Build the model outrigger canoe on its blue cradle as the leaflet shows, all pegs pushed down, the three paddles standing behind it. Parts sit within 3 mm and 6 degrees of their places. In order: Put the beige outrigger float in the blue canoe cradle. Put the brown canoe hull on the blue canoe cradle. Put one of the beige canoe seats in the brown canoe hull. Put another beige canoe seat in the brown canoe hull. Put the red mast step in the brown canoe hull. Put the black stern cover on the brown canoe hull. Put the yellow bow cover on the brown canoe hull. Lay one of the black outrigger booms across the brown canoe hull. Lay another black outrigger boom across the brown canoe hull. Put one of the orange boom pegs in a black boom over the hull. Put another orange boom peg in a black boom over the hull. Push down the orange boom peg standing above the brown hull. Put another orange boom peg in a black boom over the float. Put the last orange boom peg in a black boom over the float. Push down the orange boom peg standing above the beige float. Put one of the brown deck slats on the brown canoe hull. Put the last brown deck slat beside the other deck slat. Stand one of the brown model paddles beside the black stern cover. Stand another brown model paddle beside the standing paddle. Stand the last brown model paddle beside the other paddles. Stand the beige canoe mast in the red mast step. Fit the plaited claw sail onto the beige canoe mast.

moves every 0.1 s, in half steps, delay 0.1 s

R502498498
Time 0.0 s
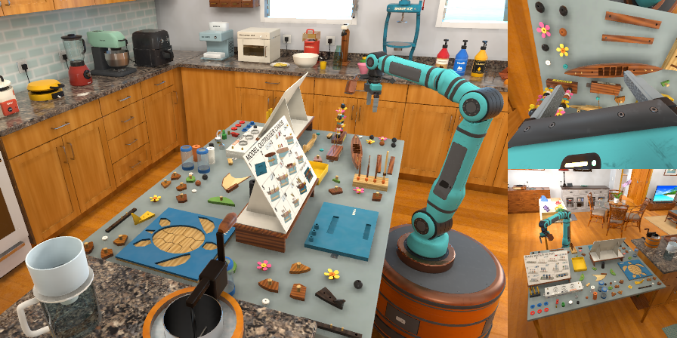C527 R646659731500600500499500400110

R500492500500498500500
R497480506500494500460
R485468522500488500460
R470456545500478500460
R445458570500466500471
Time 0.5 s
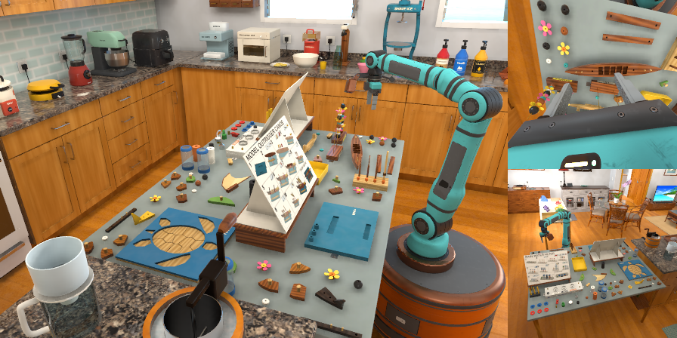C527 R645657732500600500502500400070

R421466589500456500500
R400486593500446500500
R385508587500440500500
R377532568500436500500
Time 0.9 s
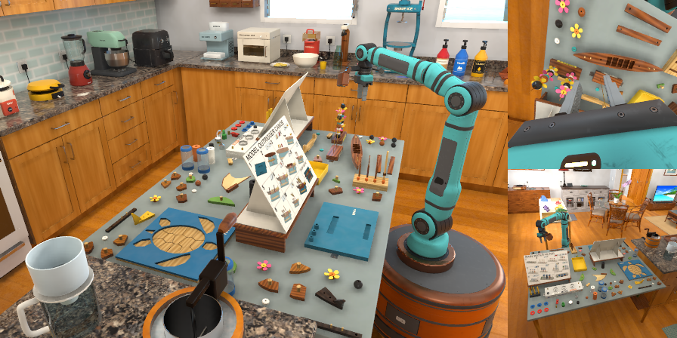C527 R633651746500600500524500403041

R373552549500436502500
R372568529500438502500
R374580513500442502500
R377590499500446500500
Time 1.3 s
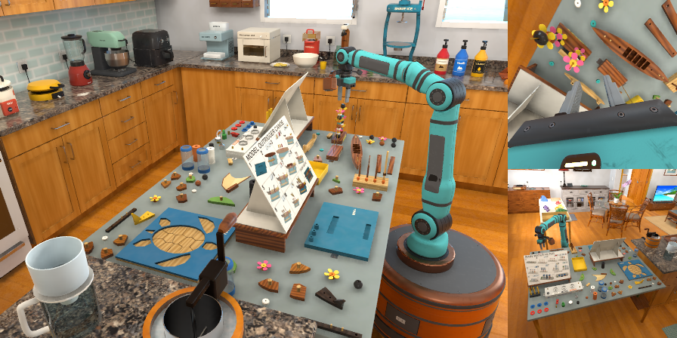C527 R612658756500600500558500419041

R380598490500450500500
R385604482500454502500
R388610476500458502500
R400606474500464502500
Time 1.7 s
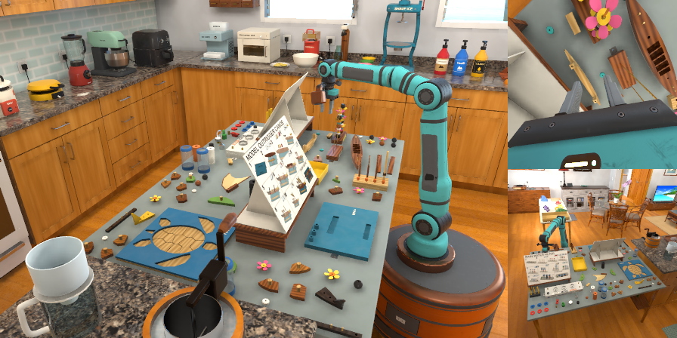C527 R591675755501600500580499440041

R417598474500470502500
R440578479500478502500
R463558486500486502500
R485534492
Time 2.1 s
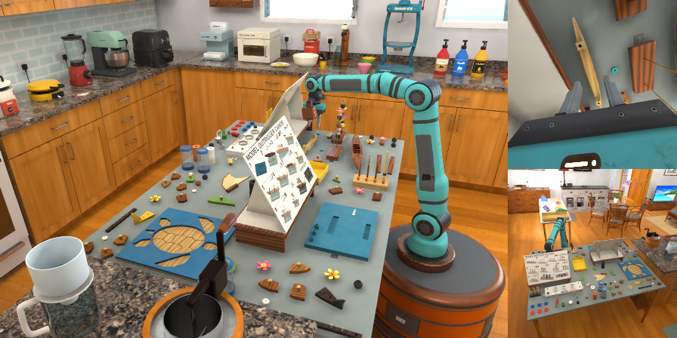C527 R576692751501600500590499456041

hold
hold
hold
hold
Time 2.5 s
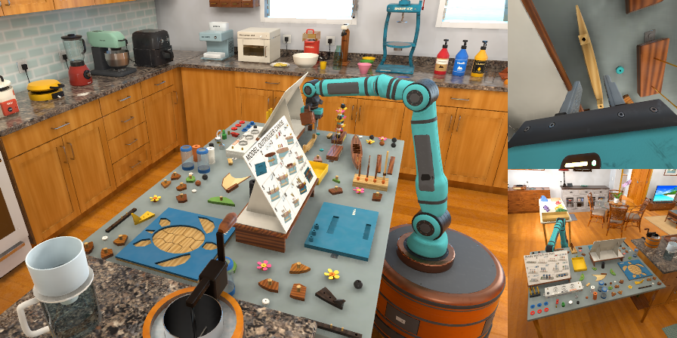C527 R574697751500600500591500458041

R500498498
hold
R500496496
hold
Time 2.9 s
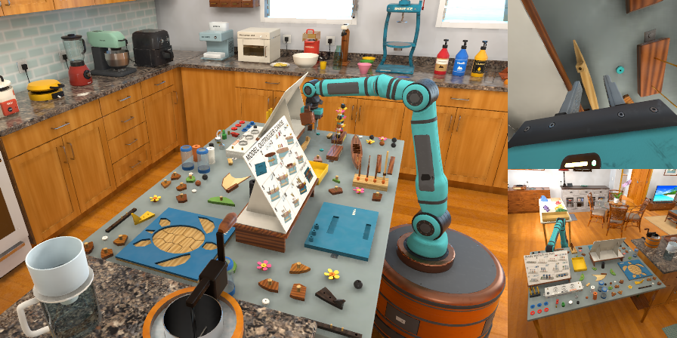C527 R574697751500600500591500458041

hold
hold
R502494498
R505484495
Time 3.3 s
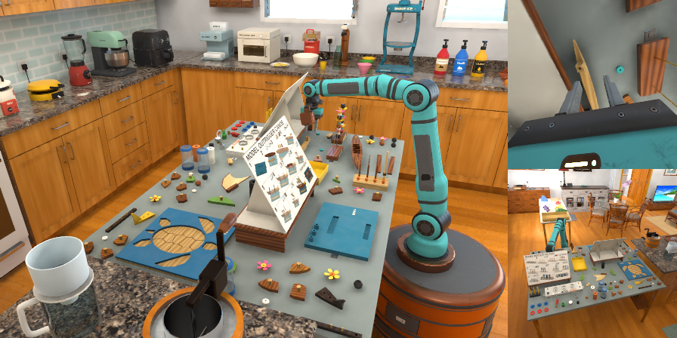C527 R573697750500600500591500458041

R509472491502504500460
R516458482502520500500
R523448473504538498500
R529444461504562498500
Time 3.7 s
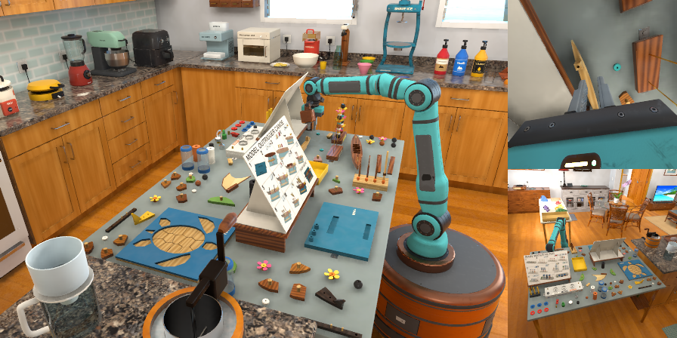C527 R575692749500600500588500453009

R534442454504578497500
R538448452504590497500
R538452454505594495500
R533458458503596494500
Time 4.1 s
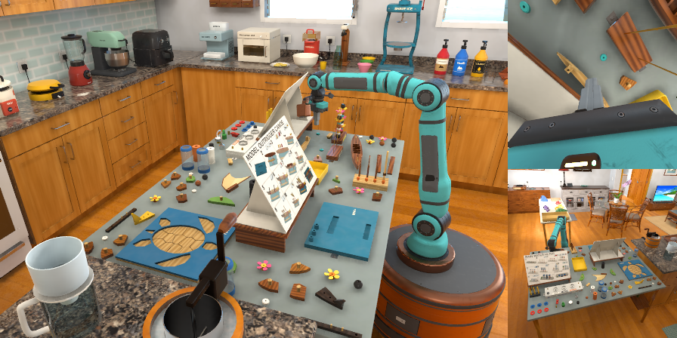C527 R580684742503600502559500420000

R529460459503596494500
R525464461501596494500
R523466462501598494500
R520468466501598494500
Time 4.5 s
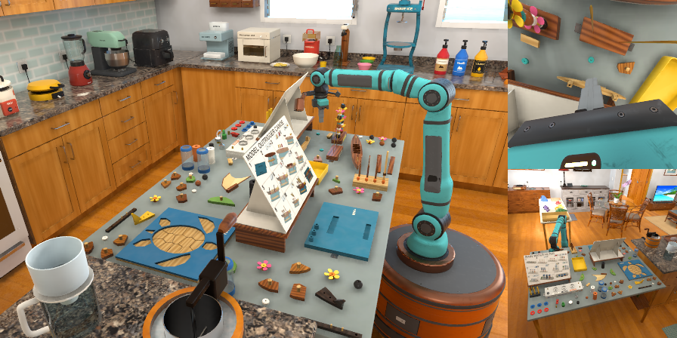C527 R585677735507600501507500400000

R518470468499598494500
R516474472499596494500
R511476473497596496500
R507480475497596496500
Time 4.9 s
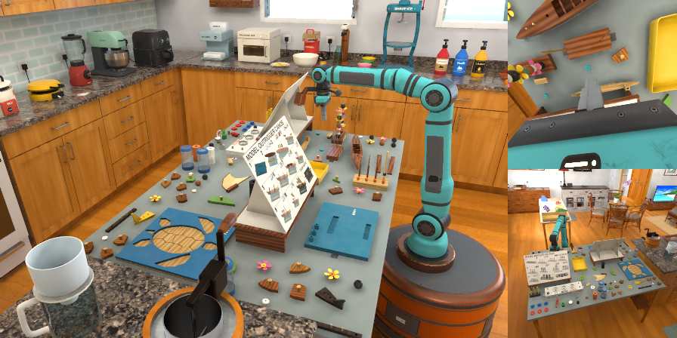C527 R587673730510599495452500412000

R505482476497596496500
R500484480495596495500
R496486483494596497500
R492490485492596497500
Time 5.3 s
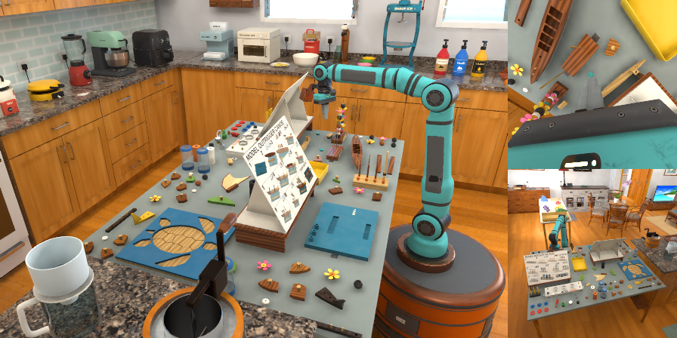C527 R588670727507599488413500451000

R487492488492596499500
R483494492492598499500
R478498497492598499500
R472502501492596501500
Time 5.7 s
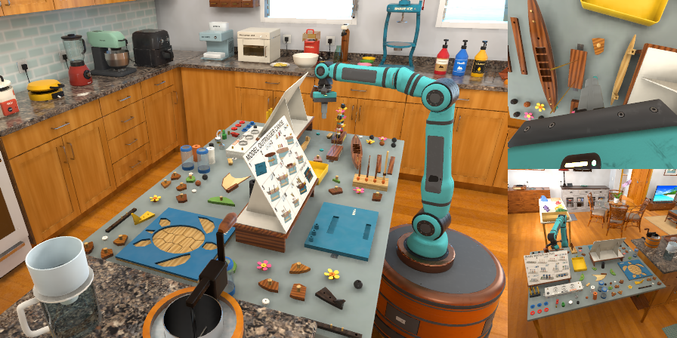C527 R585670725499598481400500506000

R465508508494596503500
R454516517493596505500
R443526525493592505500
R423548539496576503500
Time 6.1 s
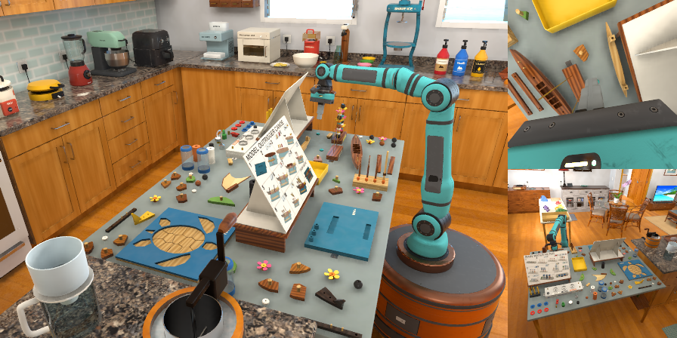C527 R580671727488597481415500552000

R411570550498556504500
R418590548500534502500
R439600539500516502500
R467584522
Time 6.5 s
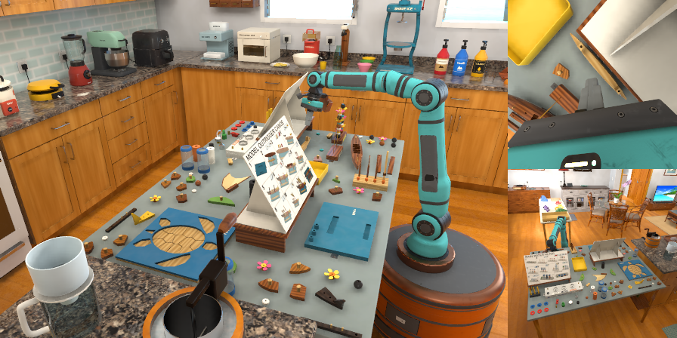C527 R565684735480597485441500581000

R485560510
R496532502
hold
R502502498
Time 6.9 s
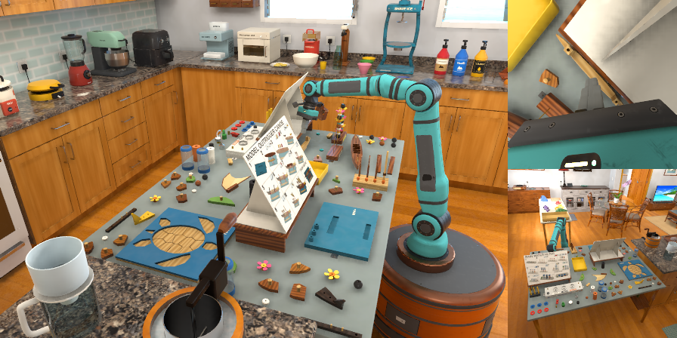C527 R561694737479597485442500581000

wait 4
R504496498
hold
hold
R502496498
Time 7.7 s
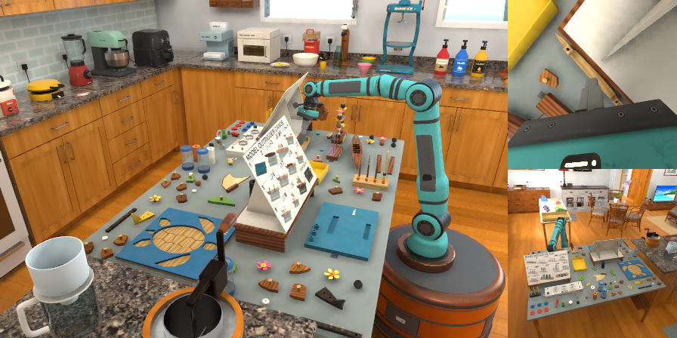C527 R562695737479597485442500581000

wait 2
R502508498
R502520498
R502542498
R502556500
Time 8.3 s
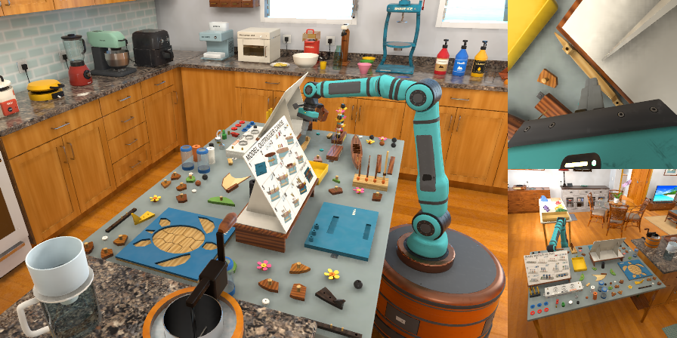C527 R562696737479597485442500581000

R502562500
R502558500
R502546498
R502534498
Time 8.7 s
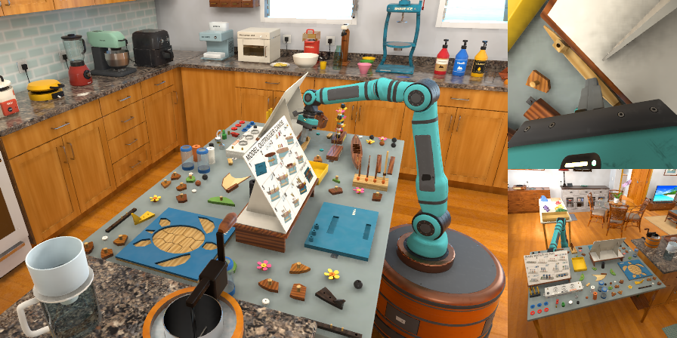C527 R562707738479597485442500581000

R502524498
R502518498
R507510495
R515504492
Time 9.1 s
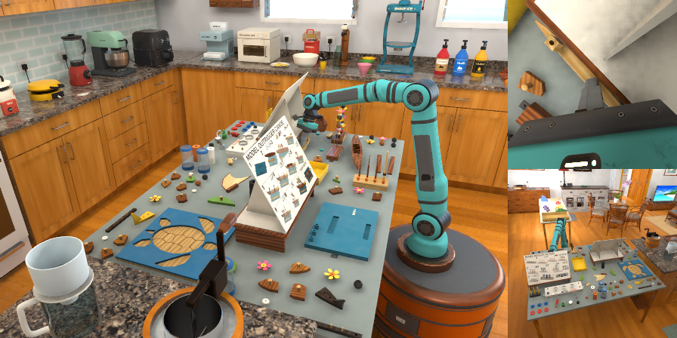C527 R562712738479597485442500581000

R522498489
R528496487
R530496487
R530496485
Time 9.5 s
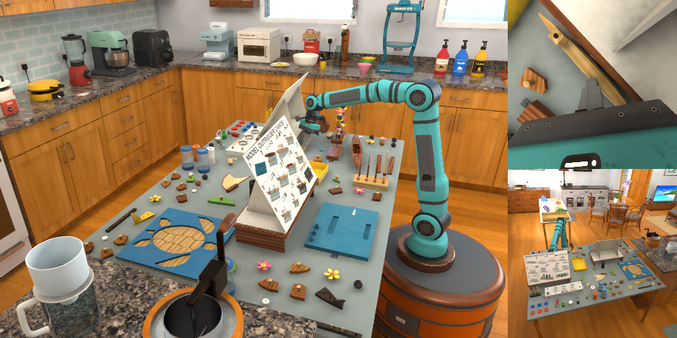C527 R565712736479597485442500581000

R528496487
R522498489
R515496492
R509494495
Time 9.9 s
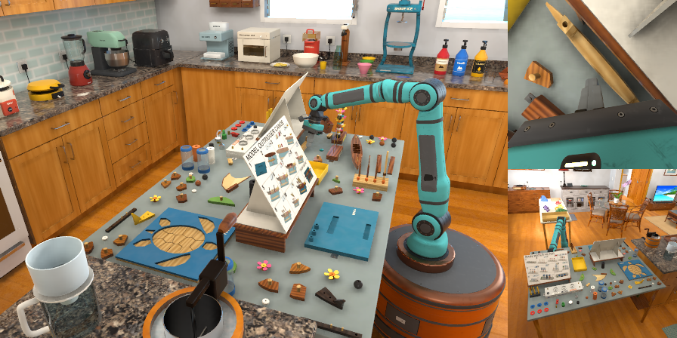C527 R569712734479597485442500581000

R504482497
R502468498
R502456498
R500452498
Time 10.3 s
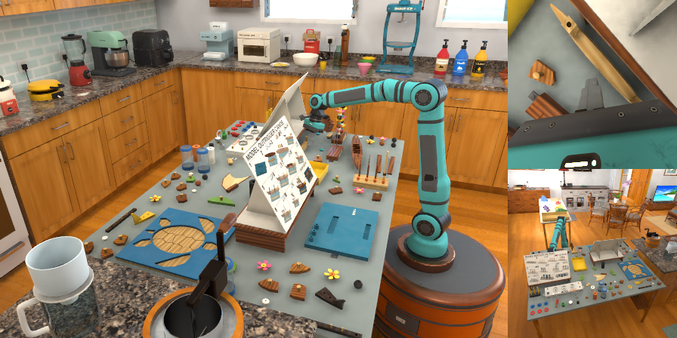C527 R570709734479597485442500581000

R500464498
hold
hold
hold
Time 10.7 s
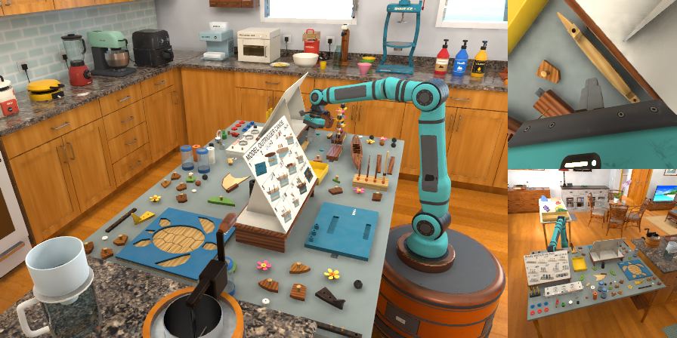C527 R570704734479597485442500581000

R502482498
R502468498500498500500
R502462496504488497500
R504468497507474491500
R503484494516456484500
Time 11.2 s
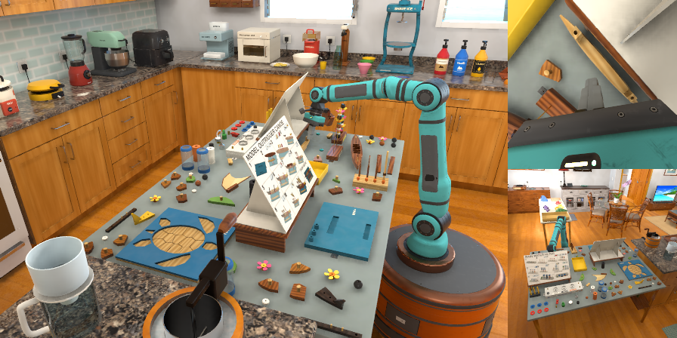C527 R570701734480597485440500580000

R502496496521440478540
R502506498525436479540
R500510500524440483533
R500518502520456488500
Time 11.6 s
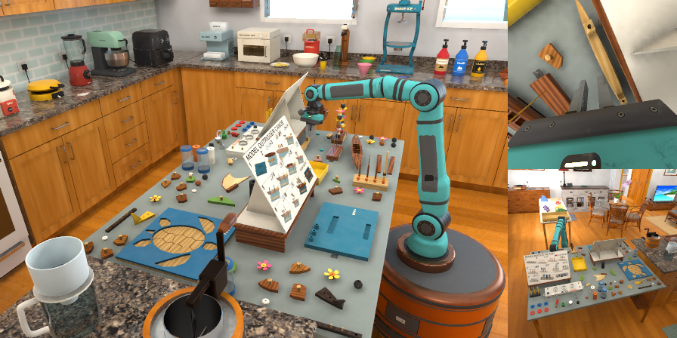C527 R570699734492599490422500563018

R500524500513472493500
R502522500
hold
hold
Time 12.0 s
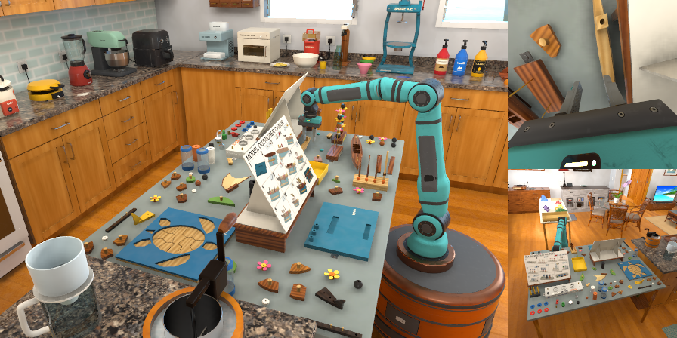C527 R570703734500600500409500541041

hold
hold
R502484500500502502500
R502468504498508502460
R500446514491522505500
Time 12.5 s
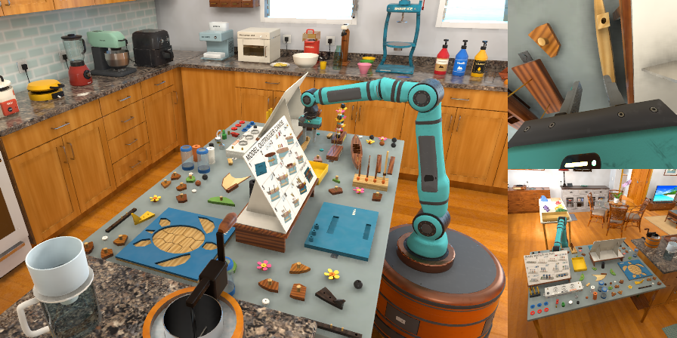C527 R570704734500600500409500541041

R499434524483538510500
R487436527478556515500
R474448519473566521500
R463468506477562521500
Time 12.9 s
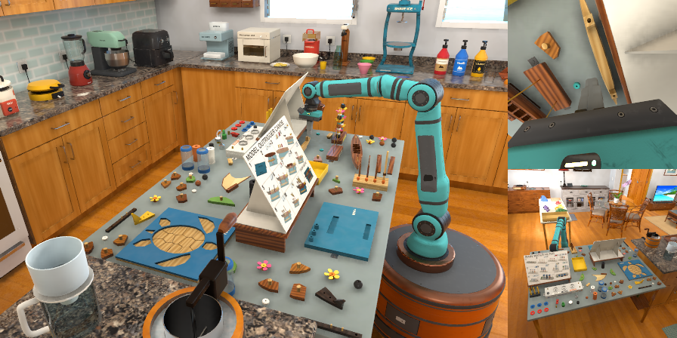C527 R569696737496600495415500553000

R460488495482550518500
R469508490488530513500
R481522492
R493520495498506504500
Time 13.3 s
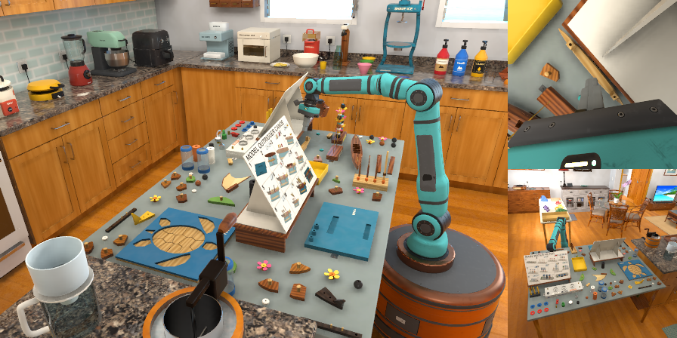C527 R563691738481597485440500580000

hold
hold
hold
R502508498
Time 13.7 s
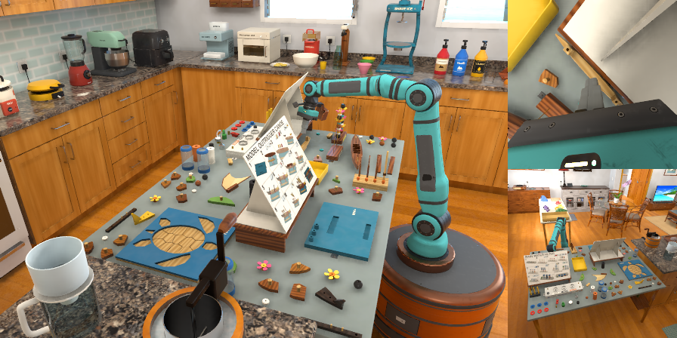C527 R561694738479597485442500581000

R502522498
R502542498
R502556498
R502562498
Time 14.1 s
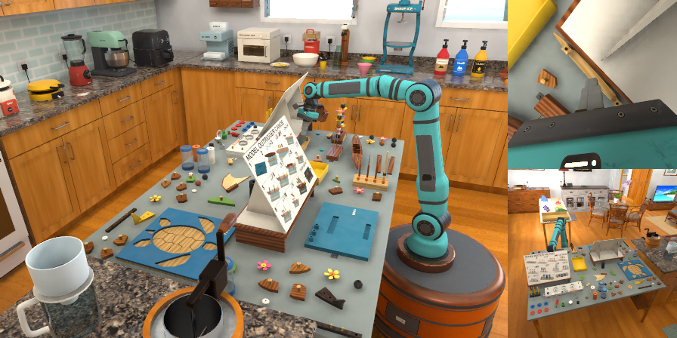C527 R561698738479597485442500581000

R502560498
R502548498
R502536498
R502524498
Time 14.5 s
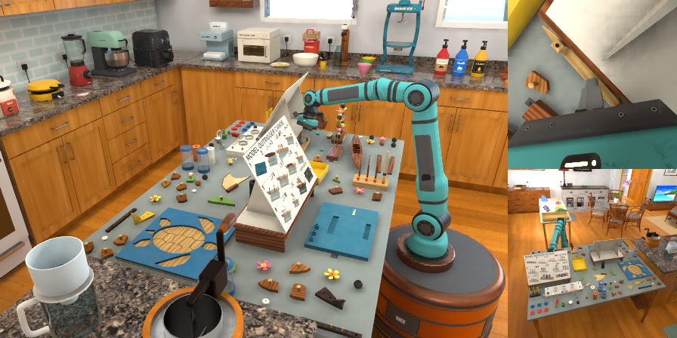C527 R562708738479597485442500581000

R502518498
R507510495
R513504492
R522498489
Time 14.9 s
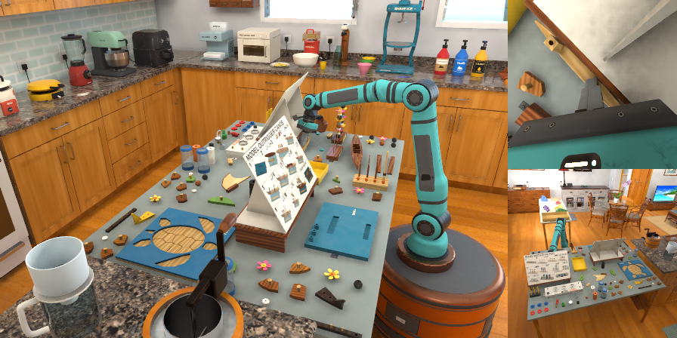C527 R562712738479597485442500581000

R528498487
R530498485
R530500485
R528498487
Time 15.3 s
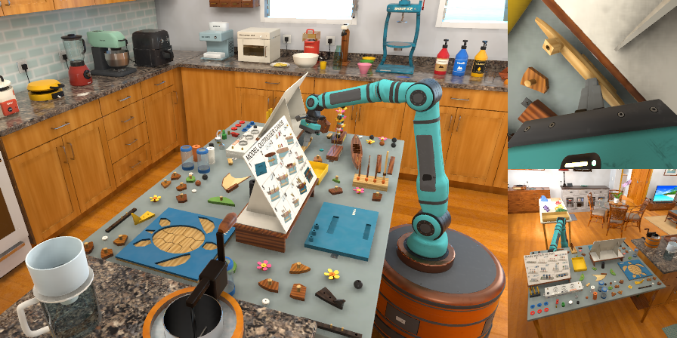C527 R565712736479597485442500581000

R524498489
hold
R509494495
R504482497
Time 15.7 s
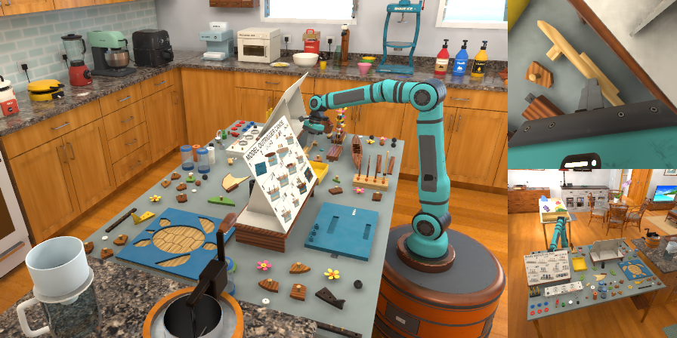C527 R569712734479597485442500581000

R502468498
R502454498
R500452498
R500464498
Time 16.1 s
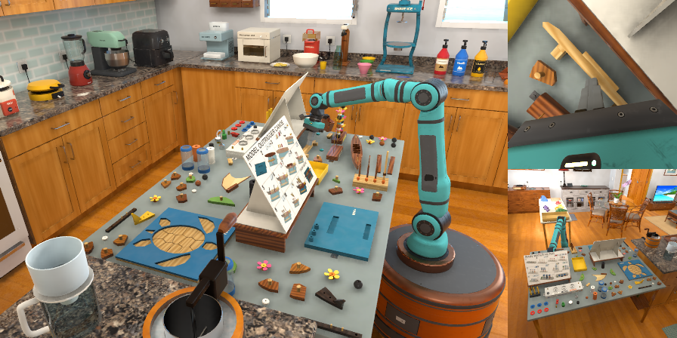C527 R570708734479597485442500581000

hold
hold
hold
R502482498
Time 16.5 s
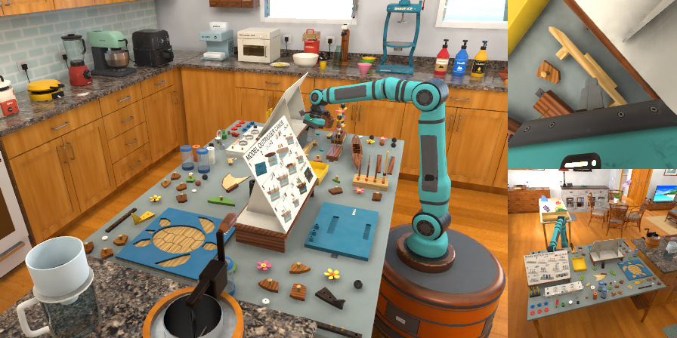C527 R569704734479597485442500581000

R502468496502498498500
R507462491505488495500
R510468485509474489500
R512484485516454484500
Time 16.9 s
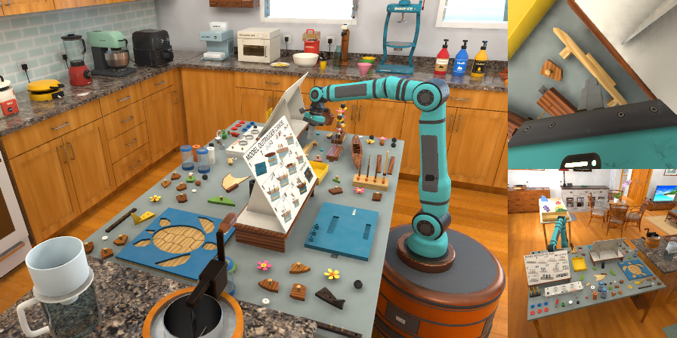C527 R570700733481597486439500579000

R507496491521440480540
R500506502524436481540
R493512509524442483538
R493520511520458488500
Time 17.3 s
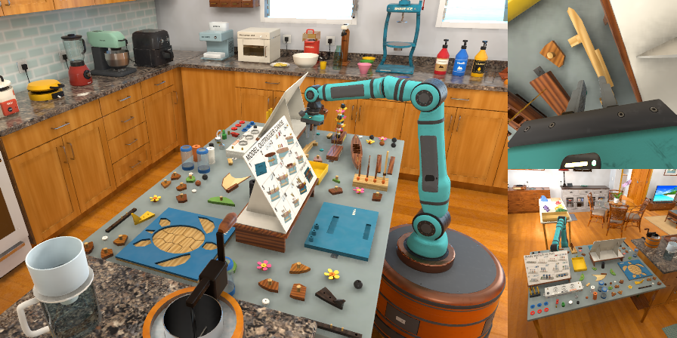C527 R570700733495600493417500555036

R495524507513474493500
R500520502506488497500
hold
R502502498500498500500
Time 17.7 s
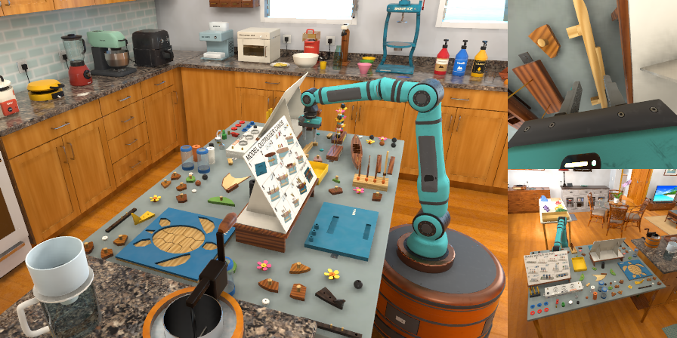C527 R569704734500600500409500542041

hold
hold
hold
R502484498
R500470496500500500487
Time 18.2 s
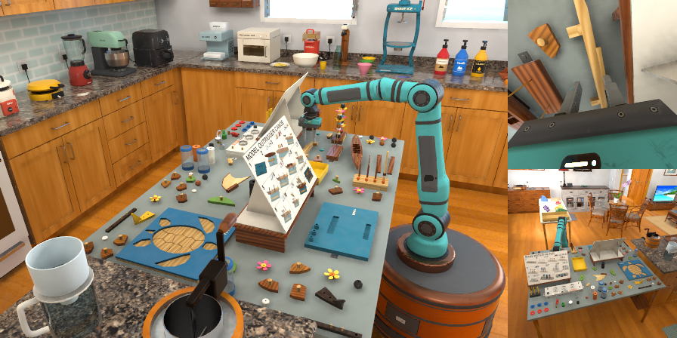C527 R569704734500600500409500541041

R500442486
R495420473500498500500
R485394456500494500500
R474380445500488500500
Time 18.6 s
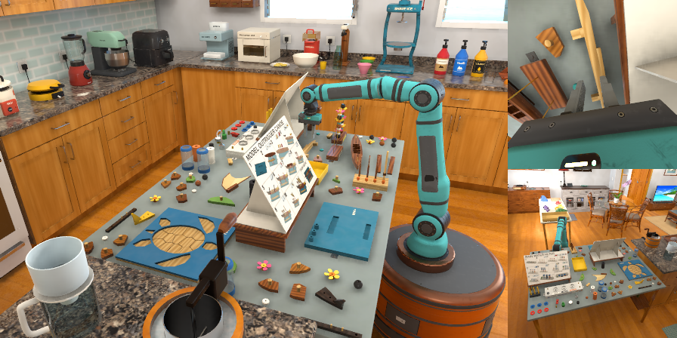C527 R569697733500600500409500541028

R461384455500488500500
R453400474500490500500
R454430494
R463458506
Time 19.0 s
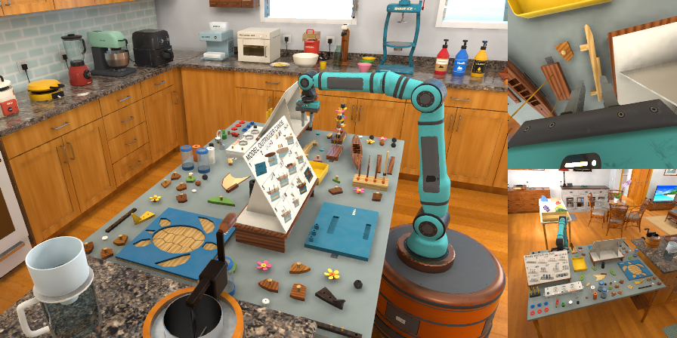C527 R563678725500600501406500535028

R479478506
hold
hold
hold
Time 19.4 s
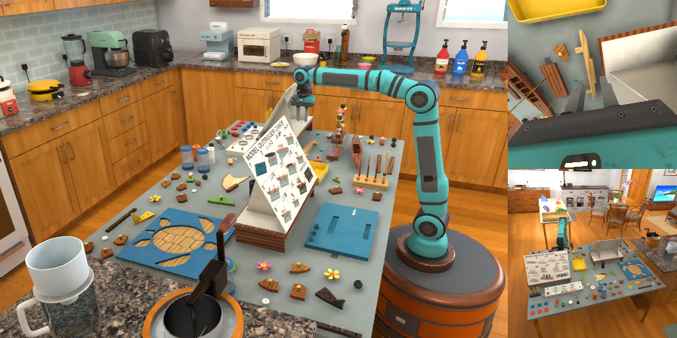C527 R558673726500600500406500534028

hold
B500503498
B502511490
B504524480
B507537469
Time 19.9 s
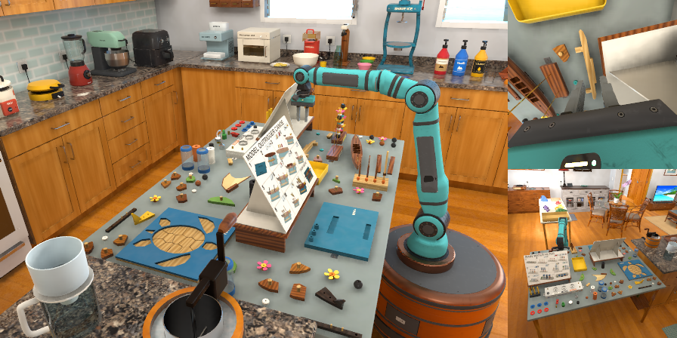C527 R559673727500600500406500535028

B509548460
B511556453
B512562448
B513565445
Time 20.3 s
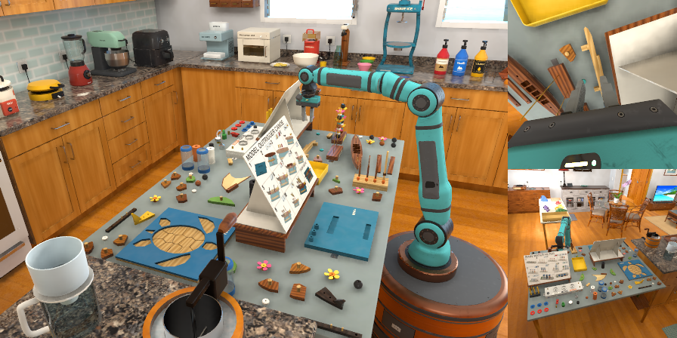C527 R566673724500600500411500545028

B514566445
B513563447
B512557452
B510549458
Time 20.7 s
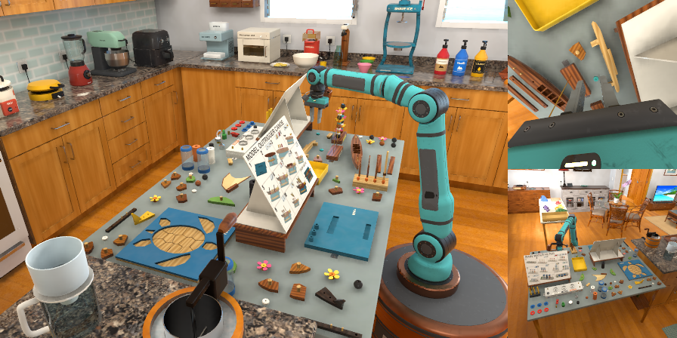C527 R575673720500600500419500559028

B507539467
B504528477
B502515488
hold
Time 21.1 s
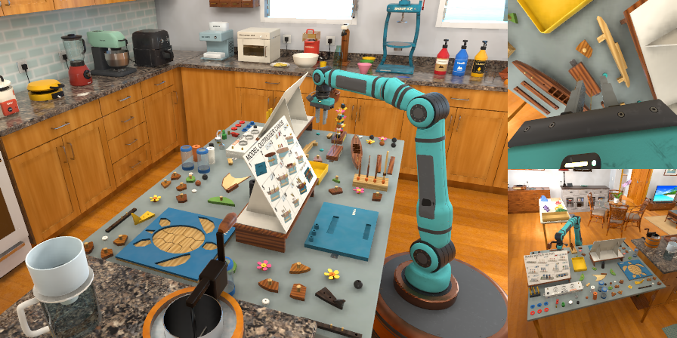C527 R581673717500600500425500566028

hold
hold
hold
R500498496
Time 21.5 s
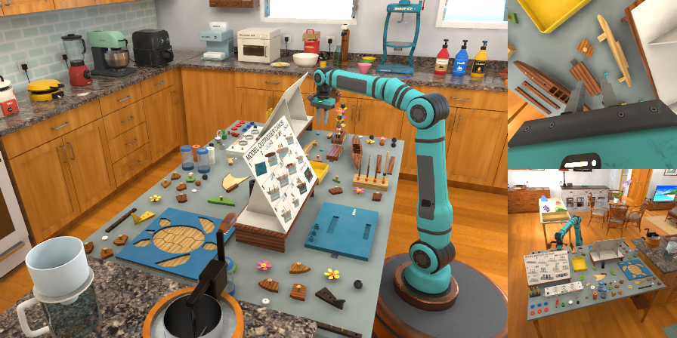C527 R582673717500600500426500567028

R496502502502496498500
R491510509504490497500
R484520518509474493500
R477528525515458490500
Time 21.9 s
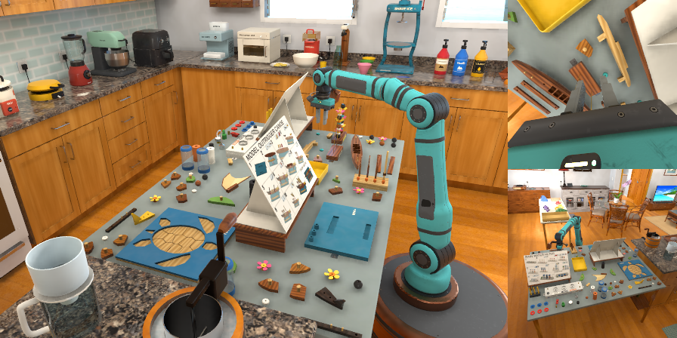C527 R581674718501600501424500565028

R472536529526442487500
R468542528532428486500
R469542522538422486500
R470542518539418491500
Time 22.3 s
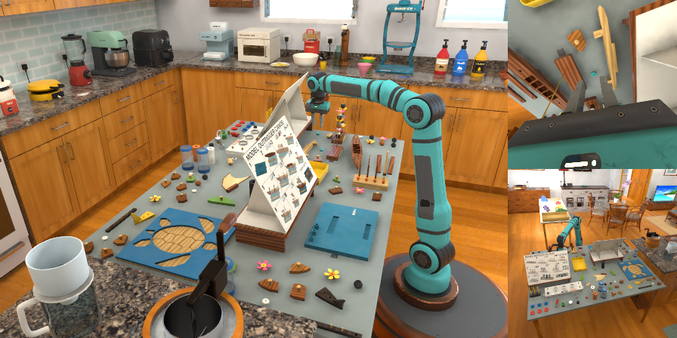C527 R577680722506599514409500541028

R471538511543416495500
R471538503542416501500
R472536495541416507500
R471534486541416511500
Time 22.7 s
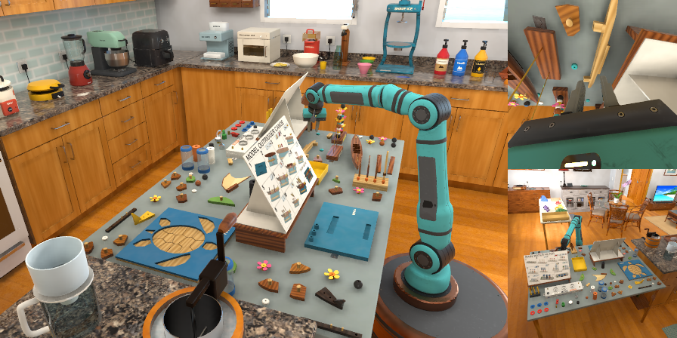C527 R571687725498593537400500494028

R474534481538420517500
R477532475534422518500
R481528474528432519500
R485524474522442519500
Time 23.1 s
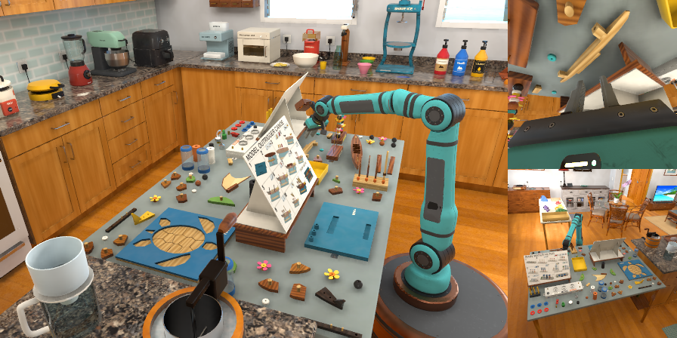C527 R566693723471582549414500449028

R487520472518450520500
R489520471516454518500
R491522471514456518500
R492524469514456518500
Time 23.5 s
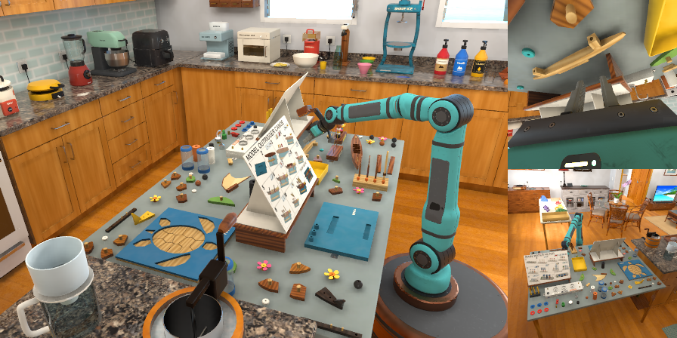C527 R564698719448572545435500424028

R493528473510460517500
R494526479508468515500
R495520487505478511500
R497512492503488506500
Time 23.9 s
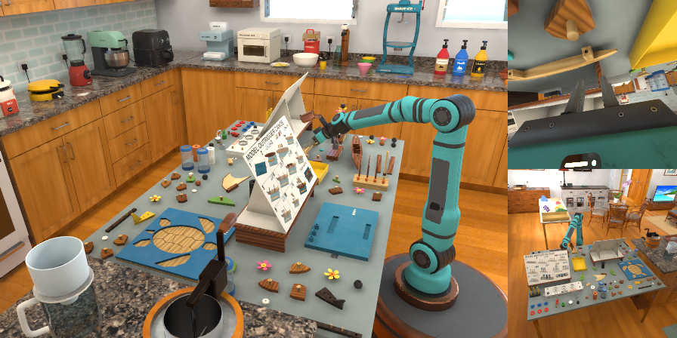C527 R562703714432564535454500411028

hold
R500498496
hold
hold
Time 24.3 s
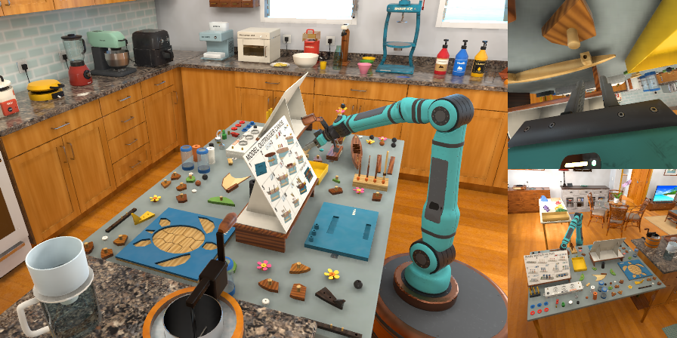C527 R562705714428562533459500409028

R502510498
R504526498
R506548499
R506560499
R504556498
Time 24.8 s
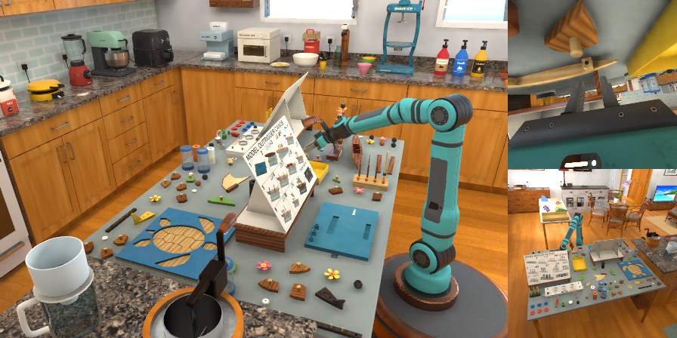C527 R563708714428562533459500409028

R502542498
R502522498
hold
R500500498
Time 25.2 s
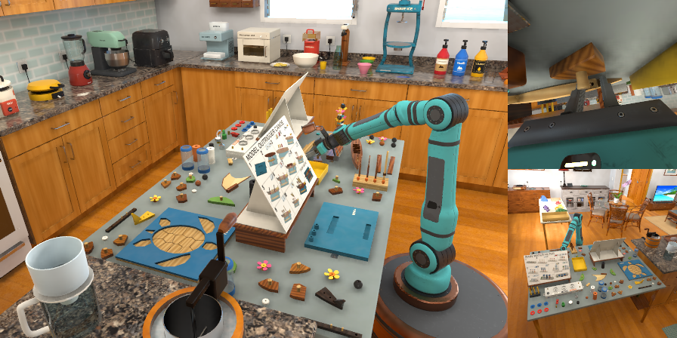C527 R563717714428562532459500409028

hold
R500498498500500500472
hold
hold
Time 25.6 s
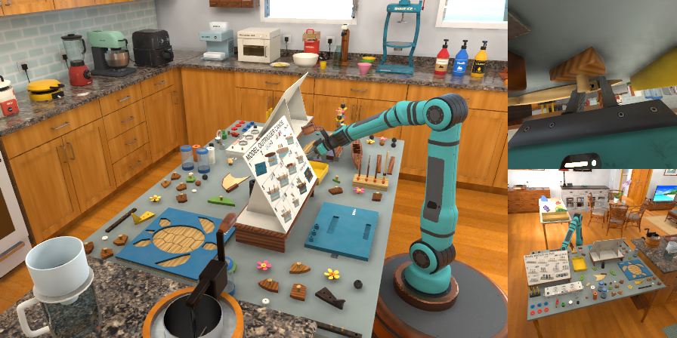C527 R563717714428562533459500409016

hold
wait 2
R500484498
R500468496
R502438484
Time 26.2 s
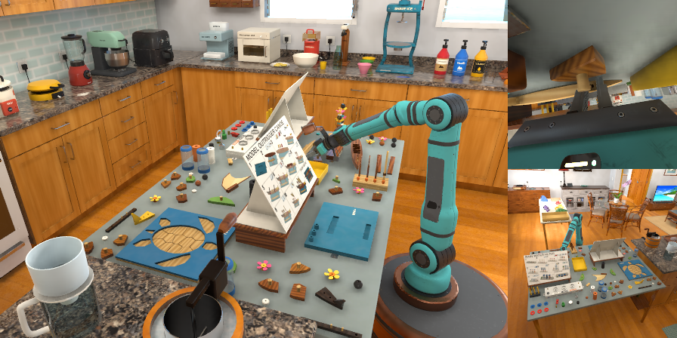C527 R563717714428562532459500409016

R506416468
R510398435
R514394405
R517396377
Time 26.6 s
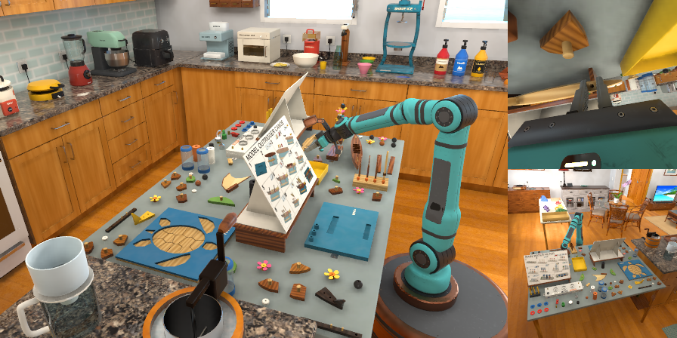C527 R563706710428562532459500409016

R521404363
R520416353500498498500
R520426347498498496500
R521436343495498487500
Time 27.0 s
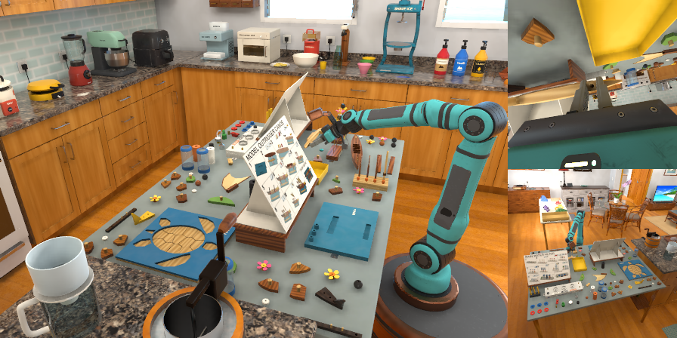C527 R567688685429562533459500409016

R523446340492498481500
R524456338487498472500
R524464336484498466500
R526472334481498459500
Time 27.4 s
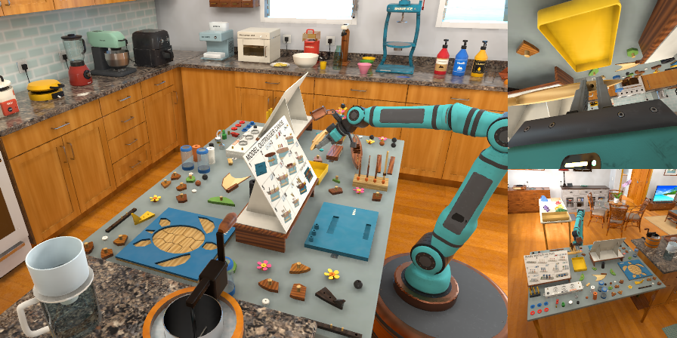C527 R570679658436571529459500409016

R526480334479498455500
R526488332480498451500
R526494332478498449500
R526500332476498445500
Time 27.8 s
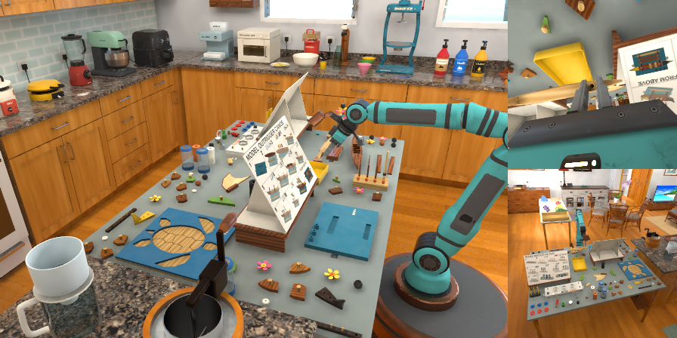C527 R574677630456588520460501408016

R526504332474498445500
R526510332475498443500
R527514330474498445500
R527520330474498445500
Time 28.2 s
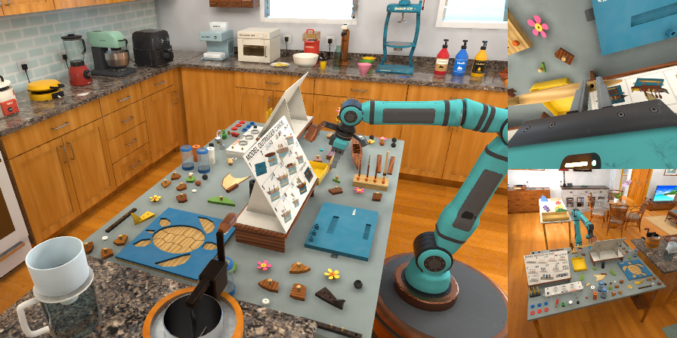C527 R578678603486599507460501408016

R525522330474498445500
R525526330476496447500
R523528329476496449500
R521532329477498453500
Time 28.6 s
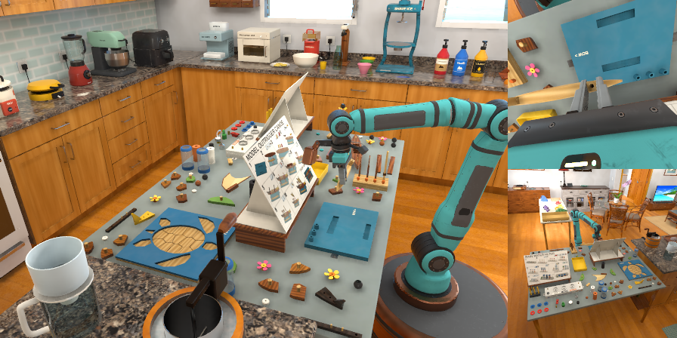C527 R582682575516599495461501408016

R518538331481500457500
R516548335484500466500
R515558343487498474500
R512570366
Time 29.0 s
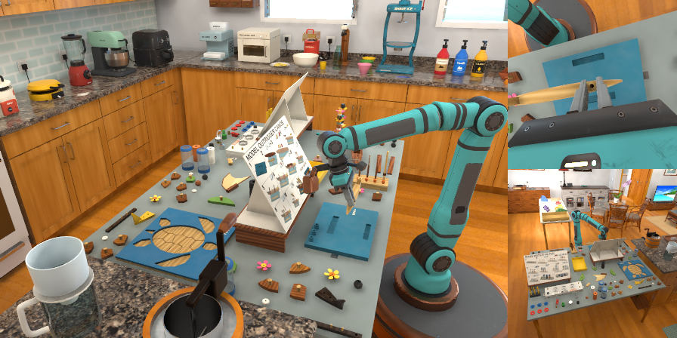C527 R585689548538592486462501407016

R509576396495500491500
R504570436
R502554466
R502532486
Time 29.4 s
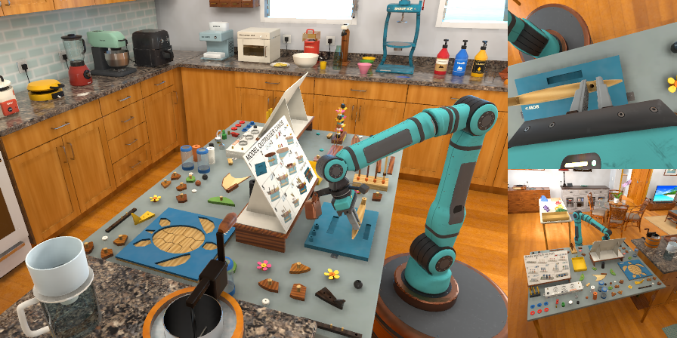C527 R586701531543589484463502407016

hold
hold
hold
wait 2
R502498502
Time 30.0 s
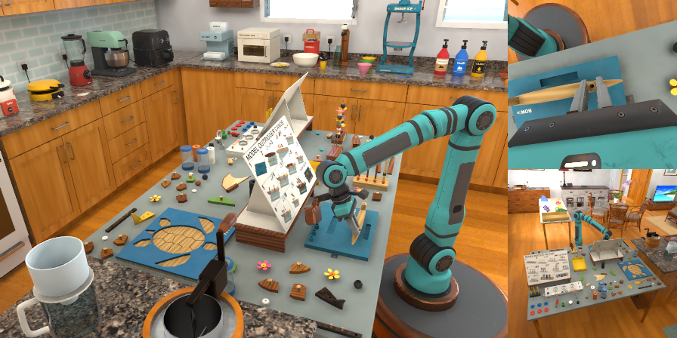C527 R586704530543589483462501407016

R502498504
hold
R502498504
hold
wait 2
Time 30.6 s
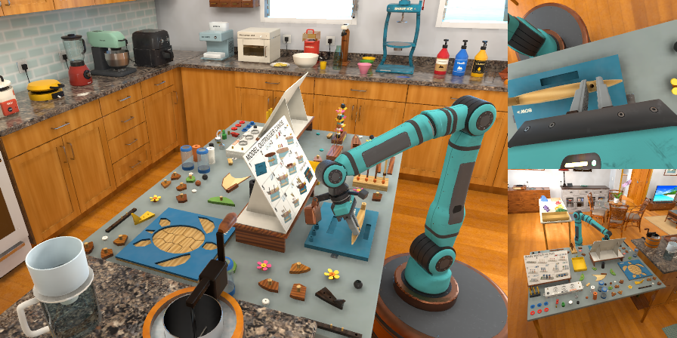C527 R586704531543589483462501407016

R502506500497500492500
R502512502494498483500
R502518502494498481500
R502514502
hold
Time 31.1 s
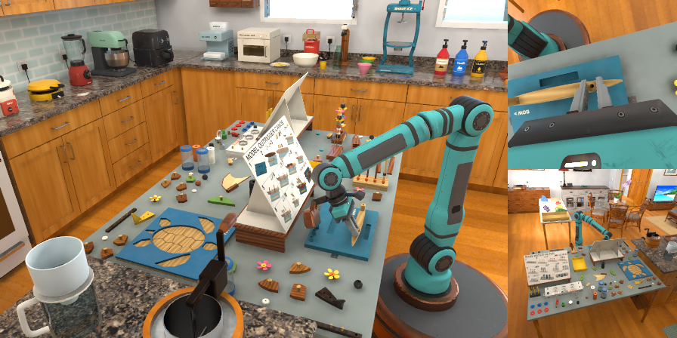C527 R586706531549585482463501407016

R504502502500500500512
hold
hold
R502498500
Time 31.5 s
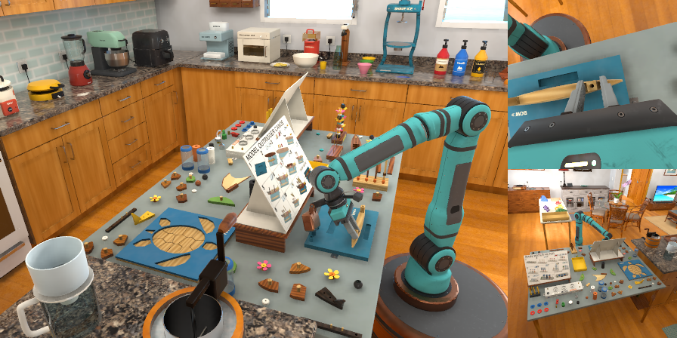C527 R586707531551584481463501407028

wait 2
R504486502500494502500
R510474503501486506513
R530460504503468512500
R552456506504450519500
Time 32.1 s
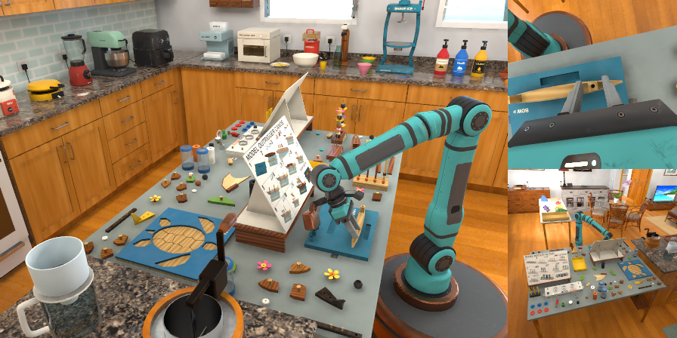C527 R587705531550585484468501405041

R565456510503432525500
R566460518501420528500
R555468525496412532500
R540476533492408531500
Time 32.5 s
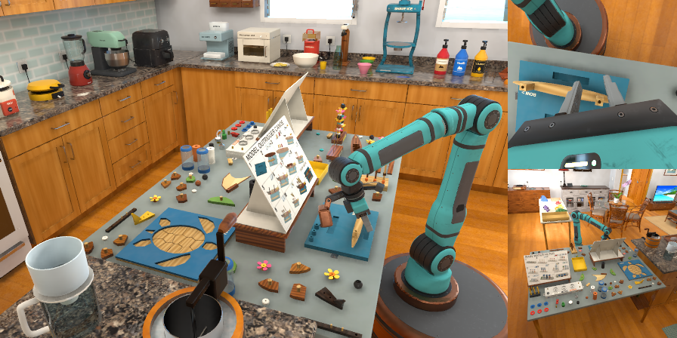C527 R597698533540592503506500400041

R519482541488408531500
R504486547484408530500
R490492553481408528500
R479498556479410526500
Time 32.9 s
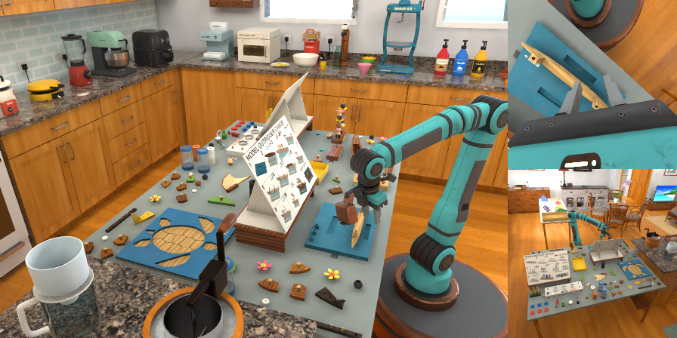C527 R600696540518598512557499418041

R469506559477416521500
R465514554480426516500
R471520541485446510500
R481526526489466507500
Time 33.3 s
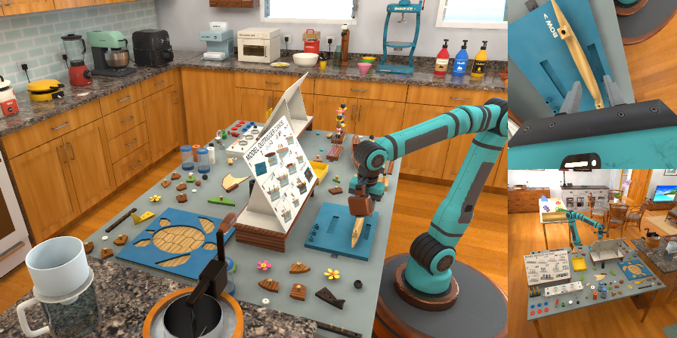C527 R595697549502600503588499453041

hold
R498510504498494502500
R502502500
hold
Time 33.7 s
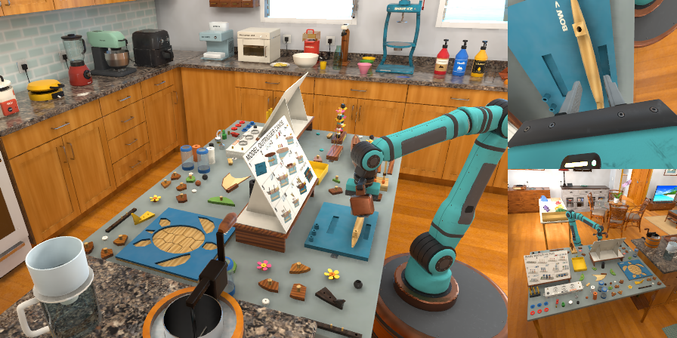C527 R593700551500600500593500462041

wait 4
R502498498
hold
hold
R502512498
R500528496
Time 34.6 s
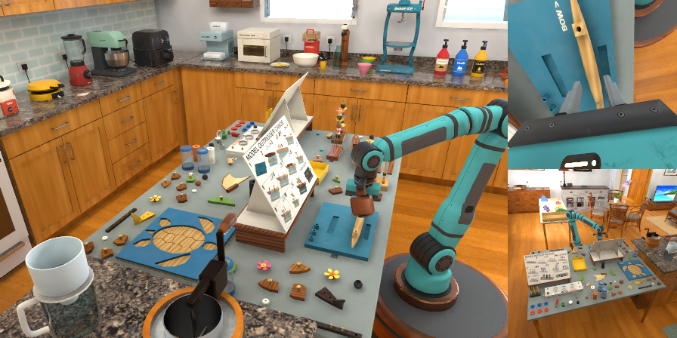C527 R593700551500600500593500463041

R502550498
R502560498
R502554500
R502542498
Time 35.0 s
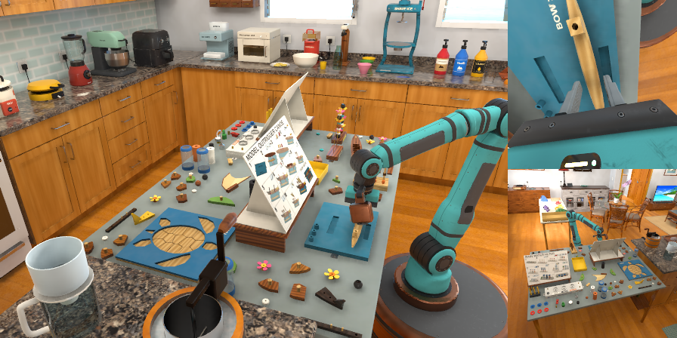C527 R593708551500600500593500463041

hold
R502510498
hold
hold
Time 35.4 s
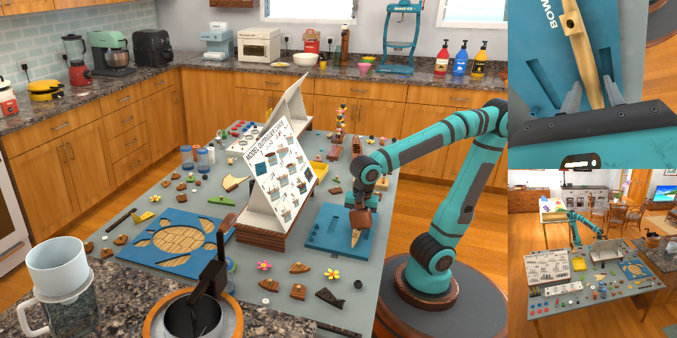C527 R593713551500600500593500463041

R502498500500498500460
hold
hold
hold
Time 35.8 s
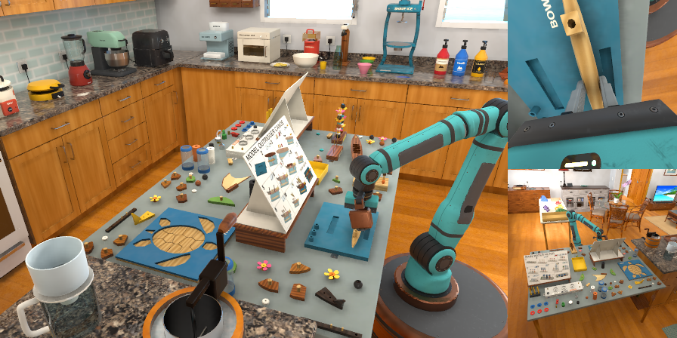C527 R593713551500600500593500463027

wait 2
R502488500
R502476500
R502456498
R506446497
R519452492
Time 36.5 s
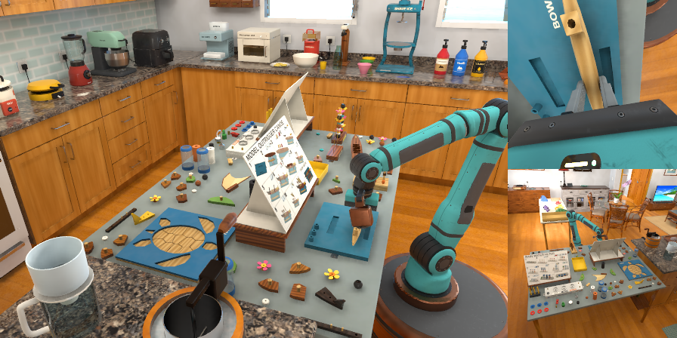C527 R593711551500600500593500463027

R530470487
R540498485
R538520484
R529530489
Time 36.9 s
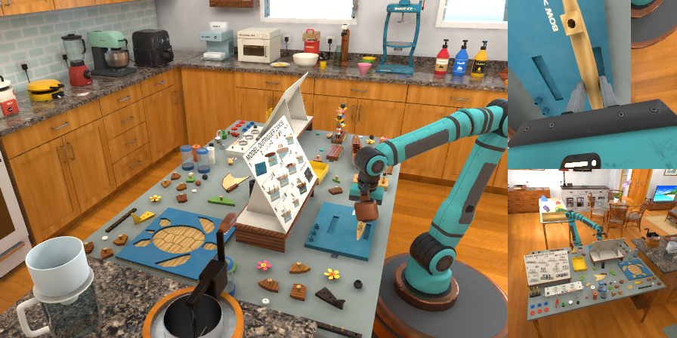C527 R597704549500600500593500463027

R517530494
R508520499
hold
hold
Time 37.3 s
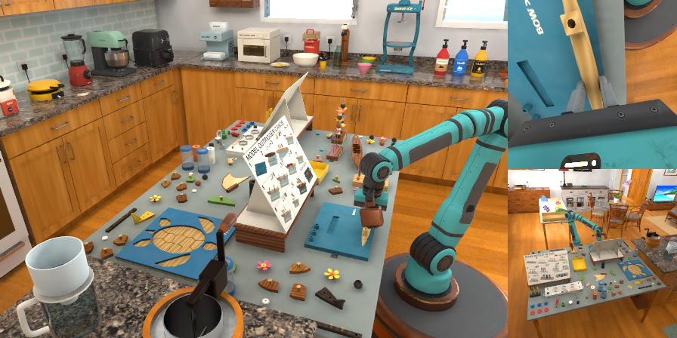C527 R600709548500600500593500463027

hold
R500500498
R500502498498502502500
R500506496496502502500
R500508496
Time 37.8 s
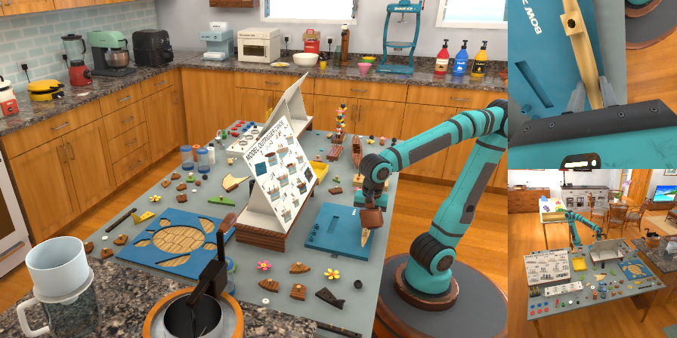C527 R600710548500600499593500463027

R500510498496500502500
R500512498
R502510500
R502506500
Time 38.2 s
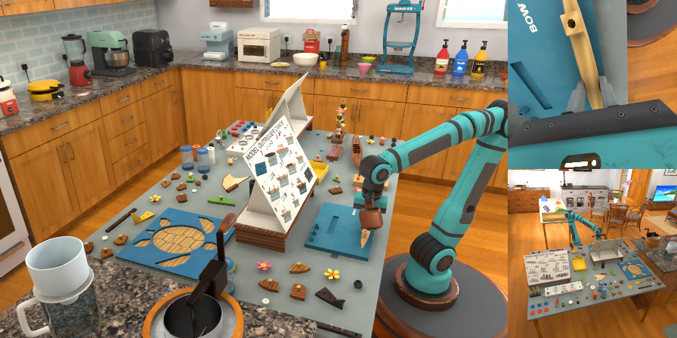C527 R600712548500600497593499463027

R504502502
R504500502
R504500502
R502502500502500500500
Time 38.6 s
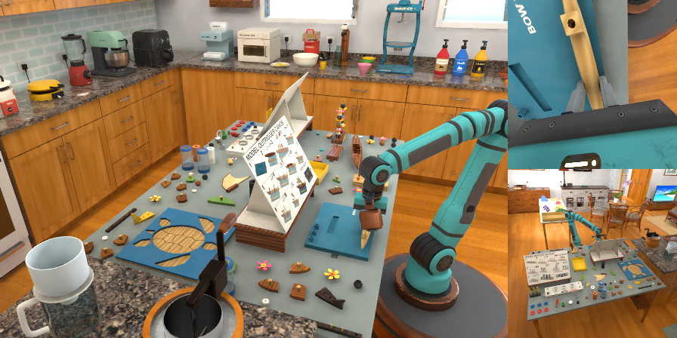C527 R600713548499600497593500463027

hold
R500504498504500498500
R500504498504500498500
R500506498504500498500
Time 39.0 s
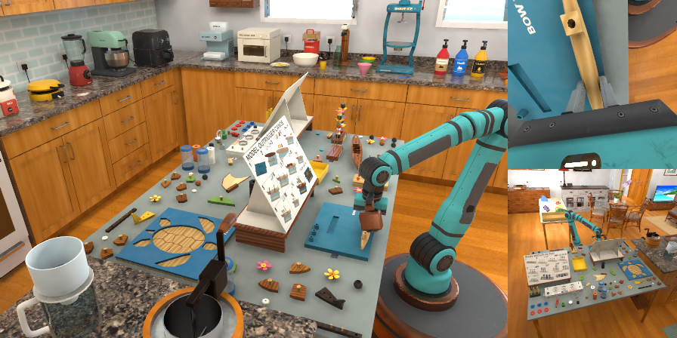C527 R600714548500600499593500463027

R502506498
R502506498
hold
hold
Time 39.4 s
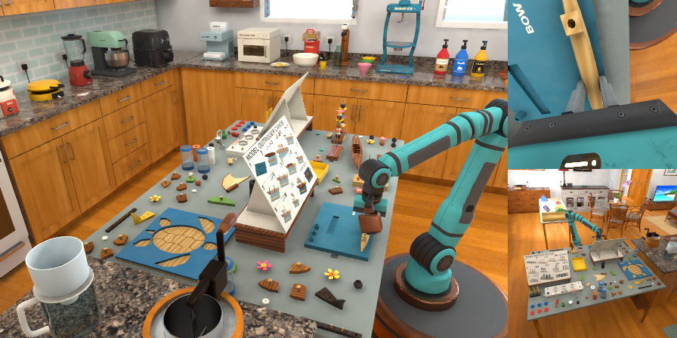C527 R600715548500600500593500463027

R502498500
hold
hold
hold
R502498498500500500512
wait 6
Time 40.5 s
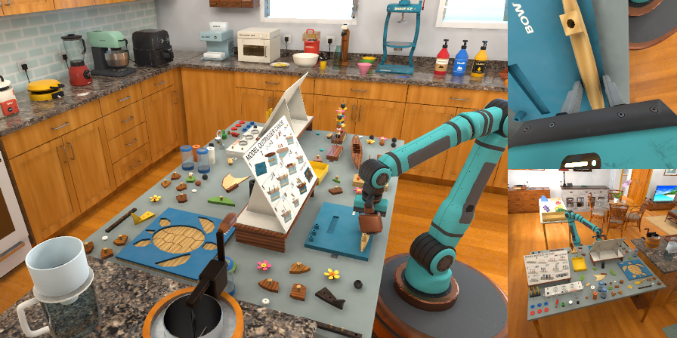C527 R600715548500600500593500463039

hold
R500488500
R500474502
R503456510
R505444523500498500532
R514434552
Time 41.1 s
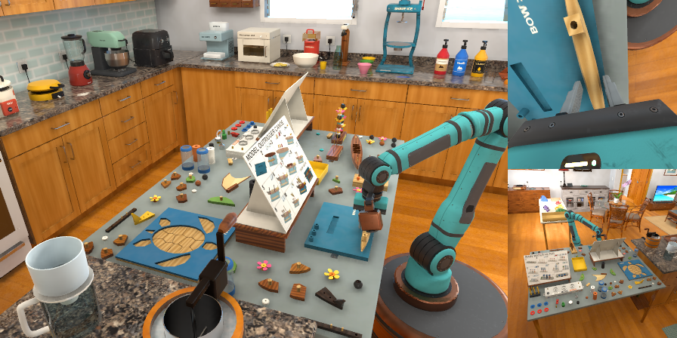C527 R600713548500600500593500463039

R518428581500498500500
R525426608500496500500
R528428622
R529434628502496500500
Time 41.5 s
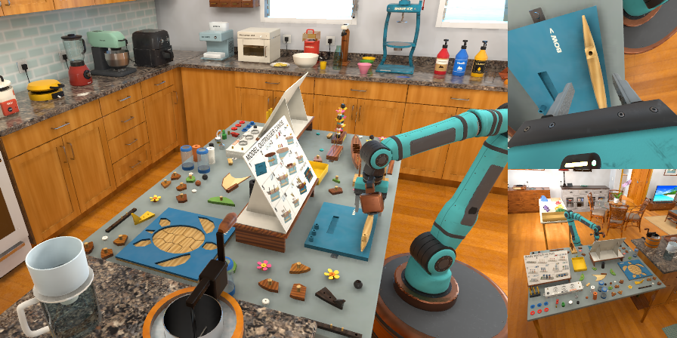C527 R602700560500600499593499464071

R527440628502496500500
R527446626
R525452626504496500500
R525456626504496500500
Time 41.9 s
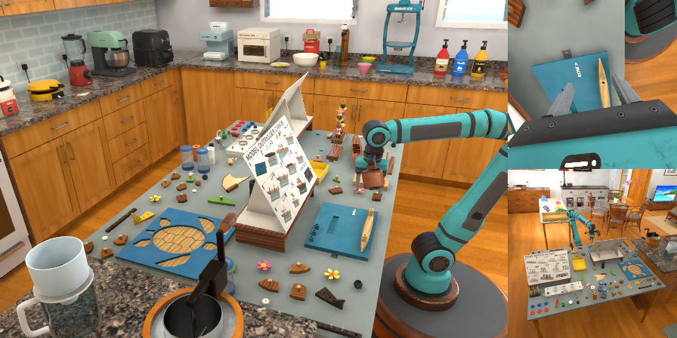C527 R607690581500600498594500466071

R525462626
R525464624502496498500
R523468626502496498500
R523472630502496498500
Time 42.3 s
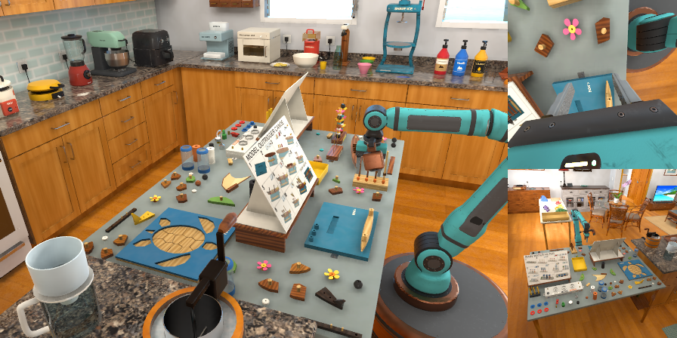C527 R611683601499600499595500468071

R524476634502496498500
R525482642504496498500
R526486650504494498500
R527492658
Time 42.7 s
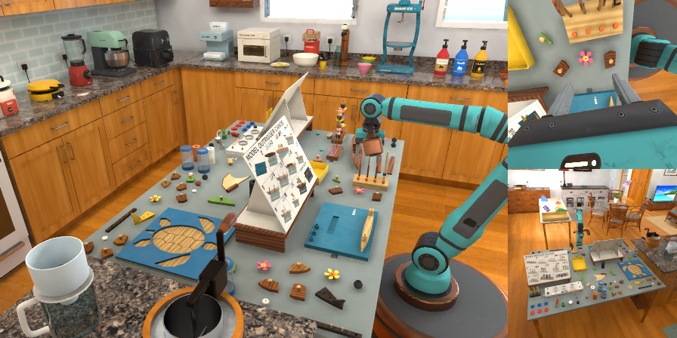C527 R615679623500600499596500471071

R529498663502494498500
R528506667
R528512667502494500500
R526520666
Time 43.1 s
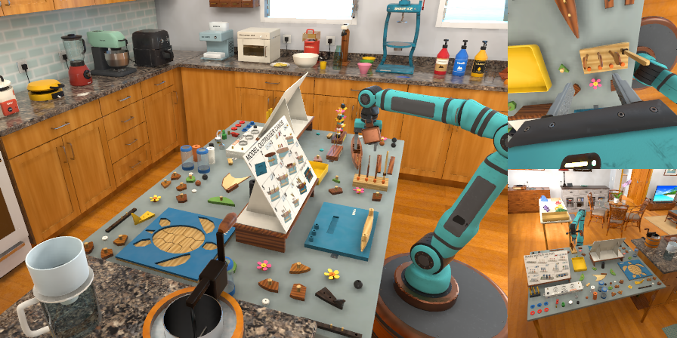C527 R619678649500600499597500474071

R526528664502496500500
R525536662502496498500
R525544662502496498500
R523552658502494498500
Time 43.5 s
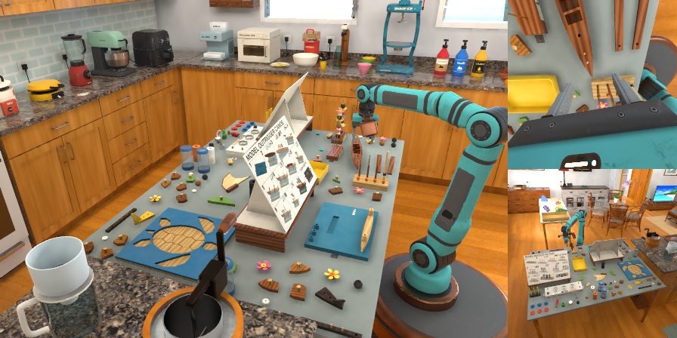C527 R623682677499600499597501477071

R522560654
R517564639502496498500
R514564619
R510556584502498500500
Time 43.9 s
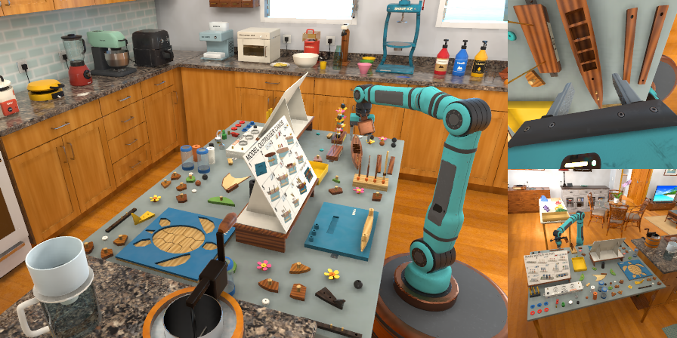C527 R627691702500600499598500479071

R506544551502498500500
R505528525
hold
hold
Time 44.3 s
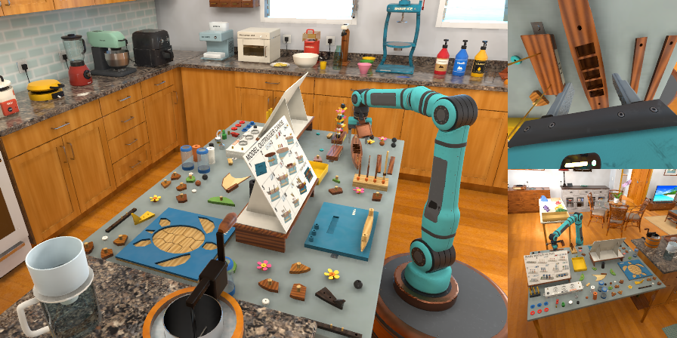C527 R628700714500600500598500481071

R500498498
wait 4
R500496496
hold
hold
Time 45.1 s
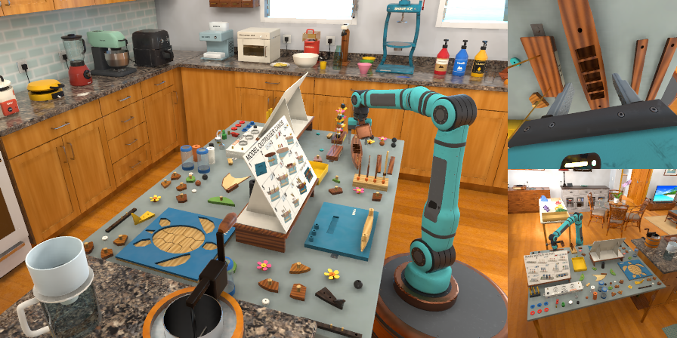C527 R628700714500600500598500481071

hold
R498512496
R498528496
R498548496
R500556498
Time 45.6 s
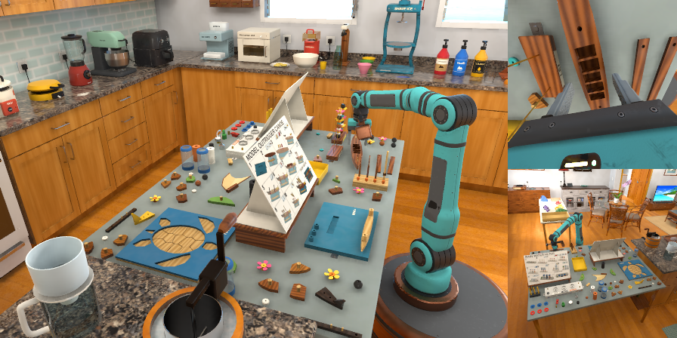C527 R628702714500600500598500481071

R500552496
R500538498
R500522496
hold
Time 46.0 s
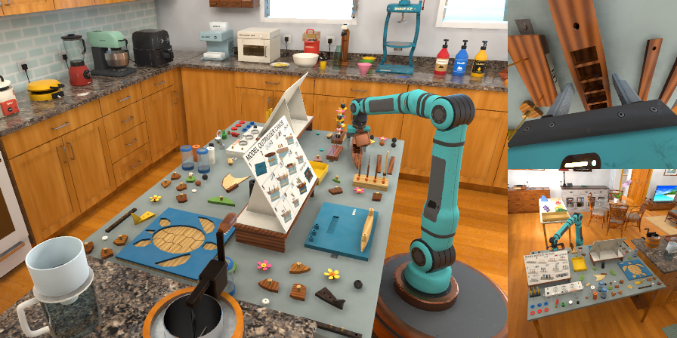C527 R628710714500600500598500481071

hold
hold
R502496498500500500460
R502496498500500500460
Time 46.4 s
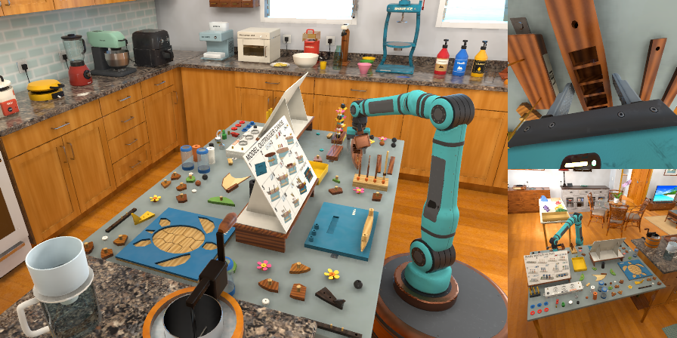C527 R628712714500600500598500481071

R502496498500500500460
R500498498500500500490
R500498498500500500490
R500498498500500500490
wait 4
R500484498
R500466498
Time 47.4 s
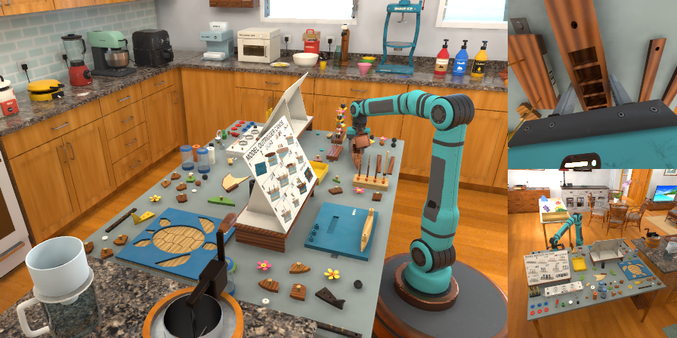C527 R628712714500600500598500481056

R500430496
R499396494
R494362483
R487344472
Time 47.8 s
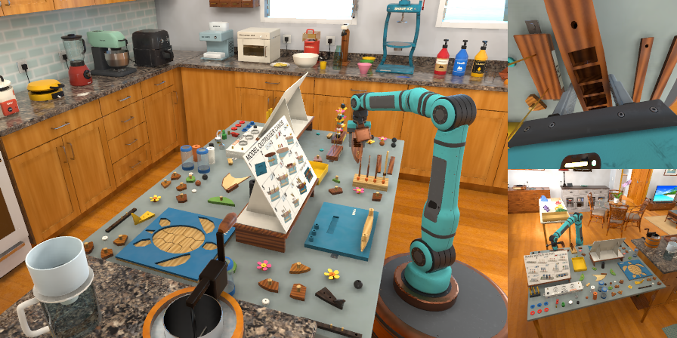C527 R627701713500600499598500481056

R478346449502502500500
R467364425
R450400393500504500500
R439436370500504500500
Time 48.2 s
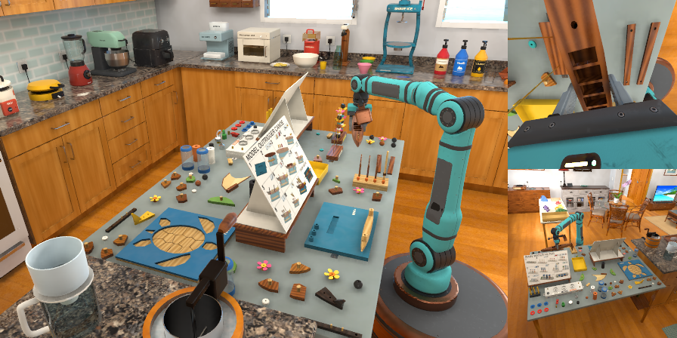C527 R623677705500600500598500480056

R433472353500504500500
R432494343500504500500
R433506339500504502500
R433514339498504502500
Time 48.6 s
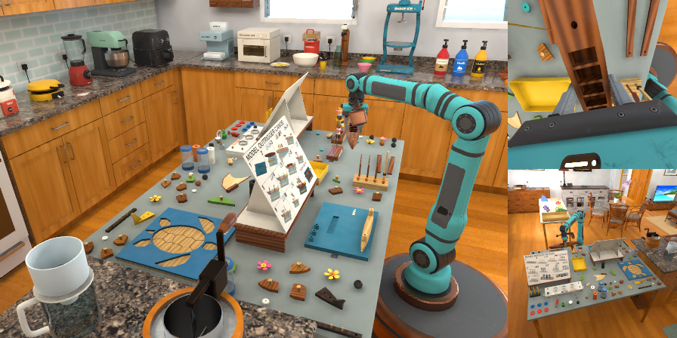C527 R612672681501600501597499477056

R435518339498506502500
R435520337
R437524337500506502500
R439526338
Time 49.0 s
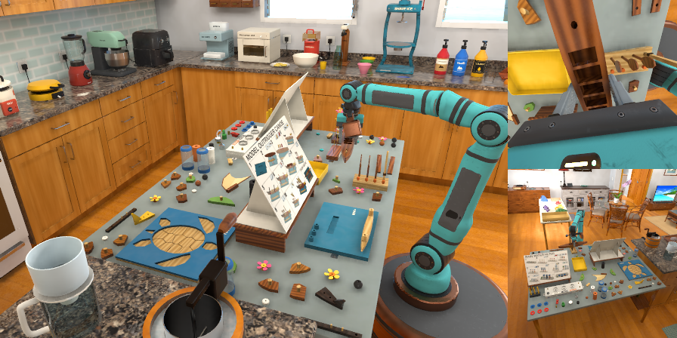C527 R601675654501600501596500474056

R443530338498506502500
R445532338498506502500
R445534336
R447536336498504502500
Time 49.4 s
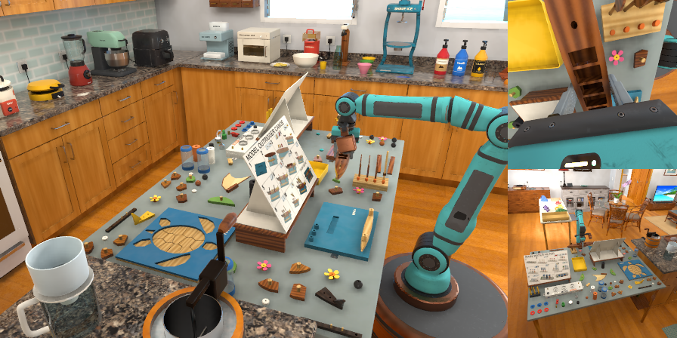C527 R591681628500600501595500470056

R449540337498504502500
R451542337498506502500
R453546337498506500500
R455548337
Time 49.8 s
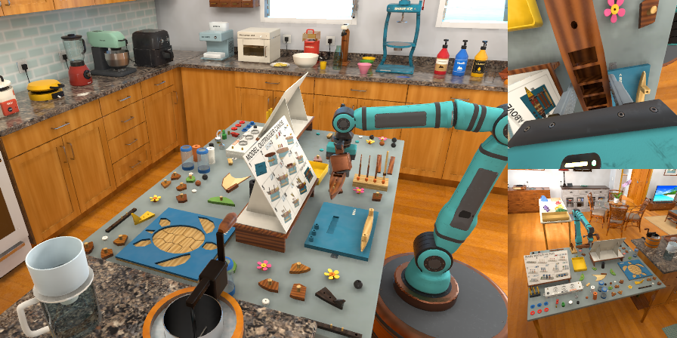C527 R582687601500600501594500467056

R457552340498504500500
R459554342498504502500
R465556355498504502500
R471554376498504502500
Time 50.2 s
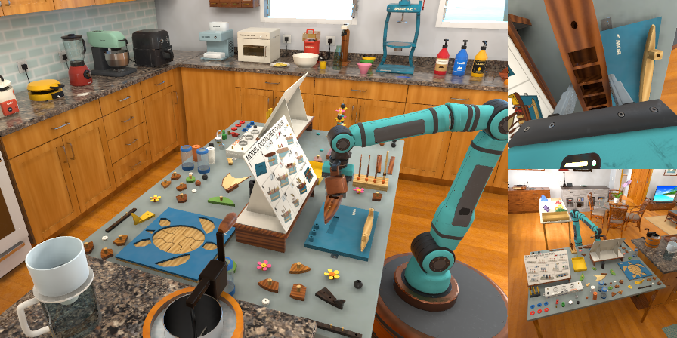C527 R575696574500600501593500464056

R481548411
R489538444
R495524473
hold
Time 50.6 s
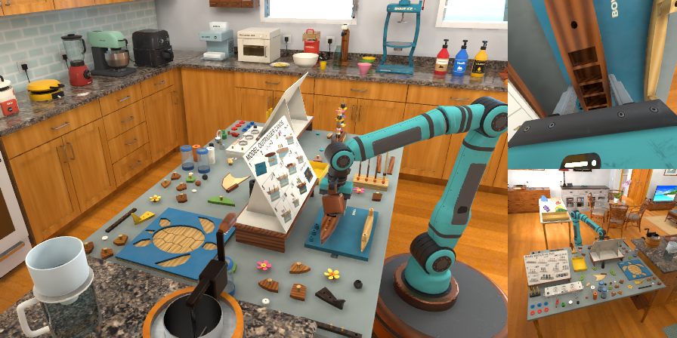C527 R571704560500600501593500463056

hold
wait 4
R502498502
hold
hold
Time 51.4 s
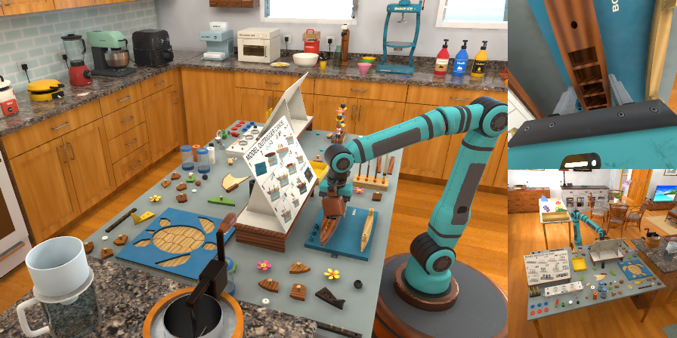C527 R571705559500600500593500463056

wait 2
R502500500498500502500
R502502500496500502500
R504506500494500501500
R502506500
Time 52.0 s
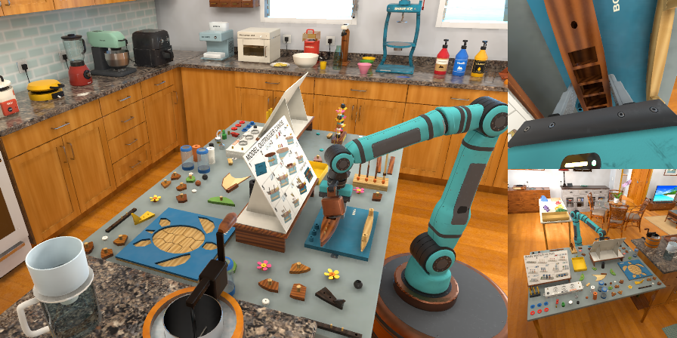C527 R571706559499600499593500463056

R502508500
R502506500
R504504502
R504500502500500502500
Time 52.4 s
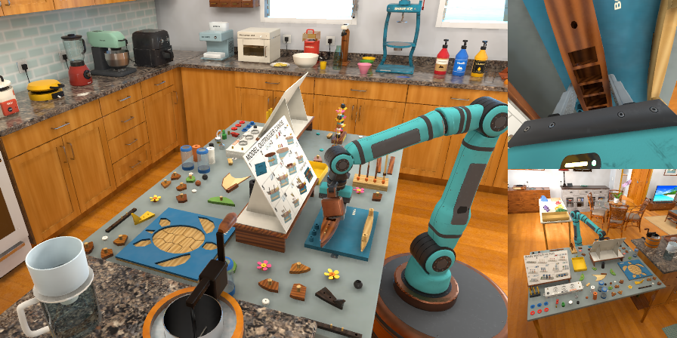C527 R571708559499600497593500463056

R503498504
hold
R502498502
R502500500502500498500
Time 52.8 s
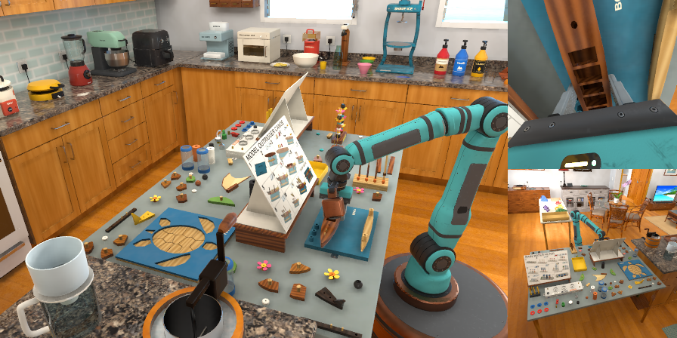C527 R571709560498600497593500463056

R502502500504500498500
R502504498506500497500
R502506498
R502506498
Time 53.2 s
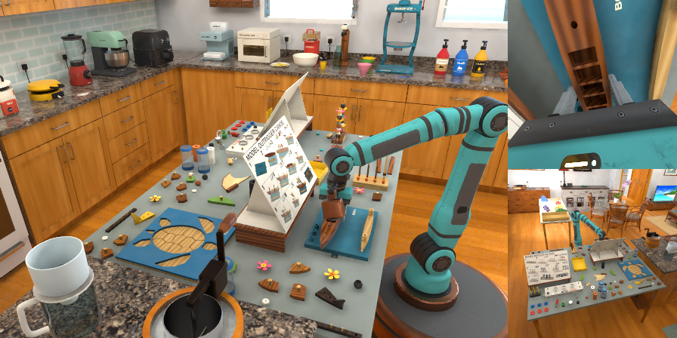C527 R571709560499600499593500463056

hold
R502498500
hold
hold
R500500500500500500511
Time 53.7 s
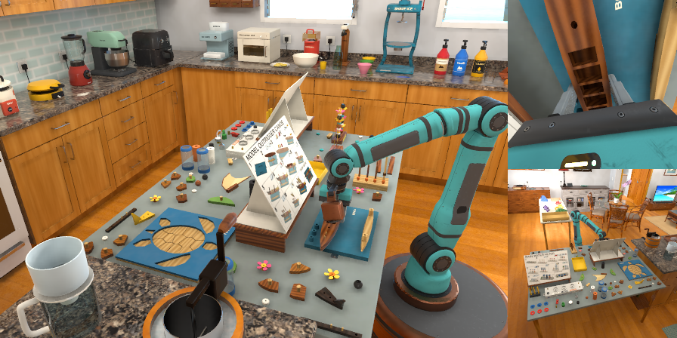C527 R571710559500600500593500463056

hold
hold
hold
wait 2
R502486500
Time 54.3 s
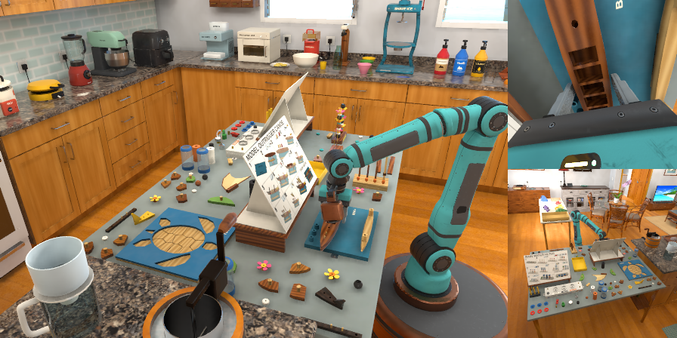C527 R571711559500600500593500463067

R502470500
R502446502
R497426508500502502497
R483406522500506504500
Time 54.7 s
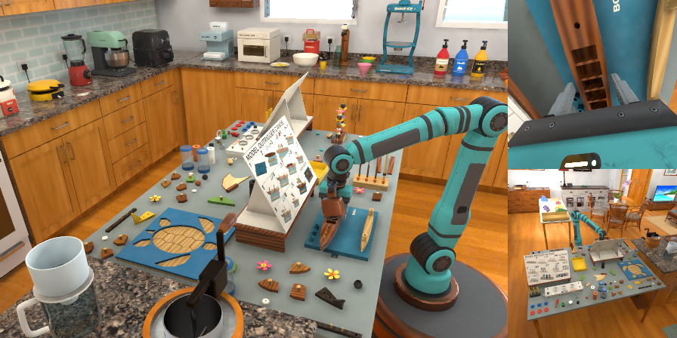C527 R571705560500600500593500463067

R469390539499510506500
R453376553499512508500
R446368564499514508500
R439364569501516510500
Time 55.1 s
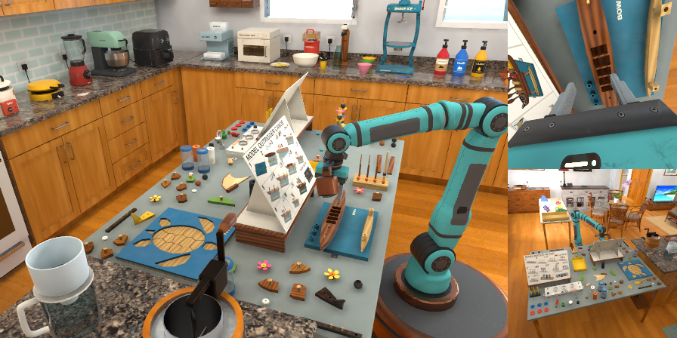C527 R566690565497600499591502458064

R437366575501516510500
R436366577501518510500
R434366577501518510500
R432368578501518510500
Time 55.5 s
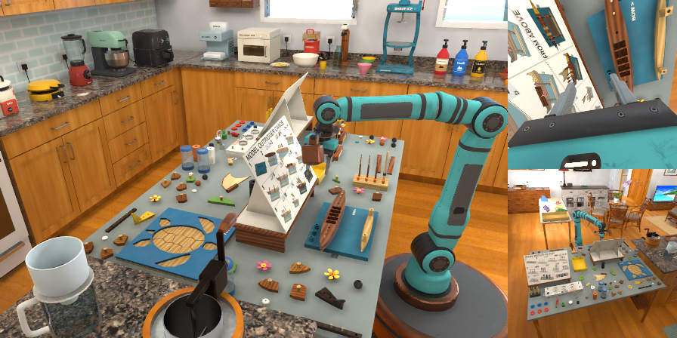C527 R554665578491600499586507449064

R432368580503518512500
R432370582503520512500
R429372584503520512500
R427374586503520512500
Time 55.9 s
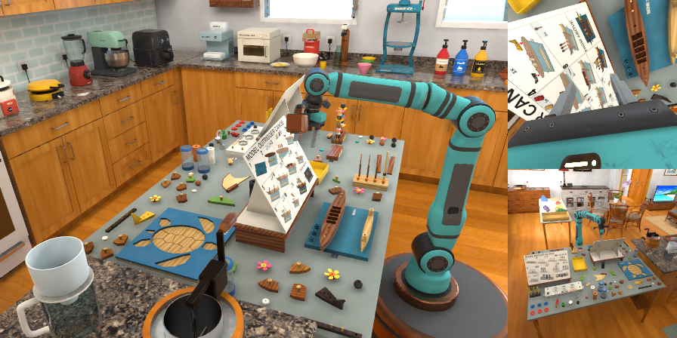C527 R543643591485599501579513440064

R425378588503518510500
R424382592503518510500
R422386591503516510500
R427400586503514508500
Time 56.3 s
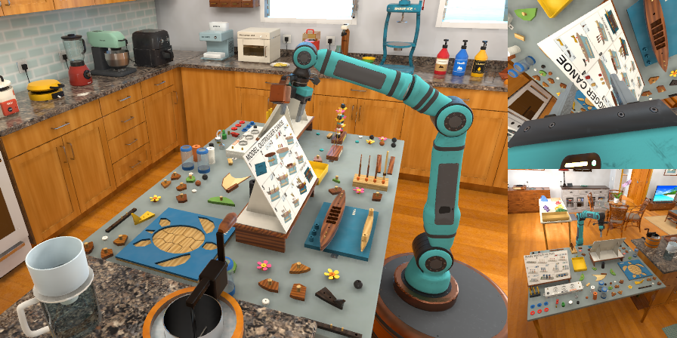C527 R530623606479598503571518432064

R436416577503510506500
R453440559
R469458541
R483476520
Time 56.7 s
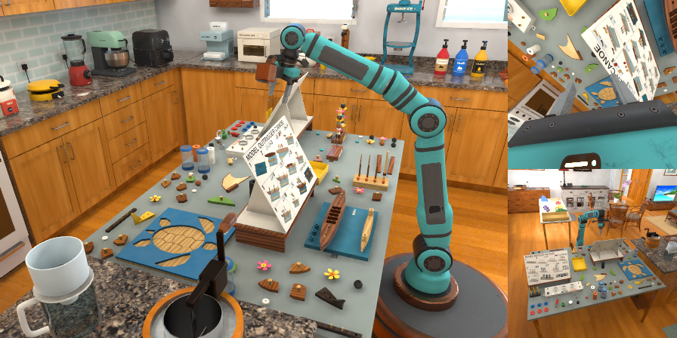C527 R520609618476597505567520429064

hold
hold
R502498500
hold
hold
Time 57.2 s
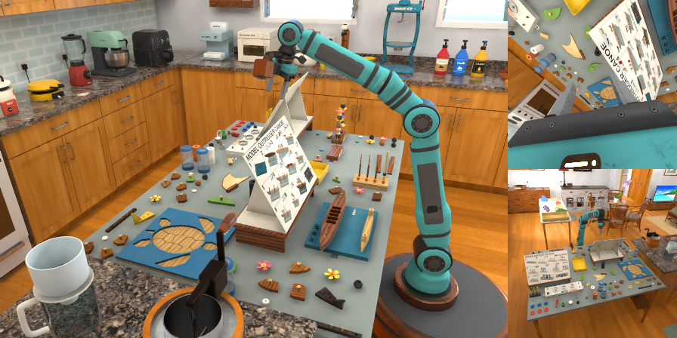C527 R518608620476597506567521429064

B500499500
B498496501
B497490502
B495484502
B493479503
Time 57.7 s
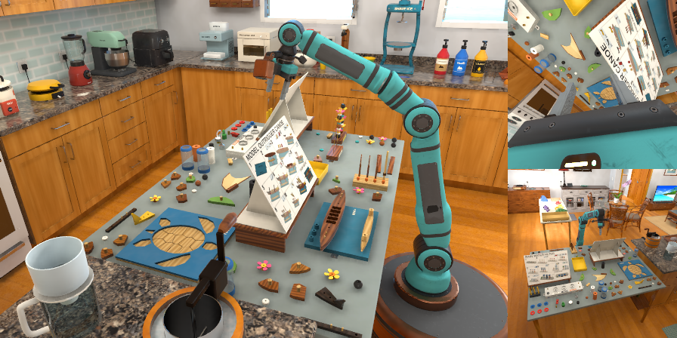C527 R519608621476597506567521429064

B491475504
B489470505
B488464505
B486459506
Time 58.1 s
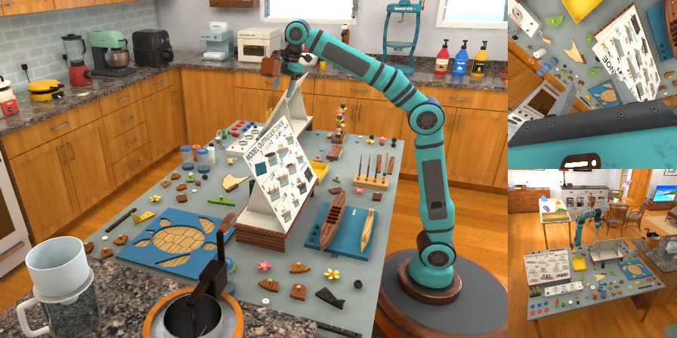C527 R526608627476597506568521430064

B485455507
B483452508
B482448508
B481443508
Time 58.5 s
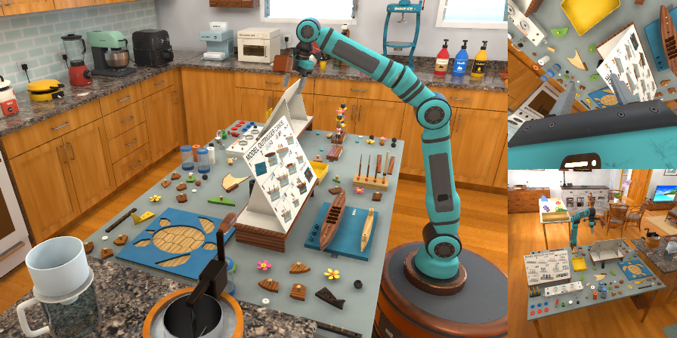C527 R536608637476597505569521431064

B480440509
B479437510
B478435510
B477432510
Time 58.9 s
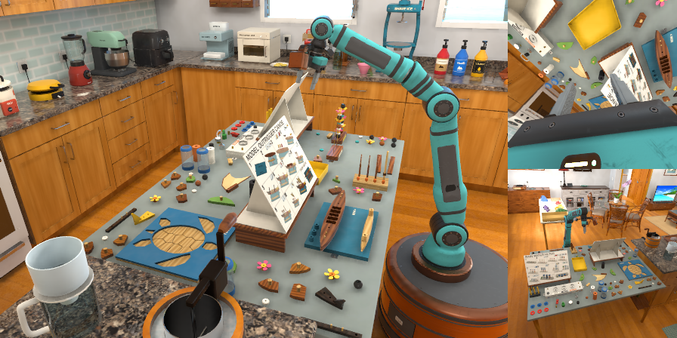C527 R553608654476597505571521433064

B476430511
B476428511
B475427511
B475426511
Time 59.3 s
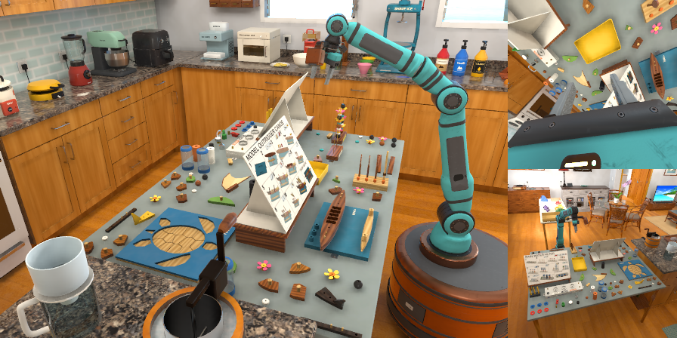C527 R570608672476597504573521435064

B475426511
B475426511
B475426512
B476427512
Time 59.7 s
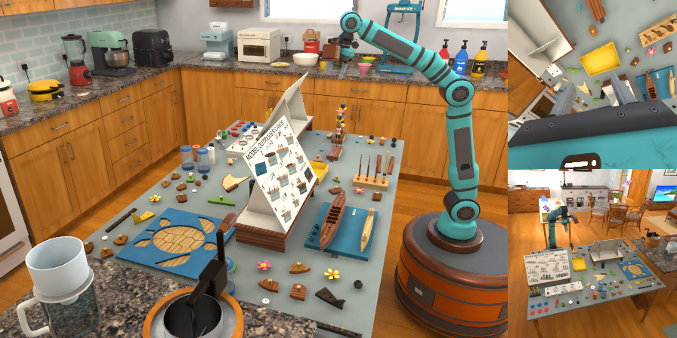C527 R588608693475597503575521437064

B476428511
B476430510
B477431510
B478434510
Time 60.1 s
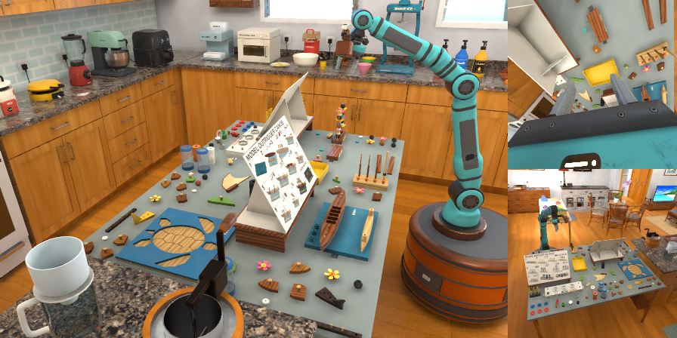C527 R605608713475597502577521440064

B478436510
B479439510
B481442509
B482446508
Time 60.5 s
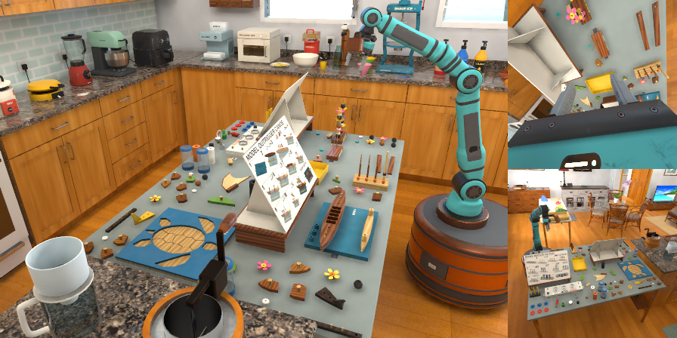C527 R619608732475597502579521442064

B483450507
B484455507
B486459507
B487463506
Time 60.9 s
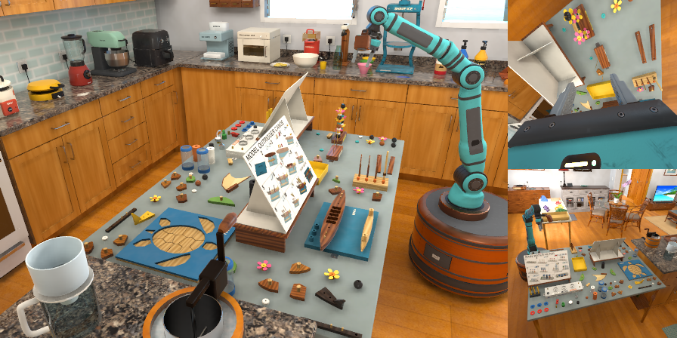C527 R629608746475597501580521444064

B489467505
B491473504
B493478503
B494483503
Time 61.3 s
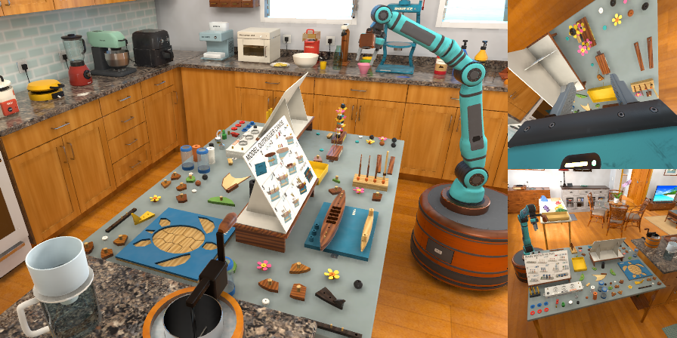C527 R637608757475597501581521445064

B496488502
B498494501
hold
hold
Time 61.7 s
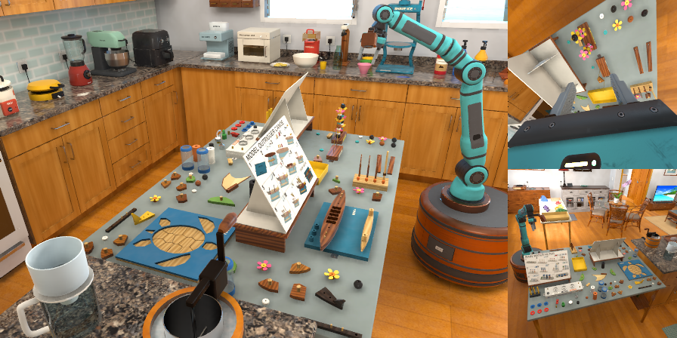C527 R640607761475597500581521446064

hold
hold
hold
B501498501
B502495503
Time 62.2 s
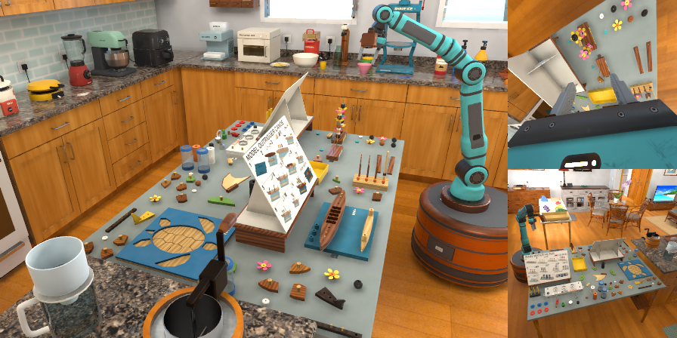C527 R640608761475597501581521446064

B505492506
B507489508
B509485510
B510481512
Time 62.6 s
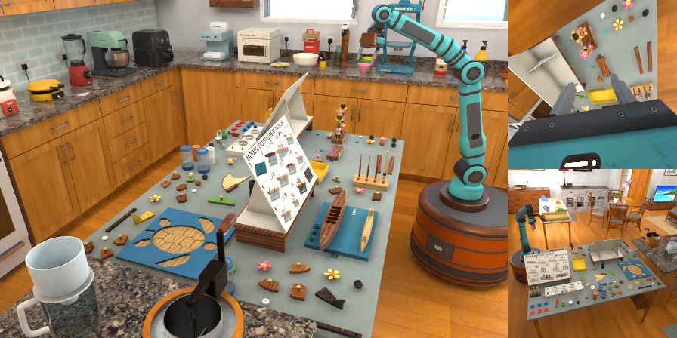C527 R639608761475597500582521447064

B512478515
B514475517
B516472519
B518469521
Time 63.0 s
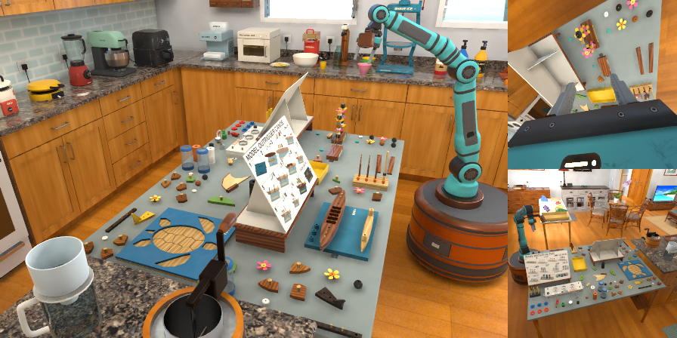C527 R635608763475597499584521450064

B519466523
B521463525
B523460528
B525458530
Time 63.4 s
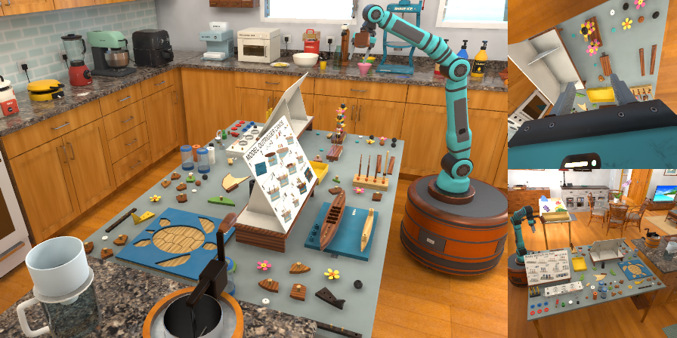C527 R629608766475597498587521456064

B527455531
B528453532
B530450534
B531448536
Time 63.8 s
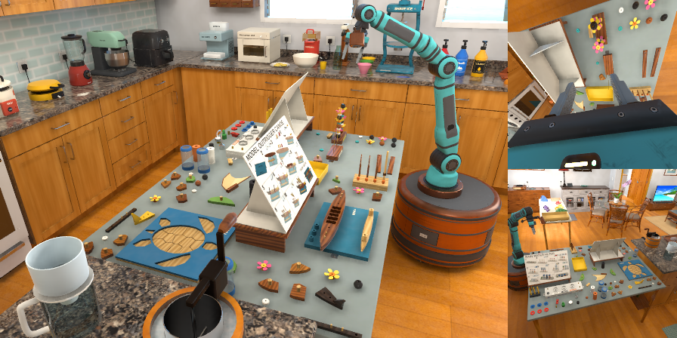C527 R621608768476597495591521464064

B532445538
B533443539
B535442540
B536440541
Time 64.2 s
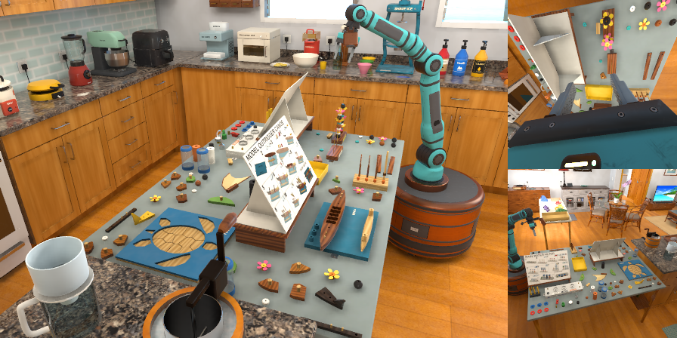C527 R610608771476597493594521474064

B537439543
B538437544
B539436545
B539435545
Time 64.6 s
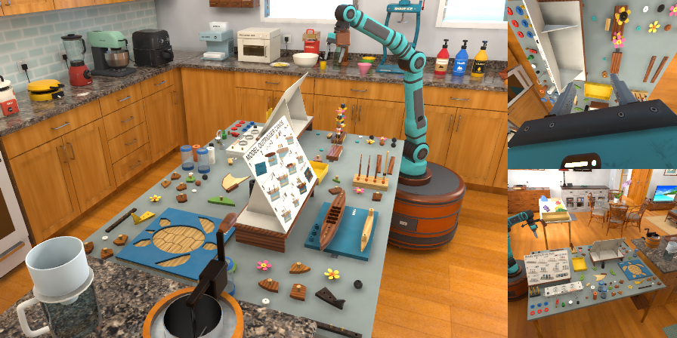C527 R598608772477597490597521485064

B540434546
B541433546
B541432547
B541432547
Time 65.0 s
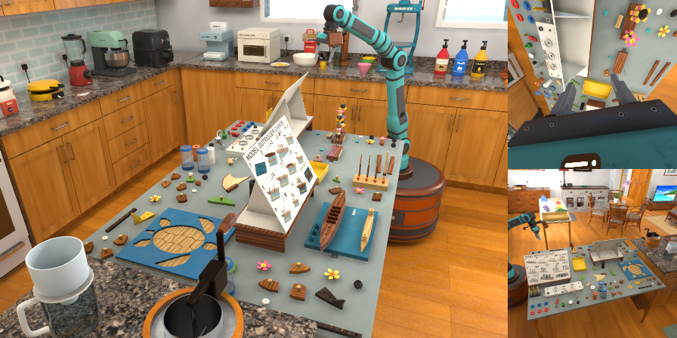C527 R585608771479597487598521498064

B541431548
B542431548
B542431548
B542432547
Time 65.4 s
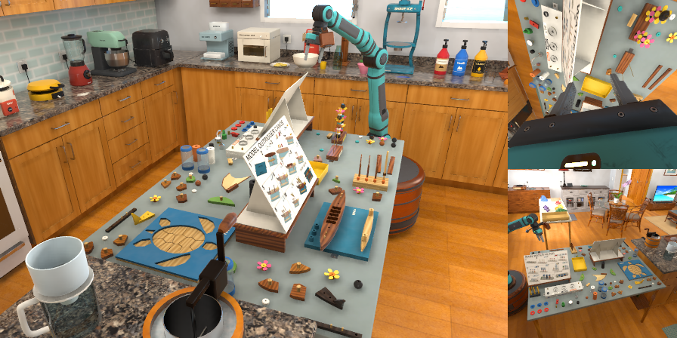C527 R574608770481597485597521510064

B541432547
B541433547
B540433547
B540434546
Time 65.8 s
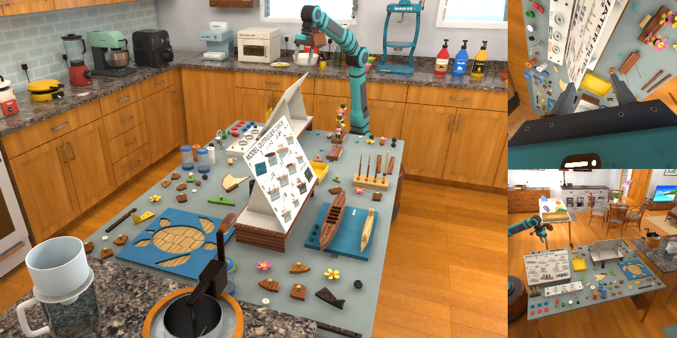C527 R559608765483597482595521525064

B539435545
B539436544
B538437543
B537439543
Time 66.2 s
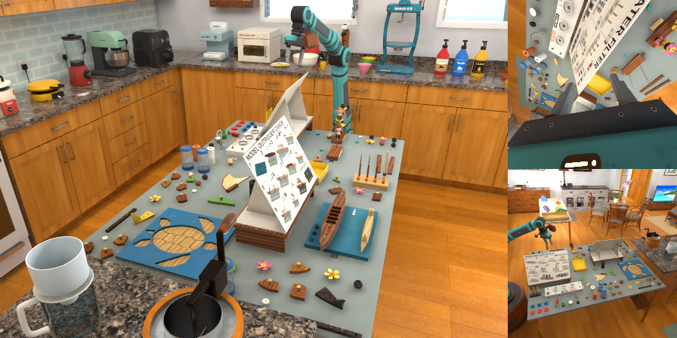C527 R547608760486597480590521537064

B535441542
B534442540
B533444538
B532446537
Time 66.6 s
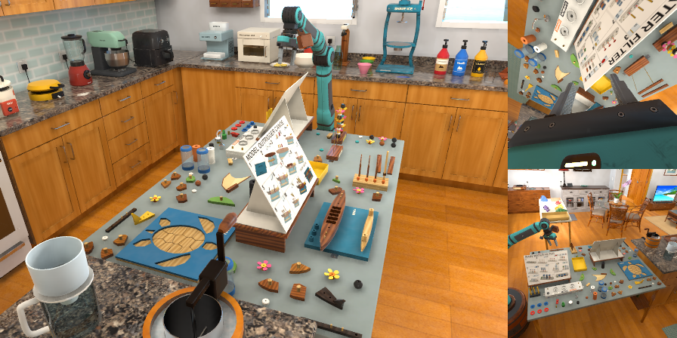C527 R539608754488597478586521547064

B531448536
B529450534
B528453532
B526456531
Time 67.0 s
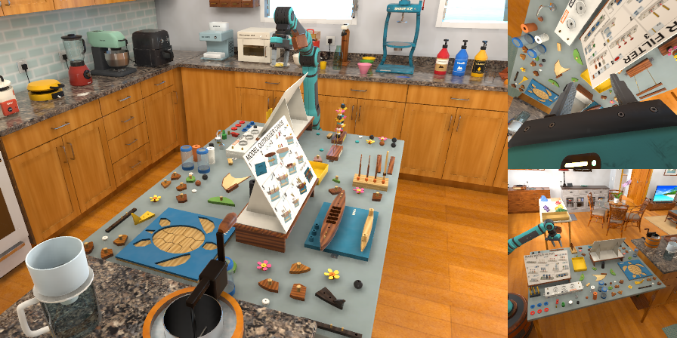C527 R529608747491597477580521556064

B525458529
B523460527
B521463525
B519467523
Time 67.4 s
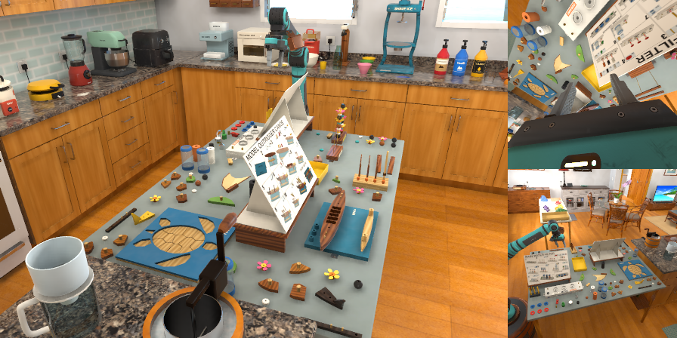C527 R523608741493597476575521563064

B517470521
B516473519
B514476517
B512479514
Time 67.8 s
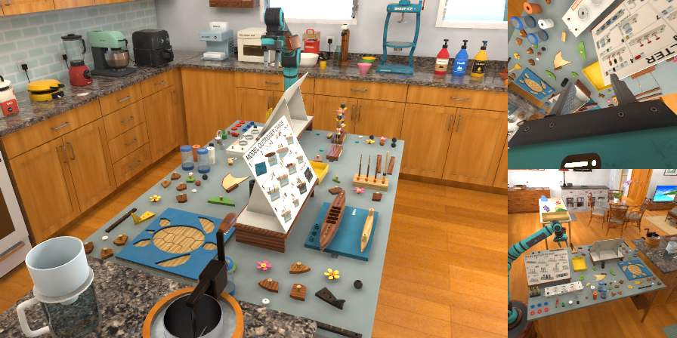C527 R519608737494597476571521567064

B510482512
B508485510
B506489508
B504493505
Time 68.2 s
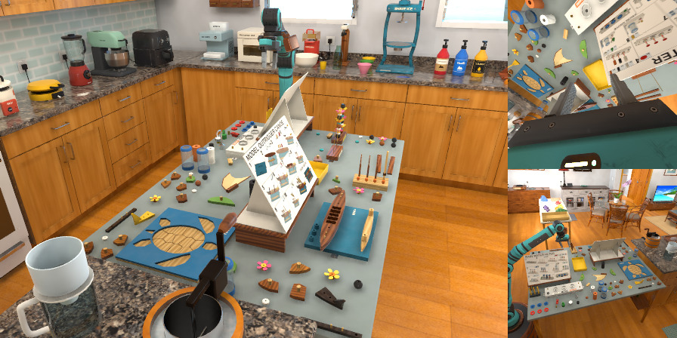C527 R517608734495597476568521570064

B502496502
hold
hold
hold
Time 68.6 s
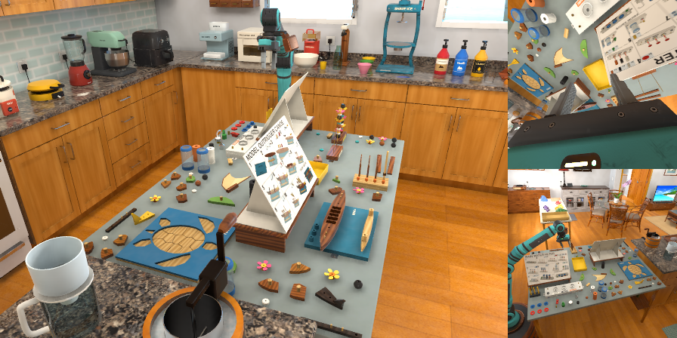C527 R516608733495597476568521571064

hold
hold
R494508499500496500500
R485522492502490500500
R468548482504482498500
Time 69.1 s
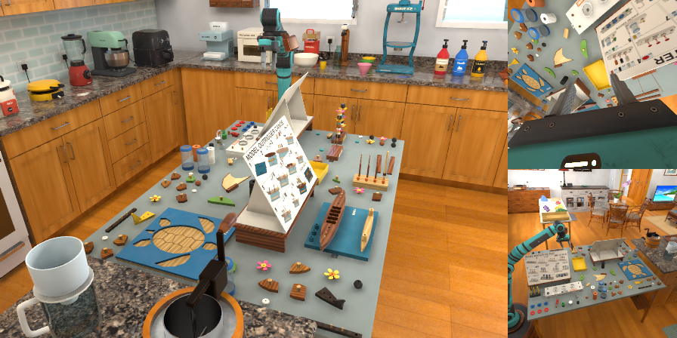C527 R516608733495597476567521571064

R451574470508474499500
R434602460510468499500
R425620453510460499500
R421632450512456499500
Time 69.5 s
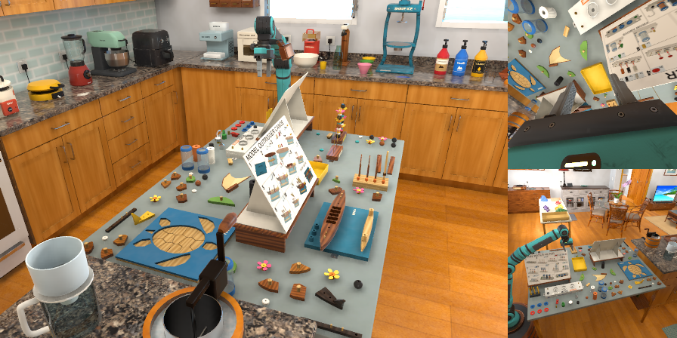C527 R509619729499598479557518580064

R419636452512456501500
R421638452512456503500
R423640454512456503500
R425640455512456503500
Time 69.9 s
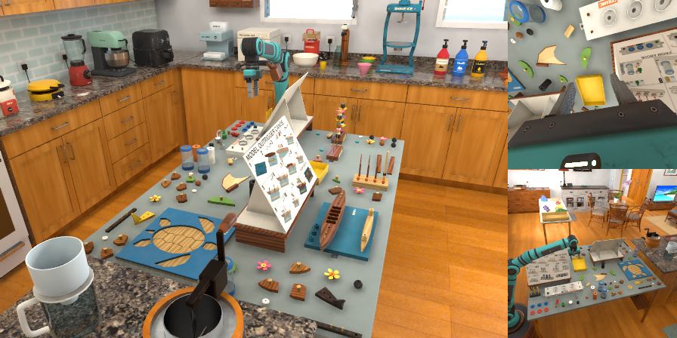C527 R496642720503599486535512593064

R425642455510456503500
R425644455509458505500
R427644455509460505500
R429644457509462505500
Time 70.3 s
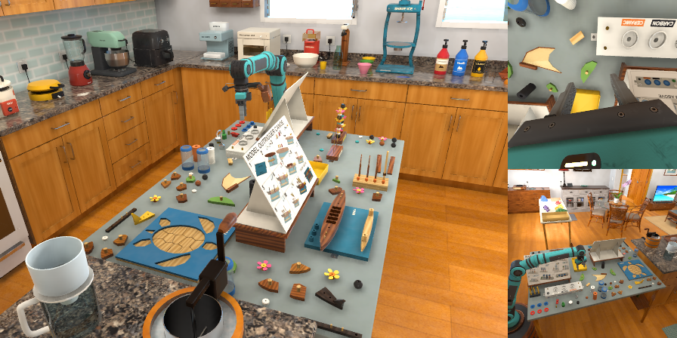C527 R483666712504600493510507599064

R431644457507466505500
R438636462505470505500
R449620470503476504500
R466590480503484504500
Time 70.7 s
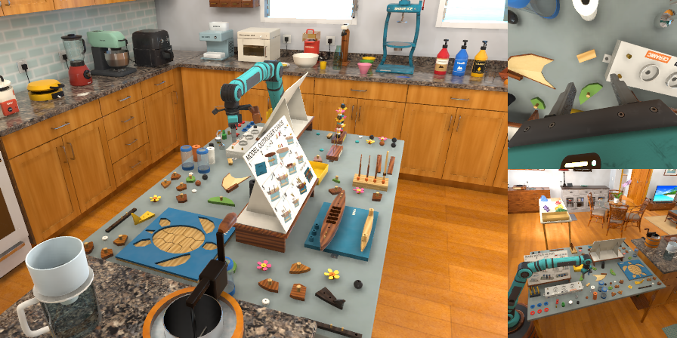C527 R471691704502600499489502599064

R481562490502490504500
R492530497
R498512500
R500502500500500500500
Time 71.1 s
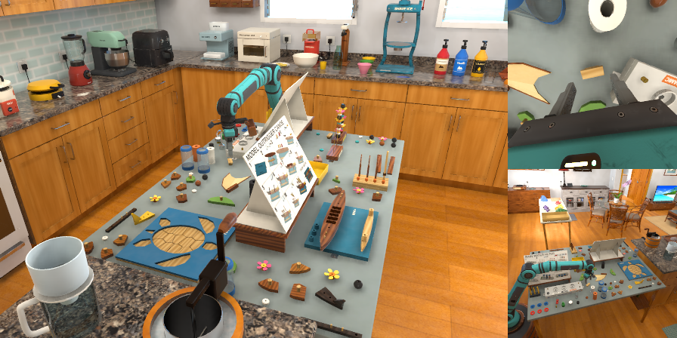C527 R466704701500600500481500598064

hold
hold
R502496502
hold
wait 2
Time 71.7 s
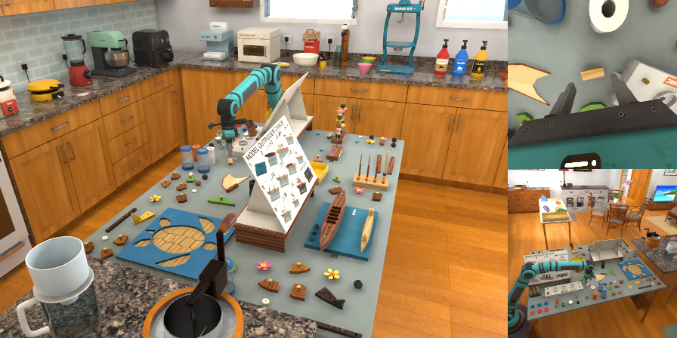C527 R466704701500600500481500598064

hold
R504496502
hold
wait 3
R502512500
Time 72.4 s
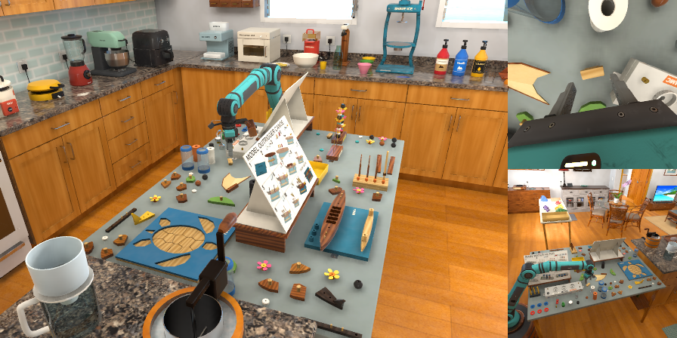C527 R466704701500600500481500598064

R502528502
R502550502
R502560502
R502554502
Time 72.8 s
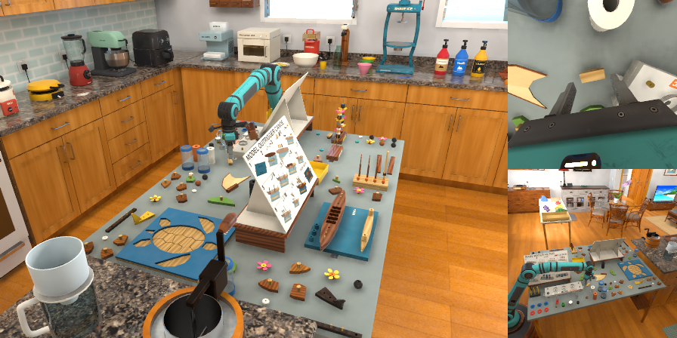C527 R466709701500600500481500598064

R502540500
R502520502
R502508502
hold
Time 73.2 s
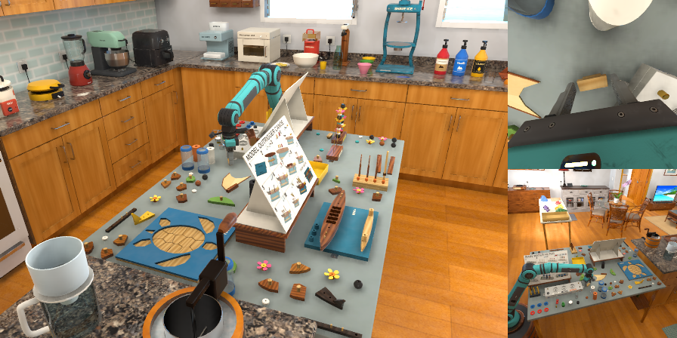C527 R467716701500600500481500598064

hold
R500496500500502500460
R500496500500502500460
R502496502500500500460
R502498502500500500490
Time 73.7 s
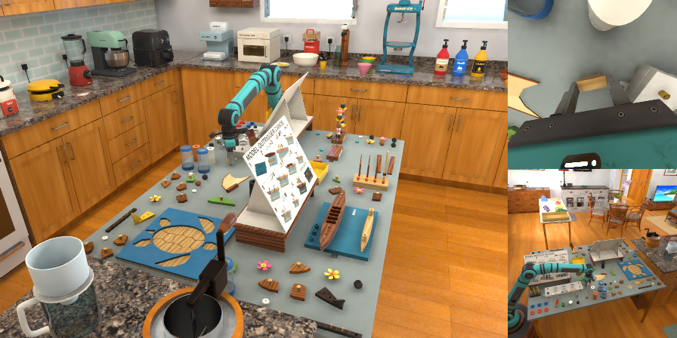C527 R466716701500600500482500598051

R502498502500500500490
R500498500500500500490
hold
hold
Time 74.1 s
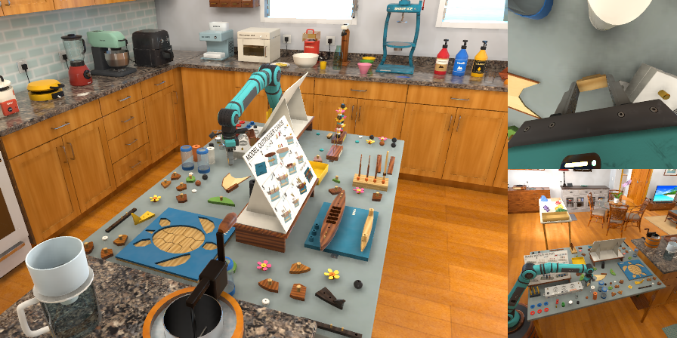C527 R467716701500600500482500598051

R502498502
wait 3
R502484502
R502466502
R502430502
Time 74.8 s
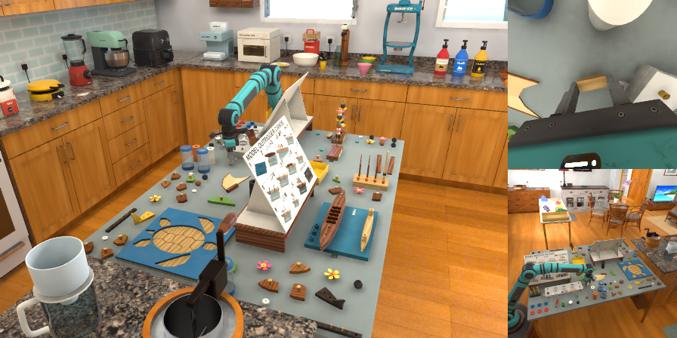C527 R467716701500600500481500598051

R503398504
R509366507
R519344512
R532334520
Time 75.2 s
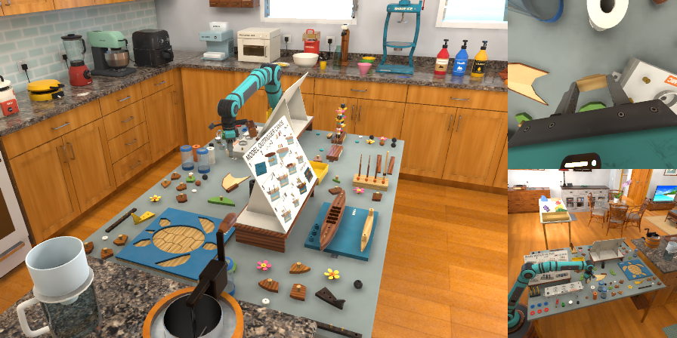C527 R467705702500600500481500598051

R545334530
R561342542500506500500
R575352549500512500500
R590362557500522500500
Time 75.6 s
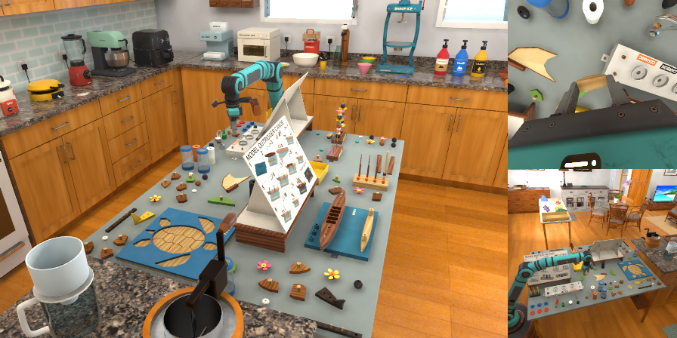C527 R472678705500600500481500598051

R599372562500530500500
R607378567500540500500
R609384568500546500500
R613388568500552500500
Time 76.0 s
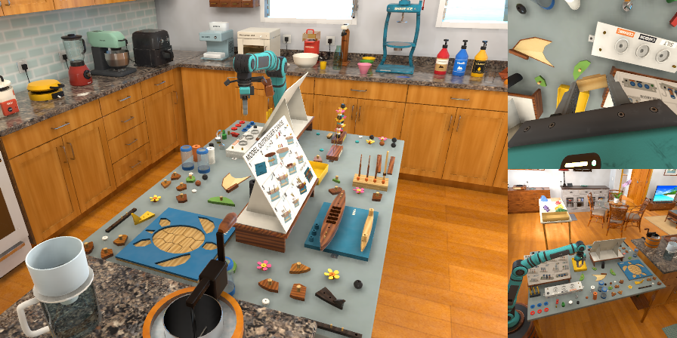C527 R489653715500600500498500600051

R615394566500554500500
R619400567500558498500
R623408565500560498500
R629418566500562498500
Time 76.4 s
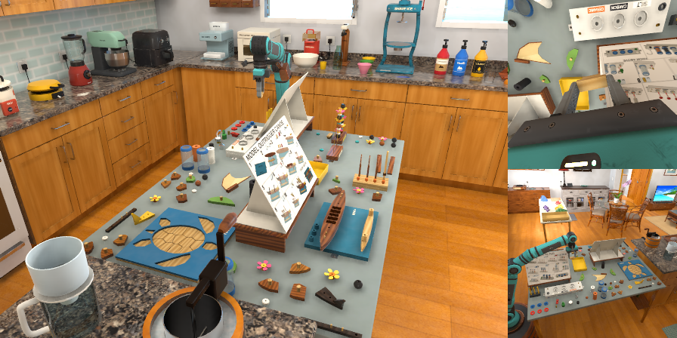C527 R508635726499600500529500596051

R635430565500562500500
R643446564500560500500
R650464562500554500500
R656490557500544498500
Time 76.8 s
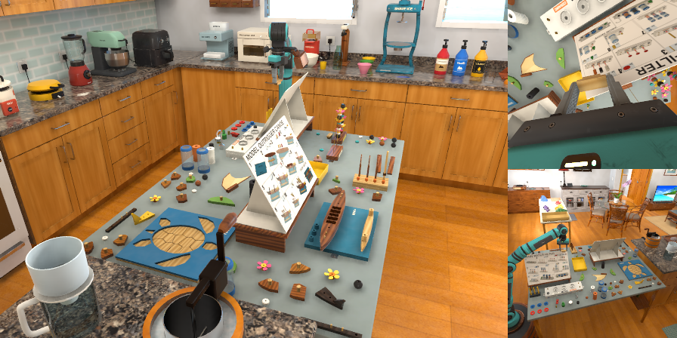C527 R531623737499600500561500579051

R659516551500532498500
R656546543500518498500
R647568536
R630580526
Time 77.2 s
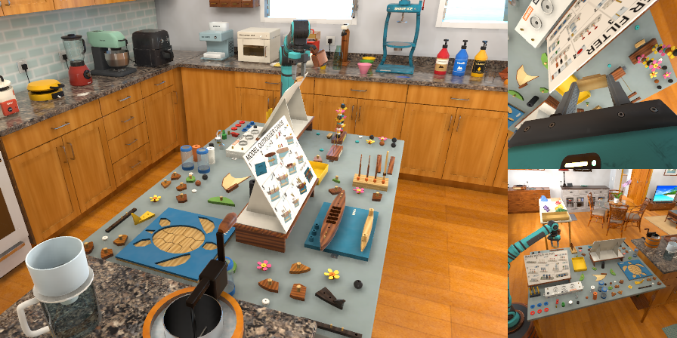C527 R557624745499600501576500565051

R608580519
R579564512
R551546508
R526524505
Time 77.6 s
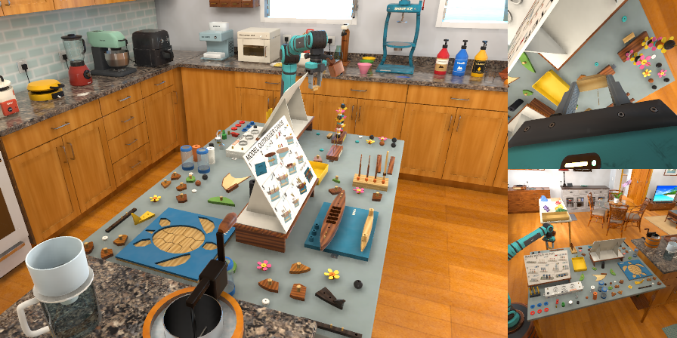C527 R577637749500600501577500564051

hold
hold
hold
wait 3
R496498503
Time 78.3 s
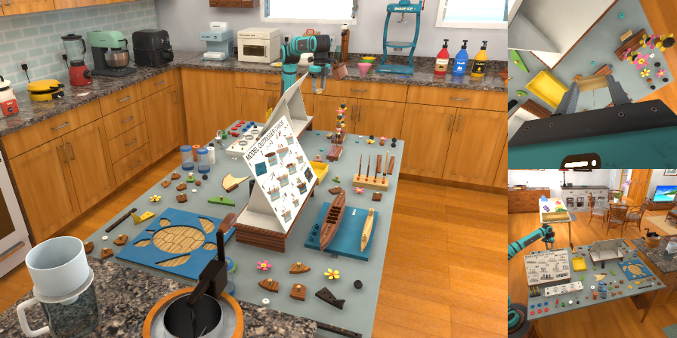C527 R580641749500600501577499564051

hold
hold
hold
hold
B500501500
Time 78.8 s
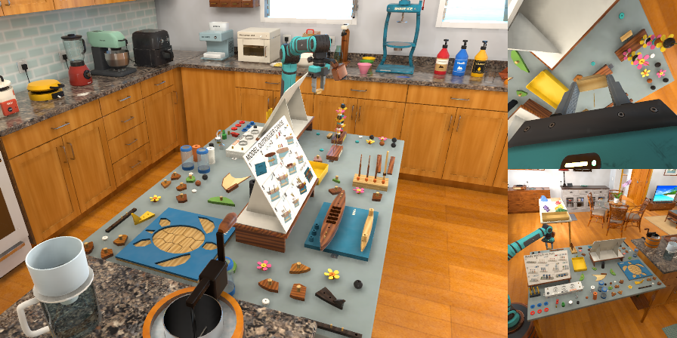C527 R580641749500600501577499564051

B499504499
B498509499
B497514498
B497519498
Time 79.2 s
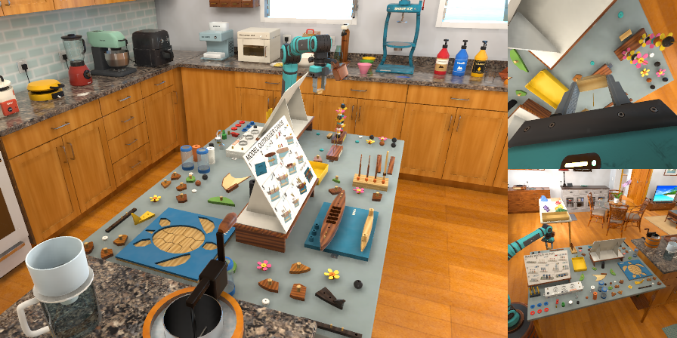C527 R582641749500600501577499564051

B496523497
B495528497
B494532496
B493537495
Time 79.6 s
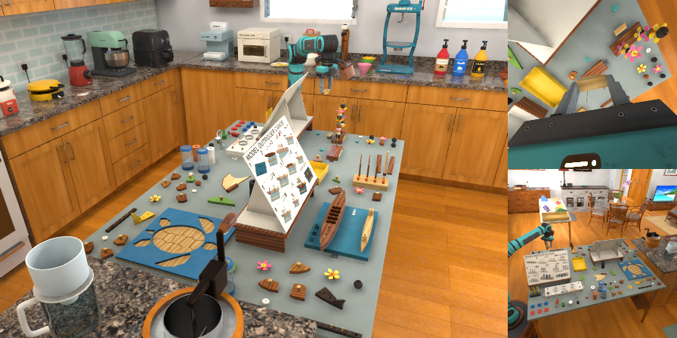C527 R591641747500600501577499563051

B492541495
B492545495
B491549494
B491553493
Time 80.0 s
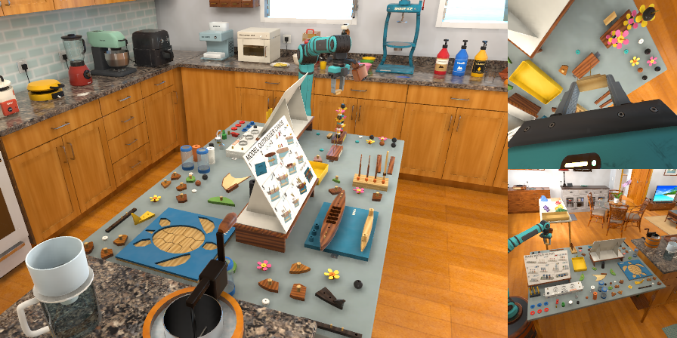C527 R606641743500600501578499562051

B490556493
B489559493
B489562492
B488566492
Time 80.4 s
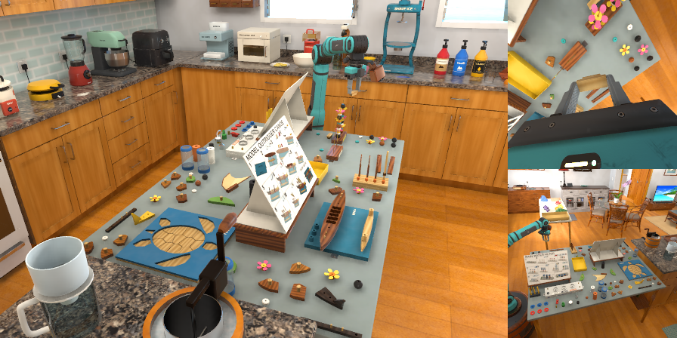C527 R626641739500600501580499560051

B488568492
B487570492
B487572491
B487574491
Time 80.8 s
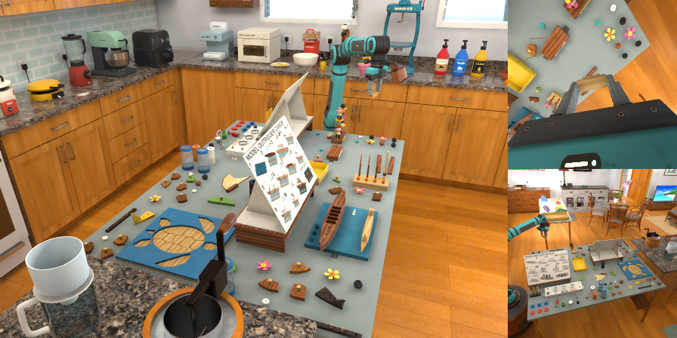C527 R650641732500600501581499559051

B487576491
B486577491
B486577490
R500496504 B486577490
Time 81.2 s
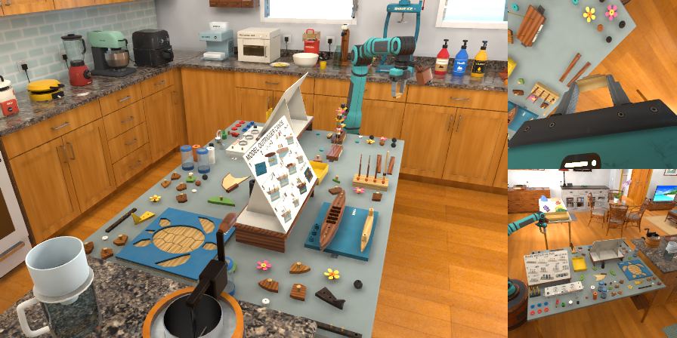C527 R673641725500600501582499557051

B486578490
B486578490
B486578491
B487577491
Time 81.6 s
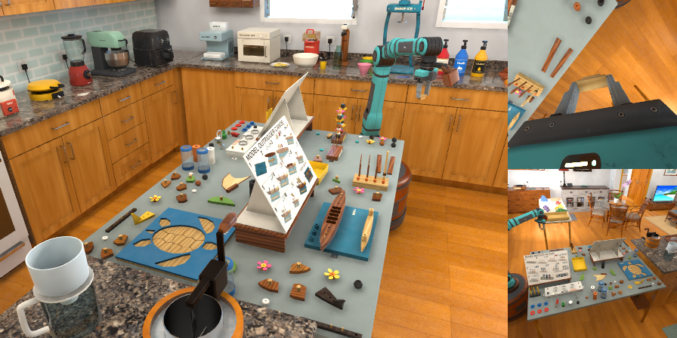C527 R704641715500600501584499554051

B487576491
B487574490
B487573491
B487571491
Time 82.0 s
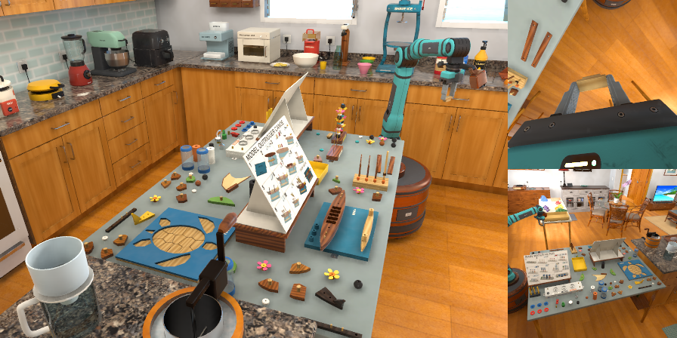C527 R730641706500600501586499552051

B487569492
B488567492
B489564492
B489561492
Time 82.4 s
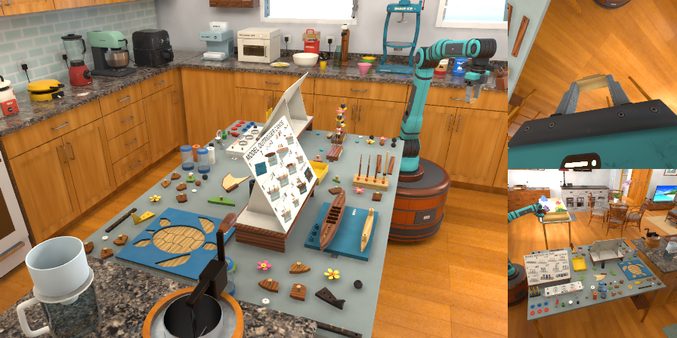C527 R753640697500600501587499550051

B489558493
B490555493
B491551494
B492547494
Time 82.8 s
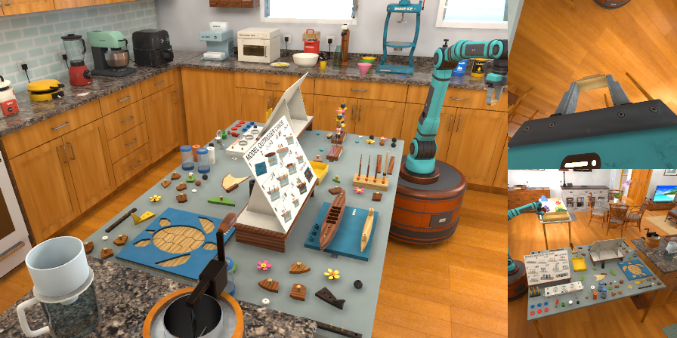C527 R773641689500600501588499548051

B492543495
B493539495
B493535496
B494530496
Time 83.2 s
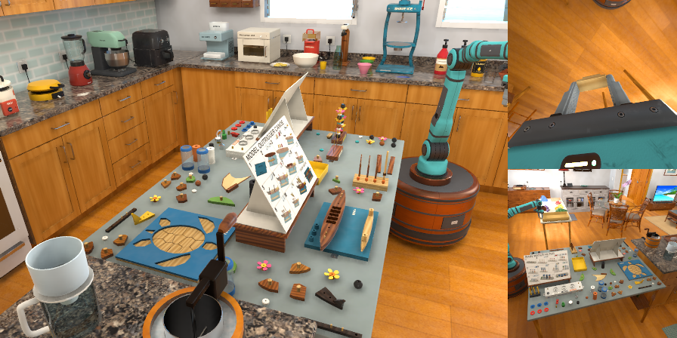C527 R787641683500600501589499546051

B495525497
B496521497
B497516498
B498512499
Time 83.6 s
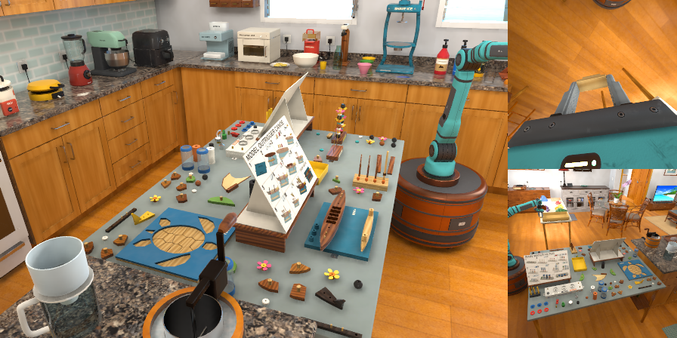C527 R795641679500600501589499546051

B499507499
hold
hold
hold
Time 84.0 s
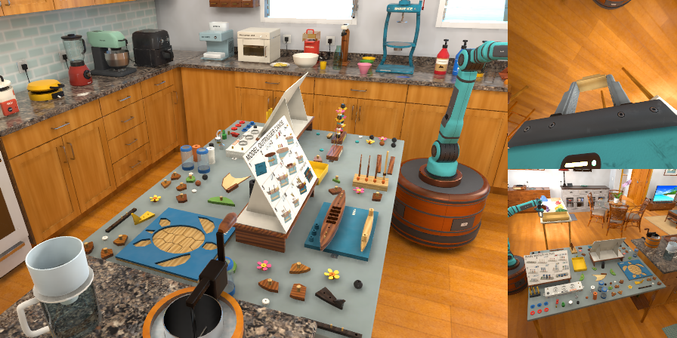C527 R797641678500600501589499545051

hold
hold
B501502497
B504506491
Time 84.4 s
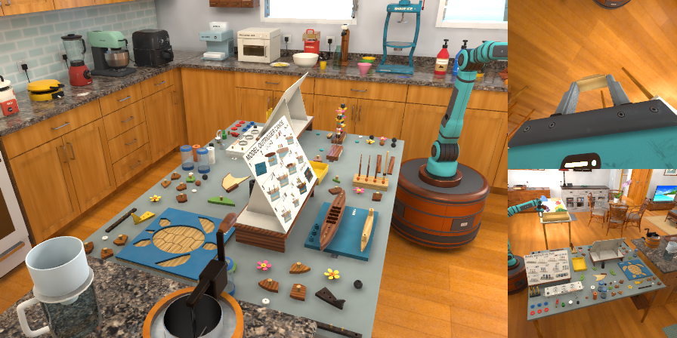C527 R797641678500600501589499545051

B509512484
B513518476
B517523468
B521528461
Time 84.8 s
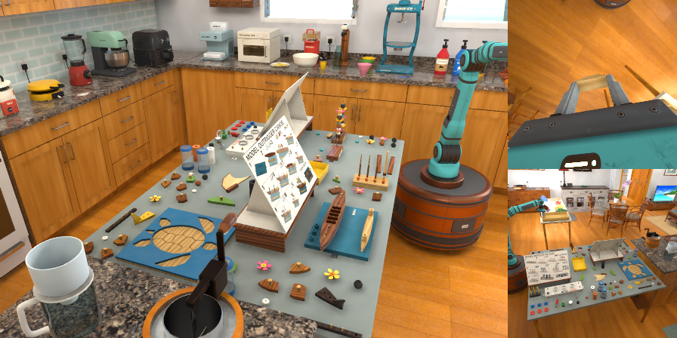C527 R790641673500600501591499541051

B525532454
B529537447
B532541441
B535545436
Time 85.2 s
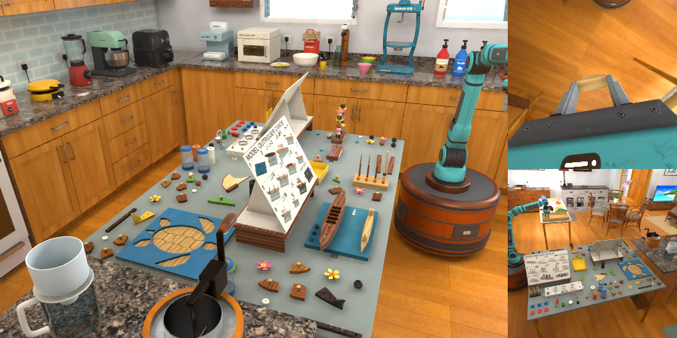C527 R773641661501600501596499528051

B538547431
B541550426
B544553422
B546556419
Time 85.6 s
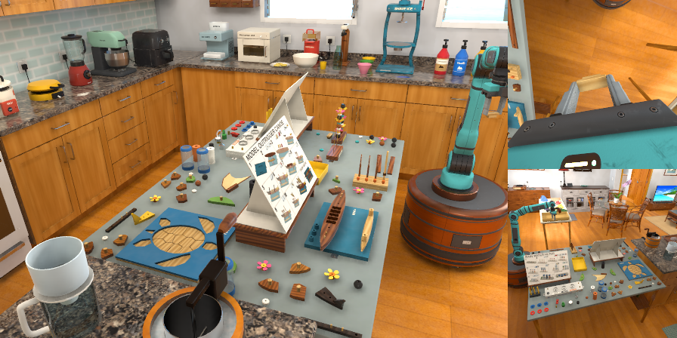C527 R744641647501600500600499508051

B547557417
B548558415
B549559413
B549559413
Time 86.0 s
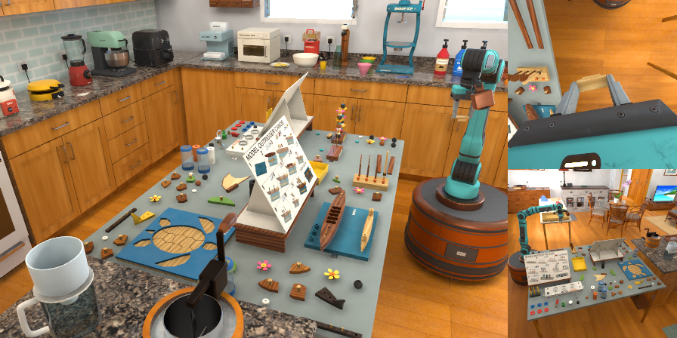C527 R708641639501600500599499483051

B549559413
B548558414
B547557416
B546556418
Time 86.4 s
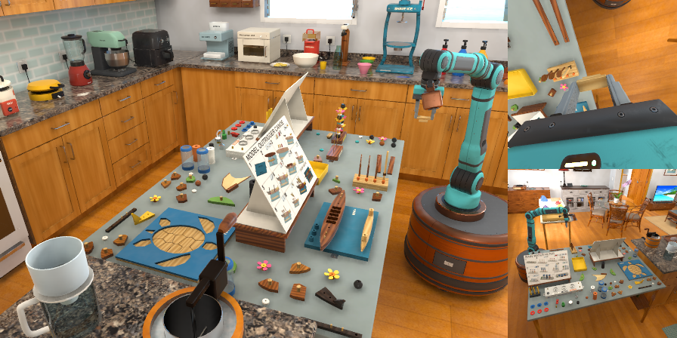C527 R669641640501600500591499459051

B544554421
B542551425
B539548429
B537546434
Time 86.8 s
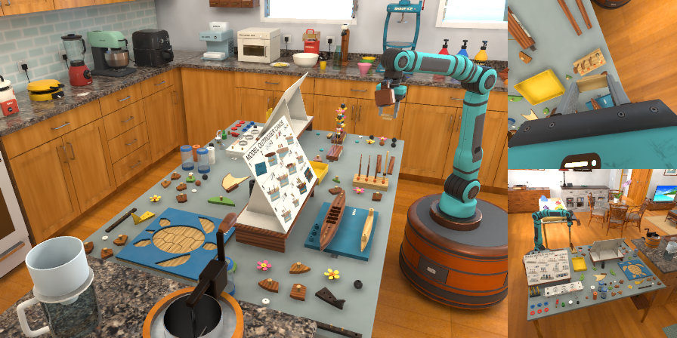C527 R635641649501600500580499440051

B533542439
B530538446
B526533452
B522529459
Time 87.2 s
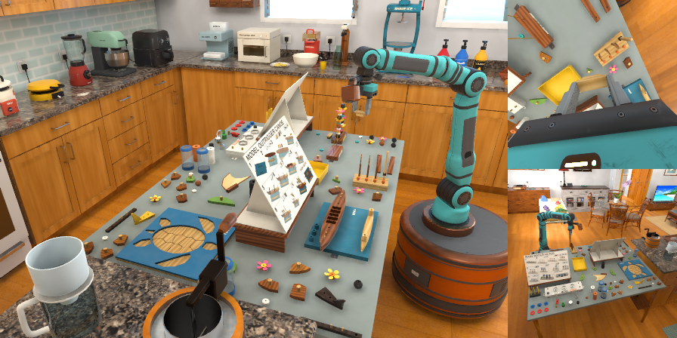C527 R611641661501600500569499427051

B518524465
B514519473
B510514480
B506509488
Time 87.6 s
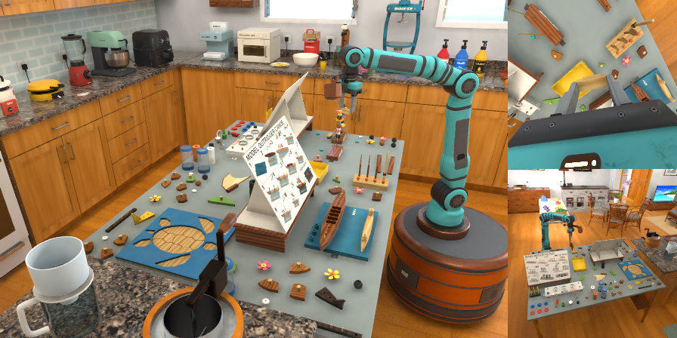C527 R599641669501600500562499421051

hold
hold
hold
hold
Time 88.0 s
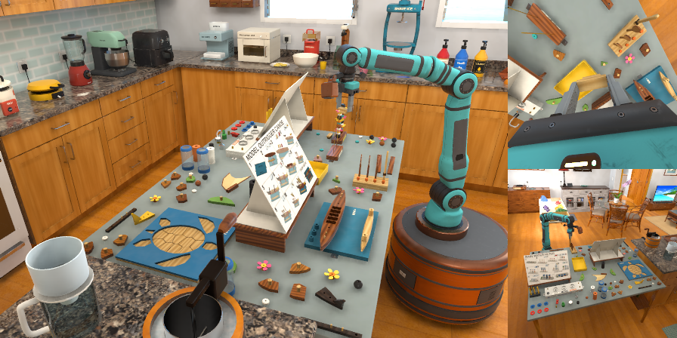C527 R597640671501600500560499420051

hold
R499502490500498500500
R497508475500496500500
R488522446500494500500
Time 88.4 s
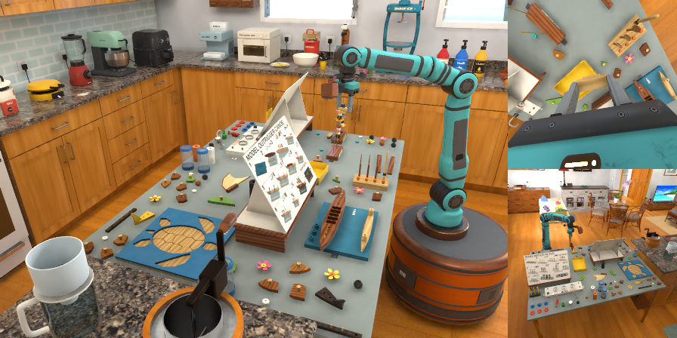C527 R597641670501600500561499421051

R482534417500490500500
R475548388500488500500
R472556368500486502500
R469562355498484502500
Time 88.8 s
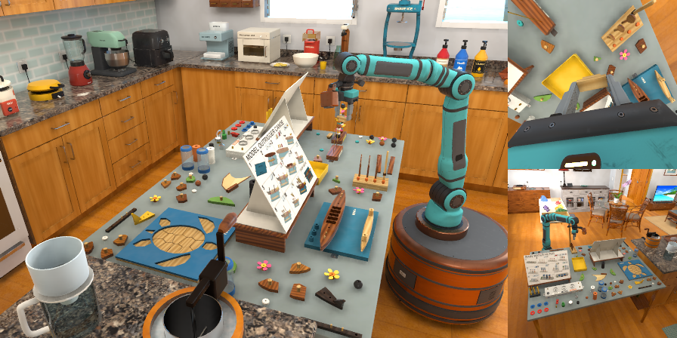C527 R593647656501600500565500424051

R466564351498482502500
R466564351498482500500
R466564351498480500500
R466564351498480500500
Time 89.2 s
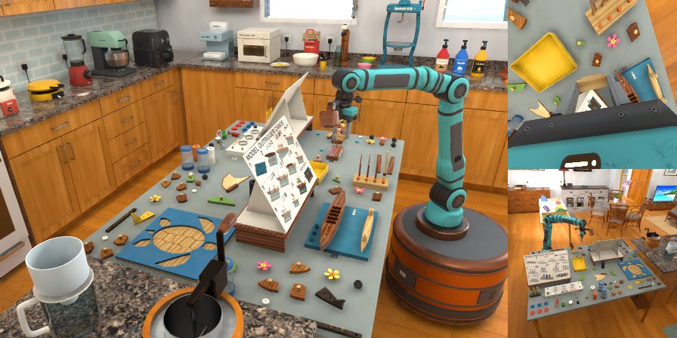C527 R587658631501600501573500431051

R466562351498480502500
R466564351498480502500
R466564351500480502500
R466564351500480500500
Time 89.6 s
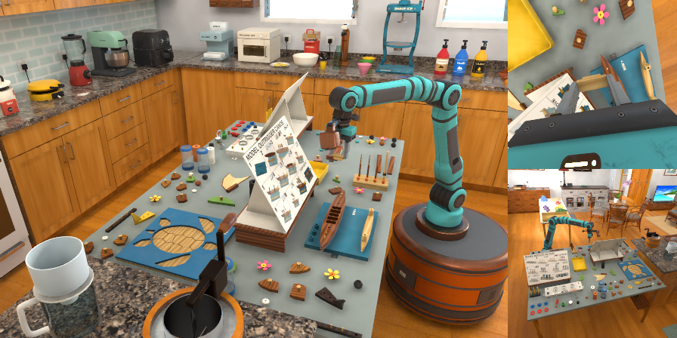C527 R581669605500600500580500440051

R466564351500482500500
R466564351498482500500
R466564351498482500500
R466564351498482502500
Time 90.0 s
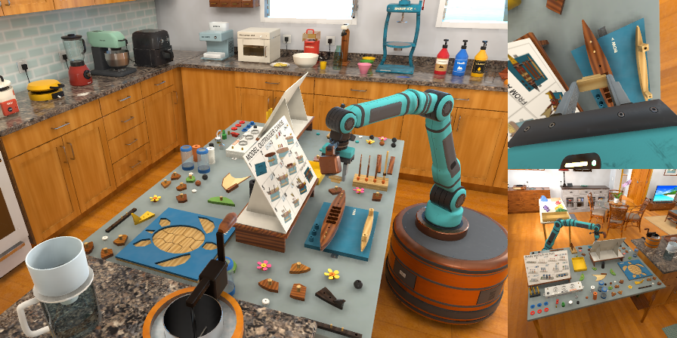C527 R575681580501600501586500449051

R465564353498482502500
R470562367498484502500
R475558390500486500500
R485550424500488500500
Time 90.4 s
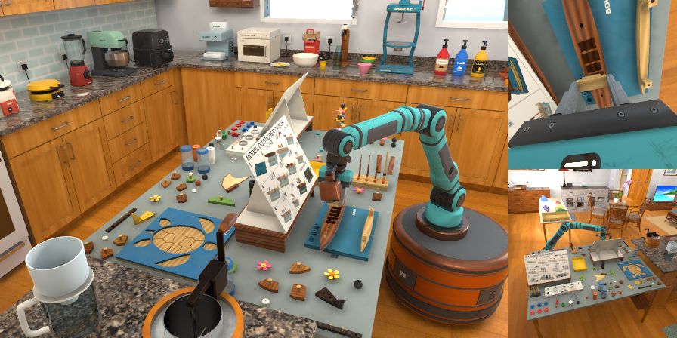C527 R569692556500600500591500458051

R491538455
R496522479
hold
hold
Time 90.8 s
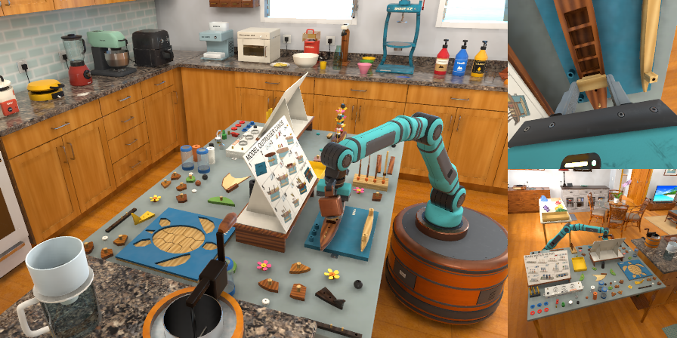C527 R567698548500600500593500462051

hold
R504504502
R504510502
R504512502
R502510502
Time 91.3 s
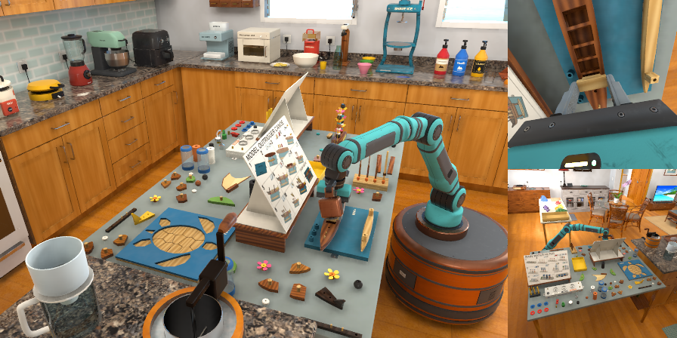C527 R567700548500600500593500462051

R502506500
R502504500
hold
hold
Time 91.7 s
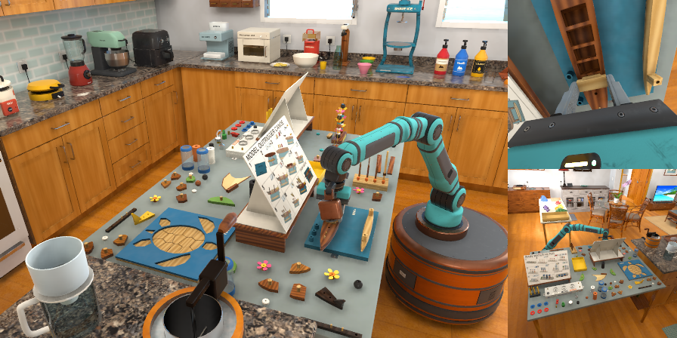C527 R567702548500600500593500462051

hold
R502498502
R502502502
R502504502
R504506500
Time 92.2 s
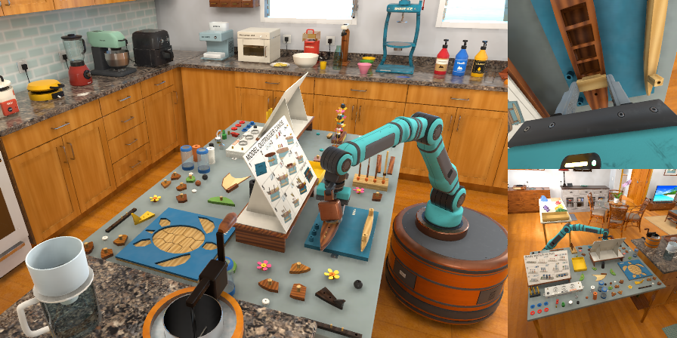C527 R566702548500600500593500462051

R504506500
R504506500
R502506500
R502504500
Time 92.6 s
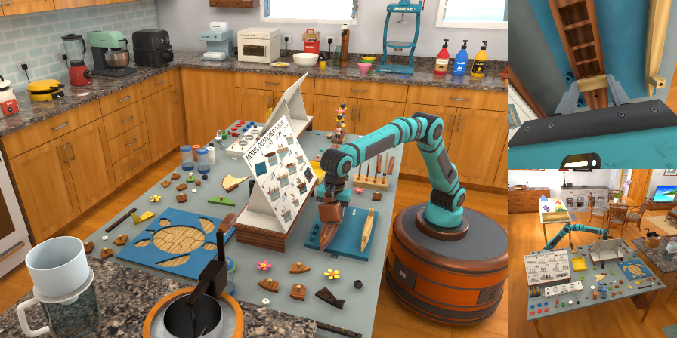C527 R567704548500600500593500462051

hold
hold
R502498502500498500513
hold
hold
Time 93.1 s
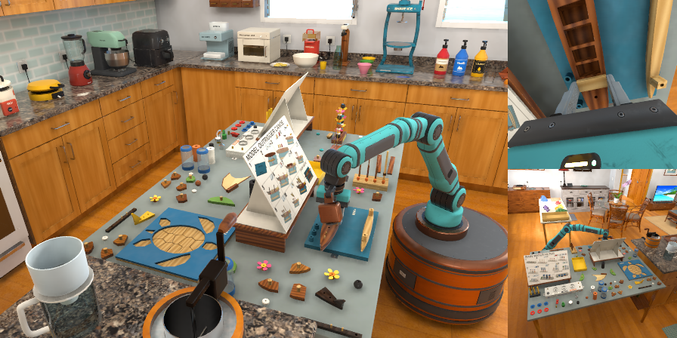C527 R567705548500600500593500463056

hold
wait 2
R504482500
R504466500500502500460
R504432502500502500460
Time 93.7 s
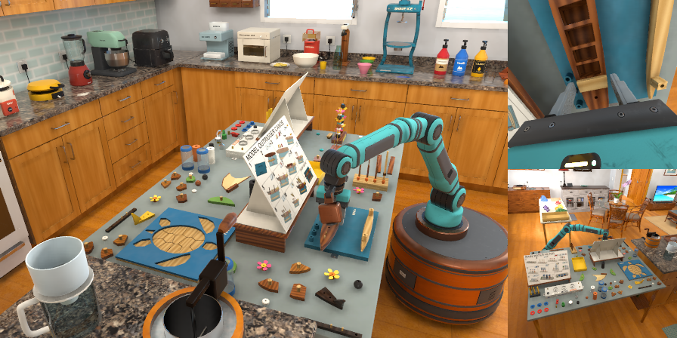C527 R567704548500600500593500463064

R503402510500500500460
R501374528500500500465
R502358551
R500366585
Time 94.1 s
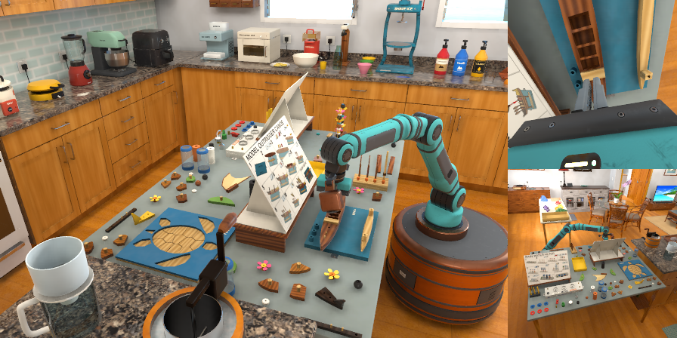C527 R567691549500600500593500463000

R500386615
R501418643
R503446659
R504470668
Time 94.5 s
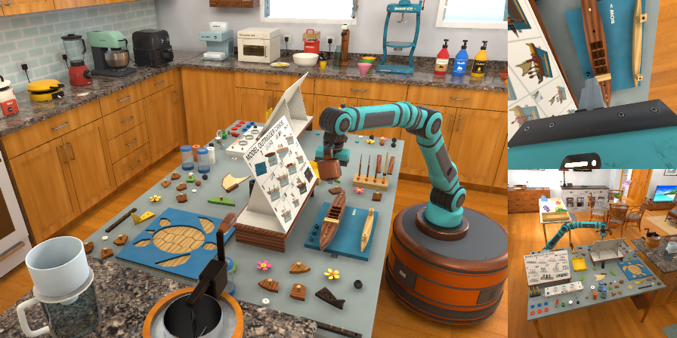C527 R566671566500600500593500463000

R503484672
R504494670
R505496672
R505500672500500502500
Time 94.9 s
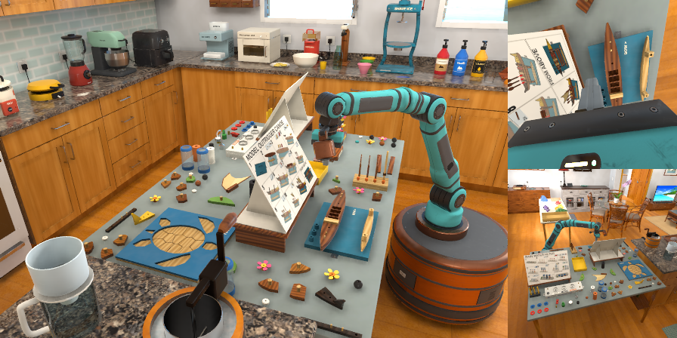C527 R566668594501600500593499463000

R507500672
R510502670
R512502671
R512502671
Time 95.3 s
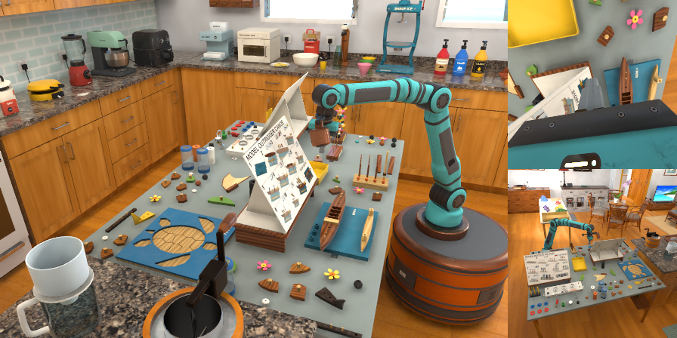C527 R567668623500600499593500463000

R514502669502506498500
R515502657509528495500
R515502639513554492500
R514502615515576490500
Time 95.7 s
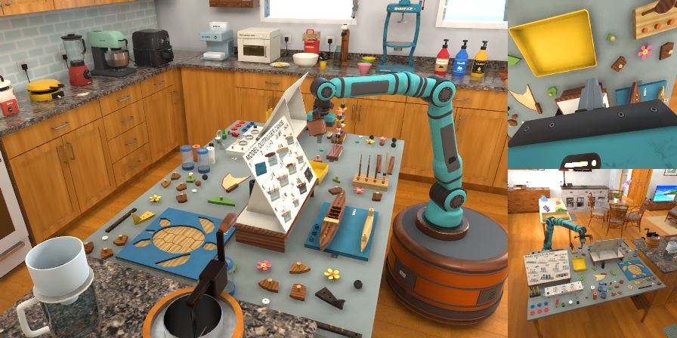C527 R569669651501600500591499459000

R514502598513588492500
R514500582509592495500
R513500574504594498500
R510500568502594504500
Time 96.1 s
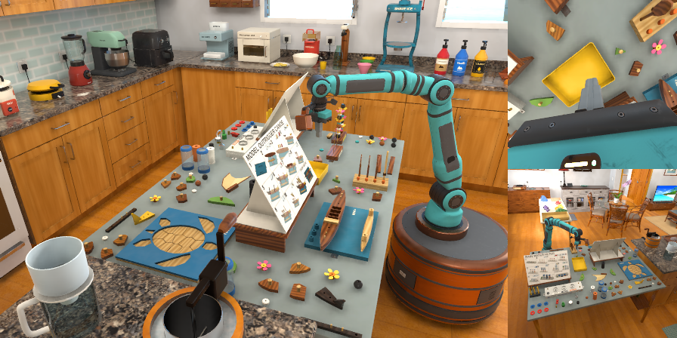C527 R571670669508600505563499422000

R508502563499594508500
R507502559499592510500
R507502559499592510500
R509502558501594506500
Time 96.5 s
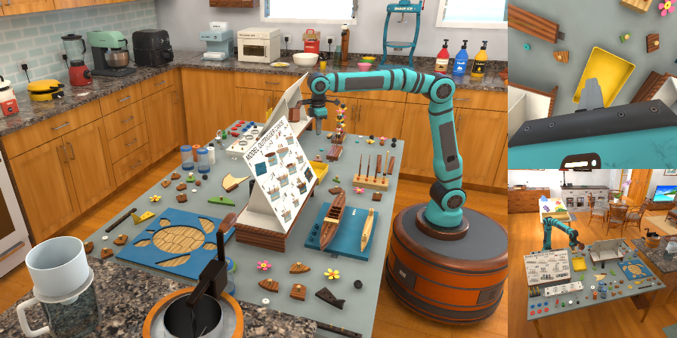C527 R572671680506600501512500401000

R511502560500594502500
R513500556497592494500
R513500556492590485500
R514500550485588476500
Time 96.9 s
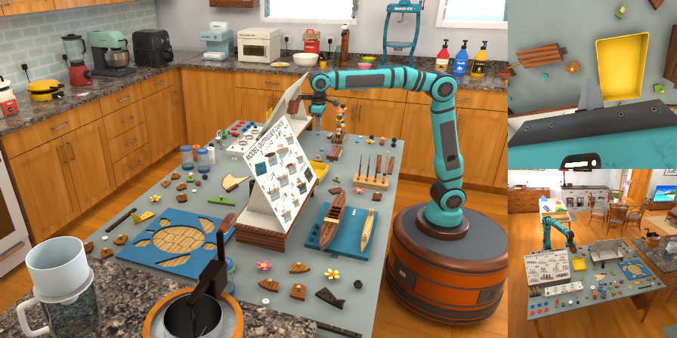C527 R574671689504600497459499409000

R514500548475584471500
R515498544465580470500
R515498540455576468500
R513496540447572471500
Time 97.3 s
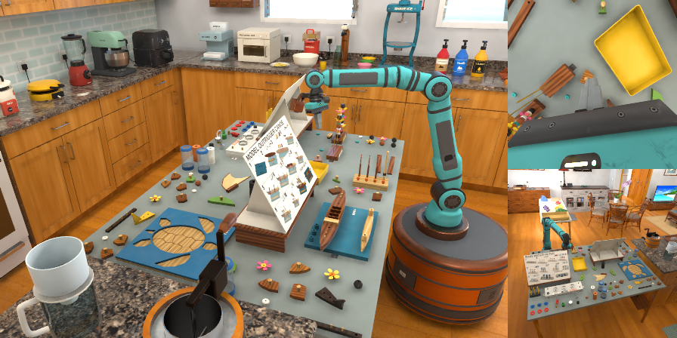C527 R576672697514597480420499440000

R509494539443570475500
R507492543440568483500
R506492549437566488500
R508492565440566497500
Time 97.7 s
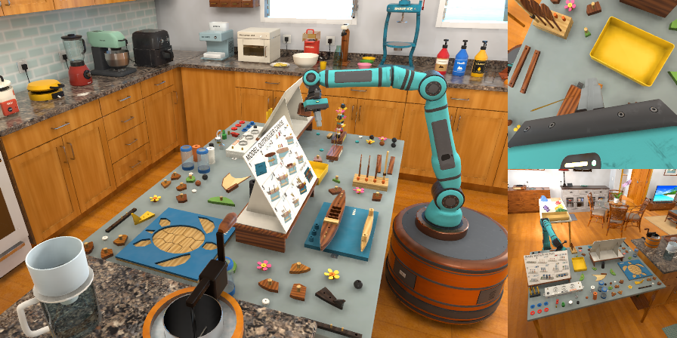C527 R577672704512583445402500478000

R510496586446564499500
R518502617464548502500
R527510640
R535514657494510501500
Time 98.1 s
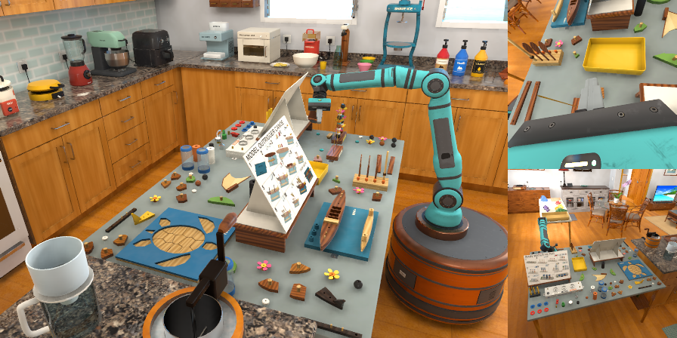C527 R578671717488561421401500515000

R538516654
R531512611
hold
R508500515
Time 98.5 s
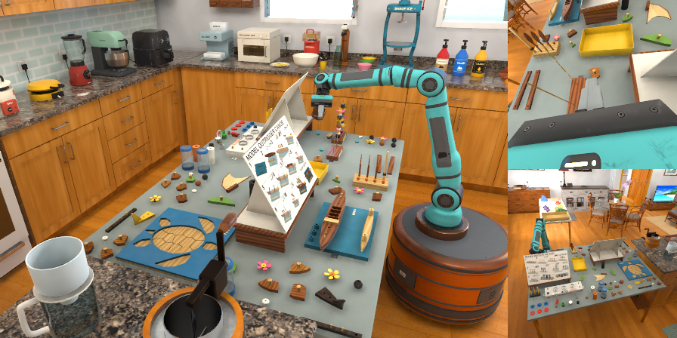C527 R584674742484558420402500520000

hold
hold
hold
hold
R500498496
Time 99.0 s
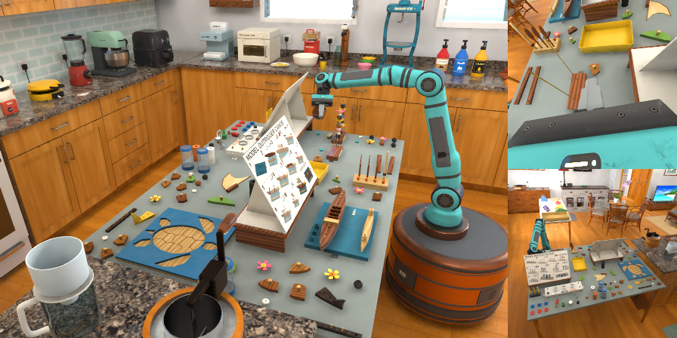C527 R585674744485558420402500519000

R499498494
hold
hold
hold
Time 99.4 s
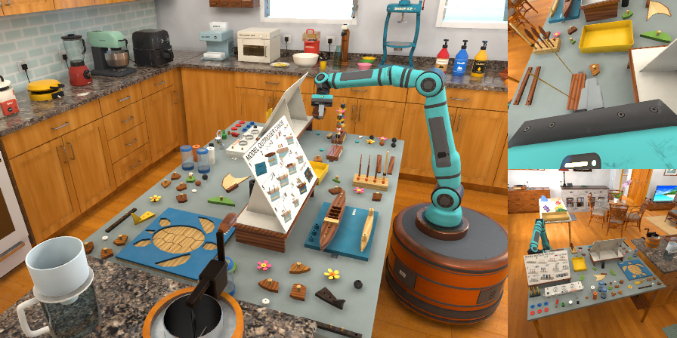C527 R584674744485559420402500519000

hold
R518506553
R534512605
R548520649
R553524660
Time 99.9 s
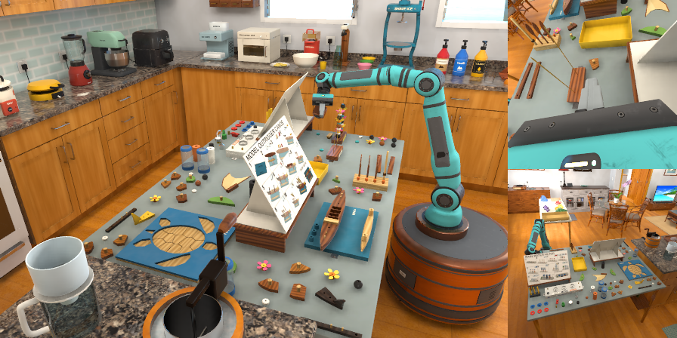C527 R588676754485559420402500519000

R558526656
R562530655
R563536649
R564548639
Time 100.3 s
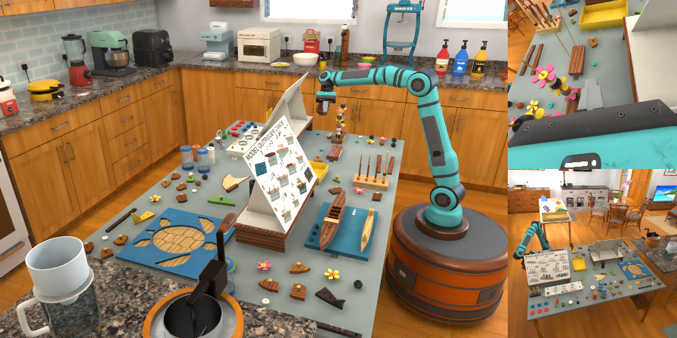C527 R597681780484558420402500519000

R557562608
R546574570
R530582518
R515582480
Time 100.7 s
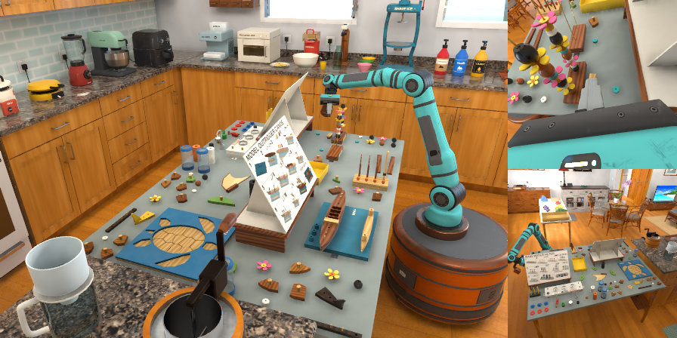C527 R606691798484558420402500519000

R503566460
R499544462
R499522476
hold
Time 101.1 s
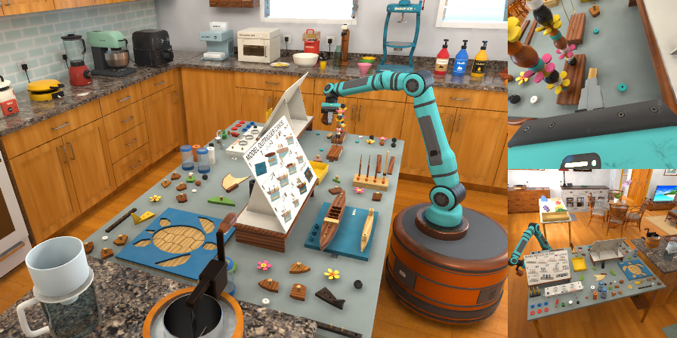C527 R607702793485558420402500519000

hold
R500498496
hold
hold
hold
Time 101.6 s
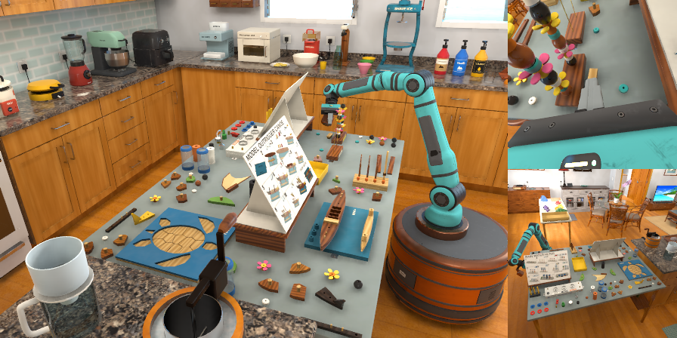C527 R606703792485558420402500519000

R499506488
R497516473
R493526457
R492532449
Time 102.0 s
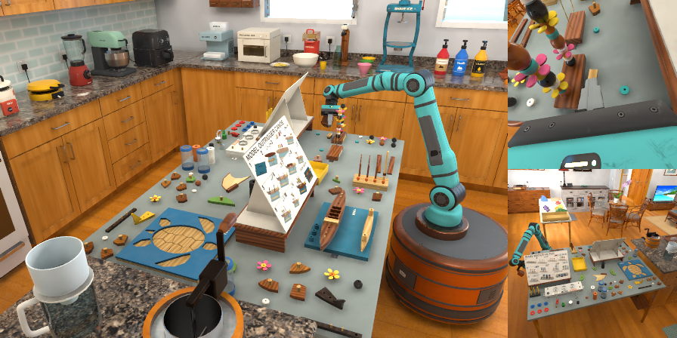C527 R606705790485558420402500519000

R492532451
R495526459
R497518471502502500500
R498514480
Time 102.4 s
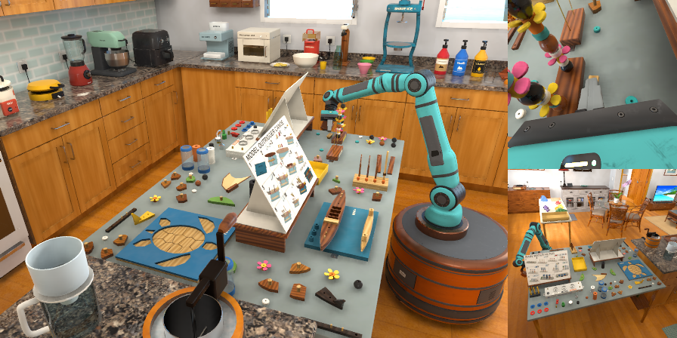C527 R605710782485558420402500519000

R499512488
R501510494
R500506498
hold
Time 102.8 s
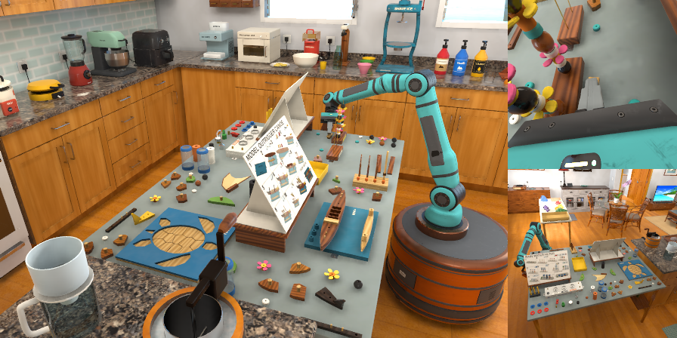C527 R604713781484559421402500520000

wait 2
R500500502
R501500508
R501500512
R501500512
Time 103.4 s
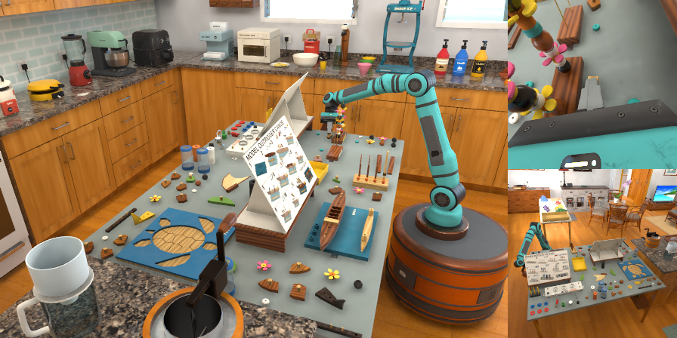C527 R604713781484559421402500520000

R501500512
R501500512
R501500512
R498500514
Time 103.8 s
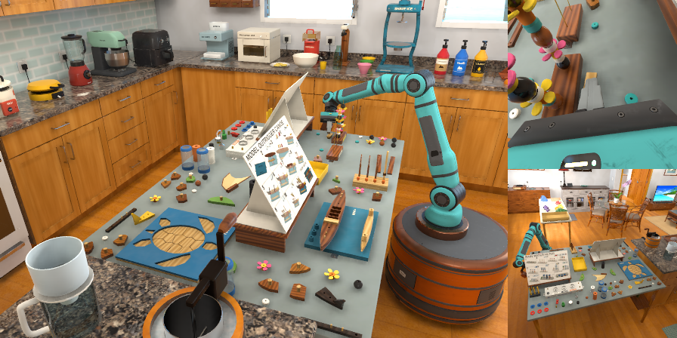C527 R604713784484559421402500520000

R498500514
R500500514
R501500512
R501500512
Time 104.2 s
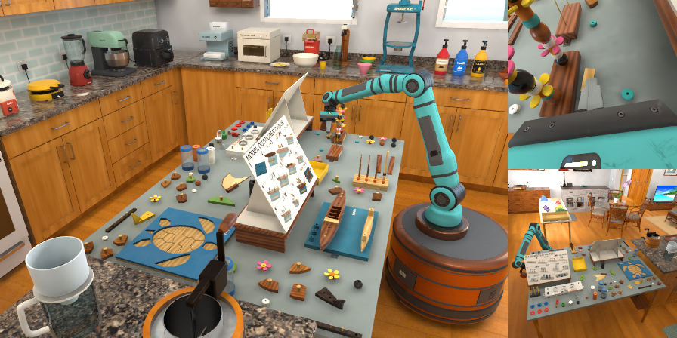C527 R604713786484559421402500520000

R501498512
R500498514
R500496514
R500496514
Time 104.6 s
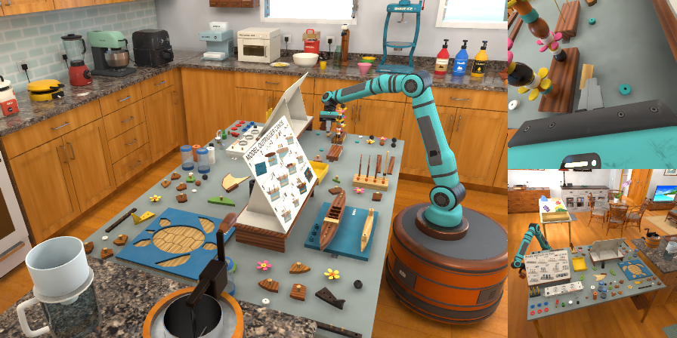C527 R604713789484559421402500520000

R501496512
R501498512
R501498512
R501498512
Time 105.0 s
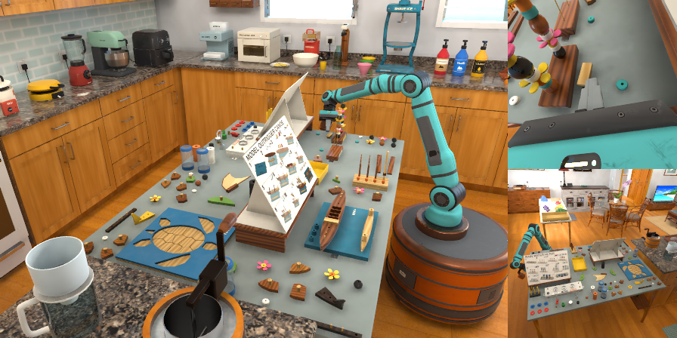C527 R604713792484559421402500520000

R499498512
R499496512
R498496514
R501496512
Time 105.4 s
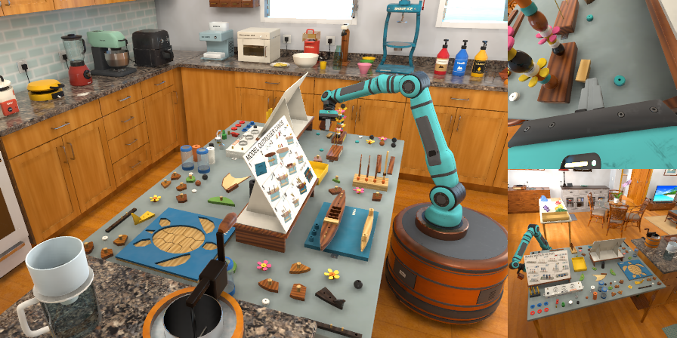C527 R604713794484559421402500520000

R501498508
hold
hold
hold
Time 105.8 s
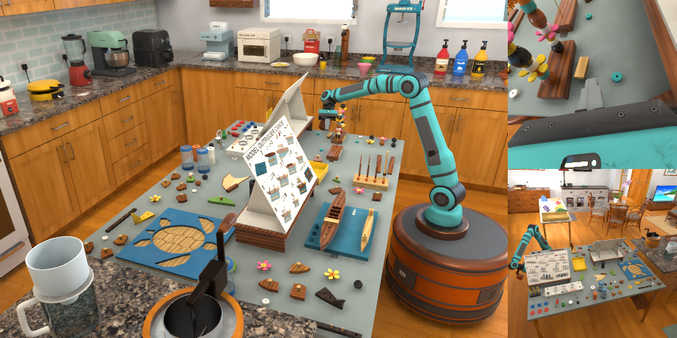C527 R603713796484559421402500520000

R498494498513504495500
R495488495527510489500
R487478490551516482500
R480470485565522476523
R476462481576526473500
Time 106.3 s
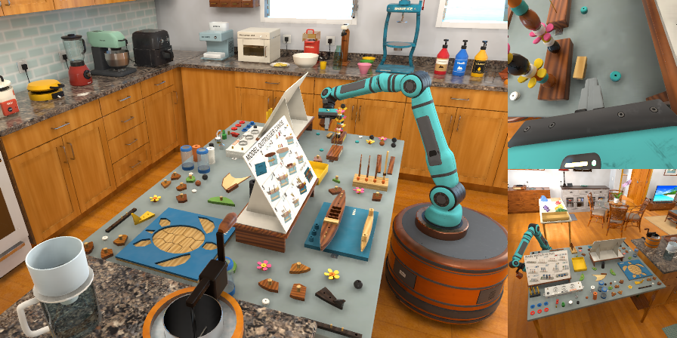C527 R603712796484569430403502524000

R477456477578528471540
R481450474578526473540
R485448470574524475540
R491454473563520479539
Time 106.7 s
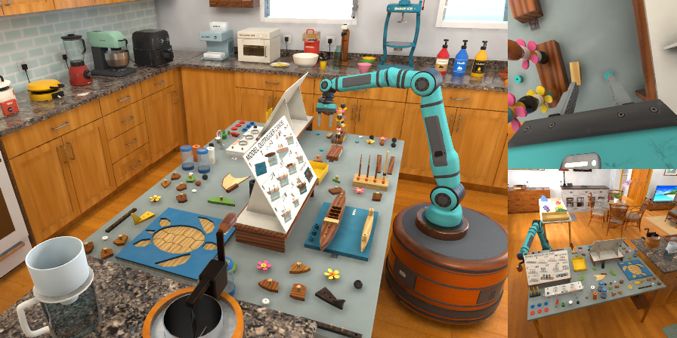C527 R599706792490594467408504540063

R495462475548516484500
R498476484529510489500
hold
hold
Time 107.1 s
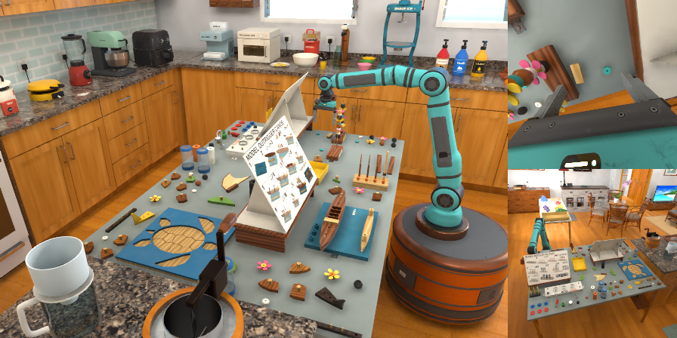C527 R597699788499600499413500550102

hold
hold
R504508498
R504524500
R504548500
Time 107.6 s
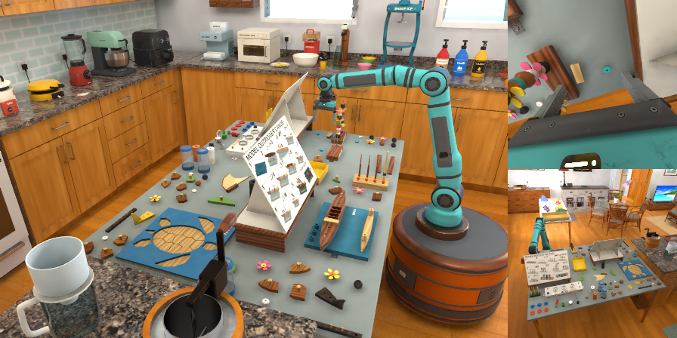C527 R597699788500600500414500550102

R502568500
R502574498
R502566498500502500500
R502548498
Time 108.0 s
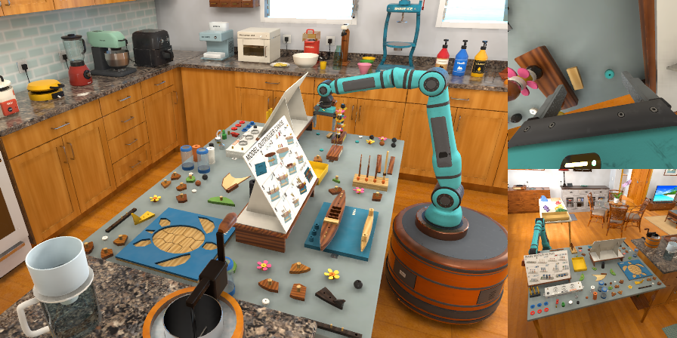C527 R598709788500600500414500550102

R502532498
R502516498
hold
hold
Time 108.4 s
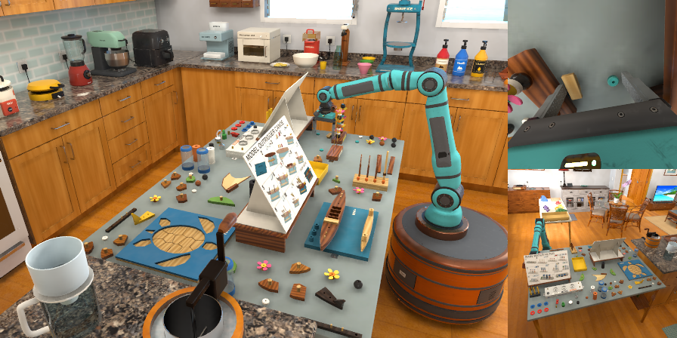C527 R598716788500600500414500551102

R500498498500500500460
R500498498500500500460
R500498498500500500460
R500496498500500500460
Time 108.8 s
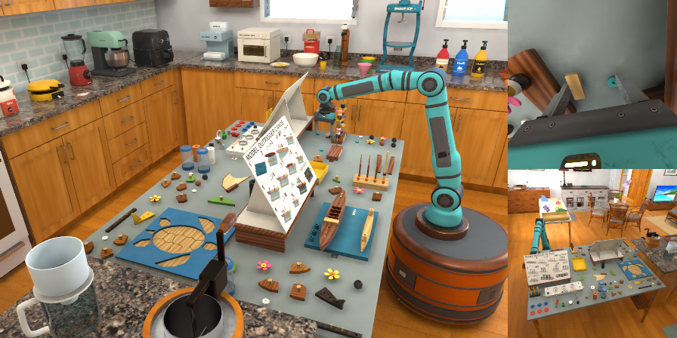C527 R598717788500600500414500551071

R502496498500500500460
R502498498500500500468
hold
hold
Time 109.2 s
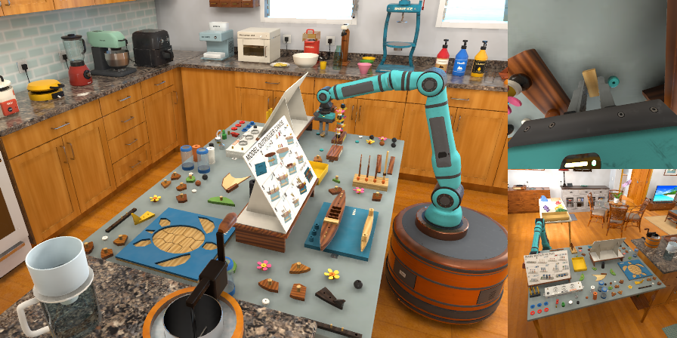C527 R598717788500600500414500551021

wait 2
R500484500
R500466500
R500434498
R502402496
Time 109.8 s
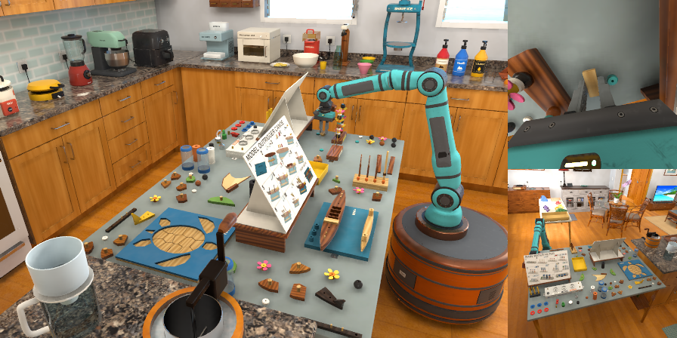C527 R598714789500600500414500551021

R501370492
R500346486500498500500
R496338467500496500500
R494340447500494500500
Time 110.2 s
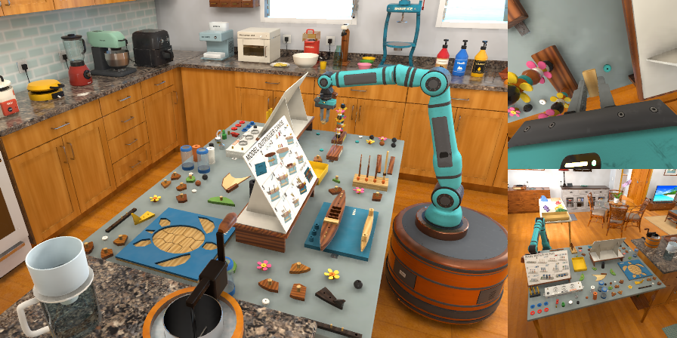C527 R598696788500600500414500551021

R492356416500488500500
R487374392500482500500
R484400365498476500500
R482422349498472500500
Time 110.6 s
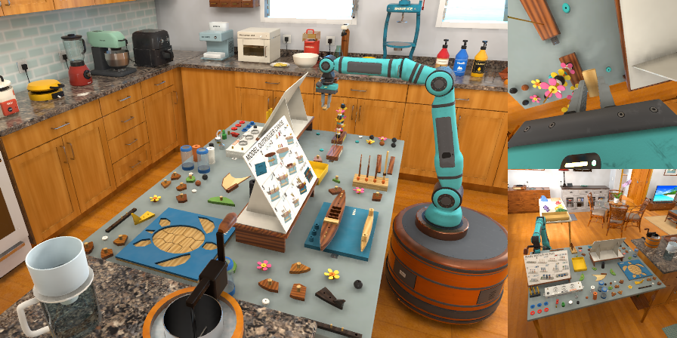C527 R596669774500600501410500544021

R481444339498470500500
R480458334498468500500
R480466332498468500500
R478472332498466502500
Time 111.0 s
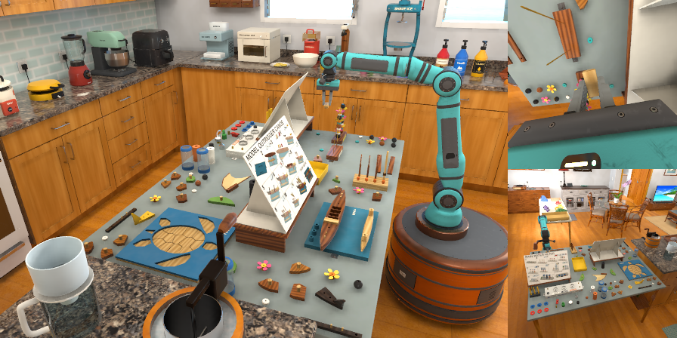C527 R592659747500600500404500528021

R480476330498464502500
R480476330498462502500
R480478330500462500500
R480482330500460500500
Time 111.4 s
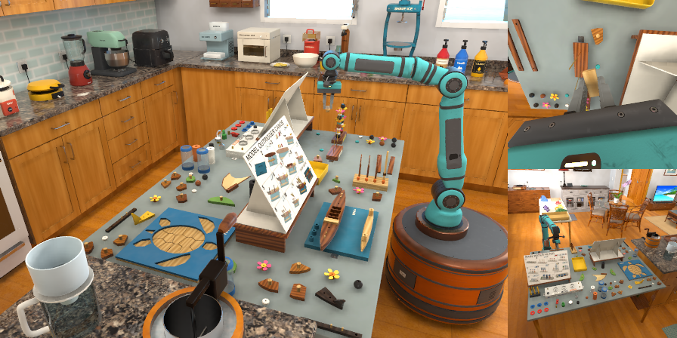C527 R588655719500600500400500508021

R480486330498460500500
R480488330498460500500
R480492330498460500500
R480498330498460500500
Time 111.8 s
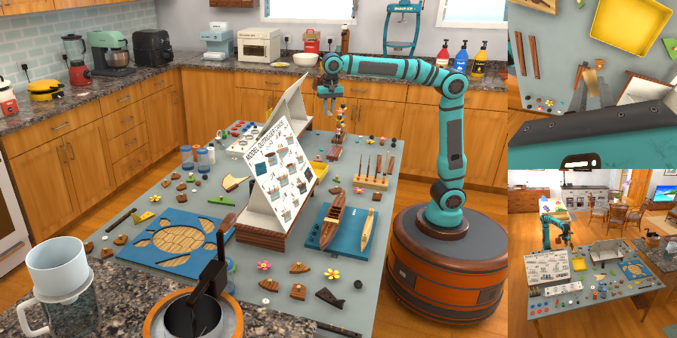C527 R585653695500600501401500488021

R482502331498458500500
R482508331498458500500
R482512331498458502500
R482516331498460502500
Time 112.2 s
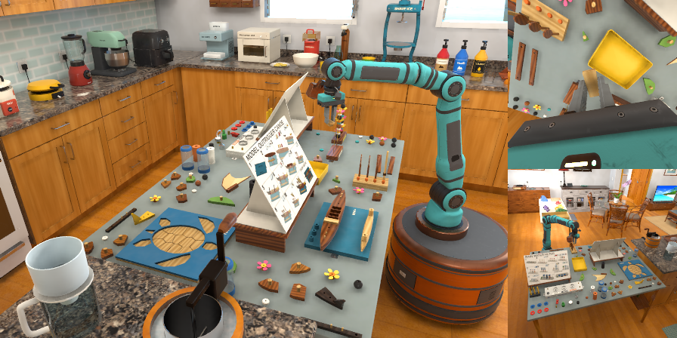C527 R581653663500600501408501462021

R482522333498460500500
R484526333498460500500
R484534333498462500500
R486540333498462500500
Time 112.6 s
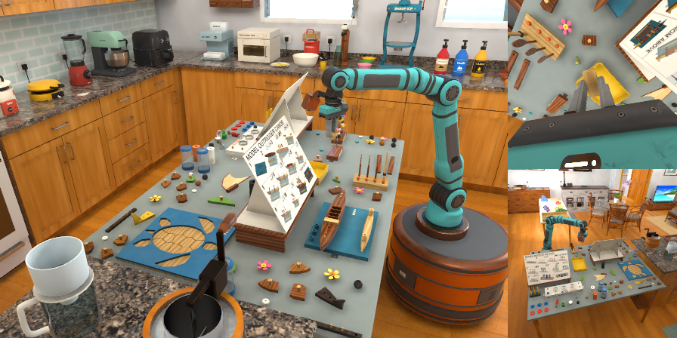C527 R578657635500600501419501441021

R486546335498462500500
R485552337498464500500
R485558341498464500500
R487564343498466500500
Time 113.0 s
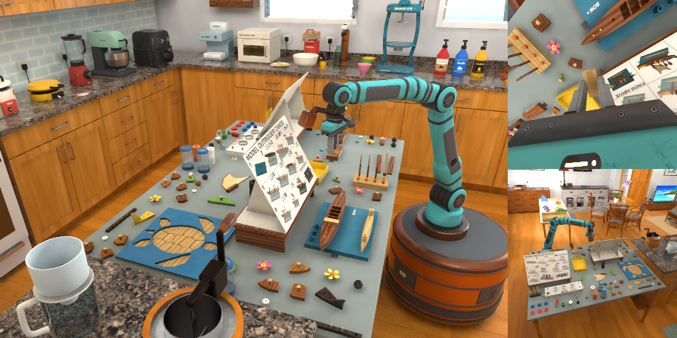C527 R576663611500600501432501427021

R488572345498468502500
R490580350498470502500
R489586354498472500500
R491592362498472500500
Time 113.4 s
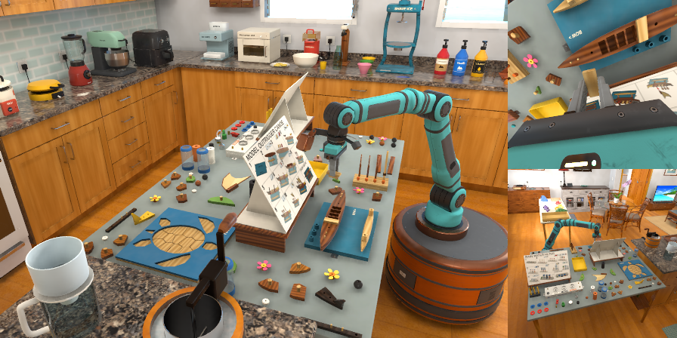C527 R573677582500600500449500414021

R492596380498476500500
R495592405498480500500
R499574439
R500554468
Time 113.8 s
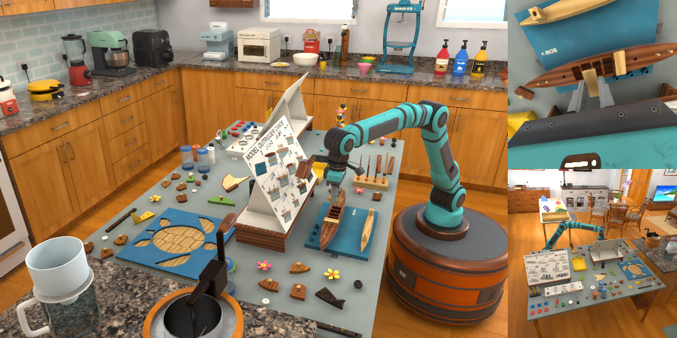C527 R571693562501600500461500408021

R501528488
R502510496500500502500
hold
hold
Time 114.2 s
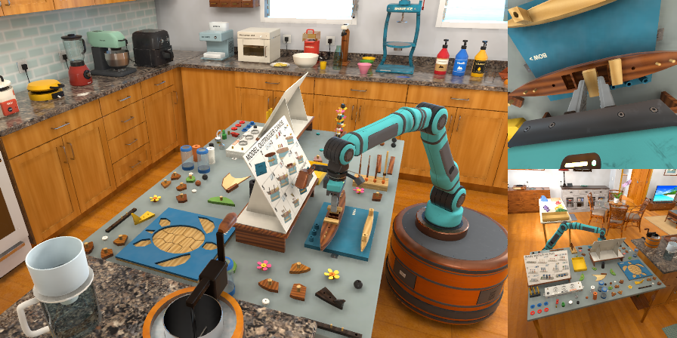C527 R571698559500600500462500407021

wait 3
R502496504
hold
R503496504
hold
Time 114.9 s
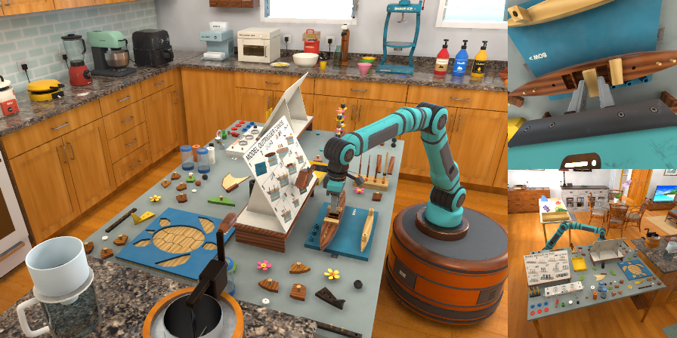C527 R571698559500600500462500407021

R504496502
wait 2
R502502502
R504510502
R504512502
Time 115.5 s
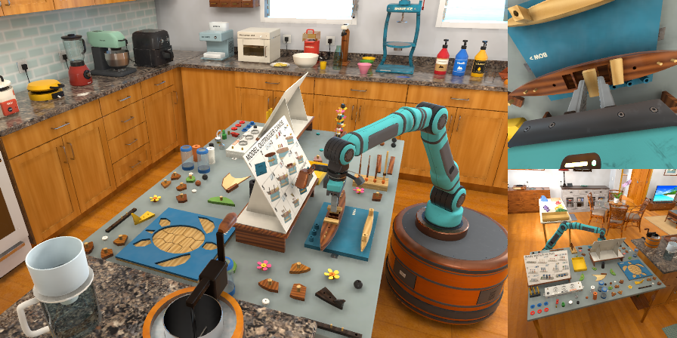C527 R571699560500600500462500407021

R504512502
R502506500
R502504500
hold
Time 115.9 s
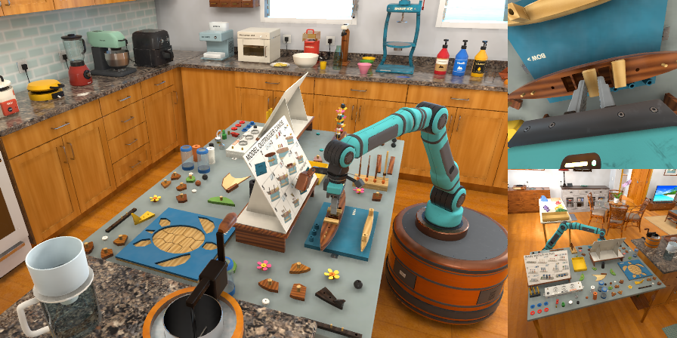C527 R571701560500600500462500407021

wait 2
R502498502
R502500502
R502504502
R504506500
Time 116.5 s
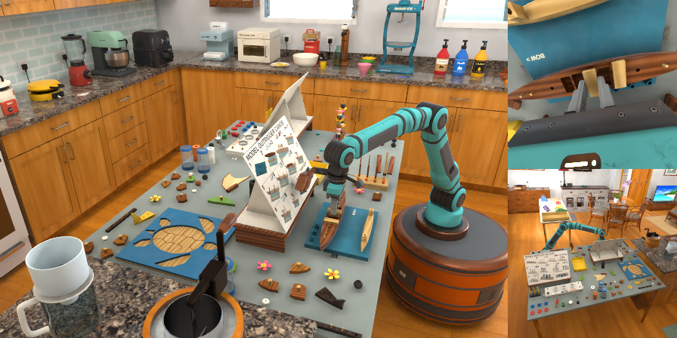C527 R571702560500600500462500407021

R504508500
R504508500
R502506500
hold
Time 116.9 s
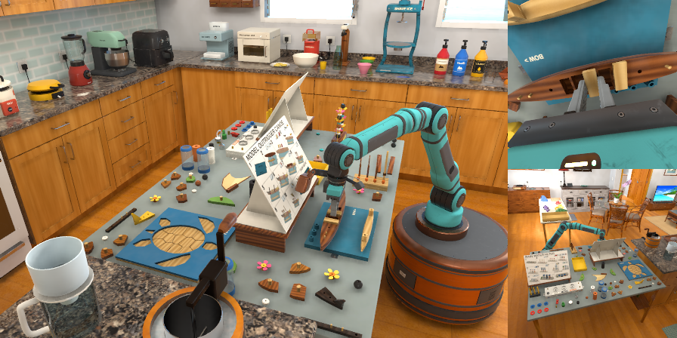C527 R571704560500600500462500407021

R502500500
hold
hold
R502496502500500500513
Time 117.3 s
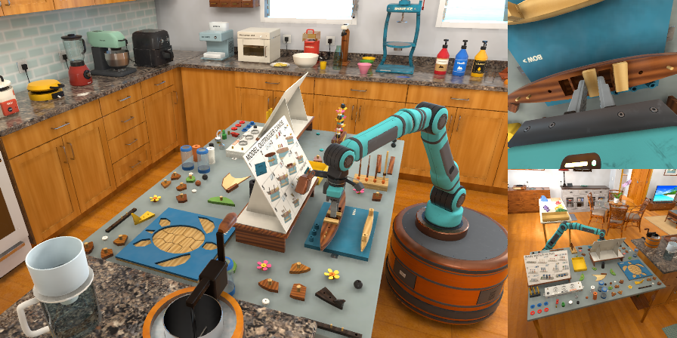C527 R571704560500600500462500407021

hold
hold
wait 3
R504486500500498500500
R503472504500496500500
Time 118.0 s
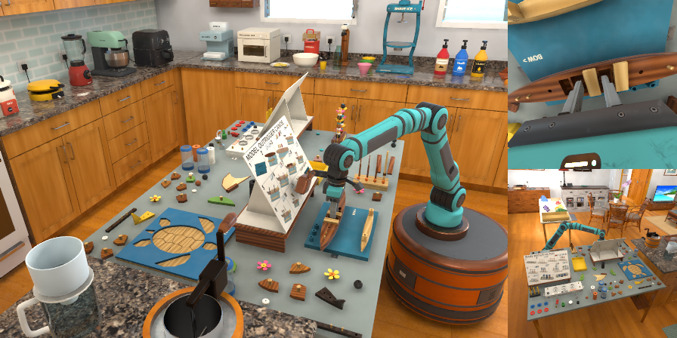C527 R571704560500600500462500407034

R509458525500488500500
R514450552500480500500
R523446589500468500500
R530444618498462500500
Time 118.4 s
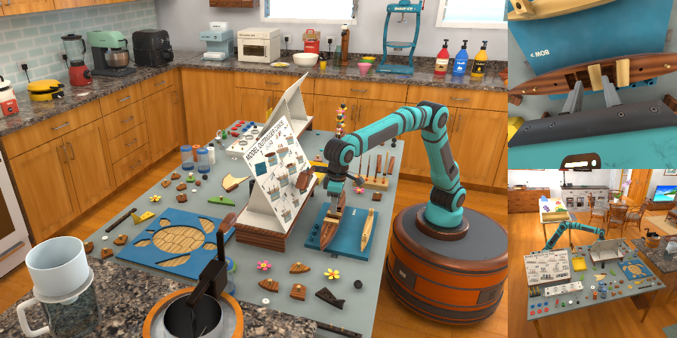C527 R572699563501600500467500405034

R535444641498456502500
R536444651500454502500
R538446656500454500500
R538448656502454500500
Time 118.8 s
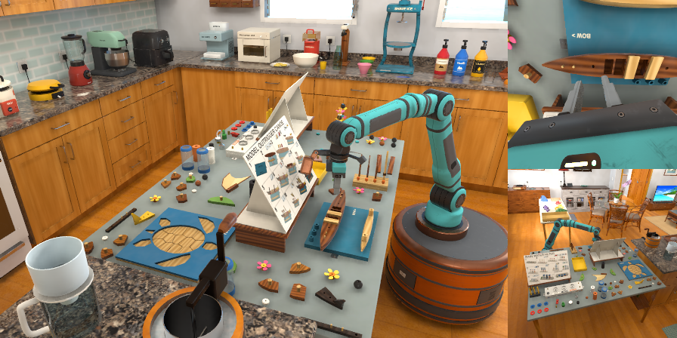C527 R577691584500600499491499400034

R538448656500452500500
R536448655500452500500
R535448657500450500500
R533448657502450500500
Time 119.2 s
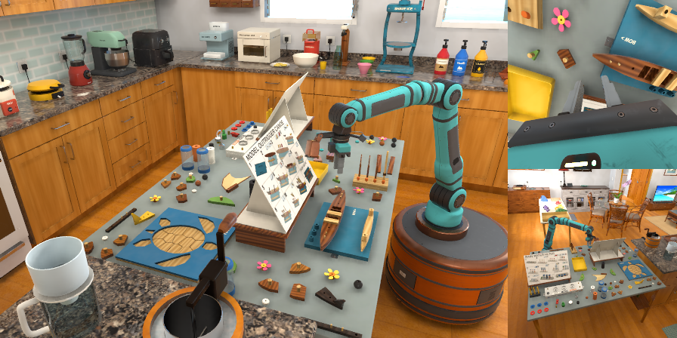C527 R583682610500600499519499402034

R535448657502450500500
R535448657502450500500
R533450657500450500500
R531450657500450500500
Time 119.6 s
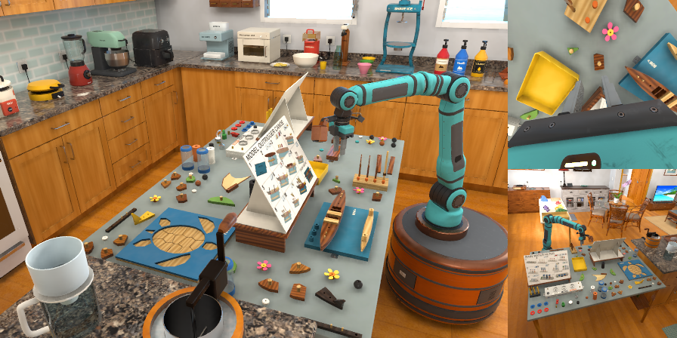C527 R588674637500600500546499411034

R531450657500450500500
R531448657502450500500
R531448657502450500500
R529448659502452500500
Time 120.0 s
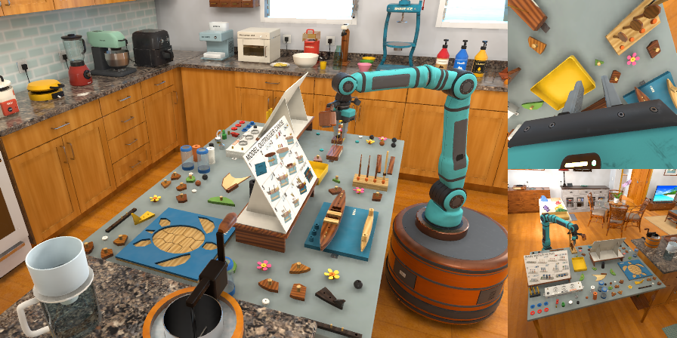C527 R593666663500600499570499429034

R529450659502452500500
R527450658502452500500
R527450658502454500500
R527450660502454500500
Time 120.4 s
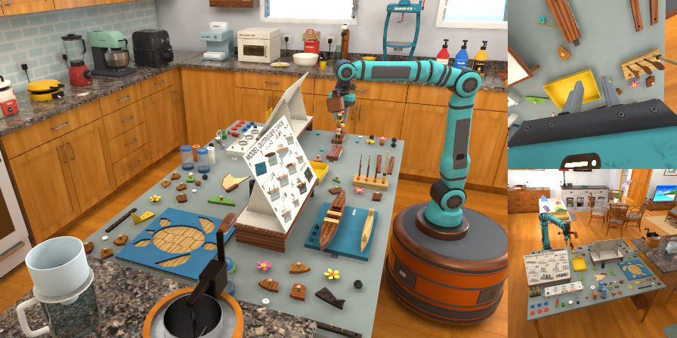C527 R598658689500600499587500451034

R527450662500456500500
R525450662502458500500
R523450662502460498500
R523452658502462498500
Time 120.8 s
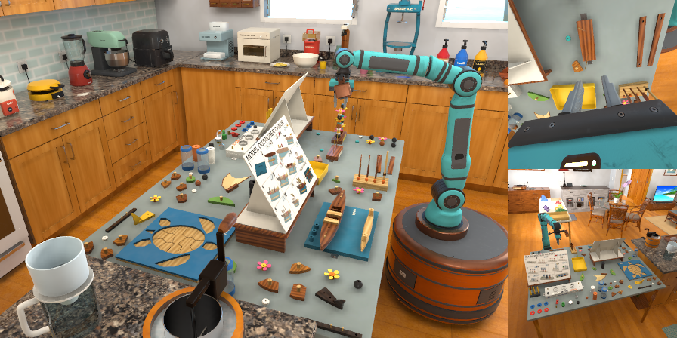C527 R602650716500600499597500476034

R521454646502466498500
R519460627502472500500
R513470596502480500500
R508480565
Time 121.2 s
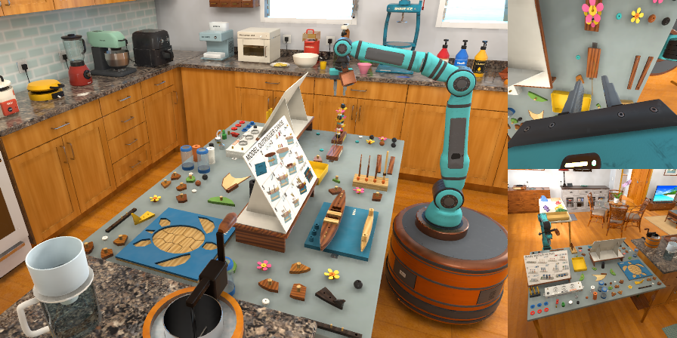C527 R606643740500600499600500496034

R504488535
R502494514
hold
hold
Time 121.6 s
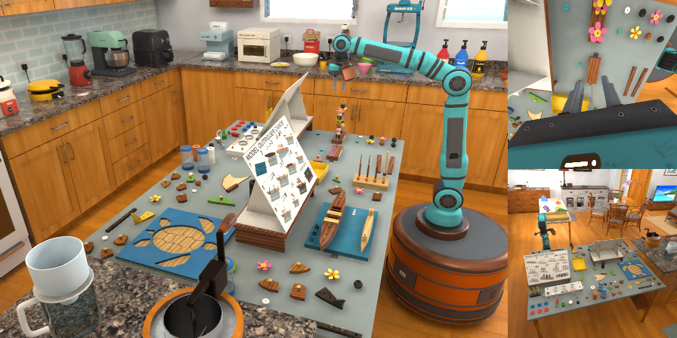C527 R607640749500600500600500501034

hold
hold
hold
R502498496
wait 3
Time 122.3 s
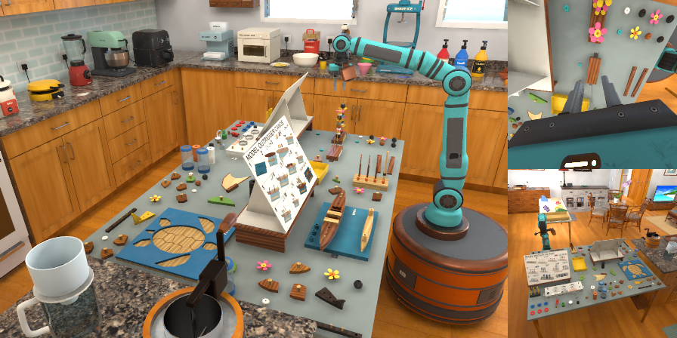C527 R607640749500600500600500501034

hold
B499498502
B494493509
R502498500 B488484520
B482475532
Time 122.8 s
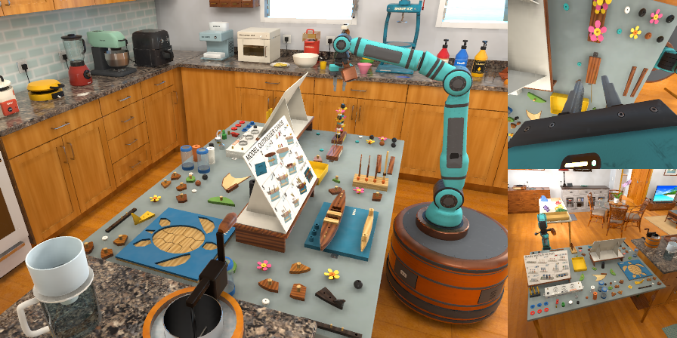C527 R607641747501600500600499502034

B476467542
B471461550
B467455558
B464449565
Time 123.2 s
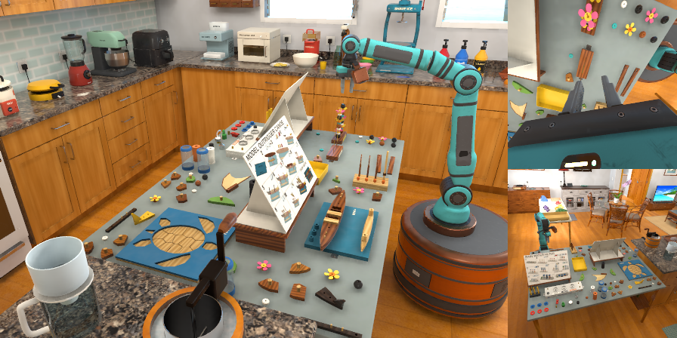C527 R614641739500600500599500513034

B462444570
B461442573
B460441574
B460442574
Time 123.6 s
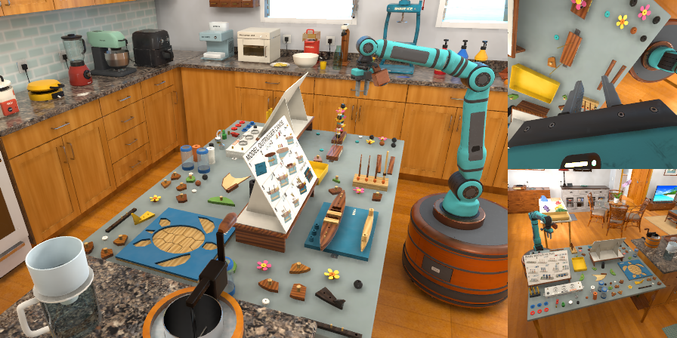C527 R632640723500600500594500535034

B461443572
B463446568
B465450562
B469456556
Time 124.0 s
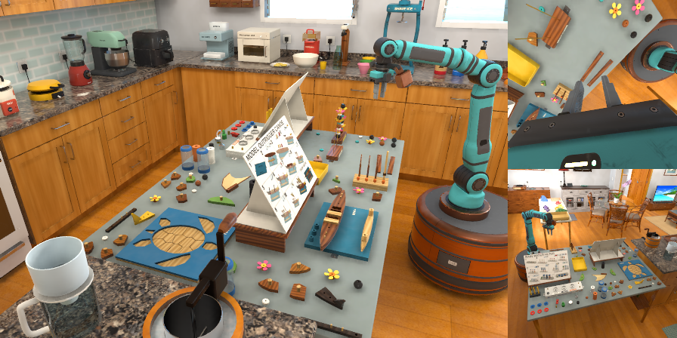C527 R650641713500600500585500553034

B473463548
B479471538
B484479527
B490488517
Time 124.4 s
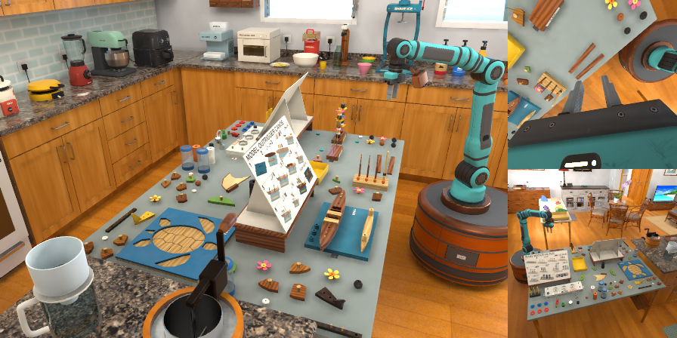C527 R661641708500600500578500563034

hold
hold
hold
hold
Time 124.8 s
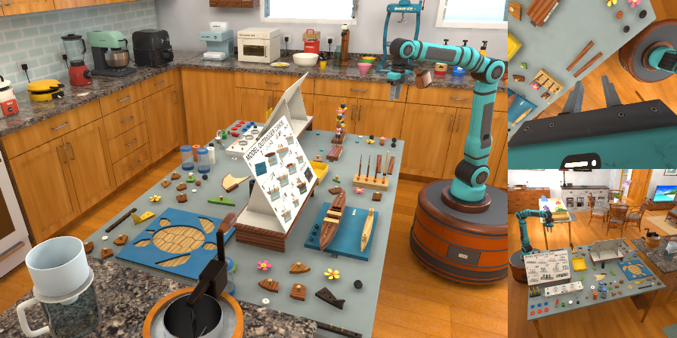C527 R664641707500600500576500565034

hold
hold
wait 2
B500497502
B501492504
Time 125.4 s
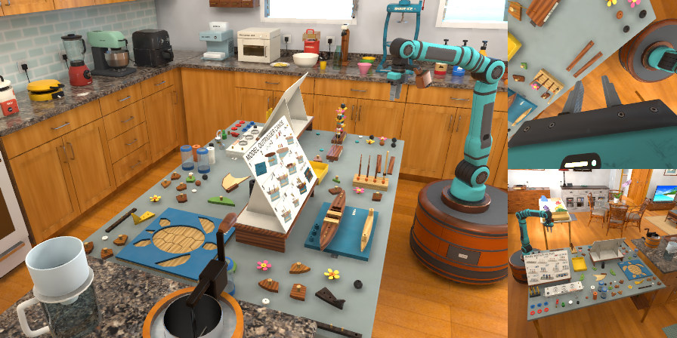C527 R665641707500600500576500565034

B501486507
B502481510
B502476513
B503471515
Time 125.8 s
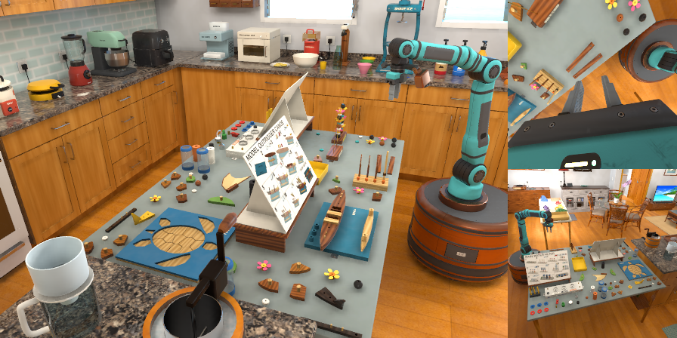C527 R663640709500600500574500567034

B503465518
B504461520
B505456523
B505452525
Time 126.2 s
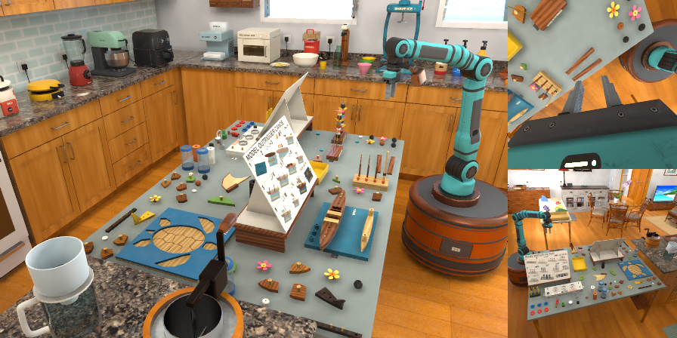C527 R660640714500600500571500571034

B506448527
B506445529
B507441531
B507437533
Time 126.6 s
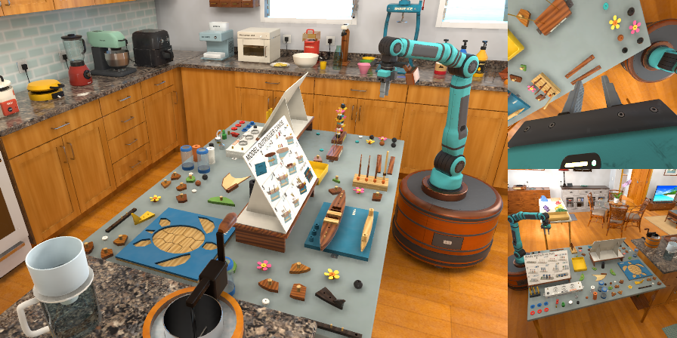C527 R655641721500600500565500576034

B507434534
B508431536
B508429537
B509427538
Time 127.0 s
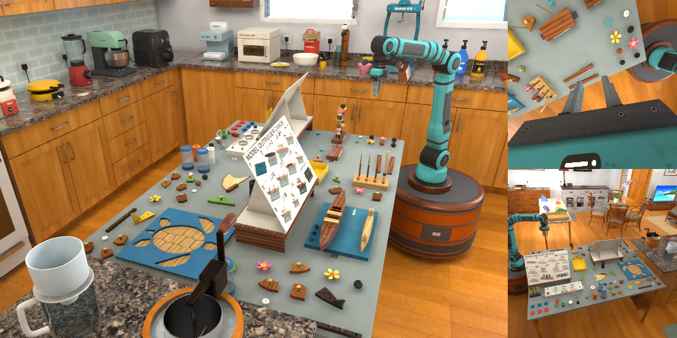C527 R648640730500600500557500582034

B509425539
B509424540
B509423540
B509422541
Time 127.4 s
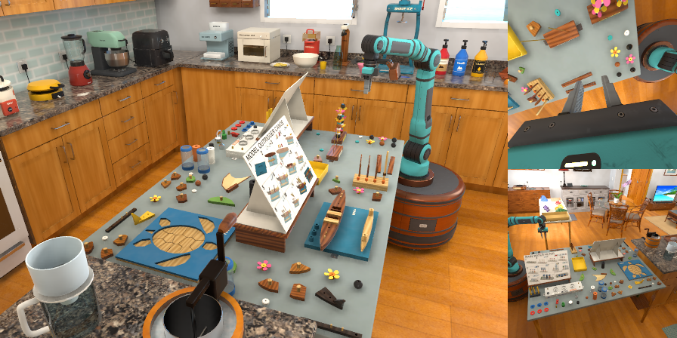C527 R638641739500600500547500588034

B510422541
B510422541
B509422540
B509423540
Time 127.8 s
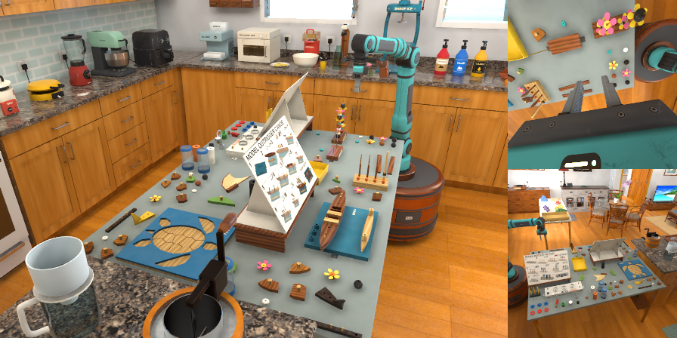C527 R628641746500600500537500593034

B509424540
B509426539
B508428538
B508430537
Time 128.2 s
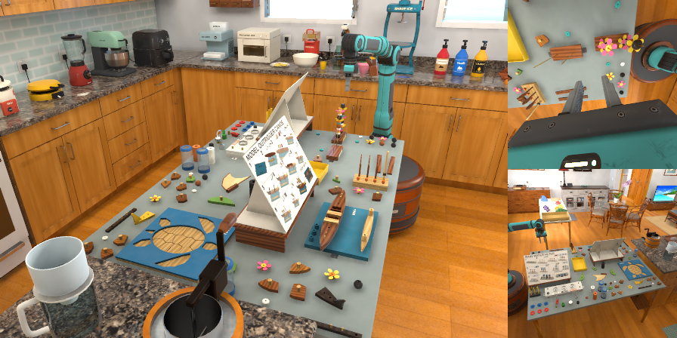C527 R617641753500600500526500597034

B508432535
B508435534
B507439532
B506442530
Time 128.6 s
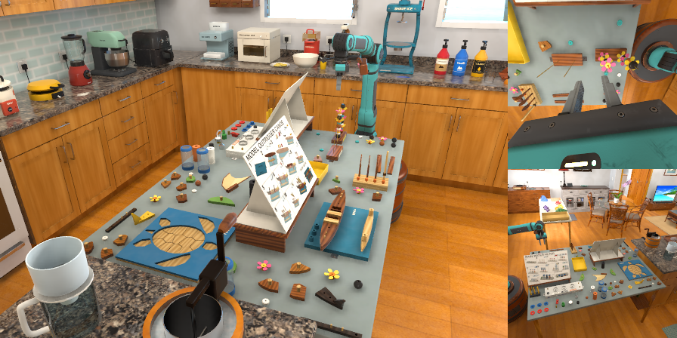C527 R606641757500600500516500599034

B506446528
B505450527
B505454524
B504458522
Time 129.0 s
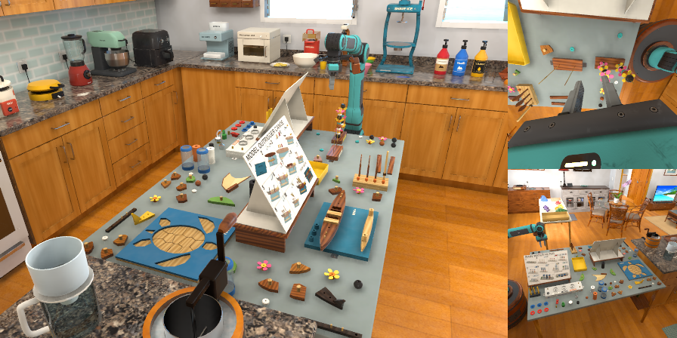C527 R598641760500600500508500600034

B504463519
B503468517
B503473514
B502478512
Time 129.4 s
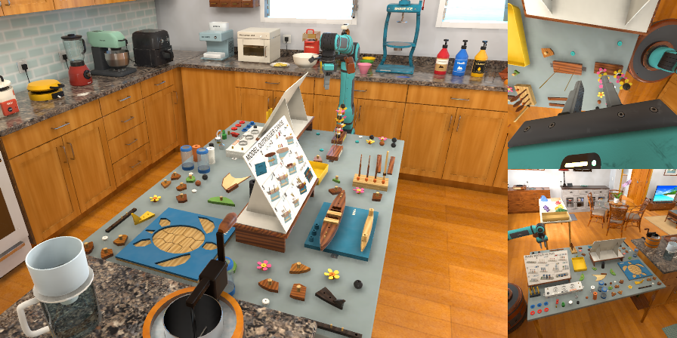C527 R592641761500600500502500600034

B502483509
B501488506
B501494503
hold
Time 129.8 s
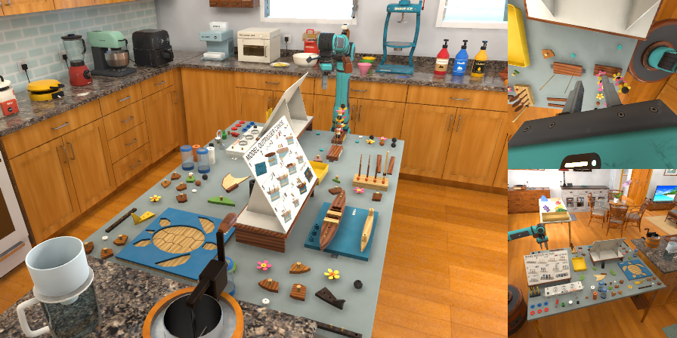C527 R589641762500600500500500600034

hold
hold
hold
R491488505
R481478508
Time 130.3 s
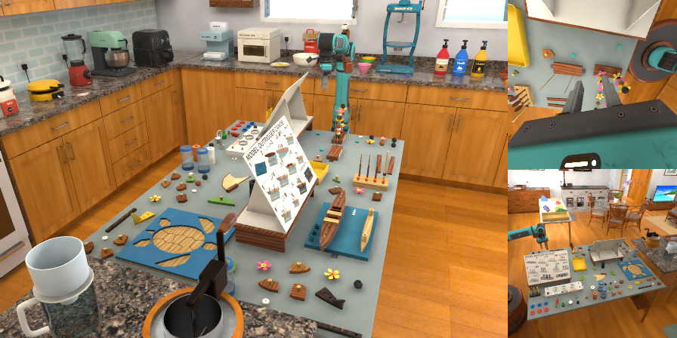C527 R590641762500600500500500600034

R458456515
R435440522
R403426533500504500500
R380424540500510500500
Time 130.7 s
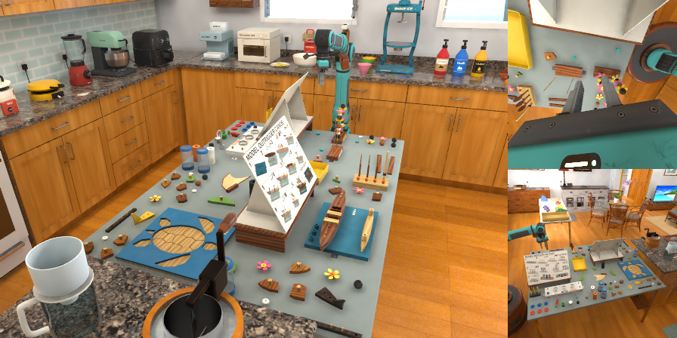C527 R584635763500600500500500600034

R362436546500518500500
R349458546500524500500
R345488548500530502500
R343516546500532502500
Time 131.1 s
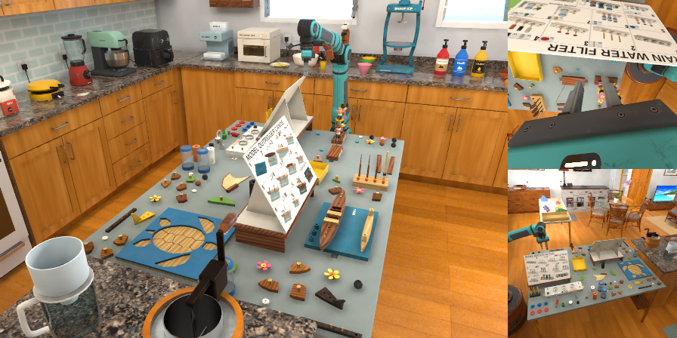C527 R562624770501600500508500600034

R348542544502534502500
R352562541502534502500
R358578539502532502500
R367590536500532502500
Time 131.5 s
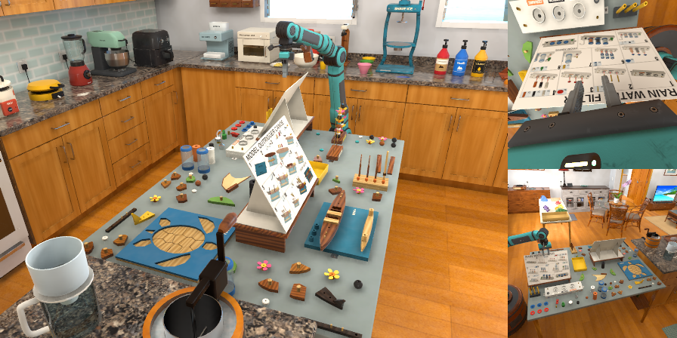C527 R540628776501600500524500597034

R373598535500530502500
R377606532500528502500
R382612530500526502500
R386616530500524500500
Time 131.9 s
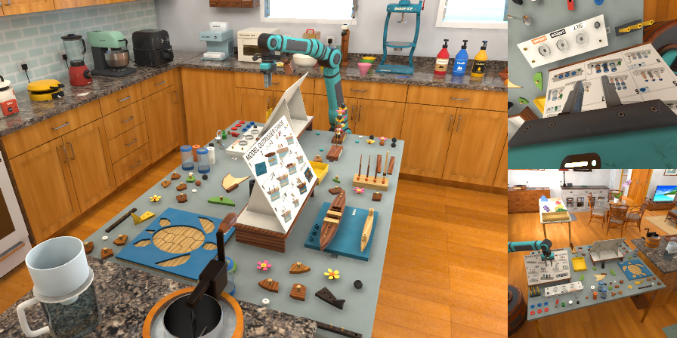C527 R517643782500600500541500591034

R388618529500522500500
R390618529500520502500
R392620527500518502500
R396620528500516502500
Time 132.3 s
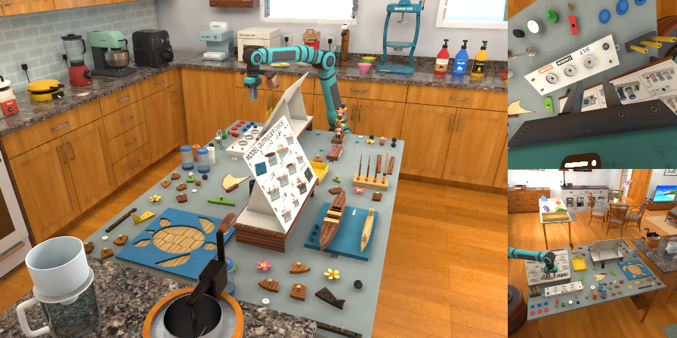C527 R495665787501600500555500584034

R398624526
R404626525
R419620520500502502500
R438608517
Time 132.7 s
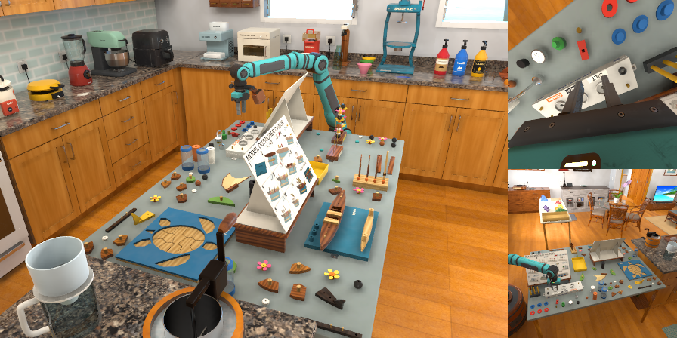C527 R477686792501600500560500580034

R462582512
R481556508
R496528503
R500510500
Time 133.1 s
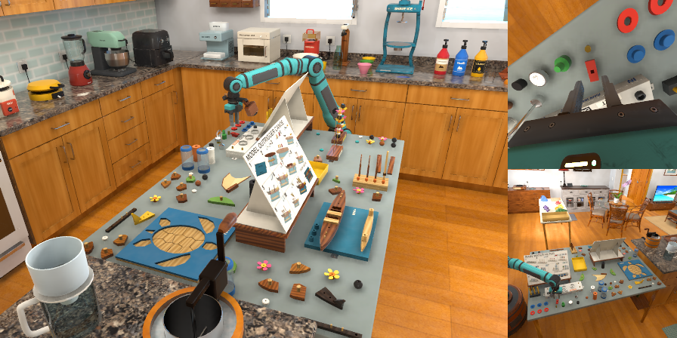C527 R468703794500600500561500579034

hold
R502498500
hold
hold
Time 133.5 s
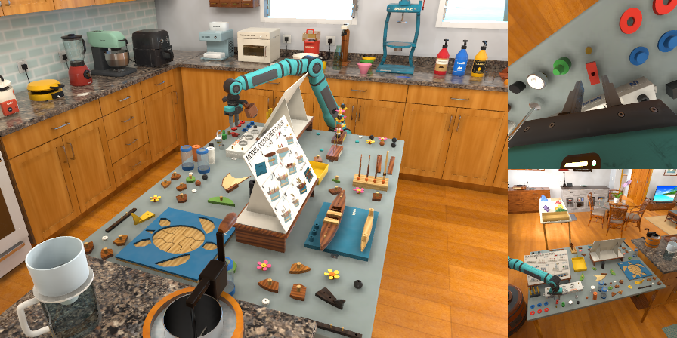C527 R468704794500600500561500579034

hold
hold
R504496500
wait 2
R504510500
R506526501
R506546501
R506556501
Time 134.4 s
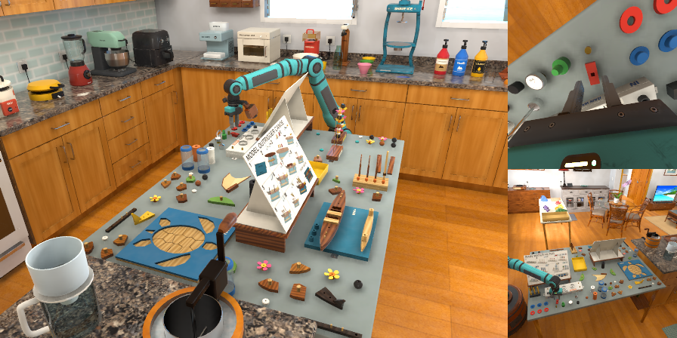C527 R468706794500600500561500579034

R504552500
R502540500
R502520500
hold
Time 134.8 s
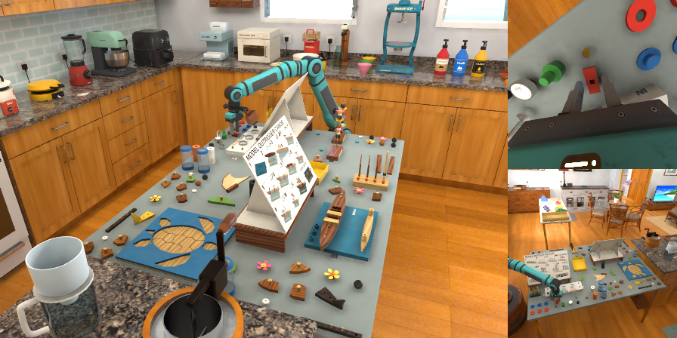C527 R469715794500600500561500579034

hold
hold
R502498502500500500466
hold
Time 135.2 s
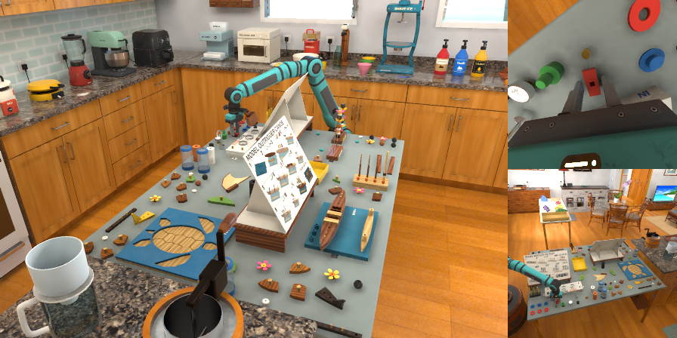C527 R469716794500600500561500579034

hold
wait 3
R502484500
R504468500
R506444501
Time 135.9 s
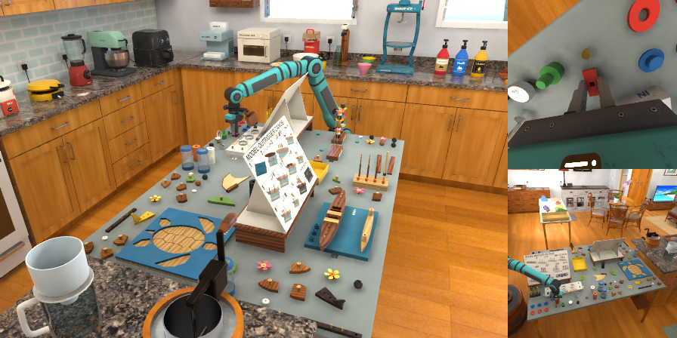C527 R468716794500600500561500579021

R514424500500498502500
R534402498498494504500
R559386495497492506500
R584374492495490507500
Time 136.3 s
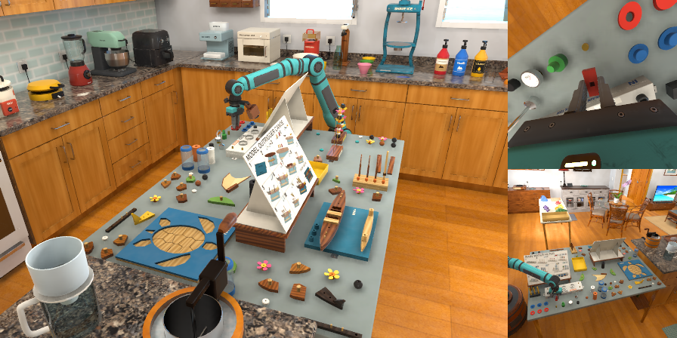C527 R471703794499600499559501580021

R596370491495490507500
R604368490495488507500
R606366491495488507500
R608366491493488507500
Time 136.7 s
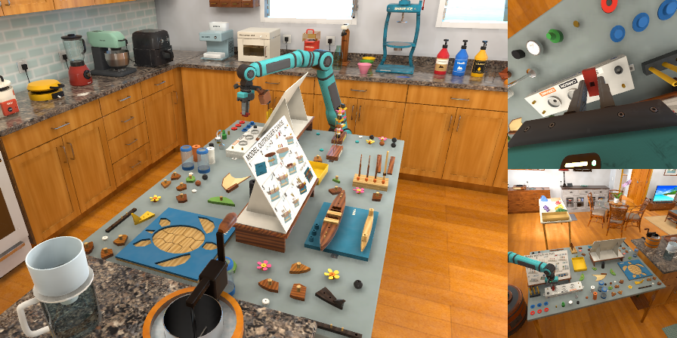C527 R485685792495600497555505583021

R608366491493488507500
R608366491493488507500
R608366489493486507500
R606366489493486507500
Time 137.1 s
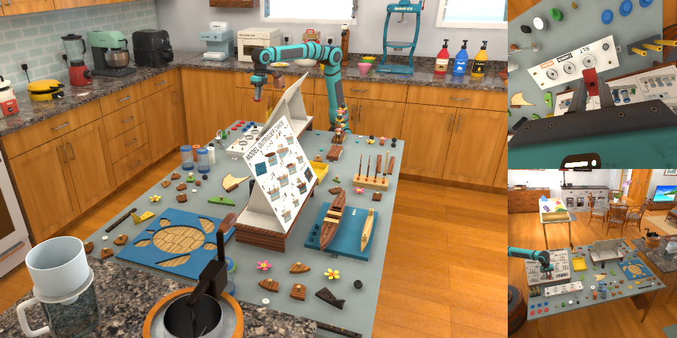C527 R505660790490599492548511587021

R608366489493486507500
R608366491493488505500
R608364489493488505500
R608366491493488505500
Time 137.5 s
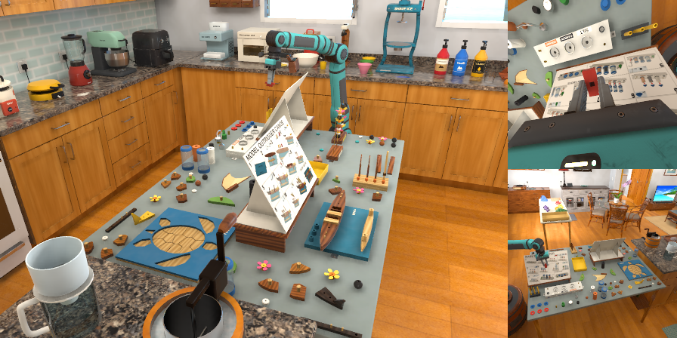C527 R522638788487598488540517590021

R606368491493488505500
R598380492493490505500
R586394492493492505500
R565420494496494503500
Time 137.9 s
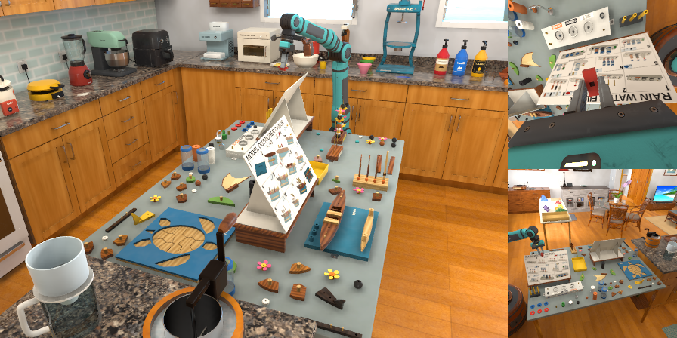C527 R539616786485597483534521592021

R545446495
R524472499
hold
hold
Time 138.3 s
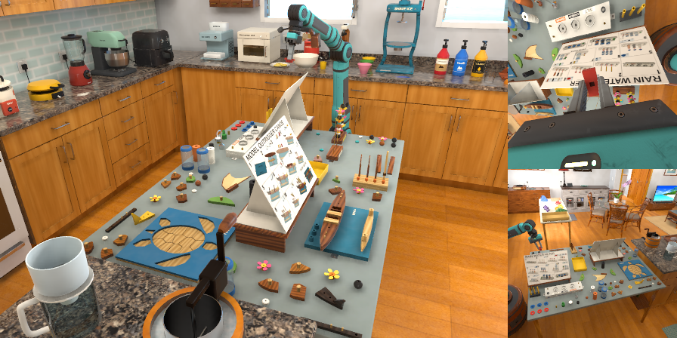C527 R546608785484597481532523592021

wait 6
B500501500
B500505498
R504498502 B500511496
B500517493
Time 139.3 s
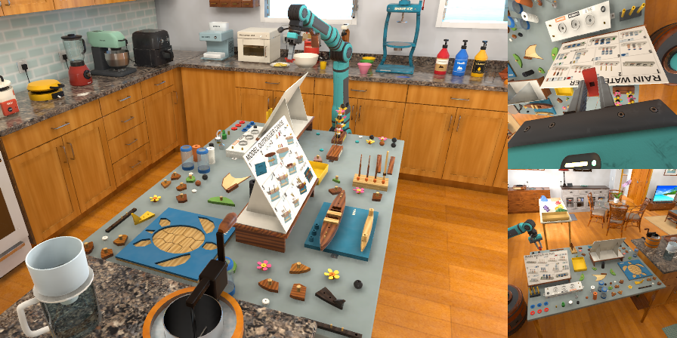C527 R546608785484597481532523592021

B500522491
B500528489
B500533487
B500539484
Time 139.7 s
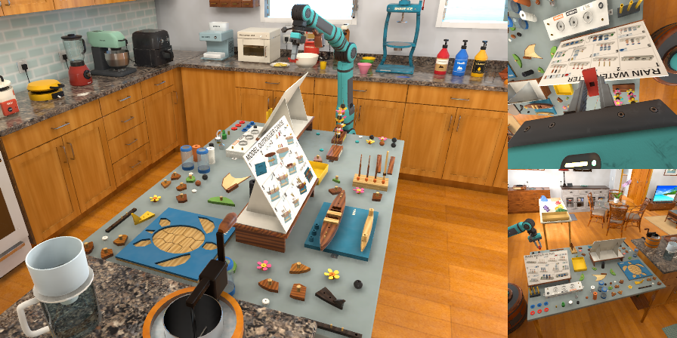C527 R551608785484597482534523591021

B500543482
B500548480
B500553479
B500557477
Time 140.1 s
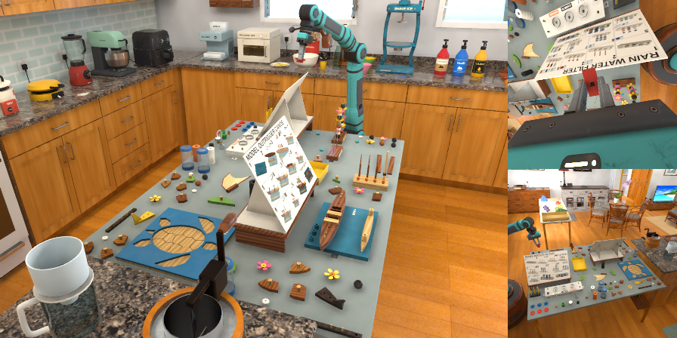C527 R561608783483597483538523589021

R504498500 B500561476
B501564474
B501568473
B501570472
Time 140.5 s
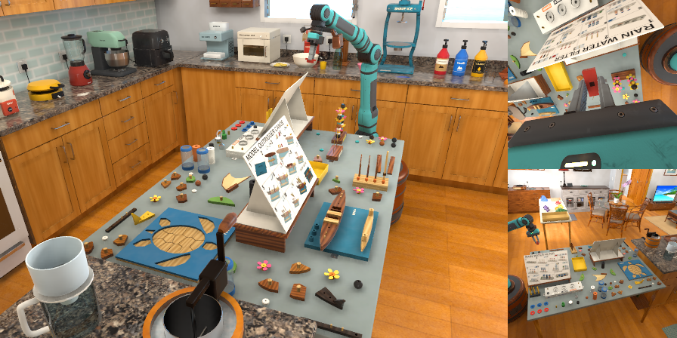C527 R575608780482597484545523587021

B501573471
B501574470
B501576469
B501577469
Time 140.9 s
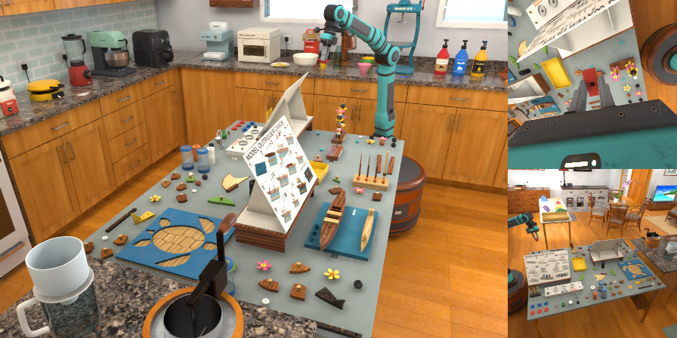C527 R591608774480597485552523583021

B501578468
B501578468
B501578469
B501578469
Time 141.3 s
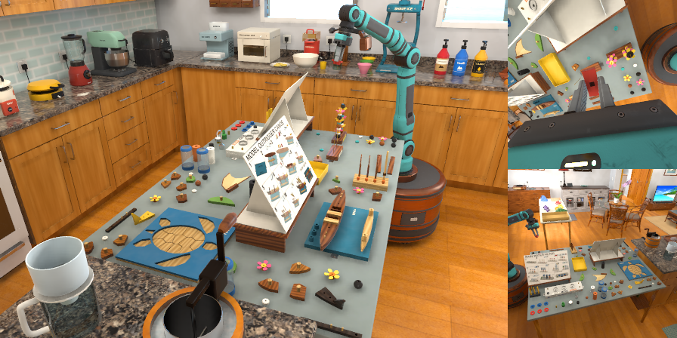C527 R608608767479597487559523577021

B501576469
B501575470
B501573471
B501571472
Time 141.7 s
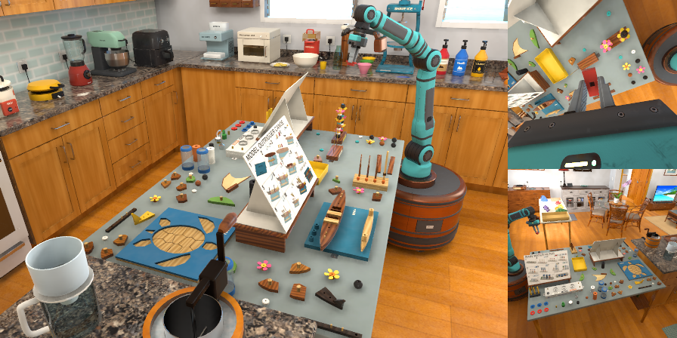C527 R624608759478597489566523572021

B501567472
B500564474
B500561475
B500558477
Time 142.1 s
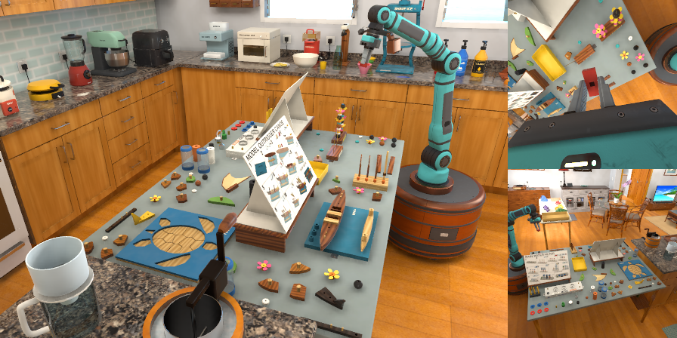C527 R637608750477597491571523566021

B501553478
B500549481
B500544482
B500539484
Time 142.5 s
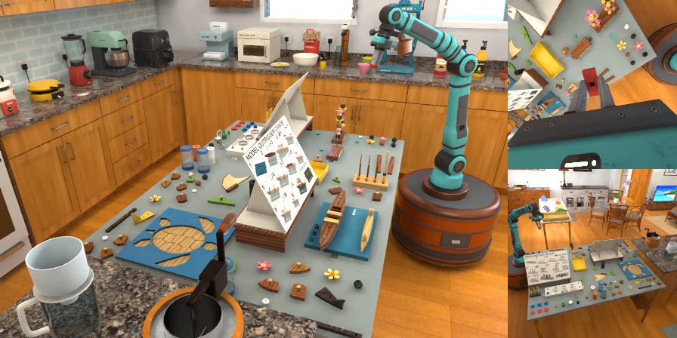C527 R647608742477597493575523562021

B500534486
B500528489
B500523491
B500517493
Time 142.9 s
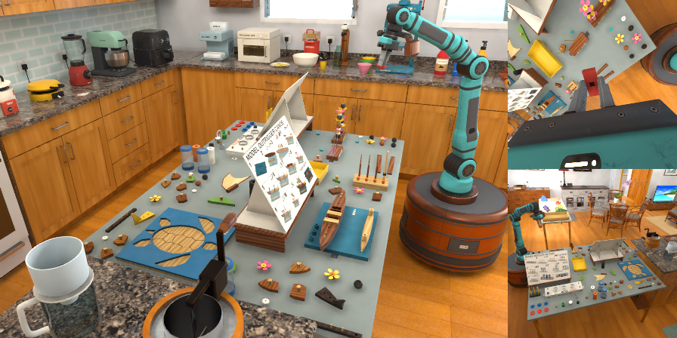C527 R654608737476597494578523559021

B500512495
hold
hold
hold
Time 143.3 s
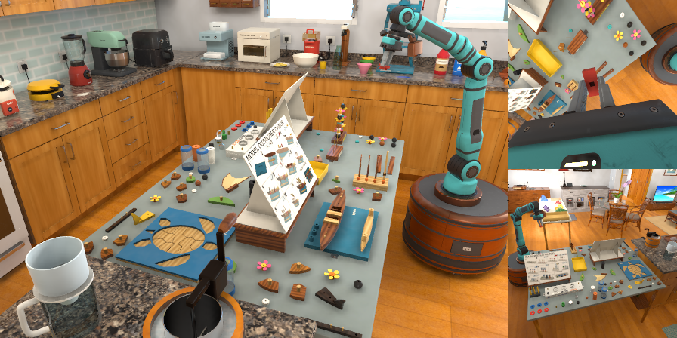C527 R656608734476597494579523558021

B500501499
B503504497
B507508492
B512513487
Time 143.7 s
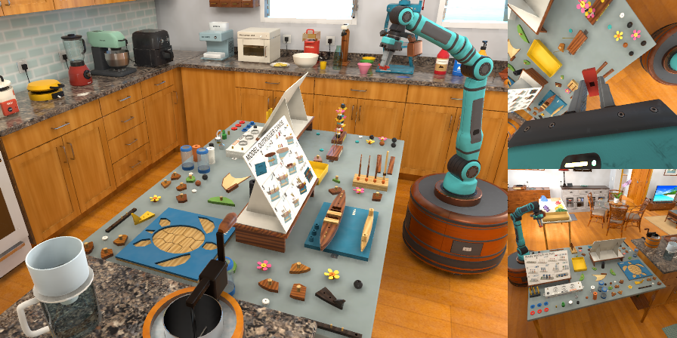C527 R656608735476597494579523557021

B516519481
B520524477
B524528472
B528532468
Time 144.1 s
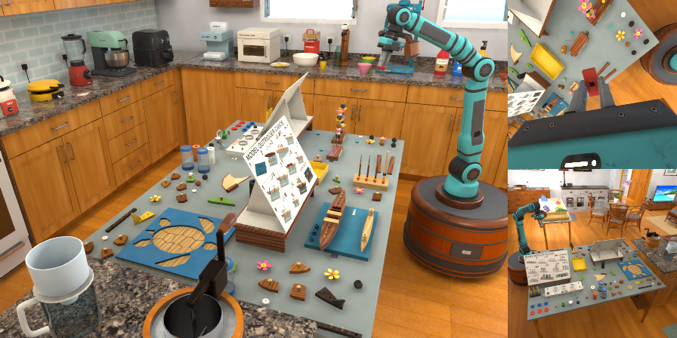C527 R652608733476597495581523553021

B532536463
B536540459
B539543455
B542547452
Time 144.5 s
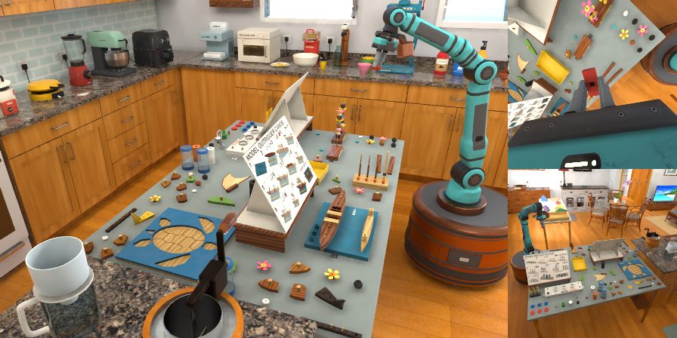C527 R645608732476597497587523545021

B545549450
B548552447
B549553445
B550555443
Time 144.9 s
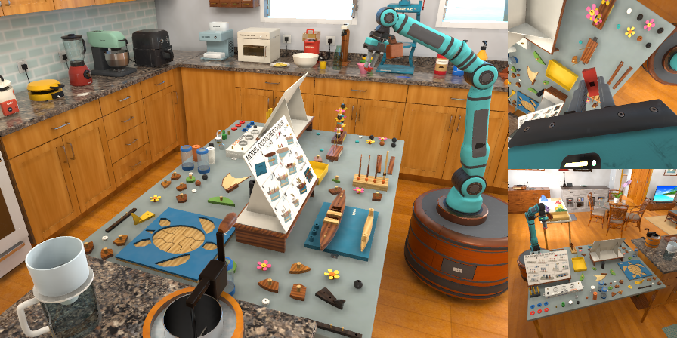C527 R634608730476597501592523532021

B551556443
B552556442
B553556442
B552556442
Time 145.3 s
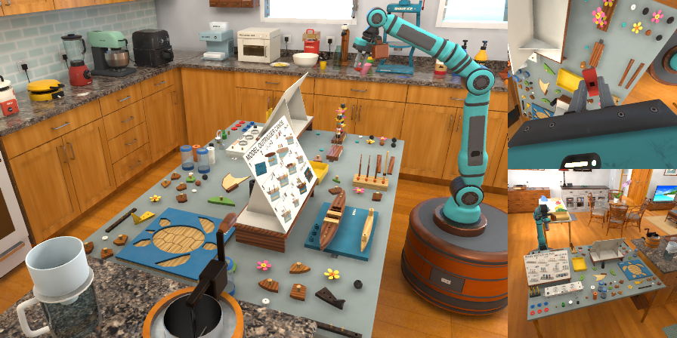C527 R622608730476597505596523516021

B551556442
B550554444
B549552446
B546550448
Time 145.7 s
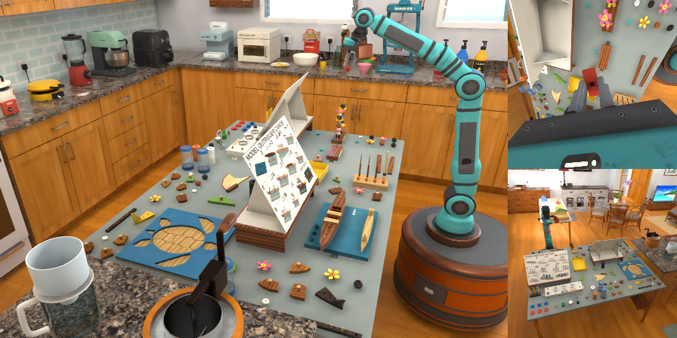C527 R611608732477597509597523502021

B544548450
B541546453
B538543457
B534539461
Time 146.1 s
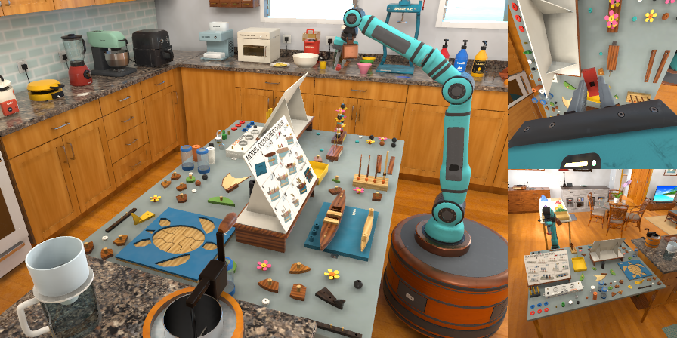C527 R601608736479597512597523487021

B531534465
B527530469
B523526473
B518522478
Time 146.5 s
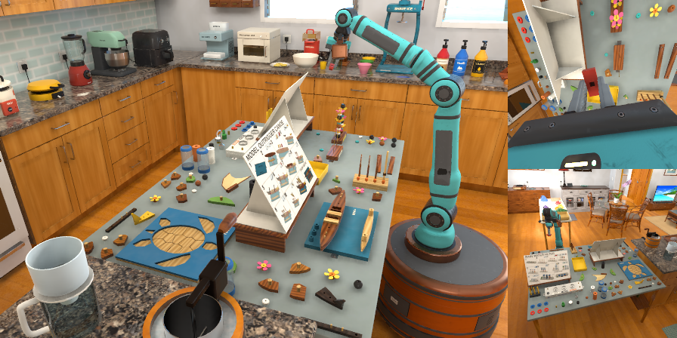C527 R593608740480597514594523476021

B514517484
B510511489
B505506494
hold
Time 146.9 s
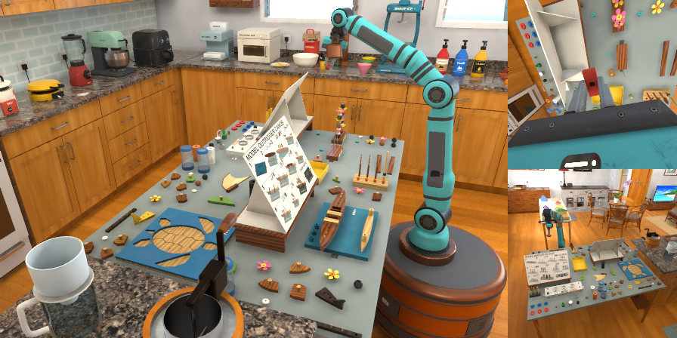C527 R589608742481597515593523471021

hold
hold
hold
hold
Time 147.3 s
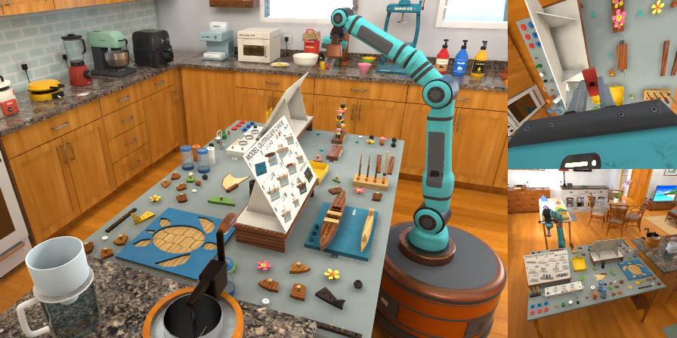C527 R590608742481597515593523471021

hold
R502504486500498500500
R499510472500494500500
R497524441498486498500
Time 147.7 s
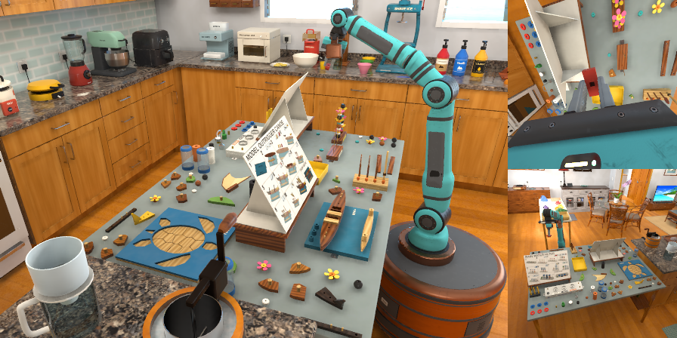C527 R589608741481597515593523471021

R494536415498480498500
R494552384498474498500
R490564364497470496500
R490570352497468496500
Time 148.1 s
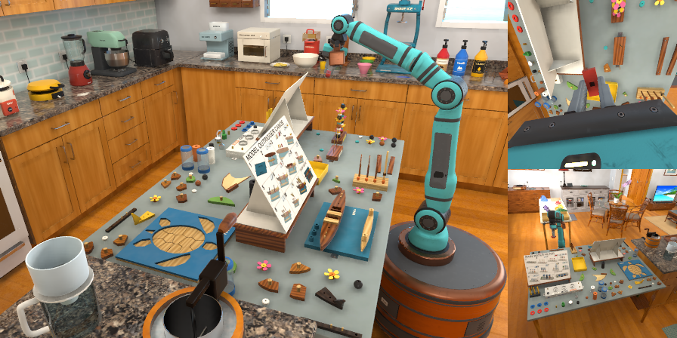C527 R588615727481597513596521482021

R490572348497466496500
R490572348497464496500
R492572348497464496500
R490572348497462494500
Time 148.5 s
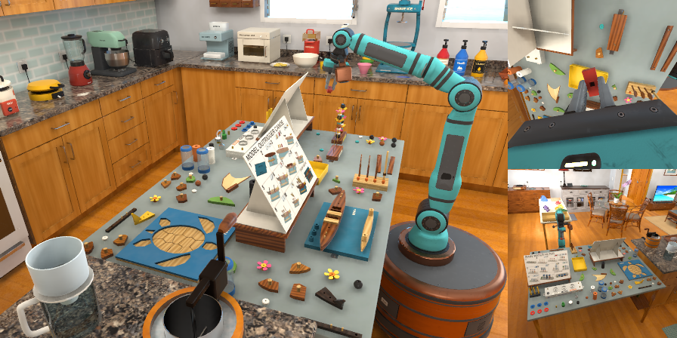C527 R586628702482598508598518501021

R490574348497462494500
R490574348497460494500
R490572350497460494500
R490572350497460494500
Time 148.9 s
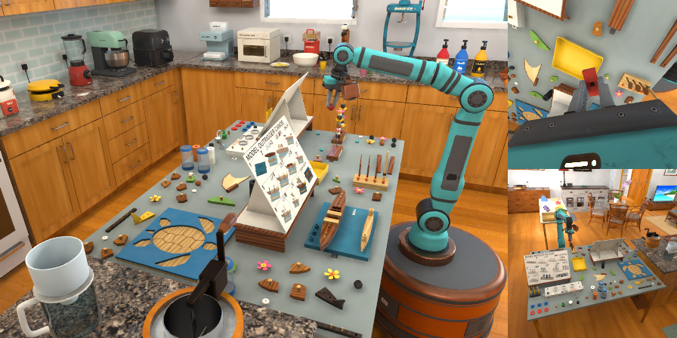C527 R584641677484599504596514523021

R490572350497460494500
R492574350497460494500
R492572350499460494500
R490572350499460494500
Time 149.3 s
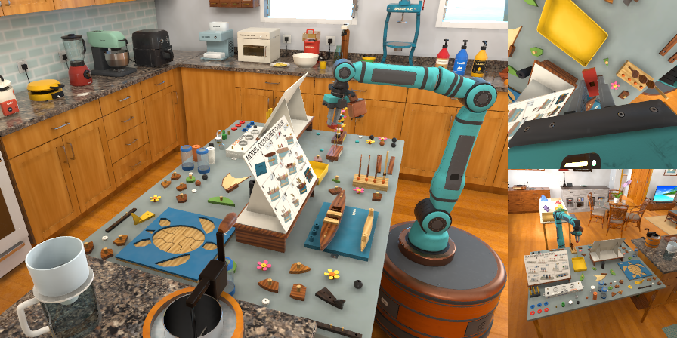C527 R582652655487599500590511542021

R490572350499460494500
R490572350499460494500
R490572350499462494500
R490572350501462494500
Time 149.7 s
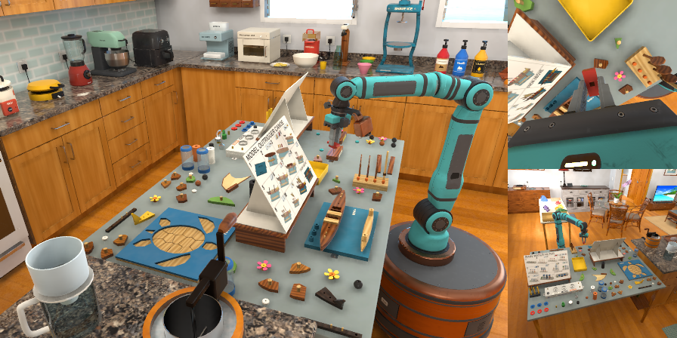C527 R580666627492600498577507563021

R490574350501462494500
R490574352501462494500
R490574352501464494500
R490574352501464494500
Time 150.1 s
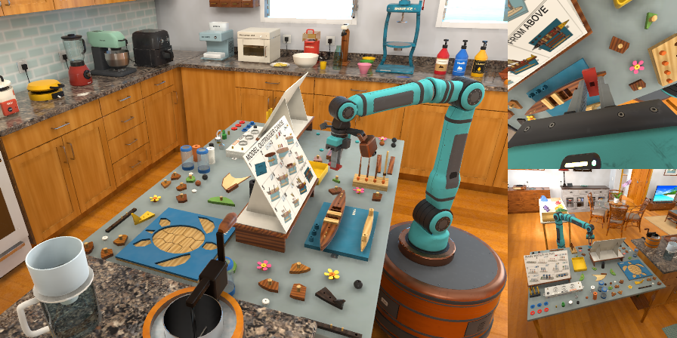C527 R578678603496600498562504579021

R489574356503466494500
R492572370502468496500
R491566390500472496500
R495554423500478498500
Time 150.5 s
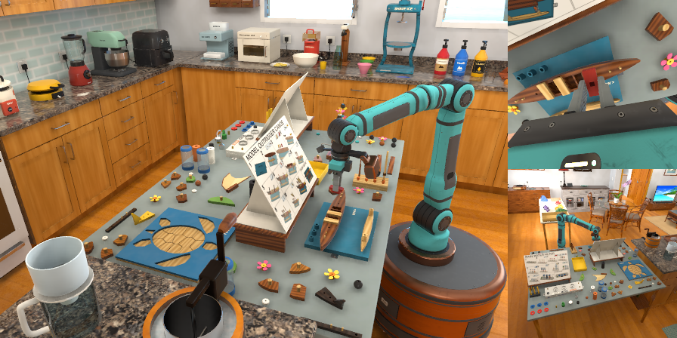C527 R577691579499600500545500589021

R496540453500486498500
R501522478500492500500
R501508492
hold
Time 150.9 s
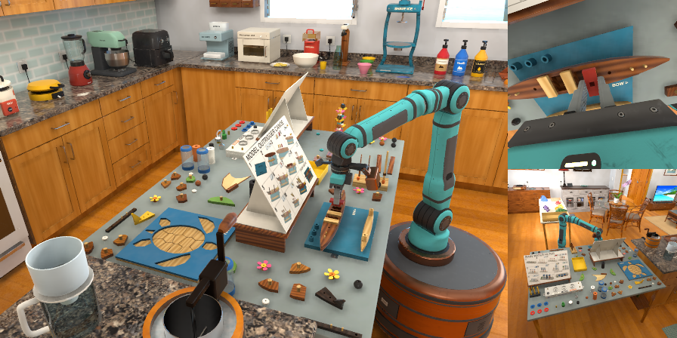C527 R576698571500600500538500593021

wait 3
R502496502
R502496504
hold
hold
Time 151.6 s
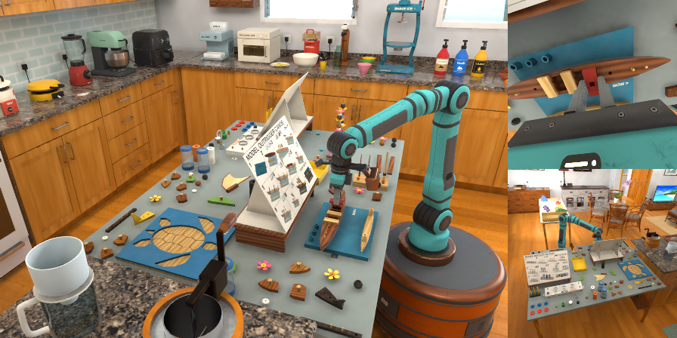C527 R576698571500600500537500593021

hold
R506506503
R508514503
R508516503
R506512501
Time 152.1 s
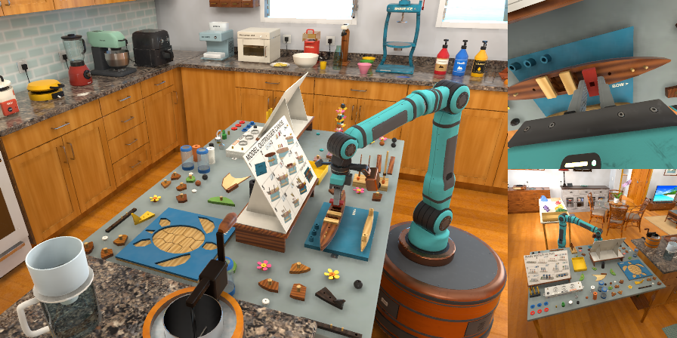C527 R576699571500600500538500593021

R504508500
R502506500
hold
hold
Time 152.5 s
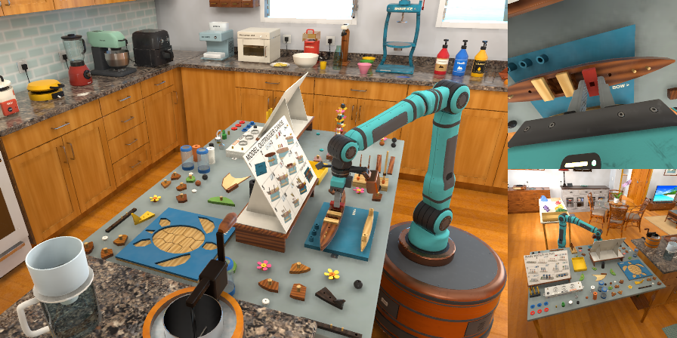C527 R576701571500600500537500593021

hold
R500498500
hold
R502498500
hold
R504498500
R504498502
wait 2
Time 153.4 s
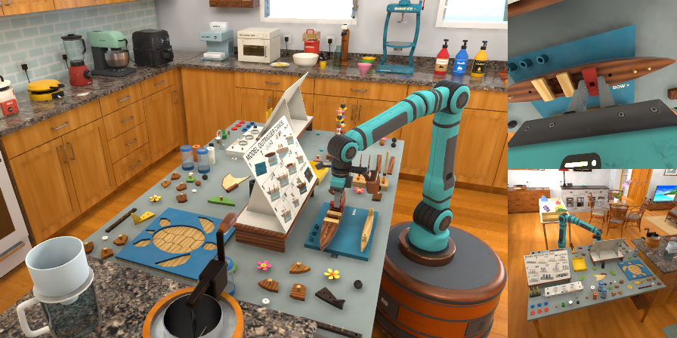C527 R576701571500600500537500593021

R502498502
hold
R502500500
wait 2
R502498500
R502496500
hold
R502496500
R502498500
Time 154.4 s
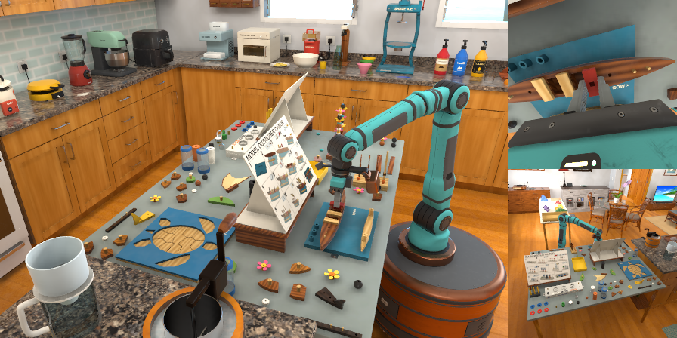C527 R576701572500600500538500593021

R502502500
hold
hold
R502500500
R500500500
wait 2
R504498500
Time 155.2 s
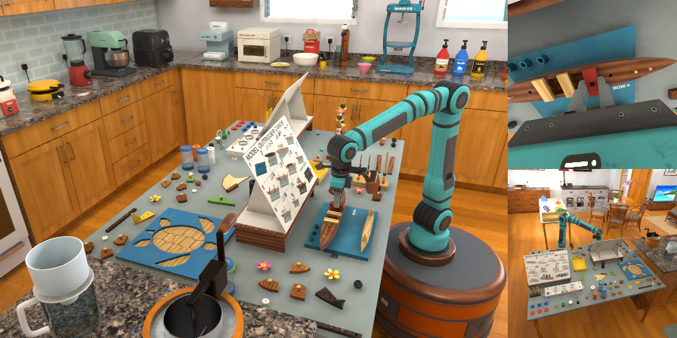C527 R576702571500600500537500593021

hold
R506496501
hold
R504496502
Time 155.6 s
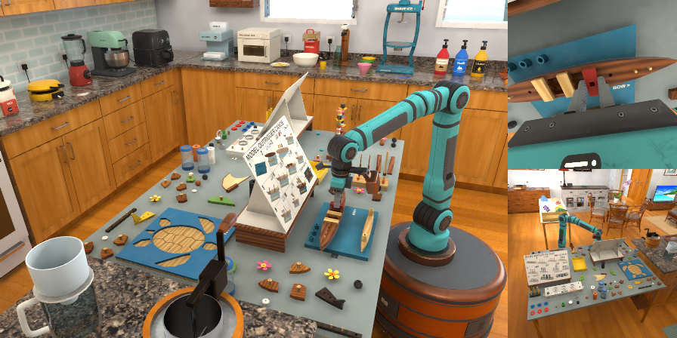C527 R576702571500600500537500593021

hold
R503496504
R502498504
hold
R500498504
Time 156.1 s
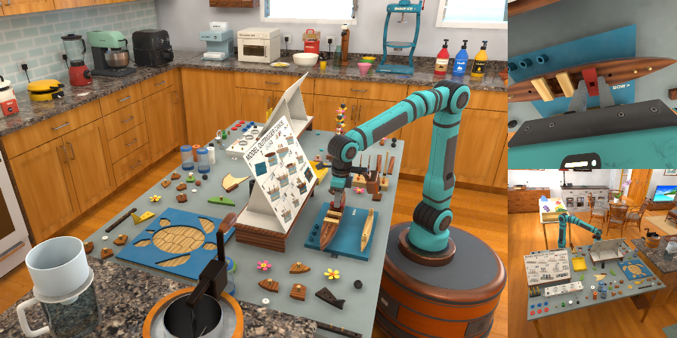C527 R576702571500600500537501593021

R500498502
hold
R502498500
R504498500
hold
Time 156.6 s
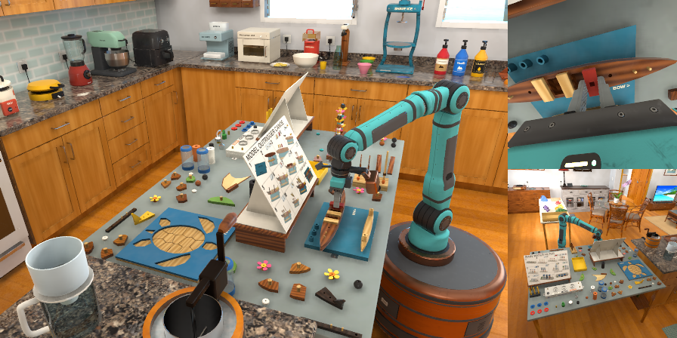C527 R576702571500600500537500593021

hold
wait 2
R502502500
R502504500
R502508500
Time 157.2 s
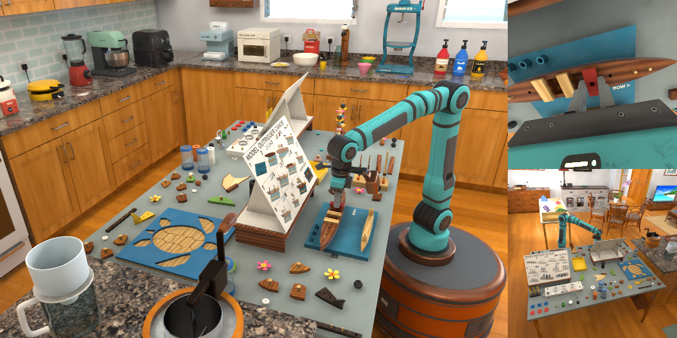C527 R576702571500600500537500593021

R504508502
R504508502
R504506502
hold
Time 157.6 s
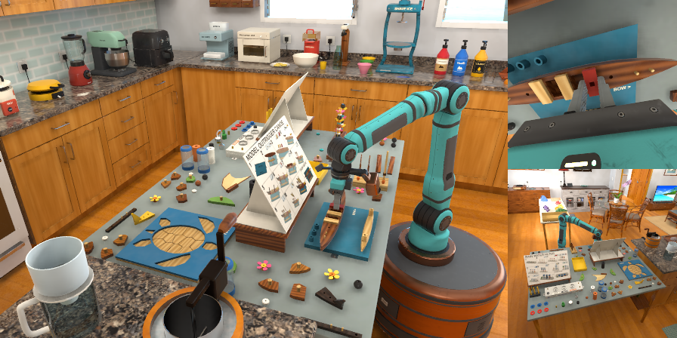C527 R576704571500600500537500593021

hold
R502500502
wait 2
R502498500500500500513
hold
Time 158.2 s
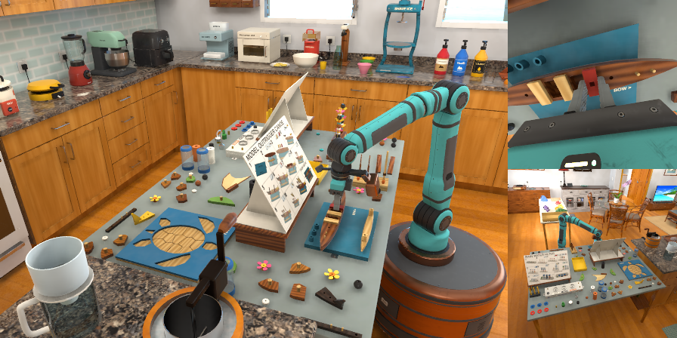C527 R576704571500600500537500593021

hold
hold
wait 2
R502484502
R502470500
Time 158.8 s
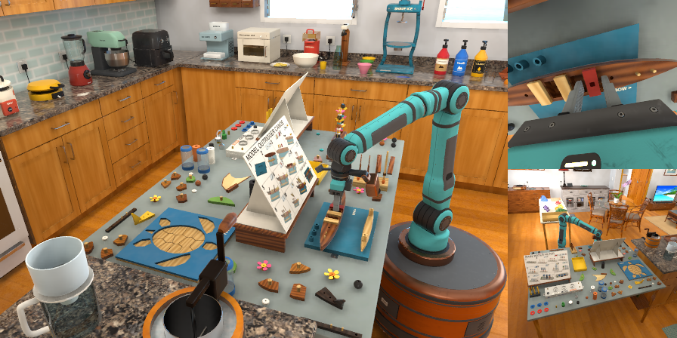C527 R576705571500600500538500593034

R501456490
R499450474500502500488
R491454439500508500500
R485464404500516500500
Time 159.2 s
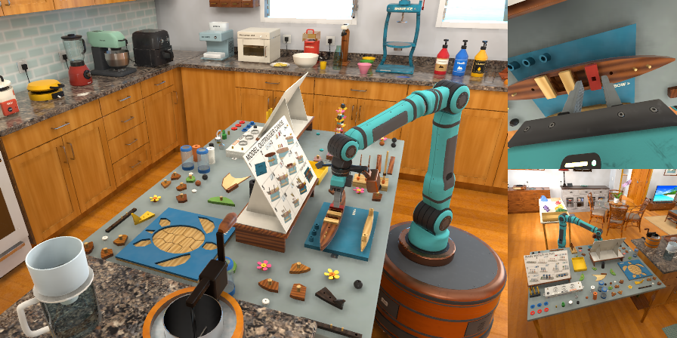C527 R576699570500600500538500593031

R480474369500522500500
R478484348500526500500
R477490336500528500500
R478496334500530500500
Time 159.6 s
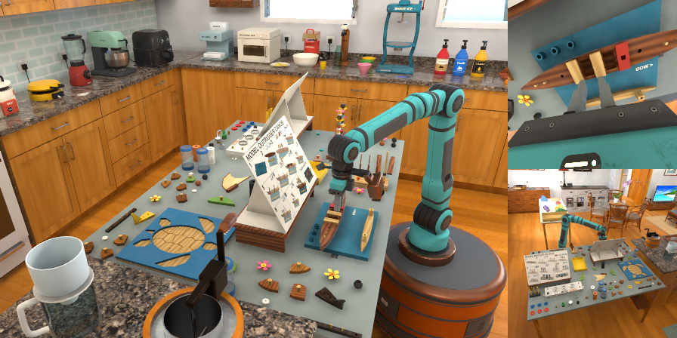C527 R573694551500600500548499588022

R476500332498530500500
R476502332498532502500
R476506332498530502500
R476510332498530502500
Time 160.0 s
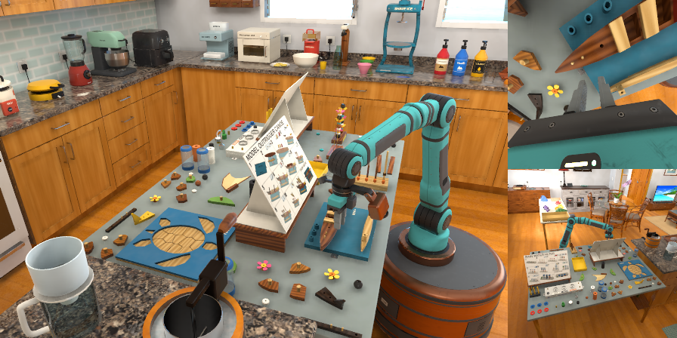C527 R568694523500600501562499578022

R476514334498526500500
R476516334498524500500
R476518334498522500500
R476520336500518502500
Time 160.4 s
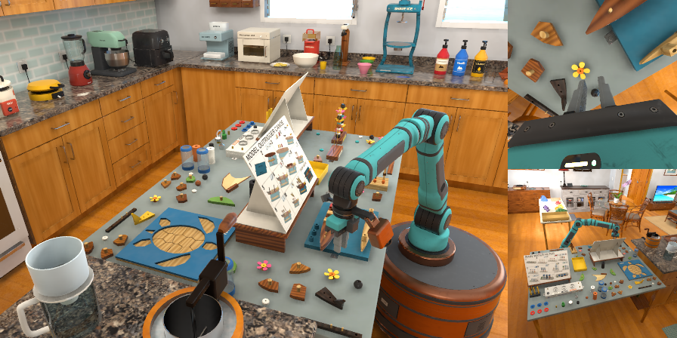C527 R564696495500600501574499567022

R478526350
R481530373
R488530412498502500500
R492526447
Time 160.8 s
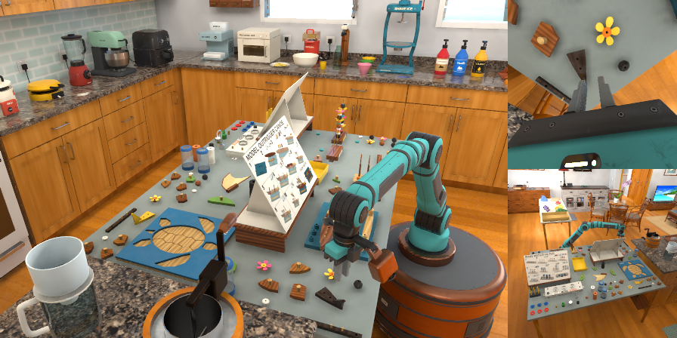C527 R560701469500600501579499561022

R499516476
R501506492
R502502498
hold
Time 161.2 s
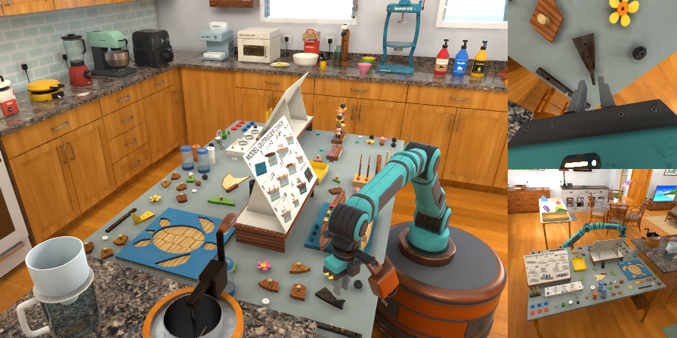C527 R559704462500600500580499560022

hold
hold
hold
R502512502
R502528502
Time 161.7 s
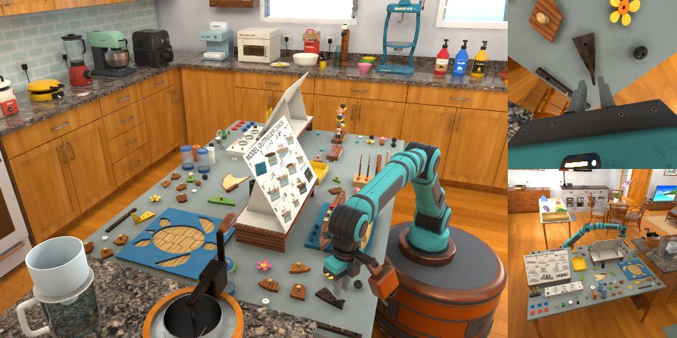C527 R558705462500600500580500560022

R502548502
R502556500
R502550500
R502538500
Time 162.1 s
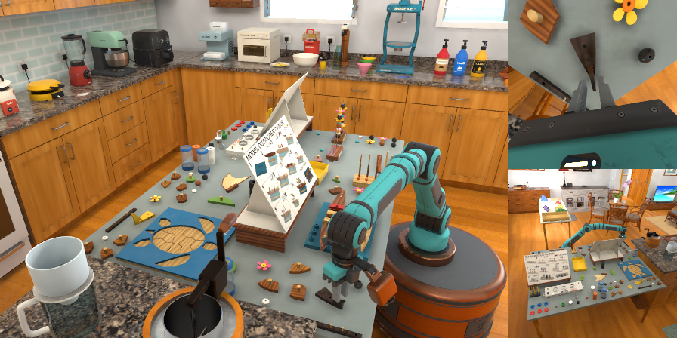C527 R558712462500600500580500560022

R504520502
R504508502
hold
hold
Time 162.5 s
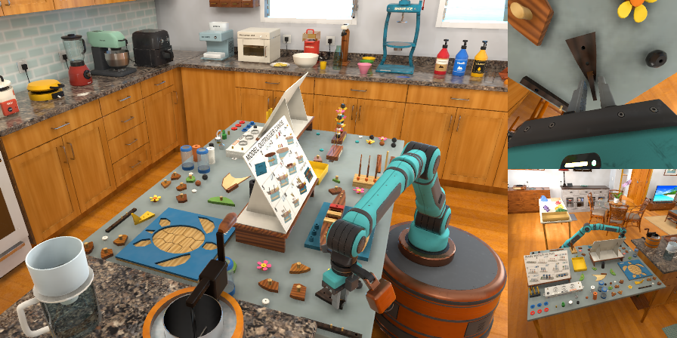C527 R558717462500600500580500560022

R502496500500500500478
hold
hold
hold
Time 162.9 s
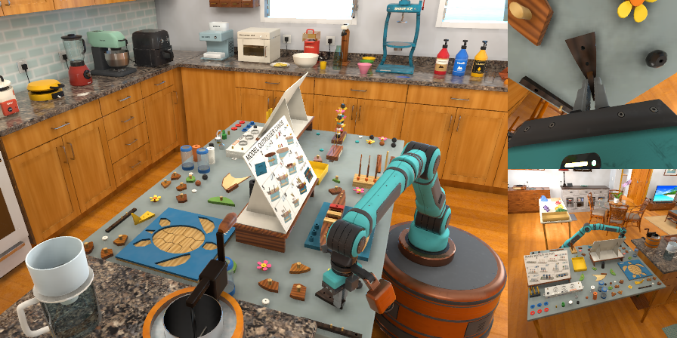C527 R558717462501600500580499560009

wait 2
R502482500
R502466504500502502500
R504438521500512502500
R507416543500528500500
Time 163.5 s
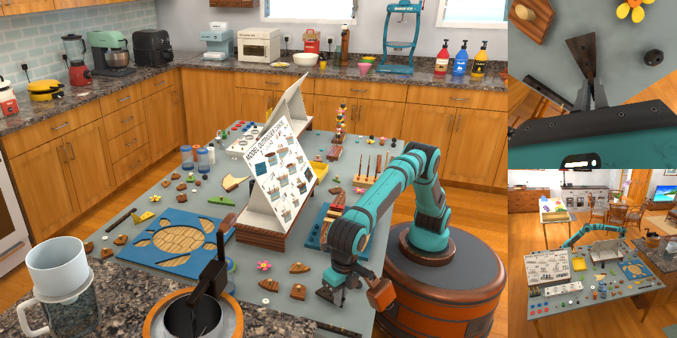C527 R558714462500600500580500560008

R511406576500548500500
R516410605500564500500
R517424625500574500500
R520434633500580500500
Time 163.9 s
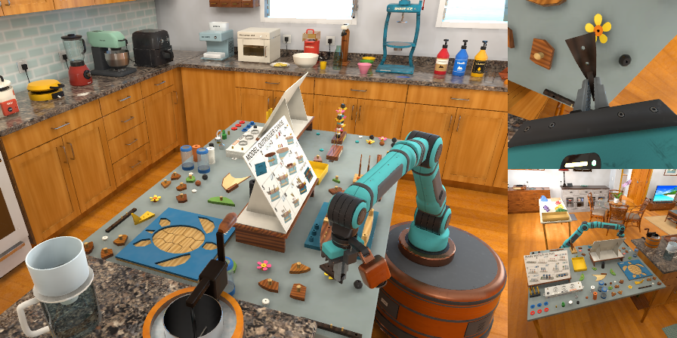C527 R560700475500600500594500535008

R524448636500584500500
R528462636502584500500
R529480630502576500500
R522496617502564502500
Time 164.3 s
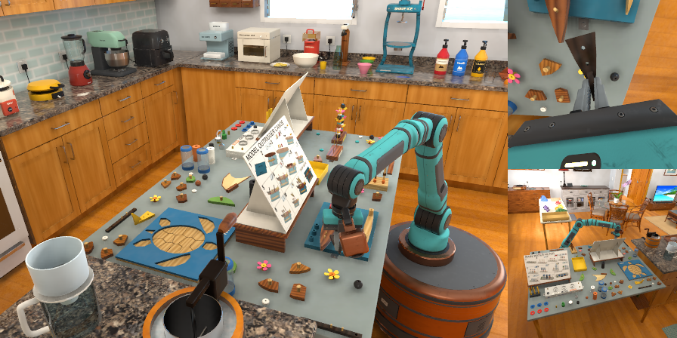C527 R564692497501600500599499488008

R509510590500544502500
R497514558500526500500
R492510529500512500500
R495504511
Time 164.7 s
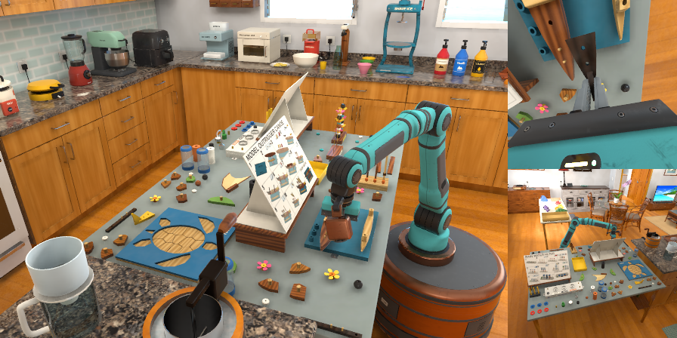C527 R565694511500600500593500463008

hold
hold
hold
hold
R491498507
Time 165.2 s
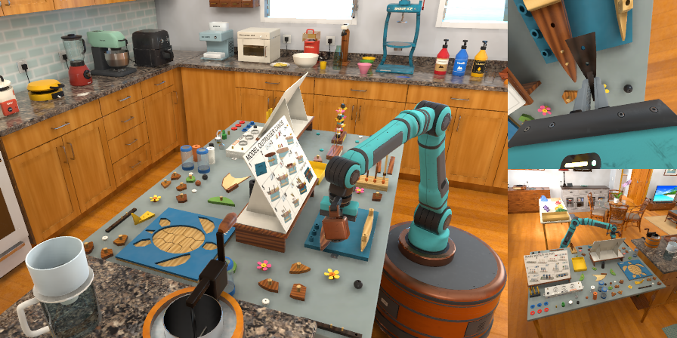C527 R564694512500600500592500462008

R476500511
R457504519
R447510522
R453518521
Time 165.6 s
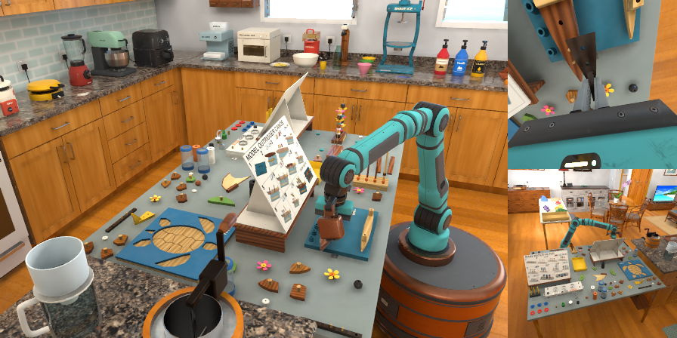C527 R559695514500600500592500462008

R468522514
R485520510
R496514503
R502508502
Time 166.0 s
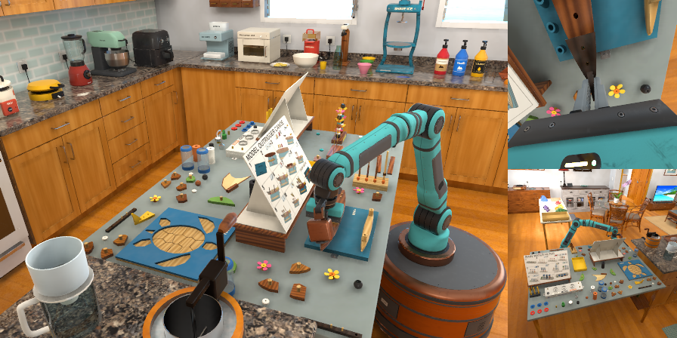C527 R554699516500600500592500462008

R502504500
hold
R502500500
hold
hold
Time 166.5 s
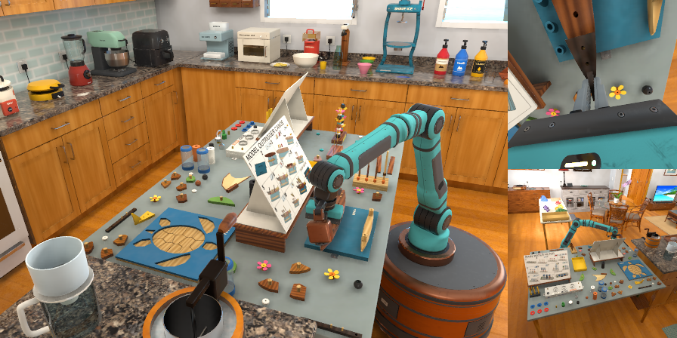C527 R554700516500600500592500462008

hold
R504502502
R504504502
R502508500
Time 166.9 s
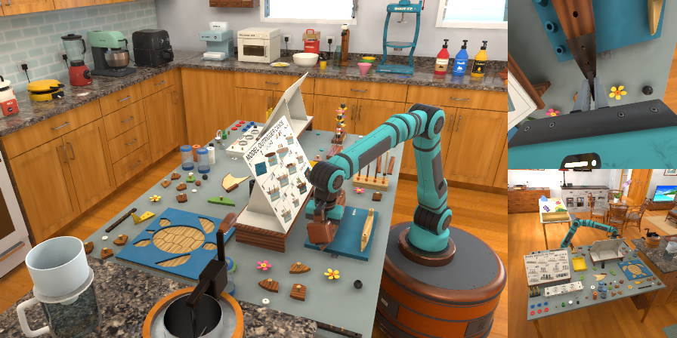C527 R554701516500600500593500462008

R502506502
hold
hold
hold
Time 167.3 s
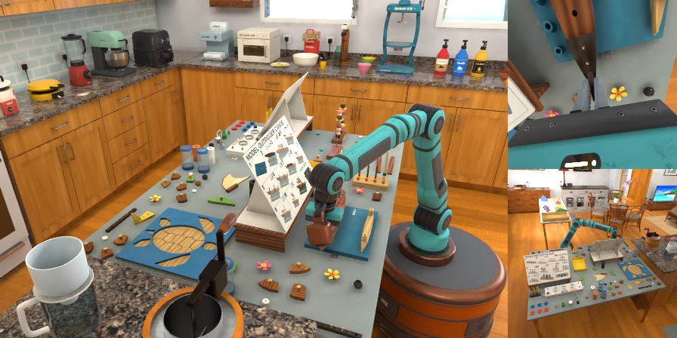C527 R554702516500600500592500462008

R504498500500500500512
hold
hold
R502496500
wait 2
R502484502
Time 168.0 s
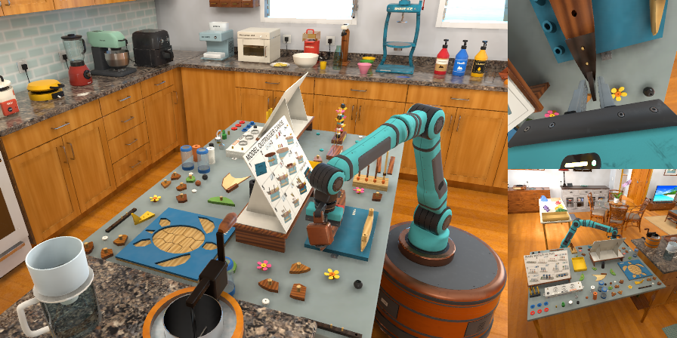C527 R554702516500600500592500462020

R502470502
R502448504
R503434510500502502500
R504420533498506504500
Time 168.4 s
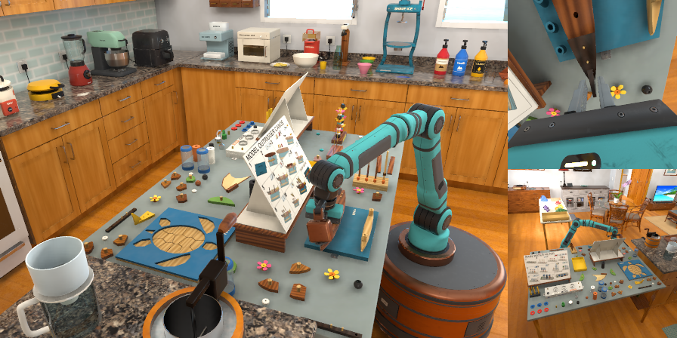C527 R554699517500600500592500462020

R505412559498510504500
R505402589495514505500
R505396609495516505500
R505394624495518507500
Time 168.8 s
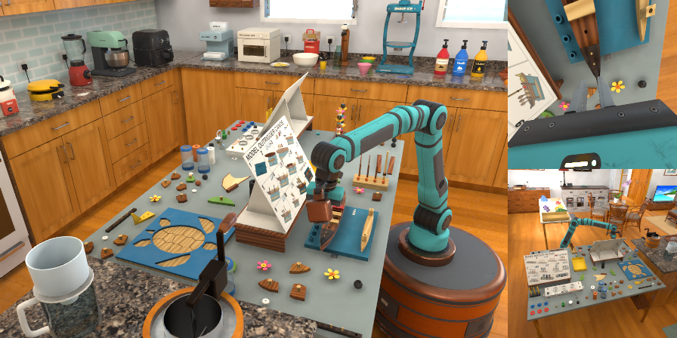C527 R554685524498600498591501458020

R507394628497518508500
R507394628497518508500
R507394628497520508500
R507394628497520508500
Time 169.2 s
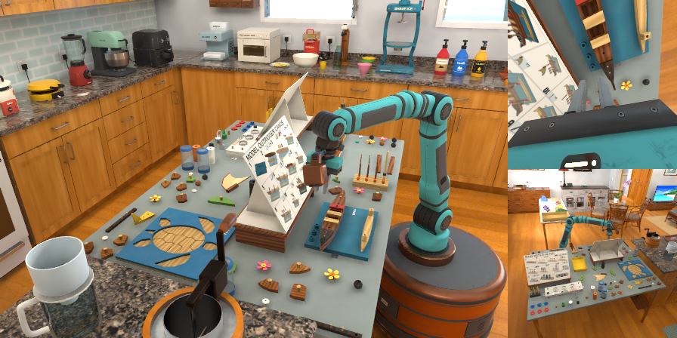C527 R554668545494600496586503448020

R506394630497520510500
R507396628497520510500
R505394629497520510500
R506394630497520510500
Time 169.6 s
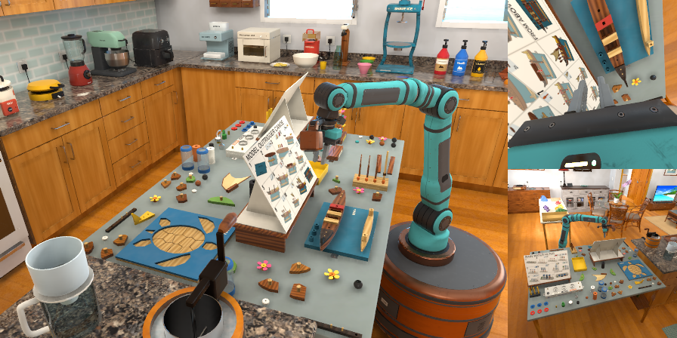C527 R555650566489599495579506439020

R506396630497518508500
R506394630499518508500
R507394628499518508500
R505394627499518508500
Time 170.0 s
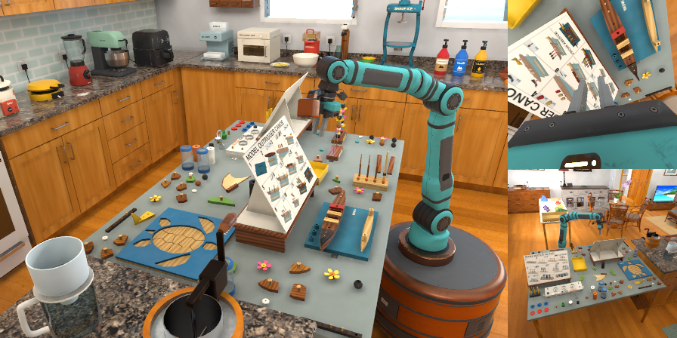C527 R556633588483598494571508430020

R507396626499518508500
R506406618499516508500
R506420601501514508500
R505440575501510506500
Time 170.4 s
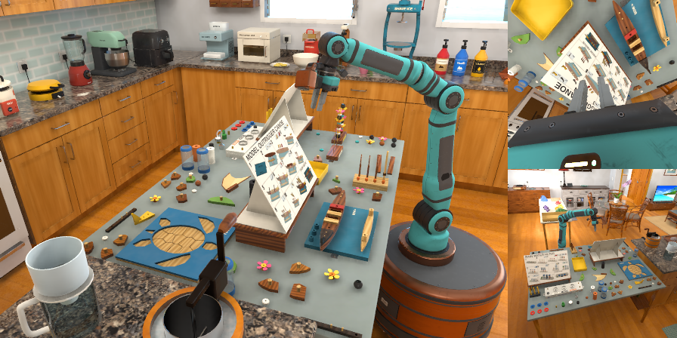C527 R556618607479598494564510424020

R504458551
R503478527
R503488512
hold
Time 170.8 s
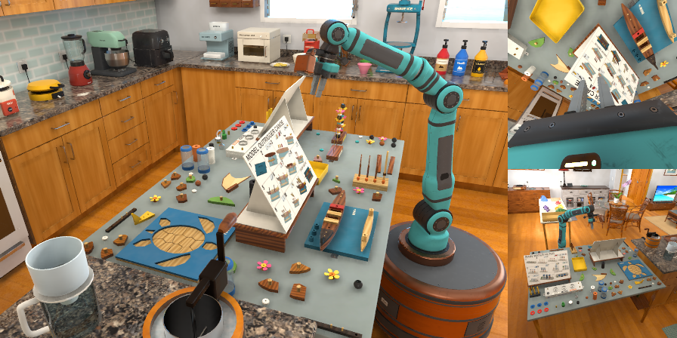C527 R557608619476597496559512420020

hold
hold
hold
B498498502
B495496507
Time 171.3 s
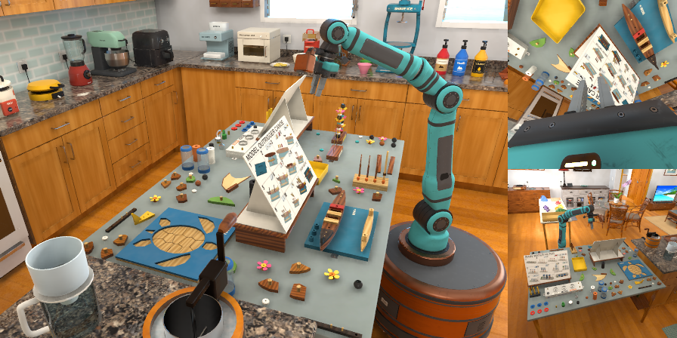C527 R557608620476597496559512420020

B491492512
B488489517
B484485521
B481482526
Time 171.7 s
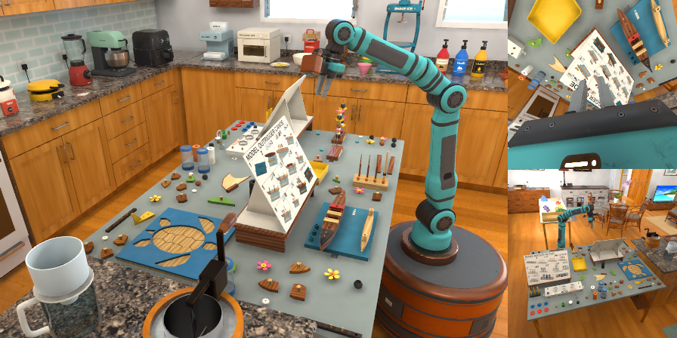C527 R563608615476597495562512423020

B478478531
B475475536
B471472541
B468469545
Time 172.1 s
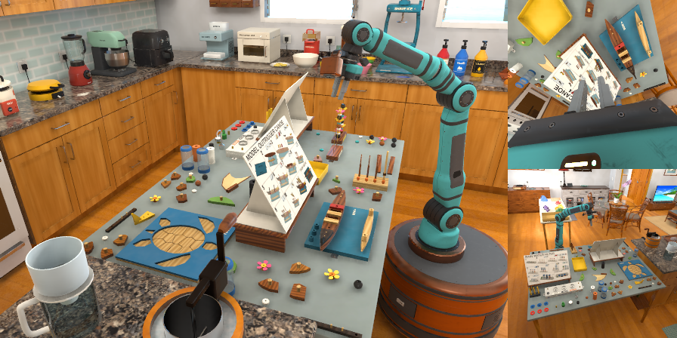C527 R578608606476597493569512429020

B466466549
B463463552
B461461556
B458458560
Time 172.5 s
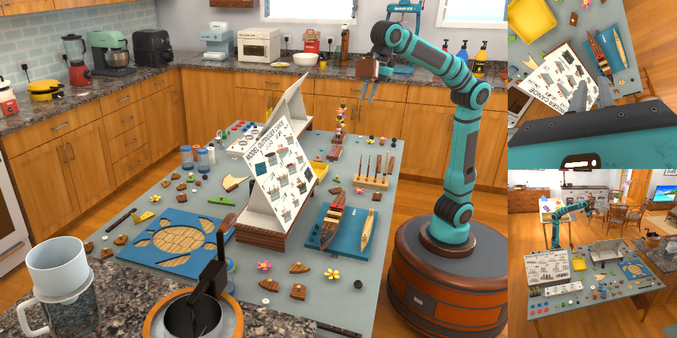C527 R602608594478597490579512440020

B456455564
B454453566
B453451569
B451450571
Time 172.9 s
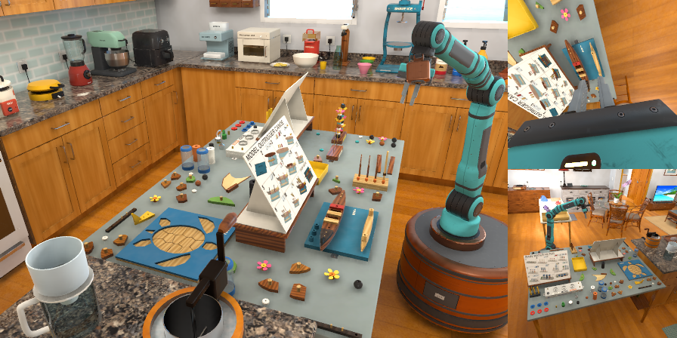C527 R636608585480597486589512455020

B450448574
B449446575
B448445577
B446444578
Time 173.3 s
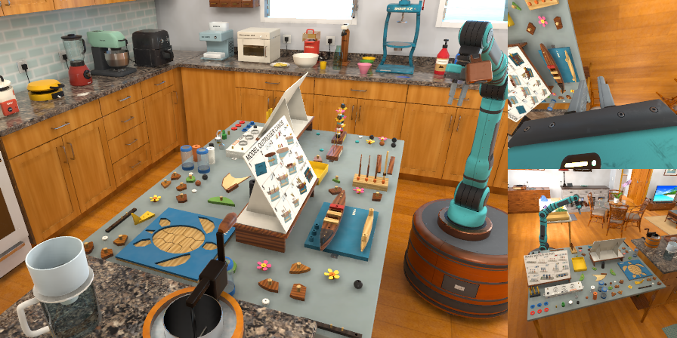C527 R677608581483597482596512475020

B446444579
B445443580
B446443580
B445442580
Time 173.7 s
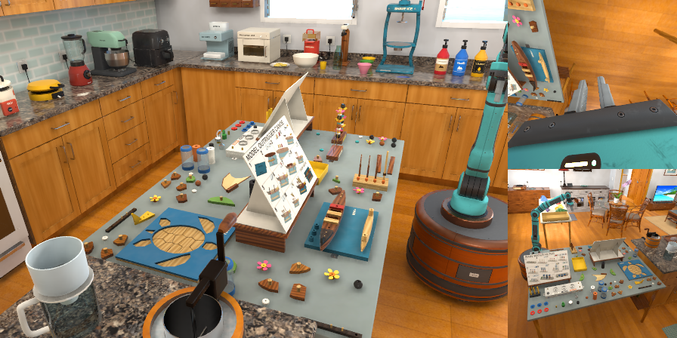C527 R720608587488597479599512498020

B446443580
B446443579
B447444578
B447445577
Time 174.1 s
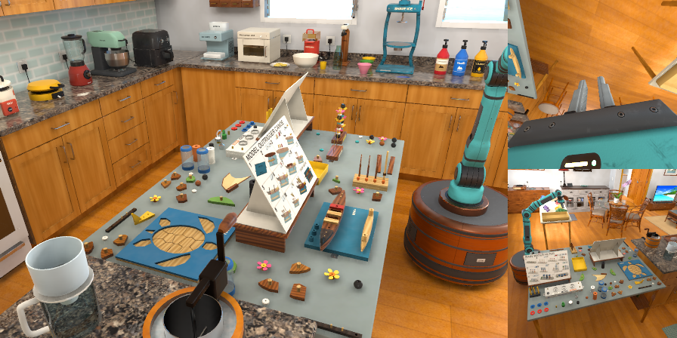C527 R761608604493597476597512520020

B449447575
B450448573
B451450571
B453451569
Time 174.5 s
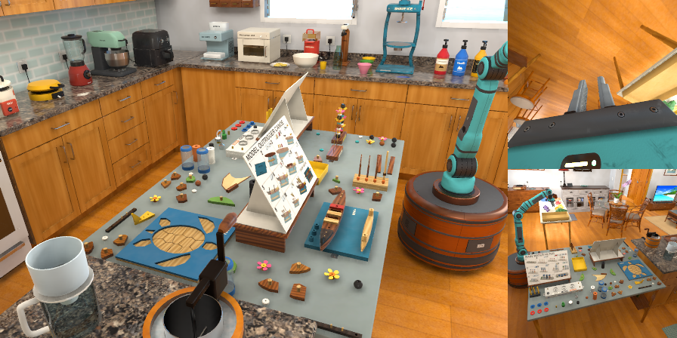C527 R795608627498597475591512541020

B455453566
B457455563
B458458559
B461461556
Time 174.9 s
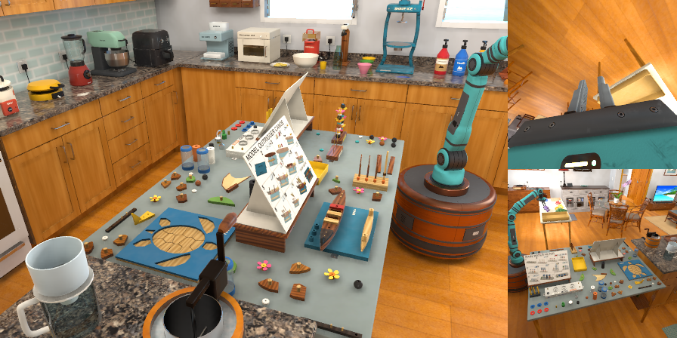C527 R819608652503597475581512557020

B463464553
B466467549
B469469544
B472472540
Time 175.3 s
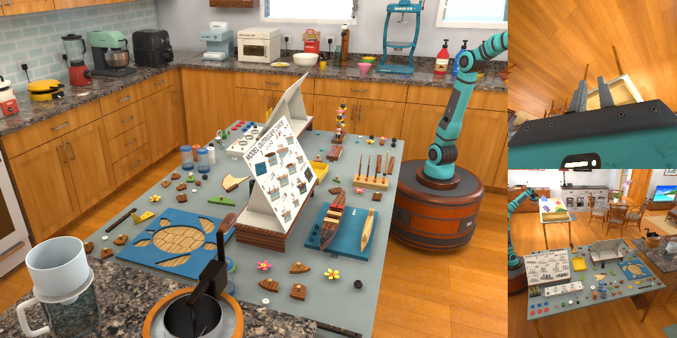C527 R836608676507597476572512568020

B475475536
B478479531
B481483526
B484486521
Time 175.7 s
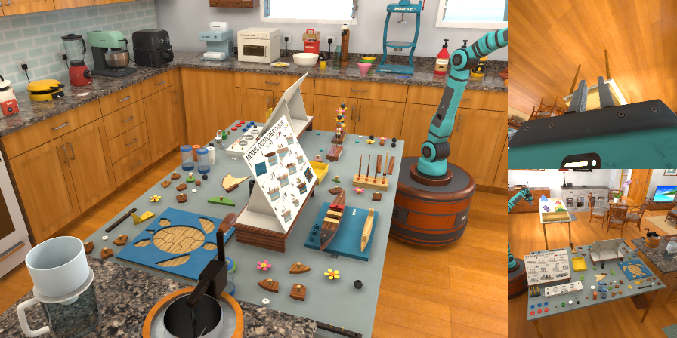C527 R844608693509597477565512575020

B488489516
B492492511
R498498502 B496496506
hold
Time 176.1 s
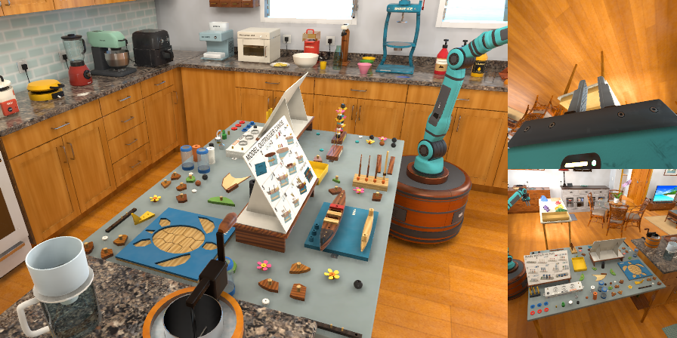C527 R847608700510597477561512578020

hold
hold
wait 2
B500499500
B499496500
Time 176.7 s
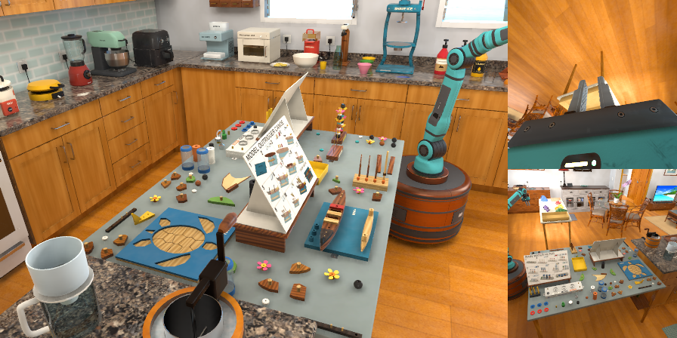C527 R848608700510597477561512578020

B498492500
B496488500
B495485501
B495482501
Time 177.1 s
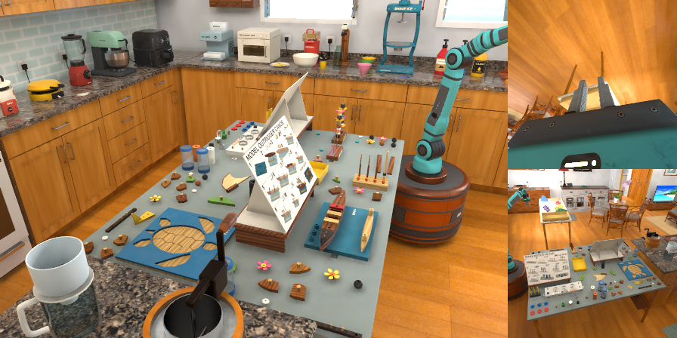C527 R845608701510597477561512578020

B494479501
B493475500
B492472501
B491469501
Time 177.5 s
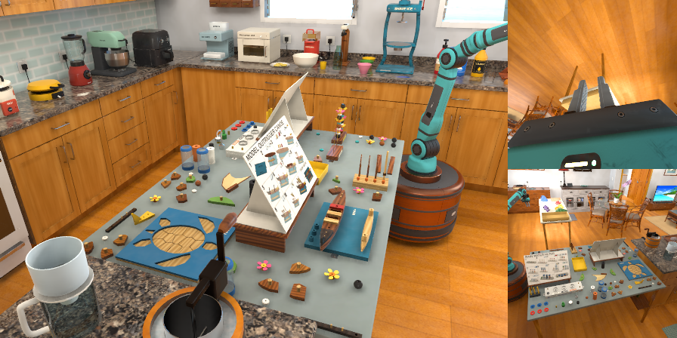C527 R837608705510597478561512578020

B490466501
B489462501
B488459501
B488456501
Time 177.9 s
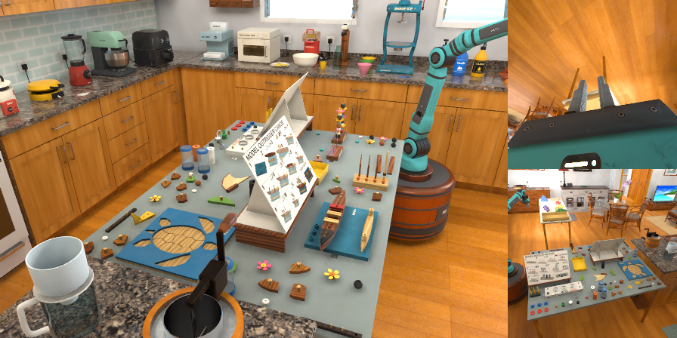C527 R824608711510597477561512578020

B487454501
B486451501
B485449501
B485446502
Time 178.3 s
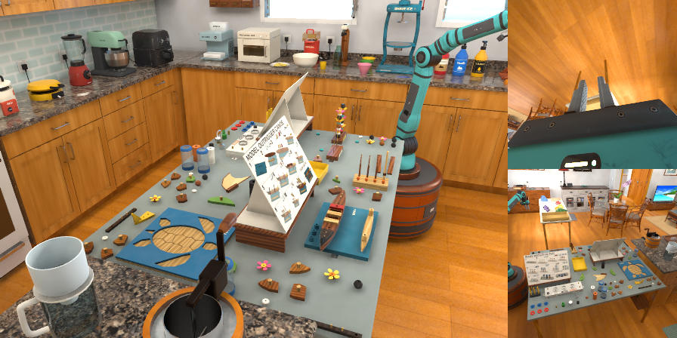C527 R806608718510597478561512579020

B484444502
B483441502
B482439501
B482436502
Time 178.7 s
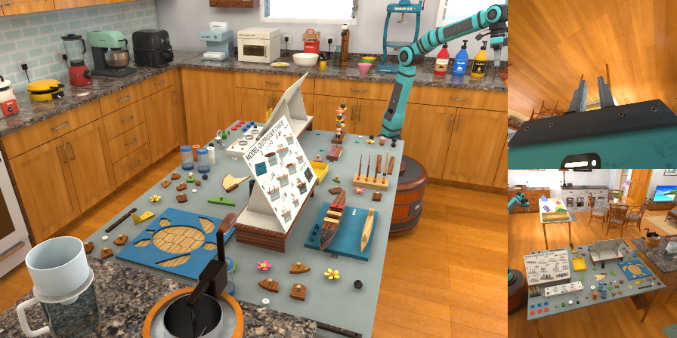C527 R785608727510597478560512579020

B481435502
B481433502
B480432501
B480430502
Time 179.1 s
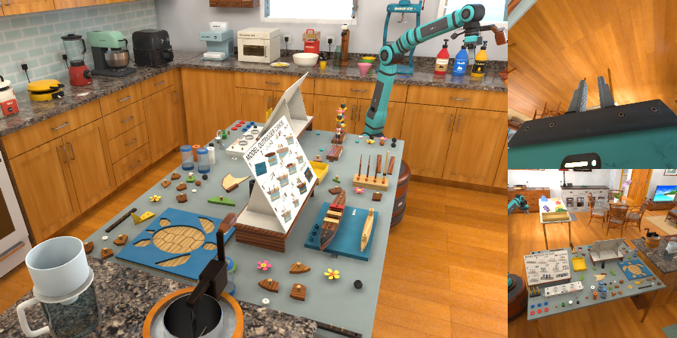C527 R763608737510597478560512579020

B479428502
B479427502
B479426502
B479425502
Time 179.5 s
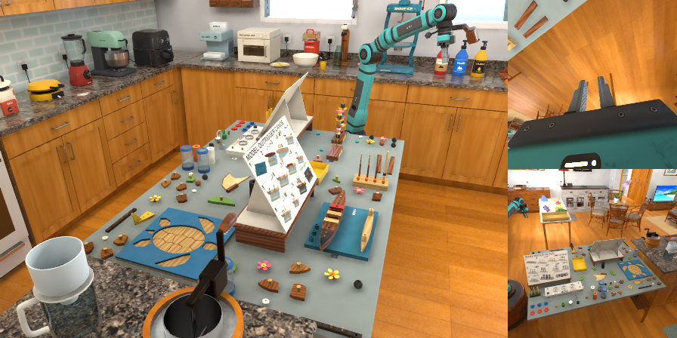C527 R731608749511597478560512579020

B479424502
B478424502
B478423502
B478423502
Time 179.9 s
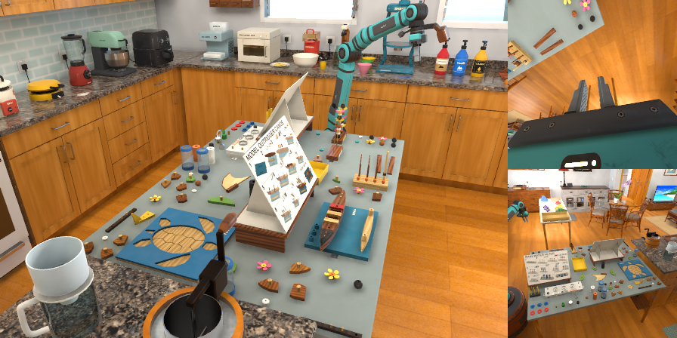C527 R702608761511597478559512580020

B478422502
B478422502
B478422502
B478423502
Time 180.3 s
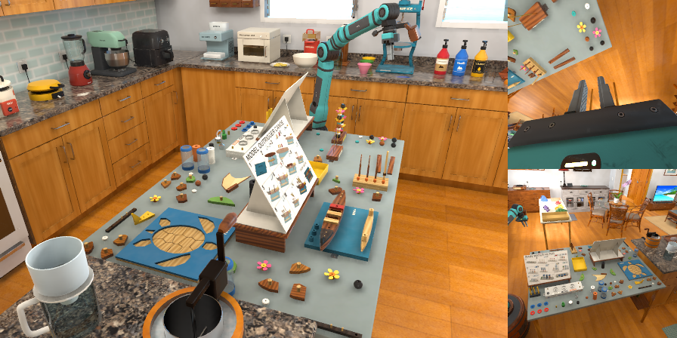C527 R671608773511597478559512580020

B478424502
B478424502
B478425502
B478425502
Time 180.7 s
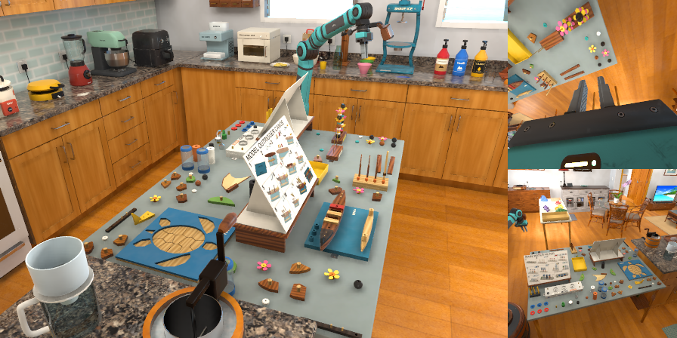C527 R641608785511597478558512581020

B479426502
B480427502
B480429502
B480431502
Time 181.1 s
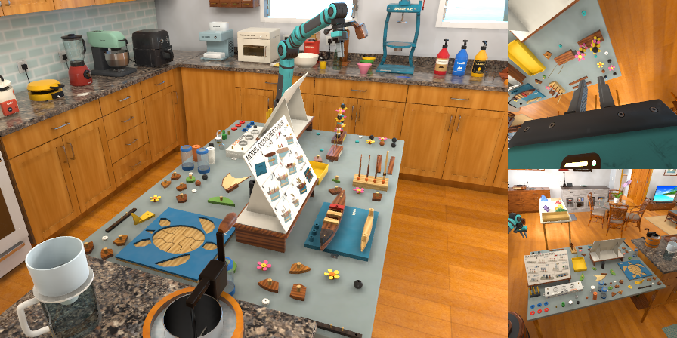C527 R612608796511597478558512581020

B480432502
B481434502
B482436502
B482438502
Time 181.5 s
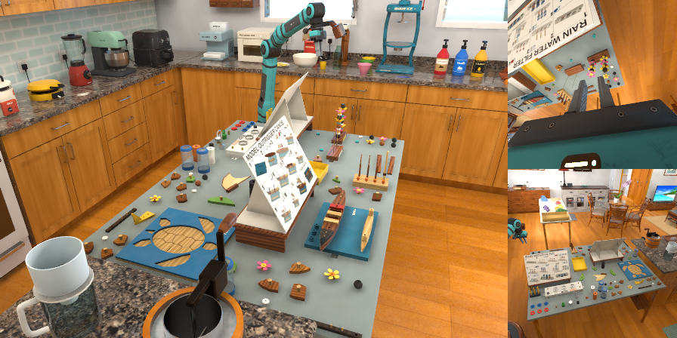C527 R585608807511597478557512581020

B483440502
B483442502
B484444501
B485446501
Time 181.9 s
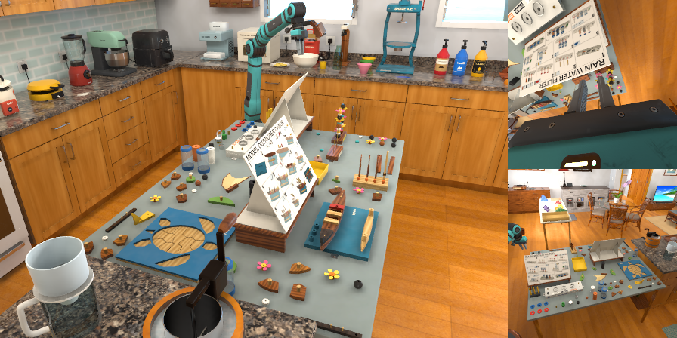C527 R561608815511597478557512582020

B486449501
B486452502
B487455501
B488458501
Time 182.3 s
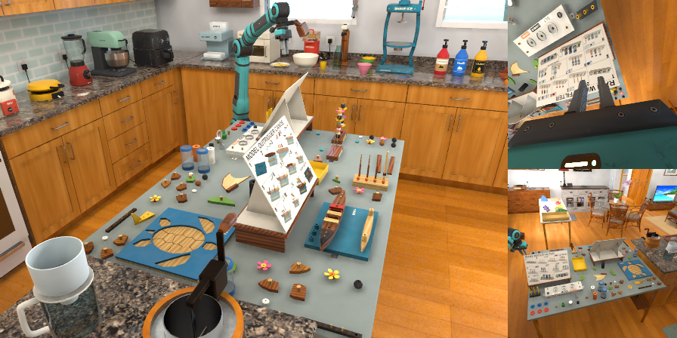C527 R540608823512597478556512582020

B489461501
B489464501
B490467501
B491470501
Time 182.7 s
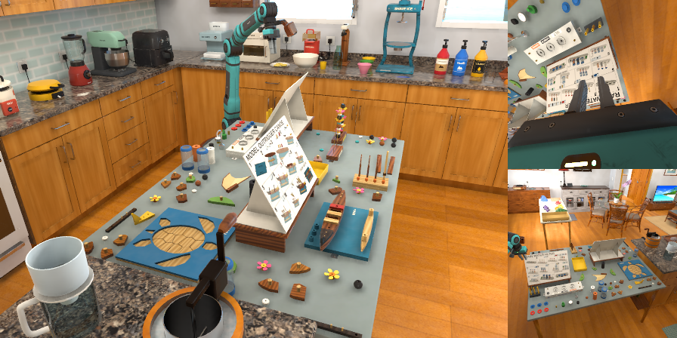C527 R525608829512597478556512582020

B493473501
B494477501
B494480501
B495483500
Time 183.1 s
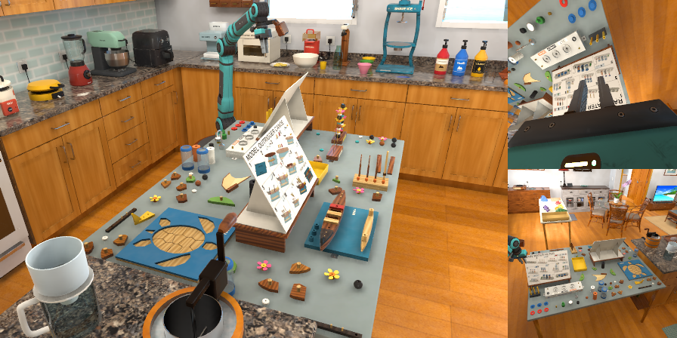C527 R514608832512597478556512582020

B496486500
B497490500
B498494500
hold
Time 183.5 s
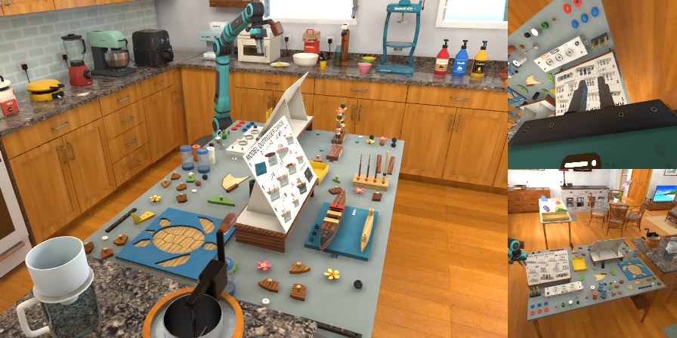C527 R508608834512597478556512582020

hold
hold
hold
hold
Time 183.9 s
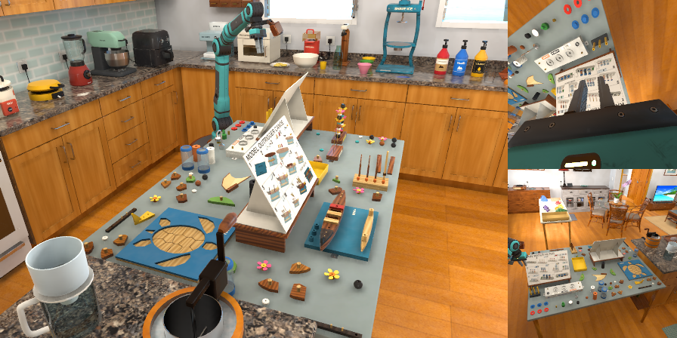C527 R507608835512597478556512582020

hold
B502497503
B506492508
B510487514
B514482519
B517478523
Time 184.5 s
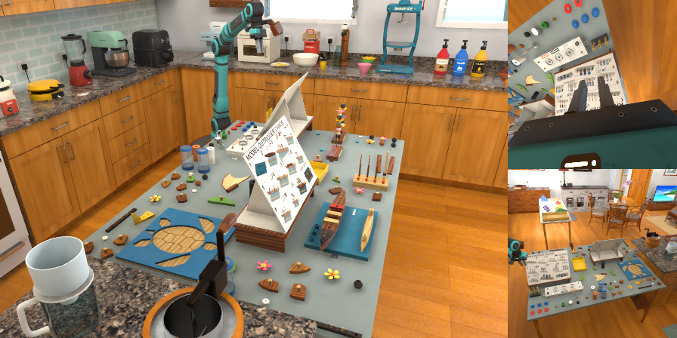C527 R508608834512597478554512583020

B520474528
B523470533
B527466537
B531462541
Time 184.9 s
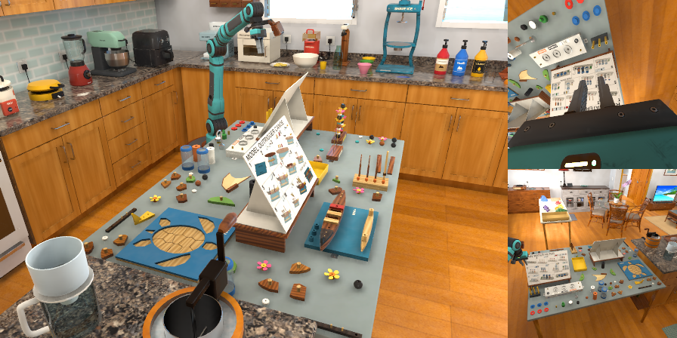C527 R509608833514597479548512587020

B534459545
B536455548
B538452551
B541450555
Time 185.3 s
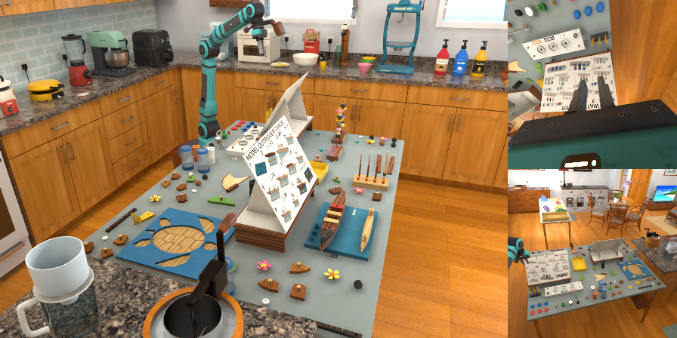C527 R510608830516597481536512592020

B543448558
B545446560
B547444562
B548442564
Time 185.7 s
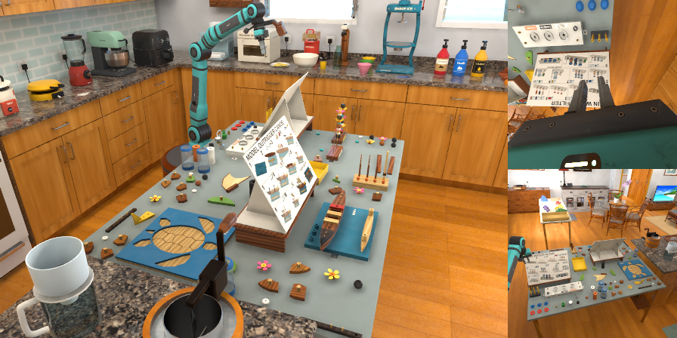C527 R513608827519597484520512597020

B549441565
B550441565
B550441566
B550440566
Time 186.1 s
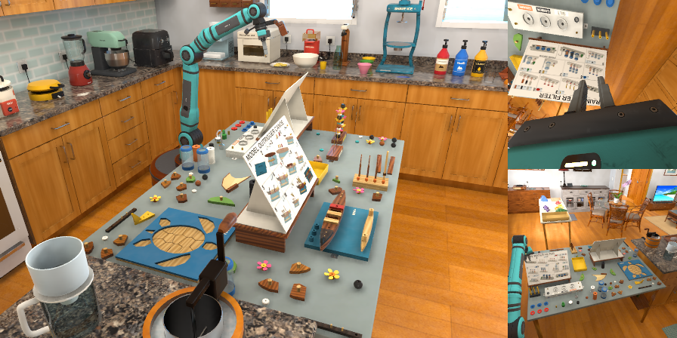C527 R516608824522597488502512599020

B549440566
B549441565
B548443564
B547444562
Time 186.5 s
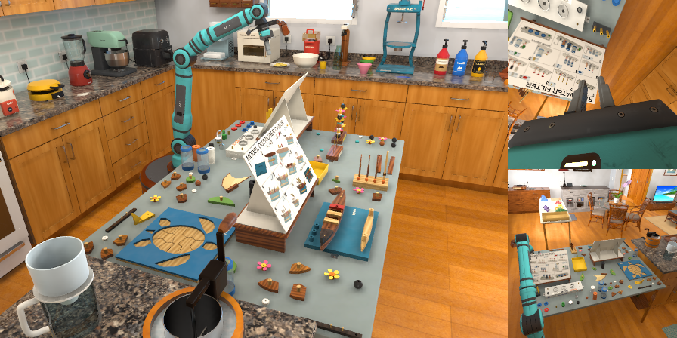C527 R521608822524597492483512598020

B546445560
B544447558
B542449556
B539452553
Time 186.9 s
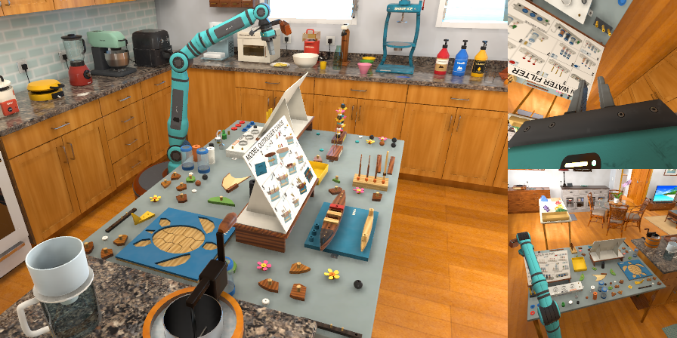C527 R525608820524597497466512593020

B537455549
B534458545
B531462542
B527465538
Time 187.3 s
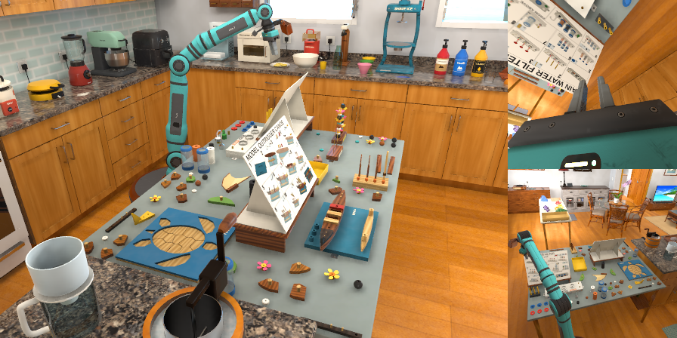C527 R529608820525597500453512588020

B524469534
B521473529
B518478524
B514482519
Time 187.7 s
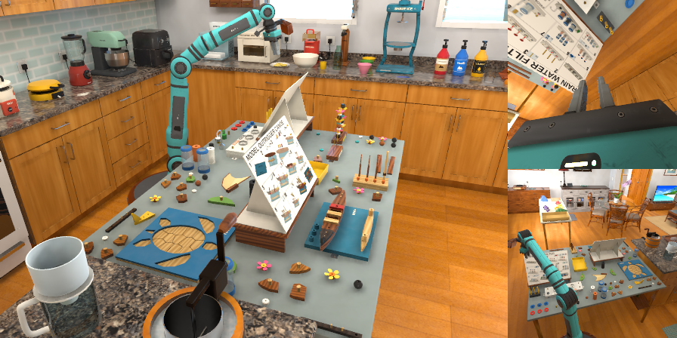C527 R531608820525597503445512582020

B510486515
B507491510
B503496505
hold
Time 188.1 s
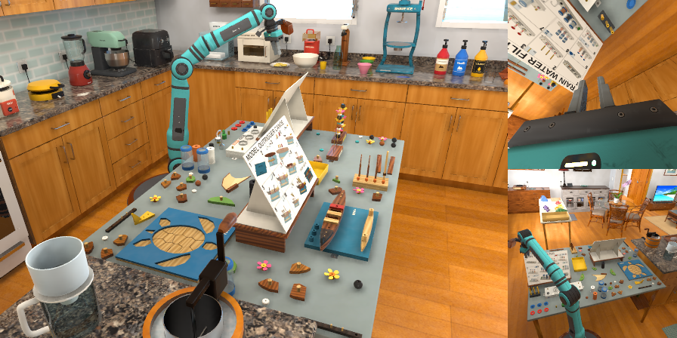C527 R532608820524597504441512580020

hold
hold
hold
R490500487500504500500
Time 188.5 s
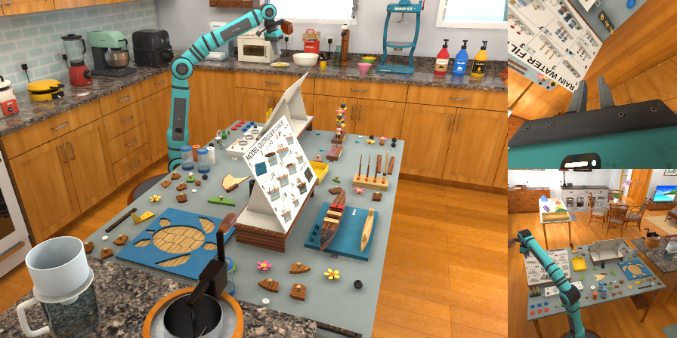C527 R532608820524597504441512580020

R479504471500510502500
R463512441500520502500
R446518415500528504500
R429526385498534504500
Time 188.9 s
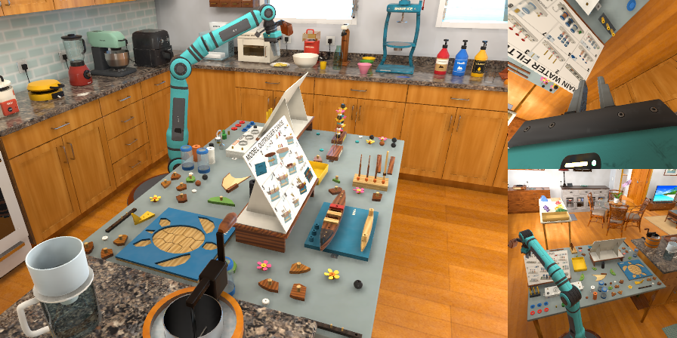C527 R531608818524597503443511582020

R417530367497538506500
R411534356497540506500
R409536352499542506500
R407536352499544508500
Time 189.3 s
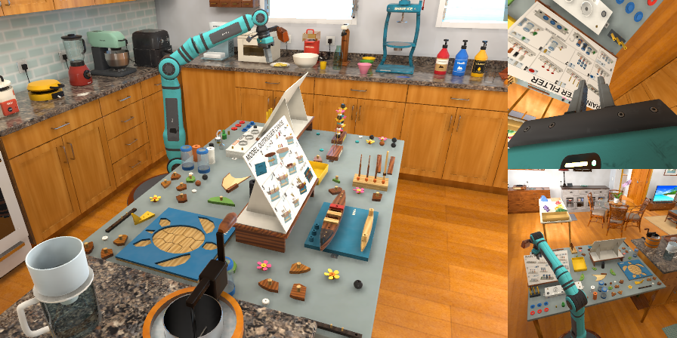C527 R518614796521598497463511592020

R407536352499544508500
R407536352499544508500
R407538352499544508500
R409538354499546508500
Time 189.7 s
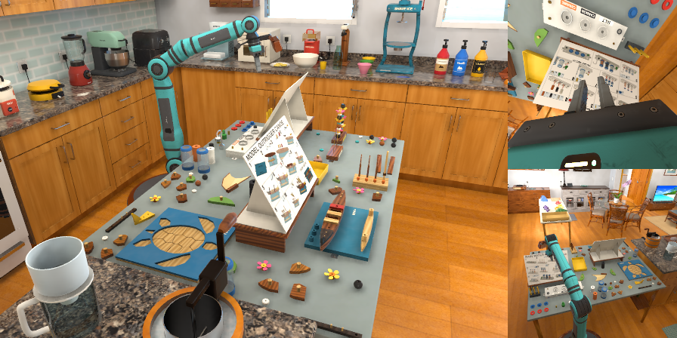C527 R503621771516599493486509599020

R409538354501546508500
R409536354501548508500
R407536354501548508500
R409536354501548508500
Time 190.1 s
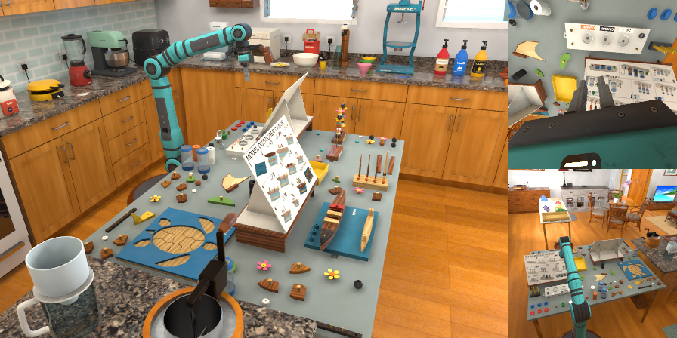C527 R488627747509599491513507599020

R409536356501548506500
R409536356503548506500
R409536356503550506500
R409538356503550508500
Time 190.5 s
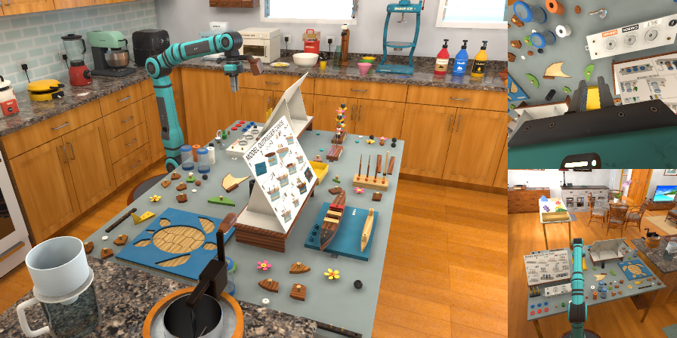C527 R473634723503600492539506592020

R411538356503550508500
R409536356505548507500
R411536356505548505500
R409536356505548505500
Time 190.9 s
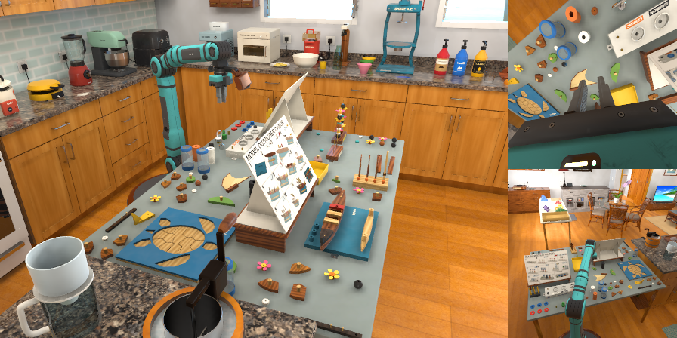C527 R458640699498600495564505577020

R411538356505550505500
R410538358505550505500
R412538358505548505500
R412538358505548505500
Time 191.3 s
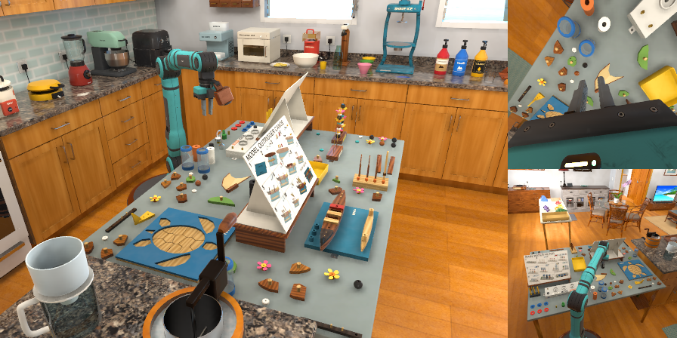C527 R443647675495600500583504556020

R413536356506548503500
R413536356506548503500
R412536358508548501500
R414536359508546501500
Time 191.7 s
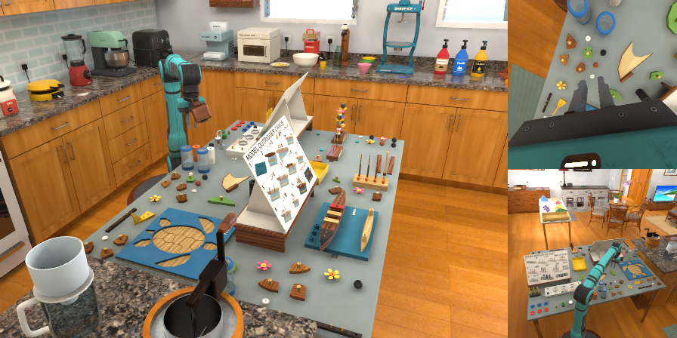C527 R429653651495600506595503531020

R415538357506546501500
R415538357506546501500
R414538359506546499500
R414536359506544499500
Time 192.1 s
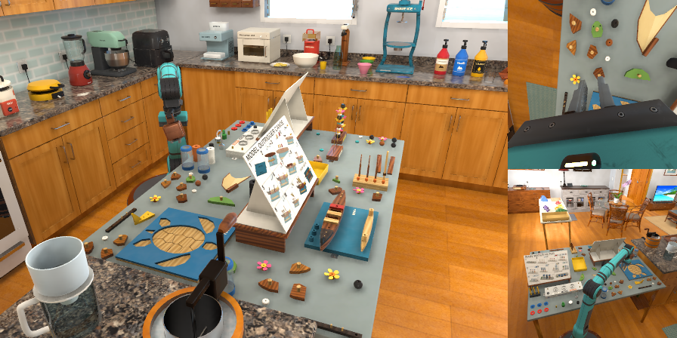C527 R415660627497599512600502504020

R414538359506542499500
R414538359504542498500
R414538359504542497500
R414540361504542497500
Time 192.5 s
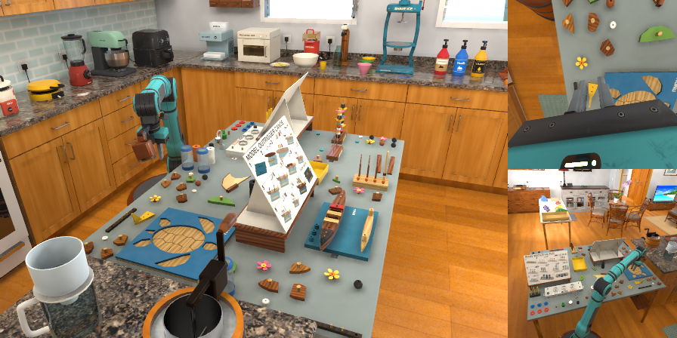C527 R400666603502599516598501479020

R416540363504540497500
R425542374504538497500
R435542391504534497500
R453536422502526498500
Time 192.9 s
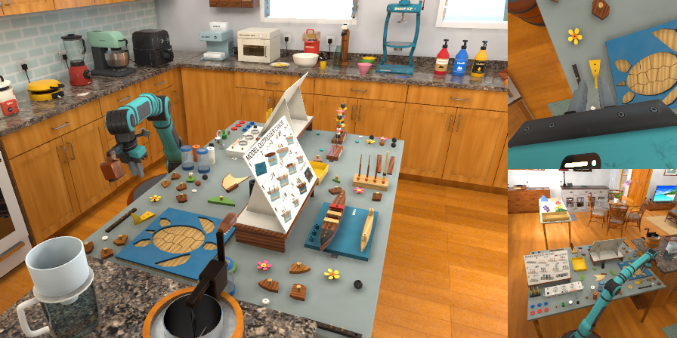C527 R388672582508598517591500458020

R470530452502516498500
R485516478500508500500
hold
hold
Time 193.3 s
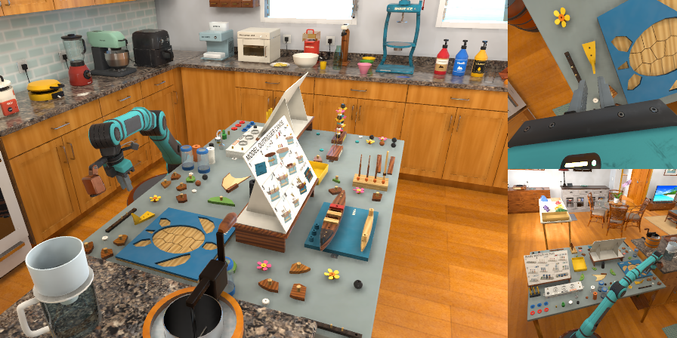C527 R380679569512598518584500445020

hold
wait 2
R501498506
hold
R501496506
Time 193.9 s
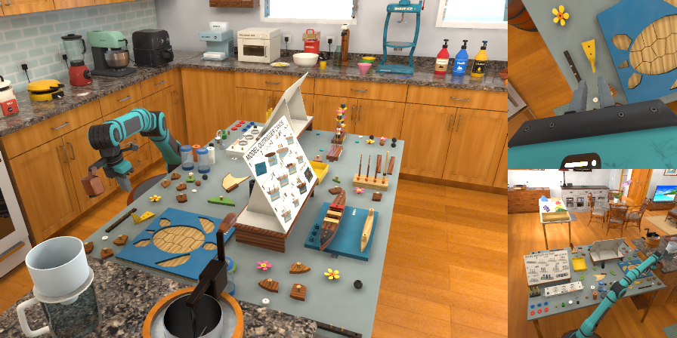C527 R380680568512598517584500445020

hold
hold
hold
R499508506
R501524508
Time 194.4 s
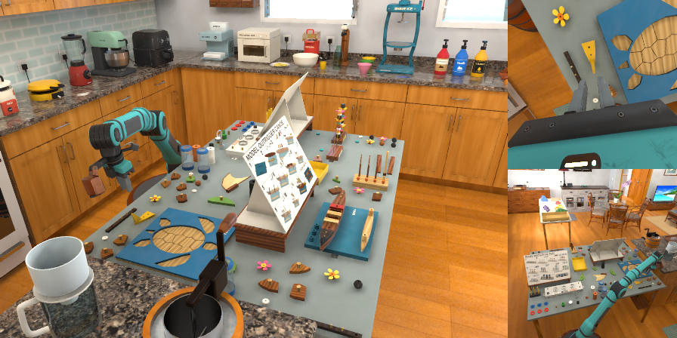C527 R380679569512598517584500445020

R505554513
R508580517
R510598519500498500500
R510600519
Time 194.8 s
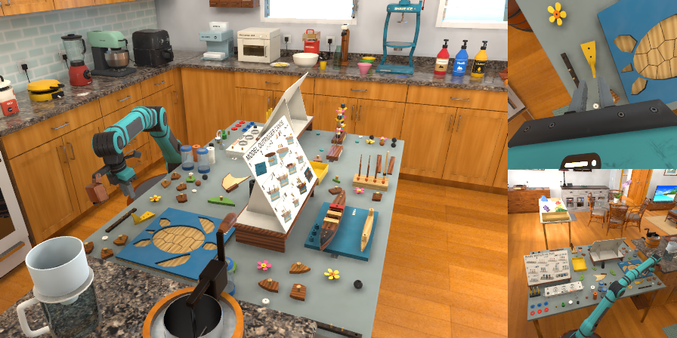C527 R381689570512598518584500445020

R506582515
R503558508
R499528506
hold
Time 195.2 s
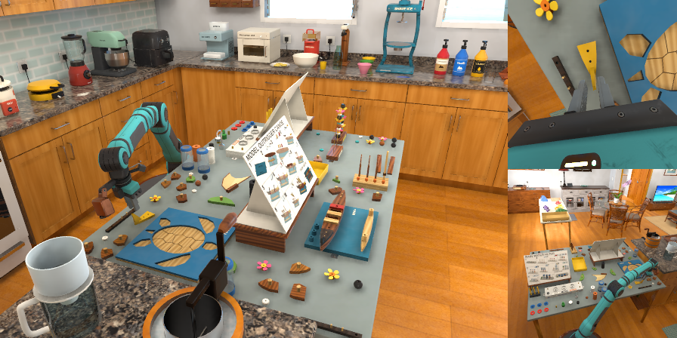C527 R382703572511598518584500446020

hold
hold
R498512500
R498528500
R498548500
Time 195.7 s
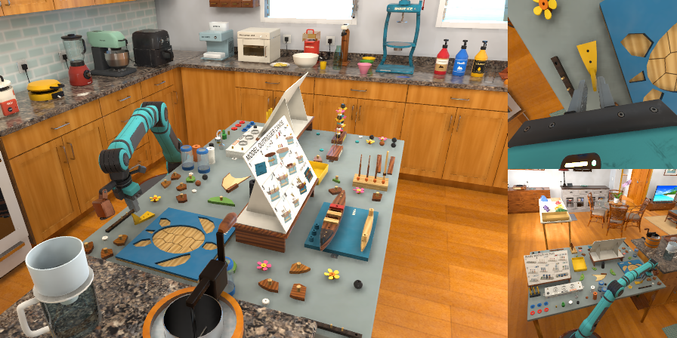C527 R382704572511598518584500446020

R498558502
R498552502
R500540504
R500520502
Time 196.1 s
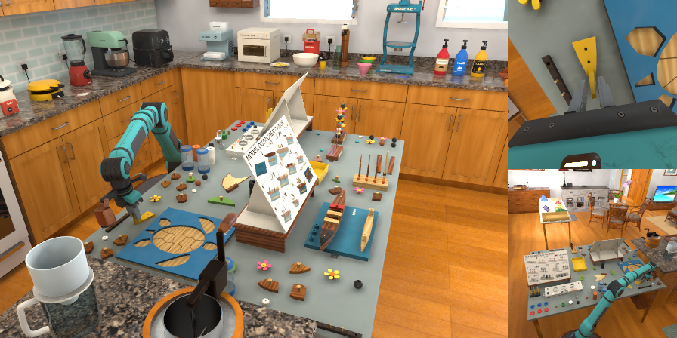C527 R382713572511598518584500446020

R500508504
hold
hold
hold
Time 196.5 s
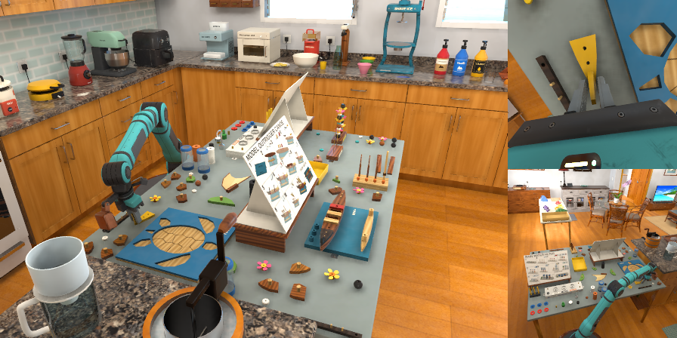C527 R382717572511598518584500446020

R500496502498500500480
hold
hold
hold
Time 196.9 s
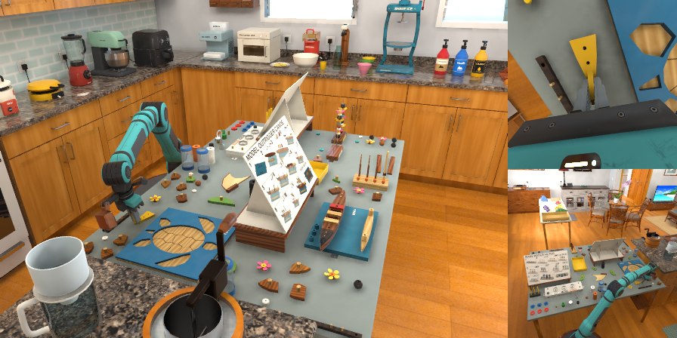C527 R382716572511598517584500446008

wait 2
R498484502
R501472506
R514454520500502500500
R531442540502506498500
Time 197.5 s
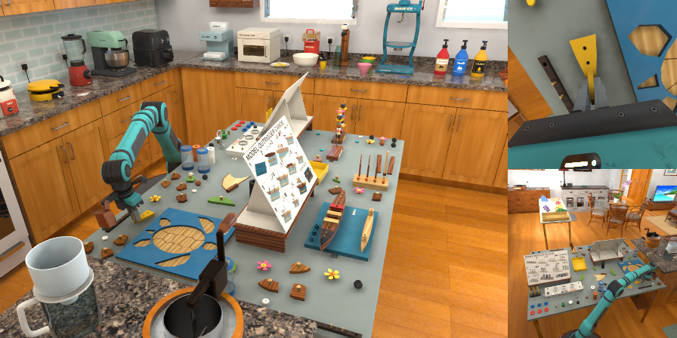C527 R382714572511598517584500446008

R554428567502512496500
R572418589502514496500
R586412607500516496500
R593412614502516496500
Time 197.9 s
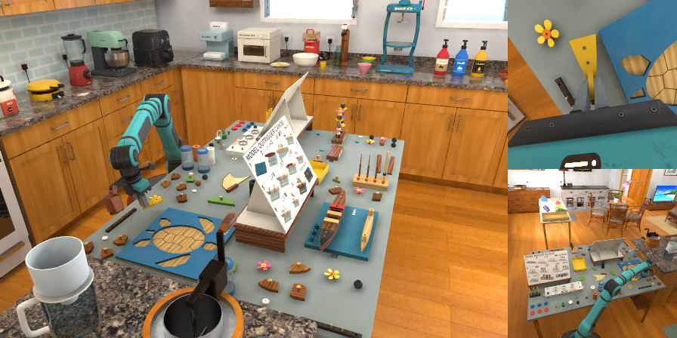C527 R392703583514597517580499440008

R595414616502516496500
R597416616503516494500
R596416618503516494500
R596416618503518494500
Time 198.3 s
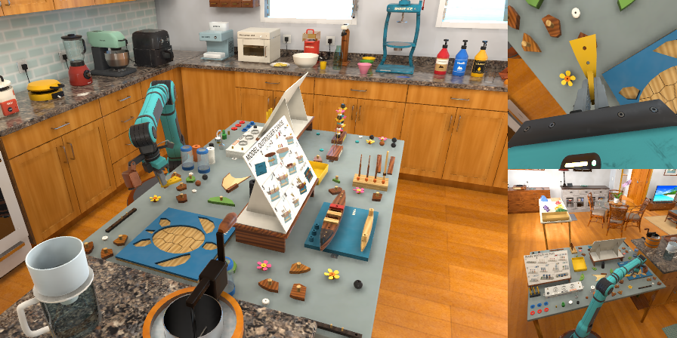C527 R408689602517597517574498433008

R596414618503518494500
R595416616501518494500
R596416618501518494500
R595416618501518494500
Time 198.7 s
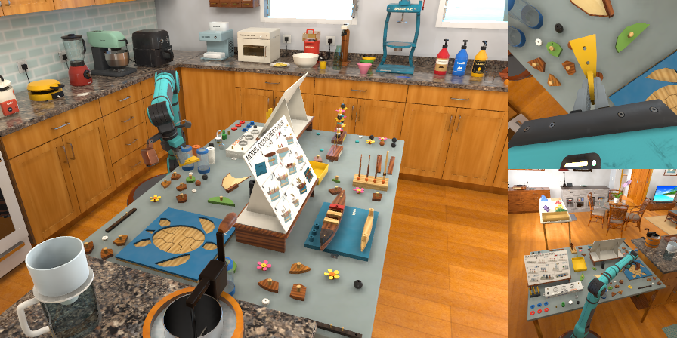C527 R424675621522596515567497426008

R597414616501518494500
R597414616503518494500
R597414616503518494500
R597416616501520494500
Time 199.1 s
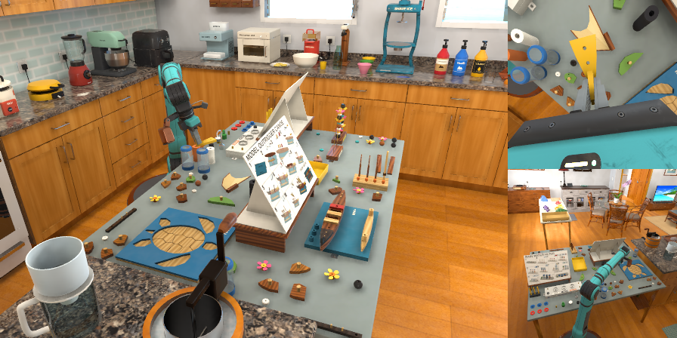C527 R441662641526596513558495419008

R595416616501520494500
R595416618501520494500
R597416616501518492500
R597416616501518492500
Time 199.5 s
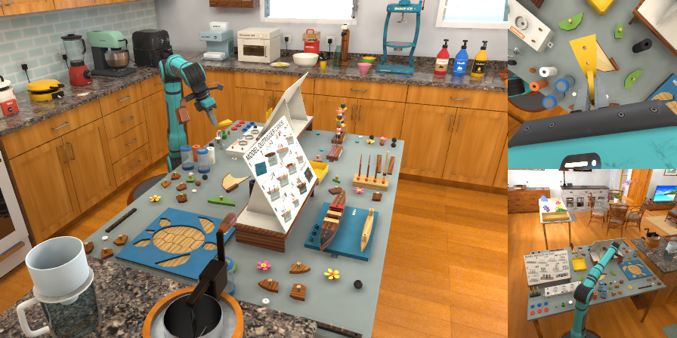C527 R457648660530595510548494413008

R597414616501518492500
R597414616501518494500
R597414616501518494500
R597416616501518494500
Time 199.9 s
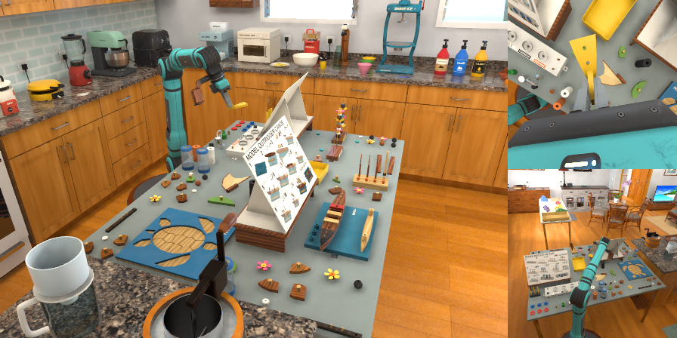C527 R473634679534594507538493408008

R595416616499518494500
R595416616499516494500
R597416616499516494500
R599416617501516494500
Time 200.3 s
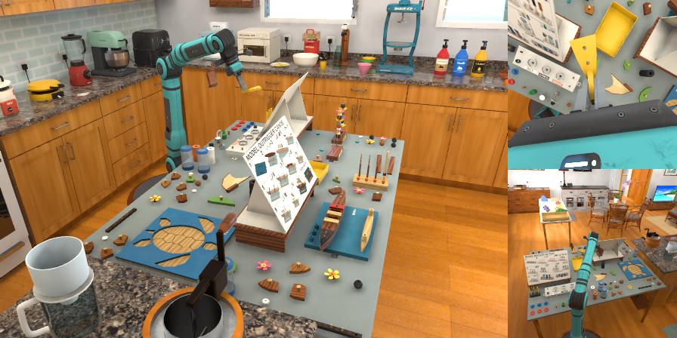C527 R487623696537593503529491405008

R597416616501516494500
R597414616501516494500
R597416616499516494500
R597418614499514494500
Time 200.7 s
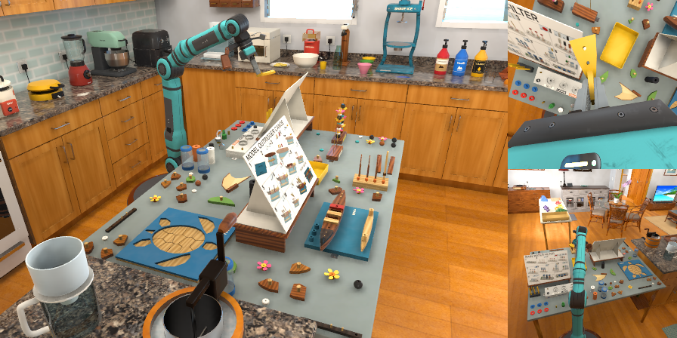C527 R506607717540592498518490402008

R588424605499512494500
R576432592501512494500
R558450569500510496500
R541466547
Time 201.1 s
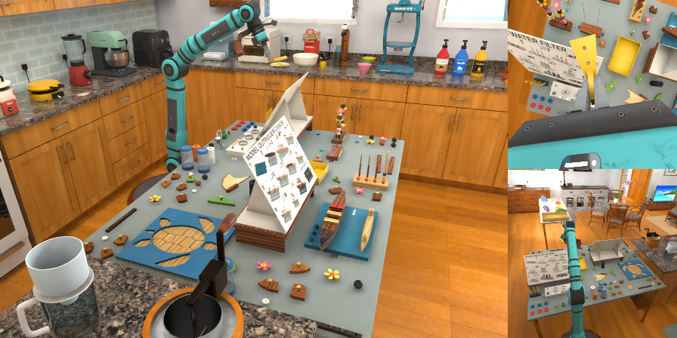C527 R520595734542591494510489401008

R521480525
hold
hold
hold
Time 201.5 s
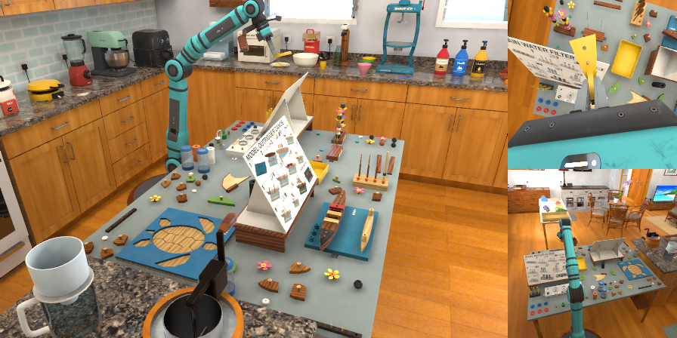C527 R524592739542590494508489401008

hold
hold
hold
R496500500
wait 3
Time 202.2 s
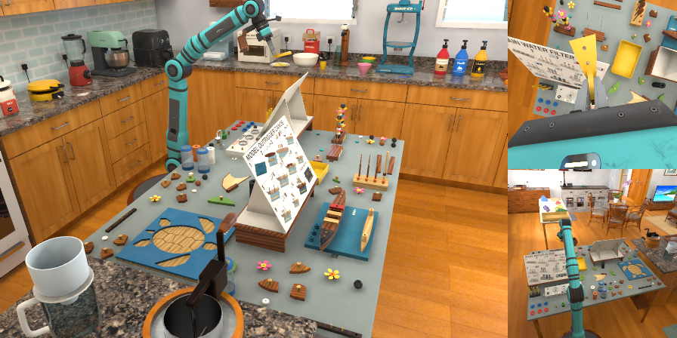C527 R524592739542590494508489401008

hold
B499501499
B497504495
B494508489
B490512483
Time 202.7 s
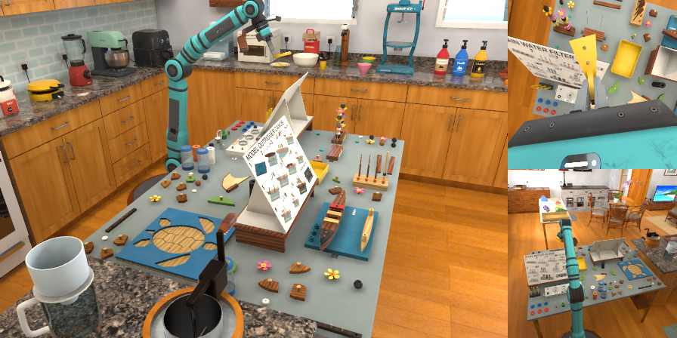C527 R524592738542590494508489401008

B487516477
B484521471
B481525465
B478529460
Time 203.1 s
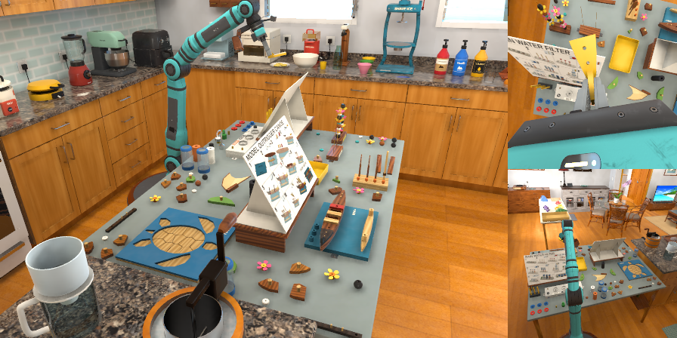C527 R517592736542590491502489401008

B475533455
B472537450
B470541445
B468544440
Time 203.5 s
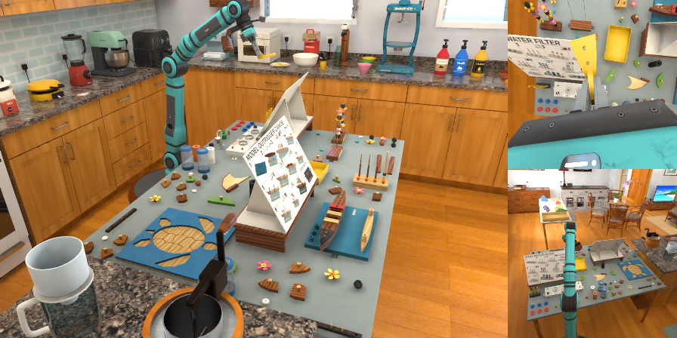C527 R503592734540590486489489401008

B466547436
B463550432
B462553429
B460556426
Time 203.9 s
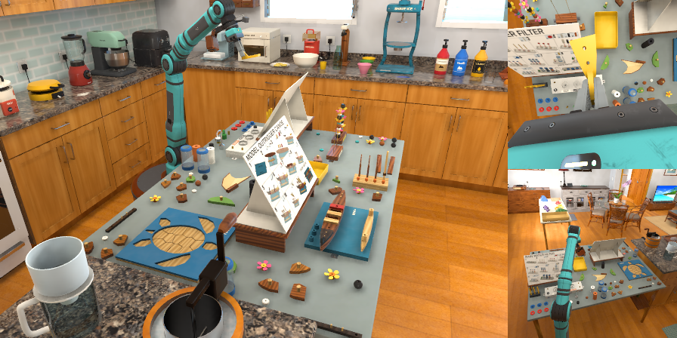C527 R484592733537590479471490405008

B459558423
B458560420
B458561418
B457563416
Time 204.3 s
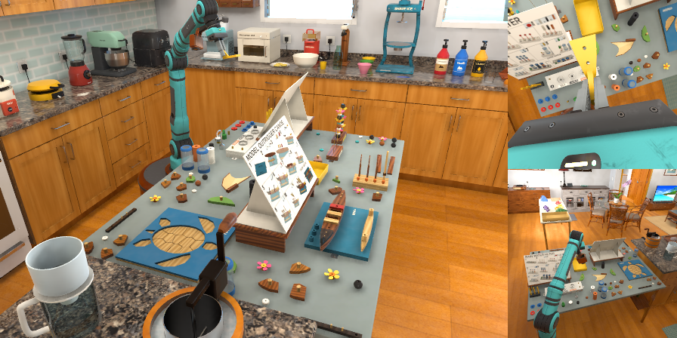C527 R460592738532590471451489413008

B456564415
B455564414
B455564414
B455564415
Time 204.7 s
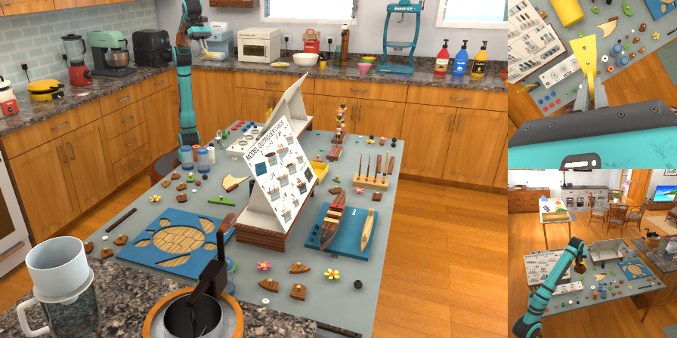C527 R436592749524590464432489428008

B455564415
B456563416
B457562417
B458561419
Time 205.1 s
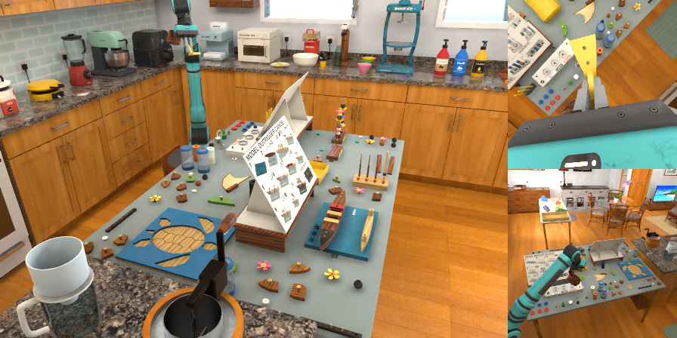C527 R415592765514590460416490447008

B458559421
B459557423
B461555426
B463552430
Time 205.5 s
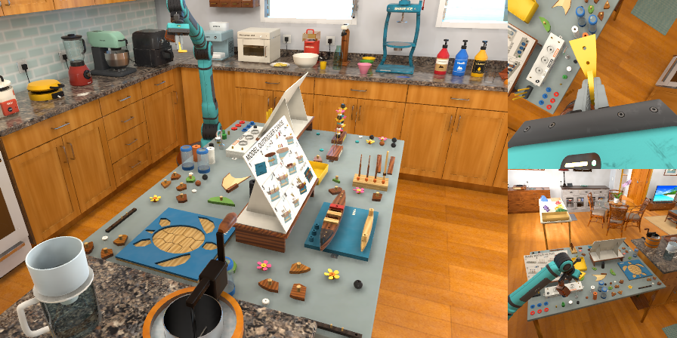C527 R402592782506590458407489465008

B465549434
B467546438
B469543442
B471539447
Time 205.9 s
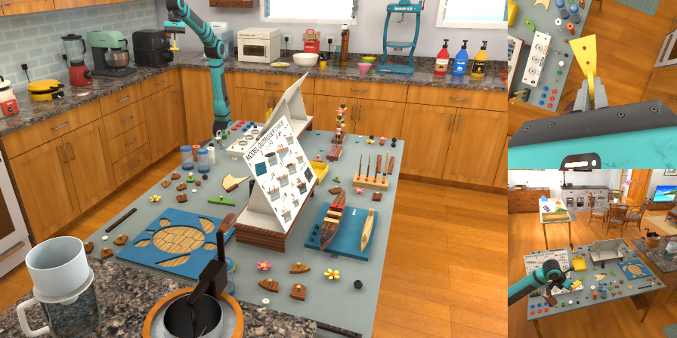C527 R391592803496590457402489486008

B473536451
B476532456
B479528462
B482523468
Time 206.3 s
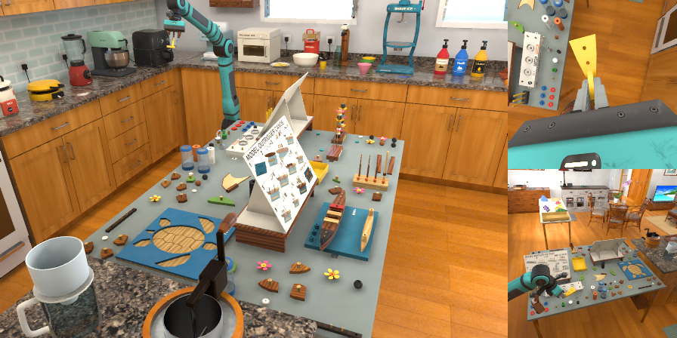C527 R387592818490590458401489500008

B485519473
B488515479
B492511485
B495506491
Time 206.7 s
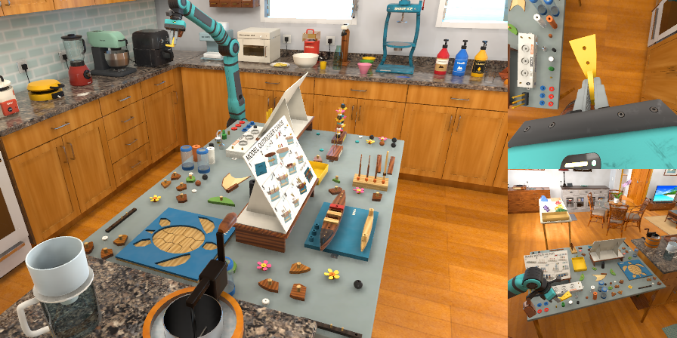C527 R385592826487590459401489508008

hold
hold
hold
hold
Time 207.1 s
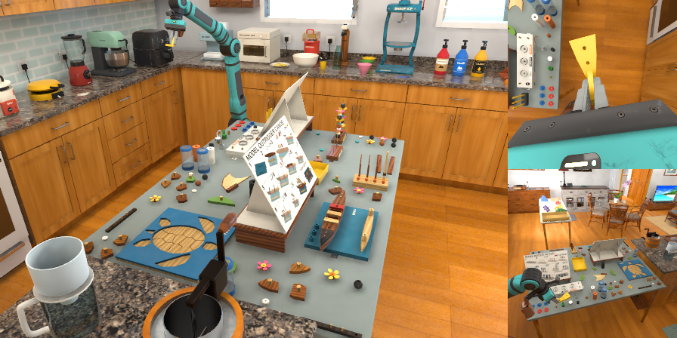C527 R385592828486590460401489510008

hold
B500501500
B499504500
B497509499
B496513499
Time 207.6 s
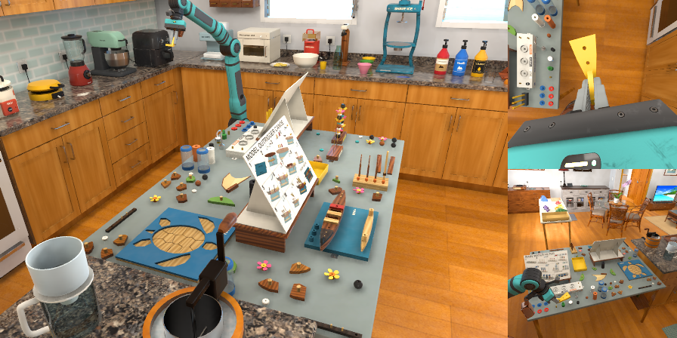C527 R385592828486590460401489510008

B495517498
B494521498
B492525498
B491529498
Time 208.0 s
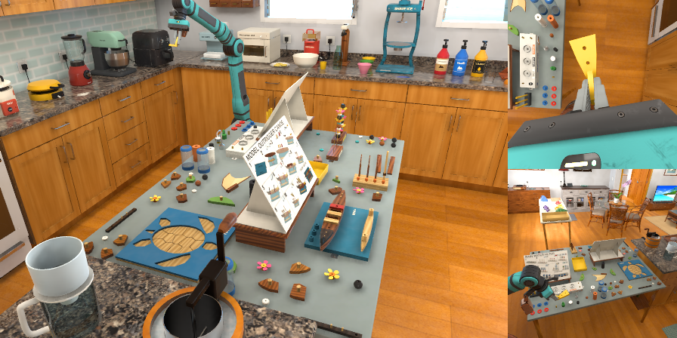C527 R391592827486590460401489510008

B490533498
B489536497
B488540497
B487543496
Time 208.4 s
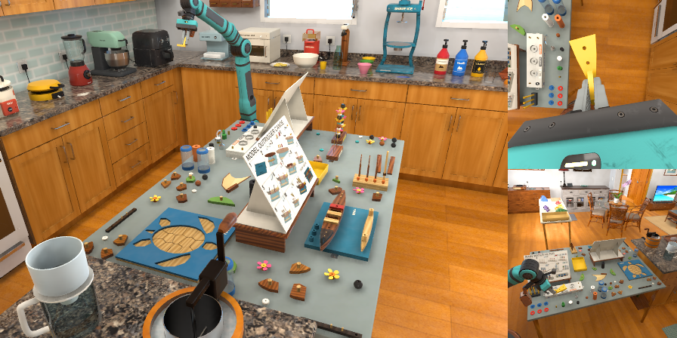C527 R403592824486590460401489511008

B486547496
B485550496
B484553496
B483556496
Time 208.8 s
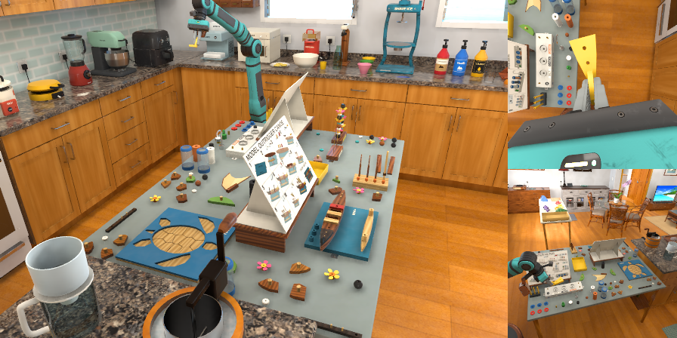C527 R421592819485590460401489512008

B482559495
B481562495
B480564495
B480566495
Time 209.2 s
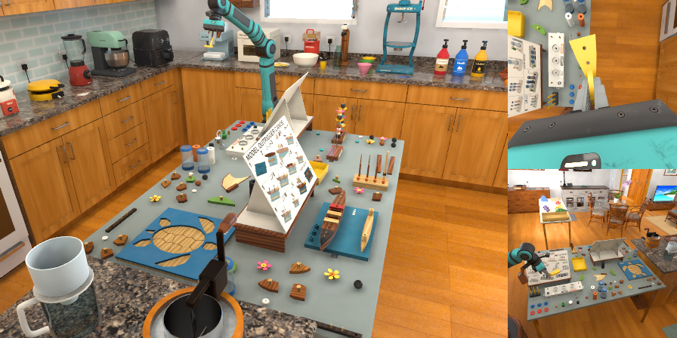C527 R443592813485590460401489514008

B480568494
B479570494
B478571494
B478573495
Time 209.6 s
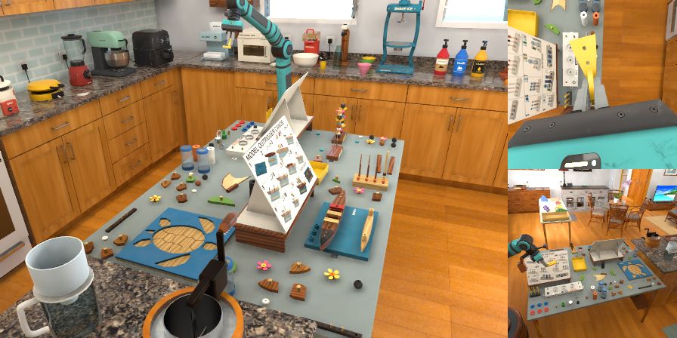C527 R469592806484590460402489515008

B478574494
B477575494
B477575494
B477576494
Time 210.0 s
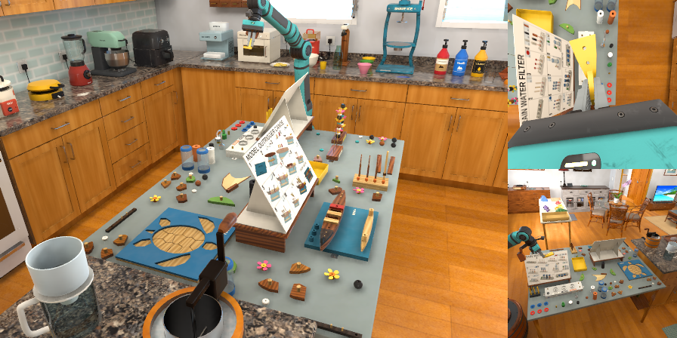C527 R493592799484590461402489517008

B477577494
B477577494
B477576494
B477575494
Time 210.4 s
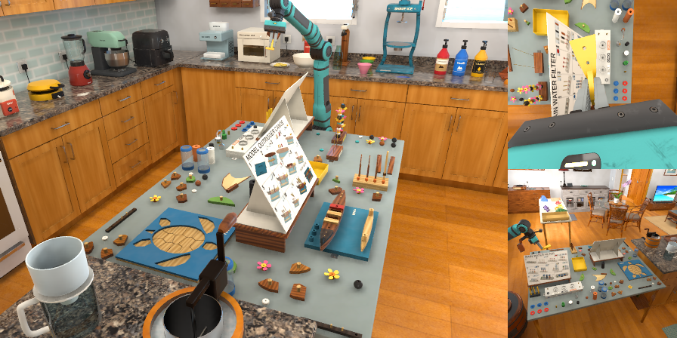C527 R522592790483590461402489518008

B477575494
B478574494
B478573494
B479572494
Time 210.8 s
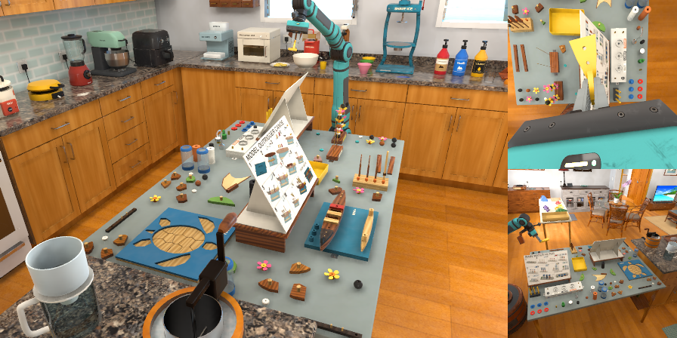C527 R551592780482590461403489520008

B479571494
B479569495
B480566495
B481564495
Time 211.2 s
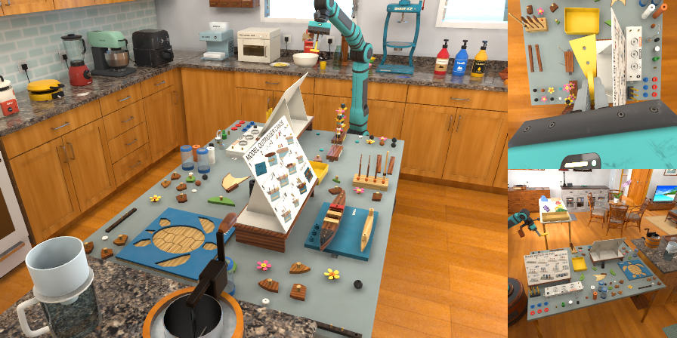C527 R581592769481590462403489522008

B481562495
B482560495
B483557495
B484553496
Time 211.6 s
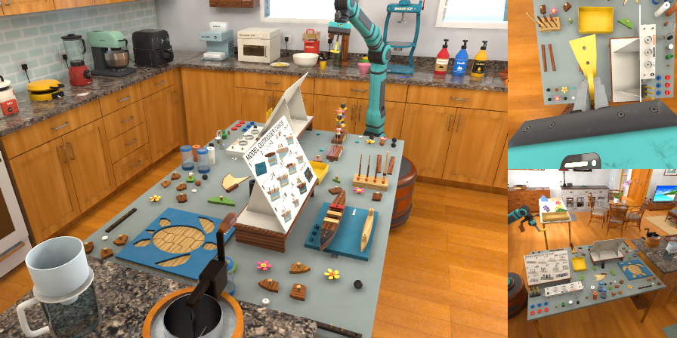C527 R604592761481590462403489523008

B484550496
B485547496
B486545496
B488541497
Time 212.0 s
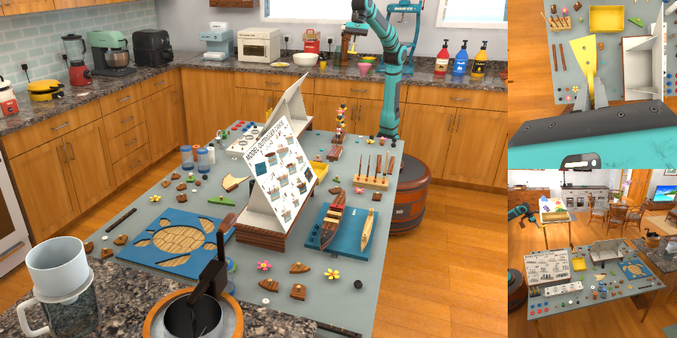C527 R623592753480590462404489524008

B489537497
B490533498
B491530498
B492526498
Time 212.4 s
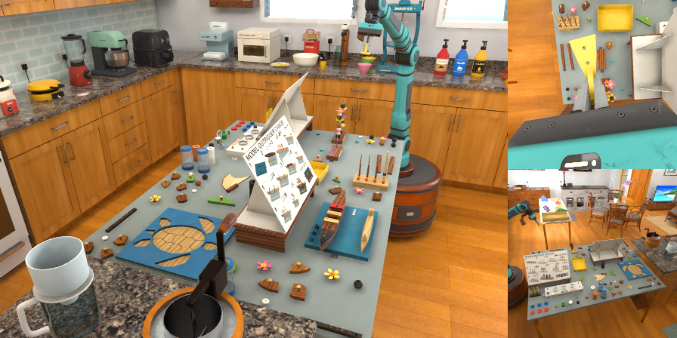C527 R637592748480590462404489525008

B493522498
B495517499
B496513499
B497509499
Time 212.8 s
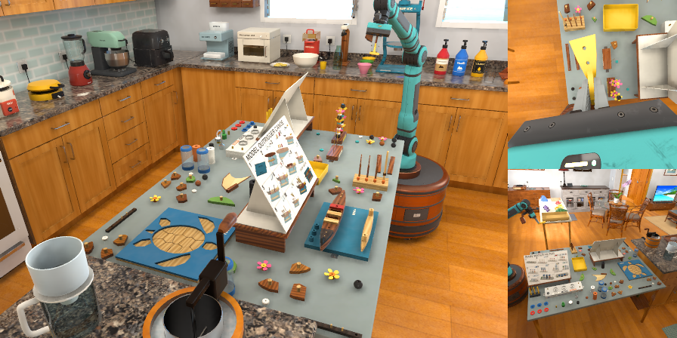C527 R645592744480590462404489526008

B498506499
hold
hold
hold
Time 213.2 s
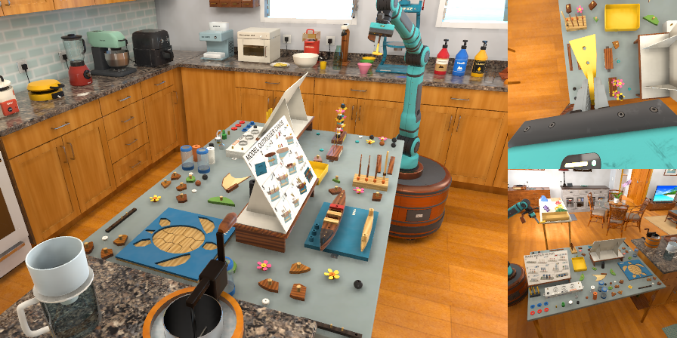C527 R648592743480590462404489526008

hold
hold
B500502498
B501507492
B502516482
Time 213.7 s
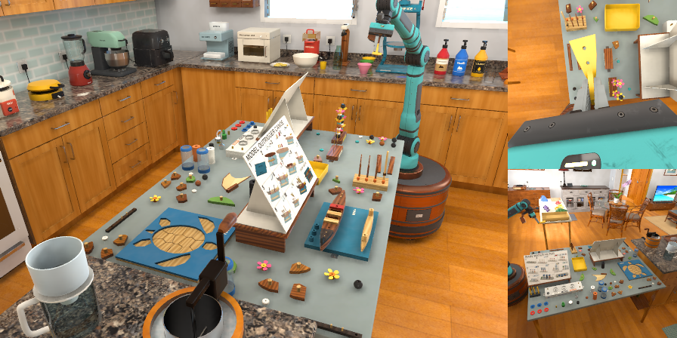C527 R647592743480590462404489526008

B504525471
B506534461
B507542452
B509550443
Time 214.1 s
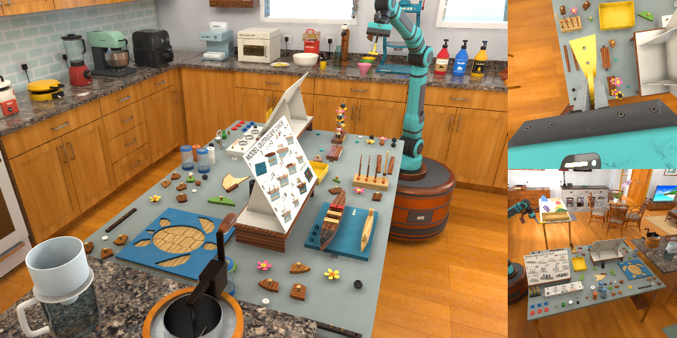C527 R644592745477590464406489533008

B510556435
B512561429
B513565424
B514569420
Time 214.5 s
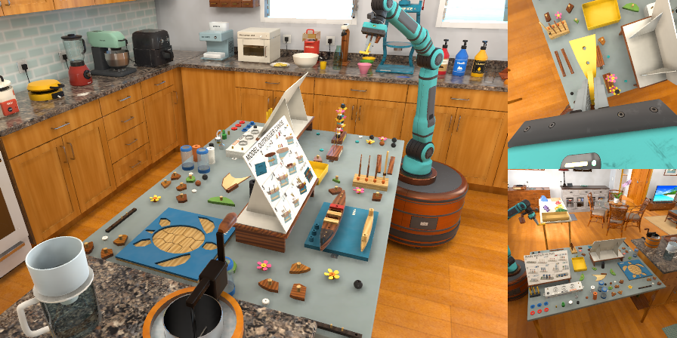C527 R637592750471590469414489549008

B514571417
B515572416
B515572417
B515570418
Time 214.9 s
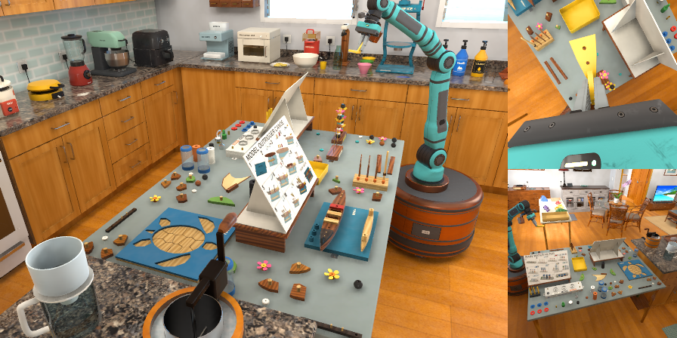C527 R629592757464590476428489568008

B514567421
B512564426
B511559432
B510553438
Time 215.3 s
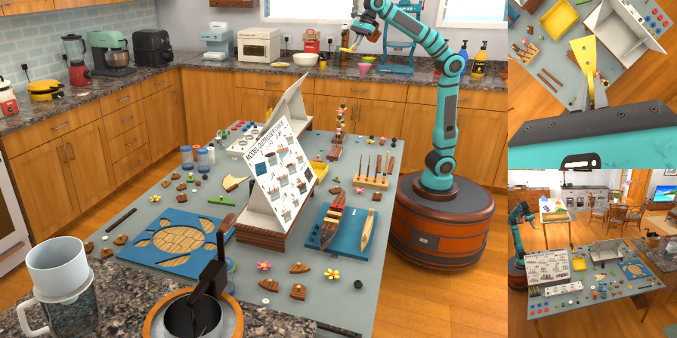C527 R623592766460590485445489583008

B509546445
B506539454
B505531465
B503522475
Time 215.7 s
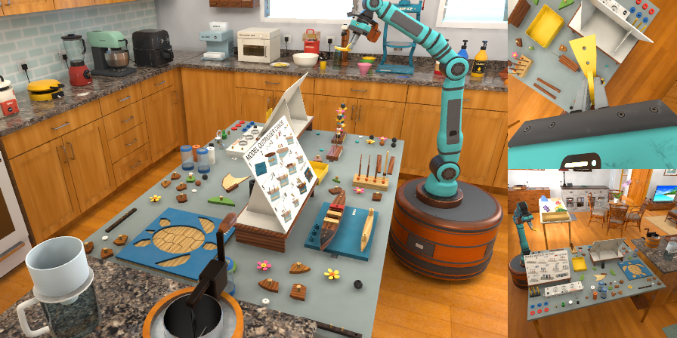C527 R620592773458590492459489591008

B502513485
hold
hold
hold
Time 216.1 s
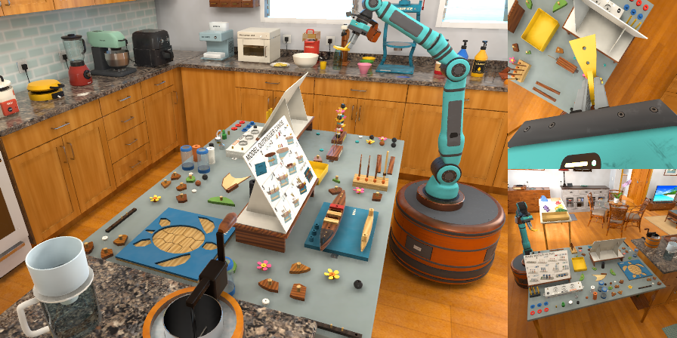C527 R620592775458590494464489593008

hold
hold
R501504488
R499514474
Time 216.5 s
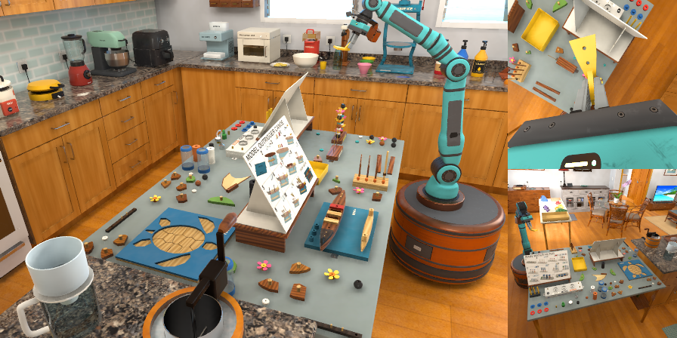C527 R620592775458590494464489593008

R499530445
R496544417500498500500
R493562388500494498500
R490574368500490498500
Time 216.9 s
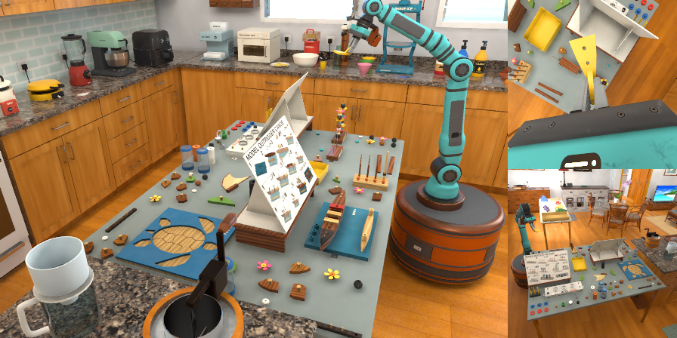C527 R619597768458590494464489593008

R489582356498486496500
R490584352498484496500
R490584352499480494500
R490584352499478494500
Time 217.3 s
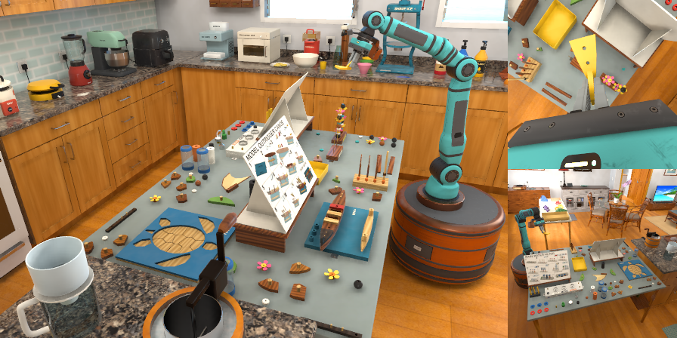C527 R617612742460591491457490590008

R492584352499476492500
R492586352499476492500
R492586352501476492500
R490584352501476494500
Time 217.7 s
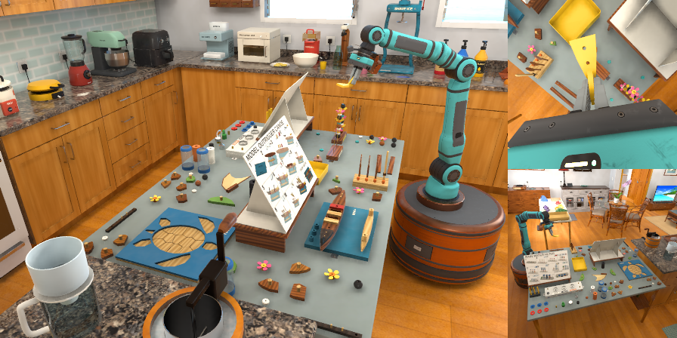C527 R615626718466593486445492583008

R490584352501474494500
R489584354501474492500
R491584354501472492500
R491584354501472492500
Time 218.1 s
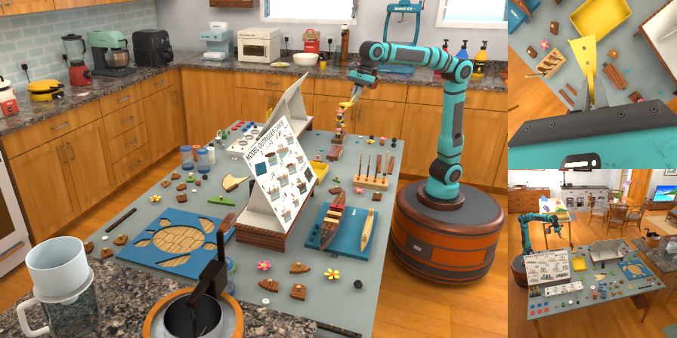C527 R613641693472594483433493574008

R491584354501472492500
R491584356501474492500
R489584356501474492500
R489584356503474494500
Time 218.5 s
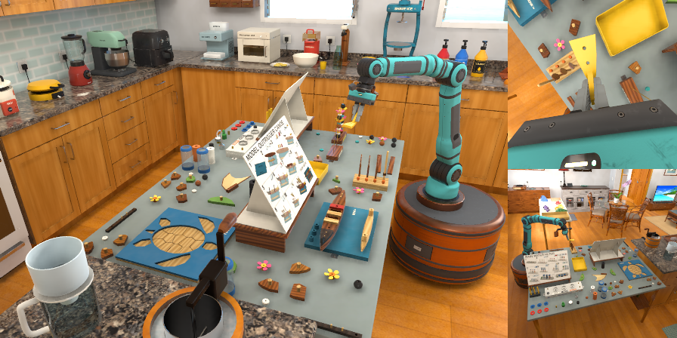C527 R611656668479596481422496563008

R491582356503474494500
R491584356503476494500
R491582358503476494500
R489584358503478494500
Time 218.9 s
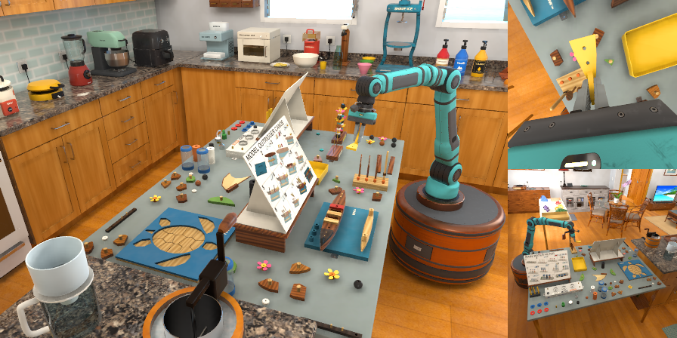C527 R609670643485597480414497551008

R485584357503480494500
R481584361502482496500
R473578376500486496500
R468568397500488498500
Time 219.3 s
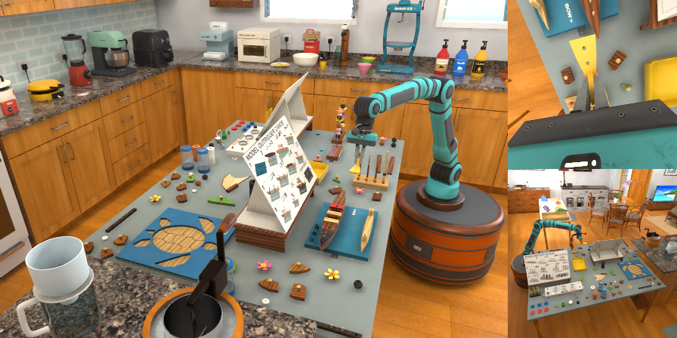C527 R606685619491598481408499540008

R466550429
R471532456
R482514480
hold
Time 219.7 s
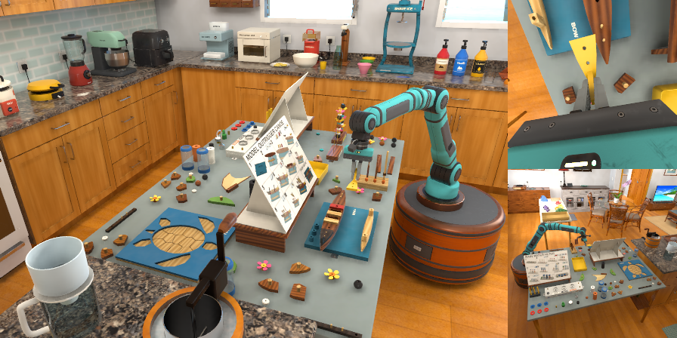C527 R600694607493598481407500536008

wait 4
R502496504
R502494504
hold
hold
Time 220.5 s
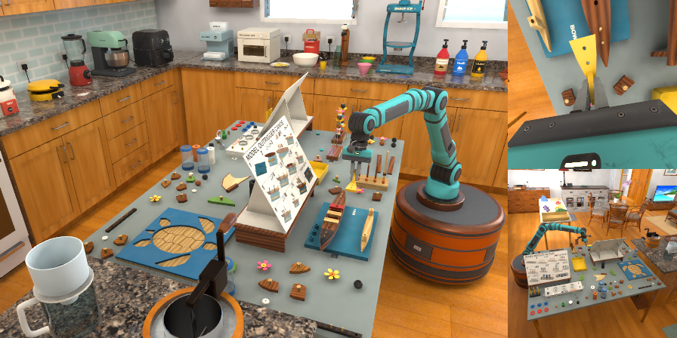C527 R599694607492598481407500536008

R502496502
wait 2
R490496499
R477498493
R458504485500502500500
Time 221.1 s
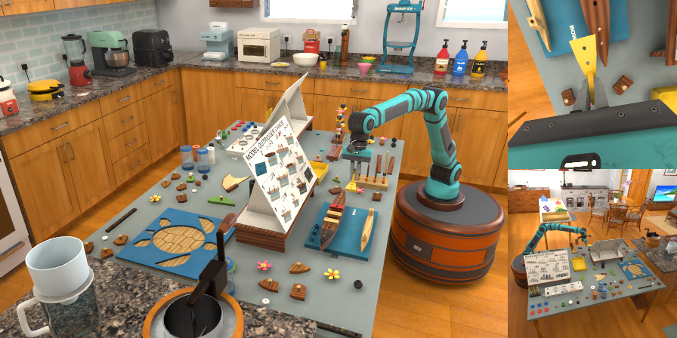C527 R598694607492598481407500536008

R448512482
R454518482
R469522488
R484518496
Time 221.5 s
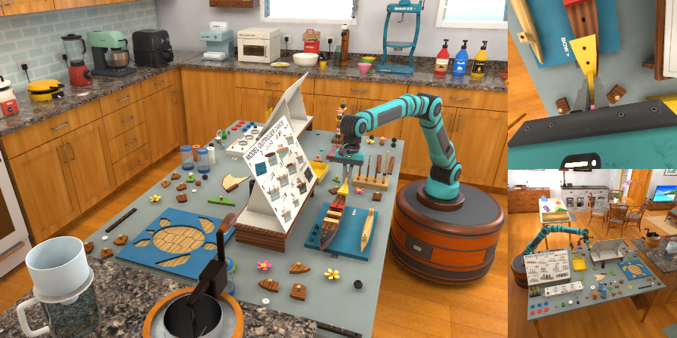C527 R590697604493598481407500537008

R496510500
R500506502
R502504502
R502502502
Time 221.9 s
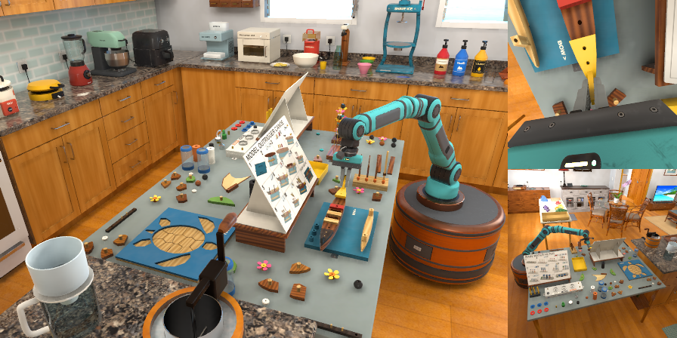C527 R589699603492598481407500537008

R502500502
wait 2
R502498502
R502500502
R502504502
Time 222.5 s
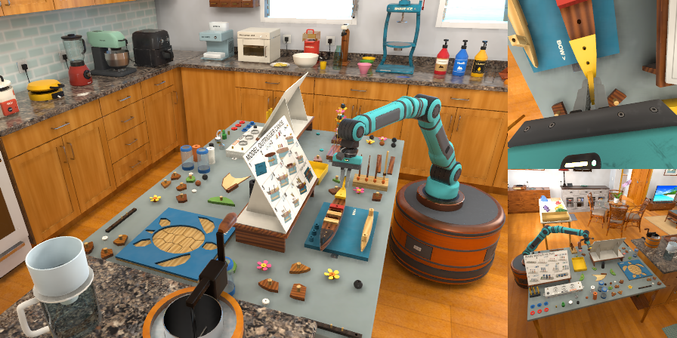C527 R589700603492598481407500537008

R502506502
R502506502
hold
hold
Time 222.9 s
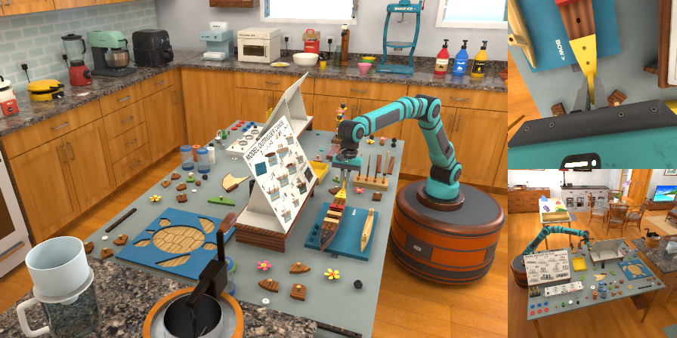C527 R589701603492598481407500537008

hold
R504496500500500500512
hold
hold
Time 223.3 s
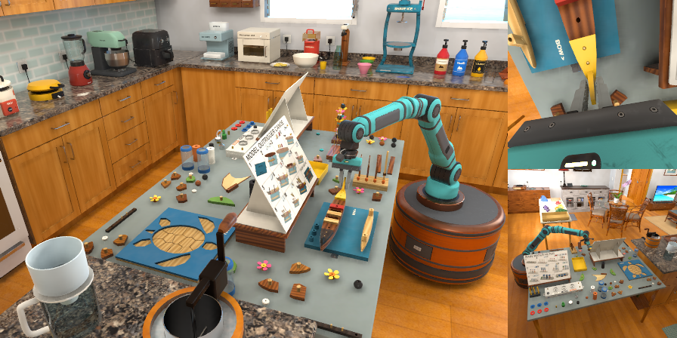C527 R589701603492598481407500537020

R502496502
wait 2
R502482502
R502466502
R502440502
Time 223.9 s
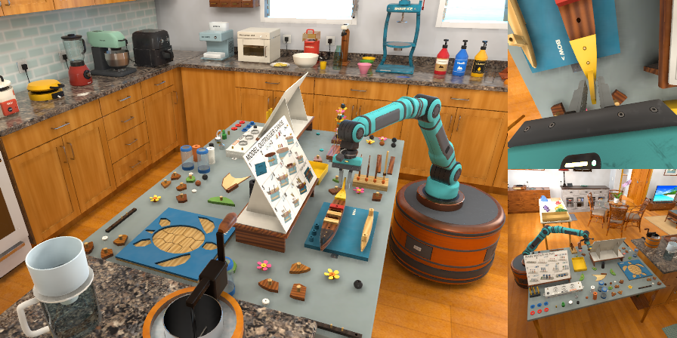C527 R589701603492598481407500537020

R503422504500502500500
R506418515500504500500
R508424533500508500504
R514428568500510500500
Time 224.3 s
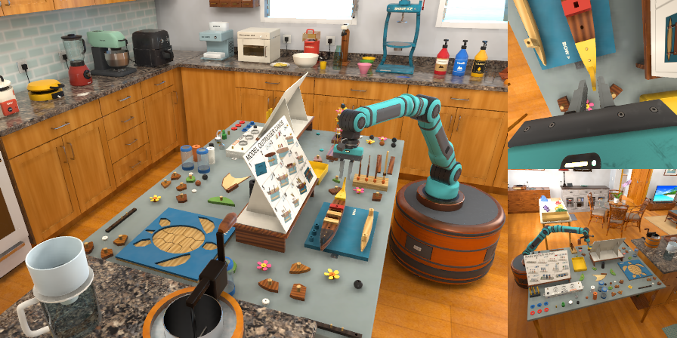C527 R589689604492598481408500539020

R520426603500514500500
R526422632500518502500
R531422647500518502500
R530424653500520500500
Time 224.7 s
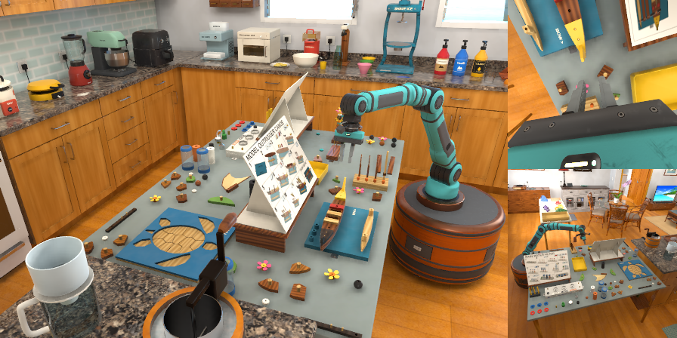C527 R592677621490598482411500546024

R532426655500520500500
R530428655500520500500
R532428655500520500500
R532426655502520500500
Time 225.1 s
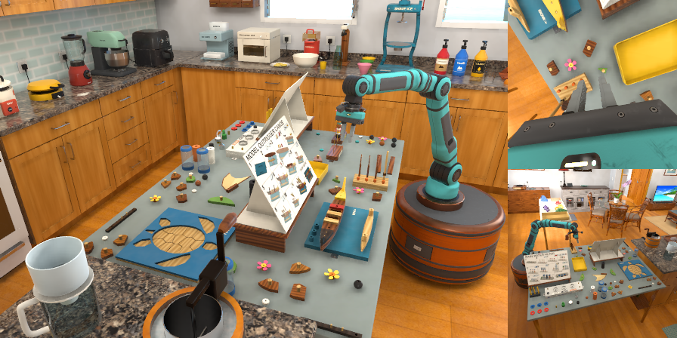C527 R596667644488598482416500555024

R531426657502522500500
R531426657502522500500
R531426657500522500500
R532428655500522500500
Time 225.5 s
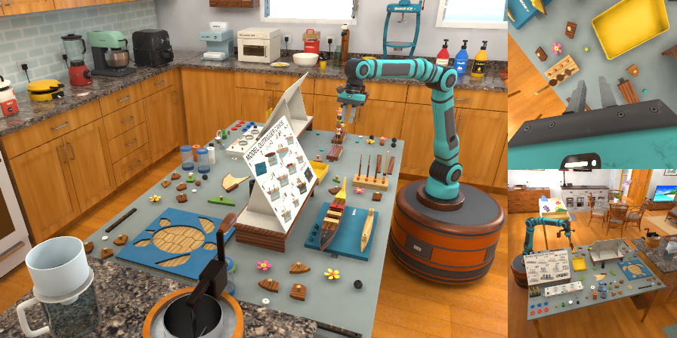C527 R602653673486598484425500566024

R532426655502522500500
R532426655502522500500
R531426657502522500500
R531428657500522500500
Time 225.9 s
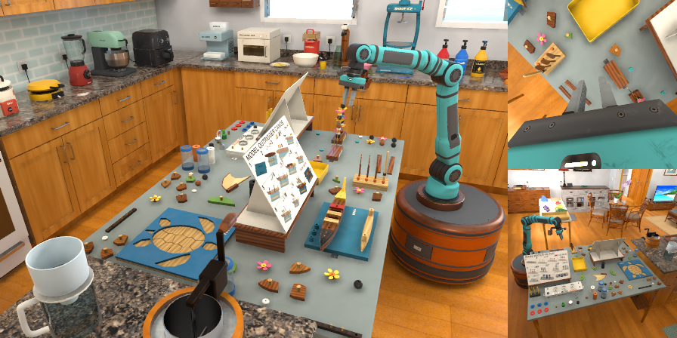C527 R607641698484598486434500575024

R531428657500522500500
R531426657502520500500
R529426657502520500500
R530426655502520500500
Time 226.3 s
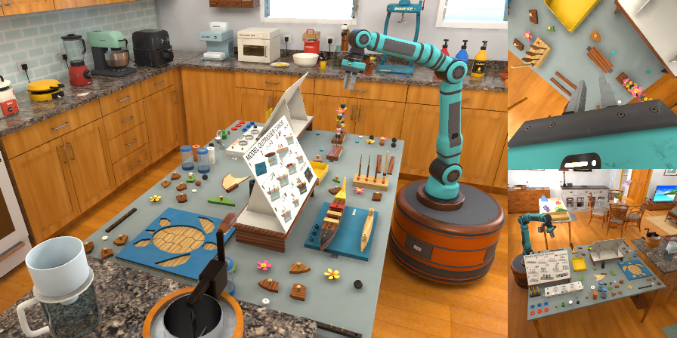C527 R612630724482598488443500582024

R530428655502520500500
R532428655502520500500
R532428653502518500500
R529432643500516500500
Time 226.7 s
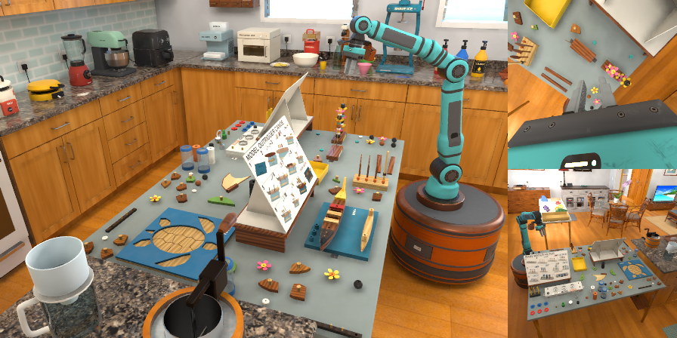C527 R617618750481598490453500588024

R525442624500514500500
R517458593500512498500
R513470562502508500500
R506482533
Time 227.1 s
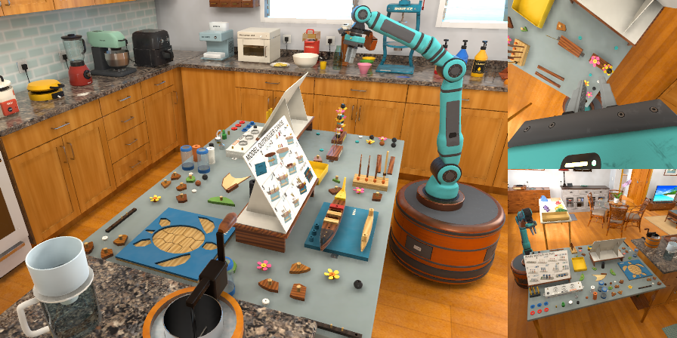C527 R621609770481598491460500592024

R504490515502502500500
R503496504
hold
hold
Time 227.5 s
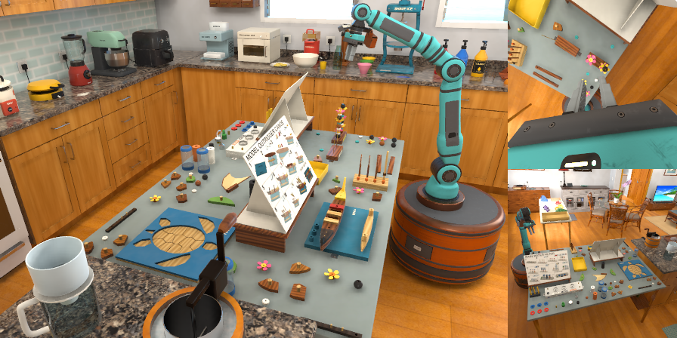C527 R621608773481598493462499592024

hold
hold
hold
R502498496
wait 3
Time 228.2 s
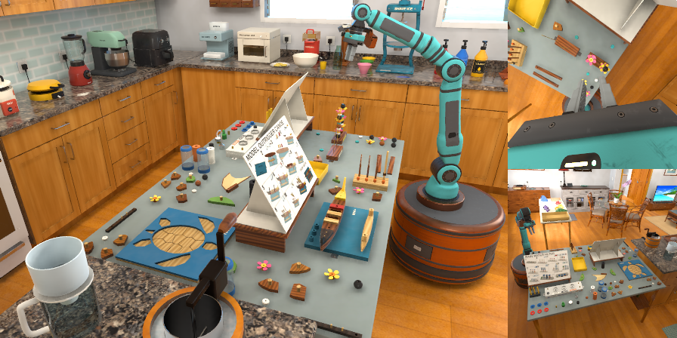C527 R621608773481598493462499592024

hold
B500499501
B499495505
B499489511
B498483518
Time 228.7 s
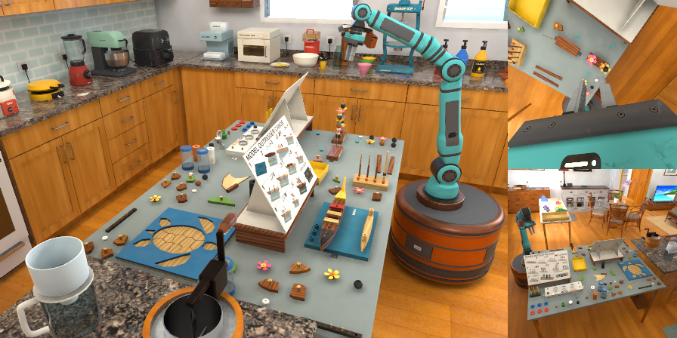C527 R621608772481598493461499592024

B498477524
B497471530
B497466536
B496461541
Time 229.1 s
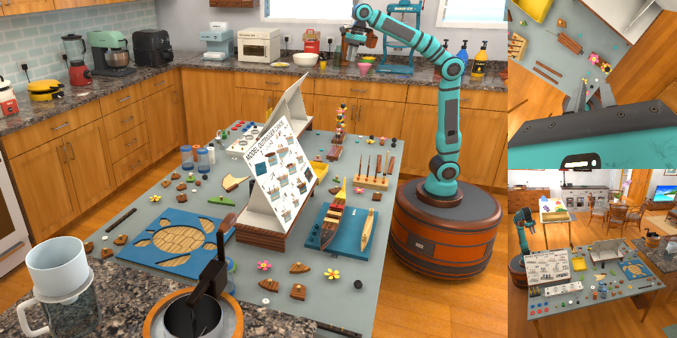C527 R622608770481598491454499589024

B496456547
B496450552
B496446556
B496442560
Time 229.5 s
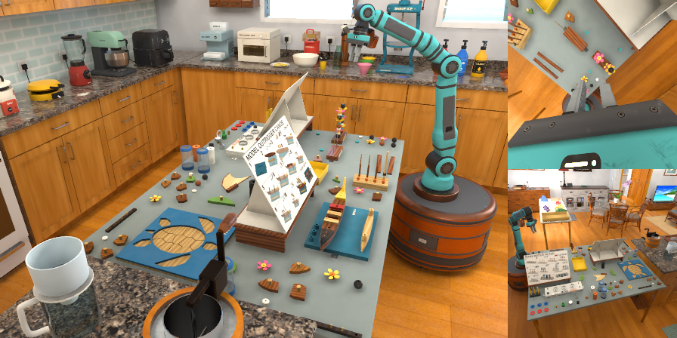C527 R626608765483598489442499582024

B496438565
B496435569
B495432572
B495429574
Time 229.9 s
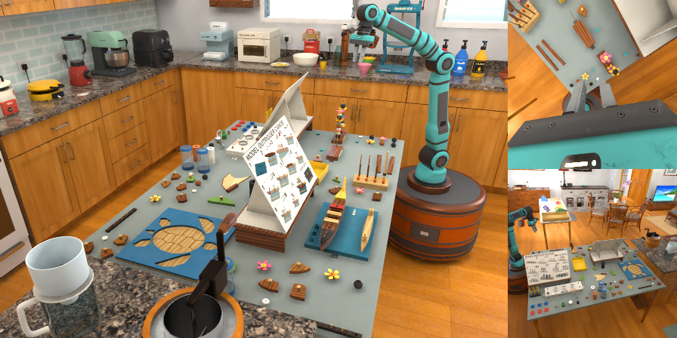C527 R630608760485598486428499569024

B495426577
B496425579
B496424580
B496423581
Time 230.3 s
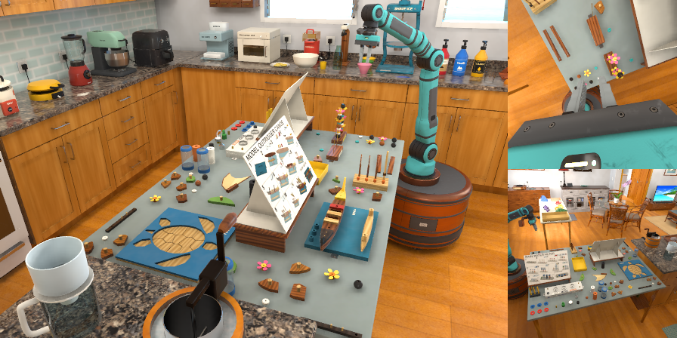C527 R638608756489598483414499551024

B496422582
B496422582
B496422581
B496424580
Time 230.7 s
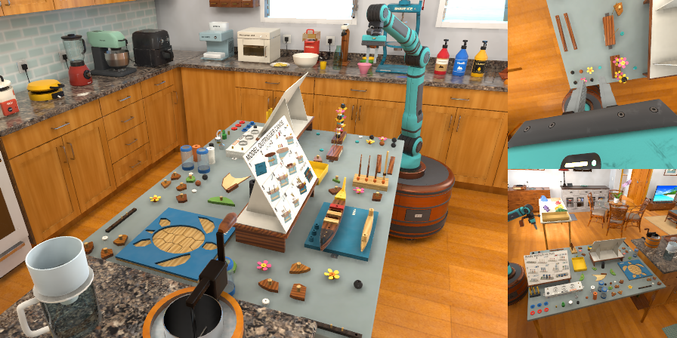C527 R646608753493598481405499530024

R502498502 B496425578
B496427576
B495429574
B495433572
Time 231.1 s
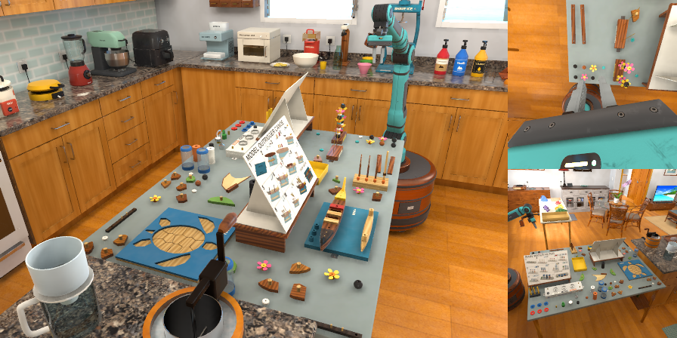C527 R654608752498598480400499508024

B496436568
B496439564
B496442560
B496447556
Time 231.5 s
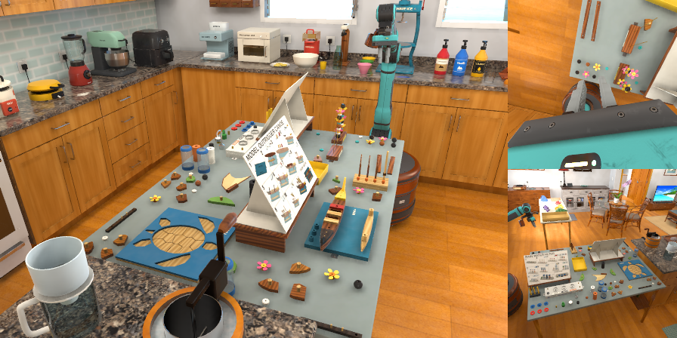C527 R661608752502598480401499488024

B496452551
B496457546
B496461540
B497467534
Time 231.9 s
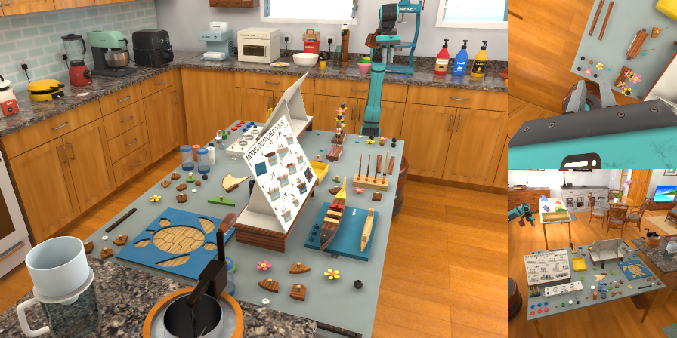C527 R666608754505598480403499474024

B497473529
B498478523
B498484517
B499490510
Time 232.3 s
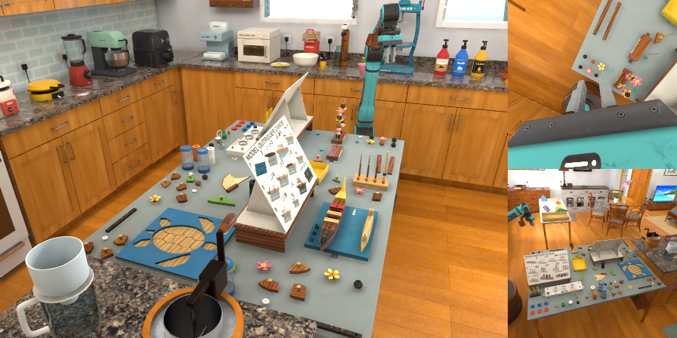C527 R669608755506598480406499467024

hold
hold
hold
hold
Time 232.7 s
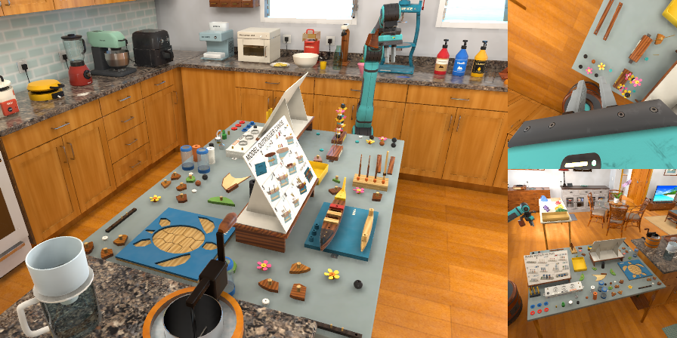C527 R669608755506598480406499466024

hold
B500499500
B499496500
B499491501
B498485501
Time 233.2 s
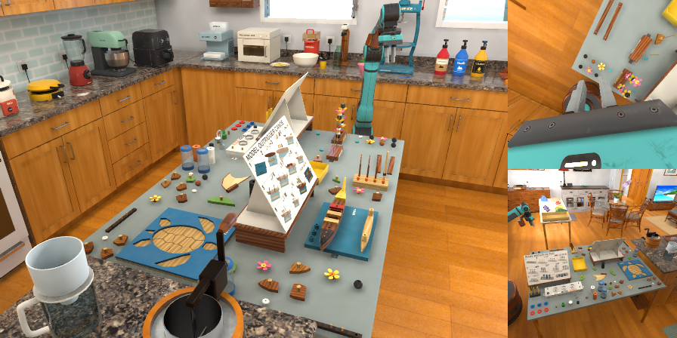C527 R669608755506598480406499466024

B498480502
B497475502
B497471502
B496466502
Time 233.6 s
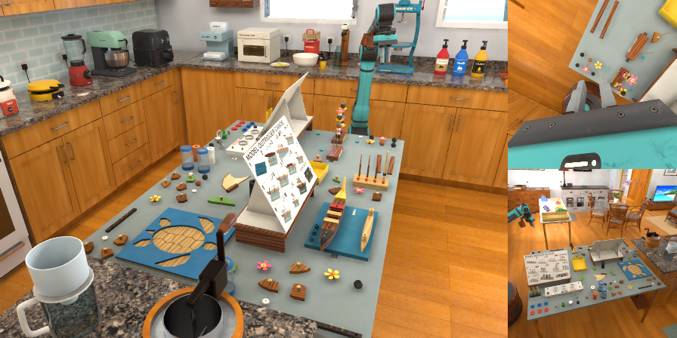C527 R663608757506598480406499465024

B495462503
B495457503
B494453503
B494449503
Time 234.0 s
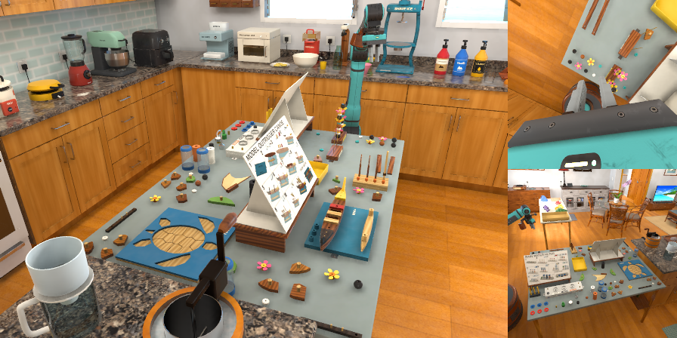C527 R649608761507598481406499465024

B493445504
B493442504
B493439505
B493436505
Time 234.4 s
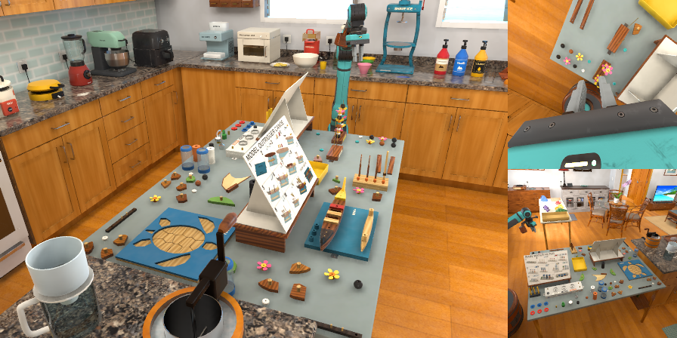C527 R628608766507598481407499464024

B492432505
B492430504
B492428505
B492426505
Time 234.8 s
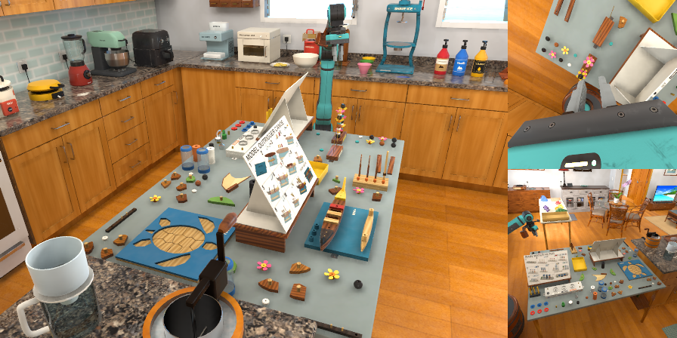C527 R604608772507598481407499462024

B491424506
B491423505
B491423505
B491422505
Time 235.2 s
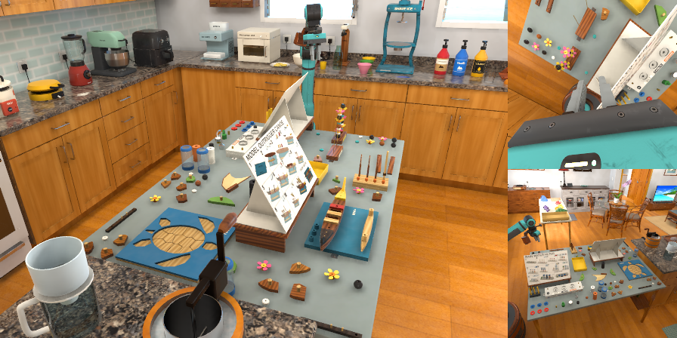C527 R575608778507598481408499461024

B490422506
B490421506
B491422506
B492423505
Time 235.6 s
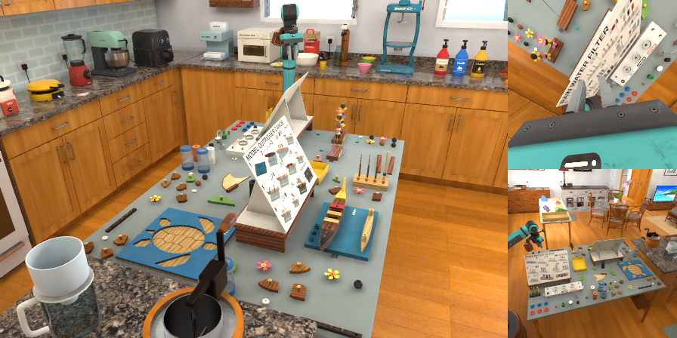C527 R546608784508598481409499459024

B491424505
B491425505
B491427506
B492429505
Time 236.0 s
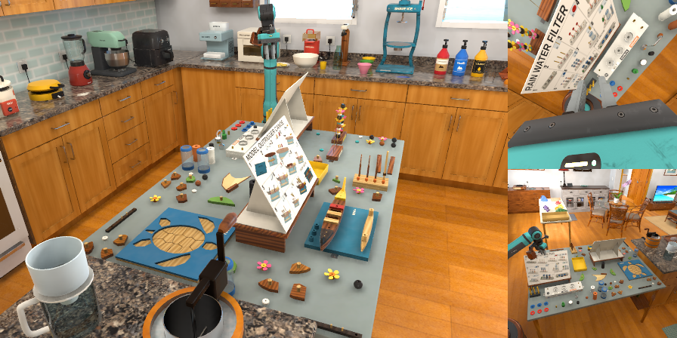C527 R517608789508598481409499458024

B492431505
B492434504
B493437505
B493440504
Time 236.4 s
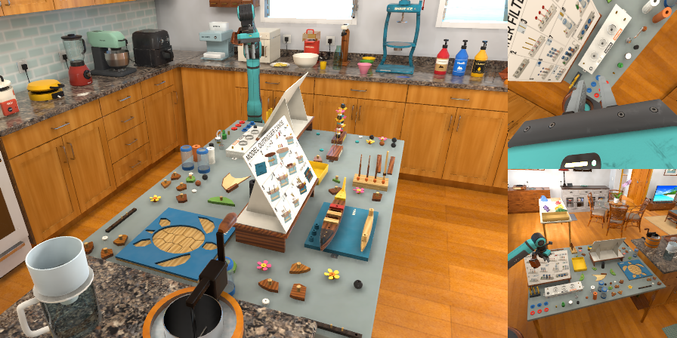C527 R491608794508598481410499457024

B493443504
B493447504
B494451504
B495455503
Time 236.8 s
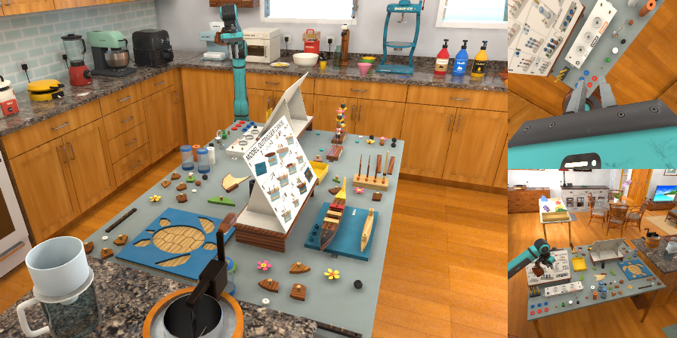C527 R469608798509598481410499456024

B496460502
B496464502
B496469502
B497473502
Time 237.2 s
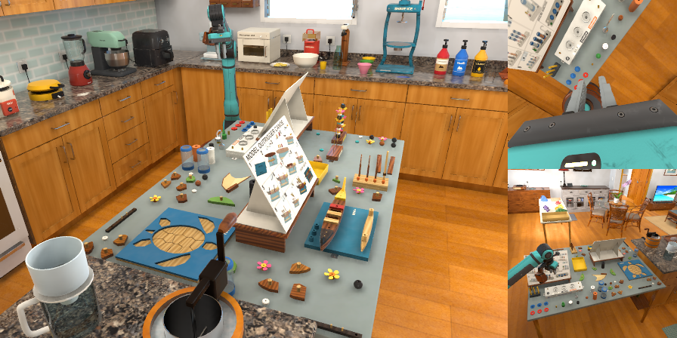C527 R455608799509598481411499455024

B498478502
B498483502
B498488501
B499493500
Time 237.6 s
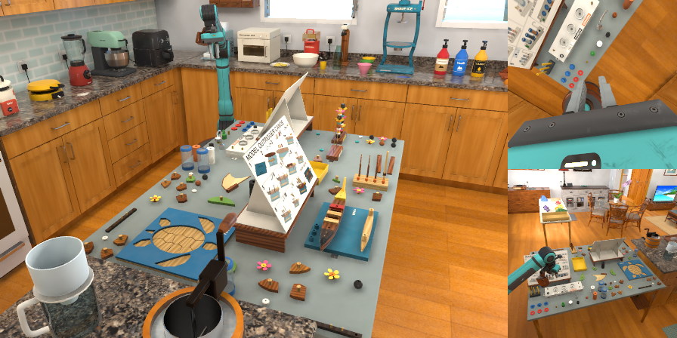C527 R444608801509598481411499454024

hold
hold
hold
hold
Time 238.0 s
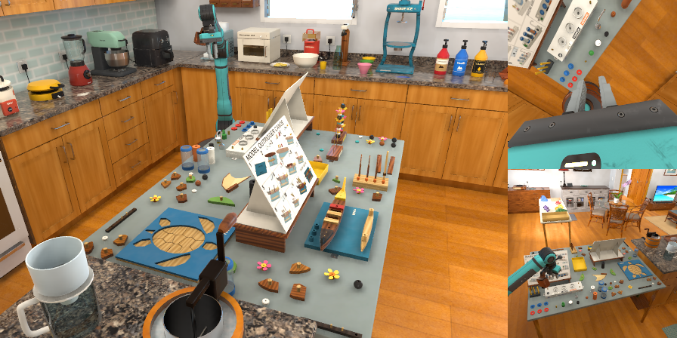C527 R443608801509598481411499454024

hold
B500499501
B502496504
B505490510
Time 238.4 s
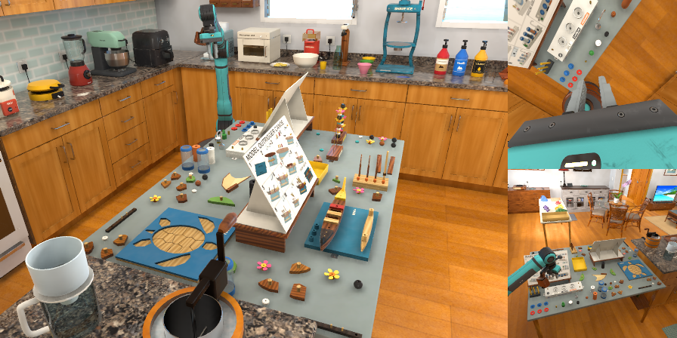C527 R443608801509598481411499454024

B509484517
B512478523
B515473529
B517467535
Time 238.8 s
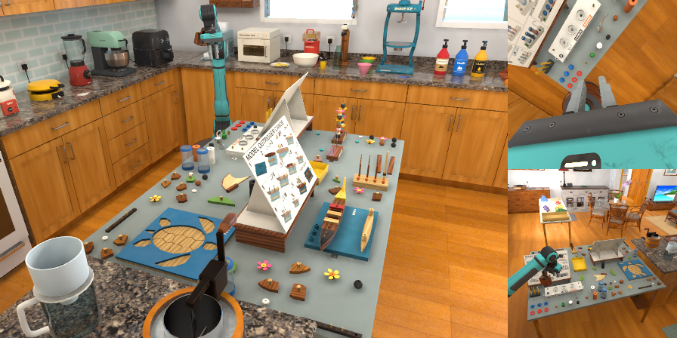C527 R445608797510598482414499450024

B520462540
B523458545
B527454550
B529449555
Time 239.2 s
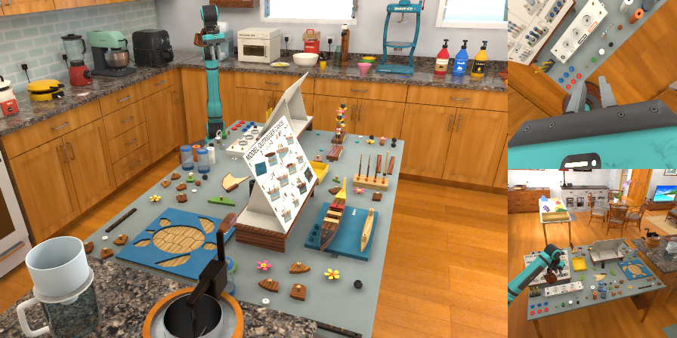C527 R449608790512598483420499440024

B531445559
B533443562
B535440565
B537438568
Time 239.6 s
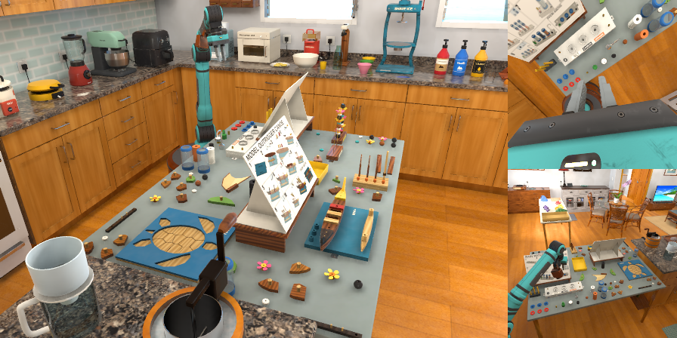C527 R457608780515598485432499427024

B538436570
B538435571
B539434572
B539433573
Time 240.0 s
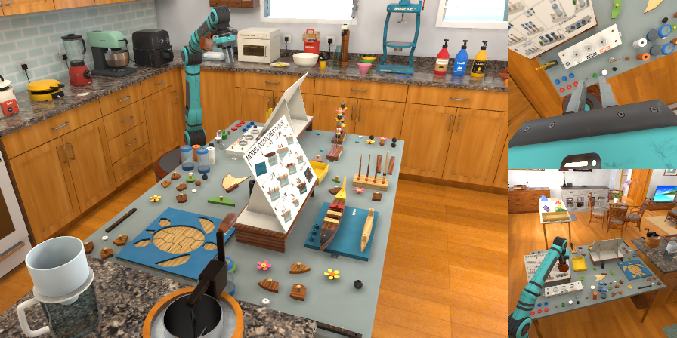C527 R469608771517598489448499415024

B539434572
B538435571
B538436570
B537437569
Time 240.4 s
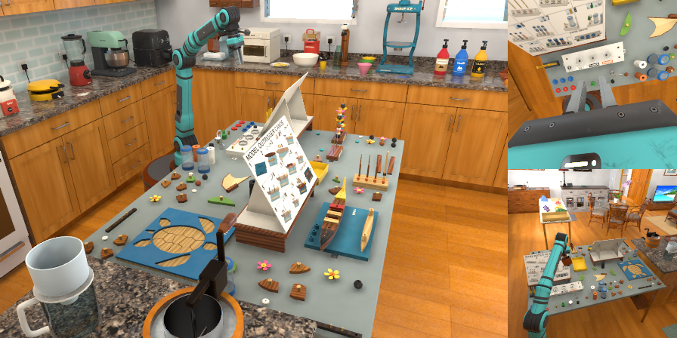C527 R483608764519598493467499406024

B535439566
B533442562
B531446559
B530449555
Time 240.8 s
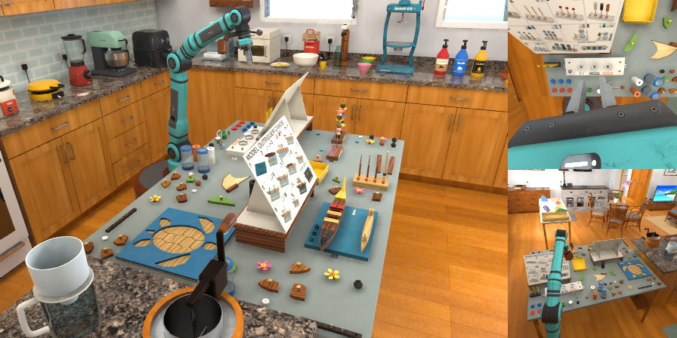C527 R496608759520598496485499401024

B527453551
B524457546
B521462541
B518467536
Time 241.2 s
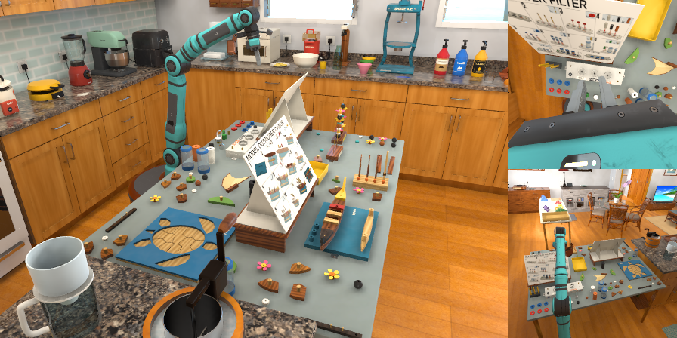C527 R506608758521598499499499400024

B515472530
B512478524
B509484517
B505490511
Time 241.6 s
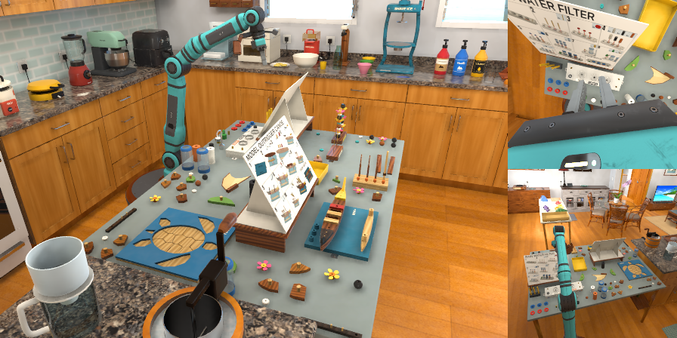C527 R513608758521598501507499400024

B502495505
hold
hold
hold
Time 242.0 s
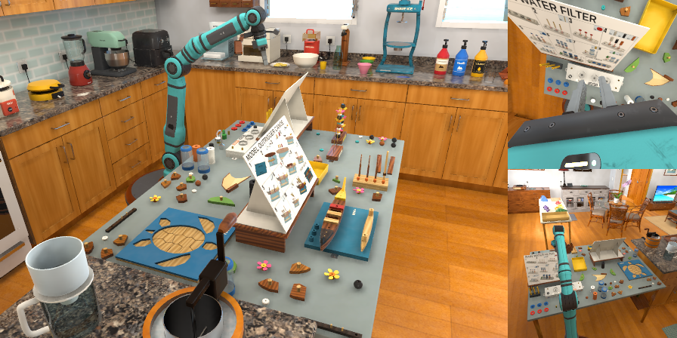C527 R513608758521598501509499400024

R491502491
R480510479500498500500
R461522457500494502500
R441534435500488502500
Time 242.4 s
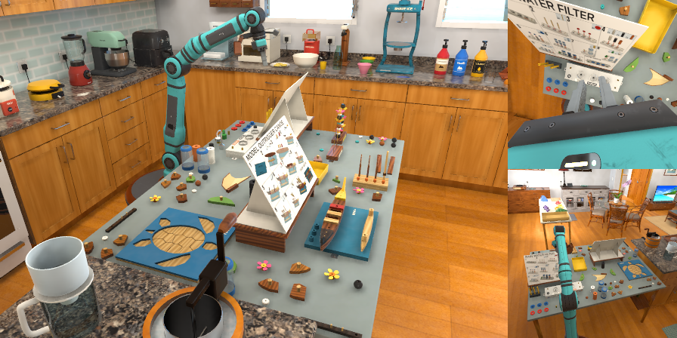C527 R512609756520598501509499400024

R422544410500486502500
R410554392500484502500
R401558383500484504500
R400560381498482504500
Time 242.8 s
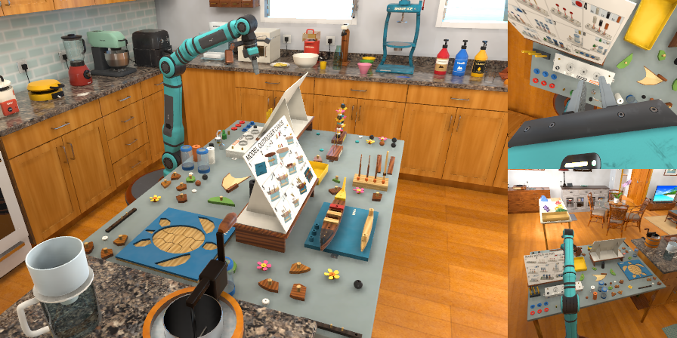C527 R500617742519598503518500402024

R400562379498482504500
R398562379498480504500
R398562379497480506500
R398562381497480506500
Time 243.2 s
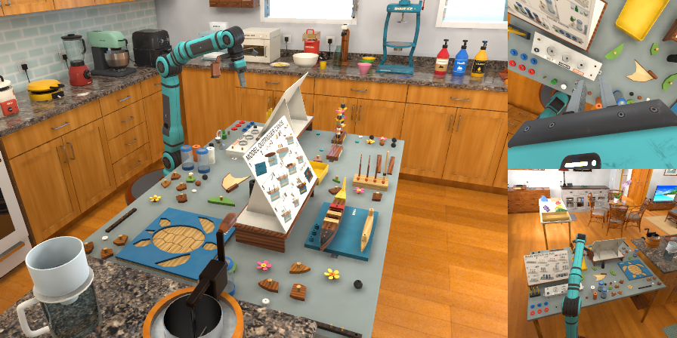C527 R483627721517598505529500404024

R398562381497480506500
R398562381497480506500
R398562379495480505500
R400562379495478505500
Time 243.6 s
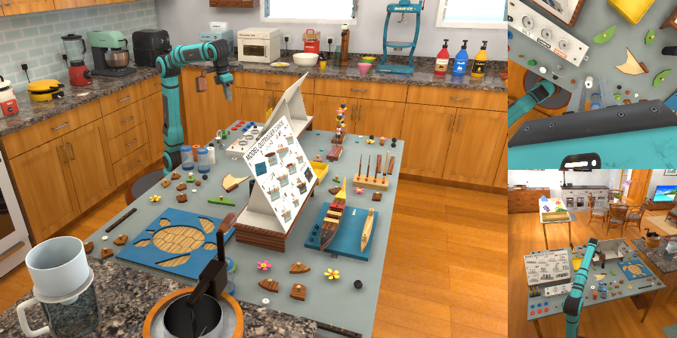C527 R466638701514599506540500408024

R400562379496478503500
R400562379498478504500
R398562379497478506500
R398564379495478505500
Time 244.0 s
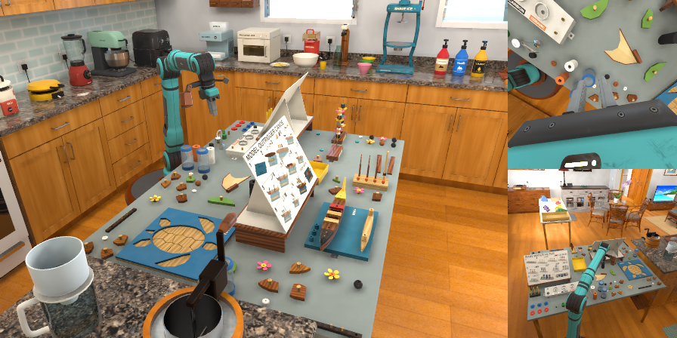C527 R450649680512599507551500414024

R400562379495478505500
R400562379496478503500
R400562379495478505500
R400562379495478505500
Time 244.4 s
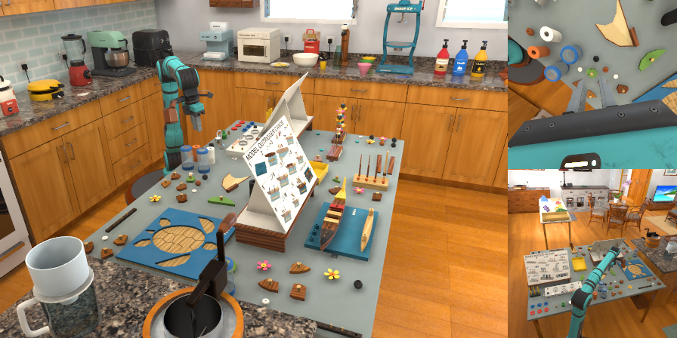C527 R433660660508599506562500422024

R400562379495478505500
R400562377496478503500
R398562377496478503500
R400562377496478503500
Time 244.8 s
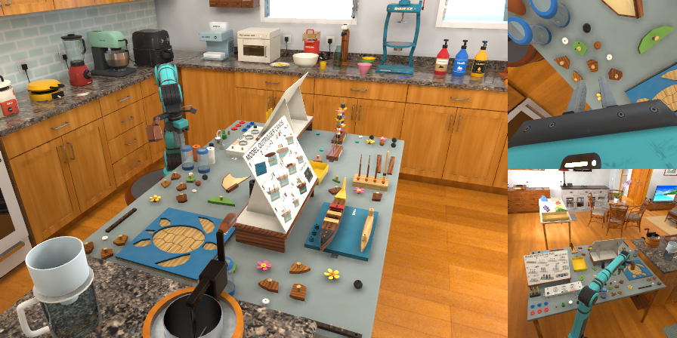C527 R416671640506600506572500430024

R400562379496478503500
R402562379496480503500
R400562379496480503500
R400562379496480503500
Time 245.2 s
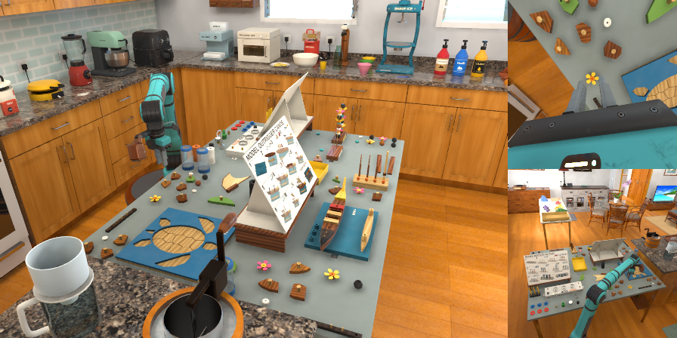C527 R400681619503600504580500440024

R400562379496480503500
R402564379496480503500
R402564379496482503500
R403564384496482502500
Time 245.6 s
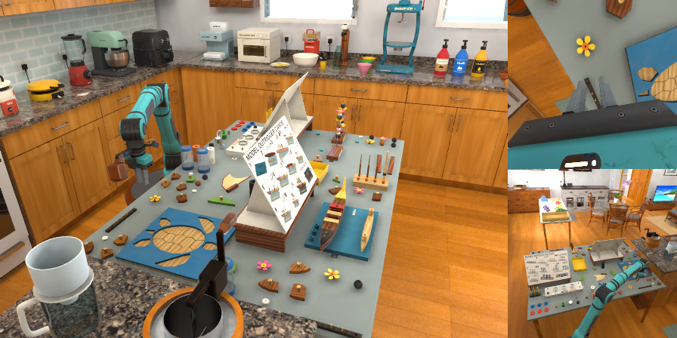C527 R383692598501600503586500449024

R412562395496482502500
R424558410496484502500
R447548437496488502500
R466536462
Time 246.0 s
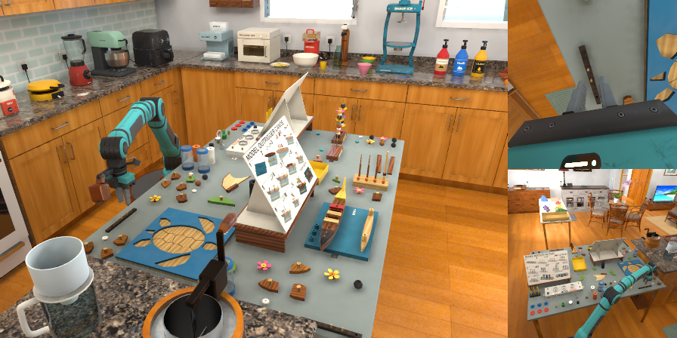C527 R369703581500600501591500458024

R484520484498496500500
hold
hold
hold
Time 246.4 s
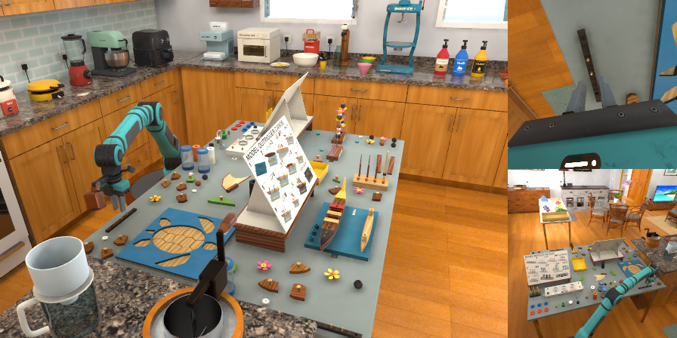C527 R366707577500600500592500461024

hold
hold
R502496504
R502494504
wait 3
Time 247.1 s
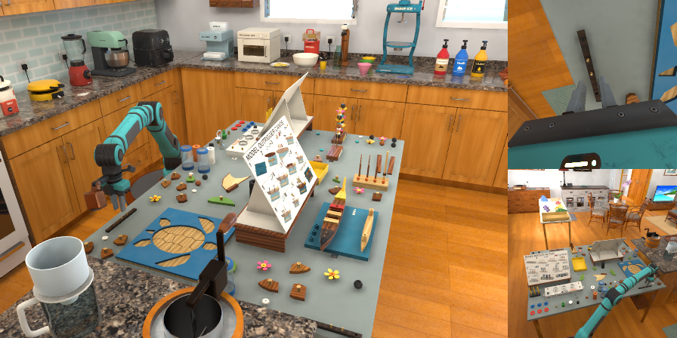C527 R366707577500600500592500461024

R498512502
R498528504
R498548504
R498558504
R498552502
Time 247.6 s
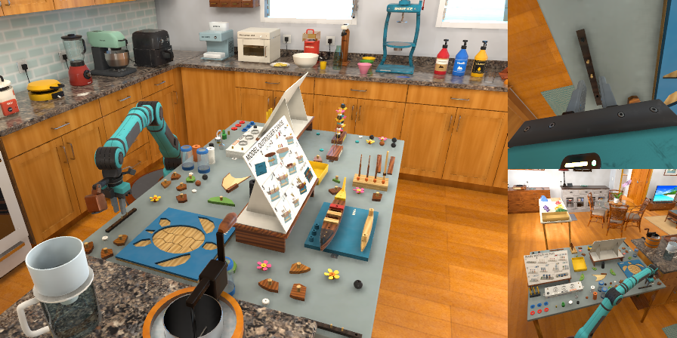C527 R366710577500600500592500461024

R498540502
R500522504
hold
hold
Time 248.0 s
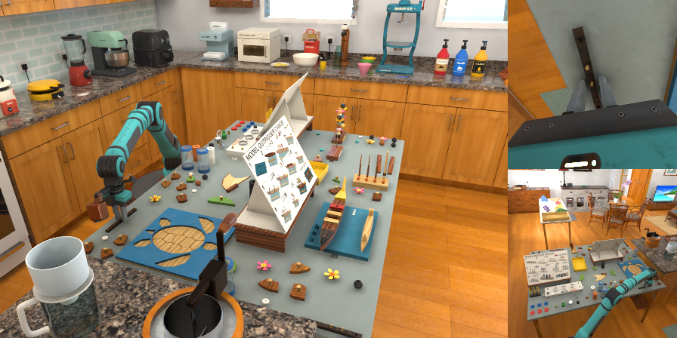C527 R366719577500600500592500461024

hold
R500496502500500500476
hold
hold
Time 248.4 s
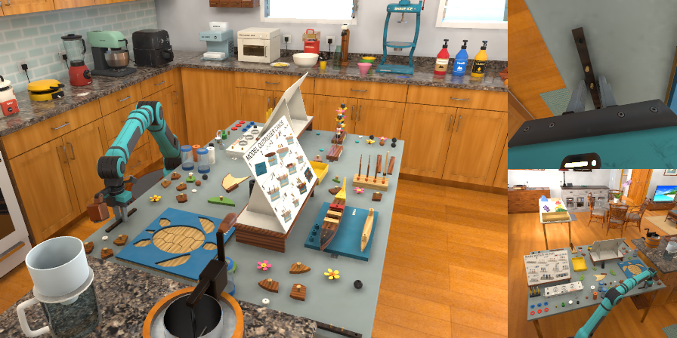C527 R366719577500600500592500461019

hold
R498496502
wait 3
R500484502
R501472506
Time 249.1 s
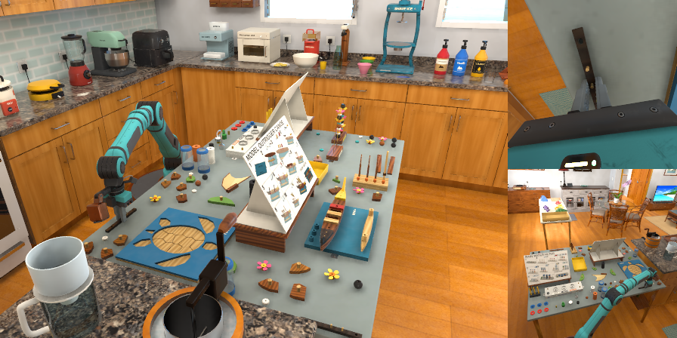C527 R366719577500600500592500461013

R509454523
R521444547
R537432579
R550426607
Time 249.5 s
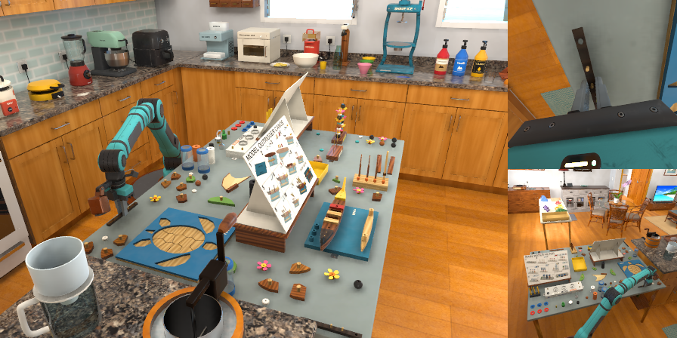C527 R368713581500600500592500461013

R557424626
R560424636
R562426638500498500500
R564426639502496500500
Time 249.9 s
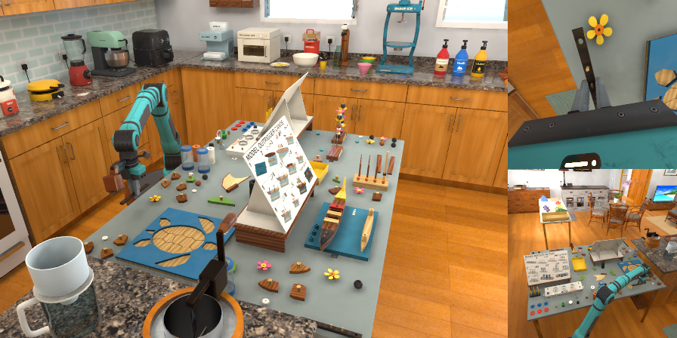C527 R377701602500600500592500461013

R564426639
R566426641502496500500
R564428641500496500500
R564426641500496500500
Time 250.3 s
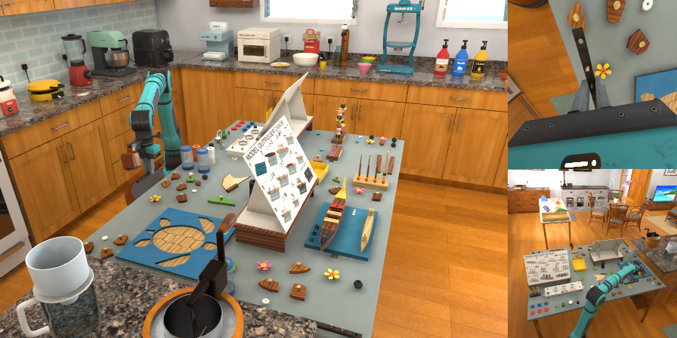C527 R388689625500600500593500463013

R564426641
R564426639502496498500
R564428639
R564428639502496498500
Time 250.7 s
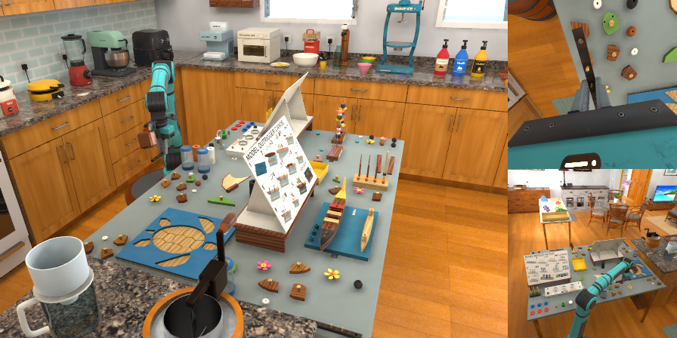C527 R399677648500600500594500465013

R564426641
R564426641500498500500
R564426641
R566426639
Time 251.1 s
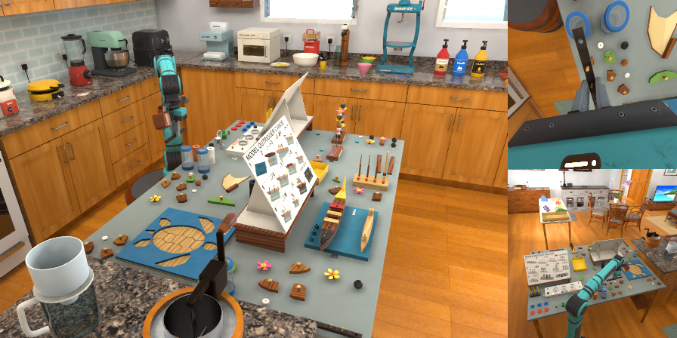C527 R409667668500600500594500466013

R566426639
R564426639
R564426639
R562428638
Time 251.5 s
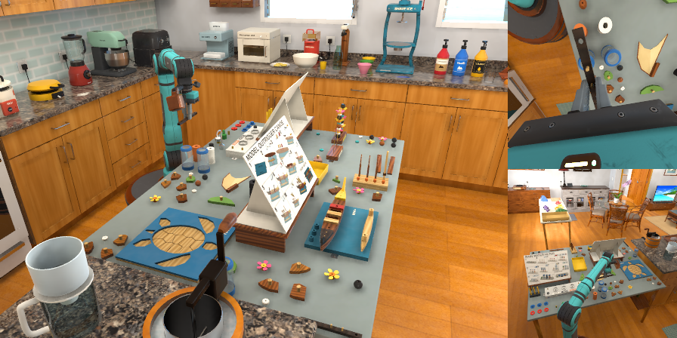C527 R421653694499600500594501466013

R557434626
R551442611
R539456581
R526470555
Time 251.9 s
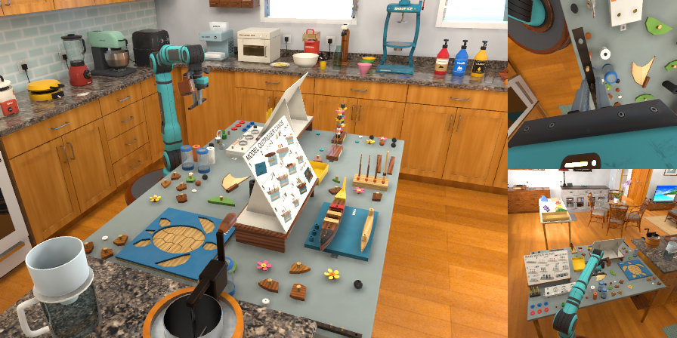C527 R431643714499600500594501466013

R513482530
hold
hold
hold
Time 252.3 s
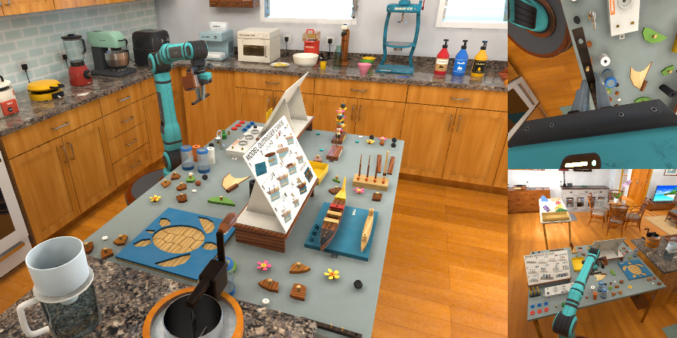C527 R433640719500600501594500466013

hold
hold
hold
R498498500
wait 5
B498503497
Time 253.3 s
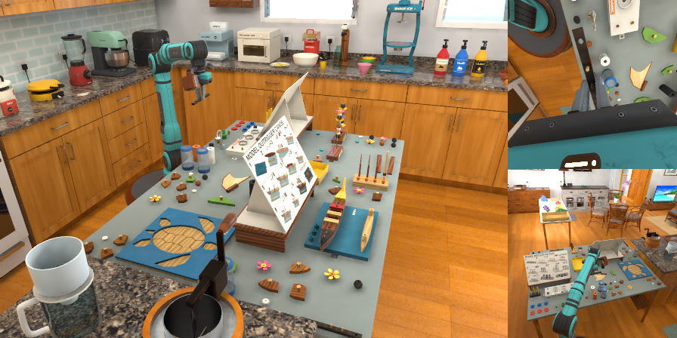C527 R433640719500600501594500466013

B496507492
B494512487
B493516483
R500498504 B491520479
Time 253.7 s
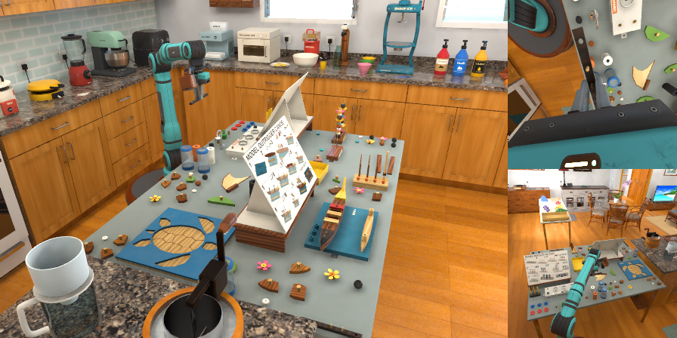C527 R430640721500600501593500464013

B489524475
B487527470
B486531466
B484535463
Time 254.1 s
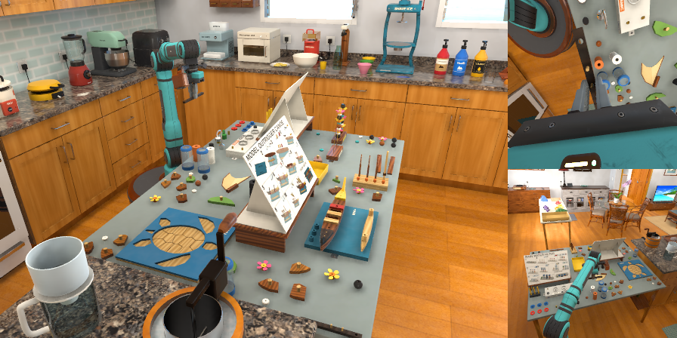C527 R423640726500600501591500458013

B482539459
B481542455
B480545451
B479549448
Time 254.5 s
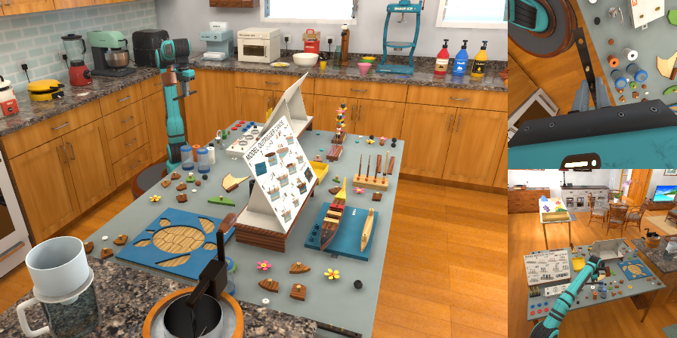C527 R410640738500600501584500446013

B477552445
B476555442
B475557439
B475560437
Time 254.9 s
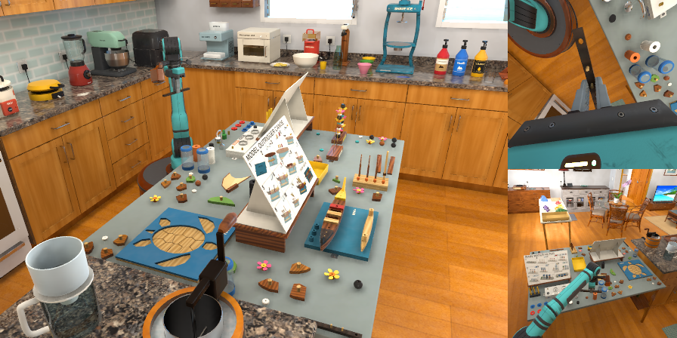C527 R396640754500600501574500433013

B474562434
B473564432
B472566430
B471568428
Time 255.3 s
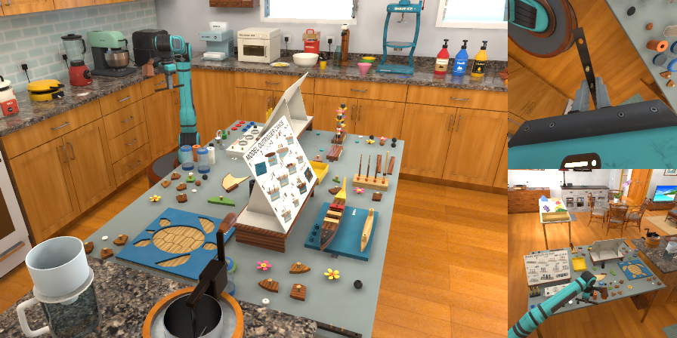C527 R385640773500600501562500422013

B471570426
B471571425
B471572424
B470573423
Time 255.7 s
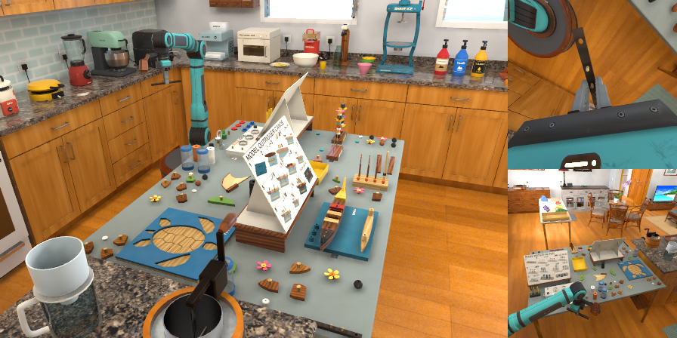C527 R375640803500600501542500409013

B469573423
B469573423
B470574422
B470574422
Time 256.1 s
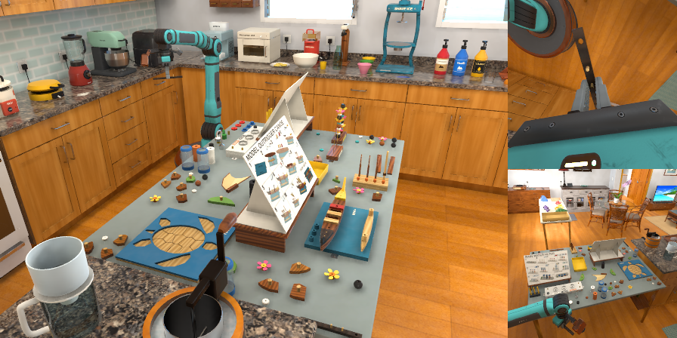C527 R372640833500600500521500402013

B470573423
B470572424
B471572424
B471571425
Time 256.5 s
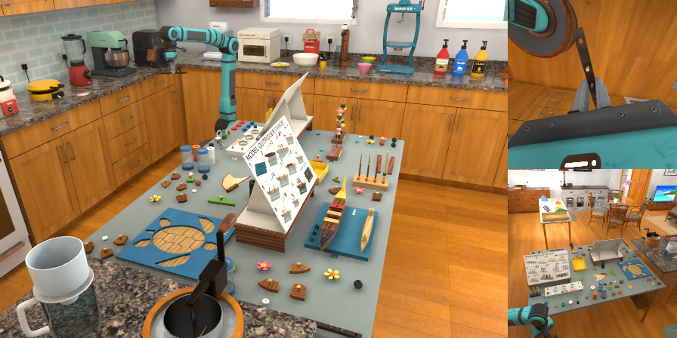C527 R375640859501600500501500400013

B471569427
B472567429
B472565431
B473563432
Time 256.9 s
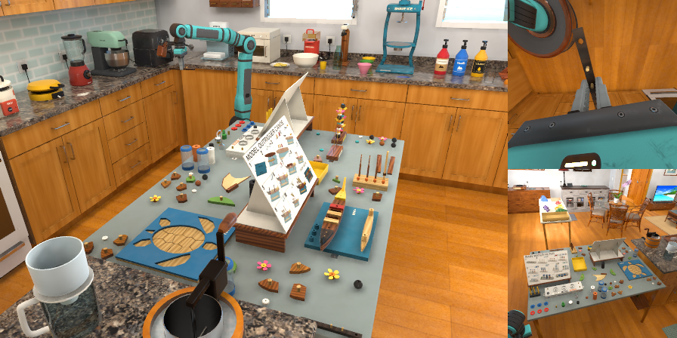C527 R385640888501600500478500403013

B474561435
B475559437
B476557440
B477554443
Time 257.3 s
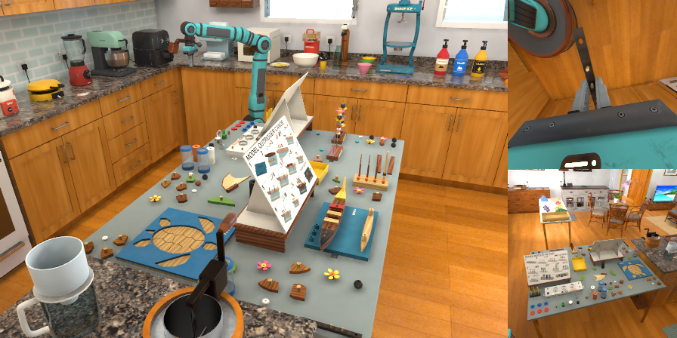C527 R397640909501600500460500408013

B478551446
B479547450
B480544453
B482540457
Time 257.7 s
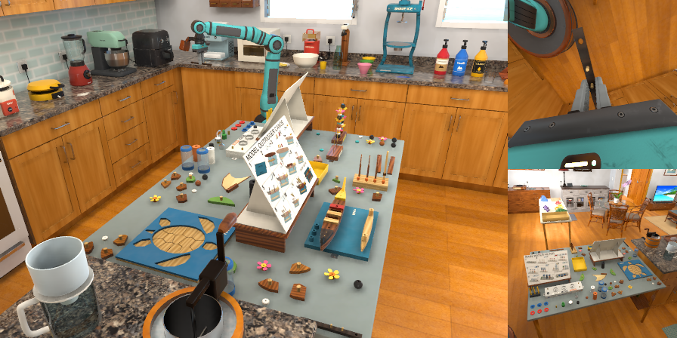C527 R411640925501600500446500416013

B483537460
B485534464
B486530468
B488526472
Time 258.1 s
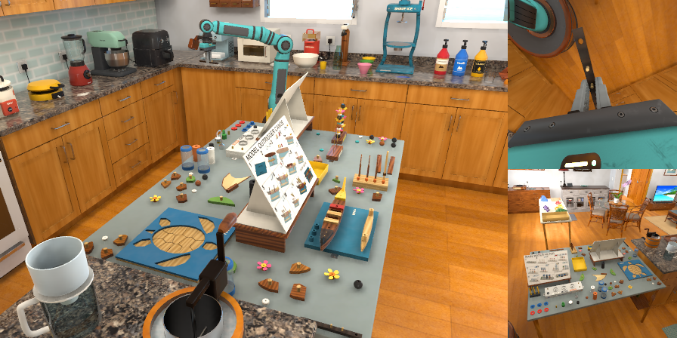C527 R422640935501600500437500422013

B490522476
B492518480
B493514485
B495510489
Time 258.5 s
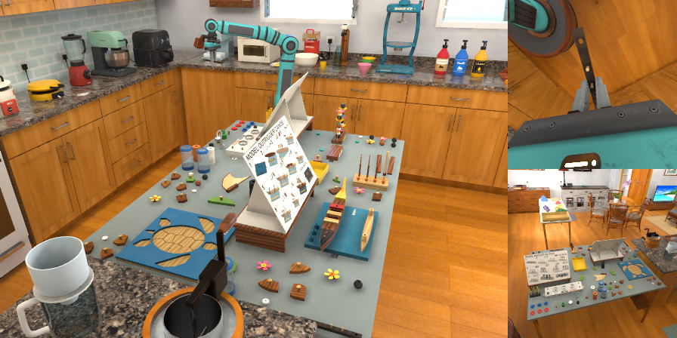C527 R429640940501600500432500426013

B497506494
hold
hold
hold
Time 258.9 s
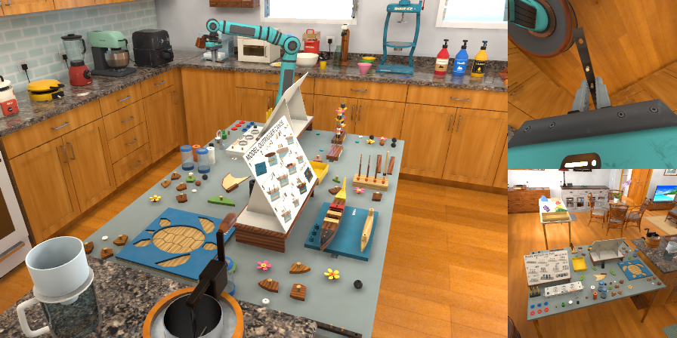C527 R431640941501600500431500428013

B499501500
B498505499
B497509499
B496513499
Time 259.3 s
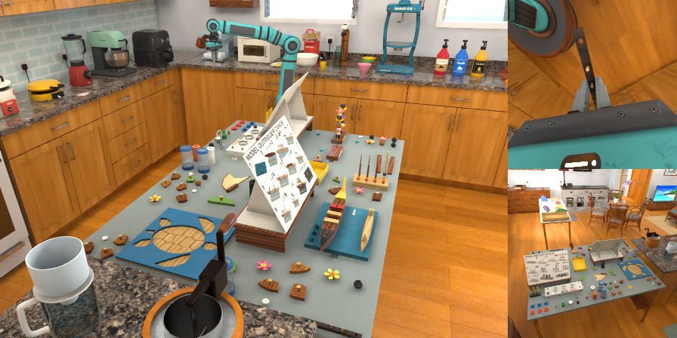C527 R432640941501600500431500428013

B494516499
B493521499
B492525499
B490529498
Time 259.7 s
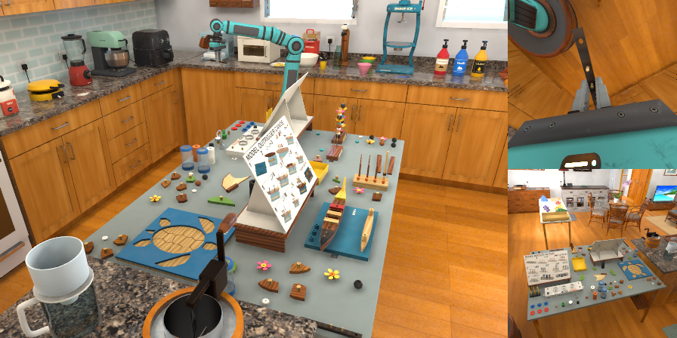C527 R438640938501600500431500428013

B489532498
B487536497
B486539497
B485543497
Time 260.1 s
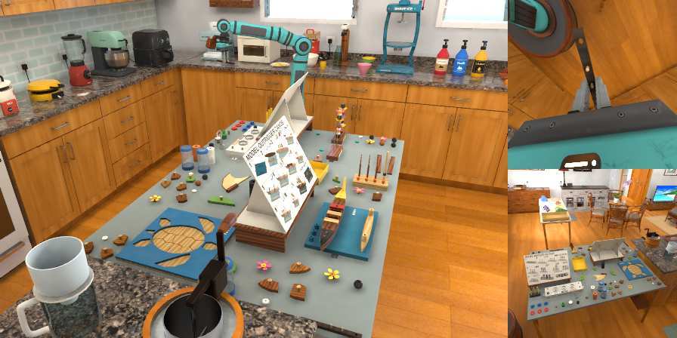C527 R451640932501600500430501428013

B484546497
B483550497
B482553497
B481556497
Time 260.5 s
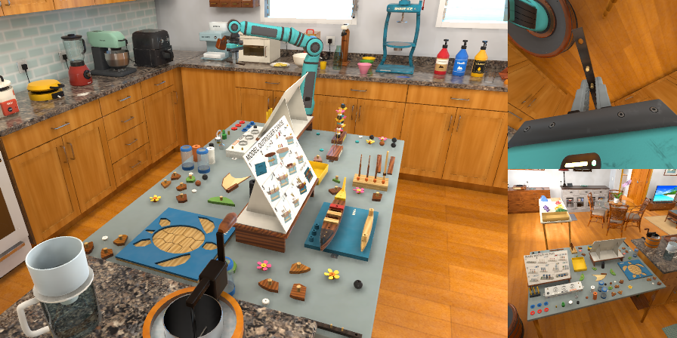C527 R469640923501600500430500429013

B480558496
B479561496
B478563496
B478565496
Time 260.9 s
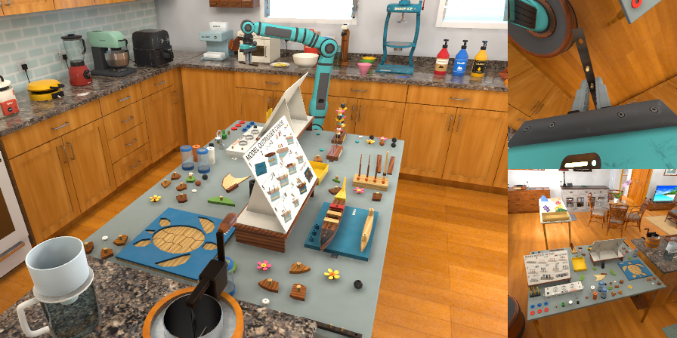C527 R492640912501600500429500430013

B477567495
B476569495
B475571495
B475572496
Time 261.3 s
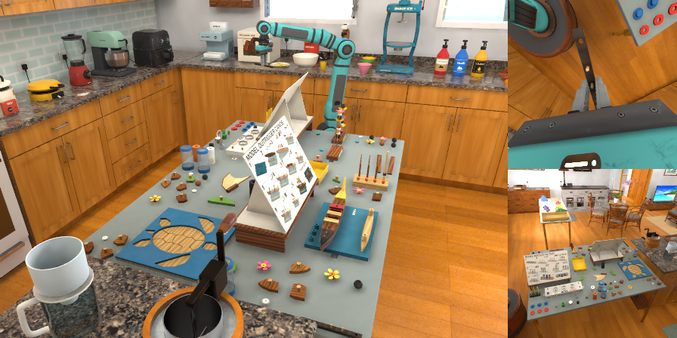C527 R514640901501600500428501430013

B475573495
B475574495
B475575495
B474575495
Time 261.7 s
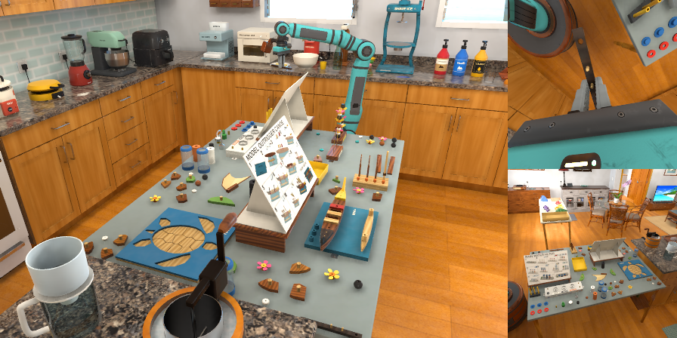C527 R545640885501600500427500432013

B474576495
B474576495
B474575495
B474574495
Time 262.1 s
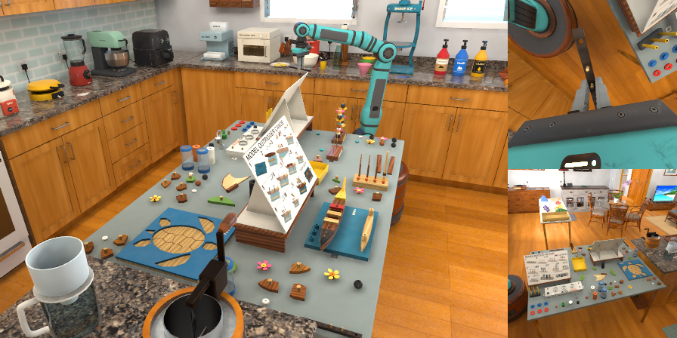C527 R573640870501600500426500433013

B475574495
B475573496
B475572496
B476571495
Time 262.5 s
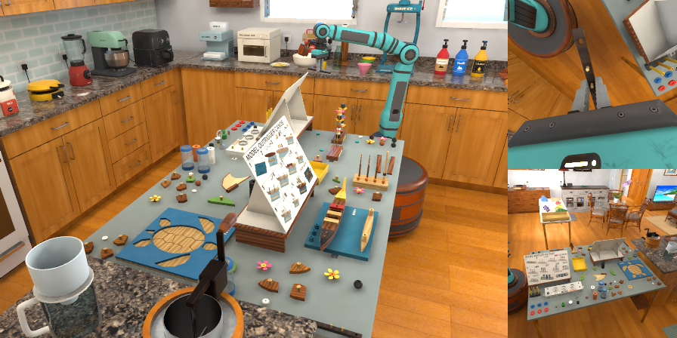C527 R601640854501600500425500434013

B477570495
B477567495
B477565496
B478563496
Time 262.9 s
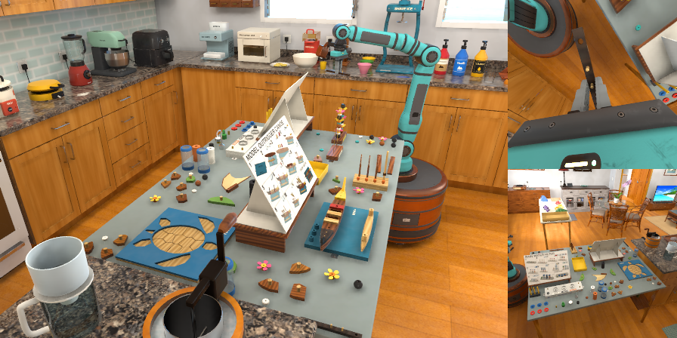C527 R626640840501600500424501435013

B479561496
B480558496
B481556496
B482553497
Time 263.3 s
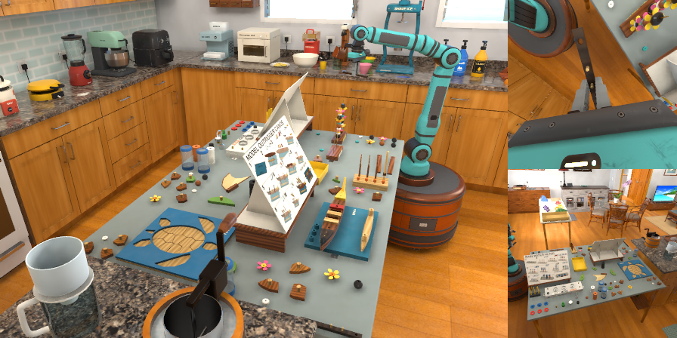C527 R645640828501600500424500435013

B483550497
B484546497
B485543497
B486539498
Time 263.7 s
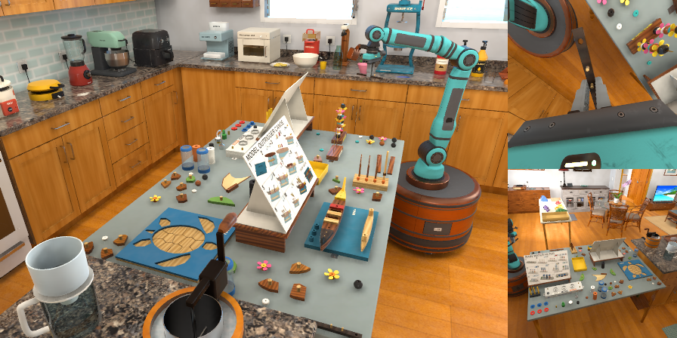C527 R664640817501600500423500436013

B487536498
B489532498
B490529498
B492525498
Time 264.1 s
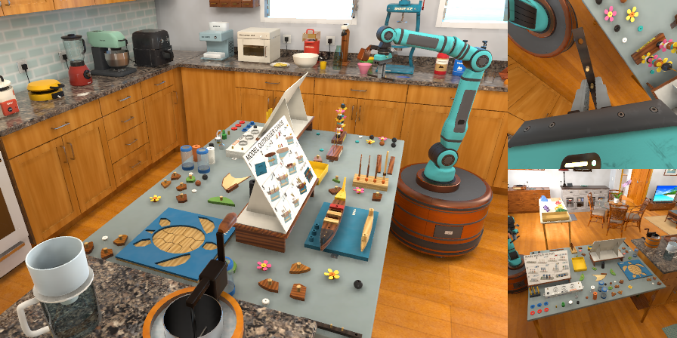C527 R677640809501600500423500437013

B493521498
B494517499
B495512499
B497508499
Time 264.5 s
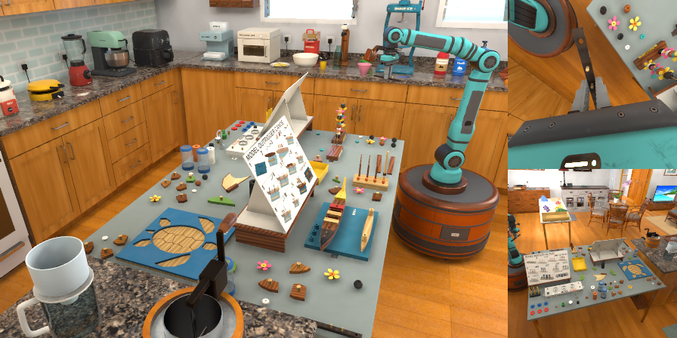C527 R685640804501600500422500437013

B499504500
hold
hold
hold
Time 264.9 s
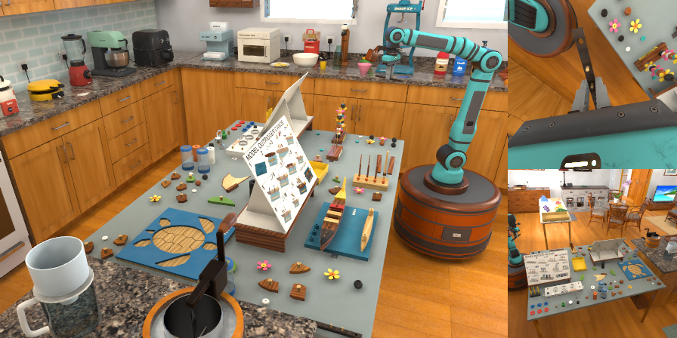C527 R687640803501600500422500437013

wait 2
B501501499
B503504497
B505509494
B508514490
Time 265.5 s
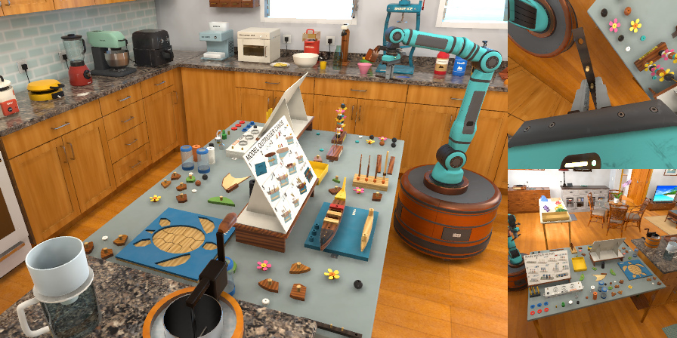C527 R687640803501600500422500437013

B511519487
B514523484
B516527481
B519531477
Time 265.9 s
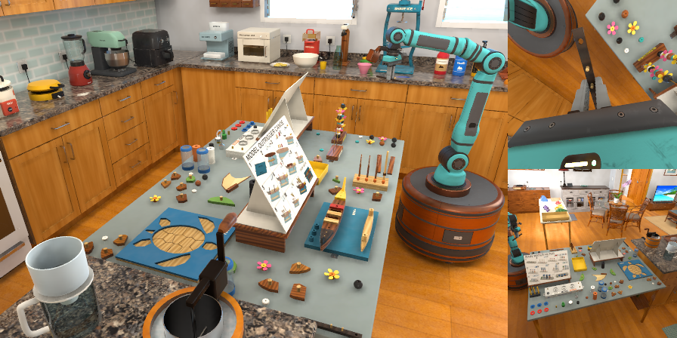C527 R687640800501600500420500440013

B522536474
B524540472
B526543470
B529546467
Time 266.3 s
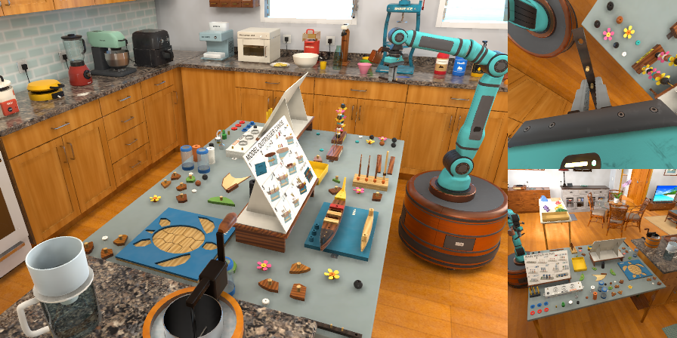C527 R687640791501600500416500446013

B531549464
B533552462
B535555460
B537558458
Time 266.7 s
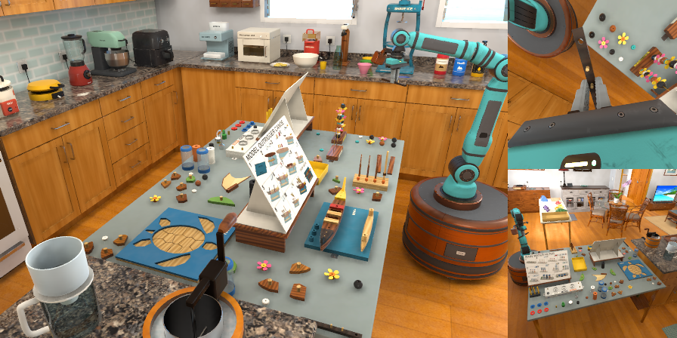C527 R687640781501600500411500455013

B538560457
B539561456
B540562454
B541564453
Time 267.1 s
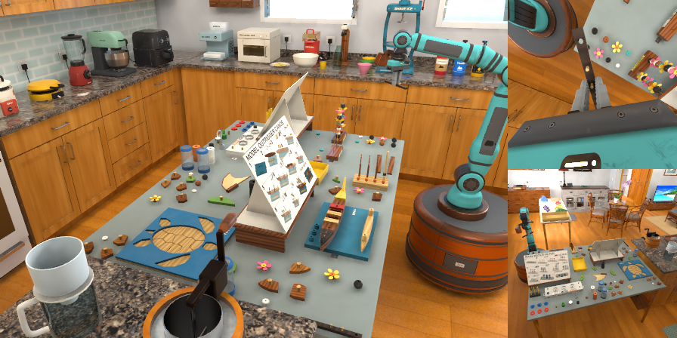C527 R685640767501600500406500466013

B542565453
B542566452
B542566452
B542566452
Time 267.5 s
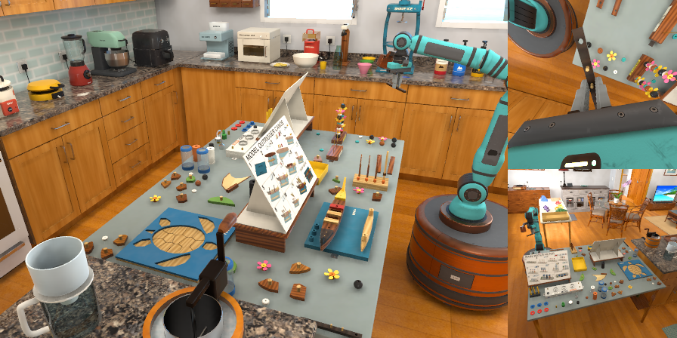C527 R682640755500600500403500478013

B542566452
B542565452
B541564453
B540563455
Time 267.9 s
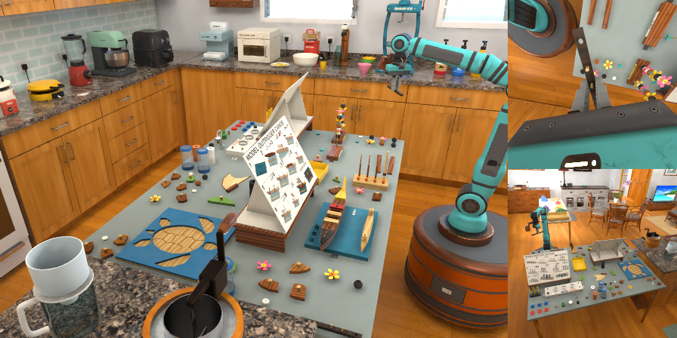C527 R675640740500600500400500493013

B539562456
B538560457
B537557458
B535555460
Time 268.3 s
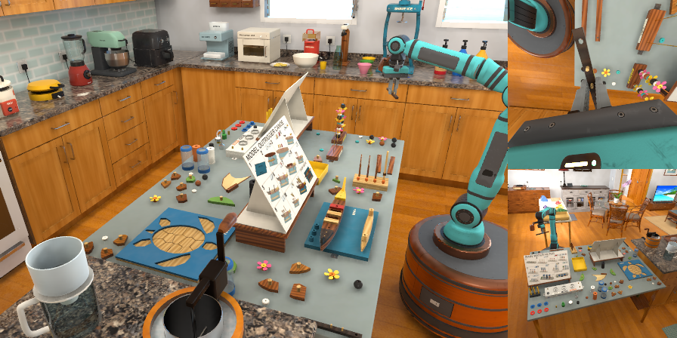C527 R668640727500600500400500506013

B533552462
B531550464
B529546467
B527543469
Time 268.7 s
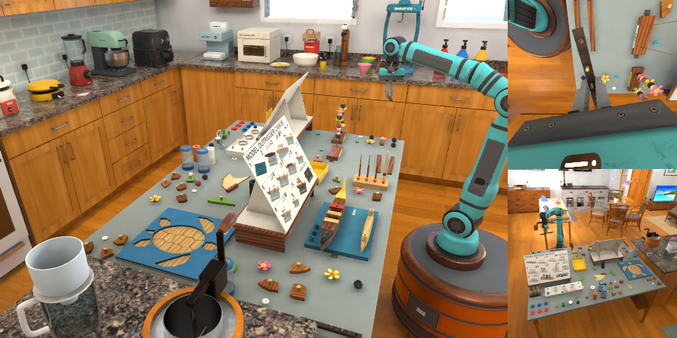C527 R660640718500600500401500517013

B524539472
B521535474
B519531478
B517527481
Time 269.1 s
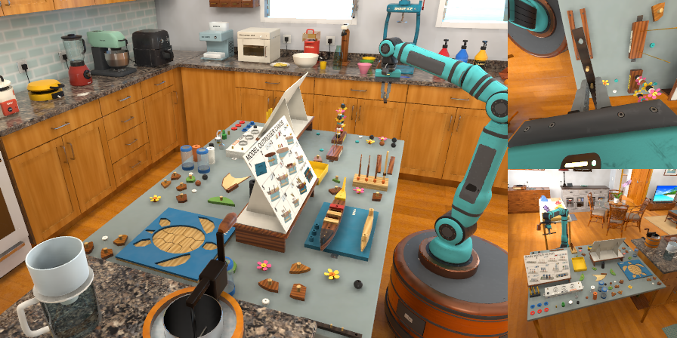C527 R654640712500600500403500525013

B514523484
B511519486
B508514490
B505509493
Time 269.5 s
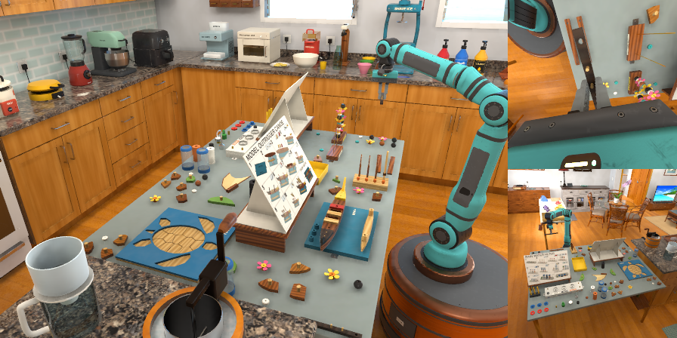C527 R650640708500600500405500530013

B503504497
hold
hold
hold
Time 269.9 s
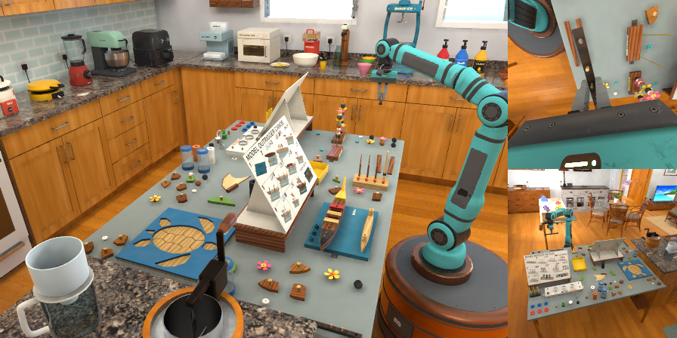C527 R649640708500600500405500531013

hold
R496502485500496500500
R489508471500492500500
R477518439500486500500
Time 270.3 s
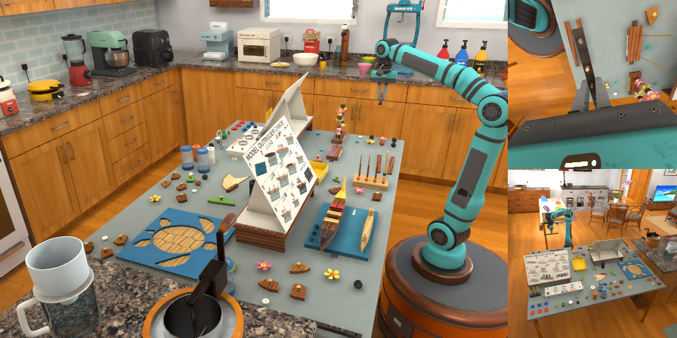C527 R648641707500600499405501530013

R465526409500480500500
R452536379500474500500
R445544358500468502500
R440548348500464502500
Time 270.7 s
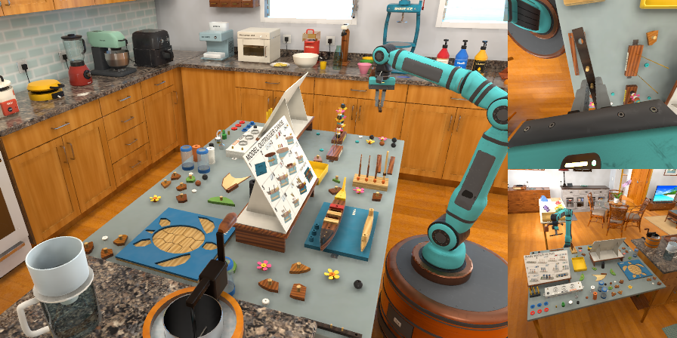C527 R642646692501600500402501519013

R438550343500464502500
R438550343500462502500
R438550345498462502500
R438550345498460502500
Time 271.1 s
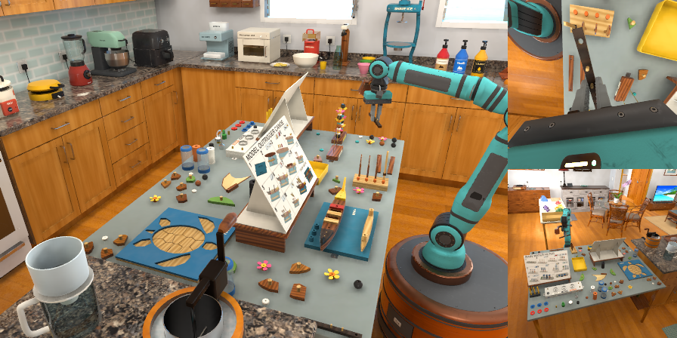C527 R631654666501600501400501497013

R438550345498460502500
R438552343498458502500
R438550343498458502500
R438550343498458502500
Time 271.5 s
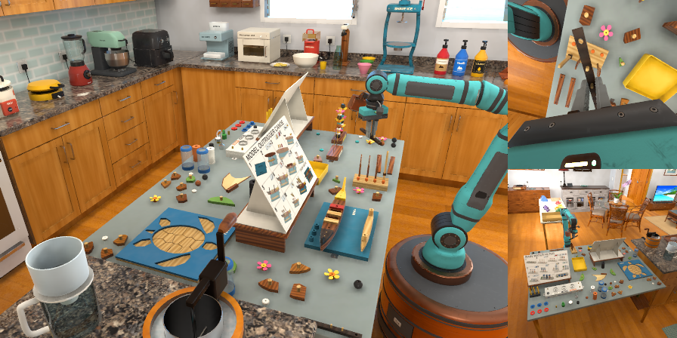C527 R621663641501600501404501474013

R436550343498458502500
R438550343498458502500
R436552343498458500500
R436550343496458500500
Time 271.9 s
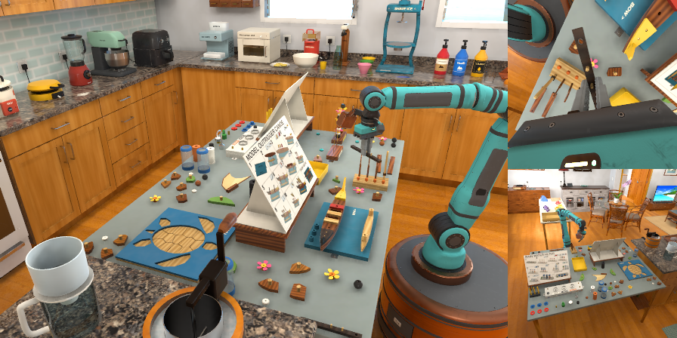C527 R610672615500600501413501451013

R436550343496458500500
R436550343496458502500
R438550345498458502500
R436552345498460502500
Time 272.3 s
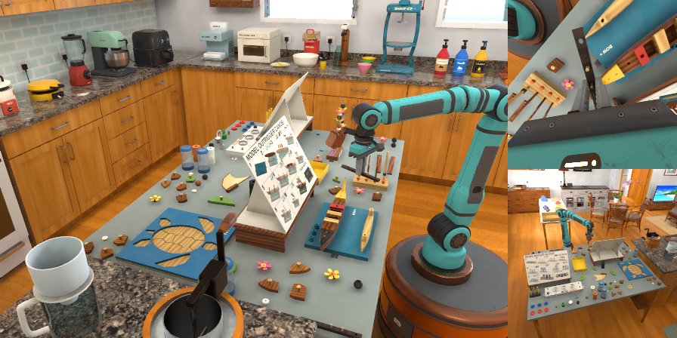C527 R599680590501600501427501431013

R436552343498462502500
R436552343498462500500
R438550345498462500500
R443548358498466500500
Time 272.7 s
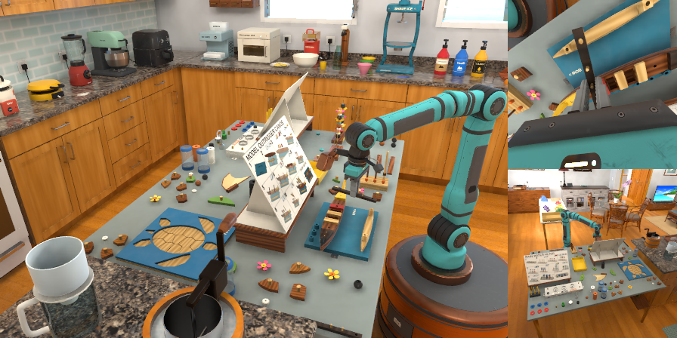C527 R589689564500600501445501417013

R450544377498470502500
R463536409498476502500
R475524439498484502500
R488514468
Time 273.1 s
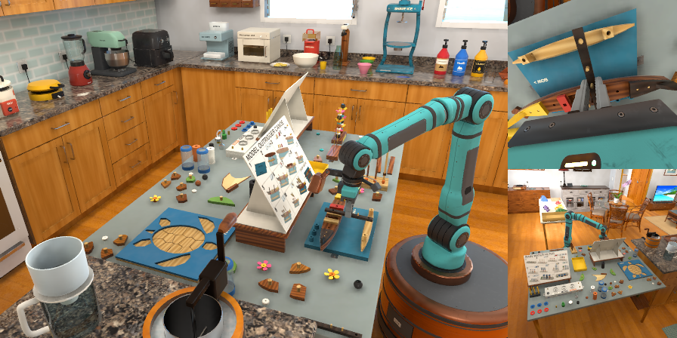C527 R580697544500600501460501408013

R496506485498496500500
hold
R500496500
hold
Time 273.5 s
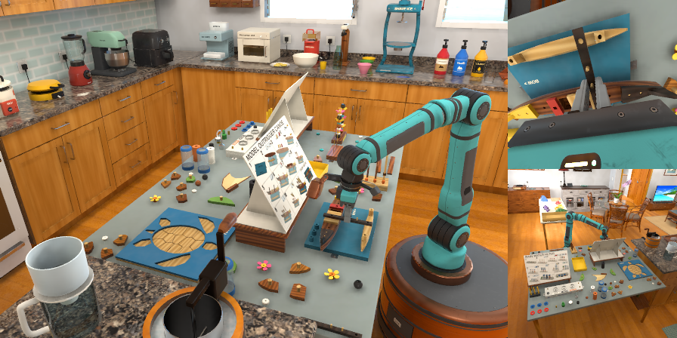C527 R579698541500600500462500407013

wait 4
R504496502
hold
hold
R499498494
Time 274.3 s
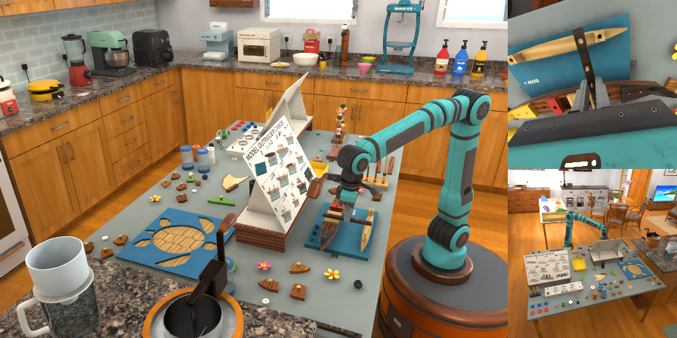C527 R579698541500600500462500407013

R496500485
R489508473
R486516466
R489524471500502500500
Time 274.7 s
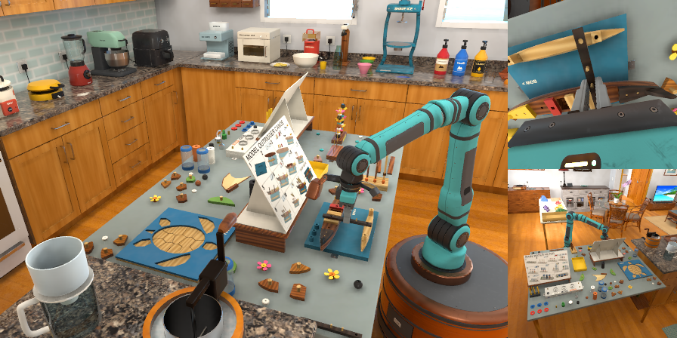C527 R578698539500600500462500407013

R494526481
R501518494
R502512498
R502508500
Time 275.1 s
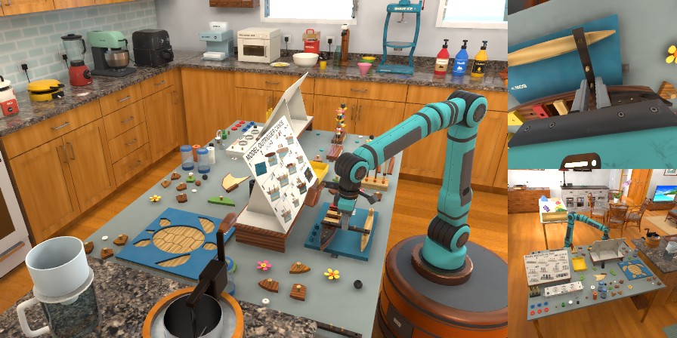C527 R576702535501600500462500408013

R502506500
hold
hold
hold
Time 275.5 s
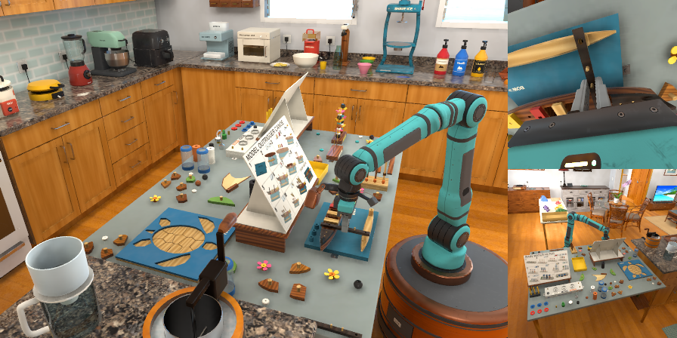C527 R576704535500600500462500408013

R502498500500500500510
R502498500500500500509
hold
hold
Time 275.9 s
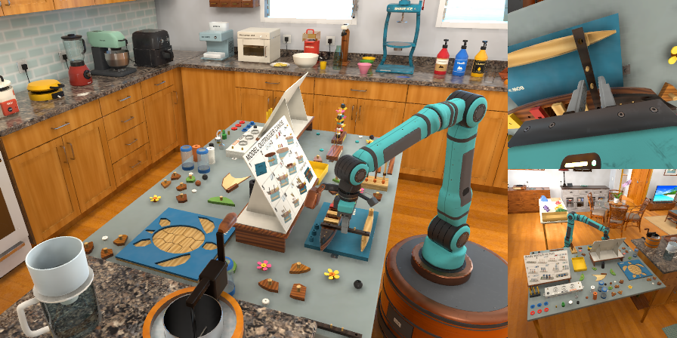C527 R576705535500600500462500408022

R502496502
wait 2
R502484500
R502470498
R499456490500500502500
R495454477502500504503
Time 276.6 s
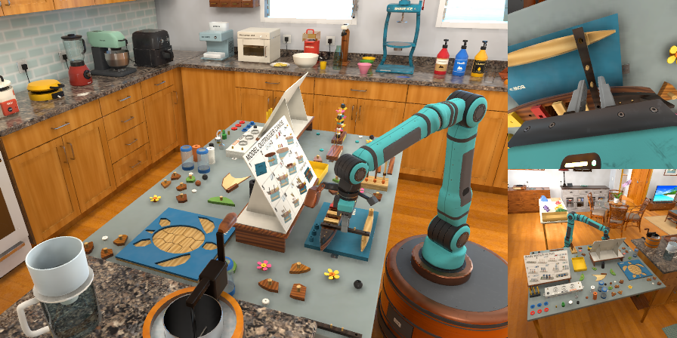C527 R576703535500600500462500408022

R485466444
R475480410503500506500
R465496375503498508500
R459504354503498510500
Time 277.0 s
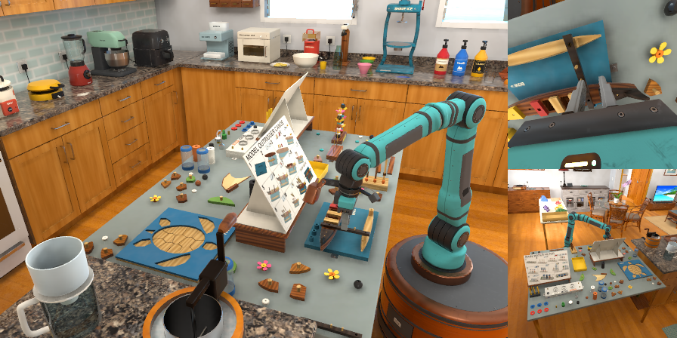C527 R574697527498600501462500408025

R457508342503500510500
R453510337503500510500
R453510335503500510500
R453510337503500510500
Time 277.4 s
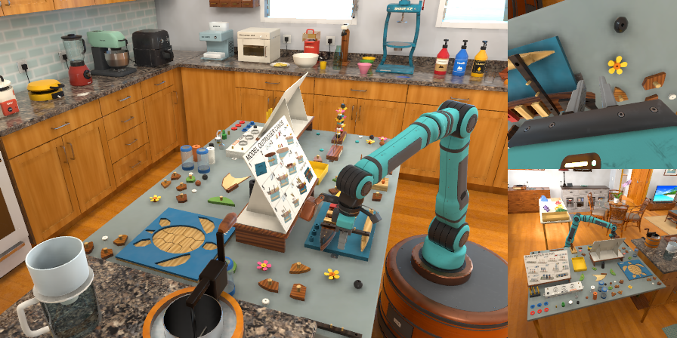C527 R566698502493600504462501408025

R453510337503500510500
R453510339503500510500
R453510337503500510500
R455510339503500510500
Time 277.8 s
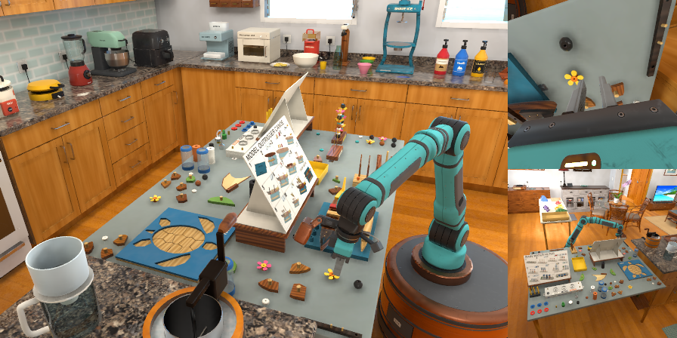C527 R558700475487599506462501408025

R459514354503500508500
R465518375501500508500
R476522413
R486524446
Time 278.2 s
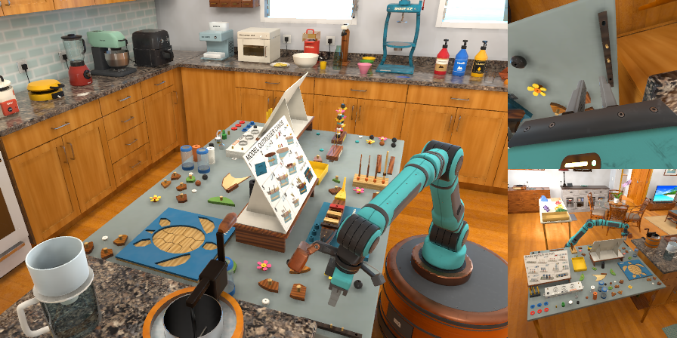C527 R551702452482598508462501408025

R495516477
hold
R502500498
hold
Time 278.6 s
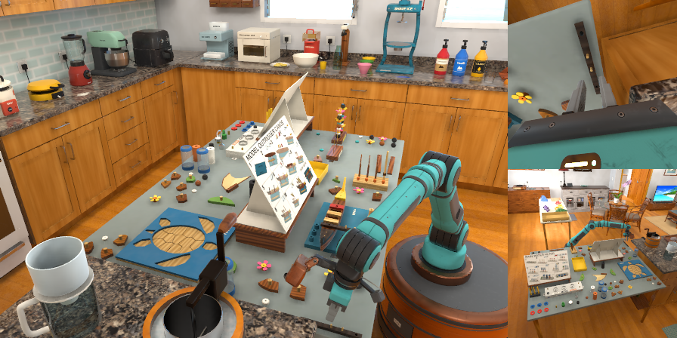C527 R548706442481598508462500408025

hold
R504512500
R504528500500498500500
R504548500
R504556500
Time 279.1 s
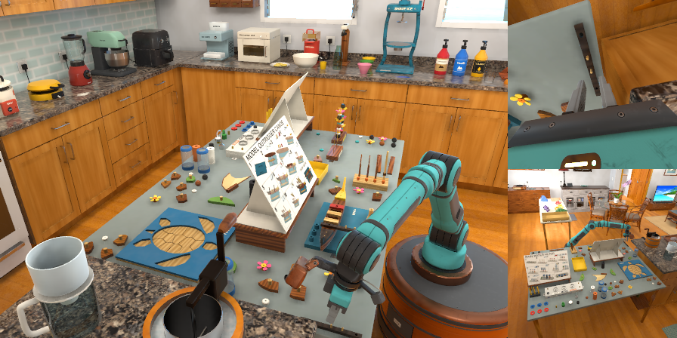C527 R548708442481598508462500407025

R504552502
R502538502
R502520502
hold
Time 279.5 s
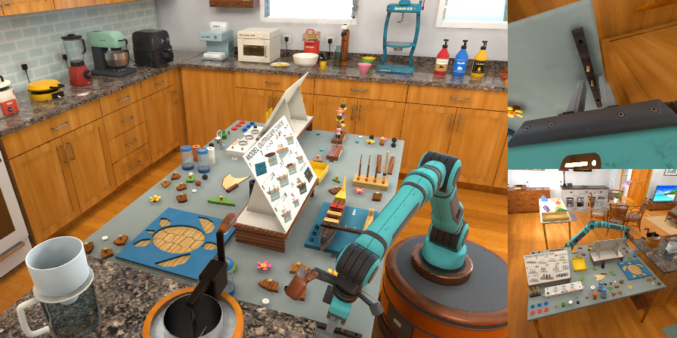C527 R549718442481598508463500407025

hold
hold
R502498500500500500475
hold
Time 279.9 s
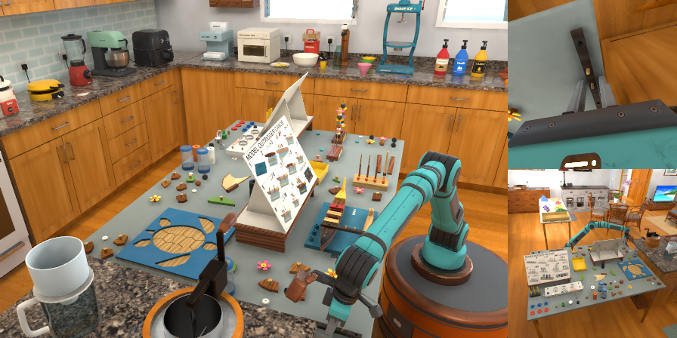C527 R548719442481598508463500407025

hold
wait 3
R504484502
R505468507
R511446527
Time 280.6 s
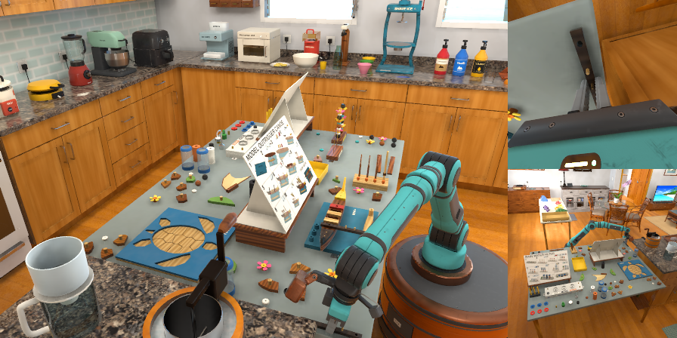C527 R548719442481598508463500407013

R518430553
R529416590
R538410617
R545410640
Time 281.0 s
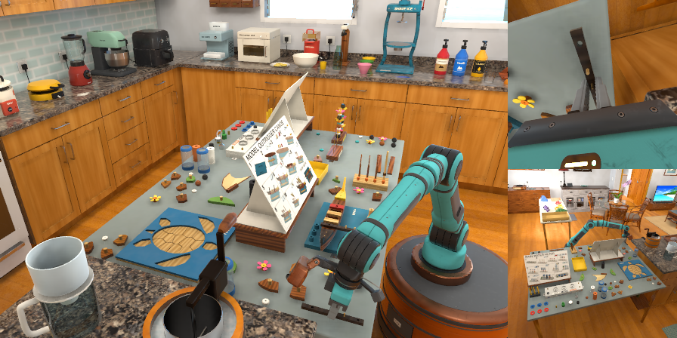C527 R551709449481598508463500407013

R548416649
R550426653
R552434657
R553442660
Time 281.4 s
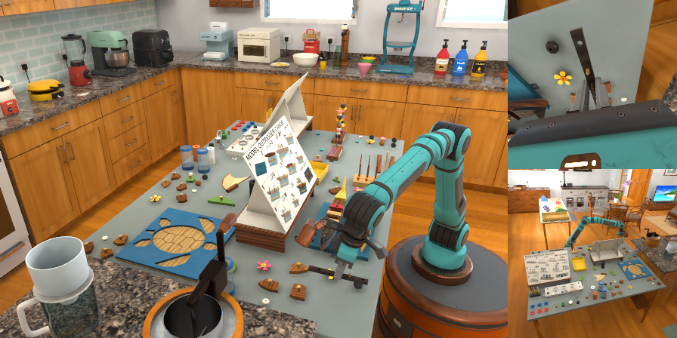C527 R558695473481598507463500407013

R553450662
R555460664502502500500
R555470666
R556482666
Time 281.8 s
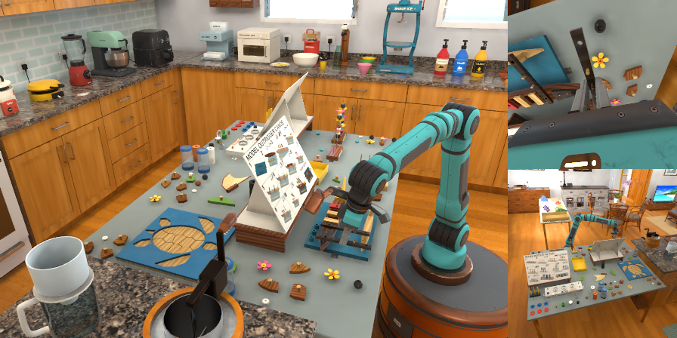C527 R567687500481598507463500407013

R556492666
R556504668
R556514666
R555526664
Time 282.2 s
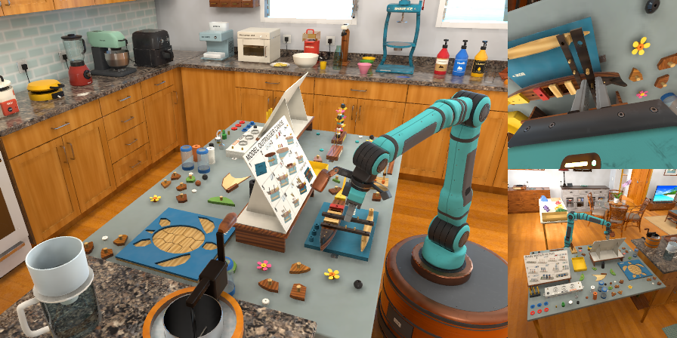C527 R576686528481598508462500407013

R555538660
R551544647
R545546626
R533538593
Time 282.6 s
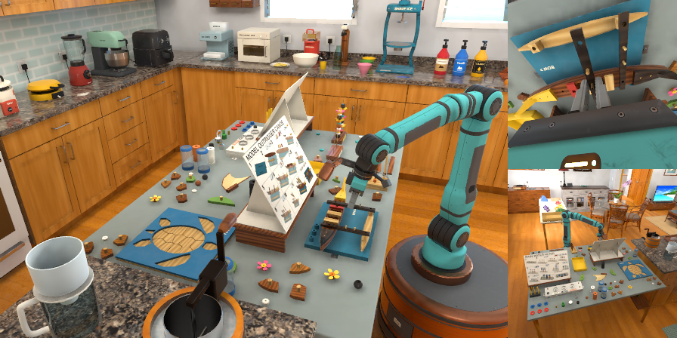C527 R585691554481598508462500407013

R523528561
R512514534
hold
hold
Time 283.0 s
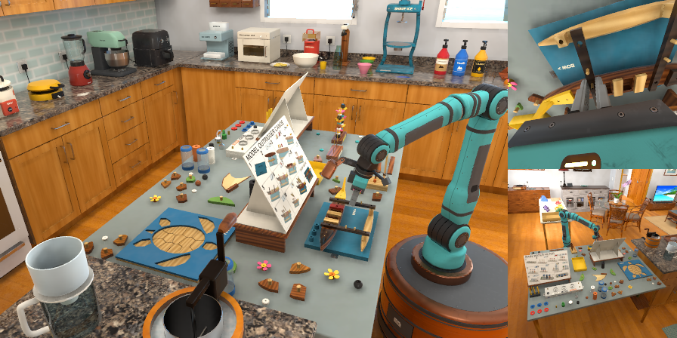C527 R589697567481598508462500407013

hold
hold
R507498509
R512500520
R516508532
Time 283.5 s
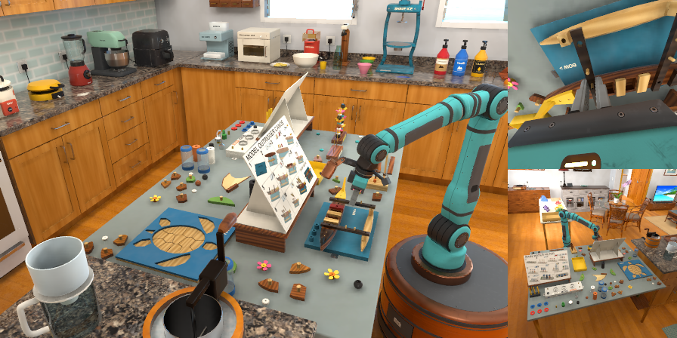C527 R589698568481598508462500408013

R520518539
R514524532
R511524522
R507520511
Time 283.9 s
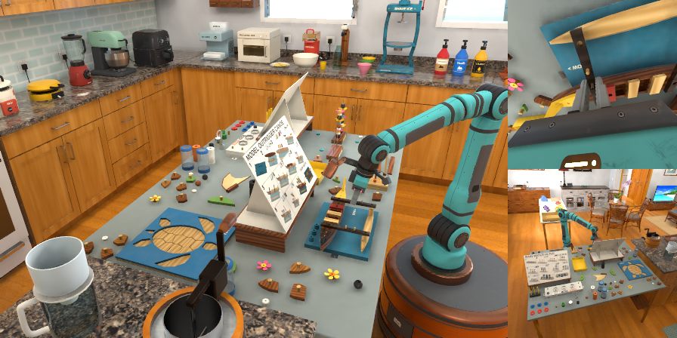C527 R592701574481598508462500408013

R503514504
R502508502
R502506500
hold
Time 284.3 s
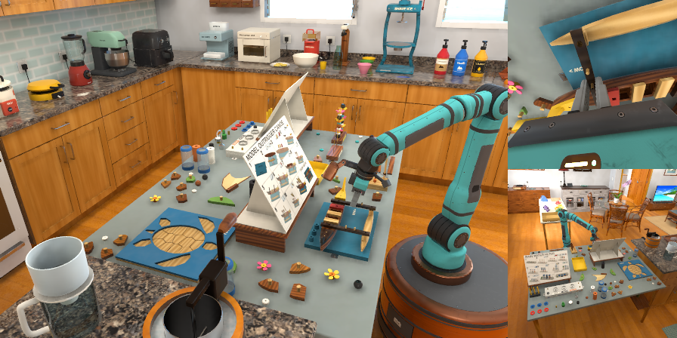C527 R592703575481598508462500408013

hold
hold
R502498500500500500510
R502498500500500500509
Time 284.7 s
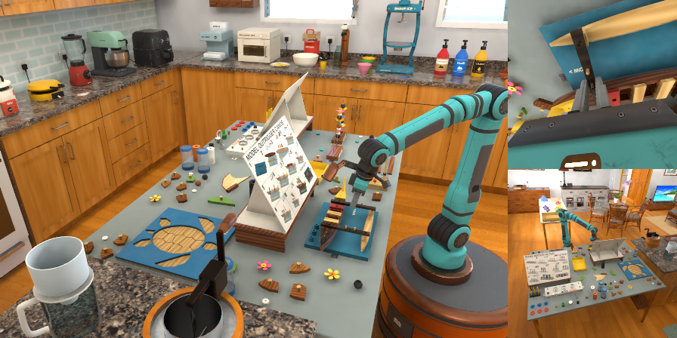C527 R592704574481598508462500407013

hold
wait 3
R502486500
R502472502500498500500
R505456507500492500500
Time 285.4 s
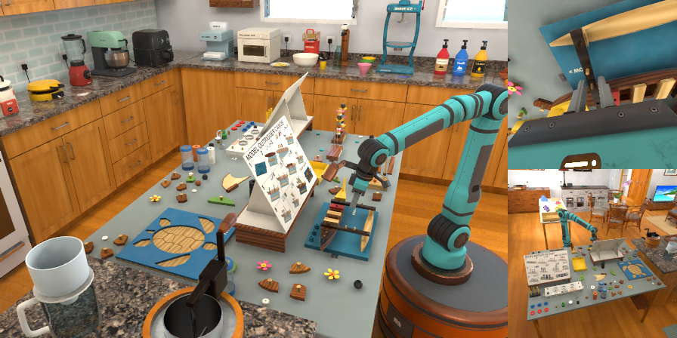C527 R592704574481598508462500407022

R512446518498482500500
R523448543498466496500
R536456571499450494500
R545470594499436492500
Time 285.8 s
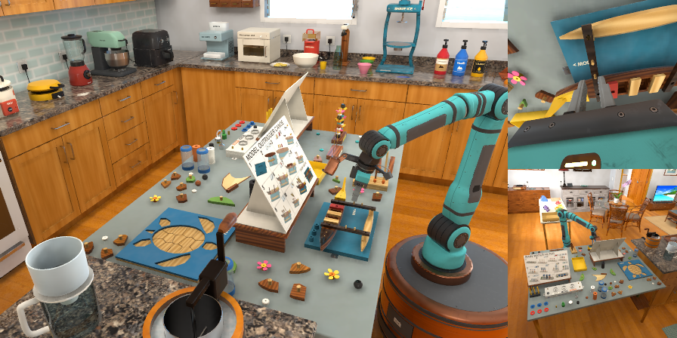C527 R593696577481598506470500404022

R549478609499428490500
R547484612499424490500
R545490614501422490500
R543494614503420490500
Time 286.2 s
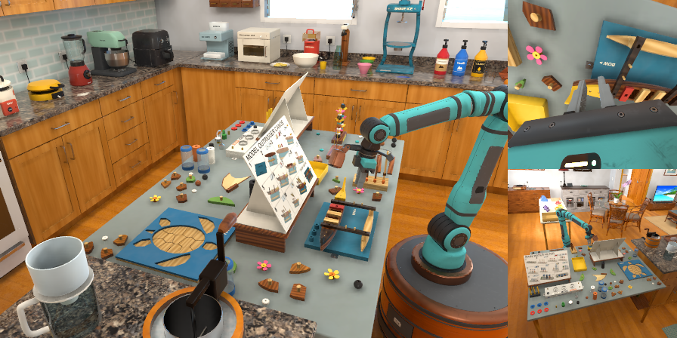C527 R601692594486599499509500400022

R540498616505418491500
R538502617507418491500
R534506621507420491500
R532510623509422493500
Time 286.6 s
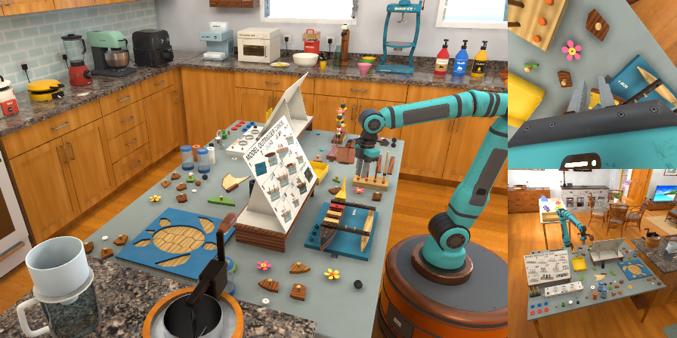C527 R607692613492600495553500415022

R530514622509424493500
R525520612509430495500
R520526597509440495500
R512528568508456497500
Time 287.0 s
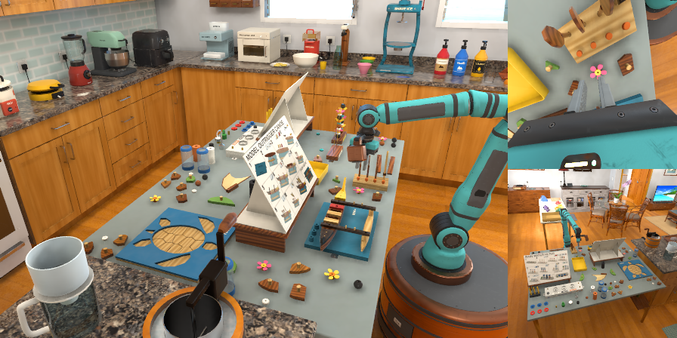C527 R612694633498600497585500447022

R507526539506472497500
R504518517504486498500
hold
R502502502
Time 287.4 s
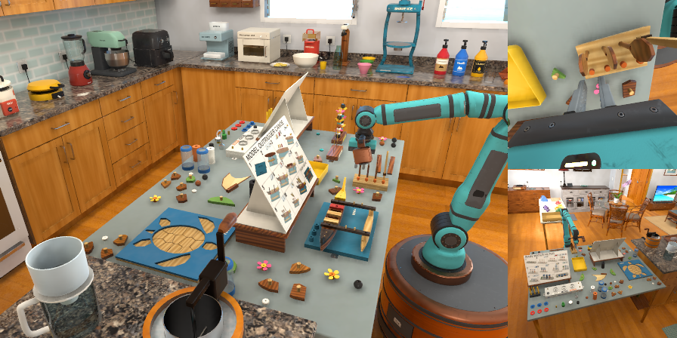C527 R614699642500600500594500465022

hold
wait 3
R500500498
hold
hold
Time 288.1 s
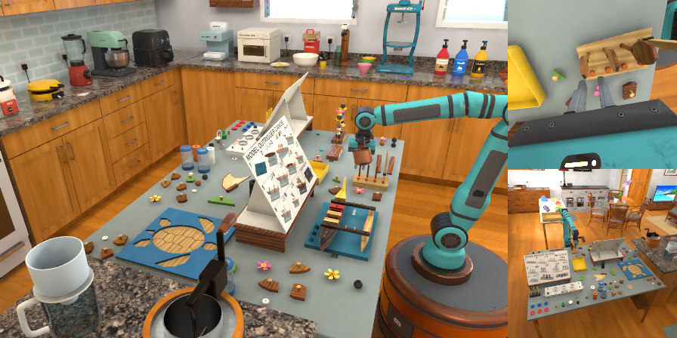C527 R614699642500600500594500466022

hold
R500512498
R500528498
R500550498
R500560498
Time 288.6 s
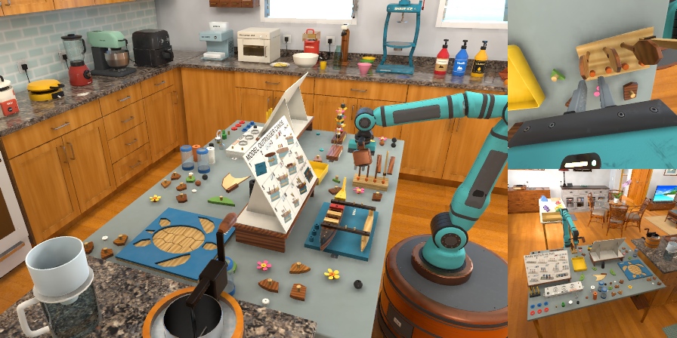C527 R613701642500600500594500466022

R502554498
R502542498
R502522500
hold
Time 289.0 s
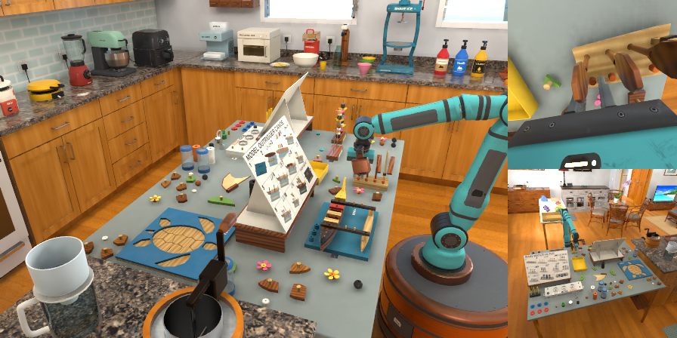C527 R613710642500600500594500466022

hold
hold
R502498500500498500478
hold
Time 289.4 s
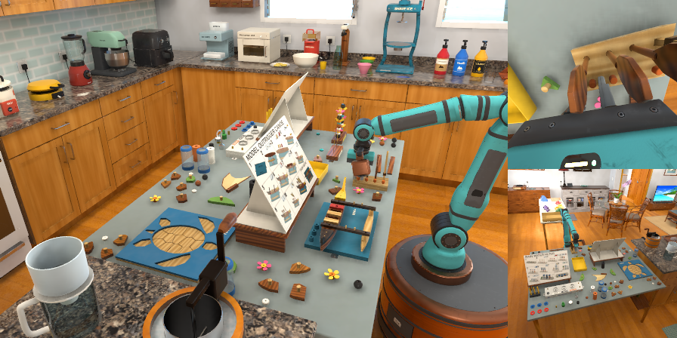C527 R613712642500600500594500466022

hold
hold
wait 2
R502488498
R502478498
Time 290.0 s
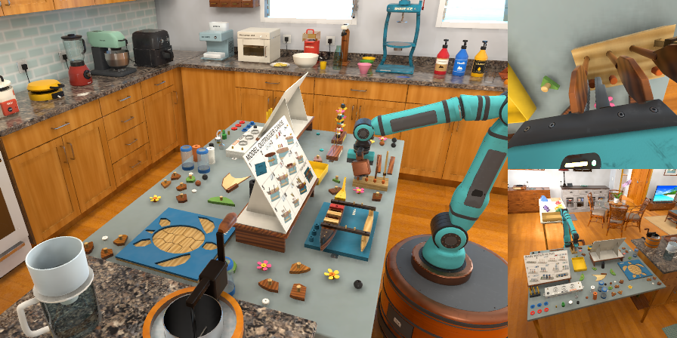C527 R613712642500600500594500467011

R502466498
R502458498
R500446496
R497438488
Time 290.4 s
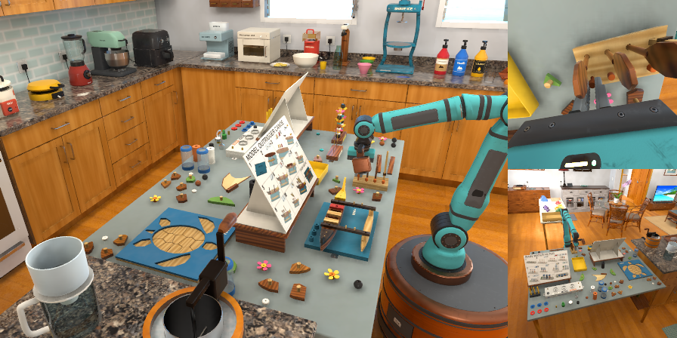C527 R614708642500600500594500467011

R492436463500502500500
R484440432
R474446396
R465450369
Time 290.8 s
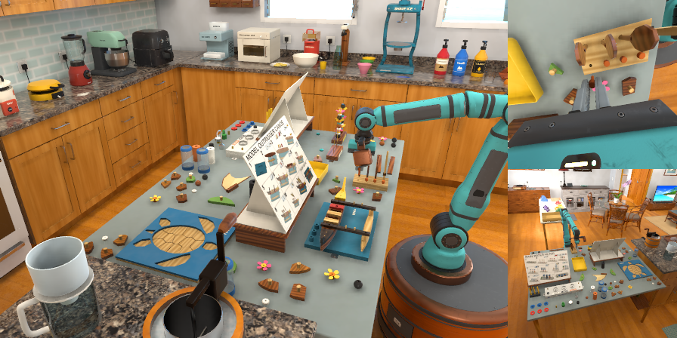C527 R612698637500600500594500466011

R457454354
R452458347498502500500
R448464347
R446468348
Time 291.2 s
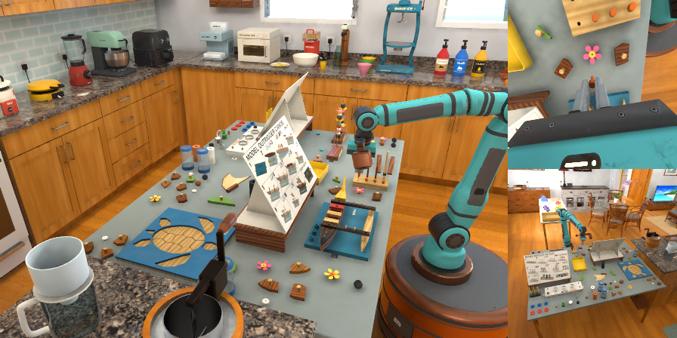C527 R607691618500600501594500466011

R440474348498502500500
R436478349
R429486350
R425492352498502502500
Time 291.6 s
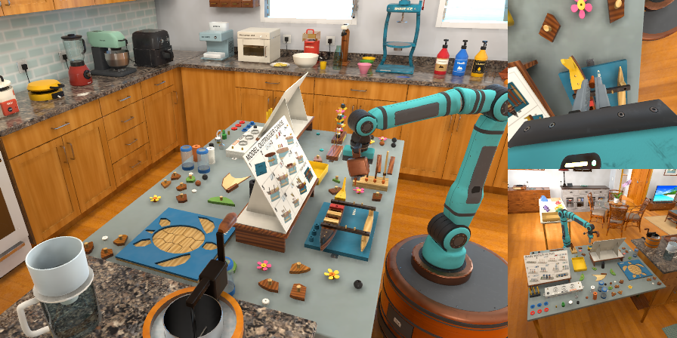C527 R595685589500600501593500464011

R421498355
R416504359
R412512362
R409520370498502500500
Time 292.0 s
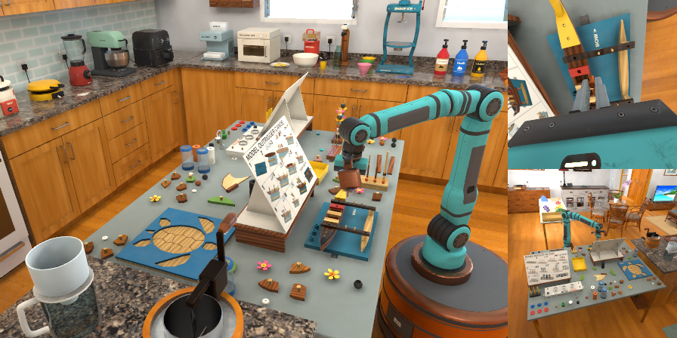C527 R584684568500600501593500463011

R415528385
R425534406
R447534435
R468530462
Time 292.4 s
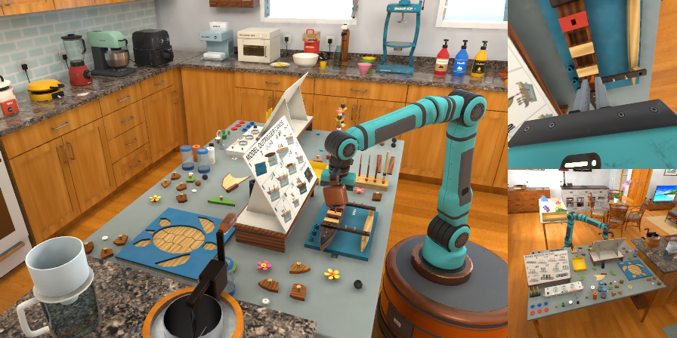C527 R568688545500600500593500462011

R488520484500500502500
hold
R500502500
hold
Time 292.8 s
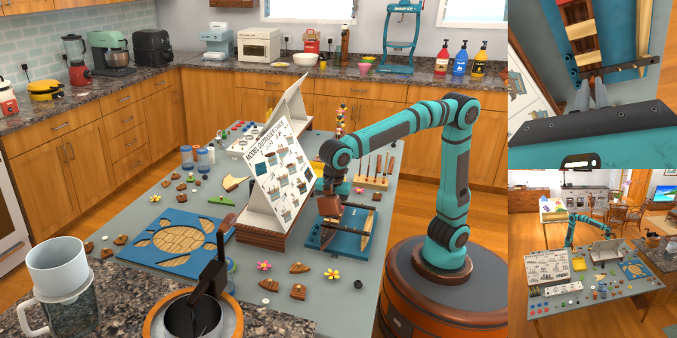C527 R564693540500600500593500462011

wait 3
R504496502
hold
hold
R503502504
R503510504
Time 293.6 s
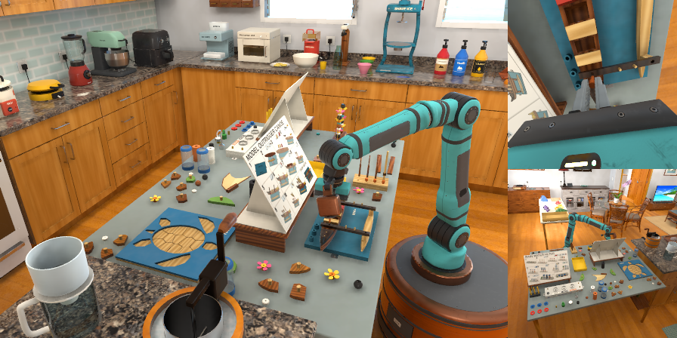C527 R563693540500600500593500462011

R503512504
R502510502
R502506500
R502506500
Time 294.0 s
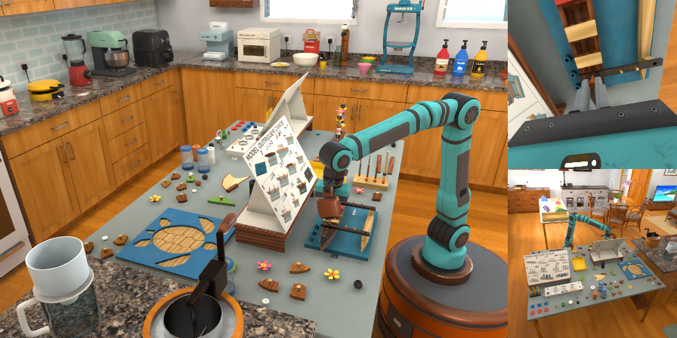C527 R564695541500600500593500462011

R502506500
R502508500
R502510502
R502510502
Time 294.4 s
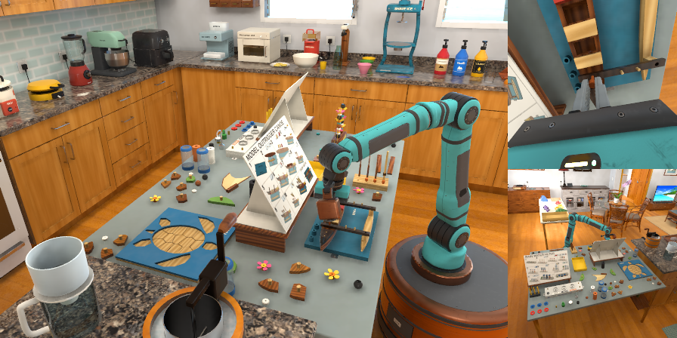C527 R564696541500600500593500462011

hold
hold
R504498500
R504494500
R502492500
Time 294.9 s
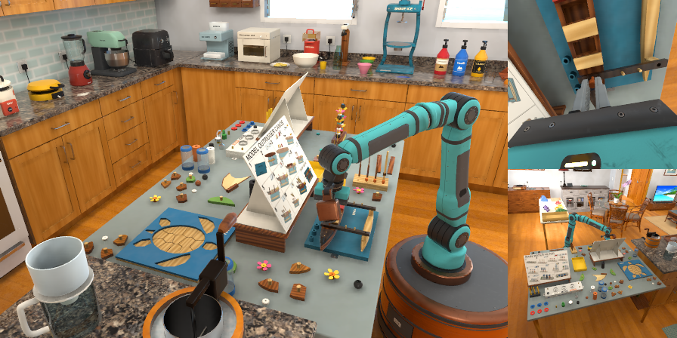C527 R563697541500600500593500462011

hold
R500494500
hold
hold
R502498500
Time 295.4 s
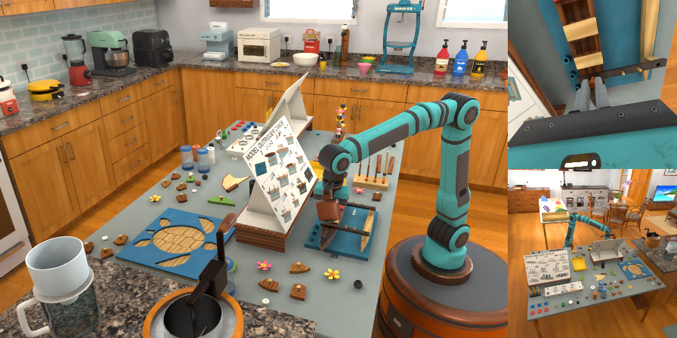C527 R563697540500600500593500462011

R502504500
R502510500
R502514500
R502516500
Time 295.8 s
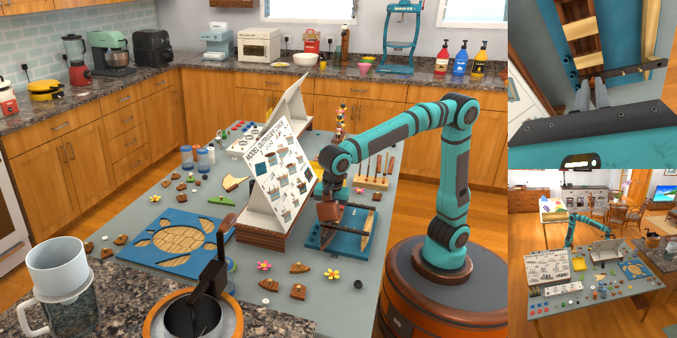C527 R563698540500600500593500462011

R502514500
hold
hold
hold
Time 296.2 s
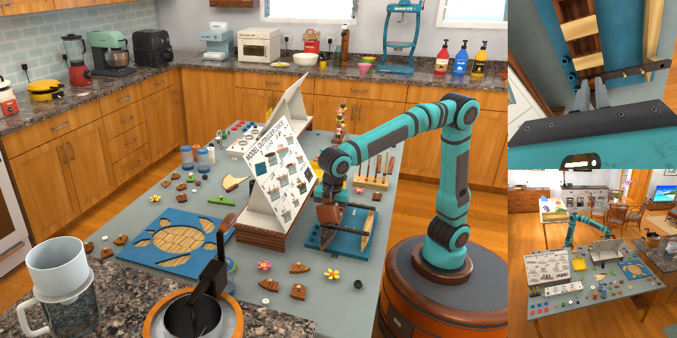C527 R563700540500600500593500462011

hold
R502504502
R502510502
R502514502
R502514500
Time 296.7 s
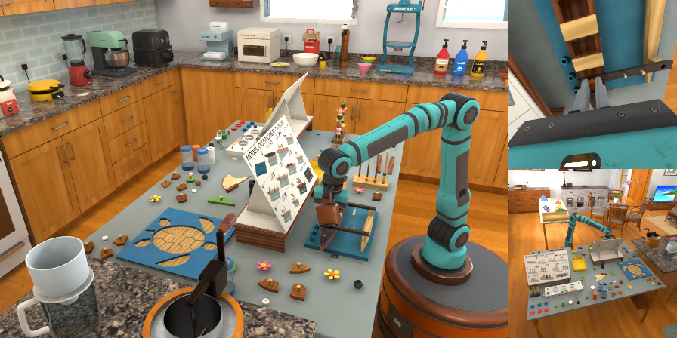C527 R563701540500600500593500462011

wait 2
R502500502
R502496502
hold
R502496502500500500511
hold
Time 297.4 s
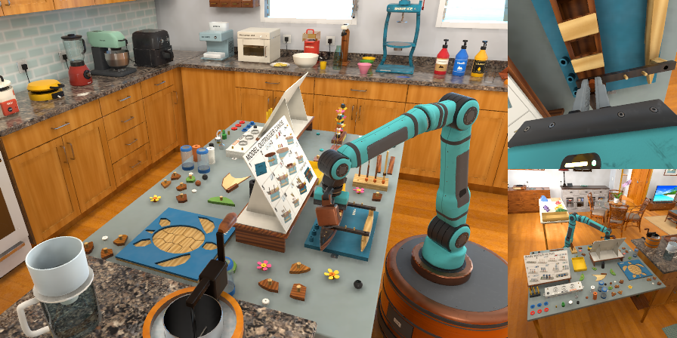C527 R563702540500600500593500462011

hold
R504496500
hold
hold
hold
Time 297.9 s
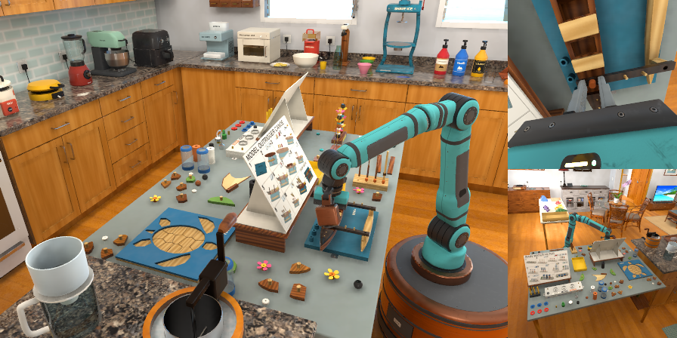C527 R563702540500600500593500462022

R502484500
R504468502
R511452511
R521444525
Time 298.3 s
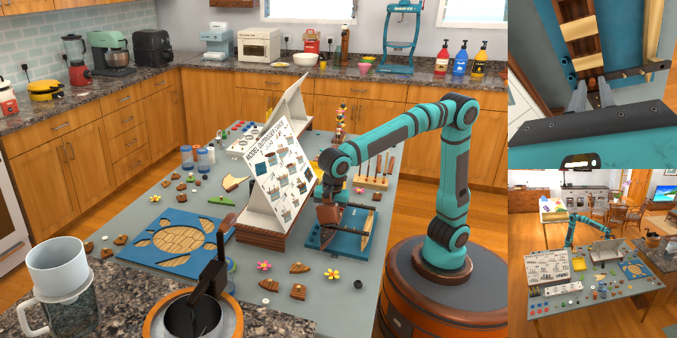C527 R563699540500600500593500462022

R546450554
R570462585
R591474614500498500500
R603482629
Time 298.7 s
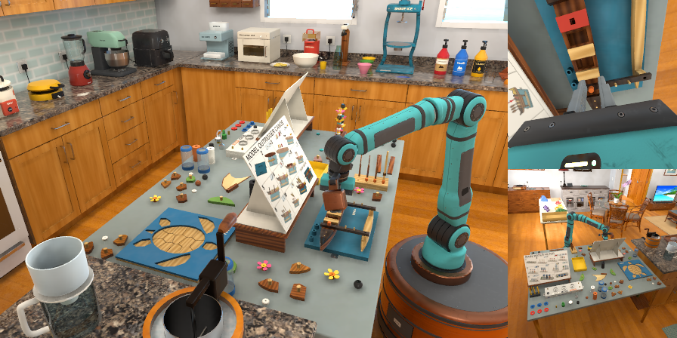C527 R571692550500600500593500463022

R604488637500498500500
R604492641500498500500
R601494645
R597498649
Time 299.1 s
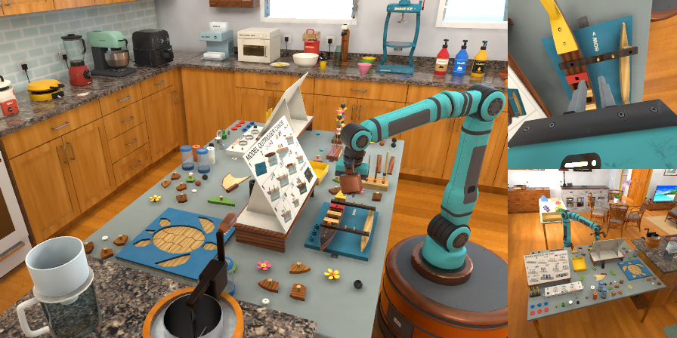C527 R586690570500600500593500464022

R595502650502498500500
R590504654
R586506655
R582510657502498498500
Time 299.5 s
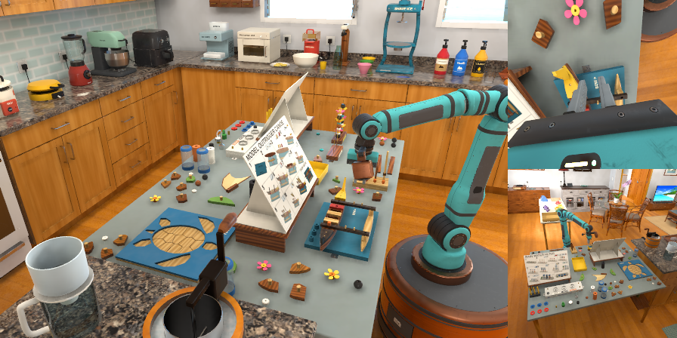C527 R603691598499600499594501465022

R578514658
R572518656
R563522647502498500500
R553528627
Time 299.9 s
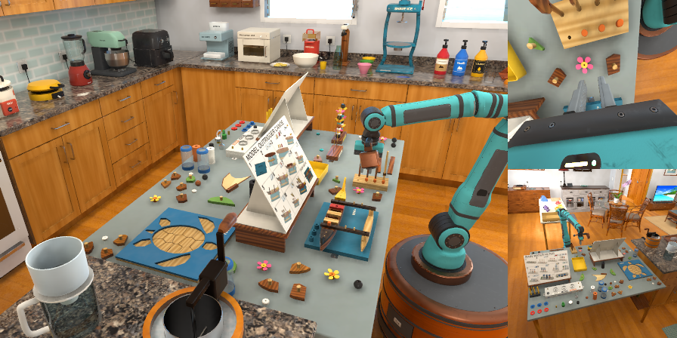C527 R615693620500600499594500466022

R537530593
R523530559
R511520529
hold
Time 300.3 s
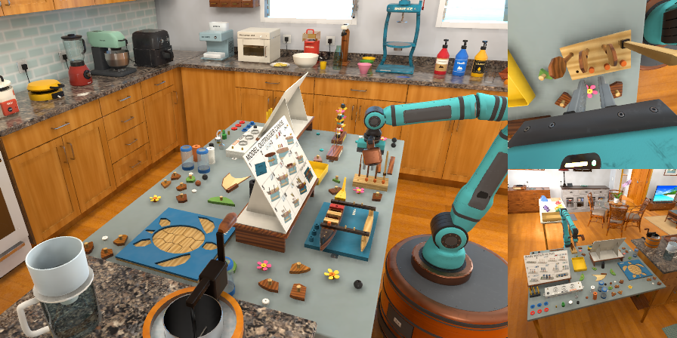C527 R622698639499600499594500466022

hold
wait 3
R500498498
hold
R500500496
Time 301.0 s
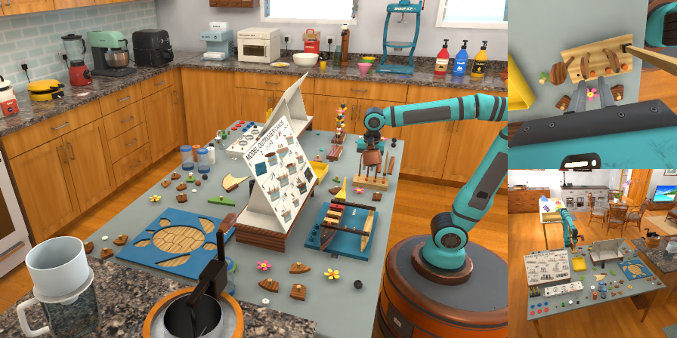C527 R622699639500600500594500466022

hold
hold
hold
R500512500
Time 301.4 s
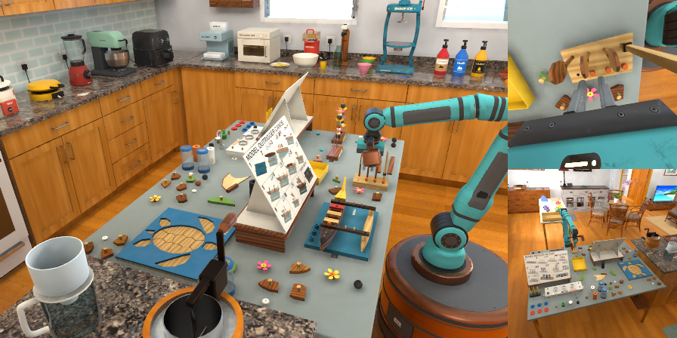C527 R622699639500600500594500466022

R500528498
R500548498
R502560498
R502556498
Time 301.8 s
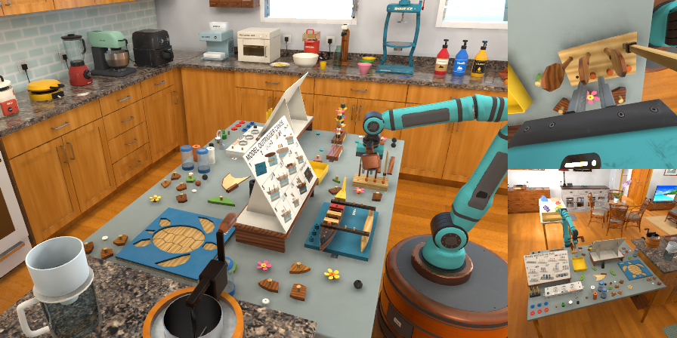C527 R622705639500600500594500466022

R502542500
R502522500
R502508500
hold
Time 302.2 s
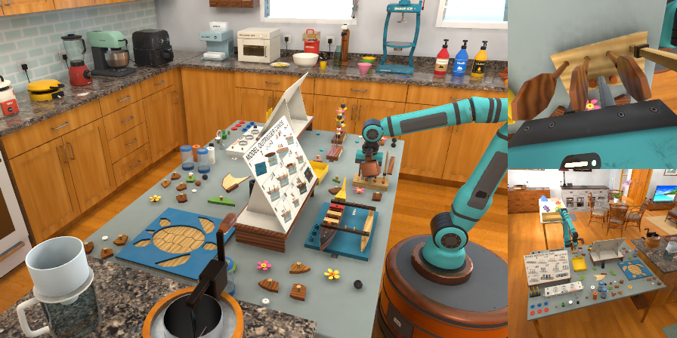C527 R622712639500600500594500466022

hold
R502498498500500500478
hold
hold
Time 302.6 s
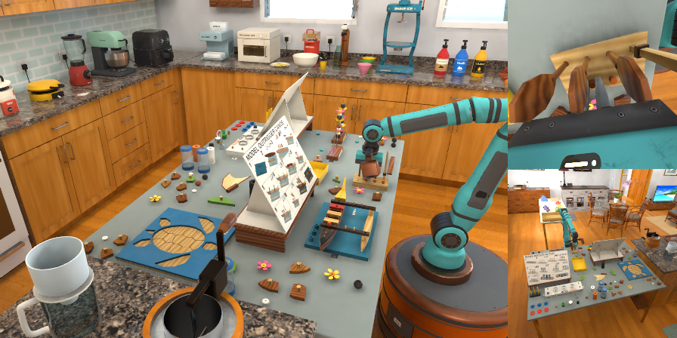C527 R622712639500600500594500466011

hold
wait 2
R502488500
R502478500
R502466500
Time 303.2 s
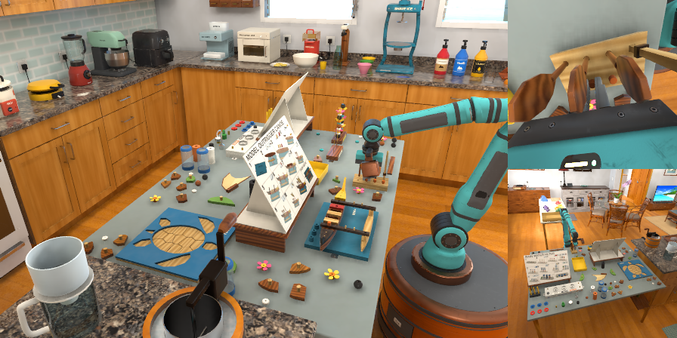C527 R622712639500600500594500466011

R500456498
R498446496
R497438488
R488440462
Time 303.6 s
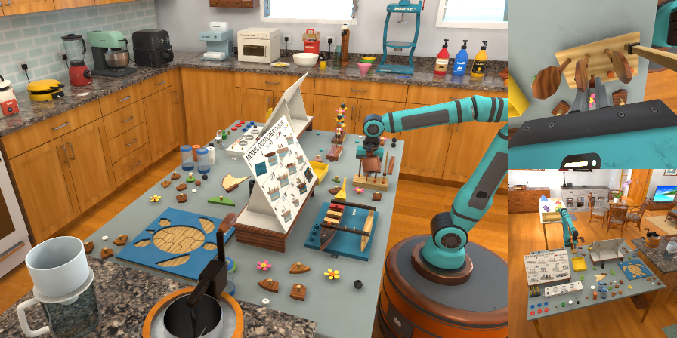C527 R622705639500600500594500466011

R476448433
R460458398500502500500
R447464373
R436468359498504500500
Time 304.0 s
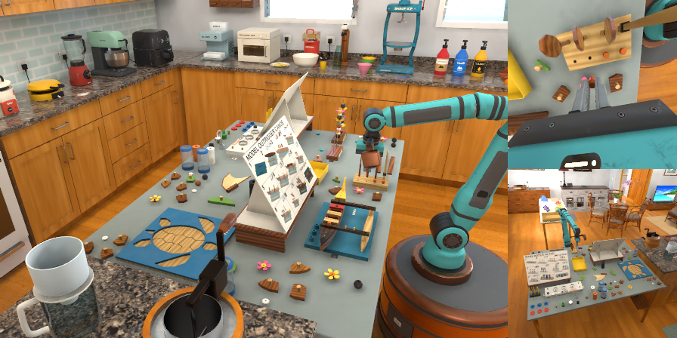C527 R618696630500600501594500466011

R429472356498504500500
R418476359
R408478364498504502500
R397482373
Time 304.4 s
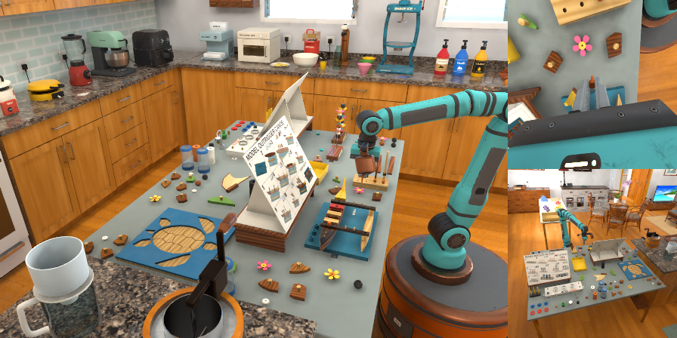C527 R607691607500600501593500464011

R391488382
R393496400
R403506420
R430516447
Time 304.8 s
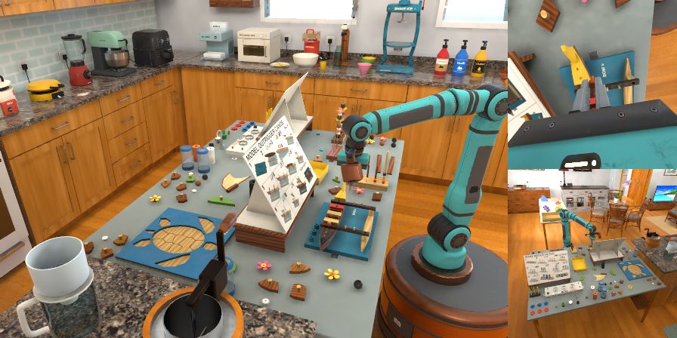C527 R589689587500600501593500463011

R457522471
R483516490
hold
R500500500
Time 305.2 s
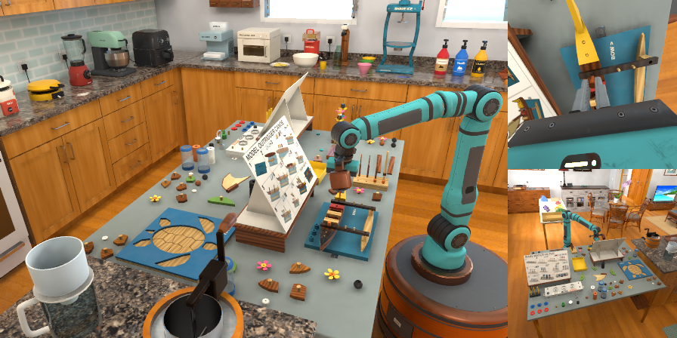C527 R580692580500600500593500463011

hold
hold
R500506500
R500512500500502500500
R502516500
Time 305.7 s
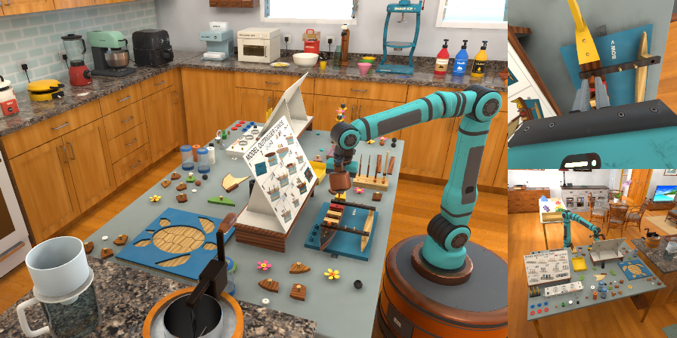C527 R579693580500600500593500463011

R502512502
R504508502
R502506502
R502508500
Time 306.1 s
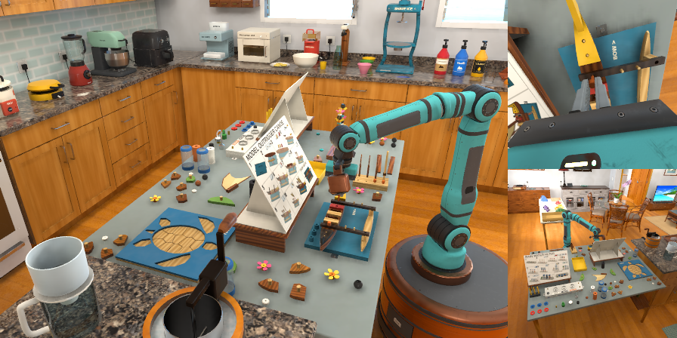C527 R579696580500600500593500462011

R502512500
R502520500
R500522500
R502516500
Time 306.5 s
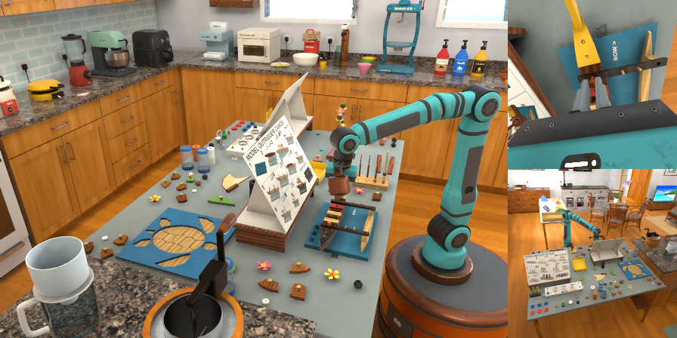C527 R579698580500600500592500462011

hold
hold
hold
R500510500
R500512500
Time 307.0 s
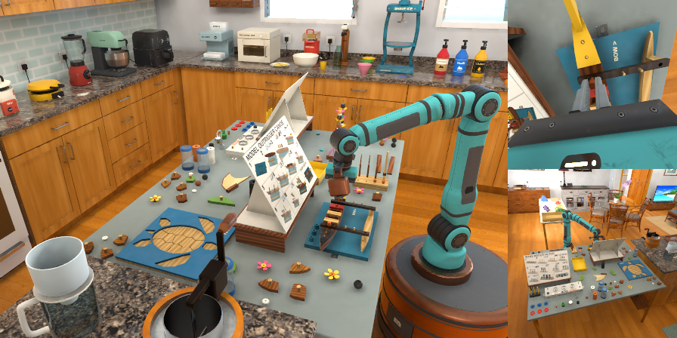C527 R579698580500600500592500462011

hold
hold
R502506500
R502500500500500500511
hold
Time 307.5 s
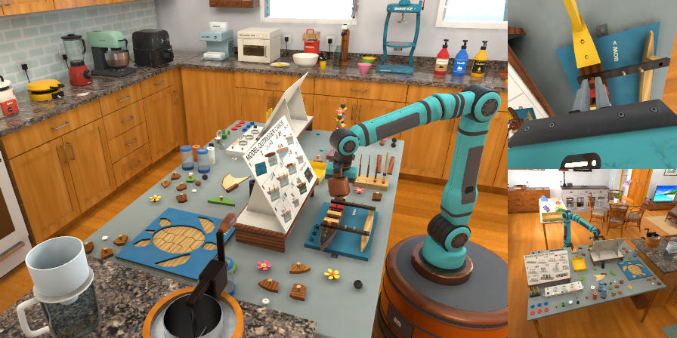C527 R579699580500600500593500462011

R502498500
hold
hold
R502490500
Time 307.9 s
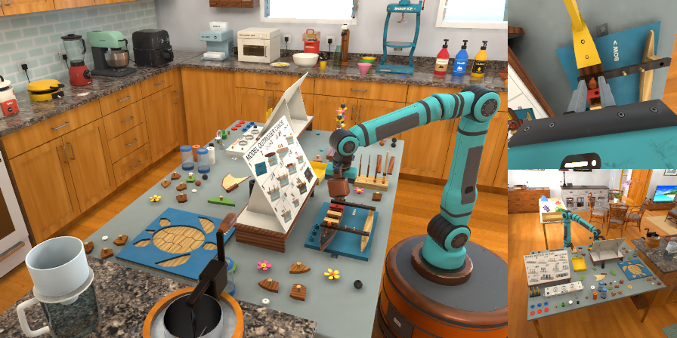C527 R579699579500600500593500462022

R502482500
R502476500
R502476500
R502482500
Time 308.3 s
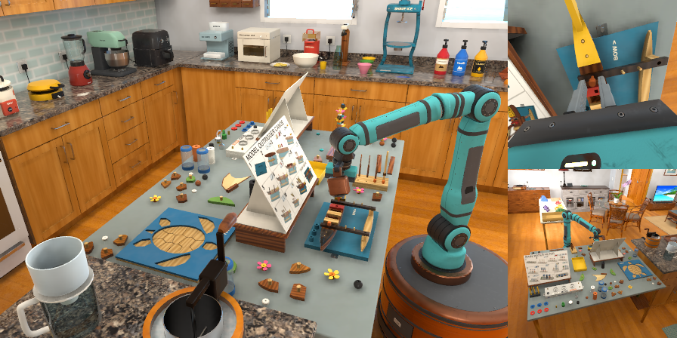C527 R579697579500600500593500462022

hold
hold
hold
R504498502500500500478
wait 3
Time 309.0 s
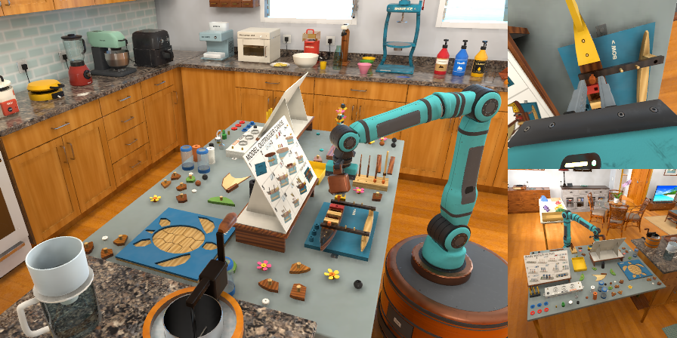C527 R579695579500600500593500462022

hold
hold
hold
hold
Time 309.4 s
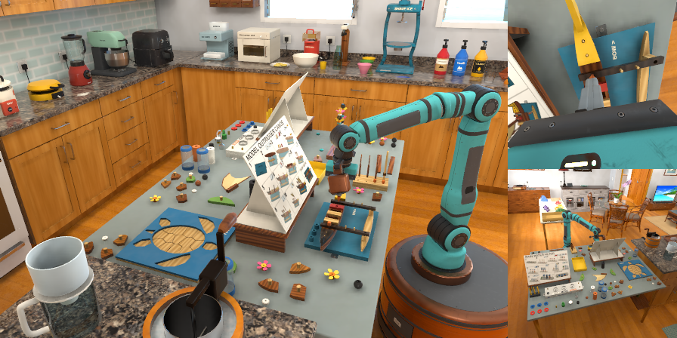C527 R579695579500600500593500462000

R502502500
R502510500
R502518500
R502522500
R502526500
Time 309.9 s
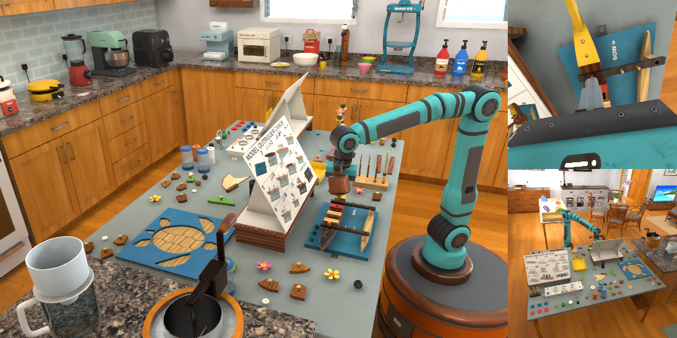C527 R579696579500600500593500462000

R500530500
R500526500
hold
R502506500
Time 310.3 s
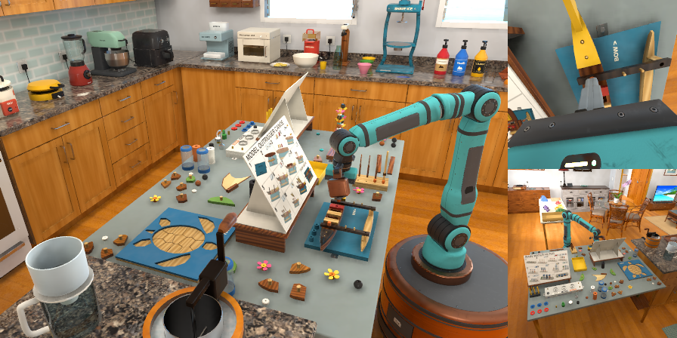C527 R579699580500600500592500462000

R502494500
R502484500500500500522
R502476500
R504476500
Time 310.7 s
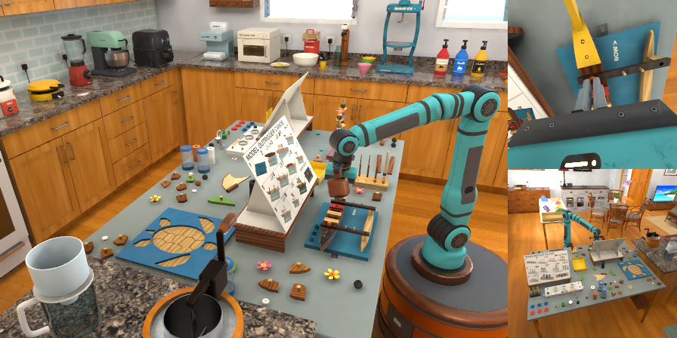C527 R579699579500600500593500462016

R502482500
hold
hold
hold
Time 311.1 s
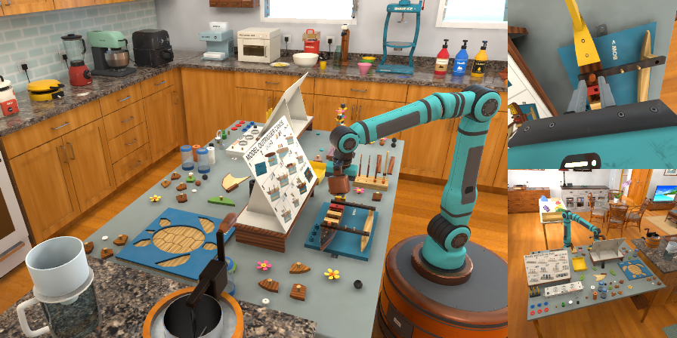C527 R579696579500600500593500462022

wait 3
R504498502
hold
hold
R504496502
hold
hold
R504484502
R508472503
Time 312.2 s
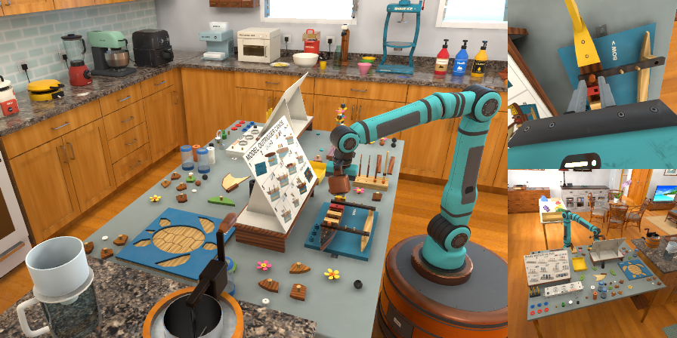C527 R579696580500600500593500462022

R524464515
R549468530
R582482556500498500500
R609494580
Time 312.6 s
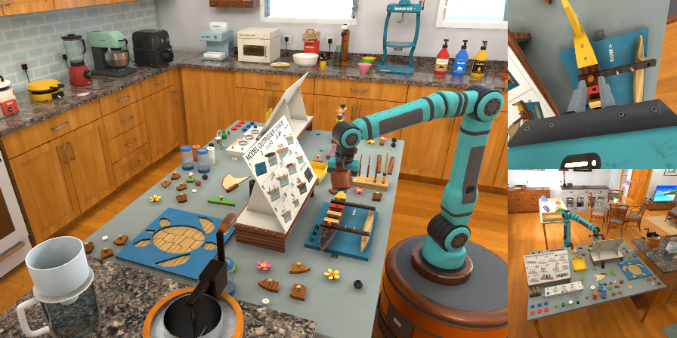C527 R582692581500600500593500462022

R627504600500496500500
R631508613500496500500
R626510622500496500500
R619512629500496500500
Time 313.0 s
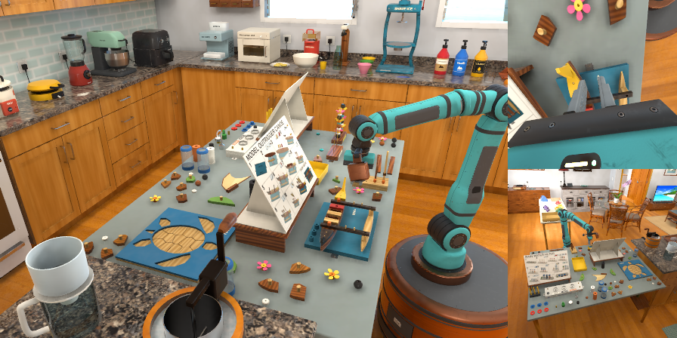C527 R601692596500600500593500464022

R612512636
R604512639
R591514634
R574518620
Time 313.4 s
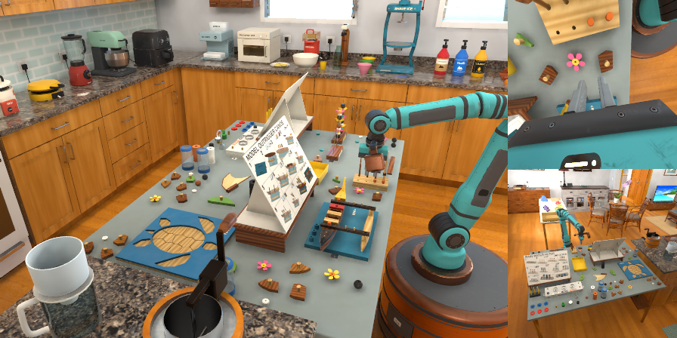C527 R620694618499600499594500466022

R550524587
R530526554
R513520526
hold
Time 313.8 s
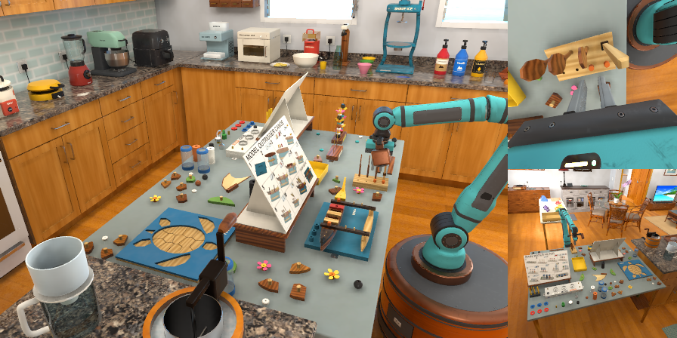C527 R630698635499600499594500466022

hold
R502498500
R502498500
hold
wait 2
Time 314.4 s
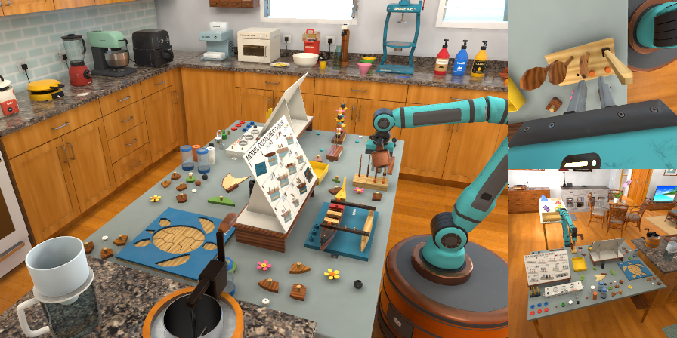C527 R631699636500600500594500465022

hold
R500498498
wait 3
R500514498
R500530498500498500500
R500550500
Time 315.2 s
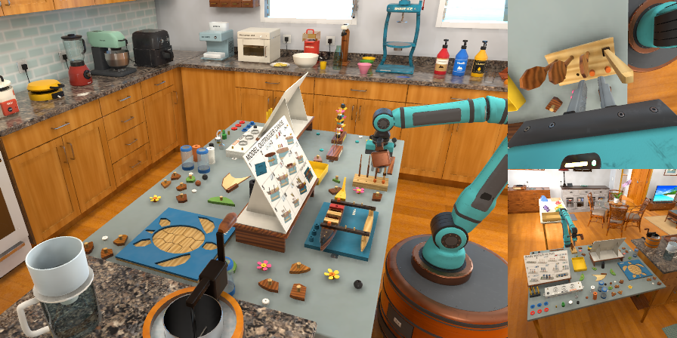C527 R631699636500600500594500465022

R500560500
R500556500
R502542498
R502522498
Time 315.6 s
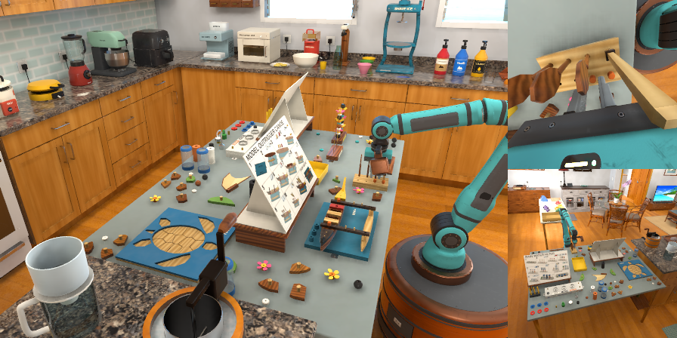C527 R630707636500600500594500466022

hold
R502502500
hold
R502498500500500500478
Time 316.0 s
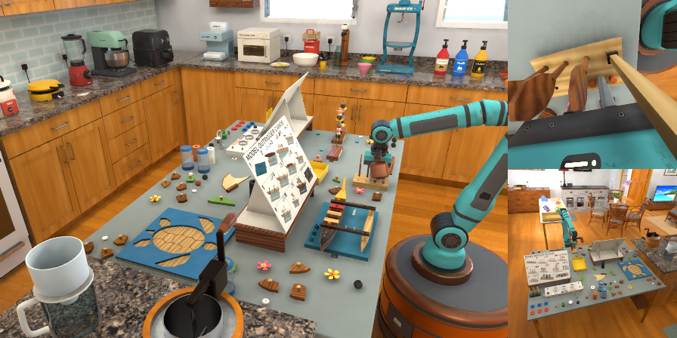C527 R630712636500600500594500466022

hold
hold
hold
hold
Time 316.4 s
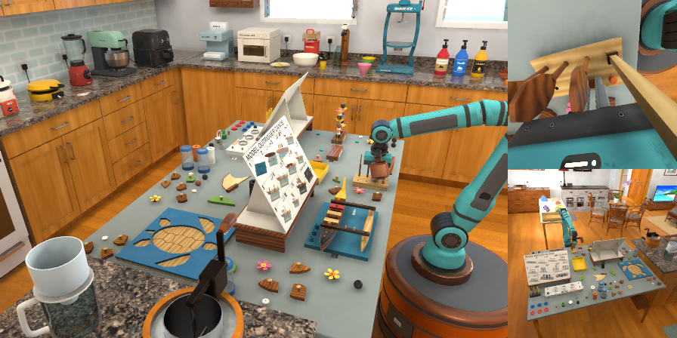C527 R630712636500600500594500466011

hold
R502488500
R502476500
R500462500
R500452498
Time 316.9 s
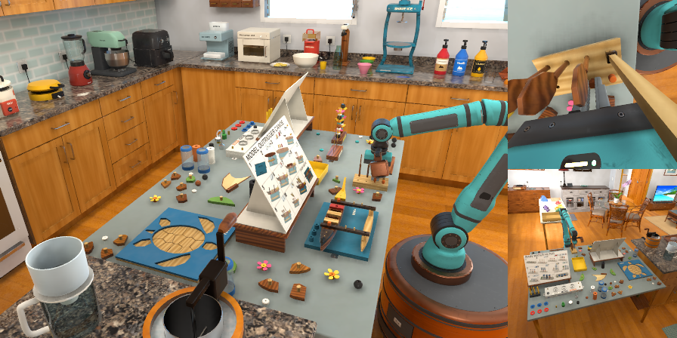C527 R631710636500600500594500466011

R499442492
R494436479
R482440445
R469446410
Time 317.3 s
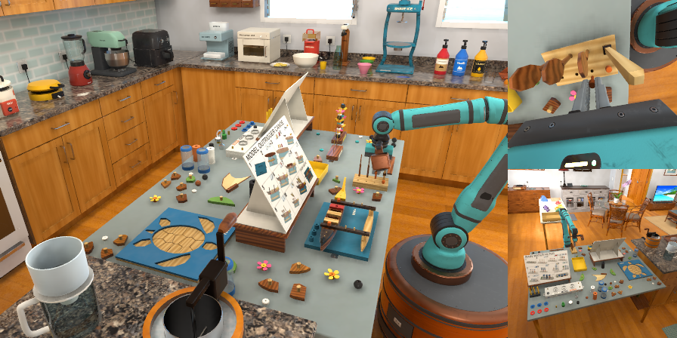C527 R630702635500600500594500466011

R458454378500502500500
R452460361
R450466349
R447470340498504502500
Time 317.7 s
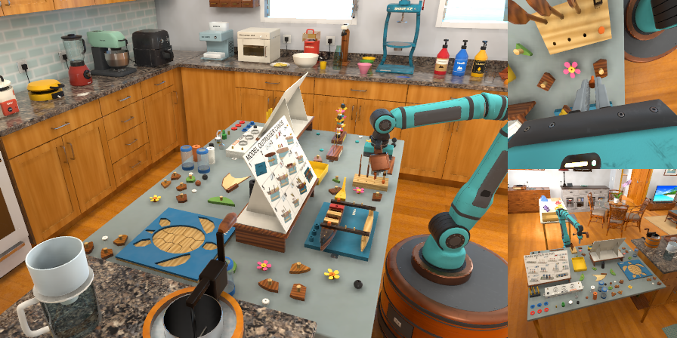C527 R623693615500600501594500465011

R444474334
R444478332498504502500
R444484330498504500500
R444488330
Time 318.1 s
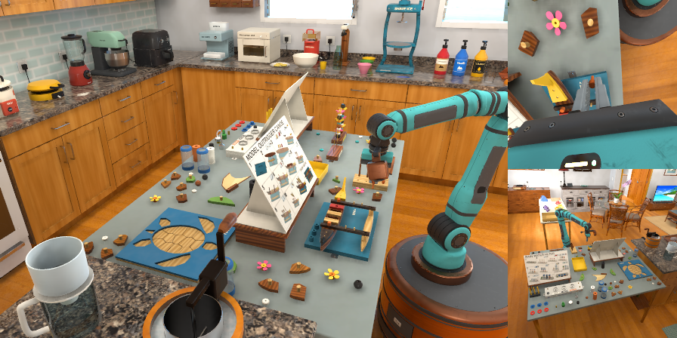C527 R613689588500600501593501463011

R442490330
R442494332
R442500332
R444504332
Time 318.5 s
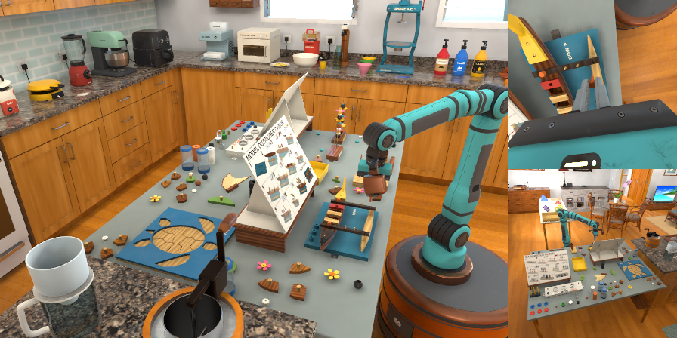C527 R603687560500600501593500462011

R447512342
R453518359
R466524397
R480526435
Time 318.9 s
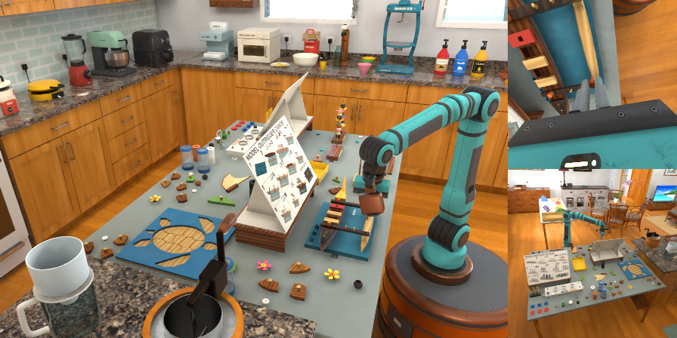C527 R594689534500600501593500462011

R492520469
R497510488
hold
hold
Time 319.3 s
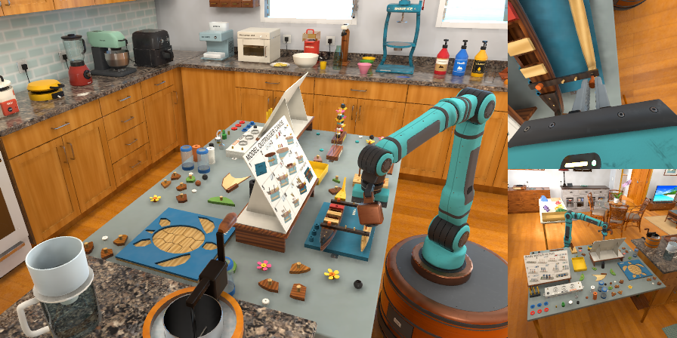C527 R592693528500600500593500462011

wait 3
R502498502
hold
hold
R504504502
R504510502
R502512502
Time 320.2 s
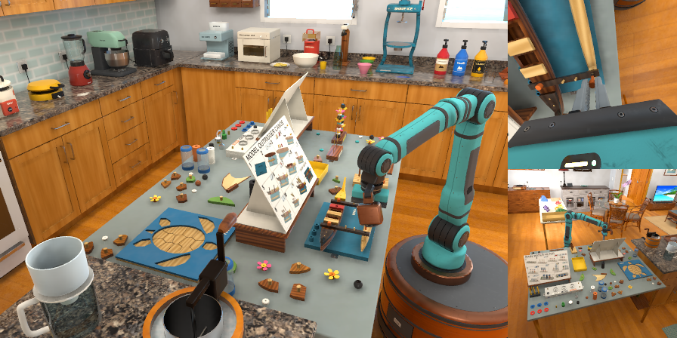C527 R592693528500600500593500462011

R502510502
R502508502
R504506502
R502504500
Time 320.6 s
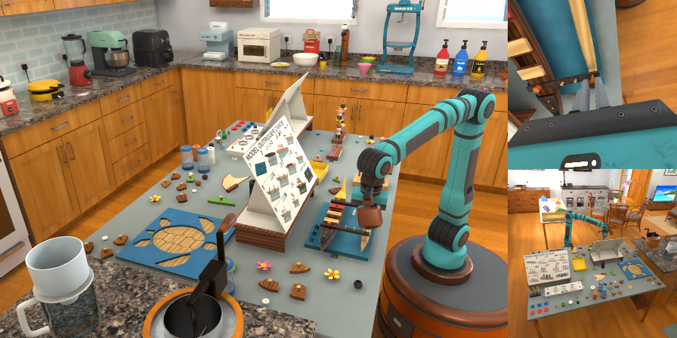C527 R592696529500600500593500462011

hold
R502504498
R502508498
R502514500
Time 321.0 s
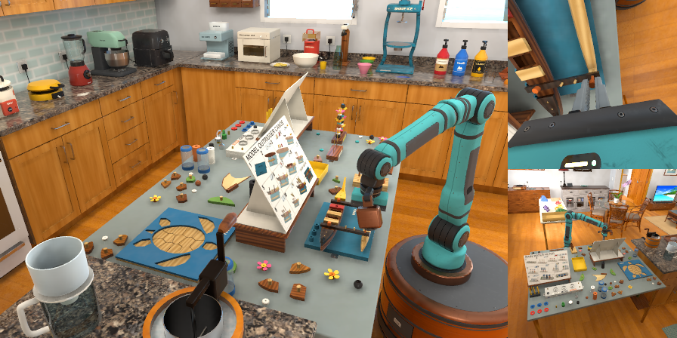C527 R592696528500600500593500462011

R502516500
R502518500
R502518500
hold
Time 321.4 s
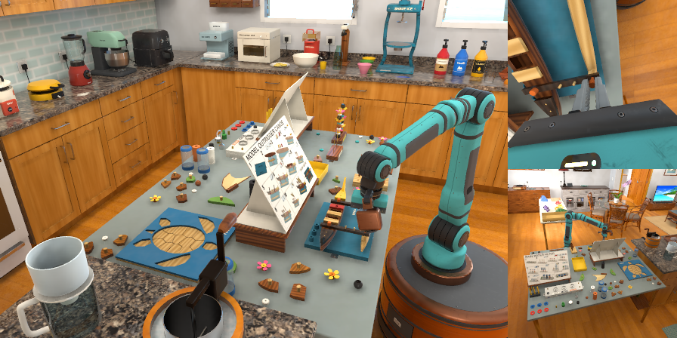C527 R592698528500600500593500462011

R502510502
hold
hold
hold
R502508500
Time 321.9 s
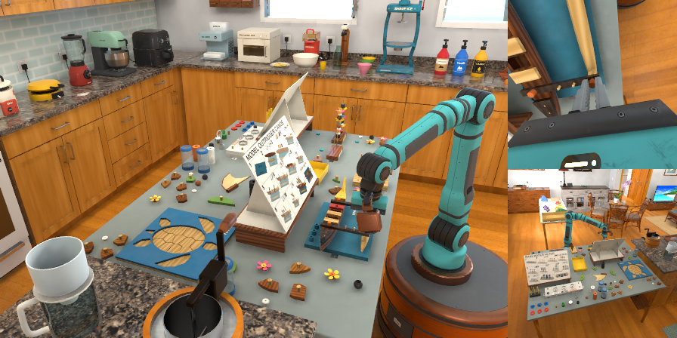C527 R592700528500600500593500463011

R502512500
R502518500
R502518502
R502514502
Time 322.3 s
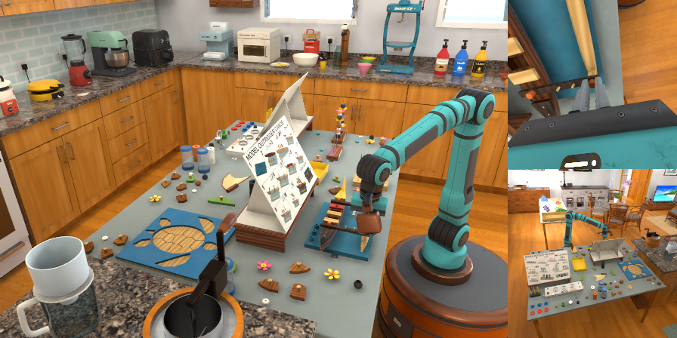C527 R592701528500600500593500462011

hold
R502502502
R502496502
hold
R502496500500500500511
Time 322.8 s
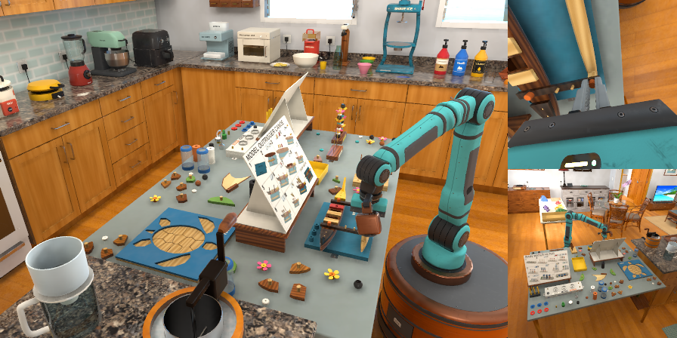C527 R592702528500600500593500462011

hold
hold
hold
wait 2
R504484502
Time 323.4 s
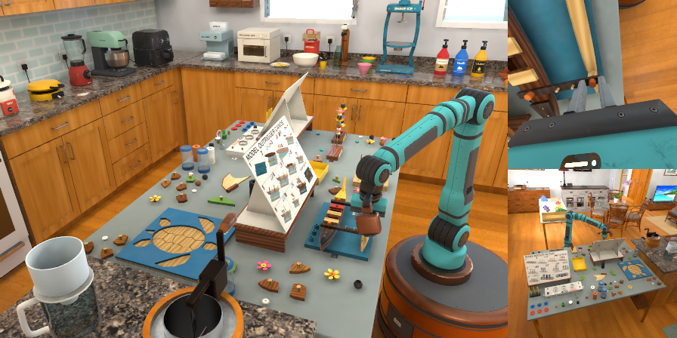C527 R592702528500600500593500462022

R503470504
R507456513
R515452526
R529460560
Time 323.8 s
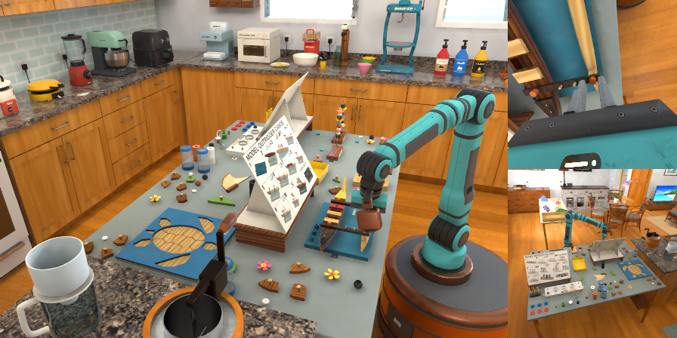C527 R592698529500600500593500463022

R545472594
R559486628
R567492647
R572498656
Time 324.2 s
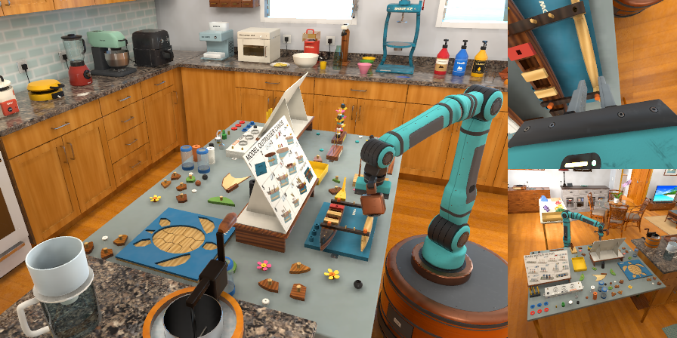C527 R599693545500600500593500463022

R574500658500498500500
R574502658
R573500660502498500500
R573502660502498500500
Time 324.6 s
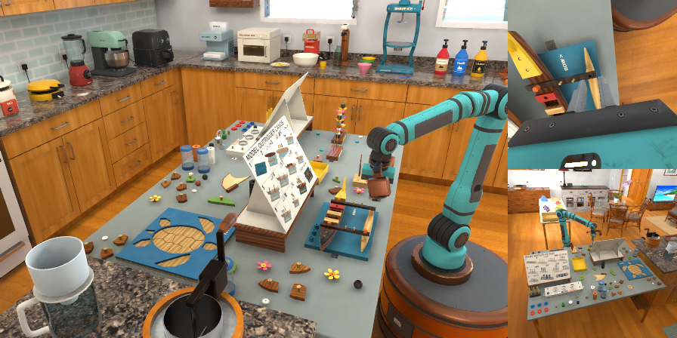C527 R611693571500600499593500463022

R573502660
R572502658502498500500
R570502656502498500500
R567504647
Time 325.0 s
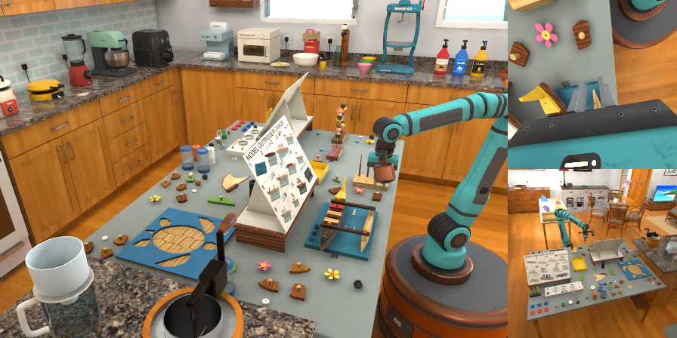C527 R623694598500600499593500464022

R566504641504498500500
R561506632504498500500
R557510626
R548516604502498498500
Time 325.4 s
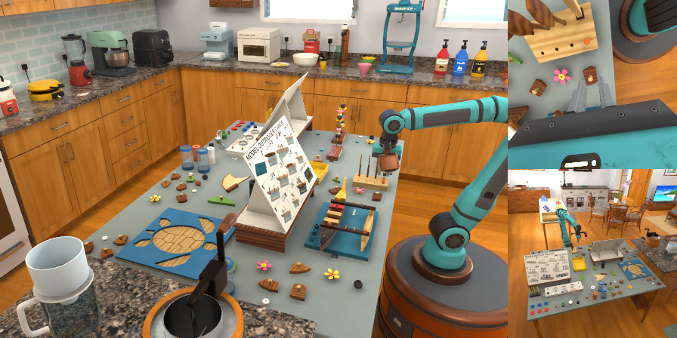C527 R634695621499600499594500465022

R534522573
R519522541
R508514519
hold
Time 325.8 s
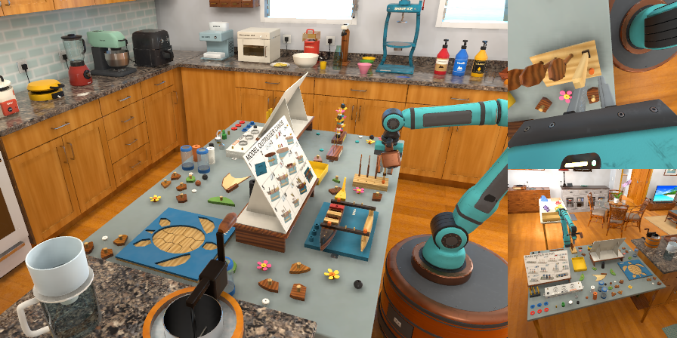C527 R639699633500600499594500466022

hold
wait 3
R500498498
R500500498
hold
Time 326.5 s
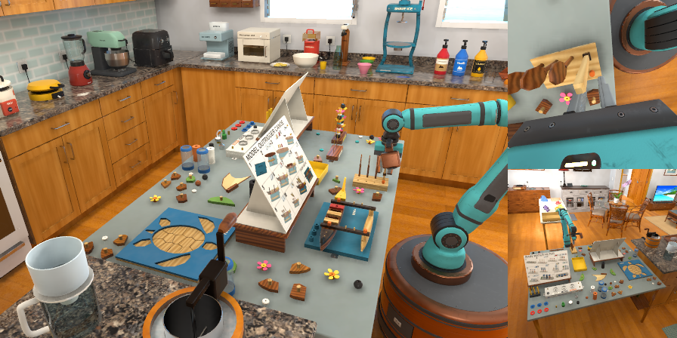C527 R639699633500600500594500466022

hold
hold
R500512500
R498530500
R498550498
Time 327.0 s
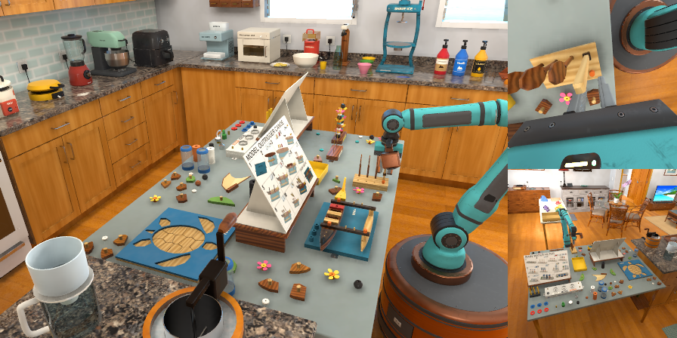C527 R639700633500600500594500466022

R500560498
R502554498
R502542500
R500524500
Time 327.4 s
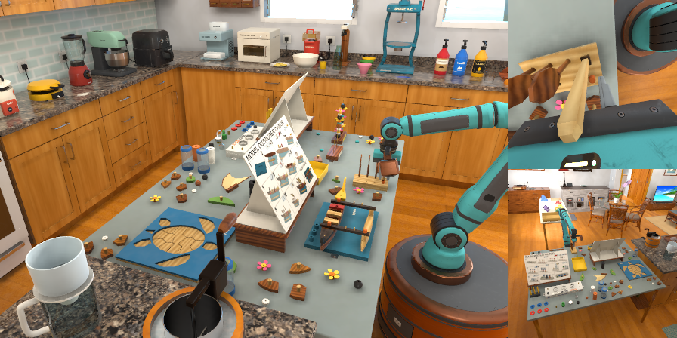C527 R639709633500600500594500466022

R500510500
hold
hold
R502498500500500502478
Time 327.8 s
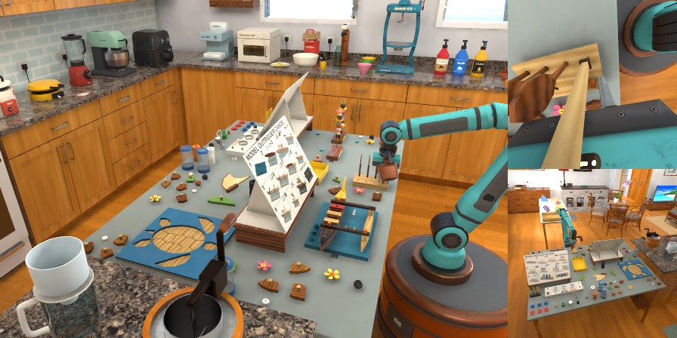C527 R639712633500600500594500466022

hold
hold
hold
hold
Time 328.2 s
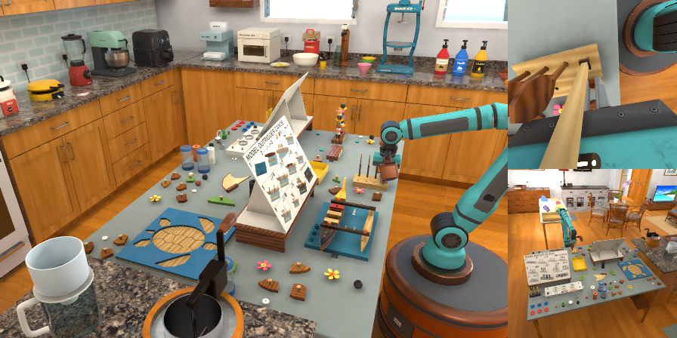C527 R639712633499600500594500466011

hold
R500488498
R500478498
R500466500
R500458500
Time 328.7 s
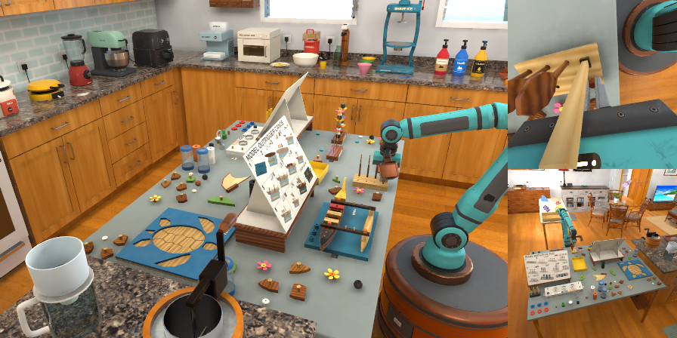C527 R639710633499600500594501466011

R500448498
R497442490
R486444466
R473454440
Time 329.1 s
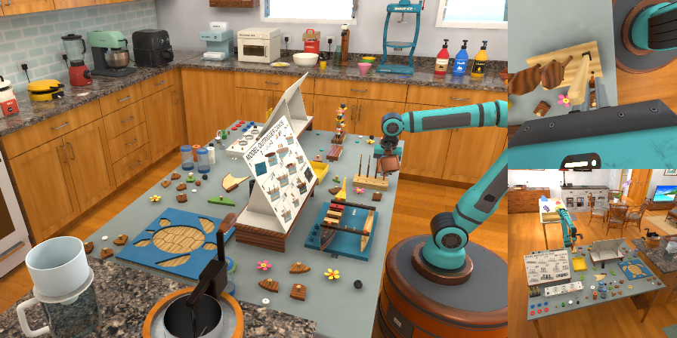C527 R639702632499600500594501466011

R458466410500502498500
R449474389
R441480370
R436480359498502502500
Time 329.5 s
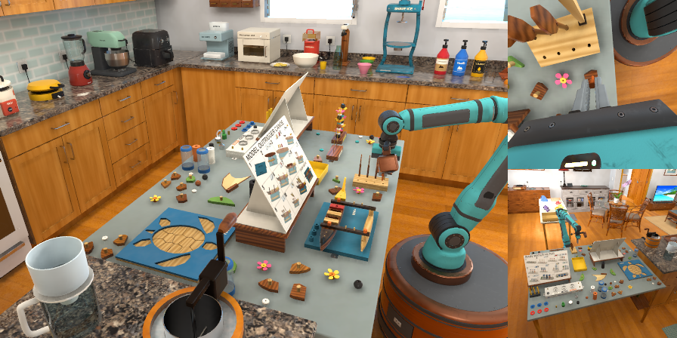C527 R632696618500600501594500465011

R433480355498502502500
R431478353498504502500
R433480353
R433480353
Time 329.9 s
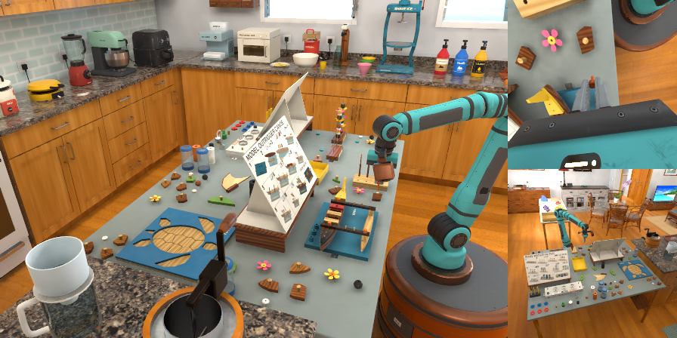C527 R620692594500600501593501464011

R440486366498502500500
R449494385
R464506417
R478514449
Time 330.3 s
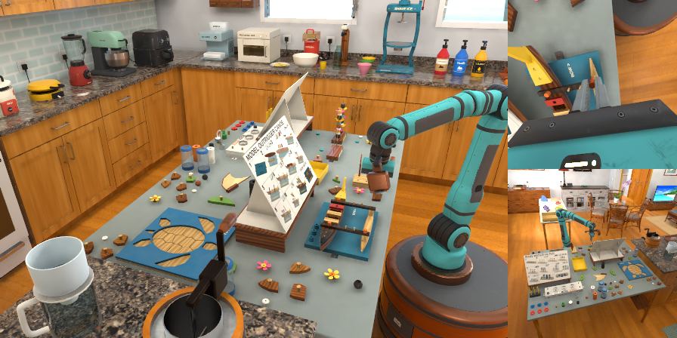C527 R610690573500600501593500463011

R491514475
hold
hold
hold
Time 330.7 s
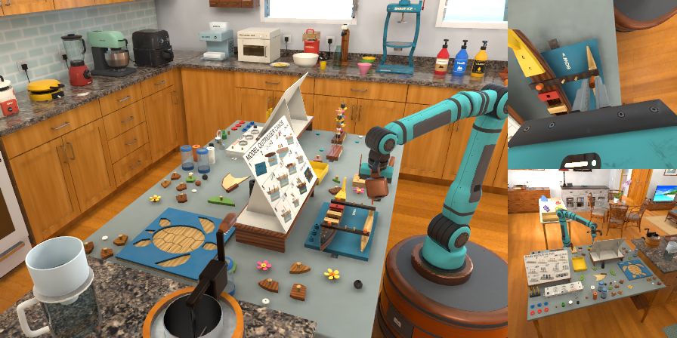C527 R608693568500600500593500463011

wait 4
R502498502
hold
hold
hold
R502504500
R502510500
R502514500
R502512500
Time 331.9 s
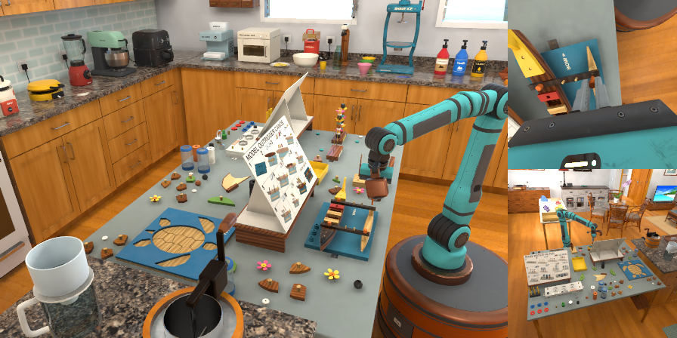C527 R608694568500600500593500463011

R502510502
R502508502
R502510500
R502514500
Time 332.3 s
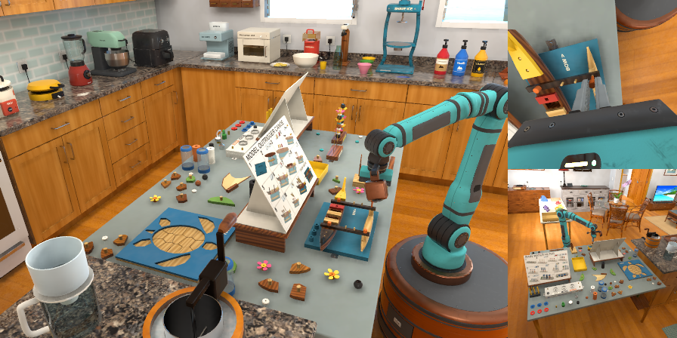C527 R608696568500600500593500463011

R502520500
R502526500
R502520500
hold
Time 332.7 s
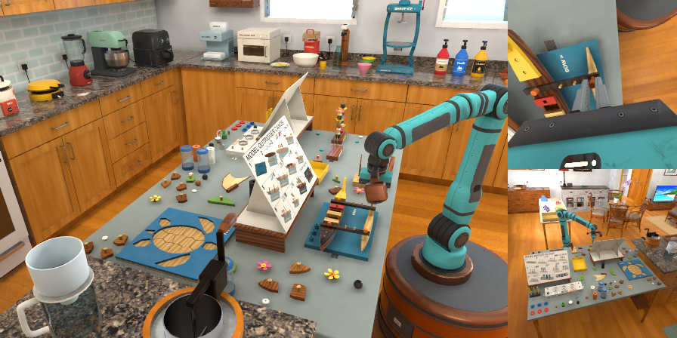C527 R608698568500600500593500463011

hold
R502502500
R502500500500500500511
R502498500
hold
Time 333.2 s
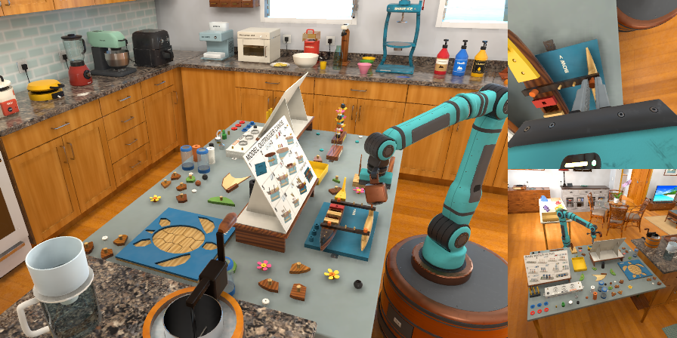C527 R608699568500600500593500463014

hold
hold
R502490500
R502482500
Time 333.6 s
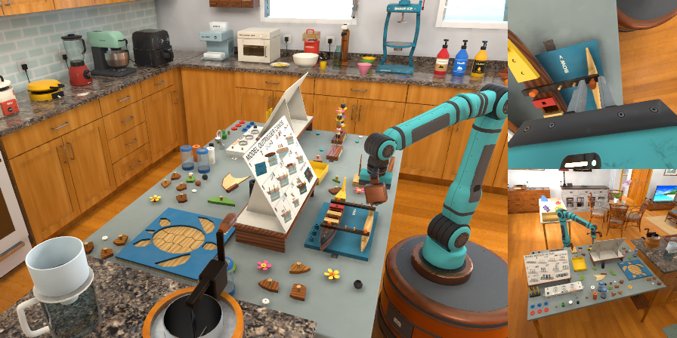C527 R608699568500600500593500463022

R502478500
R502476500
hold
R502490500
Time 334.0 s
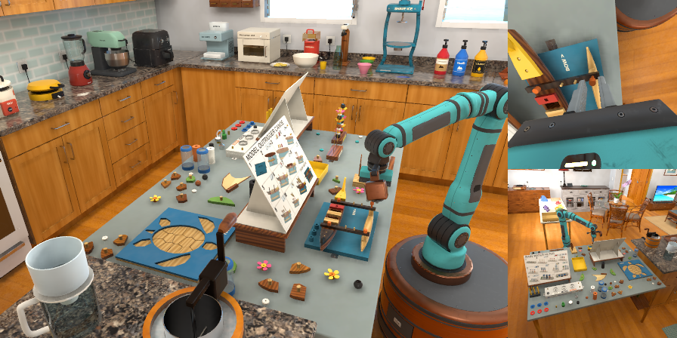C527 R608696568500600500593500463022

hold
R502498500500500500478
hold
hold
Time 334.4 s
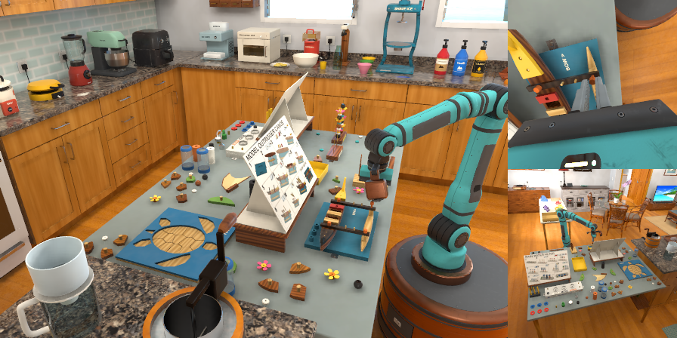C527 R608695568500600500593500463001

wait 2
R502506500
R502514500
R502520500
R502520500
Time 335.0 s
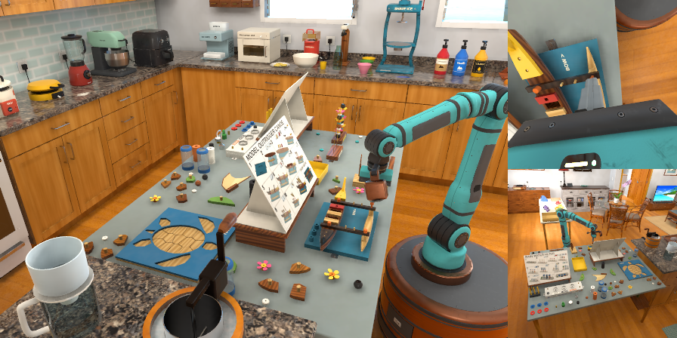C527 R608696568500600500593500463000

R502526500
R502526500
R502520500
hold
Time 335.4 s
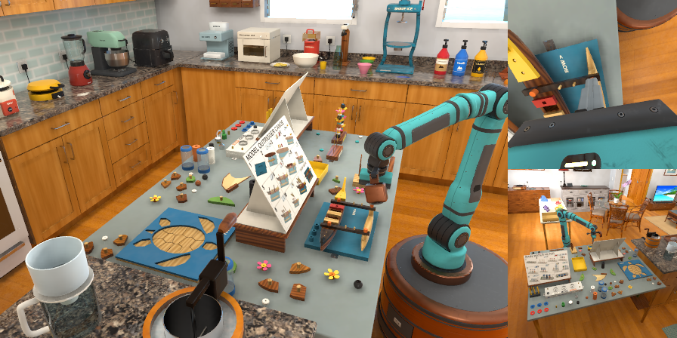C527 R608699568500600500593500463000

R502498500
R502488500500500502522
R502478500
R502474500
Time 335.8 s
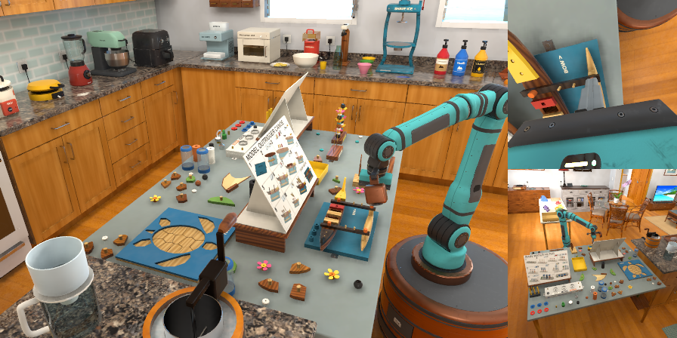C527 R608699568500600500593500463000

R502480500500500500500
hold
R502494500
hold
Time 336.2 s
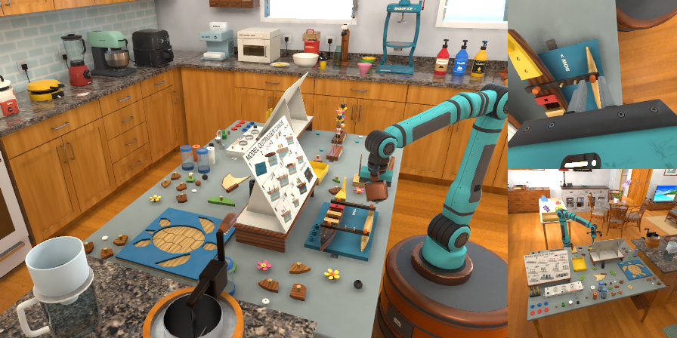C527 R608696568500600500593500463022

hold
hold
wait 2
R502486500
R503472504500500500510
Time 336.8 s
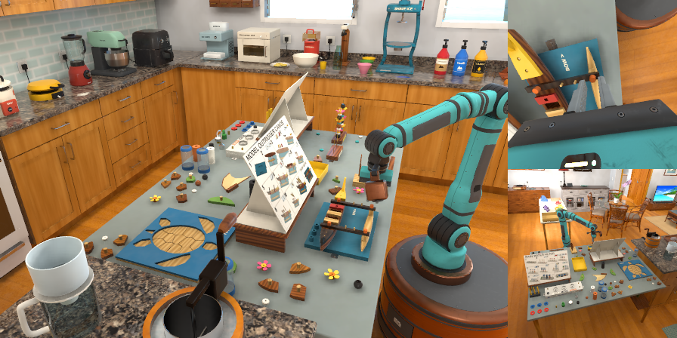C527 R608696568500600500593500463022

R509458527
R518450555
R529444596
R537444625500498500500
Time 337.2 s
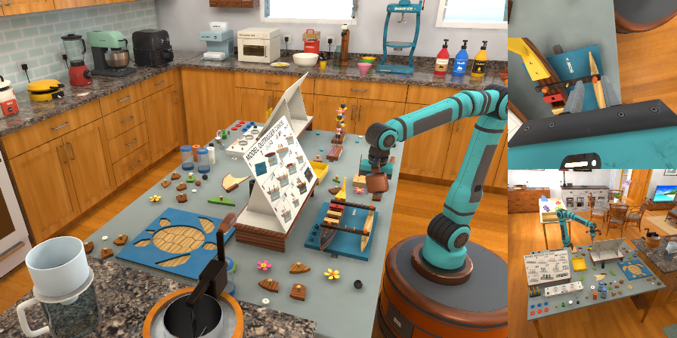C527 R609690573500600500593500463032

R545444648500496500500
R546446657500494500500
R547448661502494500500
R547450661
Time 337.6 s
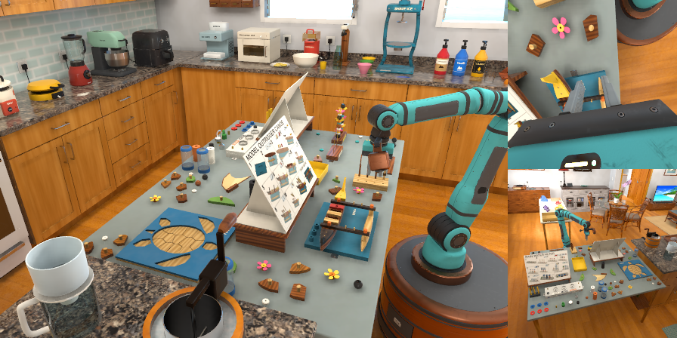C527 R616681597500600499594500465032

R547456659504496500500
R548462655502496500500
R548472651502496500500
R547480647502496500500
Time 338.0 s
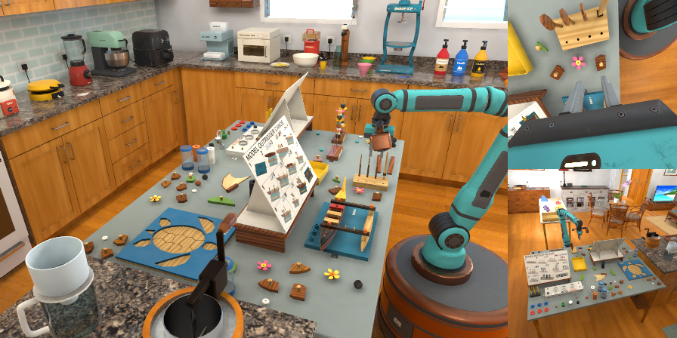C527 R624674623499600499595500467032

R549492645504496498500
R551502645
R553516645
R555530646
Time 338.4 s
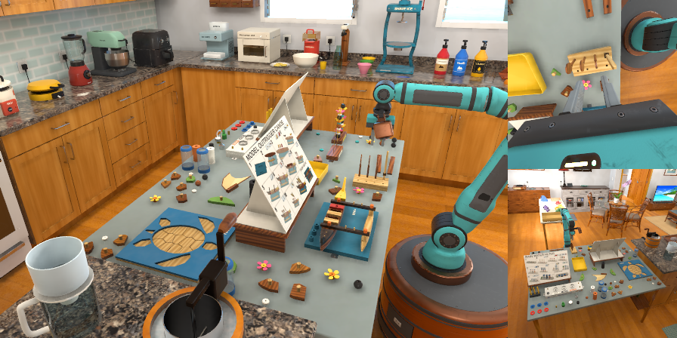C527 R632672647499600499595500469032

R557546646
R559562644
R562578640
R563596632
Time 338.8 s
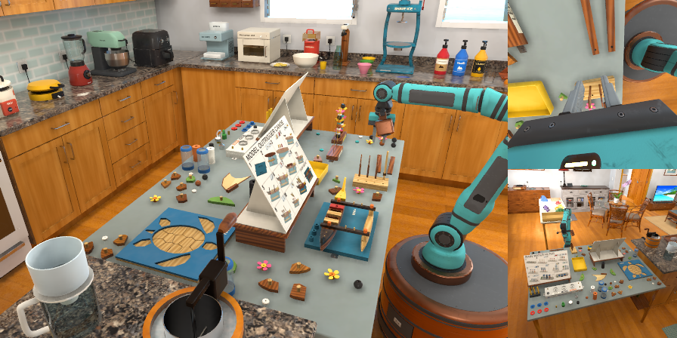C527 R641680671499600499595500469032

R560606622
R554608605
R544600584
R531578556
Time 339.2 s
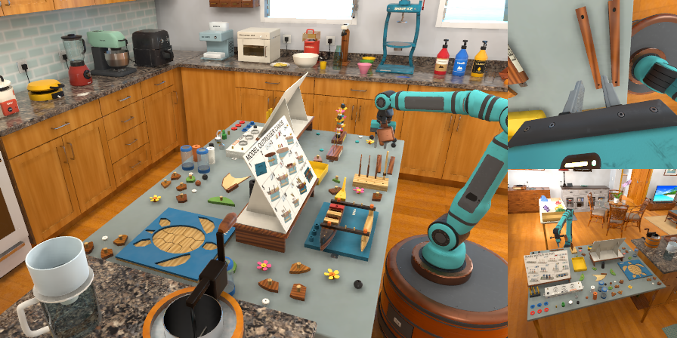C527 R650697691500600499595500469032

R520556533
R510530513
R505514505
R502504500500500500500
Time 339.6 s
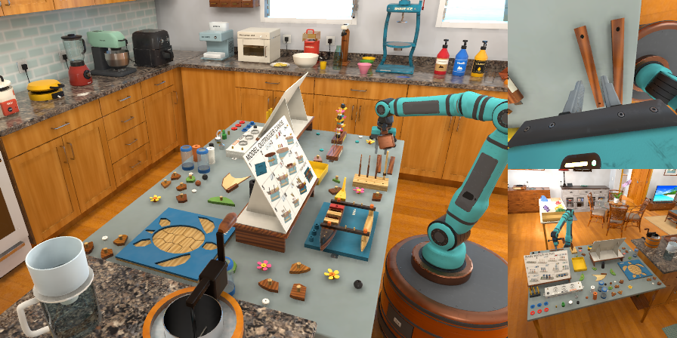C527 R653707697500600500595500469032

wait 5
R500498498
hold
hold
hold
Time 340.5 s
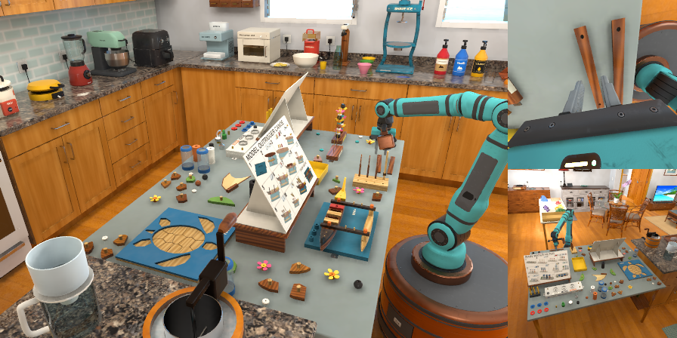C527 R653707697500600500595500469032

R500512498
R498528498
R498550498500498500500
R498560498
R500556498
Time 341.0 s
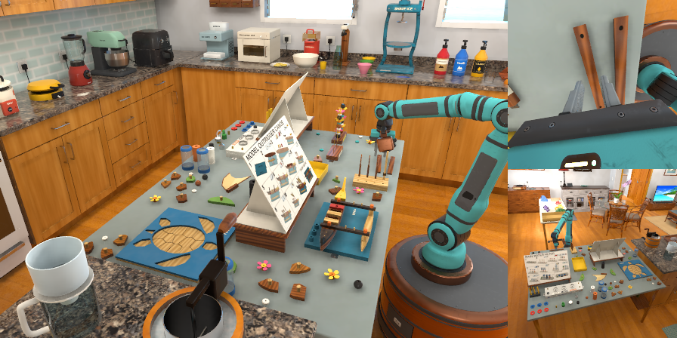C527 R653711697500600500595500470032

R502540498
R502522498
hold
hold
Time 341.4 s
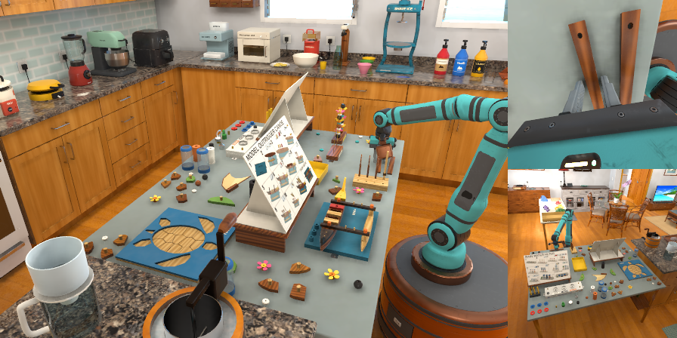C527 R653719697500600500595500470032

hold
R500498500500500500468
hold
hold
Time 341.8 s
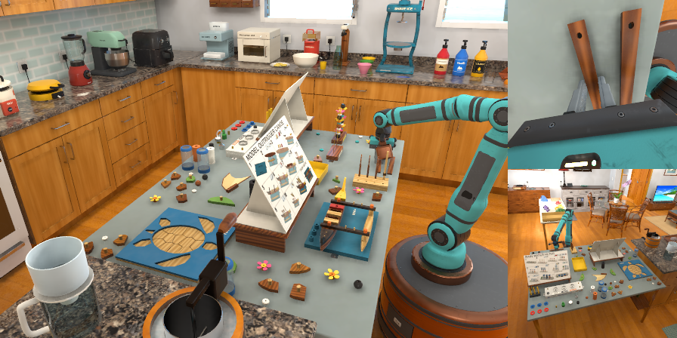C527 R653719697500600500595500470021

R502498498
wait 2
R502484498
R500466498
R500432498
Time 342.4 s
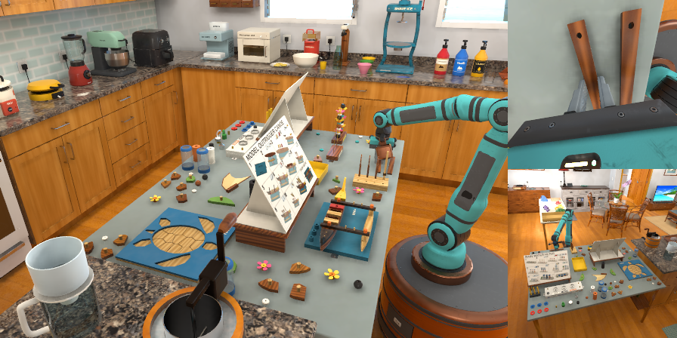C527 R653719697500600500595500470021

R497400494
R490368481
R478350463
R463352437
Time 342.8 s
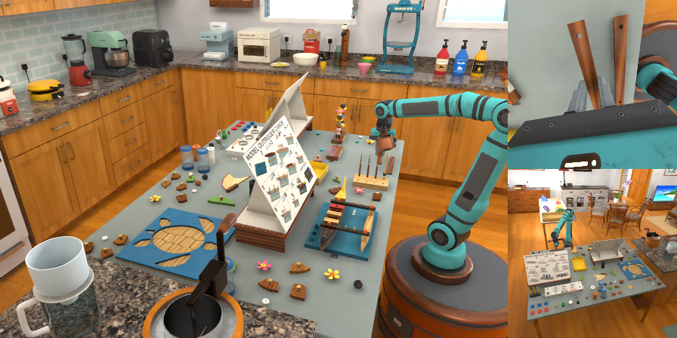C527 R652705696500600500595500470021

R448364413
R435388389
R425408374500502502500
R418426363
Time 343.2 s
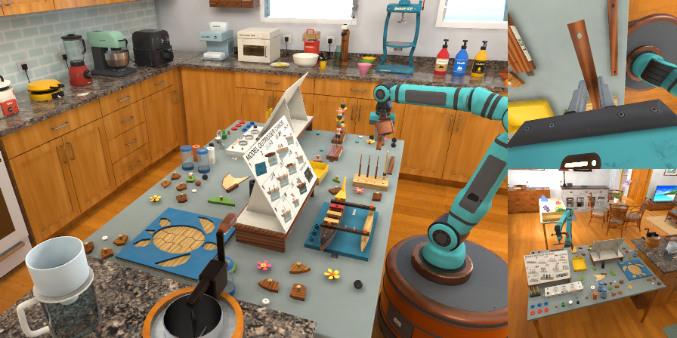C527 R644682683500600501595500470021

R416436359498502502500
R414448359498502502500
R417454357498504502500
R417464357
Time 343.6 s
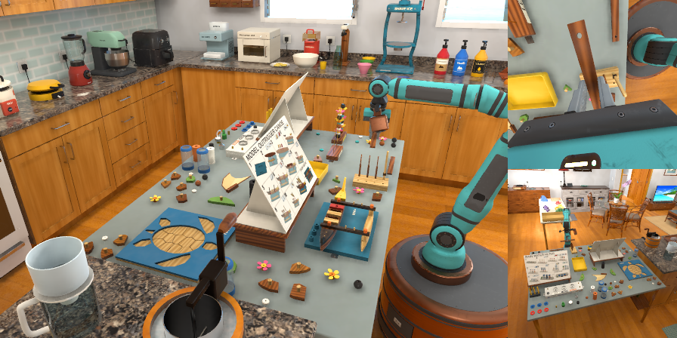C527 R632672664500600501595500469021

R419472355498504502500
R417484351
R416492347498504500500
R416506345498504500500
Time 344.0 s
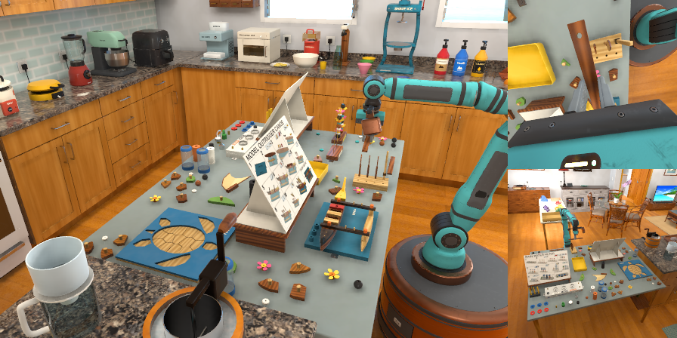C527 R617665637500600501594500466021

R416516345498504502500
R420530345498504502500
R422540346498504502500
R424554348
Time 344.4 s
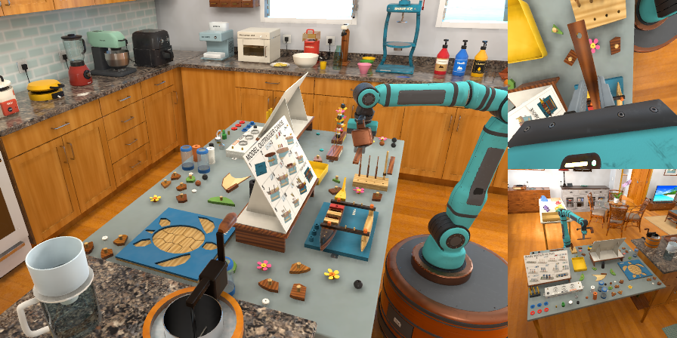C527 R602667612500600501593500464021

R427566352
R433578355498502502500
R438586360
R451588371
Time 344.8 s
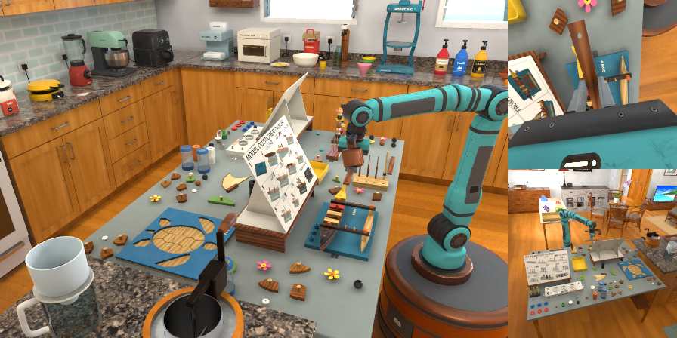C527 R590677588500600501593500463021

R464584385498500500500
R481568411
R494548437
R502528466
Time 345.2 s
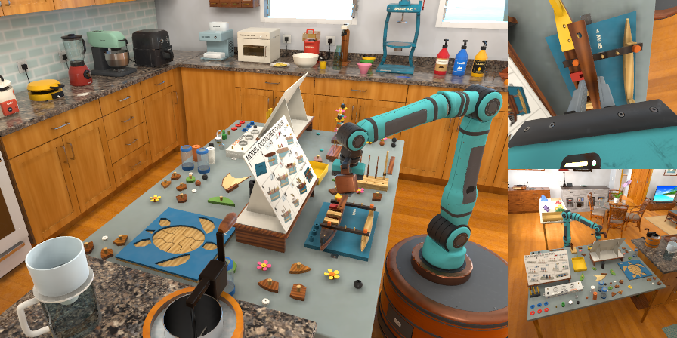C527 R582691568500600501593500462021

hold
hold
hold
R502498500
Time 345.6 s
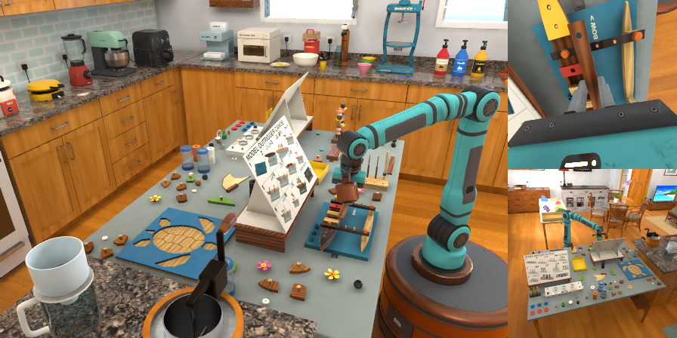C527 R582695563500600500593500462021

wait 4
R504498502
hold
hold
hold
R505496495
R510498485
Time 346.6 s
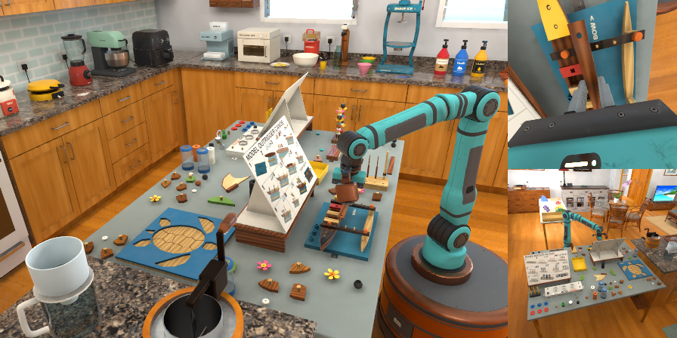C527 R583695563500600500593500462021

R516502472
R519510462
R518514466
R513518477
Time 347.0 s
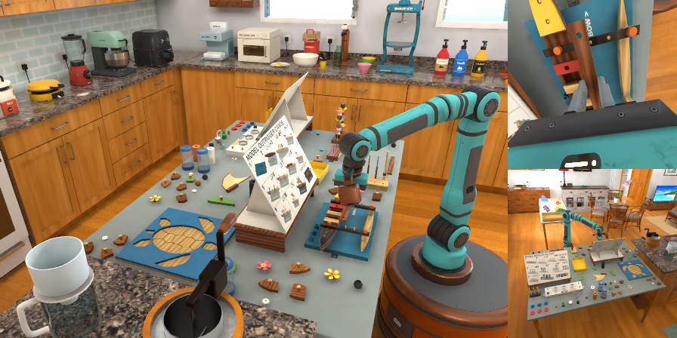C527 R584695560500600500593500462021

R507514491
R504512498
R502508500
R502506500
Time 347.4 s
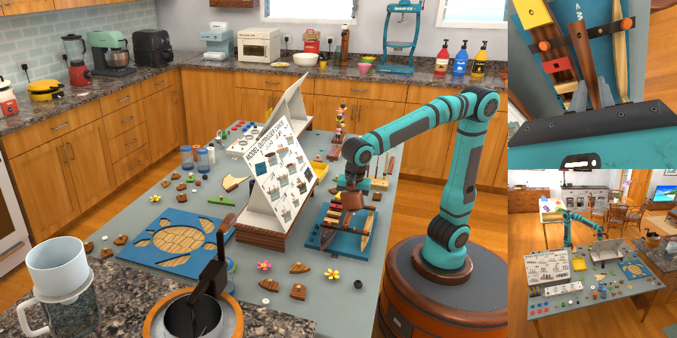C527 R586698557500600500593500462021

R502502500
hold
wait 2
R502502502
R502506500
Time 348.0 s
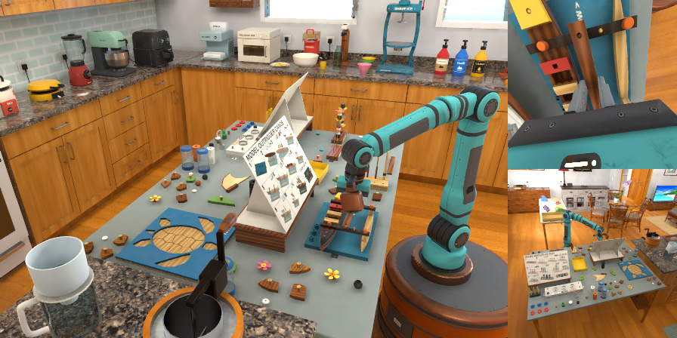C527 R586700556500600500593500462021

R502510500
R502510500
hold
R502502502
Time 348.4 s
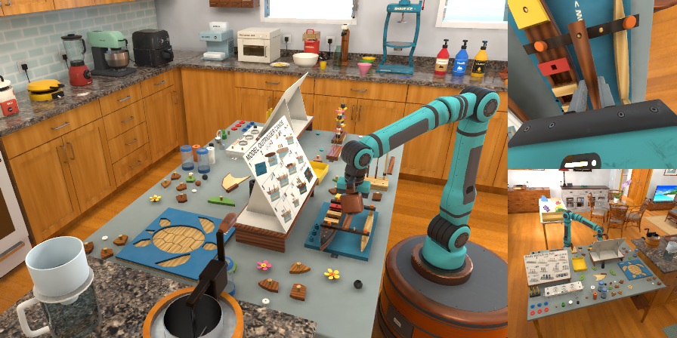C527 R586701556500600500593500462021

hold
hold
R504498500500498502510
R504498500500498502509
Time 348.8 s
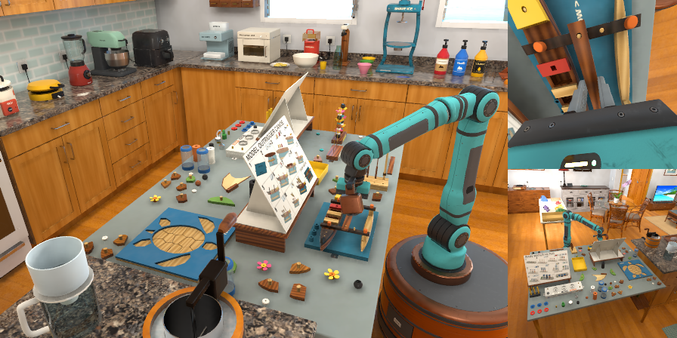C527 R585702557500600500593500462021

hold
R502498500500500500500
hold
hold
R502482502
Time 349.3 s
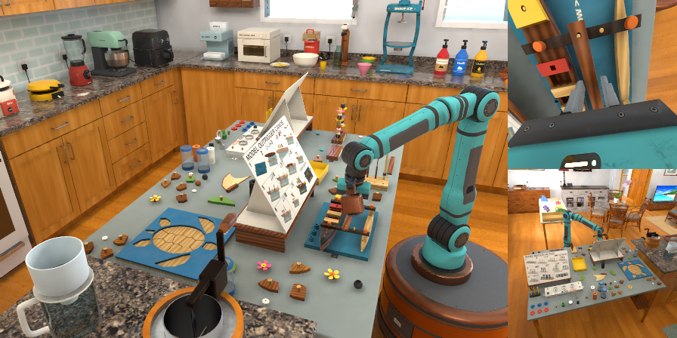C527 R586702556500600500593500463030

R503468504
R508450513
R519442526500500500503
R535432557
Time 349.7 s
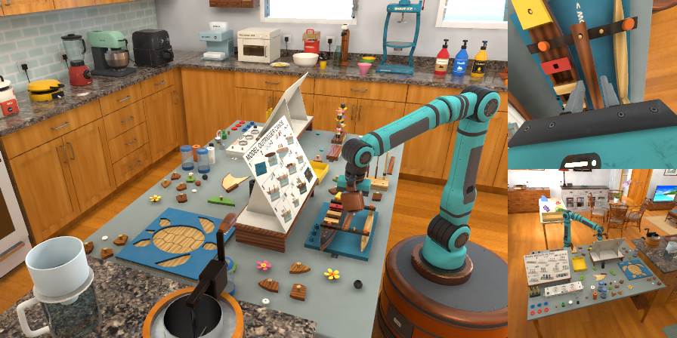C527 R586698557500600500593500463030

R554426587
R571426615
R581428629
R584432637
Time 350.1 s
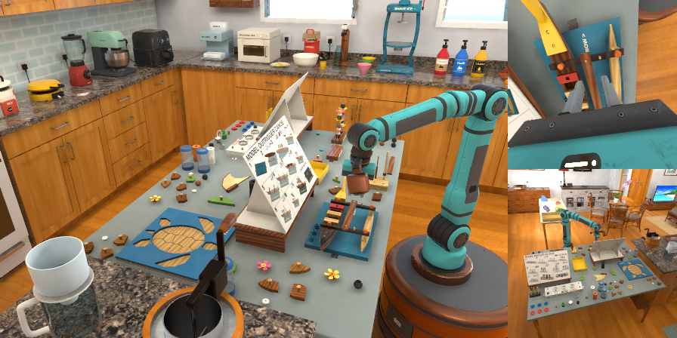C527 R593687569500600500593500463033

R588436640
R587442644
R589446644
R589454646
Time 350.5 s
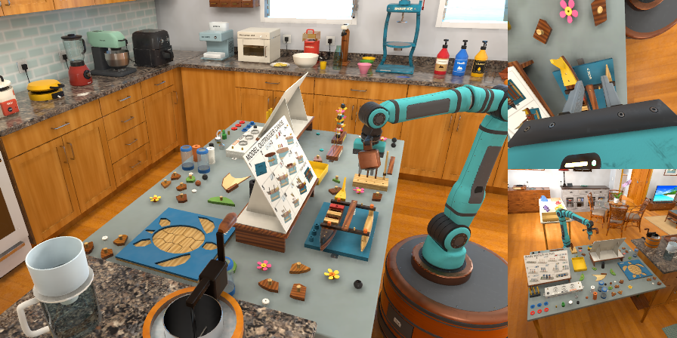C527 R607676592499600499593500463033

R591460646
R589468644
R586478641
R582488635
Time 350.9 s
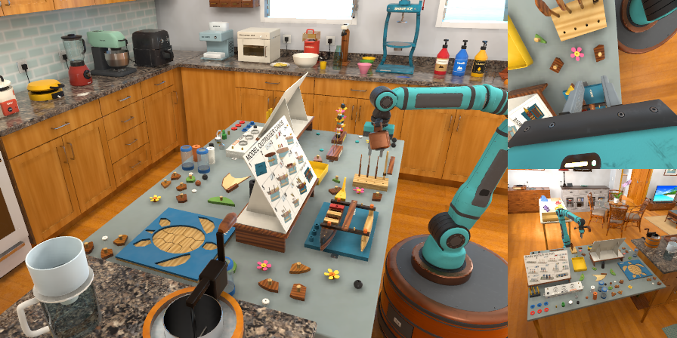C527 R620670613499600499593500463033

R579498628
R576506622
R574514620
R572522620
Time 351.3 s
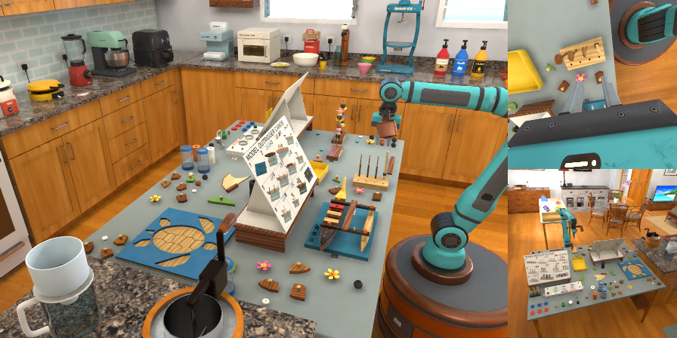C527 R635668638499600499593500463033

R572532620
R572540620
R572552620
R572564622
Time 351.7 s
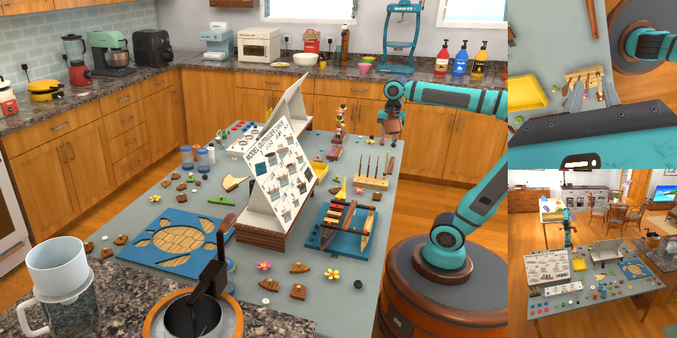C527 R647673657499600499593501463033

R572576622
R572592620
R569604611
R559612594
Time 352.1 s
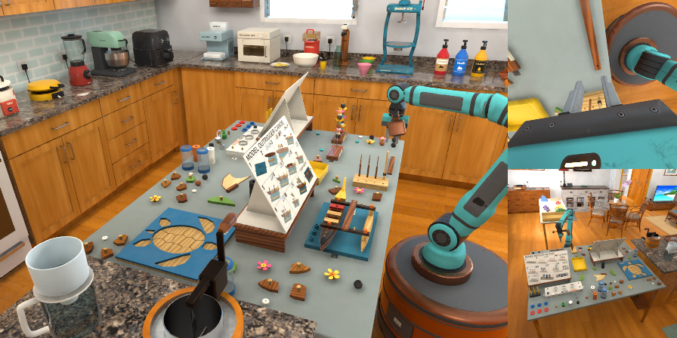C527 R658685677499600499593501463033

R546606572
R527586544
R515558522
R507532509
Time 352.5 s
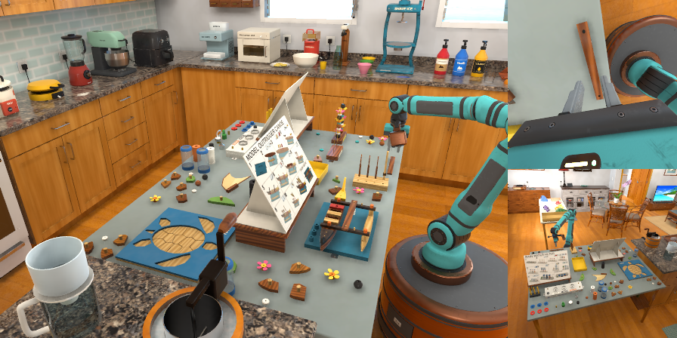C527 R667702690499600500593500463033

hold
hold
hold
hold
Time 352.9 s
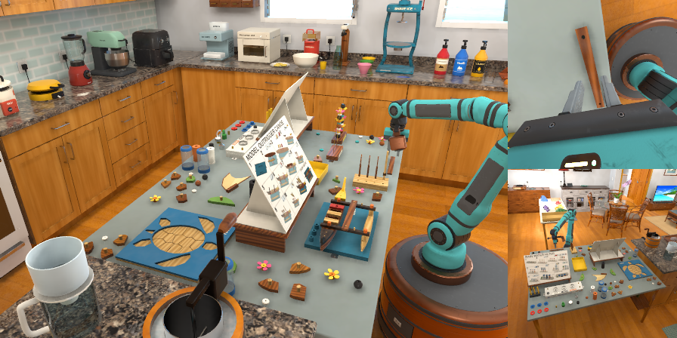C527 R667706692500600500593500463033

hold
R500498498
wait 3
R500512498
R500528496
R500550496
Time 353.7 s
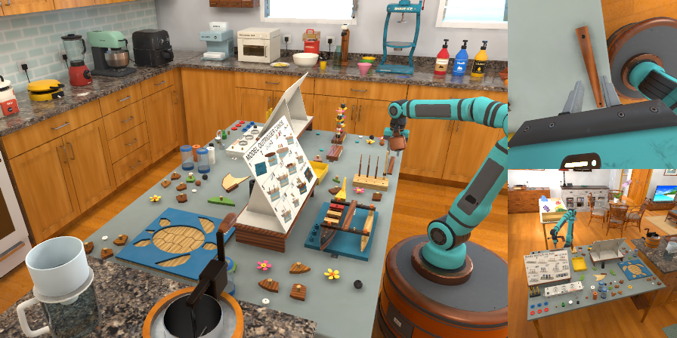C527 R667707691500600500593500463033

R500560498
R502556498
R502540498
R502522498
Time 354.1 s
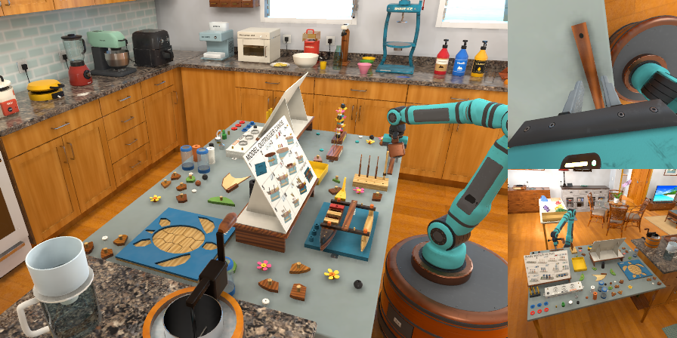C527 R667715691500600500593500463033

hold
hold
hold
R502498500500500500467
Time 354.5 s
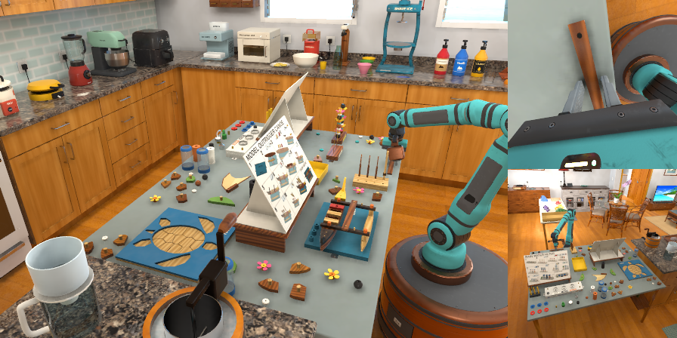C527 R667719691500600500593500463033

hold
hold
hold
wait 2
R500486498
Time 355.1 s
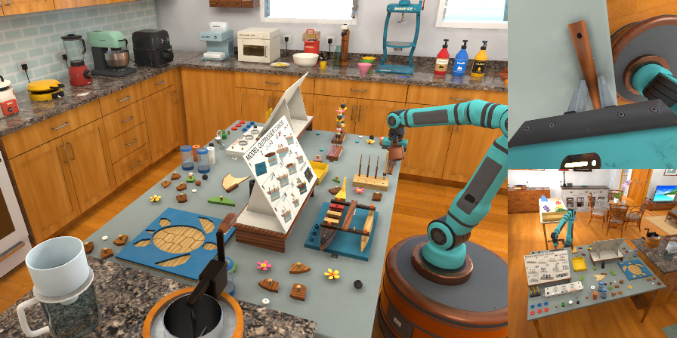C527 R667719691500600500593500463021

R500472496
R503454488
R507444475
R509434443
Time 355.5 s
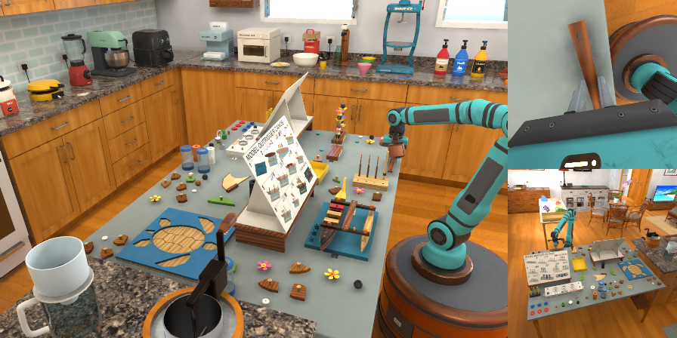C527 R667714690500600500593500463021

R513428409
R513424377
R511424358
R503432357
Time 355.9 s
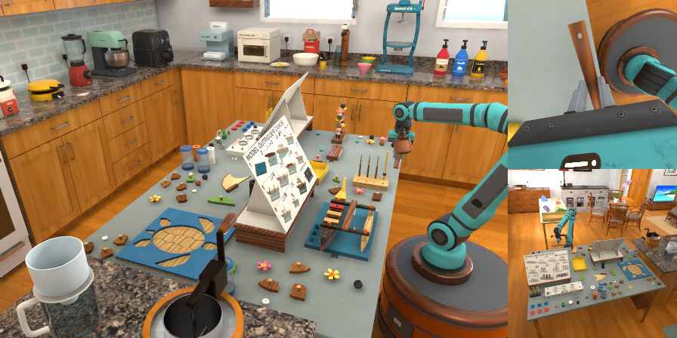C527 R669702675500600501593500463021

R498440363
R493450376
R487458390
R482464399
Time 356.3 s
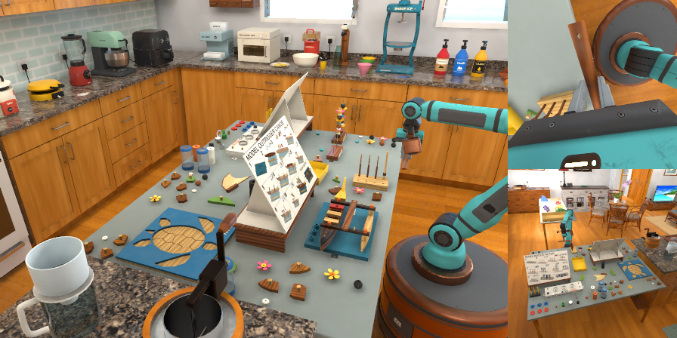C527 R668693653500600501593500463021

R477468407
R473472410
R468476412
R466478413
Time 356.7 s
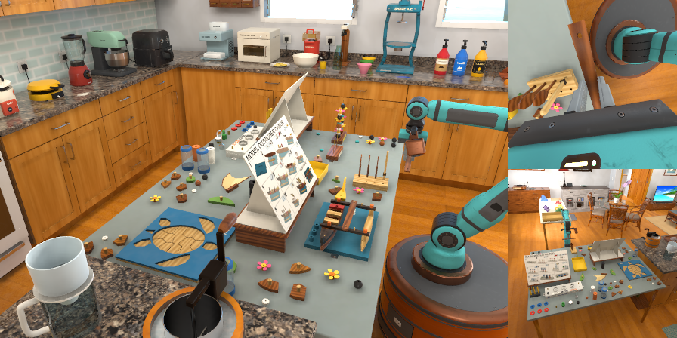C527 R664687637500600501593500463021

R460480413
R456482414
R450484413
R446486411
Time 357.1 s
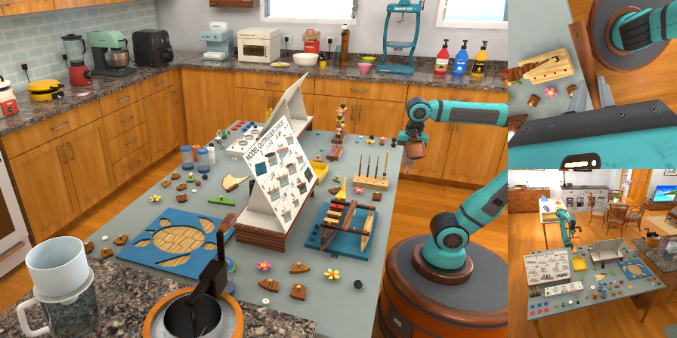C527 R658684623500600501593500463021

R433488405
R421490400
R406496392
R391500386
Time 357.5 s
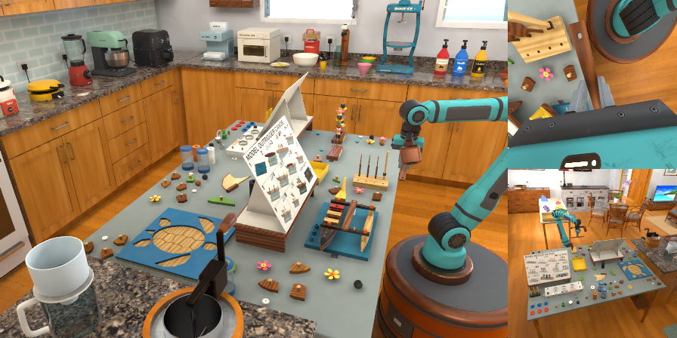C527 R647682607500600501593500463021

R379506383
R369510385
R364516391
R359522396
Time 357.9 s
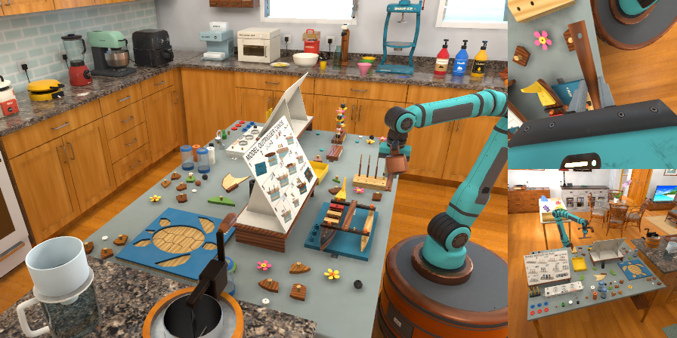C527 R628683589500600501593500463021

R357526402
R356530406
R365534413
R383538419
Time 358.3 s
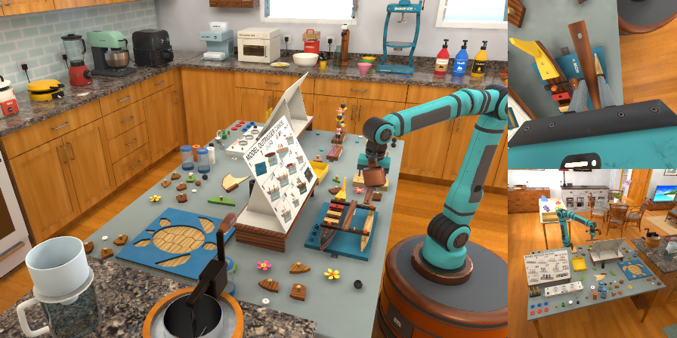C527 R604687573500600501593500463021

R413536433
R448530447
R478520467
R494510483
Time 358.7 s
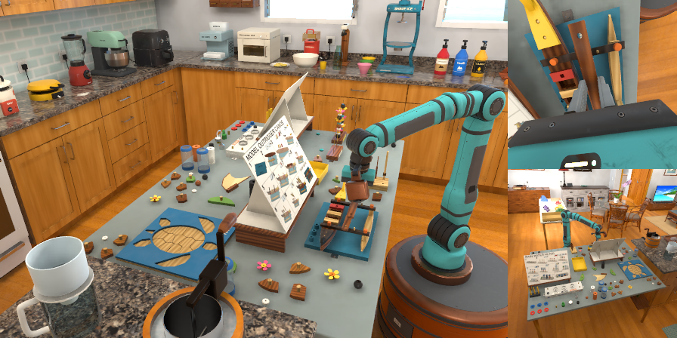C527 R590693562500600501593500463021

hold
hold
hold
R505498493
R508500485
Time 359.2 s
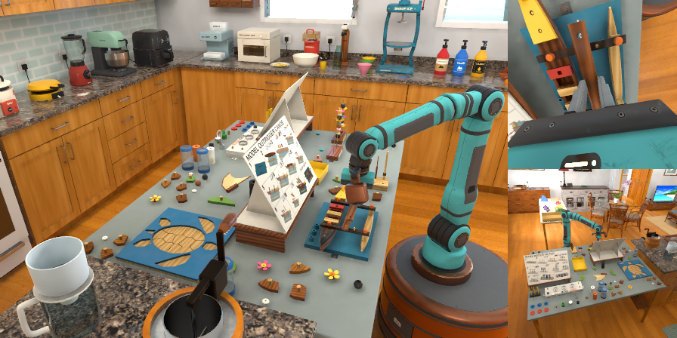C527 R590694560500600500593500463021

R514504469
R519510462
R516514468
R513518479
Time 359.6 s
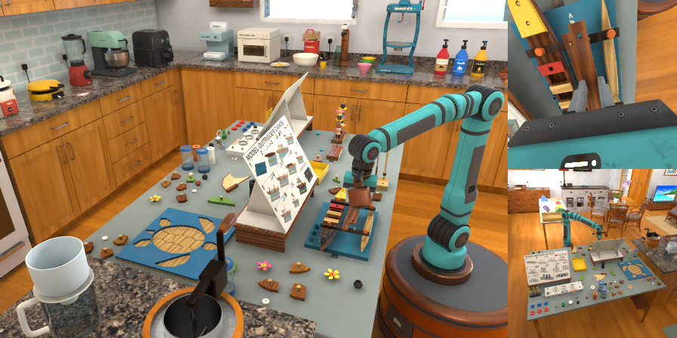C527 R591695555500600501593500463021

R507516491
R504512497
R502508500
R502506500
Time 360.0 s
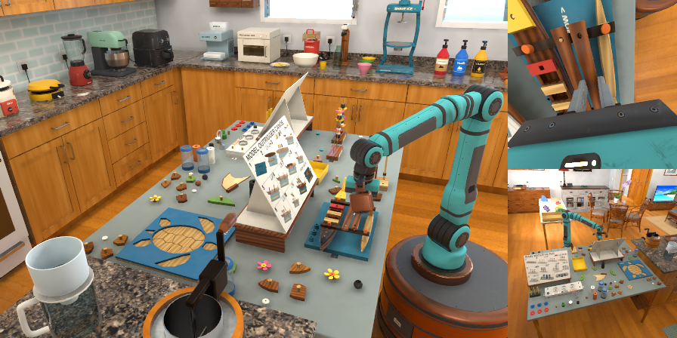C527 R592698553500600500593500463021

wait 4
R502498502
hold
hold
hold
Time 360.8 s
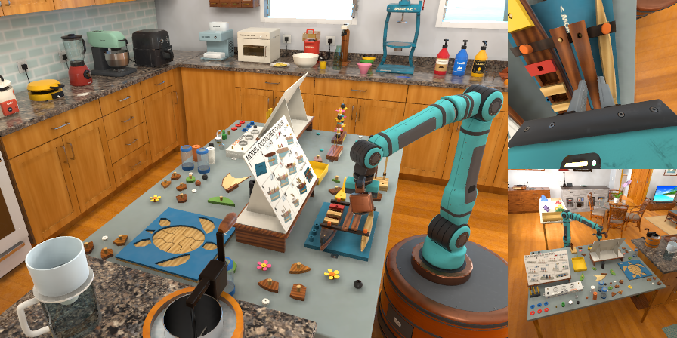C527 R592699553500600500593500463021

R502498500
hold
hold
R504498500
hold
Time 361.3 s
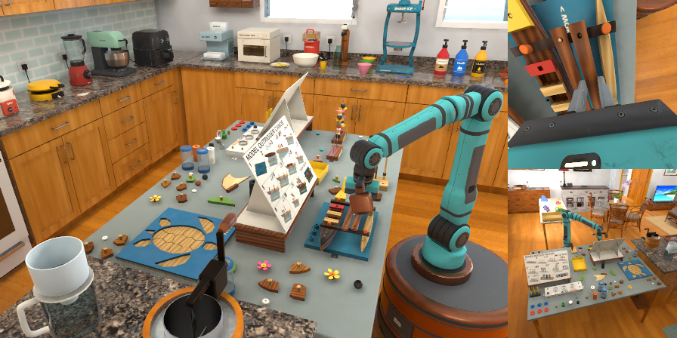C527 R592699553500600500593500463021

hold
R502498502
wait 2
R502498500
hold
R502502500
R502504500
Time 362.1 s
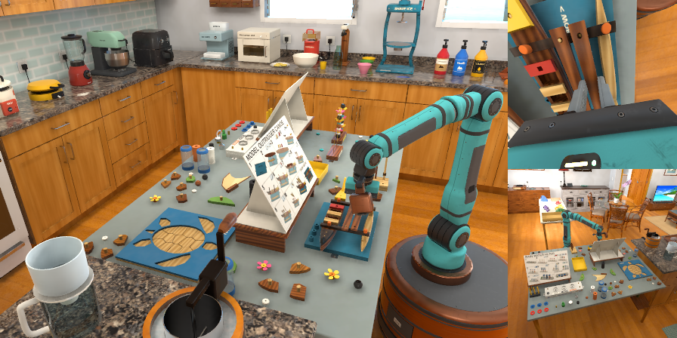C527 R592699553500600500593500463021

hold
hold
hold
R502498502500500500510
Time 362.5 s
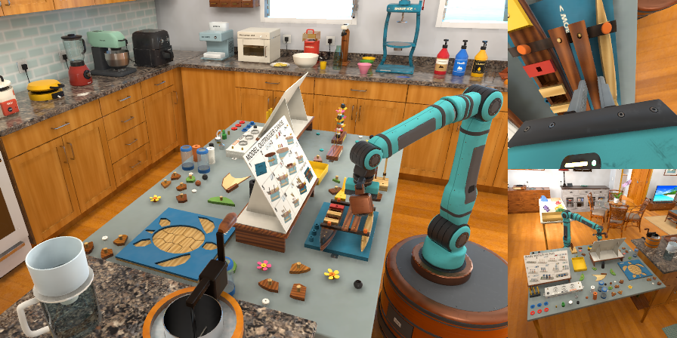C527 R592700553500600500593500463021

R502498502500500500509
hold
hold
R504498500
hold
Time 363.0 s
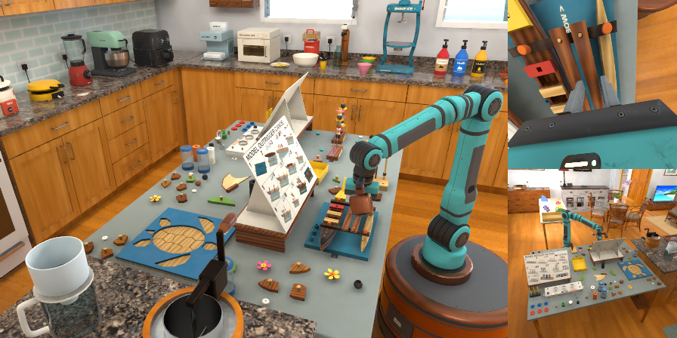C527 R592700553500600500593500463031

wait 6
R502496502
hold
hold
R504486502
R503474506
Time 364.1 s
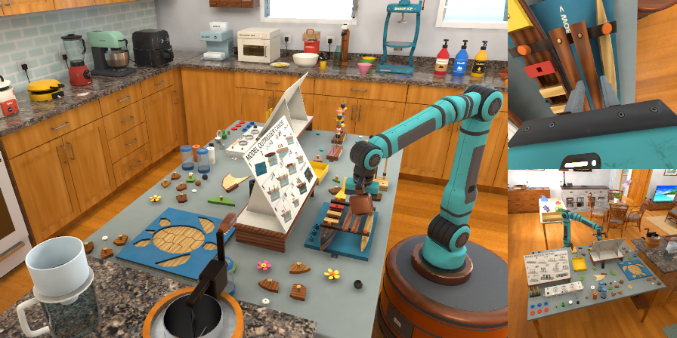C527 R592700554500600500593500463030

R509460525
R516456552500500500488
R525456592
R533462623500498500500
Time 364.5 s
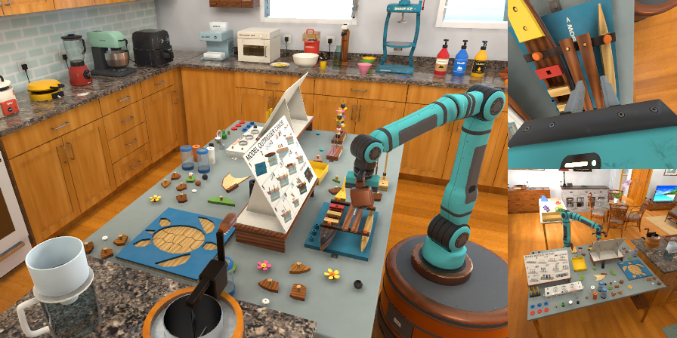C527 R594694559500600500593500463020

R539466648
R541470658500498500500
R543470662
R543472662502498500500
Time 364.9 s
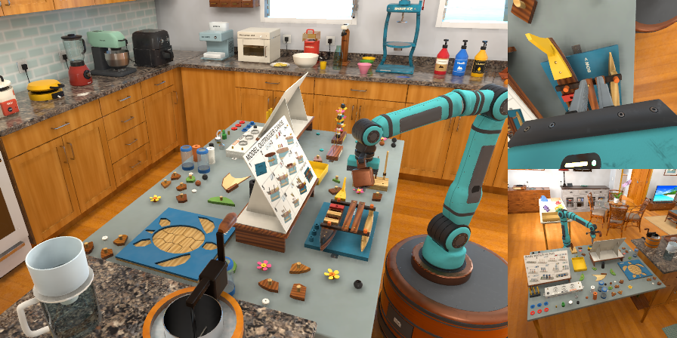C527 R599689582500600499593500464018

R545472663502498500500
R545472665
R545470665502498500500
R543472664502498500500
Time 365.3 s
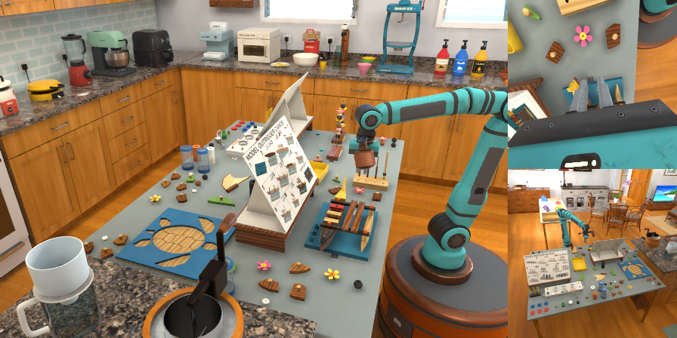C527 R606685609500600499594500465018

R543472662
R541474660502498500500
R539480648
R535488629
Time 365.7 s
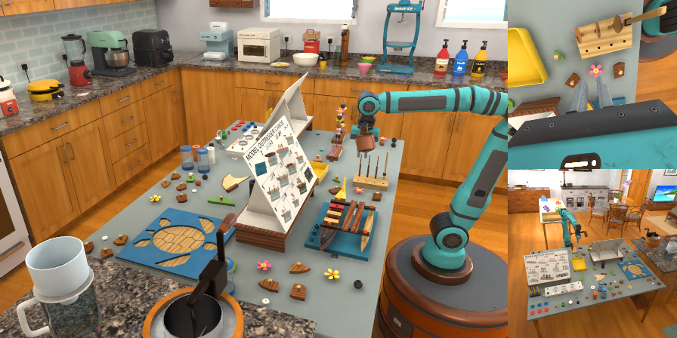C527 R613680636499600498594500466018

R525502594
R517510558
R509512527
R505506511
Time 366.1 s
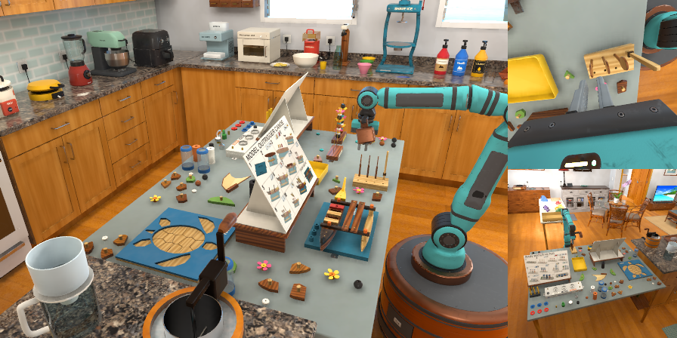C527 R617681651499600499594500466018

hold
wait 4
R500500498
hold
hold
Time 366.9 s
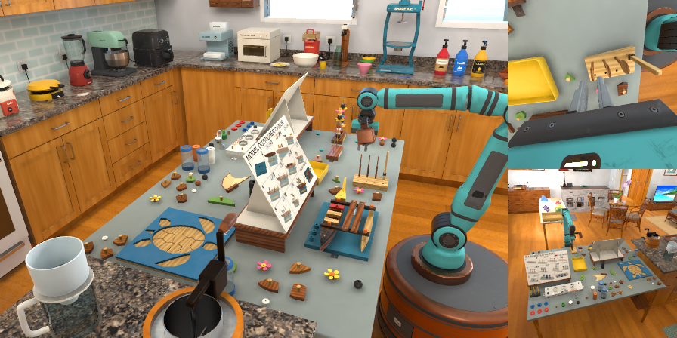C527 R617681652500600500594500466018

hold
R500512498
R500528498
R500550498
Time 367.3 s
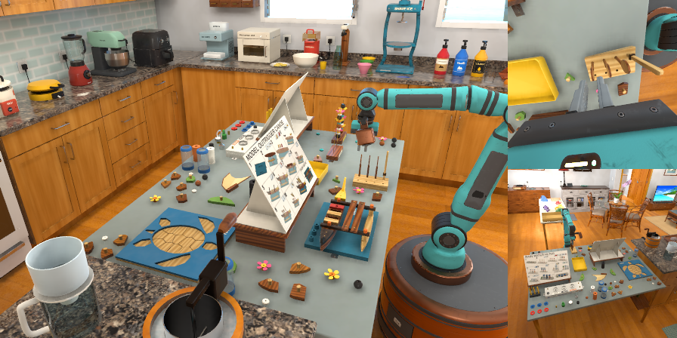C527 R617682652500600500594500466018

R502560498
R502554498
R502540498
R502522498
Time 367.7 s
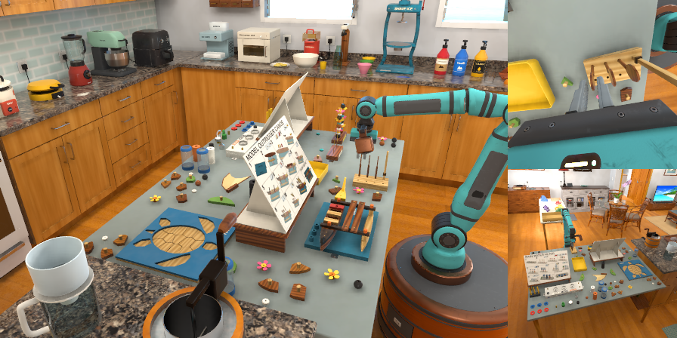C527 R617692652500600500594500466018

hold
hold
hold
R502498500500502500482
hold
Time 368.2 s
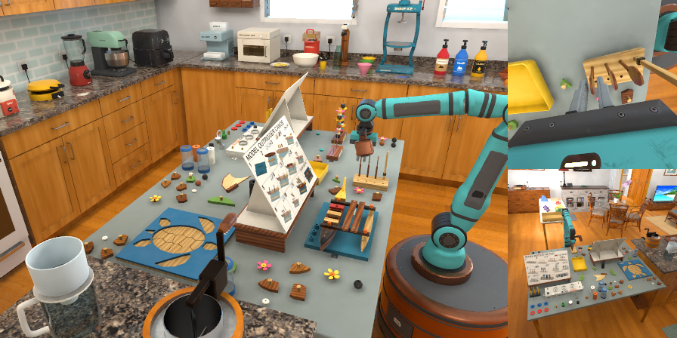C527 R617694652500600500594500466018

hold
hold
hold
hold
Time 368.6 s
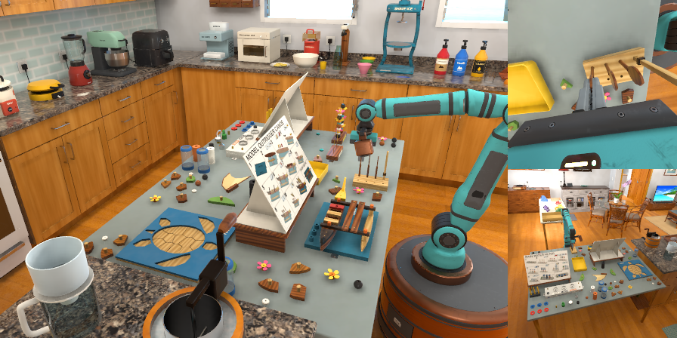C527 R617694652500600500594500465003

R500488500
R500476500
R502462500
R500452498
R497444496
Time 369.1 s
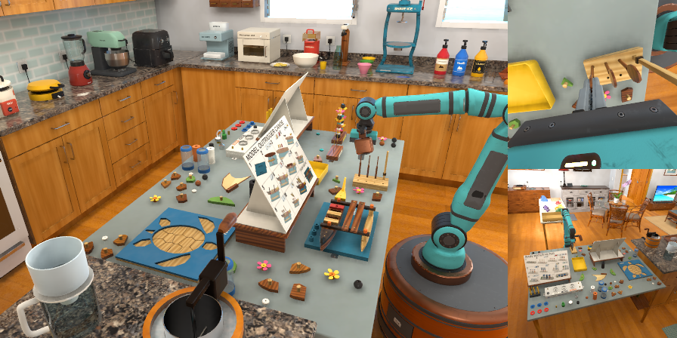C527 R617691652500600500594500465003

R485440488
R459444469
R430450445
R401460418
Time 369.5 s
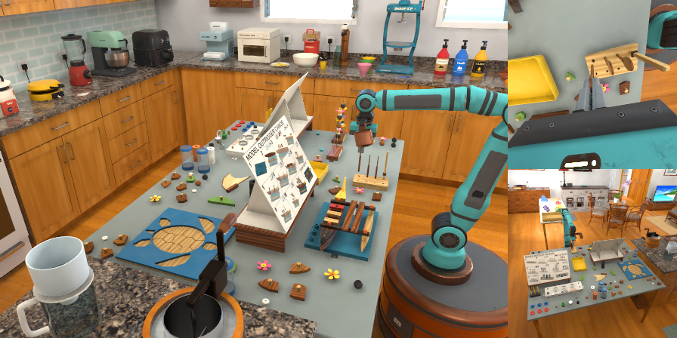C527 R616683651500600500594500465003

R385466400
R379472383
R380474373
R387480366
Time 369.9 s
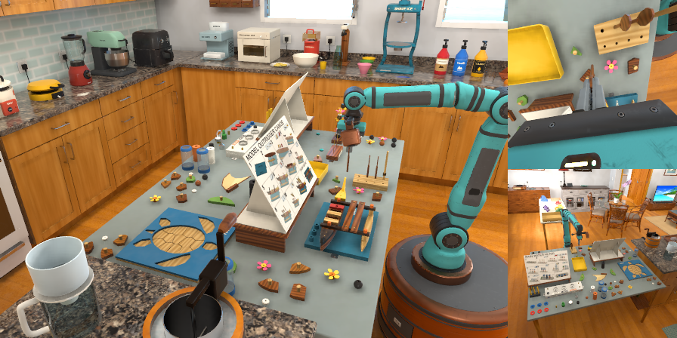C527 R597676635500600500594500465003

R394484360
R403488355500502502500
R409490350
R416494345
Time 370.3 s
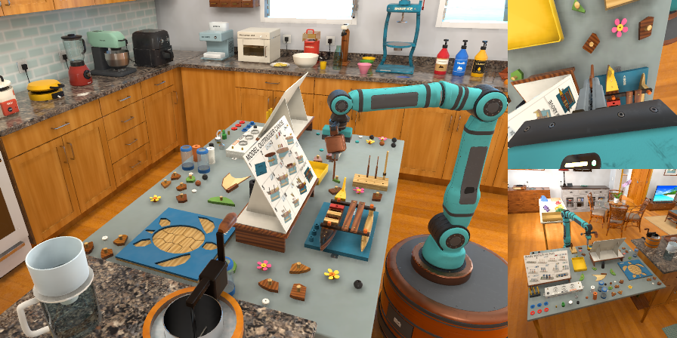C527 R578673613500600501594500465003

R422496342
R429500340498502500500
R435500337
R439504336
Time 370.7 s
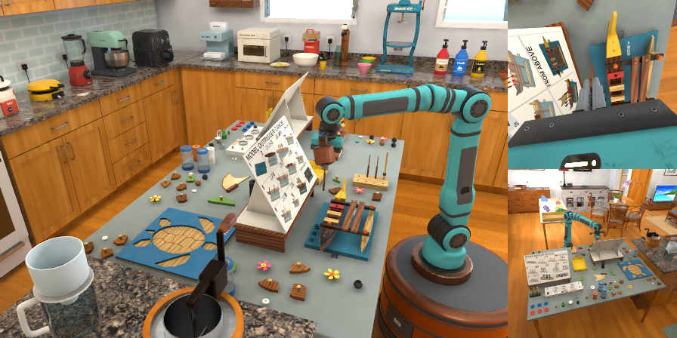C527 R564672587500600501593500464003

R444506334498502502500
R447510335
R453516337
R459530354
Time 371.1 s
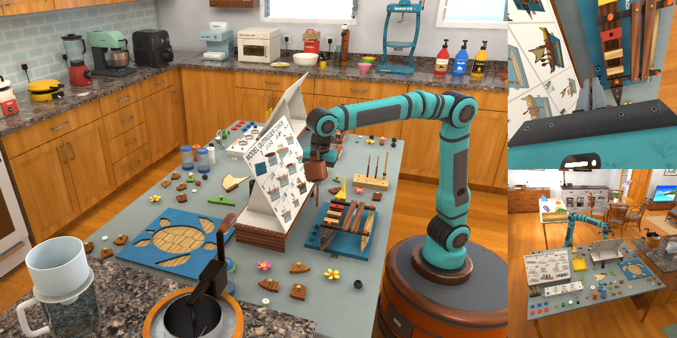C527 R554673559500600501593500463003

R468544379
R481550421
R491544459
R500528486
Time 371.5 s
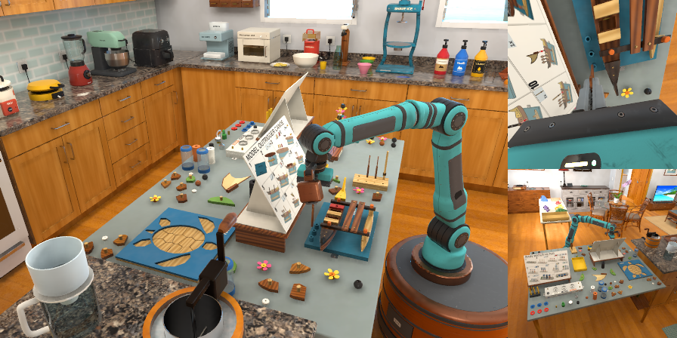C527 R548680537500600501593500463003

hold
hold
hold
hold
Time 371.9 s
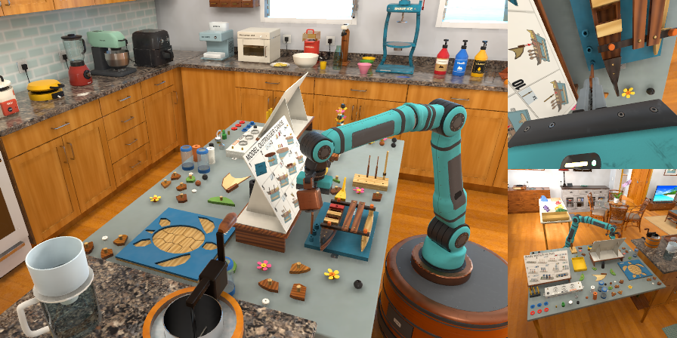C527 R547684535500600500593500463003

hold
hold
R502496502
R502496504
hold
R504496502
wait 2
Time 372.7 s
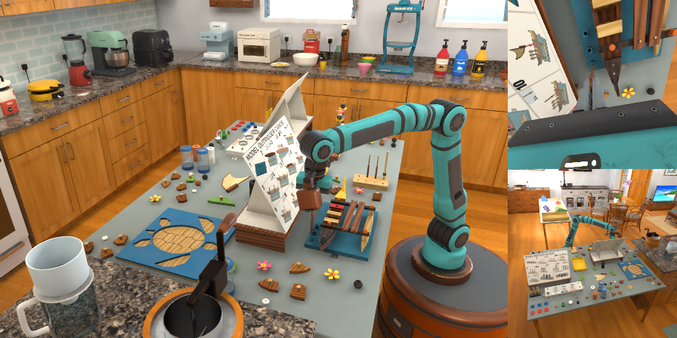C527 R547684536500600500593500463003

R502504500
R502510500
R504514500498500500500
R504512502
R504508502
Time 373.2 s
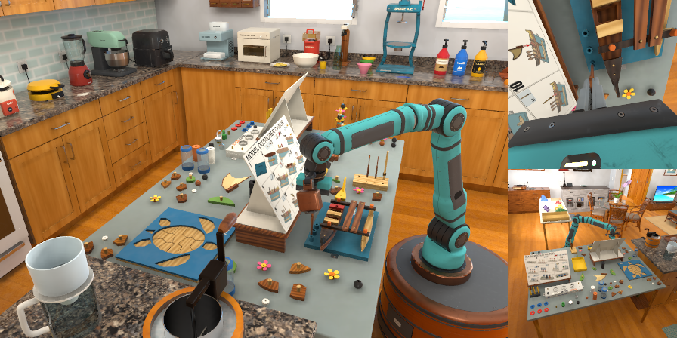C527 R547685536500600500593500463003

R502504502
R502502500
hold
hold
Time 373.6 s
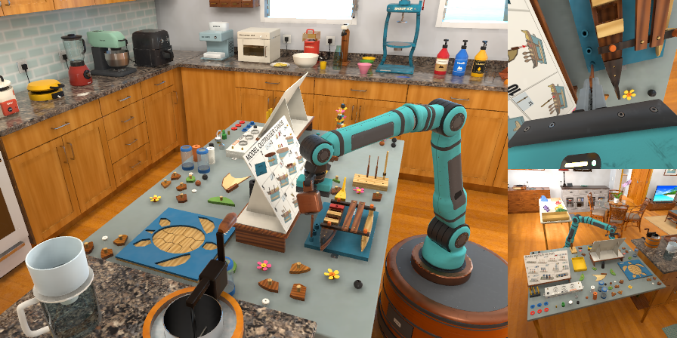C527 R547687536500600499593500463003

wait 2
R502500502
R502506502
R502510502
R502512500
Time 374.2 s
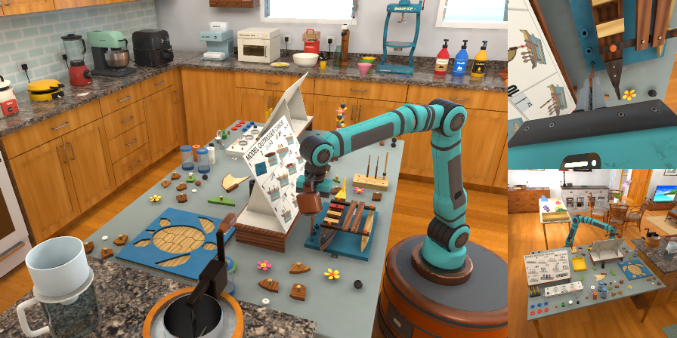C527 R547688536500600499593500463003

R504512500
R504512500
R504512500
R502510502
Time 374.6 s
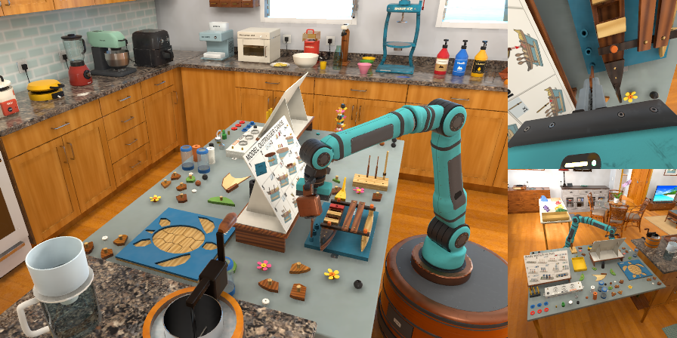C527 R547691536500600499593500463003

R502512502
R502510502
R502506500
hold
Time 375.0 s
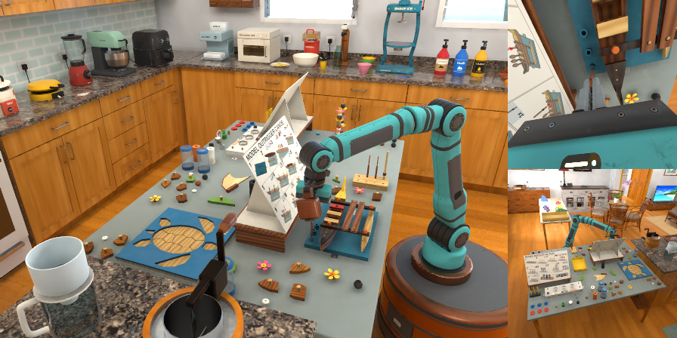C527 R547693536500600499593500463003

hold
hold
R504498502500500500513
hold
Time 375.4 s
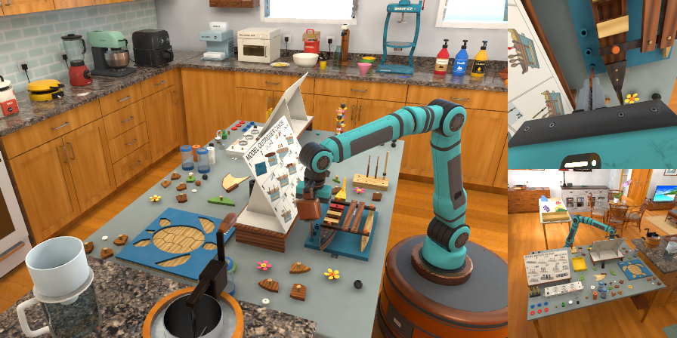C527 R547693536500600499593500463004

hold
R502496500
hold
hold
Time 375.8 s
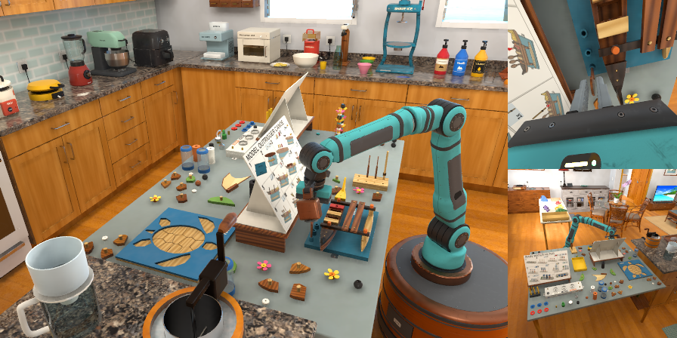C527 R547693536500600499593500463016

hold
R502484502
R502466502
R502444502
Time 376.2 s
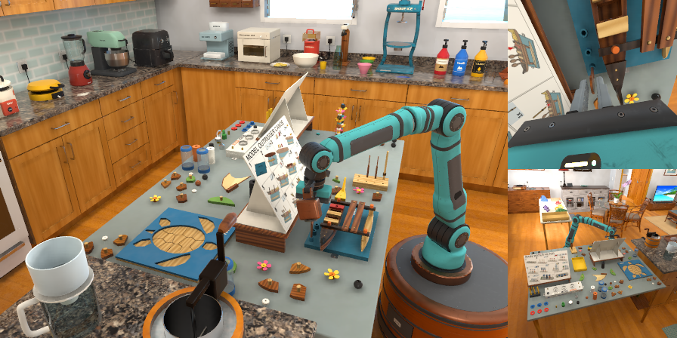C527 R547692536500600499593500463016

R505430505
R519436522
R535448546500500502503
R560466584
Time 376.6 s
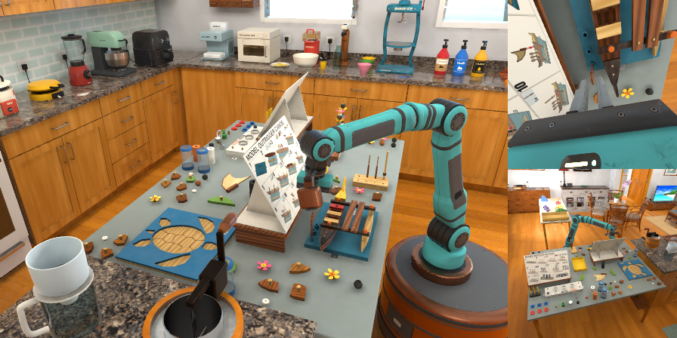C527 R548683537500600499593500463017

R579478612
R593486632500498500500
R600492641
R601494645
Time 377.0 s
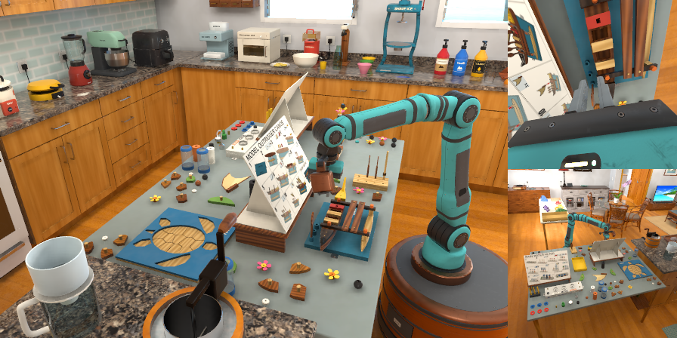C527 R561679556499600499593500463019

R601496645
R603494647
R603496645502498500500
R603494647
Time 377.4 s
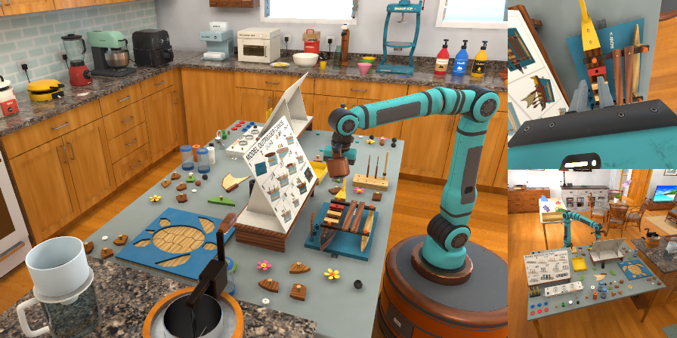C527 R578679580499600499593500464019

R601496647
R601494647502498498500
R601496647
R603494647
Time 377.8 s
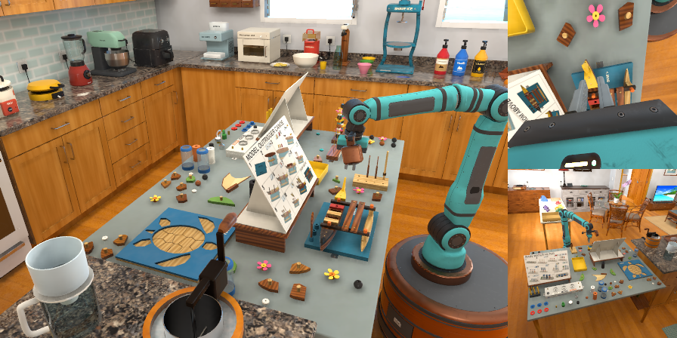C527 R595678604499600499594500465019

R603496647
R603494645502498500500
R600498643
R593500634
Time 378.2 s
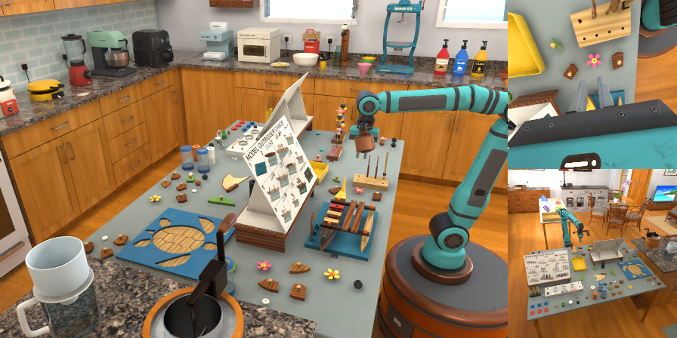C527 R610678626499600499594500466019

R582506619
R560514586
R540518555
R519516526
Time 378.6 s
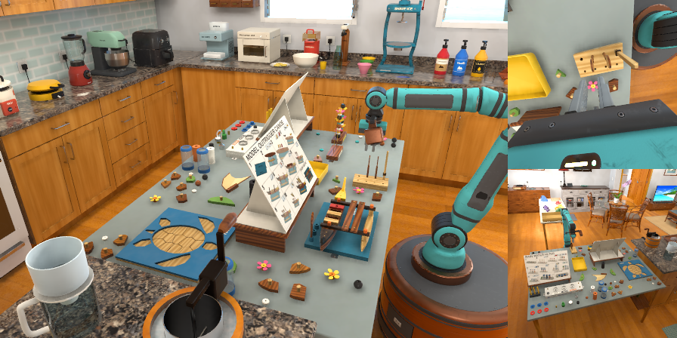C527 R624679647499600499594501466019

R509508511
hold
hold
hold
hold
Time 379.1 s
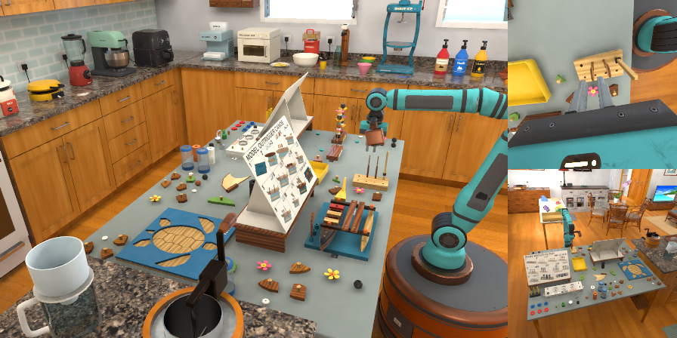C527 R626681649500600500594500466019

hold
R500498498
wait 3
R502498498
hold
hold
R502512498
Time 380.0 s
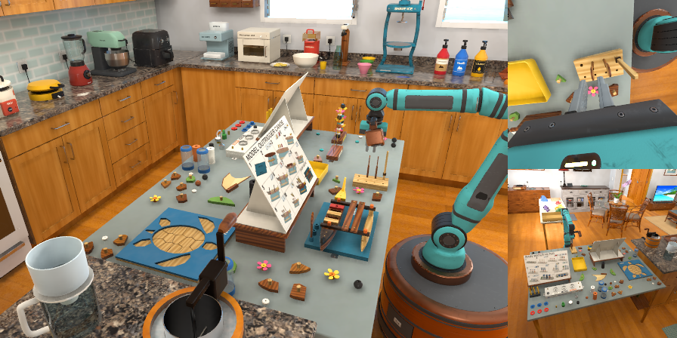C527 R626681649500600500594500466019

R502530498
R502550498
R502560498
R502554498
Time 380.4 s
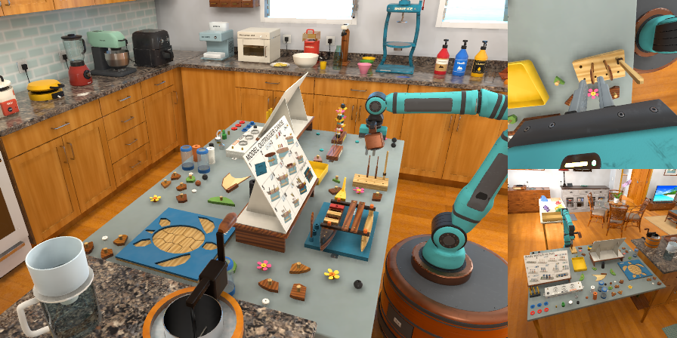C527 R626685649500600500594500466019

R502540498
R502522498
hold
hold
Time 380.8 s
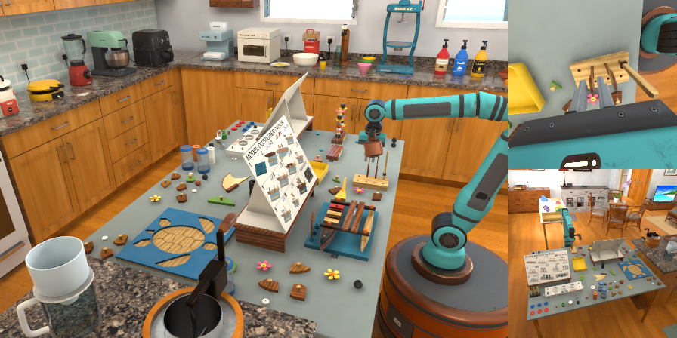C527 R626694649500600500594500466019

hold
R500498500500502500481
hold
hold
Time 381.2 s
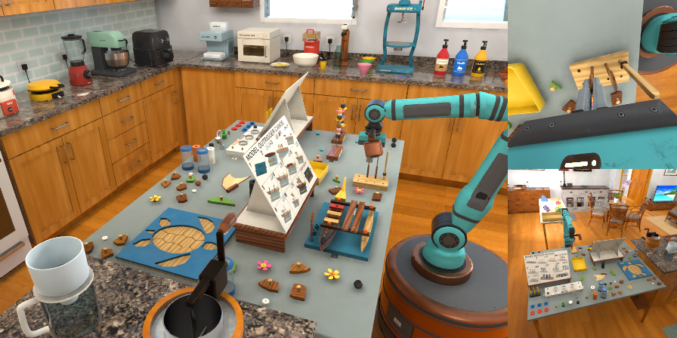C527 R626694649500600500594500466003

hold
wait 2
R502488500
R502478500
R502466498
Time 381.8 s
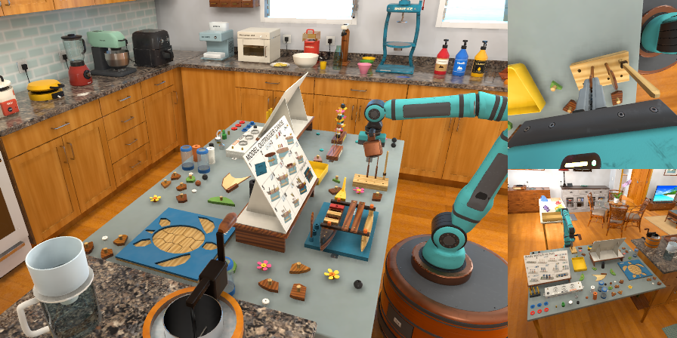C527 R625693649500600500594500465003

R500458498
R495448493
R482438486
R458426467
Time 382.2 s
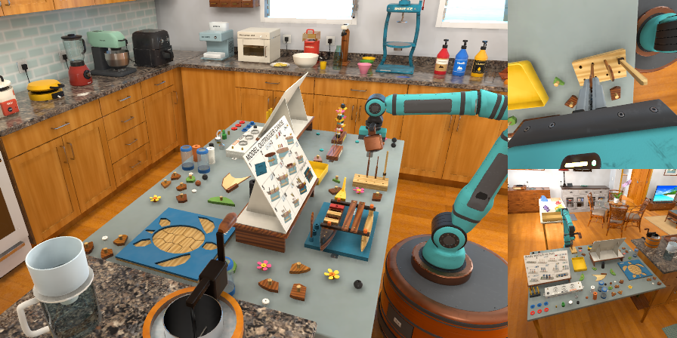C527 R625686648500600500594500465003

R432416447
R410412429
R399416415500500500500
R393424404
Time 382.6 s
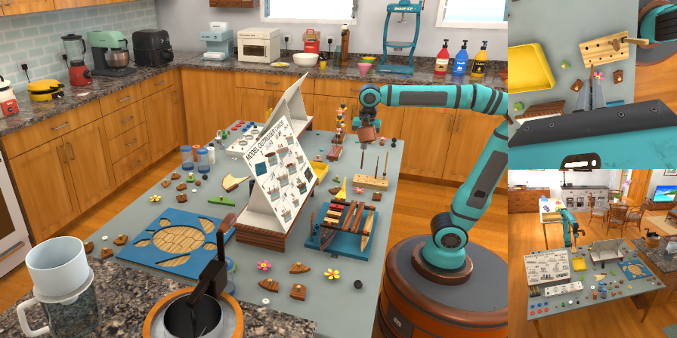C527 R613673640500600500594500465003

R390434394
R391446388
R392458380498502502500
R394470376
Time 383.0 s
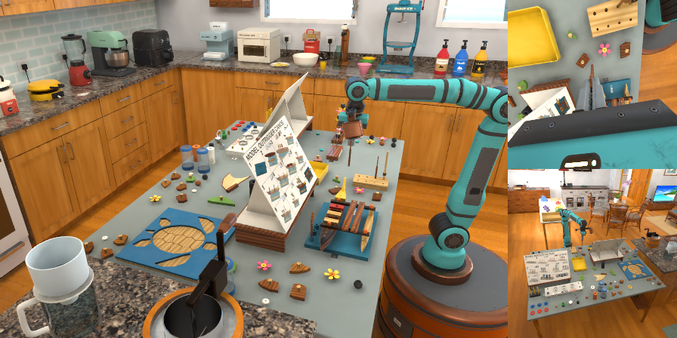C527 R595662623500600501594500465003

R397482371
R399498367500502500500
R404510363
R410524362
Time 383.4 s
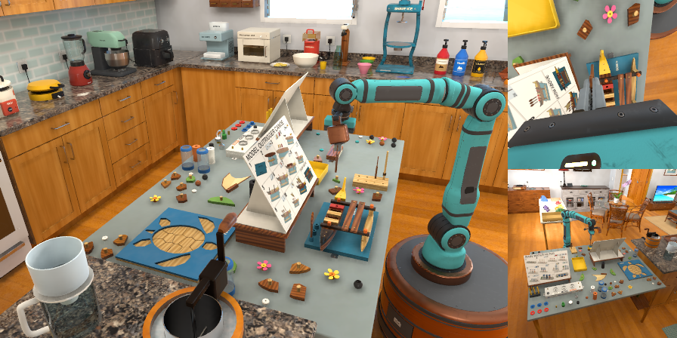C527 R579659604500600501593500464003

R414534363
R420544363
R424554364498502502500
R430562365
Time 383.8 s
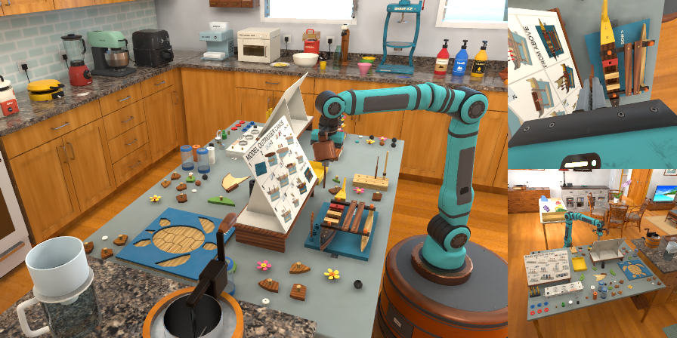C527 R562665578500600501593500463003

R437568368
R448568379
R460564396
R477552425
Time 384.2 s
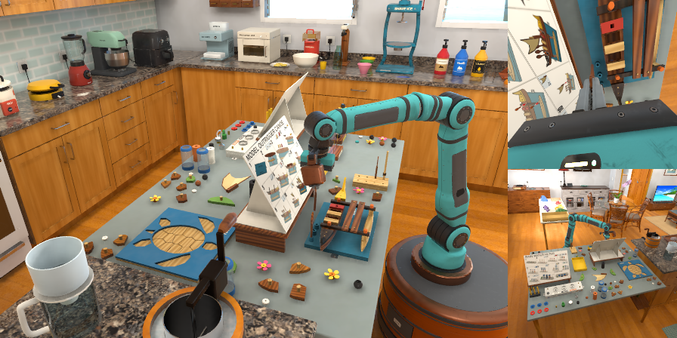C527 R552676557500600501593500463003

R490538452
R499520476
hold
hold
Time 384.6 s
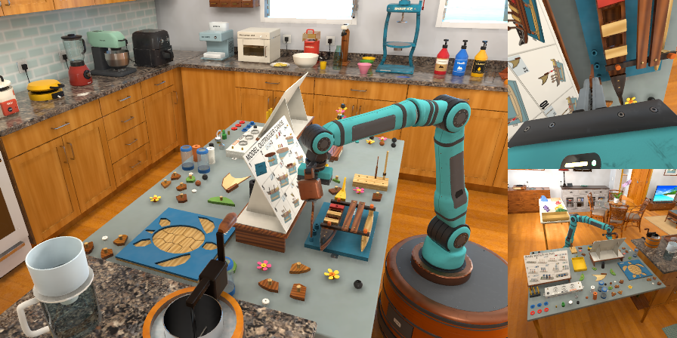C527 R549683548500600500593500463003

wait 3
R504498502
hold
R503496504
hold
hold
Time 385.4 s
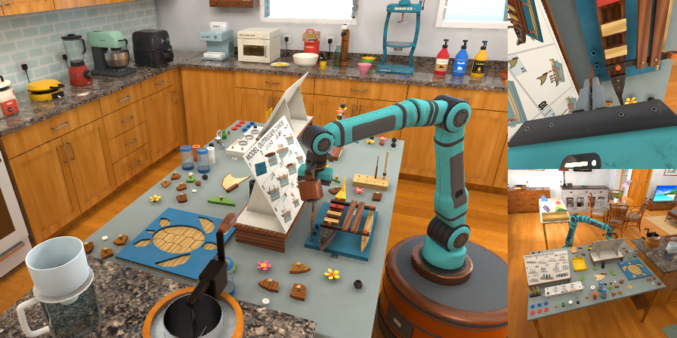C527 R550683548500600500593500463003

hold
R507500491
R510502483
R511510479
R510514483
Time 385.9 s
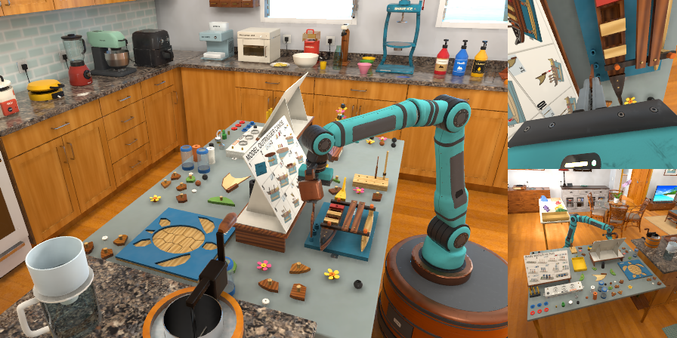C527 R550683547500600500593500463003

R507516491498500500500
R504512497
R502508500
R502506502
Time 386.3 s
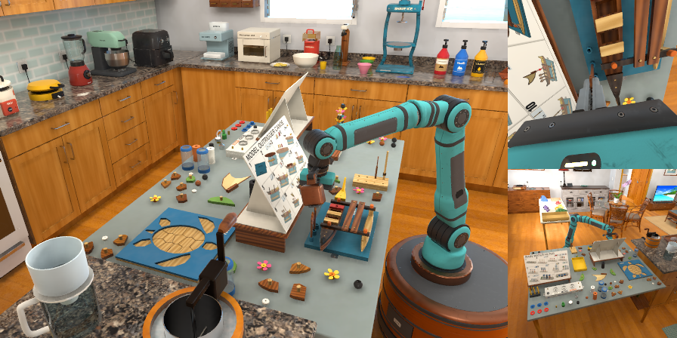C527 R551686545500600500593500463003

hold
hold
hold
hold
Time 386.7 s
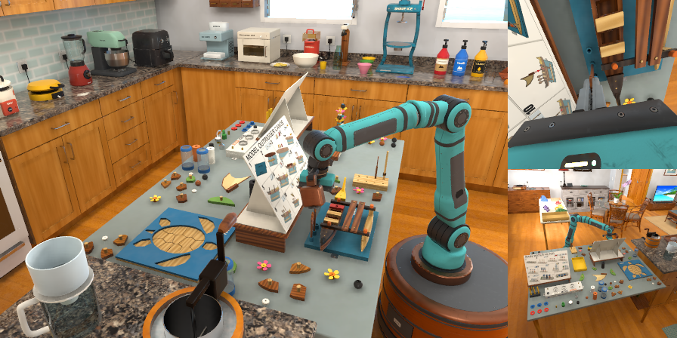C527 R551687545500600499593500463003

R502502500
R502506500
R502512500
R502512502
R504512502
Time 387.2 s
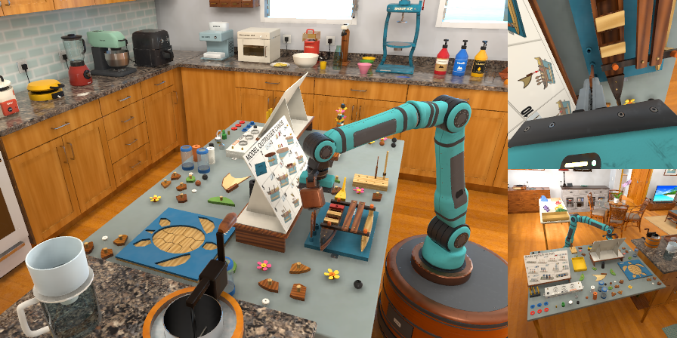C527 R551688545500600500593500463003

R504510502
R504512502
R502512500
R502512500
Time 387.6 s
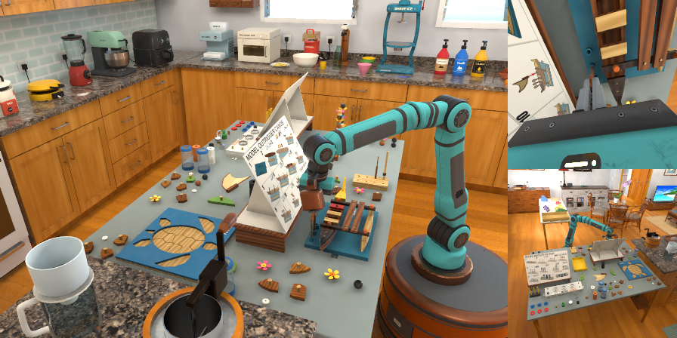C527 R551691545500600499593500463003

R502510500
hold
hold
R502498502
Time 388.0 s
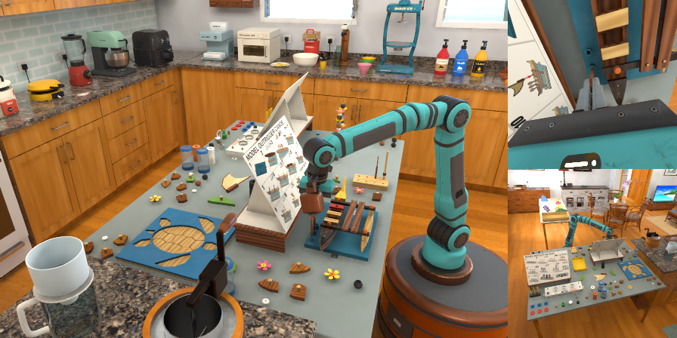C527 R551693545500600500593500463003

hold
hold
R502498500500500500513
hold
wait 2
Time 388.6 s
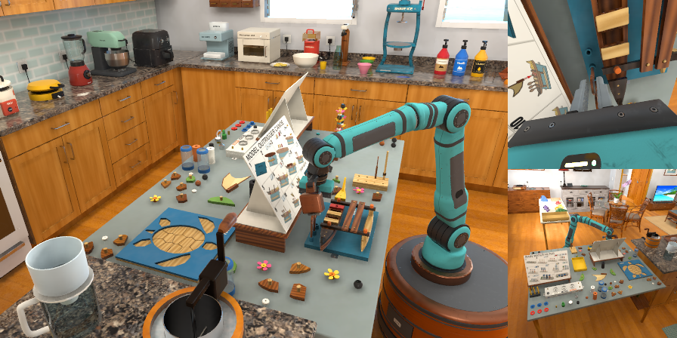C527 R551693545500600499593500463016

hold
hold
R504484502
R504470502
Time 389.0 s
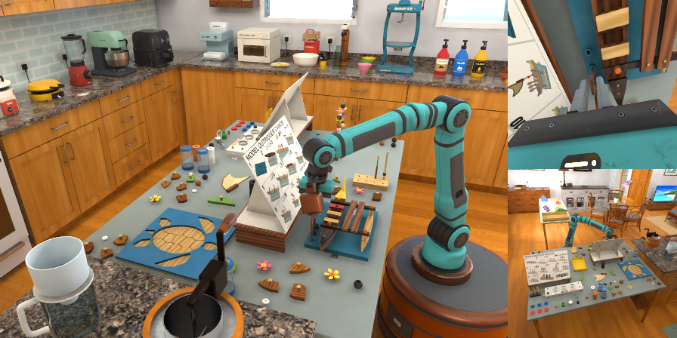C527 R551693545500600500593500463016

R504446502
R504432502
R515434512500504500500
R531444528500506500503
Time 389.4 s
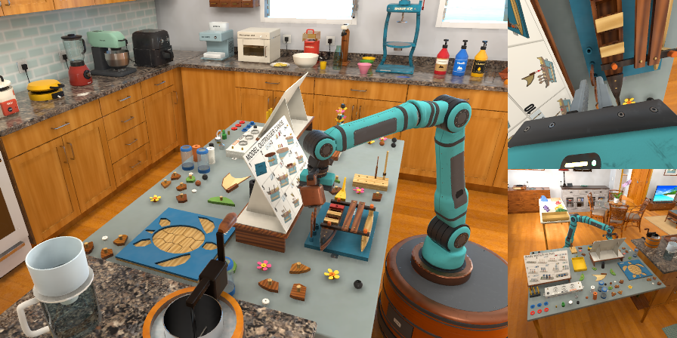C527 R551685545500600499593500463016

R560464556500508500500
R583480579500510500500
R605492595500512502500
R614498604500514500500
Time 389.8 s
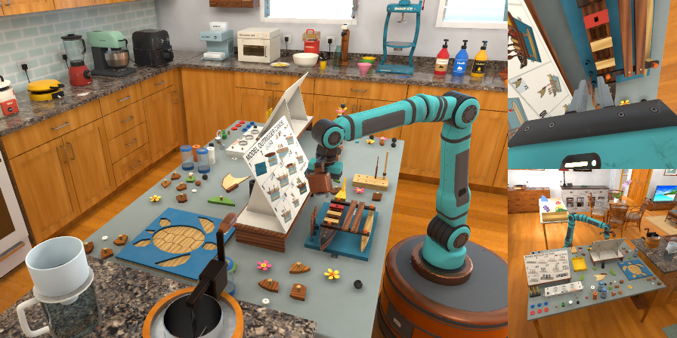C527 R561680554500600499591500458019

R618500611502516500500
R620502611502516500500
R620502611502516500500
R618504609500514500500
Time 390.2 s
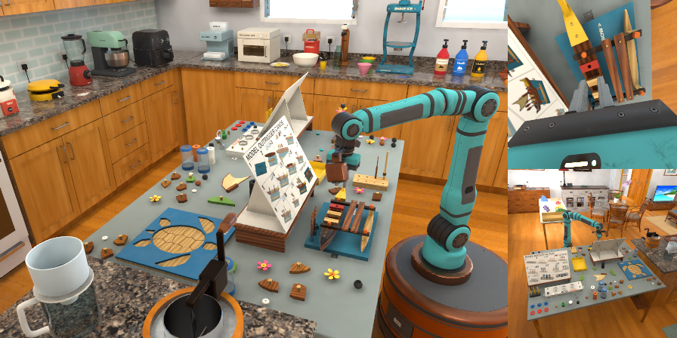C527 R580680572499600500587500450019

R607504600500512500500
R592504586500510500500
R569502563
R547502542
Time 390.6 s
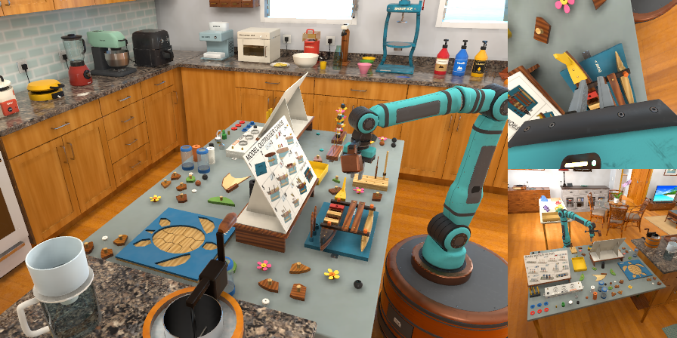C527 R597681588499600499583500444019

R525500523
hold
hold
hold
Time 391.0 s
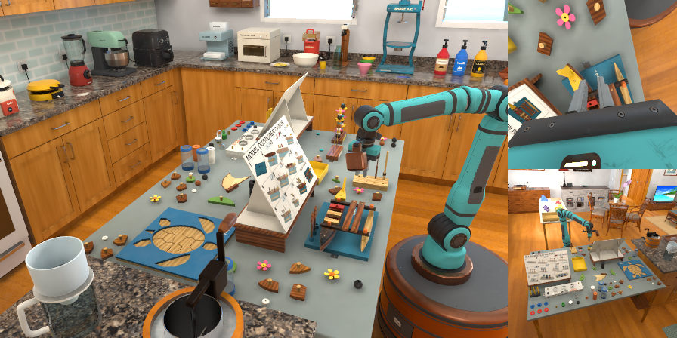C527 R602682593499600500583500444019

B500499500
B500491499
B501476497
B502459495
B503449495
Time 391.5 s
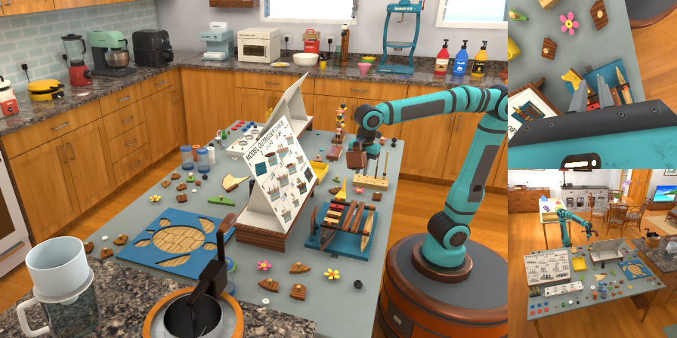C527 R603682599499600500582500443019

B503448495
B502454495
B501467496
B500484498
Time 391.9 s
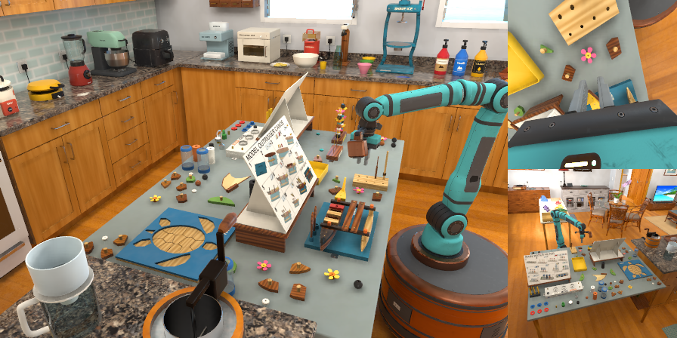C527 R610681621499600500582500442019

hold
hold
hold
hold
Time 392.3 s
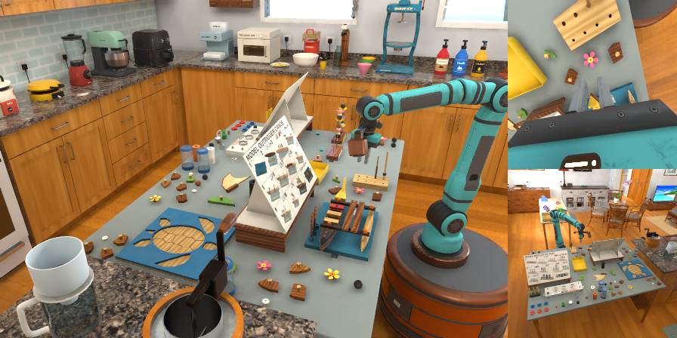C527 R610682622499600500581500442019

hold
hold
R511494509500498500500
R522490521500494500500
R543482541500488500500
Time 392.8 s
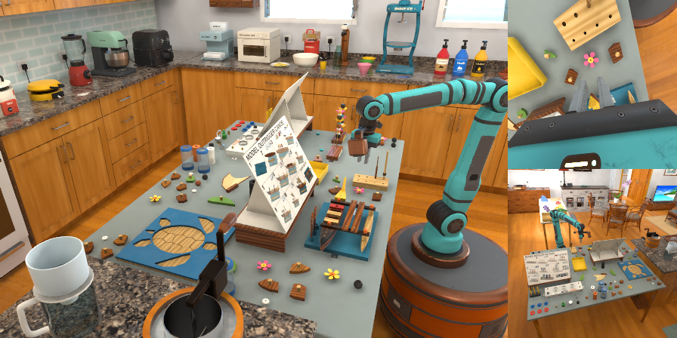C527 R611681622499600500582500442019

R563476562500480500500
R585472583500474500500
R597472594502468500500
R592480590502470500500
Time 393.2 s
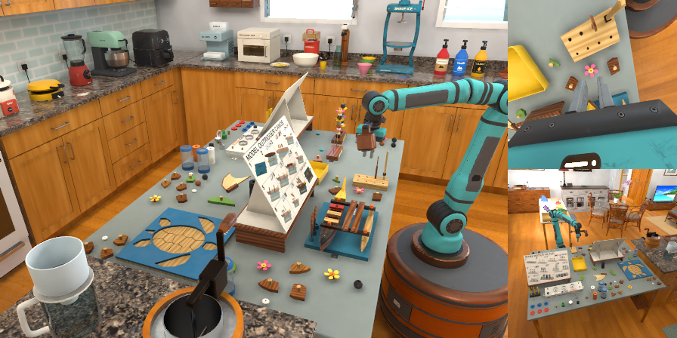C527 R620678631499600499587500450019

R577492576502474500500
R550508550502482498500
R529518528
R513518512
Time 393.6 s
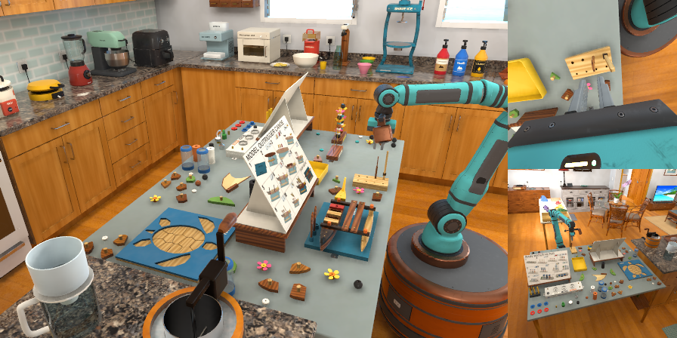C527 R633676645499600500594501465019

hold
R502502500500500500500
hold
hold
hold
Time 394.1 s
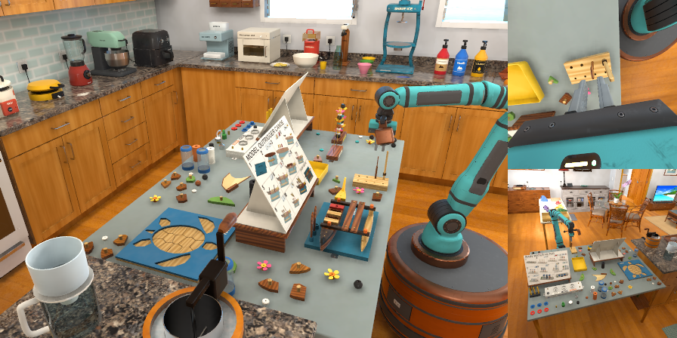C527 R634679646500600500594500466019

hold
hold
R502498498
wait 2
R500508498
R500520498
R500542496
R500558496
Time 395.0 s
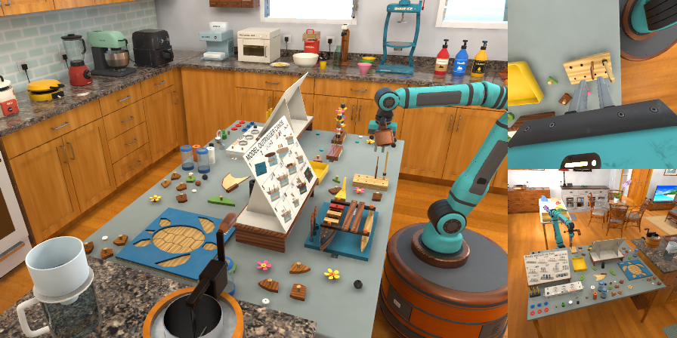C527 R634681646500600500594500466019

R500562498
R500554498
R502540500
R502528498
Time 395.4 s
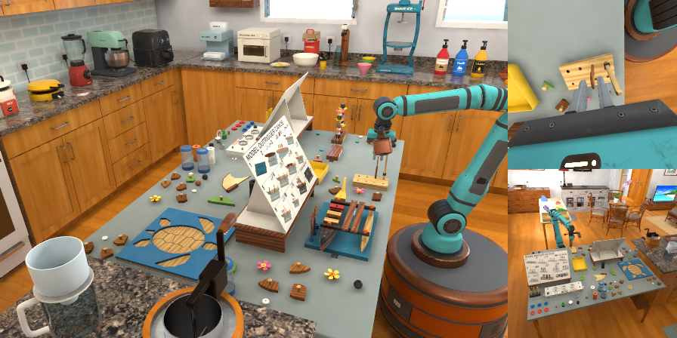C527 R634691646500600500594500466019

R502516500
hold
hold
R502498498
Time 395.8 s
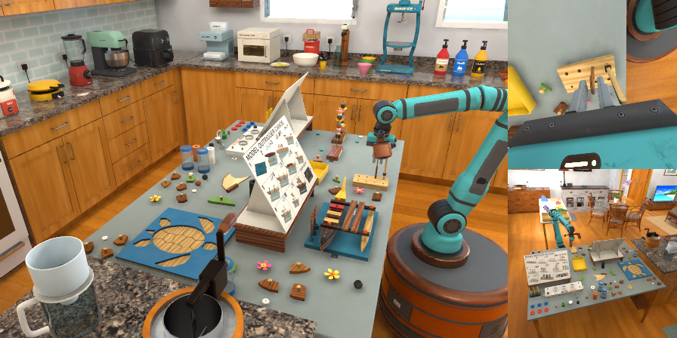C527 R634694646500600500594500466019

R502498498500500500481
hold
hold
hold
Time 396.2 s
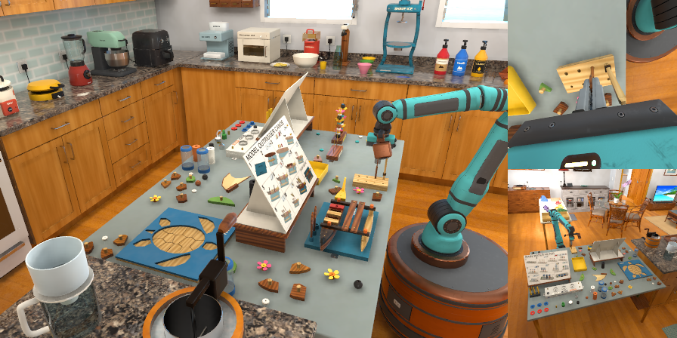C527 R634694646500600500594500466003

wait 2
R502488500
R502476500
R502464500
R500456498
R493446489
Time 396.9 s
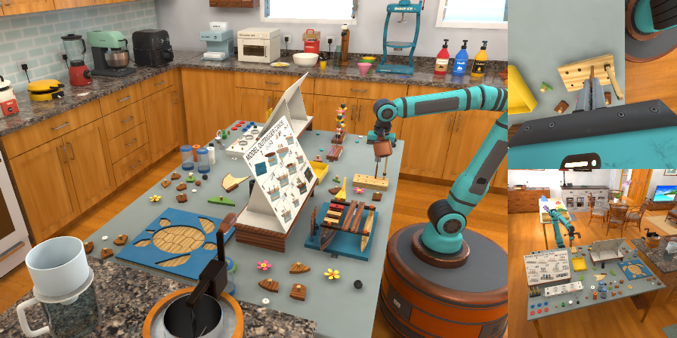C527 R634691646500600500594500466003

R483436474
R460424449
R439418422
R419418402
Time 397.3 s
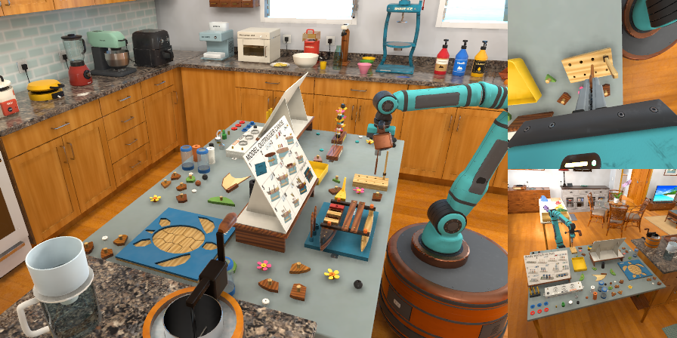C527 R631681642500600500594500466003

R409422388500502500500
R402430379
R398438377
R394450374
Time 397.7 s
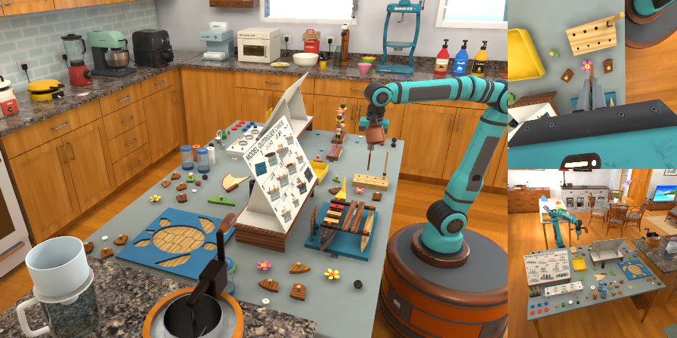C527 R617668625500600501594500465003

R390462374498502500500
R386476373
R384490373
R384504375498502502500
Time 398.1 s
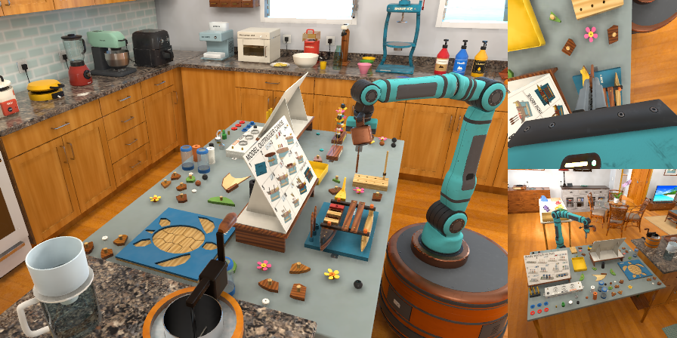C527 R598661604500600501594500465003

R384518377
R385532381
R385546385
R386560390500502500500
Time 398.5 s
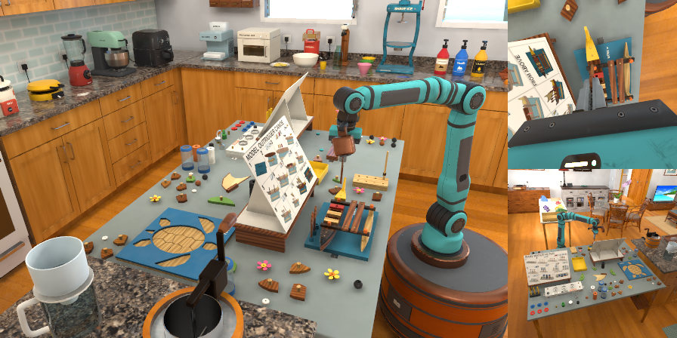C527 R579663584500600500593500464003

R392570396
R406574408
R425572420
R453558440
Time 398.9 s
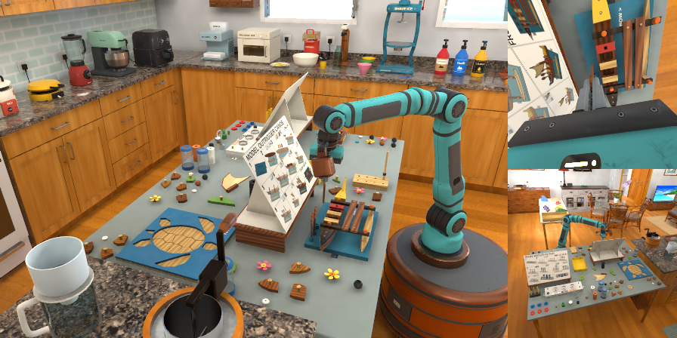C527 R560674566501600501593500463003

R475542461
R492522479
hold
hold
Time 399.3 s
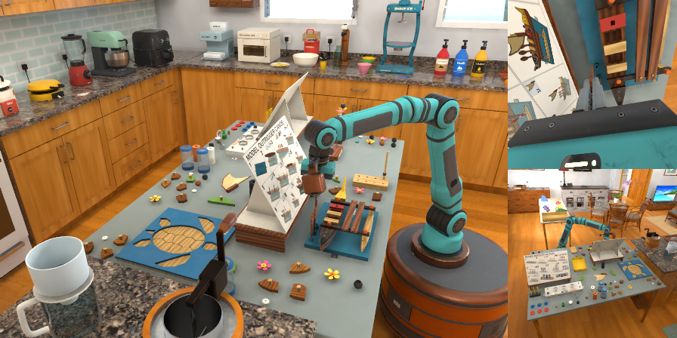C527 R553682558500600501593500463003

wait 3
R502496502
hold
hold
R507498495
R512500487
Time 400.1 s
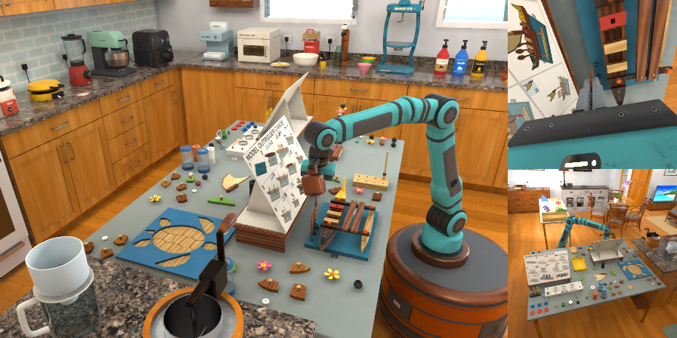C527 R553683557500600500593500463003

R512508483
R510514487500502500500
R505516493
R504512498
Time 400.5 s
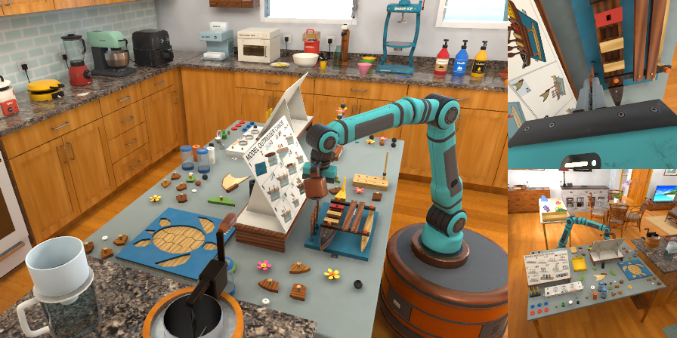C527 R555685554500600500593500463003

R504508500
R504504500
R502502500
hold
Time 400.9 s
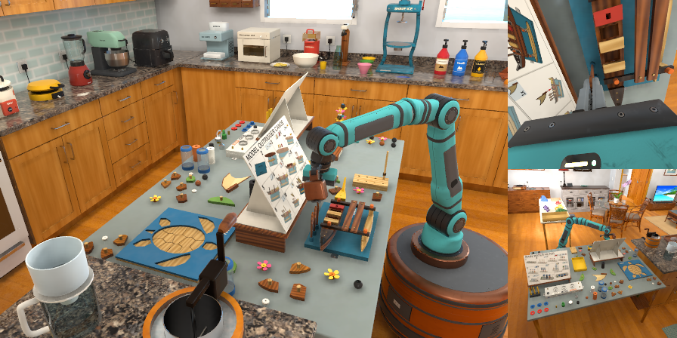C527 R555687554500600500593500462003

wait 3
R502500502
R502506502
R502510502
R504514502
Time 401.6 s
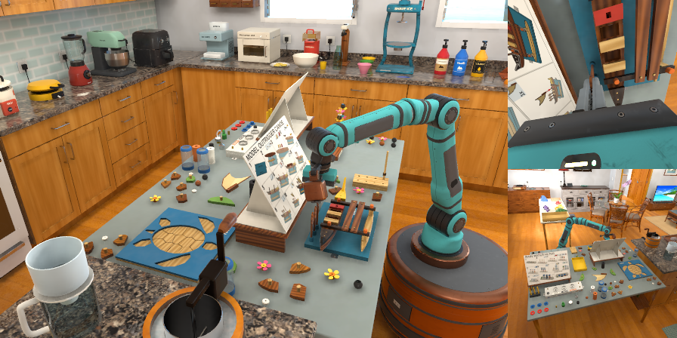C527 R555687554500600500593500462003

R502516500
R504512500500500502500
R502512500
R504510502
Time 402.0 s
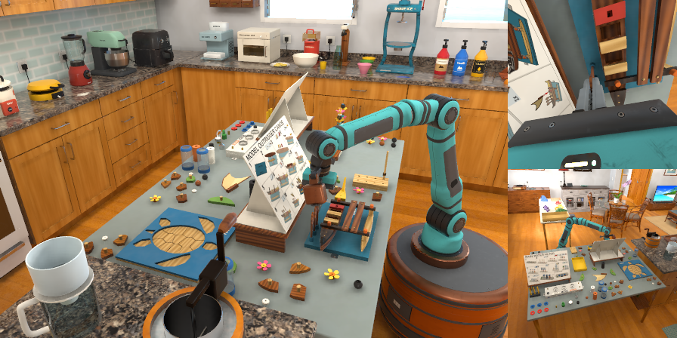C527 R555691554500600500593500462003

R502510502
R502510500
hold
R502504500
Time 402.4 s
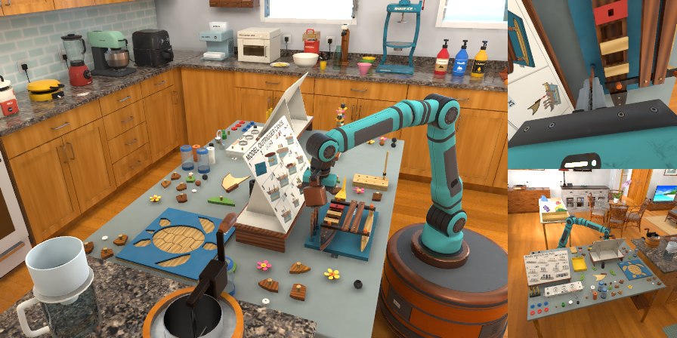C527 R555693554500600500593500462003

hold
hold
hold
R502496502500500500513
hold
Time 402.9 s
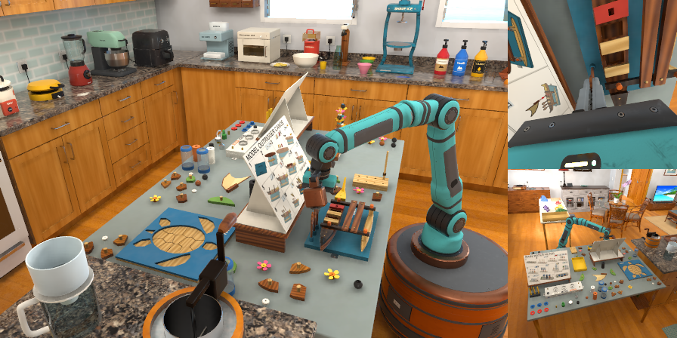C527 R555693554500600500593500462003

hold
hold
hold
hold
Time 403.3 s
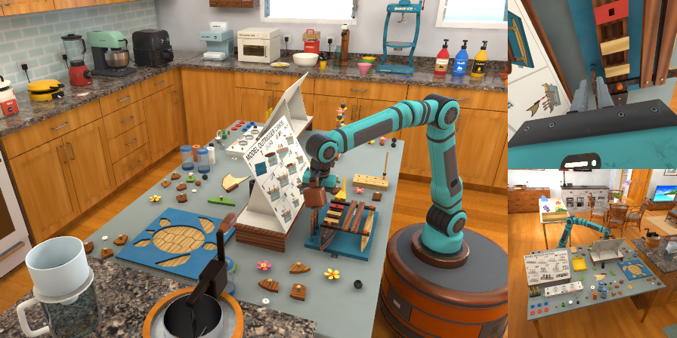C527 R555693554500600500593500462016

hold
hold
hold
hold
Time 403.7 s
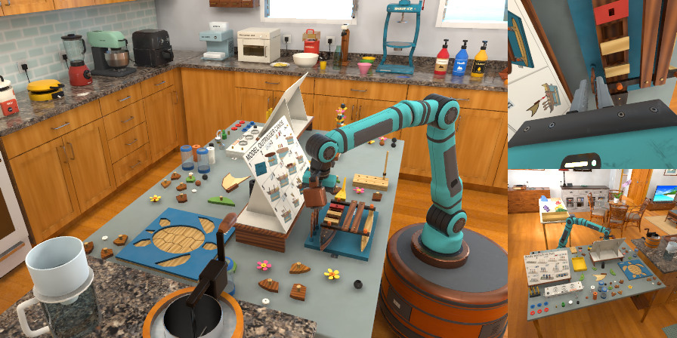C527 R555693554500600500593500462016

hold
hold
hold
hold
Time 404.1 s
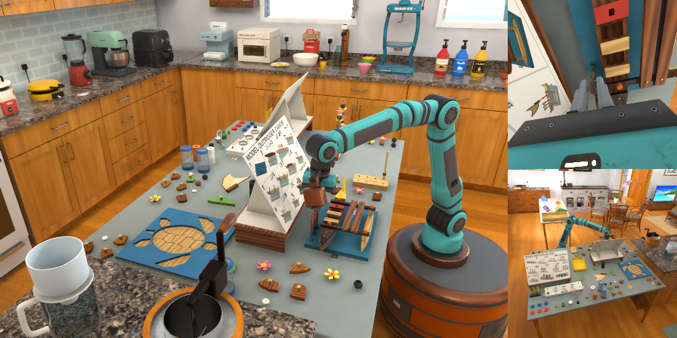C527 R555693554500600500593500462016

hold
hold
R504484500
R504470500
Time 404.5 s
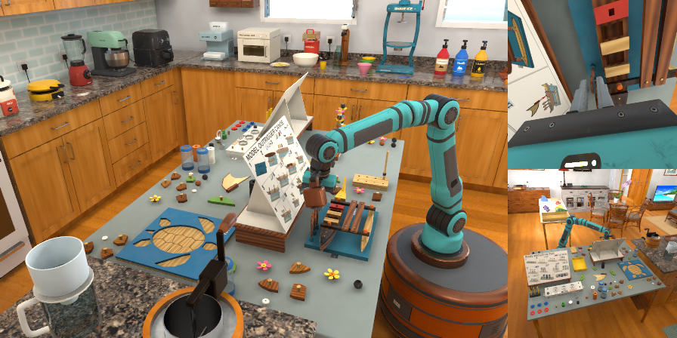C527 R555693554500600500593500462016

R504448500
R504434502
R514434514
R531444530500500500508
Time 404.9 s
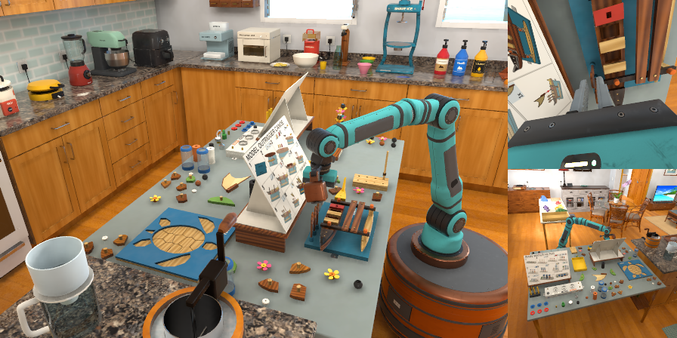C527 R555687554500600500593500462016

R560460558
R583470583
R602478603
R613482612
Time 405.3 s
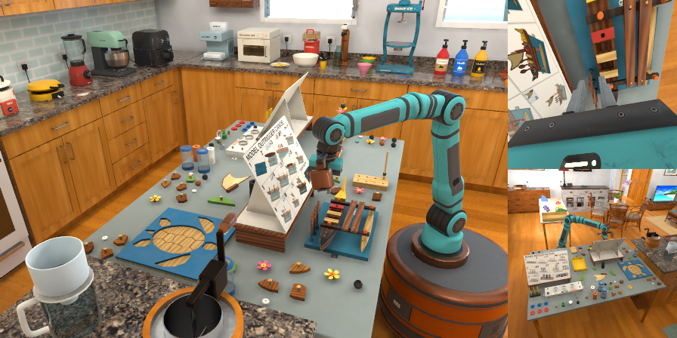C527 R562680562500600500593500462024

R617486615500498500500
R619486617
R619486615500496500500
R619486617
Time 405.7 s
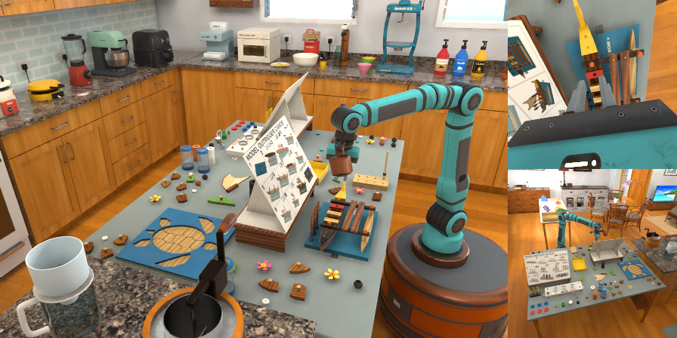C527 R581677581500600500593500463024

R619486617
R617488617502498500500
R617488617502496500500
R617488617
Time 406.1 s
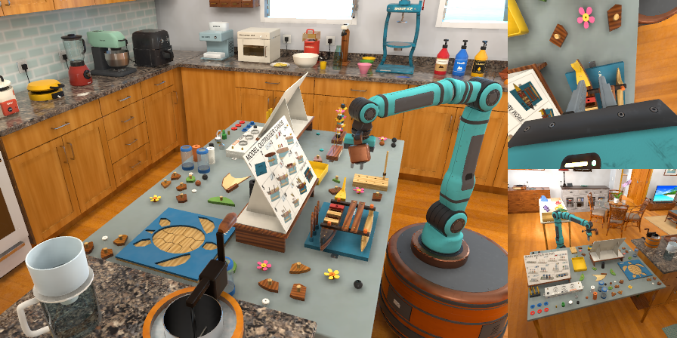C527 R601675600499600499593500464024

R617486617
R619486617
R619486617
R615488615
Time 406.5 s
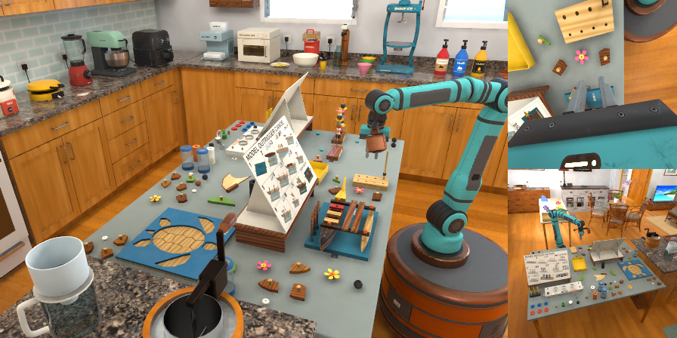C527 R620674620499600500594501466024

R604494603
R590502589
R565510564
R540514539
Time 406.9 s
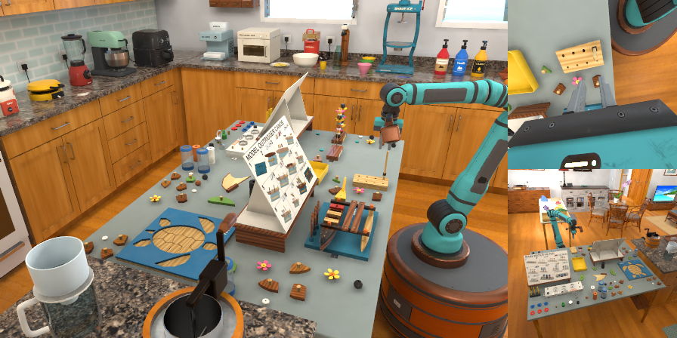C527 R636673636499600499594501466024

R518512518
R507506507
hold
hold
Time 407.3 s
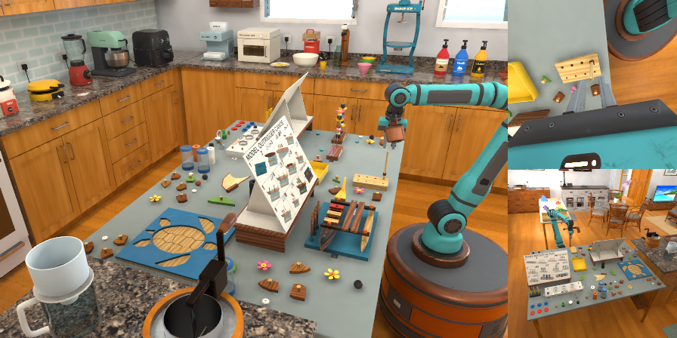C527 R643675643499600500594501466024

hold
hold
hold
R500500498
R498500498
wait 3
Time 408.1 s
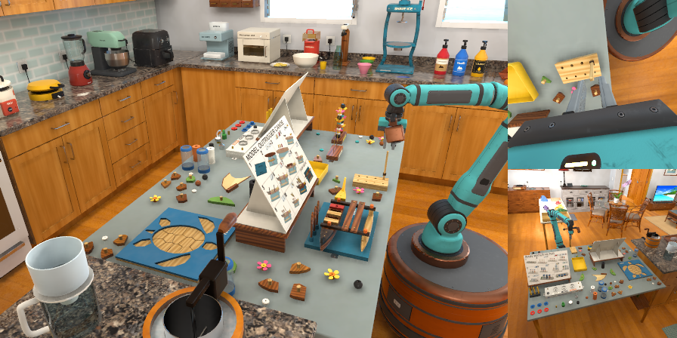C527 R643675642499600500594501466024

hold
R500514500
R500530500
R500550500
R500558500
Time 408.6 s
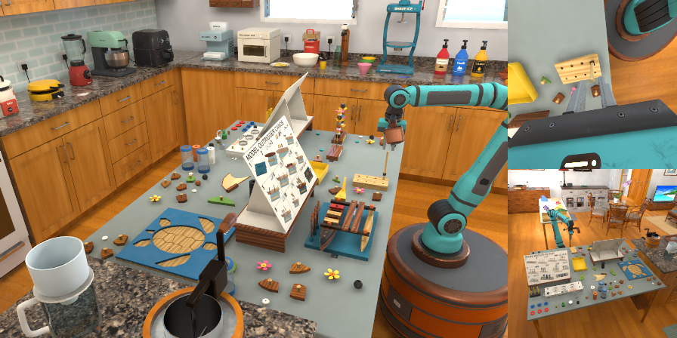C527 R643678643500600500594500466024

R500554500
R500540500
R502524500
hold
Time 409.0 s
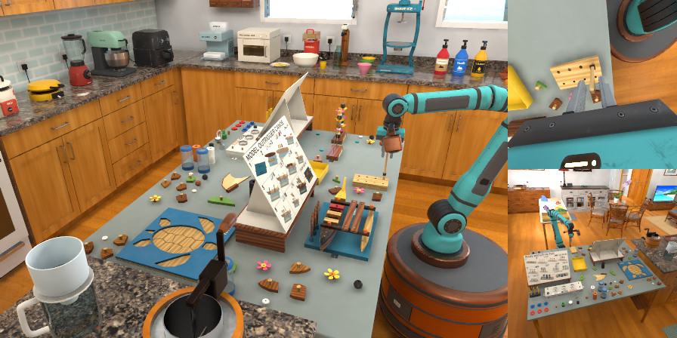C527 R642687643500600500594500466024

R502502498
hold
R500498498500500500476
hold
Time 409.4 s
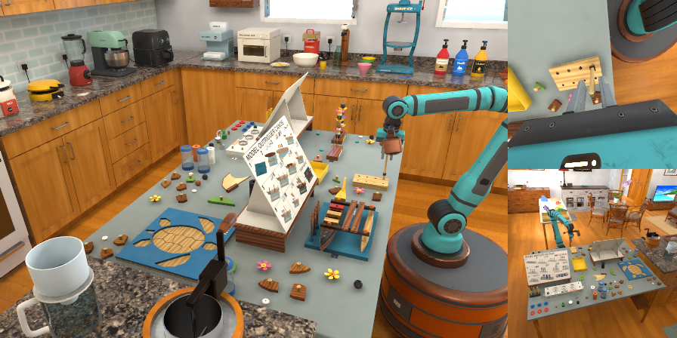C527 R642688643499600500594501466024

hold
R502498500
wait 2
R502488500
R502478498
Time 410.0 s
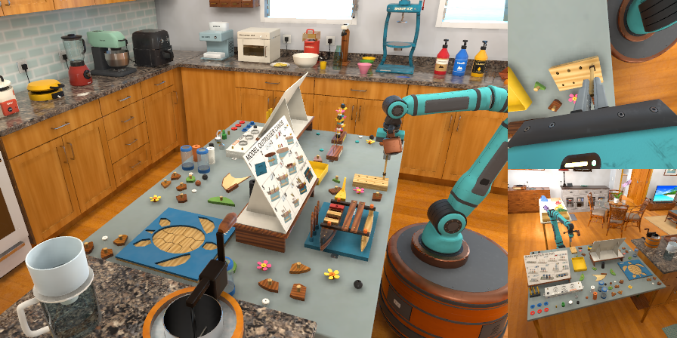C527 R642688643499600500594501466007

R500466498
R498458498
R491448491
R483442476
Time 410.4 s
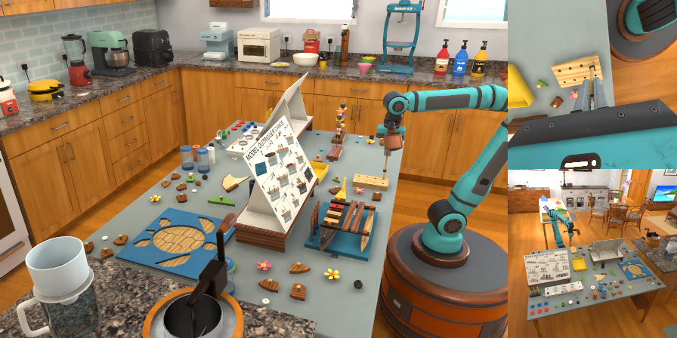C527 R642683642499600500594501466007

R460438449500502500500
R437438420
R414444395
R404448382
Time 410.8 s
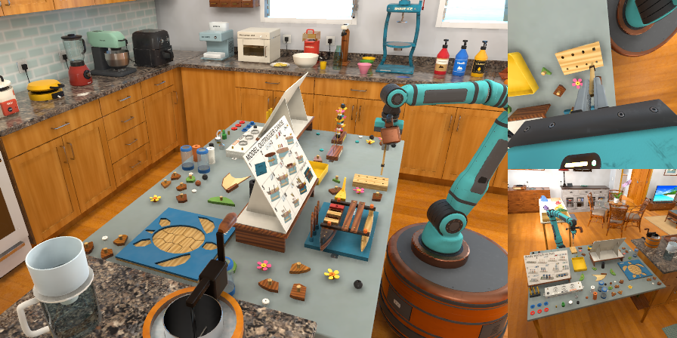C527 R635672634499600501594501465007

R398456375498502500500
R397462371
R395470368
R395478368498502500500
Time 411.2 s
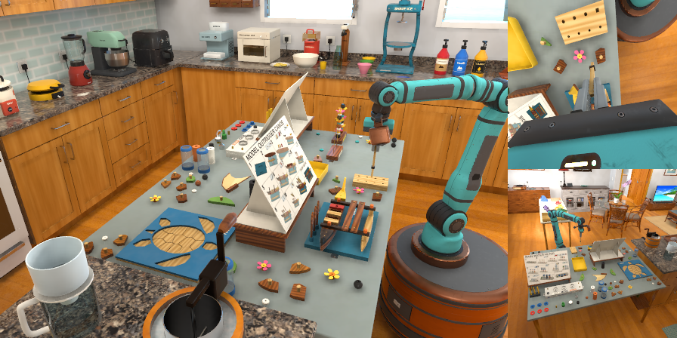C527 R618665613500600501593500464007

R395486368
R395492368
R395500368500502502500
R397506373
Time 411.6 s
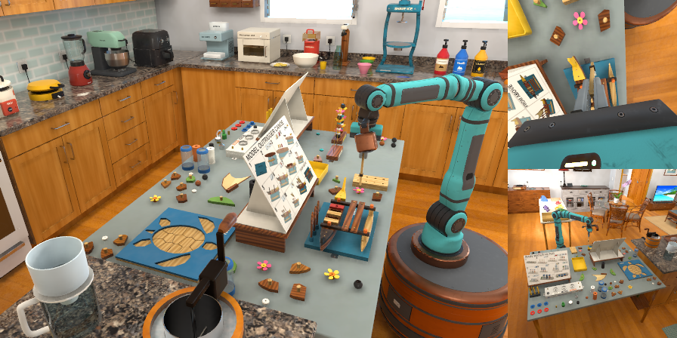C527 R600663591500600500593500463007

R403516386
R413522405498502500500
R435526438
R456522466
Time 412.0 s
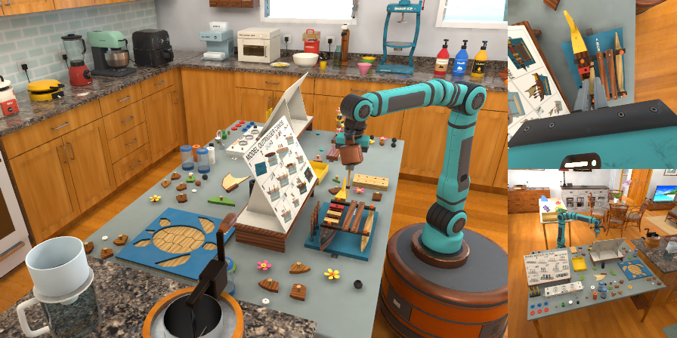C527 R584666573500600501593500462007

R477514487
R492504497500500502500
hold
hold
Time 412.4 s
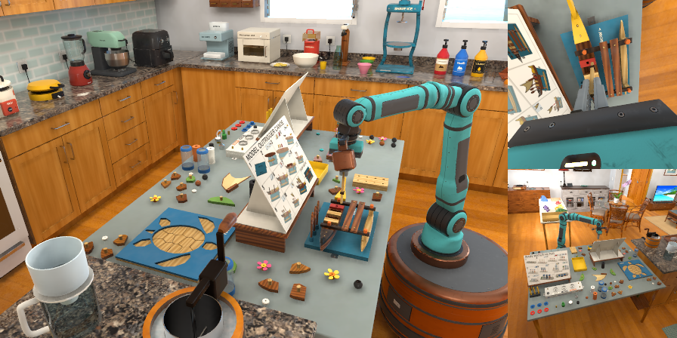C527 R579668570500600500592500462007

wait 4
R504496502
hold
hold
R493500505
R485504510
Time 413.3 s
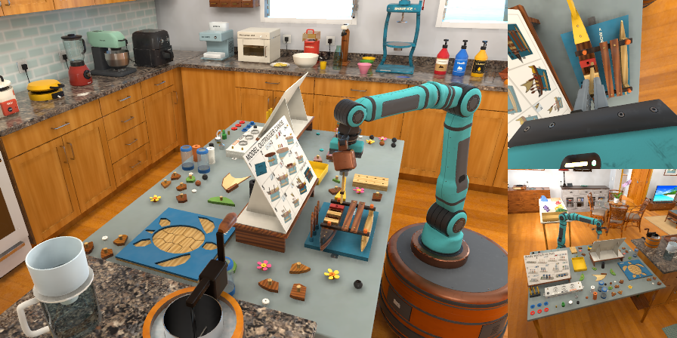C527 R579668570500600500592500462007

R480510512500498500500
R485516508
R493516505
R498514504
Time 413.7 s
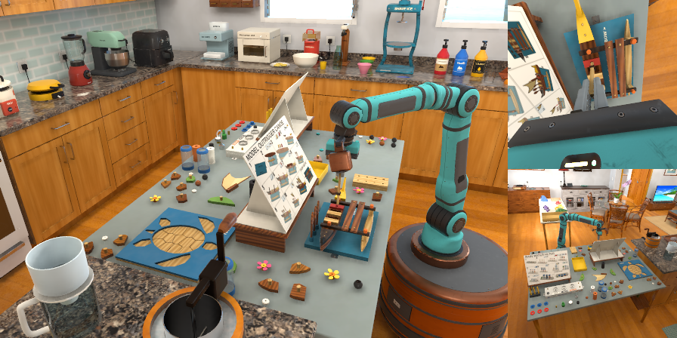C527 R576670571500600500593500463007

R502508502
R502504502
hold
R502500500
hold
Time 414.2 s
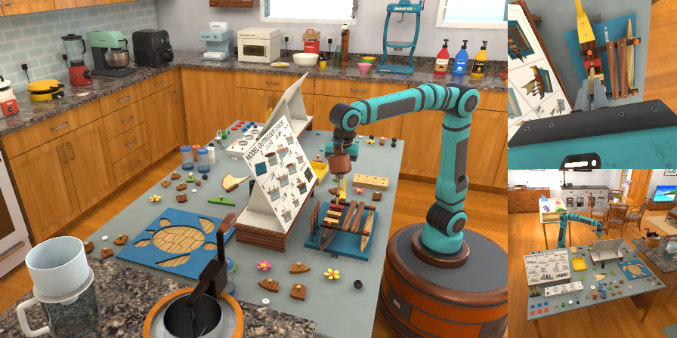C527 R576672572500600500593500463007

hold
hold
R502498500
R504498500
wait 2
R504498502
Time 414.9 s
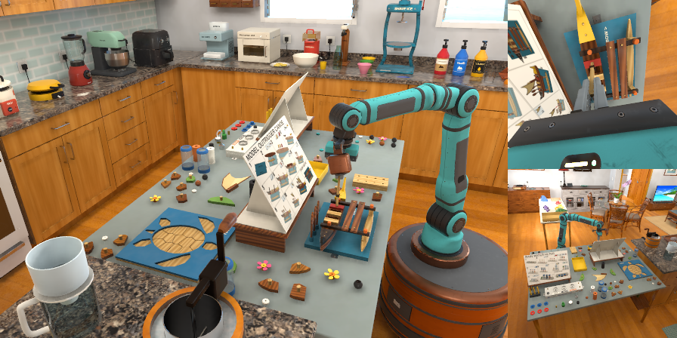C527 R576672571500600501593500463007

hold
R502498502
hold
R500498500
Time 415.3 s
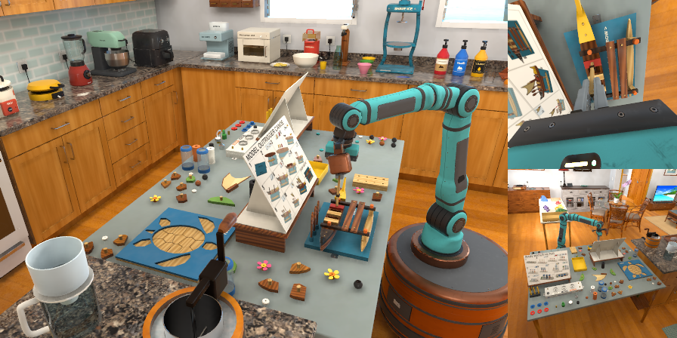C527 R576672572500600500593500463007

R502498500
R502500500
hold
hold
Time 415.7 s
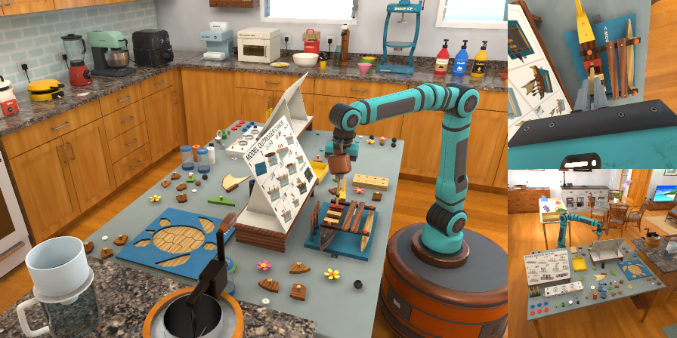C527 R576672572500600500593500463007

R504498500
R504496500
hold
hold
R502498502
R502500502
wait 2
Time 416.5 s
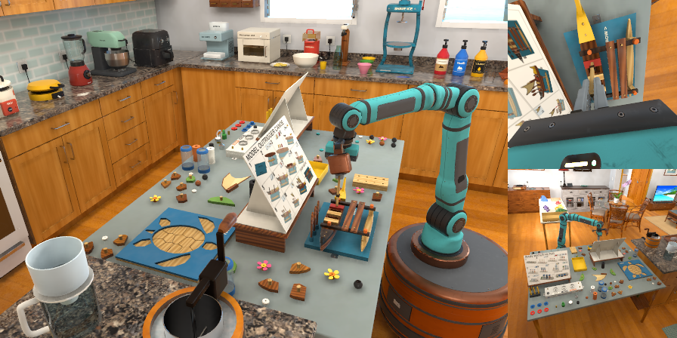C527 R576672572500600500593500463007

R502500500
R500498500
hold
R502498500
R506498501
hold
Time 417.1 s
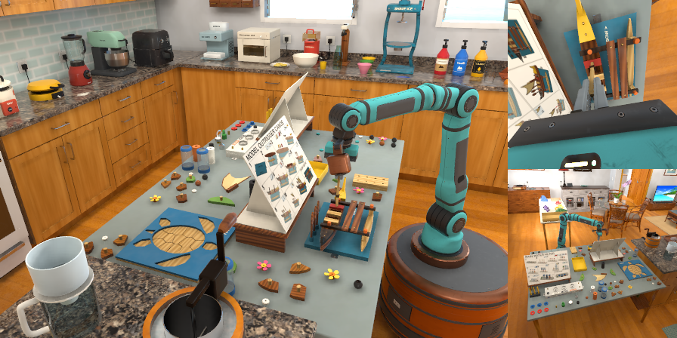C527 R576672571500600500593500463007

hold
R504498502
hold
R503498504
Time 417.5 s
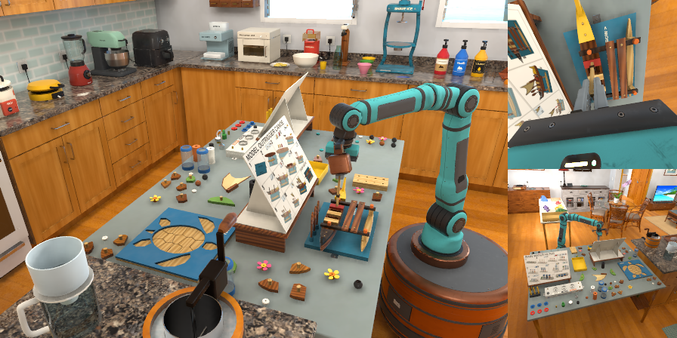C527 R576672571500600500593500463007

R502498504
R500498504
R500498502
R500498500
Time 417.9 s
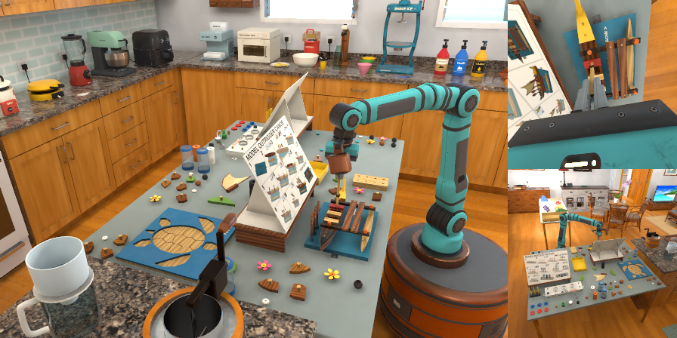C527 R576672572500600500593500463007

hold
hold
R504498500
hold
hold
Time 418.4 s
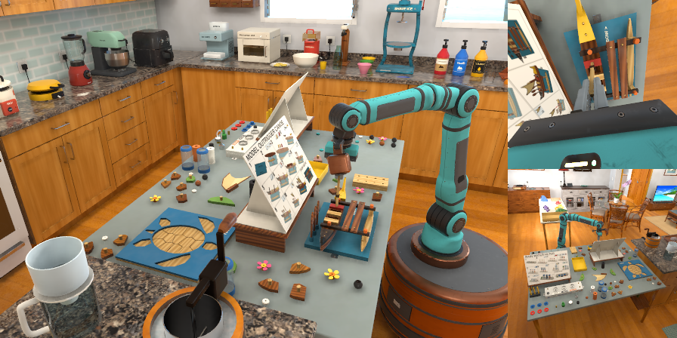C527 R576672572500600500593500463007

hold
hold
R504502502
R504506502
R504510502
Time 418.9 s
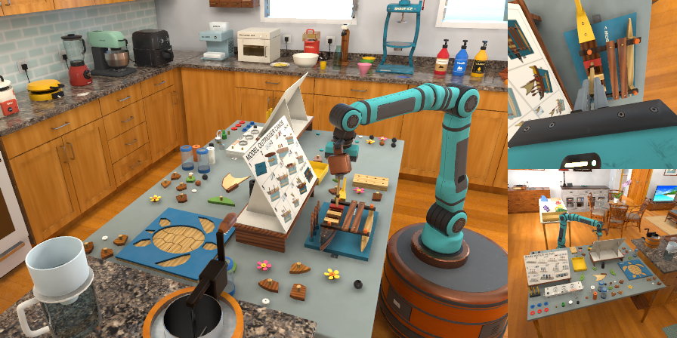C527 R576673571500600500593500463007

R502510500
R502510500
R502510502
R504510502
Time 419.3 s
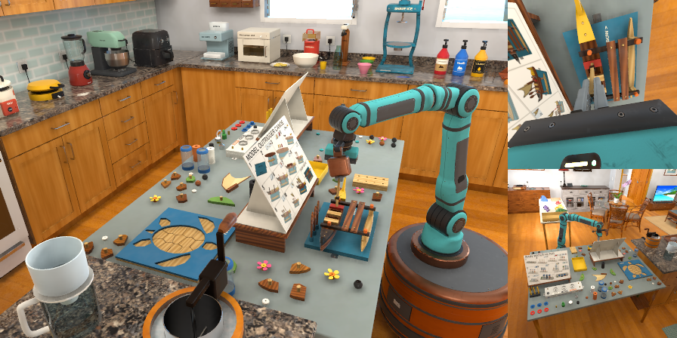C527 R576675571500600500593500463007

R504510502
R504510502
R502510500
R502510500
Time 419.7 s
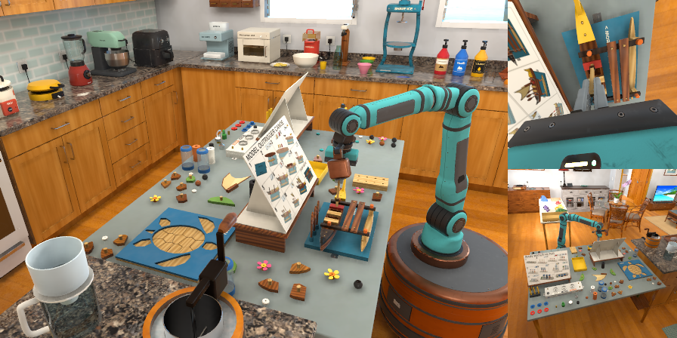C527 R576677572500600500593500463007

R502510500
hold
hold
hold
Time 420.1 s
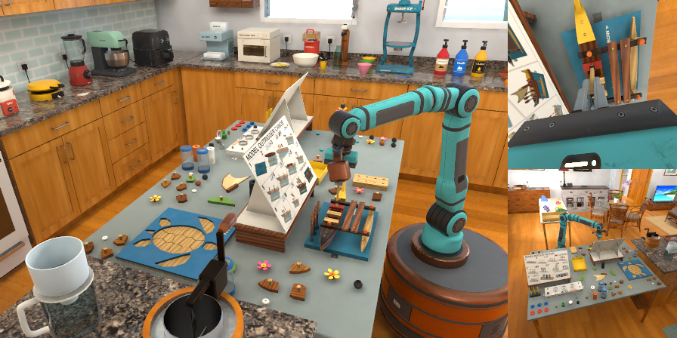C527 R576679571500600500593500463007

R504498502500500500513
hold
hold
hold
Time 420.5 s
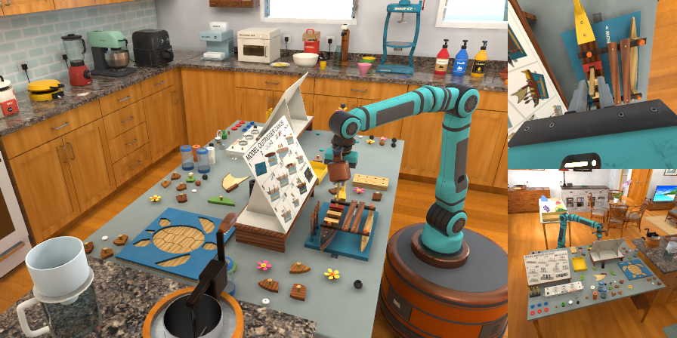C527 R576679572500600500593500463020

hold
hold
hold
hold
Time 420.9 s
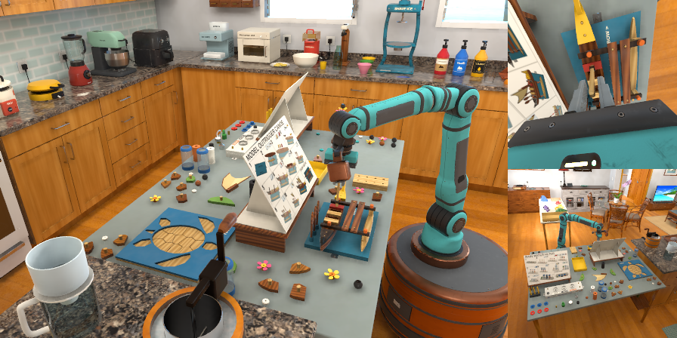C527 R576679572500600500593500463020

R502498500
hold
hold
R502482500
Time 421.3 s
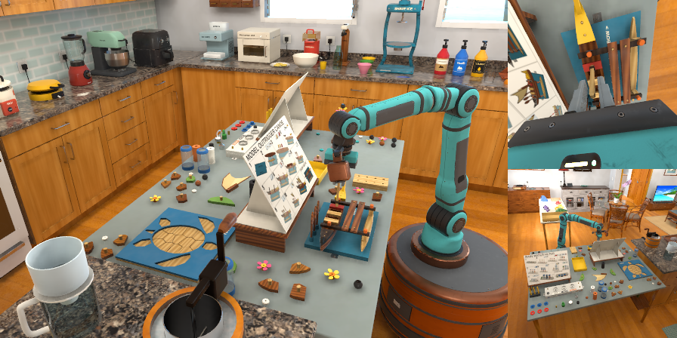C527 R576679572500600500593500463020

R502466500
R504446502
R503434506500504502500
R509432525502514500500
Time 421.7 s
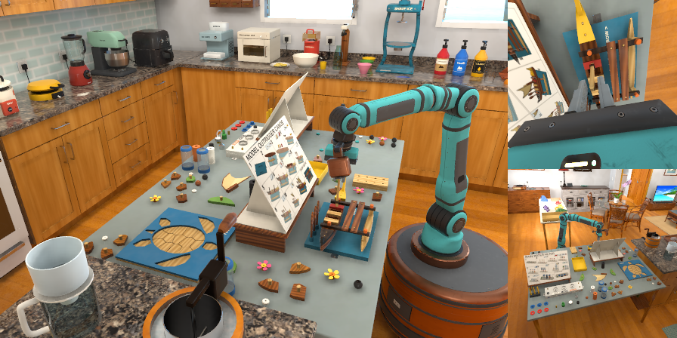C527 R576674572500600500593500463020

R514436552504528498505
R521442589504540497500
R526442622506550497500
R529442645507556495500
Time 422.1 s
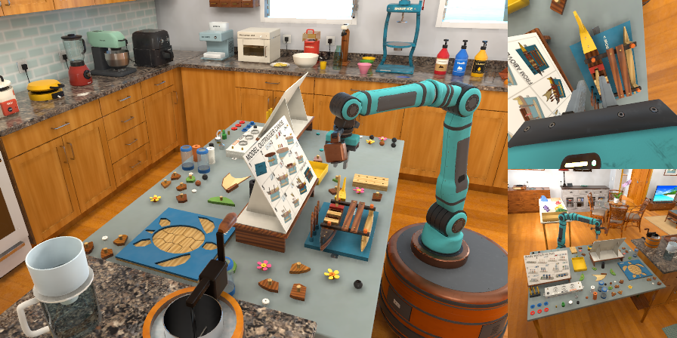C527 R578664581501600502586500448025

R528444654507558495500
R523452658507562493500
R519456657507566493500
R512460655507570491500
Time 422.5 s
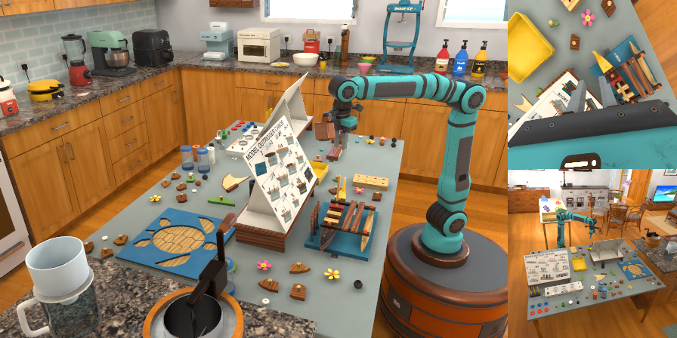C527 R582655606506600504563499422025

R502464649507574489500
R491472640507580489500
R478482630506584487500
R468490615504586486500
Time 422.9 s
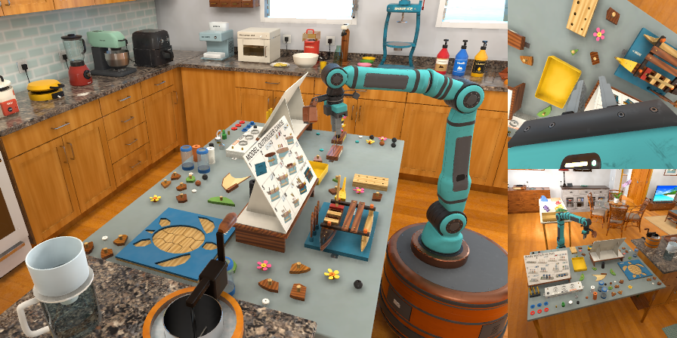C527 R582650631514599503524499403025

R456498601502588486500
R443504586500590486500
R433512572498592486500
R423520557495592487500
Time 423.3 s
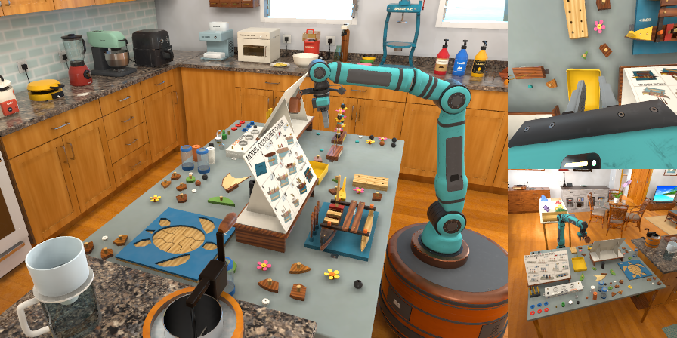C527 R574649647521598493472499404025

R416526546493590487500
R406532531491590489500
R397538520491588491500
R386544508489588493500
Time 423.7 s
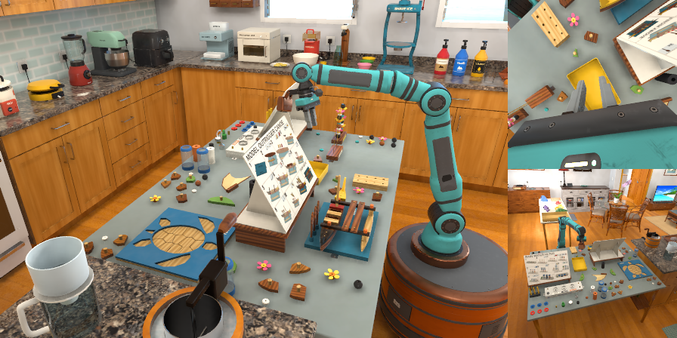C527 R559654655521595478427500431025

R381548500489586495500
R374552491489584495500
R369556484488582497500
R364560477488578499500
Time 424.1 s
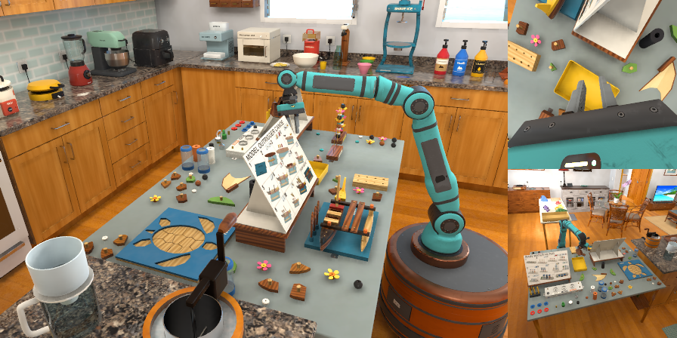C527 R538663654510593464403500475025

R360562473488576501500
R357564467488572503500
R355566464489570505500
R354570460489564505500
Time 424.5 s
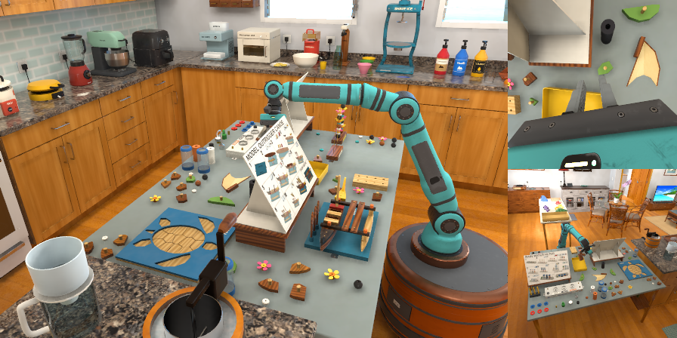C527 R518672651495591458401501513025

R354572460491560505500
R356578458491554505500
R360582457493548505500
R380588461495534505500
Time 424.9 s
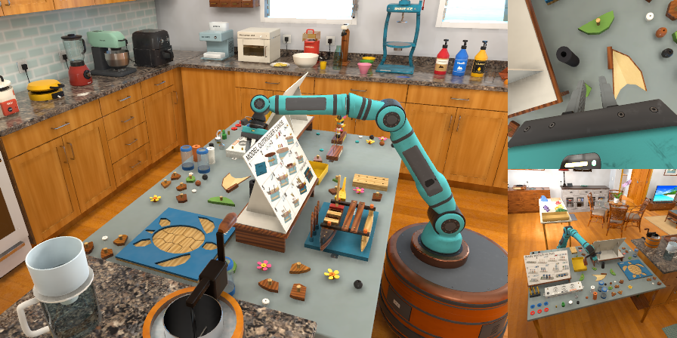C527 R490686643477588458414501550025

R405588468
R440574479500508504500
R469552488
R490528497
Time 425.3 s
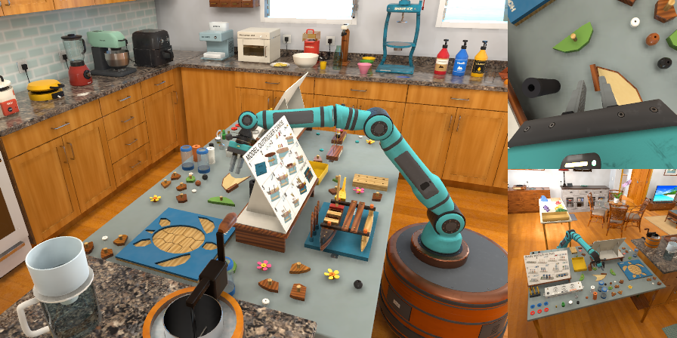C527 R474701638470587460420500560025

hold
hold
hold
hold
R504512500500498500500
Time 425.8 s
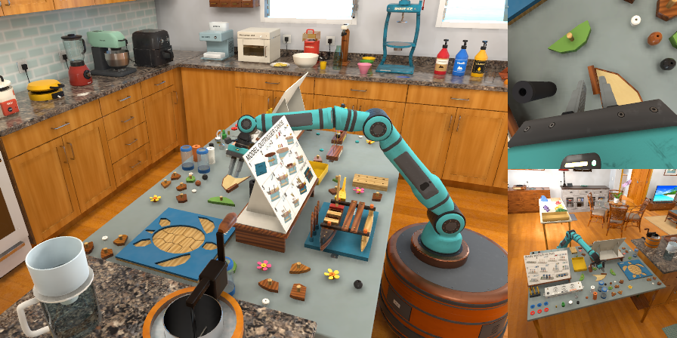C527 R473704638470587460420500560025

R504528498
R504548498
R504558500
R504554500
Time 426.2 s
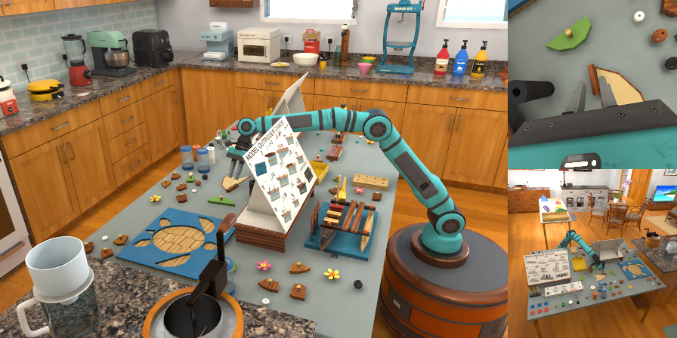C527 R473708638470587460420500560025

R504540502
R502522500
hold
hold
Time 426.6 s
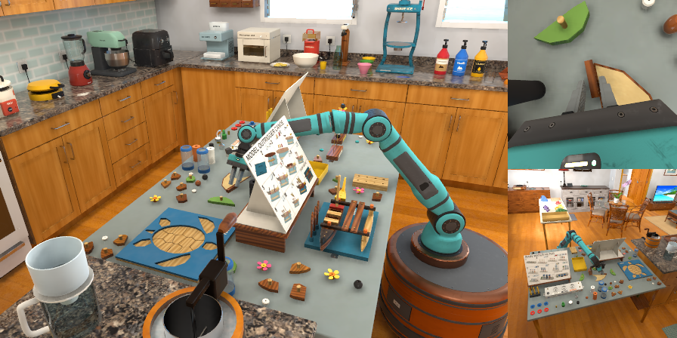C527 R474716638470587460420500560025

hold
R502496502500500500475
hold
hold
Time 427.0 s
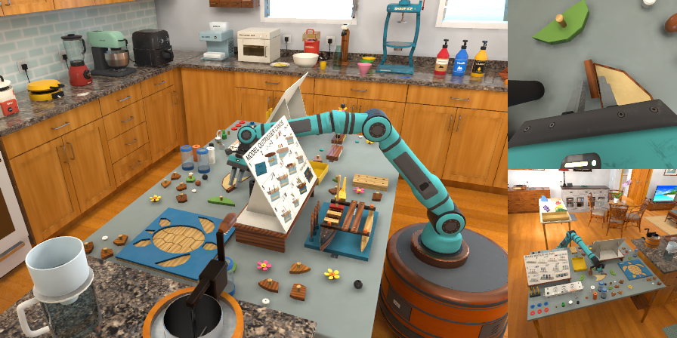C527 R473716638470587460420500560025

hold
R504496500
hold
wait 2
R502482500
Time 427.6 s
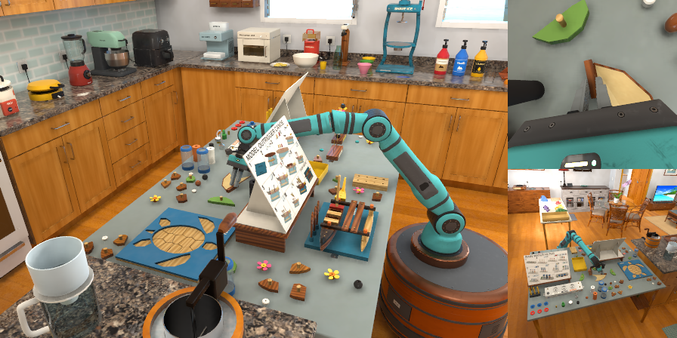C527 R474716638470587460420500560014

R502464502
R504430502
R509398505
R525366511
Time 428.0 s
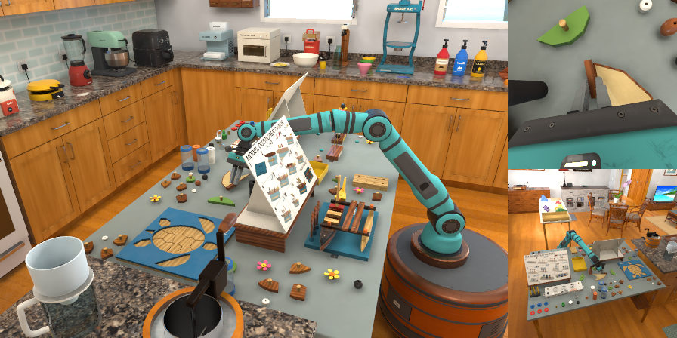C527 R473712638470587460420500560014

R540348519
R561342530
R578348538500498500500
R597360544502494498500
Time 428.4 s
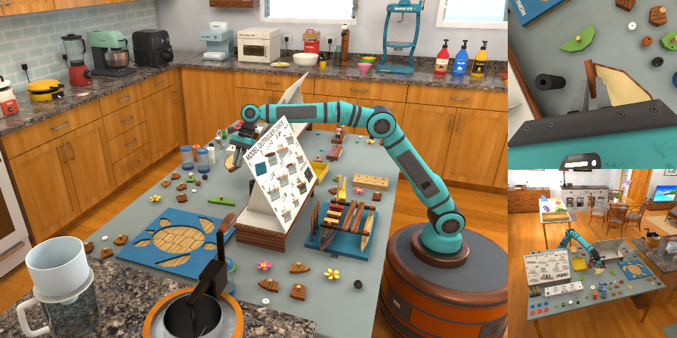C527 R477692640470587460420500560014

R613372548507488495500
R627384550513482492500
R635394549518476488500
R644402544522470487500
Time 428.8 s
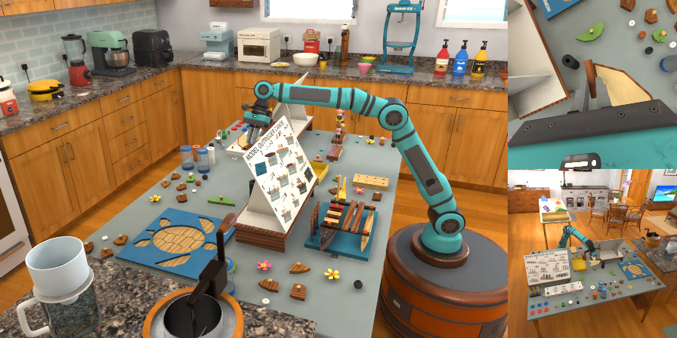C527 R496667648474588461417500556014

R649408538526466485500
R652416528532460486500
R653422516538454486500
R649430500544448487500
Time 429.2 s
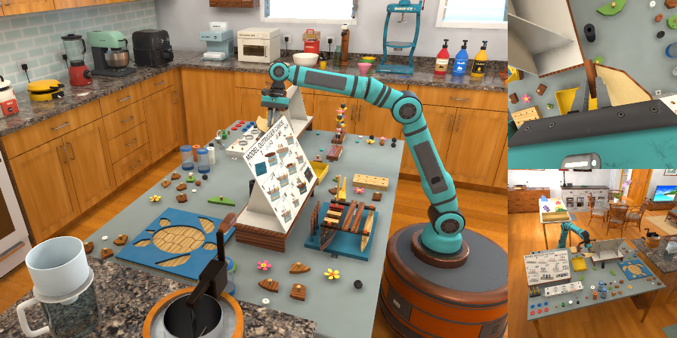C527 R520652654487595471408499539014

R645438485550444488500
R633450468553440492500
R623460452555436497500
R608472437556434501500
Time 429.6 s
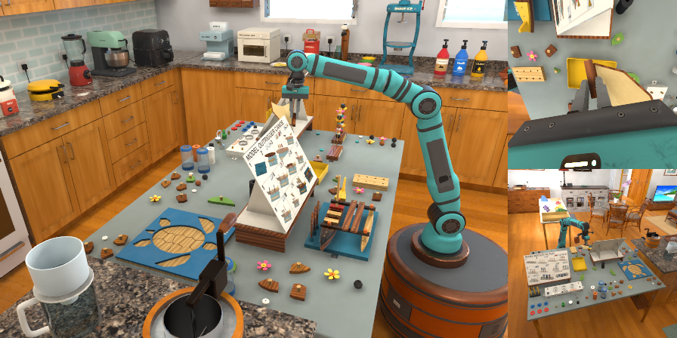C527 R544641653498600495400499509014

R598482423556434507500
R583492409555436513500
R573498400552438518500
R560506388549438524500
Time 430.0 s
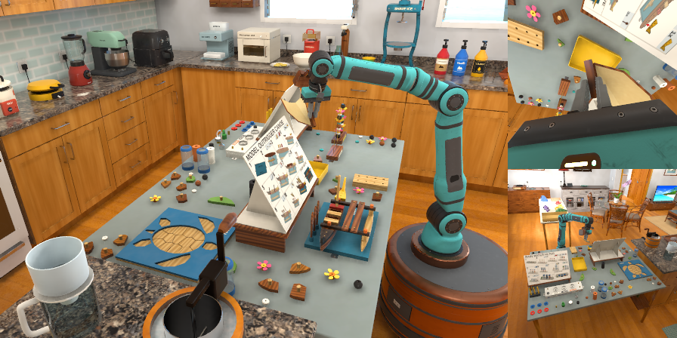C527 R560638641492596526404500471014

R551512379545440528500
R544520368541440529500
R539524362537442531500
R534528355532444532500
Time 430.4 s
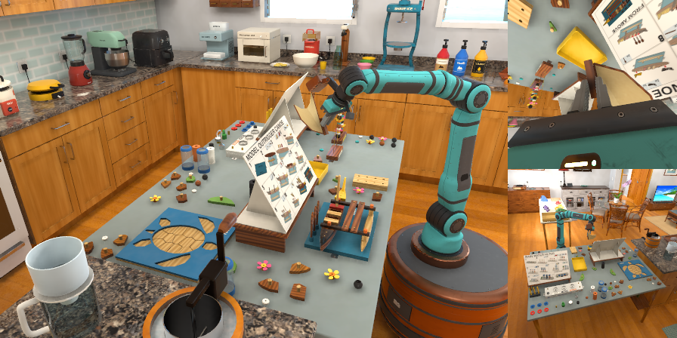C527 R569640621466583545420500440014

R530532349526448533500
R527536344522450535500
R525540344518454534500
R521546356515458530500
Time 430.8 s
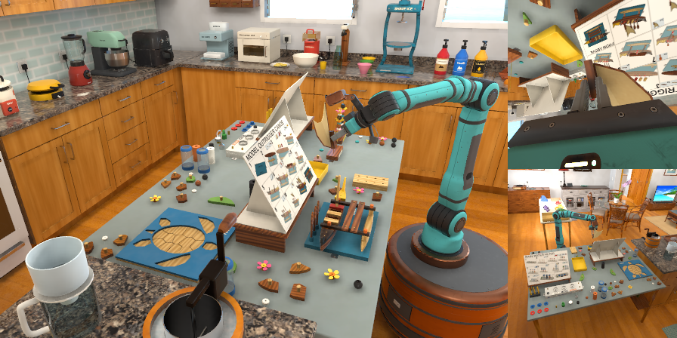C527 R574645596438565544443501418014

R517546373511466526500
R513544411506478517500
R509536445
R505524474
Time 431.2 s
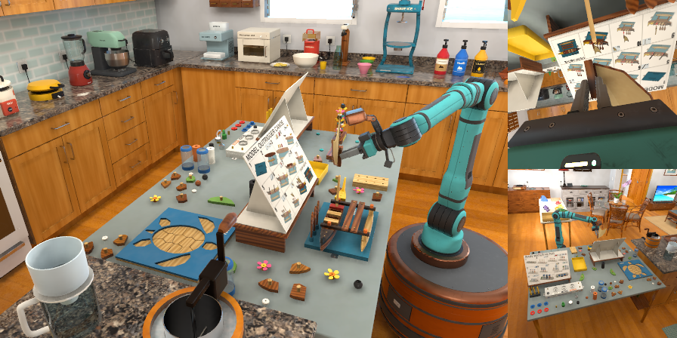C527 R577653574421550534461501408014

hold
hold
hold
hold
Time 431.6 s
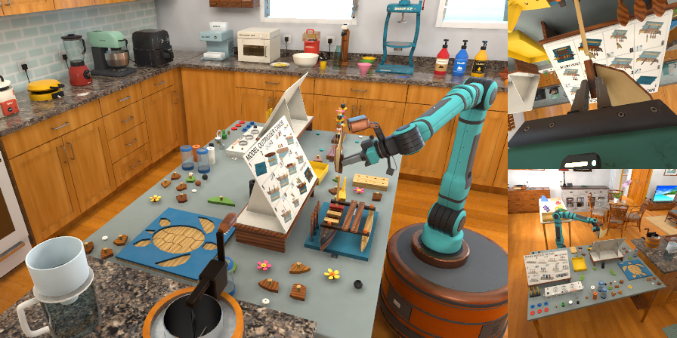C527 R578656571420550533462500407014

R502500502
R502504502
R502508502
R502510500
R502512500
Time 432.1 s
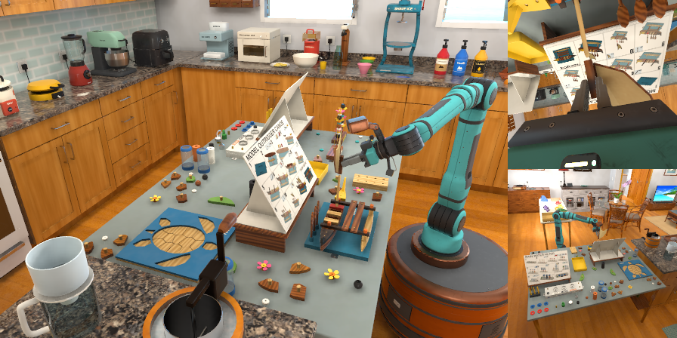C527 R577657571420550533462500407014

R502512500
R504512500500498500500
R504512502
R504512502
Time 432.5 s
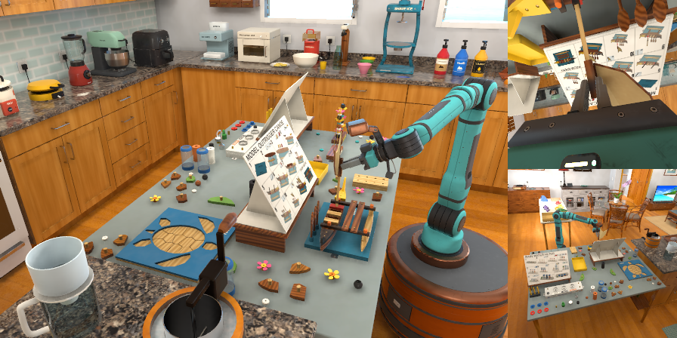C527 R577660571420550532463500407014

hold
hold
hold
R502498500
R502504500
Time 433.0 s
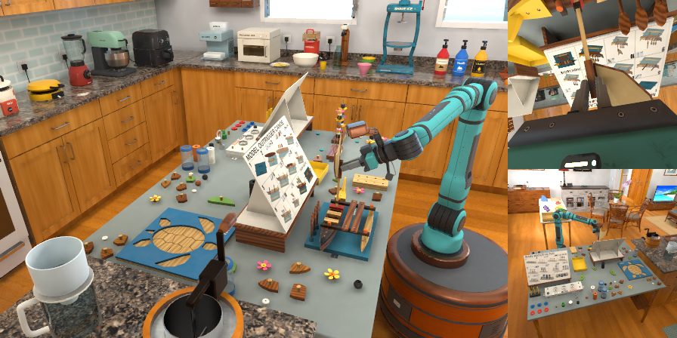C527 R577661571420550532463500407014

R502512500
R504528500
R504542502
R504554502
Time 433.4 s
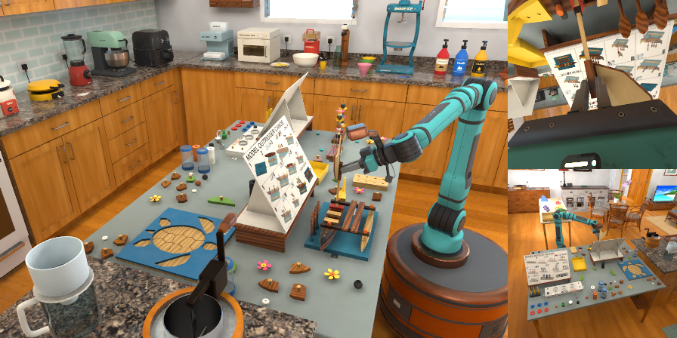C527 R577664571419550532463500407014

R502560502
R504562500
R502562500
R504560500
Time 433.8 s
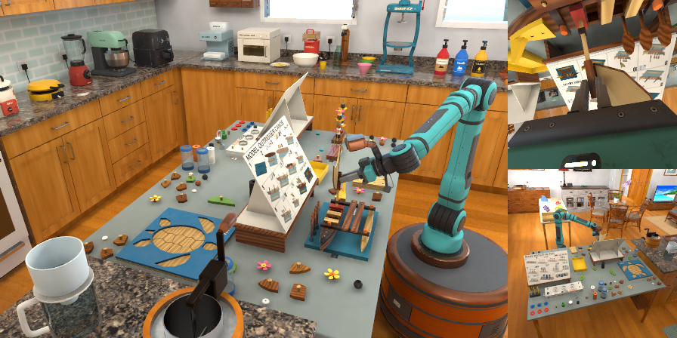C527 R577675571419550532463500407014

R504556502
R504544502
R502532500
R502516500
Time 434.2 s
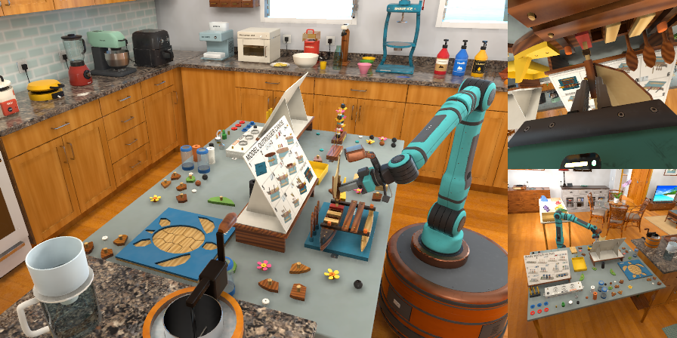C527 R577684571419550532463500407014

hold
hold
hold
R502496500500500500510
R502496500500500500506
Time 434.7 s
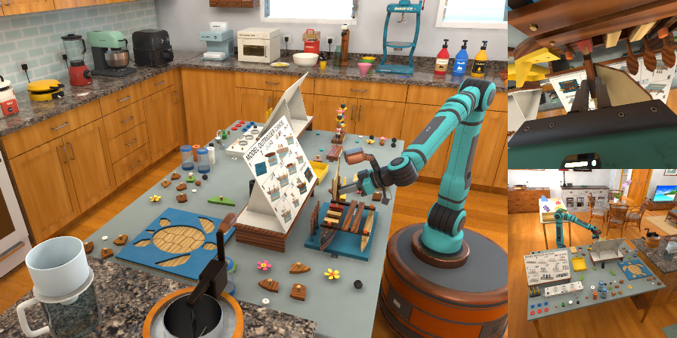C527 R577686571420550532463500407014

hold
R504498502
R504498502500500500507
hold
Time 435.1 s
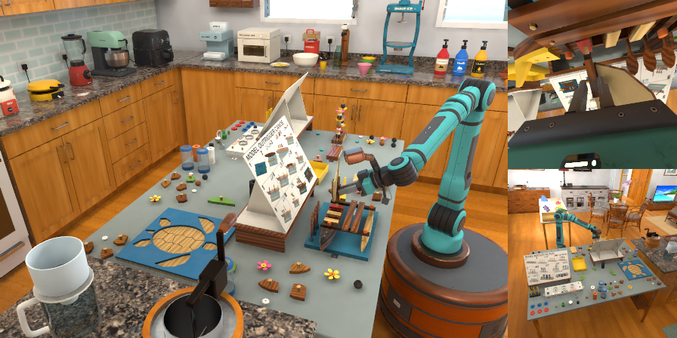C527 R577686571420550532463500407020

hold
hold
R502496500500500500515
hold
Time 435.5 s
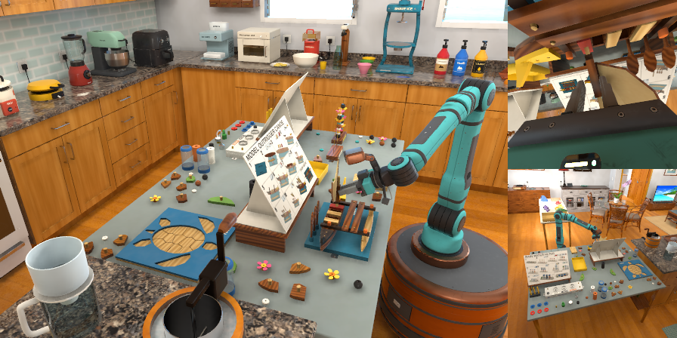C527 R578686571420550532463500407027

hold
hold
R506496499
R515490496
R531478490
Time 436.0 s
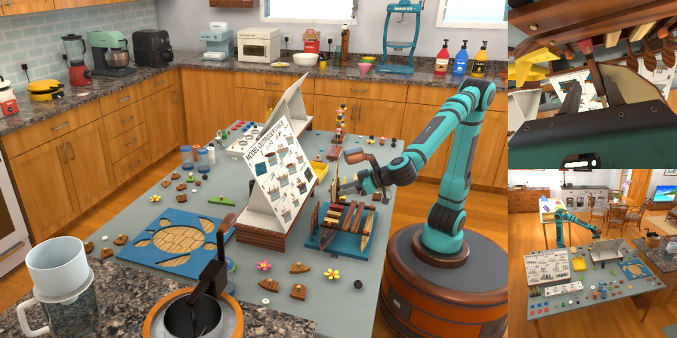C527 R578686571420550532463500407042

R550460484
R567444476500500502538
R578428471
R580422469
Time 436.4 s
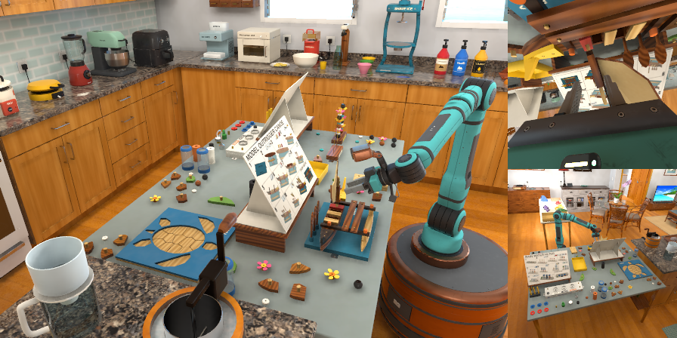C527 R584681568420550532463500407043

R574422473
R561432479
R544450485
R527468491
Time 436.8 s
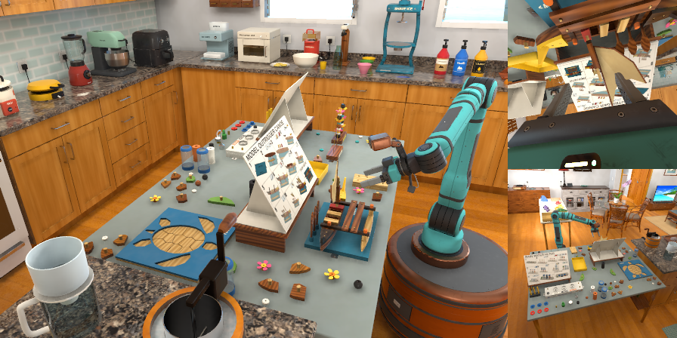C527 R596668563419549532463500407080

R515482496
hold
hold
hold
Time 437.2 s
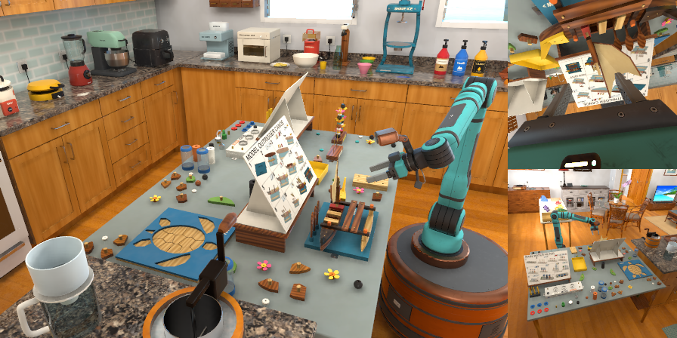C527 R600665562419549532463500407080

hold
hold
hold
hold
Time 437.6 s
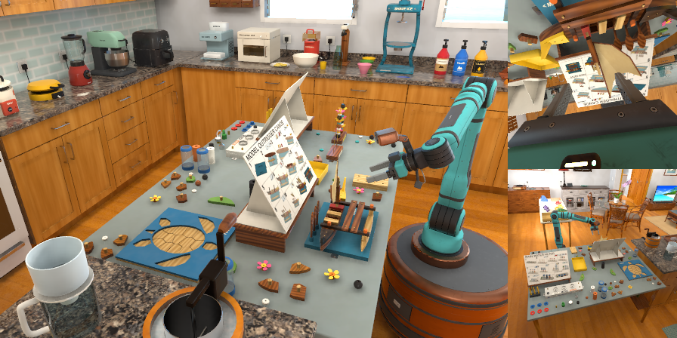C527 R600664562419550532463500407080

hold
hold
hold
hold
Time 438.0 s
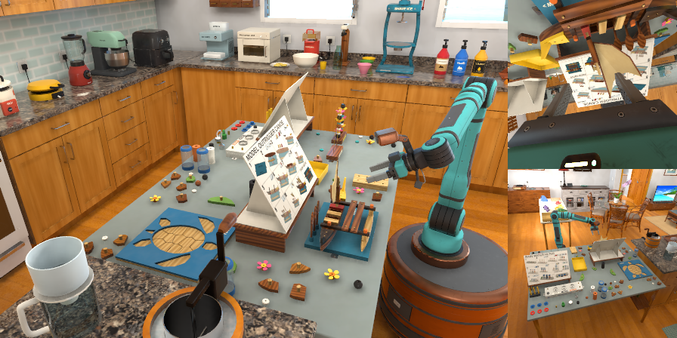C527 R600664562419550532463500407080

done
